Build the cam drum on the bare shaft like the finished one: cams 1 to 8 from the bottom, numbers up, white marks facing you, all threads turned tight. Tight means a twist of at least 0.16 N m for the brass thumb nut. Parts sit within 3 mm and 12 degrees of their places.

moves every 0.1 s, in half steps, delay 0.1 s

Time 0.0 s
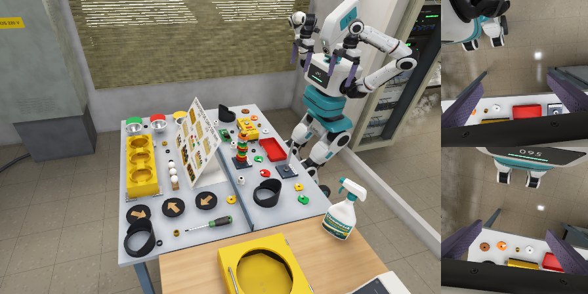C539 R622651631500600500535500406128e624600704 L658643569500600500535500406128e725607553

hold
R500494500 L500494500
R500480500e500482500 L500480500e500482500
R500464500e500464500 L500464500e500464500
R500454500e500456500 L500454500e499456502
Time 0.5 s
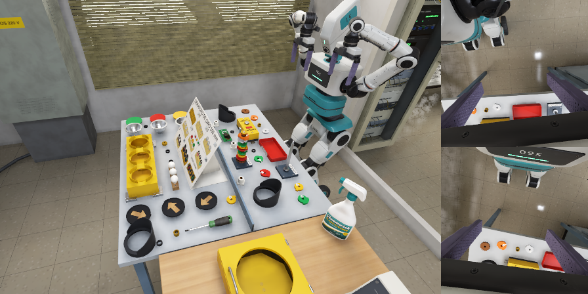C539 R622646631500600500535500406128e625597704 L658639569500600500535500406128e725603553

R500452500e501458498 L500452500e498456504
R500456500e501458498 L500456500e499458502
R500464500e499460502 L500464500e501462498
R500480500e498466504 L500480500e503470495
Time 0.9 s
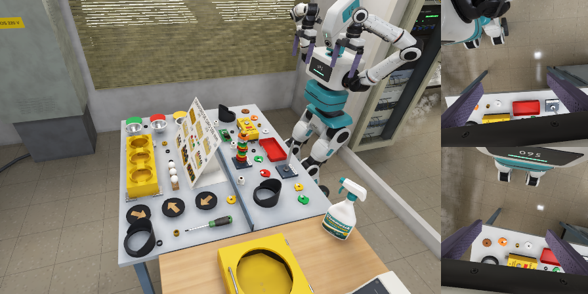C539 R622637631500600500535500406128e625590704 L658630569500600500535500406128e724595553

R500494500
hold
hold
hold
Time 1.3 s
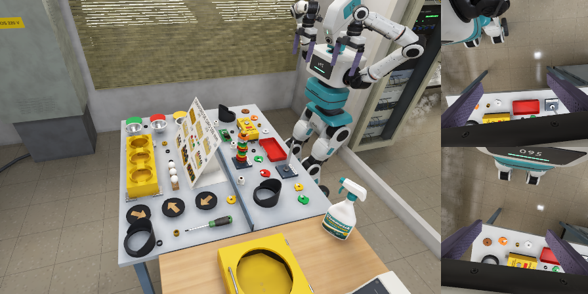C539 R622636631500600500535500406128e625585704 L658629569500600500535500406128e725592553

hold
L499500502502500501500
L490506506508496502500
L476516515518490505500
L460524524530482507500
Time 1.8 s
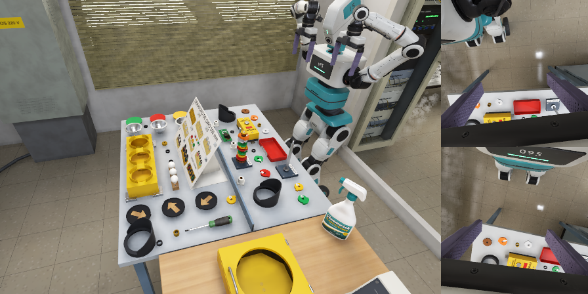C539 R622636631500600500535500406128e625585704 L657629570499600503536503407128e725592552

L444528536545472508500
L429528544557462508500
L418522547567452506500
L408512546577444500500
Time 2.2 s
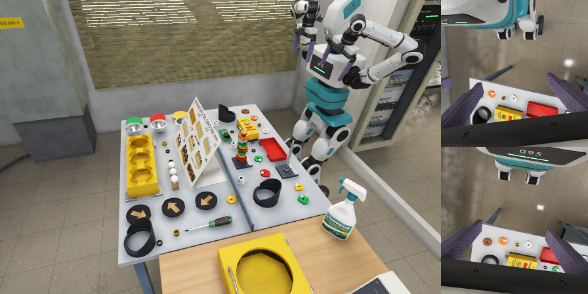C539 R622636631500600500535500406128e625585704 L645635577490594533553533421128e722597545

L400500535585436493500
L393492513589430486500
L390490489591428478500
L394496466588428470500
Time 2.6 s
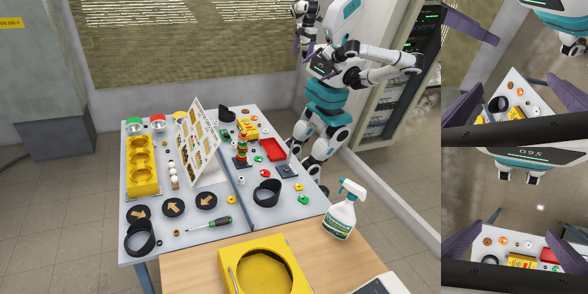C539 R622636631500600500535500406128e625585704 L621635584464556575581559495128e719611531

L401508447583432467500
L412520435576438468500
L430530431567448468500
L447534438555458473500
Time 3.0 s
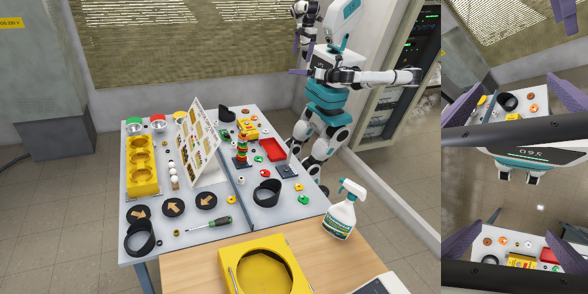C539 R622636631500600500535500406128e625585704 L603637574439524576579526555128e719620526

L463532451538468480500
L479522471523480487500
L490508488510492494500
hold
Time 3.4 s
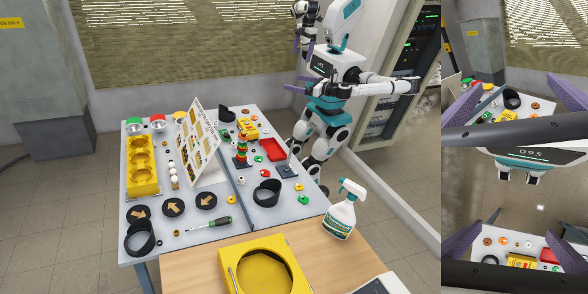C539 R622636631500600500535500406128e625585704 L594644563425513564564492576128e719627523

L500500500
hold
hold
L501500498
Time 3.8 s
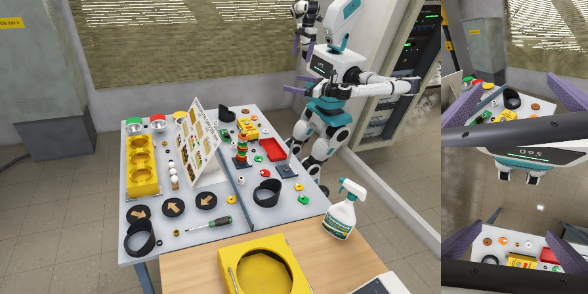C539 R622636631500600500535500406128e625585704 L594644563425513564564492577128e719627523

L503502490500498500500
L504506480503496499500
L504510471508494498500e514526494
L506516463509492496500e515536492
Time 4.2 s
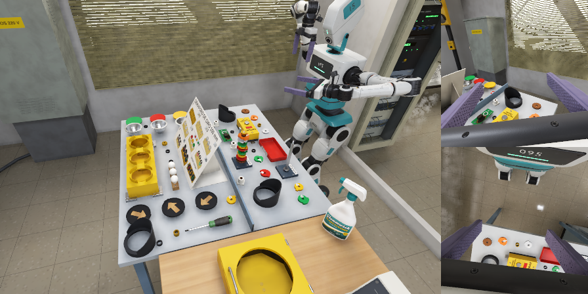C539 R622636631500600500535500406128e625585704 L594645560423512563562490578128e720628523

L508522455512490495500e520542492
L508528452515490492500e520550492
L508538452518490492500e515558492
L503548456519490490500e511568492
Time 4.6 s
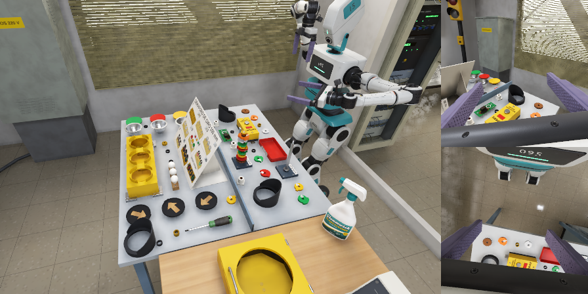C539 R622636631500600500535500406128e625585704 L596650550419510558556479580128e724637521

L498558465523492487500e506580492
L492568477525494486500e494584494
L483574498526498485500e484582496
L473582517526502482500e467588498
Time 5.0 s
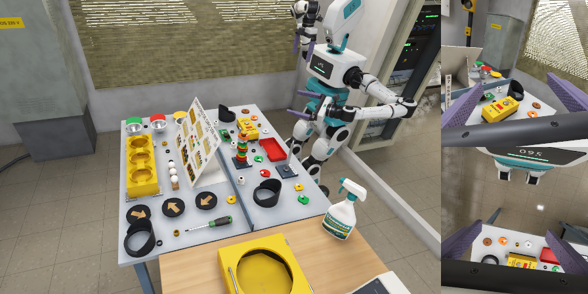C539 R622636631500600500535500406128e625585704 L595664544417507556549460578128e725654520

L459582544526508480500e450588500
L450584568524512476500
L444578597519518476500
L440572622515522476500
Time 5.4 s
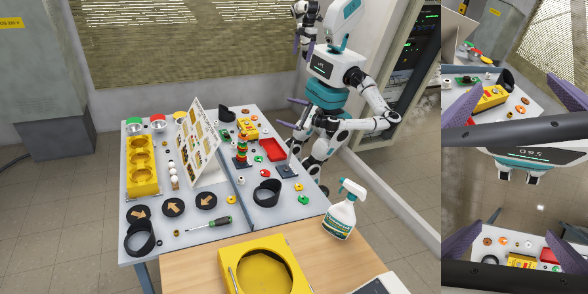C539 R622636631500600500535500406128e625585704 L584684559425509565546436562128e710677520

L438566642509524475500
L444558656501528473500
L453552665491528475500
L461548667483528477500
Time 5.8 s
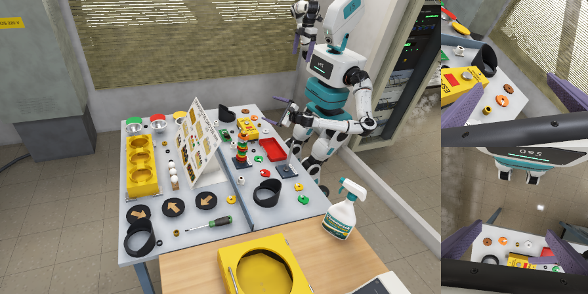C539 R622636631500600500535500406128e625585704 L573696588440519578545427552128e691685524

L470546663475528480500
L480544652468524483500
L486544633462520486500
L490544612459516492500e398438555
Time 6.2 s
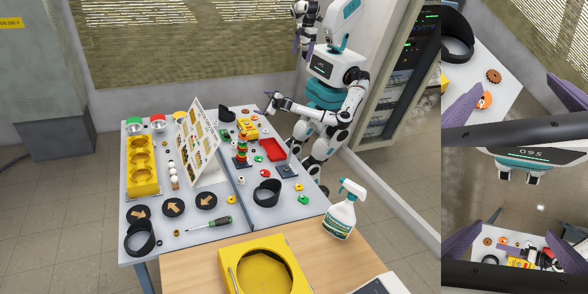C539 R622636631500600500535500406128e625585704 L567706623461542582545432557128e664682533

L490542592456512497500e411432557
L486538569453510502500e422428561
L484534548454506505500e437430559
L481528531457504509500e449430557
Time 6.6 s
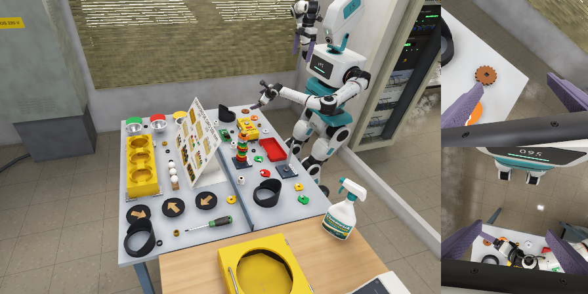C539 R622636631500600500535500406128e625585704 L564715642468568566551454573128e644668546

L478522520459502512500e459434555
L473512508463500514500e466444555
L474506502467500514500e477448547
L476502498473498513500e482456542
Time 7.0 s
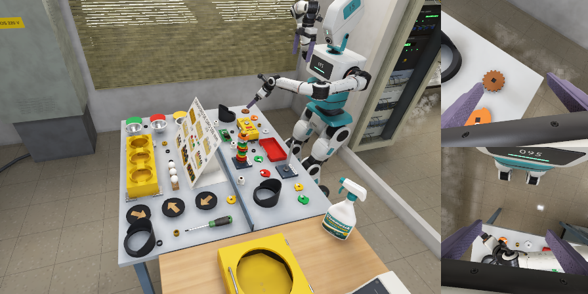C539 R622636631500600500535500406128e625586704 L558719645462581544555482582128e634654559

L480500496478498511500e486468535
L484498496484500509500e490476527
L488498496490500506500e495482518
hold
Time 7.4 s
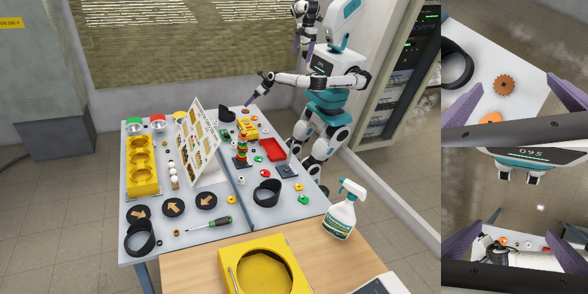C539 R622636631500600500535500406128e624585704 L554719644455584531555499584128e631646567

L497498501499500502500
hold
L502500501
hold
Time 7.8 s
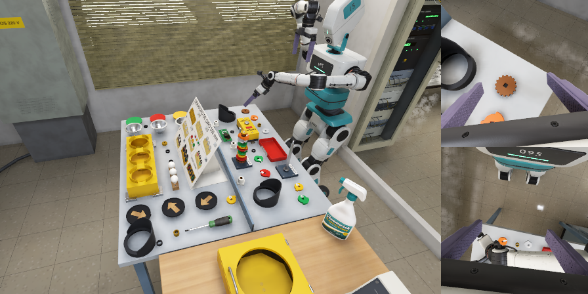C539 R622636631500600500535500406128e625585704 L554719644454584530555500584128e631645568

L493506496502498501460
L476520490502496501460
L466534487502496501460
L469542490502496501460
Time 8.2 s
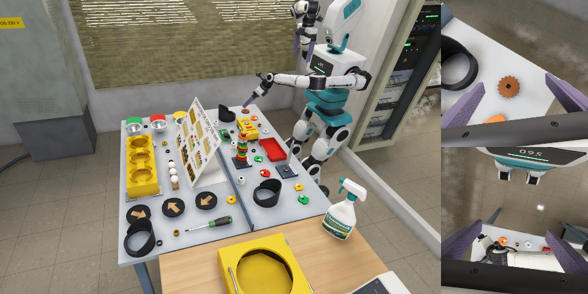C539 R622636631500600500535500406128e625585704 L550722643453583530553500585111e630646568

L477538492501496503471
L488520496499498502500
hold
hold
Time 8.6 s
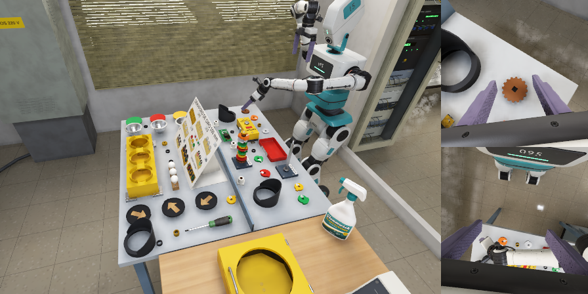C539 R622636631500600500535500406128e625585704 L546728641452583529551500586072e629652570

hold
hold
L497506496500486500500
L497512494500474500500
L500520496500480500500
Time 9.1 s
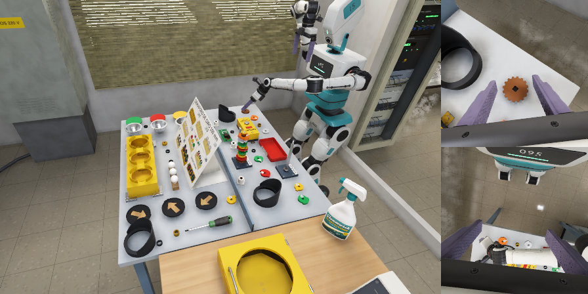C539 R622636631500600500535500406128e625585704 L546729641450583525545500589072e629652571

L499526497
L499526497
L500520500
hold
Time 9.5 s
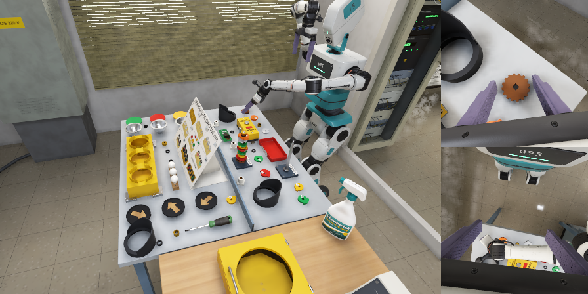C539 R622636631500600500535500406128e625585704 L546734640449583522540500592072e628653573

L500504500
L500500500
L500500500500500500475
hold
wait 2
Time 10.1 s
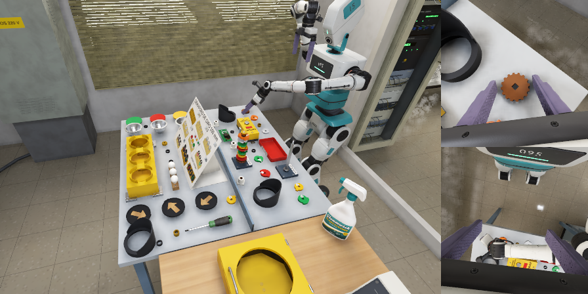C539 R622636631500600500535500406128e625585704 L546735640449583522540500592072e628654573

hold
hold
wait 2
L500486500
L501470498500498500500
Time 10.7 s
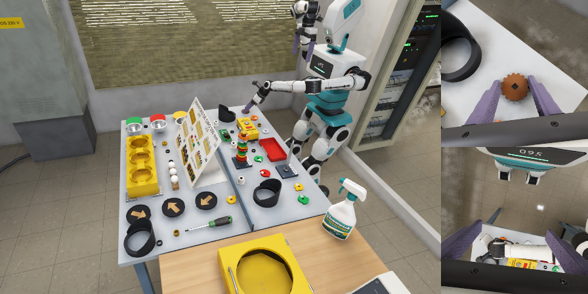C539 R622636631500600500535500406128e625585704 L546735640449583522540500592056e628654573

L505460487500492500500
L509458471500484500500
L518454441500476500500e515456463
L525452416501472498500e526448446
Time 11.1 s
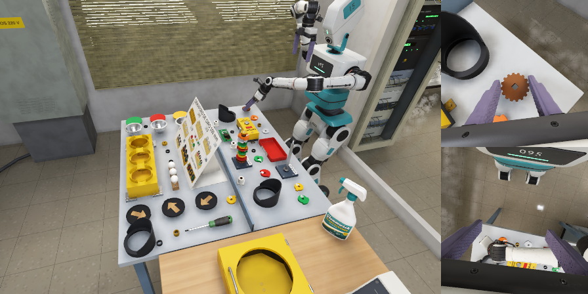C539 R622636631500600500535500406128e625585704 L547727637447583519534500594056e629649570

L529454402501470498500
L531460399499468497500
L530462398498468499500
L530462398498468499500
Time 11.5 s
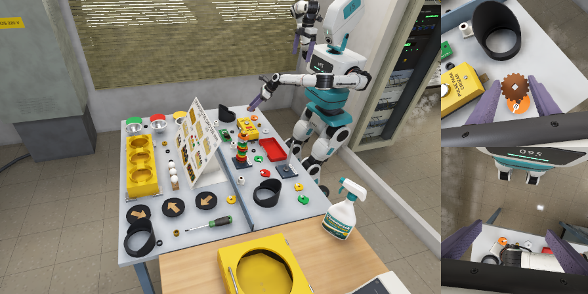C539 R622636631500600500535500406128e625585704 L553717617444583507512499599056e636639557

L530464398499468497500e544468451
L530464398501468498500e545472454
L530466396500468500500e547476455
L530466396498468499500e547478459
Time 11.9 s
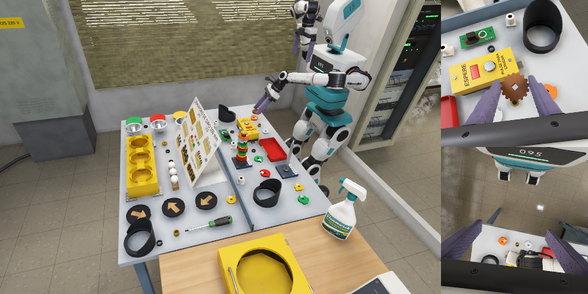C539 R622636631500600500535500406128e625585704 L560709595445583494488499599056e646633546

L530466396498468499500e547480464
L530466396498468499500e547484466
L532468397499468497500e549486467
L532468397501466498500e547488471
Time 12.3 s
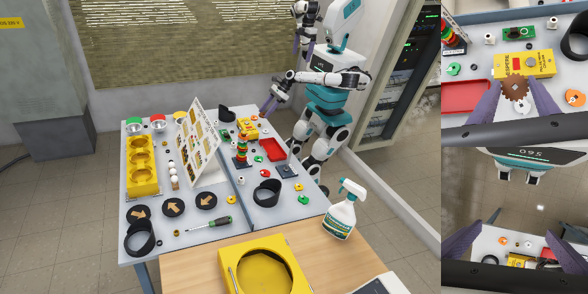C539 R622636631500600500535500406128e625585704 L567701572448583481465499594056e657628537

L534466398500466500500
L534466398498468499500
L534468398498468499500
L536470399498468499500
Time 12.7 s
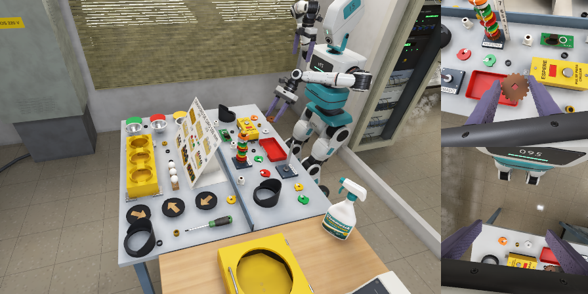C539 R622636631500600500535500406128e625585704 L574694549454583469443499582056e667627531

L536468399497468501500e540492485
L538468400499468502500e536492488
L538468398500468500500e534498487
L538470398498470499500e529502488
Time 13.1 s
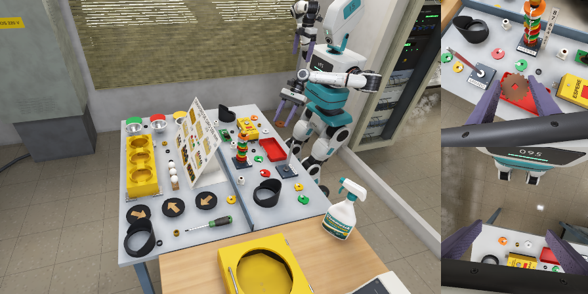C539 R622636631500600500535500406128e625585704 L582687527463583458425499566056e676626527

L540474399498470499500e525502491
L540476404498470499500e522500493
L530482423500474500500
L516490445499478502500
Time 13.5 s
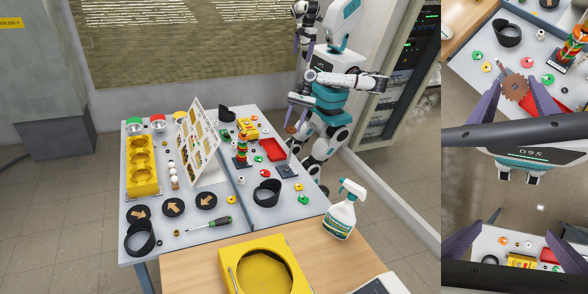C539 R622636631500600500535500406128e625585704 L592680503475583451410500544056e683626524

L507496470
L502498492498496499500
hold
L499500502
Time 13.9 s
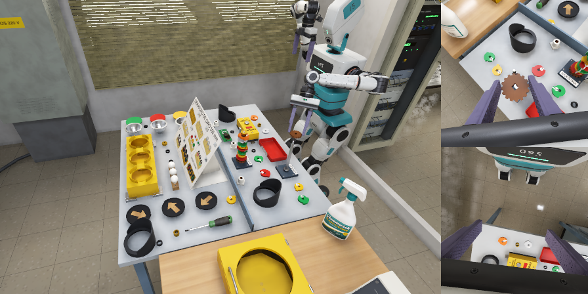C539 R622636631500600500535500406128e625585704 L593680497479583448407499537055e682627524

L499500497
L492500482
L484498466
L481498458500498500500
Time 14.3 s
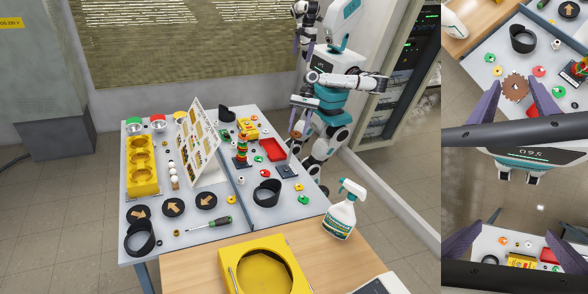C539 R622636631500600500535500406128e625585704 L593680496479583448407500537055e681627525

L482498461
L490504476
L498508492
L500512500
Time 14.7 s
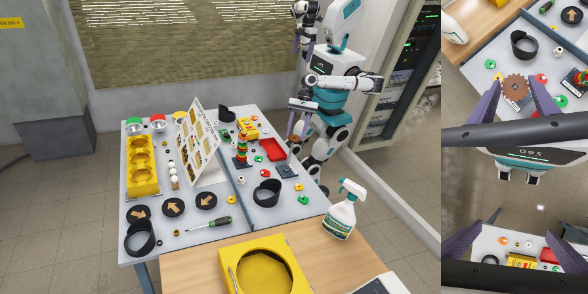C539 R622636631500600500535500406128e625585704 L589680488480583448407500536055e678628525

L499516502
L500520500
L500522500
L500522500
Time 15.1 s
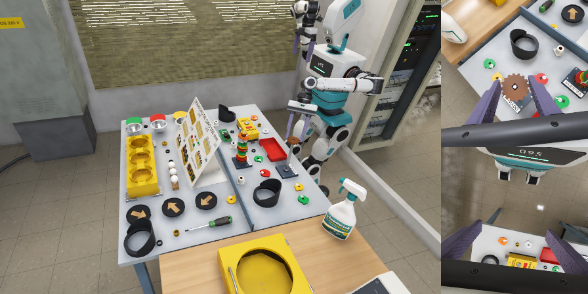C539 R622636631500600500535500406128e625585704 L589683488480583448407500536055e678629525

L500526500
L500550500
L500576500e498520495
L500590500
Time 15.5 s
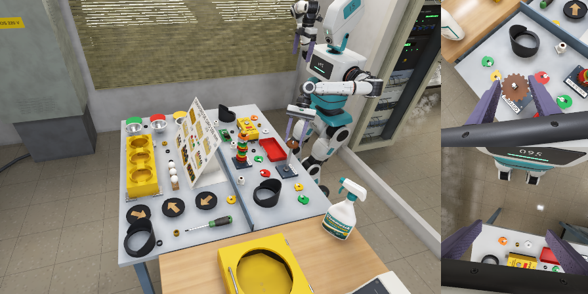C539 R622636631500600500535500406128e625585704 L589693488480583448407500536055e678633524

L500588500
L500588500
L500588500
L500588500
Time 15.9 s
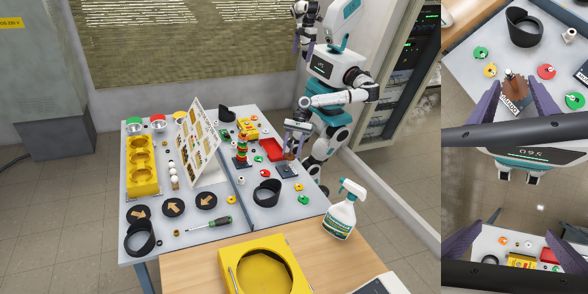C539 R622636631500600500535500406128e625585704 L589710488480583448407500536055e676638523

L500584500
L500556500
L500524500
L502506501
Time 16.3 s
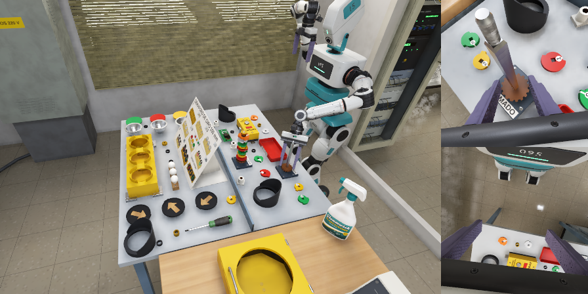C539 R622636631500600500535500406128e625585704 L589727488480583448407500536055e673645523

hold
hold
L500504500500500500516
hold
hold
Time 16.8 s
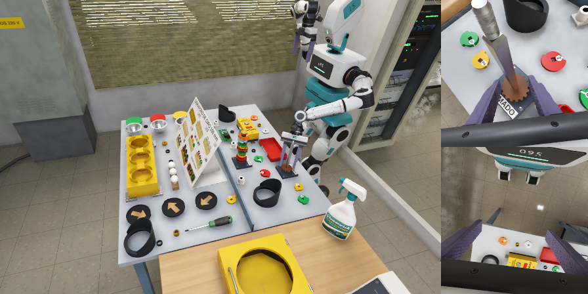C539 R622636631500600500535500406128e625585704 L589727488479583448407500536055e673645523

hold
L500502500
hold
L503490504
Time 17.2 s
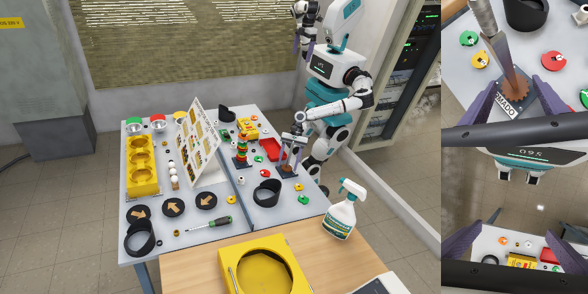C539 R622636631500600500535500406128e625585704 L589728488479583448407500536071e673645523

L505480512
L513470532
L523462560
L524456565500502500500
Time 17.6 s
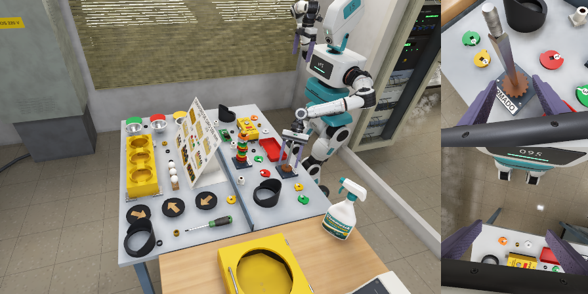C539 R622636631500600500535500406128e625585704 L591724492479583448407500536071e675643522

L515452544501506498500
L505438525501510498500
L500414521500516500500e528468499
L498396521500518500500e531460501
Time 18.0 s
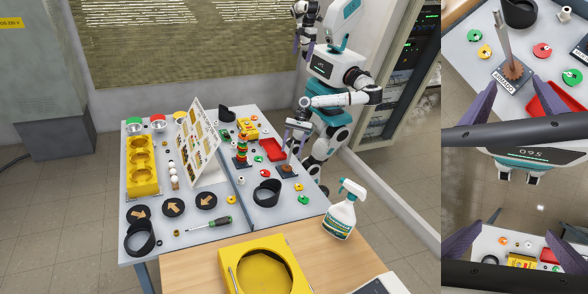C539 R622636631500600500535500406128e625585704 L594713502477583449409500541071e681639521

L499390520501516498500
L496390520501516498500
L496392520500516500500
L498392521500516500500
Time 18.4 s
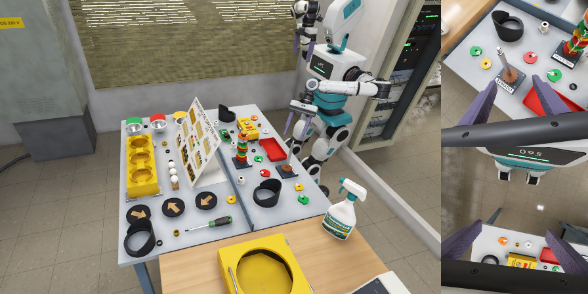C539 R622636631500600500535500406128e625585704 L593689507470583452415500553071e687631522

L498392521500514500500
L496392525500514500500e500458516
L494392524498516499500
L495404522498516499500
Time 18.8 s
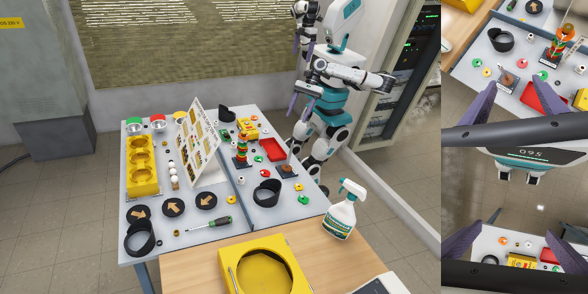C539 R622636631500600500535500406128e625585704 L593662512464583457423499563071e688622525

L497426519501514498500
L496452512501508498500
L497480505500504500500
hold
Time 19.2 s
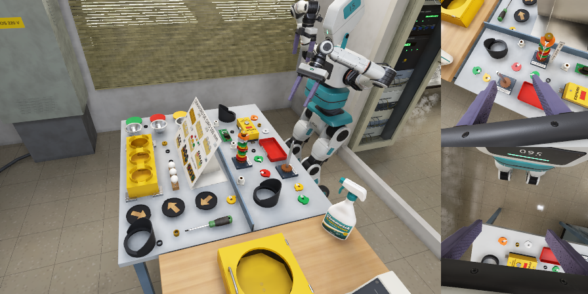C539 R622636631500600500535500406128e625585704 L592648516461583460428500570071e687618527

hold
hold
B500500499
B502500494
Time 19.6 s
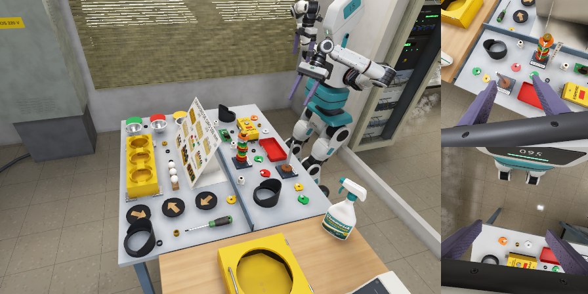C539 R622636631500600500535500406128e625585704 L592648516461583460429500570071e687618527

B504500487
B505500481
B507500475
L499500502 B508500468
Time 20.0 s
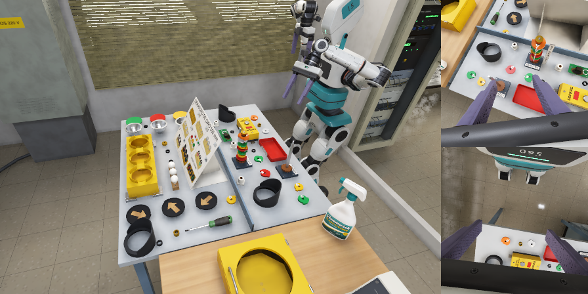C539 R619636634500600500531500405128e625585706 L584648520459583462432500573071e681618527

B510500462
B512499457
R499500502 B514499451
L497500501 B514499446
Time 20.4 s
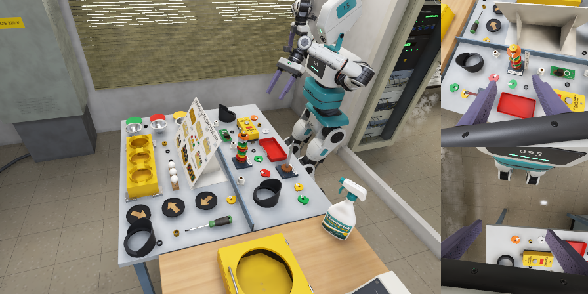C539 R612636642500600500519500402128e627585712 L564648533455583467441500581071e663618528

B515499441
B517499436
B519499432
L499500502 B519499429
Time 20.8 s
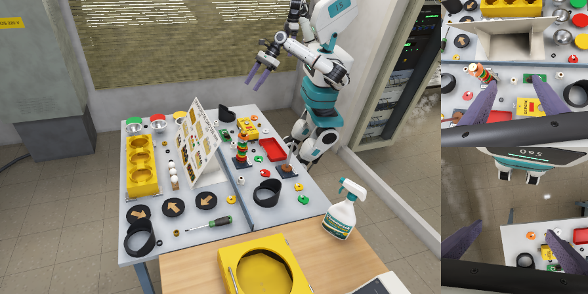C539 R605636655500600500500500400128e632585722 L537648558449583476457500591071e634618534

B520499426
R502500501 L501498503 B521499423
B521498420
B522498418
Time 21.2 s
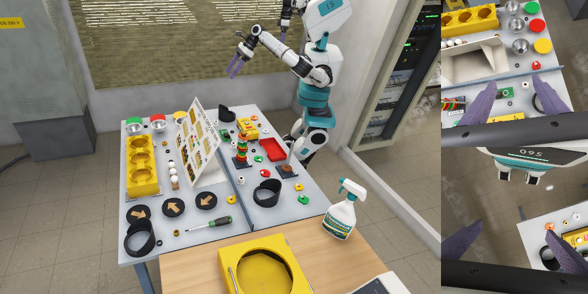C539 R598636674500600500477500403128e640585732 L510648594445583488479500598071e599618549

B522498417
B522498417
B522498417
R502500501 B523499417
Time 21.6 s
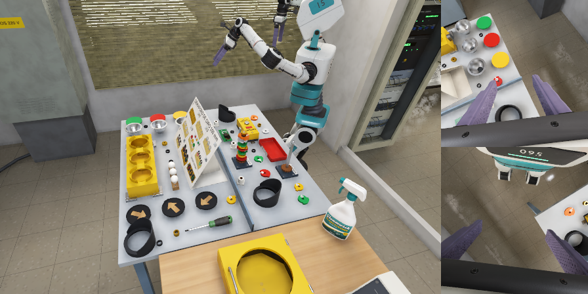C539 R597636695500600500453500412128e652585741 L491648641444583503505500600071e566618574

B523499417
B522498418
B521498420
B520498423
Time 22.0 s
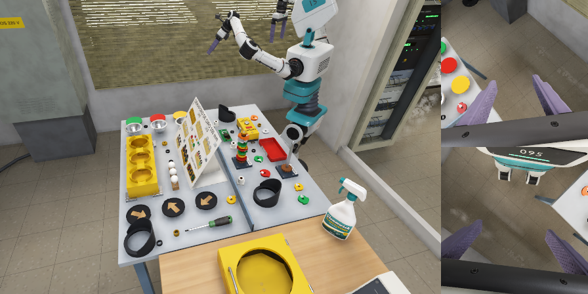C539 R600636716500600500432500426128e665585747 L484648691447583516530500595071e540618607

B520499426
B519499429
B518499432
B517499436
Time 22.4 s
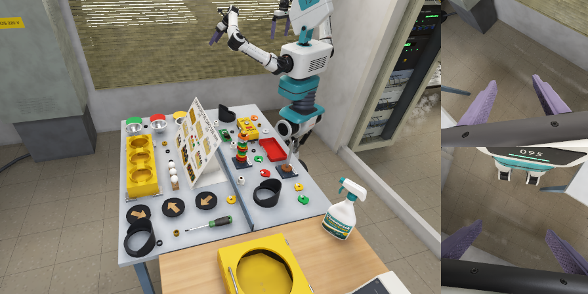C539 R608636734500600500418500443128e678585749 L489648735452583528550500586071e524618641

B516499440
L499500497 B515499445
B514499451
B512500457
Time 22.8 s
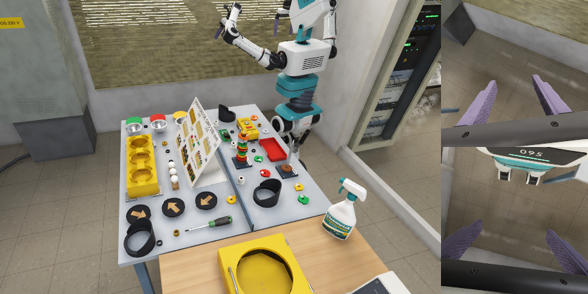C539 R617636746500600500409500459128e689585748 L500648768458583536565500576071e518618671

R498500499 B510500462
B508500468
B507500474
L499500497 B505500481
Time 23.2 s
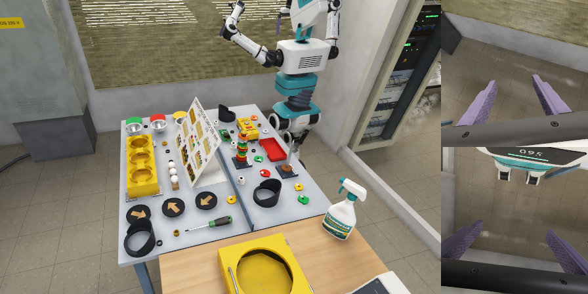C539 R624636753500600500405500470128e697585747 L510648789462583541574500568071e516618693

B503500487
B502500493
L499498497
hold
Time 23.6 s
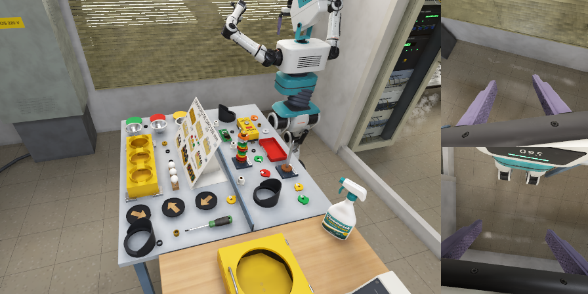C539 R625636754500600500404500472128e698585746 L513648793463583542575500566071e516618697

hold
L500500500
hold
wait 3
B501500501
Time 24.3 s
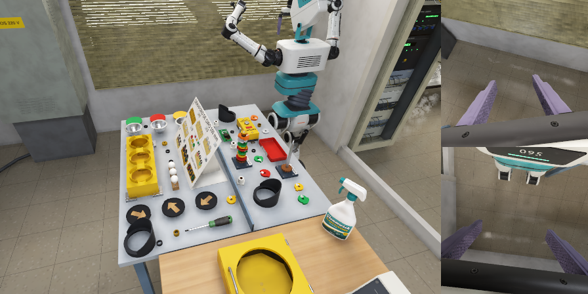C539 R625636755500600500404500472128e698585746 L512648793463583542575500566071e516618697

B503500505
B506500510
B510500515
B514500520
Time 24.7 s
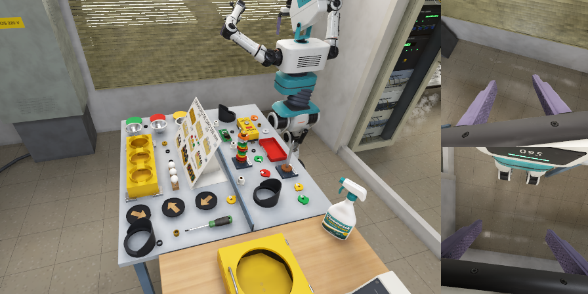C539 R623636756500600500404500470128e697585748 L510648792462583541574500567071e516618696

B517500525
L498500499 B519501530
B522501534
R498500499 B526501539
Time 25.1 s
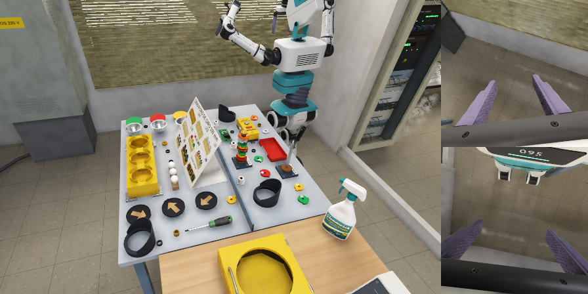C539 R613636762500600500408500461128e686585762 L497648787459583538567500574071e512618692

B529501543
L499502502 B531501547
B534502552
R498500499 B536502556
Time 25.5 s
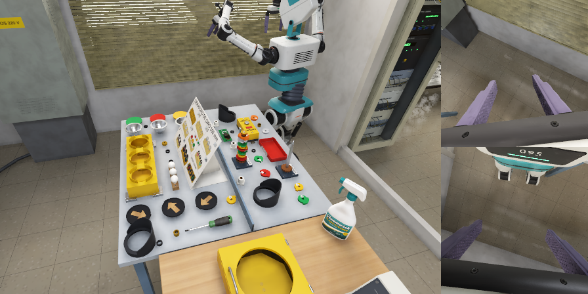C539 R600636769500600500413500450128e675585776 L481648779454583532558500582071e508618688

B539502559
L498502499 B541502562
B543503566
B545503569
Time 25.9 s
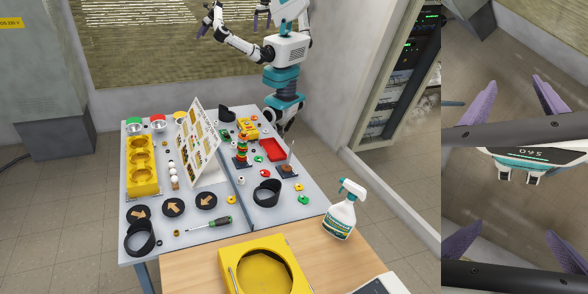C539 R577636776500600500424500435128e651585795 L459648763449583523542500591071e503618679

B547503572
B549503575
B551504577
L499500497 B552504579
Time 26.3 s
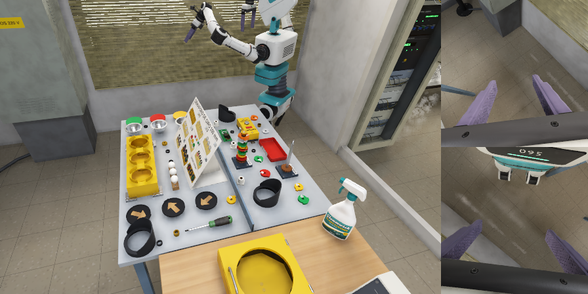C539 R550636778500600500440500420128e617585813 L437648740445583511520500598071e499618667

B553504581
B553504582
B554504583
B555504584
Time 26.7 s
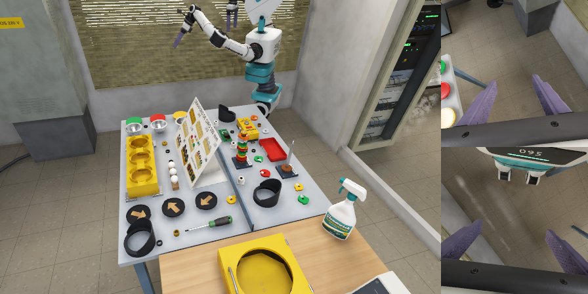C539 R519636773500600500462500407128e576585824 L420648708444583497495500600071e497618653

R499500497 B556504585
B556505586
B556505586
B556504585
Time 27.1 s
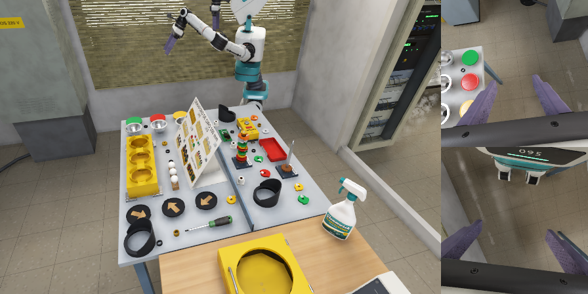C539 R490636760500600500487500401128e532585825 L410648671447583483469500595071e499618639

B555504584
B555504584
B554504583
B553504581
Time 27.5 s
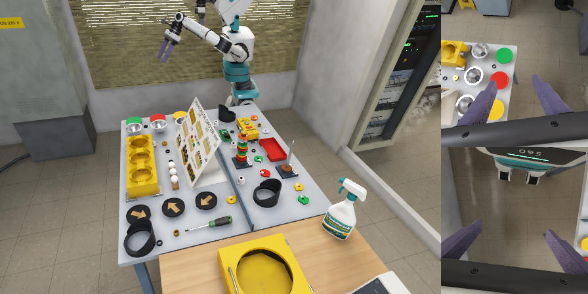C539 R464636740500600500513500401128e488585813 L411648634453583470446500584071e505618626

B552504580
B551504578
B550504576
B548503573
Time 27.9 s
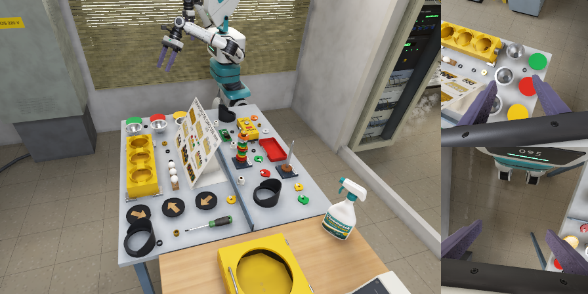C539 R446636716500600500537500407128e452585793 L420648600462583459427500569071e514618615

L500500500 B546503570
B544503567
B542502564
R500500500 B540502561
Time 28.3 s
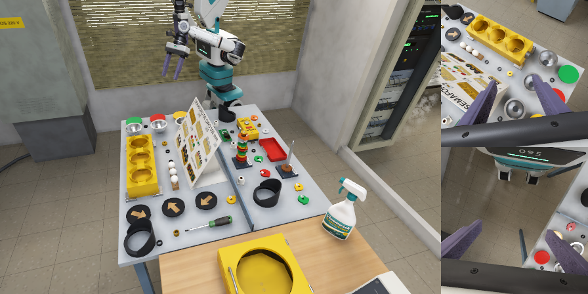C539 R436636692500600500556500417128e424585767 L435648573471583452414500552071e523618607

B538502557
B535502553
L500500500 B532501550
B529501546
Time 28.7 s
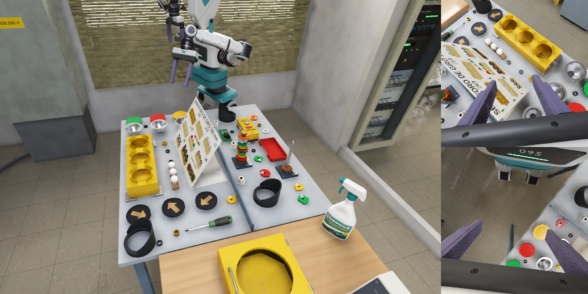C539 R431636669500600500571500429128e403585737 L452648552481583448406500534071e534618602

B527501541
B524501536
B521501531
L499498502 B518500527
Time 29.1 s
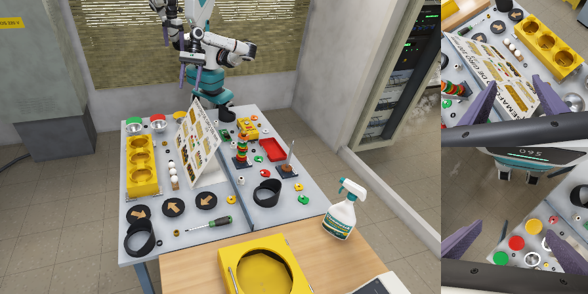C539 R430636656500600500578500437128e396585723 L463648542486583446403500524071e539618600

R501500503 L499498502 B514500522
B511500518
L497500501 B508500513
B505500507
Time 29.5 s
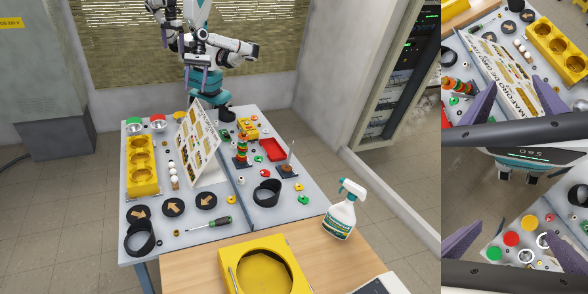C539 R430636649500600500581500442128e391585712 L470648537490583445402500518071e542618600

hold
R499498502
hold
R500500500
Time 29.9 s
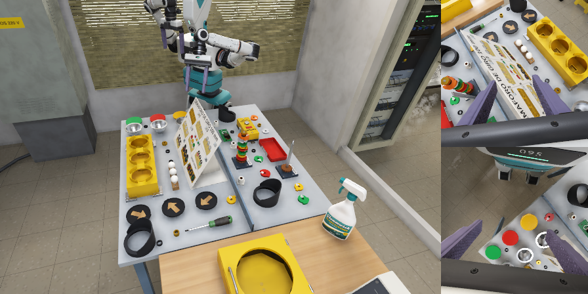C539 R430636648500600500582500443128e391585710 L471648536490583445402500517071e543618599

hold
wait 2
R497506496501508498500
R494514490504516497500
R485530476505524496500
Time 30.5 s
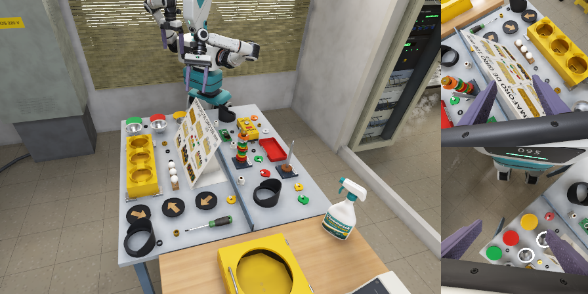C539 R429637648501600500579500439128e390585710 L471648536490583445402500517071e543618599

R478546465506532494500
R472558460506536494500e489516474
R469562456506536494460e490516472
R468564454506536494460e486520470
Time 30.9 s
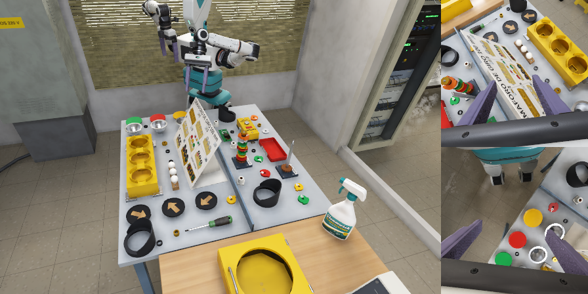C539 R424647640506600504562500422128e388588705 L471648536490583445402500517071e543618599

R466566453504536493460e483524468
R466568450504536493500e483528468
R466568450502536492500e483530468
R466570450502534492460
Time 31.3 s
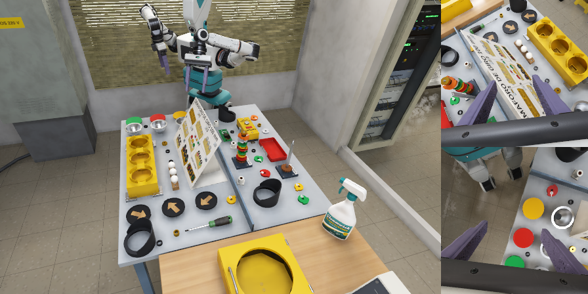C539 R417662629513599506539500408096e385594698 L471648536490583445402500517071e543618599

R464570449501534494460
R462572448501536494470
R462572448499536493500
R462572448498536492500e469550472
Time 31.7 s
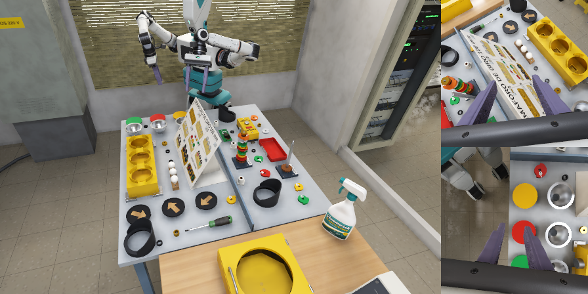C539 R408680617521598502509501400038e380605688 L471648536490583445402500517071e543618599

R462572448498536490500
R462574448498536490500e471560473
R462576448498536492500e473564474
R464576449497536494500
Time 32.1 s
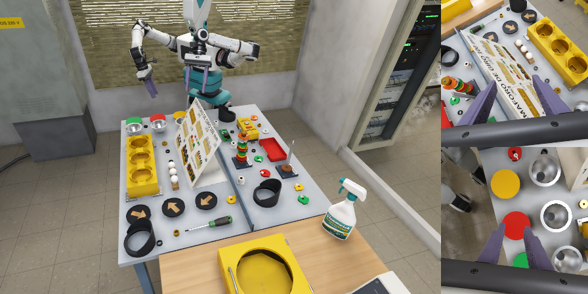C539 R401694606527596496485500401038e375614683 L471648536490583445402500517071e543618599

R464576449497534494500
R462576448497534494500e484568480
R462578448495536493500
R464580453495538493500
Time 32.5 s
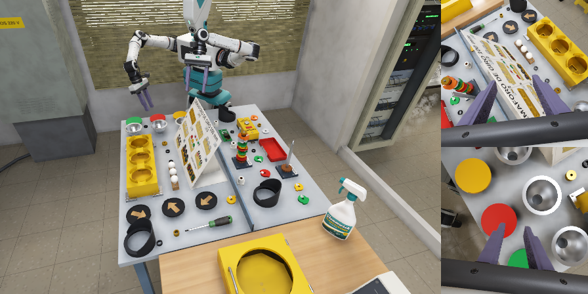C539 R391713594531594486456500410038e370633677 L471648536490583445402500517071e543618599

R468576458495536493500
R477564467494528494500
R486546479495520497500
R493524492498512499500
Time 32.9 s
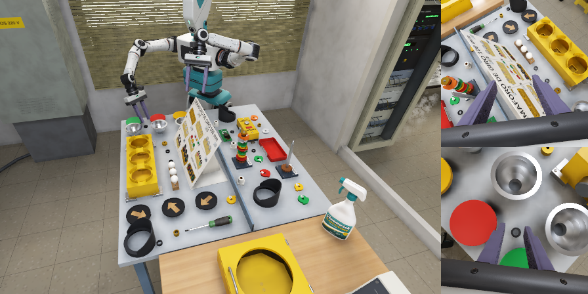C539 R386727587531592477439500421038e370642675 L471648536490583445402500517071e543618599

hold
hold
R500500500
hold
R502508496
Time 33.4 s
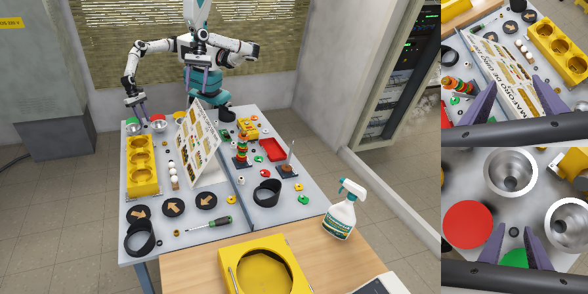C539 R386729587530592475436500423038e369643675 L471648536490583445402500517071e543618599

R503516495
R502524496
R501528498
R500524500
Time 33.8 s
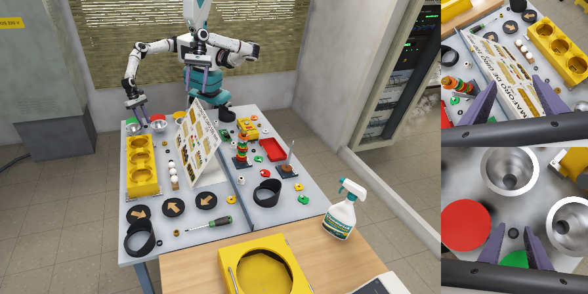C539 R386732586530592476436501423038e370646674 L471648536490583445402500517071e543618599

R500518500
R500510500
hold
R500502500499500502476
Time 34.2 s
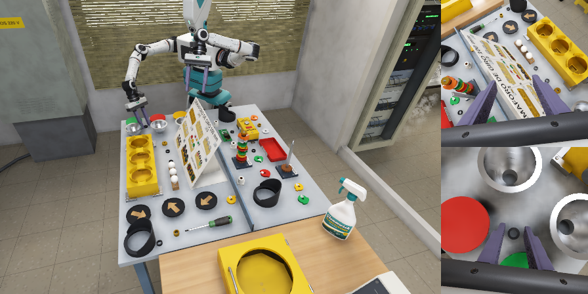C539 R386736586530592475436500423038e370648673 L471648536490583445402500517071e543618599

hold
hold
hold
hold
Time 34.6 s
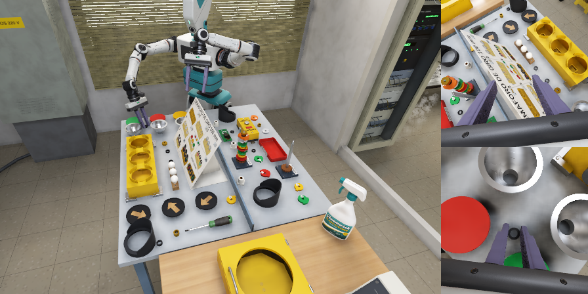C539 R386736586529592475436500423023e370648673 L471648537490583445402500517071e543618599

hold
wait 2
R500486500
R503470499
R510458503500502500500
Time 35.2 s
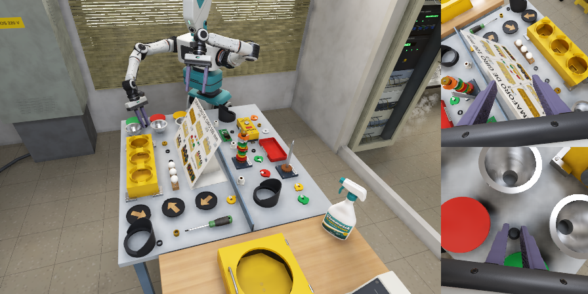C539 R386734586529592475436499423023e370647673 L471648536490583445402500517071e543618599

R520452509504506502500
R538438514504510505500
R555426516506510506500
R566422517506510506500
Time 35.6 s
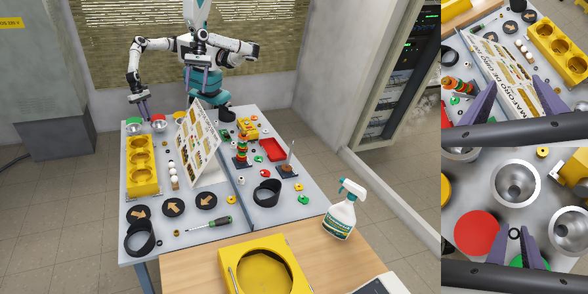C539 R392722588526593475432499427023e370637675 L471648536490583445402500517071e543618599

R568422516505510503500
R567422515504510502500
R567420515502510501500
R567418515501508498500
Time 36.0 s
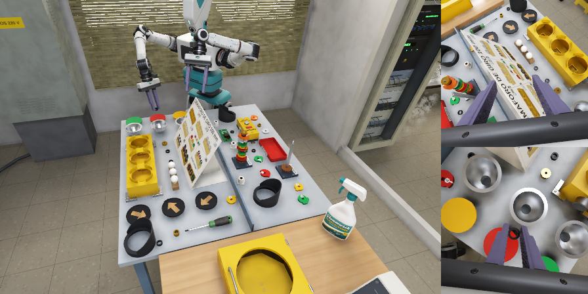C539 R407704591521595476426499432023e376621678 L471648536490583445402500517071e543618599

R567418515499508497500
R565418514499508497500
R565418514497508496500
R565416514496508495500
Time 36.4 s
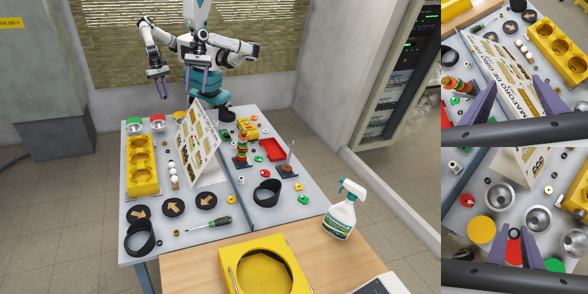C539 R422686595520594474422499437023e383609681 L471648536490583445402500517071e543618599

R561420517496508495500
R551434516496508495500
R539452512496508495500
R520474506
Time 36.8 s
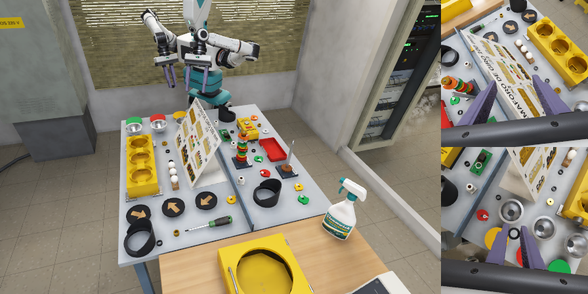C539 R434670598521593469418500443023e389599687 L471648536490583445402500517071e543618599

R506492501498500499500
hold
R498500499
hold
hold
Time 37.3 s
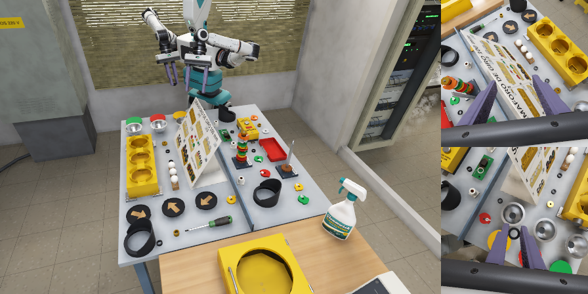C539 R435668599522592468418500443023e390597688 L471648536490583445402500517071e543618599

B499500499
B497500496
B494500491
B491500486
B488500482
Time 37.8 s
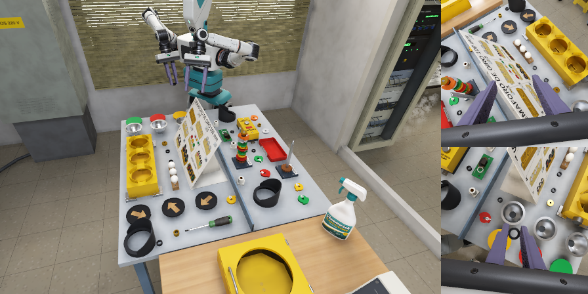C539 R435668600521592468417500444023e390598690 L469648537490583445402500519071e542618600

B485500478
R499500502 L499500502 B482501473
B479501469
B476501465
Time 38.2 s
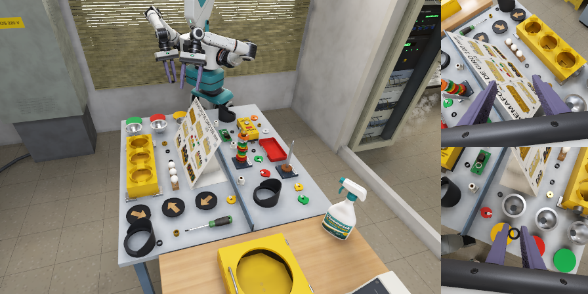C539 R431668608519592466413500450023e393598701 L462648543486583446403500525071e538618600

B474501461
L498498499 B471501456
R500500500500502500500 L498500499 B468501452
L499500502 B466501449
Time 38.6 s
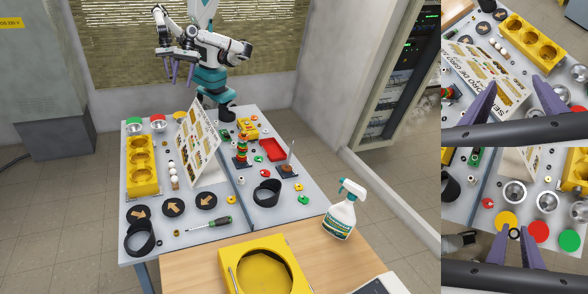C539 R427668623515592464408500461023e400598720 L449648555480583448407500536071e532618603

B463502445
B461502442
B459503438
B457503435
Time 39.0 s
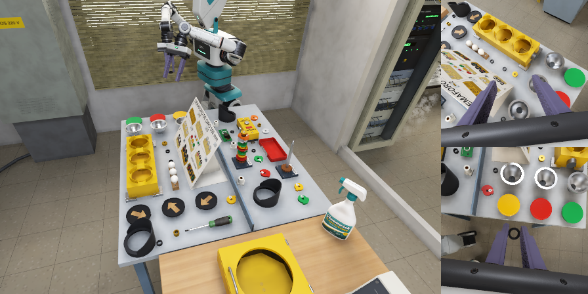C539 R423668645509592462403500477023e413597745 L434648574471583452414500551071e524618607

R499500502 B455503432
B453503430
L499498502 B451503427
B450503425
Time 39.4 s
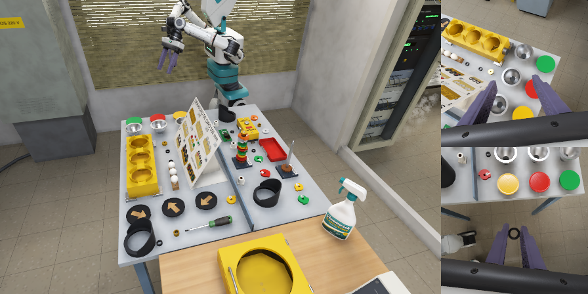C539 R424668672501592461400500498023e435597773 L420648601462583459427500568071e515618615

B448504423
B447504421
B446504419
B445504418
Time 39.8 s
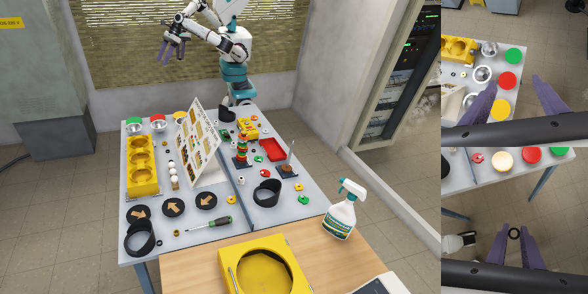C539 R432668703491592462402500521023e466597797 L411648634454583469445500583071e506618625

B444504416
B444504415
B444505415
B443505415
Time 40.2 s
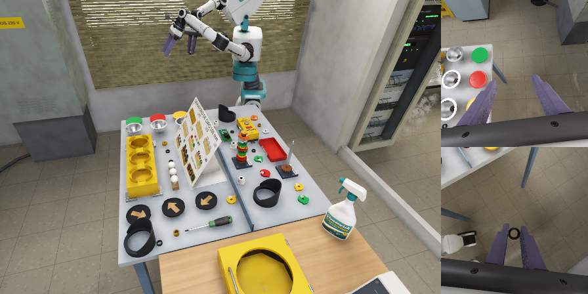C539 R449668732482592465411500546023e506597815 L411648672447583482468500595071e501618639

B442505414
B443504414
B443504414
B443504415
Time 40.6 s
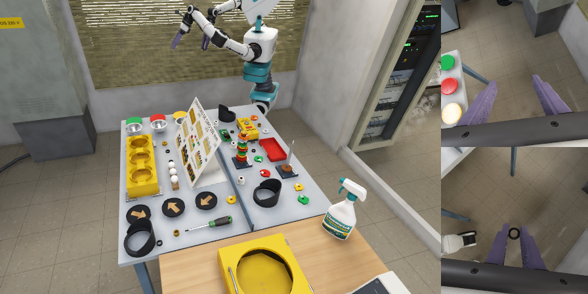C539 R473668757473592471426500567023e550597822 L421648708444583496494500600071e499618653

B444505416
B445505417
B445504418
B446504419
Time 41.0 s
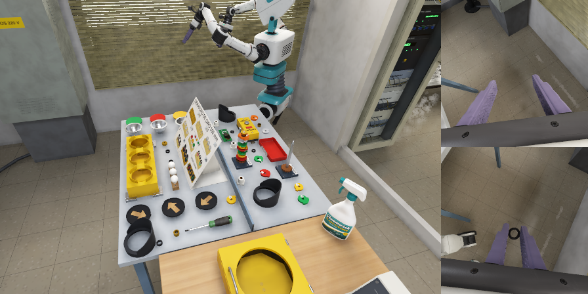C539 R502668774467592479446500584023e593597818 L439648741445583511520500598071e500618667

B448504421
B449504423
B450503426
B452503428
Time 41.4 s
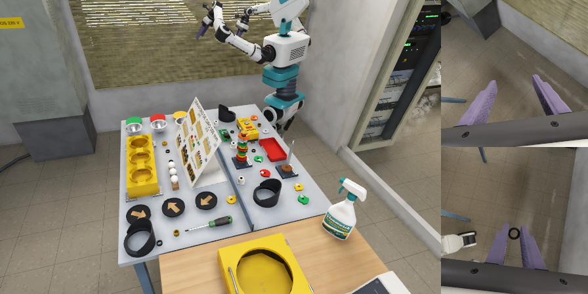C539 R533668783463592488468500595023e632597803 L464648766449583524543500590071e505618680

B454503430
B455503433
R498500499 L498502499 B457502436
B459502439
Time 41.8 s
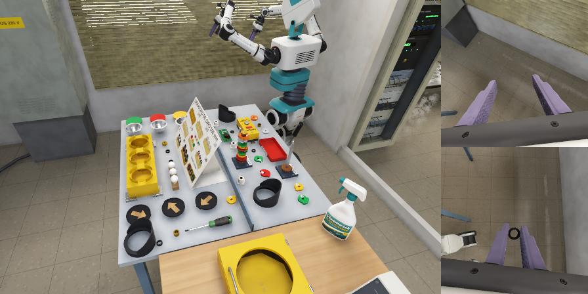C539 R561668785461592496489500599023e662597783 L490648783456583534561500579071e512618690

B462502442
B464502446
B467502450
L498500499 B469501454
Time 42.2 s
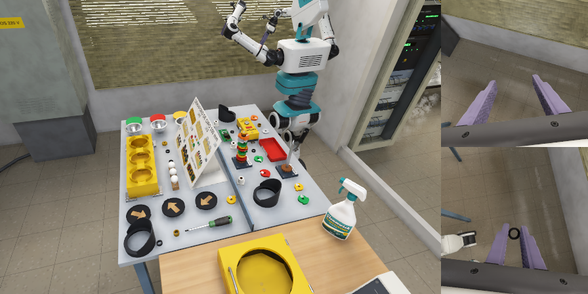C539 R587668781461592504509500600023e688597757 L517648793463583542576500565071e521618698

B471501457
B474501461
R498500499 B477501466
B480500470
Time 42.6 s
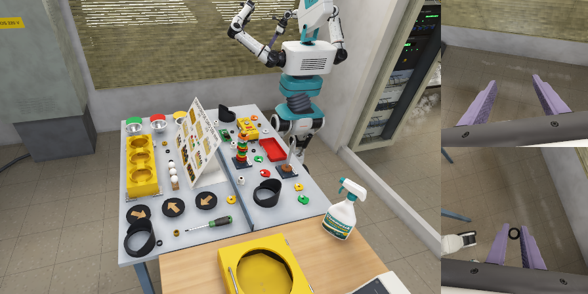C539 R602668776462592508520500598023e697597743 L533648796468583546583500556071e525618701

B483500474
L498500499 B486500479
B489500483
R497502501 B492500488
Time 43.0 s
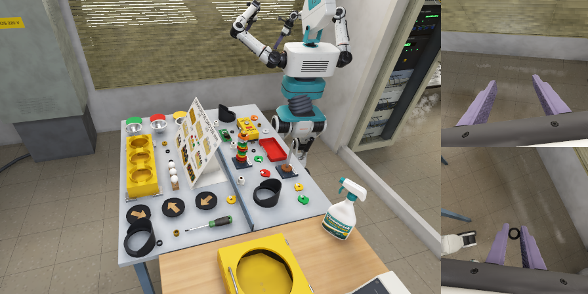C539 R611668772462592511528500596023e704597731 L545648797472583549587500549071e529618703

B495501492
hold
hold
R500500500500498500500
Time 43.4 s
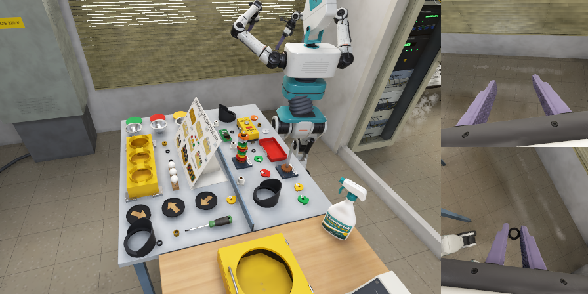C539 R614668770463592512531500595023e705597728 L548648798474583549588500547071e530618704

L500500500
hold
hold
hold
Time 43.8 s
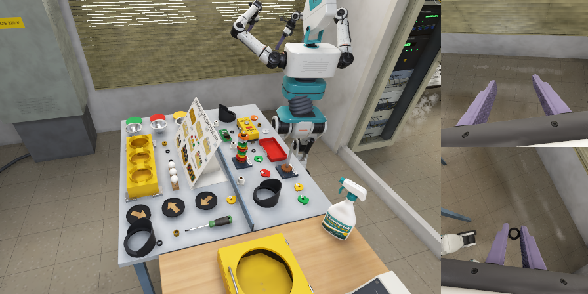C539 R614668770463592512530500595023e705598728 L548648798474583549588500547071e530618704

B494500500
B484500501
B471500502
B460500503
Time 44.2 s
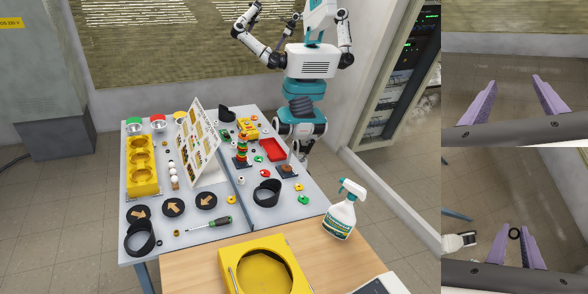C539 R614669767463592511530500596023e705598725 L548648794474583549588500547071e530618701

B450500504
B443500504
B439500504
B437499505
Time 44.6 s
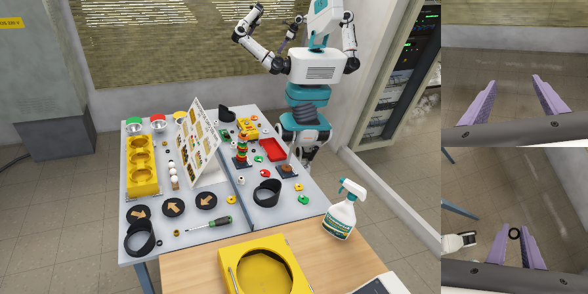C539 R614668743463592511529500596023e706598705 L547648769473583549588500548071e531618679

B438499505
B441500504
B447500504
B455500504
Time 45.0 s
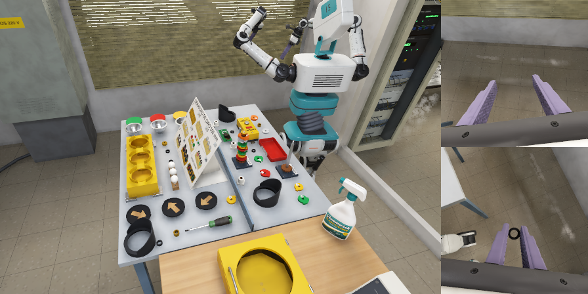C539 R614668715462592511527499596023e707597678 L548648741472583549587500549071e532618650

B465500503
B477500501
B489500500
B498500502
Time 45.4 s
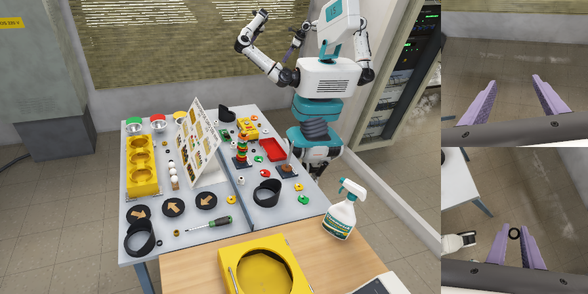C539 R615668701462592511527499596023e708597663 L548648726472583549587500550071e533618632

B501500506
B501500511
B500500516
B500500521
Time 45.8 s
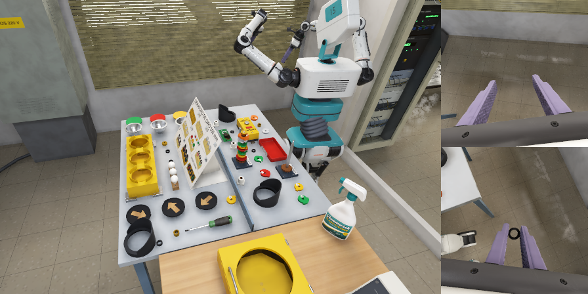C539 R612668701462592510524500597023e706598663 L545648724471583548585500552071e532618630

R498500499 L498500499 B499500525
B499500530
B500500535
B500500540
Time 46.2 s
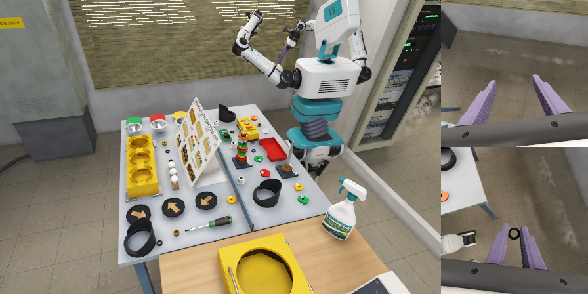C539 R603668697461592507516500599023e701598667 L534648714467583545581500559071e530618620

B500500545
B500500549
L499500497 B500500553
B500500557
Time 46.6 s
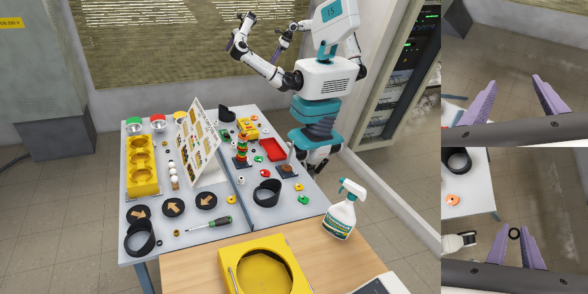C539 R589668688461592501502500600023e690597672 L517648696461583540572500570071e527618603

R498500499 B500500560
B500500563
B500500567
B500500571
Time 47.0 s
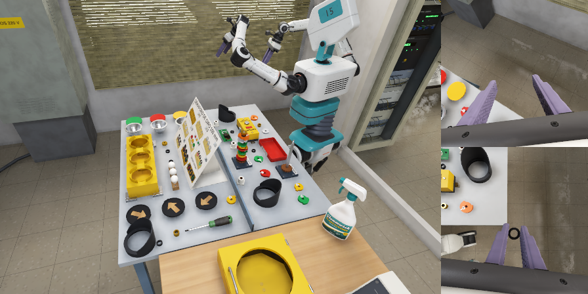C539 R571668674462592494483500599023e674598677 L500648668454583532557500582071e527618579

L498500499 B500500573
B500500575
B500500578
B500500580
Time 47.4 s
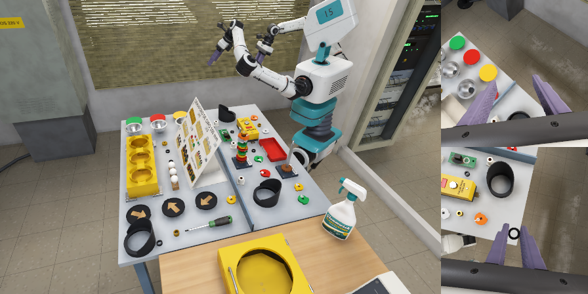C539 R553668650464592484458500591023e649598679 L485648626448583519534500594071e535618544

L501500498 B500500581
B500500583
B500500584
B500500585
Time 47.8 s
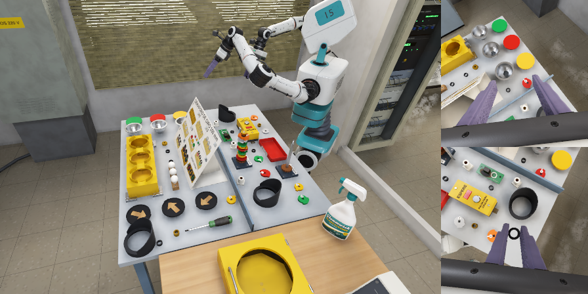C539 R542668626469592477439500580023e633598677 L482648587445583507513500599071e546618522

B500500585
B500500585
B500500585
B500500585
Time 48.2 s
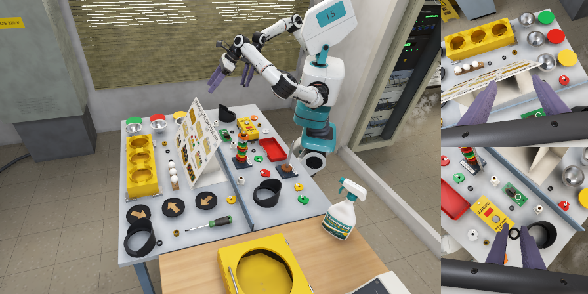C539 R537668596476592469421500561023e611598668 L489648543445583493487500599071e568618496

B500500584
B500500583
B500500582
B500500580
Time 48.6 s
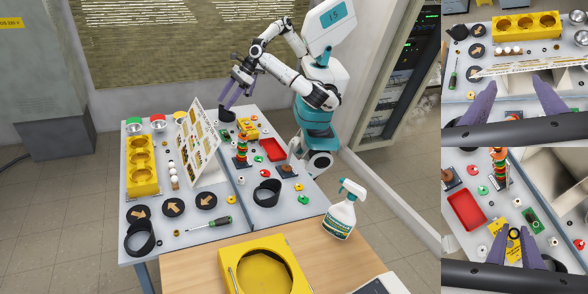C539 R540668566485592464408500539023e593598654 L507648502448583479462500592071e595618477

B500500578
B500500576
B500500574
B500500571
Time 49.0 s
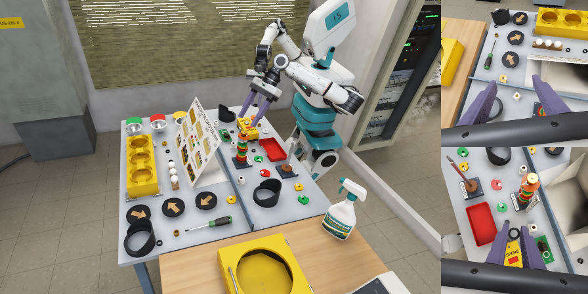C539 R549668539493592462401500516023e580598638 L532648470455583467441500581071e624618466

B500500568
B500500565
B500500562
B500500558
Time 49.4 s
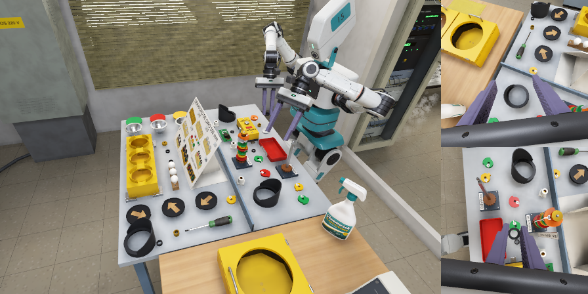C539 R562668519501592461400500495023e571598621 L560648447463583458426500567071e651618463

L499500502 B500500553
B500500549
B500500546
B500500541
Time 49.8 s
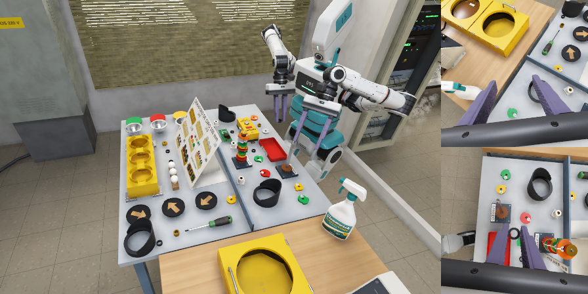C539 R575668505508592462402500479023e568598607 L584648434470583453416500554071e673618464

L498500499 B500500536
R499500502 B500500532
B500500527
B500500522
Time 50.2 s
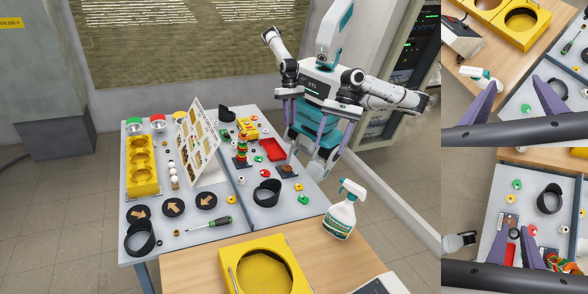C539 R585668497512592463405500469023e566597597 L601648427475583450410500544071e687618467

L499500502 B500500517
R497500501 L497500501 B500500512
B500500507
hold
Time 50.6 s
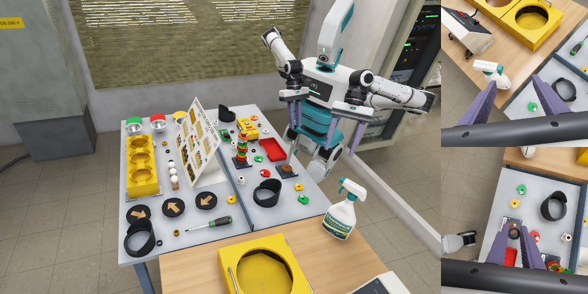C539 R589668494514592463407500464023e566597592 L609648425478583449408500540071e694618469

hold
R497524505
R494548508501502498500
R496556500
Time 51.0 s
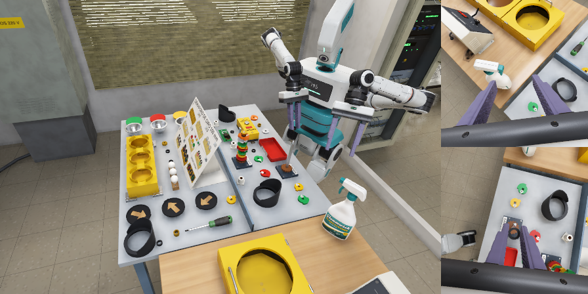C539 R589673495514592464406500465023e565599592 L609648425478583449408500540071e694618469

R499552493500502500500
R500534496
hold
R500500500
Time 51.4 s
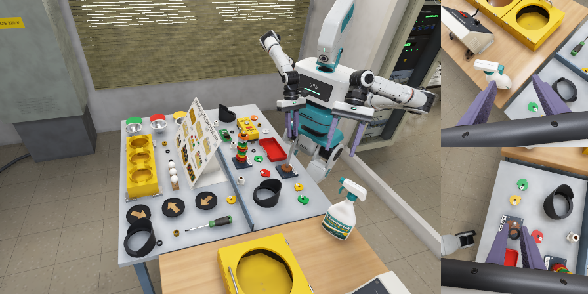C539 R589681494513592463406500465023e564601590 L609648425478583449408500540071e694618469

hold
hold
hold
R503500490
R509500480
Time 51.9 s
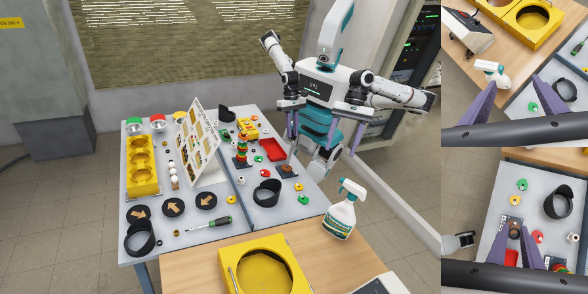C539 R589681493513592463406500465023e564601589 L609648425478583449408500540071e694618469

R510502476
R508502477
R505504487
R502508496
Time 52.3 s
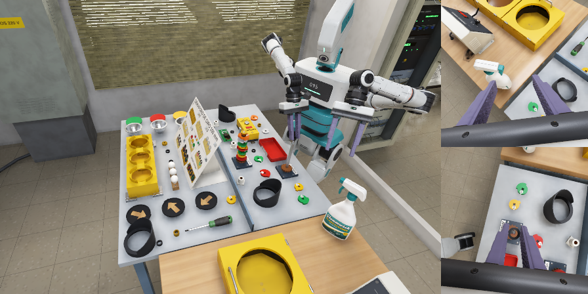C539 R590681488514592464406500465023e566602585 L609648425478583449408500540071e694618469

R500512500
R500516500
R500520500
R500524500
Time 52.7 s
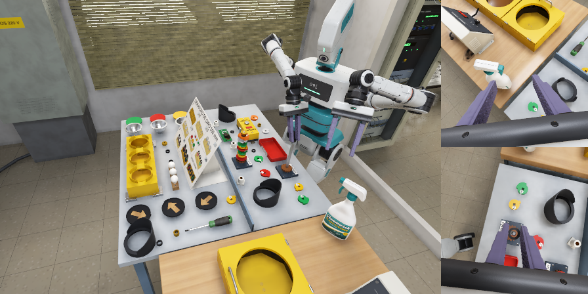C539 R591684488514592463406500465023e566603584 L609648425478583449408500540071e694618469

R500524500
R500526500
R500548500e501510489
R500572500e500518482
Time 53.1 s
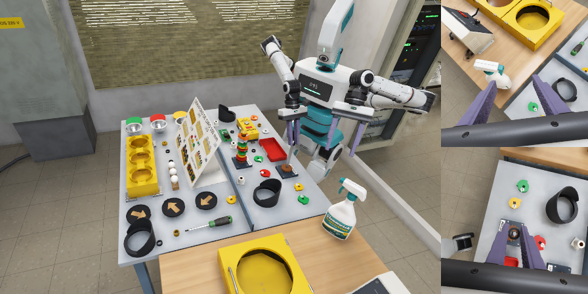C539 R590690488513592463406500465023e565605583 L609648425478583449408500540071e694618469

R500582500e496526478
R500584500e497530476
R500584500e501530473
R500582500
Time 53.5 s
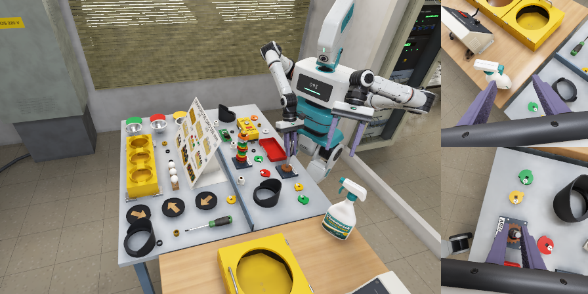C539 R591708488514592464406500465023e565610578 L609648425478583449408500540071e694618469

R500582500
R499578502e490546476
R500552500e486538488
R500524500e488522496
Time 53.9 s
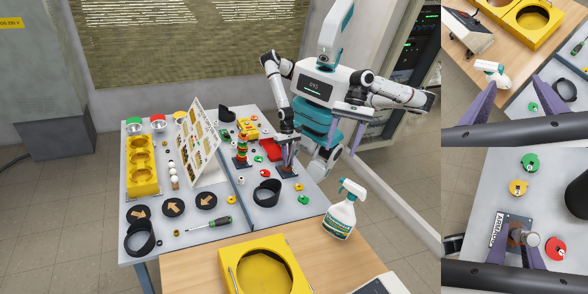C539 R591726488514592464406500465023e564619572 L609648425478583449408500540071e694618469

Re496506500
hold
hold
R498500499500500500516
hold
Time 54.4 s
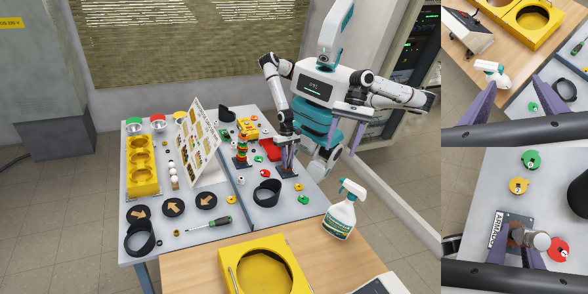C539 R591727488513592463406500465023e563622572 L609648425478583449408500540071e694618469

hold
hold
R501498503 L499502502
R498488508 L492512511500494500500
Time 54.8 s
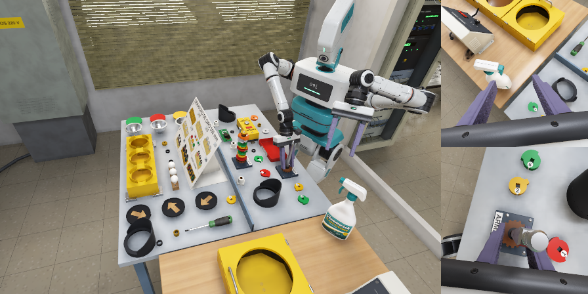C539 R590727488514592463406500465039e563622572 L609648425478583449408500540071e694618469

R492476519 L480524525503486499500
R483466545 L464540542504482497500
R472460569 L450554555504480497494
R466468564500502500500 L445558561503478499500
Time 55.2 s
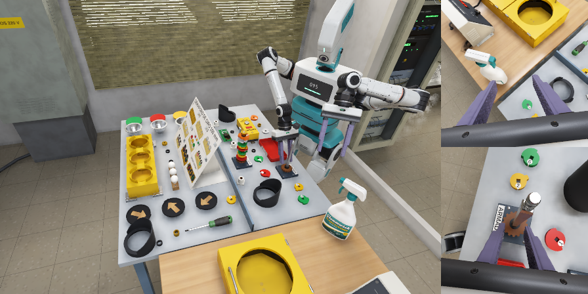C539 R588721495513592463406500466039e561617577 L603655431484584448405500530071e689617469

R461480547498506499500 L445560561504480500500
R443486547498508499500 L445562557504480500500
R422488558498510499500 L445564557504480500500e422500515
R414488563499510497500 L444564558504482500500e420504518
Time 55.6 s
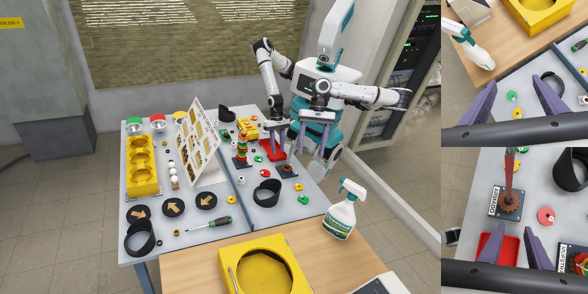C539 R577716507512591461405500470039e555609589 L591668444493585449401500514071e673617470

R413490565498510499500e438520594 L445562557506482501500e422512519
R413492565498510499500e432540606 L448566554506482501500
R413494565498512499500e436552611 L450568555506484501500
R413494565498512499500e448562610 L452570556504484500500
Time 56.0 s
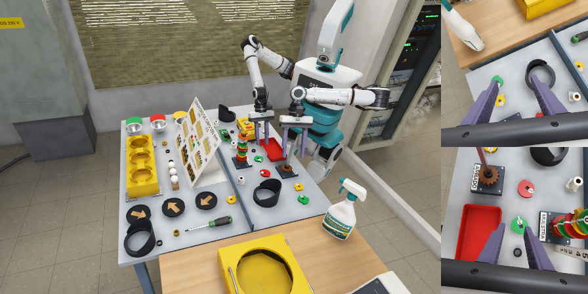C539 R558714522510590458403500478039e542613610 L580683457500587451400500500065e655619475

R413496565497510501500e460568610 L455572555504484500500
R413498565497510501500e472574608 L459576555506484501500
R413498565496512498500e487564597 L462578554506484501500
R413500565496512498500e498556589 L466582555506486501500
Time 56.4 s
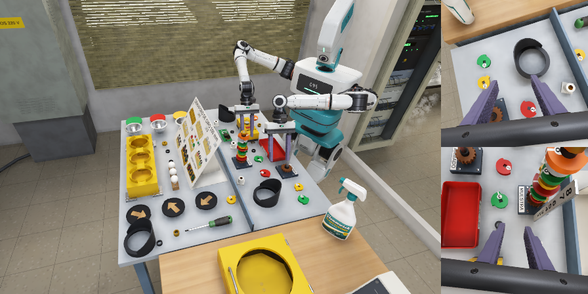C539 R539713536507589455401500486039e532628635 L570699469506589455401500487065e640626481

R412500562497512501500e504548577 L472584553505488503500
R412502562497512501500e510540566 L478588550505488503500
R412502562497510501500e515526558 L484586543505488503500
R411502561496510500500e515522549 L489574533505490503500
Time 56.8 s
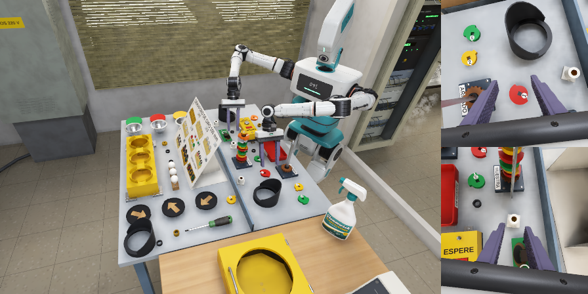C539 R519713550503588452400500495039e533639653 L564718480510591460403500477065e629637487

R411502561496512500500e514520542 L496556520504492502500
R410504558497512501500 L498530508
R409506556497512501500 L499510502
R406508554495512502500
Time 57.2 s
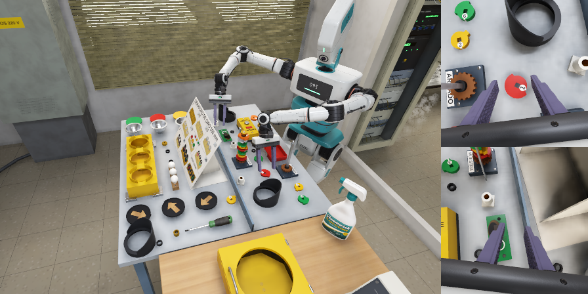C539 R499714564499586449400500503039e536643662 L563728484511592462404500472065e625644490

R406510554495512502500
R405510551496512500500
R406512545497512501500
R421516533496510503500
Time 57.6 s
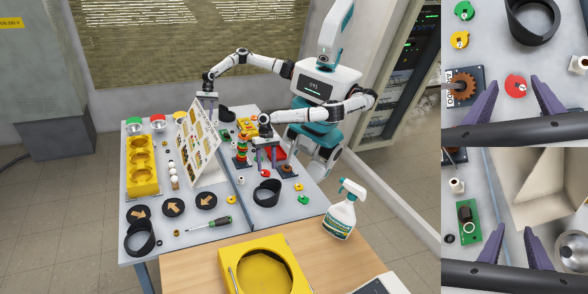C539 R479716575495584446401501512039e536647663 L563728484510592462404500473065e625644490

R443518522496508503500e492504482
R469510511
R489502503499504502500
hold
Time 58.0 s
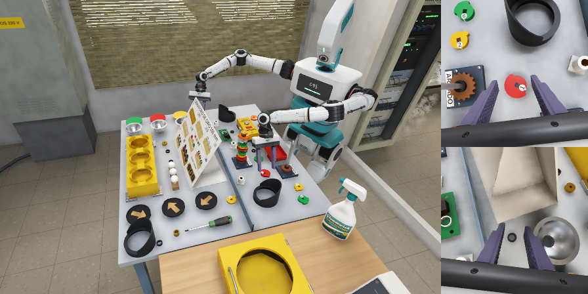C539 R468719579491583445401501516039e534648659 L563728484510592462404500473065e625644489

hold
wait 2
R501498498
hold
R501500498
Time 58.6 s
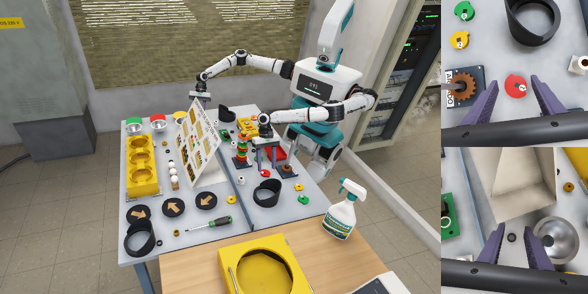C539 R468719579490583445401500517039e535648660 L563728484510592462404500473065e625644489

hold
hold
hold
L501508498501490498500
L502518496501484498500
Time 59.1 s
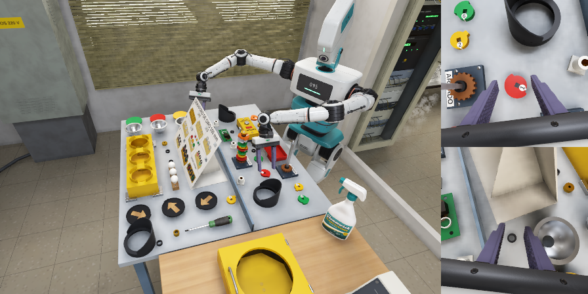C539 R468719579490583445401500517039e535648660 L563728484511592462404500472065e625644489

L501526498500488500500
L500530500
L500526500
L500520500
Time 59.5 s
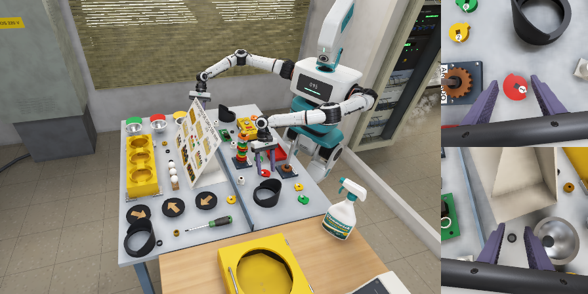C539 R468719579490583445401500517039e535648660 L563734484514592463406500465065e623648491

hold
hold
L500500500500500500474
hold
hold
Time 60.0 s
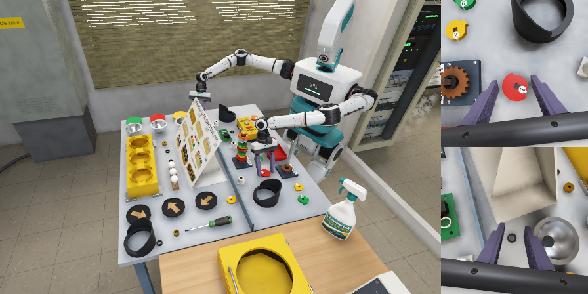C539 R468719579490583445401500517039e535648660 L563736484514592463406500465065e623650491

hold
hold
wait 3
L500484500
L499468497500502500500
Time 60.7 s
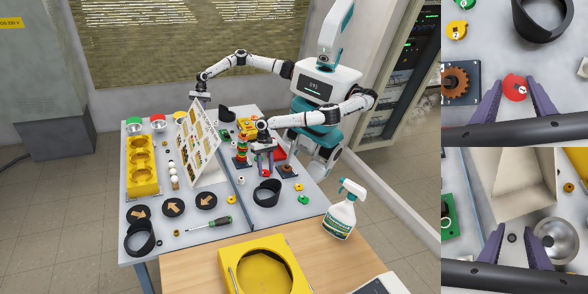C539 R468719579490583445401500517039e535648660 L563736484514592463406500465050e623650491

L498456495500508500500
L500448491500514500500
L502428479502524501500
L504414468504532500500
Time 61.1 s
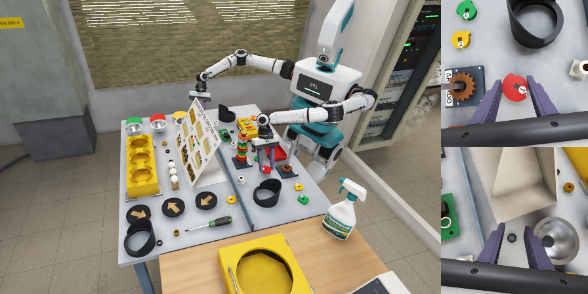C539 R468719579491583445401500517039e535648660 L563727483511592462404500470050e625644489

L504414463504536500500
L505424464503536499500
L505434469503536499500
L508442472503536499500
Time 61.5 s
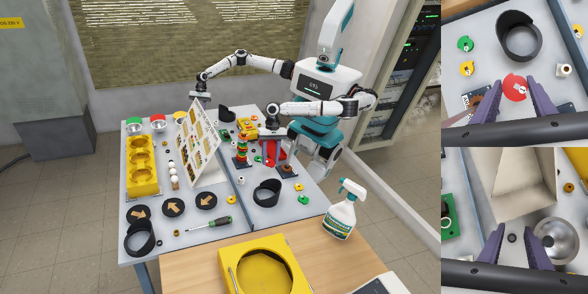C539 R468719579491583445401500517039e535648660 L564709475501593463400500496050e635633482

L510448478503536499500
L512454482501536498500
L510458485500538500500
L511462488500538500500
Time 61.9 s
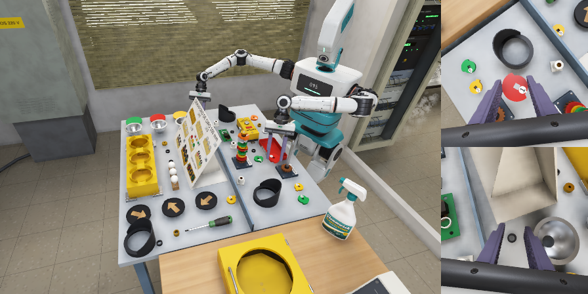C539 R468719579491583445401500517039e535648660 L566697470492594466403500524050e644628477

L514464491501536498500
L514468496503536499500
L513470498502536501500
L514474499500536500500
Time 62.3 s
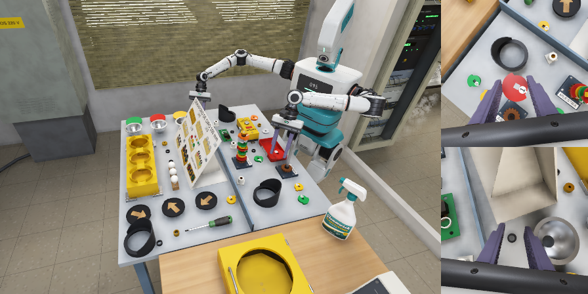C539 R468719579491583445401500517039e535648660 L569689468483594470414500551050e654626472

L517478502501536498500
L516478504501536498500
L518480505500538500500e538496488
L520482506500538500500
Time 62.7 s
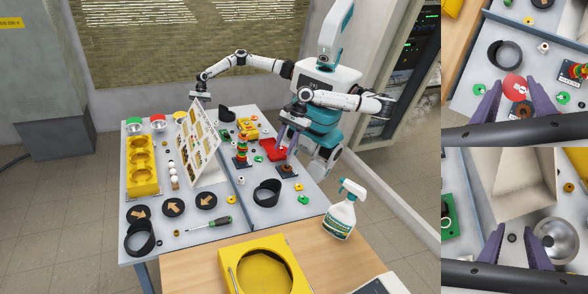C539 R468719579491583445401500517039e535648660 L572683469475594476431500573050e662626469

L519484508500536500500
L519488510500536500500
L519490510500536500500
L520490513500536500500
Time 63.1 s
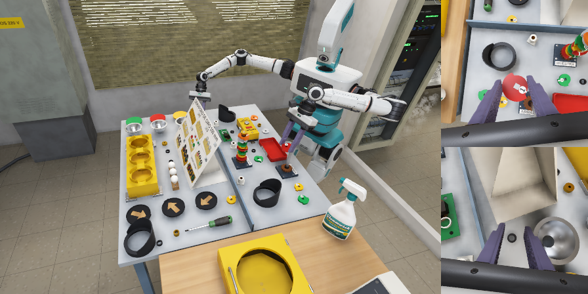C539 R468719579491583445401500517039e535648660 L576680470469594484454500589050e670626466

L522492514502538501500
L522494514502538501500
L524496515499536502500
L523496517499536502500
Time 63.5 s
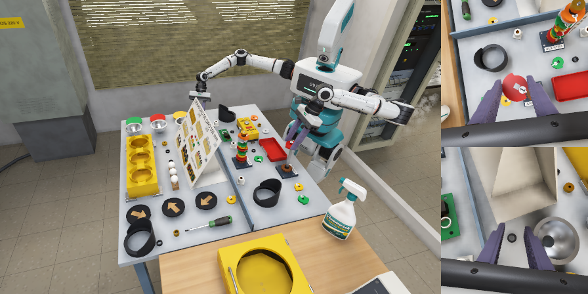C539 R468719579491583445401500517039e535648660 L582678474465593495485500599050e679630464

L525498518500536500500
L526500516502538501500
L525502518502538501500
L526504519502536501500
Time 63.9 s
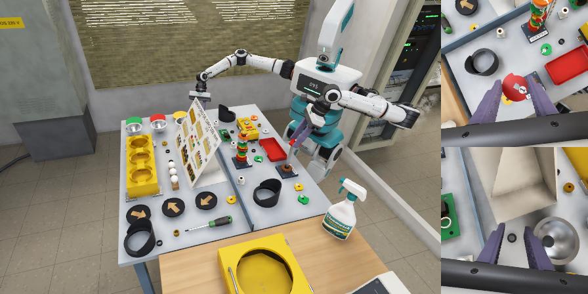C539 R468719579491583445401500517039e535648660 L586678477463593503510500600050e683632463

L525506520499536502500e523508499
L526506519501538503500
L525506518502538501500
L523510517502536501500
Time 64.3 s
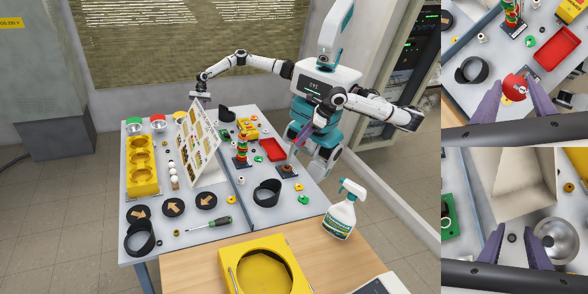C539 R468719579491583445401500517039e535648660 L592679481464592514537500593050e688635462

L516508513502528501500
L510506510500522500500
hold
L499500502500504500500
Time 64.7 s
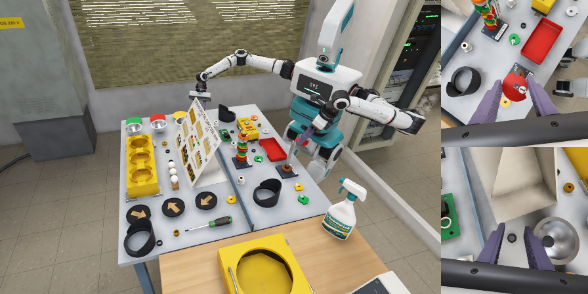C539 R468719579490583445401500517039e535648660 L596680484468592522557500582050e690638462

hold
L500500500
R500502500 L499500502
R501510498 L484502512
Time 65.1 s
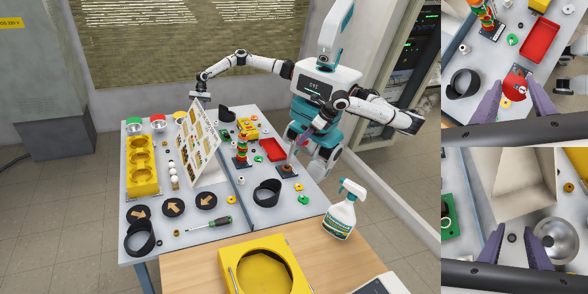C539 R468719579490583445401500517039e535648660 L596680484468592523559500581050e689638462

R500522496 L470502522
R500540496 L464502526
R501554498 L465502522
R500556500 L479504514
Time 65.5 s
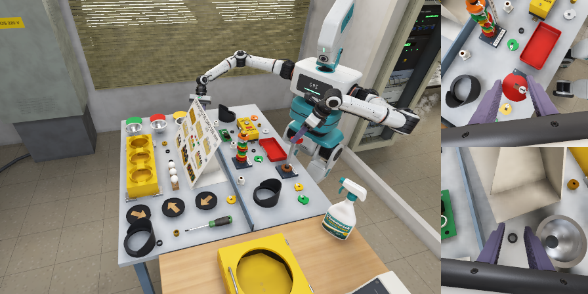C539 R469725578491583445401500517039e534650658 L590681489469592523559500581050e684637462

R499548502 L493508505
R500534500 L500512500
R500520500 L502516501
R500508500 L502520501
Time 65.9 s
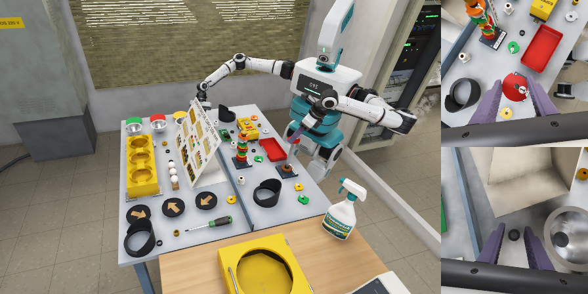C539 R469735578491583445401500517039e533654656 L588683490468592523558500581050e681637462

R500504500500500500475 L500524500
R500502500 L500524500e503502499
L500526500
L500544500
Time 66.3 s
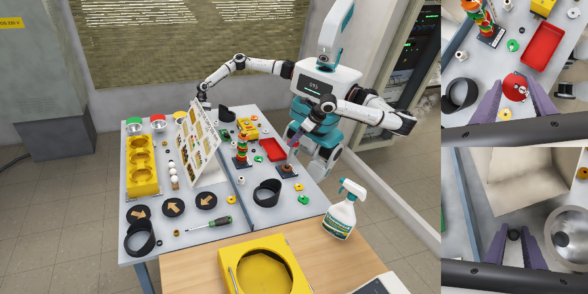C539 R468735578490583445401500517022e533654656 L588688490468592523558500581050e682639462

L500568500
L500578500
L500578500
L500578500
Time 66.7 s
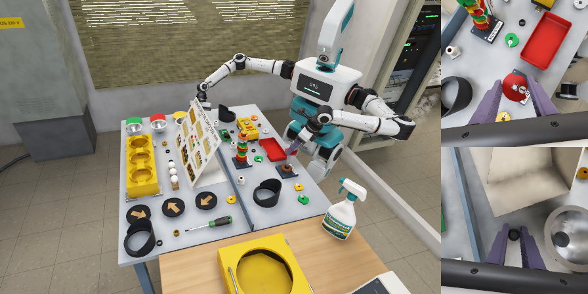C539 R468735578490583445401500517022e533654656 L588703490468592523559500581050e683644461

L500580500
L500580500e501526498
L500574500e498520499
L500550500
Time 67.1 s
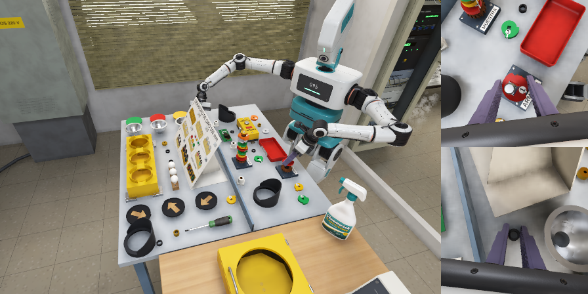C539 R468735578490583445401500517022e533654656 L588720490468592523558500581050e683651460

L500522500
L500508500
L500502500
hold
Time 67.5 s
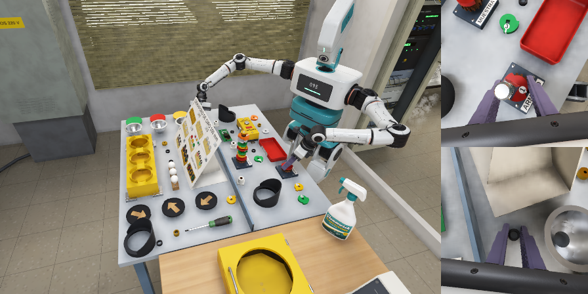C539 R468735578490583445401500517022e533654656 L588725490468592523558500581050e682653460

hold
R500486500 L500500500500500500515
R503470499
R509456496
R522452489
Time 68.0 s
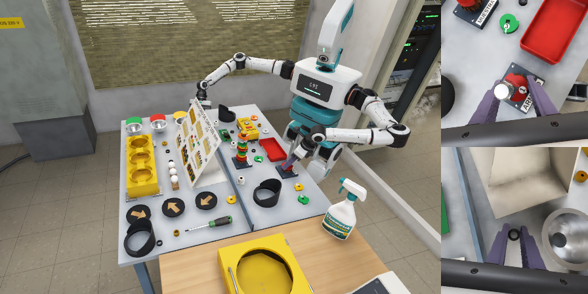C539 R469730578491583445401500517022e534652658 L588725490468592523558500581065e682653460

R547446475503500499500e511470522
R569442460e515466526
R581444450
R586452446501498498490 L501498498
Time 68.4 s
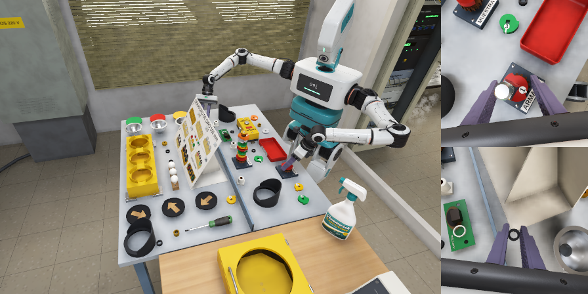C539 R481719572490583446402500517022e536647662 L588725490468592523558500581065e682653460

R585458443 L506488494
R586460441 L516474488
R586462437501500498500e496470482 L540464472
R586464437 L558460456
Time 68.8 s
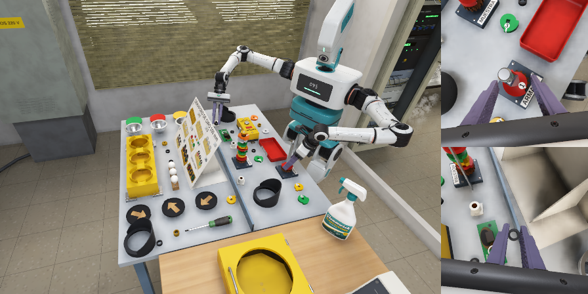C539 R499710559491584446401500517021e537643663 L591721488468592523559500581065e684652460

R587468435 L543468457500494500500
R586470437 L517476464500486500500
R584470436 L491472457500476500500
R585472434e493456442 L479468446501468498500
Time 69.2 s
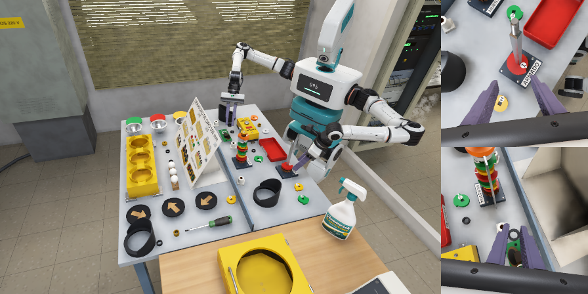C539 R520702543491584447401500517021e534634653 L597713478465592519550500587065e695650461

R585472434e496452435 L471466439501466498500
R587472435e500454432 L467466439498466499500
R588472436e503458427 L466468441498464499500
R588472438e509458423 L464466440499464502500
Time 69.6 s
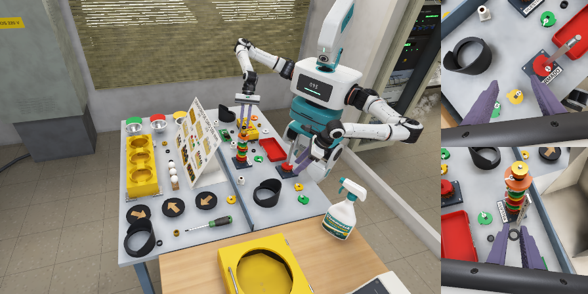C539 R537696531491584447401500517021e534626642 L591707466463592511529500596065e692647461

R588472438e515458422 L466468441499466502500
R588470438e520458420 L467470444498466499500
R588470441498500499500e527460419 L466472448498466499500
R588472441e533464420 L469474452500466500500
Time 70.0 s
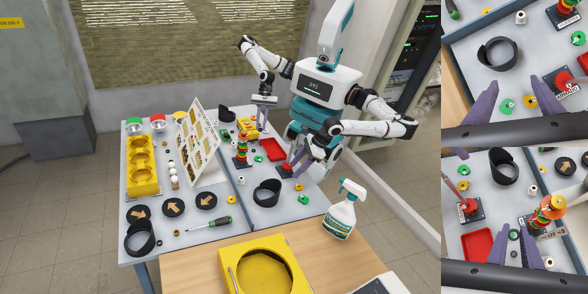C539 R557690517491584447401500517021e537616624 L584700453462592501502500600065e685643461

R590472442497500501500 L479480464499472502500
R592470442 L487488477499480502500
R592470442 L494496490500488500500
R588472445496498498500
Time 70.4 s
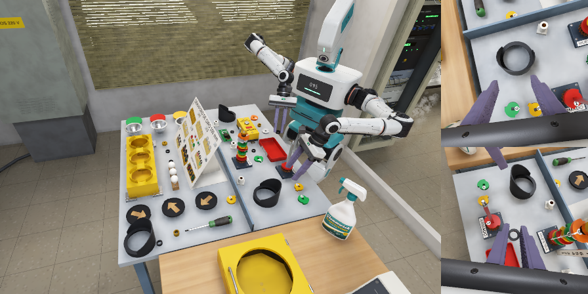C539 R577684504490584446402500517021e546609606 L580696447462592494483500599065e680641461

R569480451e545482445
R548490460e539488457
R526496477e522496476
Re506502494
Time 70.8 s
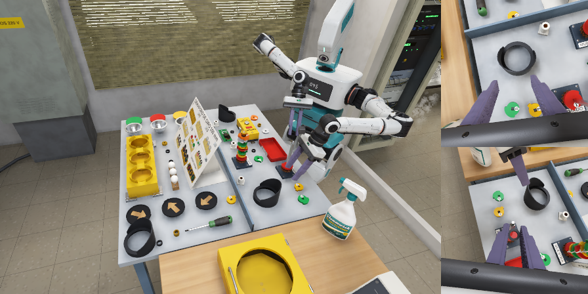C539 R591680494491583445401500517021e556605593 L580696447462592494483500598065e679641461

hold
hold
L500498500
hold
hold
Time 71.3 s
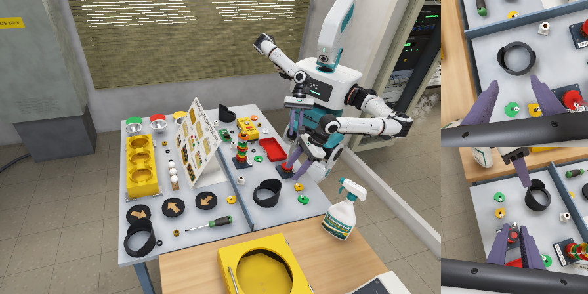C539 R591680494491583445401501516021e557605592 L579696447462592494483500598065e679641461

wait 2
R497502489
R494502477
R494500469
R495500470499500502500
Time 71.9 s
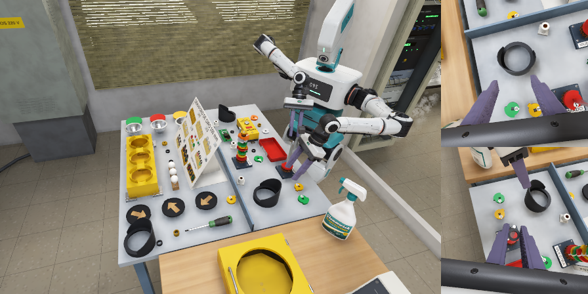C539 R590680492491583445401501516021e557606591 L579696447462592494483500598065e679641461

R498504483
R498510495
R500512500
R500516500
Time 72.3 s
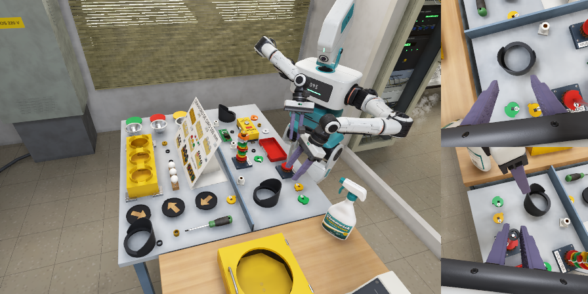C539 R589681488491583445401500516021e558608588 L579696447462592494483500598065e679641461

R500520500
R500522500
R502522501
R502528501
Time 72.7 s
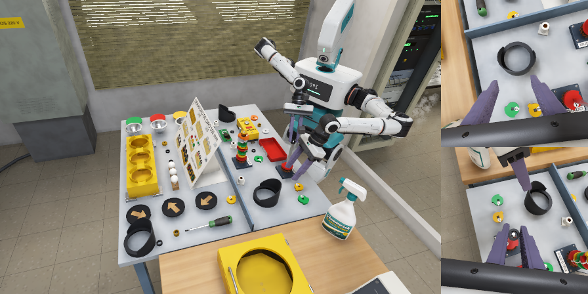C539 R589686488491583445401500516021e557609587 L579696447462592494483500598065e679641461

R500554500
R500584500
R500598500
R500600500e503538465
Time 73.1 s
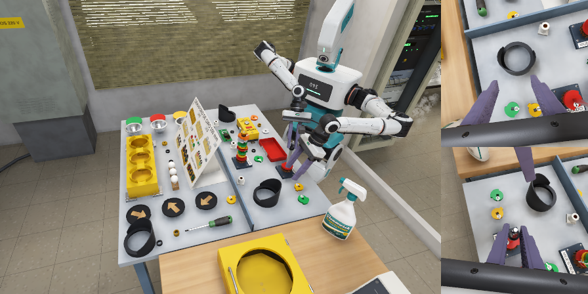C539 R589697488491583445401500516021e557613583 L579696447462592494483500598065e679641461

R500598500e503542465
R500592500e501548469
R500560500
R500526500
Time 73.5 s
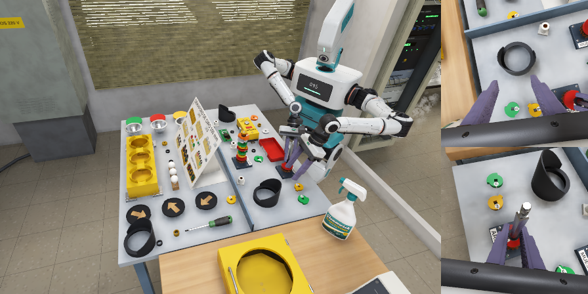C539 R589719488491583445401500516021e557623576 L579696447462592494483500598065e679641461

hold
hold
hold
R499508502503500499517
hold
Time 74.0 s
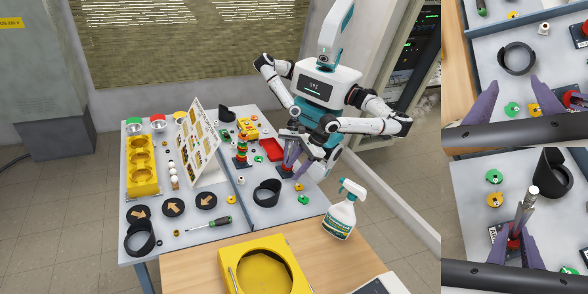C539 R589722488491582444401500516021e557625575 L579696447462592494483500598065e679641461

hold
hold
hold
hold
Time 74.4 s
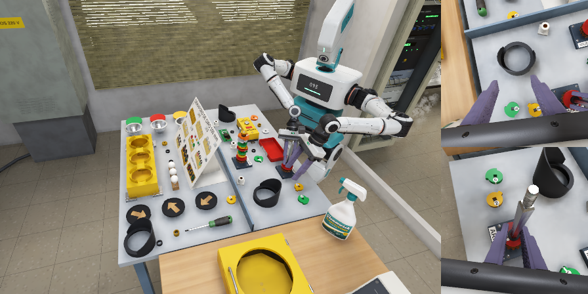C539 R589722488491583445401500516038e557625575 L579696447462592494483500598065e679641461

R500494504 L506508506500498500500
R502482510 L519522515499494502500
R505468532 L538538527499490502486
R511460565 L554554540500488500500
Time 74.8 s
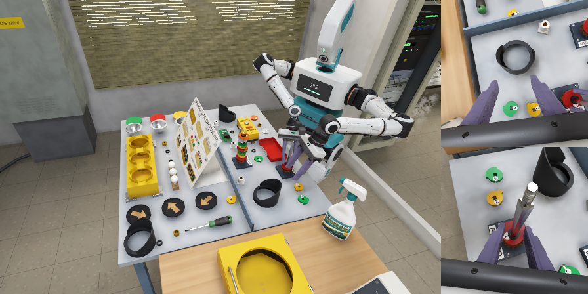C539 R589721489491583445401500516038e557624576 L581698448462592492481500598065e682642461

R509464568500496500500e486458543 L560564548501486498500
R502478547502490501500 L561564551500486500500
R492490532506482501500 L553560544500488500500
R484492534509474500500 L539556532501492498500
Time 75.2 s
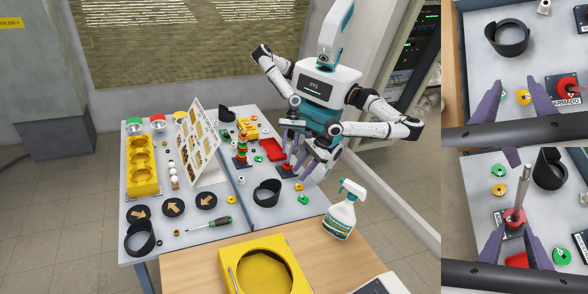C539 R591714501493583445401500513038e553616584 L594711458462592488471501596051e694646461

R478490538509470500500 L522538518501496498500
R475492539507472499500 L507516508
R476494537507474499500 L502504501
R474496536506474501500
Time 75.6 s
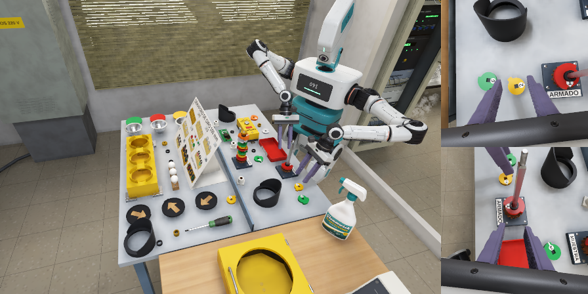C539 R587712509503586449400499493038e547614595 L599719462463592486467501594051e698649461

R471496537506476501500 L500500500
R470496539506476501500
R469496540506474501500
R467498541506472501500
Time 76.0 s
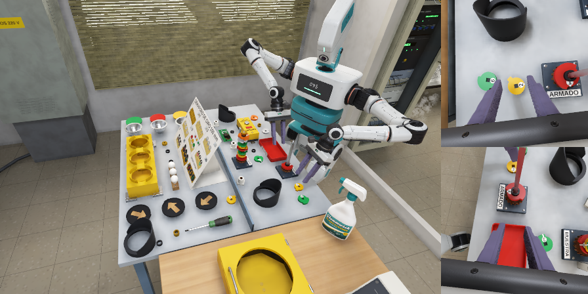C539 R580711517512588454403500474038e541616607 L599719462463592487467500594051e698649461

R462498546507472504500
R459498551507470504500e479526557
R455498555505468503500e481528560 Le500492500
R451500558505468503500
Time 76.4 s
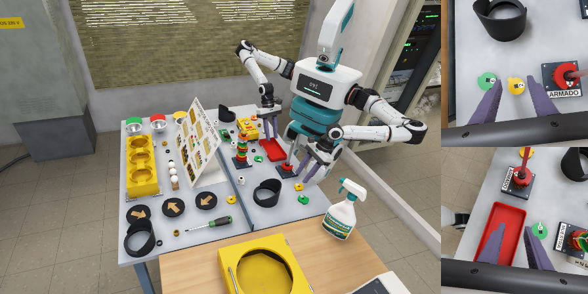C539 R572710527519590462411500454038e535623619 L599719462463592487467500594051e698649461

R447500560503466504500
R444502563503466504500
R439502567503466504500
R436504570503464504500
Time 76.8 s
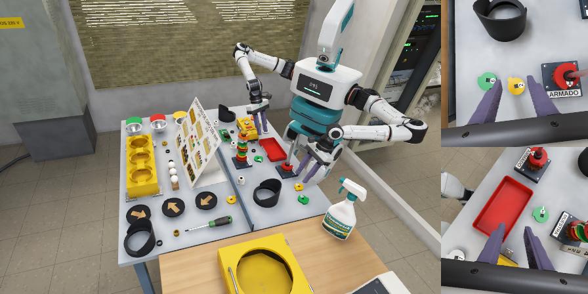C539 R561710541526592470425500434038e531631633 L599719462463592487467500594051e698648461

R432508572504464502500e502520544
R430508572502464501500
R427510572502464501500
R425514573502464501500
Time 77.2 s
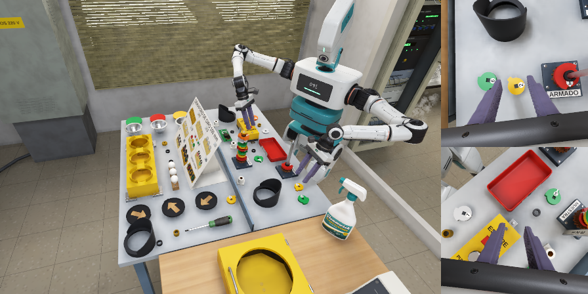C539 R546711556532592478445500416038e532636645 L599719462463592487467500594051e698648461

R427518570500462500500
R428522566500462500500e500516509
R439528556500468500500e497508496
R458530536500474500500
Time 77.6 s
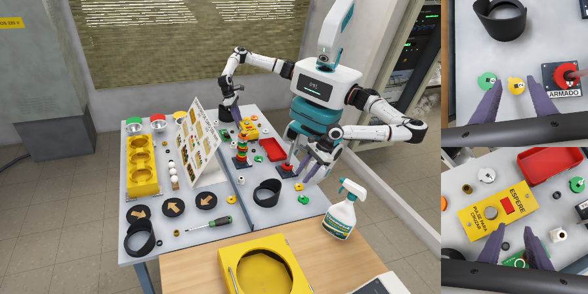C539 R530715572537592488470499405038e532641650 L599719462463592487467501594051e698648461

R478524520502482501500
R492512507
hold
hold
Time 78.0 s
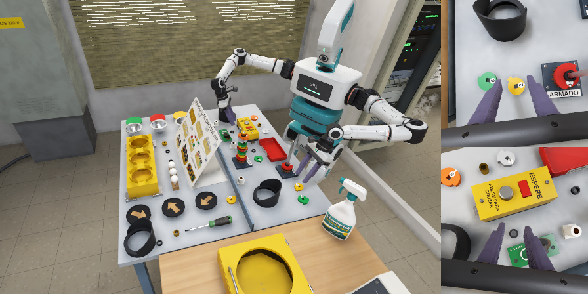C539 R524720578539592493483500401038e531643648 L599719462463592487467501594051e698648461

hold
hold
R499498497
hold
hold
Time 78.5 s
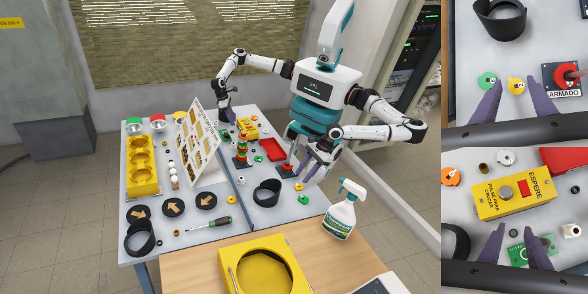C539 R524719577539592493483500401038e531642648 L599719462463592487467501594051e698648461

hold
L500510500502498501500
L499524497502496501500
L499544497
L500556500
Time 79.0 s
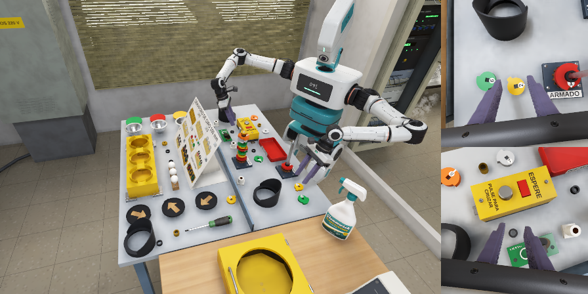C539 R524719577539592493483500401038e531642648 L599722462463592487466500594051e698649461

L500554500
L500546500
L500534500
L500522500
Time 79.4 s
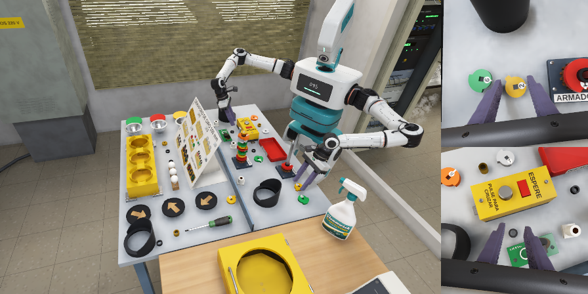C539 R524719577539592493483500401038e531642648 L599733462463592487465500594051e696653461

L500510500
hold
L500502500500500500482
hold
hold
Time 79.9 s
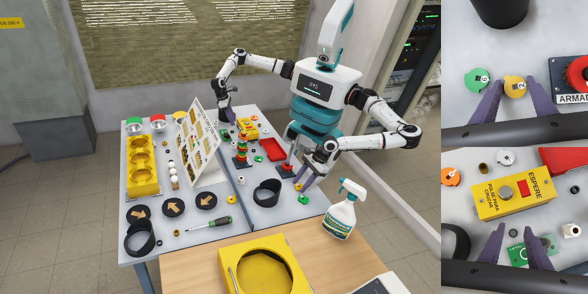C539 R524719577539592493483500401038e531642648 L599736462463592486465500594051e696654461

hold
hold
hold
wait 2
L499486502
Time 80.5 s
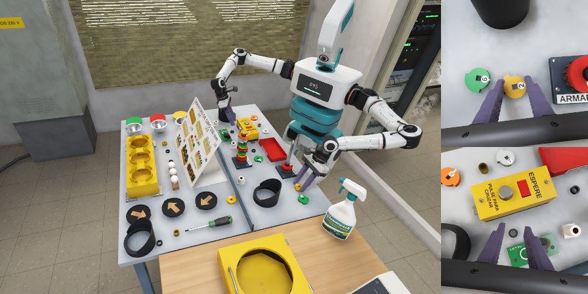C539 R524719577539592493483500401038e531642648 L599736462463592486465500594043e696654461

L500466500
L500436500e505472503
R500500500 L502420501
L499434502500508500500
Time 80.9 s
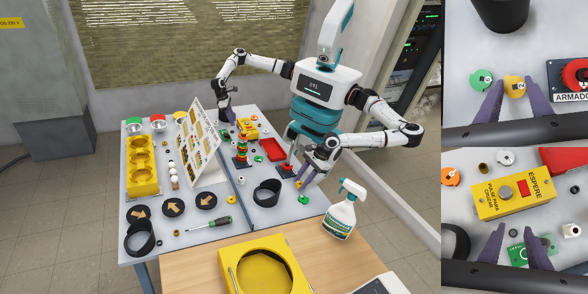C539 R524719577539592493483500401038e531643648 L599728462463592487465500594043e697651461

L500458504500518500500
L500468504500526500500
L499464506500534500500
L497464510500538500500
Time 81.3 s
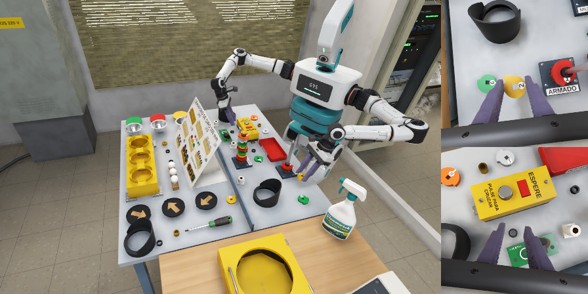C539 R524719577539592493483500401038e531643648 L599717463462592491477500597043e700648462

L498468512499538502500
L497470510499538502500
L497470510502538501500
L496470512502538501500
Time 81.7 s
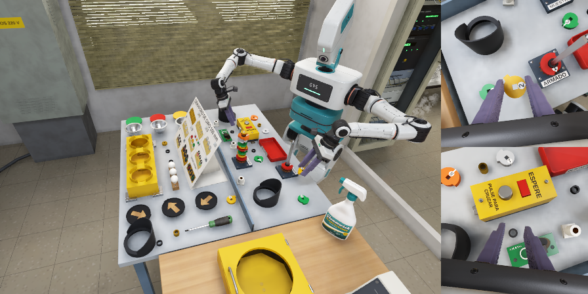C539 R524719577539592493483500401038e531643648 L599709465460592504509500600043e701647462

L496472512499538502500
L495470513499538502500e483490498
L495470513500538500500e479484498
L494470511500536500500
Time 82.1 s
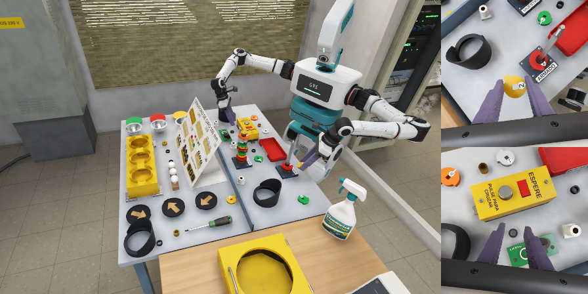C539 R524719577539592493483500401038e531643648 L598703468461591514534500594043e699646462

L493472512500536500500
L493470512500538500500
L492470514500538500500
L492470514500538500500
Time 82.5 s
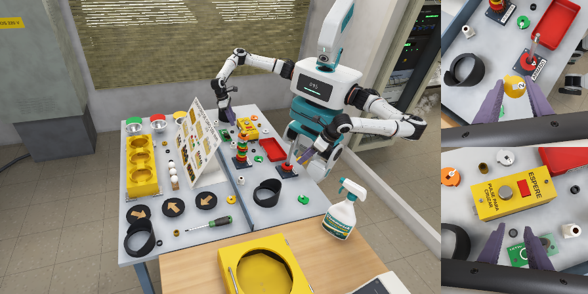C539 R524719577539592493483500401038e531642647 L597696471467591524559500581043e693643461

L492472514498538499500
L492470516498538499500
L489468517500538500500
L489468517500536500500
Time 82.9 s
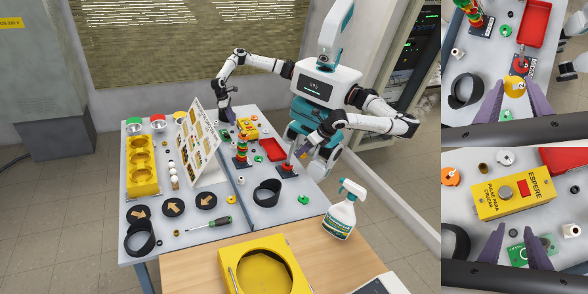C539 R524719577539592493483500401038e531642647 L595690474476591532580500560043e685641461

L490472519498536499500
L489472521498538499500
L490474524498536499500
L493484521498530499500
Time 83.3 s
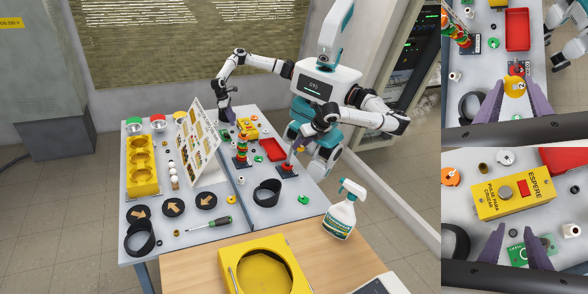C539 R524719577539592493483500401038e531642647 L592683478486592537594500535043e674639462

L495494518498522499500
L497498510500512500500
hold
hold
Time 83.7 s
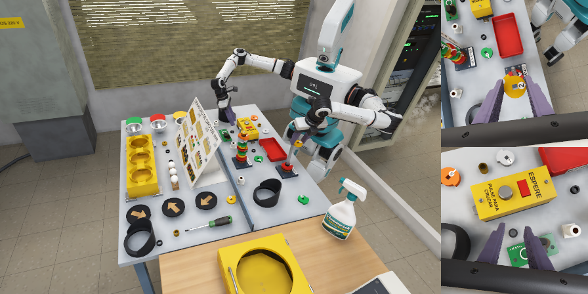C539 R524719577539592493483500401038e531642647 L591681482493592538598500518043e668637464

R501510498 L497500519e504490502
R501522498 L494500537e501490503
R500542500 L492500545
R500556500 L491500543
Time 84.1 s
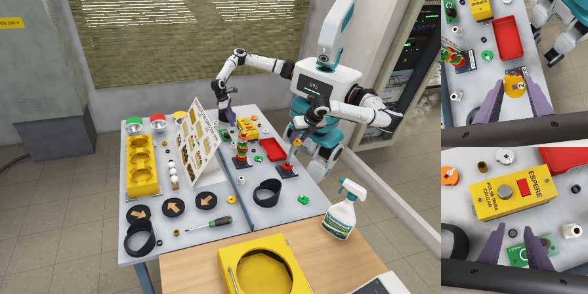C539 R524722577539592493483500401038e531643647 L591681486493592538598500518043e668636464

R501556498 L495504527
R500546500 L500510509
R500532500 L500514500
R498522499 L501516498
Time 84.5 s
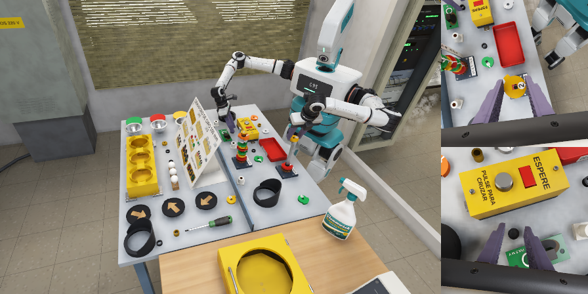C539 R524733577539592494483500401038e530647645 L589682492493592538598500518043e667636464

L500520500
R500504500499500502475 L500524500
L500524500
R502502501500500500500 L500526500
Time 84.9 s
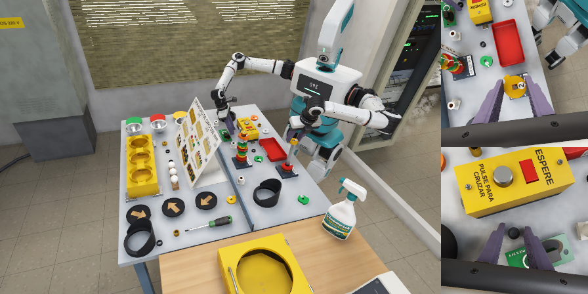C539 R524736577538592493483500401038e530649645 L589686492493592539598500518043e668638464

L500550500
L500580500
L500592500
L500594500e505532496
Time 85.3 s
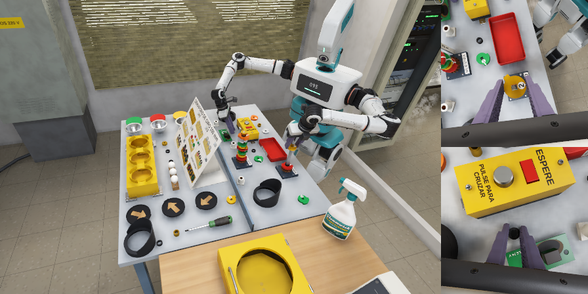C539 R524736577538592493483500401022e530649645 L590700492493592539598500518043e669646462

L500592500
L500586500
L500558500
L500526500
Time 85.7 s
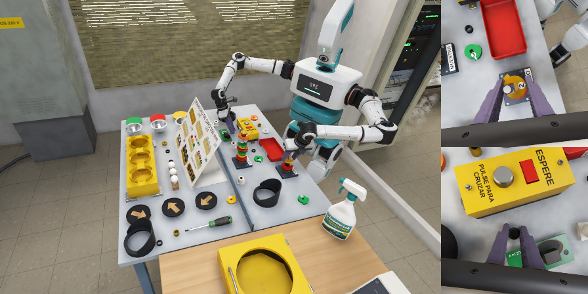C539 R524736577538592493483500401021e530649645 L590717492493592539598500518043e669651462

L500506500
hold
hold
R500486500 L500500500500500500515
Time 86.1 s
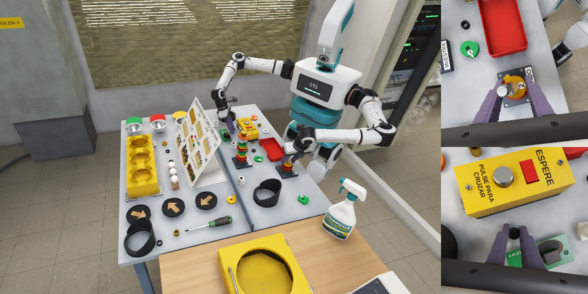C539 R524736577538592493483500401021e530649645 L590721492493592539598500518043e669653462

R500466500
R498436499e504474509
R501418498e506466510
R509428491501508498500e506474510
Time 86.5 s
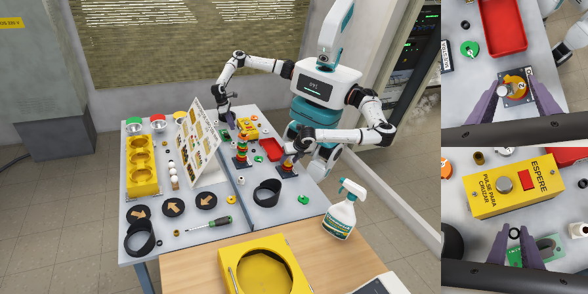C539 R524726577538592493483499401021e530646646 L589721492493592539598500518058e669653462

R518446480501516498500e505482507
R535450460501524498500e504482502
R553448440500532500500e503476495 L501498498
R561450428498536499500e502472488 L502488492
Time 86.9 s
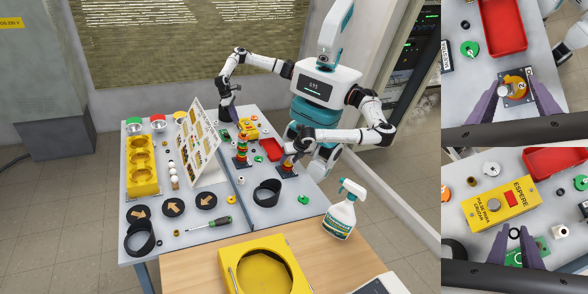C539 R530713570537592488469500405021e531641648 L589721492493592538598500518058e669653462

R564454423498536499500 L504476480
R562458422498536499500 L508464452
R562460422498536499500 L514462428
R563462420499538497500e504462459 L522470433
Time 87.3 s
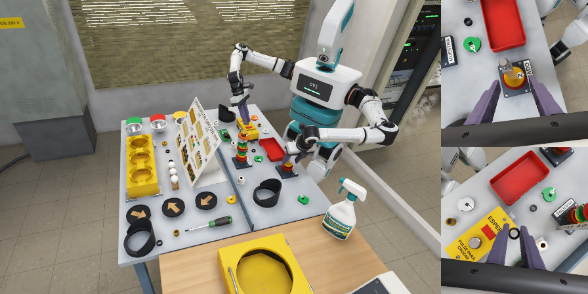C539 R543703554532592478444500417021e532634643 L591715484493592538598500518058e670651461

R563464420499538497500e508456452 L534480450
R562466422500538500500 L554486450
R562466422500536500500 L574488442
R563466420498536499500 L584488436
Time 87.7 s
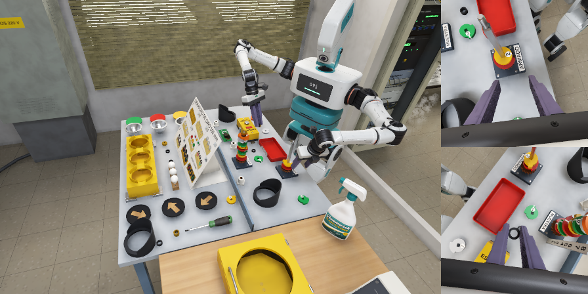C539 R557695536525592470423500436021e533625632 L600710472493592539598500518058e677650460

R562466422498538499500e532444431 L583490438500500500500
R562468422498538499500 L570494449
R560468421500536500500 L553496465
R560470421500536500500 L528498481
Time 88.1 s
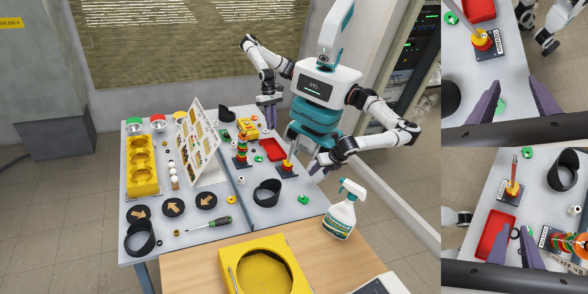C539 R571688519516592464409500459021e540613616 L617708459492592539598501518058e691650460

R560470421498538499500
R560472421498536499500e577454423
R558476425498534499500e583462424
R544486439499530502500e568478441
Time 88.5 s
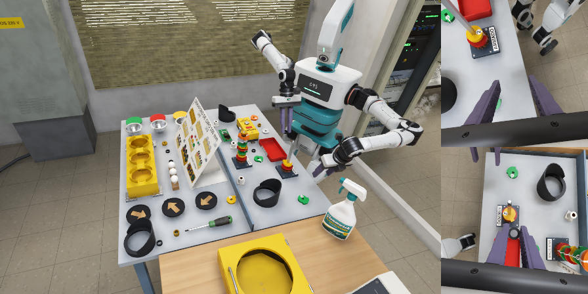C539 R584682501506592462401500485021e554603598 L619708458493592539598500518058e694650461

R527494458499522502500
R510498478498512499500
R501500494
hold
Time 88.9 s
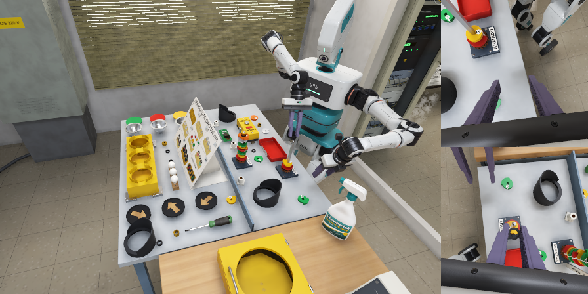C539 R590681493500592461400500500021e565600589 L619708458493592539598500518058e693650461

hold
hold
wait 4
R500502491
R501502480
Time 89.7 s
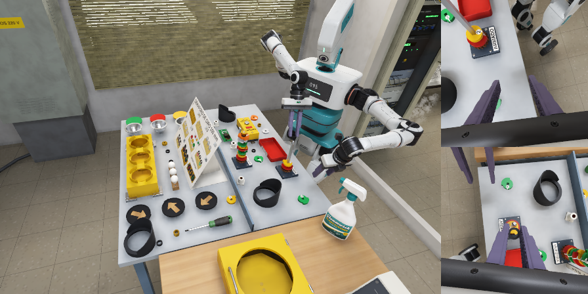C539 R590681494500592461400500499021e565600589 L619708458493592539598500518058e693650461

R502502476
R501500478
R500504487
R500510496
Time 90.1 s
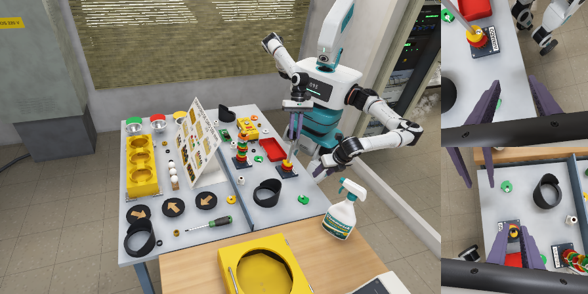C539 R590681489500592461400500499021e566602585 L619708458493592539598500518058e693650461

R500514500
R500516500
R500520500
R500522500
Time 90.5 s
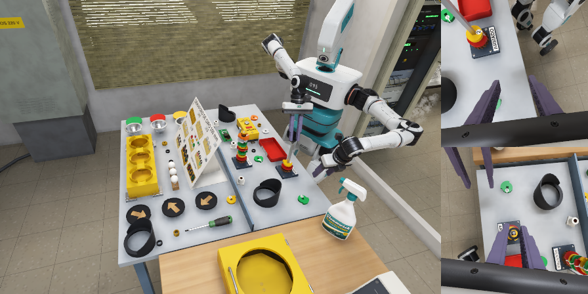C539 R590684489500592461400500499021e566603584 L619708458493592539598500518058e693650461

R500522500
R500526500
R500550500
R500574500
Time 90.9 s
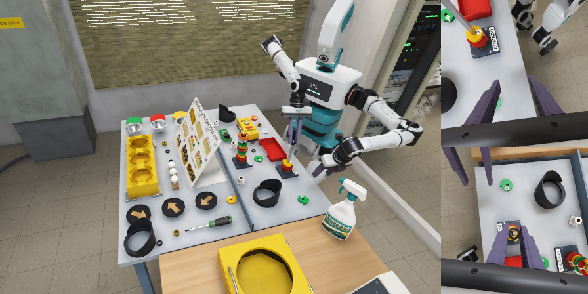C539 R590689488500592461400500499021e566605583 L619708458493592539598500518058e693650461

R500584500
R500586500
R500586500e514524469
R500580500e509528471
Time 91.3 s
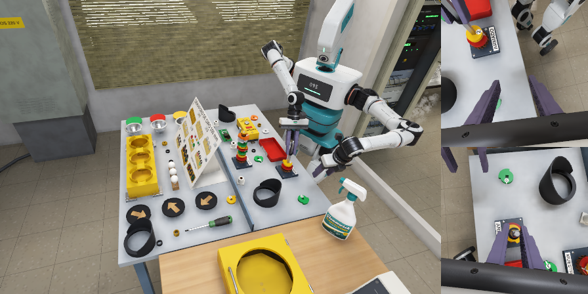C539 R590709488500592461400500499021e567611576 L619708458493592539598500518058e693650461

R500552500e496528482
R500524500e490520493
Re494508499
hold
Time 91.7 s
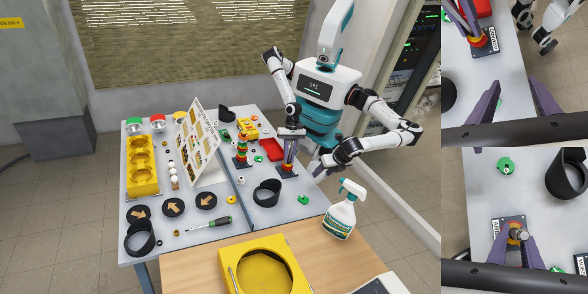C539 R590719488500592461400500499022e566616573 L619708458493592539598500518058e693650461

R500502500
hold
R500502500500500500517
hold
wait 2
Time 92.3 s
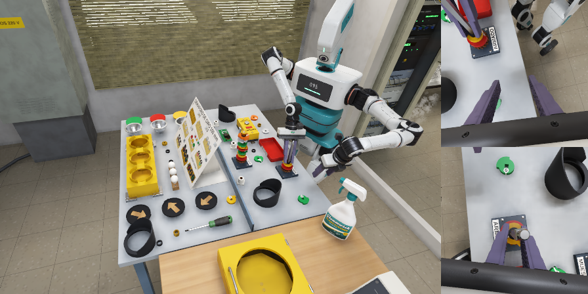C539 R590719488500592461400500499034e566616573 L619708458493592539598500518058e693650461

R502500501
R501490507
R500476521
R499462549
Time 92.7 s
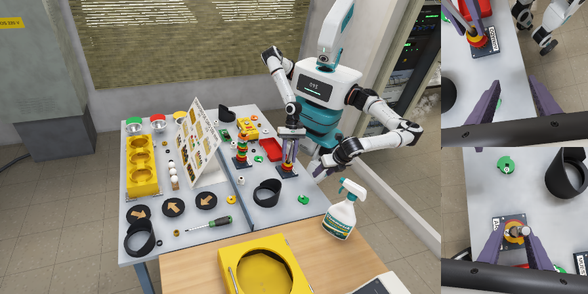C539 R590717490500592461400500499038e566615574 L619708458493592539598500518058e693650461

R497460573500502500500
R485476562500508500500
R470496543500516500527
R446514530500526500500
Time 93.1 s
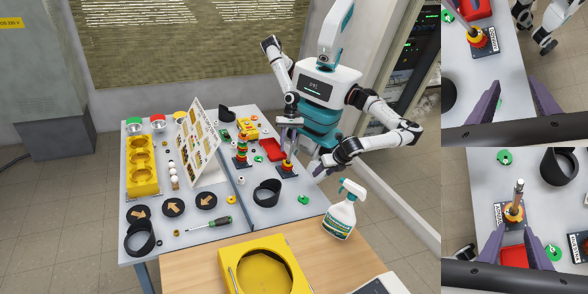C539 R588711502498592460400500504039e564605584 L619708458493592539598500518058e693650461

R427522527497534501500
R422524524497536501500e494498506
R427524518500536500500e472516506
R433526514503538499500e465528502
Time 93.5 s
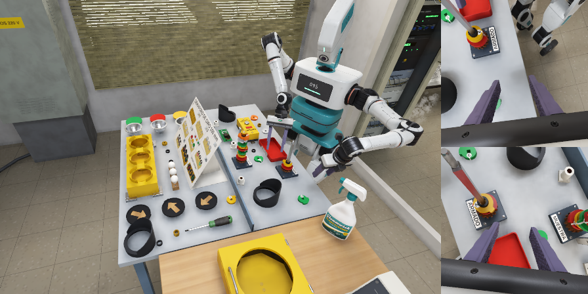C539 R573715508488591460404500528066e565602587 L619708458493592539598500518058e693650461

R439528513502538501500e464534499
R445532514502538501500e462540498
R452536513502536501500e462546495
R467540512503530499500e467548494
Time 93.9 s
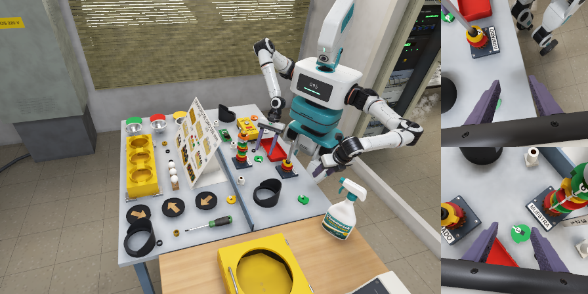C539 R559722511478592467416500554066e557609587 L619708458493592539598500518058e693650461

R477538508501522498500e474542493
R490524506e487524495
R497508501499502502500e496508498
hold
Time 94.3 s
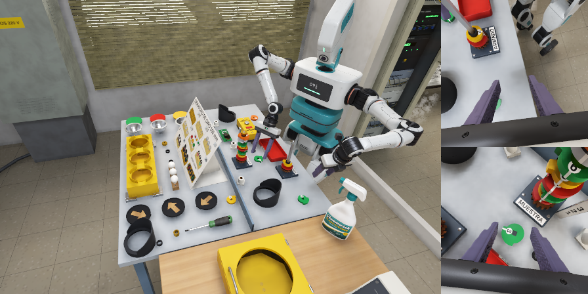C539 R555729513475592470424500565065e551618586 L619708458493592539598500518058e693650461

hold
L500500500
hold
R500510500
R501530498501502498500e486534492
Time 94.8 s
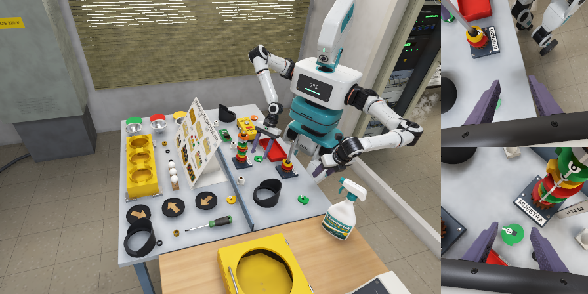C539 R555729513474592470424500565065e551618585 L619708458493592539598500518058e693650461

R502538496e476548494 Le501492503
R499530497e481538497
R498516499e489522499
R500506500
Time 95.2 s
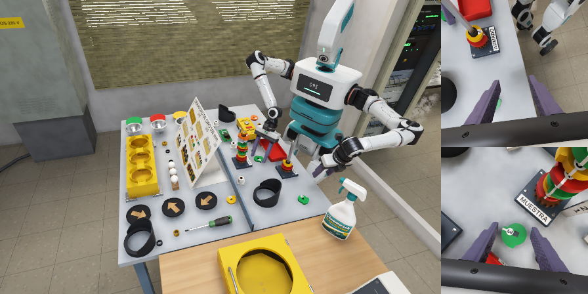C539 R555735512475592471424500566065e548625585 L619708458493592539598500518058e694649461

hold
hold
R500500500500500500475
hold
hold
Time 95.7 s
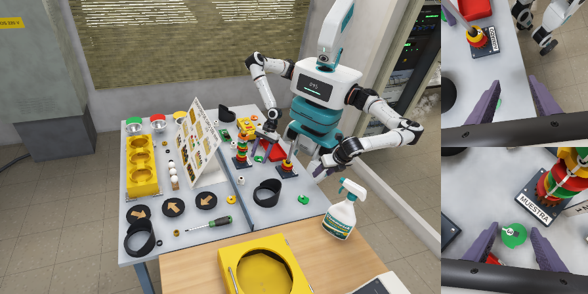C539 R555736512475592471424500566062e547627585 L619708458493592539598500518058e693649461

hold
hold
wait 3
R500486500e493502510
R500470500500498500500e485502519
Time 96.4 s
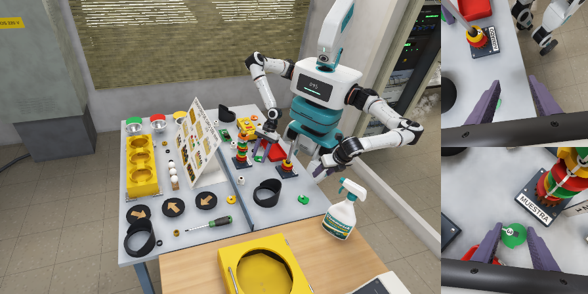C539 R555736512475592471424500566050e547627585 L619708458493592539598500518058e693649461

R503460499500492500500e488492523
R509456496500484500500
R516448491500476500500
R524442488500468500500
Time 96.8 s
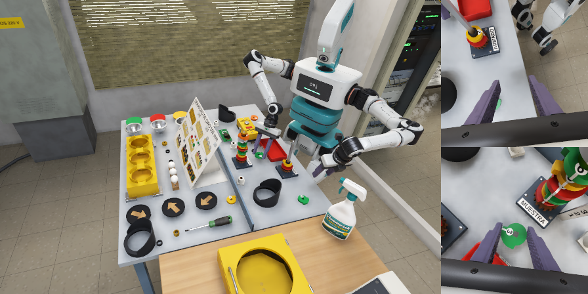C539 R556728512476592469420500561050e545625589 L619708458493592539598500518058e693649461

R529440488500464500500
R530442486500464500500
R531446485500464500500
R531448485500464500500
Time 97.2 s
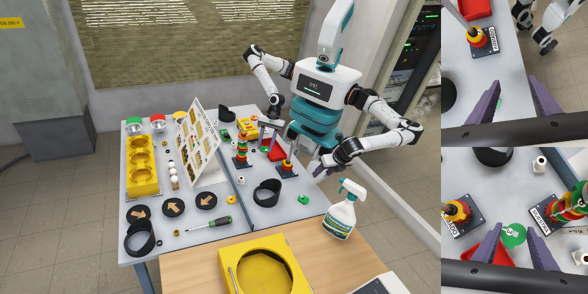C539 R562715509485592464408500538050e544620595 L619708458493592539598500518058e693649461

R531448485498464499500
R531448485498464499500
R533448486500464500500
R533450486500464500500
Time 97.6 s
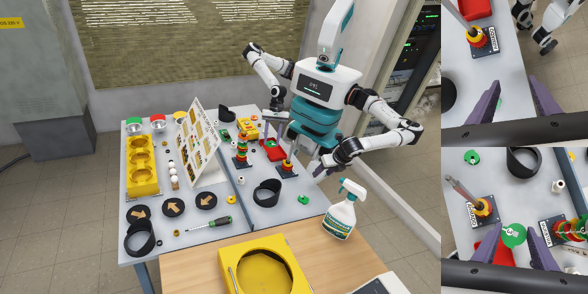C539 R569703506495592461401500512050e543619598 L619708458493592539598500518058e693649461

R533452486500464500500
R533452486500464500500
R534452484500464500500
R534452484500464500500
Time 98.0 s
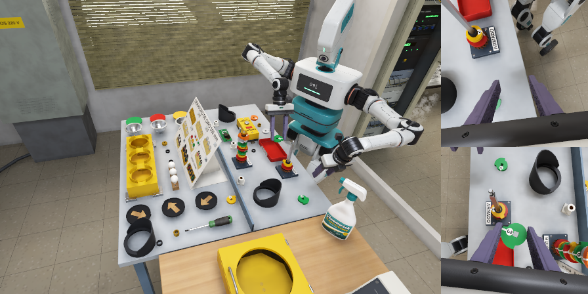C539 R576692503506592461401500484050e543619597 L619708458493592539598500518058e693649461

R535456485500464500500
R535462485500466500500
R526474485500472500500
R519486485500478500500
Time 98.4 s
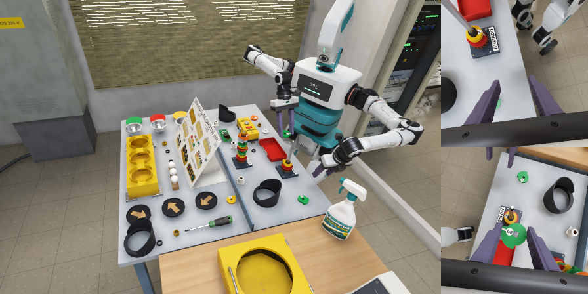C539 R584682499516592464409500459050e545620593 L619708458493592539598500518058e693649461

R509494491500488500500
R504498497
hold
hold
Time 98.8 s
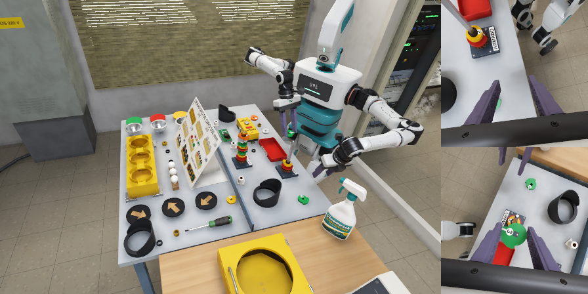C539 R587680497520592466414500449050e546622590 L619708458493592539598500518058e693649461

R508502484e513494484
R518502466
R524500459500502500500
R522502462
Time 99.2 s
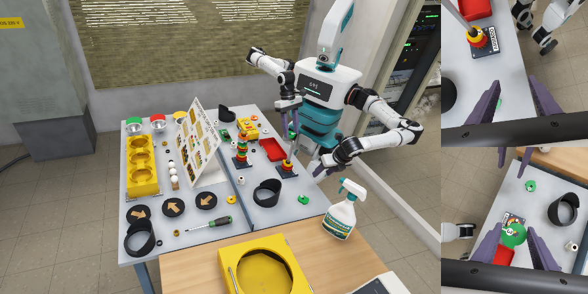C539 R588681494520592466414500449050e548621587 L619708458493592539598500518058e693649461

R514506478
R504510493
R497512501
R497514501
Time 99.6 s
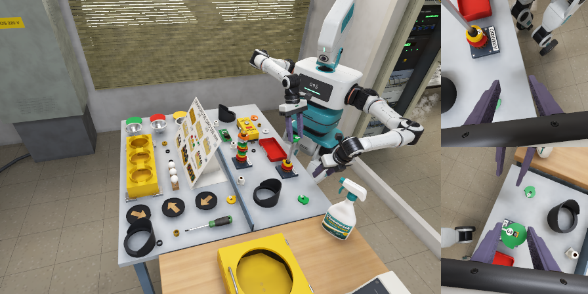C539 R592682489519592466413500450050e552622582 L619708458493592539598500518058e694649461

R500520500
R502524501
R500522500
R498524499
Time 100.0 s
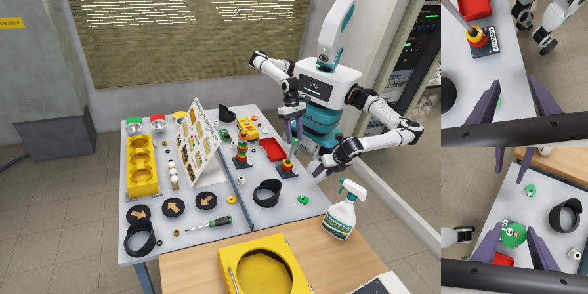C539 R592686489519592466413500450050e551624582 L619708458493592539598500518058e693649461

R500546500
R500570500
R500580500
R500580500
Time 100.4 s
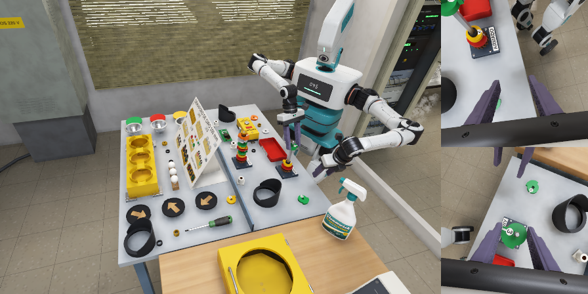C539 R592696489519592466413500450050e549628581 L619708458493592539598500518058e693649461

R499580502
R499574502e498528492
R500550500
R500524500
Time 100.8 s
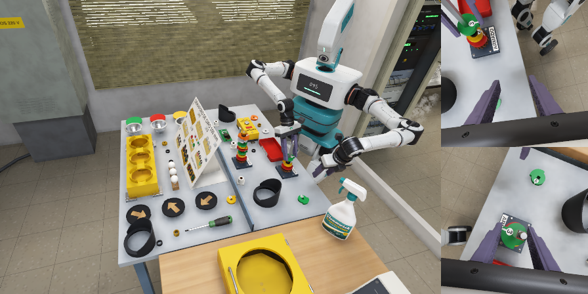C539 R591714489520592466413500450050e548635579 L619708458493592539598500518058e694649461

hold
hold
hold
R500500500500500500515
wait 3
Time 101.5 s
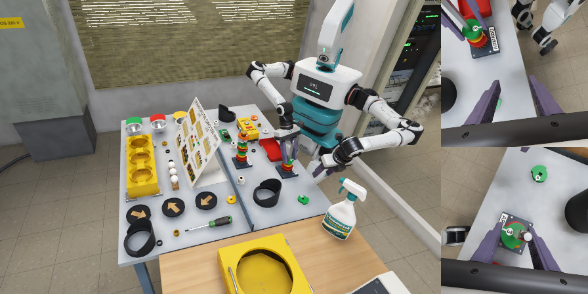C539 R591717489519592466413500450050e548637578 L619708458493592539598500518058e693649461

hold
hold
R499498502 L500498504
R496488507 L499494522502498501500
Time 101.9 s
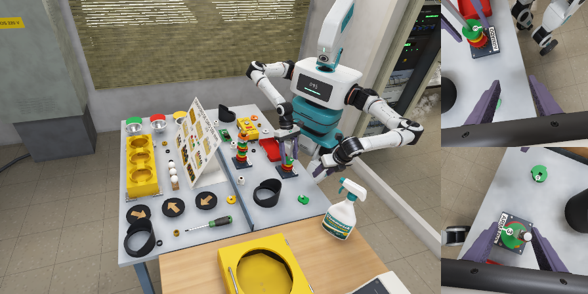C539 R591717489519592466413500450065e548637578 L619708458493592539598500518058e694649461

R491474518 L496488546504498500500
R476464541 L489484576506496501500
R463462562500502500500 L481480599508496502500
R464472555502508501500 L477482608510496503500
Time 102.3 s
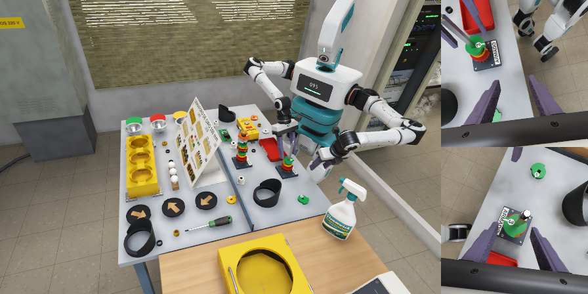C539 R588711495519592466413500451065e545634583 L618706471491591541598500521058e696649461

R467488537504516502500 L473486606510498503481
R452498535504526500500 L468490603509498500500e479492498
R432498547504534500500e482474554 L463492603509496500500
R417498558504536500500 L459492603508496502500
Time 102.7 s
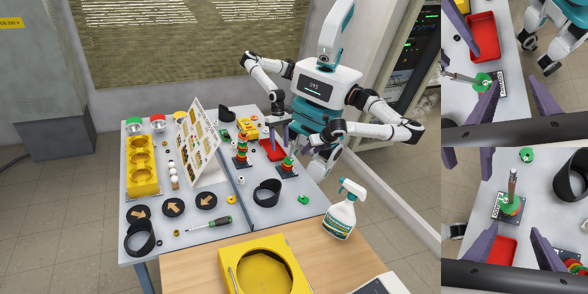C539 R578708505513593465407500464065e540629594 L611703494489588547597500523058e694648461

R414500559505536503500 L459496603507496504500
R413504560506536501500 L456500599505496503500
R412504562506538501500 L454502598506496501500
R412506564504538500500e489492562 L452506599506498501500
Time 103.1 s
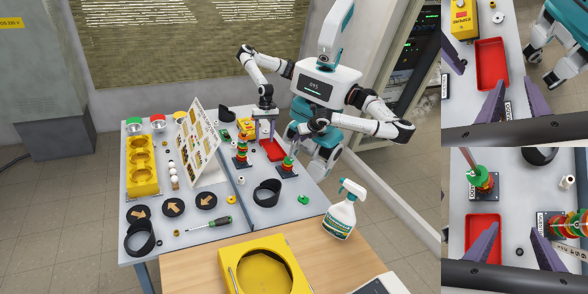C539 R559708518503594466400500492065e536625609 L602702516487586550597500526039e684648460

R414506563504536500500 L453508597505498503500
R414504563504536500500 L453510597505496503500e424496514
R416504564504538500500 L451514596504496502500e419494520
R416506564504538500500 L452516594504496502500e415498527
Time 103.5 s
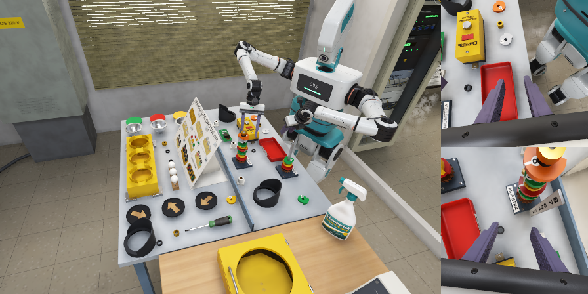C539 R540709532494595469402500520065e533624623 L591704538485584552596500528039e667647462

R417506567504536500500 L452518594504496502500e418500531
R419506568505536498500 L453522593e416498539
R420506566505538498500e496526550 L453524593501496503500
R420506569504538500500 L455528594501496503500
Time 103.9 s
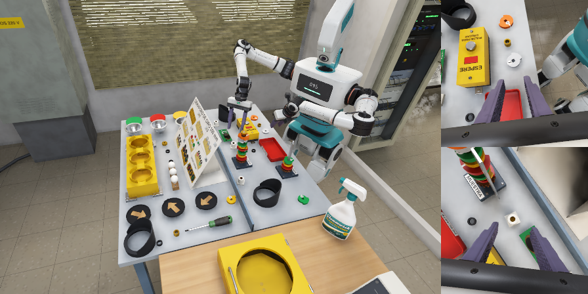C539 R522710547487596474412501547065e533626636 L581709559484583553596500530039e648646470

R422506570503538499500 L456530595502496501500
R425506569503536499500e502528544 L459534594500496500500
R424506570503536499500e502530539 L463538591499496502500
R426506571504538497500e504518534 L467544591499496502500
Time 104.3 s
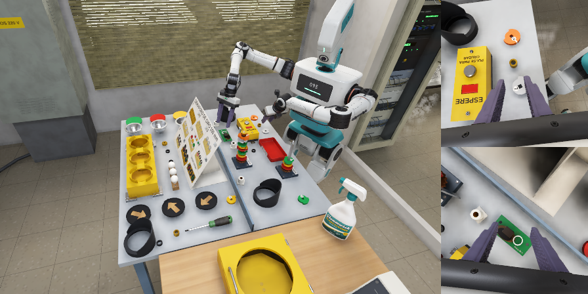C539 R505712562482596481428500570065e533633646 L572716580483583553595499532039e630648483

R427506572504538497500 L473548585499496502500
R429508573503538499500 L481548565499496502500
R432508572503536499500 L487542541
R435506574503536499500e505522525 L492526519
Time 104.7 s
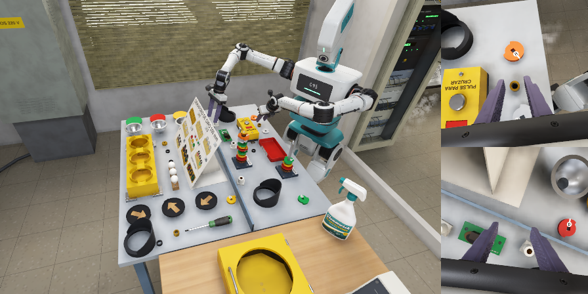C539 R489713579479597488451500587065e534637653 L567726597481583552594500534039e618651498

R435506574501538498500
R437510575501538498500
R443510574501536498500
R447514574503536499500
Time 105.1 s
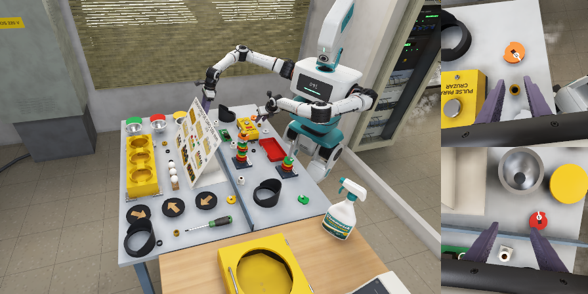C539 R475715595479598495478501597065e535641658 L567728598481583552594500534039e617653501

R453516568502536501500
R466520547500530500500
R480520528500522500500
R492512511502512501500
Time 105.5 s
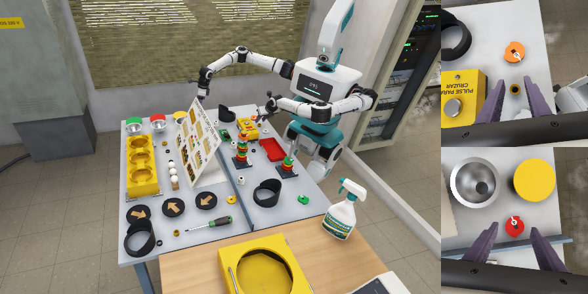C539 R466719608480598500504501600065e535643658 L567728598481583552594500535039e617653501

hold
R501500498500500500500
hold
L500504500
L499522497
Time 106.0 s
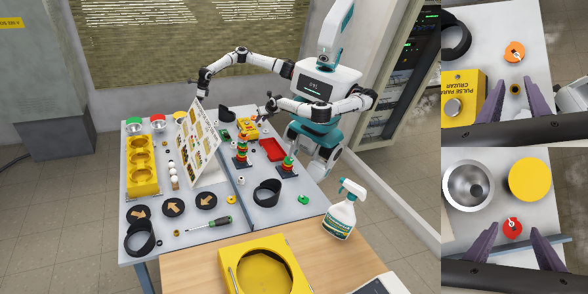C539 R466720609479598501505500600065e534643658 L567728598481583552594500535039e617653501

L497538496
L498534499
L500522500
L500512500
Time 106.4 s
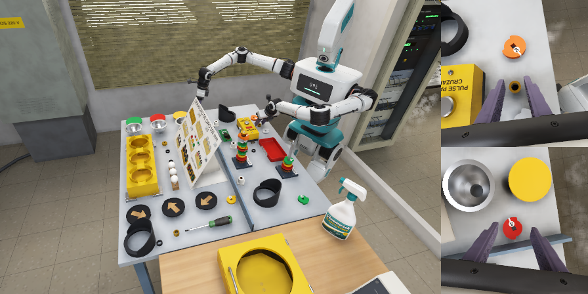C539 R466720608479598501505500600065e534643658 L566734598481583552594500534039e617656501

hold
L500500500500500500475
hold
hold
hold
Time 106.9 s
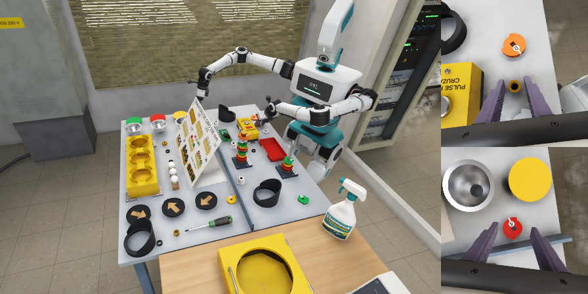C539 R466720608479598501505500600065e534643658 L566735598481583552594500535038e617657501

hold
hold
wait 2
L500486500500500500490
L499470497
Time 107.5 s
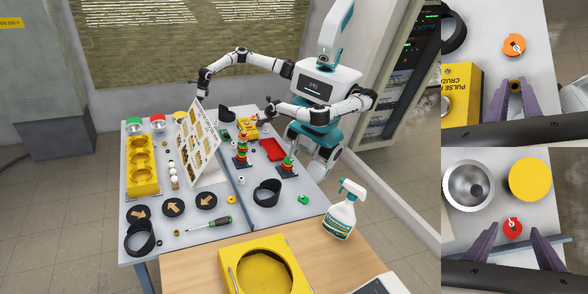C539 R466720608479598501505500600065e534643658 L566735598481583552594500535021e617657501

L503462486500496500500
L512462470500492500500
L521458443500490500500
L529456420501490498500
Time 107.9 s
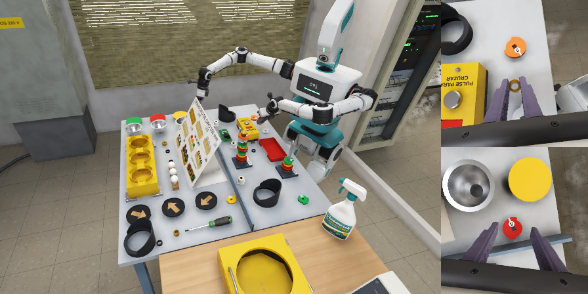C539 R466720608479598501505500600065e534643658 L568728594479583551593501537021e619652497

L534456411501490498500
L535456410500490500500
L535456410500488500500e579466433
L535456410501488498500e580470443
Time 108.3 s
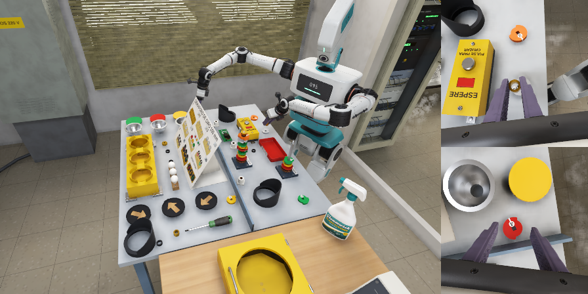C539 R466720608479598501505500600065e534643658 L574718576474583550589501545021e632645481

L534454411499490497500
L532454410498490499500
L532452410500490500500
L532452410501490498500
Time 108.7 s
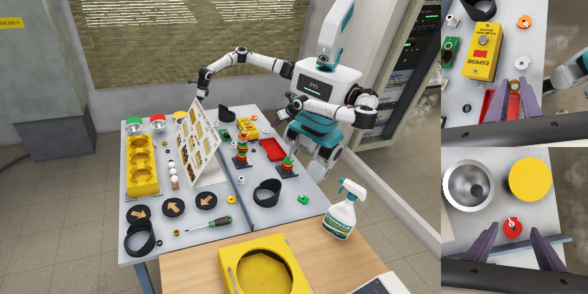C539 R466720608479598501505500600065e534643658 L582708556470583547585501553021e651639469

L529450411499490497500
L527450410498490499500
L526450409500490500500e585490489
L526452409501490498500e581492493
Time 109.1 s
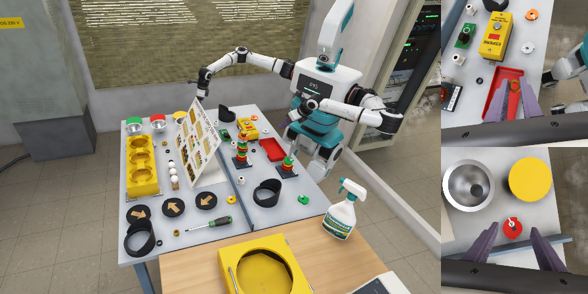C539 R466720608479598501505500600065e534643658 L588697537466583545580501560021e672638463

L522452408499488497500e570500496
L519454406498488499500e562504499
L518456403500488500500e555504502
L514462401500488500500e546502504
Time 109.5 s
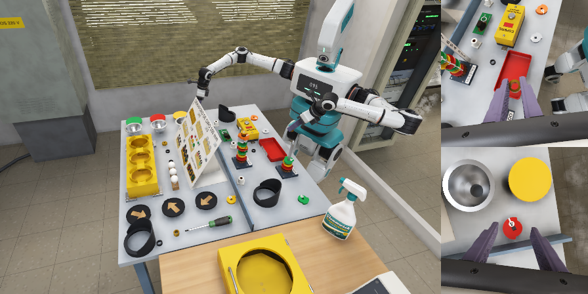C539 R466720608479598501505500600065e534643658 L594685514462583541574500567021e692638462

L508470400498488499500
L501478401498486499500
L494494418500486500500
L488508442500488500500
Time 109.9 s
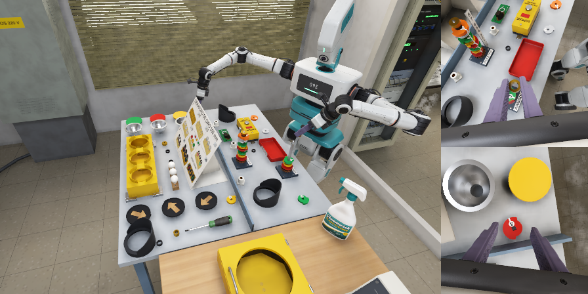C539 R466720608479598501505500600065e534643658 L595679495459583538568500573021e696639462

L488508471498492499500
L495502493
hold
L500500500
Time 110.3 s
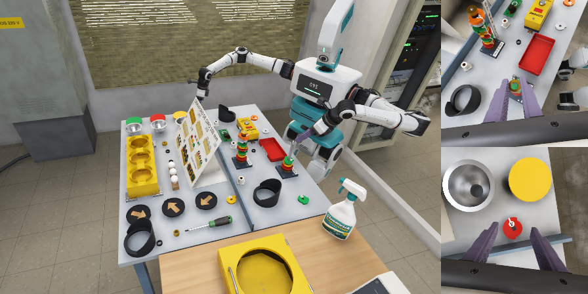C539 R466720608479598501505500600065e534643658 L594680487457583535564500577021e696640462

L497500501
R499510497500502500500 L488500510
R501522494500504500500 L480500516
R500540496e496504491 L476500519
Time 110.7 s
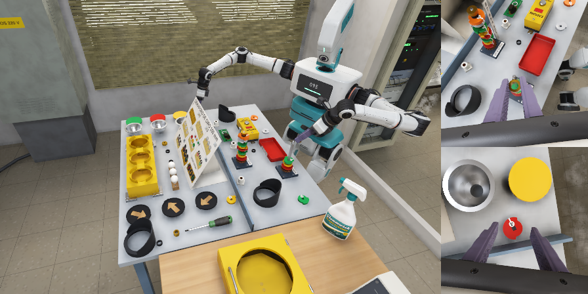C539 R466721608479598501506500600065e534644658 L593680487457583535564500577021e695639462

R501554498e494510490 L479502518
R500556500e494514490 L487506511
R500548500e497518496 L495510504
R500532500e498516499 L500512500
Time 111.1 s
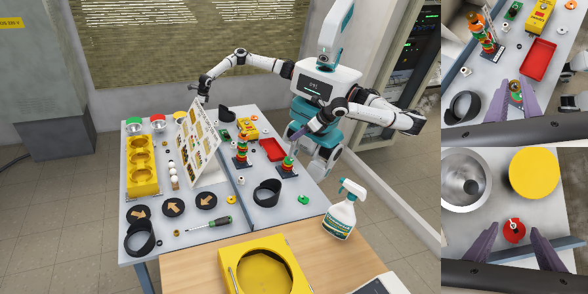C539 R466731608480598502507500600065e533646655 L588681491457583535564500577021e691638462

R499520502e498512499 L502516501
R500510500e498508499 L502520501
R500504500500500500475 L500522500
L500522500
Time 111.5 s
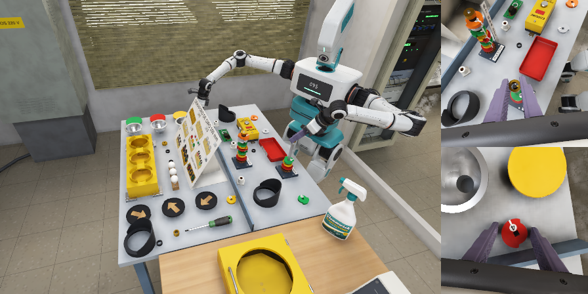C539 R466736608479598501507500600065e533648655 L589684491457583535564500577021e692640461

L500526500
L500544500
L500562500
L501572498e501520498
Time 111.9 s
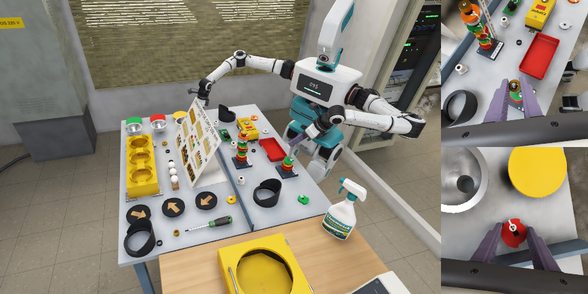C539 R466736608479598501507500600050e533648655 L588691491457583535564500577021e692642461

L500574500e501518498
L500572500
L500568500
L500548500
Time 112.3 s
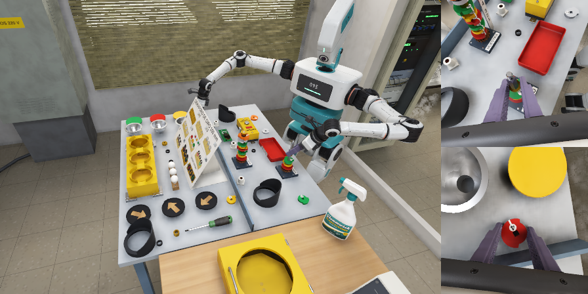C539 R466736608479598501507500600050e533649655 L589707491457583536564500577021e692647461

L500522500
L500506500
hold
hold
R500486500 L500502500500500500517
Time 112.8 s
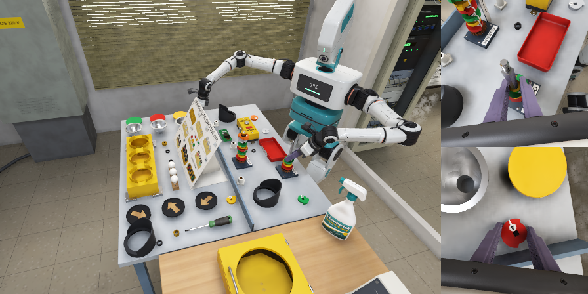C539 R466736608479598501507500600050e533649655 L589714491457583535564500577021e692650460

R500466500
R499436497
R501420498500498500500
R502434496500492500500
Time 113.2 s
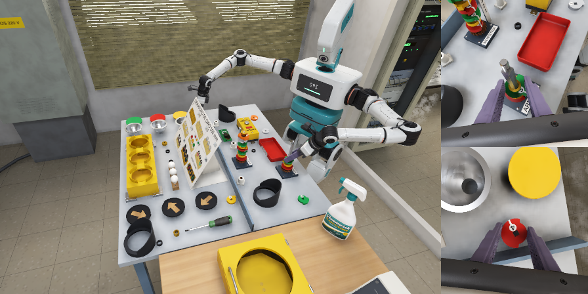C539 R466729608479598502507500600050e533647657 L589714491457583535564500577038e692650460

R506460492500484500500
R517468482500474500500
R528464474500466500500 L500500500
R536464467500464500500 L505488496
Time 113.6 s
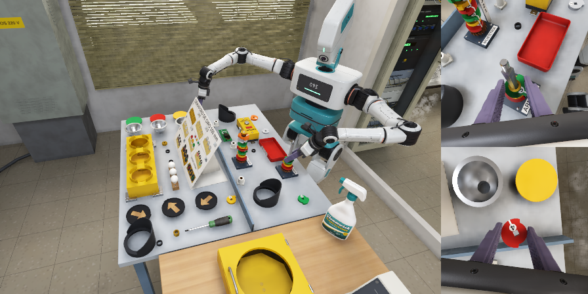C539 R468717606479598499495500600050e535644659 L589714491457583535564500577038e692650460

R539468462499464502500 L516476488
R544472460500462500500e505488507 L538464468
R545472458500462500500 L556458450
R547474455500464500500 L550462449499498497500
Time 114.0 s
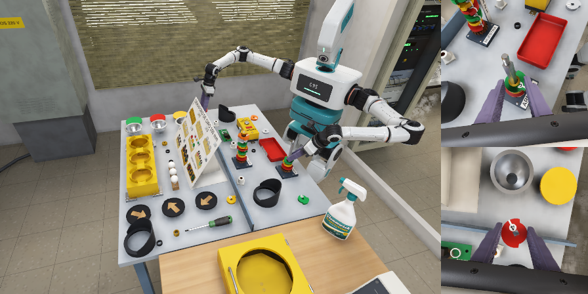C539 R476710598479598493467500594050e536643662 L593709488457583535564500577038e697649461

R547476455499464502500 L534470450497494494500
R548478453498462499500 L524464434492490489500
R550476452498462499500 L526454414490486488500
R551476450500462500500 L528448404491484486500e495472502
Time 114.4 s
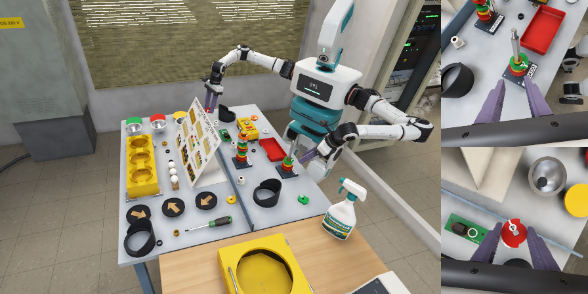C539 R486705588481597487442500581050e536641662 L601701475459586531560500580038e704647463

R552478449500464500500 L529450407491484486500
R553480447498464499500 L523458424490488488500
R555482448498462499500e496484482 L516470445494490490500
R555482448498462499500 L509484471497494494500
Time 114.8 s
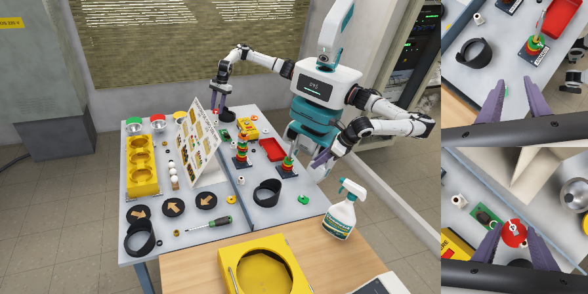C539 R498700576485597482421500562050e535639659 L607691456464591521551500586038e702642463

R556480446498464499500
R557480444500464500500 L500500500
R557482444500462500500
R557484444498462499500
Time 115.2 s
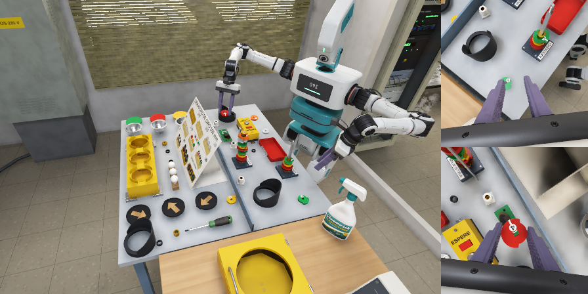C539 R512695563492597478406499534050e533635650 L609688452466592519549500587038e701641463

R557484444498462499500e495480459
R558484442500464500500
R559482441500464500500
R561484442500462500500
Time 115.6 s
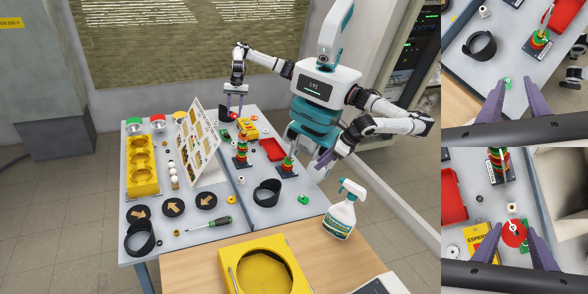C539 R523692552497597476400500509050e532631643 L609688452466592519549500587038e701641463

R561486442498462499500
R559486441498464499500
R560484439500464500500
R560486439500462500500e507484431
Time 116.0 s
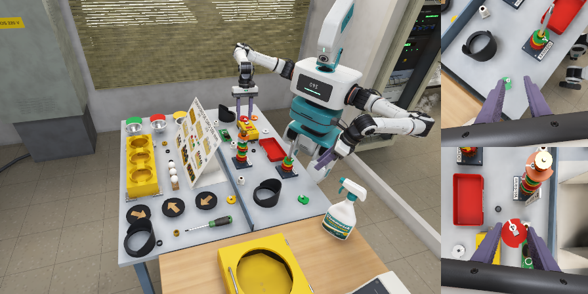C539 R536689539504597476402500481050e532629630 L609688452466592519549500587038e701641463

R560488439500462500500
R560486439500464500500 L500500500
R562488438500464500500
R562488438500464500500
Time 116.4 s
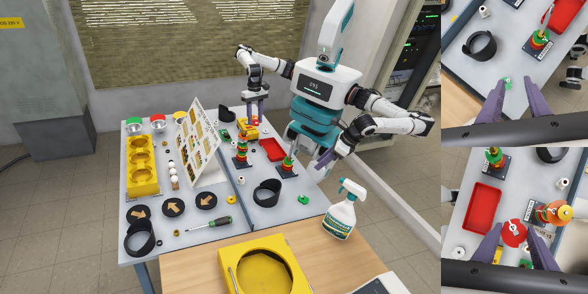C539 R550685525511597480411500454050e534626614 L609688452466592519549500587038e701641463

R561488437500464500500
R560488439500462500500
R560492439499462502500
R560492439499464502500
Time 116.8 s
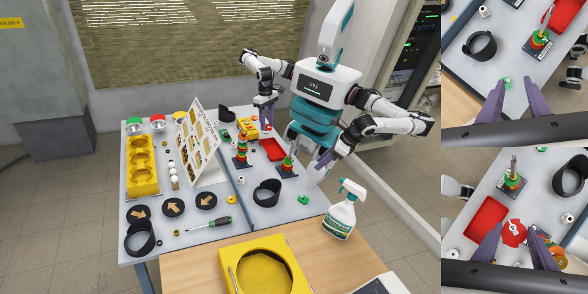C539 R563683512516597484428501430050e540626596 L609688452466592519549500587038e701641463

R559492441501464503500
R557494444501464503500
R551496450499464502500
R537498465500470500500
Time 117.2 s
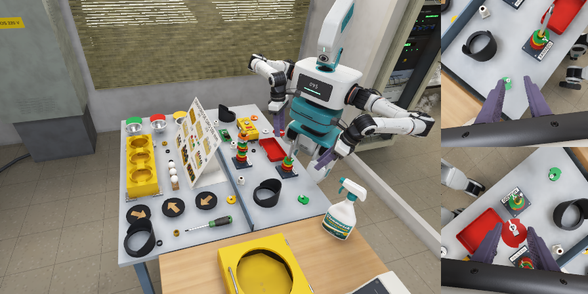C539 R578681498518598491454500411050e554628575 L609688452466592519549500587038e701641463

R523500478500478500500
R510500490
hold
R499500502498500499500
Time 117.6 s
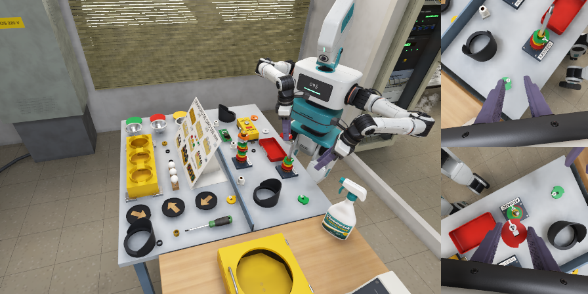C539 R582681493520598493466501406050e559629571 L609688452466592519549500587038e701641463

hold
R500500500
R504500497
R517500493
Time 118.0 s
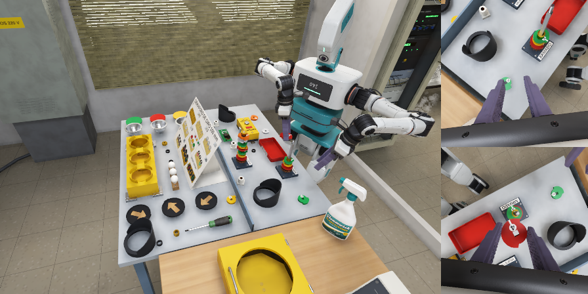C539 R582681493520598493466500406050e558629572 L609688452466592519549500587038e701641463

R533500488
R542500486
R541500488
R524504493
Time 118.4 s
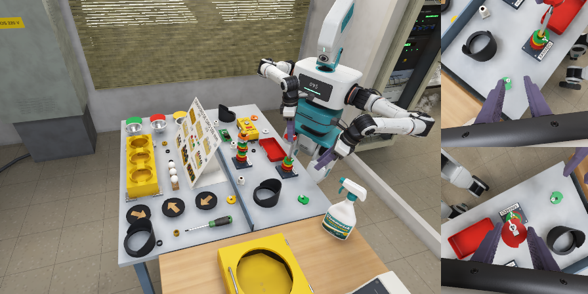C539 R588681491520598493466500406050e562629569 L609688452466592519549500587038e701641463

R506510497
R500514500500500500500
R500516500e499498502
R500520500e497502501
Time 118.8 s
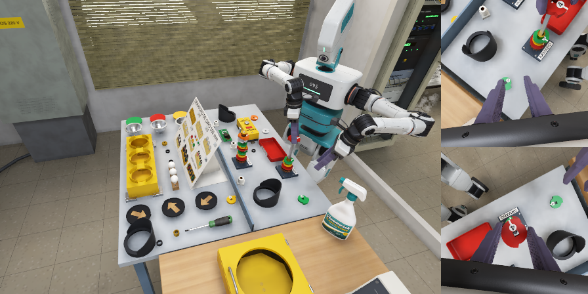C539 R591683490520598493466500406050e563629568 L608688452466592519549500587038e701641463

R500522500
R499522502
R500526500
R500552500
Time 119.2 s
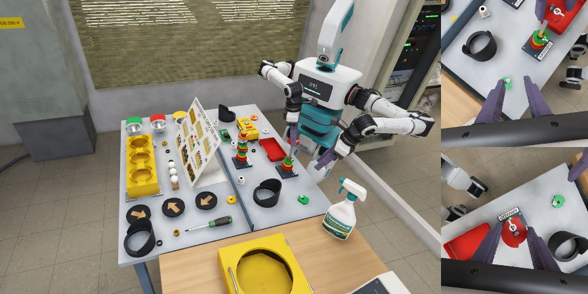C539 R591688490520598493466500406050e562631568 L609688452466592519549500587038e701641463

R500578500
R498592499
R500586500
R500558500
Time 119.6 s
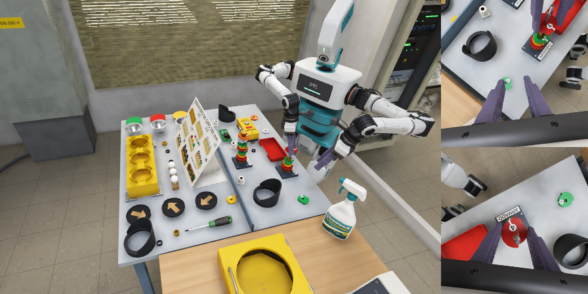C539 R591705490520598493466500406050e558640568 L608688452466592519549500587038e701641463

R500526500
hold
hold
R500500500
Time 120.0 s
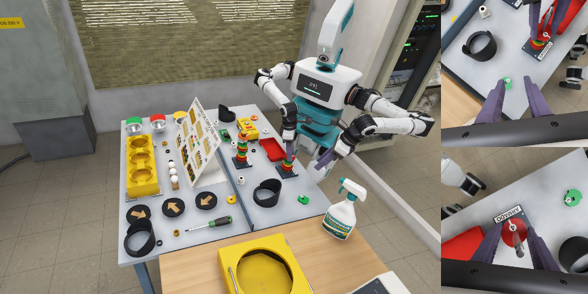C539 R591711490520598493466500406050e558642568 L609688452466592519549500587038e701641463

hold
R500500500500500500515
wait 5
R499498502
R494488503
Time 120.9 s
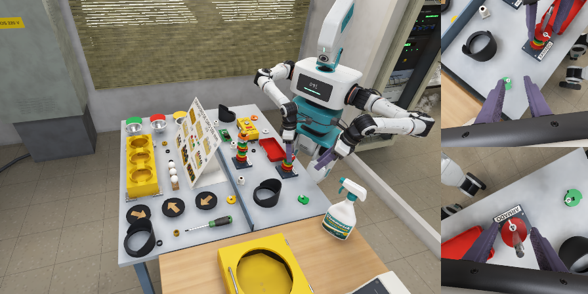C539 R591711490520598493466500406065e558642568 L609688452466592519549500587038e701641463

R481474506
R453464516
R430462524500502500500
R444472524500508500500
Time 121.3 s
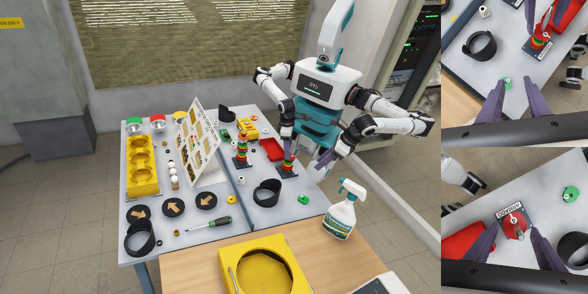C539 R586706492519598493466500406065e556640570 L609688452466592519549500587038e701641463

R466486521502516501500
R472494526502524501500
R467496537502532501500
R462496546502536501500e464478555
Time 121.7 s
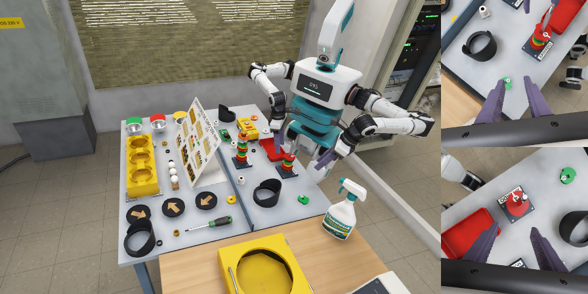C539 R577702498518598491455500411065e549637577 L609688452466592519549500587038e701641463

R461496547502536501500
R461496547502536501500
R458496548502536501500
R456496549500534500500
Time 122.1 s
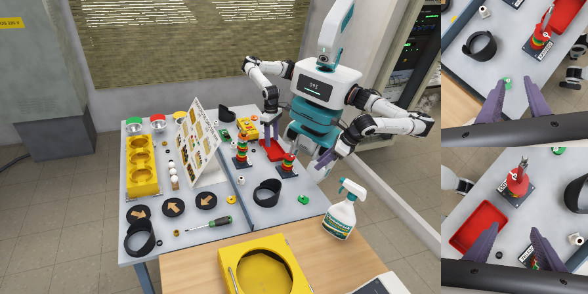C539 R568701508514598487432500426065e541633590 L609688452466592519549500587038e701641463

R453496550500534500500
R451496549502536501500
R451494549502536501500
R449494550502536501500e487486559
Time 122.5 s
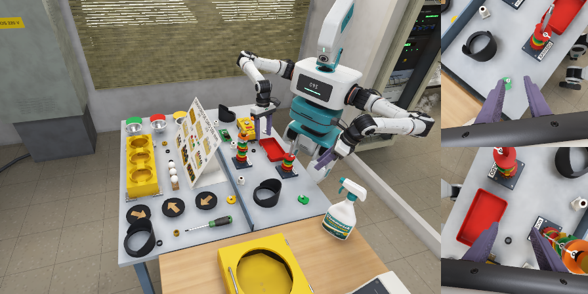C539 R558700519510598483415500447065e536630603 L609688452466592519549500587038e701641463

R448494551501536498500e489488560
R446492550501534498500
R444494550500534500500
R441494550500536500500
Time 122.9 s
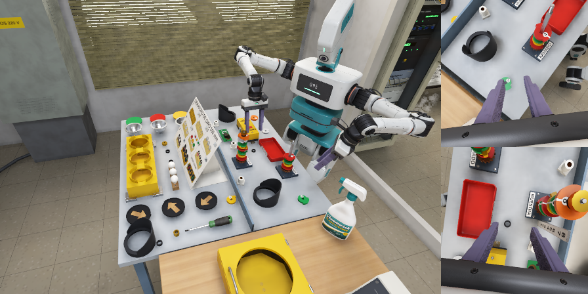C539 R546699530506598482404500472065e533628617 L609688452466592519549500587038e701641463

R440494552500536500500
R440494552500536500500
R441494550500536500500
R441494548500536500500
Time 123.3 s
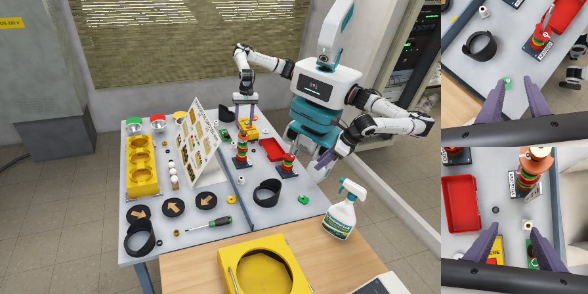C539 R533697541501598480400500500065e532629630 L609688452466592519549500587038e701641463

R443496542499534502500e504496539
R458498532499528502500
R476498519502520501500
R488498510502512501500
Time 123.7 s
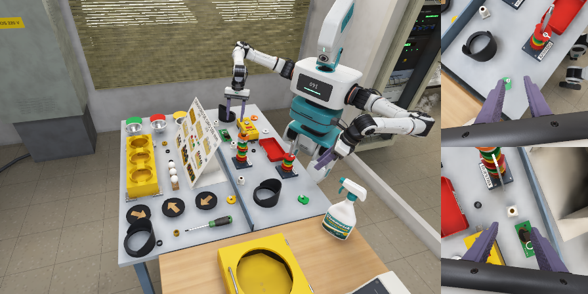C539 R522696550495598479403500524065e532629639 L608688452466592519549500587038e701641463

hold
hold
hold
B499500501
B497500504
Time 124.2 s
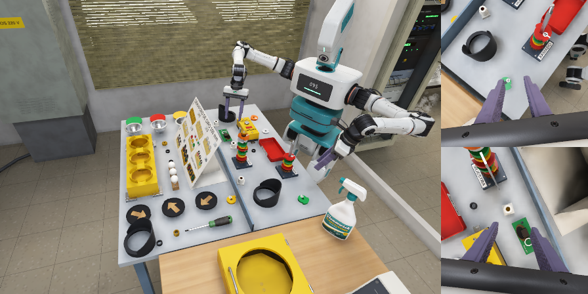C539 R520696551494598480404500530065e532629639 L609688452466592519549500587038e701641463

B495500508
B491500513
B488500517
B485500521
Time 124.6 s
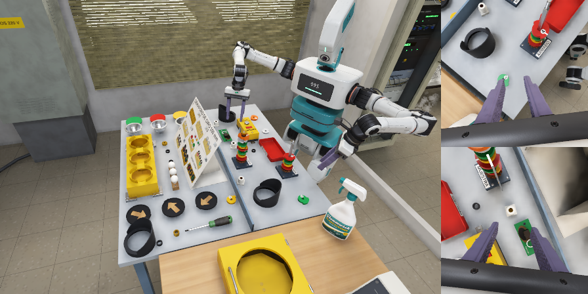C539 R523696550494598480404500527065e533629638 L613688452466592518547500588038e706641465

R501500498 B482499524
B479499528
L502500501 B477499533
B474499537
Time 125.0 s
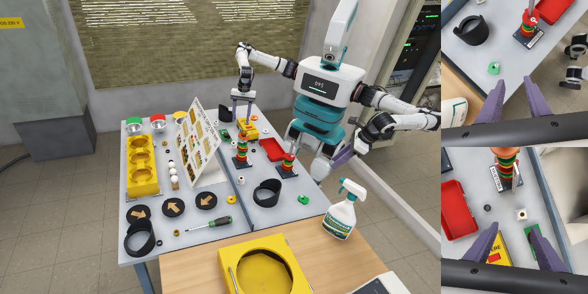C539 R533696545496598480402500519065e536629633 L632688456464592515539500592038e726641478

L503500499 B471499541
B469499544
B467499547
B464498551
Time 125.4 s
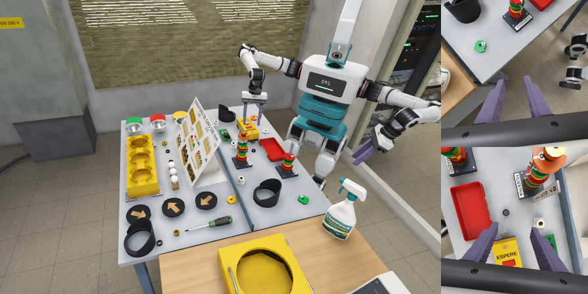C539 R547696539498598480400500508065e540629628 L655688462463592511529500596038e743641493

B461498555
R502498501 B459498558
B457498561
B454497564
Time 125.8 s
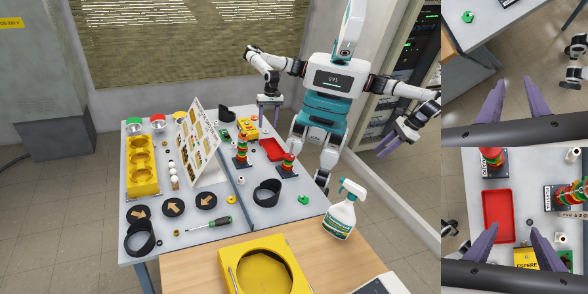C539 R569696534502598480400500491065e547629620 L689688476461592505512500599038e770641521

R500500500 B452497566
L501498503 B451497569
L502500501500498500500 B450497571
B448496574
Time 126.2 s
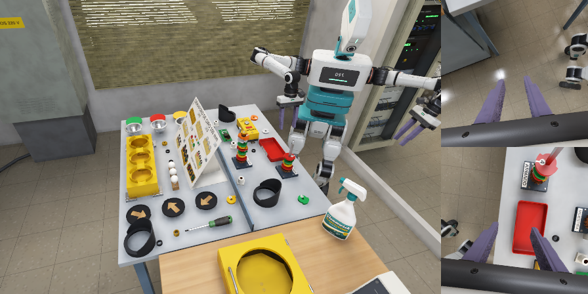C539 R597696534506598480404500471065e558629613 L725688501461592497492500600038e796641561

B446496576
B444496578
R500500500 B443496580
B442496581
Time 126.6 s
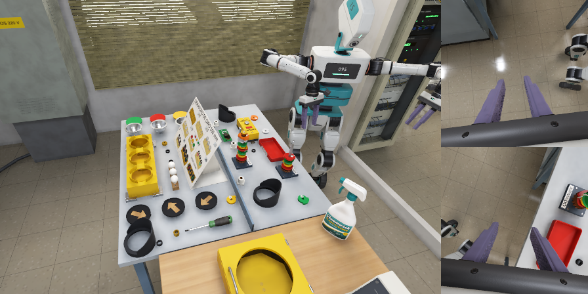C539 R628696539510598482413500450065e571629608 L761688537463592488468500595038e815641613

B442496582
B441495584
B440495585
B439495585
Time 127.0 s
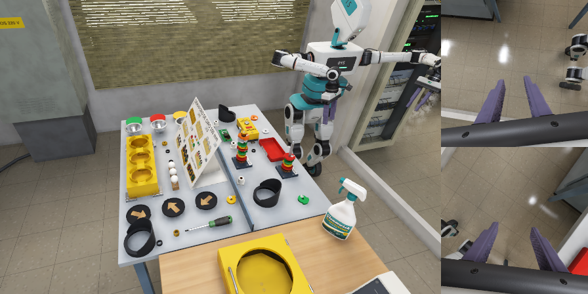C539 R663696556515598486431500427065e591629606 L791689591468592478443500582038e821641687

B439495586
B439495586
B439495586
B439495586
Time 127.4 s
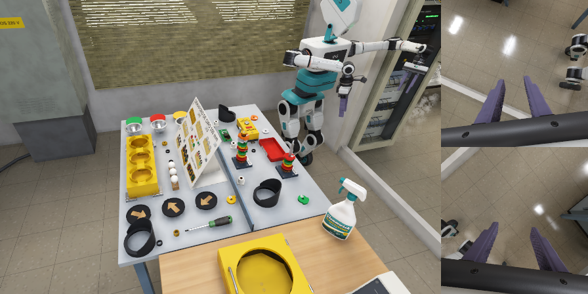C539 R686696576517598490450500414065e603629608 L803689640474592471425500567038e813641733

B439495586
B439496586
B440496585
B440495584
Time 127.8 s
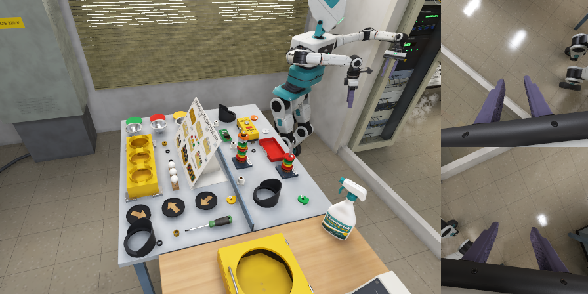C539 R709696610520598495477500403065e622629616 L801688705483592464409500542038e779641803

B441495583
L498498499 B442496582
B444496580
B445496578
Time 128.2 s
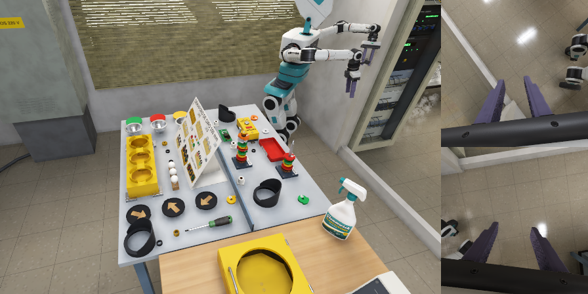C539 R718696638520598500500500400065e631629624 L787688752492592461402500521038e750641837

B446496576
B447496575
B448497573
B450497570
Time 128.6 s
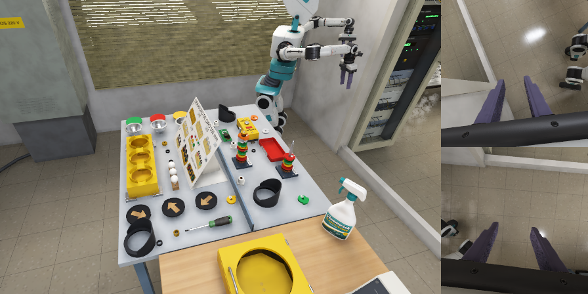C539 R722696670520598504523500403065e640629635 L762688796501592461400500497038e705641871

B452497567
B454497564
B457498561
L501500498 B459498558
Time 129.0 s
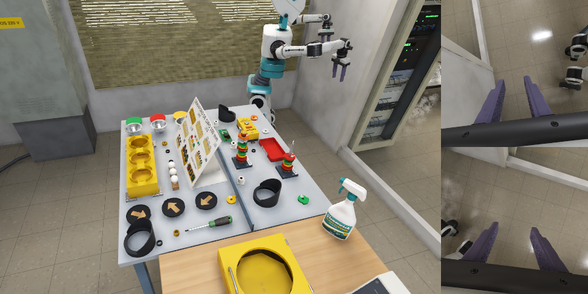C539 R718696698518598508543500410065e646629647 L731688830509592462403500476038e660641891

R501500498 B461498556
R499500497 B463498552
B465498549
B468499545
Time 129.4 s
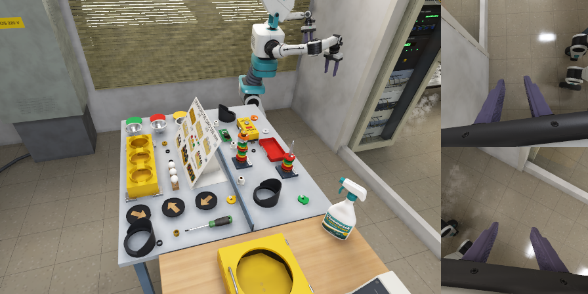C539 R710696722517598512559500419065e648629659 L698688854516592464409500458038e613641901

B471499541
B473499537
B476499534
L501500498 B479500530
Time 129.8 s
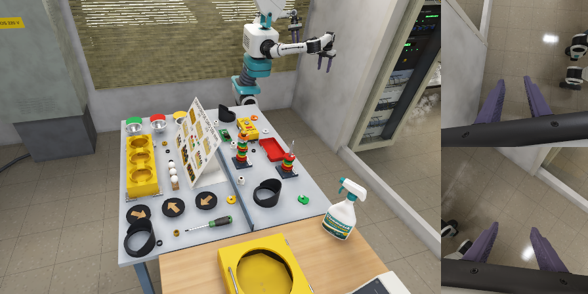C539 R703696735515598514568500426065e649629665 L677688865520592466414500448038e591641903

B482500526
B484500522
R501500498 L501500498 B487499518
R500500496 L502500496500502500500 B490500513
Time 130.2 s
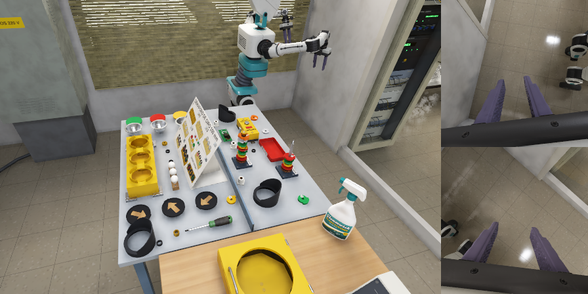C539 R697696745514598515574500432065e649629670 L660688872523592468419500442038e572641902

B494500509
B497500505
hold
hold
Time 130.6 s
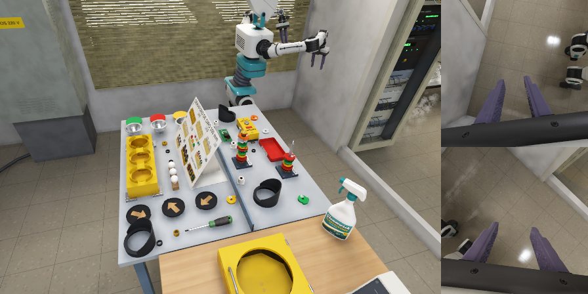C539 R695696747514598515576500435065e649629672 L654688874524592469420500440038e565641901

hold
B497500501
B492500501
B486500501
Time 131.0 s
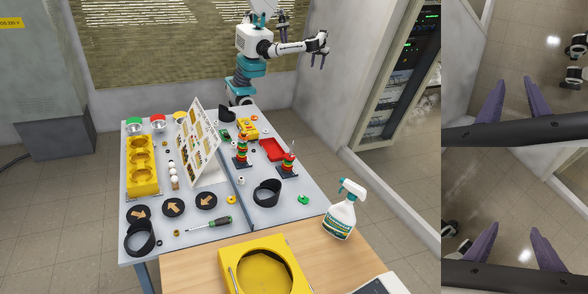C539 R695696747514598515576500435065e648629672 L654689874524592469420500440038e565641901

B480500502
B474500503
B469500503
B464500503
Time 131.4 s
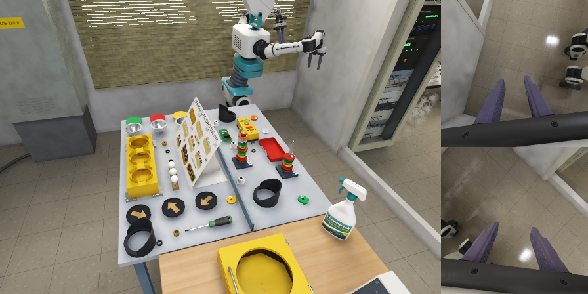C539 R687696746513598515576500435065e641629670 L646689872524592469421500439038e556641899

B459500504
B454500505
B450500505
B446499505
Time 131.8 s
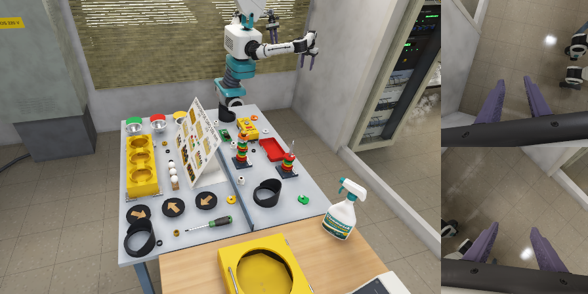C539 R671696742513598516577500436065e625629665 L628688867524592469421500438038e538641893

B442499506
B438500506
B435500506
B433500506
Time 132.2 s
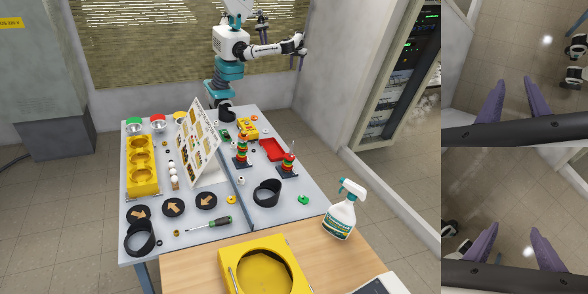C539 R647696736513598516578500437065e603629659 L602688861525592469422500437038e511641885

B431499507
B430499507
B428499507
B427500507
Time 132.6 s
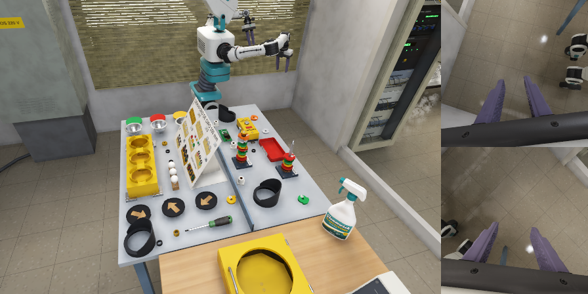C539 R619696728513598516579500439065e576629650 L571688852525592470424500435038e480641875

B427500507
B428500507
B429499507
B430499507
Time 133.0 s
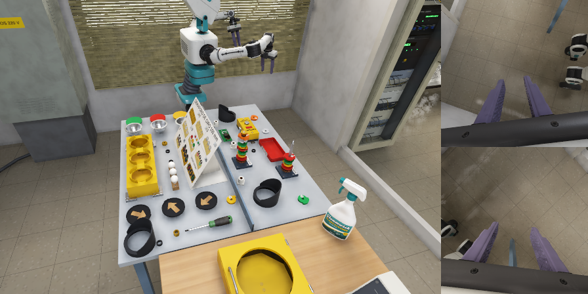C539 R589696719512598516580500441065e548629640 L538688842526592470425500434038e447641863

B431499507
B433500507
B436500507
B439500506
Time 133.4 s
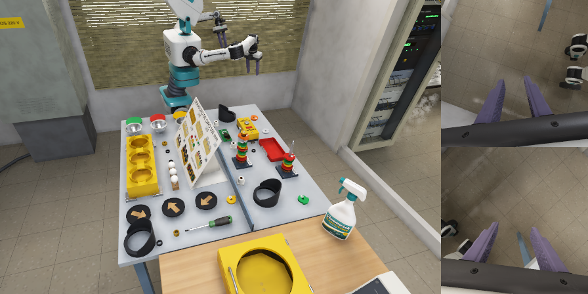C539 R561696711512598517582500442065e522629631 L508688832527592471427500432038e416641851

B442500505
B446500505
B451499505
B455499505
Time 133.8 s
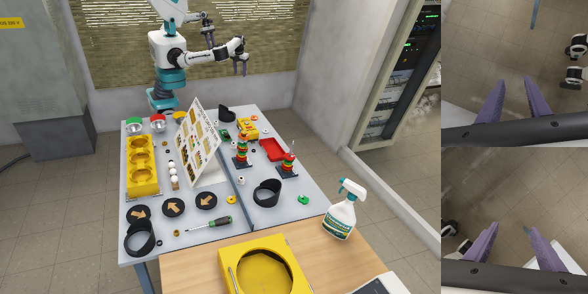C539 R534696702512598517583500444065e495629620 L479688822527592472428500431038e385641838

B460500504
B465500503
B470500503
B475500503
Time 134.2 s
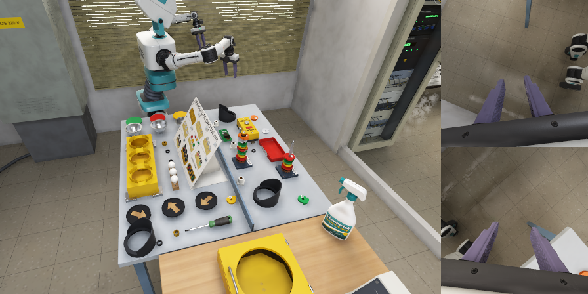C539 R519696696512598517583500445065e482629615 L462688816528592472429500430038e369641831

B481500502
B488500501
B494500500
hold
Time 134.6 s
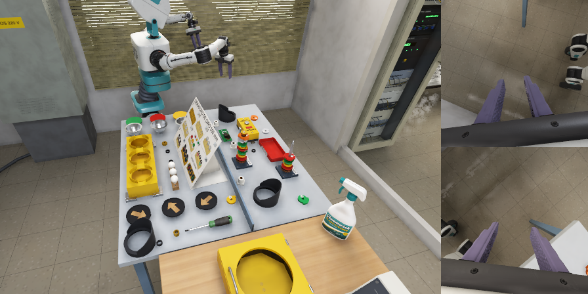C539 R513696694512598517584500445065e477629613 L455688814528592472429500430038e363641829

hold
hold
hold
hold
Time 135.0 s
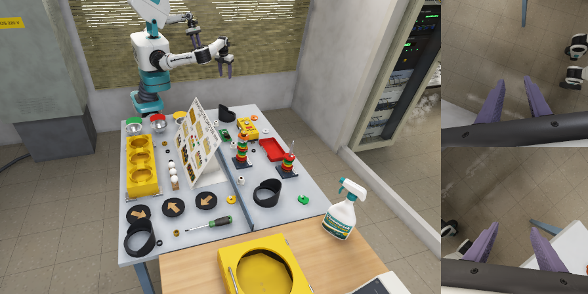C539 R513696694511598517584500445065e477629612 L455688813528592472429500430038e363641829

B496500496
B489500487
B479500477
R497498496 B471501468
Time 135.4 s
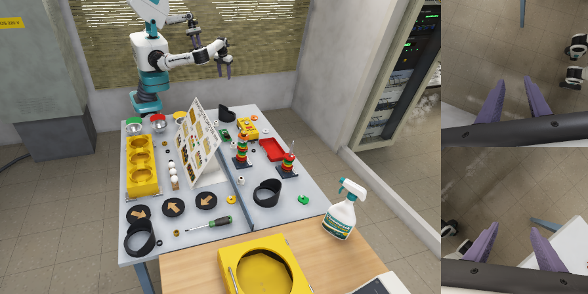C539 R510696689512598517582500443065e474629610 L456689810527592471427500431038e363641828

R497498496 L499498497 B463502459
B456502450
R499498497 B449502443
L499498497 B443503437
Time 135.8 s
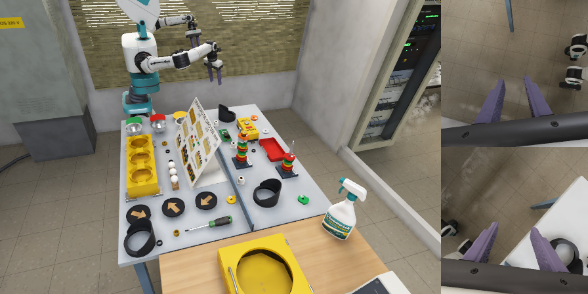C539 R489696660514598515572500431065e438629586 L454689788522592467417500444038e366641820

L499498497 B439504432
B436504428
B433505425
R498500499 B432505423
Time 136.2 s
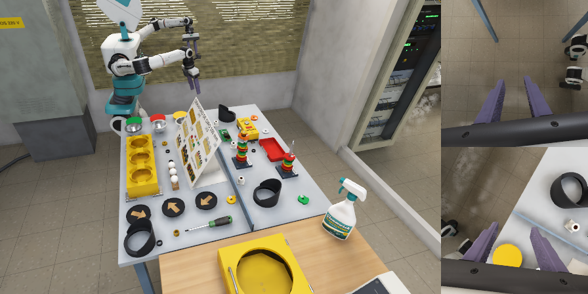C539 R457696630517598512558500419065e401629570 L448688762515592464408500460038e368641812

B431505423
B432505424
B434505426
B438504429
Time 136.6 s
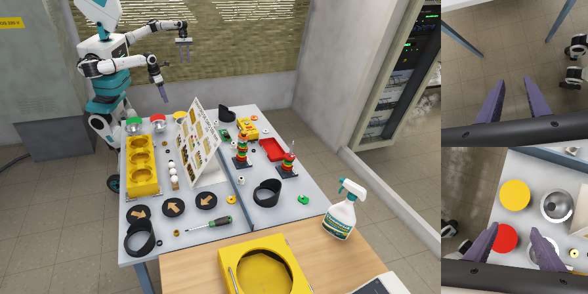C539 R411696602519598508537500407065e342630557 L433688733507592461401500483038e367641800

B442504434
B447503440
B452502447
R504500502 B459502454
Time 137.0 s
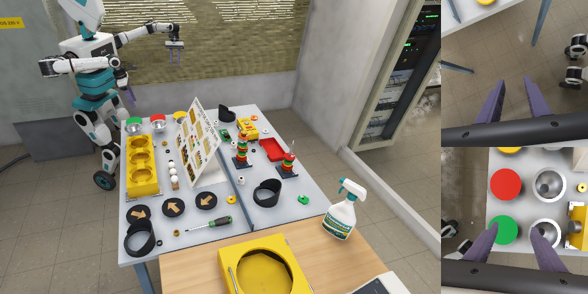C539 R369696588521598504518500402065e291630557 L416688712499592461400500503038e365641790

L502500501 B467501463
R504502502 B475501472
L504502502 B484500482
B492500491
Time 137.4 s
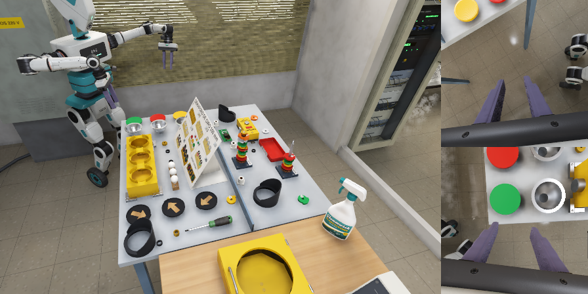C539 R346696584521598502508500400065e261629562 L406688702495592461401500513038e362641785

R504502500 L502502501
L502502501
hold
hold
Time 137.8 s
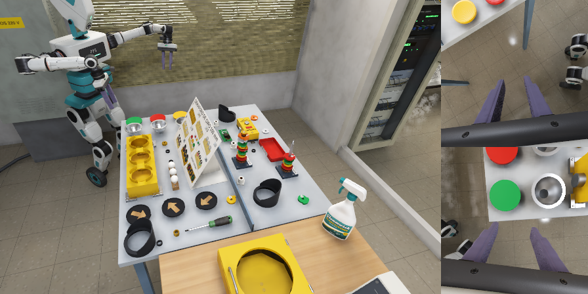C539 R345696584521598501507500400065e258629563 L405688702495592461401500514038e361641785

hold
B501500498
B502500493
B504500486
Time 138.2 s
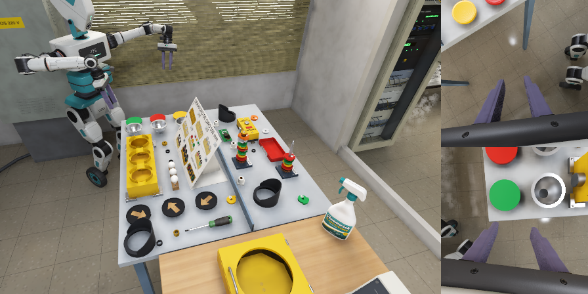C539 R344696583521598501507500400065e258629563 L405688701494592461401500514038e362641784

B505500479
B507500472
L501500498 B509500466
R498500499 B511500460
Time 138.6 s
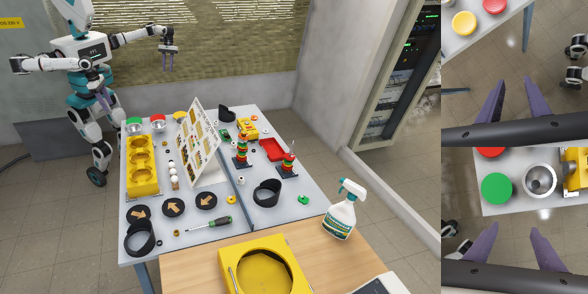C539 R337696575521598499498500400065e249629562 L408688687491592462403500523038e372641773

B512499455
L499500497 B514499449
B515499444
B516499439
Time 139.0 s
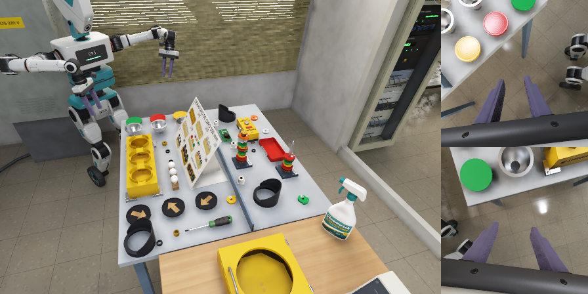C539 R325696563520598497485500401065e238629562 L410688665486592463406500535038e384641758

B518499435
R498500499 B519499430
B520499427
B520499424
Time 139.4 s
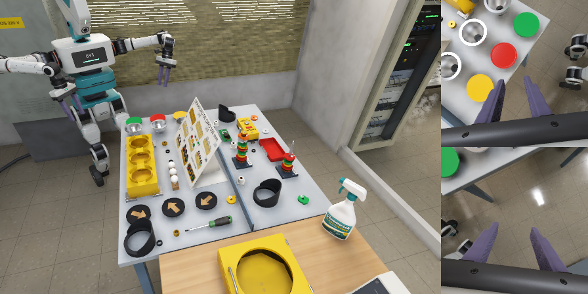C539 R303696548519598493465500406065e219629564 L408688630479592467416500554038e400641728

B521498422
L498500499 B521498419
R498502499 B522498418
B522498417
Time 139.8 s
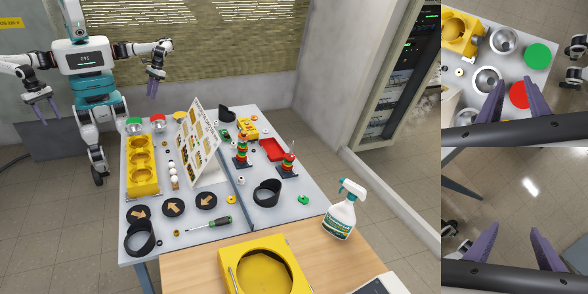C539 R274696536517598488443500417065e196629572 L395688590471592473431500573038e412641688

B523498416
B523499416
B522499417
B521498419
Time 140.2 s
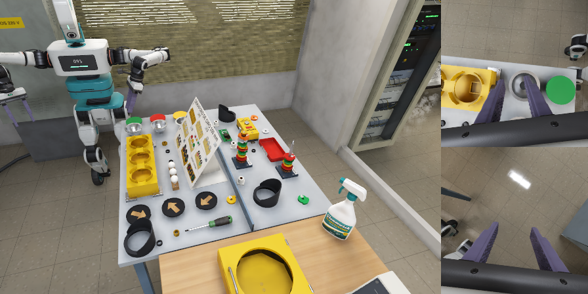C539 R241696532513598484424500435065e175630587 L372688553465592481452500588038e413641643

B521498420
B521499422
B520499425
B519499429
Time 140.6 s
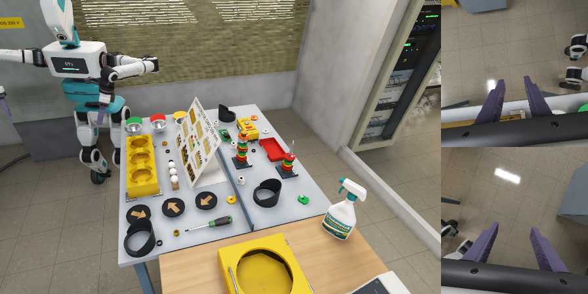C539 R210696536509598481411500455065e159630605 L342688525462592490475500597038e404641601

B519499432
B518499436
B516499440
L502500501 B514499445
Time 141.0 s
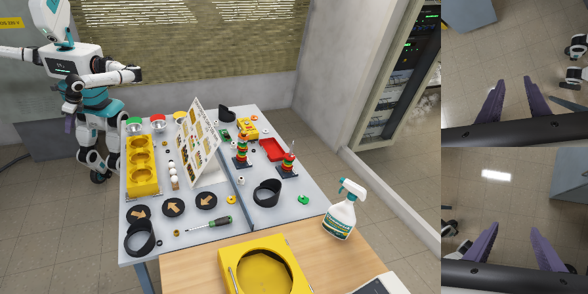C539 R185696544505598480403500474065e149630623 L312689507461592498495500600038e388641568

R502498501 B513499451
B512499457
R501500498 B510500463
B508500468
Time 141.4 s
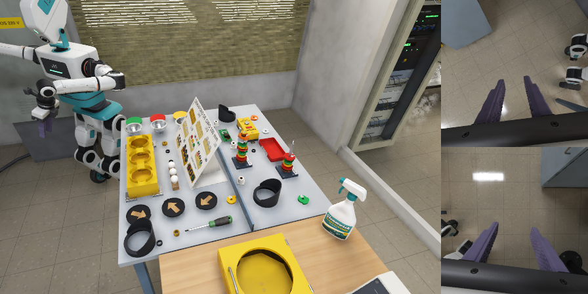C539 R169696554502598479401500488065e145630638 L289689498461592504510500600038e372641547

L502498501 B507500475
L503498499 B505500481
R501500498 L503500499 B503500488
hold
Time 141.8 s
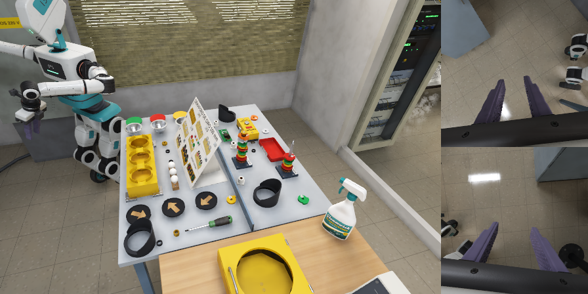C539 R161696559501598479400500496065e143630646 L278688495461592507517500599038e362641537

L502500501
hold
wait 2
B501500501
B504500505
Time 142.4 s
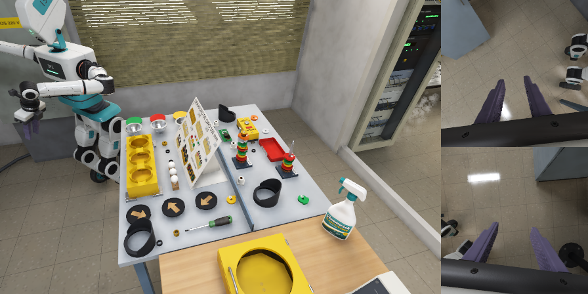C539 R161696559501598479400500496065e143629646 L278688495461592507517500599038e362641536

B509500512
B516500520
B522501527
L501502498 B527501533
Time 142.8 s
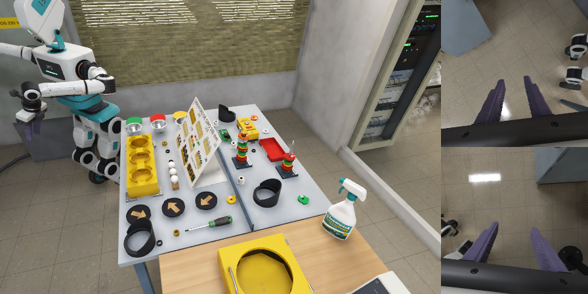C539 R162696552501598479400500492065e141629638 L281688492461592505513500599038e364641536

R502500496 B531501540
L503500499 B536501546
B541502552
B546503558
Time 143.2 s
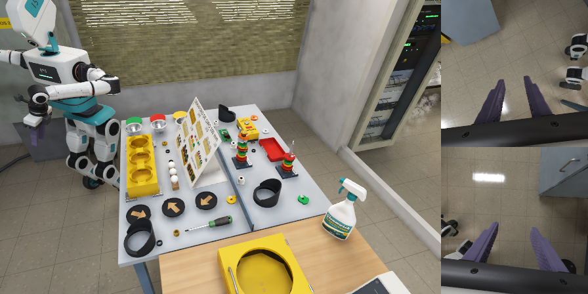C539 R168696527504598480402500481065e137629610 L293688482461592500502500600038e370641535

B550503563
B553503567
B556503571
R503500499 B558504574
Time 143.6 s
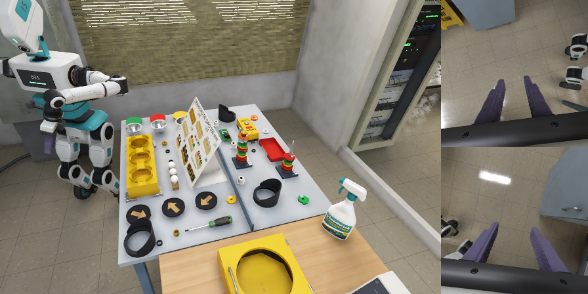C539 R186696484508598481408500460065e138629551 L318688467461592492480500598038e382641536

B561505577
B563505580
L502502501 B564505582
L502500501 B565505582
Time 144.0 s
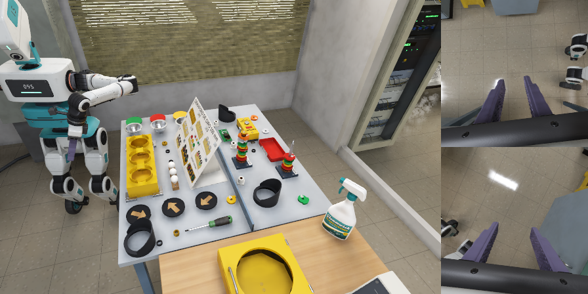C539 R212696447512598483419500442065e149629510 L344688458464592484460500592038e391641538

B565505583
B565505583
B564505582
B563505580
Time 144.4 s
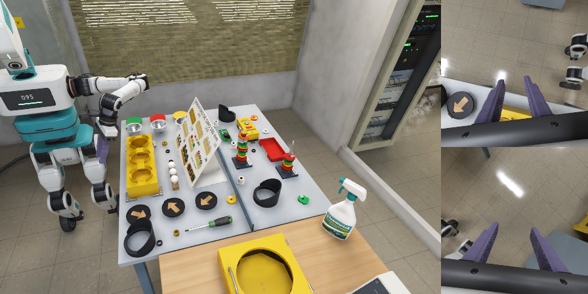C539 R252696411516598487436500423065e176629455 L378688454469592476438500579038e403641545

R500500500 B561504578
B559504575
B557504572
B554503568
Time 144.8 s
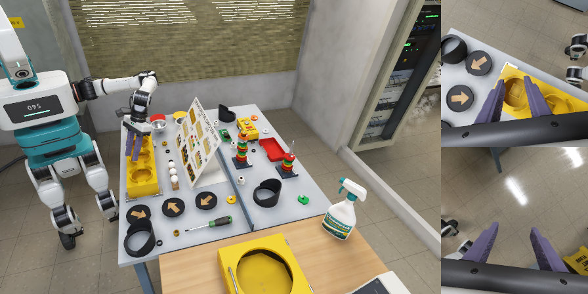C539 R298696387518598491456500410065e213629412 L409688459476592469421500561038e412641553

B550503564
B546503559
B542502553
L500500500 B538501547
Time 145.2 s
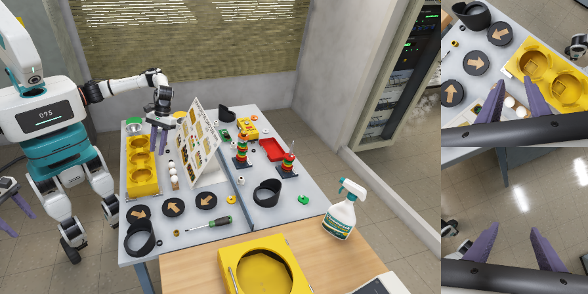C539 R339696376520598495475500403065e251629383 L434688469482592465411500545038e418641561

B533501542
R497498501 L498500499 B527501535
R497498501 B522501528
B517500521
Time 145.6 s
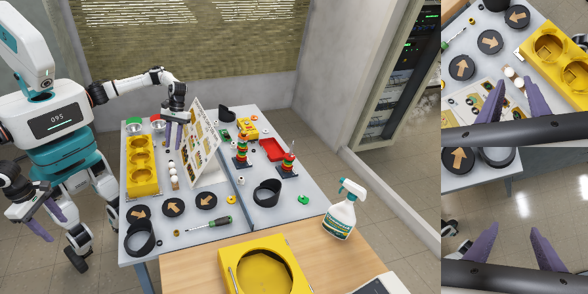C539 R367696373520598497488500401065e278629369 L449689477487592463405500533038e421641567

R498500499 L498498499 B511500515
R496500498 L497498496 B506500508
L498498499
hold
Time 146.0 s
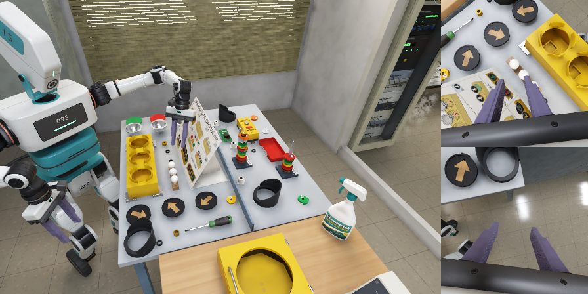C539 R377696373520598498493500400065e288629365 L454688481489592462404500528038e422641569

hold
hold
hold
B500500504
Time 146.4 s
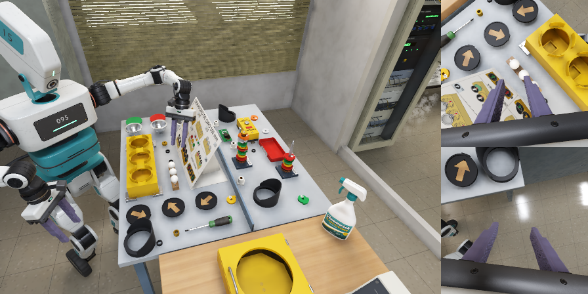C539 R377696373521598498493500400065e288630365 L454688481489592462404500528038e422641569

B500500516
B500500531
L501500503 B500500546
R504500502 L501500503 B500500557
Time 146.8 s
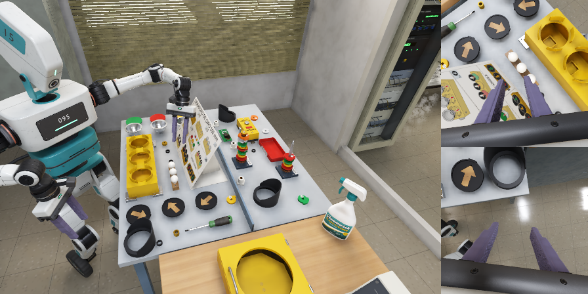C539 R384696377521598500499500400065e294630364 L454688490492592462402500522038e419641574

L501500503 B500500565
R501500503 L501500503 B500500570
B500500570
B500500567
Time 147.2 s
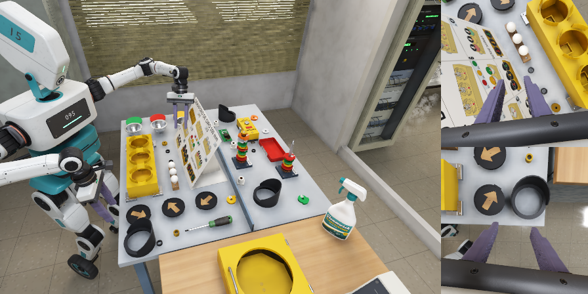C539 R407696396520598504519500402065e320629364 L452688521499592461400500501038e401641594

B500500560
B500500550
B500500537
R499500497 L499500497 B500500522
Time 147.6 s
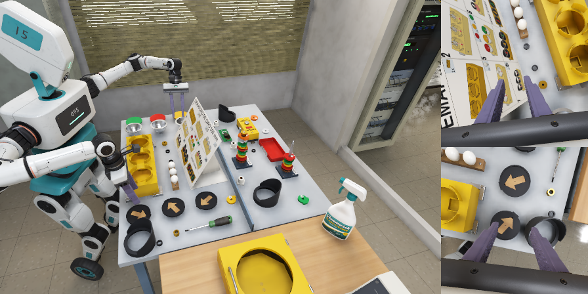C539 R423696415519598507537500407065e347629369 L445688547507592461401500483038e378641612

hold
R498500495 L500500496
R499500497
hold
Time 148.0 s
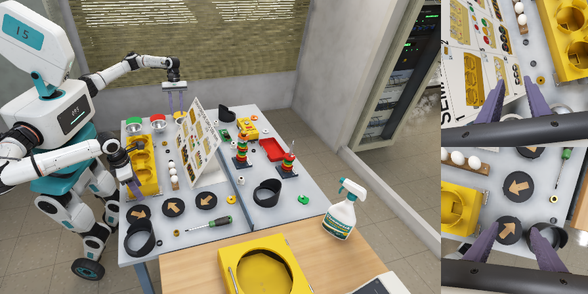C539 R424696416519598508538500408065e348630370 L444688548507592461402500482038e377641613

hold
hold
hold
R509502491499506502500 L498514483
R520506479498514504473 L496532461
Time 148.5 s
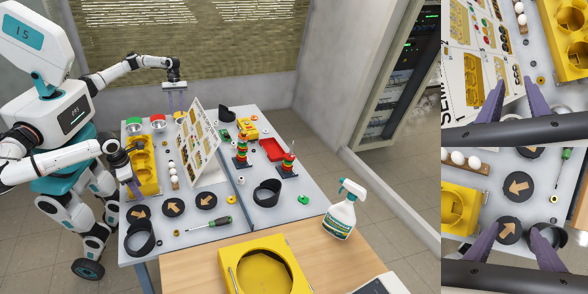C539 R424696416519598508538500408065e348630370 L444688548507592461402500482038e377641613

R540516460499522506500 L493550437
R555522443498528508500 L490560422
R561526437497530510500 L488566416
R559530436497528510500 L486566416
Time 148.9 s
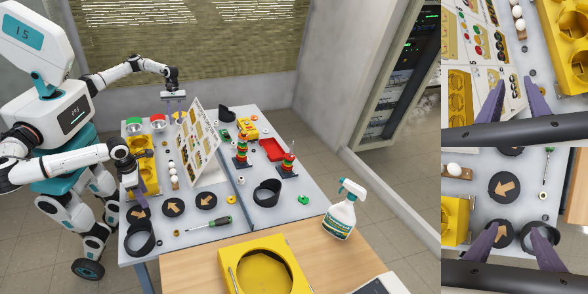C539 R434700407514599504521501402057e357631375 L442700533507592462402500482038e383644608

R553536435498528508500 L486566416e533508468
R546544436498530508500 L485568417
R531554437499530511500 L485570422
R518562444499528511500 L487572427
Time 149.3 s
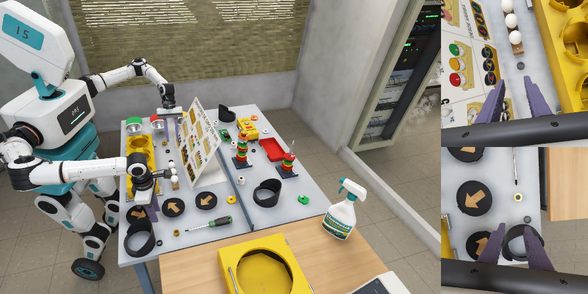C539 R443707394508600501501501400038e364635380 L440713517507592462402500482038e389646602

R506560460498522508500 L491564445
R496548478499516506500 L493552467
R496526491 L496528486
L499508497
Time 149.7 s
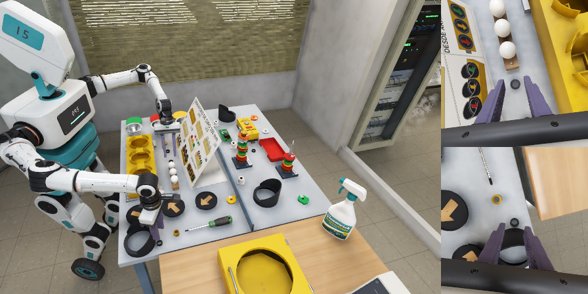C539 R445719385500600500484500401038e370643385 L437727505507592462402500482038e395651594

R500500500498500499500 L500500500
hold
hold
hold
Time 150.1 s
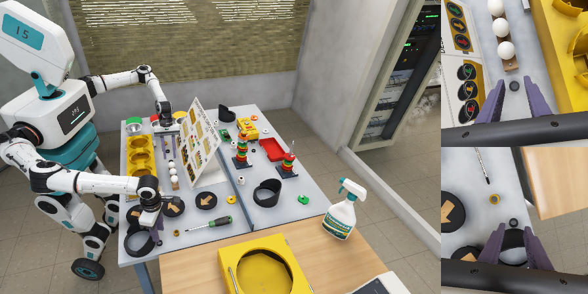C539 R445721385500600500483500401038e370644385 L437728504507592461402500482038e395651594

hold
L503520499
L505540498
L503538499
L502524501
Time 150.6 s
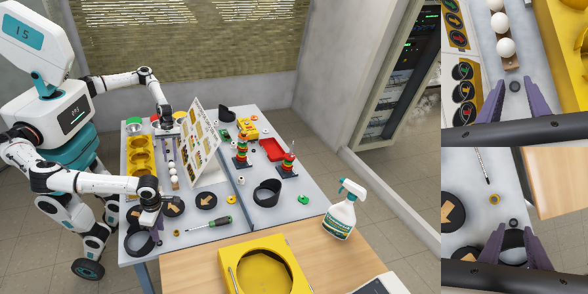C539 R445721385500600500483500401038e370643384 L438734504507592461402500482038e396653593

hold
L500504500
L500500500500500500475
hold
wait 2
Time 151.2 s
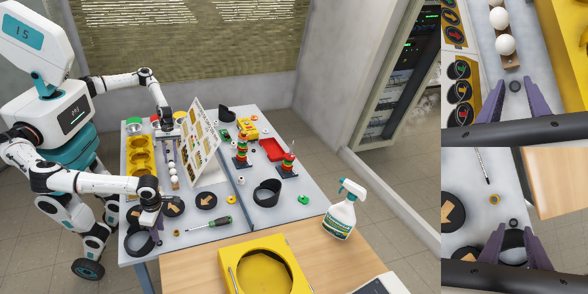C539 R445721385500600500483500401038e370643385 L438736504507592461402500482038e396655592

hold
hold
hold
hold
R495510502500494500500
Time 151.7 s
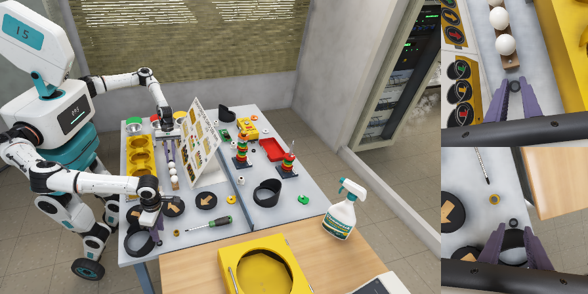C539 R445721385500600500483500401038e370643385 L438736504507592461402500482021e396655593

R491522504500486500500
R492540502
R497554501
R499558502
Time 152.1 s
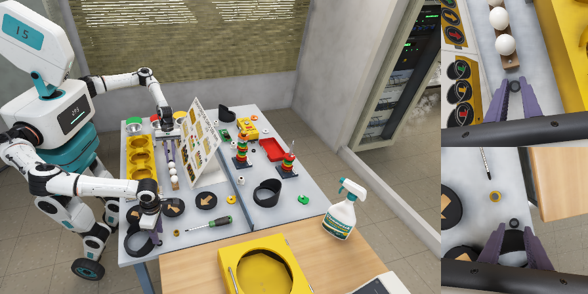C539 R443727386500600500490500401038e369645383 L438736504507592461402500482021e396655593

R502548501
R500534500
R500522500
hold
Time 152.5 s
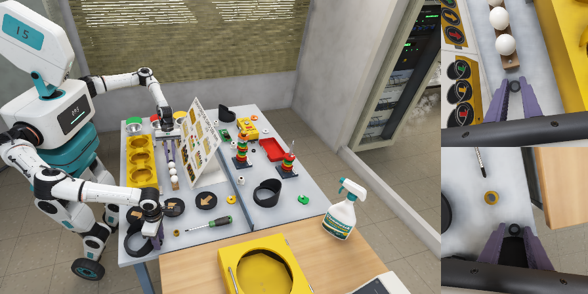C539 R444736386500600500490500401038e371651384 L438736504507592461402500482021e396655593

R500502500
R500502500500498500475
hold
hold
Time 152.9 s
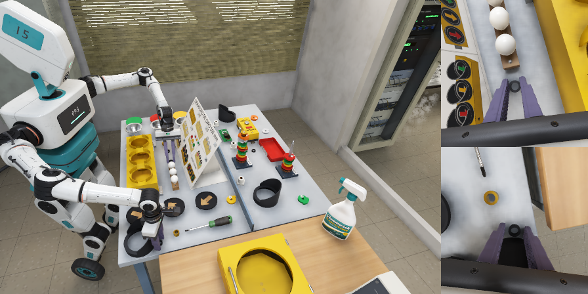C539 R444737386500600500490500400038e371651384 L438736504507592461402500482021e396655593

hold
hold
hold
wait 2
R500486500 L501486498
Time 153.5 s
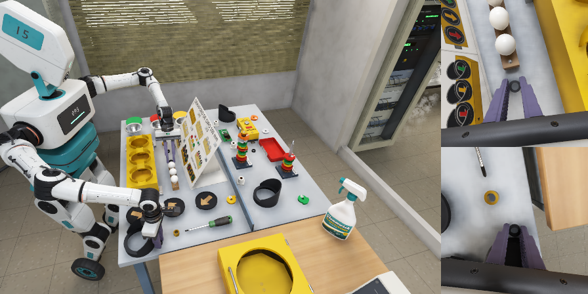C539 R443737386500600500490500400021e371651384 L438736504507592461402500482021e396655593

R500466500 L501468498
R500436500e495462497 L496456500500498500500e496472503
R502416501 L491450500500496500500
R504424509500502500500 L479434498500494500500
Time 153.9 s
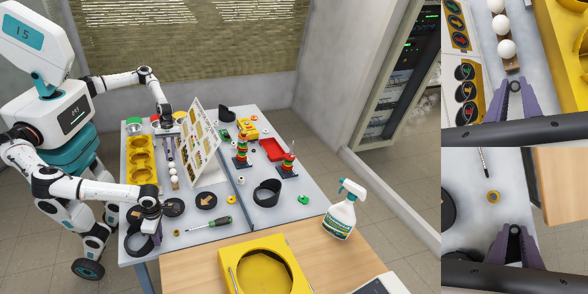C539 R444727386500600500490500400021e369644383 L437729504508592461402500481021e395650594

R508442520 L466418496500492500500
R501446546499502497500 L455414494497492501500
R487442570500504496500 L449414493497490501500
R466444577500504496500 L446416494497490501500
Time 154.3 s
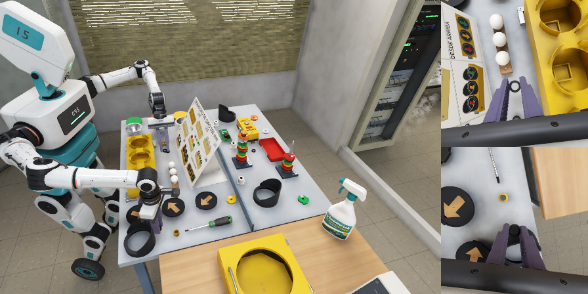C539 R444713393502600499489499401021e368637383 L429711503510591461403500475021e391642598

R447448574501504498500 L446418491497490501500e481456510
R433452566503504504500 L446420491499490502500e483456507
R429454562 L443420492500490500500
R439460551502502505500 L443420492498490499500
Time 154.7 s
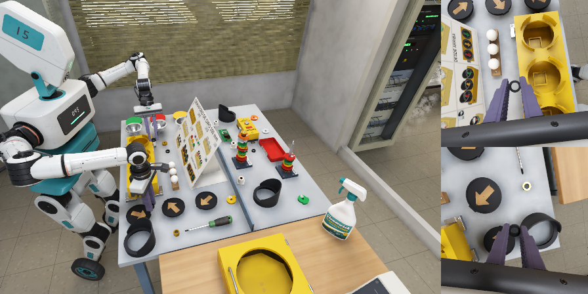C539 R434703407503600499486500401021e362630380 L419695501514591460405500468021e388635600

R455470537502504505500 L446422491498490499500
R476484519502502505500 L455438494499490502500
R493496505 L469456495499492502500
R500500500 L484476496
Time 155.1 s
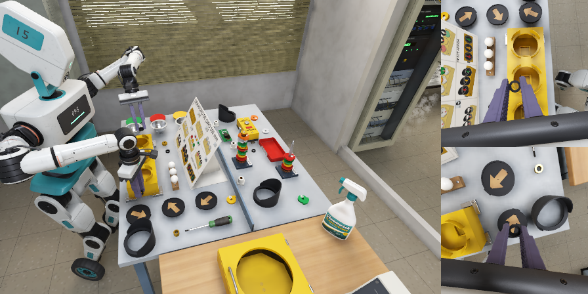C539 R424696415500600500484500401021e358626378 L407679500518590461408501460021e385627600

L494492499
hold
hold
B500500499
B500500491
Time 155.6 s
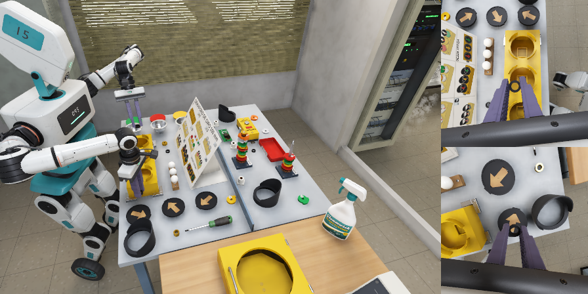C539 R424696415500600500485500401021e358626378 L405675499518590461409500459021e384625600

B500500478
B500500462
R499500497 L499500497 B500500449
R497500496 L499500497 B500500439
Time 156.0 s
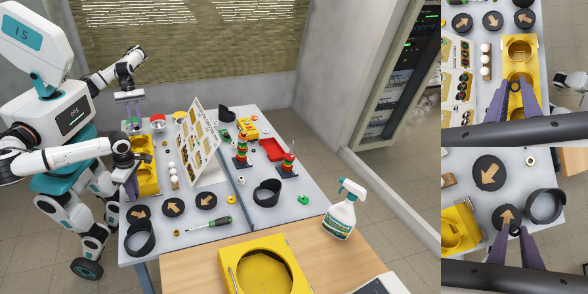C539 R417696406500600500476500403021e346626374 L405675491514590459406500467021e395625591

R498500499500502500500 B500500433
R498500499 L501500498 B500500431
B500500433
B500500439
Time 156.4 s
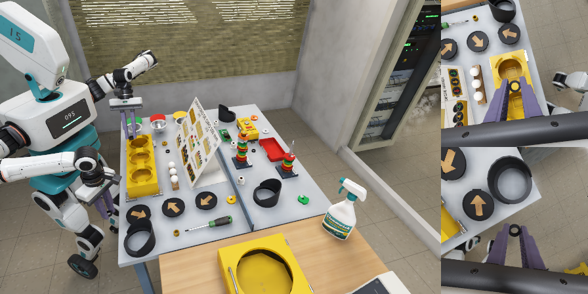C539 R399696388500600500459500409021e326626369 L403675474507590458401500484021e409625576

R502500501 L499500502498500499500 B500500449
B500500463
B500500478
R502500501
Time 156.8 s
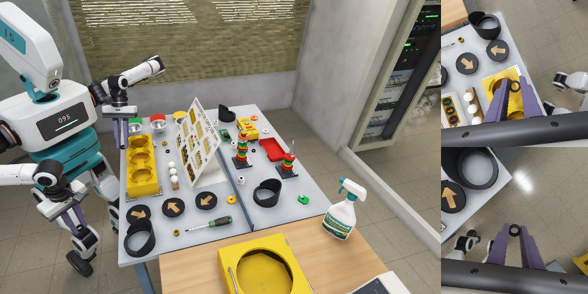C539 R381697374500600500445500417021e306627368 L398676459500590457400500500021e420625559

R504500502 L501500503
R501500503500498500500
hold
hold
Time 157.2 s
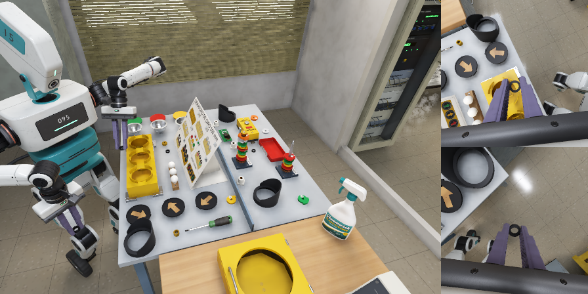C539 R380697374500600500444500417021e305627368 L398676458500590456400500501021e421626558

R501500498
hold
hold
hold
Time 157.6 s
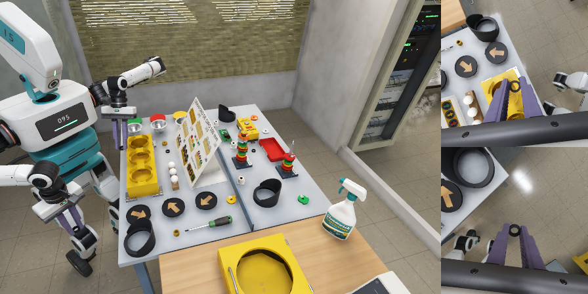C539 R380697374500600500444500417021e305627368 L398676458500590456400500501021e421626558

B498500498
B494500492
B488500485
B482500477
B476501470
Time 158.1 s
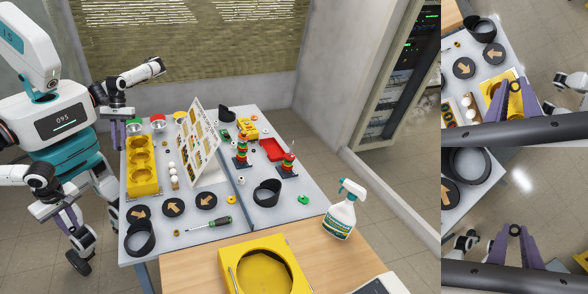C539 R375697373500600500442500418021e300627369 L395676457499590456400500503021e420626557

R498498499 B471501464
B466501458
R497498501 L498500499 B462502452
R497500501 B457502445
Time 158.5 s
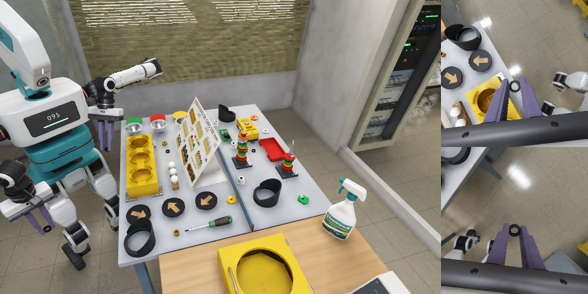C539 R352697374500600500434500425021e276627378 L381676456494590457401500514021e417626552

B453503440
B449503436
R497498501 L499498502 B446503431
B443504427
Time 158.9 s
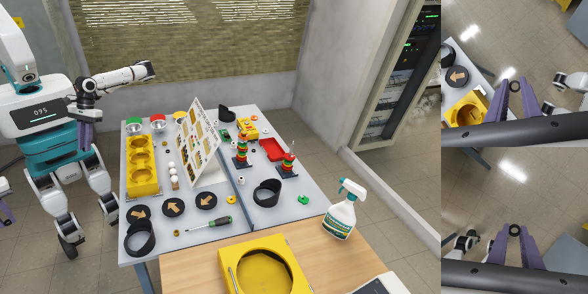C539 R307697383500600500420500440021e229627406 L353676456485590459406500534021e407626542

B441505424
L500500500 B438505422
L500500500 B437504420
R500500500 B436504418
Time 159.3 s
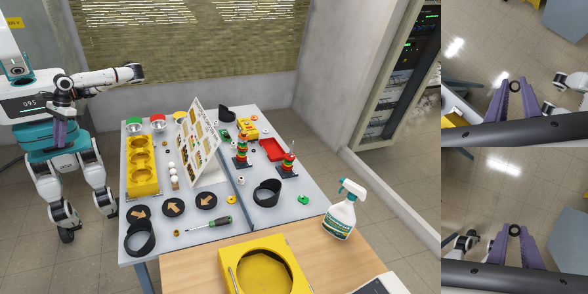C539 R267697400500600500409500458021e199627434 L326676463477590463415500553021e398625536

B435505417
B434505417
B435505418
B436505419
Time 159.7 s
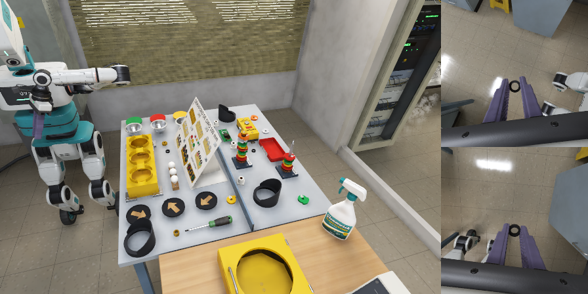C539 R222697432500600500402500482021e166627482 L296676478469590470431500572021e384625531

B438505420
B440505423
B442504426
B444503429
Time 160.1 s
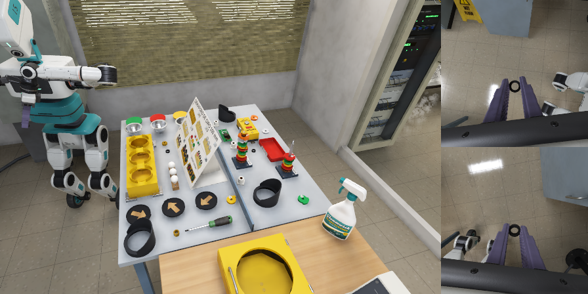C539 R189697473500600500400500506021e146627535 L271676500462590478451500587021e369625529

B447503433
B451503438
L503500499 B456503444
B460502449
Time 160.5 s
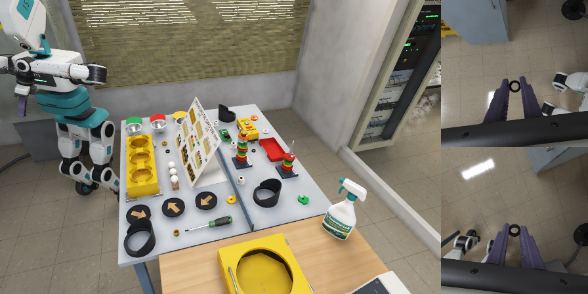C539 R169696513500600500404500527021e140627583 L255675522459590487470500595021e357625531

B464501455
R501500498 B469501461
L501500498 B475501467
B480500474
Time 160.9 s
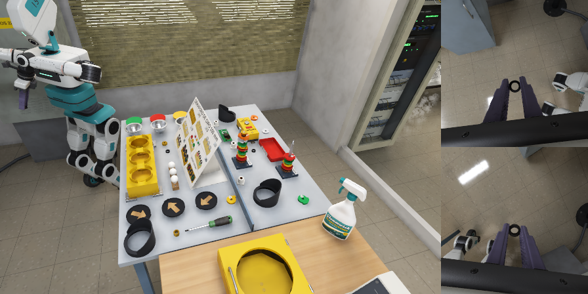C539 R161696543500600500408500540021e142627615 L247675540457590492483500599021e349625534

B485500482
B491500489
R502500496 L503500499
R502502496
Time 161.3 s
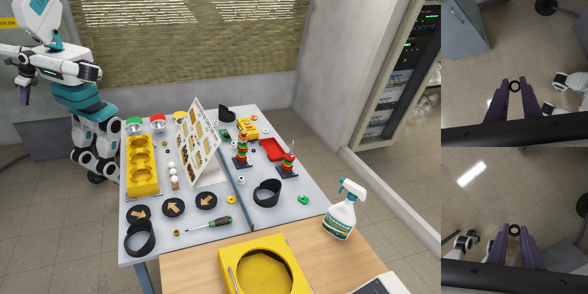C539 R158696556500600500411500546021e144627629 L244675547457590495489500599021e346626535

hold
hold
hold
B500500501
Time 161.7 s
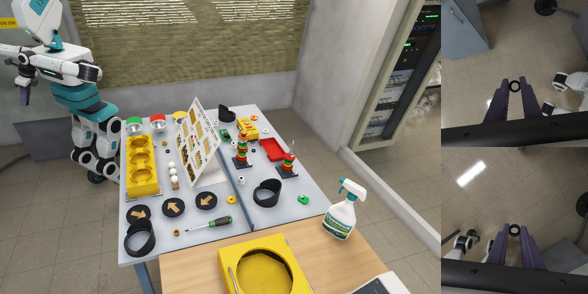C539 R158697555500600500411500546021e144627629 L244675547457590495490500599021e347626535

B499500506
B497500512
B496500519
B495500525
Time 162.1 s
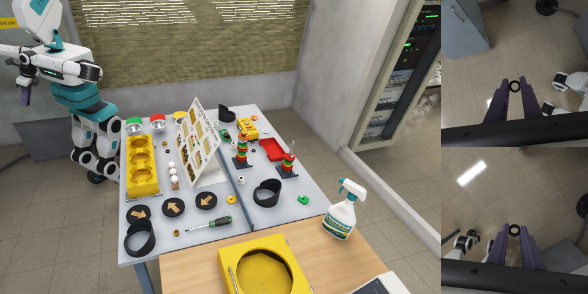C539 R160697553500600500410500544021e144627627 L246676547457590495488500599021e349626537

R501500498 B493500531
B492500537
L502500501 B491500543
R503500499 B490499549
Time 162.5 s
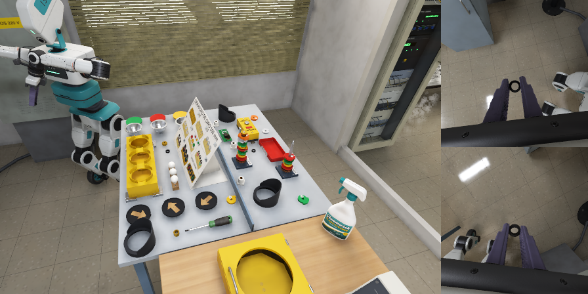C539 R170697546500600500407500536021e147627618 L256675547457590491479500598021e359626547

B489499554
L502500501 B488499558
B487499562
B486499567
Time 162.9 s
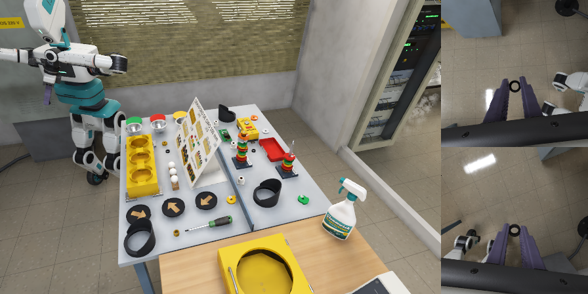C539 R189697535500600500402500520021e155627602 L274676551459590484463500593021e375626567

B486499571
B485499574
R501500498 B484499577
B484499579
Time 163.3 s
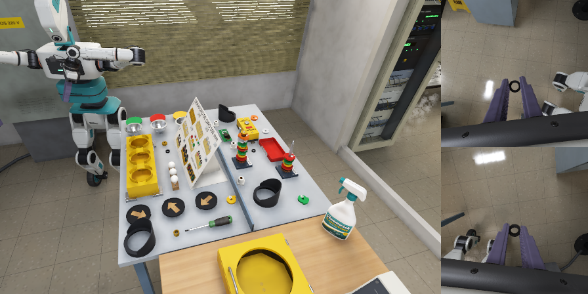C539 R219697525500600500400500496021e172627580 L298676561465590474442500581021e394626606

B484499581
B483499582
B483499583
B483499584
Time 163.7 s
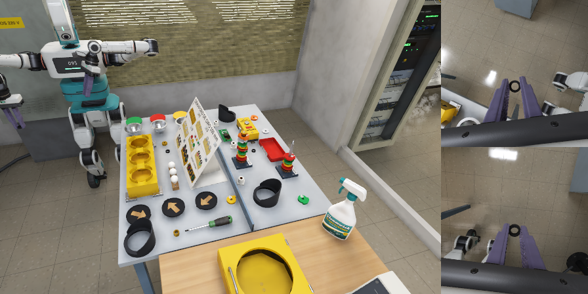C539 R248697523500600501403500474021e188627568 L317676575471590467425500567021e400626635

B483498584
L500500500 B482498583
B483499582
B484499580
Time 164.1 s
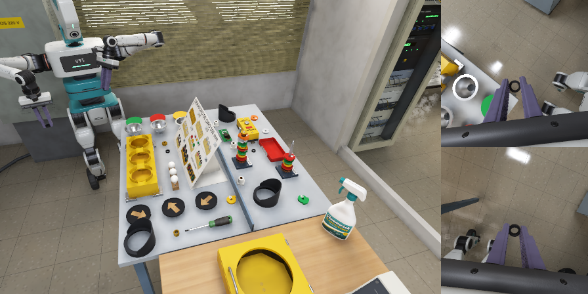C539 R285697530500600500415500448021e218627554 L336676599482590460409500542021e398626686

B484499578
B484499576
B485499573
B486499569
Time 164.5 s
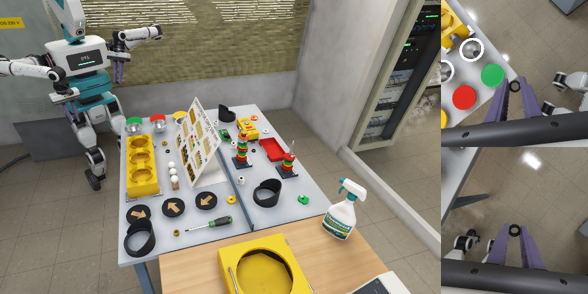C539 R310697541500600500428500431021e236627551 L346676620490590457403500523021e390626713

B487499565
B487499561
B488500557
B489500552
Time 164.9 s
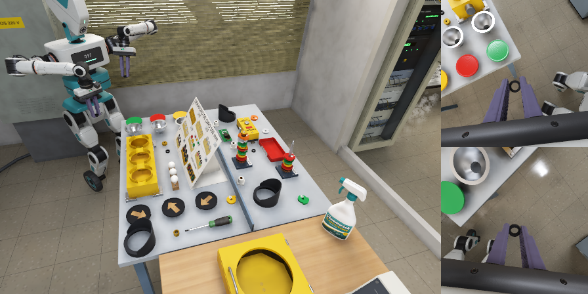C539 R332697557500600500443500418021e257627552 L351676641499590456400500502021e375626741

R498500499 B491499547
B492499541
L499500497 B493500535
B494500529
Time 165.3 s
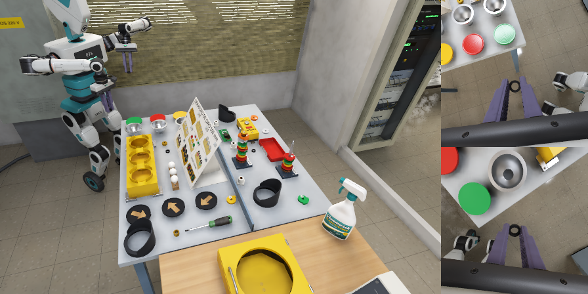C539 R345697570500600500456500410021e272627554 L351675657506590456401500488021e361626759

B495500523
B496500517
R499500497 L499500497 B498500510
hold
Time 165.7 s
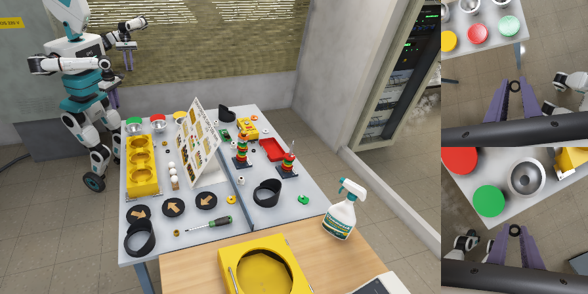C539 R351697578500600500463500407021e279627557 L351675665509590457402500480021e353626767

hold
hold
hold
hold
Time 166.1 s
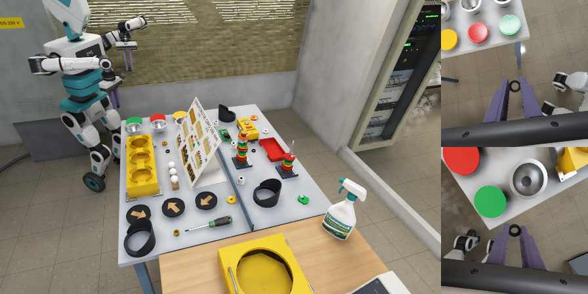C539 R351697578500600500463500407021e279627557 L351676665509590457402500480021e352626768

B502500502
B508500510
B516500521
B525501532
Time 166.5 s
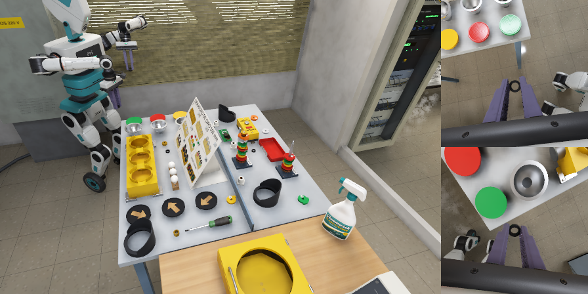C539 R353696579500600500464500407021e282627556 L352675665510590457402500479021e353626768

R504502502 B533501542
B540502551
R504500502 L502500501 B546502559
B551503565
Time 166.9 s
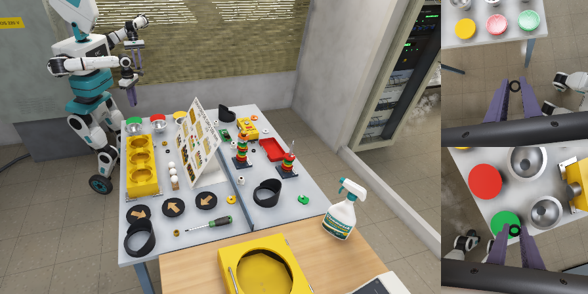C539 R378697588500600500476500403021e310627557 L366675673515590459406500467021e354626775

L501502503 B555504571
L501502503 B558504575
B560504577
B561504577
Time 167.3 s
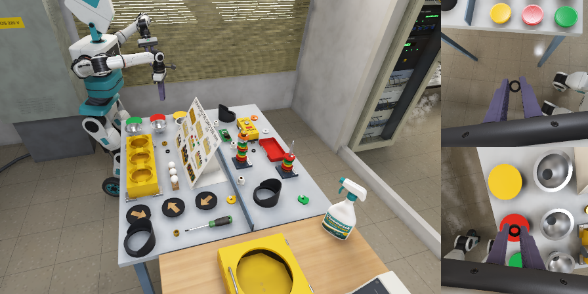C539 R419696610500600500497500400021e359627565 L388676691523590463415500447021e355626788

B560505577
B558504575
B555504570
B551503565
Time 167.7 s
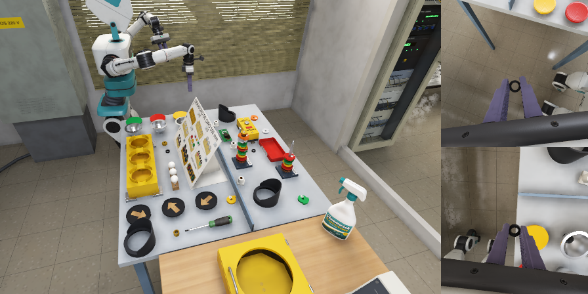C539 R457697644499600500521500402021e409627586 L408676715531590469430500429021e353626802

B545503558
B539502550
L498498499 B532501541
B524500532
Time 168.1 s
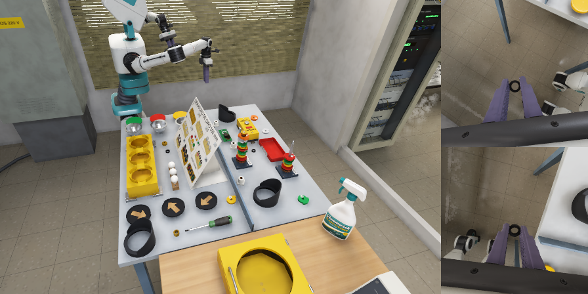C539 R480697675499600500538500408021e443627610 L419676737536590475443500418021e349626812

R499500497 B516500521
B507500510
R497500496 L499498497
hold
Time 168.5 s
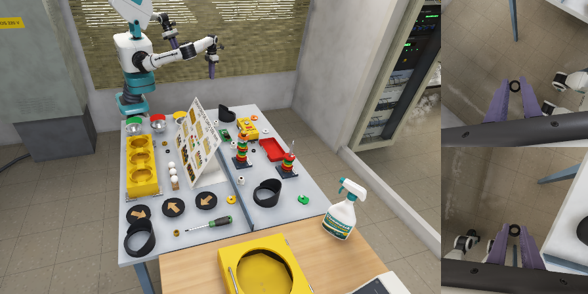C539 R487697688500600500545500410021e455627620 L422676745538590478449500414021e347626815

R501498498
L502502501
hold
hold
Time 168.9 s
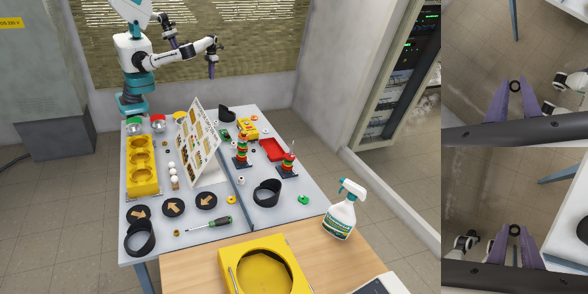C539 R487697687500600500544500410021e454627619 L422675745538590478449500414021e347626815

hold
B501500500
B505500499
B511500497
B516500496
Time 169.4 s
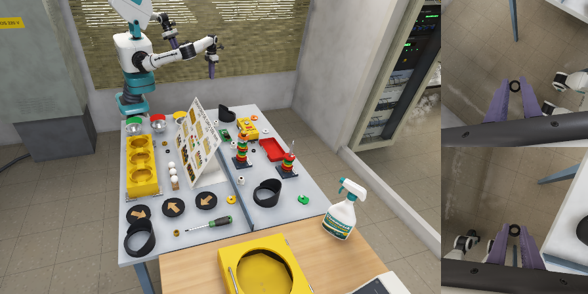C539 R488696687500600500544500410021e456627620 L423675745538590478449500414021e350626816

B521500495
B525500493
B530500492
B534500491
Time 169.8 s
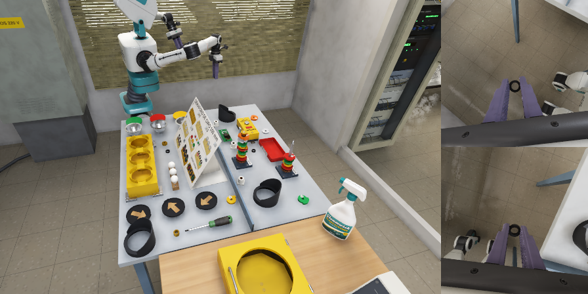C539 R495696689500600500543500410021e462627622 L432675748538590477448500415021e358626819

B538499490
B543499489
B547499488
B550500487
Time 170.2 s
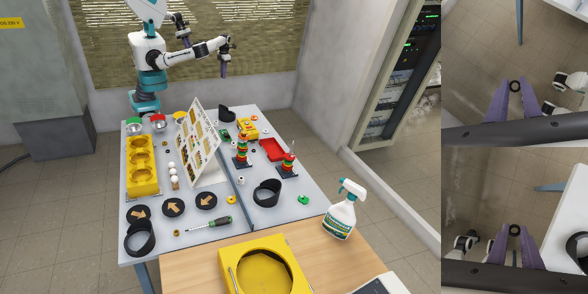C539 R510696691500600500540500408021e475627625 L449675752537590476445500416021e377626826

B554500486
B557499486
B560499485
B563499484
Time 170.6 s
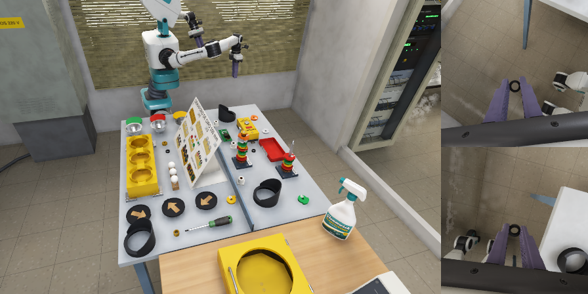C539 R532696695500600500536500407021e494627630 L473675758536590475442500419021e404626834

B566499483
B568499482
B569499482
B571499482
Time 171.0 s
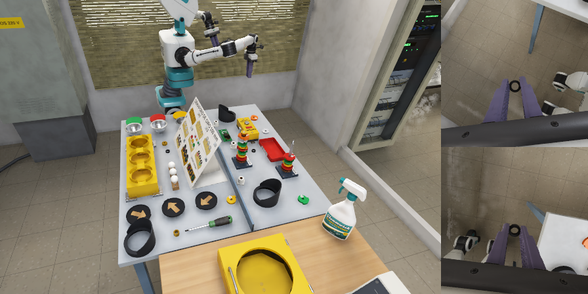C539 R558696697500600500531500405021e517627634 L503676763534590473438500422021e438626843

B572499482
B573499481
B574498481
B574498481
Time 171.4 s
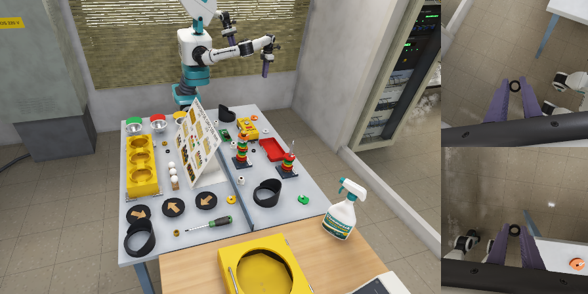C539 R588696698500600500526500403021e543627638 L536676768533590471433500425021e476626851

R501500498 B574499481
B573499481
B573499481
R500500500 B572499481
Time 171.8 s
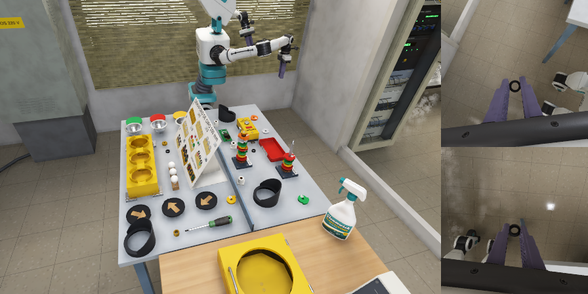C539 R618696698500600500520500402021e569627640 L570676770531590469429500429021e515626857

B570499482
B568498483
B566499483
B564499483
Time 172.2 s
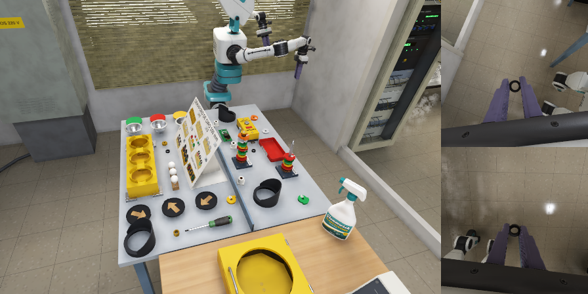C539 R646696695500600500515500401021e595627641 L603676770529590467425500434021e553626860

B561499484
B558499485
B555499486
B552500487
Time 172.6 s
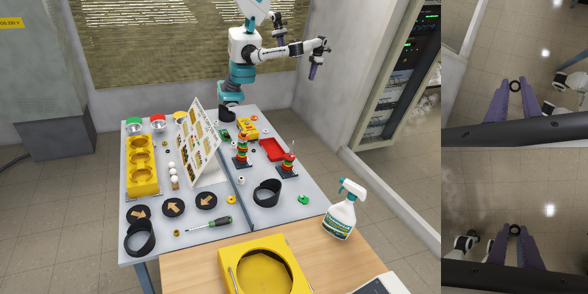C539 R671696692500600500510500400021e617627640 L631676769527590466422500437021e586626861

B548500488
B544500489
B540499490
B536499491
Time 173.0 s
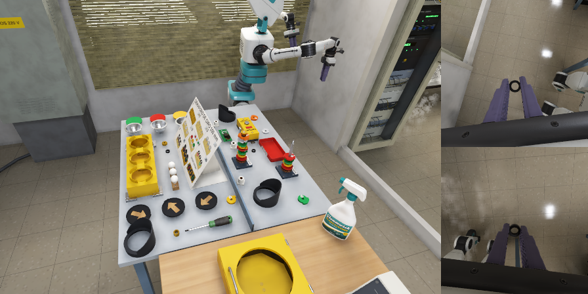C539 R691696689500600500506500400021e635627639 L654676767526590465420500440021e612626861

B531500492
B526500493
B522500494
B517500495
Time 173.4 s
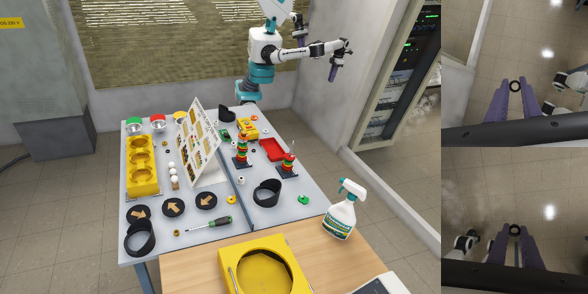C539 R704697686500600500503500400021e646627637 L669676765525590464418500442021e629626860

B512500497
B508500498
hold
hold
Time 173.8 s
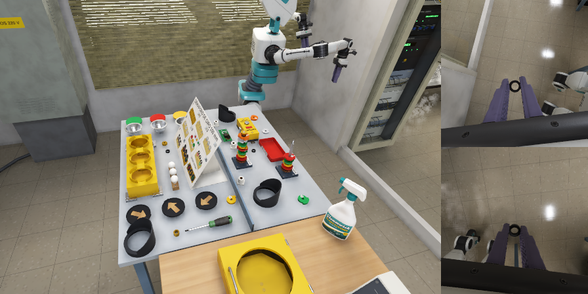C539 R709696685500600500502500400021e651627637 L675676764525590464418500443021e636626859

hold
hold
hold
hold
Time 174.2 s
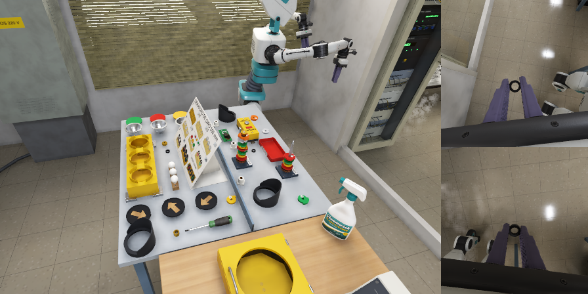C539 R709696685500600500502500400021e651627637 L675676764525590464418500443021e636626859

B501500499
B504500496
B508500491
B512500487
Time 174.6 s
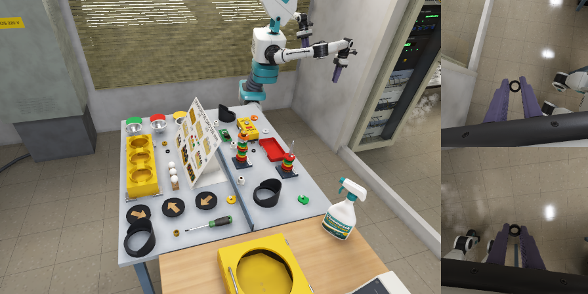C539 R709696684500600500501500400021e651627636 L676675763525590464417500444021e638626859

B516500483
B519500479
B523499474
L501500498 B527499470
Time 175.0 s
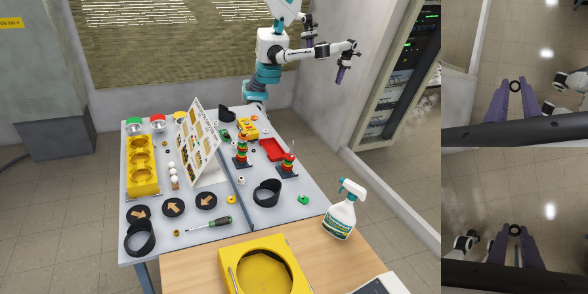C539 R714696675500600500495500400021e653627631 L686675757522590462414500450021e655626855

B531499466
R501502498 B534499462
B537499459
R499500497 B541498455
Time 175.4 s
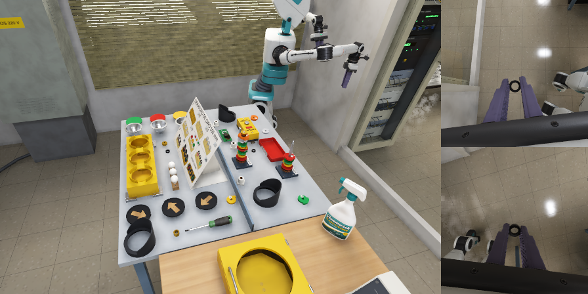C539 R719696662500600500485500401021e654627626 L700675746518590460409500458021e675626848

B544498451
B547498448
B550497445
B553497442
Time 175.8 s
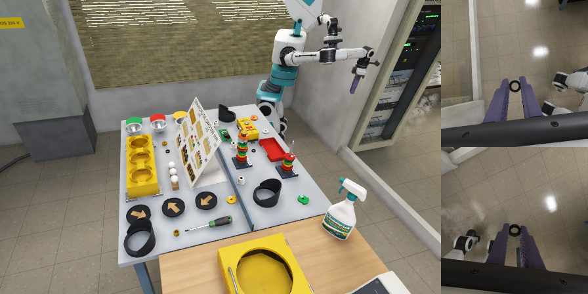C539 R725696640500600500470500405021e655627615 L719675727512590458404500473021e708626832

B556497438
B558497435
B560496433
L499500497 B563496431
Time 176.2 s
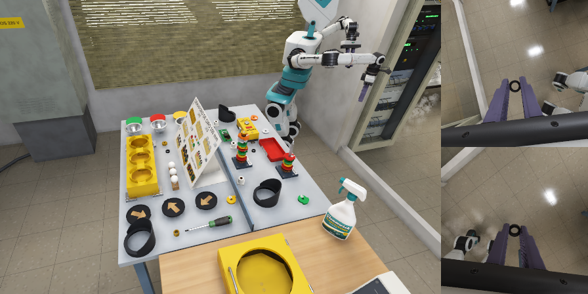C539 R728696612500600500452500412021e654627601 L738676698504590456400500492021e747626804

B565496429
R498502499 B567495426
B568495424
B569495423
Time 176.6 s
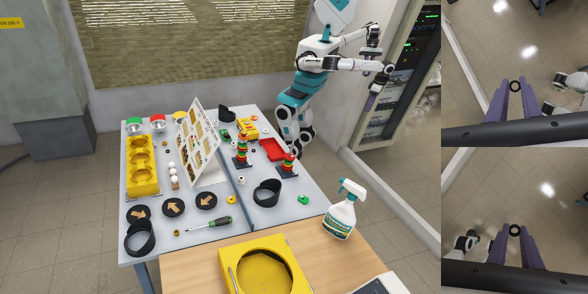C539 R724696580500600500434500425021e650627586 L753676662494590457401500514021e785626763

B571495421
B573495420
B573494419
B574494418
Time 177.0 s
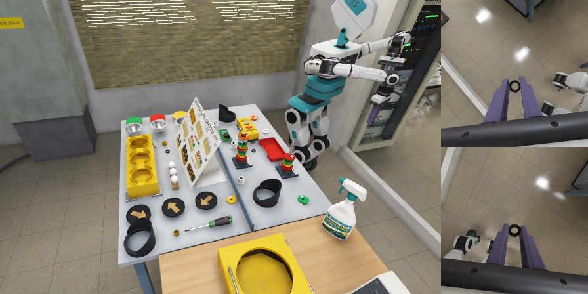C539 R710696543500600500416500446021e639627567 L760676613482590460409500541021e821626696

B574494417
B575495417
B575494417
B575494417
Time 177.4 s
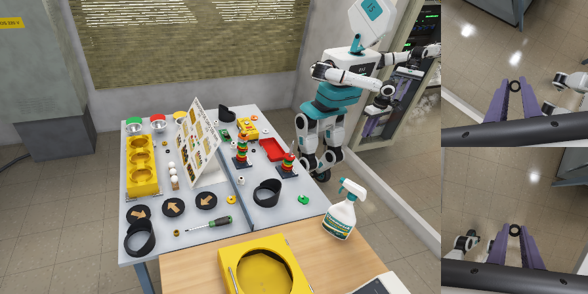C539 R691696516500600500406500466021e629627557 L756676574474590465420500560021e833626649

R498500499 B574494418
B574495418
B573495419
B572495420
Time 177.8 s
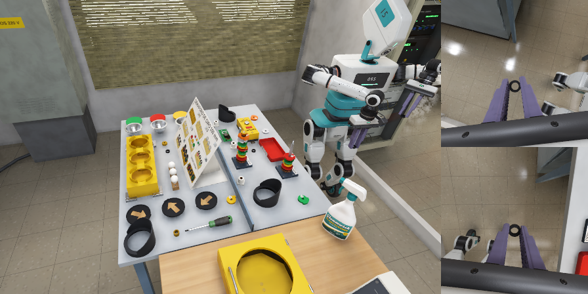C539 R664696492500600500400500491021e614627547 L741676531466590473438500578021e834626584

B571494421
B570495422
B569495424
B567495426
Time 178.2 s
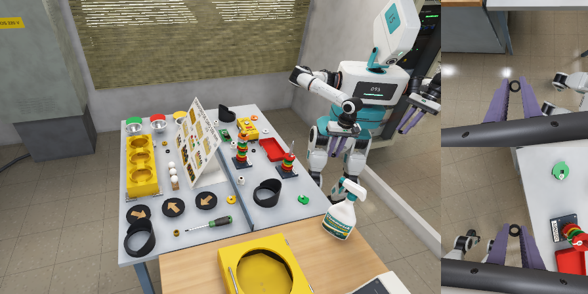C539 R632696476500600500401500515021e597627542 L716676496461590482458500591021e819626524

B565496428
B563496430
B561496432
B559496435
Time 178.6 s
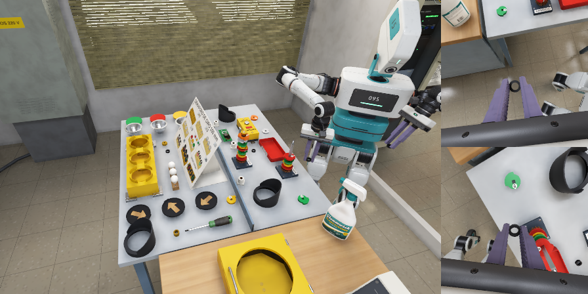C539 R601696469500600500407500536021e581627541 L688676469457590491479500598021e794626474

B556497437
B553497440
B551498444
B548498448
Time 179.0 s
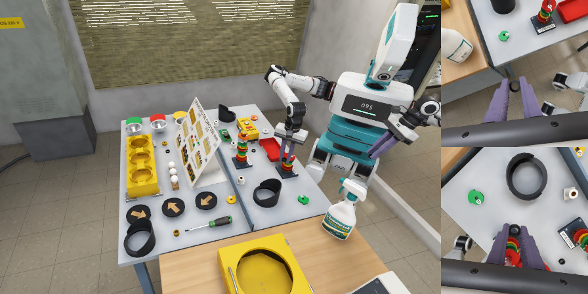C539 R574696468500600500415500553021e567627543 L659676452456590499498500600021e763626436

R501500498 B545498451
B541498454
B538499457
L502500501 B535499461
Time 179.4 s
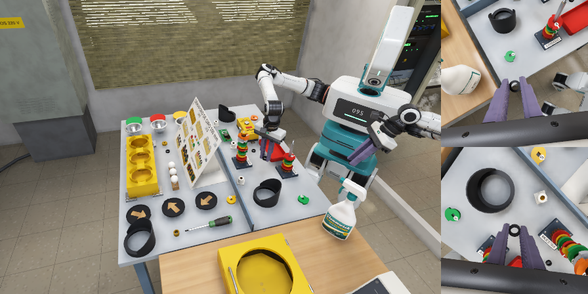C539 R552696471500600500424500565021e557627545 L634676443457590505513500599021e734626410

B532499465
B528499469
B524499474
B520500478
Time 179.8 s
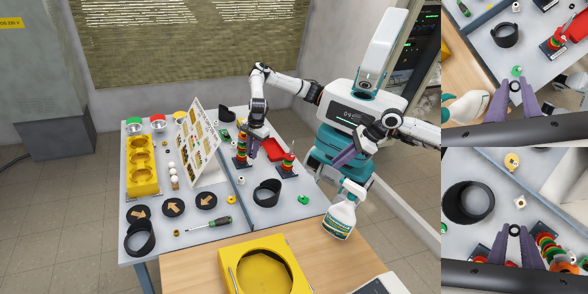C539 R538697475500600500431500573021e549627549 L616676438458590510523500597021e711626395

B516500482
R501500498 L503500499 B513500486
B509500490
B505500494
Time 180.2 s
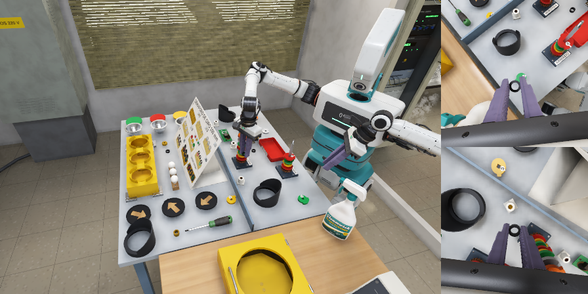C539 R531697477500600500435500576021e546627550 L607676437458590512528500596021e698626388

R503498499
hold
hold
hold
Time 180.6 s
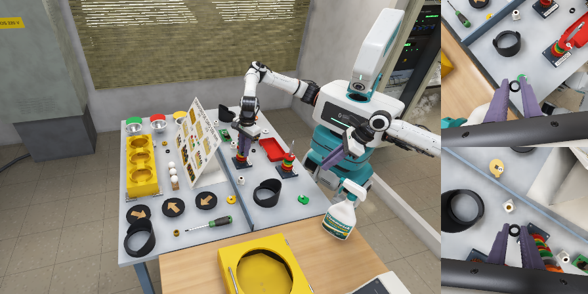C539 R530696477500600500435500576021e545627551 L607676437458590512529500596021e696626387

R520490506
R543480514
R567466520
R584458525
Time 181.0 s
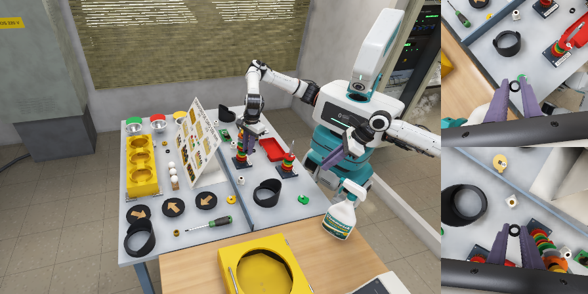C539 R536693479500600500435500576021e546625553 L607676437458590512529500596021e696626387

R591454528
R593456529
R595460530e517468518
R596464528
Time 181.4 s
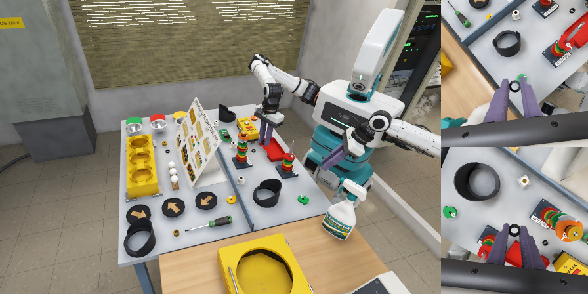C539 R559683486499600500435500576021e549618560 L606676437458590512529500596021e696626386

R599470528
R601478527
R604492526
R601504522e518470487
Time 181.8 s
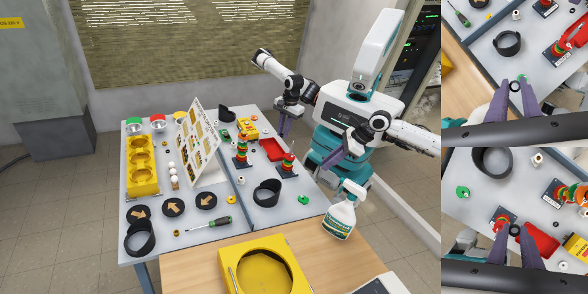C539 R578678491499600500435500576021e552614562 L606676437458590512529500596021e696626386

R580516511
R555522502
R530516500
hold
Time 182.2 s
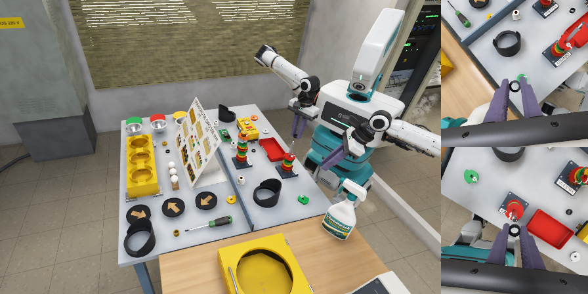C539 R593682493500600500435500576021e555609558 L607676437458590512528500596021e696626387

hold
hold
R492502494
R484502487
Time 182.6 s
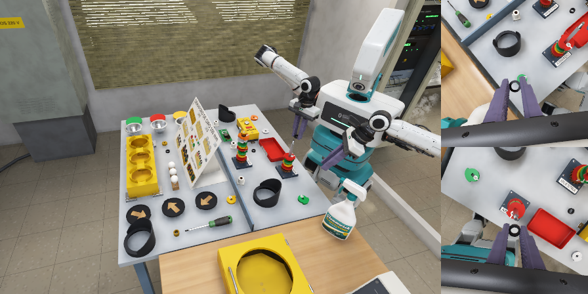C539 R594682493500600500435500576021e555609557 L607676437458590512529500596021e696626387

R482500483
R482502486
R490506493
R496510498
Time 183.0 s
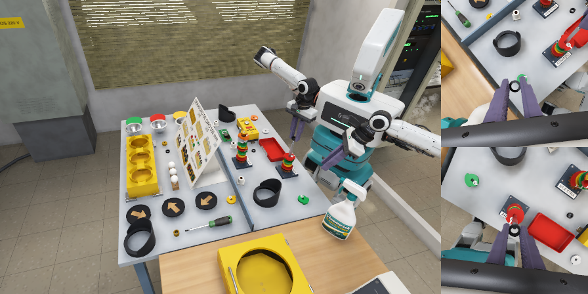C539 R590682490500600500436500576021e554610556 L607676437458590512529500596021e696626386

R500512500
R500516500
R500520500
R500522500
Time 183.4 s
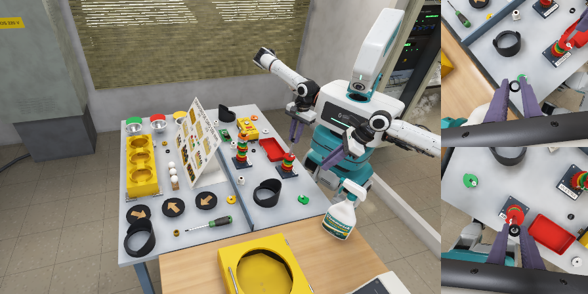C539 R590685490500600500435500576021e553611555 L607676437458590512529500596021e696626386

R500522500
R502526501
R500546500e495508488
R500570500
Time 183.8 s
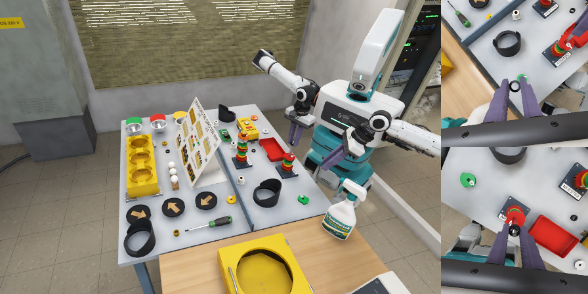C539 R590691490500600500435500576021e552613554 L607676437458590512529500596021e696626386

R500582500
R500578500
R500550500
R500522500
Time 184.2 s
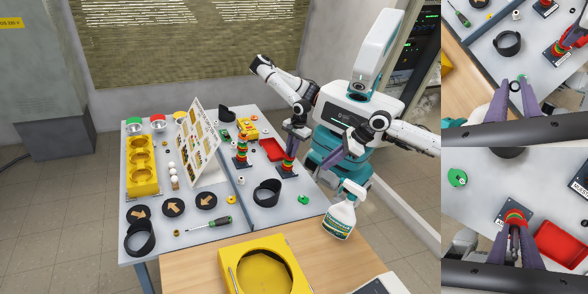C539 R590708490500600501435500576021e549618549 L606676437458590512529500596021e696626386

R500506500
R500502500
hold
hold
R500500500500500500517
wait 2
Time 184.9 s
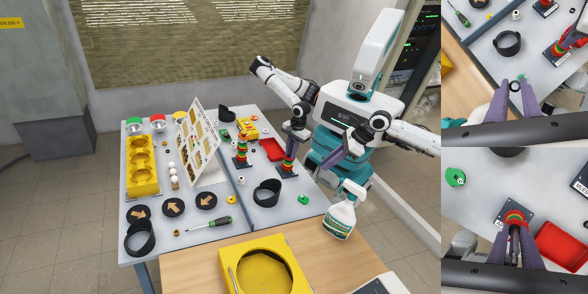C539 R590709490500600500435500576021e548619549 L607676437458590512529500596021e696626386

hold
hold
hold
R504494502
R510482507
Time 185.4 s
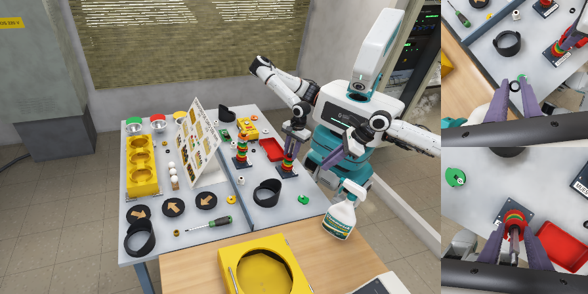C539 R590709490500600500435500576038e549619549 L606676437458590512529500596021e696626386

R525470520
R550462542e519468519
R550456542500502500500
R532450521500506500500
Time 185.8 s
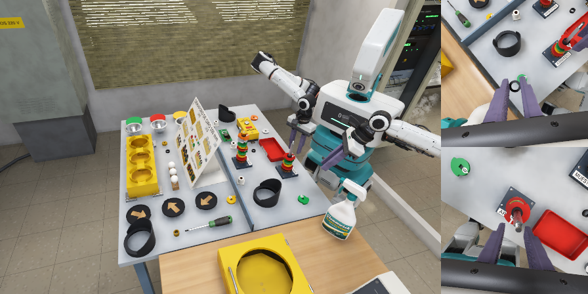C539 R597702496500600500436500576038e551615551 L606676437458590512529500596021e696626386

R510438494500510500500
R494418472499514502500
R476414456499516502520
R453428443498518504500
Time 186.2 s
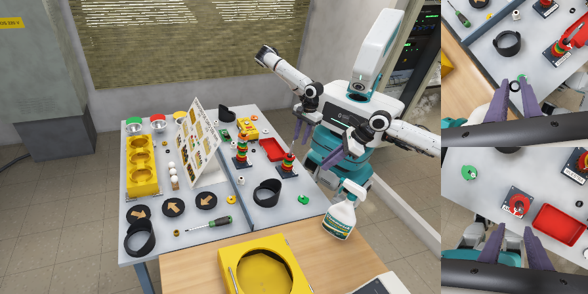C539 R599687494498600498442500582038e555608555 L606676437458590512529500596021e696626387

R433452435498518504500e509488480
R421476431497518505500
R414496432497516505500
R408510435499516506500
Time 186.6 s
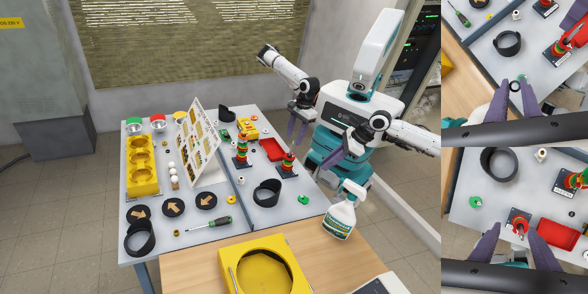C539 R584677480496600497454500589058e557606551 L607676437458590512528500596021e696626387

R406520438498516508500
R408528439496514507500
R408532442496512507500e492520464
R408536444496514507500e494520460
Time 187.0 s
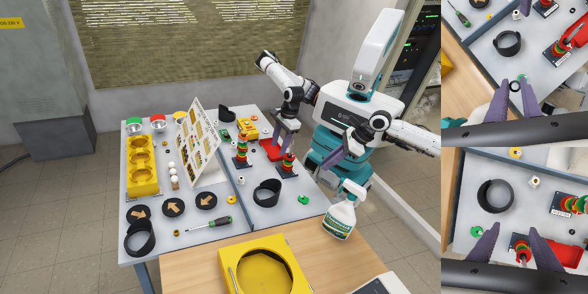C539 R564682466492600497464499593058e554610543 L607676437458590512528500596021e696626387

R408540447496514507500e492526460
R407546448496512507500e491532457
R408550451498512508500e493536453
R411552455498512508500e496538452
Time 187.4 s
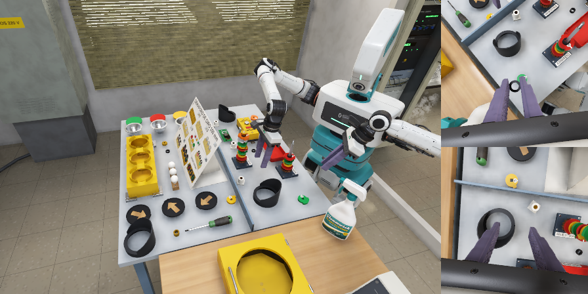C539 R544690455488599497474500597058e553616533 L607676437458590512528500596021e696626387

R413556456498512508500e497542451
R413562458498512508500e499548447
R420572462496512507500e500552450
R429582467496510507500
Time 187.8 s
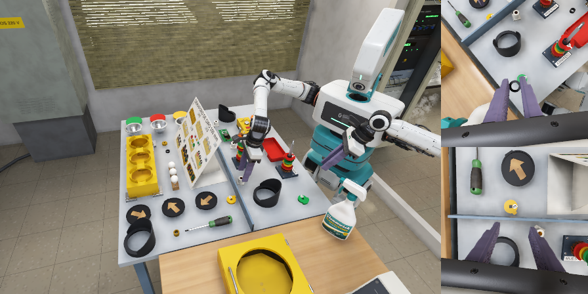C539 R525703446483599498484499599058e552625522 L606676437458590512528500596021e696626387

R445580475498508508500
R467572485499506506500
R486550492
R496524498
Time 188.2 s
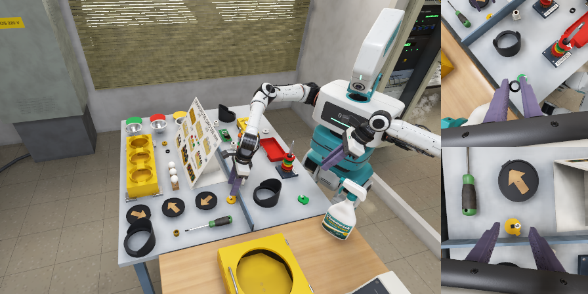C539 R515718441480598498489500599058e553637513 L606676437458590512529500596021e696626387

hold
hold
hold
R499510497500498500500
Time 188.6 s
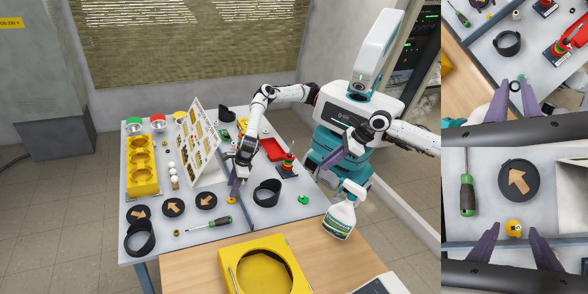C539 R515720441479598498489500599058e552638513 L607676437458590512529500596021e696626386

R500522496500496500500
R500542496
R499554497
R500554500
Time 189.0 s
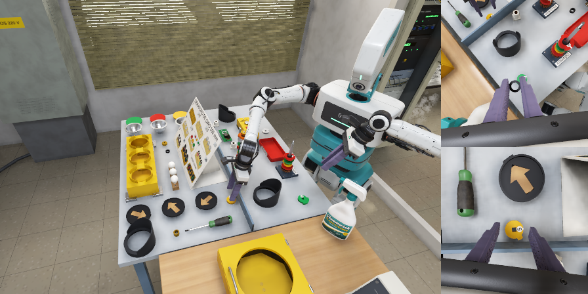C539 R515727441479598498487500599058e552641512 L607676437458590512528500596021e696626386

R499546502
R500534500
R500522500
R500512500
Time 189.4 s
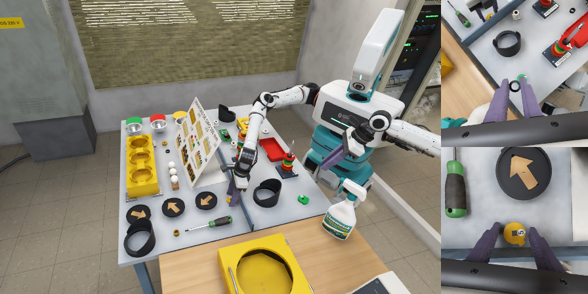C539 R515736441479598498488500599058e552647510 L606676437458590512529500596021e696626386

hold
R500502500
R500502500500500500475
hold
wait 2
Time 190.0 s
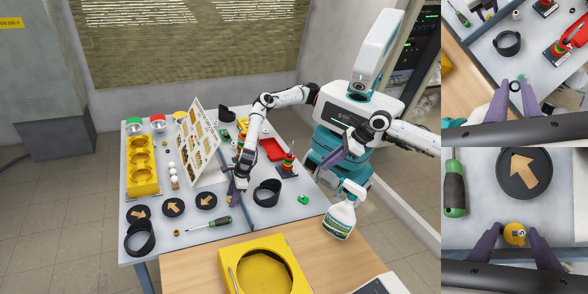C539 R515736441479598497488500599051e552647510 L607676437458590512529500596021e696626386

hold
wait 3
R500486500
R500472500500498500500
R501466498500492500500
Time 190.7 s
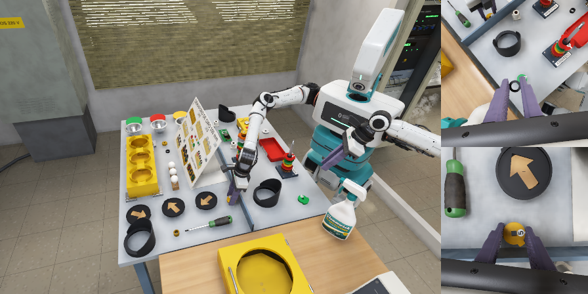C539 R515734441479598497487500599042e552647510 L606676437458590512529500596021e696626386

R502472501500484500500
R500468500500474500500
R504464500501466498500
R506464501501462498500
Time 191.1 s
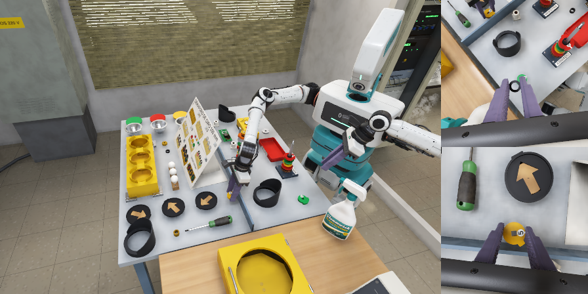C539 R516727441480598494472500596042e551643513 L606676437458590512529500596021e696626386

R508466502500462500500
R509470505500462500500
R512470504500462500500
R513474505501462498500
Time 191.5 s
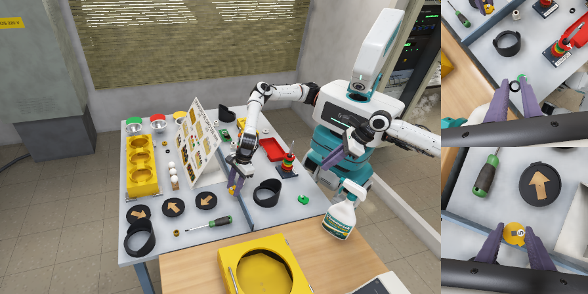C539 R517720441482598489445500584042e549639519 L606676437458590512529500596021e696626386

R513474505501464498500
R513474505500464500500
R515476506500462500500
R518478505501462498500
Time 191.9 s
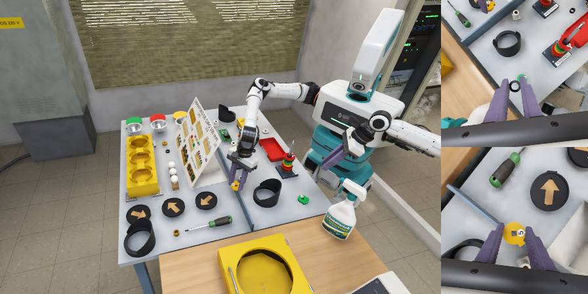C539 R520714442486598485424499565042e547636524 L607676437458590512529500596021e696626386

R517478507501462498500e497490519
R519478508500462500500e498486521
R519478508500462500500
R521480507501462498500
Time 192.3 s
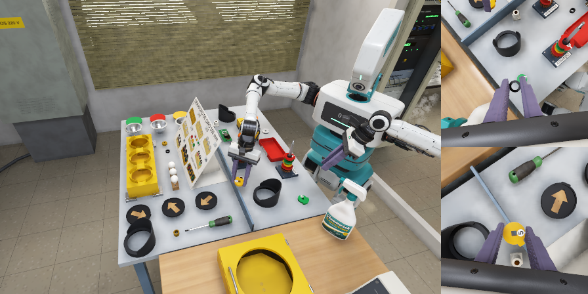C539 R524709444491598481408499540042e546634529 L607676437458590512529500596021e696626386

R520480509501464498500
R522482510500464500500
R525482509500462500500
R524484510500462500500
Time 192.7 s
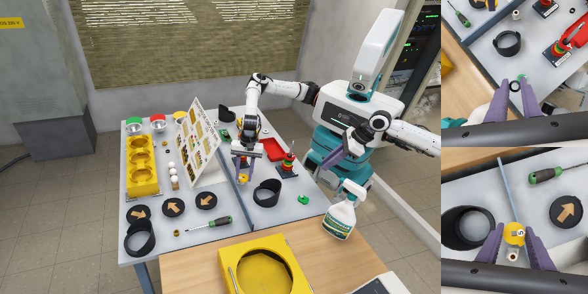C539 R529705446497598480401500513042e545633532 L606676437458590512529500596021e696626387

R522484510500462500500
R524484510501462498500
R527484510501462498500
R526484511500462500500
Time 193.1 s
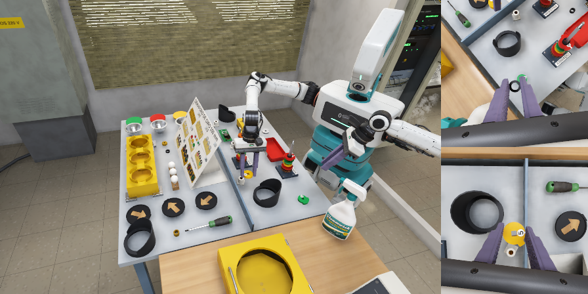C539 R534701448503598480401500483042e545633535 L606676437458590512529500596021e696626387

R526484511500462500500
R526484511501462498500
R526486511501464498500
R527488512500464500500
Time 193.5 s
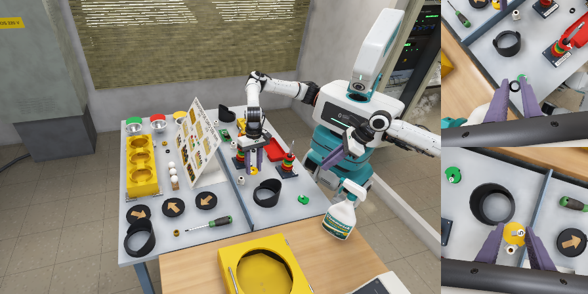C539 R540698450509598482410500456042e544633537 L607676437458590512529500596021e696626387

R527488512500462500500
R527486512500462500500e502492501
R528488515501462498500
R528488515501462498500
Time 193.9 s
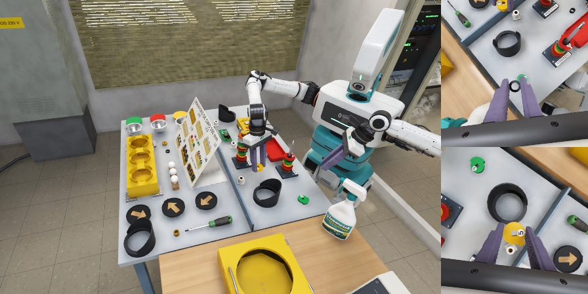C539 R546695453514598485427500432042e544633538 L606676437458590512529500596021e696626387

R527488512500462500500
R529488513500462500500
R529488513500462500500
R528490515500464500500
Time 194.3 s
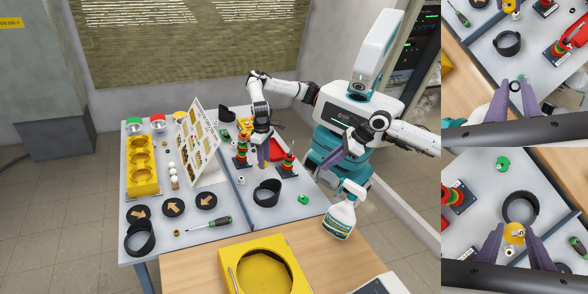C539 R553693456518598490450500414042e544632538 L607676437458590512529500596021e696626387

R528490515500464500500
R528490515501462498500
R528490515501462498500
R528490515500462500500
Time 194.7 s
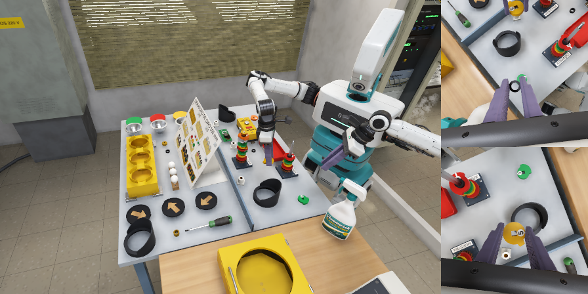C539 R559690460520598495476500403042e545632538 L607676437458590512529500596021e696626387

R527490517500462500500e504490497
R528490515500462500500
R528490515500462500500
R527492517501464498500
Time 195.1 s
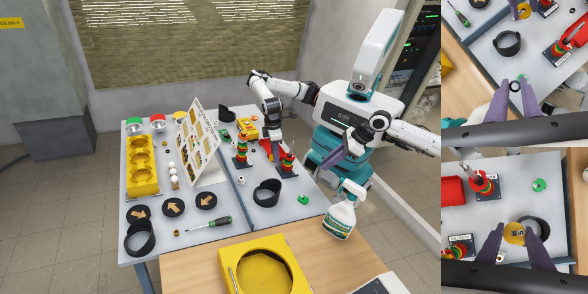C539 R565688463520598501505500400042e545631537 L607676437458590512529500596021e696626387

R527492517501464498500
R527492517500462500500
R526492514500462500500
R526492516500462500500
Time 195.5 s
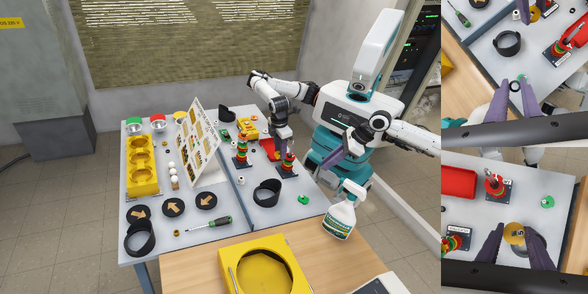C539 R571686467519598506534500406042e545631536 L606676437458590512529500596021e696626387

R526492516500462500500
R526492516500462500500
R526492516503462499500e505492491
R526492516503462499500
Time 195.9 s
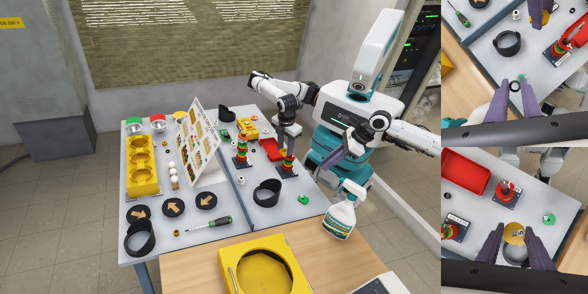C539 R577685470517598512559500420042e546631534 L607676437458590512529500596021e696626387

R524494515500464500500
R523494517500464500500
R521494516500462500500
R522494514500462500500e509478496
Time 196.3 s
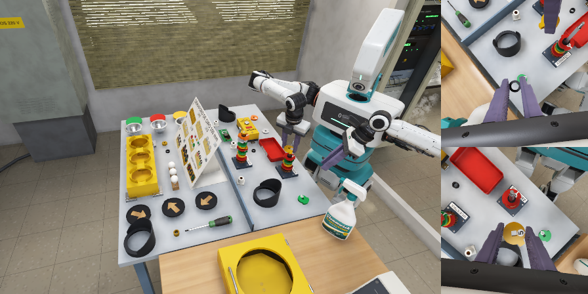C539 R582683474512598516580500440042e547630532 L606676437458590512529500596021e696626387

R522494514501462498500e512470499
R521494516501462498500
R519496515500464500500e506486497
R518496514500464500500e511472501
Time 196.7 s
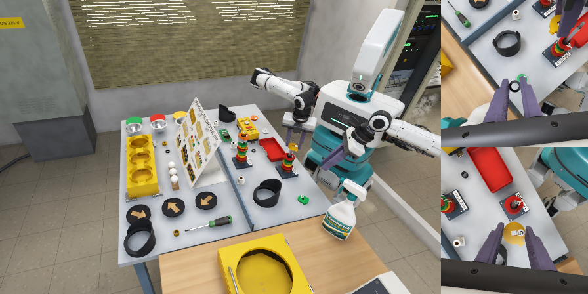C539 R586682477507598520594500465042e549626531 L607676437458590512529500596021e696626387

R515496515500462500500
R513496514500462500500
R511498513500464500500
R508498511500470500500
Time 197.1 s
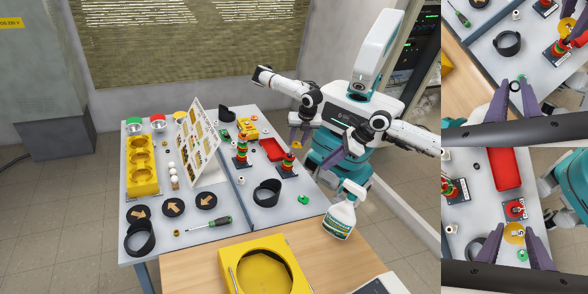C539 R590681480501598521600500493042e550622530 L606676437458590512529500596021e696626387

R502500508500478500500
R500500504501488498500
hold
hold
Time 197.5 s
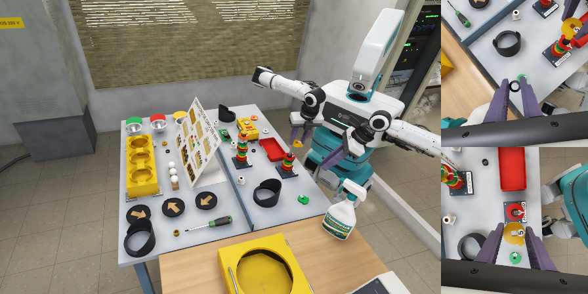C539 R590681481499598521600499508042e550623530 L606676437458590512529500596021e696626387

hold
R499500520499502502500
R497502539499504502500
R498500546500504500500e491496543
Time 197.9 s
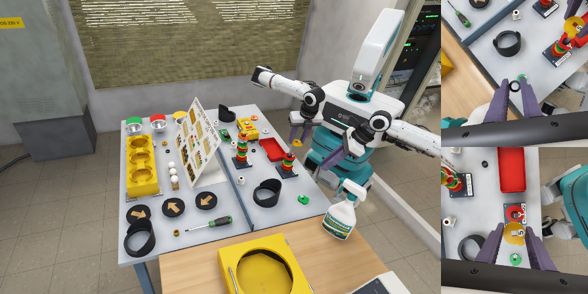C539 R590681484498598520600500507042e549623531 L607676436458590512529500596021e696626386

R497500544
R499504527
R500510509
R500514500
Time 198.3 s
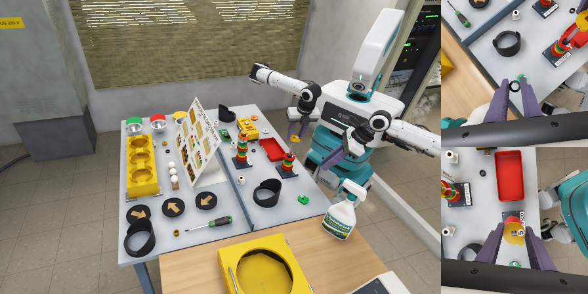C539 R590682492499598520600500505042e548623539 L607676437458590512529500596021e696626386

R501516498
R500520500500502500500
R500522500
R500522500
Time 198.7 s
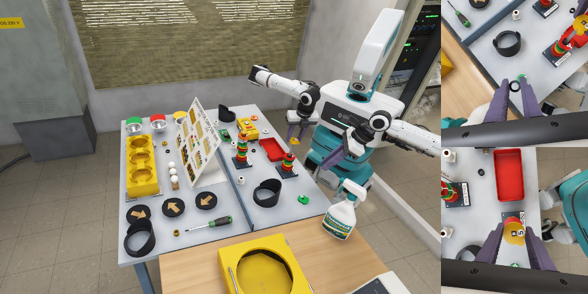C539 R590686492499598521600500504042e547625538 L607676437458590512529500596021e696626387

R500524500
R498544499e495516497
R500564500e493522496
R500572500
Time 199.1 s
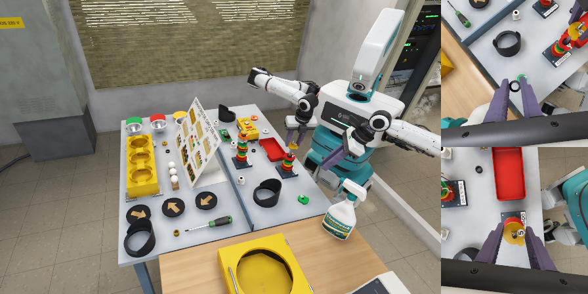C539 R590694492499598521600500504042e546628538 L607676437458590512529500596021e696626387

R500568500
R500546500
R500522500
hold
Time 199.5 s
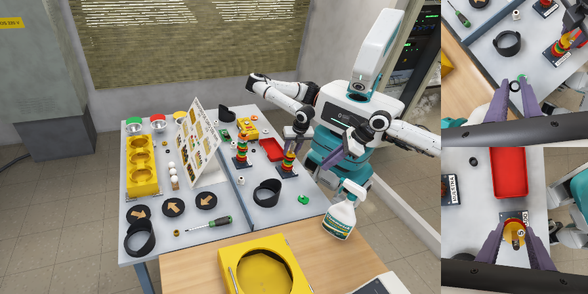C539 R590706492499598521600500504042e544635536 L606676437458590512529500596021e696626387

hold
hold
R500500500500500500516
hold
hold
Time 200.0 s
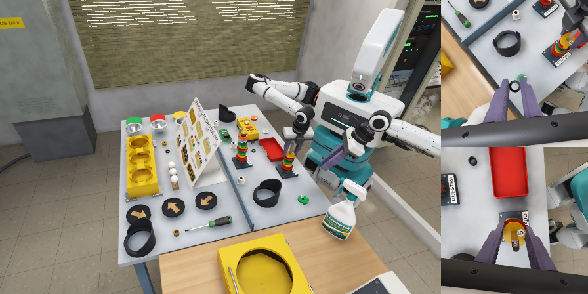C539 R590707492499598521600500504043e544635536 L607676437458590512529500596021e696626387

hold
R500494496
R499482488
R502468467
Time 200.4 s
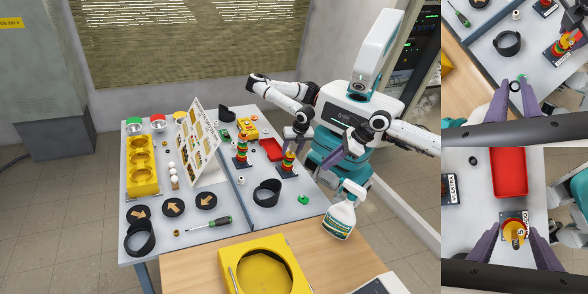C539 R590706491499598521600500504058e544635536 L606676437458590512529500596021e696626387

R504460434
R503466431500504500500
R502480458502510501500
R499492477502520501500e508490484
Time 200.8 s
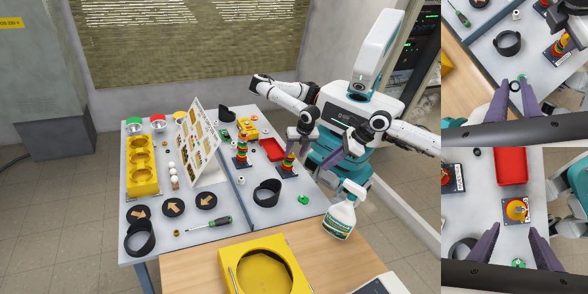C539 R590698479500598521600500502058e547632527 L607676436458590512528500596021e696626387

R494494477502530501500e507488490
R492494473502536501500
R491496470503536499500
R490496472503536499500
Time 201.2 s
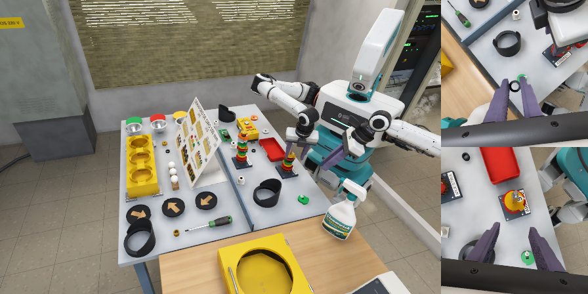C539 R589697474504597523598501479058e549630524 L607676437458590512528500596021e696626387

R487496473503536499500
R488498471503536499500
R488500471503536499500
R487500473503536499500
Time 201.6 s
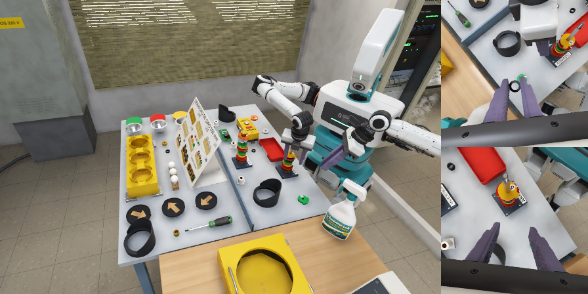C539 R587696467512597523588500453058e550631522 L606676437458590512528500596021e696626387

R486498472501536498500
R486498472501536498500e503498495 L497500510500502500500
R486498472502536496500e503496495 L493502530501506498500
R486498472502536496500 L487504554499508497500
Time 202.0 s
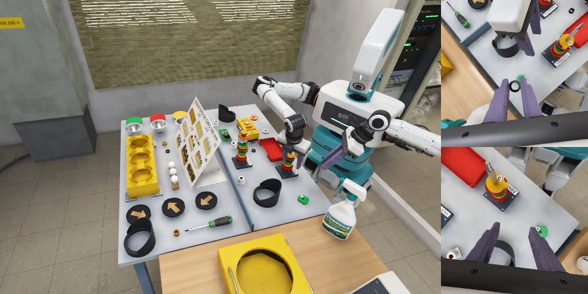C539 R583696461519596521572500430058e551631520 L606676438458590513530500596021e696626387

R486500472501536498500 L479504577499510497500
R486500472501536498500 L476504592499512497500
R484500471502536496500 L475504593501512498500
R484500471502536496500 L475504593500512500500
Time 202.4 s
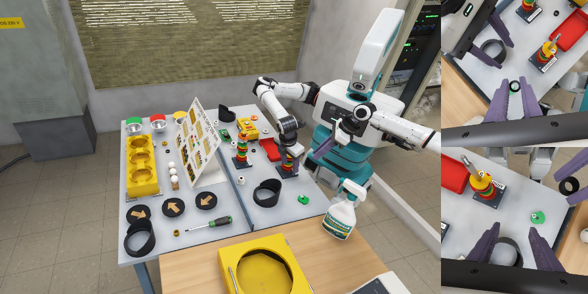C539 R580696455527595516550500413058e551632519 L602677456462591515537500593021e682620390

R485500469501536498500 L477506594500512500500e425470546
R484500471501536498500 L480508593501512498500e429470553
R484500471499538497500 L480510593501512498500e428478554
R484500471499538497500 L479512582500510500500
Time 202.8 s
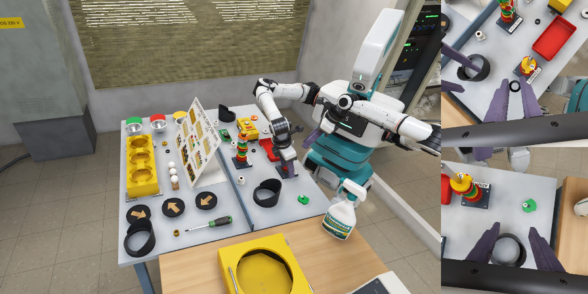C539 R577696448532594509524501403058e551633517 L597678476465592518545500589021e665613400

R484500471500536496500 L480512564500508500500
R484500471499536497500 L485510537
R484500471499536497500 L492504514
R482500470499536497500
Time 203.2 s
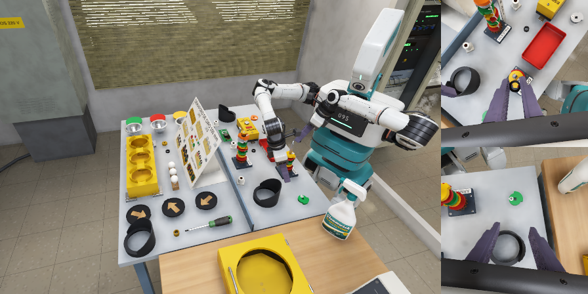C539 R573696442536593499496500400058e551634518 L593681488466592519549500587021e653611410

R482500470499536497500e501496503
R482500470499536497500e501494503
R483500473497536496500 L500500500
R483500473497536496500
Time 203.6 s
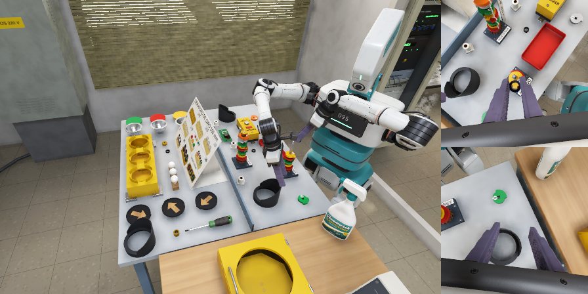C539 R569696435537592489469501405058e551634518 L593680488466592519549500587021e653612410

R480500474499536497500
R481500472499536497500
R483500473496536498500
R484500475496536498500
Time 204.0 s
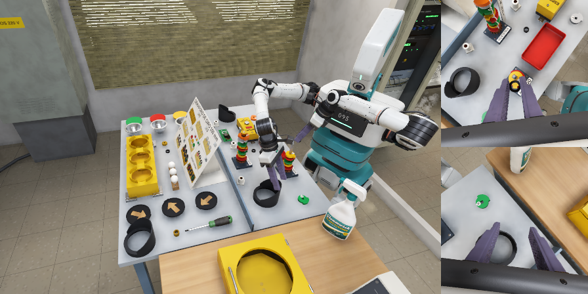C539 R565696429534591478444501417058e550634519 L593681488466592519549500587021e653611410

R484500478496536498500
R487500482496534498500
R490500488498526499500
R497498494498516499500
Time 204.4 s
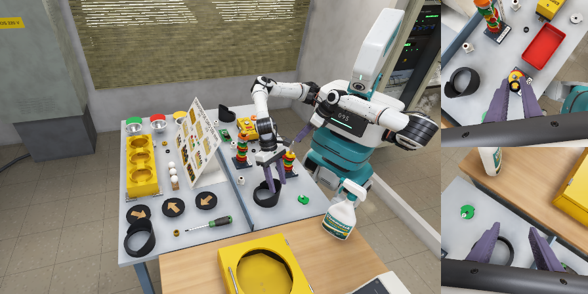C539 R562696425528590467424500435058e549633522 L593681488466592519549500587021e653611410

hold
R500500500
hold
hold
L491500504
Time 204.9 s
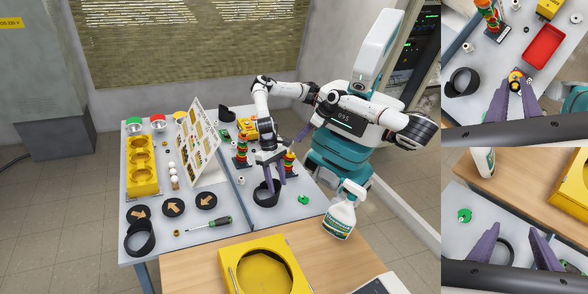C539 R562696424527590466421500438058e549632523 L593681488466592519549500587021e653611410

L481500510
L477502513
L480502512
L489504508
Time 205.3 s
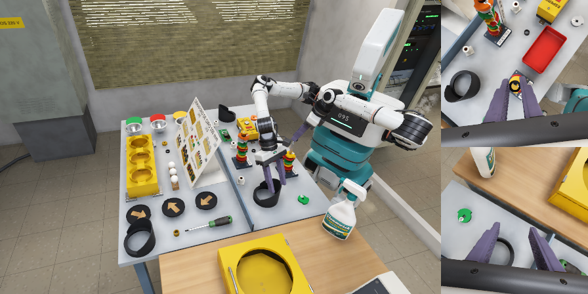C539 R562696425527590466421500438058e549632523 L589681490466592519549500587021e650612412

L496508503
L500512500
L500516500
L500520500
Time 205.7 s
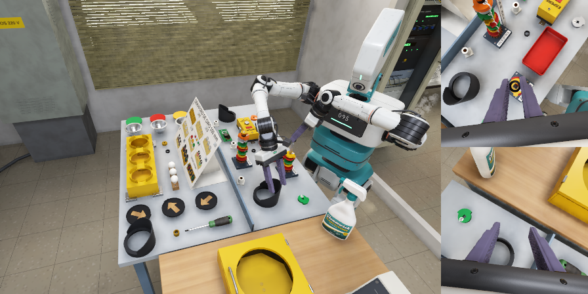C539 R562696425527590466421500438058e549632523 L588683491466592519549500587021e649612413

L500524500
L500522500
L500524500
L501540498
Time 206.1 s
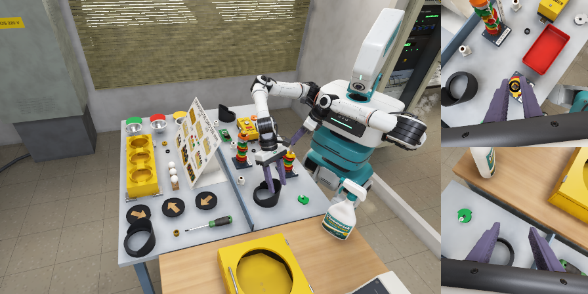C539 R562696425527590466421500438058e549632523 L588688491466592519549500587021e647614413

L500554500
L500562500
L500560500
L500540500
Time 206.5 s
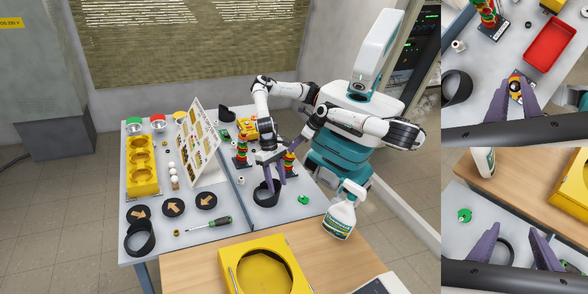C539 R562696425527590466421500438058e549632523 L588700491466592519549500587021e644618413

L500520500
hold
hold
hold
L500504500499500497517
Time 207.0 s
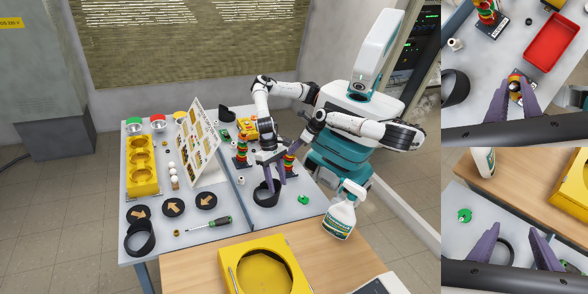C539 R562696425527590466421500438058e549632523 L588703491465592519549500587021e643620413

hold
hold
hold
L504492497
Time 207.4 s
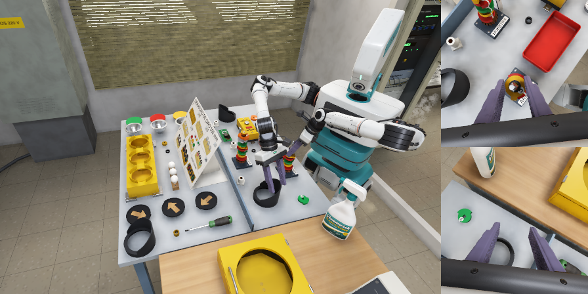C539 R562696425527590466421500438058e549632523 L588704491466592519549500587038e642620413

L510480494e515486492
L529470484e534478479
L556462467e556476462
L559460457501496503500e567480454
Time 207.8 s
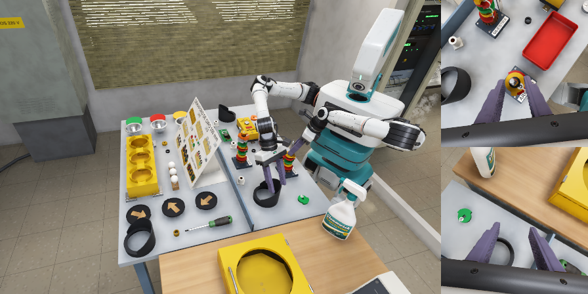C539 R562696425527590466421500438058e549632523 L591700489466592519549500587038e646618411

L535466455503490504500e561486462
L505466444503484506500
L487458423504478509500
L477450406505474512500
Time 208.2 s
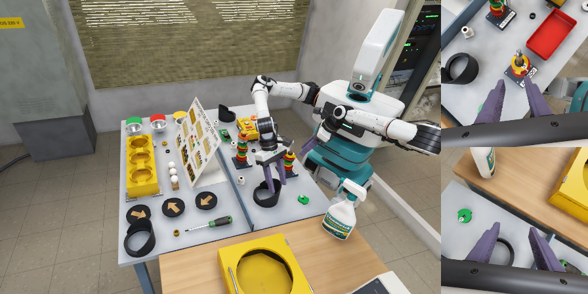C539 R562696425527590465421500438058e549632523 L599692478462591518543500590038e660615402

L474450400503472511500
L472452399503470511500
L473454397502468513500e568504479
R504502502502496501500e503494495 L476454396501468514500e565502485
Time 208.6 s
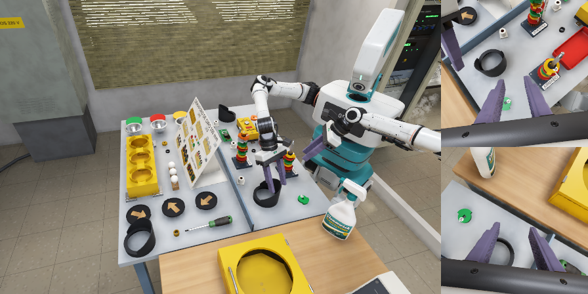C539 R562696425527590465421500438058e549632523 L594681457451586512523499597038e677617393

R512506504502490501500e503498495 L479454396500468516500
R522516510502482501500e500506496 L484458394499468515500
R539526516500472500500e497512496 L488460391499468515500
R552532521500468500507 L494462388497468514500
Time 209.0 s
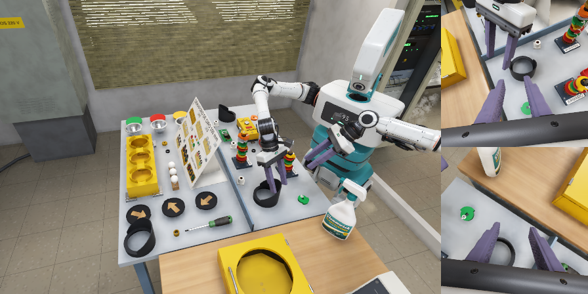C539 R564697426529590469426500432058e549632522 L589671434440580500500500600038e691619390

R557534526502468501500 L501466387497468514500
R557538526502466501500 L507468388496468516500
R557538526502466501500 L515472388494470515500
R558538527502468501500 L521476389495472513500e548520499
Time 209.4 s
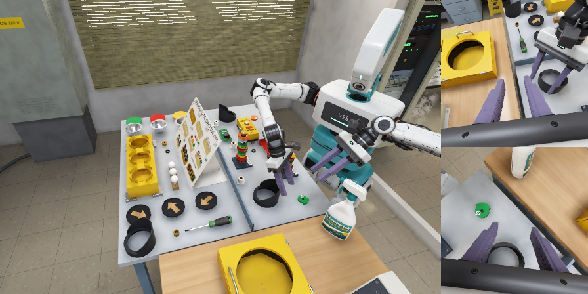C539 R576705431535591477445500416065e549636521 L589663409433572483476500597038e702623388

R560540528502468501500 L527480390495472513500e549520501
R557542528501466503500 L533484391493472512500
R556544527501466503500 L541488393493474510500
R557544526500466500500 L547492396494478508500
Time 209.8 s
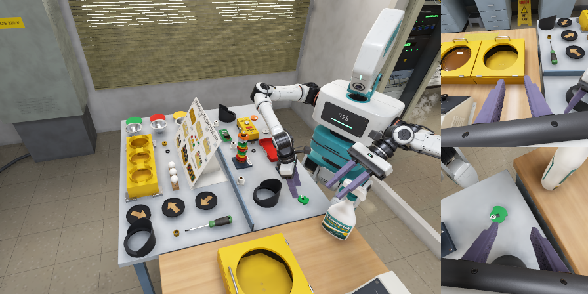C539 R589714437538592487468500405065e549640518 L595659385431564467456500590038e713628388

R555548525500468500500 L550496398495478509500
R546548520501470503500 L548500410495480509500
R531546514501476503500e511518474 L540502433494482508500
R518532509500486500500e507508488 L526500460495488504500
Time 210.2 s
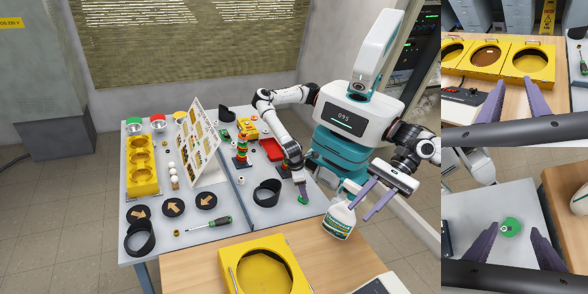C539 R600724442539592497492500400065e551645513 L606658363434558453442499581038e723637388

R504514505500494500500e503506495 L510500485
Re501502498
hold
hold
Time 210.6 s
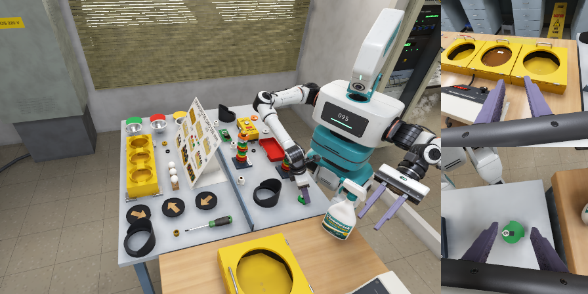C539 R603728443539592500499500400065e552646511 L609658358435556449438500578038e726639389

hold
R498522499500504500500
R498540499
R498538499500504500500
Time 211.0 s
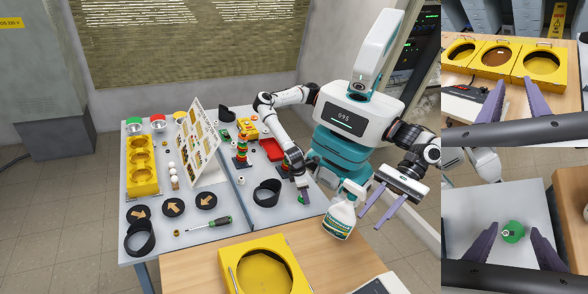C539 R602733443539592499498500400065e552649511 L609658358435556449438500578038e726638389

R500524500
R500510500 L500500500
hold
hold
R500502500500500500475
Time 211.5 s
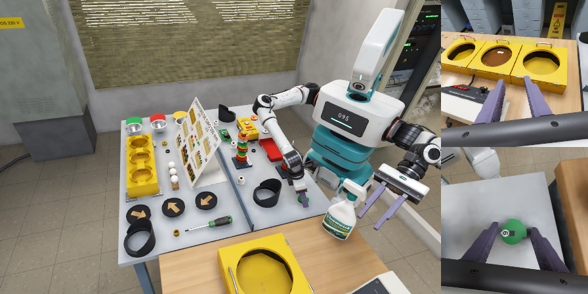C539 R602736443539592499496500400065e552650511 L609658358435556449438500578038e725638389

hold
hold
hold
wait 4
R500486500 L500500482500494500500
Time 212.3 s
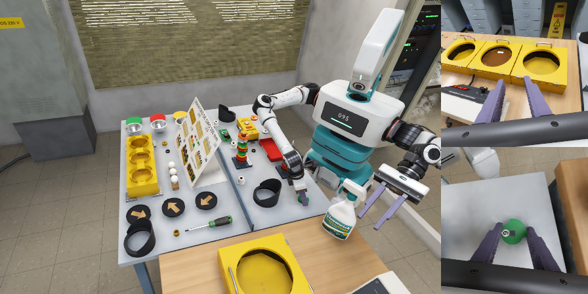C539 R602736443539592499496500400050e552650511 L609658358435556449438500578038e725638389

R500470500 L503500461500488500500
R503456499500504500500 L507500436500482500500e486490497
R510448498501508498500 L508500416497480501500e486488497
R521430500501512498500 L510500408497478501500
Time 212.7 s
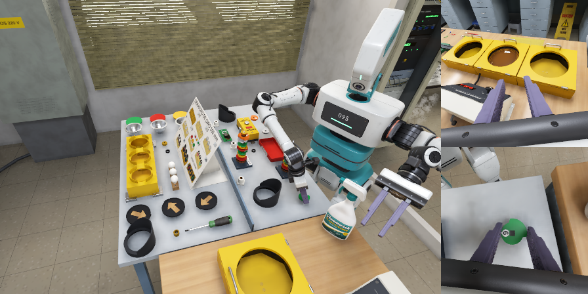C539 R603730443539592498495500400050e551647512 L610658350440556444432500573038e724637388

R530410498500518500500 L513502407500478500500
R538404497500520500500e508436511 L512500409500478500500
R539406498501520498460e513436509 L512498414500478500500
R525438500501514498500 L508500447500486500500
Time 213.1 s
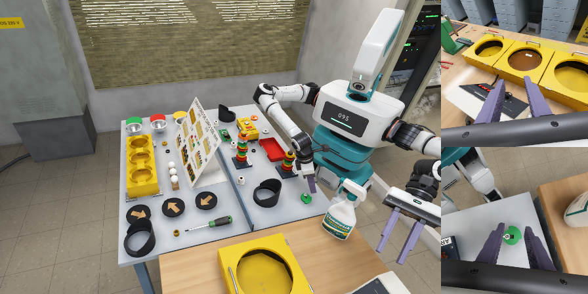C539 R610710442538592492481500402040e553632515 L612658327451556433419500559038e717635387

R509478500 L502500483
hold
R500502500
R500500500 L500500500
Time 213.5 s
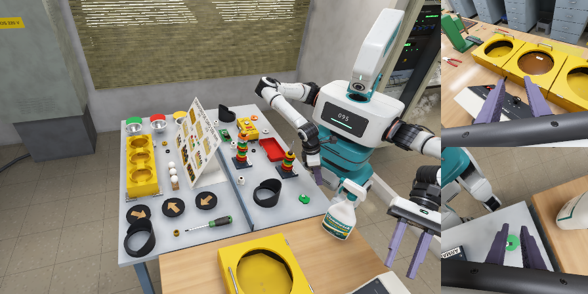C539 R612704443538592491477500403013e553630515 L613658322454556432417500556038e716635386

hold
R497508501500500504500
R490520502502498513540
R481540501505494521540
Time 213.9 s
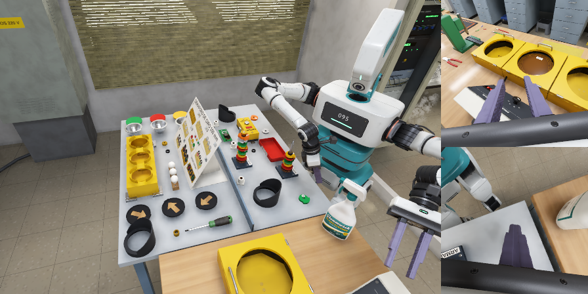C539 R612705443537592491477500403000e553630515 L613658322454556431417500556038e716635386

R470562500506494528540
R465576502507494533540
R466576504506494535540
R473568504504494531540
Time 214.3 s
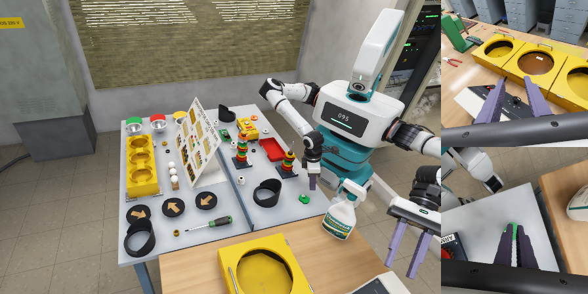C539 R606717443519598497481500402019e558629508 L613658322454556431417500556038e716635386

R484556505503494524525e532496465
R493534505501496514500
R497512501
hold
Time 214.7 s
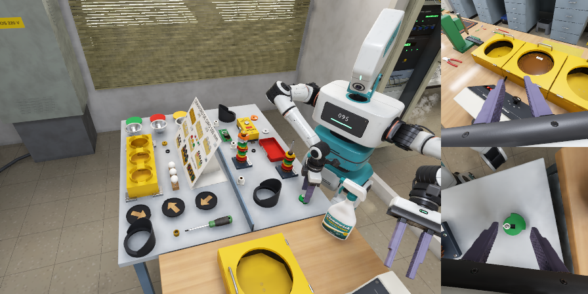C539 R602729444501600500485500401065e564629501 L613658322454556431417500556038e716635386

hold
R500504500
R500522500502500501500
R500540500
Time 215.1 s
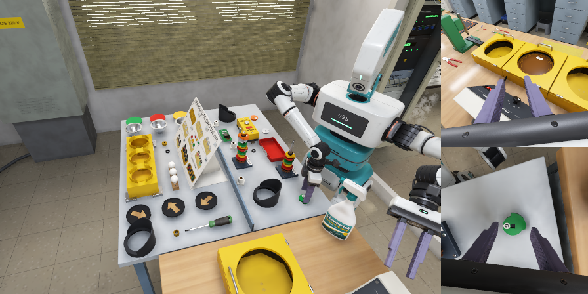C539 R602730444500600500485500401065e565629501 L613658322454556431417500556038e716635386

R500536500
R500522500
R499510502
hold
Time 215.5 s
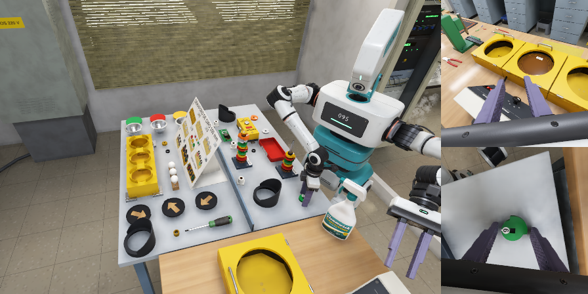C539 R602737444500600501485501401065e565633498 L613658322454556431417500556038e716635386

hold
R500502500500500500475
hold
hold
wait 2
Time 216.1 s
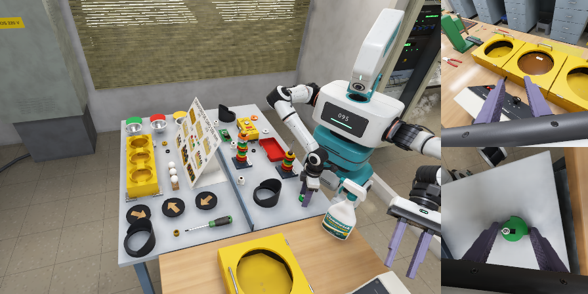C539 R602737444500600500485500401065e565633499 L613658322454556431417500556038e716635386

hold
hold
hold
R500486500
R499468502500502500500
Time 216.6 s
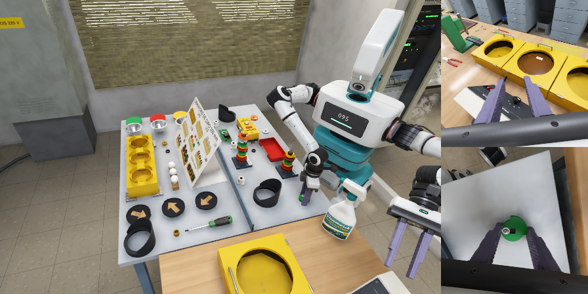C539 R602736444500600500485500401050e565633499 L613658322454556431417500556038e716635386

R497454501500506500500
R494446503500512500500
R483430511500522500500
R472414519502532501500
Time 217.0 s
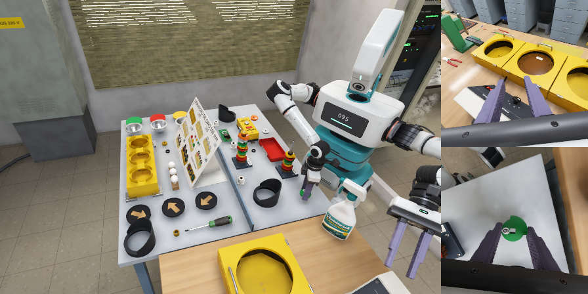C539 R601726445500600500478500402050e564628501 L613658322454556431417500556038e716635386

R464408529502536501500e490442553
R462410534502536501500e490442561
R460414542502536501500e489450567
R458418548502536501500e489458571
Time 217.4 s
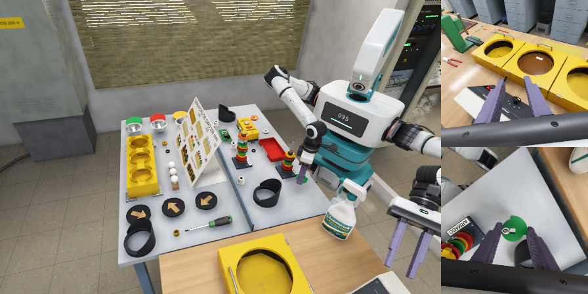C539 R593706451499600500453500412050e562616513 L613658322454556431417500556038e716635386

R458422553500536500500e489462576
R462426559500536500500e492464579
R464430567503536499500e495468581
R467436571503536499500e499474583
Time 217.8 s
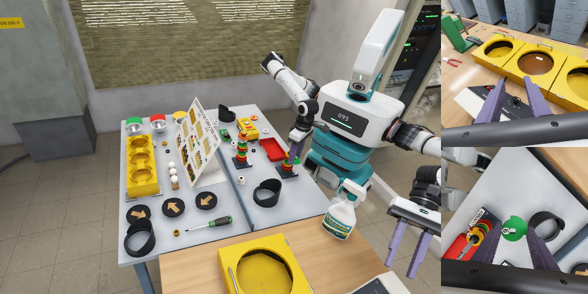C539 R584689464499600500430499428050e559607531 L613658322454556431417500556038e716635386

R474446574502536501500
R482454581502536501500
R493468585502536501500
R506482587503536499500
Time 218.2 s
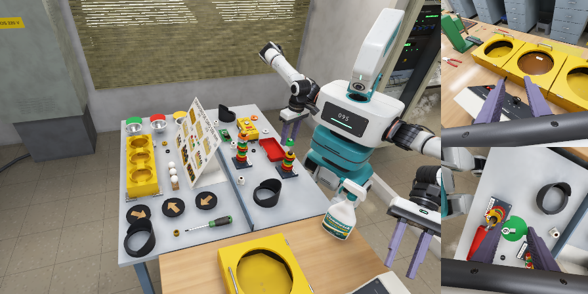C539 R579677481500600500413500450050e559603550 L613658322454556432417500556038e716635386

R521502584501536498500e512500579
R536520573500536500500
R535528548500530500500
R529526522501520498500
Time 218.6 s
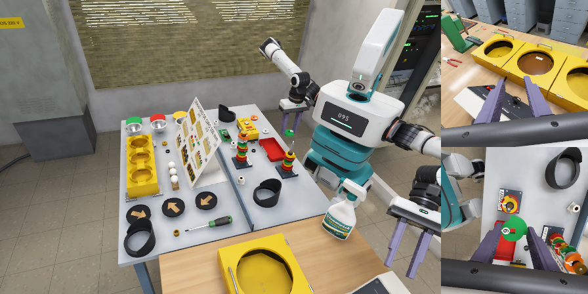C539 R584679498499600500403499475050e561603568 L613658323454556431417500556038e716635386

R515516506503510499500
hold
hold
R500500500498500499500
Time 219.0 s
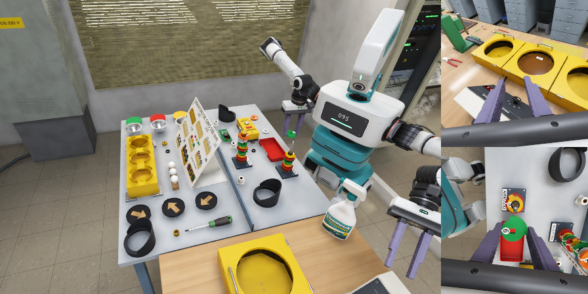C539 R587682499500600501402500482050e562603568 L613658322454556431417500556038e716635386

hold
hold
R503500481500502500500
R507500465500504500500
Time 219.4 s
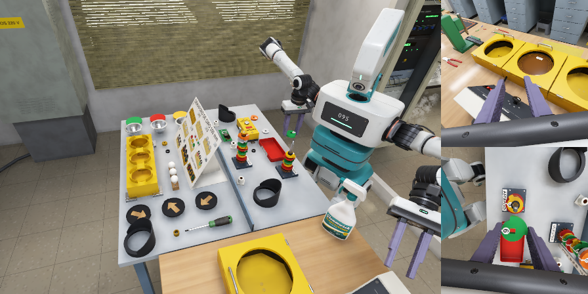C539 R587682499500600500402500482050e562603569 L613658322454556431417500556038e716635386

R509500457500506500500
R507502461500506500500
R503504477
R500508491
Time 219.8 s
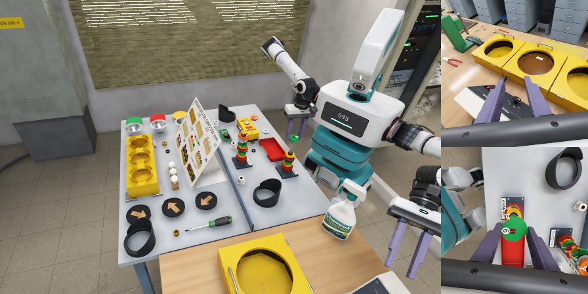C539 R589682490500600501401500486050e563600560 L613658322454556431417500556038e716635386

R500512500
R501516503e503498499
R500520500
R500522500
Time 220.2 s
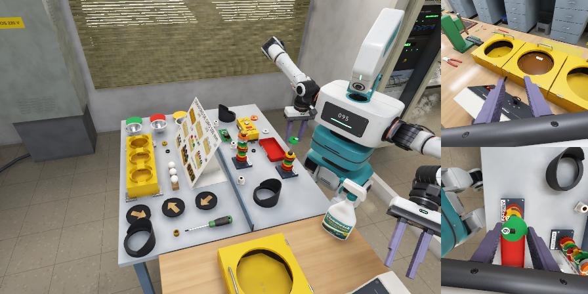C539 R589685490500600500401500486050e563600558 L613658322454556431417500556038e716635386

R500522500
R500524500
R500536500
R500548500
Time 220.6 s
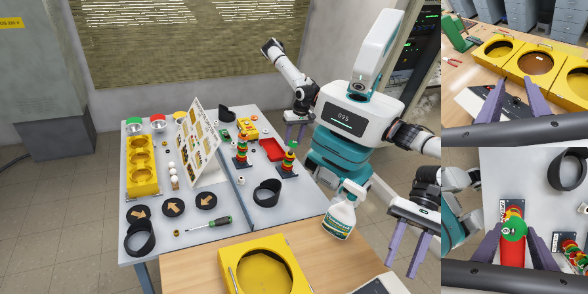C539 R589691490500600500401500486050e562601556 L613658322454556431417500556038e716635386

R500554500
R500550500
R500534500e497504485
R500518500e502498492
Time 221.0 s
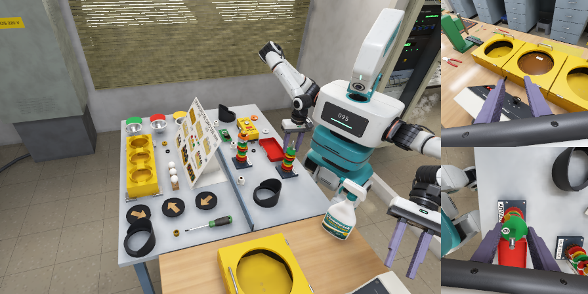C539 R589702490500600500401500486050e559603551 L613658322454556431417500556038e716635386

R500506500
R500502500
hold
hold
R500500500500500500515
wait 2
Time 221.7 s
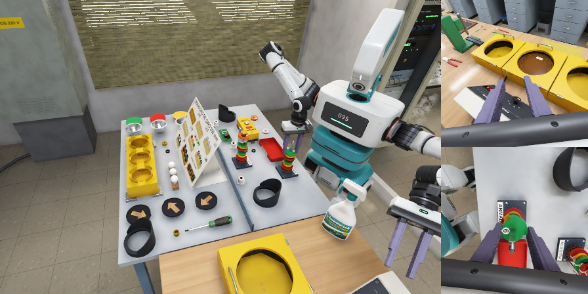C539 R589703490500600500401500486050e559603551 L613658322454556431417500556038e716635386

hold
hold
hold
R500494504
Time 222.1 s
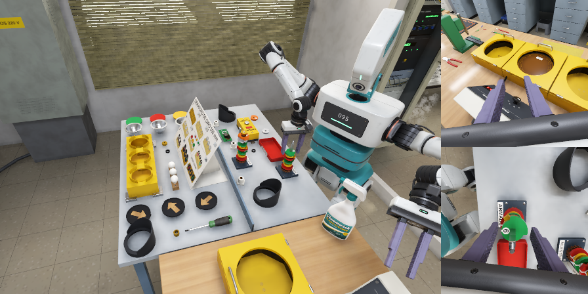C539 R589703490500600500401500486065e559603551 L613658322454556431417500556038e716635386

R499482511
R496468534
R490460565
R485464567498504499500e491534597
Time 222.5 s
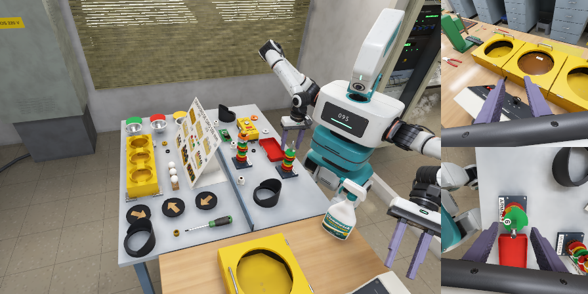C539 R588698495500600500401500486065e559603557 L613658322454556432417500556038e716635386

R482474538496510498500e487538570
R467478507494518499500e488538548
R448476488490526502500e487540541
R434474479486532501500
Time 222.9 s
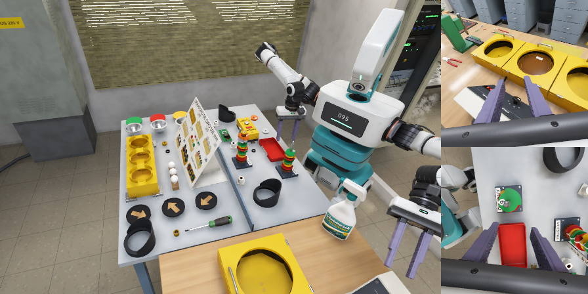C539 R582692502501600495400500496065e557611574 L613658322454556432417500556038e716635386

R429474471486534501500
R429474467487532502500
R430476465486532504500
R430478465486534506500
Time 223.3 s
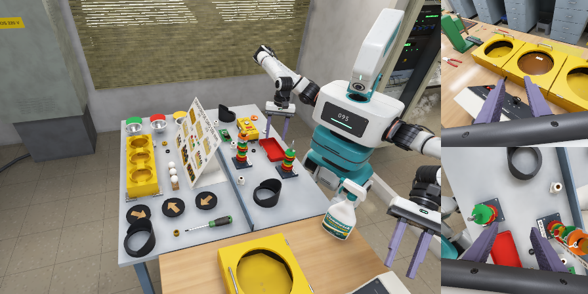C539 R567686496497599485402500521065e556616580 L613658322454556431417500556038e716635386

R430480465486534506500e492512498
R431480463486532506500
R433480464487532507500
R435480465486532509500
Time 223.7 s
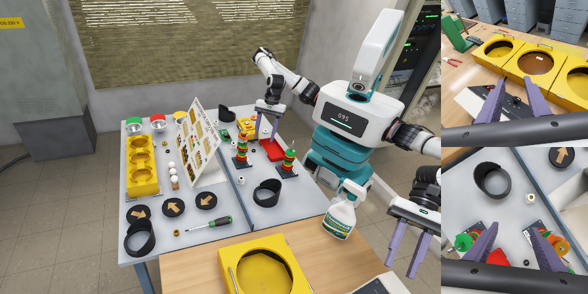C539 R552682488489596476411501545065e555618579 L613658322454556431417500556038e716635386

R435482465488532510500
R436484468488534510500
R438484467488534510500e502480476
R448486474490528510500
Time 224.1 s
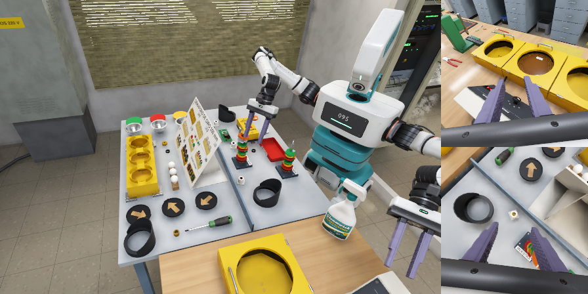C539 R537678480476593472425500566065e554616575 L613658322454556431417500556038e716635386

R464490483493522510500
R480494491494516506500
hold
hold
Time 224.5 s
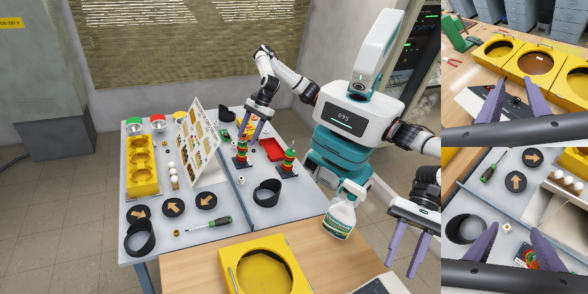C539 R530676477467590472436500577065e555613571 L613658322454556431417500556038e716635386

hold
R500500500 B499500496
B498500485
R500500500 B496500470
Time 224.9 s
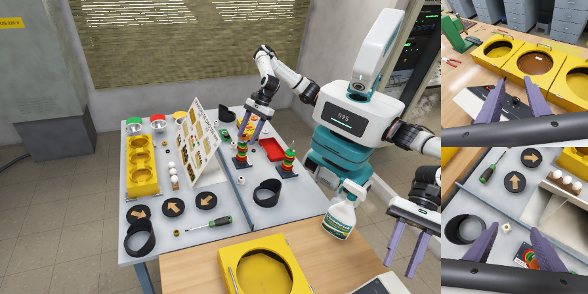C539 R530676478466590472436500577065e555613572 L612658323453556432418500557038e715635386

R499500502 L496498503 B494500455
R500500504 B493500443
L496500503 B492501435
B491501431
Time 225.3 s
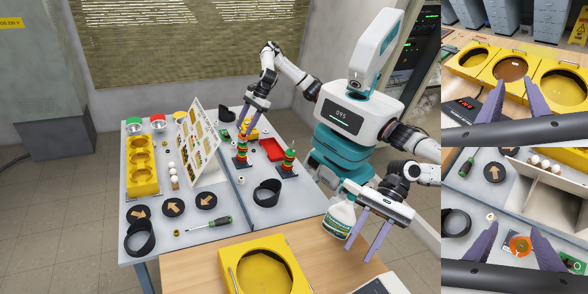C539 R529676501463590477448500586065e565613587 L586658335444556440427500568038e701635383

R500500500 B491501432
B492500437
B493500445
B495500457
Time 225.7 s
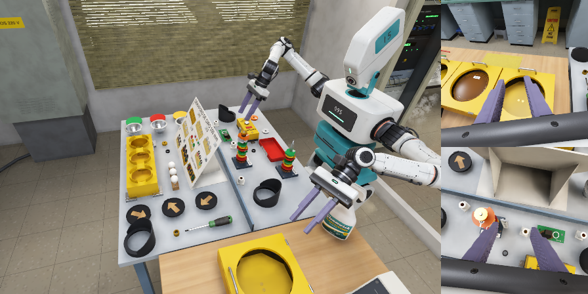C539 R532676531459590485466500594065e586614609 L555658357433556452442500581038e676635380

L503500499 B497500472
R500500496 L502500496 B499500488
L503500495 B500500494
B500500488
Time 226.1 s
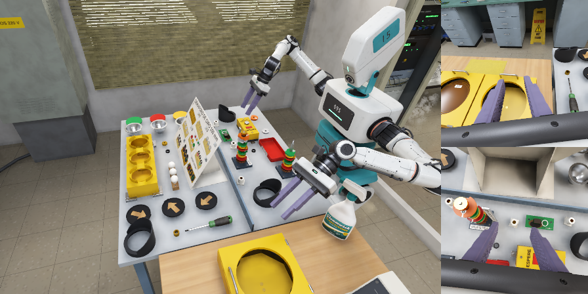C539 R535676541458590488473500596065e596614617 L545658366429556457448500585038e665635381

R500500500 B500500476
L498498504 B500500465
L498500504 B500500455
R499500502 B500500446
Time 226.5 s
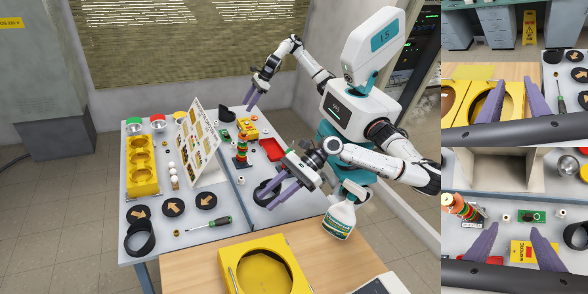C539 R538676555457590493484500599065e607613624 L530658380425556465457500590038e651635383

R501500503 L499500502 B500500439
B500500433
L499500502 B499500428
L499500502 B499500425
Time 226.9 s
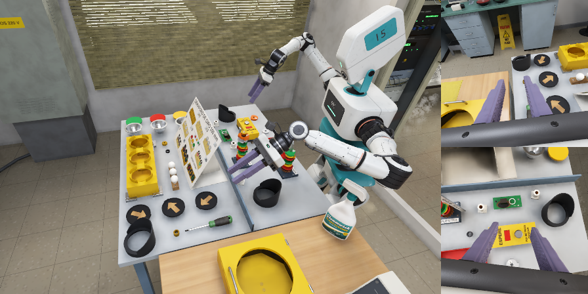C539 R548676582456590501504500600065e630614635 L505658412420556480476500597038e624635390

R502500501 B500500422
B500500421
B500500422
B500500425
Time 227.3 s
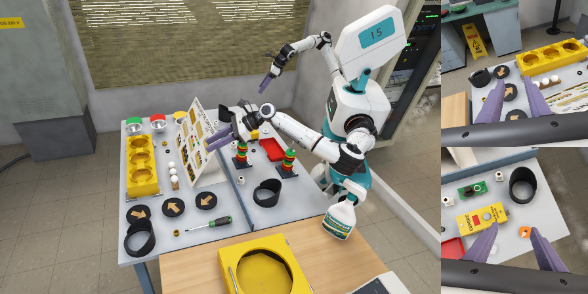C539 R565676607458590510525500597065e652614641 L487658449417556498497500600038e602635401

B500500429
B500500434
B500500440
B500500447
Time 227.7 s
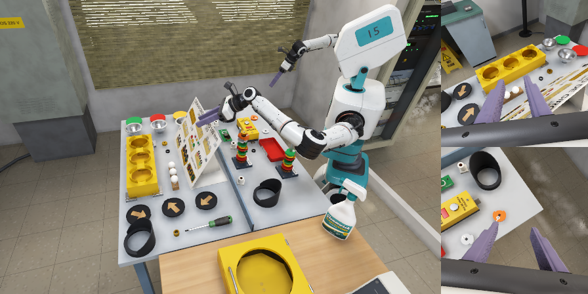C539 R587676628461590519544500590065e680614643 L477658491419556515518500598038e579635419

L501500498 B500500456
R498500499 B500500465
L499500497 B500500476
R498500499 L499500497 B500500486
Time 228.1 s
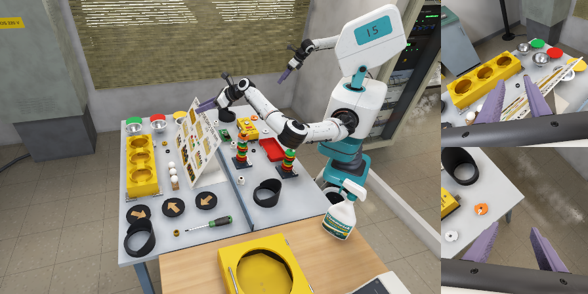C539 R601676638463590524556500583065e697614641 L475658516421556525530500595038e566635434

R496500498 L500500496
hold
hold
hold
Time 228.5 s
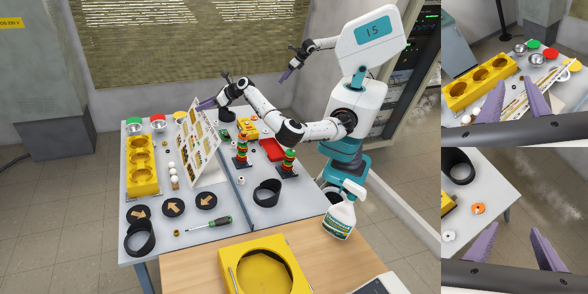C539 R602676638464590525557500582065e700613640 L475658518422556527532500595038e564635436

R502500501
hold
hold
L493506478499494497500
L485516456499488497500
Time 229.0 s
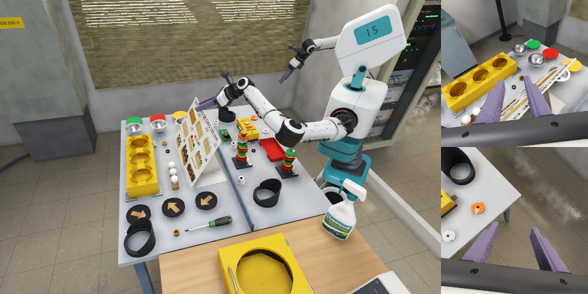C539 R603676639464590525557500582065e700613640 L475658518422556526532500595038e564635436

L476528426498486495500
L471536405498484495500
L471540396498484495500
L471542396498484495500
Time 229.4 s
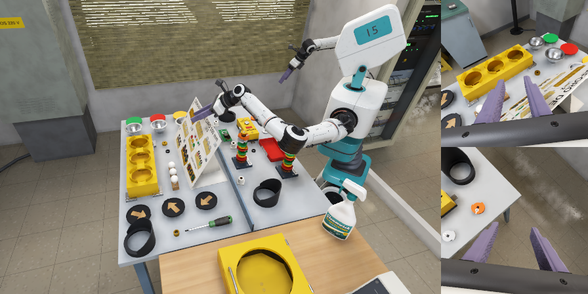C539 R603676639464590525557500582065e700613640 L470665500421559517521500598038e566639431

L473542397500484496500
L476544396500484496500
L478544397497486496500
L479546398497486496500
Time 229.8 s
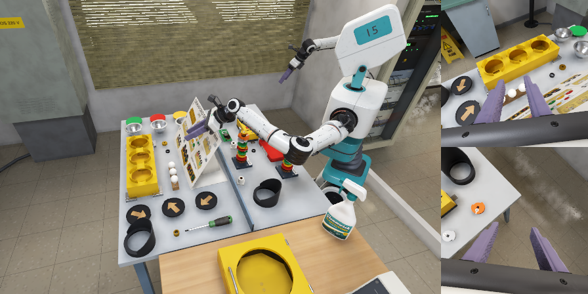C539 R603676639464590525557500582065e700613640 L464674477422562507509500600038e571645423

L481548399500486496500
L482550398500486496500
L485550397500484496500
L487550398500484496500
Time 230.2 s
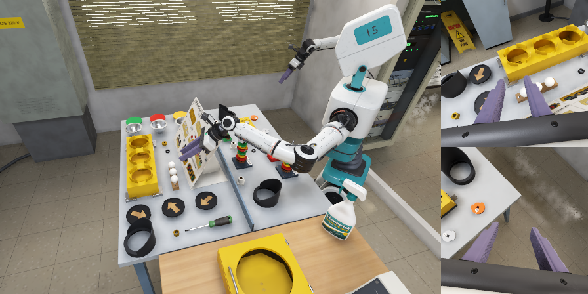C539 R603676639464590525557500582065e700613640 L460685455424565499499500600038e575650418

L487548400499486497500
L490550400499486497500
L492552400500484496500
L493554399500484496500
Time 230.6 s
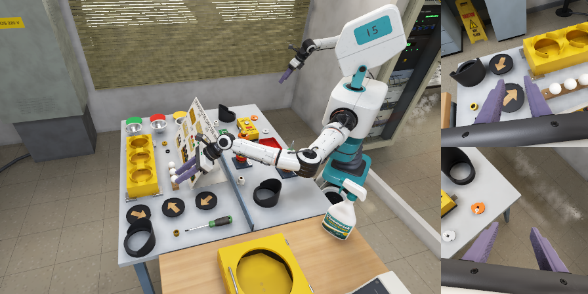C539 R603676639464590525557500582065e700613640 L457696433427567491488500599038e578652416

L495554400501484498500
L497554399501484498500
L501554401499484497500
L502554408500484496500
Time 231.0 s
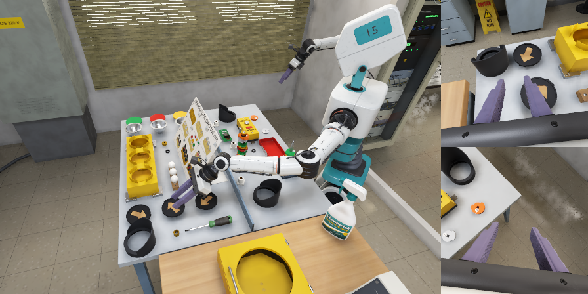C539 R603676639464590525557500582065e700613640 L456708410430569483476500597038e578653415

L501548426502484496500e482496517
L501540446501486498500
L502522471
L501508494498498499500
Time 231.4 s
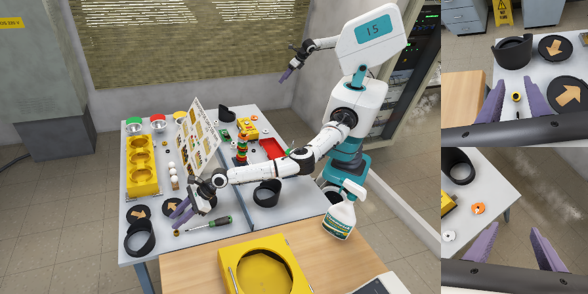C539 R603676639464590525557500582065e700613640 L457718396434571476465500594038e575653418

hold
hold
L500510500
L500522500
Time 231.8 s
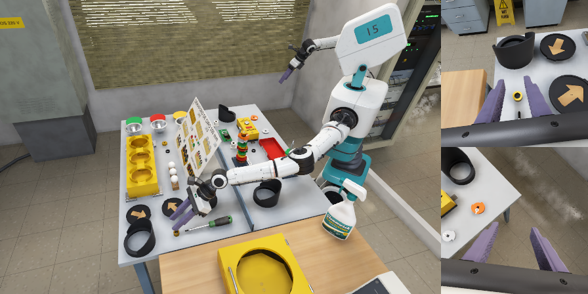C539 R603676639464590525557500582065e700613640 L457719395434571475465500594038e574654419

L500540500
L500556500
L501556498
L500546500
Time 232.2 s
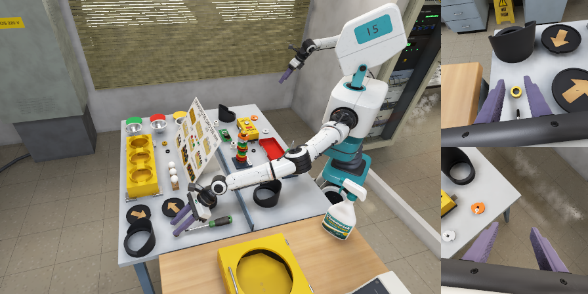C539 R603676639464590525557500582065e700613640 L457728395434571475465500594038e572655421

L500534500
L500522500
L500510500
hold
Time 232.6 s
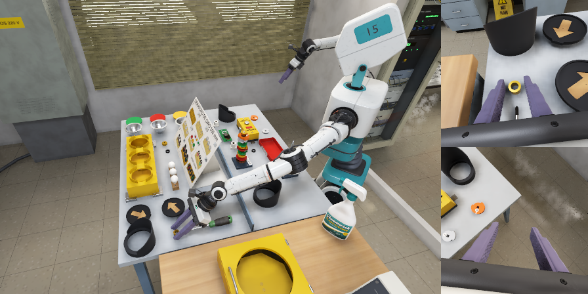C539 R603676639464590525557500582065e700613640 L457735395434571475465500594038e570658424

hold
L500502500500500500475
hold
hold
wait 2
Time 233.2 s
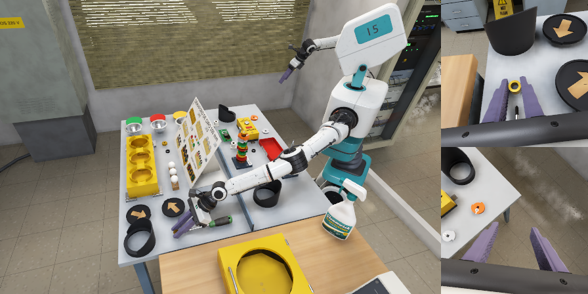C539 R603676639464590525557500582065e700613640 L457735395433570475465500594023e570658424

hold
L500502500
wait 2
L500486500
L500466500
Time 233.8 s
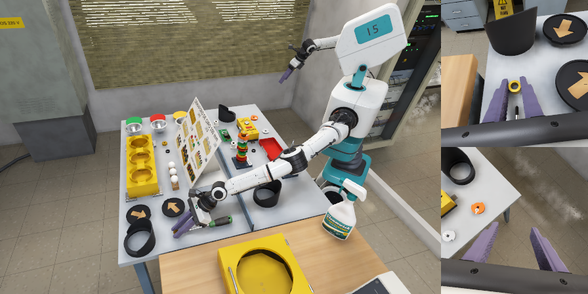C539 R603676639464590525557500582065e700613640 L457735395434571475465500594023e570658424

L500436500
L501418503
L501424507500502500500
L501440519501504498500
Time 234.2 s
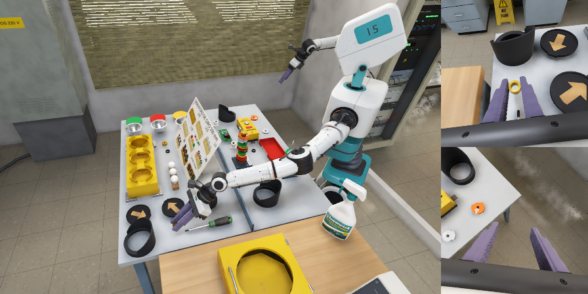C539 R603676639464590525557500582065e700613640 L457720396434571475465500594023e574654420

L503438540501506498500
L508426561501506498500
L515422569502506496500
L517426575502508496500
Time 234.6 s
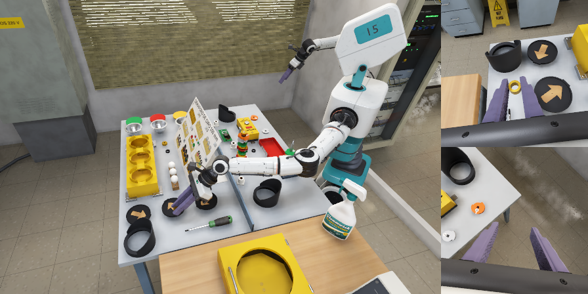C539 R603676639464590525557500582065e700613640 L459706406434572479469500595023e578653416

L520432577502508496500
L526434579502506496500
L529438581500506496500
L531440582500508496500
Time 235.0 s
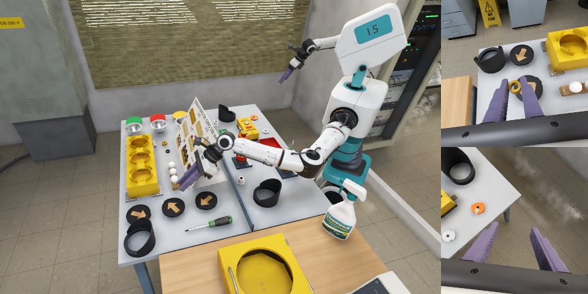C539 R603676639464590525557500582065e700613640 L464690423435574483474500597023e580652414

L534444584501508498500
L539446584501508498500
L542448583501508498500
L543452584502508496500
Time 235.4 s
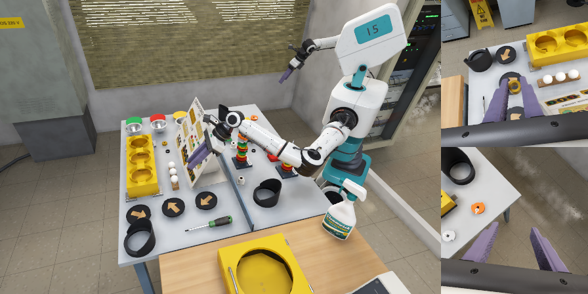C539 R603676639464590525557500582065e700613640 L472678441435574486480500598023e579650415

L548456584502508496500
L552460585501508498500
L555464584500508500500
Re501500498 L558466583500508500500e488480514
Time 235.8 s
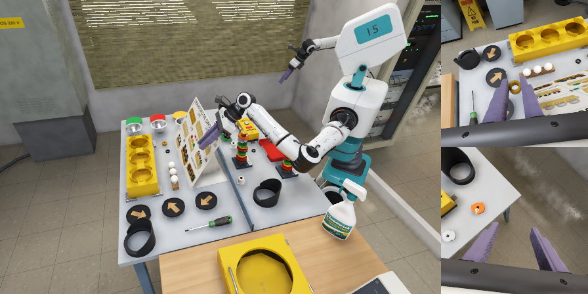C539 R603676639464590525557500582065e700613640 L483668459434575491486500599023e577648417

L562470583501508498500
L563474581501508498500
L566482580500508500500
L569486580500508500500
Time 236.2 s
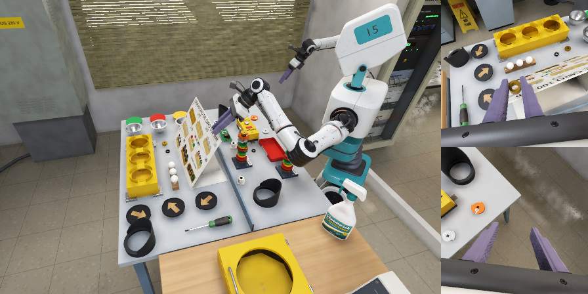C539 R603676639464590525557500582065e700613640 L497661477434575494492500600023e574644420

L571490579500508500500e485472524
L574496578500508500500
L576500574500508500500
L577506573502510501500
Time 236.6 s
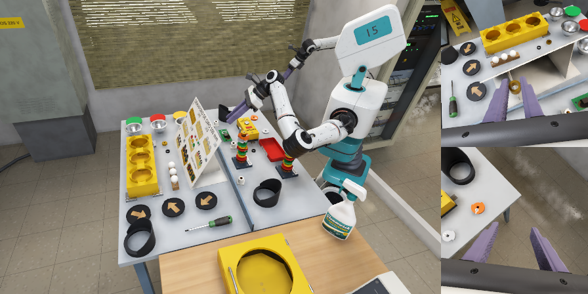C539 R603676639464590525557500582065e700613640 L515659496432574499498500600023e569638428

L578510571501508503500
L579516569499508502500
L580522567501508503500e480466550
L576528561501508503500e482466554
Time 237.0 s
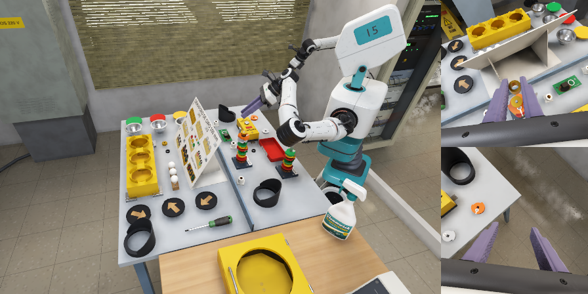C539 R603676639464590525557500582065e700613640 L530662509431572502504500600023e565633435

L564526550502508501500e487470545
L546522536500506500500e496468534
L525512518500504500500e502478517
hold
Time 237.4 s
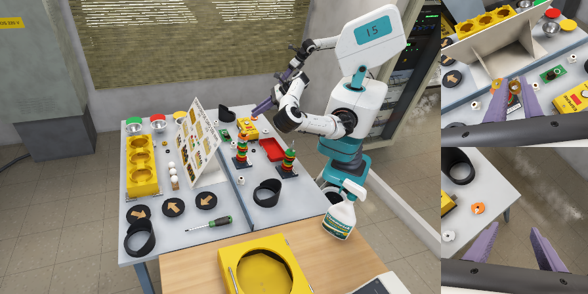C539 R603676639464590525557500582065e700613640 L543667519429570506508500600023e563626445

L500500500
hold
B499500501
B492500511
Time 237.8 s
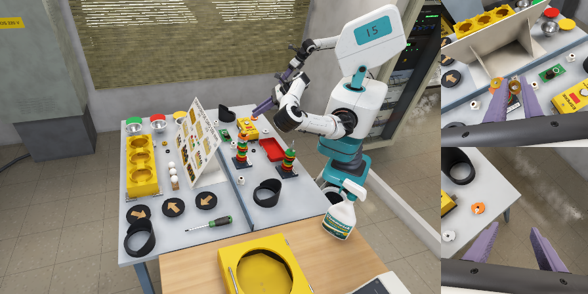C539 R603676639464590525557500582065e700613640 L543667519429571506509500600023e563625445

B479499527
R500498496 B465499544
L506496494 B455498555
L503498495 B453498559
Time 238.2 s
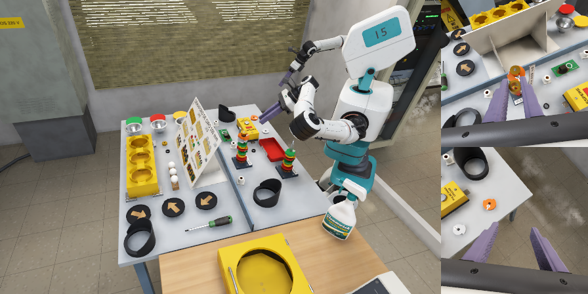C539 R600676625462590521549500587065e697613637 L552667501429571499499500600023e575625433

B457498554
B467498542
B481499525
R498502504 L497502505 B493500512
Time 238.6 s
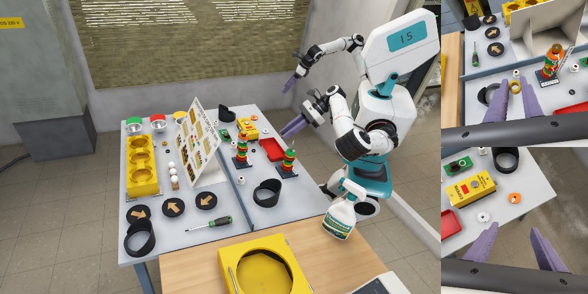C539 R600676604459590515535500594065e694613630 L572667474430570489485500599023e607625408

B496500516
B490499533
R502498496 B484499549
B482500553
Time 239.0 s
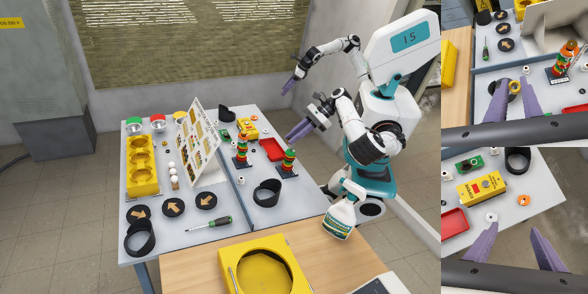C539 R596676596458590512528500596065e689613628 L577668464431571483477500597023e616625402

L501498498 B484500547
B488500532
hold
R501500503 L500500504
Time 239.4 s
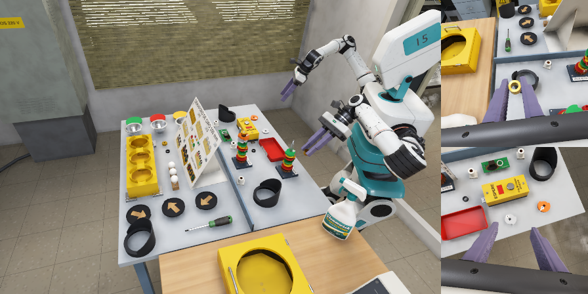C539 R591676580457590507516500599065e679613624 L589667447433571476465500594023e638625389

R498502504
hold
L501500498
hold
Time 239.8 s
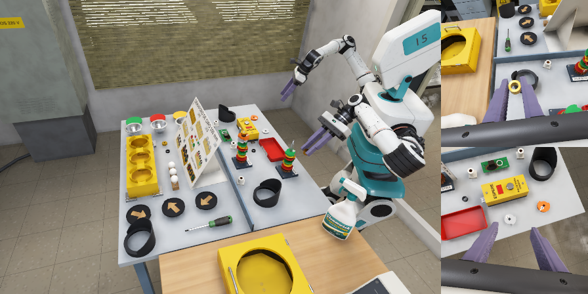C539 R591676581457590507516500599065e679613624 L588667448434571476466500594023e638625390

hold
R500502500 L500500504
R496514500501508503500 L502504522e490480519
R487532502501516503500 L503508545e480462542
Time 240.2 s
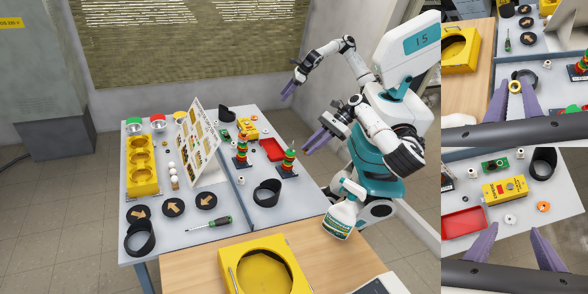C539 R591677581456590508519500598065e678613624 L589668450433571476466500594023e637623391

R478560504502524505500e461518493 L506514574501500498500e469444572
R468584505502530508500e446526487 L511520594e462438597
R466596504502534508500e433530480 L515524603e459450612
R467596503502534508500e429538476 L521526602e462466614
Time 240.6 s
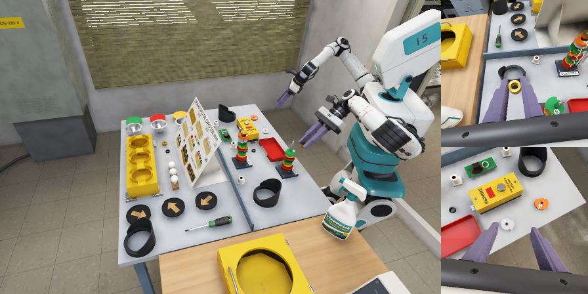C539 R586691582456588517536500593065e671616622 L590671466434571475465500594023e631614405

R466594500502534508500 L524528599e480462618
R466594500503534506500 L524530595e489470614
R470594502505534507500e428560461 L516528576
R472592501505532507500e435570465 L506526553
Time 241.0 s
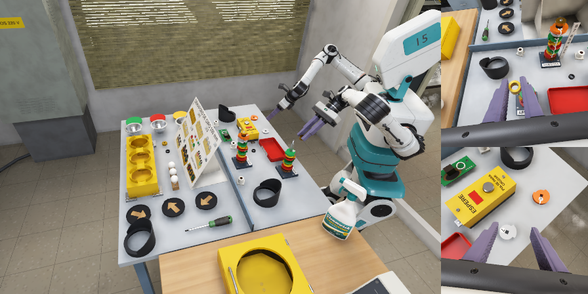C539 R578712582458585531559500581065e655624614 L595677487434571475465500594023e626606431

R480578499504526505500 L499514527
R489558499503518504500 L500504509
R496530500
R499508502499502502500 L500498500499500502500
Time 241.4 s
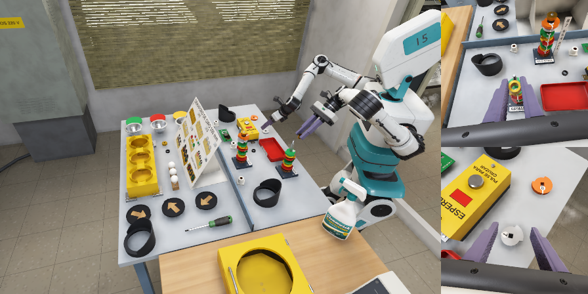C539 R575728582462583541572499569065e643636606 L596680492434571476465500594023e624606440

hold
L501500498
hold
hold
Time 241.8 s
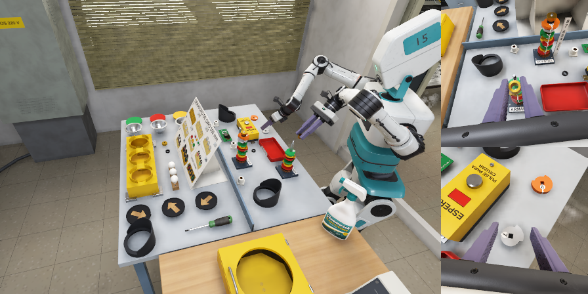C539 R575728582461583541573500569065e643637606 L596680492434571476465500594023e624606440

R499522497 L483500493
R497542496 L467500489
R497538496 L462500486
R498522499 L465500488
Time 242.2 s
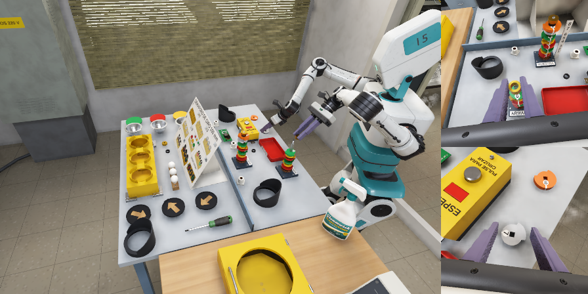C539 R574734582462583541573500569065e642639606 L591680490434571475465500594023e623607438

R500510500 L481504492
R500504500500500500475 L494510499
L500514500
L500516500
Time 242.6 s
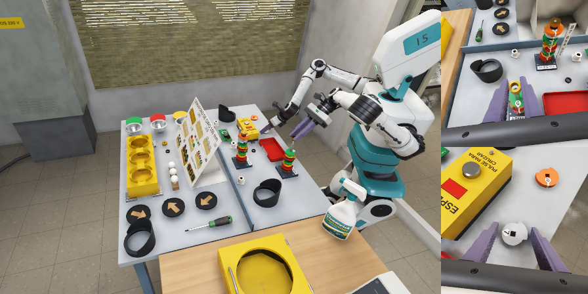C539 R574735582461583541573500569065e641641605 L587681489434571476465500594023e622609435

L500518500
L500522500
L500524500
L500526500
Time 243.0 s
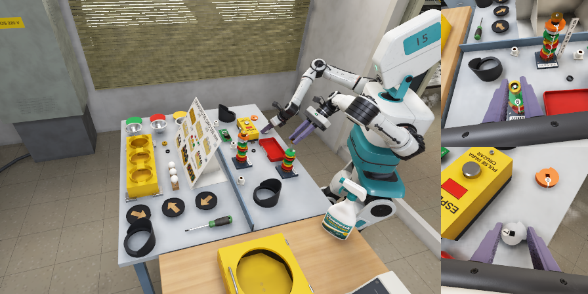C539 R574735582461583541573500569050e641641605 L588686489434571475465500594023e621611436

L499548502
L500570500
L500554500e486522518
L500526500e495508509
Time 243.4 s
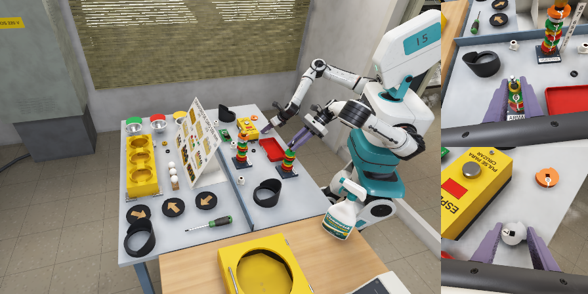C539 R574735582461583541573500569050e641641605 L587697489434571475465500594023e618616439

hold
L500502500
hold
hold
R500486500 L500500500500500500515
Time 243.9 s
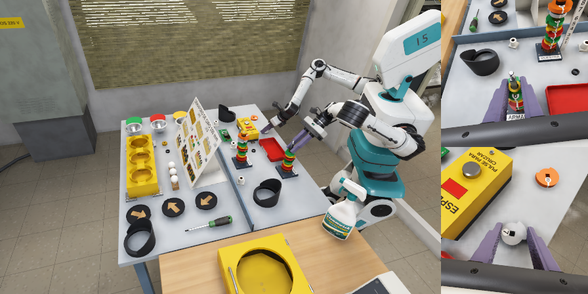C539 R574735582461583541573500569050e641641605 L587699489433571476465500594023e617617441

R500472500500498500500
R501470498500492500500e511476508
R500474496500484500500
R502474488500474500500
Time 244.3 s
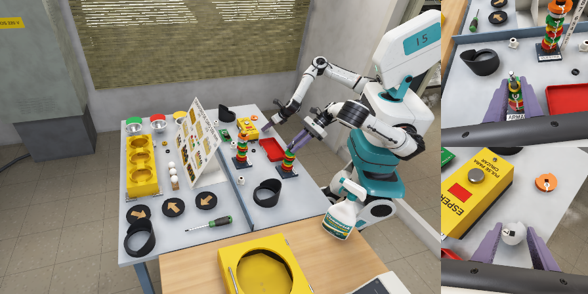C539 R574730581460583539569500572050e642638606 L587699489433570475465500594028e617617441

R505470482502466501500
R507472479502462501500e530496537
R507474474502462501500e530502537 L502498501
R506474472499464502500 L507488504
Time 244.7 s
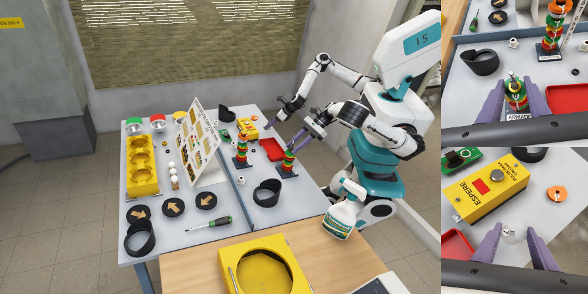C539 R576724577451582528549500587050e648635612 L587699489433571476465500594038e617617441

R506474472499464502500 L519476508
R506474472501462503500 L545464517
R507476470501462503500 L566460524
R508476468499462502500 L550458517500506500500
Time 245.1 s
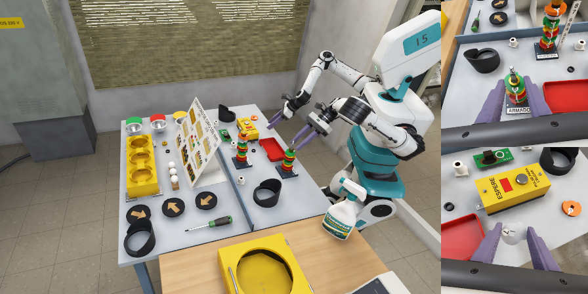C539 R577719571443581513522500598050e654634618 L594693492433571476466500594038e619614442

R509478466500462500500 L515456501501512498500
R507478465500464500500e521486511 L477448479499518497500
R505476464500464500500e521486511 L452442463499522497500
R507476465499462502500e521490511 L440450450501526498500e528504370
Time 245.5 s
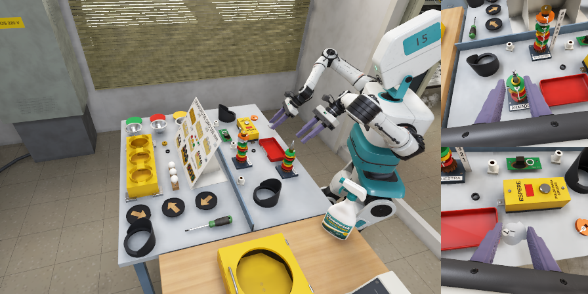C539 R579713564441581497494500600050e659632622 L595682490432571483476500597038e622609437

R508478464499462502500 L436464441501526498500e533520366
R506478463500462500500 L436478434500526500500
R506478463500462500500 L440488430499526502500
R505474462499462502500 L446496428499526502500
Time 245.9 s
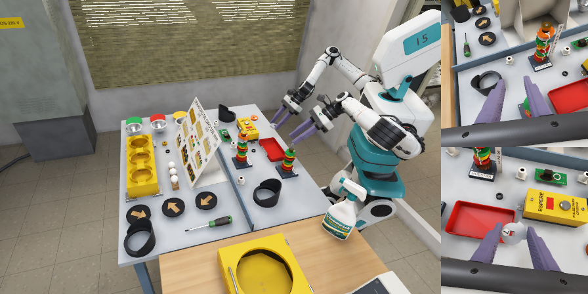C539 R580708556444580480465500594050e663629624 L582675477431572497496500600038e629614408

R507476461500464500500 L453500432500526504500
R508476459500462500500 L467502446500522504500
R506476458500462500500 L483504464499518502500
R506478460500462500500 L492502485499510502500
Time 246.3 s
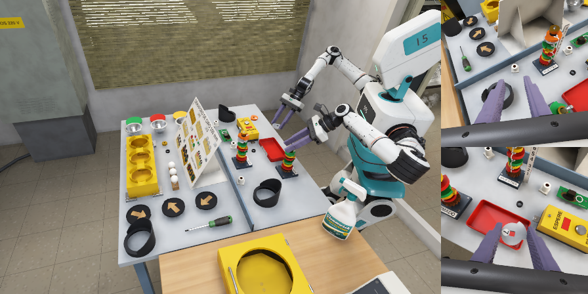C539 R582703547452580465441500580050e664629624 L573675464430571510514500599038e640627387

R506478458500462500500
R505476457500462500500 L500500500
R506474455500462500500
R505476453500462500500
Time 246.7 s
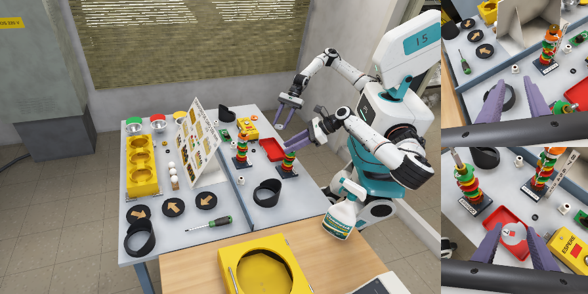C539 R583698537464580453420500560050e660631622 L572675463430570512516500599038e643630383

R505476453500462500500
R505474453500462500500
R503474452500462500500
R504476450502462501500
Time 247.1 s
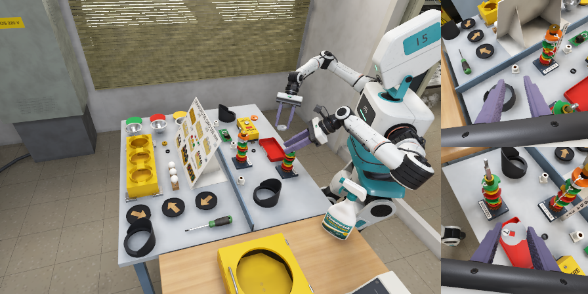C539 R584692527479581444406500535050e653634617 L572675463430570511516500599038e643630384

R503476447502462501500e460496452
R504474446502464501500 Le504492500
R502472445502464501500
R502474445502464501500
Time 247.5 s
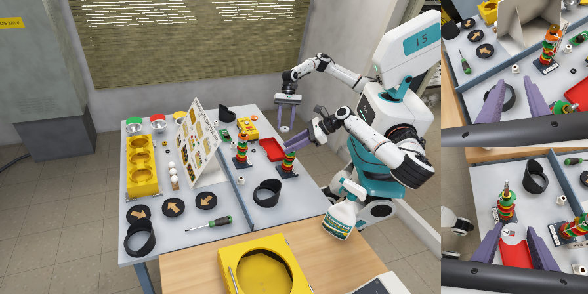C539 R585686515496581442400500507050e644634607 L572675463430570511516500599038e643630384

R501478444502464501500
R502480442502462501500
R502482445502464501500
R504488459502472501500
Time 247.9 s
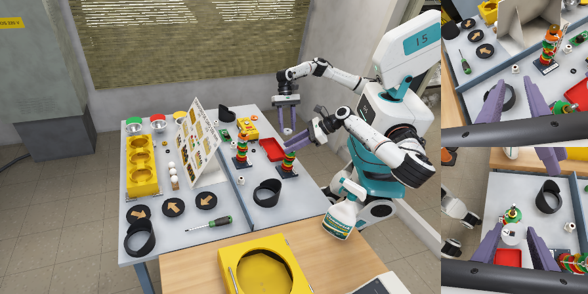C539 R585681503512582444402500478050e635634591 L572675463430570511516500599038e643629384

R502496474502478501500
R502498488
hold
R499500502500500500500
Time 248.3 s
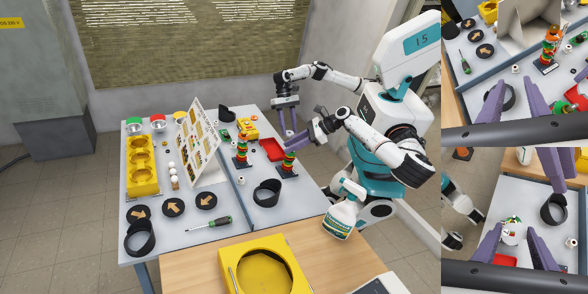C539 R586680498519583447406500465050e631635579 L572675463430570511516500599038e643629384

R499500502
hold
R502500496
R508502481
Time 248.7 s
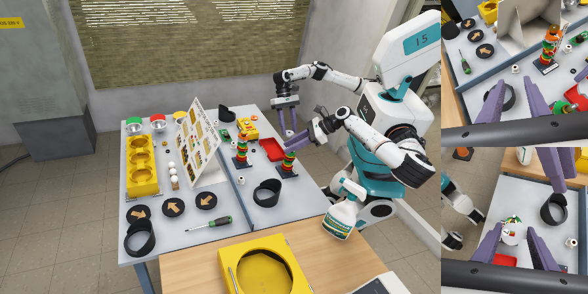C539 R586680498519583447406500465050e631635579 L572675463430570512516500599038e643629384

R514502462
R518502453
R516502457
R509506475
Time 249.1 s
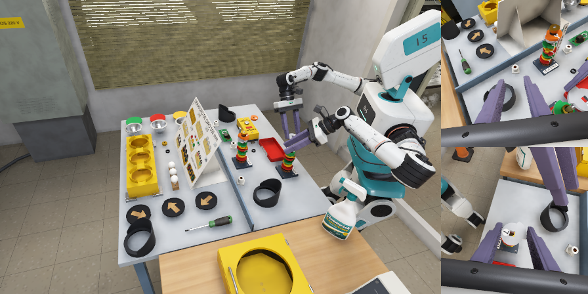C539 R589681490520583447406500465050e631634576 L572675463430570512516500599038e643629384

R502510492
R500514500
R500516500
R500520500
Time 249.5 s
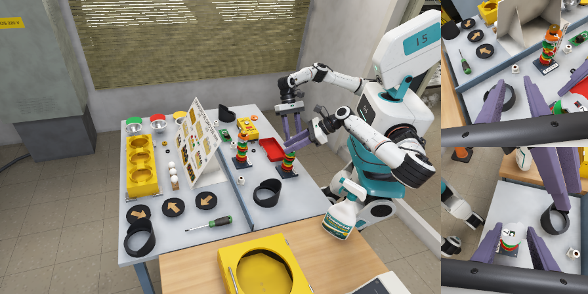C539 R590683488519583447406500465050e630635575 L572675463430570512516500599038e643629384

R500522500
R500522500
R500524500
R500534500
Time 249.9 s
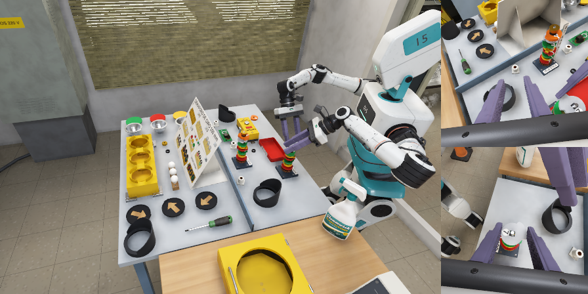C539 R590688488519583447406500466050e630637576 L572675463430570512516500599038e643629384

R501544498
R501536498
R501518498
R501506498
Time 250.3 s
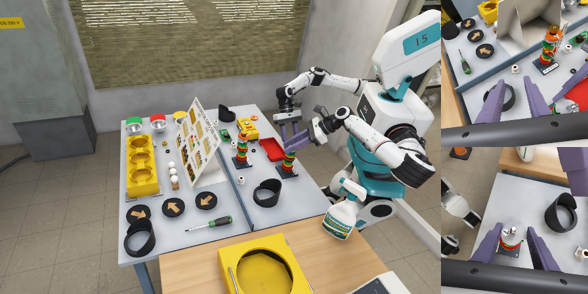C539 R590695488519583447406500465050e629641577 L572675463430570512516500599038e643629384

hold
hold
R501504498500498500515
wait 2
L498500499
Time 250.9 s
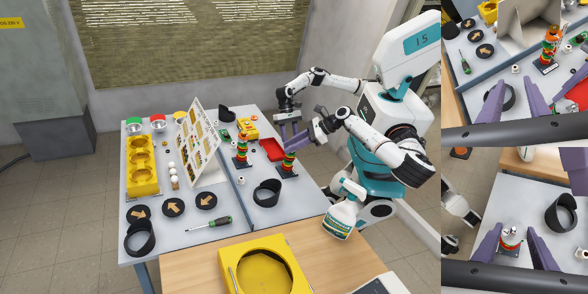C539 R590695488520583447406500465050e629642577 L572675463430570511516500599038e643629384

hold
hold
R499494506
R496482512e503484504
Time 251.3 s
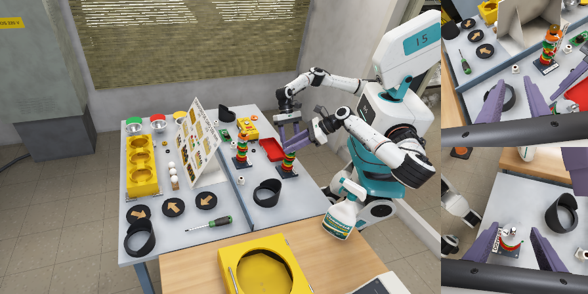C539 R590696488520583447406500465065e629642577 L572675463430570512516500599038e643629384

R488468532
R477460560
R475466568500506500500 L497506510499502497500
R483482550502512501500 L490516527499506493500
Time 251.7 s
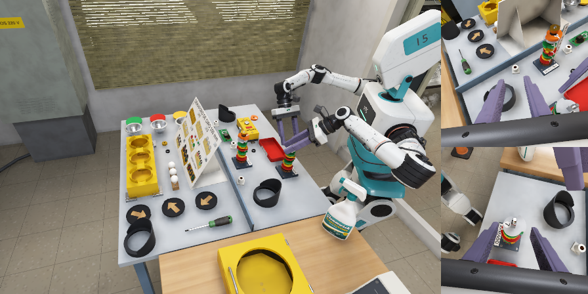C539 R587690495520583447406500465065e630639580 L572675463430570512516500599038e643629384

R487496541503522499500 L482530547498510487500
R483506552504530500500 L476544566497512485500
R481512569504536500500 L472552582497512485500
R483516575503538499500 L472554587496512486500
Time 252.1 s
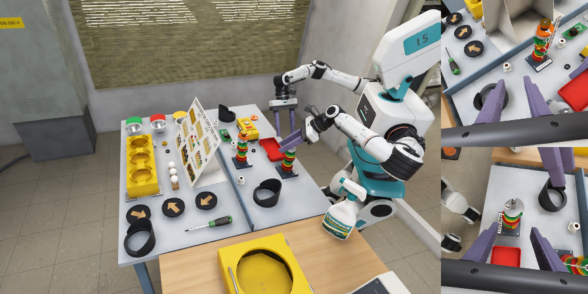C539 R583688506511584447402500480065e634637590 L569681472437576515523500597038e635627391

R482518576503538499500 L474554583496512486500
R481520578504538500500e539488559 L475556582498512487500e450504577
R480522580504538500507 L475556582497512489500
R482522581504538500500 L474556583497512489500
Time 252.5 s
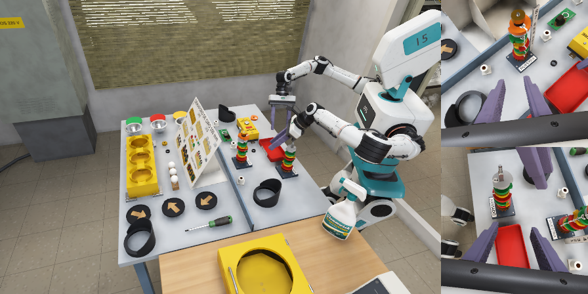C539 R579692523495585448400500509065e642635604 L563694491447583517531500595038e622627409

R482524581503538499500 L475556584498512490500
R481524583504538497500 L476558583498512492500
R481524583505538498500 L476558580497510494500
R481526583505538498500 L476560578498510492500
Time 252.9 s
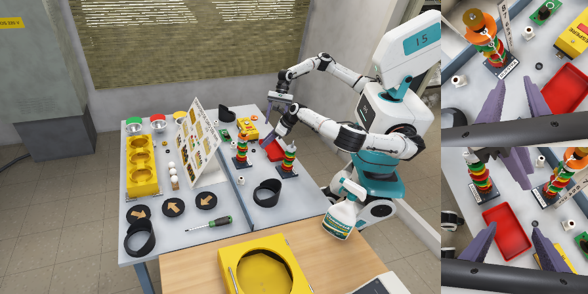C539 R575697541481586453407500538072e650635615 L557706509456588519539500592038e613633427

R483526584504538497500e531498528 L476562578498510492500
R480526584503538499500e528496524 L476564575497510494500
R482526585504536497500e525498520 L480562562496510495500
R483528584504536497500e519500515 L486554543497508496500
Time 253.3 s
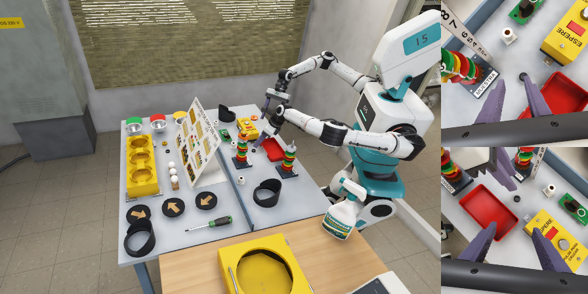C539 R570704562469588464425500566072e658635622 L552722528464591519547500588038e608646451

R483528584504538497500 L490538522499504497500
R482528585504538497500 L495516509
R482528585502538496500
R483530586502538496500
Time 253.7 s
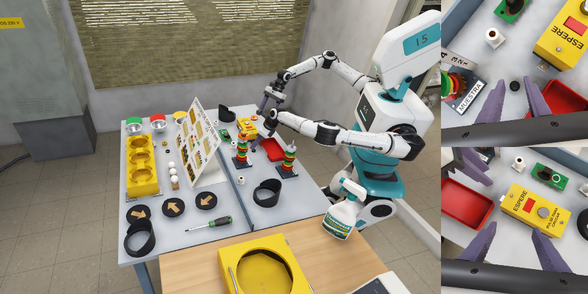C539 R567709578463589474443500582072e660635624 L550728533467592519549500587038e609650456

R484530585504538497500
R483530584504538497500
R483532584502540496500e493502496
R484534582502538496500e491506495
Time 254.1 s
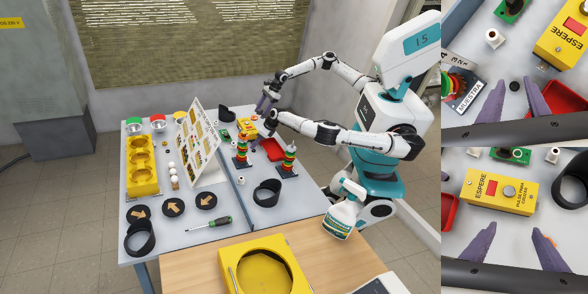C539 R563716599459591488473500596072e661637625 L550728533466592520549500587038e609649456

R485534578502538496500e490520497
R486538572501538498500e484528496
R489538560501534498500
R493532539501528498500
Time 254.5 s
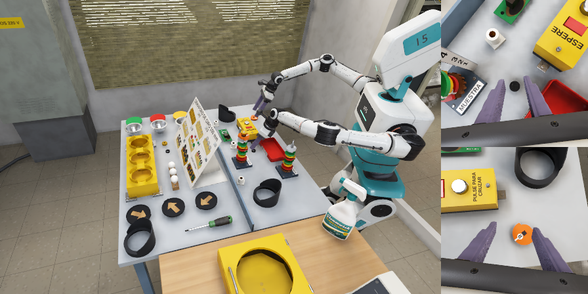C539 R560723614460592499498500600072e659641624 L550728533466592520549500587038e609650456

R496522520501518498500
hold
hold
hold
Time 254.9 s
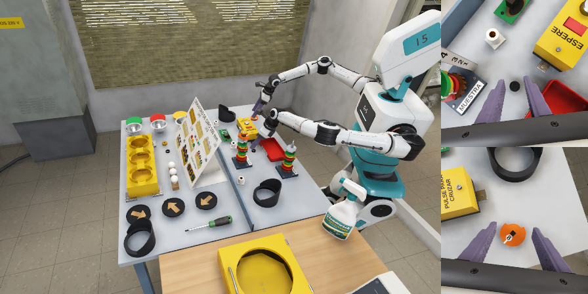C539 R559728620462592505513500599072e656643623 L550728533466592520549500587038e609650456

L496522498
L496540495
L499538497
L500522500
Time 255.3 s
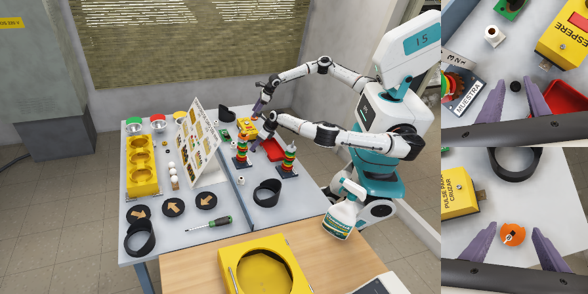C539 R559728620461592505512500599072e656643623 L550733532466592519549500587038e609652456

L500512500
hold
R500502500 L500502500
L500502500500500500475
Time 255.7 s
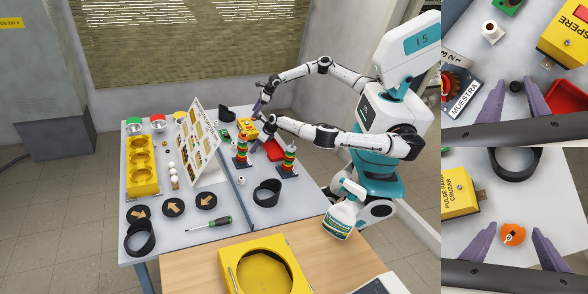C539 R559728620461592505512500599072e656643623 L550736532466592520549500587038e609654456

hold
hold
hold
hold
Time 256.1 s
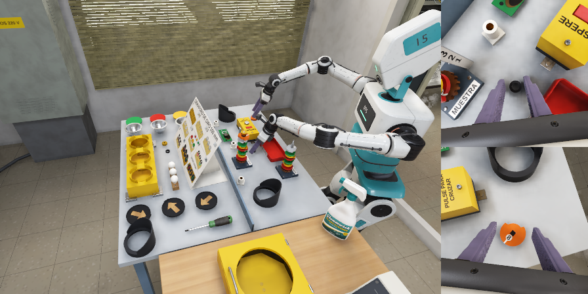C539 R559728620461592505512500599072e656643623 L550736532466592519549500587023e609654456

hold
hold
hold
L499486502
L500470500
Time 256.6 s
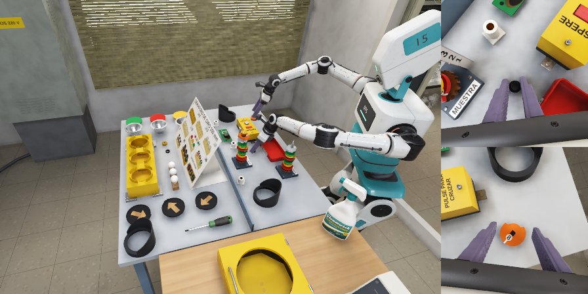C539 R559728620461592505512500599072e656643623 L550736532466592519549500587023e609654456

L505458496
L513452489
L524438476501500503500e500448457
L537426465503500504500e503436438
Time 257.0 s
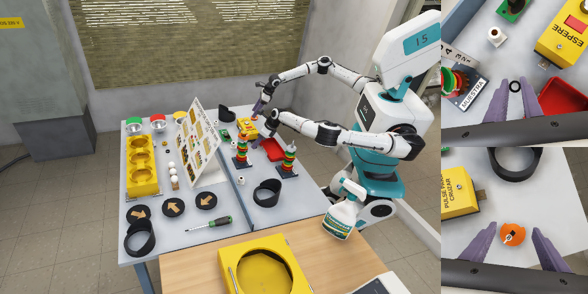C539 R559729620461592505512500599072e656643623 L552726531465592520549500587023e608649453

L546422461
L548424460502500501500
L548426460
L549426458500500500500
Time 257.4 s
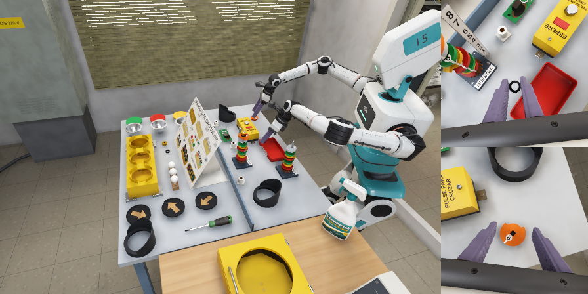C539 R559729620461592505512500599072e656643623 L562709522463590522549499587023e610636439

L552426458
L553428456
L555432452498500499500
L554434450
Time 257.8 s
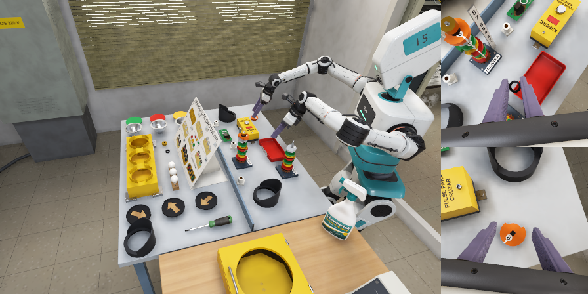C539 R559729620461592505512500599072e656643623 L573693513462590522549500587023e615626427

L557440444e537466443
L557446440497500496500
L559460432
L556476428497500494500
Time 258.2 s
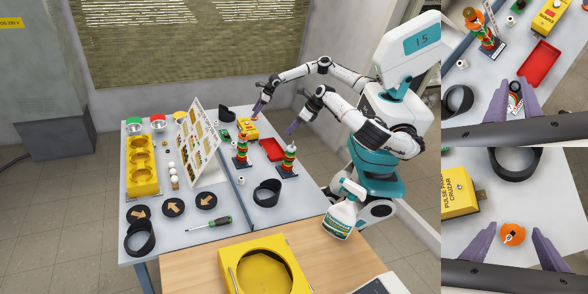C539 R559728620461592505512500599072e656643623 L585680500463590521550500587023e623619414

L540498438497500494500
L522514455497500494500
L509514475
L502506492
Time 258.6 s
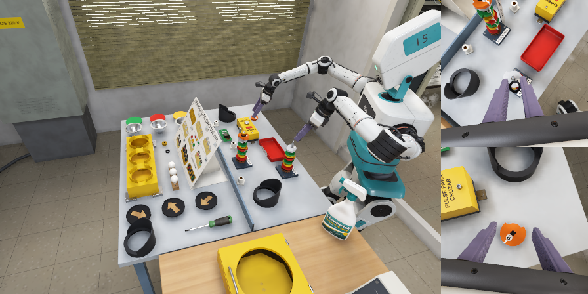C539 R559728620461592505512500599072e656643623 L593680488466592520550500587023e629621402

hold
hold
R499520497 L490500506
R498540495 L481500510
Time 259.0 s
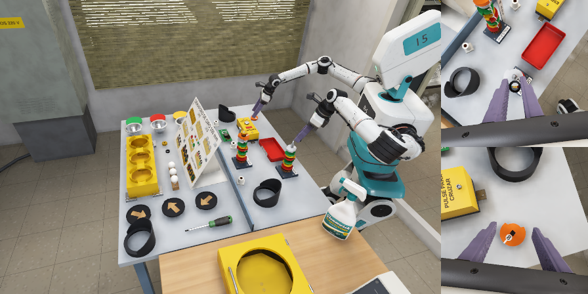C539 R559729620461592505512500599072e656643623 L593681488466592519550500587023e629621401

R499540497 L476502515
R498524499 L477502513
R500510500 L487504507
R500502500500498500475 L496510503
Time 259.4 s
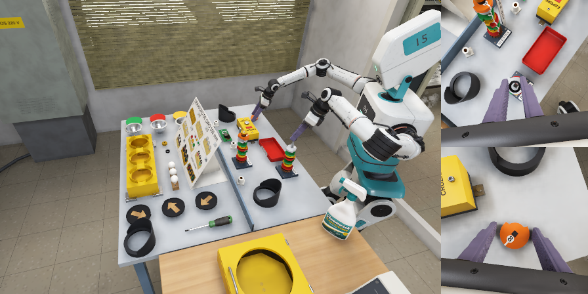C539 R559736619461592505512500599072e655646622 L588681491466592519550500587023e627621404

L500514500
R500502500500500500500 L500516500
L500520500e500500500
L500522500
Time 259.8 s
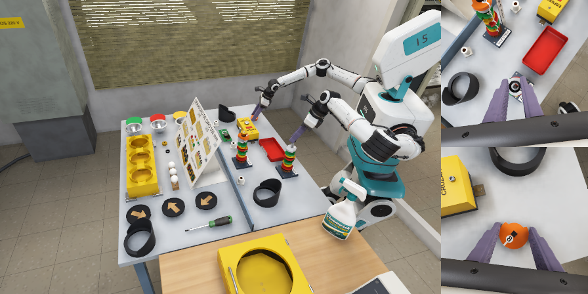C539 R559736619461592505512500599057e655647622 L588684491466592519550500587023e626623404

L500520500
L500522500
L500526500
L500528500
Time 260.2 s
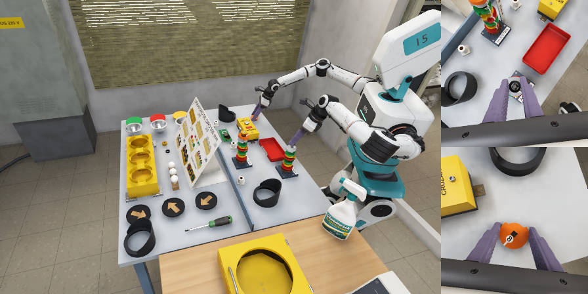C539 R559736619461592505512500599057e655647622 L588689491466592519550500587023e626623404

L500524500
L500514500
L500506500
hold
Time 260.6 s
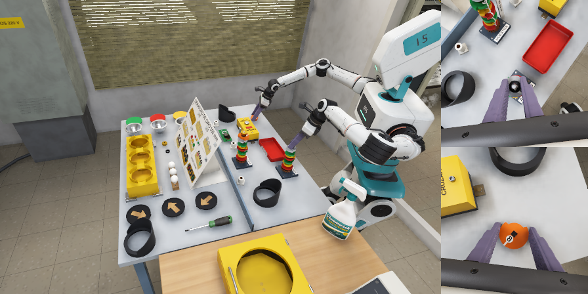C539 R559736619461592505512500599057e655647622 L588693491466592519550500587023e625626404

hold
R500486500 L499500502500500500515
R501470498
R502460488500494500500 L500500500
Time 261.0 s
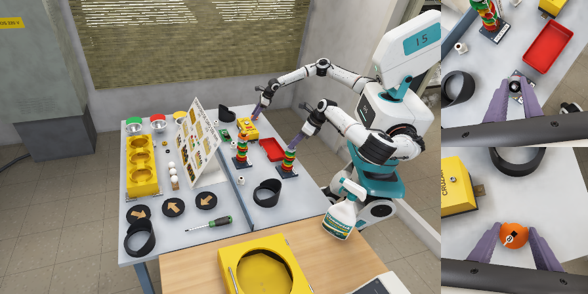C539 R559734619461592505512500599057e655646622 L588694491466592519550500587026e625626404

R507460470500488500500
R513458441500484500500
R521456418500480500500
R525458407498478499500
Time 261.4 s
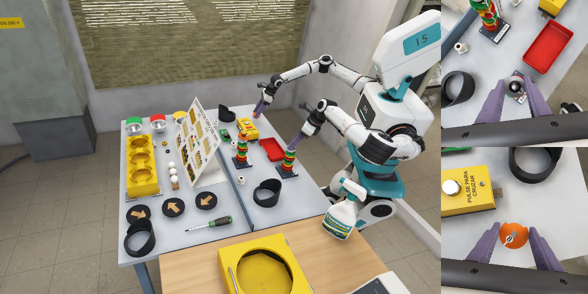C539 R562724607461592500500499600057e658640624 L588694491466592519550500587038e625626404

R526460405499478497500e503470495 L501498498
R526462405499478497500e498468490 L506488497
R526464405498480499500e496468486 L516476491
R526464405498480499500e496474486 L543464475
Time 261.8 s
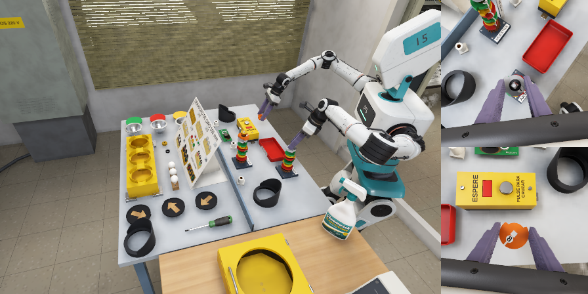C539 R567716589462592495486500599057e659635623 L589692490466592520550500587038e625625404

R528462406500480500500 L561460462
R528462404500478500500 L546466461500504500500
R528464404500478500500 L519476460498508499500
R526464405498480499500 L496478448499512497500
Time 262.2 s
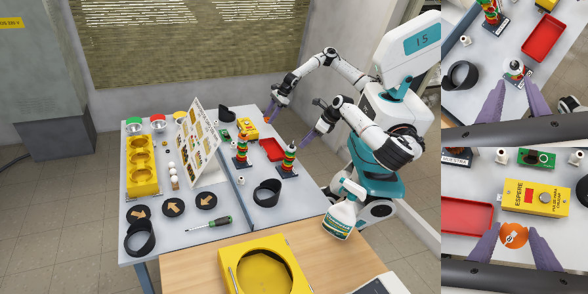C539 R573708568463592489470499595057e657629619 L599684483466592520551500586038e632624396

R528464406498480499500 L486476433499514497500
R530462405498478499500e483472468 L484474424498514499500e550528445
R529462407500478500500 L485474426500514500500e550526452
R531462408500480500500 L491480441500514500500
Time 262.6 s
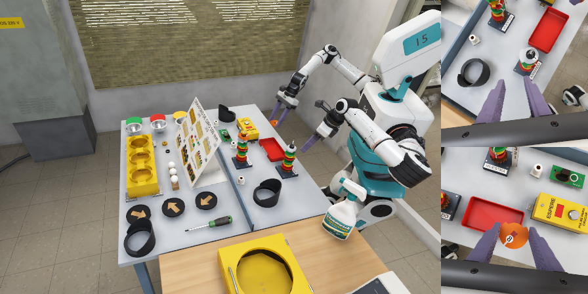C539 R579700547465592483455500590057e654624613 L596679468469592523560500580038e641630385

R529462407500480500500 L493488458499512502500
R531464408498480499500 L496494478
R531464408498478499500
R531462408500478500500
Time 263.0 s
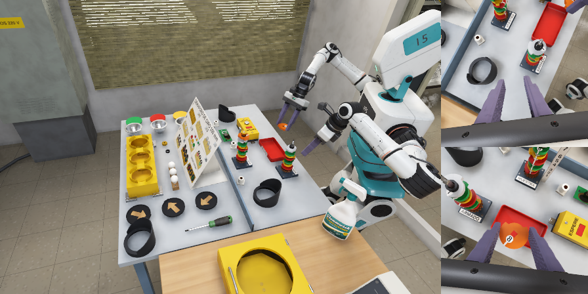C539 R586692527468592478442500582057e650618604 L595676460470592526565500576038e648634379

R529462407500480500500
R530464405498478499500
R528468409498478499500e484484444
R520476424497480501500
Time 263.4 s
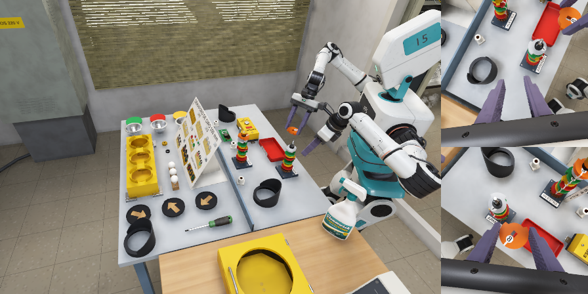C539 R593684506473592473429500571057e645615593 L595676460470592525565500576038e648634379

R512484443499484502500
R504494471
R500498491498498499500
R500500500
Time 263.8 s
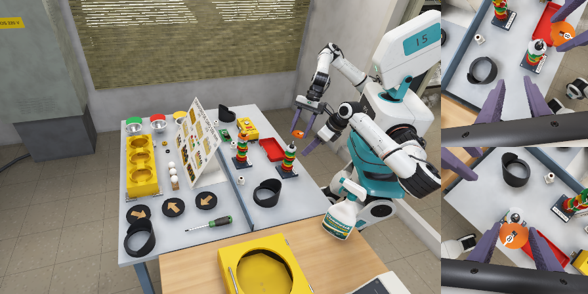C539 R595681496475592471423500564057e642613584 L595676460470592525565500576038e648634379

hold
R498500499
R487502486500498500500
R476502473
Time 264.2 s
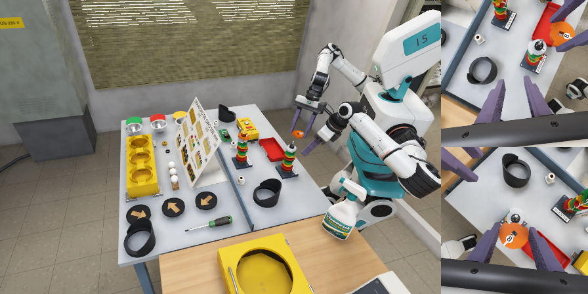C539 R595681495475592470423500564057e642613585 L595676460470592525565500576038e648634379

R470502466 L498500499
R474500468501500503500
R484504480
R494508494
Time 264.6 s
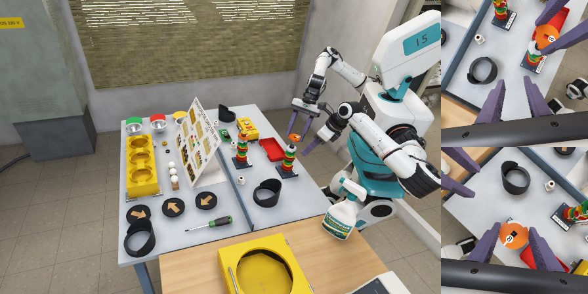C539 R589681489475592470422500563057e639615577 L595676460470592525565500576038e648634379

R500512500
R500516500
R500520500
R500524500
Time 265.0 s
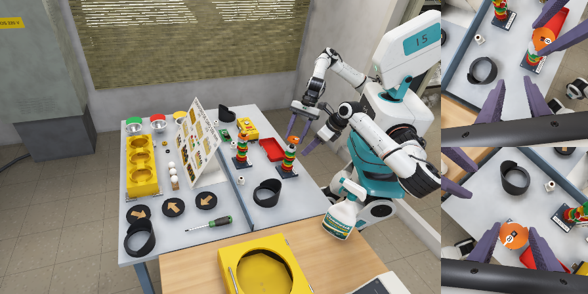C539 R589684489475592470423500563057e638616576 L595676460470592525565500576038e648634379

R500522500
R500522500
R500522500
R500522500
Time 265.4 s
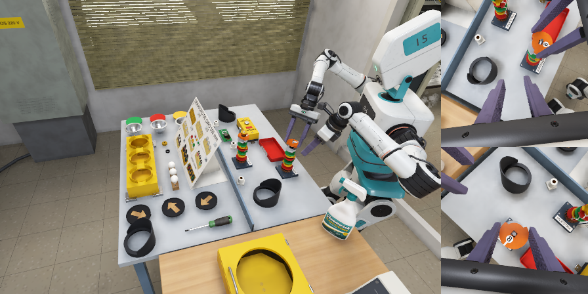C539 R589689489475592470423500563057e637618576 L595676460470592525565500576038e648634379

R502514501
hold
R500500500
hold
R500500500500500500515
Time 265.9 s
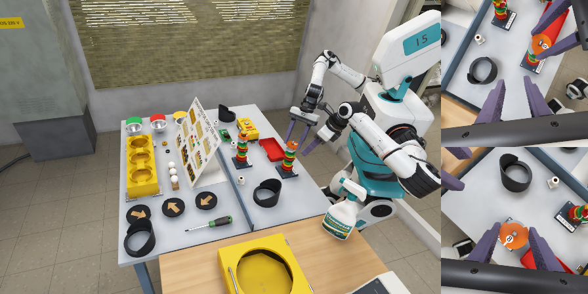C539 R589692489475592470423500563057e637619576 L595676460470592525565500576038e648634379

hold
hold
hold
R500498500
R503488506
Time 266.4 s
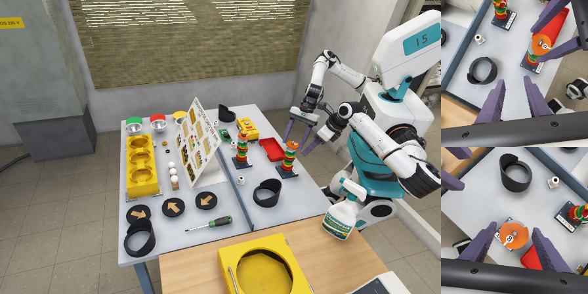C539 R589692489475592470423500563072e637619577 L595676460470592525565500576038e648634379

R512476516
R532464538
R546460558
R542474557500506500500e534472555
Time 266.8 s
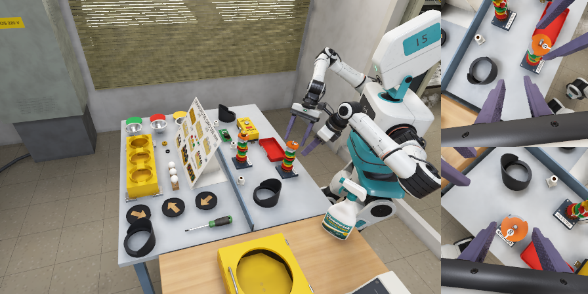C539 R592687493475592470423499563072e639617581 L595676460470592525565500576038e648634379

R532492546501514498500e529476538
R529506552501522498500e531480539
R532516567501528498500e538482548
R535522575501532498500
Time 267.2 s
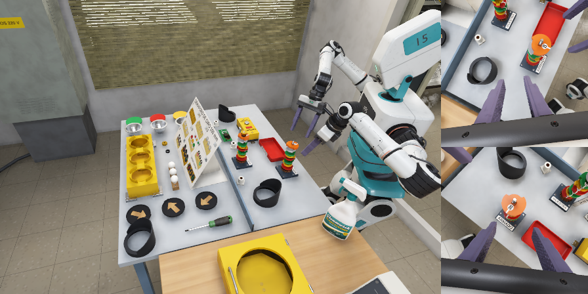C539 R600684505472592472429500571072e647611592 L595676460470592525565500576038e648634379

R535524575501532498500
R534526572500532500500
R535528575500532500500
R535530575501532498500
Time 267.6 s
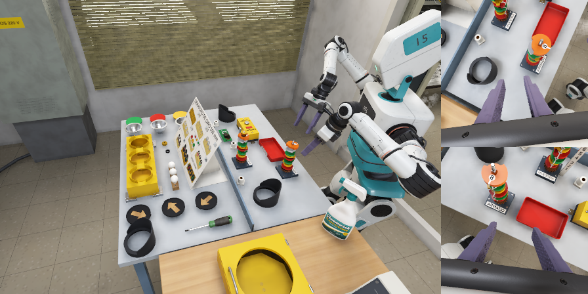C539 R608689521466592479448500586072e656609603 L595676460470592525565500576038e648634379

R535530571501530498500e538496531
R526526553503526499500
R518518534503518499500
R508508518501510498500
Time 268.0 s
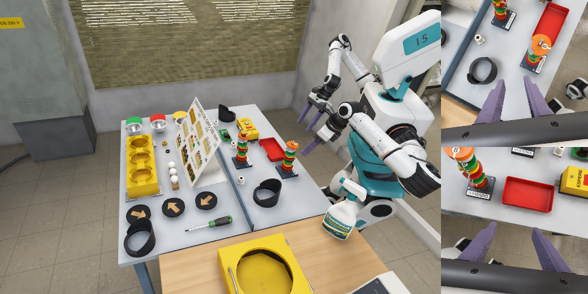C539 R615695536462592487469500595072e664608611 L595676460470592525565500576038e648634379

hold
hold
R501500498
hold
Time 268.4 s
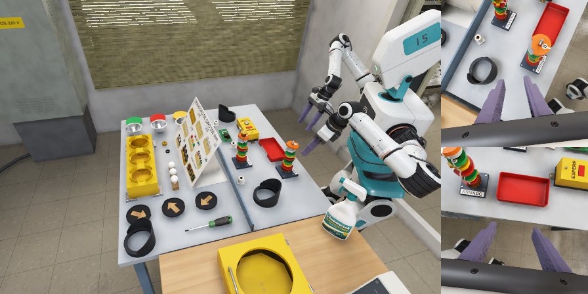C539 R616696538463592489473500596072e665608612 L595676460470592525565500576038e648634379

B501500496
B504500489
B507500481
B509500473
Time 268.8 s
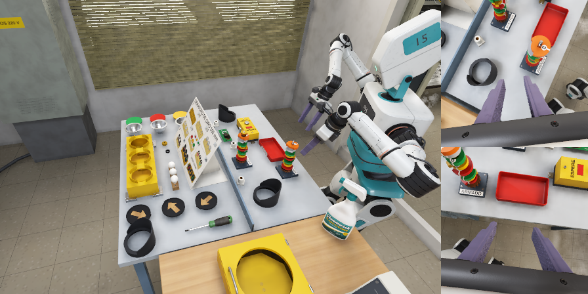C539 R616696539462592490474500597072e666608612 L594676462470592526566500575038e645634380

L499500502 B511500465
R501500503 B514499458
L499500502500502500500 B516499452
B518499445
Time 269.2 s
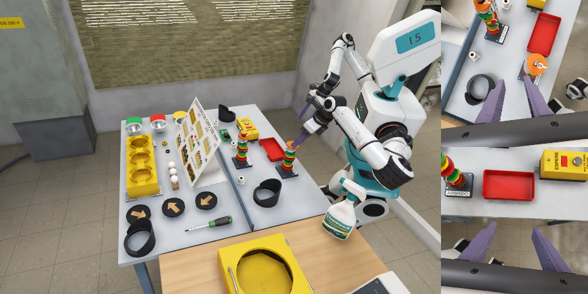C539 R616696549462592494484500599072e673608617 L585676475473592529574500568038e628634388

B520499439
L501500503 B521499435
B523499431
B524498426
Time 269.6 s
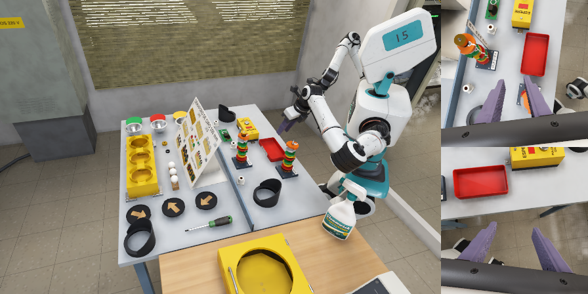C539 R618696568461592501502500600072e686608624 L574676500479592533585500552038e601634406

B525498423
B526498420
L500500500 B527498419
B527498418
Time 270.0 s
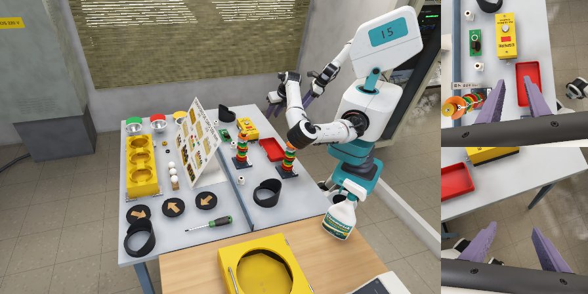C539 R625696590462592510526500597072e705608628 L567676534488592537595500531038e571634437

B526498418
R502500501 L502500501500500500500 B526498419
B526498420
L500500500 B526498422
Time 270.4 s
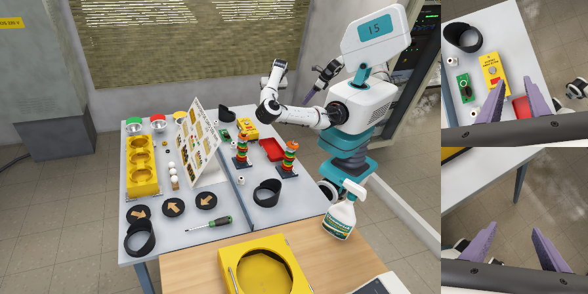C539 R640696613467592520552500586072e730609628 L569676576499592539600500503038e544634487

B525498425
B523498429
B521499434
B520499439
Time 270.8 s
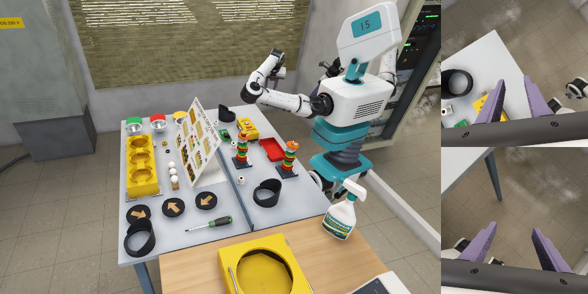C539 R655696627471592526568500574072e744609624 L578676605506592538599500483038e536634517

R498500499 B518499444
L498500499 B516499450
B514500456
L499498497 B512500464
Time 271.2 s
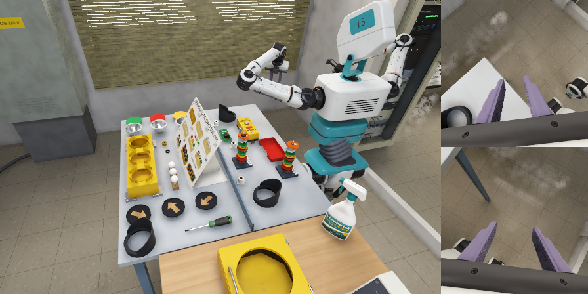C539 R670696636476592531580500561072e756609618 L590676628513592536594500466038e533634549

B510500471
B507500479
R498500499 B504500486
L497500496
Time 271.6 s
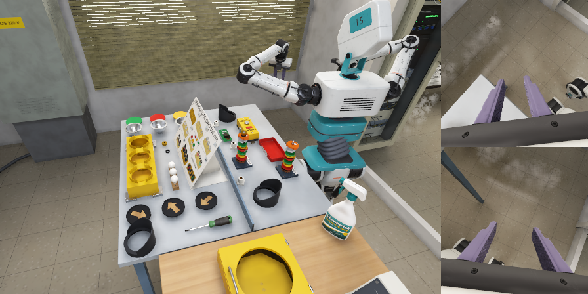C539 R678696640479592533585500553072e762609614 L598676639516592535591500458038e534634566

hold
hold
hold
hold
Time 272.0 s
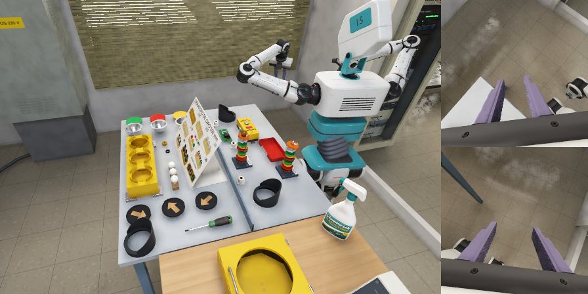C539 R679696640480592533585500552072e763608613 L598676640517592535590500457038e534634567

B501500500
B505500501
B511500502
B518500503
B525500504
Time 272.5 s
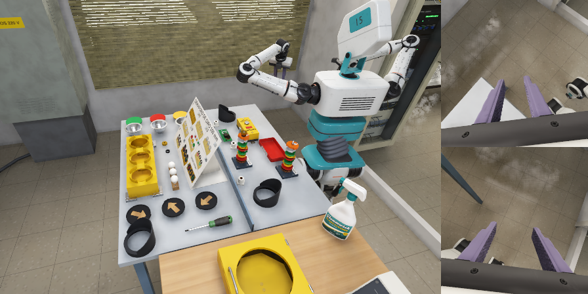C539 R678696642480592533585500552072e762608616 L598676641517592535590500457038e534634568

B531500506
B537500507
B542500508
B547501509
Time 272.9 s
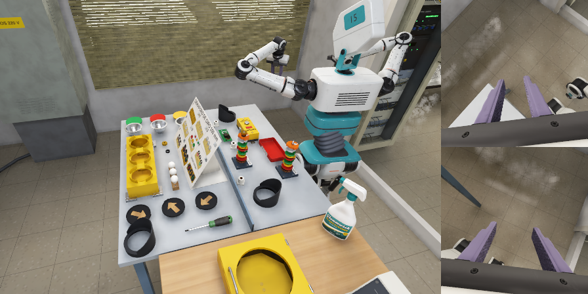C539 R675696656479592533584500554072e760608630 L595676653516592536591500459038e532634579

B551501509
B555501510
B559500511
B563500512
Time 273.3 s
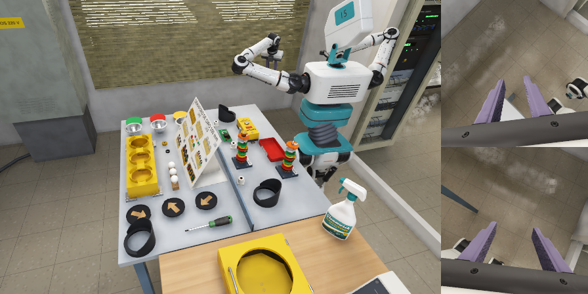C539 R668696681478592532583500557072e752608662 L588676676515592536592500462038e527634603

B566501512
B568501512
B570501513
B572501513
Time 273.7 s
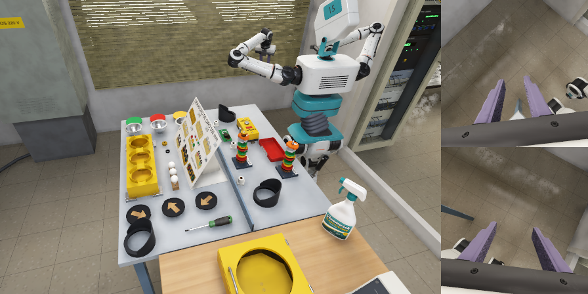C539 R660696706477592531581500559072e746608687 L580676699514592537594500465038e522634621

B572501513
B572501513
B571501514
B570501513
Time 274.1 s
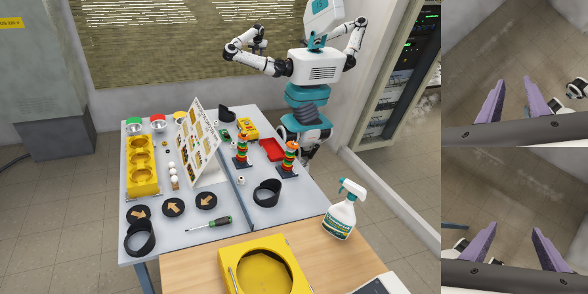C539 R649696738476592530578500562072e736608721 L570676727512592537595500469038e515634646

B569501513
B567500512
B564500512
B561501511
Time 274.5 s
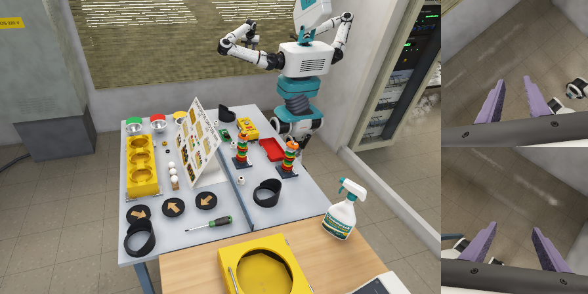C539 R638696767475592529576500565072e725608754 L558676753511592537596500472038e507634670

B557501511
B553501510
B548500509
B543500508
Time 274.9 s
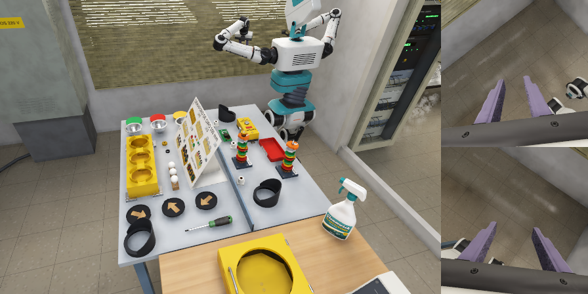C539 R627696791474592528573500568072e715608781 L548676775509592538597500476038e500634690

B538500507
B532500506
B526500505
B520500503
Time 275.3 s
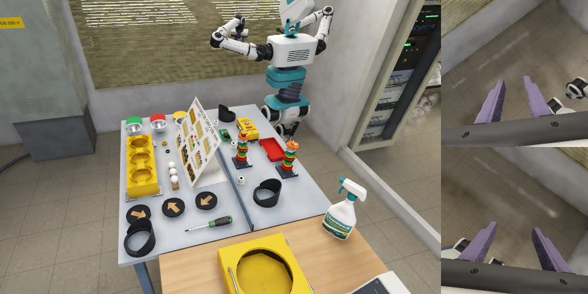C539 R620697807473592528572500570072e708608799 L541676789509592538597500478038e495634704

B514500502
B508500501
hold
hold
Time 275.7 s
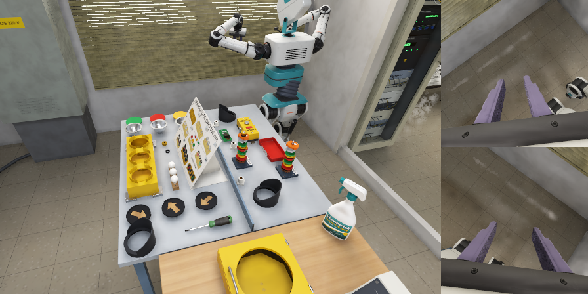C539 R617697814473592527571500570072e705608806 L538676795508592538598500478038e493634709

hold
hold
hold
B501500501
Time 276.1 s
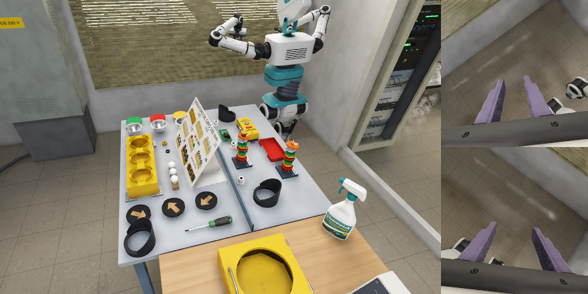C539 R617696813473592528571500570072e705608806 L539676795508592538598500478038e493634709

B502500503
B505500508
B508500512
B511500517
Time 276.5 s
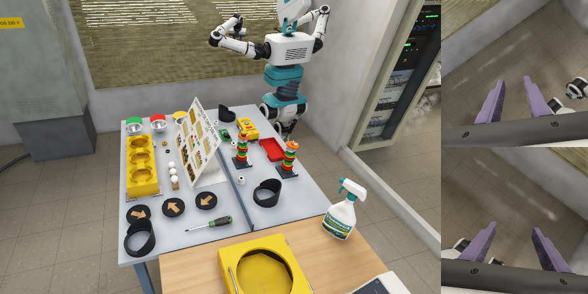C539 R615696814472592527571500571072e703608808 L537676794508592538598500480038e492634708

B514500521
B516500525
B519501529
L498500499 B522501533
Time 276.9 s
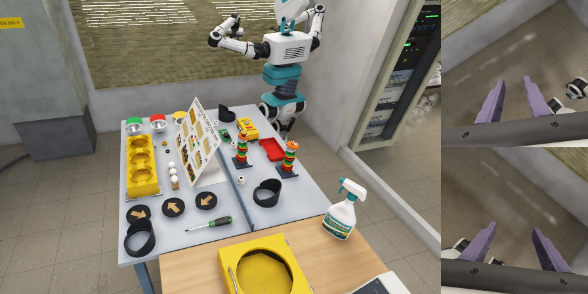C539 R607696819471592526566500575072e696608818 L531676794505592539599500486038e491634705

B524501537
B527501541
R498500499 B529501545
B532501548
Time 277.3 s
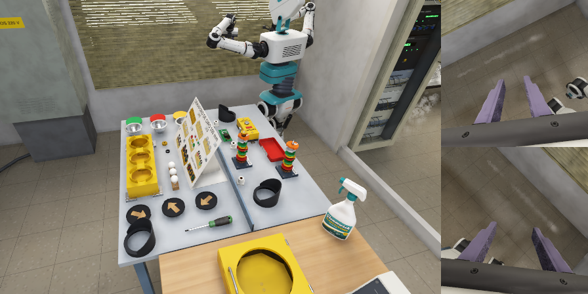C539 R592696825468592522557500582072e679608834 L518676792501592539600500497038e489634699

B534502552
B536502556
B538502559
B540502561
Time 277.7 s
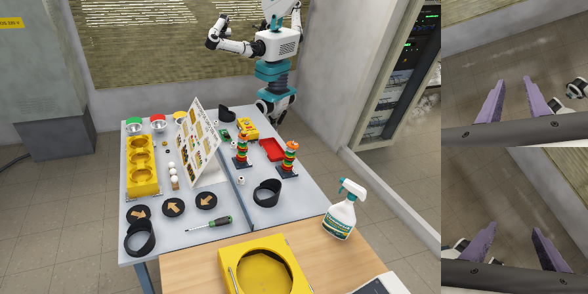C539 R569696831465592517543500590072e654608854 L501676787495592539599500513038e487634691

B542503564
B544503568
L499502497 B546503571
B547503573
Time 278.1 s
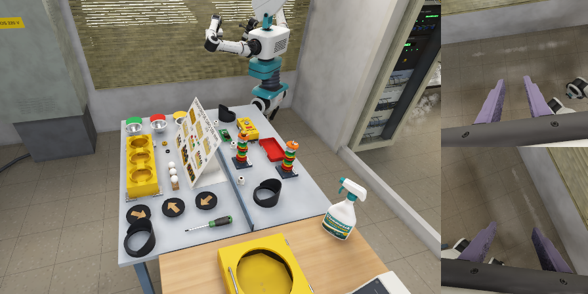C539 R535696834462592509522500597072e608608877 L480676776486592537594500535038e487635677

B548503574
B550503576
B551504579
R498500499 B552504581
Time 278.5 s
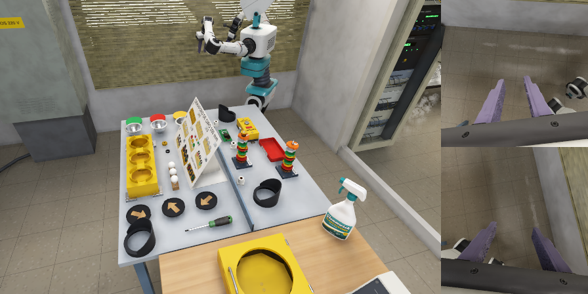C539 R501696829461592500499500600072e561608888 L460676759478592533583500555038e491635665

B553504582
B554504583
B555504584
B556504585
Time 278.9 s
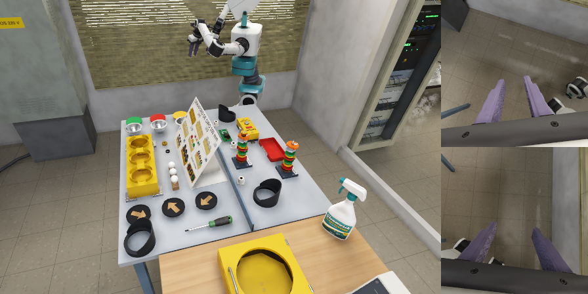C539 R470696816462592491477500597072e522608888 L446676740472592527569500572038e496635656

B556505586
B556505586
B556505586
B556504586
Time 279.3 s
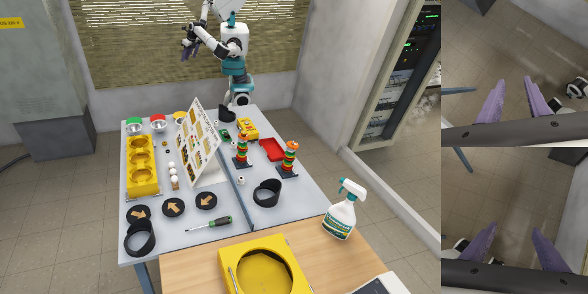C539 R438696793466592482453500588072e469608876 L435676713466592519548500588038e504635645

B555504586
B555504585
B555504584
L501500498 B555504584
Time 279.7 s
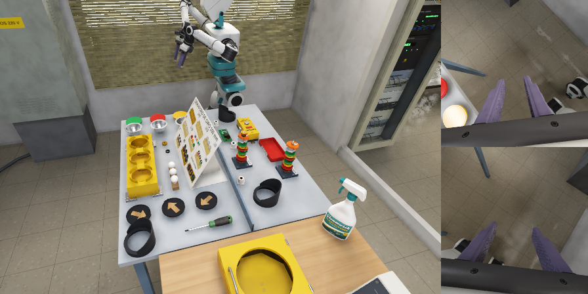C539 R413696763472592473431500573072e422608850 L431676684462592509523500597038e516635637

B554504583
B553504581
B551504580
B550504578
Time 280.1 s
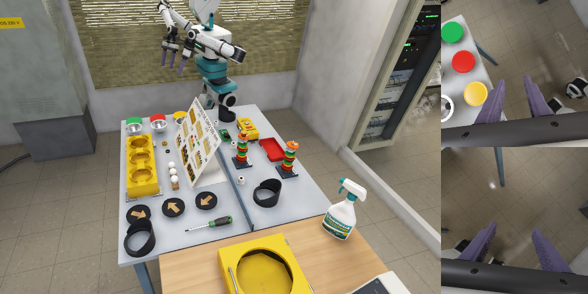C539 R397696728480592467415500553072e384608815 L435676657461592499498500600038e529635632

B549504576
L500500500 B548503574
B547503571
B545503569
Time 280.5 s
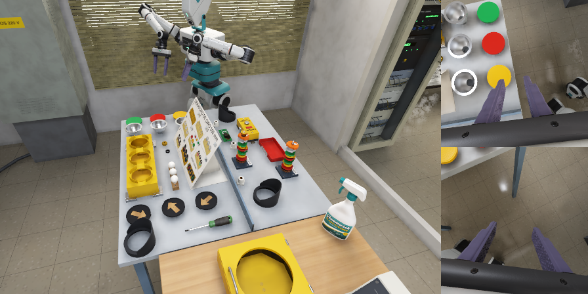C539 R392696693488592463405500531072e358608775 L444676633462592490475500597038e542635631

B543503566
B541502564
B539502560
B537502557
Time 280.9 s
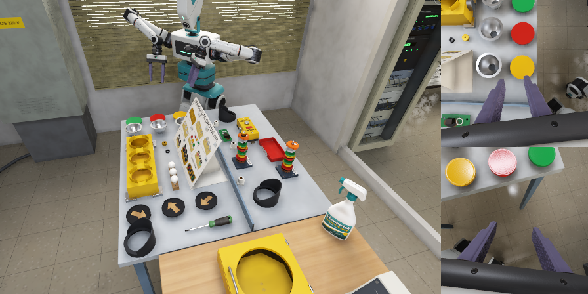C539 R393696663496592462401500511072e343608735 L457676614465592483455500589038e553635632

L500500500 B535502554
B533501551
R499500502 B531501547
B528501543
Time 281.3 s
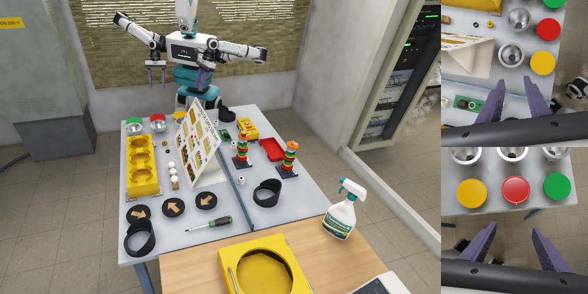C539 R399696638502592461400500495072e338608702 L470676601468592477441500581038e561635635

B526501539
B523501535
B520501531
L497500501 B518500527
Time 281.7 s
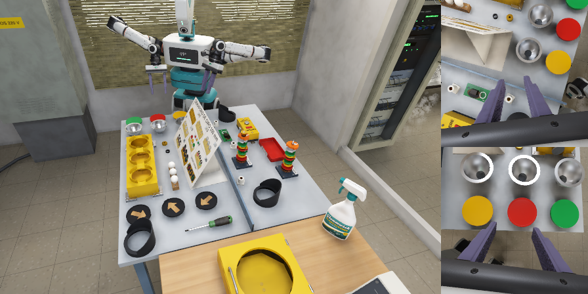C539 R405697621507592462402500482072e337608677 L481676593472592473431500573038e567635638

B515500524
B512500519
B510500515
R499498502 B507500510
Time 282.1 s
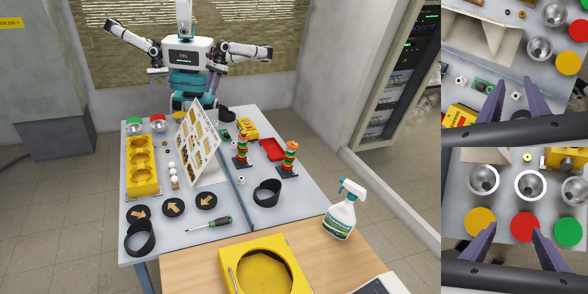C539 R410697611510592463403500475072e338608662 L487676589474592471426500568038e570634640

B504500506
hold
hold
hold
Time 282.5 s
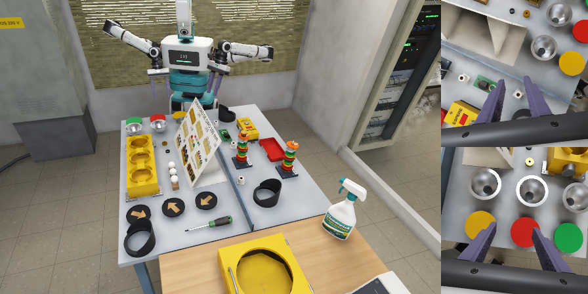C539 R412696609510592463404500473072e338608657 L489676587474592471425500566038e571634640

hold
L480506499499494502500
L459512496499488502500
L432520491497484501500
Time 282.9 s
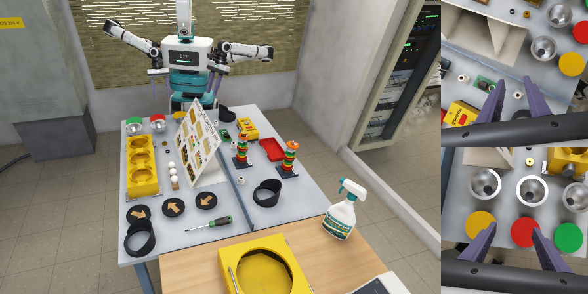C539 R412696609510592463404500473072e338608658 L488677587474592470424500565038e570634639

L411526484496482503508
L404532480495480504500
L406536477495480504500e416464437
L409540472494480503500
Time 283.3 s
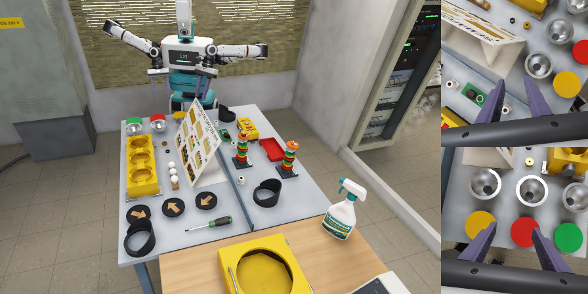C539 R412696609510592463404500473072e338608658 L470682584478591465416500554046e558627627

L411542466494480503500
L415546459495478504500
L421550453494478503500
L426552447494480503500
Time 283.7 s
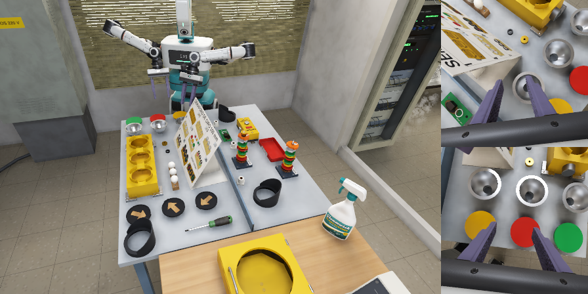C539 R412696609510592463404500473072e338608658 L451692577482589459408500540046e537623614

L433554444494480503500
L440558438492478502500e411526471
L444560434492478502500e413532476
L451560431492480502500e419538482
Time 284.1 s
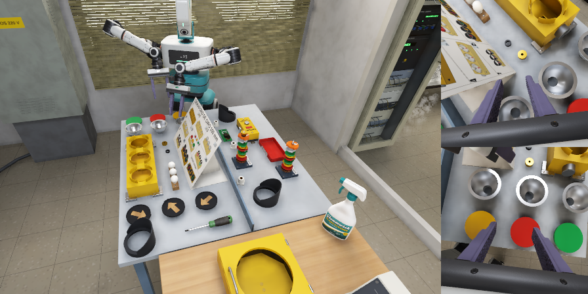C539 R412696609510592463404500473072e338608658 L436704566488587453403500524046e516627605

L457562427492480502500
L461564425492480502500
L468566428493482501500
L477558445493484501500
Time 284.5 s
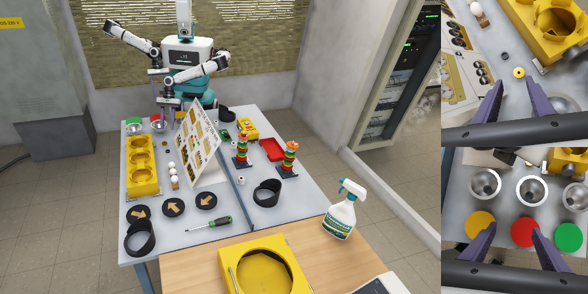C539 R412696609510592463404500473072e338608658 L425718550495585447400500509046e498638602

L487546461495488502500
L496526478497492501500
hold
hold
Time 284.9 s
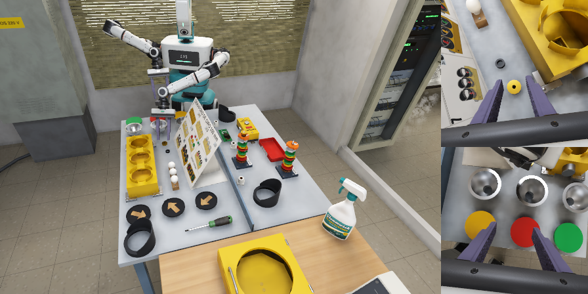C539 R412696609510592463404500473072e338608658 L422728542500583445400500500046e489647602

hold
hold
L504508497500492500500
L506516494498486499500
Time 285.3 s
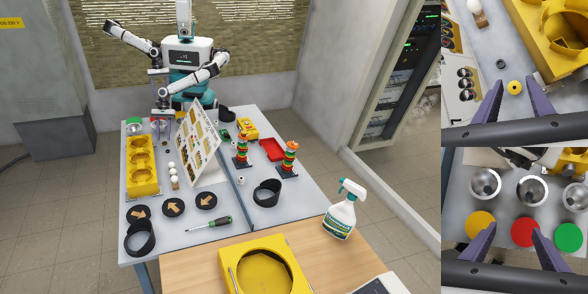C539 R412696609510592463404500473072e338608658 L422728542500583444400500499046e489647602

L505524496
L501528498500496500500
L500526500
L499520502
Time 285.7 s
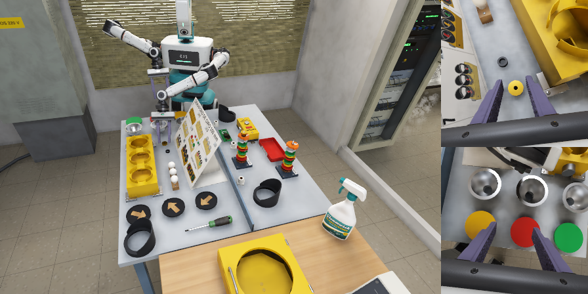C539 R412696609510592463404500473072e338608658 L423733541504583444400500493046e486650603

L500512500
hold
hold
L500502500500502500475
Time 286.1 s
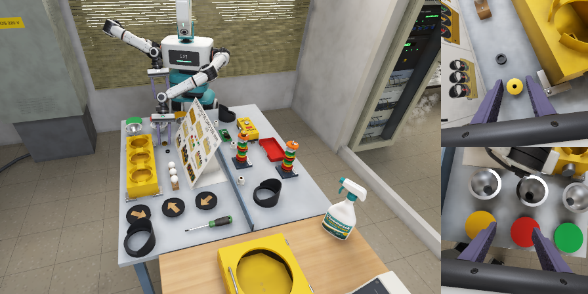C539 R412696609510592463404500473072e338608658 L423735541504583444400500492046e485652603

hold
hold
hold
L501502498
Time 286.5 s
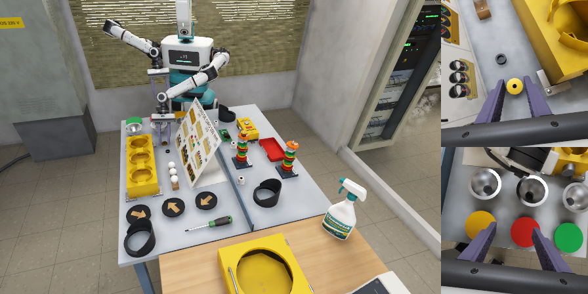C539 R412696609510592463404500473072e338608658 L423735541504583444400500493031e485652603

hold
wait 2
L501486498
L500470500
L502456505500504500500
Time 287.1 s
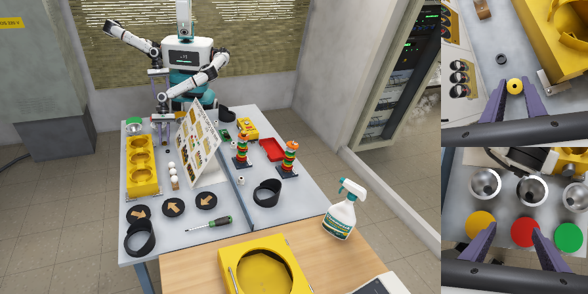C539 R412696609510592463404500473072e338608658 L423734541504583444400500493030e486651603

L507452517500508500500
L515440535500514500500
L524430553500520500500e564434500
L531428562503522499500e570432505
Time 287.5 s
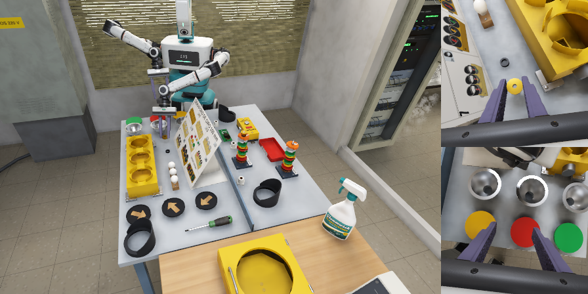C539 R412696609511592463404500473072e338608658 L424723545500583444400500500030e493643602

L535432566503520499500
L536434569503520499500
L538436570501522498500
L540438569501522498500
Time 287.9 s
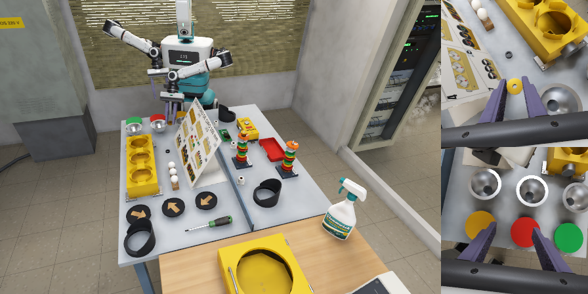C539 R412696609511592463404500473072e338609658 L432706561490583445402500518030e513627605

L539438571501522498500
L539440571503522499500e571462533
L539442571502520501500e571466538
L540442574500520500500
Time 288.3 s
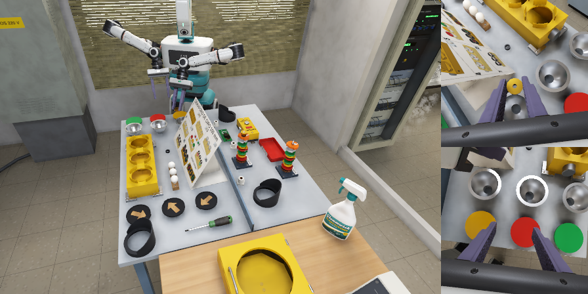C539 R412696609511592463404500473072e338608658 L440694575482583447405500532030e525621610

R502502496 L539444575501522498500
R504506480498502499500 L538446577501522498500
R506514458496502500500 L536450576503520499500
R513522432496502500500 L529460565503518499500
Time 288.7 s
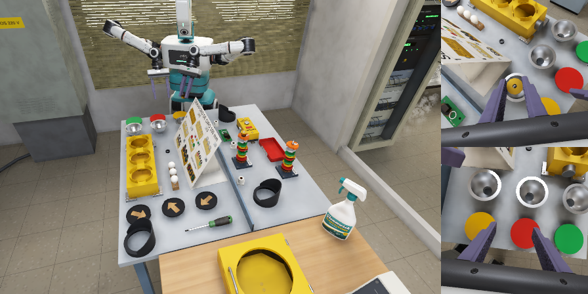C539 R412697606511592462404500474072e340609655 L450681593473583451413500549030e544617621

R518526412494502499466 L520472547501516498500e539496530
R519530401494504499500 L510486524501510498500e520496518
R519530401494504499500 Le506498506
R520530402493502496500
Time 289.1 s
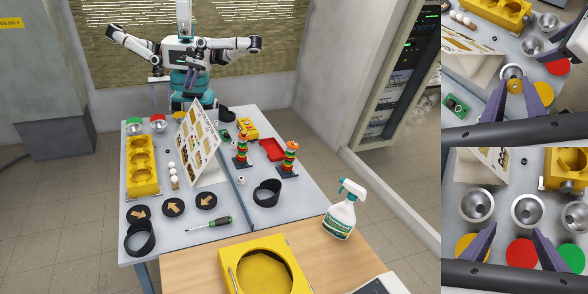C539 R416702589510591459403500476072e346613646 L454676602469583454417500556030e549616625

R519530401492502498500e540530455
R518530403492504498500e543530457
R520528402492502498500e543538457
R520530402492502498500e545544458
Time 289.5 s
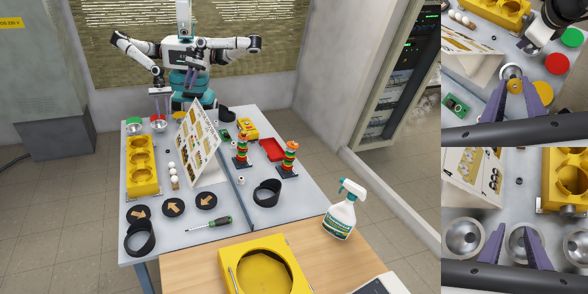C539 R420709568510589455402500478038e355620636 L453676602469583454418500557030e549616625

R520532402492502498500e548548460
R522532403492502498500
R522532403492504498500
R521538405492504498500
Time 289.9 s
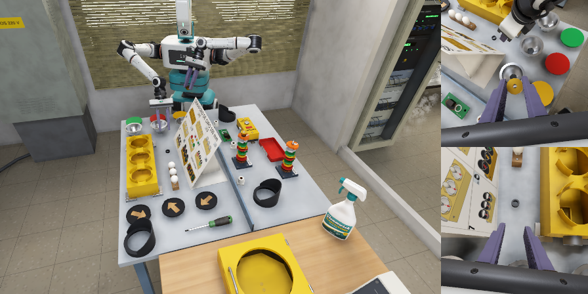C539 R424716547510587451402500479038e365631627 L453676602469583454418500557030e549616625

R520542411492502498500
R516540432492502498500
R511534454492502498500
R504520475
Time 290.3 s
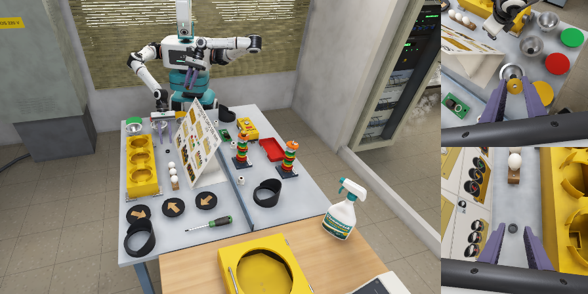C539 R429725529510584447402500481038e378645621 L453676602469583454418500557030e549616625

hold
hold
hold
R502506496
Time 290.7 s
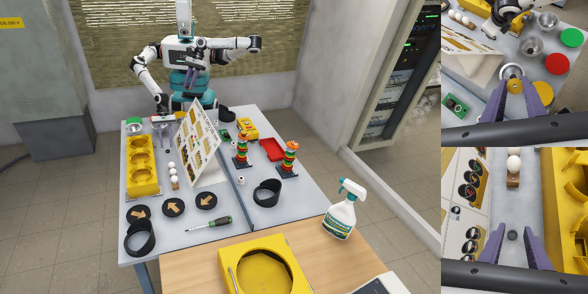C539 R429728526510583445402500482038e380649621 L453676602469583454418500557030e549616625

R505516496
R505524498
R501528498
R500526500
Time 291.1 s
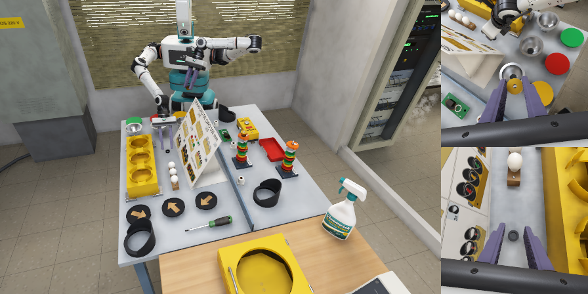C539 R430731525511583445402500482038e382651620 L453676602469583454418500557030e549616625

R500520500
hold
hold
R500502500
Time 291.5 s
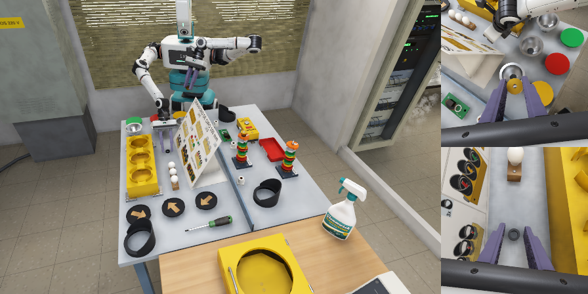C539 R430735525510583445402500482038e383654620 L453676602469583454418500557030e549616625

R500502500499500502475
hold
L500500500
hold
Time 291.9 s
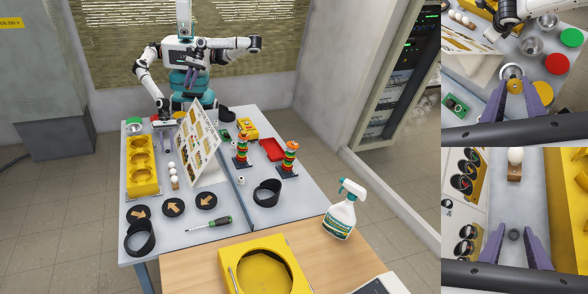C539 R430735525510583445402499482038e383654620 L453676602469583454418500557030e549616625

hold
R498502499500502500500
R498502499
hold
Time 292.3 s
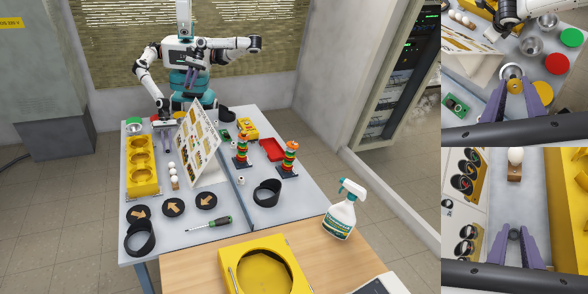C539 R430735525510583445402500482022e383654620 L453676602469583454418500557030e549616625

hold
R500486500
R499470502
R499456511
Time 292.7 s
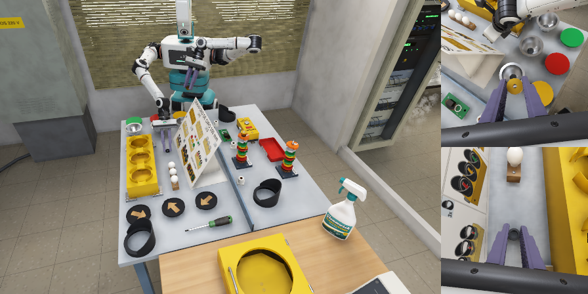C539 R430733525510583445402500482022e383653620 L453676602469583454418500557030e549616625

R496452525500498500500
R489446551503496499500
R482440576503496499500e438416523
R481440592502496501500
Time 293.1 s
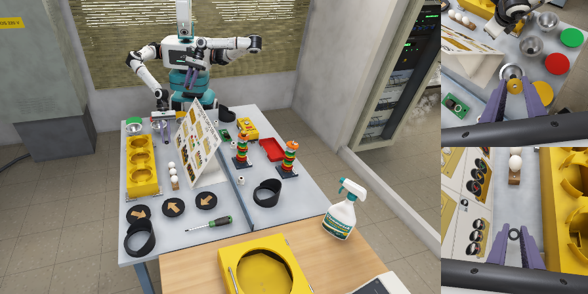C539 R428722533511583445402500481022e375643622 L453676602469583454418500557030e549616625

R480446596502496501500
R480450598503496499500
R480452598504496500500
R481452599502496501500e451444549
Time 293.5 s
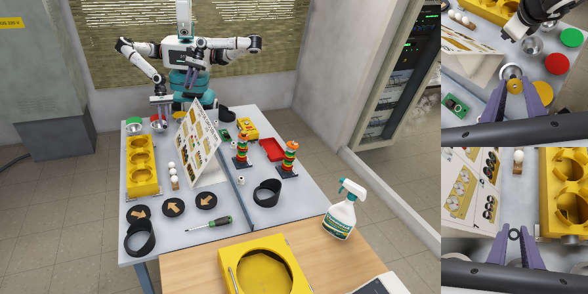C539 R423710554513583445403500478022e361625630 L453676602469583454418500557030e549616626

R482454602502496501500e454446552
R482456602e455454555
R482458597502496501500e456462556
R487466584e465472549
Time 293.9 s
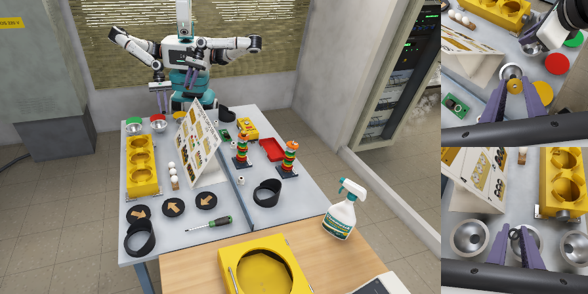C539 R420700576514583446403500475022e350614642 L453676602469583454418500557030e549616625

R492476562500498500500e476480537
R496488532
hold
hold
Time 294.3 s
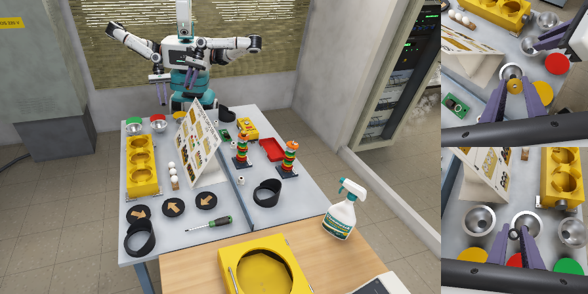C539 R418695587515583446404500474022e345609650 L453676602469583454418500557030e549616626

hold
hold
B499500504
R500500500 B497500511
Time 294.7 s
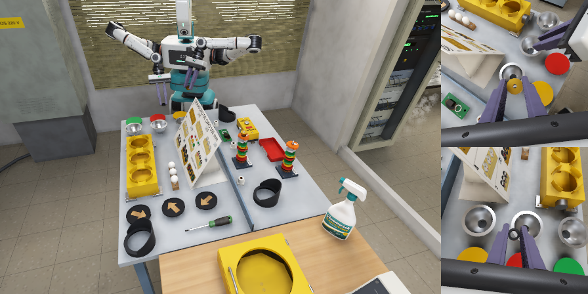C539 R418696587515583446404500474022e345609650 L453676602469583454418500557030e549616625

B495500519
B494500527
B492500535
R503500499500498500500 L502500501 B491500542
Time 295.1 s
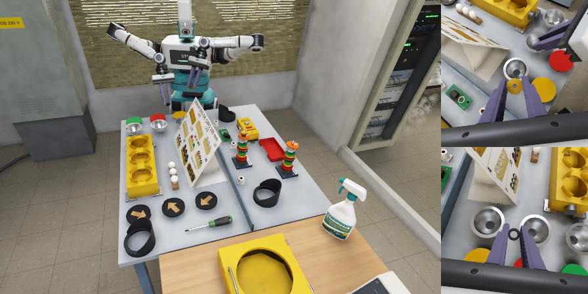C539 R426696587518583447406500467022e348609646 L460676605472583452414500551030e553616633

B489499549
B488499555
B486499560
B485499565
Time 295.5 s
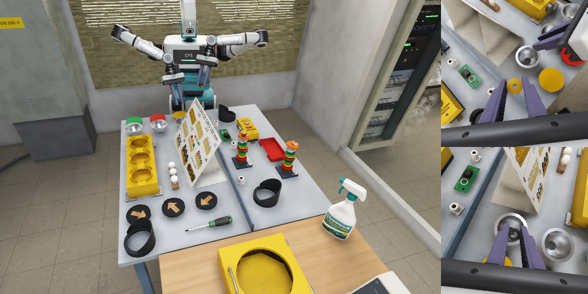C539 R444696590527583451412500452022e357610637 L476676613480583448407500537030e563616654

B484499570
B483499575
L502500501 B483499578
B482499579
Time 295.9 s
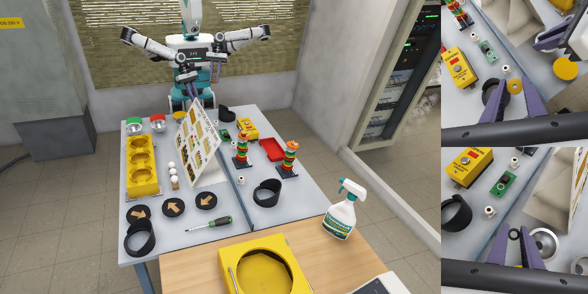C539 R469696599537583458425500434022e373610626 L495676628491583445401500516030e570616686

B482499581
B481498582
B481498582
B482499581
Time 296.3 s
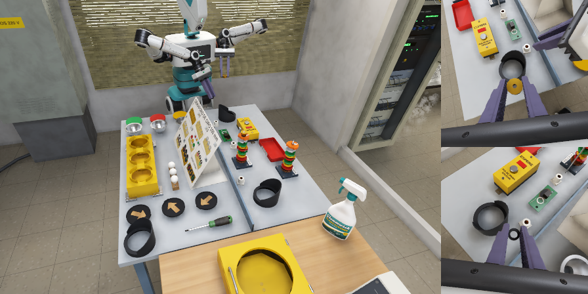C539 R494696616546583468443500418022e394610618 L512676650505583445400500491030e570616725

B483499580
R502500501 B483499577
B483499574
B484499570
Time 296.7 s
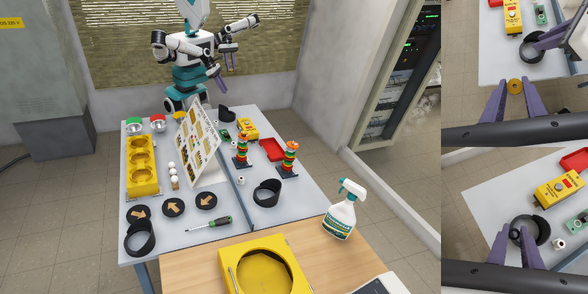C539 R513696637552583480465500406022e416610615 L522676674518583448406500467030e561616762

B485499566
B486499561
R498500499 B487499555
B489499549
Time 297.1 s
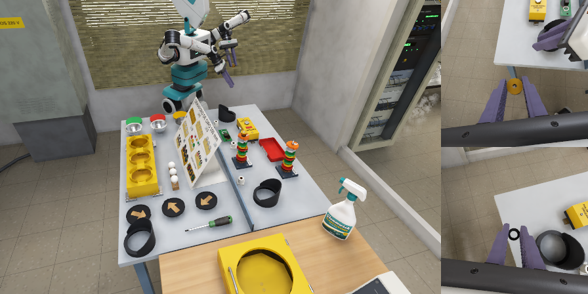C539 R525696657555583491484500401022e435609617 L526676696528583452414500449030e547616790

L499500497 B491500542
B492500535
R501500498 L501500498 B494500528
B495500520
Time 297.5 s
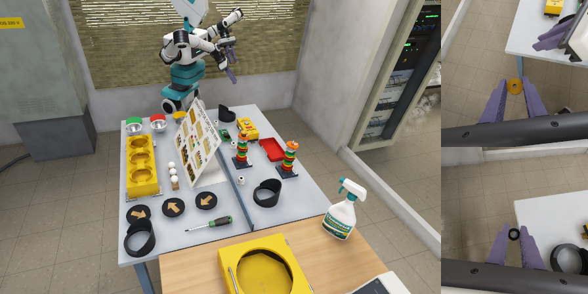C539 R530696671556583498496500400022e446609620 L527676709534583456421500439030e534616806

R499500497 B497500512
L499500497
hold
hold
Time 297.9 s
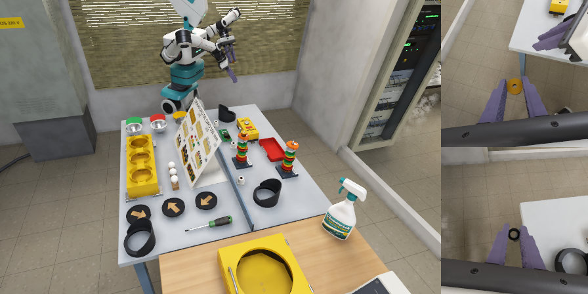C539 R531695674556583499499500400022e450610621 L526676712535583457423500436030e530616811

hold
hold
B502500503
B508500510
B516500521
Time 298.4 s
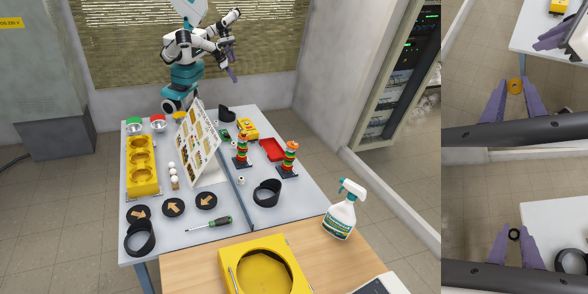C539 R531695674556583500500500400022e450610621 L526676712536583457423500436030e530616811

B524501532
B531501541
R504500502 B537502550
L502500501 B543502558
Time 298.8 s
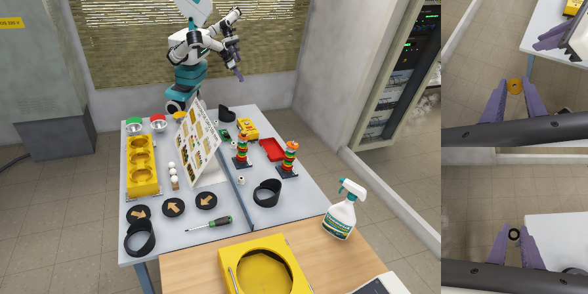C539 R545695680556583505509500400022e469610619 L537676717539583461429500430030e532616815

B548503565
R502502501 B552503570
L501500503 B556504574
B558504577
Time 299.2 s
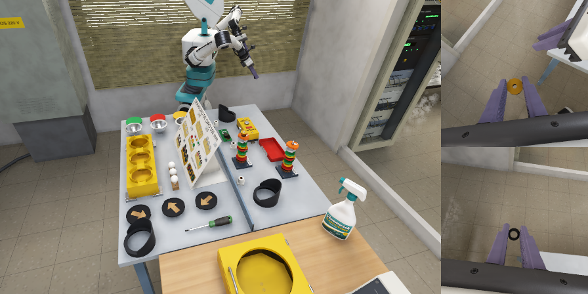C539 R573695696554583515528500404022e510610622 L558676731546583469444500417030e534616827

R501500503 B558504578
B558504578
B557504577
B555504574
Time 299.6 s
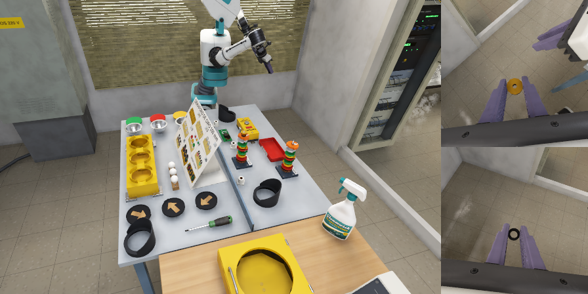C539 R603696723548583528550500413022e559610636 L579676753552583481465500406030e533616840

B552504570
B548503564
L498500499 B542502557
R499498497 B536502549
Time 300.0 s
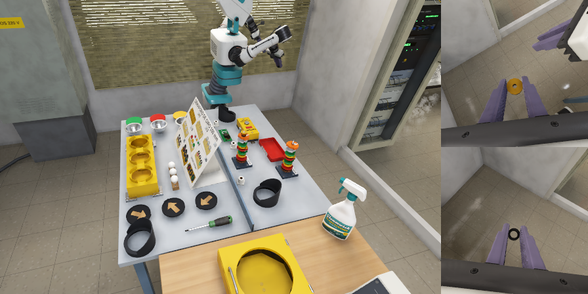C539 R623696753541583537567500426022e599610659 L594676777555583492486500401030e530616852

B530501541
L498498499 B523501531
B516500521
R499500497 L499498497 B508500510
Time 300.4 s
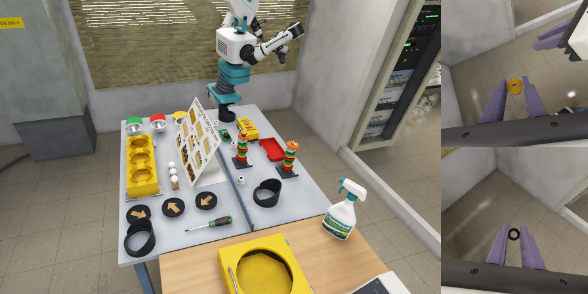C539 R632696772536583542576500435022e621610675 L600676793555583499499500400030e527616859

hold
hold
hold
R500500500
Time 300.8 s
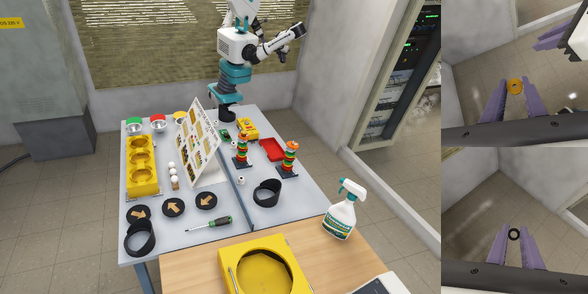C539 R633695774536583543577500437022e623610678 L601676795555583501501500400030e527616860

hold
hold
hold
B501500499
B503500495
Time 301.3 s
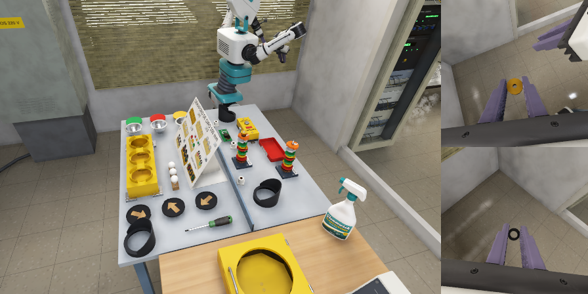C539 R633695774536583543577500437022e623610678 L601676795555583501501500400030e527616860

B506500491
B509500486
B512500481
B515500476
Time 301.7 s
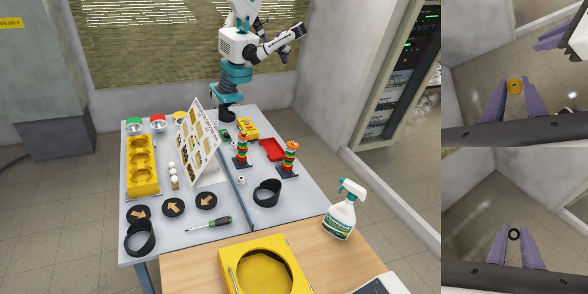C539 R638695771537583542575500433022e624610675 L606676793556583498497500400030e535616861

B518499472
B521499468
R501502498 L501500498 B524499464
B526499459
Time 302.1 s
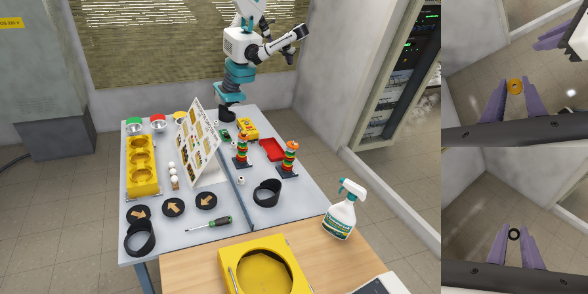C539 R648695765541583539569500427022e626610671 L618676789555583494488500401030e550616862

R501500498 B528499455
B531499451
B534499448
L503500499 B536498444
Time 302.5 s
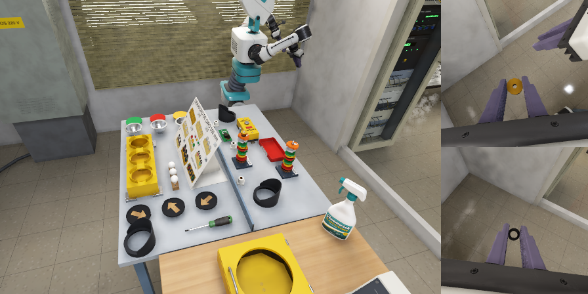C539 R663695751546583532558500418022e628610662 L637676779554583486474500403030e578616862

B538498440
B541497437
B543497434
B544497431
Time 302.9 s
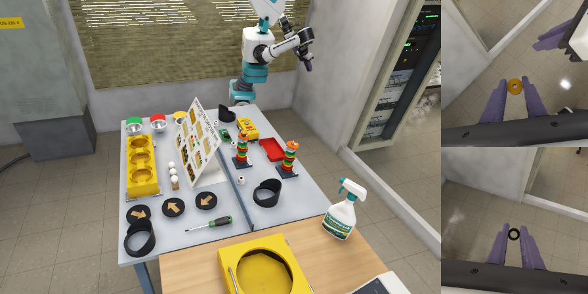C539 R680695731551583523542500409022e629610650 L660676763550583476457500410030e617616855

B546497428
B547497426
B549497424
B550496422
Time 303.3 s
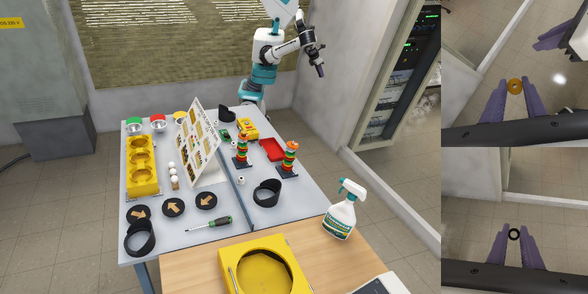C539 R694695703555583511520500402022e627610635 L682676739544583466438500422030e660616839

B551496420
R499500497 B552496418
B554496416
B554496416
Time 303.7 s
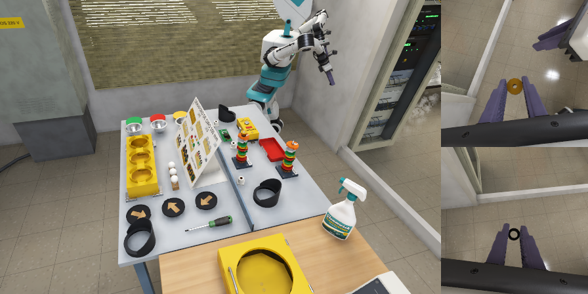C539 R703695668556583498496500400022e621610620 L700676707534583456420500439030e702616809

B554496415
B555496414
B555496414
B555495415
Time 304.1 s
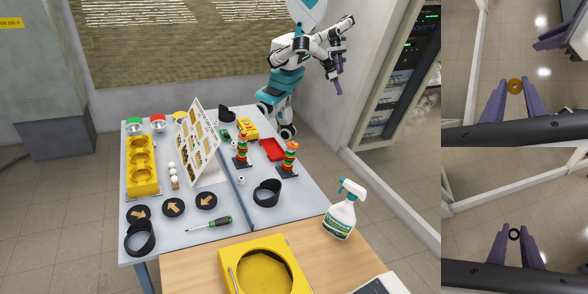C539 R702695631553583483470500405022e610610606 L709676669521583449407500462030e739616767

L498500499 B555495415
B554496415
B554496415
B553496416
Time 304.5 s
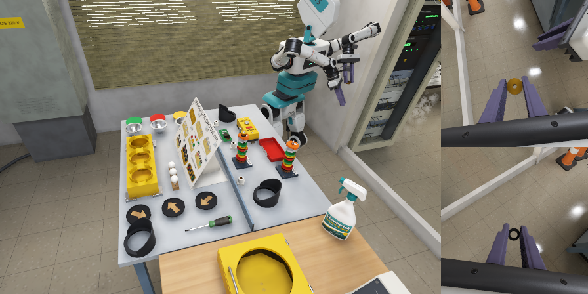C539 R692696595547583470446500416022e597610595 L709676630507583445401500488030e763616717

B553496418
B552496420
B551496421
B549496423
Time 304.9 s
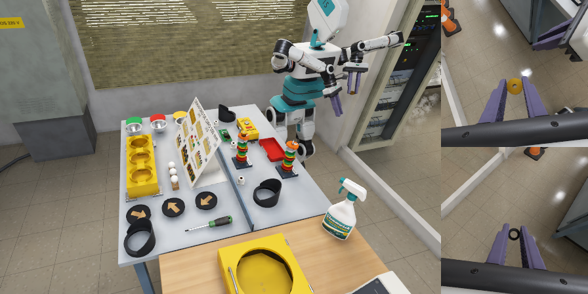C539 R674695565538583459427500432022e581610588 L699676594493583445401500513030e773616665

B547497425
B546497428
B545497430
B543497433
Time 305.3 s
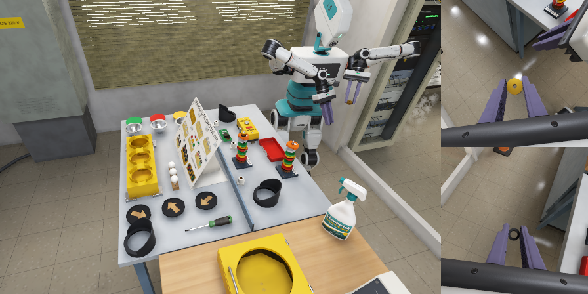C539 R652695542528583451413500450022e566610585 L682676564481583448406500535030e770616616

B541498436
B539498440
R502500501 B536498443
B534498446
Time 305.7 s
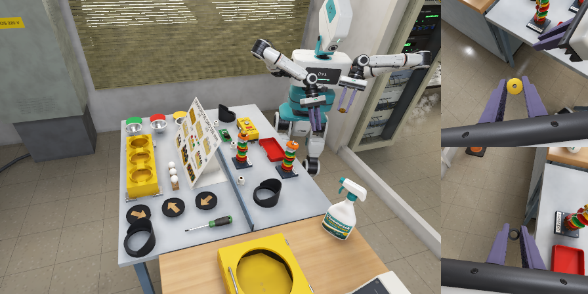C539 R629695526518583447405500468022e553610586 L663676543471583453415500552030e759616575

B532499450
L502498501 B529499454
B527499459
B524499463
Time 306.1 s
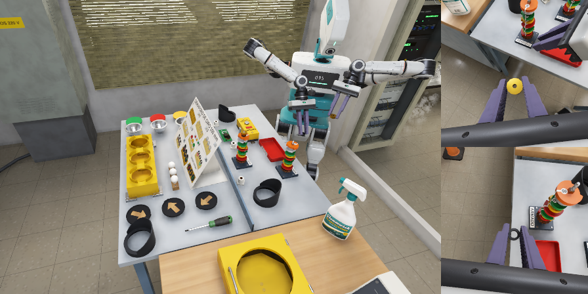C539 R609696518510583445402500482022e543610588 L646676529464583458424500564030e745616546

B521499467
B519500471
B516500475
B513500480
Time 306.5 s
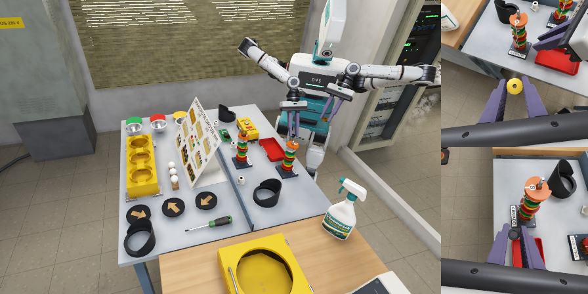C539 R596696514504583444400500492022e537610590 L633676521461583461430500572030e733616527

L502500501 B510500485
R503500499 B507500489
R503500499 B504500494
hold
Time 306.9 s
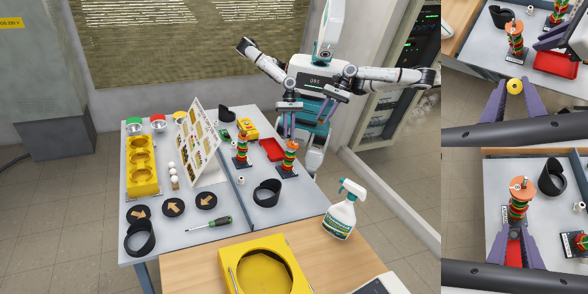C539 R590696512502583444400500497022e534610591 L628676518459583463433500575030e727616519

hold
R500482487500506500500
R501464469500514500500
R503444447500520500500
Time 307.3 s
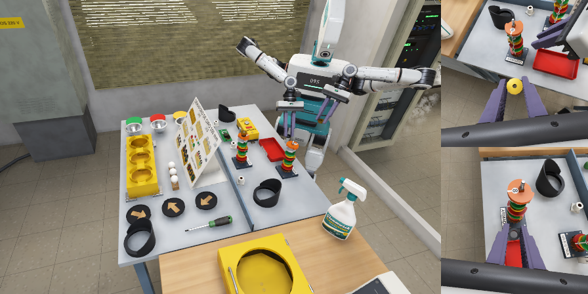C539 R590693510500583444400500500022e534609591 L628676518459583463433500575030e727616518

R504432434500522500500
R503444436500518500500
R500468445499514502500
R499486468497508501500
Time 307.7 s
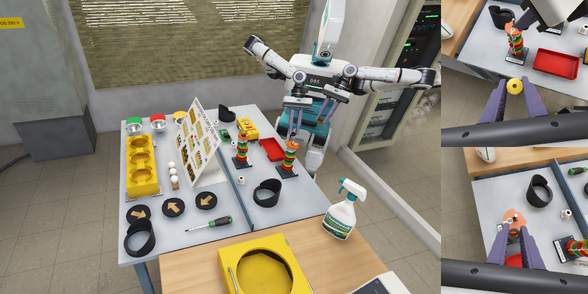C539 R591681497492583445401500514022e543606585 L628676518459583463433500575030e726616518

Re508494498
hold
hold
R498502487
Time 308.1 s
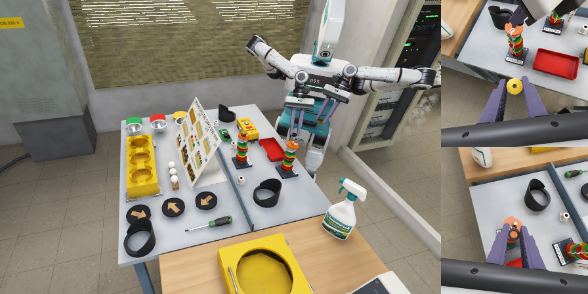C539 R591680494491583445401500517022e545605583 L628676518459583463433500575030e726616518

R495502475
R493502471
R494502474
R497506485
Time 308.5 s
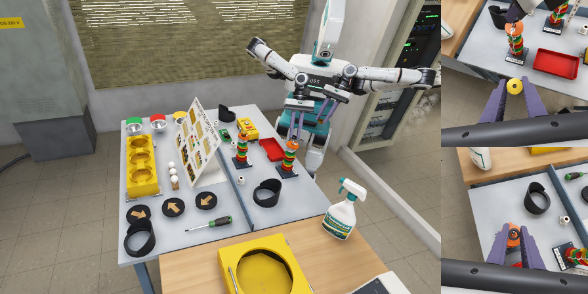C539 R590680489491583445401500517022e546606581 L628676518459583463433500575030e726616518

R500510496
R500512500
R500514500
R500520500
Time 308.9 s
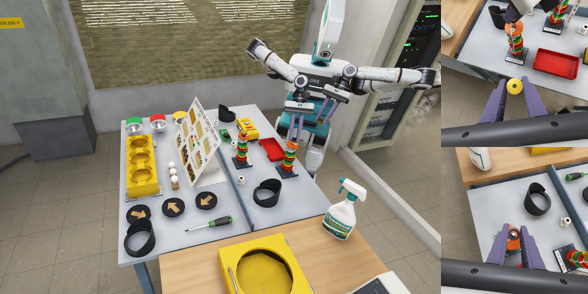C539 R589683488491583445401500517022e546608579 L628676518459583463433500575030e726616518

R500524500
R500526500
R500524500
R502514501
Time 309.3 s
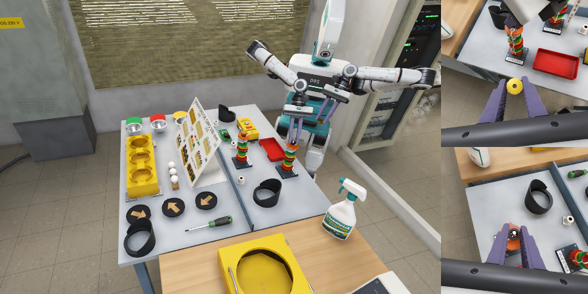C539 R589688488491583445401500517022e546609578 L628676518459583463433500575030e726616518

R500504500
hold
hold
R500502500500500500517
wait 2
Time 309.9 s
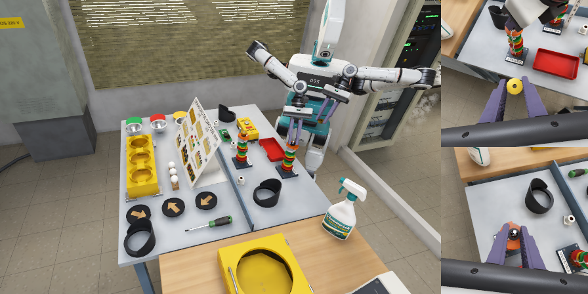C539 R589689488491583444401500517022e546610577 L628676518459583463433500575030e726616518

hold
hold
hold
R500494504
R501482512
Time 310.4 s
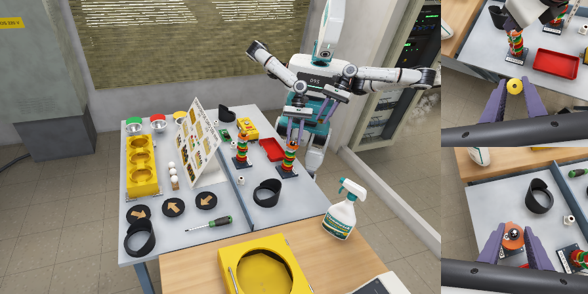C539 R589689488491583444401500517038e546610577 L628676518459583463433500575030e726616518

R505468532e498476526
R512460563e493464544
R504464570500498500500e480472550
R483478552500494500500e467490548
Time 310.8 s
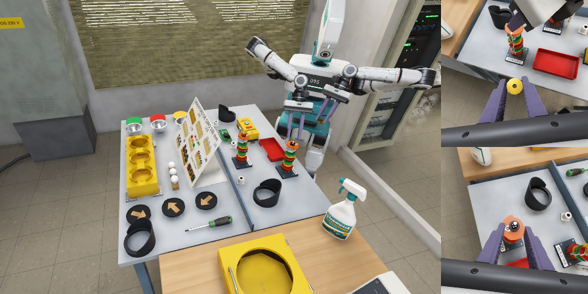C539 R591683496491582444401500516039e545605583 L628676518459583463433500575030e727616518

R454490535500490500500e449508552 L489502494500498500500
R428494529500486500500e428524566 L474502484500492500500
R412496533500484500500e422536578 L454504471501486498500
R407496534500484500500e426542583 L434508458501484498500
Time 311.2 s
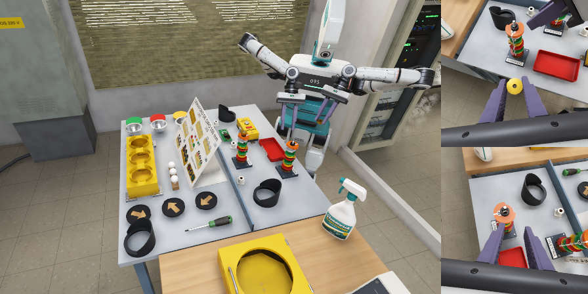C539 R582679505495582443400500509039e534606596 L626676517460583462432500573030e723615517

R407494534500484500500e437548584 L423510450500482500500
R407492534502486501500e447550583 L421508449499480502500
R410490538502486501500e458552579 L420508450499478502500
R411490539502486501500 L418506450496478503500
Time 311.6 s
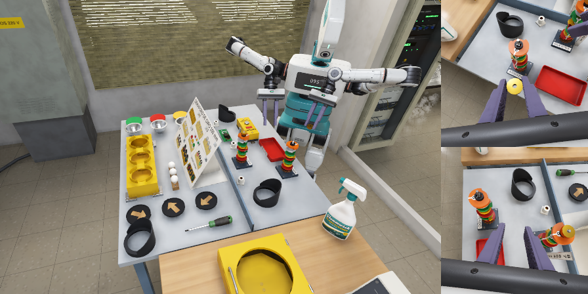C539 R562678513502582443400500497039e519617614 L610678507466584458422500563030e704612514

R420492535504486502500 L428508452496482503500
R438492528504488502500 L445508459498486504500
R463494519502492501500 L468506471498490504500
L486502488
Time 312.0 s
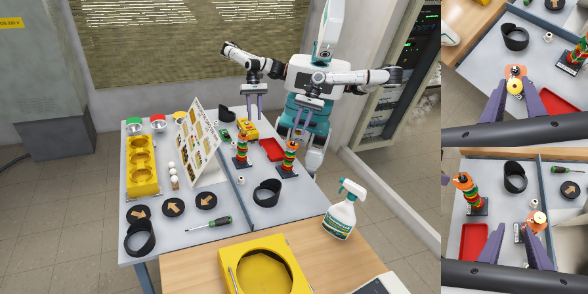C539 R544676520507583444401500487039e513627628 L595680497472583452414500551030e687614514

hold
R501500498502500501500
R500500500
hold
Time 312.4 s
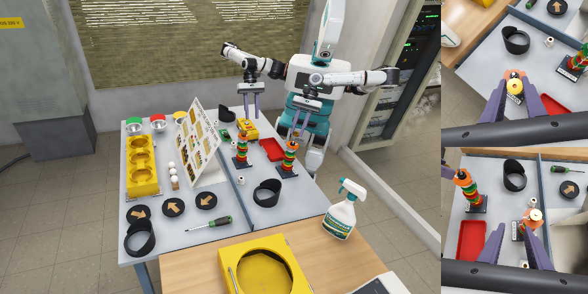C539 R543676521508583445401500485039e513628629 L593680495472583451413500549030e685614514

hold
L493500487
L486500475
L483502468
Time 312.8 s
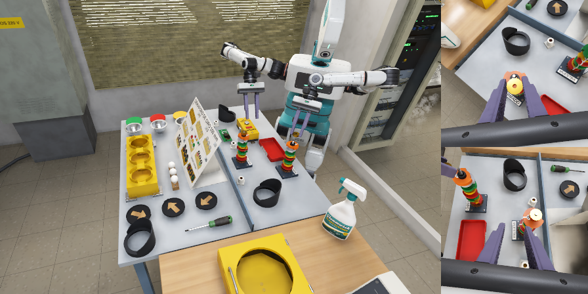C539 R543675522508583445401500485039e513628629 L592680493472583451413500549030e684614514

L484502471
L489504483
L497508494
L500512500
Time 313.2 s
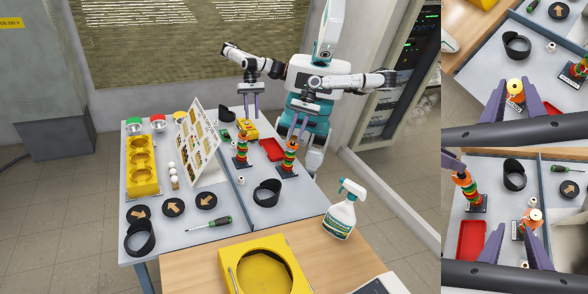C539 R543676521508583445401500485039e513628629 L589681488472583451413500549030e682617513

L502516501
L500516500
L500514500
L500510500
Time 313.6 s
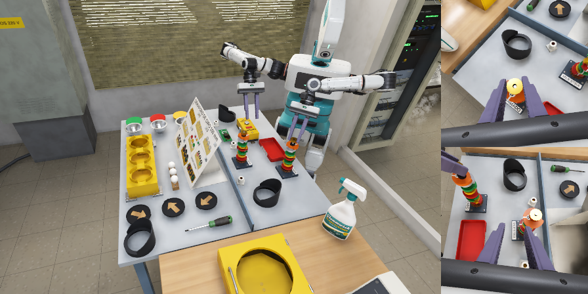C539 R543676521508583445401500485039e513628629 L589684488472583451413500549030e682618513

L500508500
hold
hold
L500504500501500498520
hold
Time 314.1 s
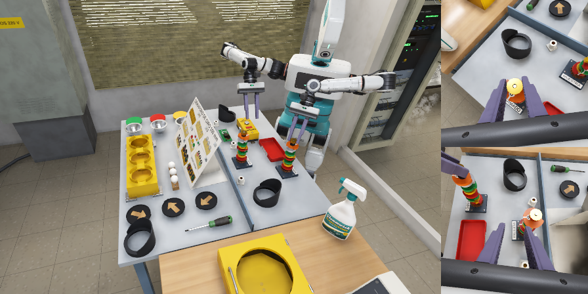C539 R543675522508583445401500485039e513628629 L589685488472583451413500550030e682618512

hold
hold
L500500500500498500500
L502498501505494498500
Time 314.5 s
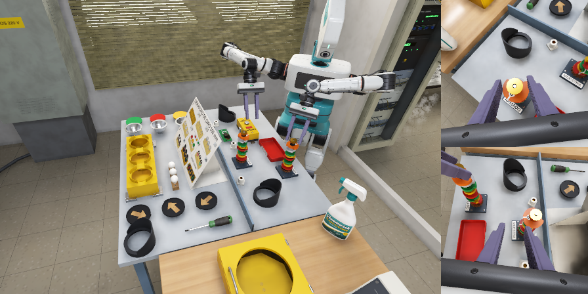C539 R543676522508583445401500485039e513628629 L589686488473583451413500549050e681619512

L502498501509486496500
L500496500513478493500
L500494500518472492500
L500494500520468492500
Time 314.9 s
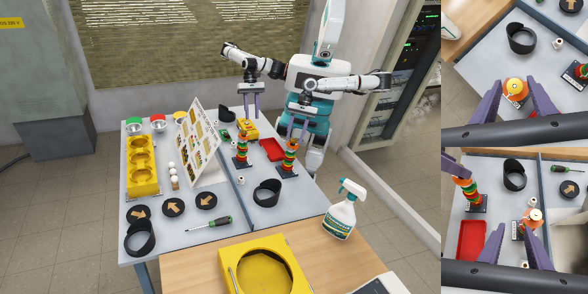C539 R543676522508583445401500485039e513628629 L589685488482588455407500538050e677619513

L502496501522468493500
L501498503521468495500
L501500503520468497500
L502502501522470498500
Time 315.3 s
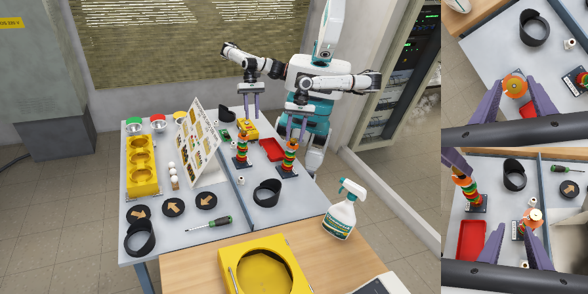C539 R543676522508583445401500485039e513628629 L589684489495594468401500514050e668620516

L502504501523470499500
L501508503522468501500
L501508503520468501500
L501510503519470503500
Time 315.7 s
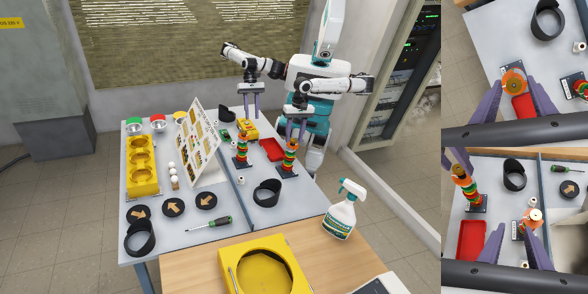C539 R543676521508583445401500485039e513628629 L590685489502599484400500490050e662624517

L501512503520470504500
L501510503518474505500
L500506500512482504500
L502504501506490501500
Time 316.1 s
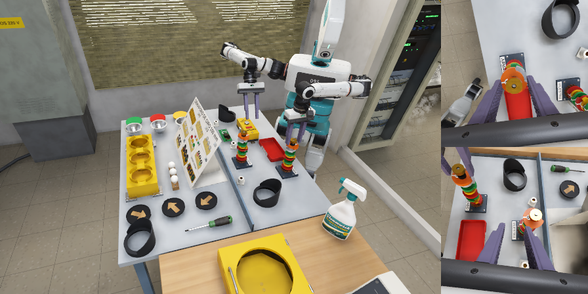C539 R543676521508583445401500485039e513628629 L590687490500600498405500470050e660628517

hold
hold
hold
L500500500500506500500
L500502500500512500500
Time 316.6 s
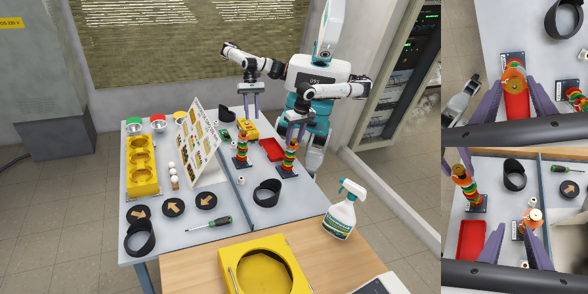C539 R543676522508583445401500485039e513628629 L590688490500600500406500467050e659629516

L500502500500512500500
L499502502500510500500
L499502502500508500500
hold
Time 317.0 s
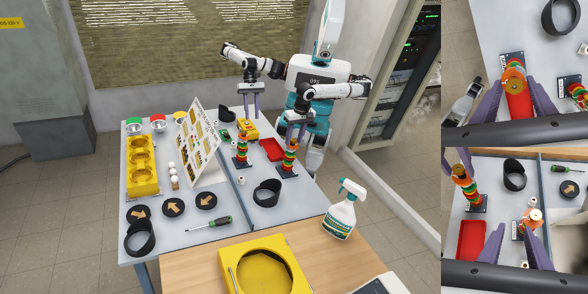C539 R543676522508583445401500485039e513628629 L590688490500600500403500475050e659629516

hold
L500500500500500500470
hold
hold
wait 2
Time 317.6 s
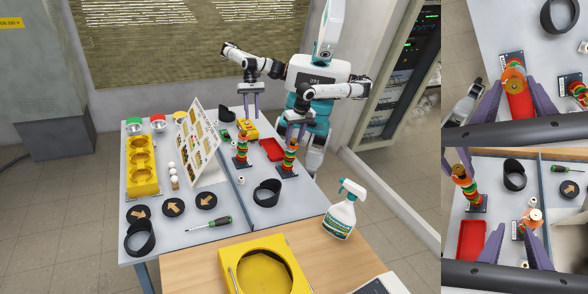C539 R543676522508583445401500485039e513628629 L590688490500600500403500477049e659630516

hold
L500500500500506500500
L500500500500542500500
L501500498500580500500
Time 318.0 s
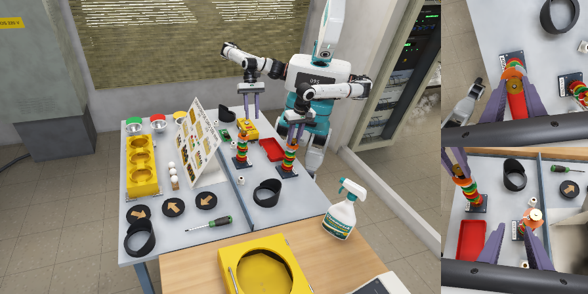C539 R543676522508583445401500485039e513628629 L590688490500600500402500479030e660630516

L501500498500596500500
L500500500500600500500
L498500499500600500500
L498500499500600500500
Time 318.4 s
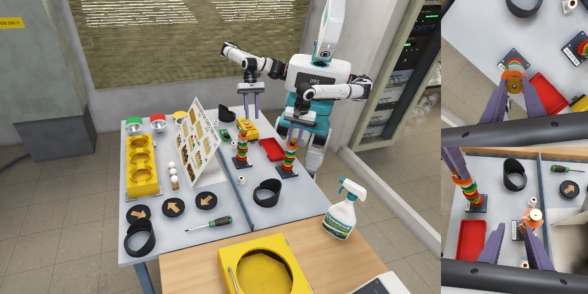C539 R543675522508583445401500485039e513628629 L590688490501600500415501552029e660631515

L498500499500600500500
L498500499502600501500
L497500501502602501500
L497498501500602500500
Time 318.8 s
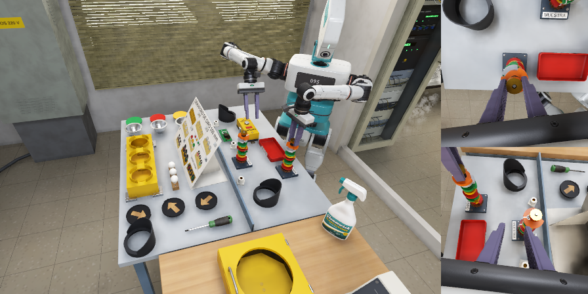C539 R543675522508583445401500485039e513628629 L590688490500600500465500594029e660632515

L497498501502600501500
L496498503502600501500
L496498503500600500500
L496498503502602501500
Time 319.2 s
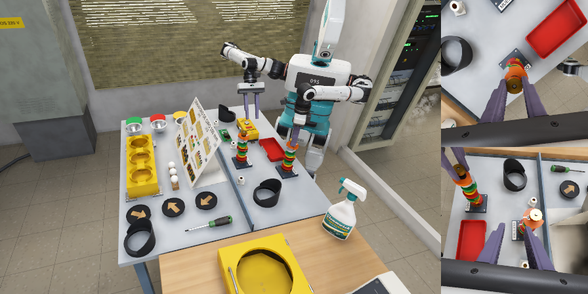C539 R543675521508583445401500485039e513628629 L590688490500600500539500592029e660633515

L498498504502602501500
L498498504500600500500
L498498504500600500500
L498498504502602501500
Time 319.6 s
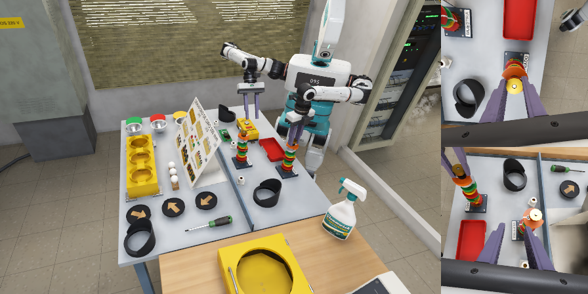C539 R543676521508583445401500485039e513628629 L590688490500600499595500531029e660635514

L500498504501602498500
L500498504500600500500
L500498504500600500500
L500498504501594498500
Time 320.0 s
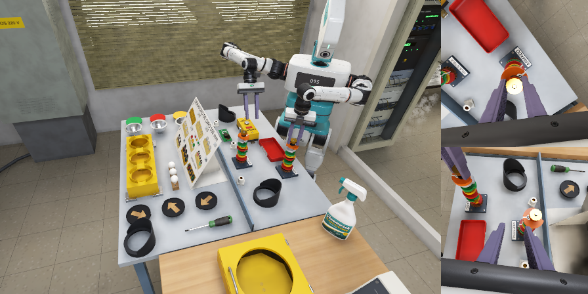C539 R543676521508583445401500485039e513628629 L590688490500600500594500465029e660635514

L502498505501560498500
hold
hold
hold
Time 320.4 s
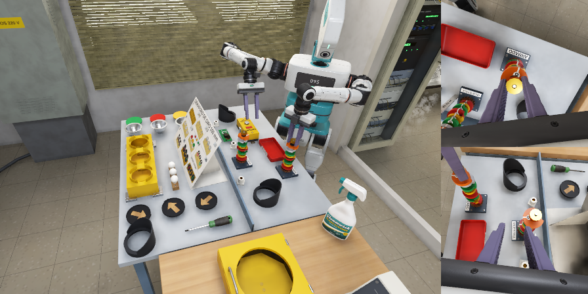C539 R543676521508583445401500485039e513628629 L590689490500600500569500428029e659636514

L503498504500500500515
hold
hold
hold
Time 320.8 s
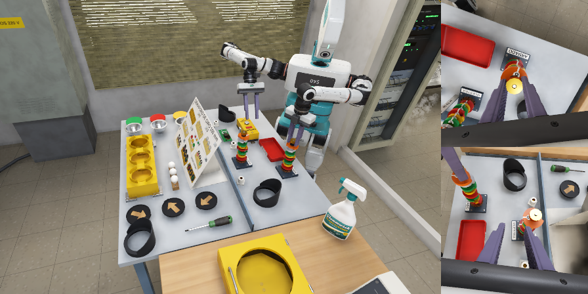C539 R543676521508583445401500485039e513628629 L590688490500600500569500427039e660636514

hold
hold
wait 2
L498500499500476500500
L498500499500432500500
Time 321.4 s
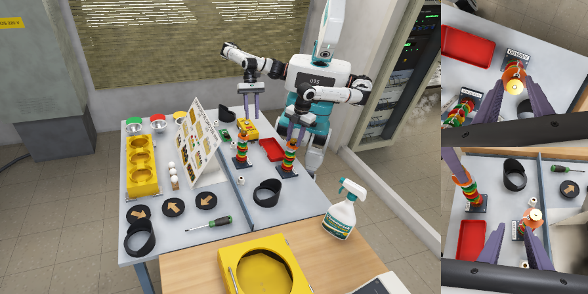C539 R543676522508583445401500485039e513628629 L590688490500600500569500427044e660636514

L500500500500404500500e499490502
L500500500500396500500
L500500500500394500500
L500500500502394501500
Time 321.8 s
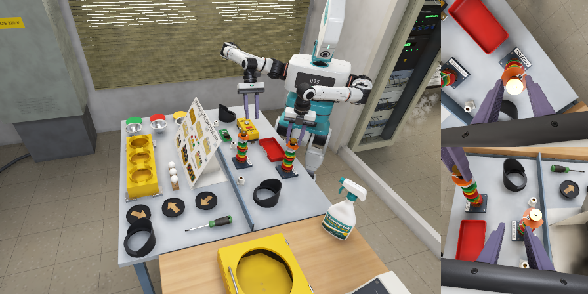C539 R543675522508583445401500485039e513628629 L590688490500600499598500482044e660634514

L500500500502394501500
L500500500500392500500
L500500500500394500500
L500500500500394500500
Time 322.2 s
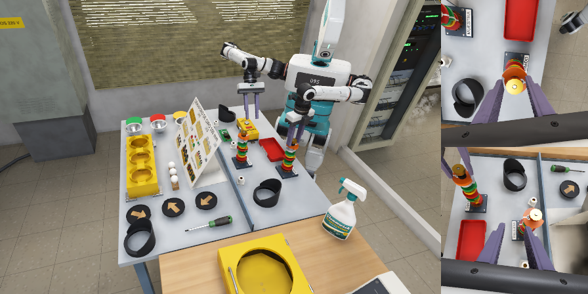C539 R543676521508583445401500485039e513628629 L590688490500600500581500559044e660634515

L500500500500394500500
L500500500500394500500
L500500500500394500500
L500498500500394500500
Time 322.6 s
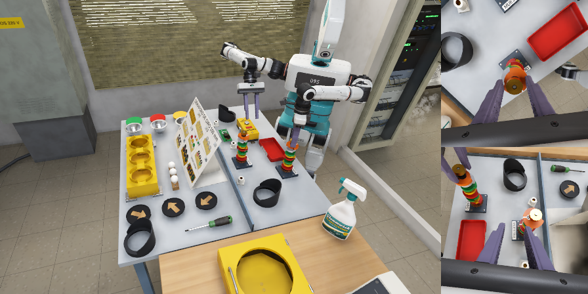C539 R543676522508583445401500485039e513628629 L590688490500600500514500599044e660633515

L500498500500394500500
L500500500500394500500
L500502500500394500500
L500500500500394500500e500488504
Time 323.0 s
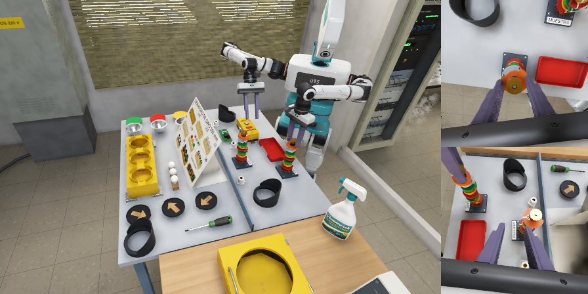C539 R543676522508583445401500485039e513628629 L590688490500600500438500579044e660632515

L500500500500394500500
L500500500500394500500
L500500500500394500500
L500500500500394500500
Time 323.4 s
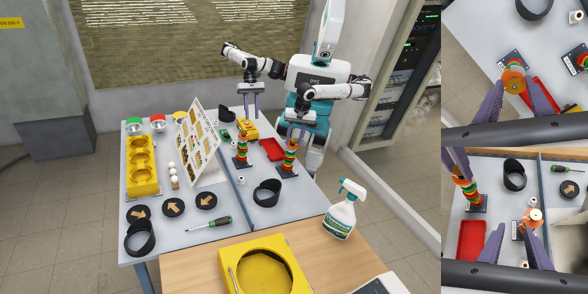C539 R543676522508583445401500485039e513628629 L590688490500600500400500500044e660629516

L499500502500394500500
L500500500500392500500
L500500500501394498500
L500500500501394498500
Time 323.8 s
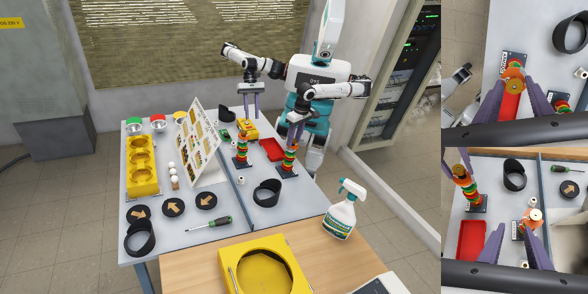C539 R543675522508583445401500485039e513628629 L590688490500600500424500435044e660628516

L500500500500418500500
L500500500500460500500
L500500500500490500500
L500500500
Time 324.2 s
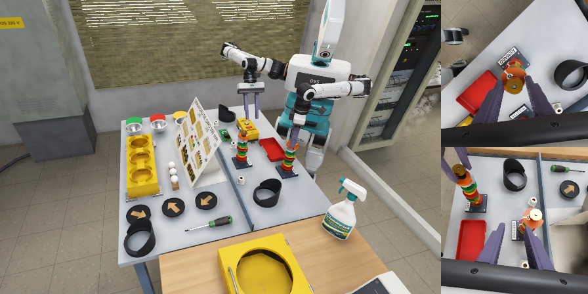C539 R543675522508583445401500485039e513628629 L590688490500600500472500404044e659628517

L501500498500502500476
hold
L500500500500500500500
hold
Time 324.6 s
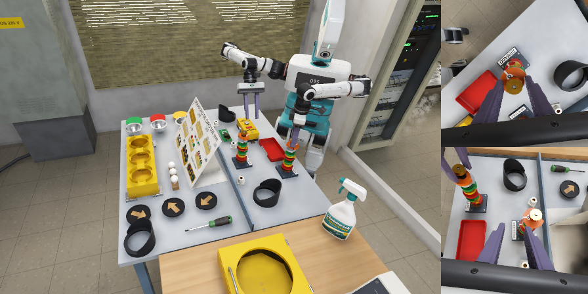C539 R543676522508583445401500485039e513628629 L590688490500600500472500404032e659628517

hold
hold
L500500500500524500500
L500500500500566500500
L500500500500596500500
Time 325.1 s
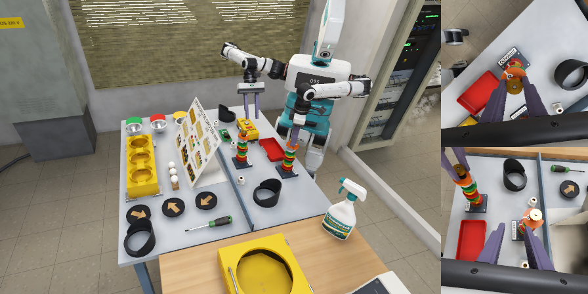C539 R543675522508583445401500485039e513628629 L590688490500600500465500406031e659628517

L500500500500606500500
L500500500500606500500
L500500500500606500500
L500500500500606500500
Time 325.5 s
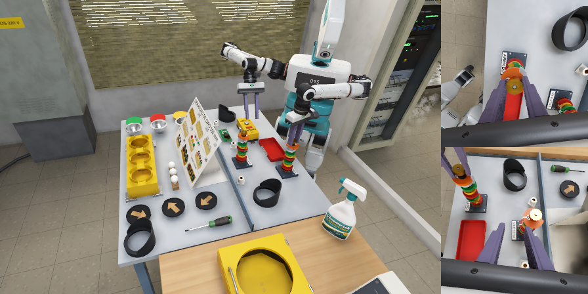C539 R543676522508583445401500485039e513628629 L590688490500600500410500456031e659629516

L500498500500606500500
L500498500500606500500
L500498500500606500500
L500498500502608501500
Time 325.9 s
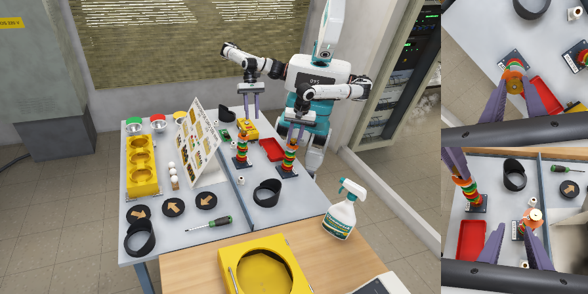C539 R543676521508583445401500485039e513628629 L590688490500600500406500534031e660631516

L500498500502608501500
L500498500500606500500
L500498500500606500500
L500498500500606500500
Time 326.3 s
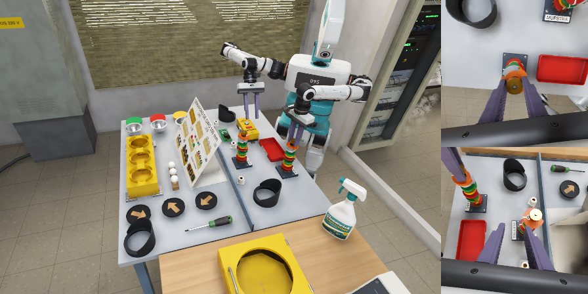C539 R543676521508583445401500485039e513628629 L590688490500600500469500595031e660633515

L500498500500606500500
L500498500502606501500
L500498500502606501500
L500498500500606500500
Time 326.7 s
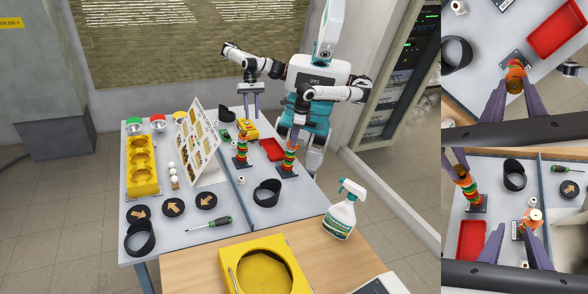C539 R543676521508583445401500485039e513628629 L590688490500600500538500592031e660634515

L500498500500606500500
L500498500500606500500
L500498500500606500500
L500498500500608500500
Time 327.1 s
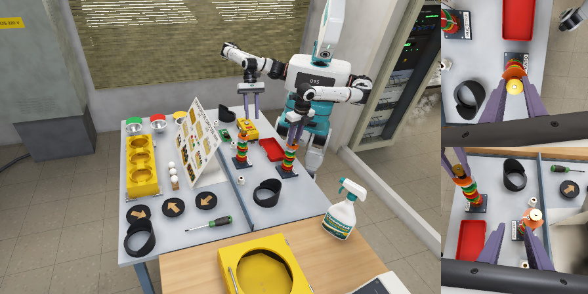C539 R543676522508583445401500485039e513628629 L590689490500600500596500527031e660635514

L500498500500608500500
L500498500500606500500
L500498500500606500500
L500498500500582500500
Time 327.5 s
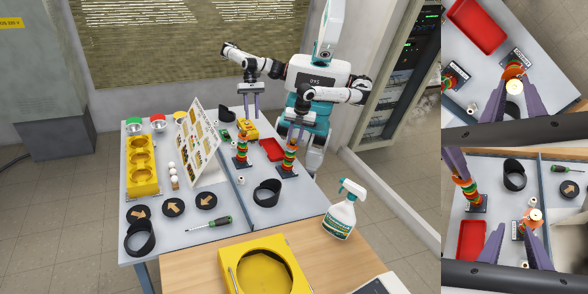C539 R543676522508583445401500485039e513628629 L590689490500600500591500458031e660636514

L500498500500540500500
hold
hold
L500498500500500500513
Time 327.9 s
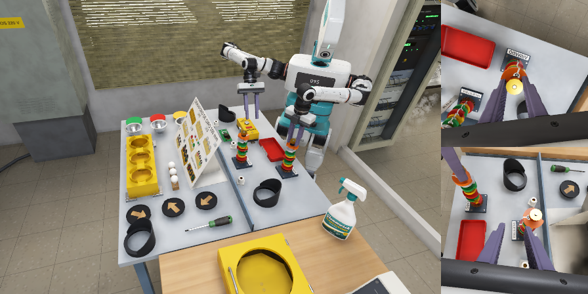C539 R543676521508583445401500485039e513628629 L590689490500600500569500428031e659636514

hold
hold
hold
hold
hold
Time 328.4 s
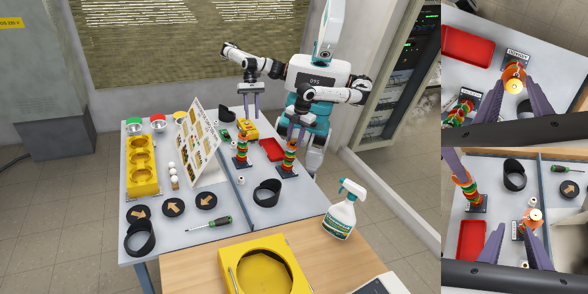C539 R543675522508583445401500485039e513628629 L590688490500600500569500428044e659636514

L500500500500492500500
L500500500500456500500
L500500500500416500500e502490501
L500500500500396500500
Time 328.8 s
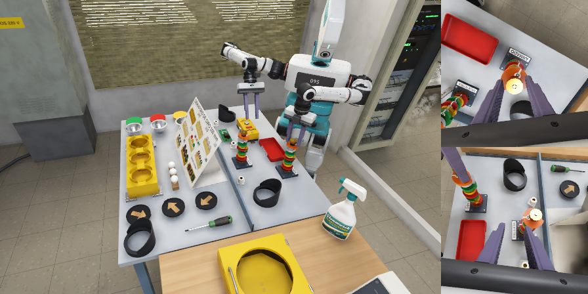C539 R543676522508583445401500485039e513628629 L590688490500600500584500445044e659636514

L500500500500394500500
L500500500500394500500
L500500500500394500500
R500500500 L500500500500394500500
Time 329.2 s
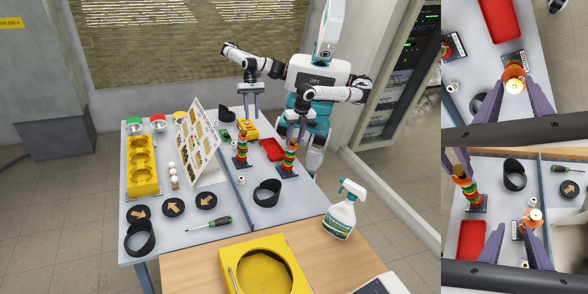C539 R543676522508583445401500485039e513628629 L590688490500600500597500522044e660634515

L500500500500394500500
L500500500500394500500
L499500502500394500500
L500500500500394500500
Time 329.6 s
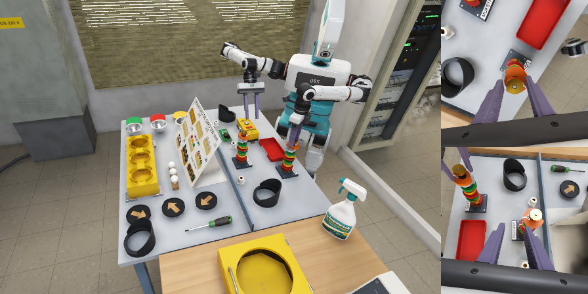C539 R543676522508583445401500485039e513628629 L590688490500600500552500586044e660633515

L500500500500394500500
L500498500500394500500
L500498500500394500500
L500500500500394500500
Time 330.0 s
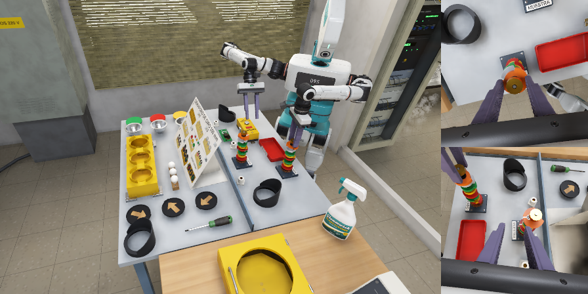C539 R543676522508583445401500485039e513628629 L590688490500600500474500597044e659632515

L500502500498394499500
L500500500498394499500
L499500502500394500500e502486505
L500500500500392500500
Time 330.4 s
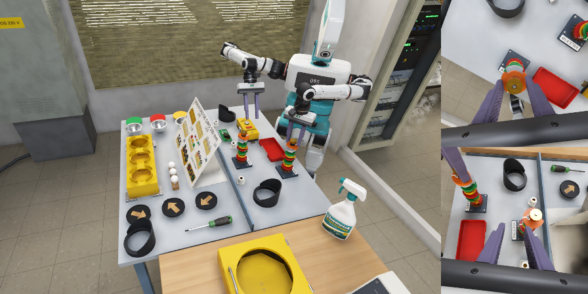C539 R543676522508583445401500485039e513628629 L590688490500600500412500548044e660631515

L500500500500394500500
L500500500500394500500
L500500500500394500500
L500500500500394500500
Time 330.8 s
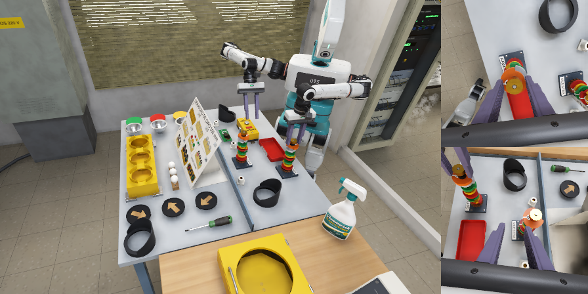C539 R543676521508583445401500485039e513628629 L590688490500600500405500470044e660629516

L500500500500394500500
L500500500500394500500
L502500501500400500500
L500500500500438500500
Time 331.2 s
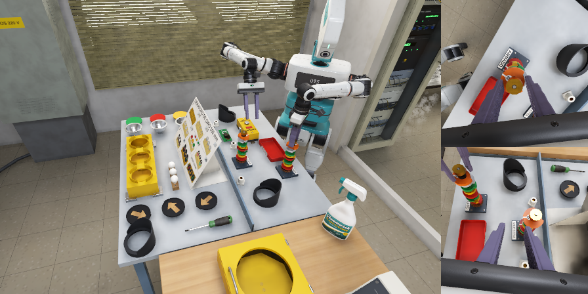C539 R543676522508583445401500485039e513628629 L590688490500600500455500411044e660628517

hold
L500500500
L500500500500500500476
hold
hold
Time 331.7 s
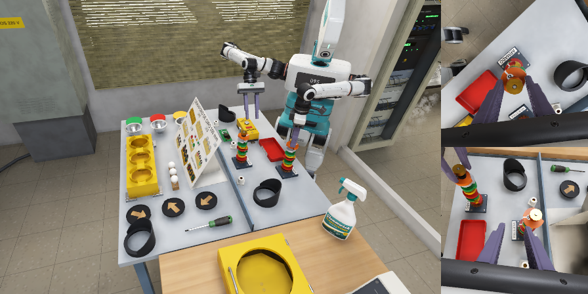C539 R543676522508583445401500485039e513628629 L590688490500600500472500404044e660627517

hold
hold
L500500500
L500500500500508500500
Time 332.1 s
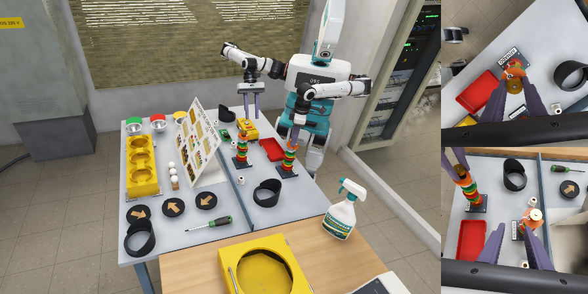C539 R543676522508583445401500485039e513628629 L590688490500600500472500404031e660627517

L500500500500544500500
L500500500500584500500
L500500500500602500500
L500500500500606500500
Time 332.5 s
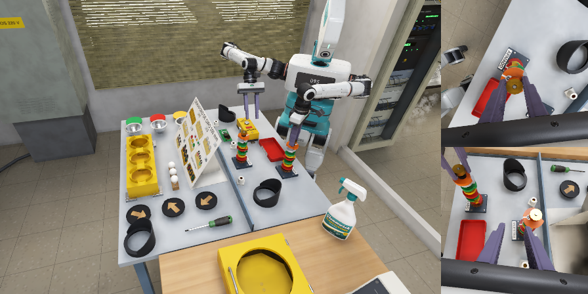C539 R543676521508583445401500485039e513628629 L590688490500600500435500424031e660628517

L500500500500606500500
L500500500500606500500
L500500500500608500500
L500500500500608500500
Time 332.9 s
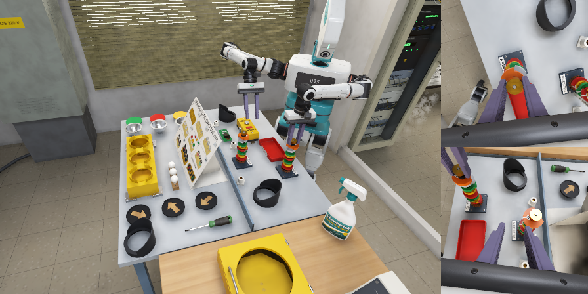C539 R543676521508583445401500485039e513628629 L590688490500600500400500495031e660630516

L500500500500606500500
L500498500500606500500
L500498500500606500500
L500498500500606500500
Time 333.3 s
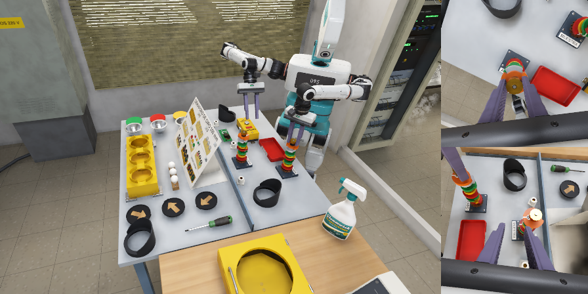C539 R543676521508583445401500485039e513628629 L590688490500600500427500569031e660631515

L500498500500606500500
L500498500500606500500
L500498500500606500500
L500498500500606500500
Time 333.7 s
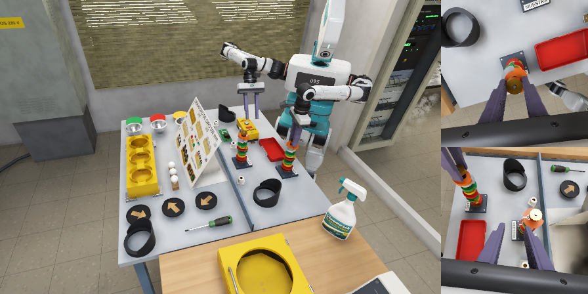C539 R543676521508583445401500485039e513628629 L590688490500600500499500600031e660633515

L500498500500608500500
L500498500500608500500
L500498500500606500500
L500498500500606500500
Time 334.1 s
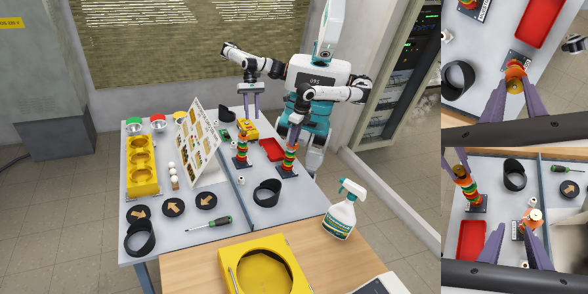C539 R543676521508583445401500485039e513628629 L590688490500600500572500570031e660634515

L500498500500606500500
L500498500500606500500
L500498500500606500500
L500498500500606500500
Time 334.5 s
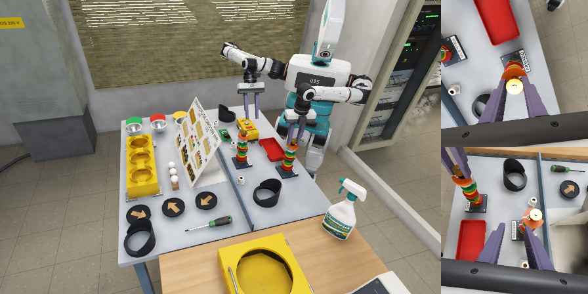C539 R543676521508583445401500485039e513628629 L590689490500600500600500497031e660635514

L500498500500606500500
L500498500500600500500
L500498500500562500500
L500498500500522500500
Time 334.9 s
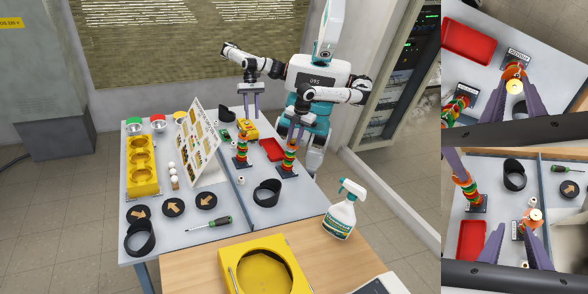C539 R543676521508583445401500485039e513628629 L590689490500600500572500430031e660636514

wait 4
L500496500
hold
hold
L500496500500500500513
hold
hold
hold
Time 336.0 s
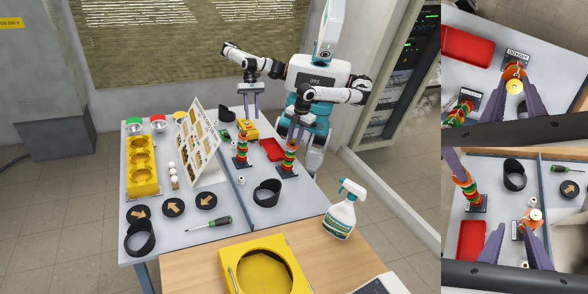C539 R543676521508583445401500485039e513628629 L590689490500600500569500427031e660636514

hold
hold
hold
hold
L500500500500476500500
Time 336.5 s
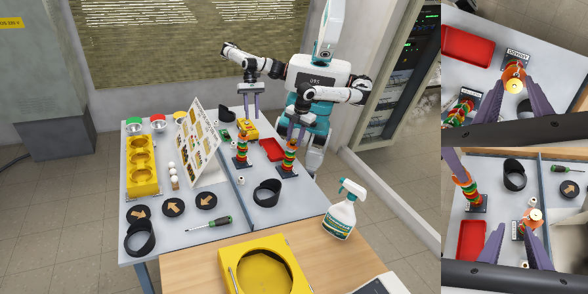C539 R543676522508583445401500485039e513628629 L590688490500600500569500428044e660635514

L500500500500432500500
L500500500500404500500
L499500502500396500500
L499500502500394500500
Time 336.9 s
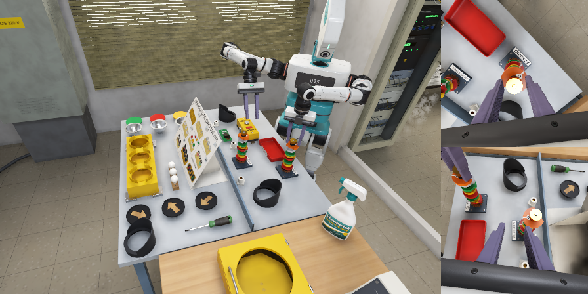C539 R543676522508583445401500485039e513628629 L590688490500600500596500472044e660635514

L500500500502394501500e499488502
L500500500502394501500
L500498500500394500500
L500500500500394500500
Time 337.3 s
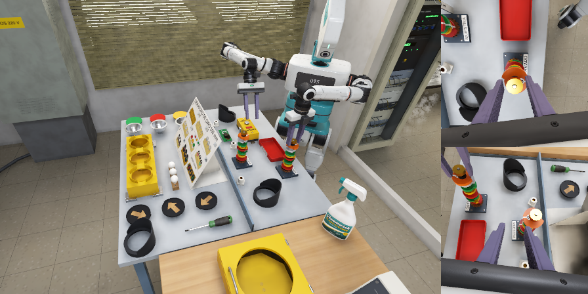C539 R543676522508583445401500485039e513628629 L590688490500600500587500550044e660633515

L500500500500394500500
L501500498500394500500
L500500500500394500500
L499500502500394500500
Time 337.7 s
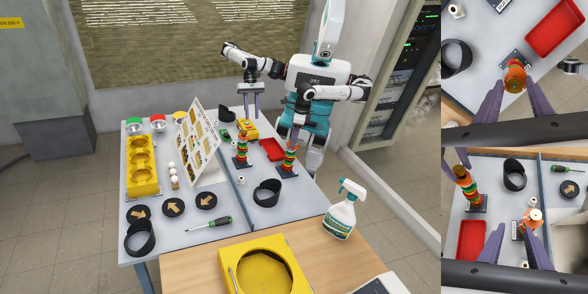C539 R543676522508583445401500485039e513628629 L590688490500600500524500597044e660633515

L500500500500394500500
L500500500500392500500
L500500500500392500500
L500500500500394500500
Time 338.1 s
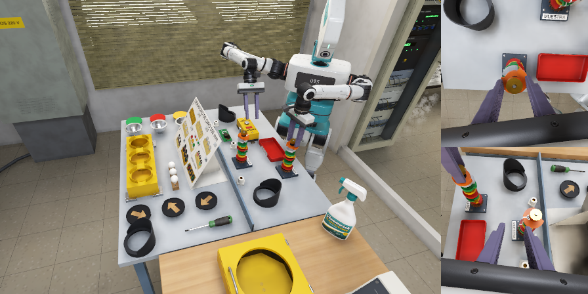C539 R543676521508583445401500485039e513628629 L590688490500600500438500578044e660631515

L500500500500394500500
L500500500500394500500
L500500500500394500500
L500500500500394500500
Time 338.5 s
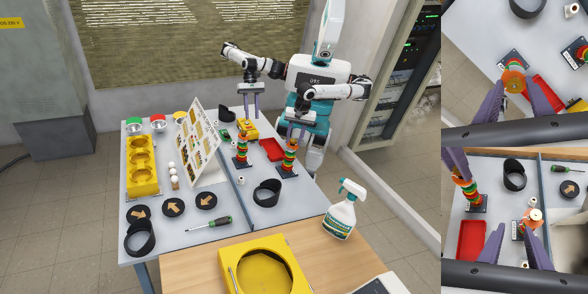C539 R543676522508583445401500485039e513628629 L590688490500600500402500520044e660630515

L500500500500394500500
L500500500501394498500
L500500500501394498500
L500498500500394500500
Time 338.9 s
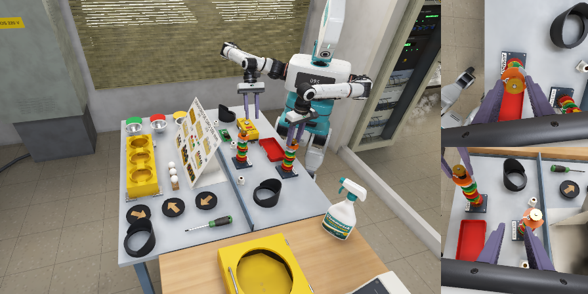C539 R543676522508583445401500485039e513628629 L590688490500600500418500443044e660629516

L500498500500394500500
L500500500500418500500
L500502500500460500500
hold
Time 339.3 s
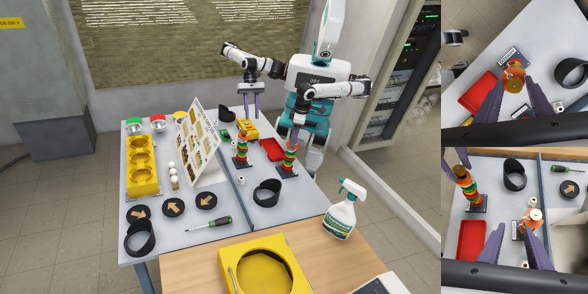C539 R543676522508583445401500485039e513628629 L590688490500600500471500404044e660628517

L500500500
L500500500500502500476
hold
hold
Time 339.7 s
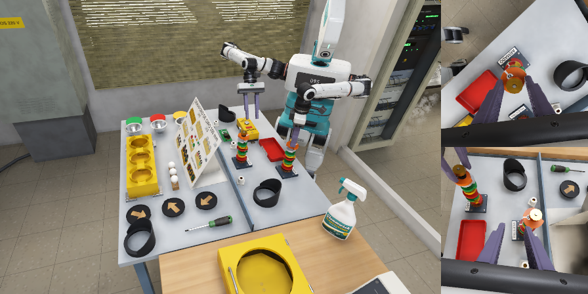C539 R543676522508583445401500485039e513628629 L590688490500600500472500404044e660628517

hold
L500500500
hold
L500500500500524500500
L500500500500566500500
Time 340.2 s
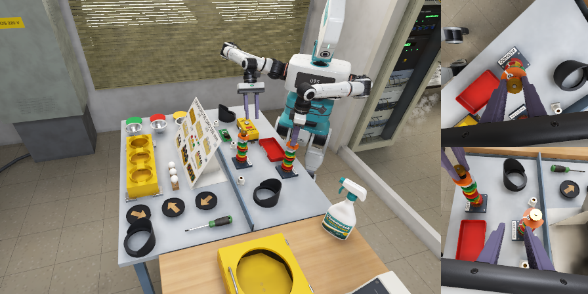C539 R543676522508583445401500485039e513628629 L590688490500600500470500405029e660628517

L500500500500596500500
L500500500500606500500
L500500500500606500500
L500500500500606500500
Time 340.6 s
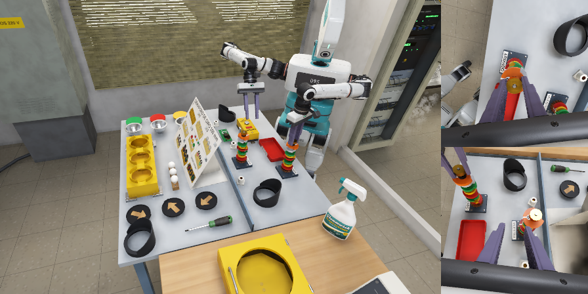C539 R543676522508583445401500485039e513628629 L590688490500600500415500448029e660629516

L500500500500606500500
L500500500500606500500
L500500500500606500500
L500500500500606500500
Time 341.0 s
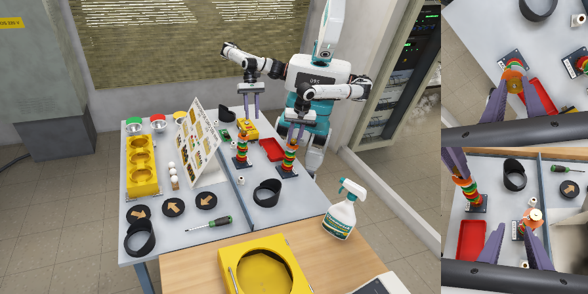C539 R543676522508583445401500485039e513628629 L590688490500600500403500525029e660631516

L500500500500606500500
L500498500500608500500
L500498500500608500500
L500498500500606500500
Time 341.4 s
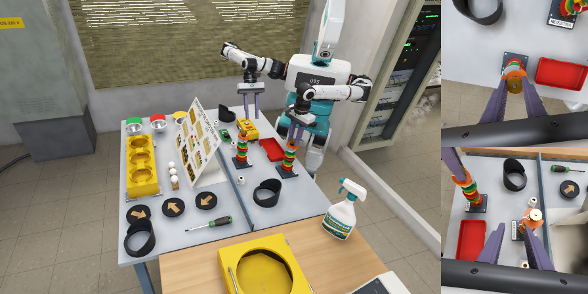C539 R543676521508583445401500485039e513628629 L590688490500600500451500587029e660632515

L500498500500606500500
L500498500500606500500
L500498500500606500500
L500498500500606500500
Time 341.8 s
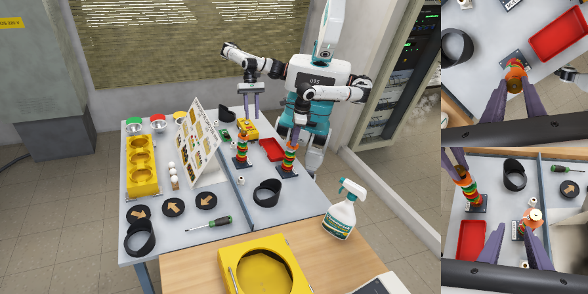C539 R543676521508583445401500485039e513628629 L590688490500600500529500596029e660633515

L500498500500606500500
L500498500500606500500
L500498500500606500500
L499498502500608500500
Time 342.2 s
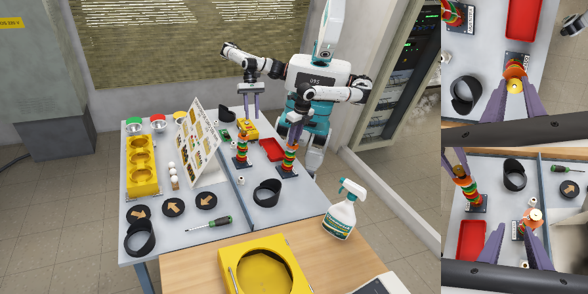C539 R543676521508583445401500485039e513628629 L590688490500600500589500546029e660634514

L499498502500608500500
L500498500500606500500
L500498500500606500500
L500498500500606500500
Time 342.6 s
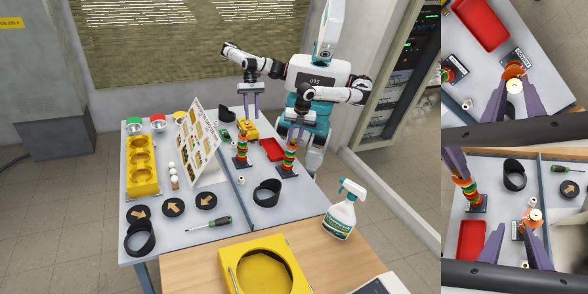C539 R543676521508583445401500485039e513628629 L590688490500600500595500467029e660635514

L500498500500582500500
L500498500500540500500
hold
hold
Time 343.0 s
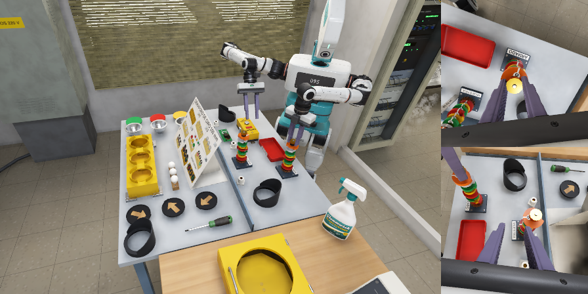C539 R543676521508583445401500485039e513628629 L590688490500600500569500427029e660636514

L500498500500500500515
hold
hold
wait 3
L499500502500492500500
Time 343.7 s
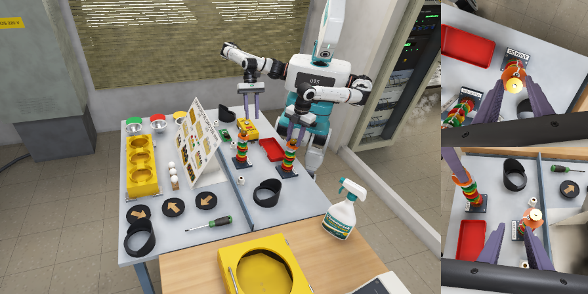C539 R543676522508583445401500485039e513628629 L590688490500600500569500427044e660636514

L500500500500454500500
L500500500501416498500e502490505
L500500500500398500500
L499500502500394500500
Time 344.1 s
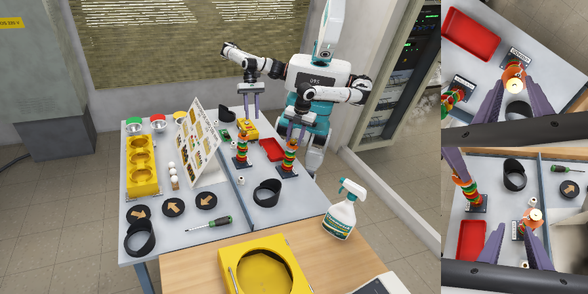C539 R543676521508583445401500485039e513628629 L590688490500600500589500454044e659635514

L500500500500394500500
L500500500500394500500
L500500500500394500500
L500500500500394500500
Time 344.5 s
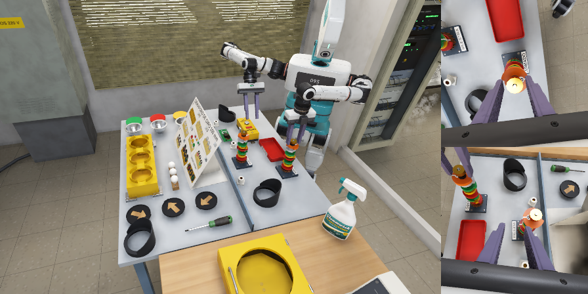C539 R543676522508583445401500485039e513628629 L590688490500600500595500532044e659634515

L500500500500394500500
L500500500500394500500
L500500500499394502500
L500500500499394502500
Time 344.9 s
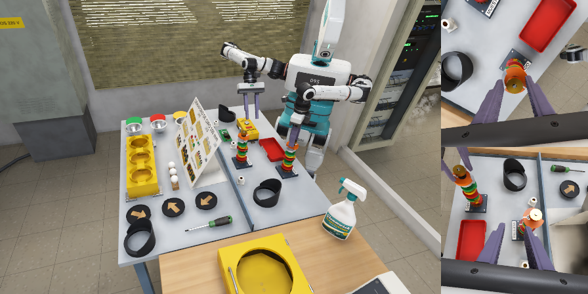C539 R543676522508583445401500485039e513628629 L590688490500600500543500590044e659633515

L500500500500394500500
L500500500500394500500
L500500500500394500500
L500500500500394500500
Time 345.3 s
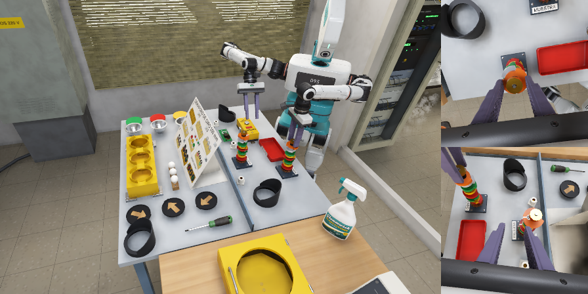C539 R543676522508583445401500485039e513628629 L590688490500600500465500594044e660632515

L500500500500392500500
L500500500500394500500
L500500500500394500500
L500500500500394500500
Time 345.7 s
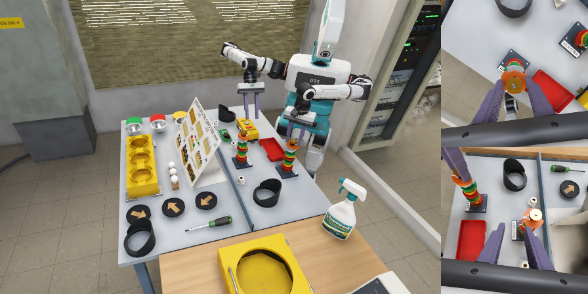C539 R543676522508583445401500485039e513628629 L590688490500600500408500539044e660631515

L500500500500394500500
L500500500500394500500e499486506
L500500500500394500500
L500498500500394500500
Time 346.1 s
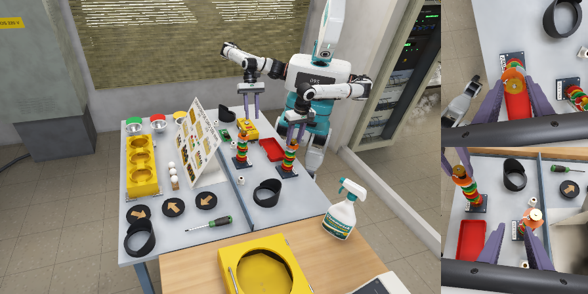C539 R543676521508583445401500485039e513628629 L590688490500600500408500461044e660629516

L499500502500394500500
L500500500500400500500
L500500500500438500500
hold
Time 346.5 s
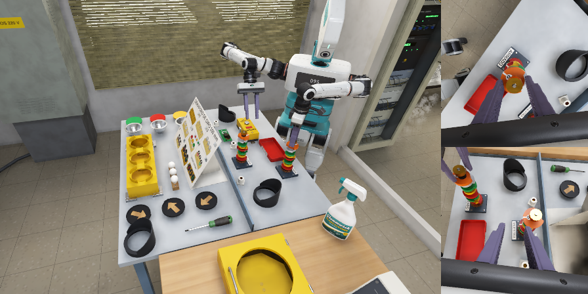C539 R543676521508583445401500485039e513628629 L590688490500600500463500407044e660627517

L502500501501498498500
L502500501501500498476
L500500500500500500500
hold
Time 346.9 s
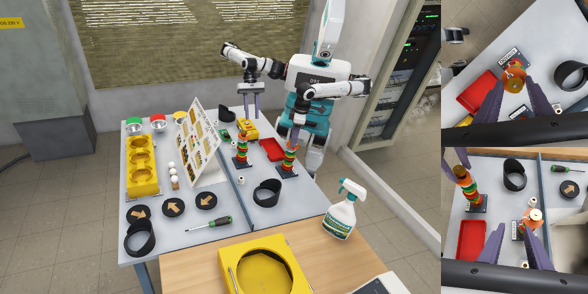C539 R543676522508583445401500485039e513628629 L590688490500600500472500404044e659627517

L501500498
hold
hold
L500500500500508500500
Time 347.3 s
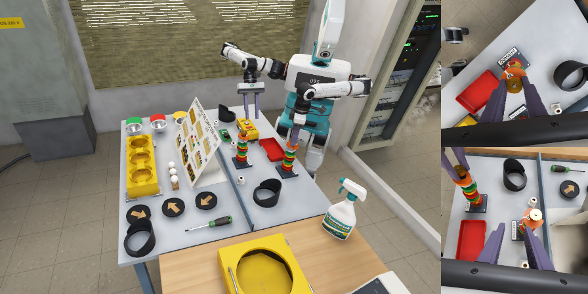C539 R543676522508583445401500485039e513628629 L590688490500600500472500404031e659627517

L500500500500544500500
L500500500500582500500
L500500500500600500500
L500500500500602500500
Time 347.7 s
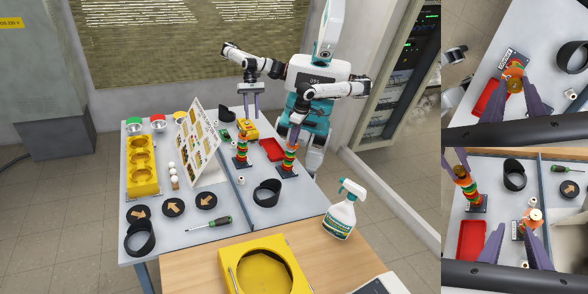C539 R543676521508583445401500485039e513628629 L590688490500600500435500424031e659628517

L500500500500602500500
L500500500500604500500
L500500500500604500500
L500500500500604500500
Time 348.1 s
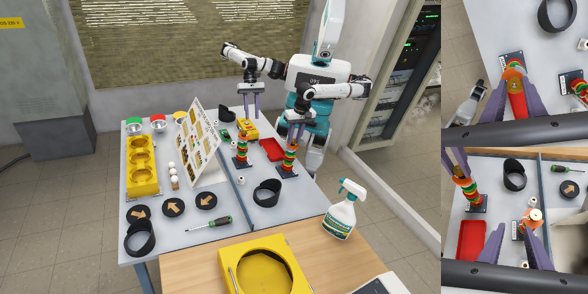C539 R543676522508583445401500485039e513628629 L590688490500600500400500491031e660630516

L500500500500602500500
L500500500500602500500
L500500500500604500500
L500500500500604500500
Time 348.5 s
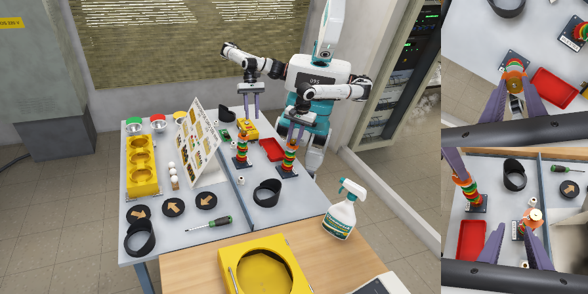C539 R543676522508583445401500485039e513628629 L590688490500600500423500564031e660631515

L500500500500604500500
L500500500500604500500
L500500500500602500500
L500500500500602500500
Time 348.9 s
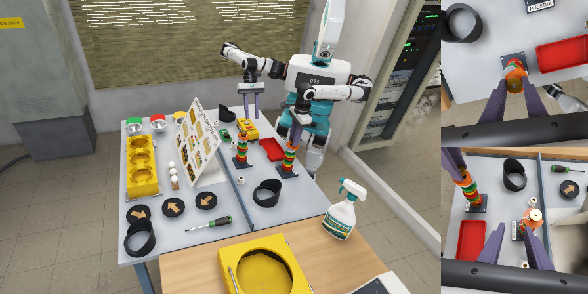C539 R543676521508583445401500485039e513628629 L590688490500600500500500600031e660633515

L500500500500604500500
L500500500500604500500
L500500500500604500500
L499498502500604500500
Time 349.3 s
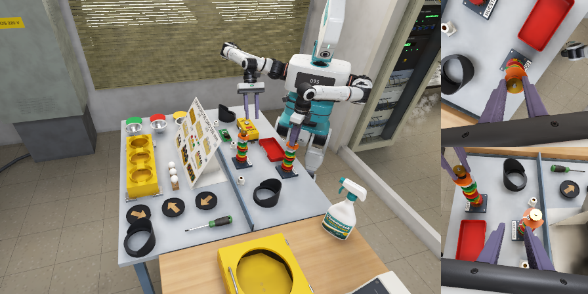C539 R543676521508583445401500485039e513628629 L590688490500600500564500577031e660634514

L499498502500602500500
L499498502500602500500
L499498502500604500500
L499498502500604500500
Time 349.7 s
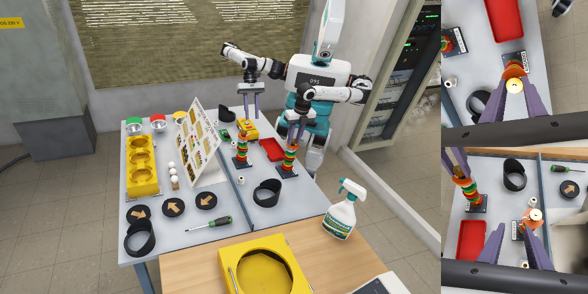C539 R543676521508583445401500485039e513628629 L590688490500600500599500510031e660635514

L500498500500604500500
L500498500500604500500
L500498500500604500500
L500498500500596500500
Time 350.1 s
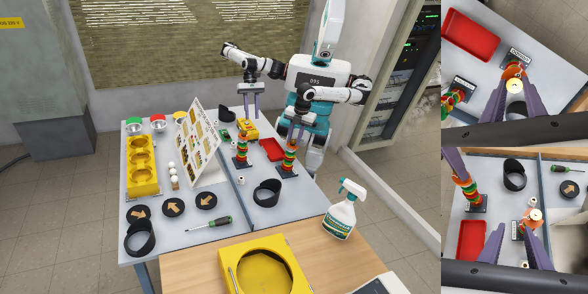C539 R543676521508583445401500485039e513628629 L590688490500600500578500437031e659636514

L500498500500560500500
L500498500500522500500
L502498501500506500500
hold
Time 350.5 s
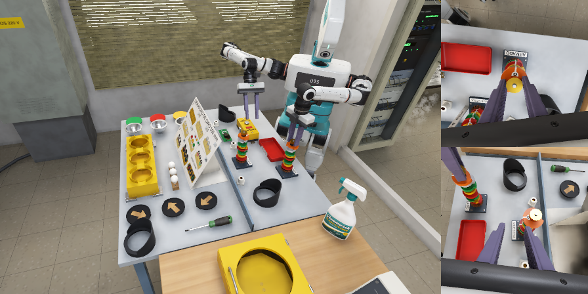C539 R543676521508583445401500485039e513628629 L590688490500600500551500414031e659636514

L502498501500502500519
hold
hold
L500500500
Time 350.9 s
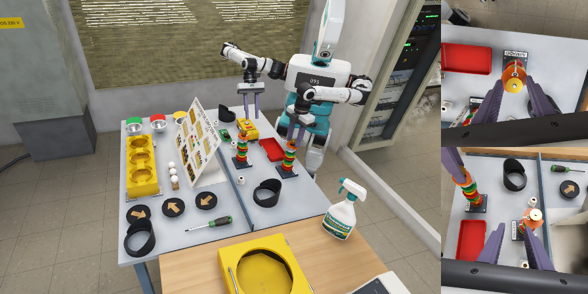C539 R543676522508583445401500485039e513628629 L590688490500600500550500414050e659636514

L498498499
L500474500
L503450504
L513448509500496500500
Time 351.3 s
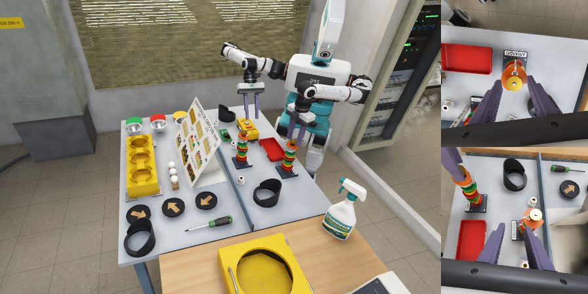C539 R543676521508583445401500485039e513628629 L590684490500600500550500413050e659635515

L532460517501490498500
L559460525502482496500
L582456528501478498500e588460475
L596454528500476500500e604454479
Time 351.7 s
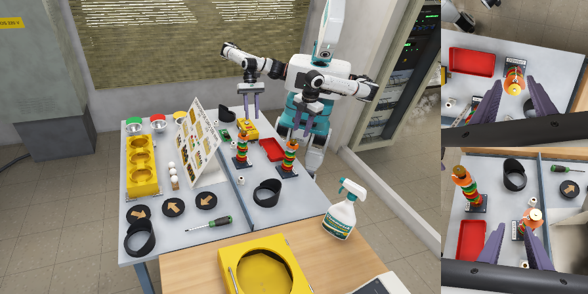C539 R543676521508583445401500485039e513628629 L602673495501600500560500420050e671627511

L597458522502474501500e603458489
L580470516502478501500e584464500
L558480510500482500500e560476502
L530490507e531490501
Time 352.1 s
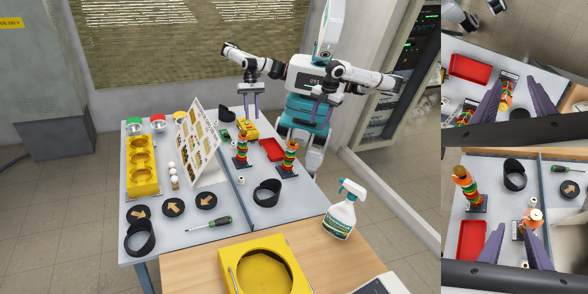C539 R543676522508583445401500485039e513628629 L619666499500600499572500431050e691619510

hold
L500500500
hold
hold
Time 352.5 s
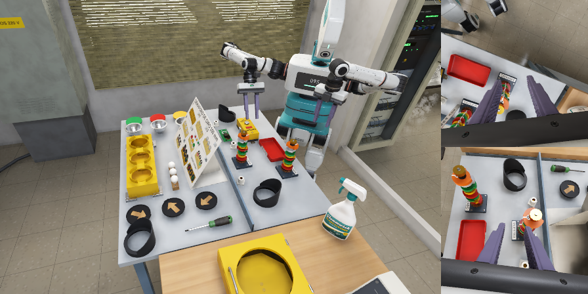C539 R543676521508583445401500485039e513628629 L620665499500600500573500432050e692619510

hold
L500502500
hold
L501502498500498500500
hold
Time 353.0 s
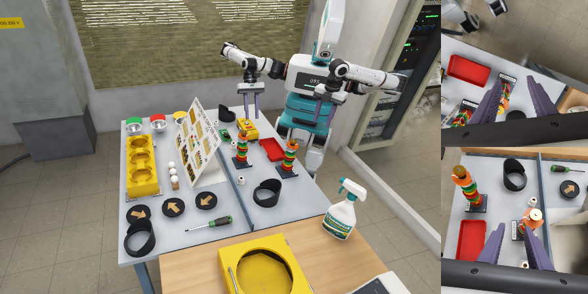C539 R543676522508583445401500485039e513628629 L620666499500600500573500432050e692619510

hold
hold
hold
hold
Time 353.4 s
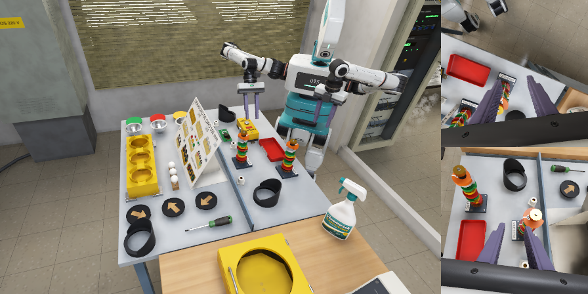C539 R543676522508583445401500485039e513628629 L620666499500600500573500432050e692619510

hold
hold
hold
hold
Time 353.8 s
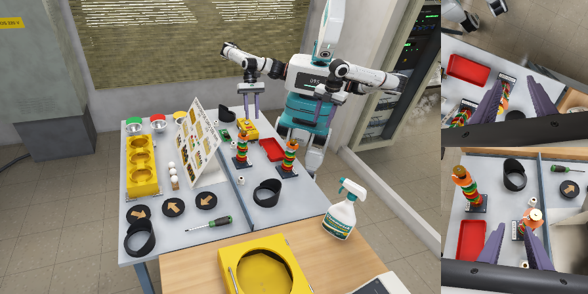C539 R543676522508583445401500485039e513628629 L620666499500600500573500432050e692619510

done
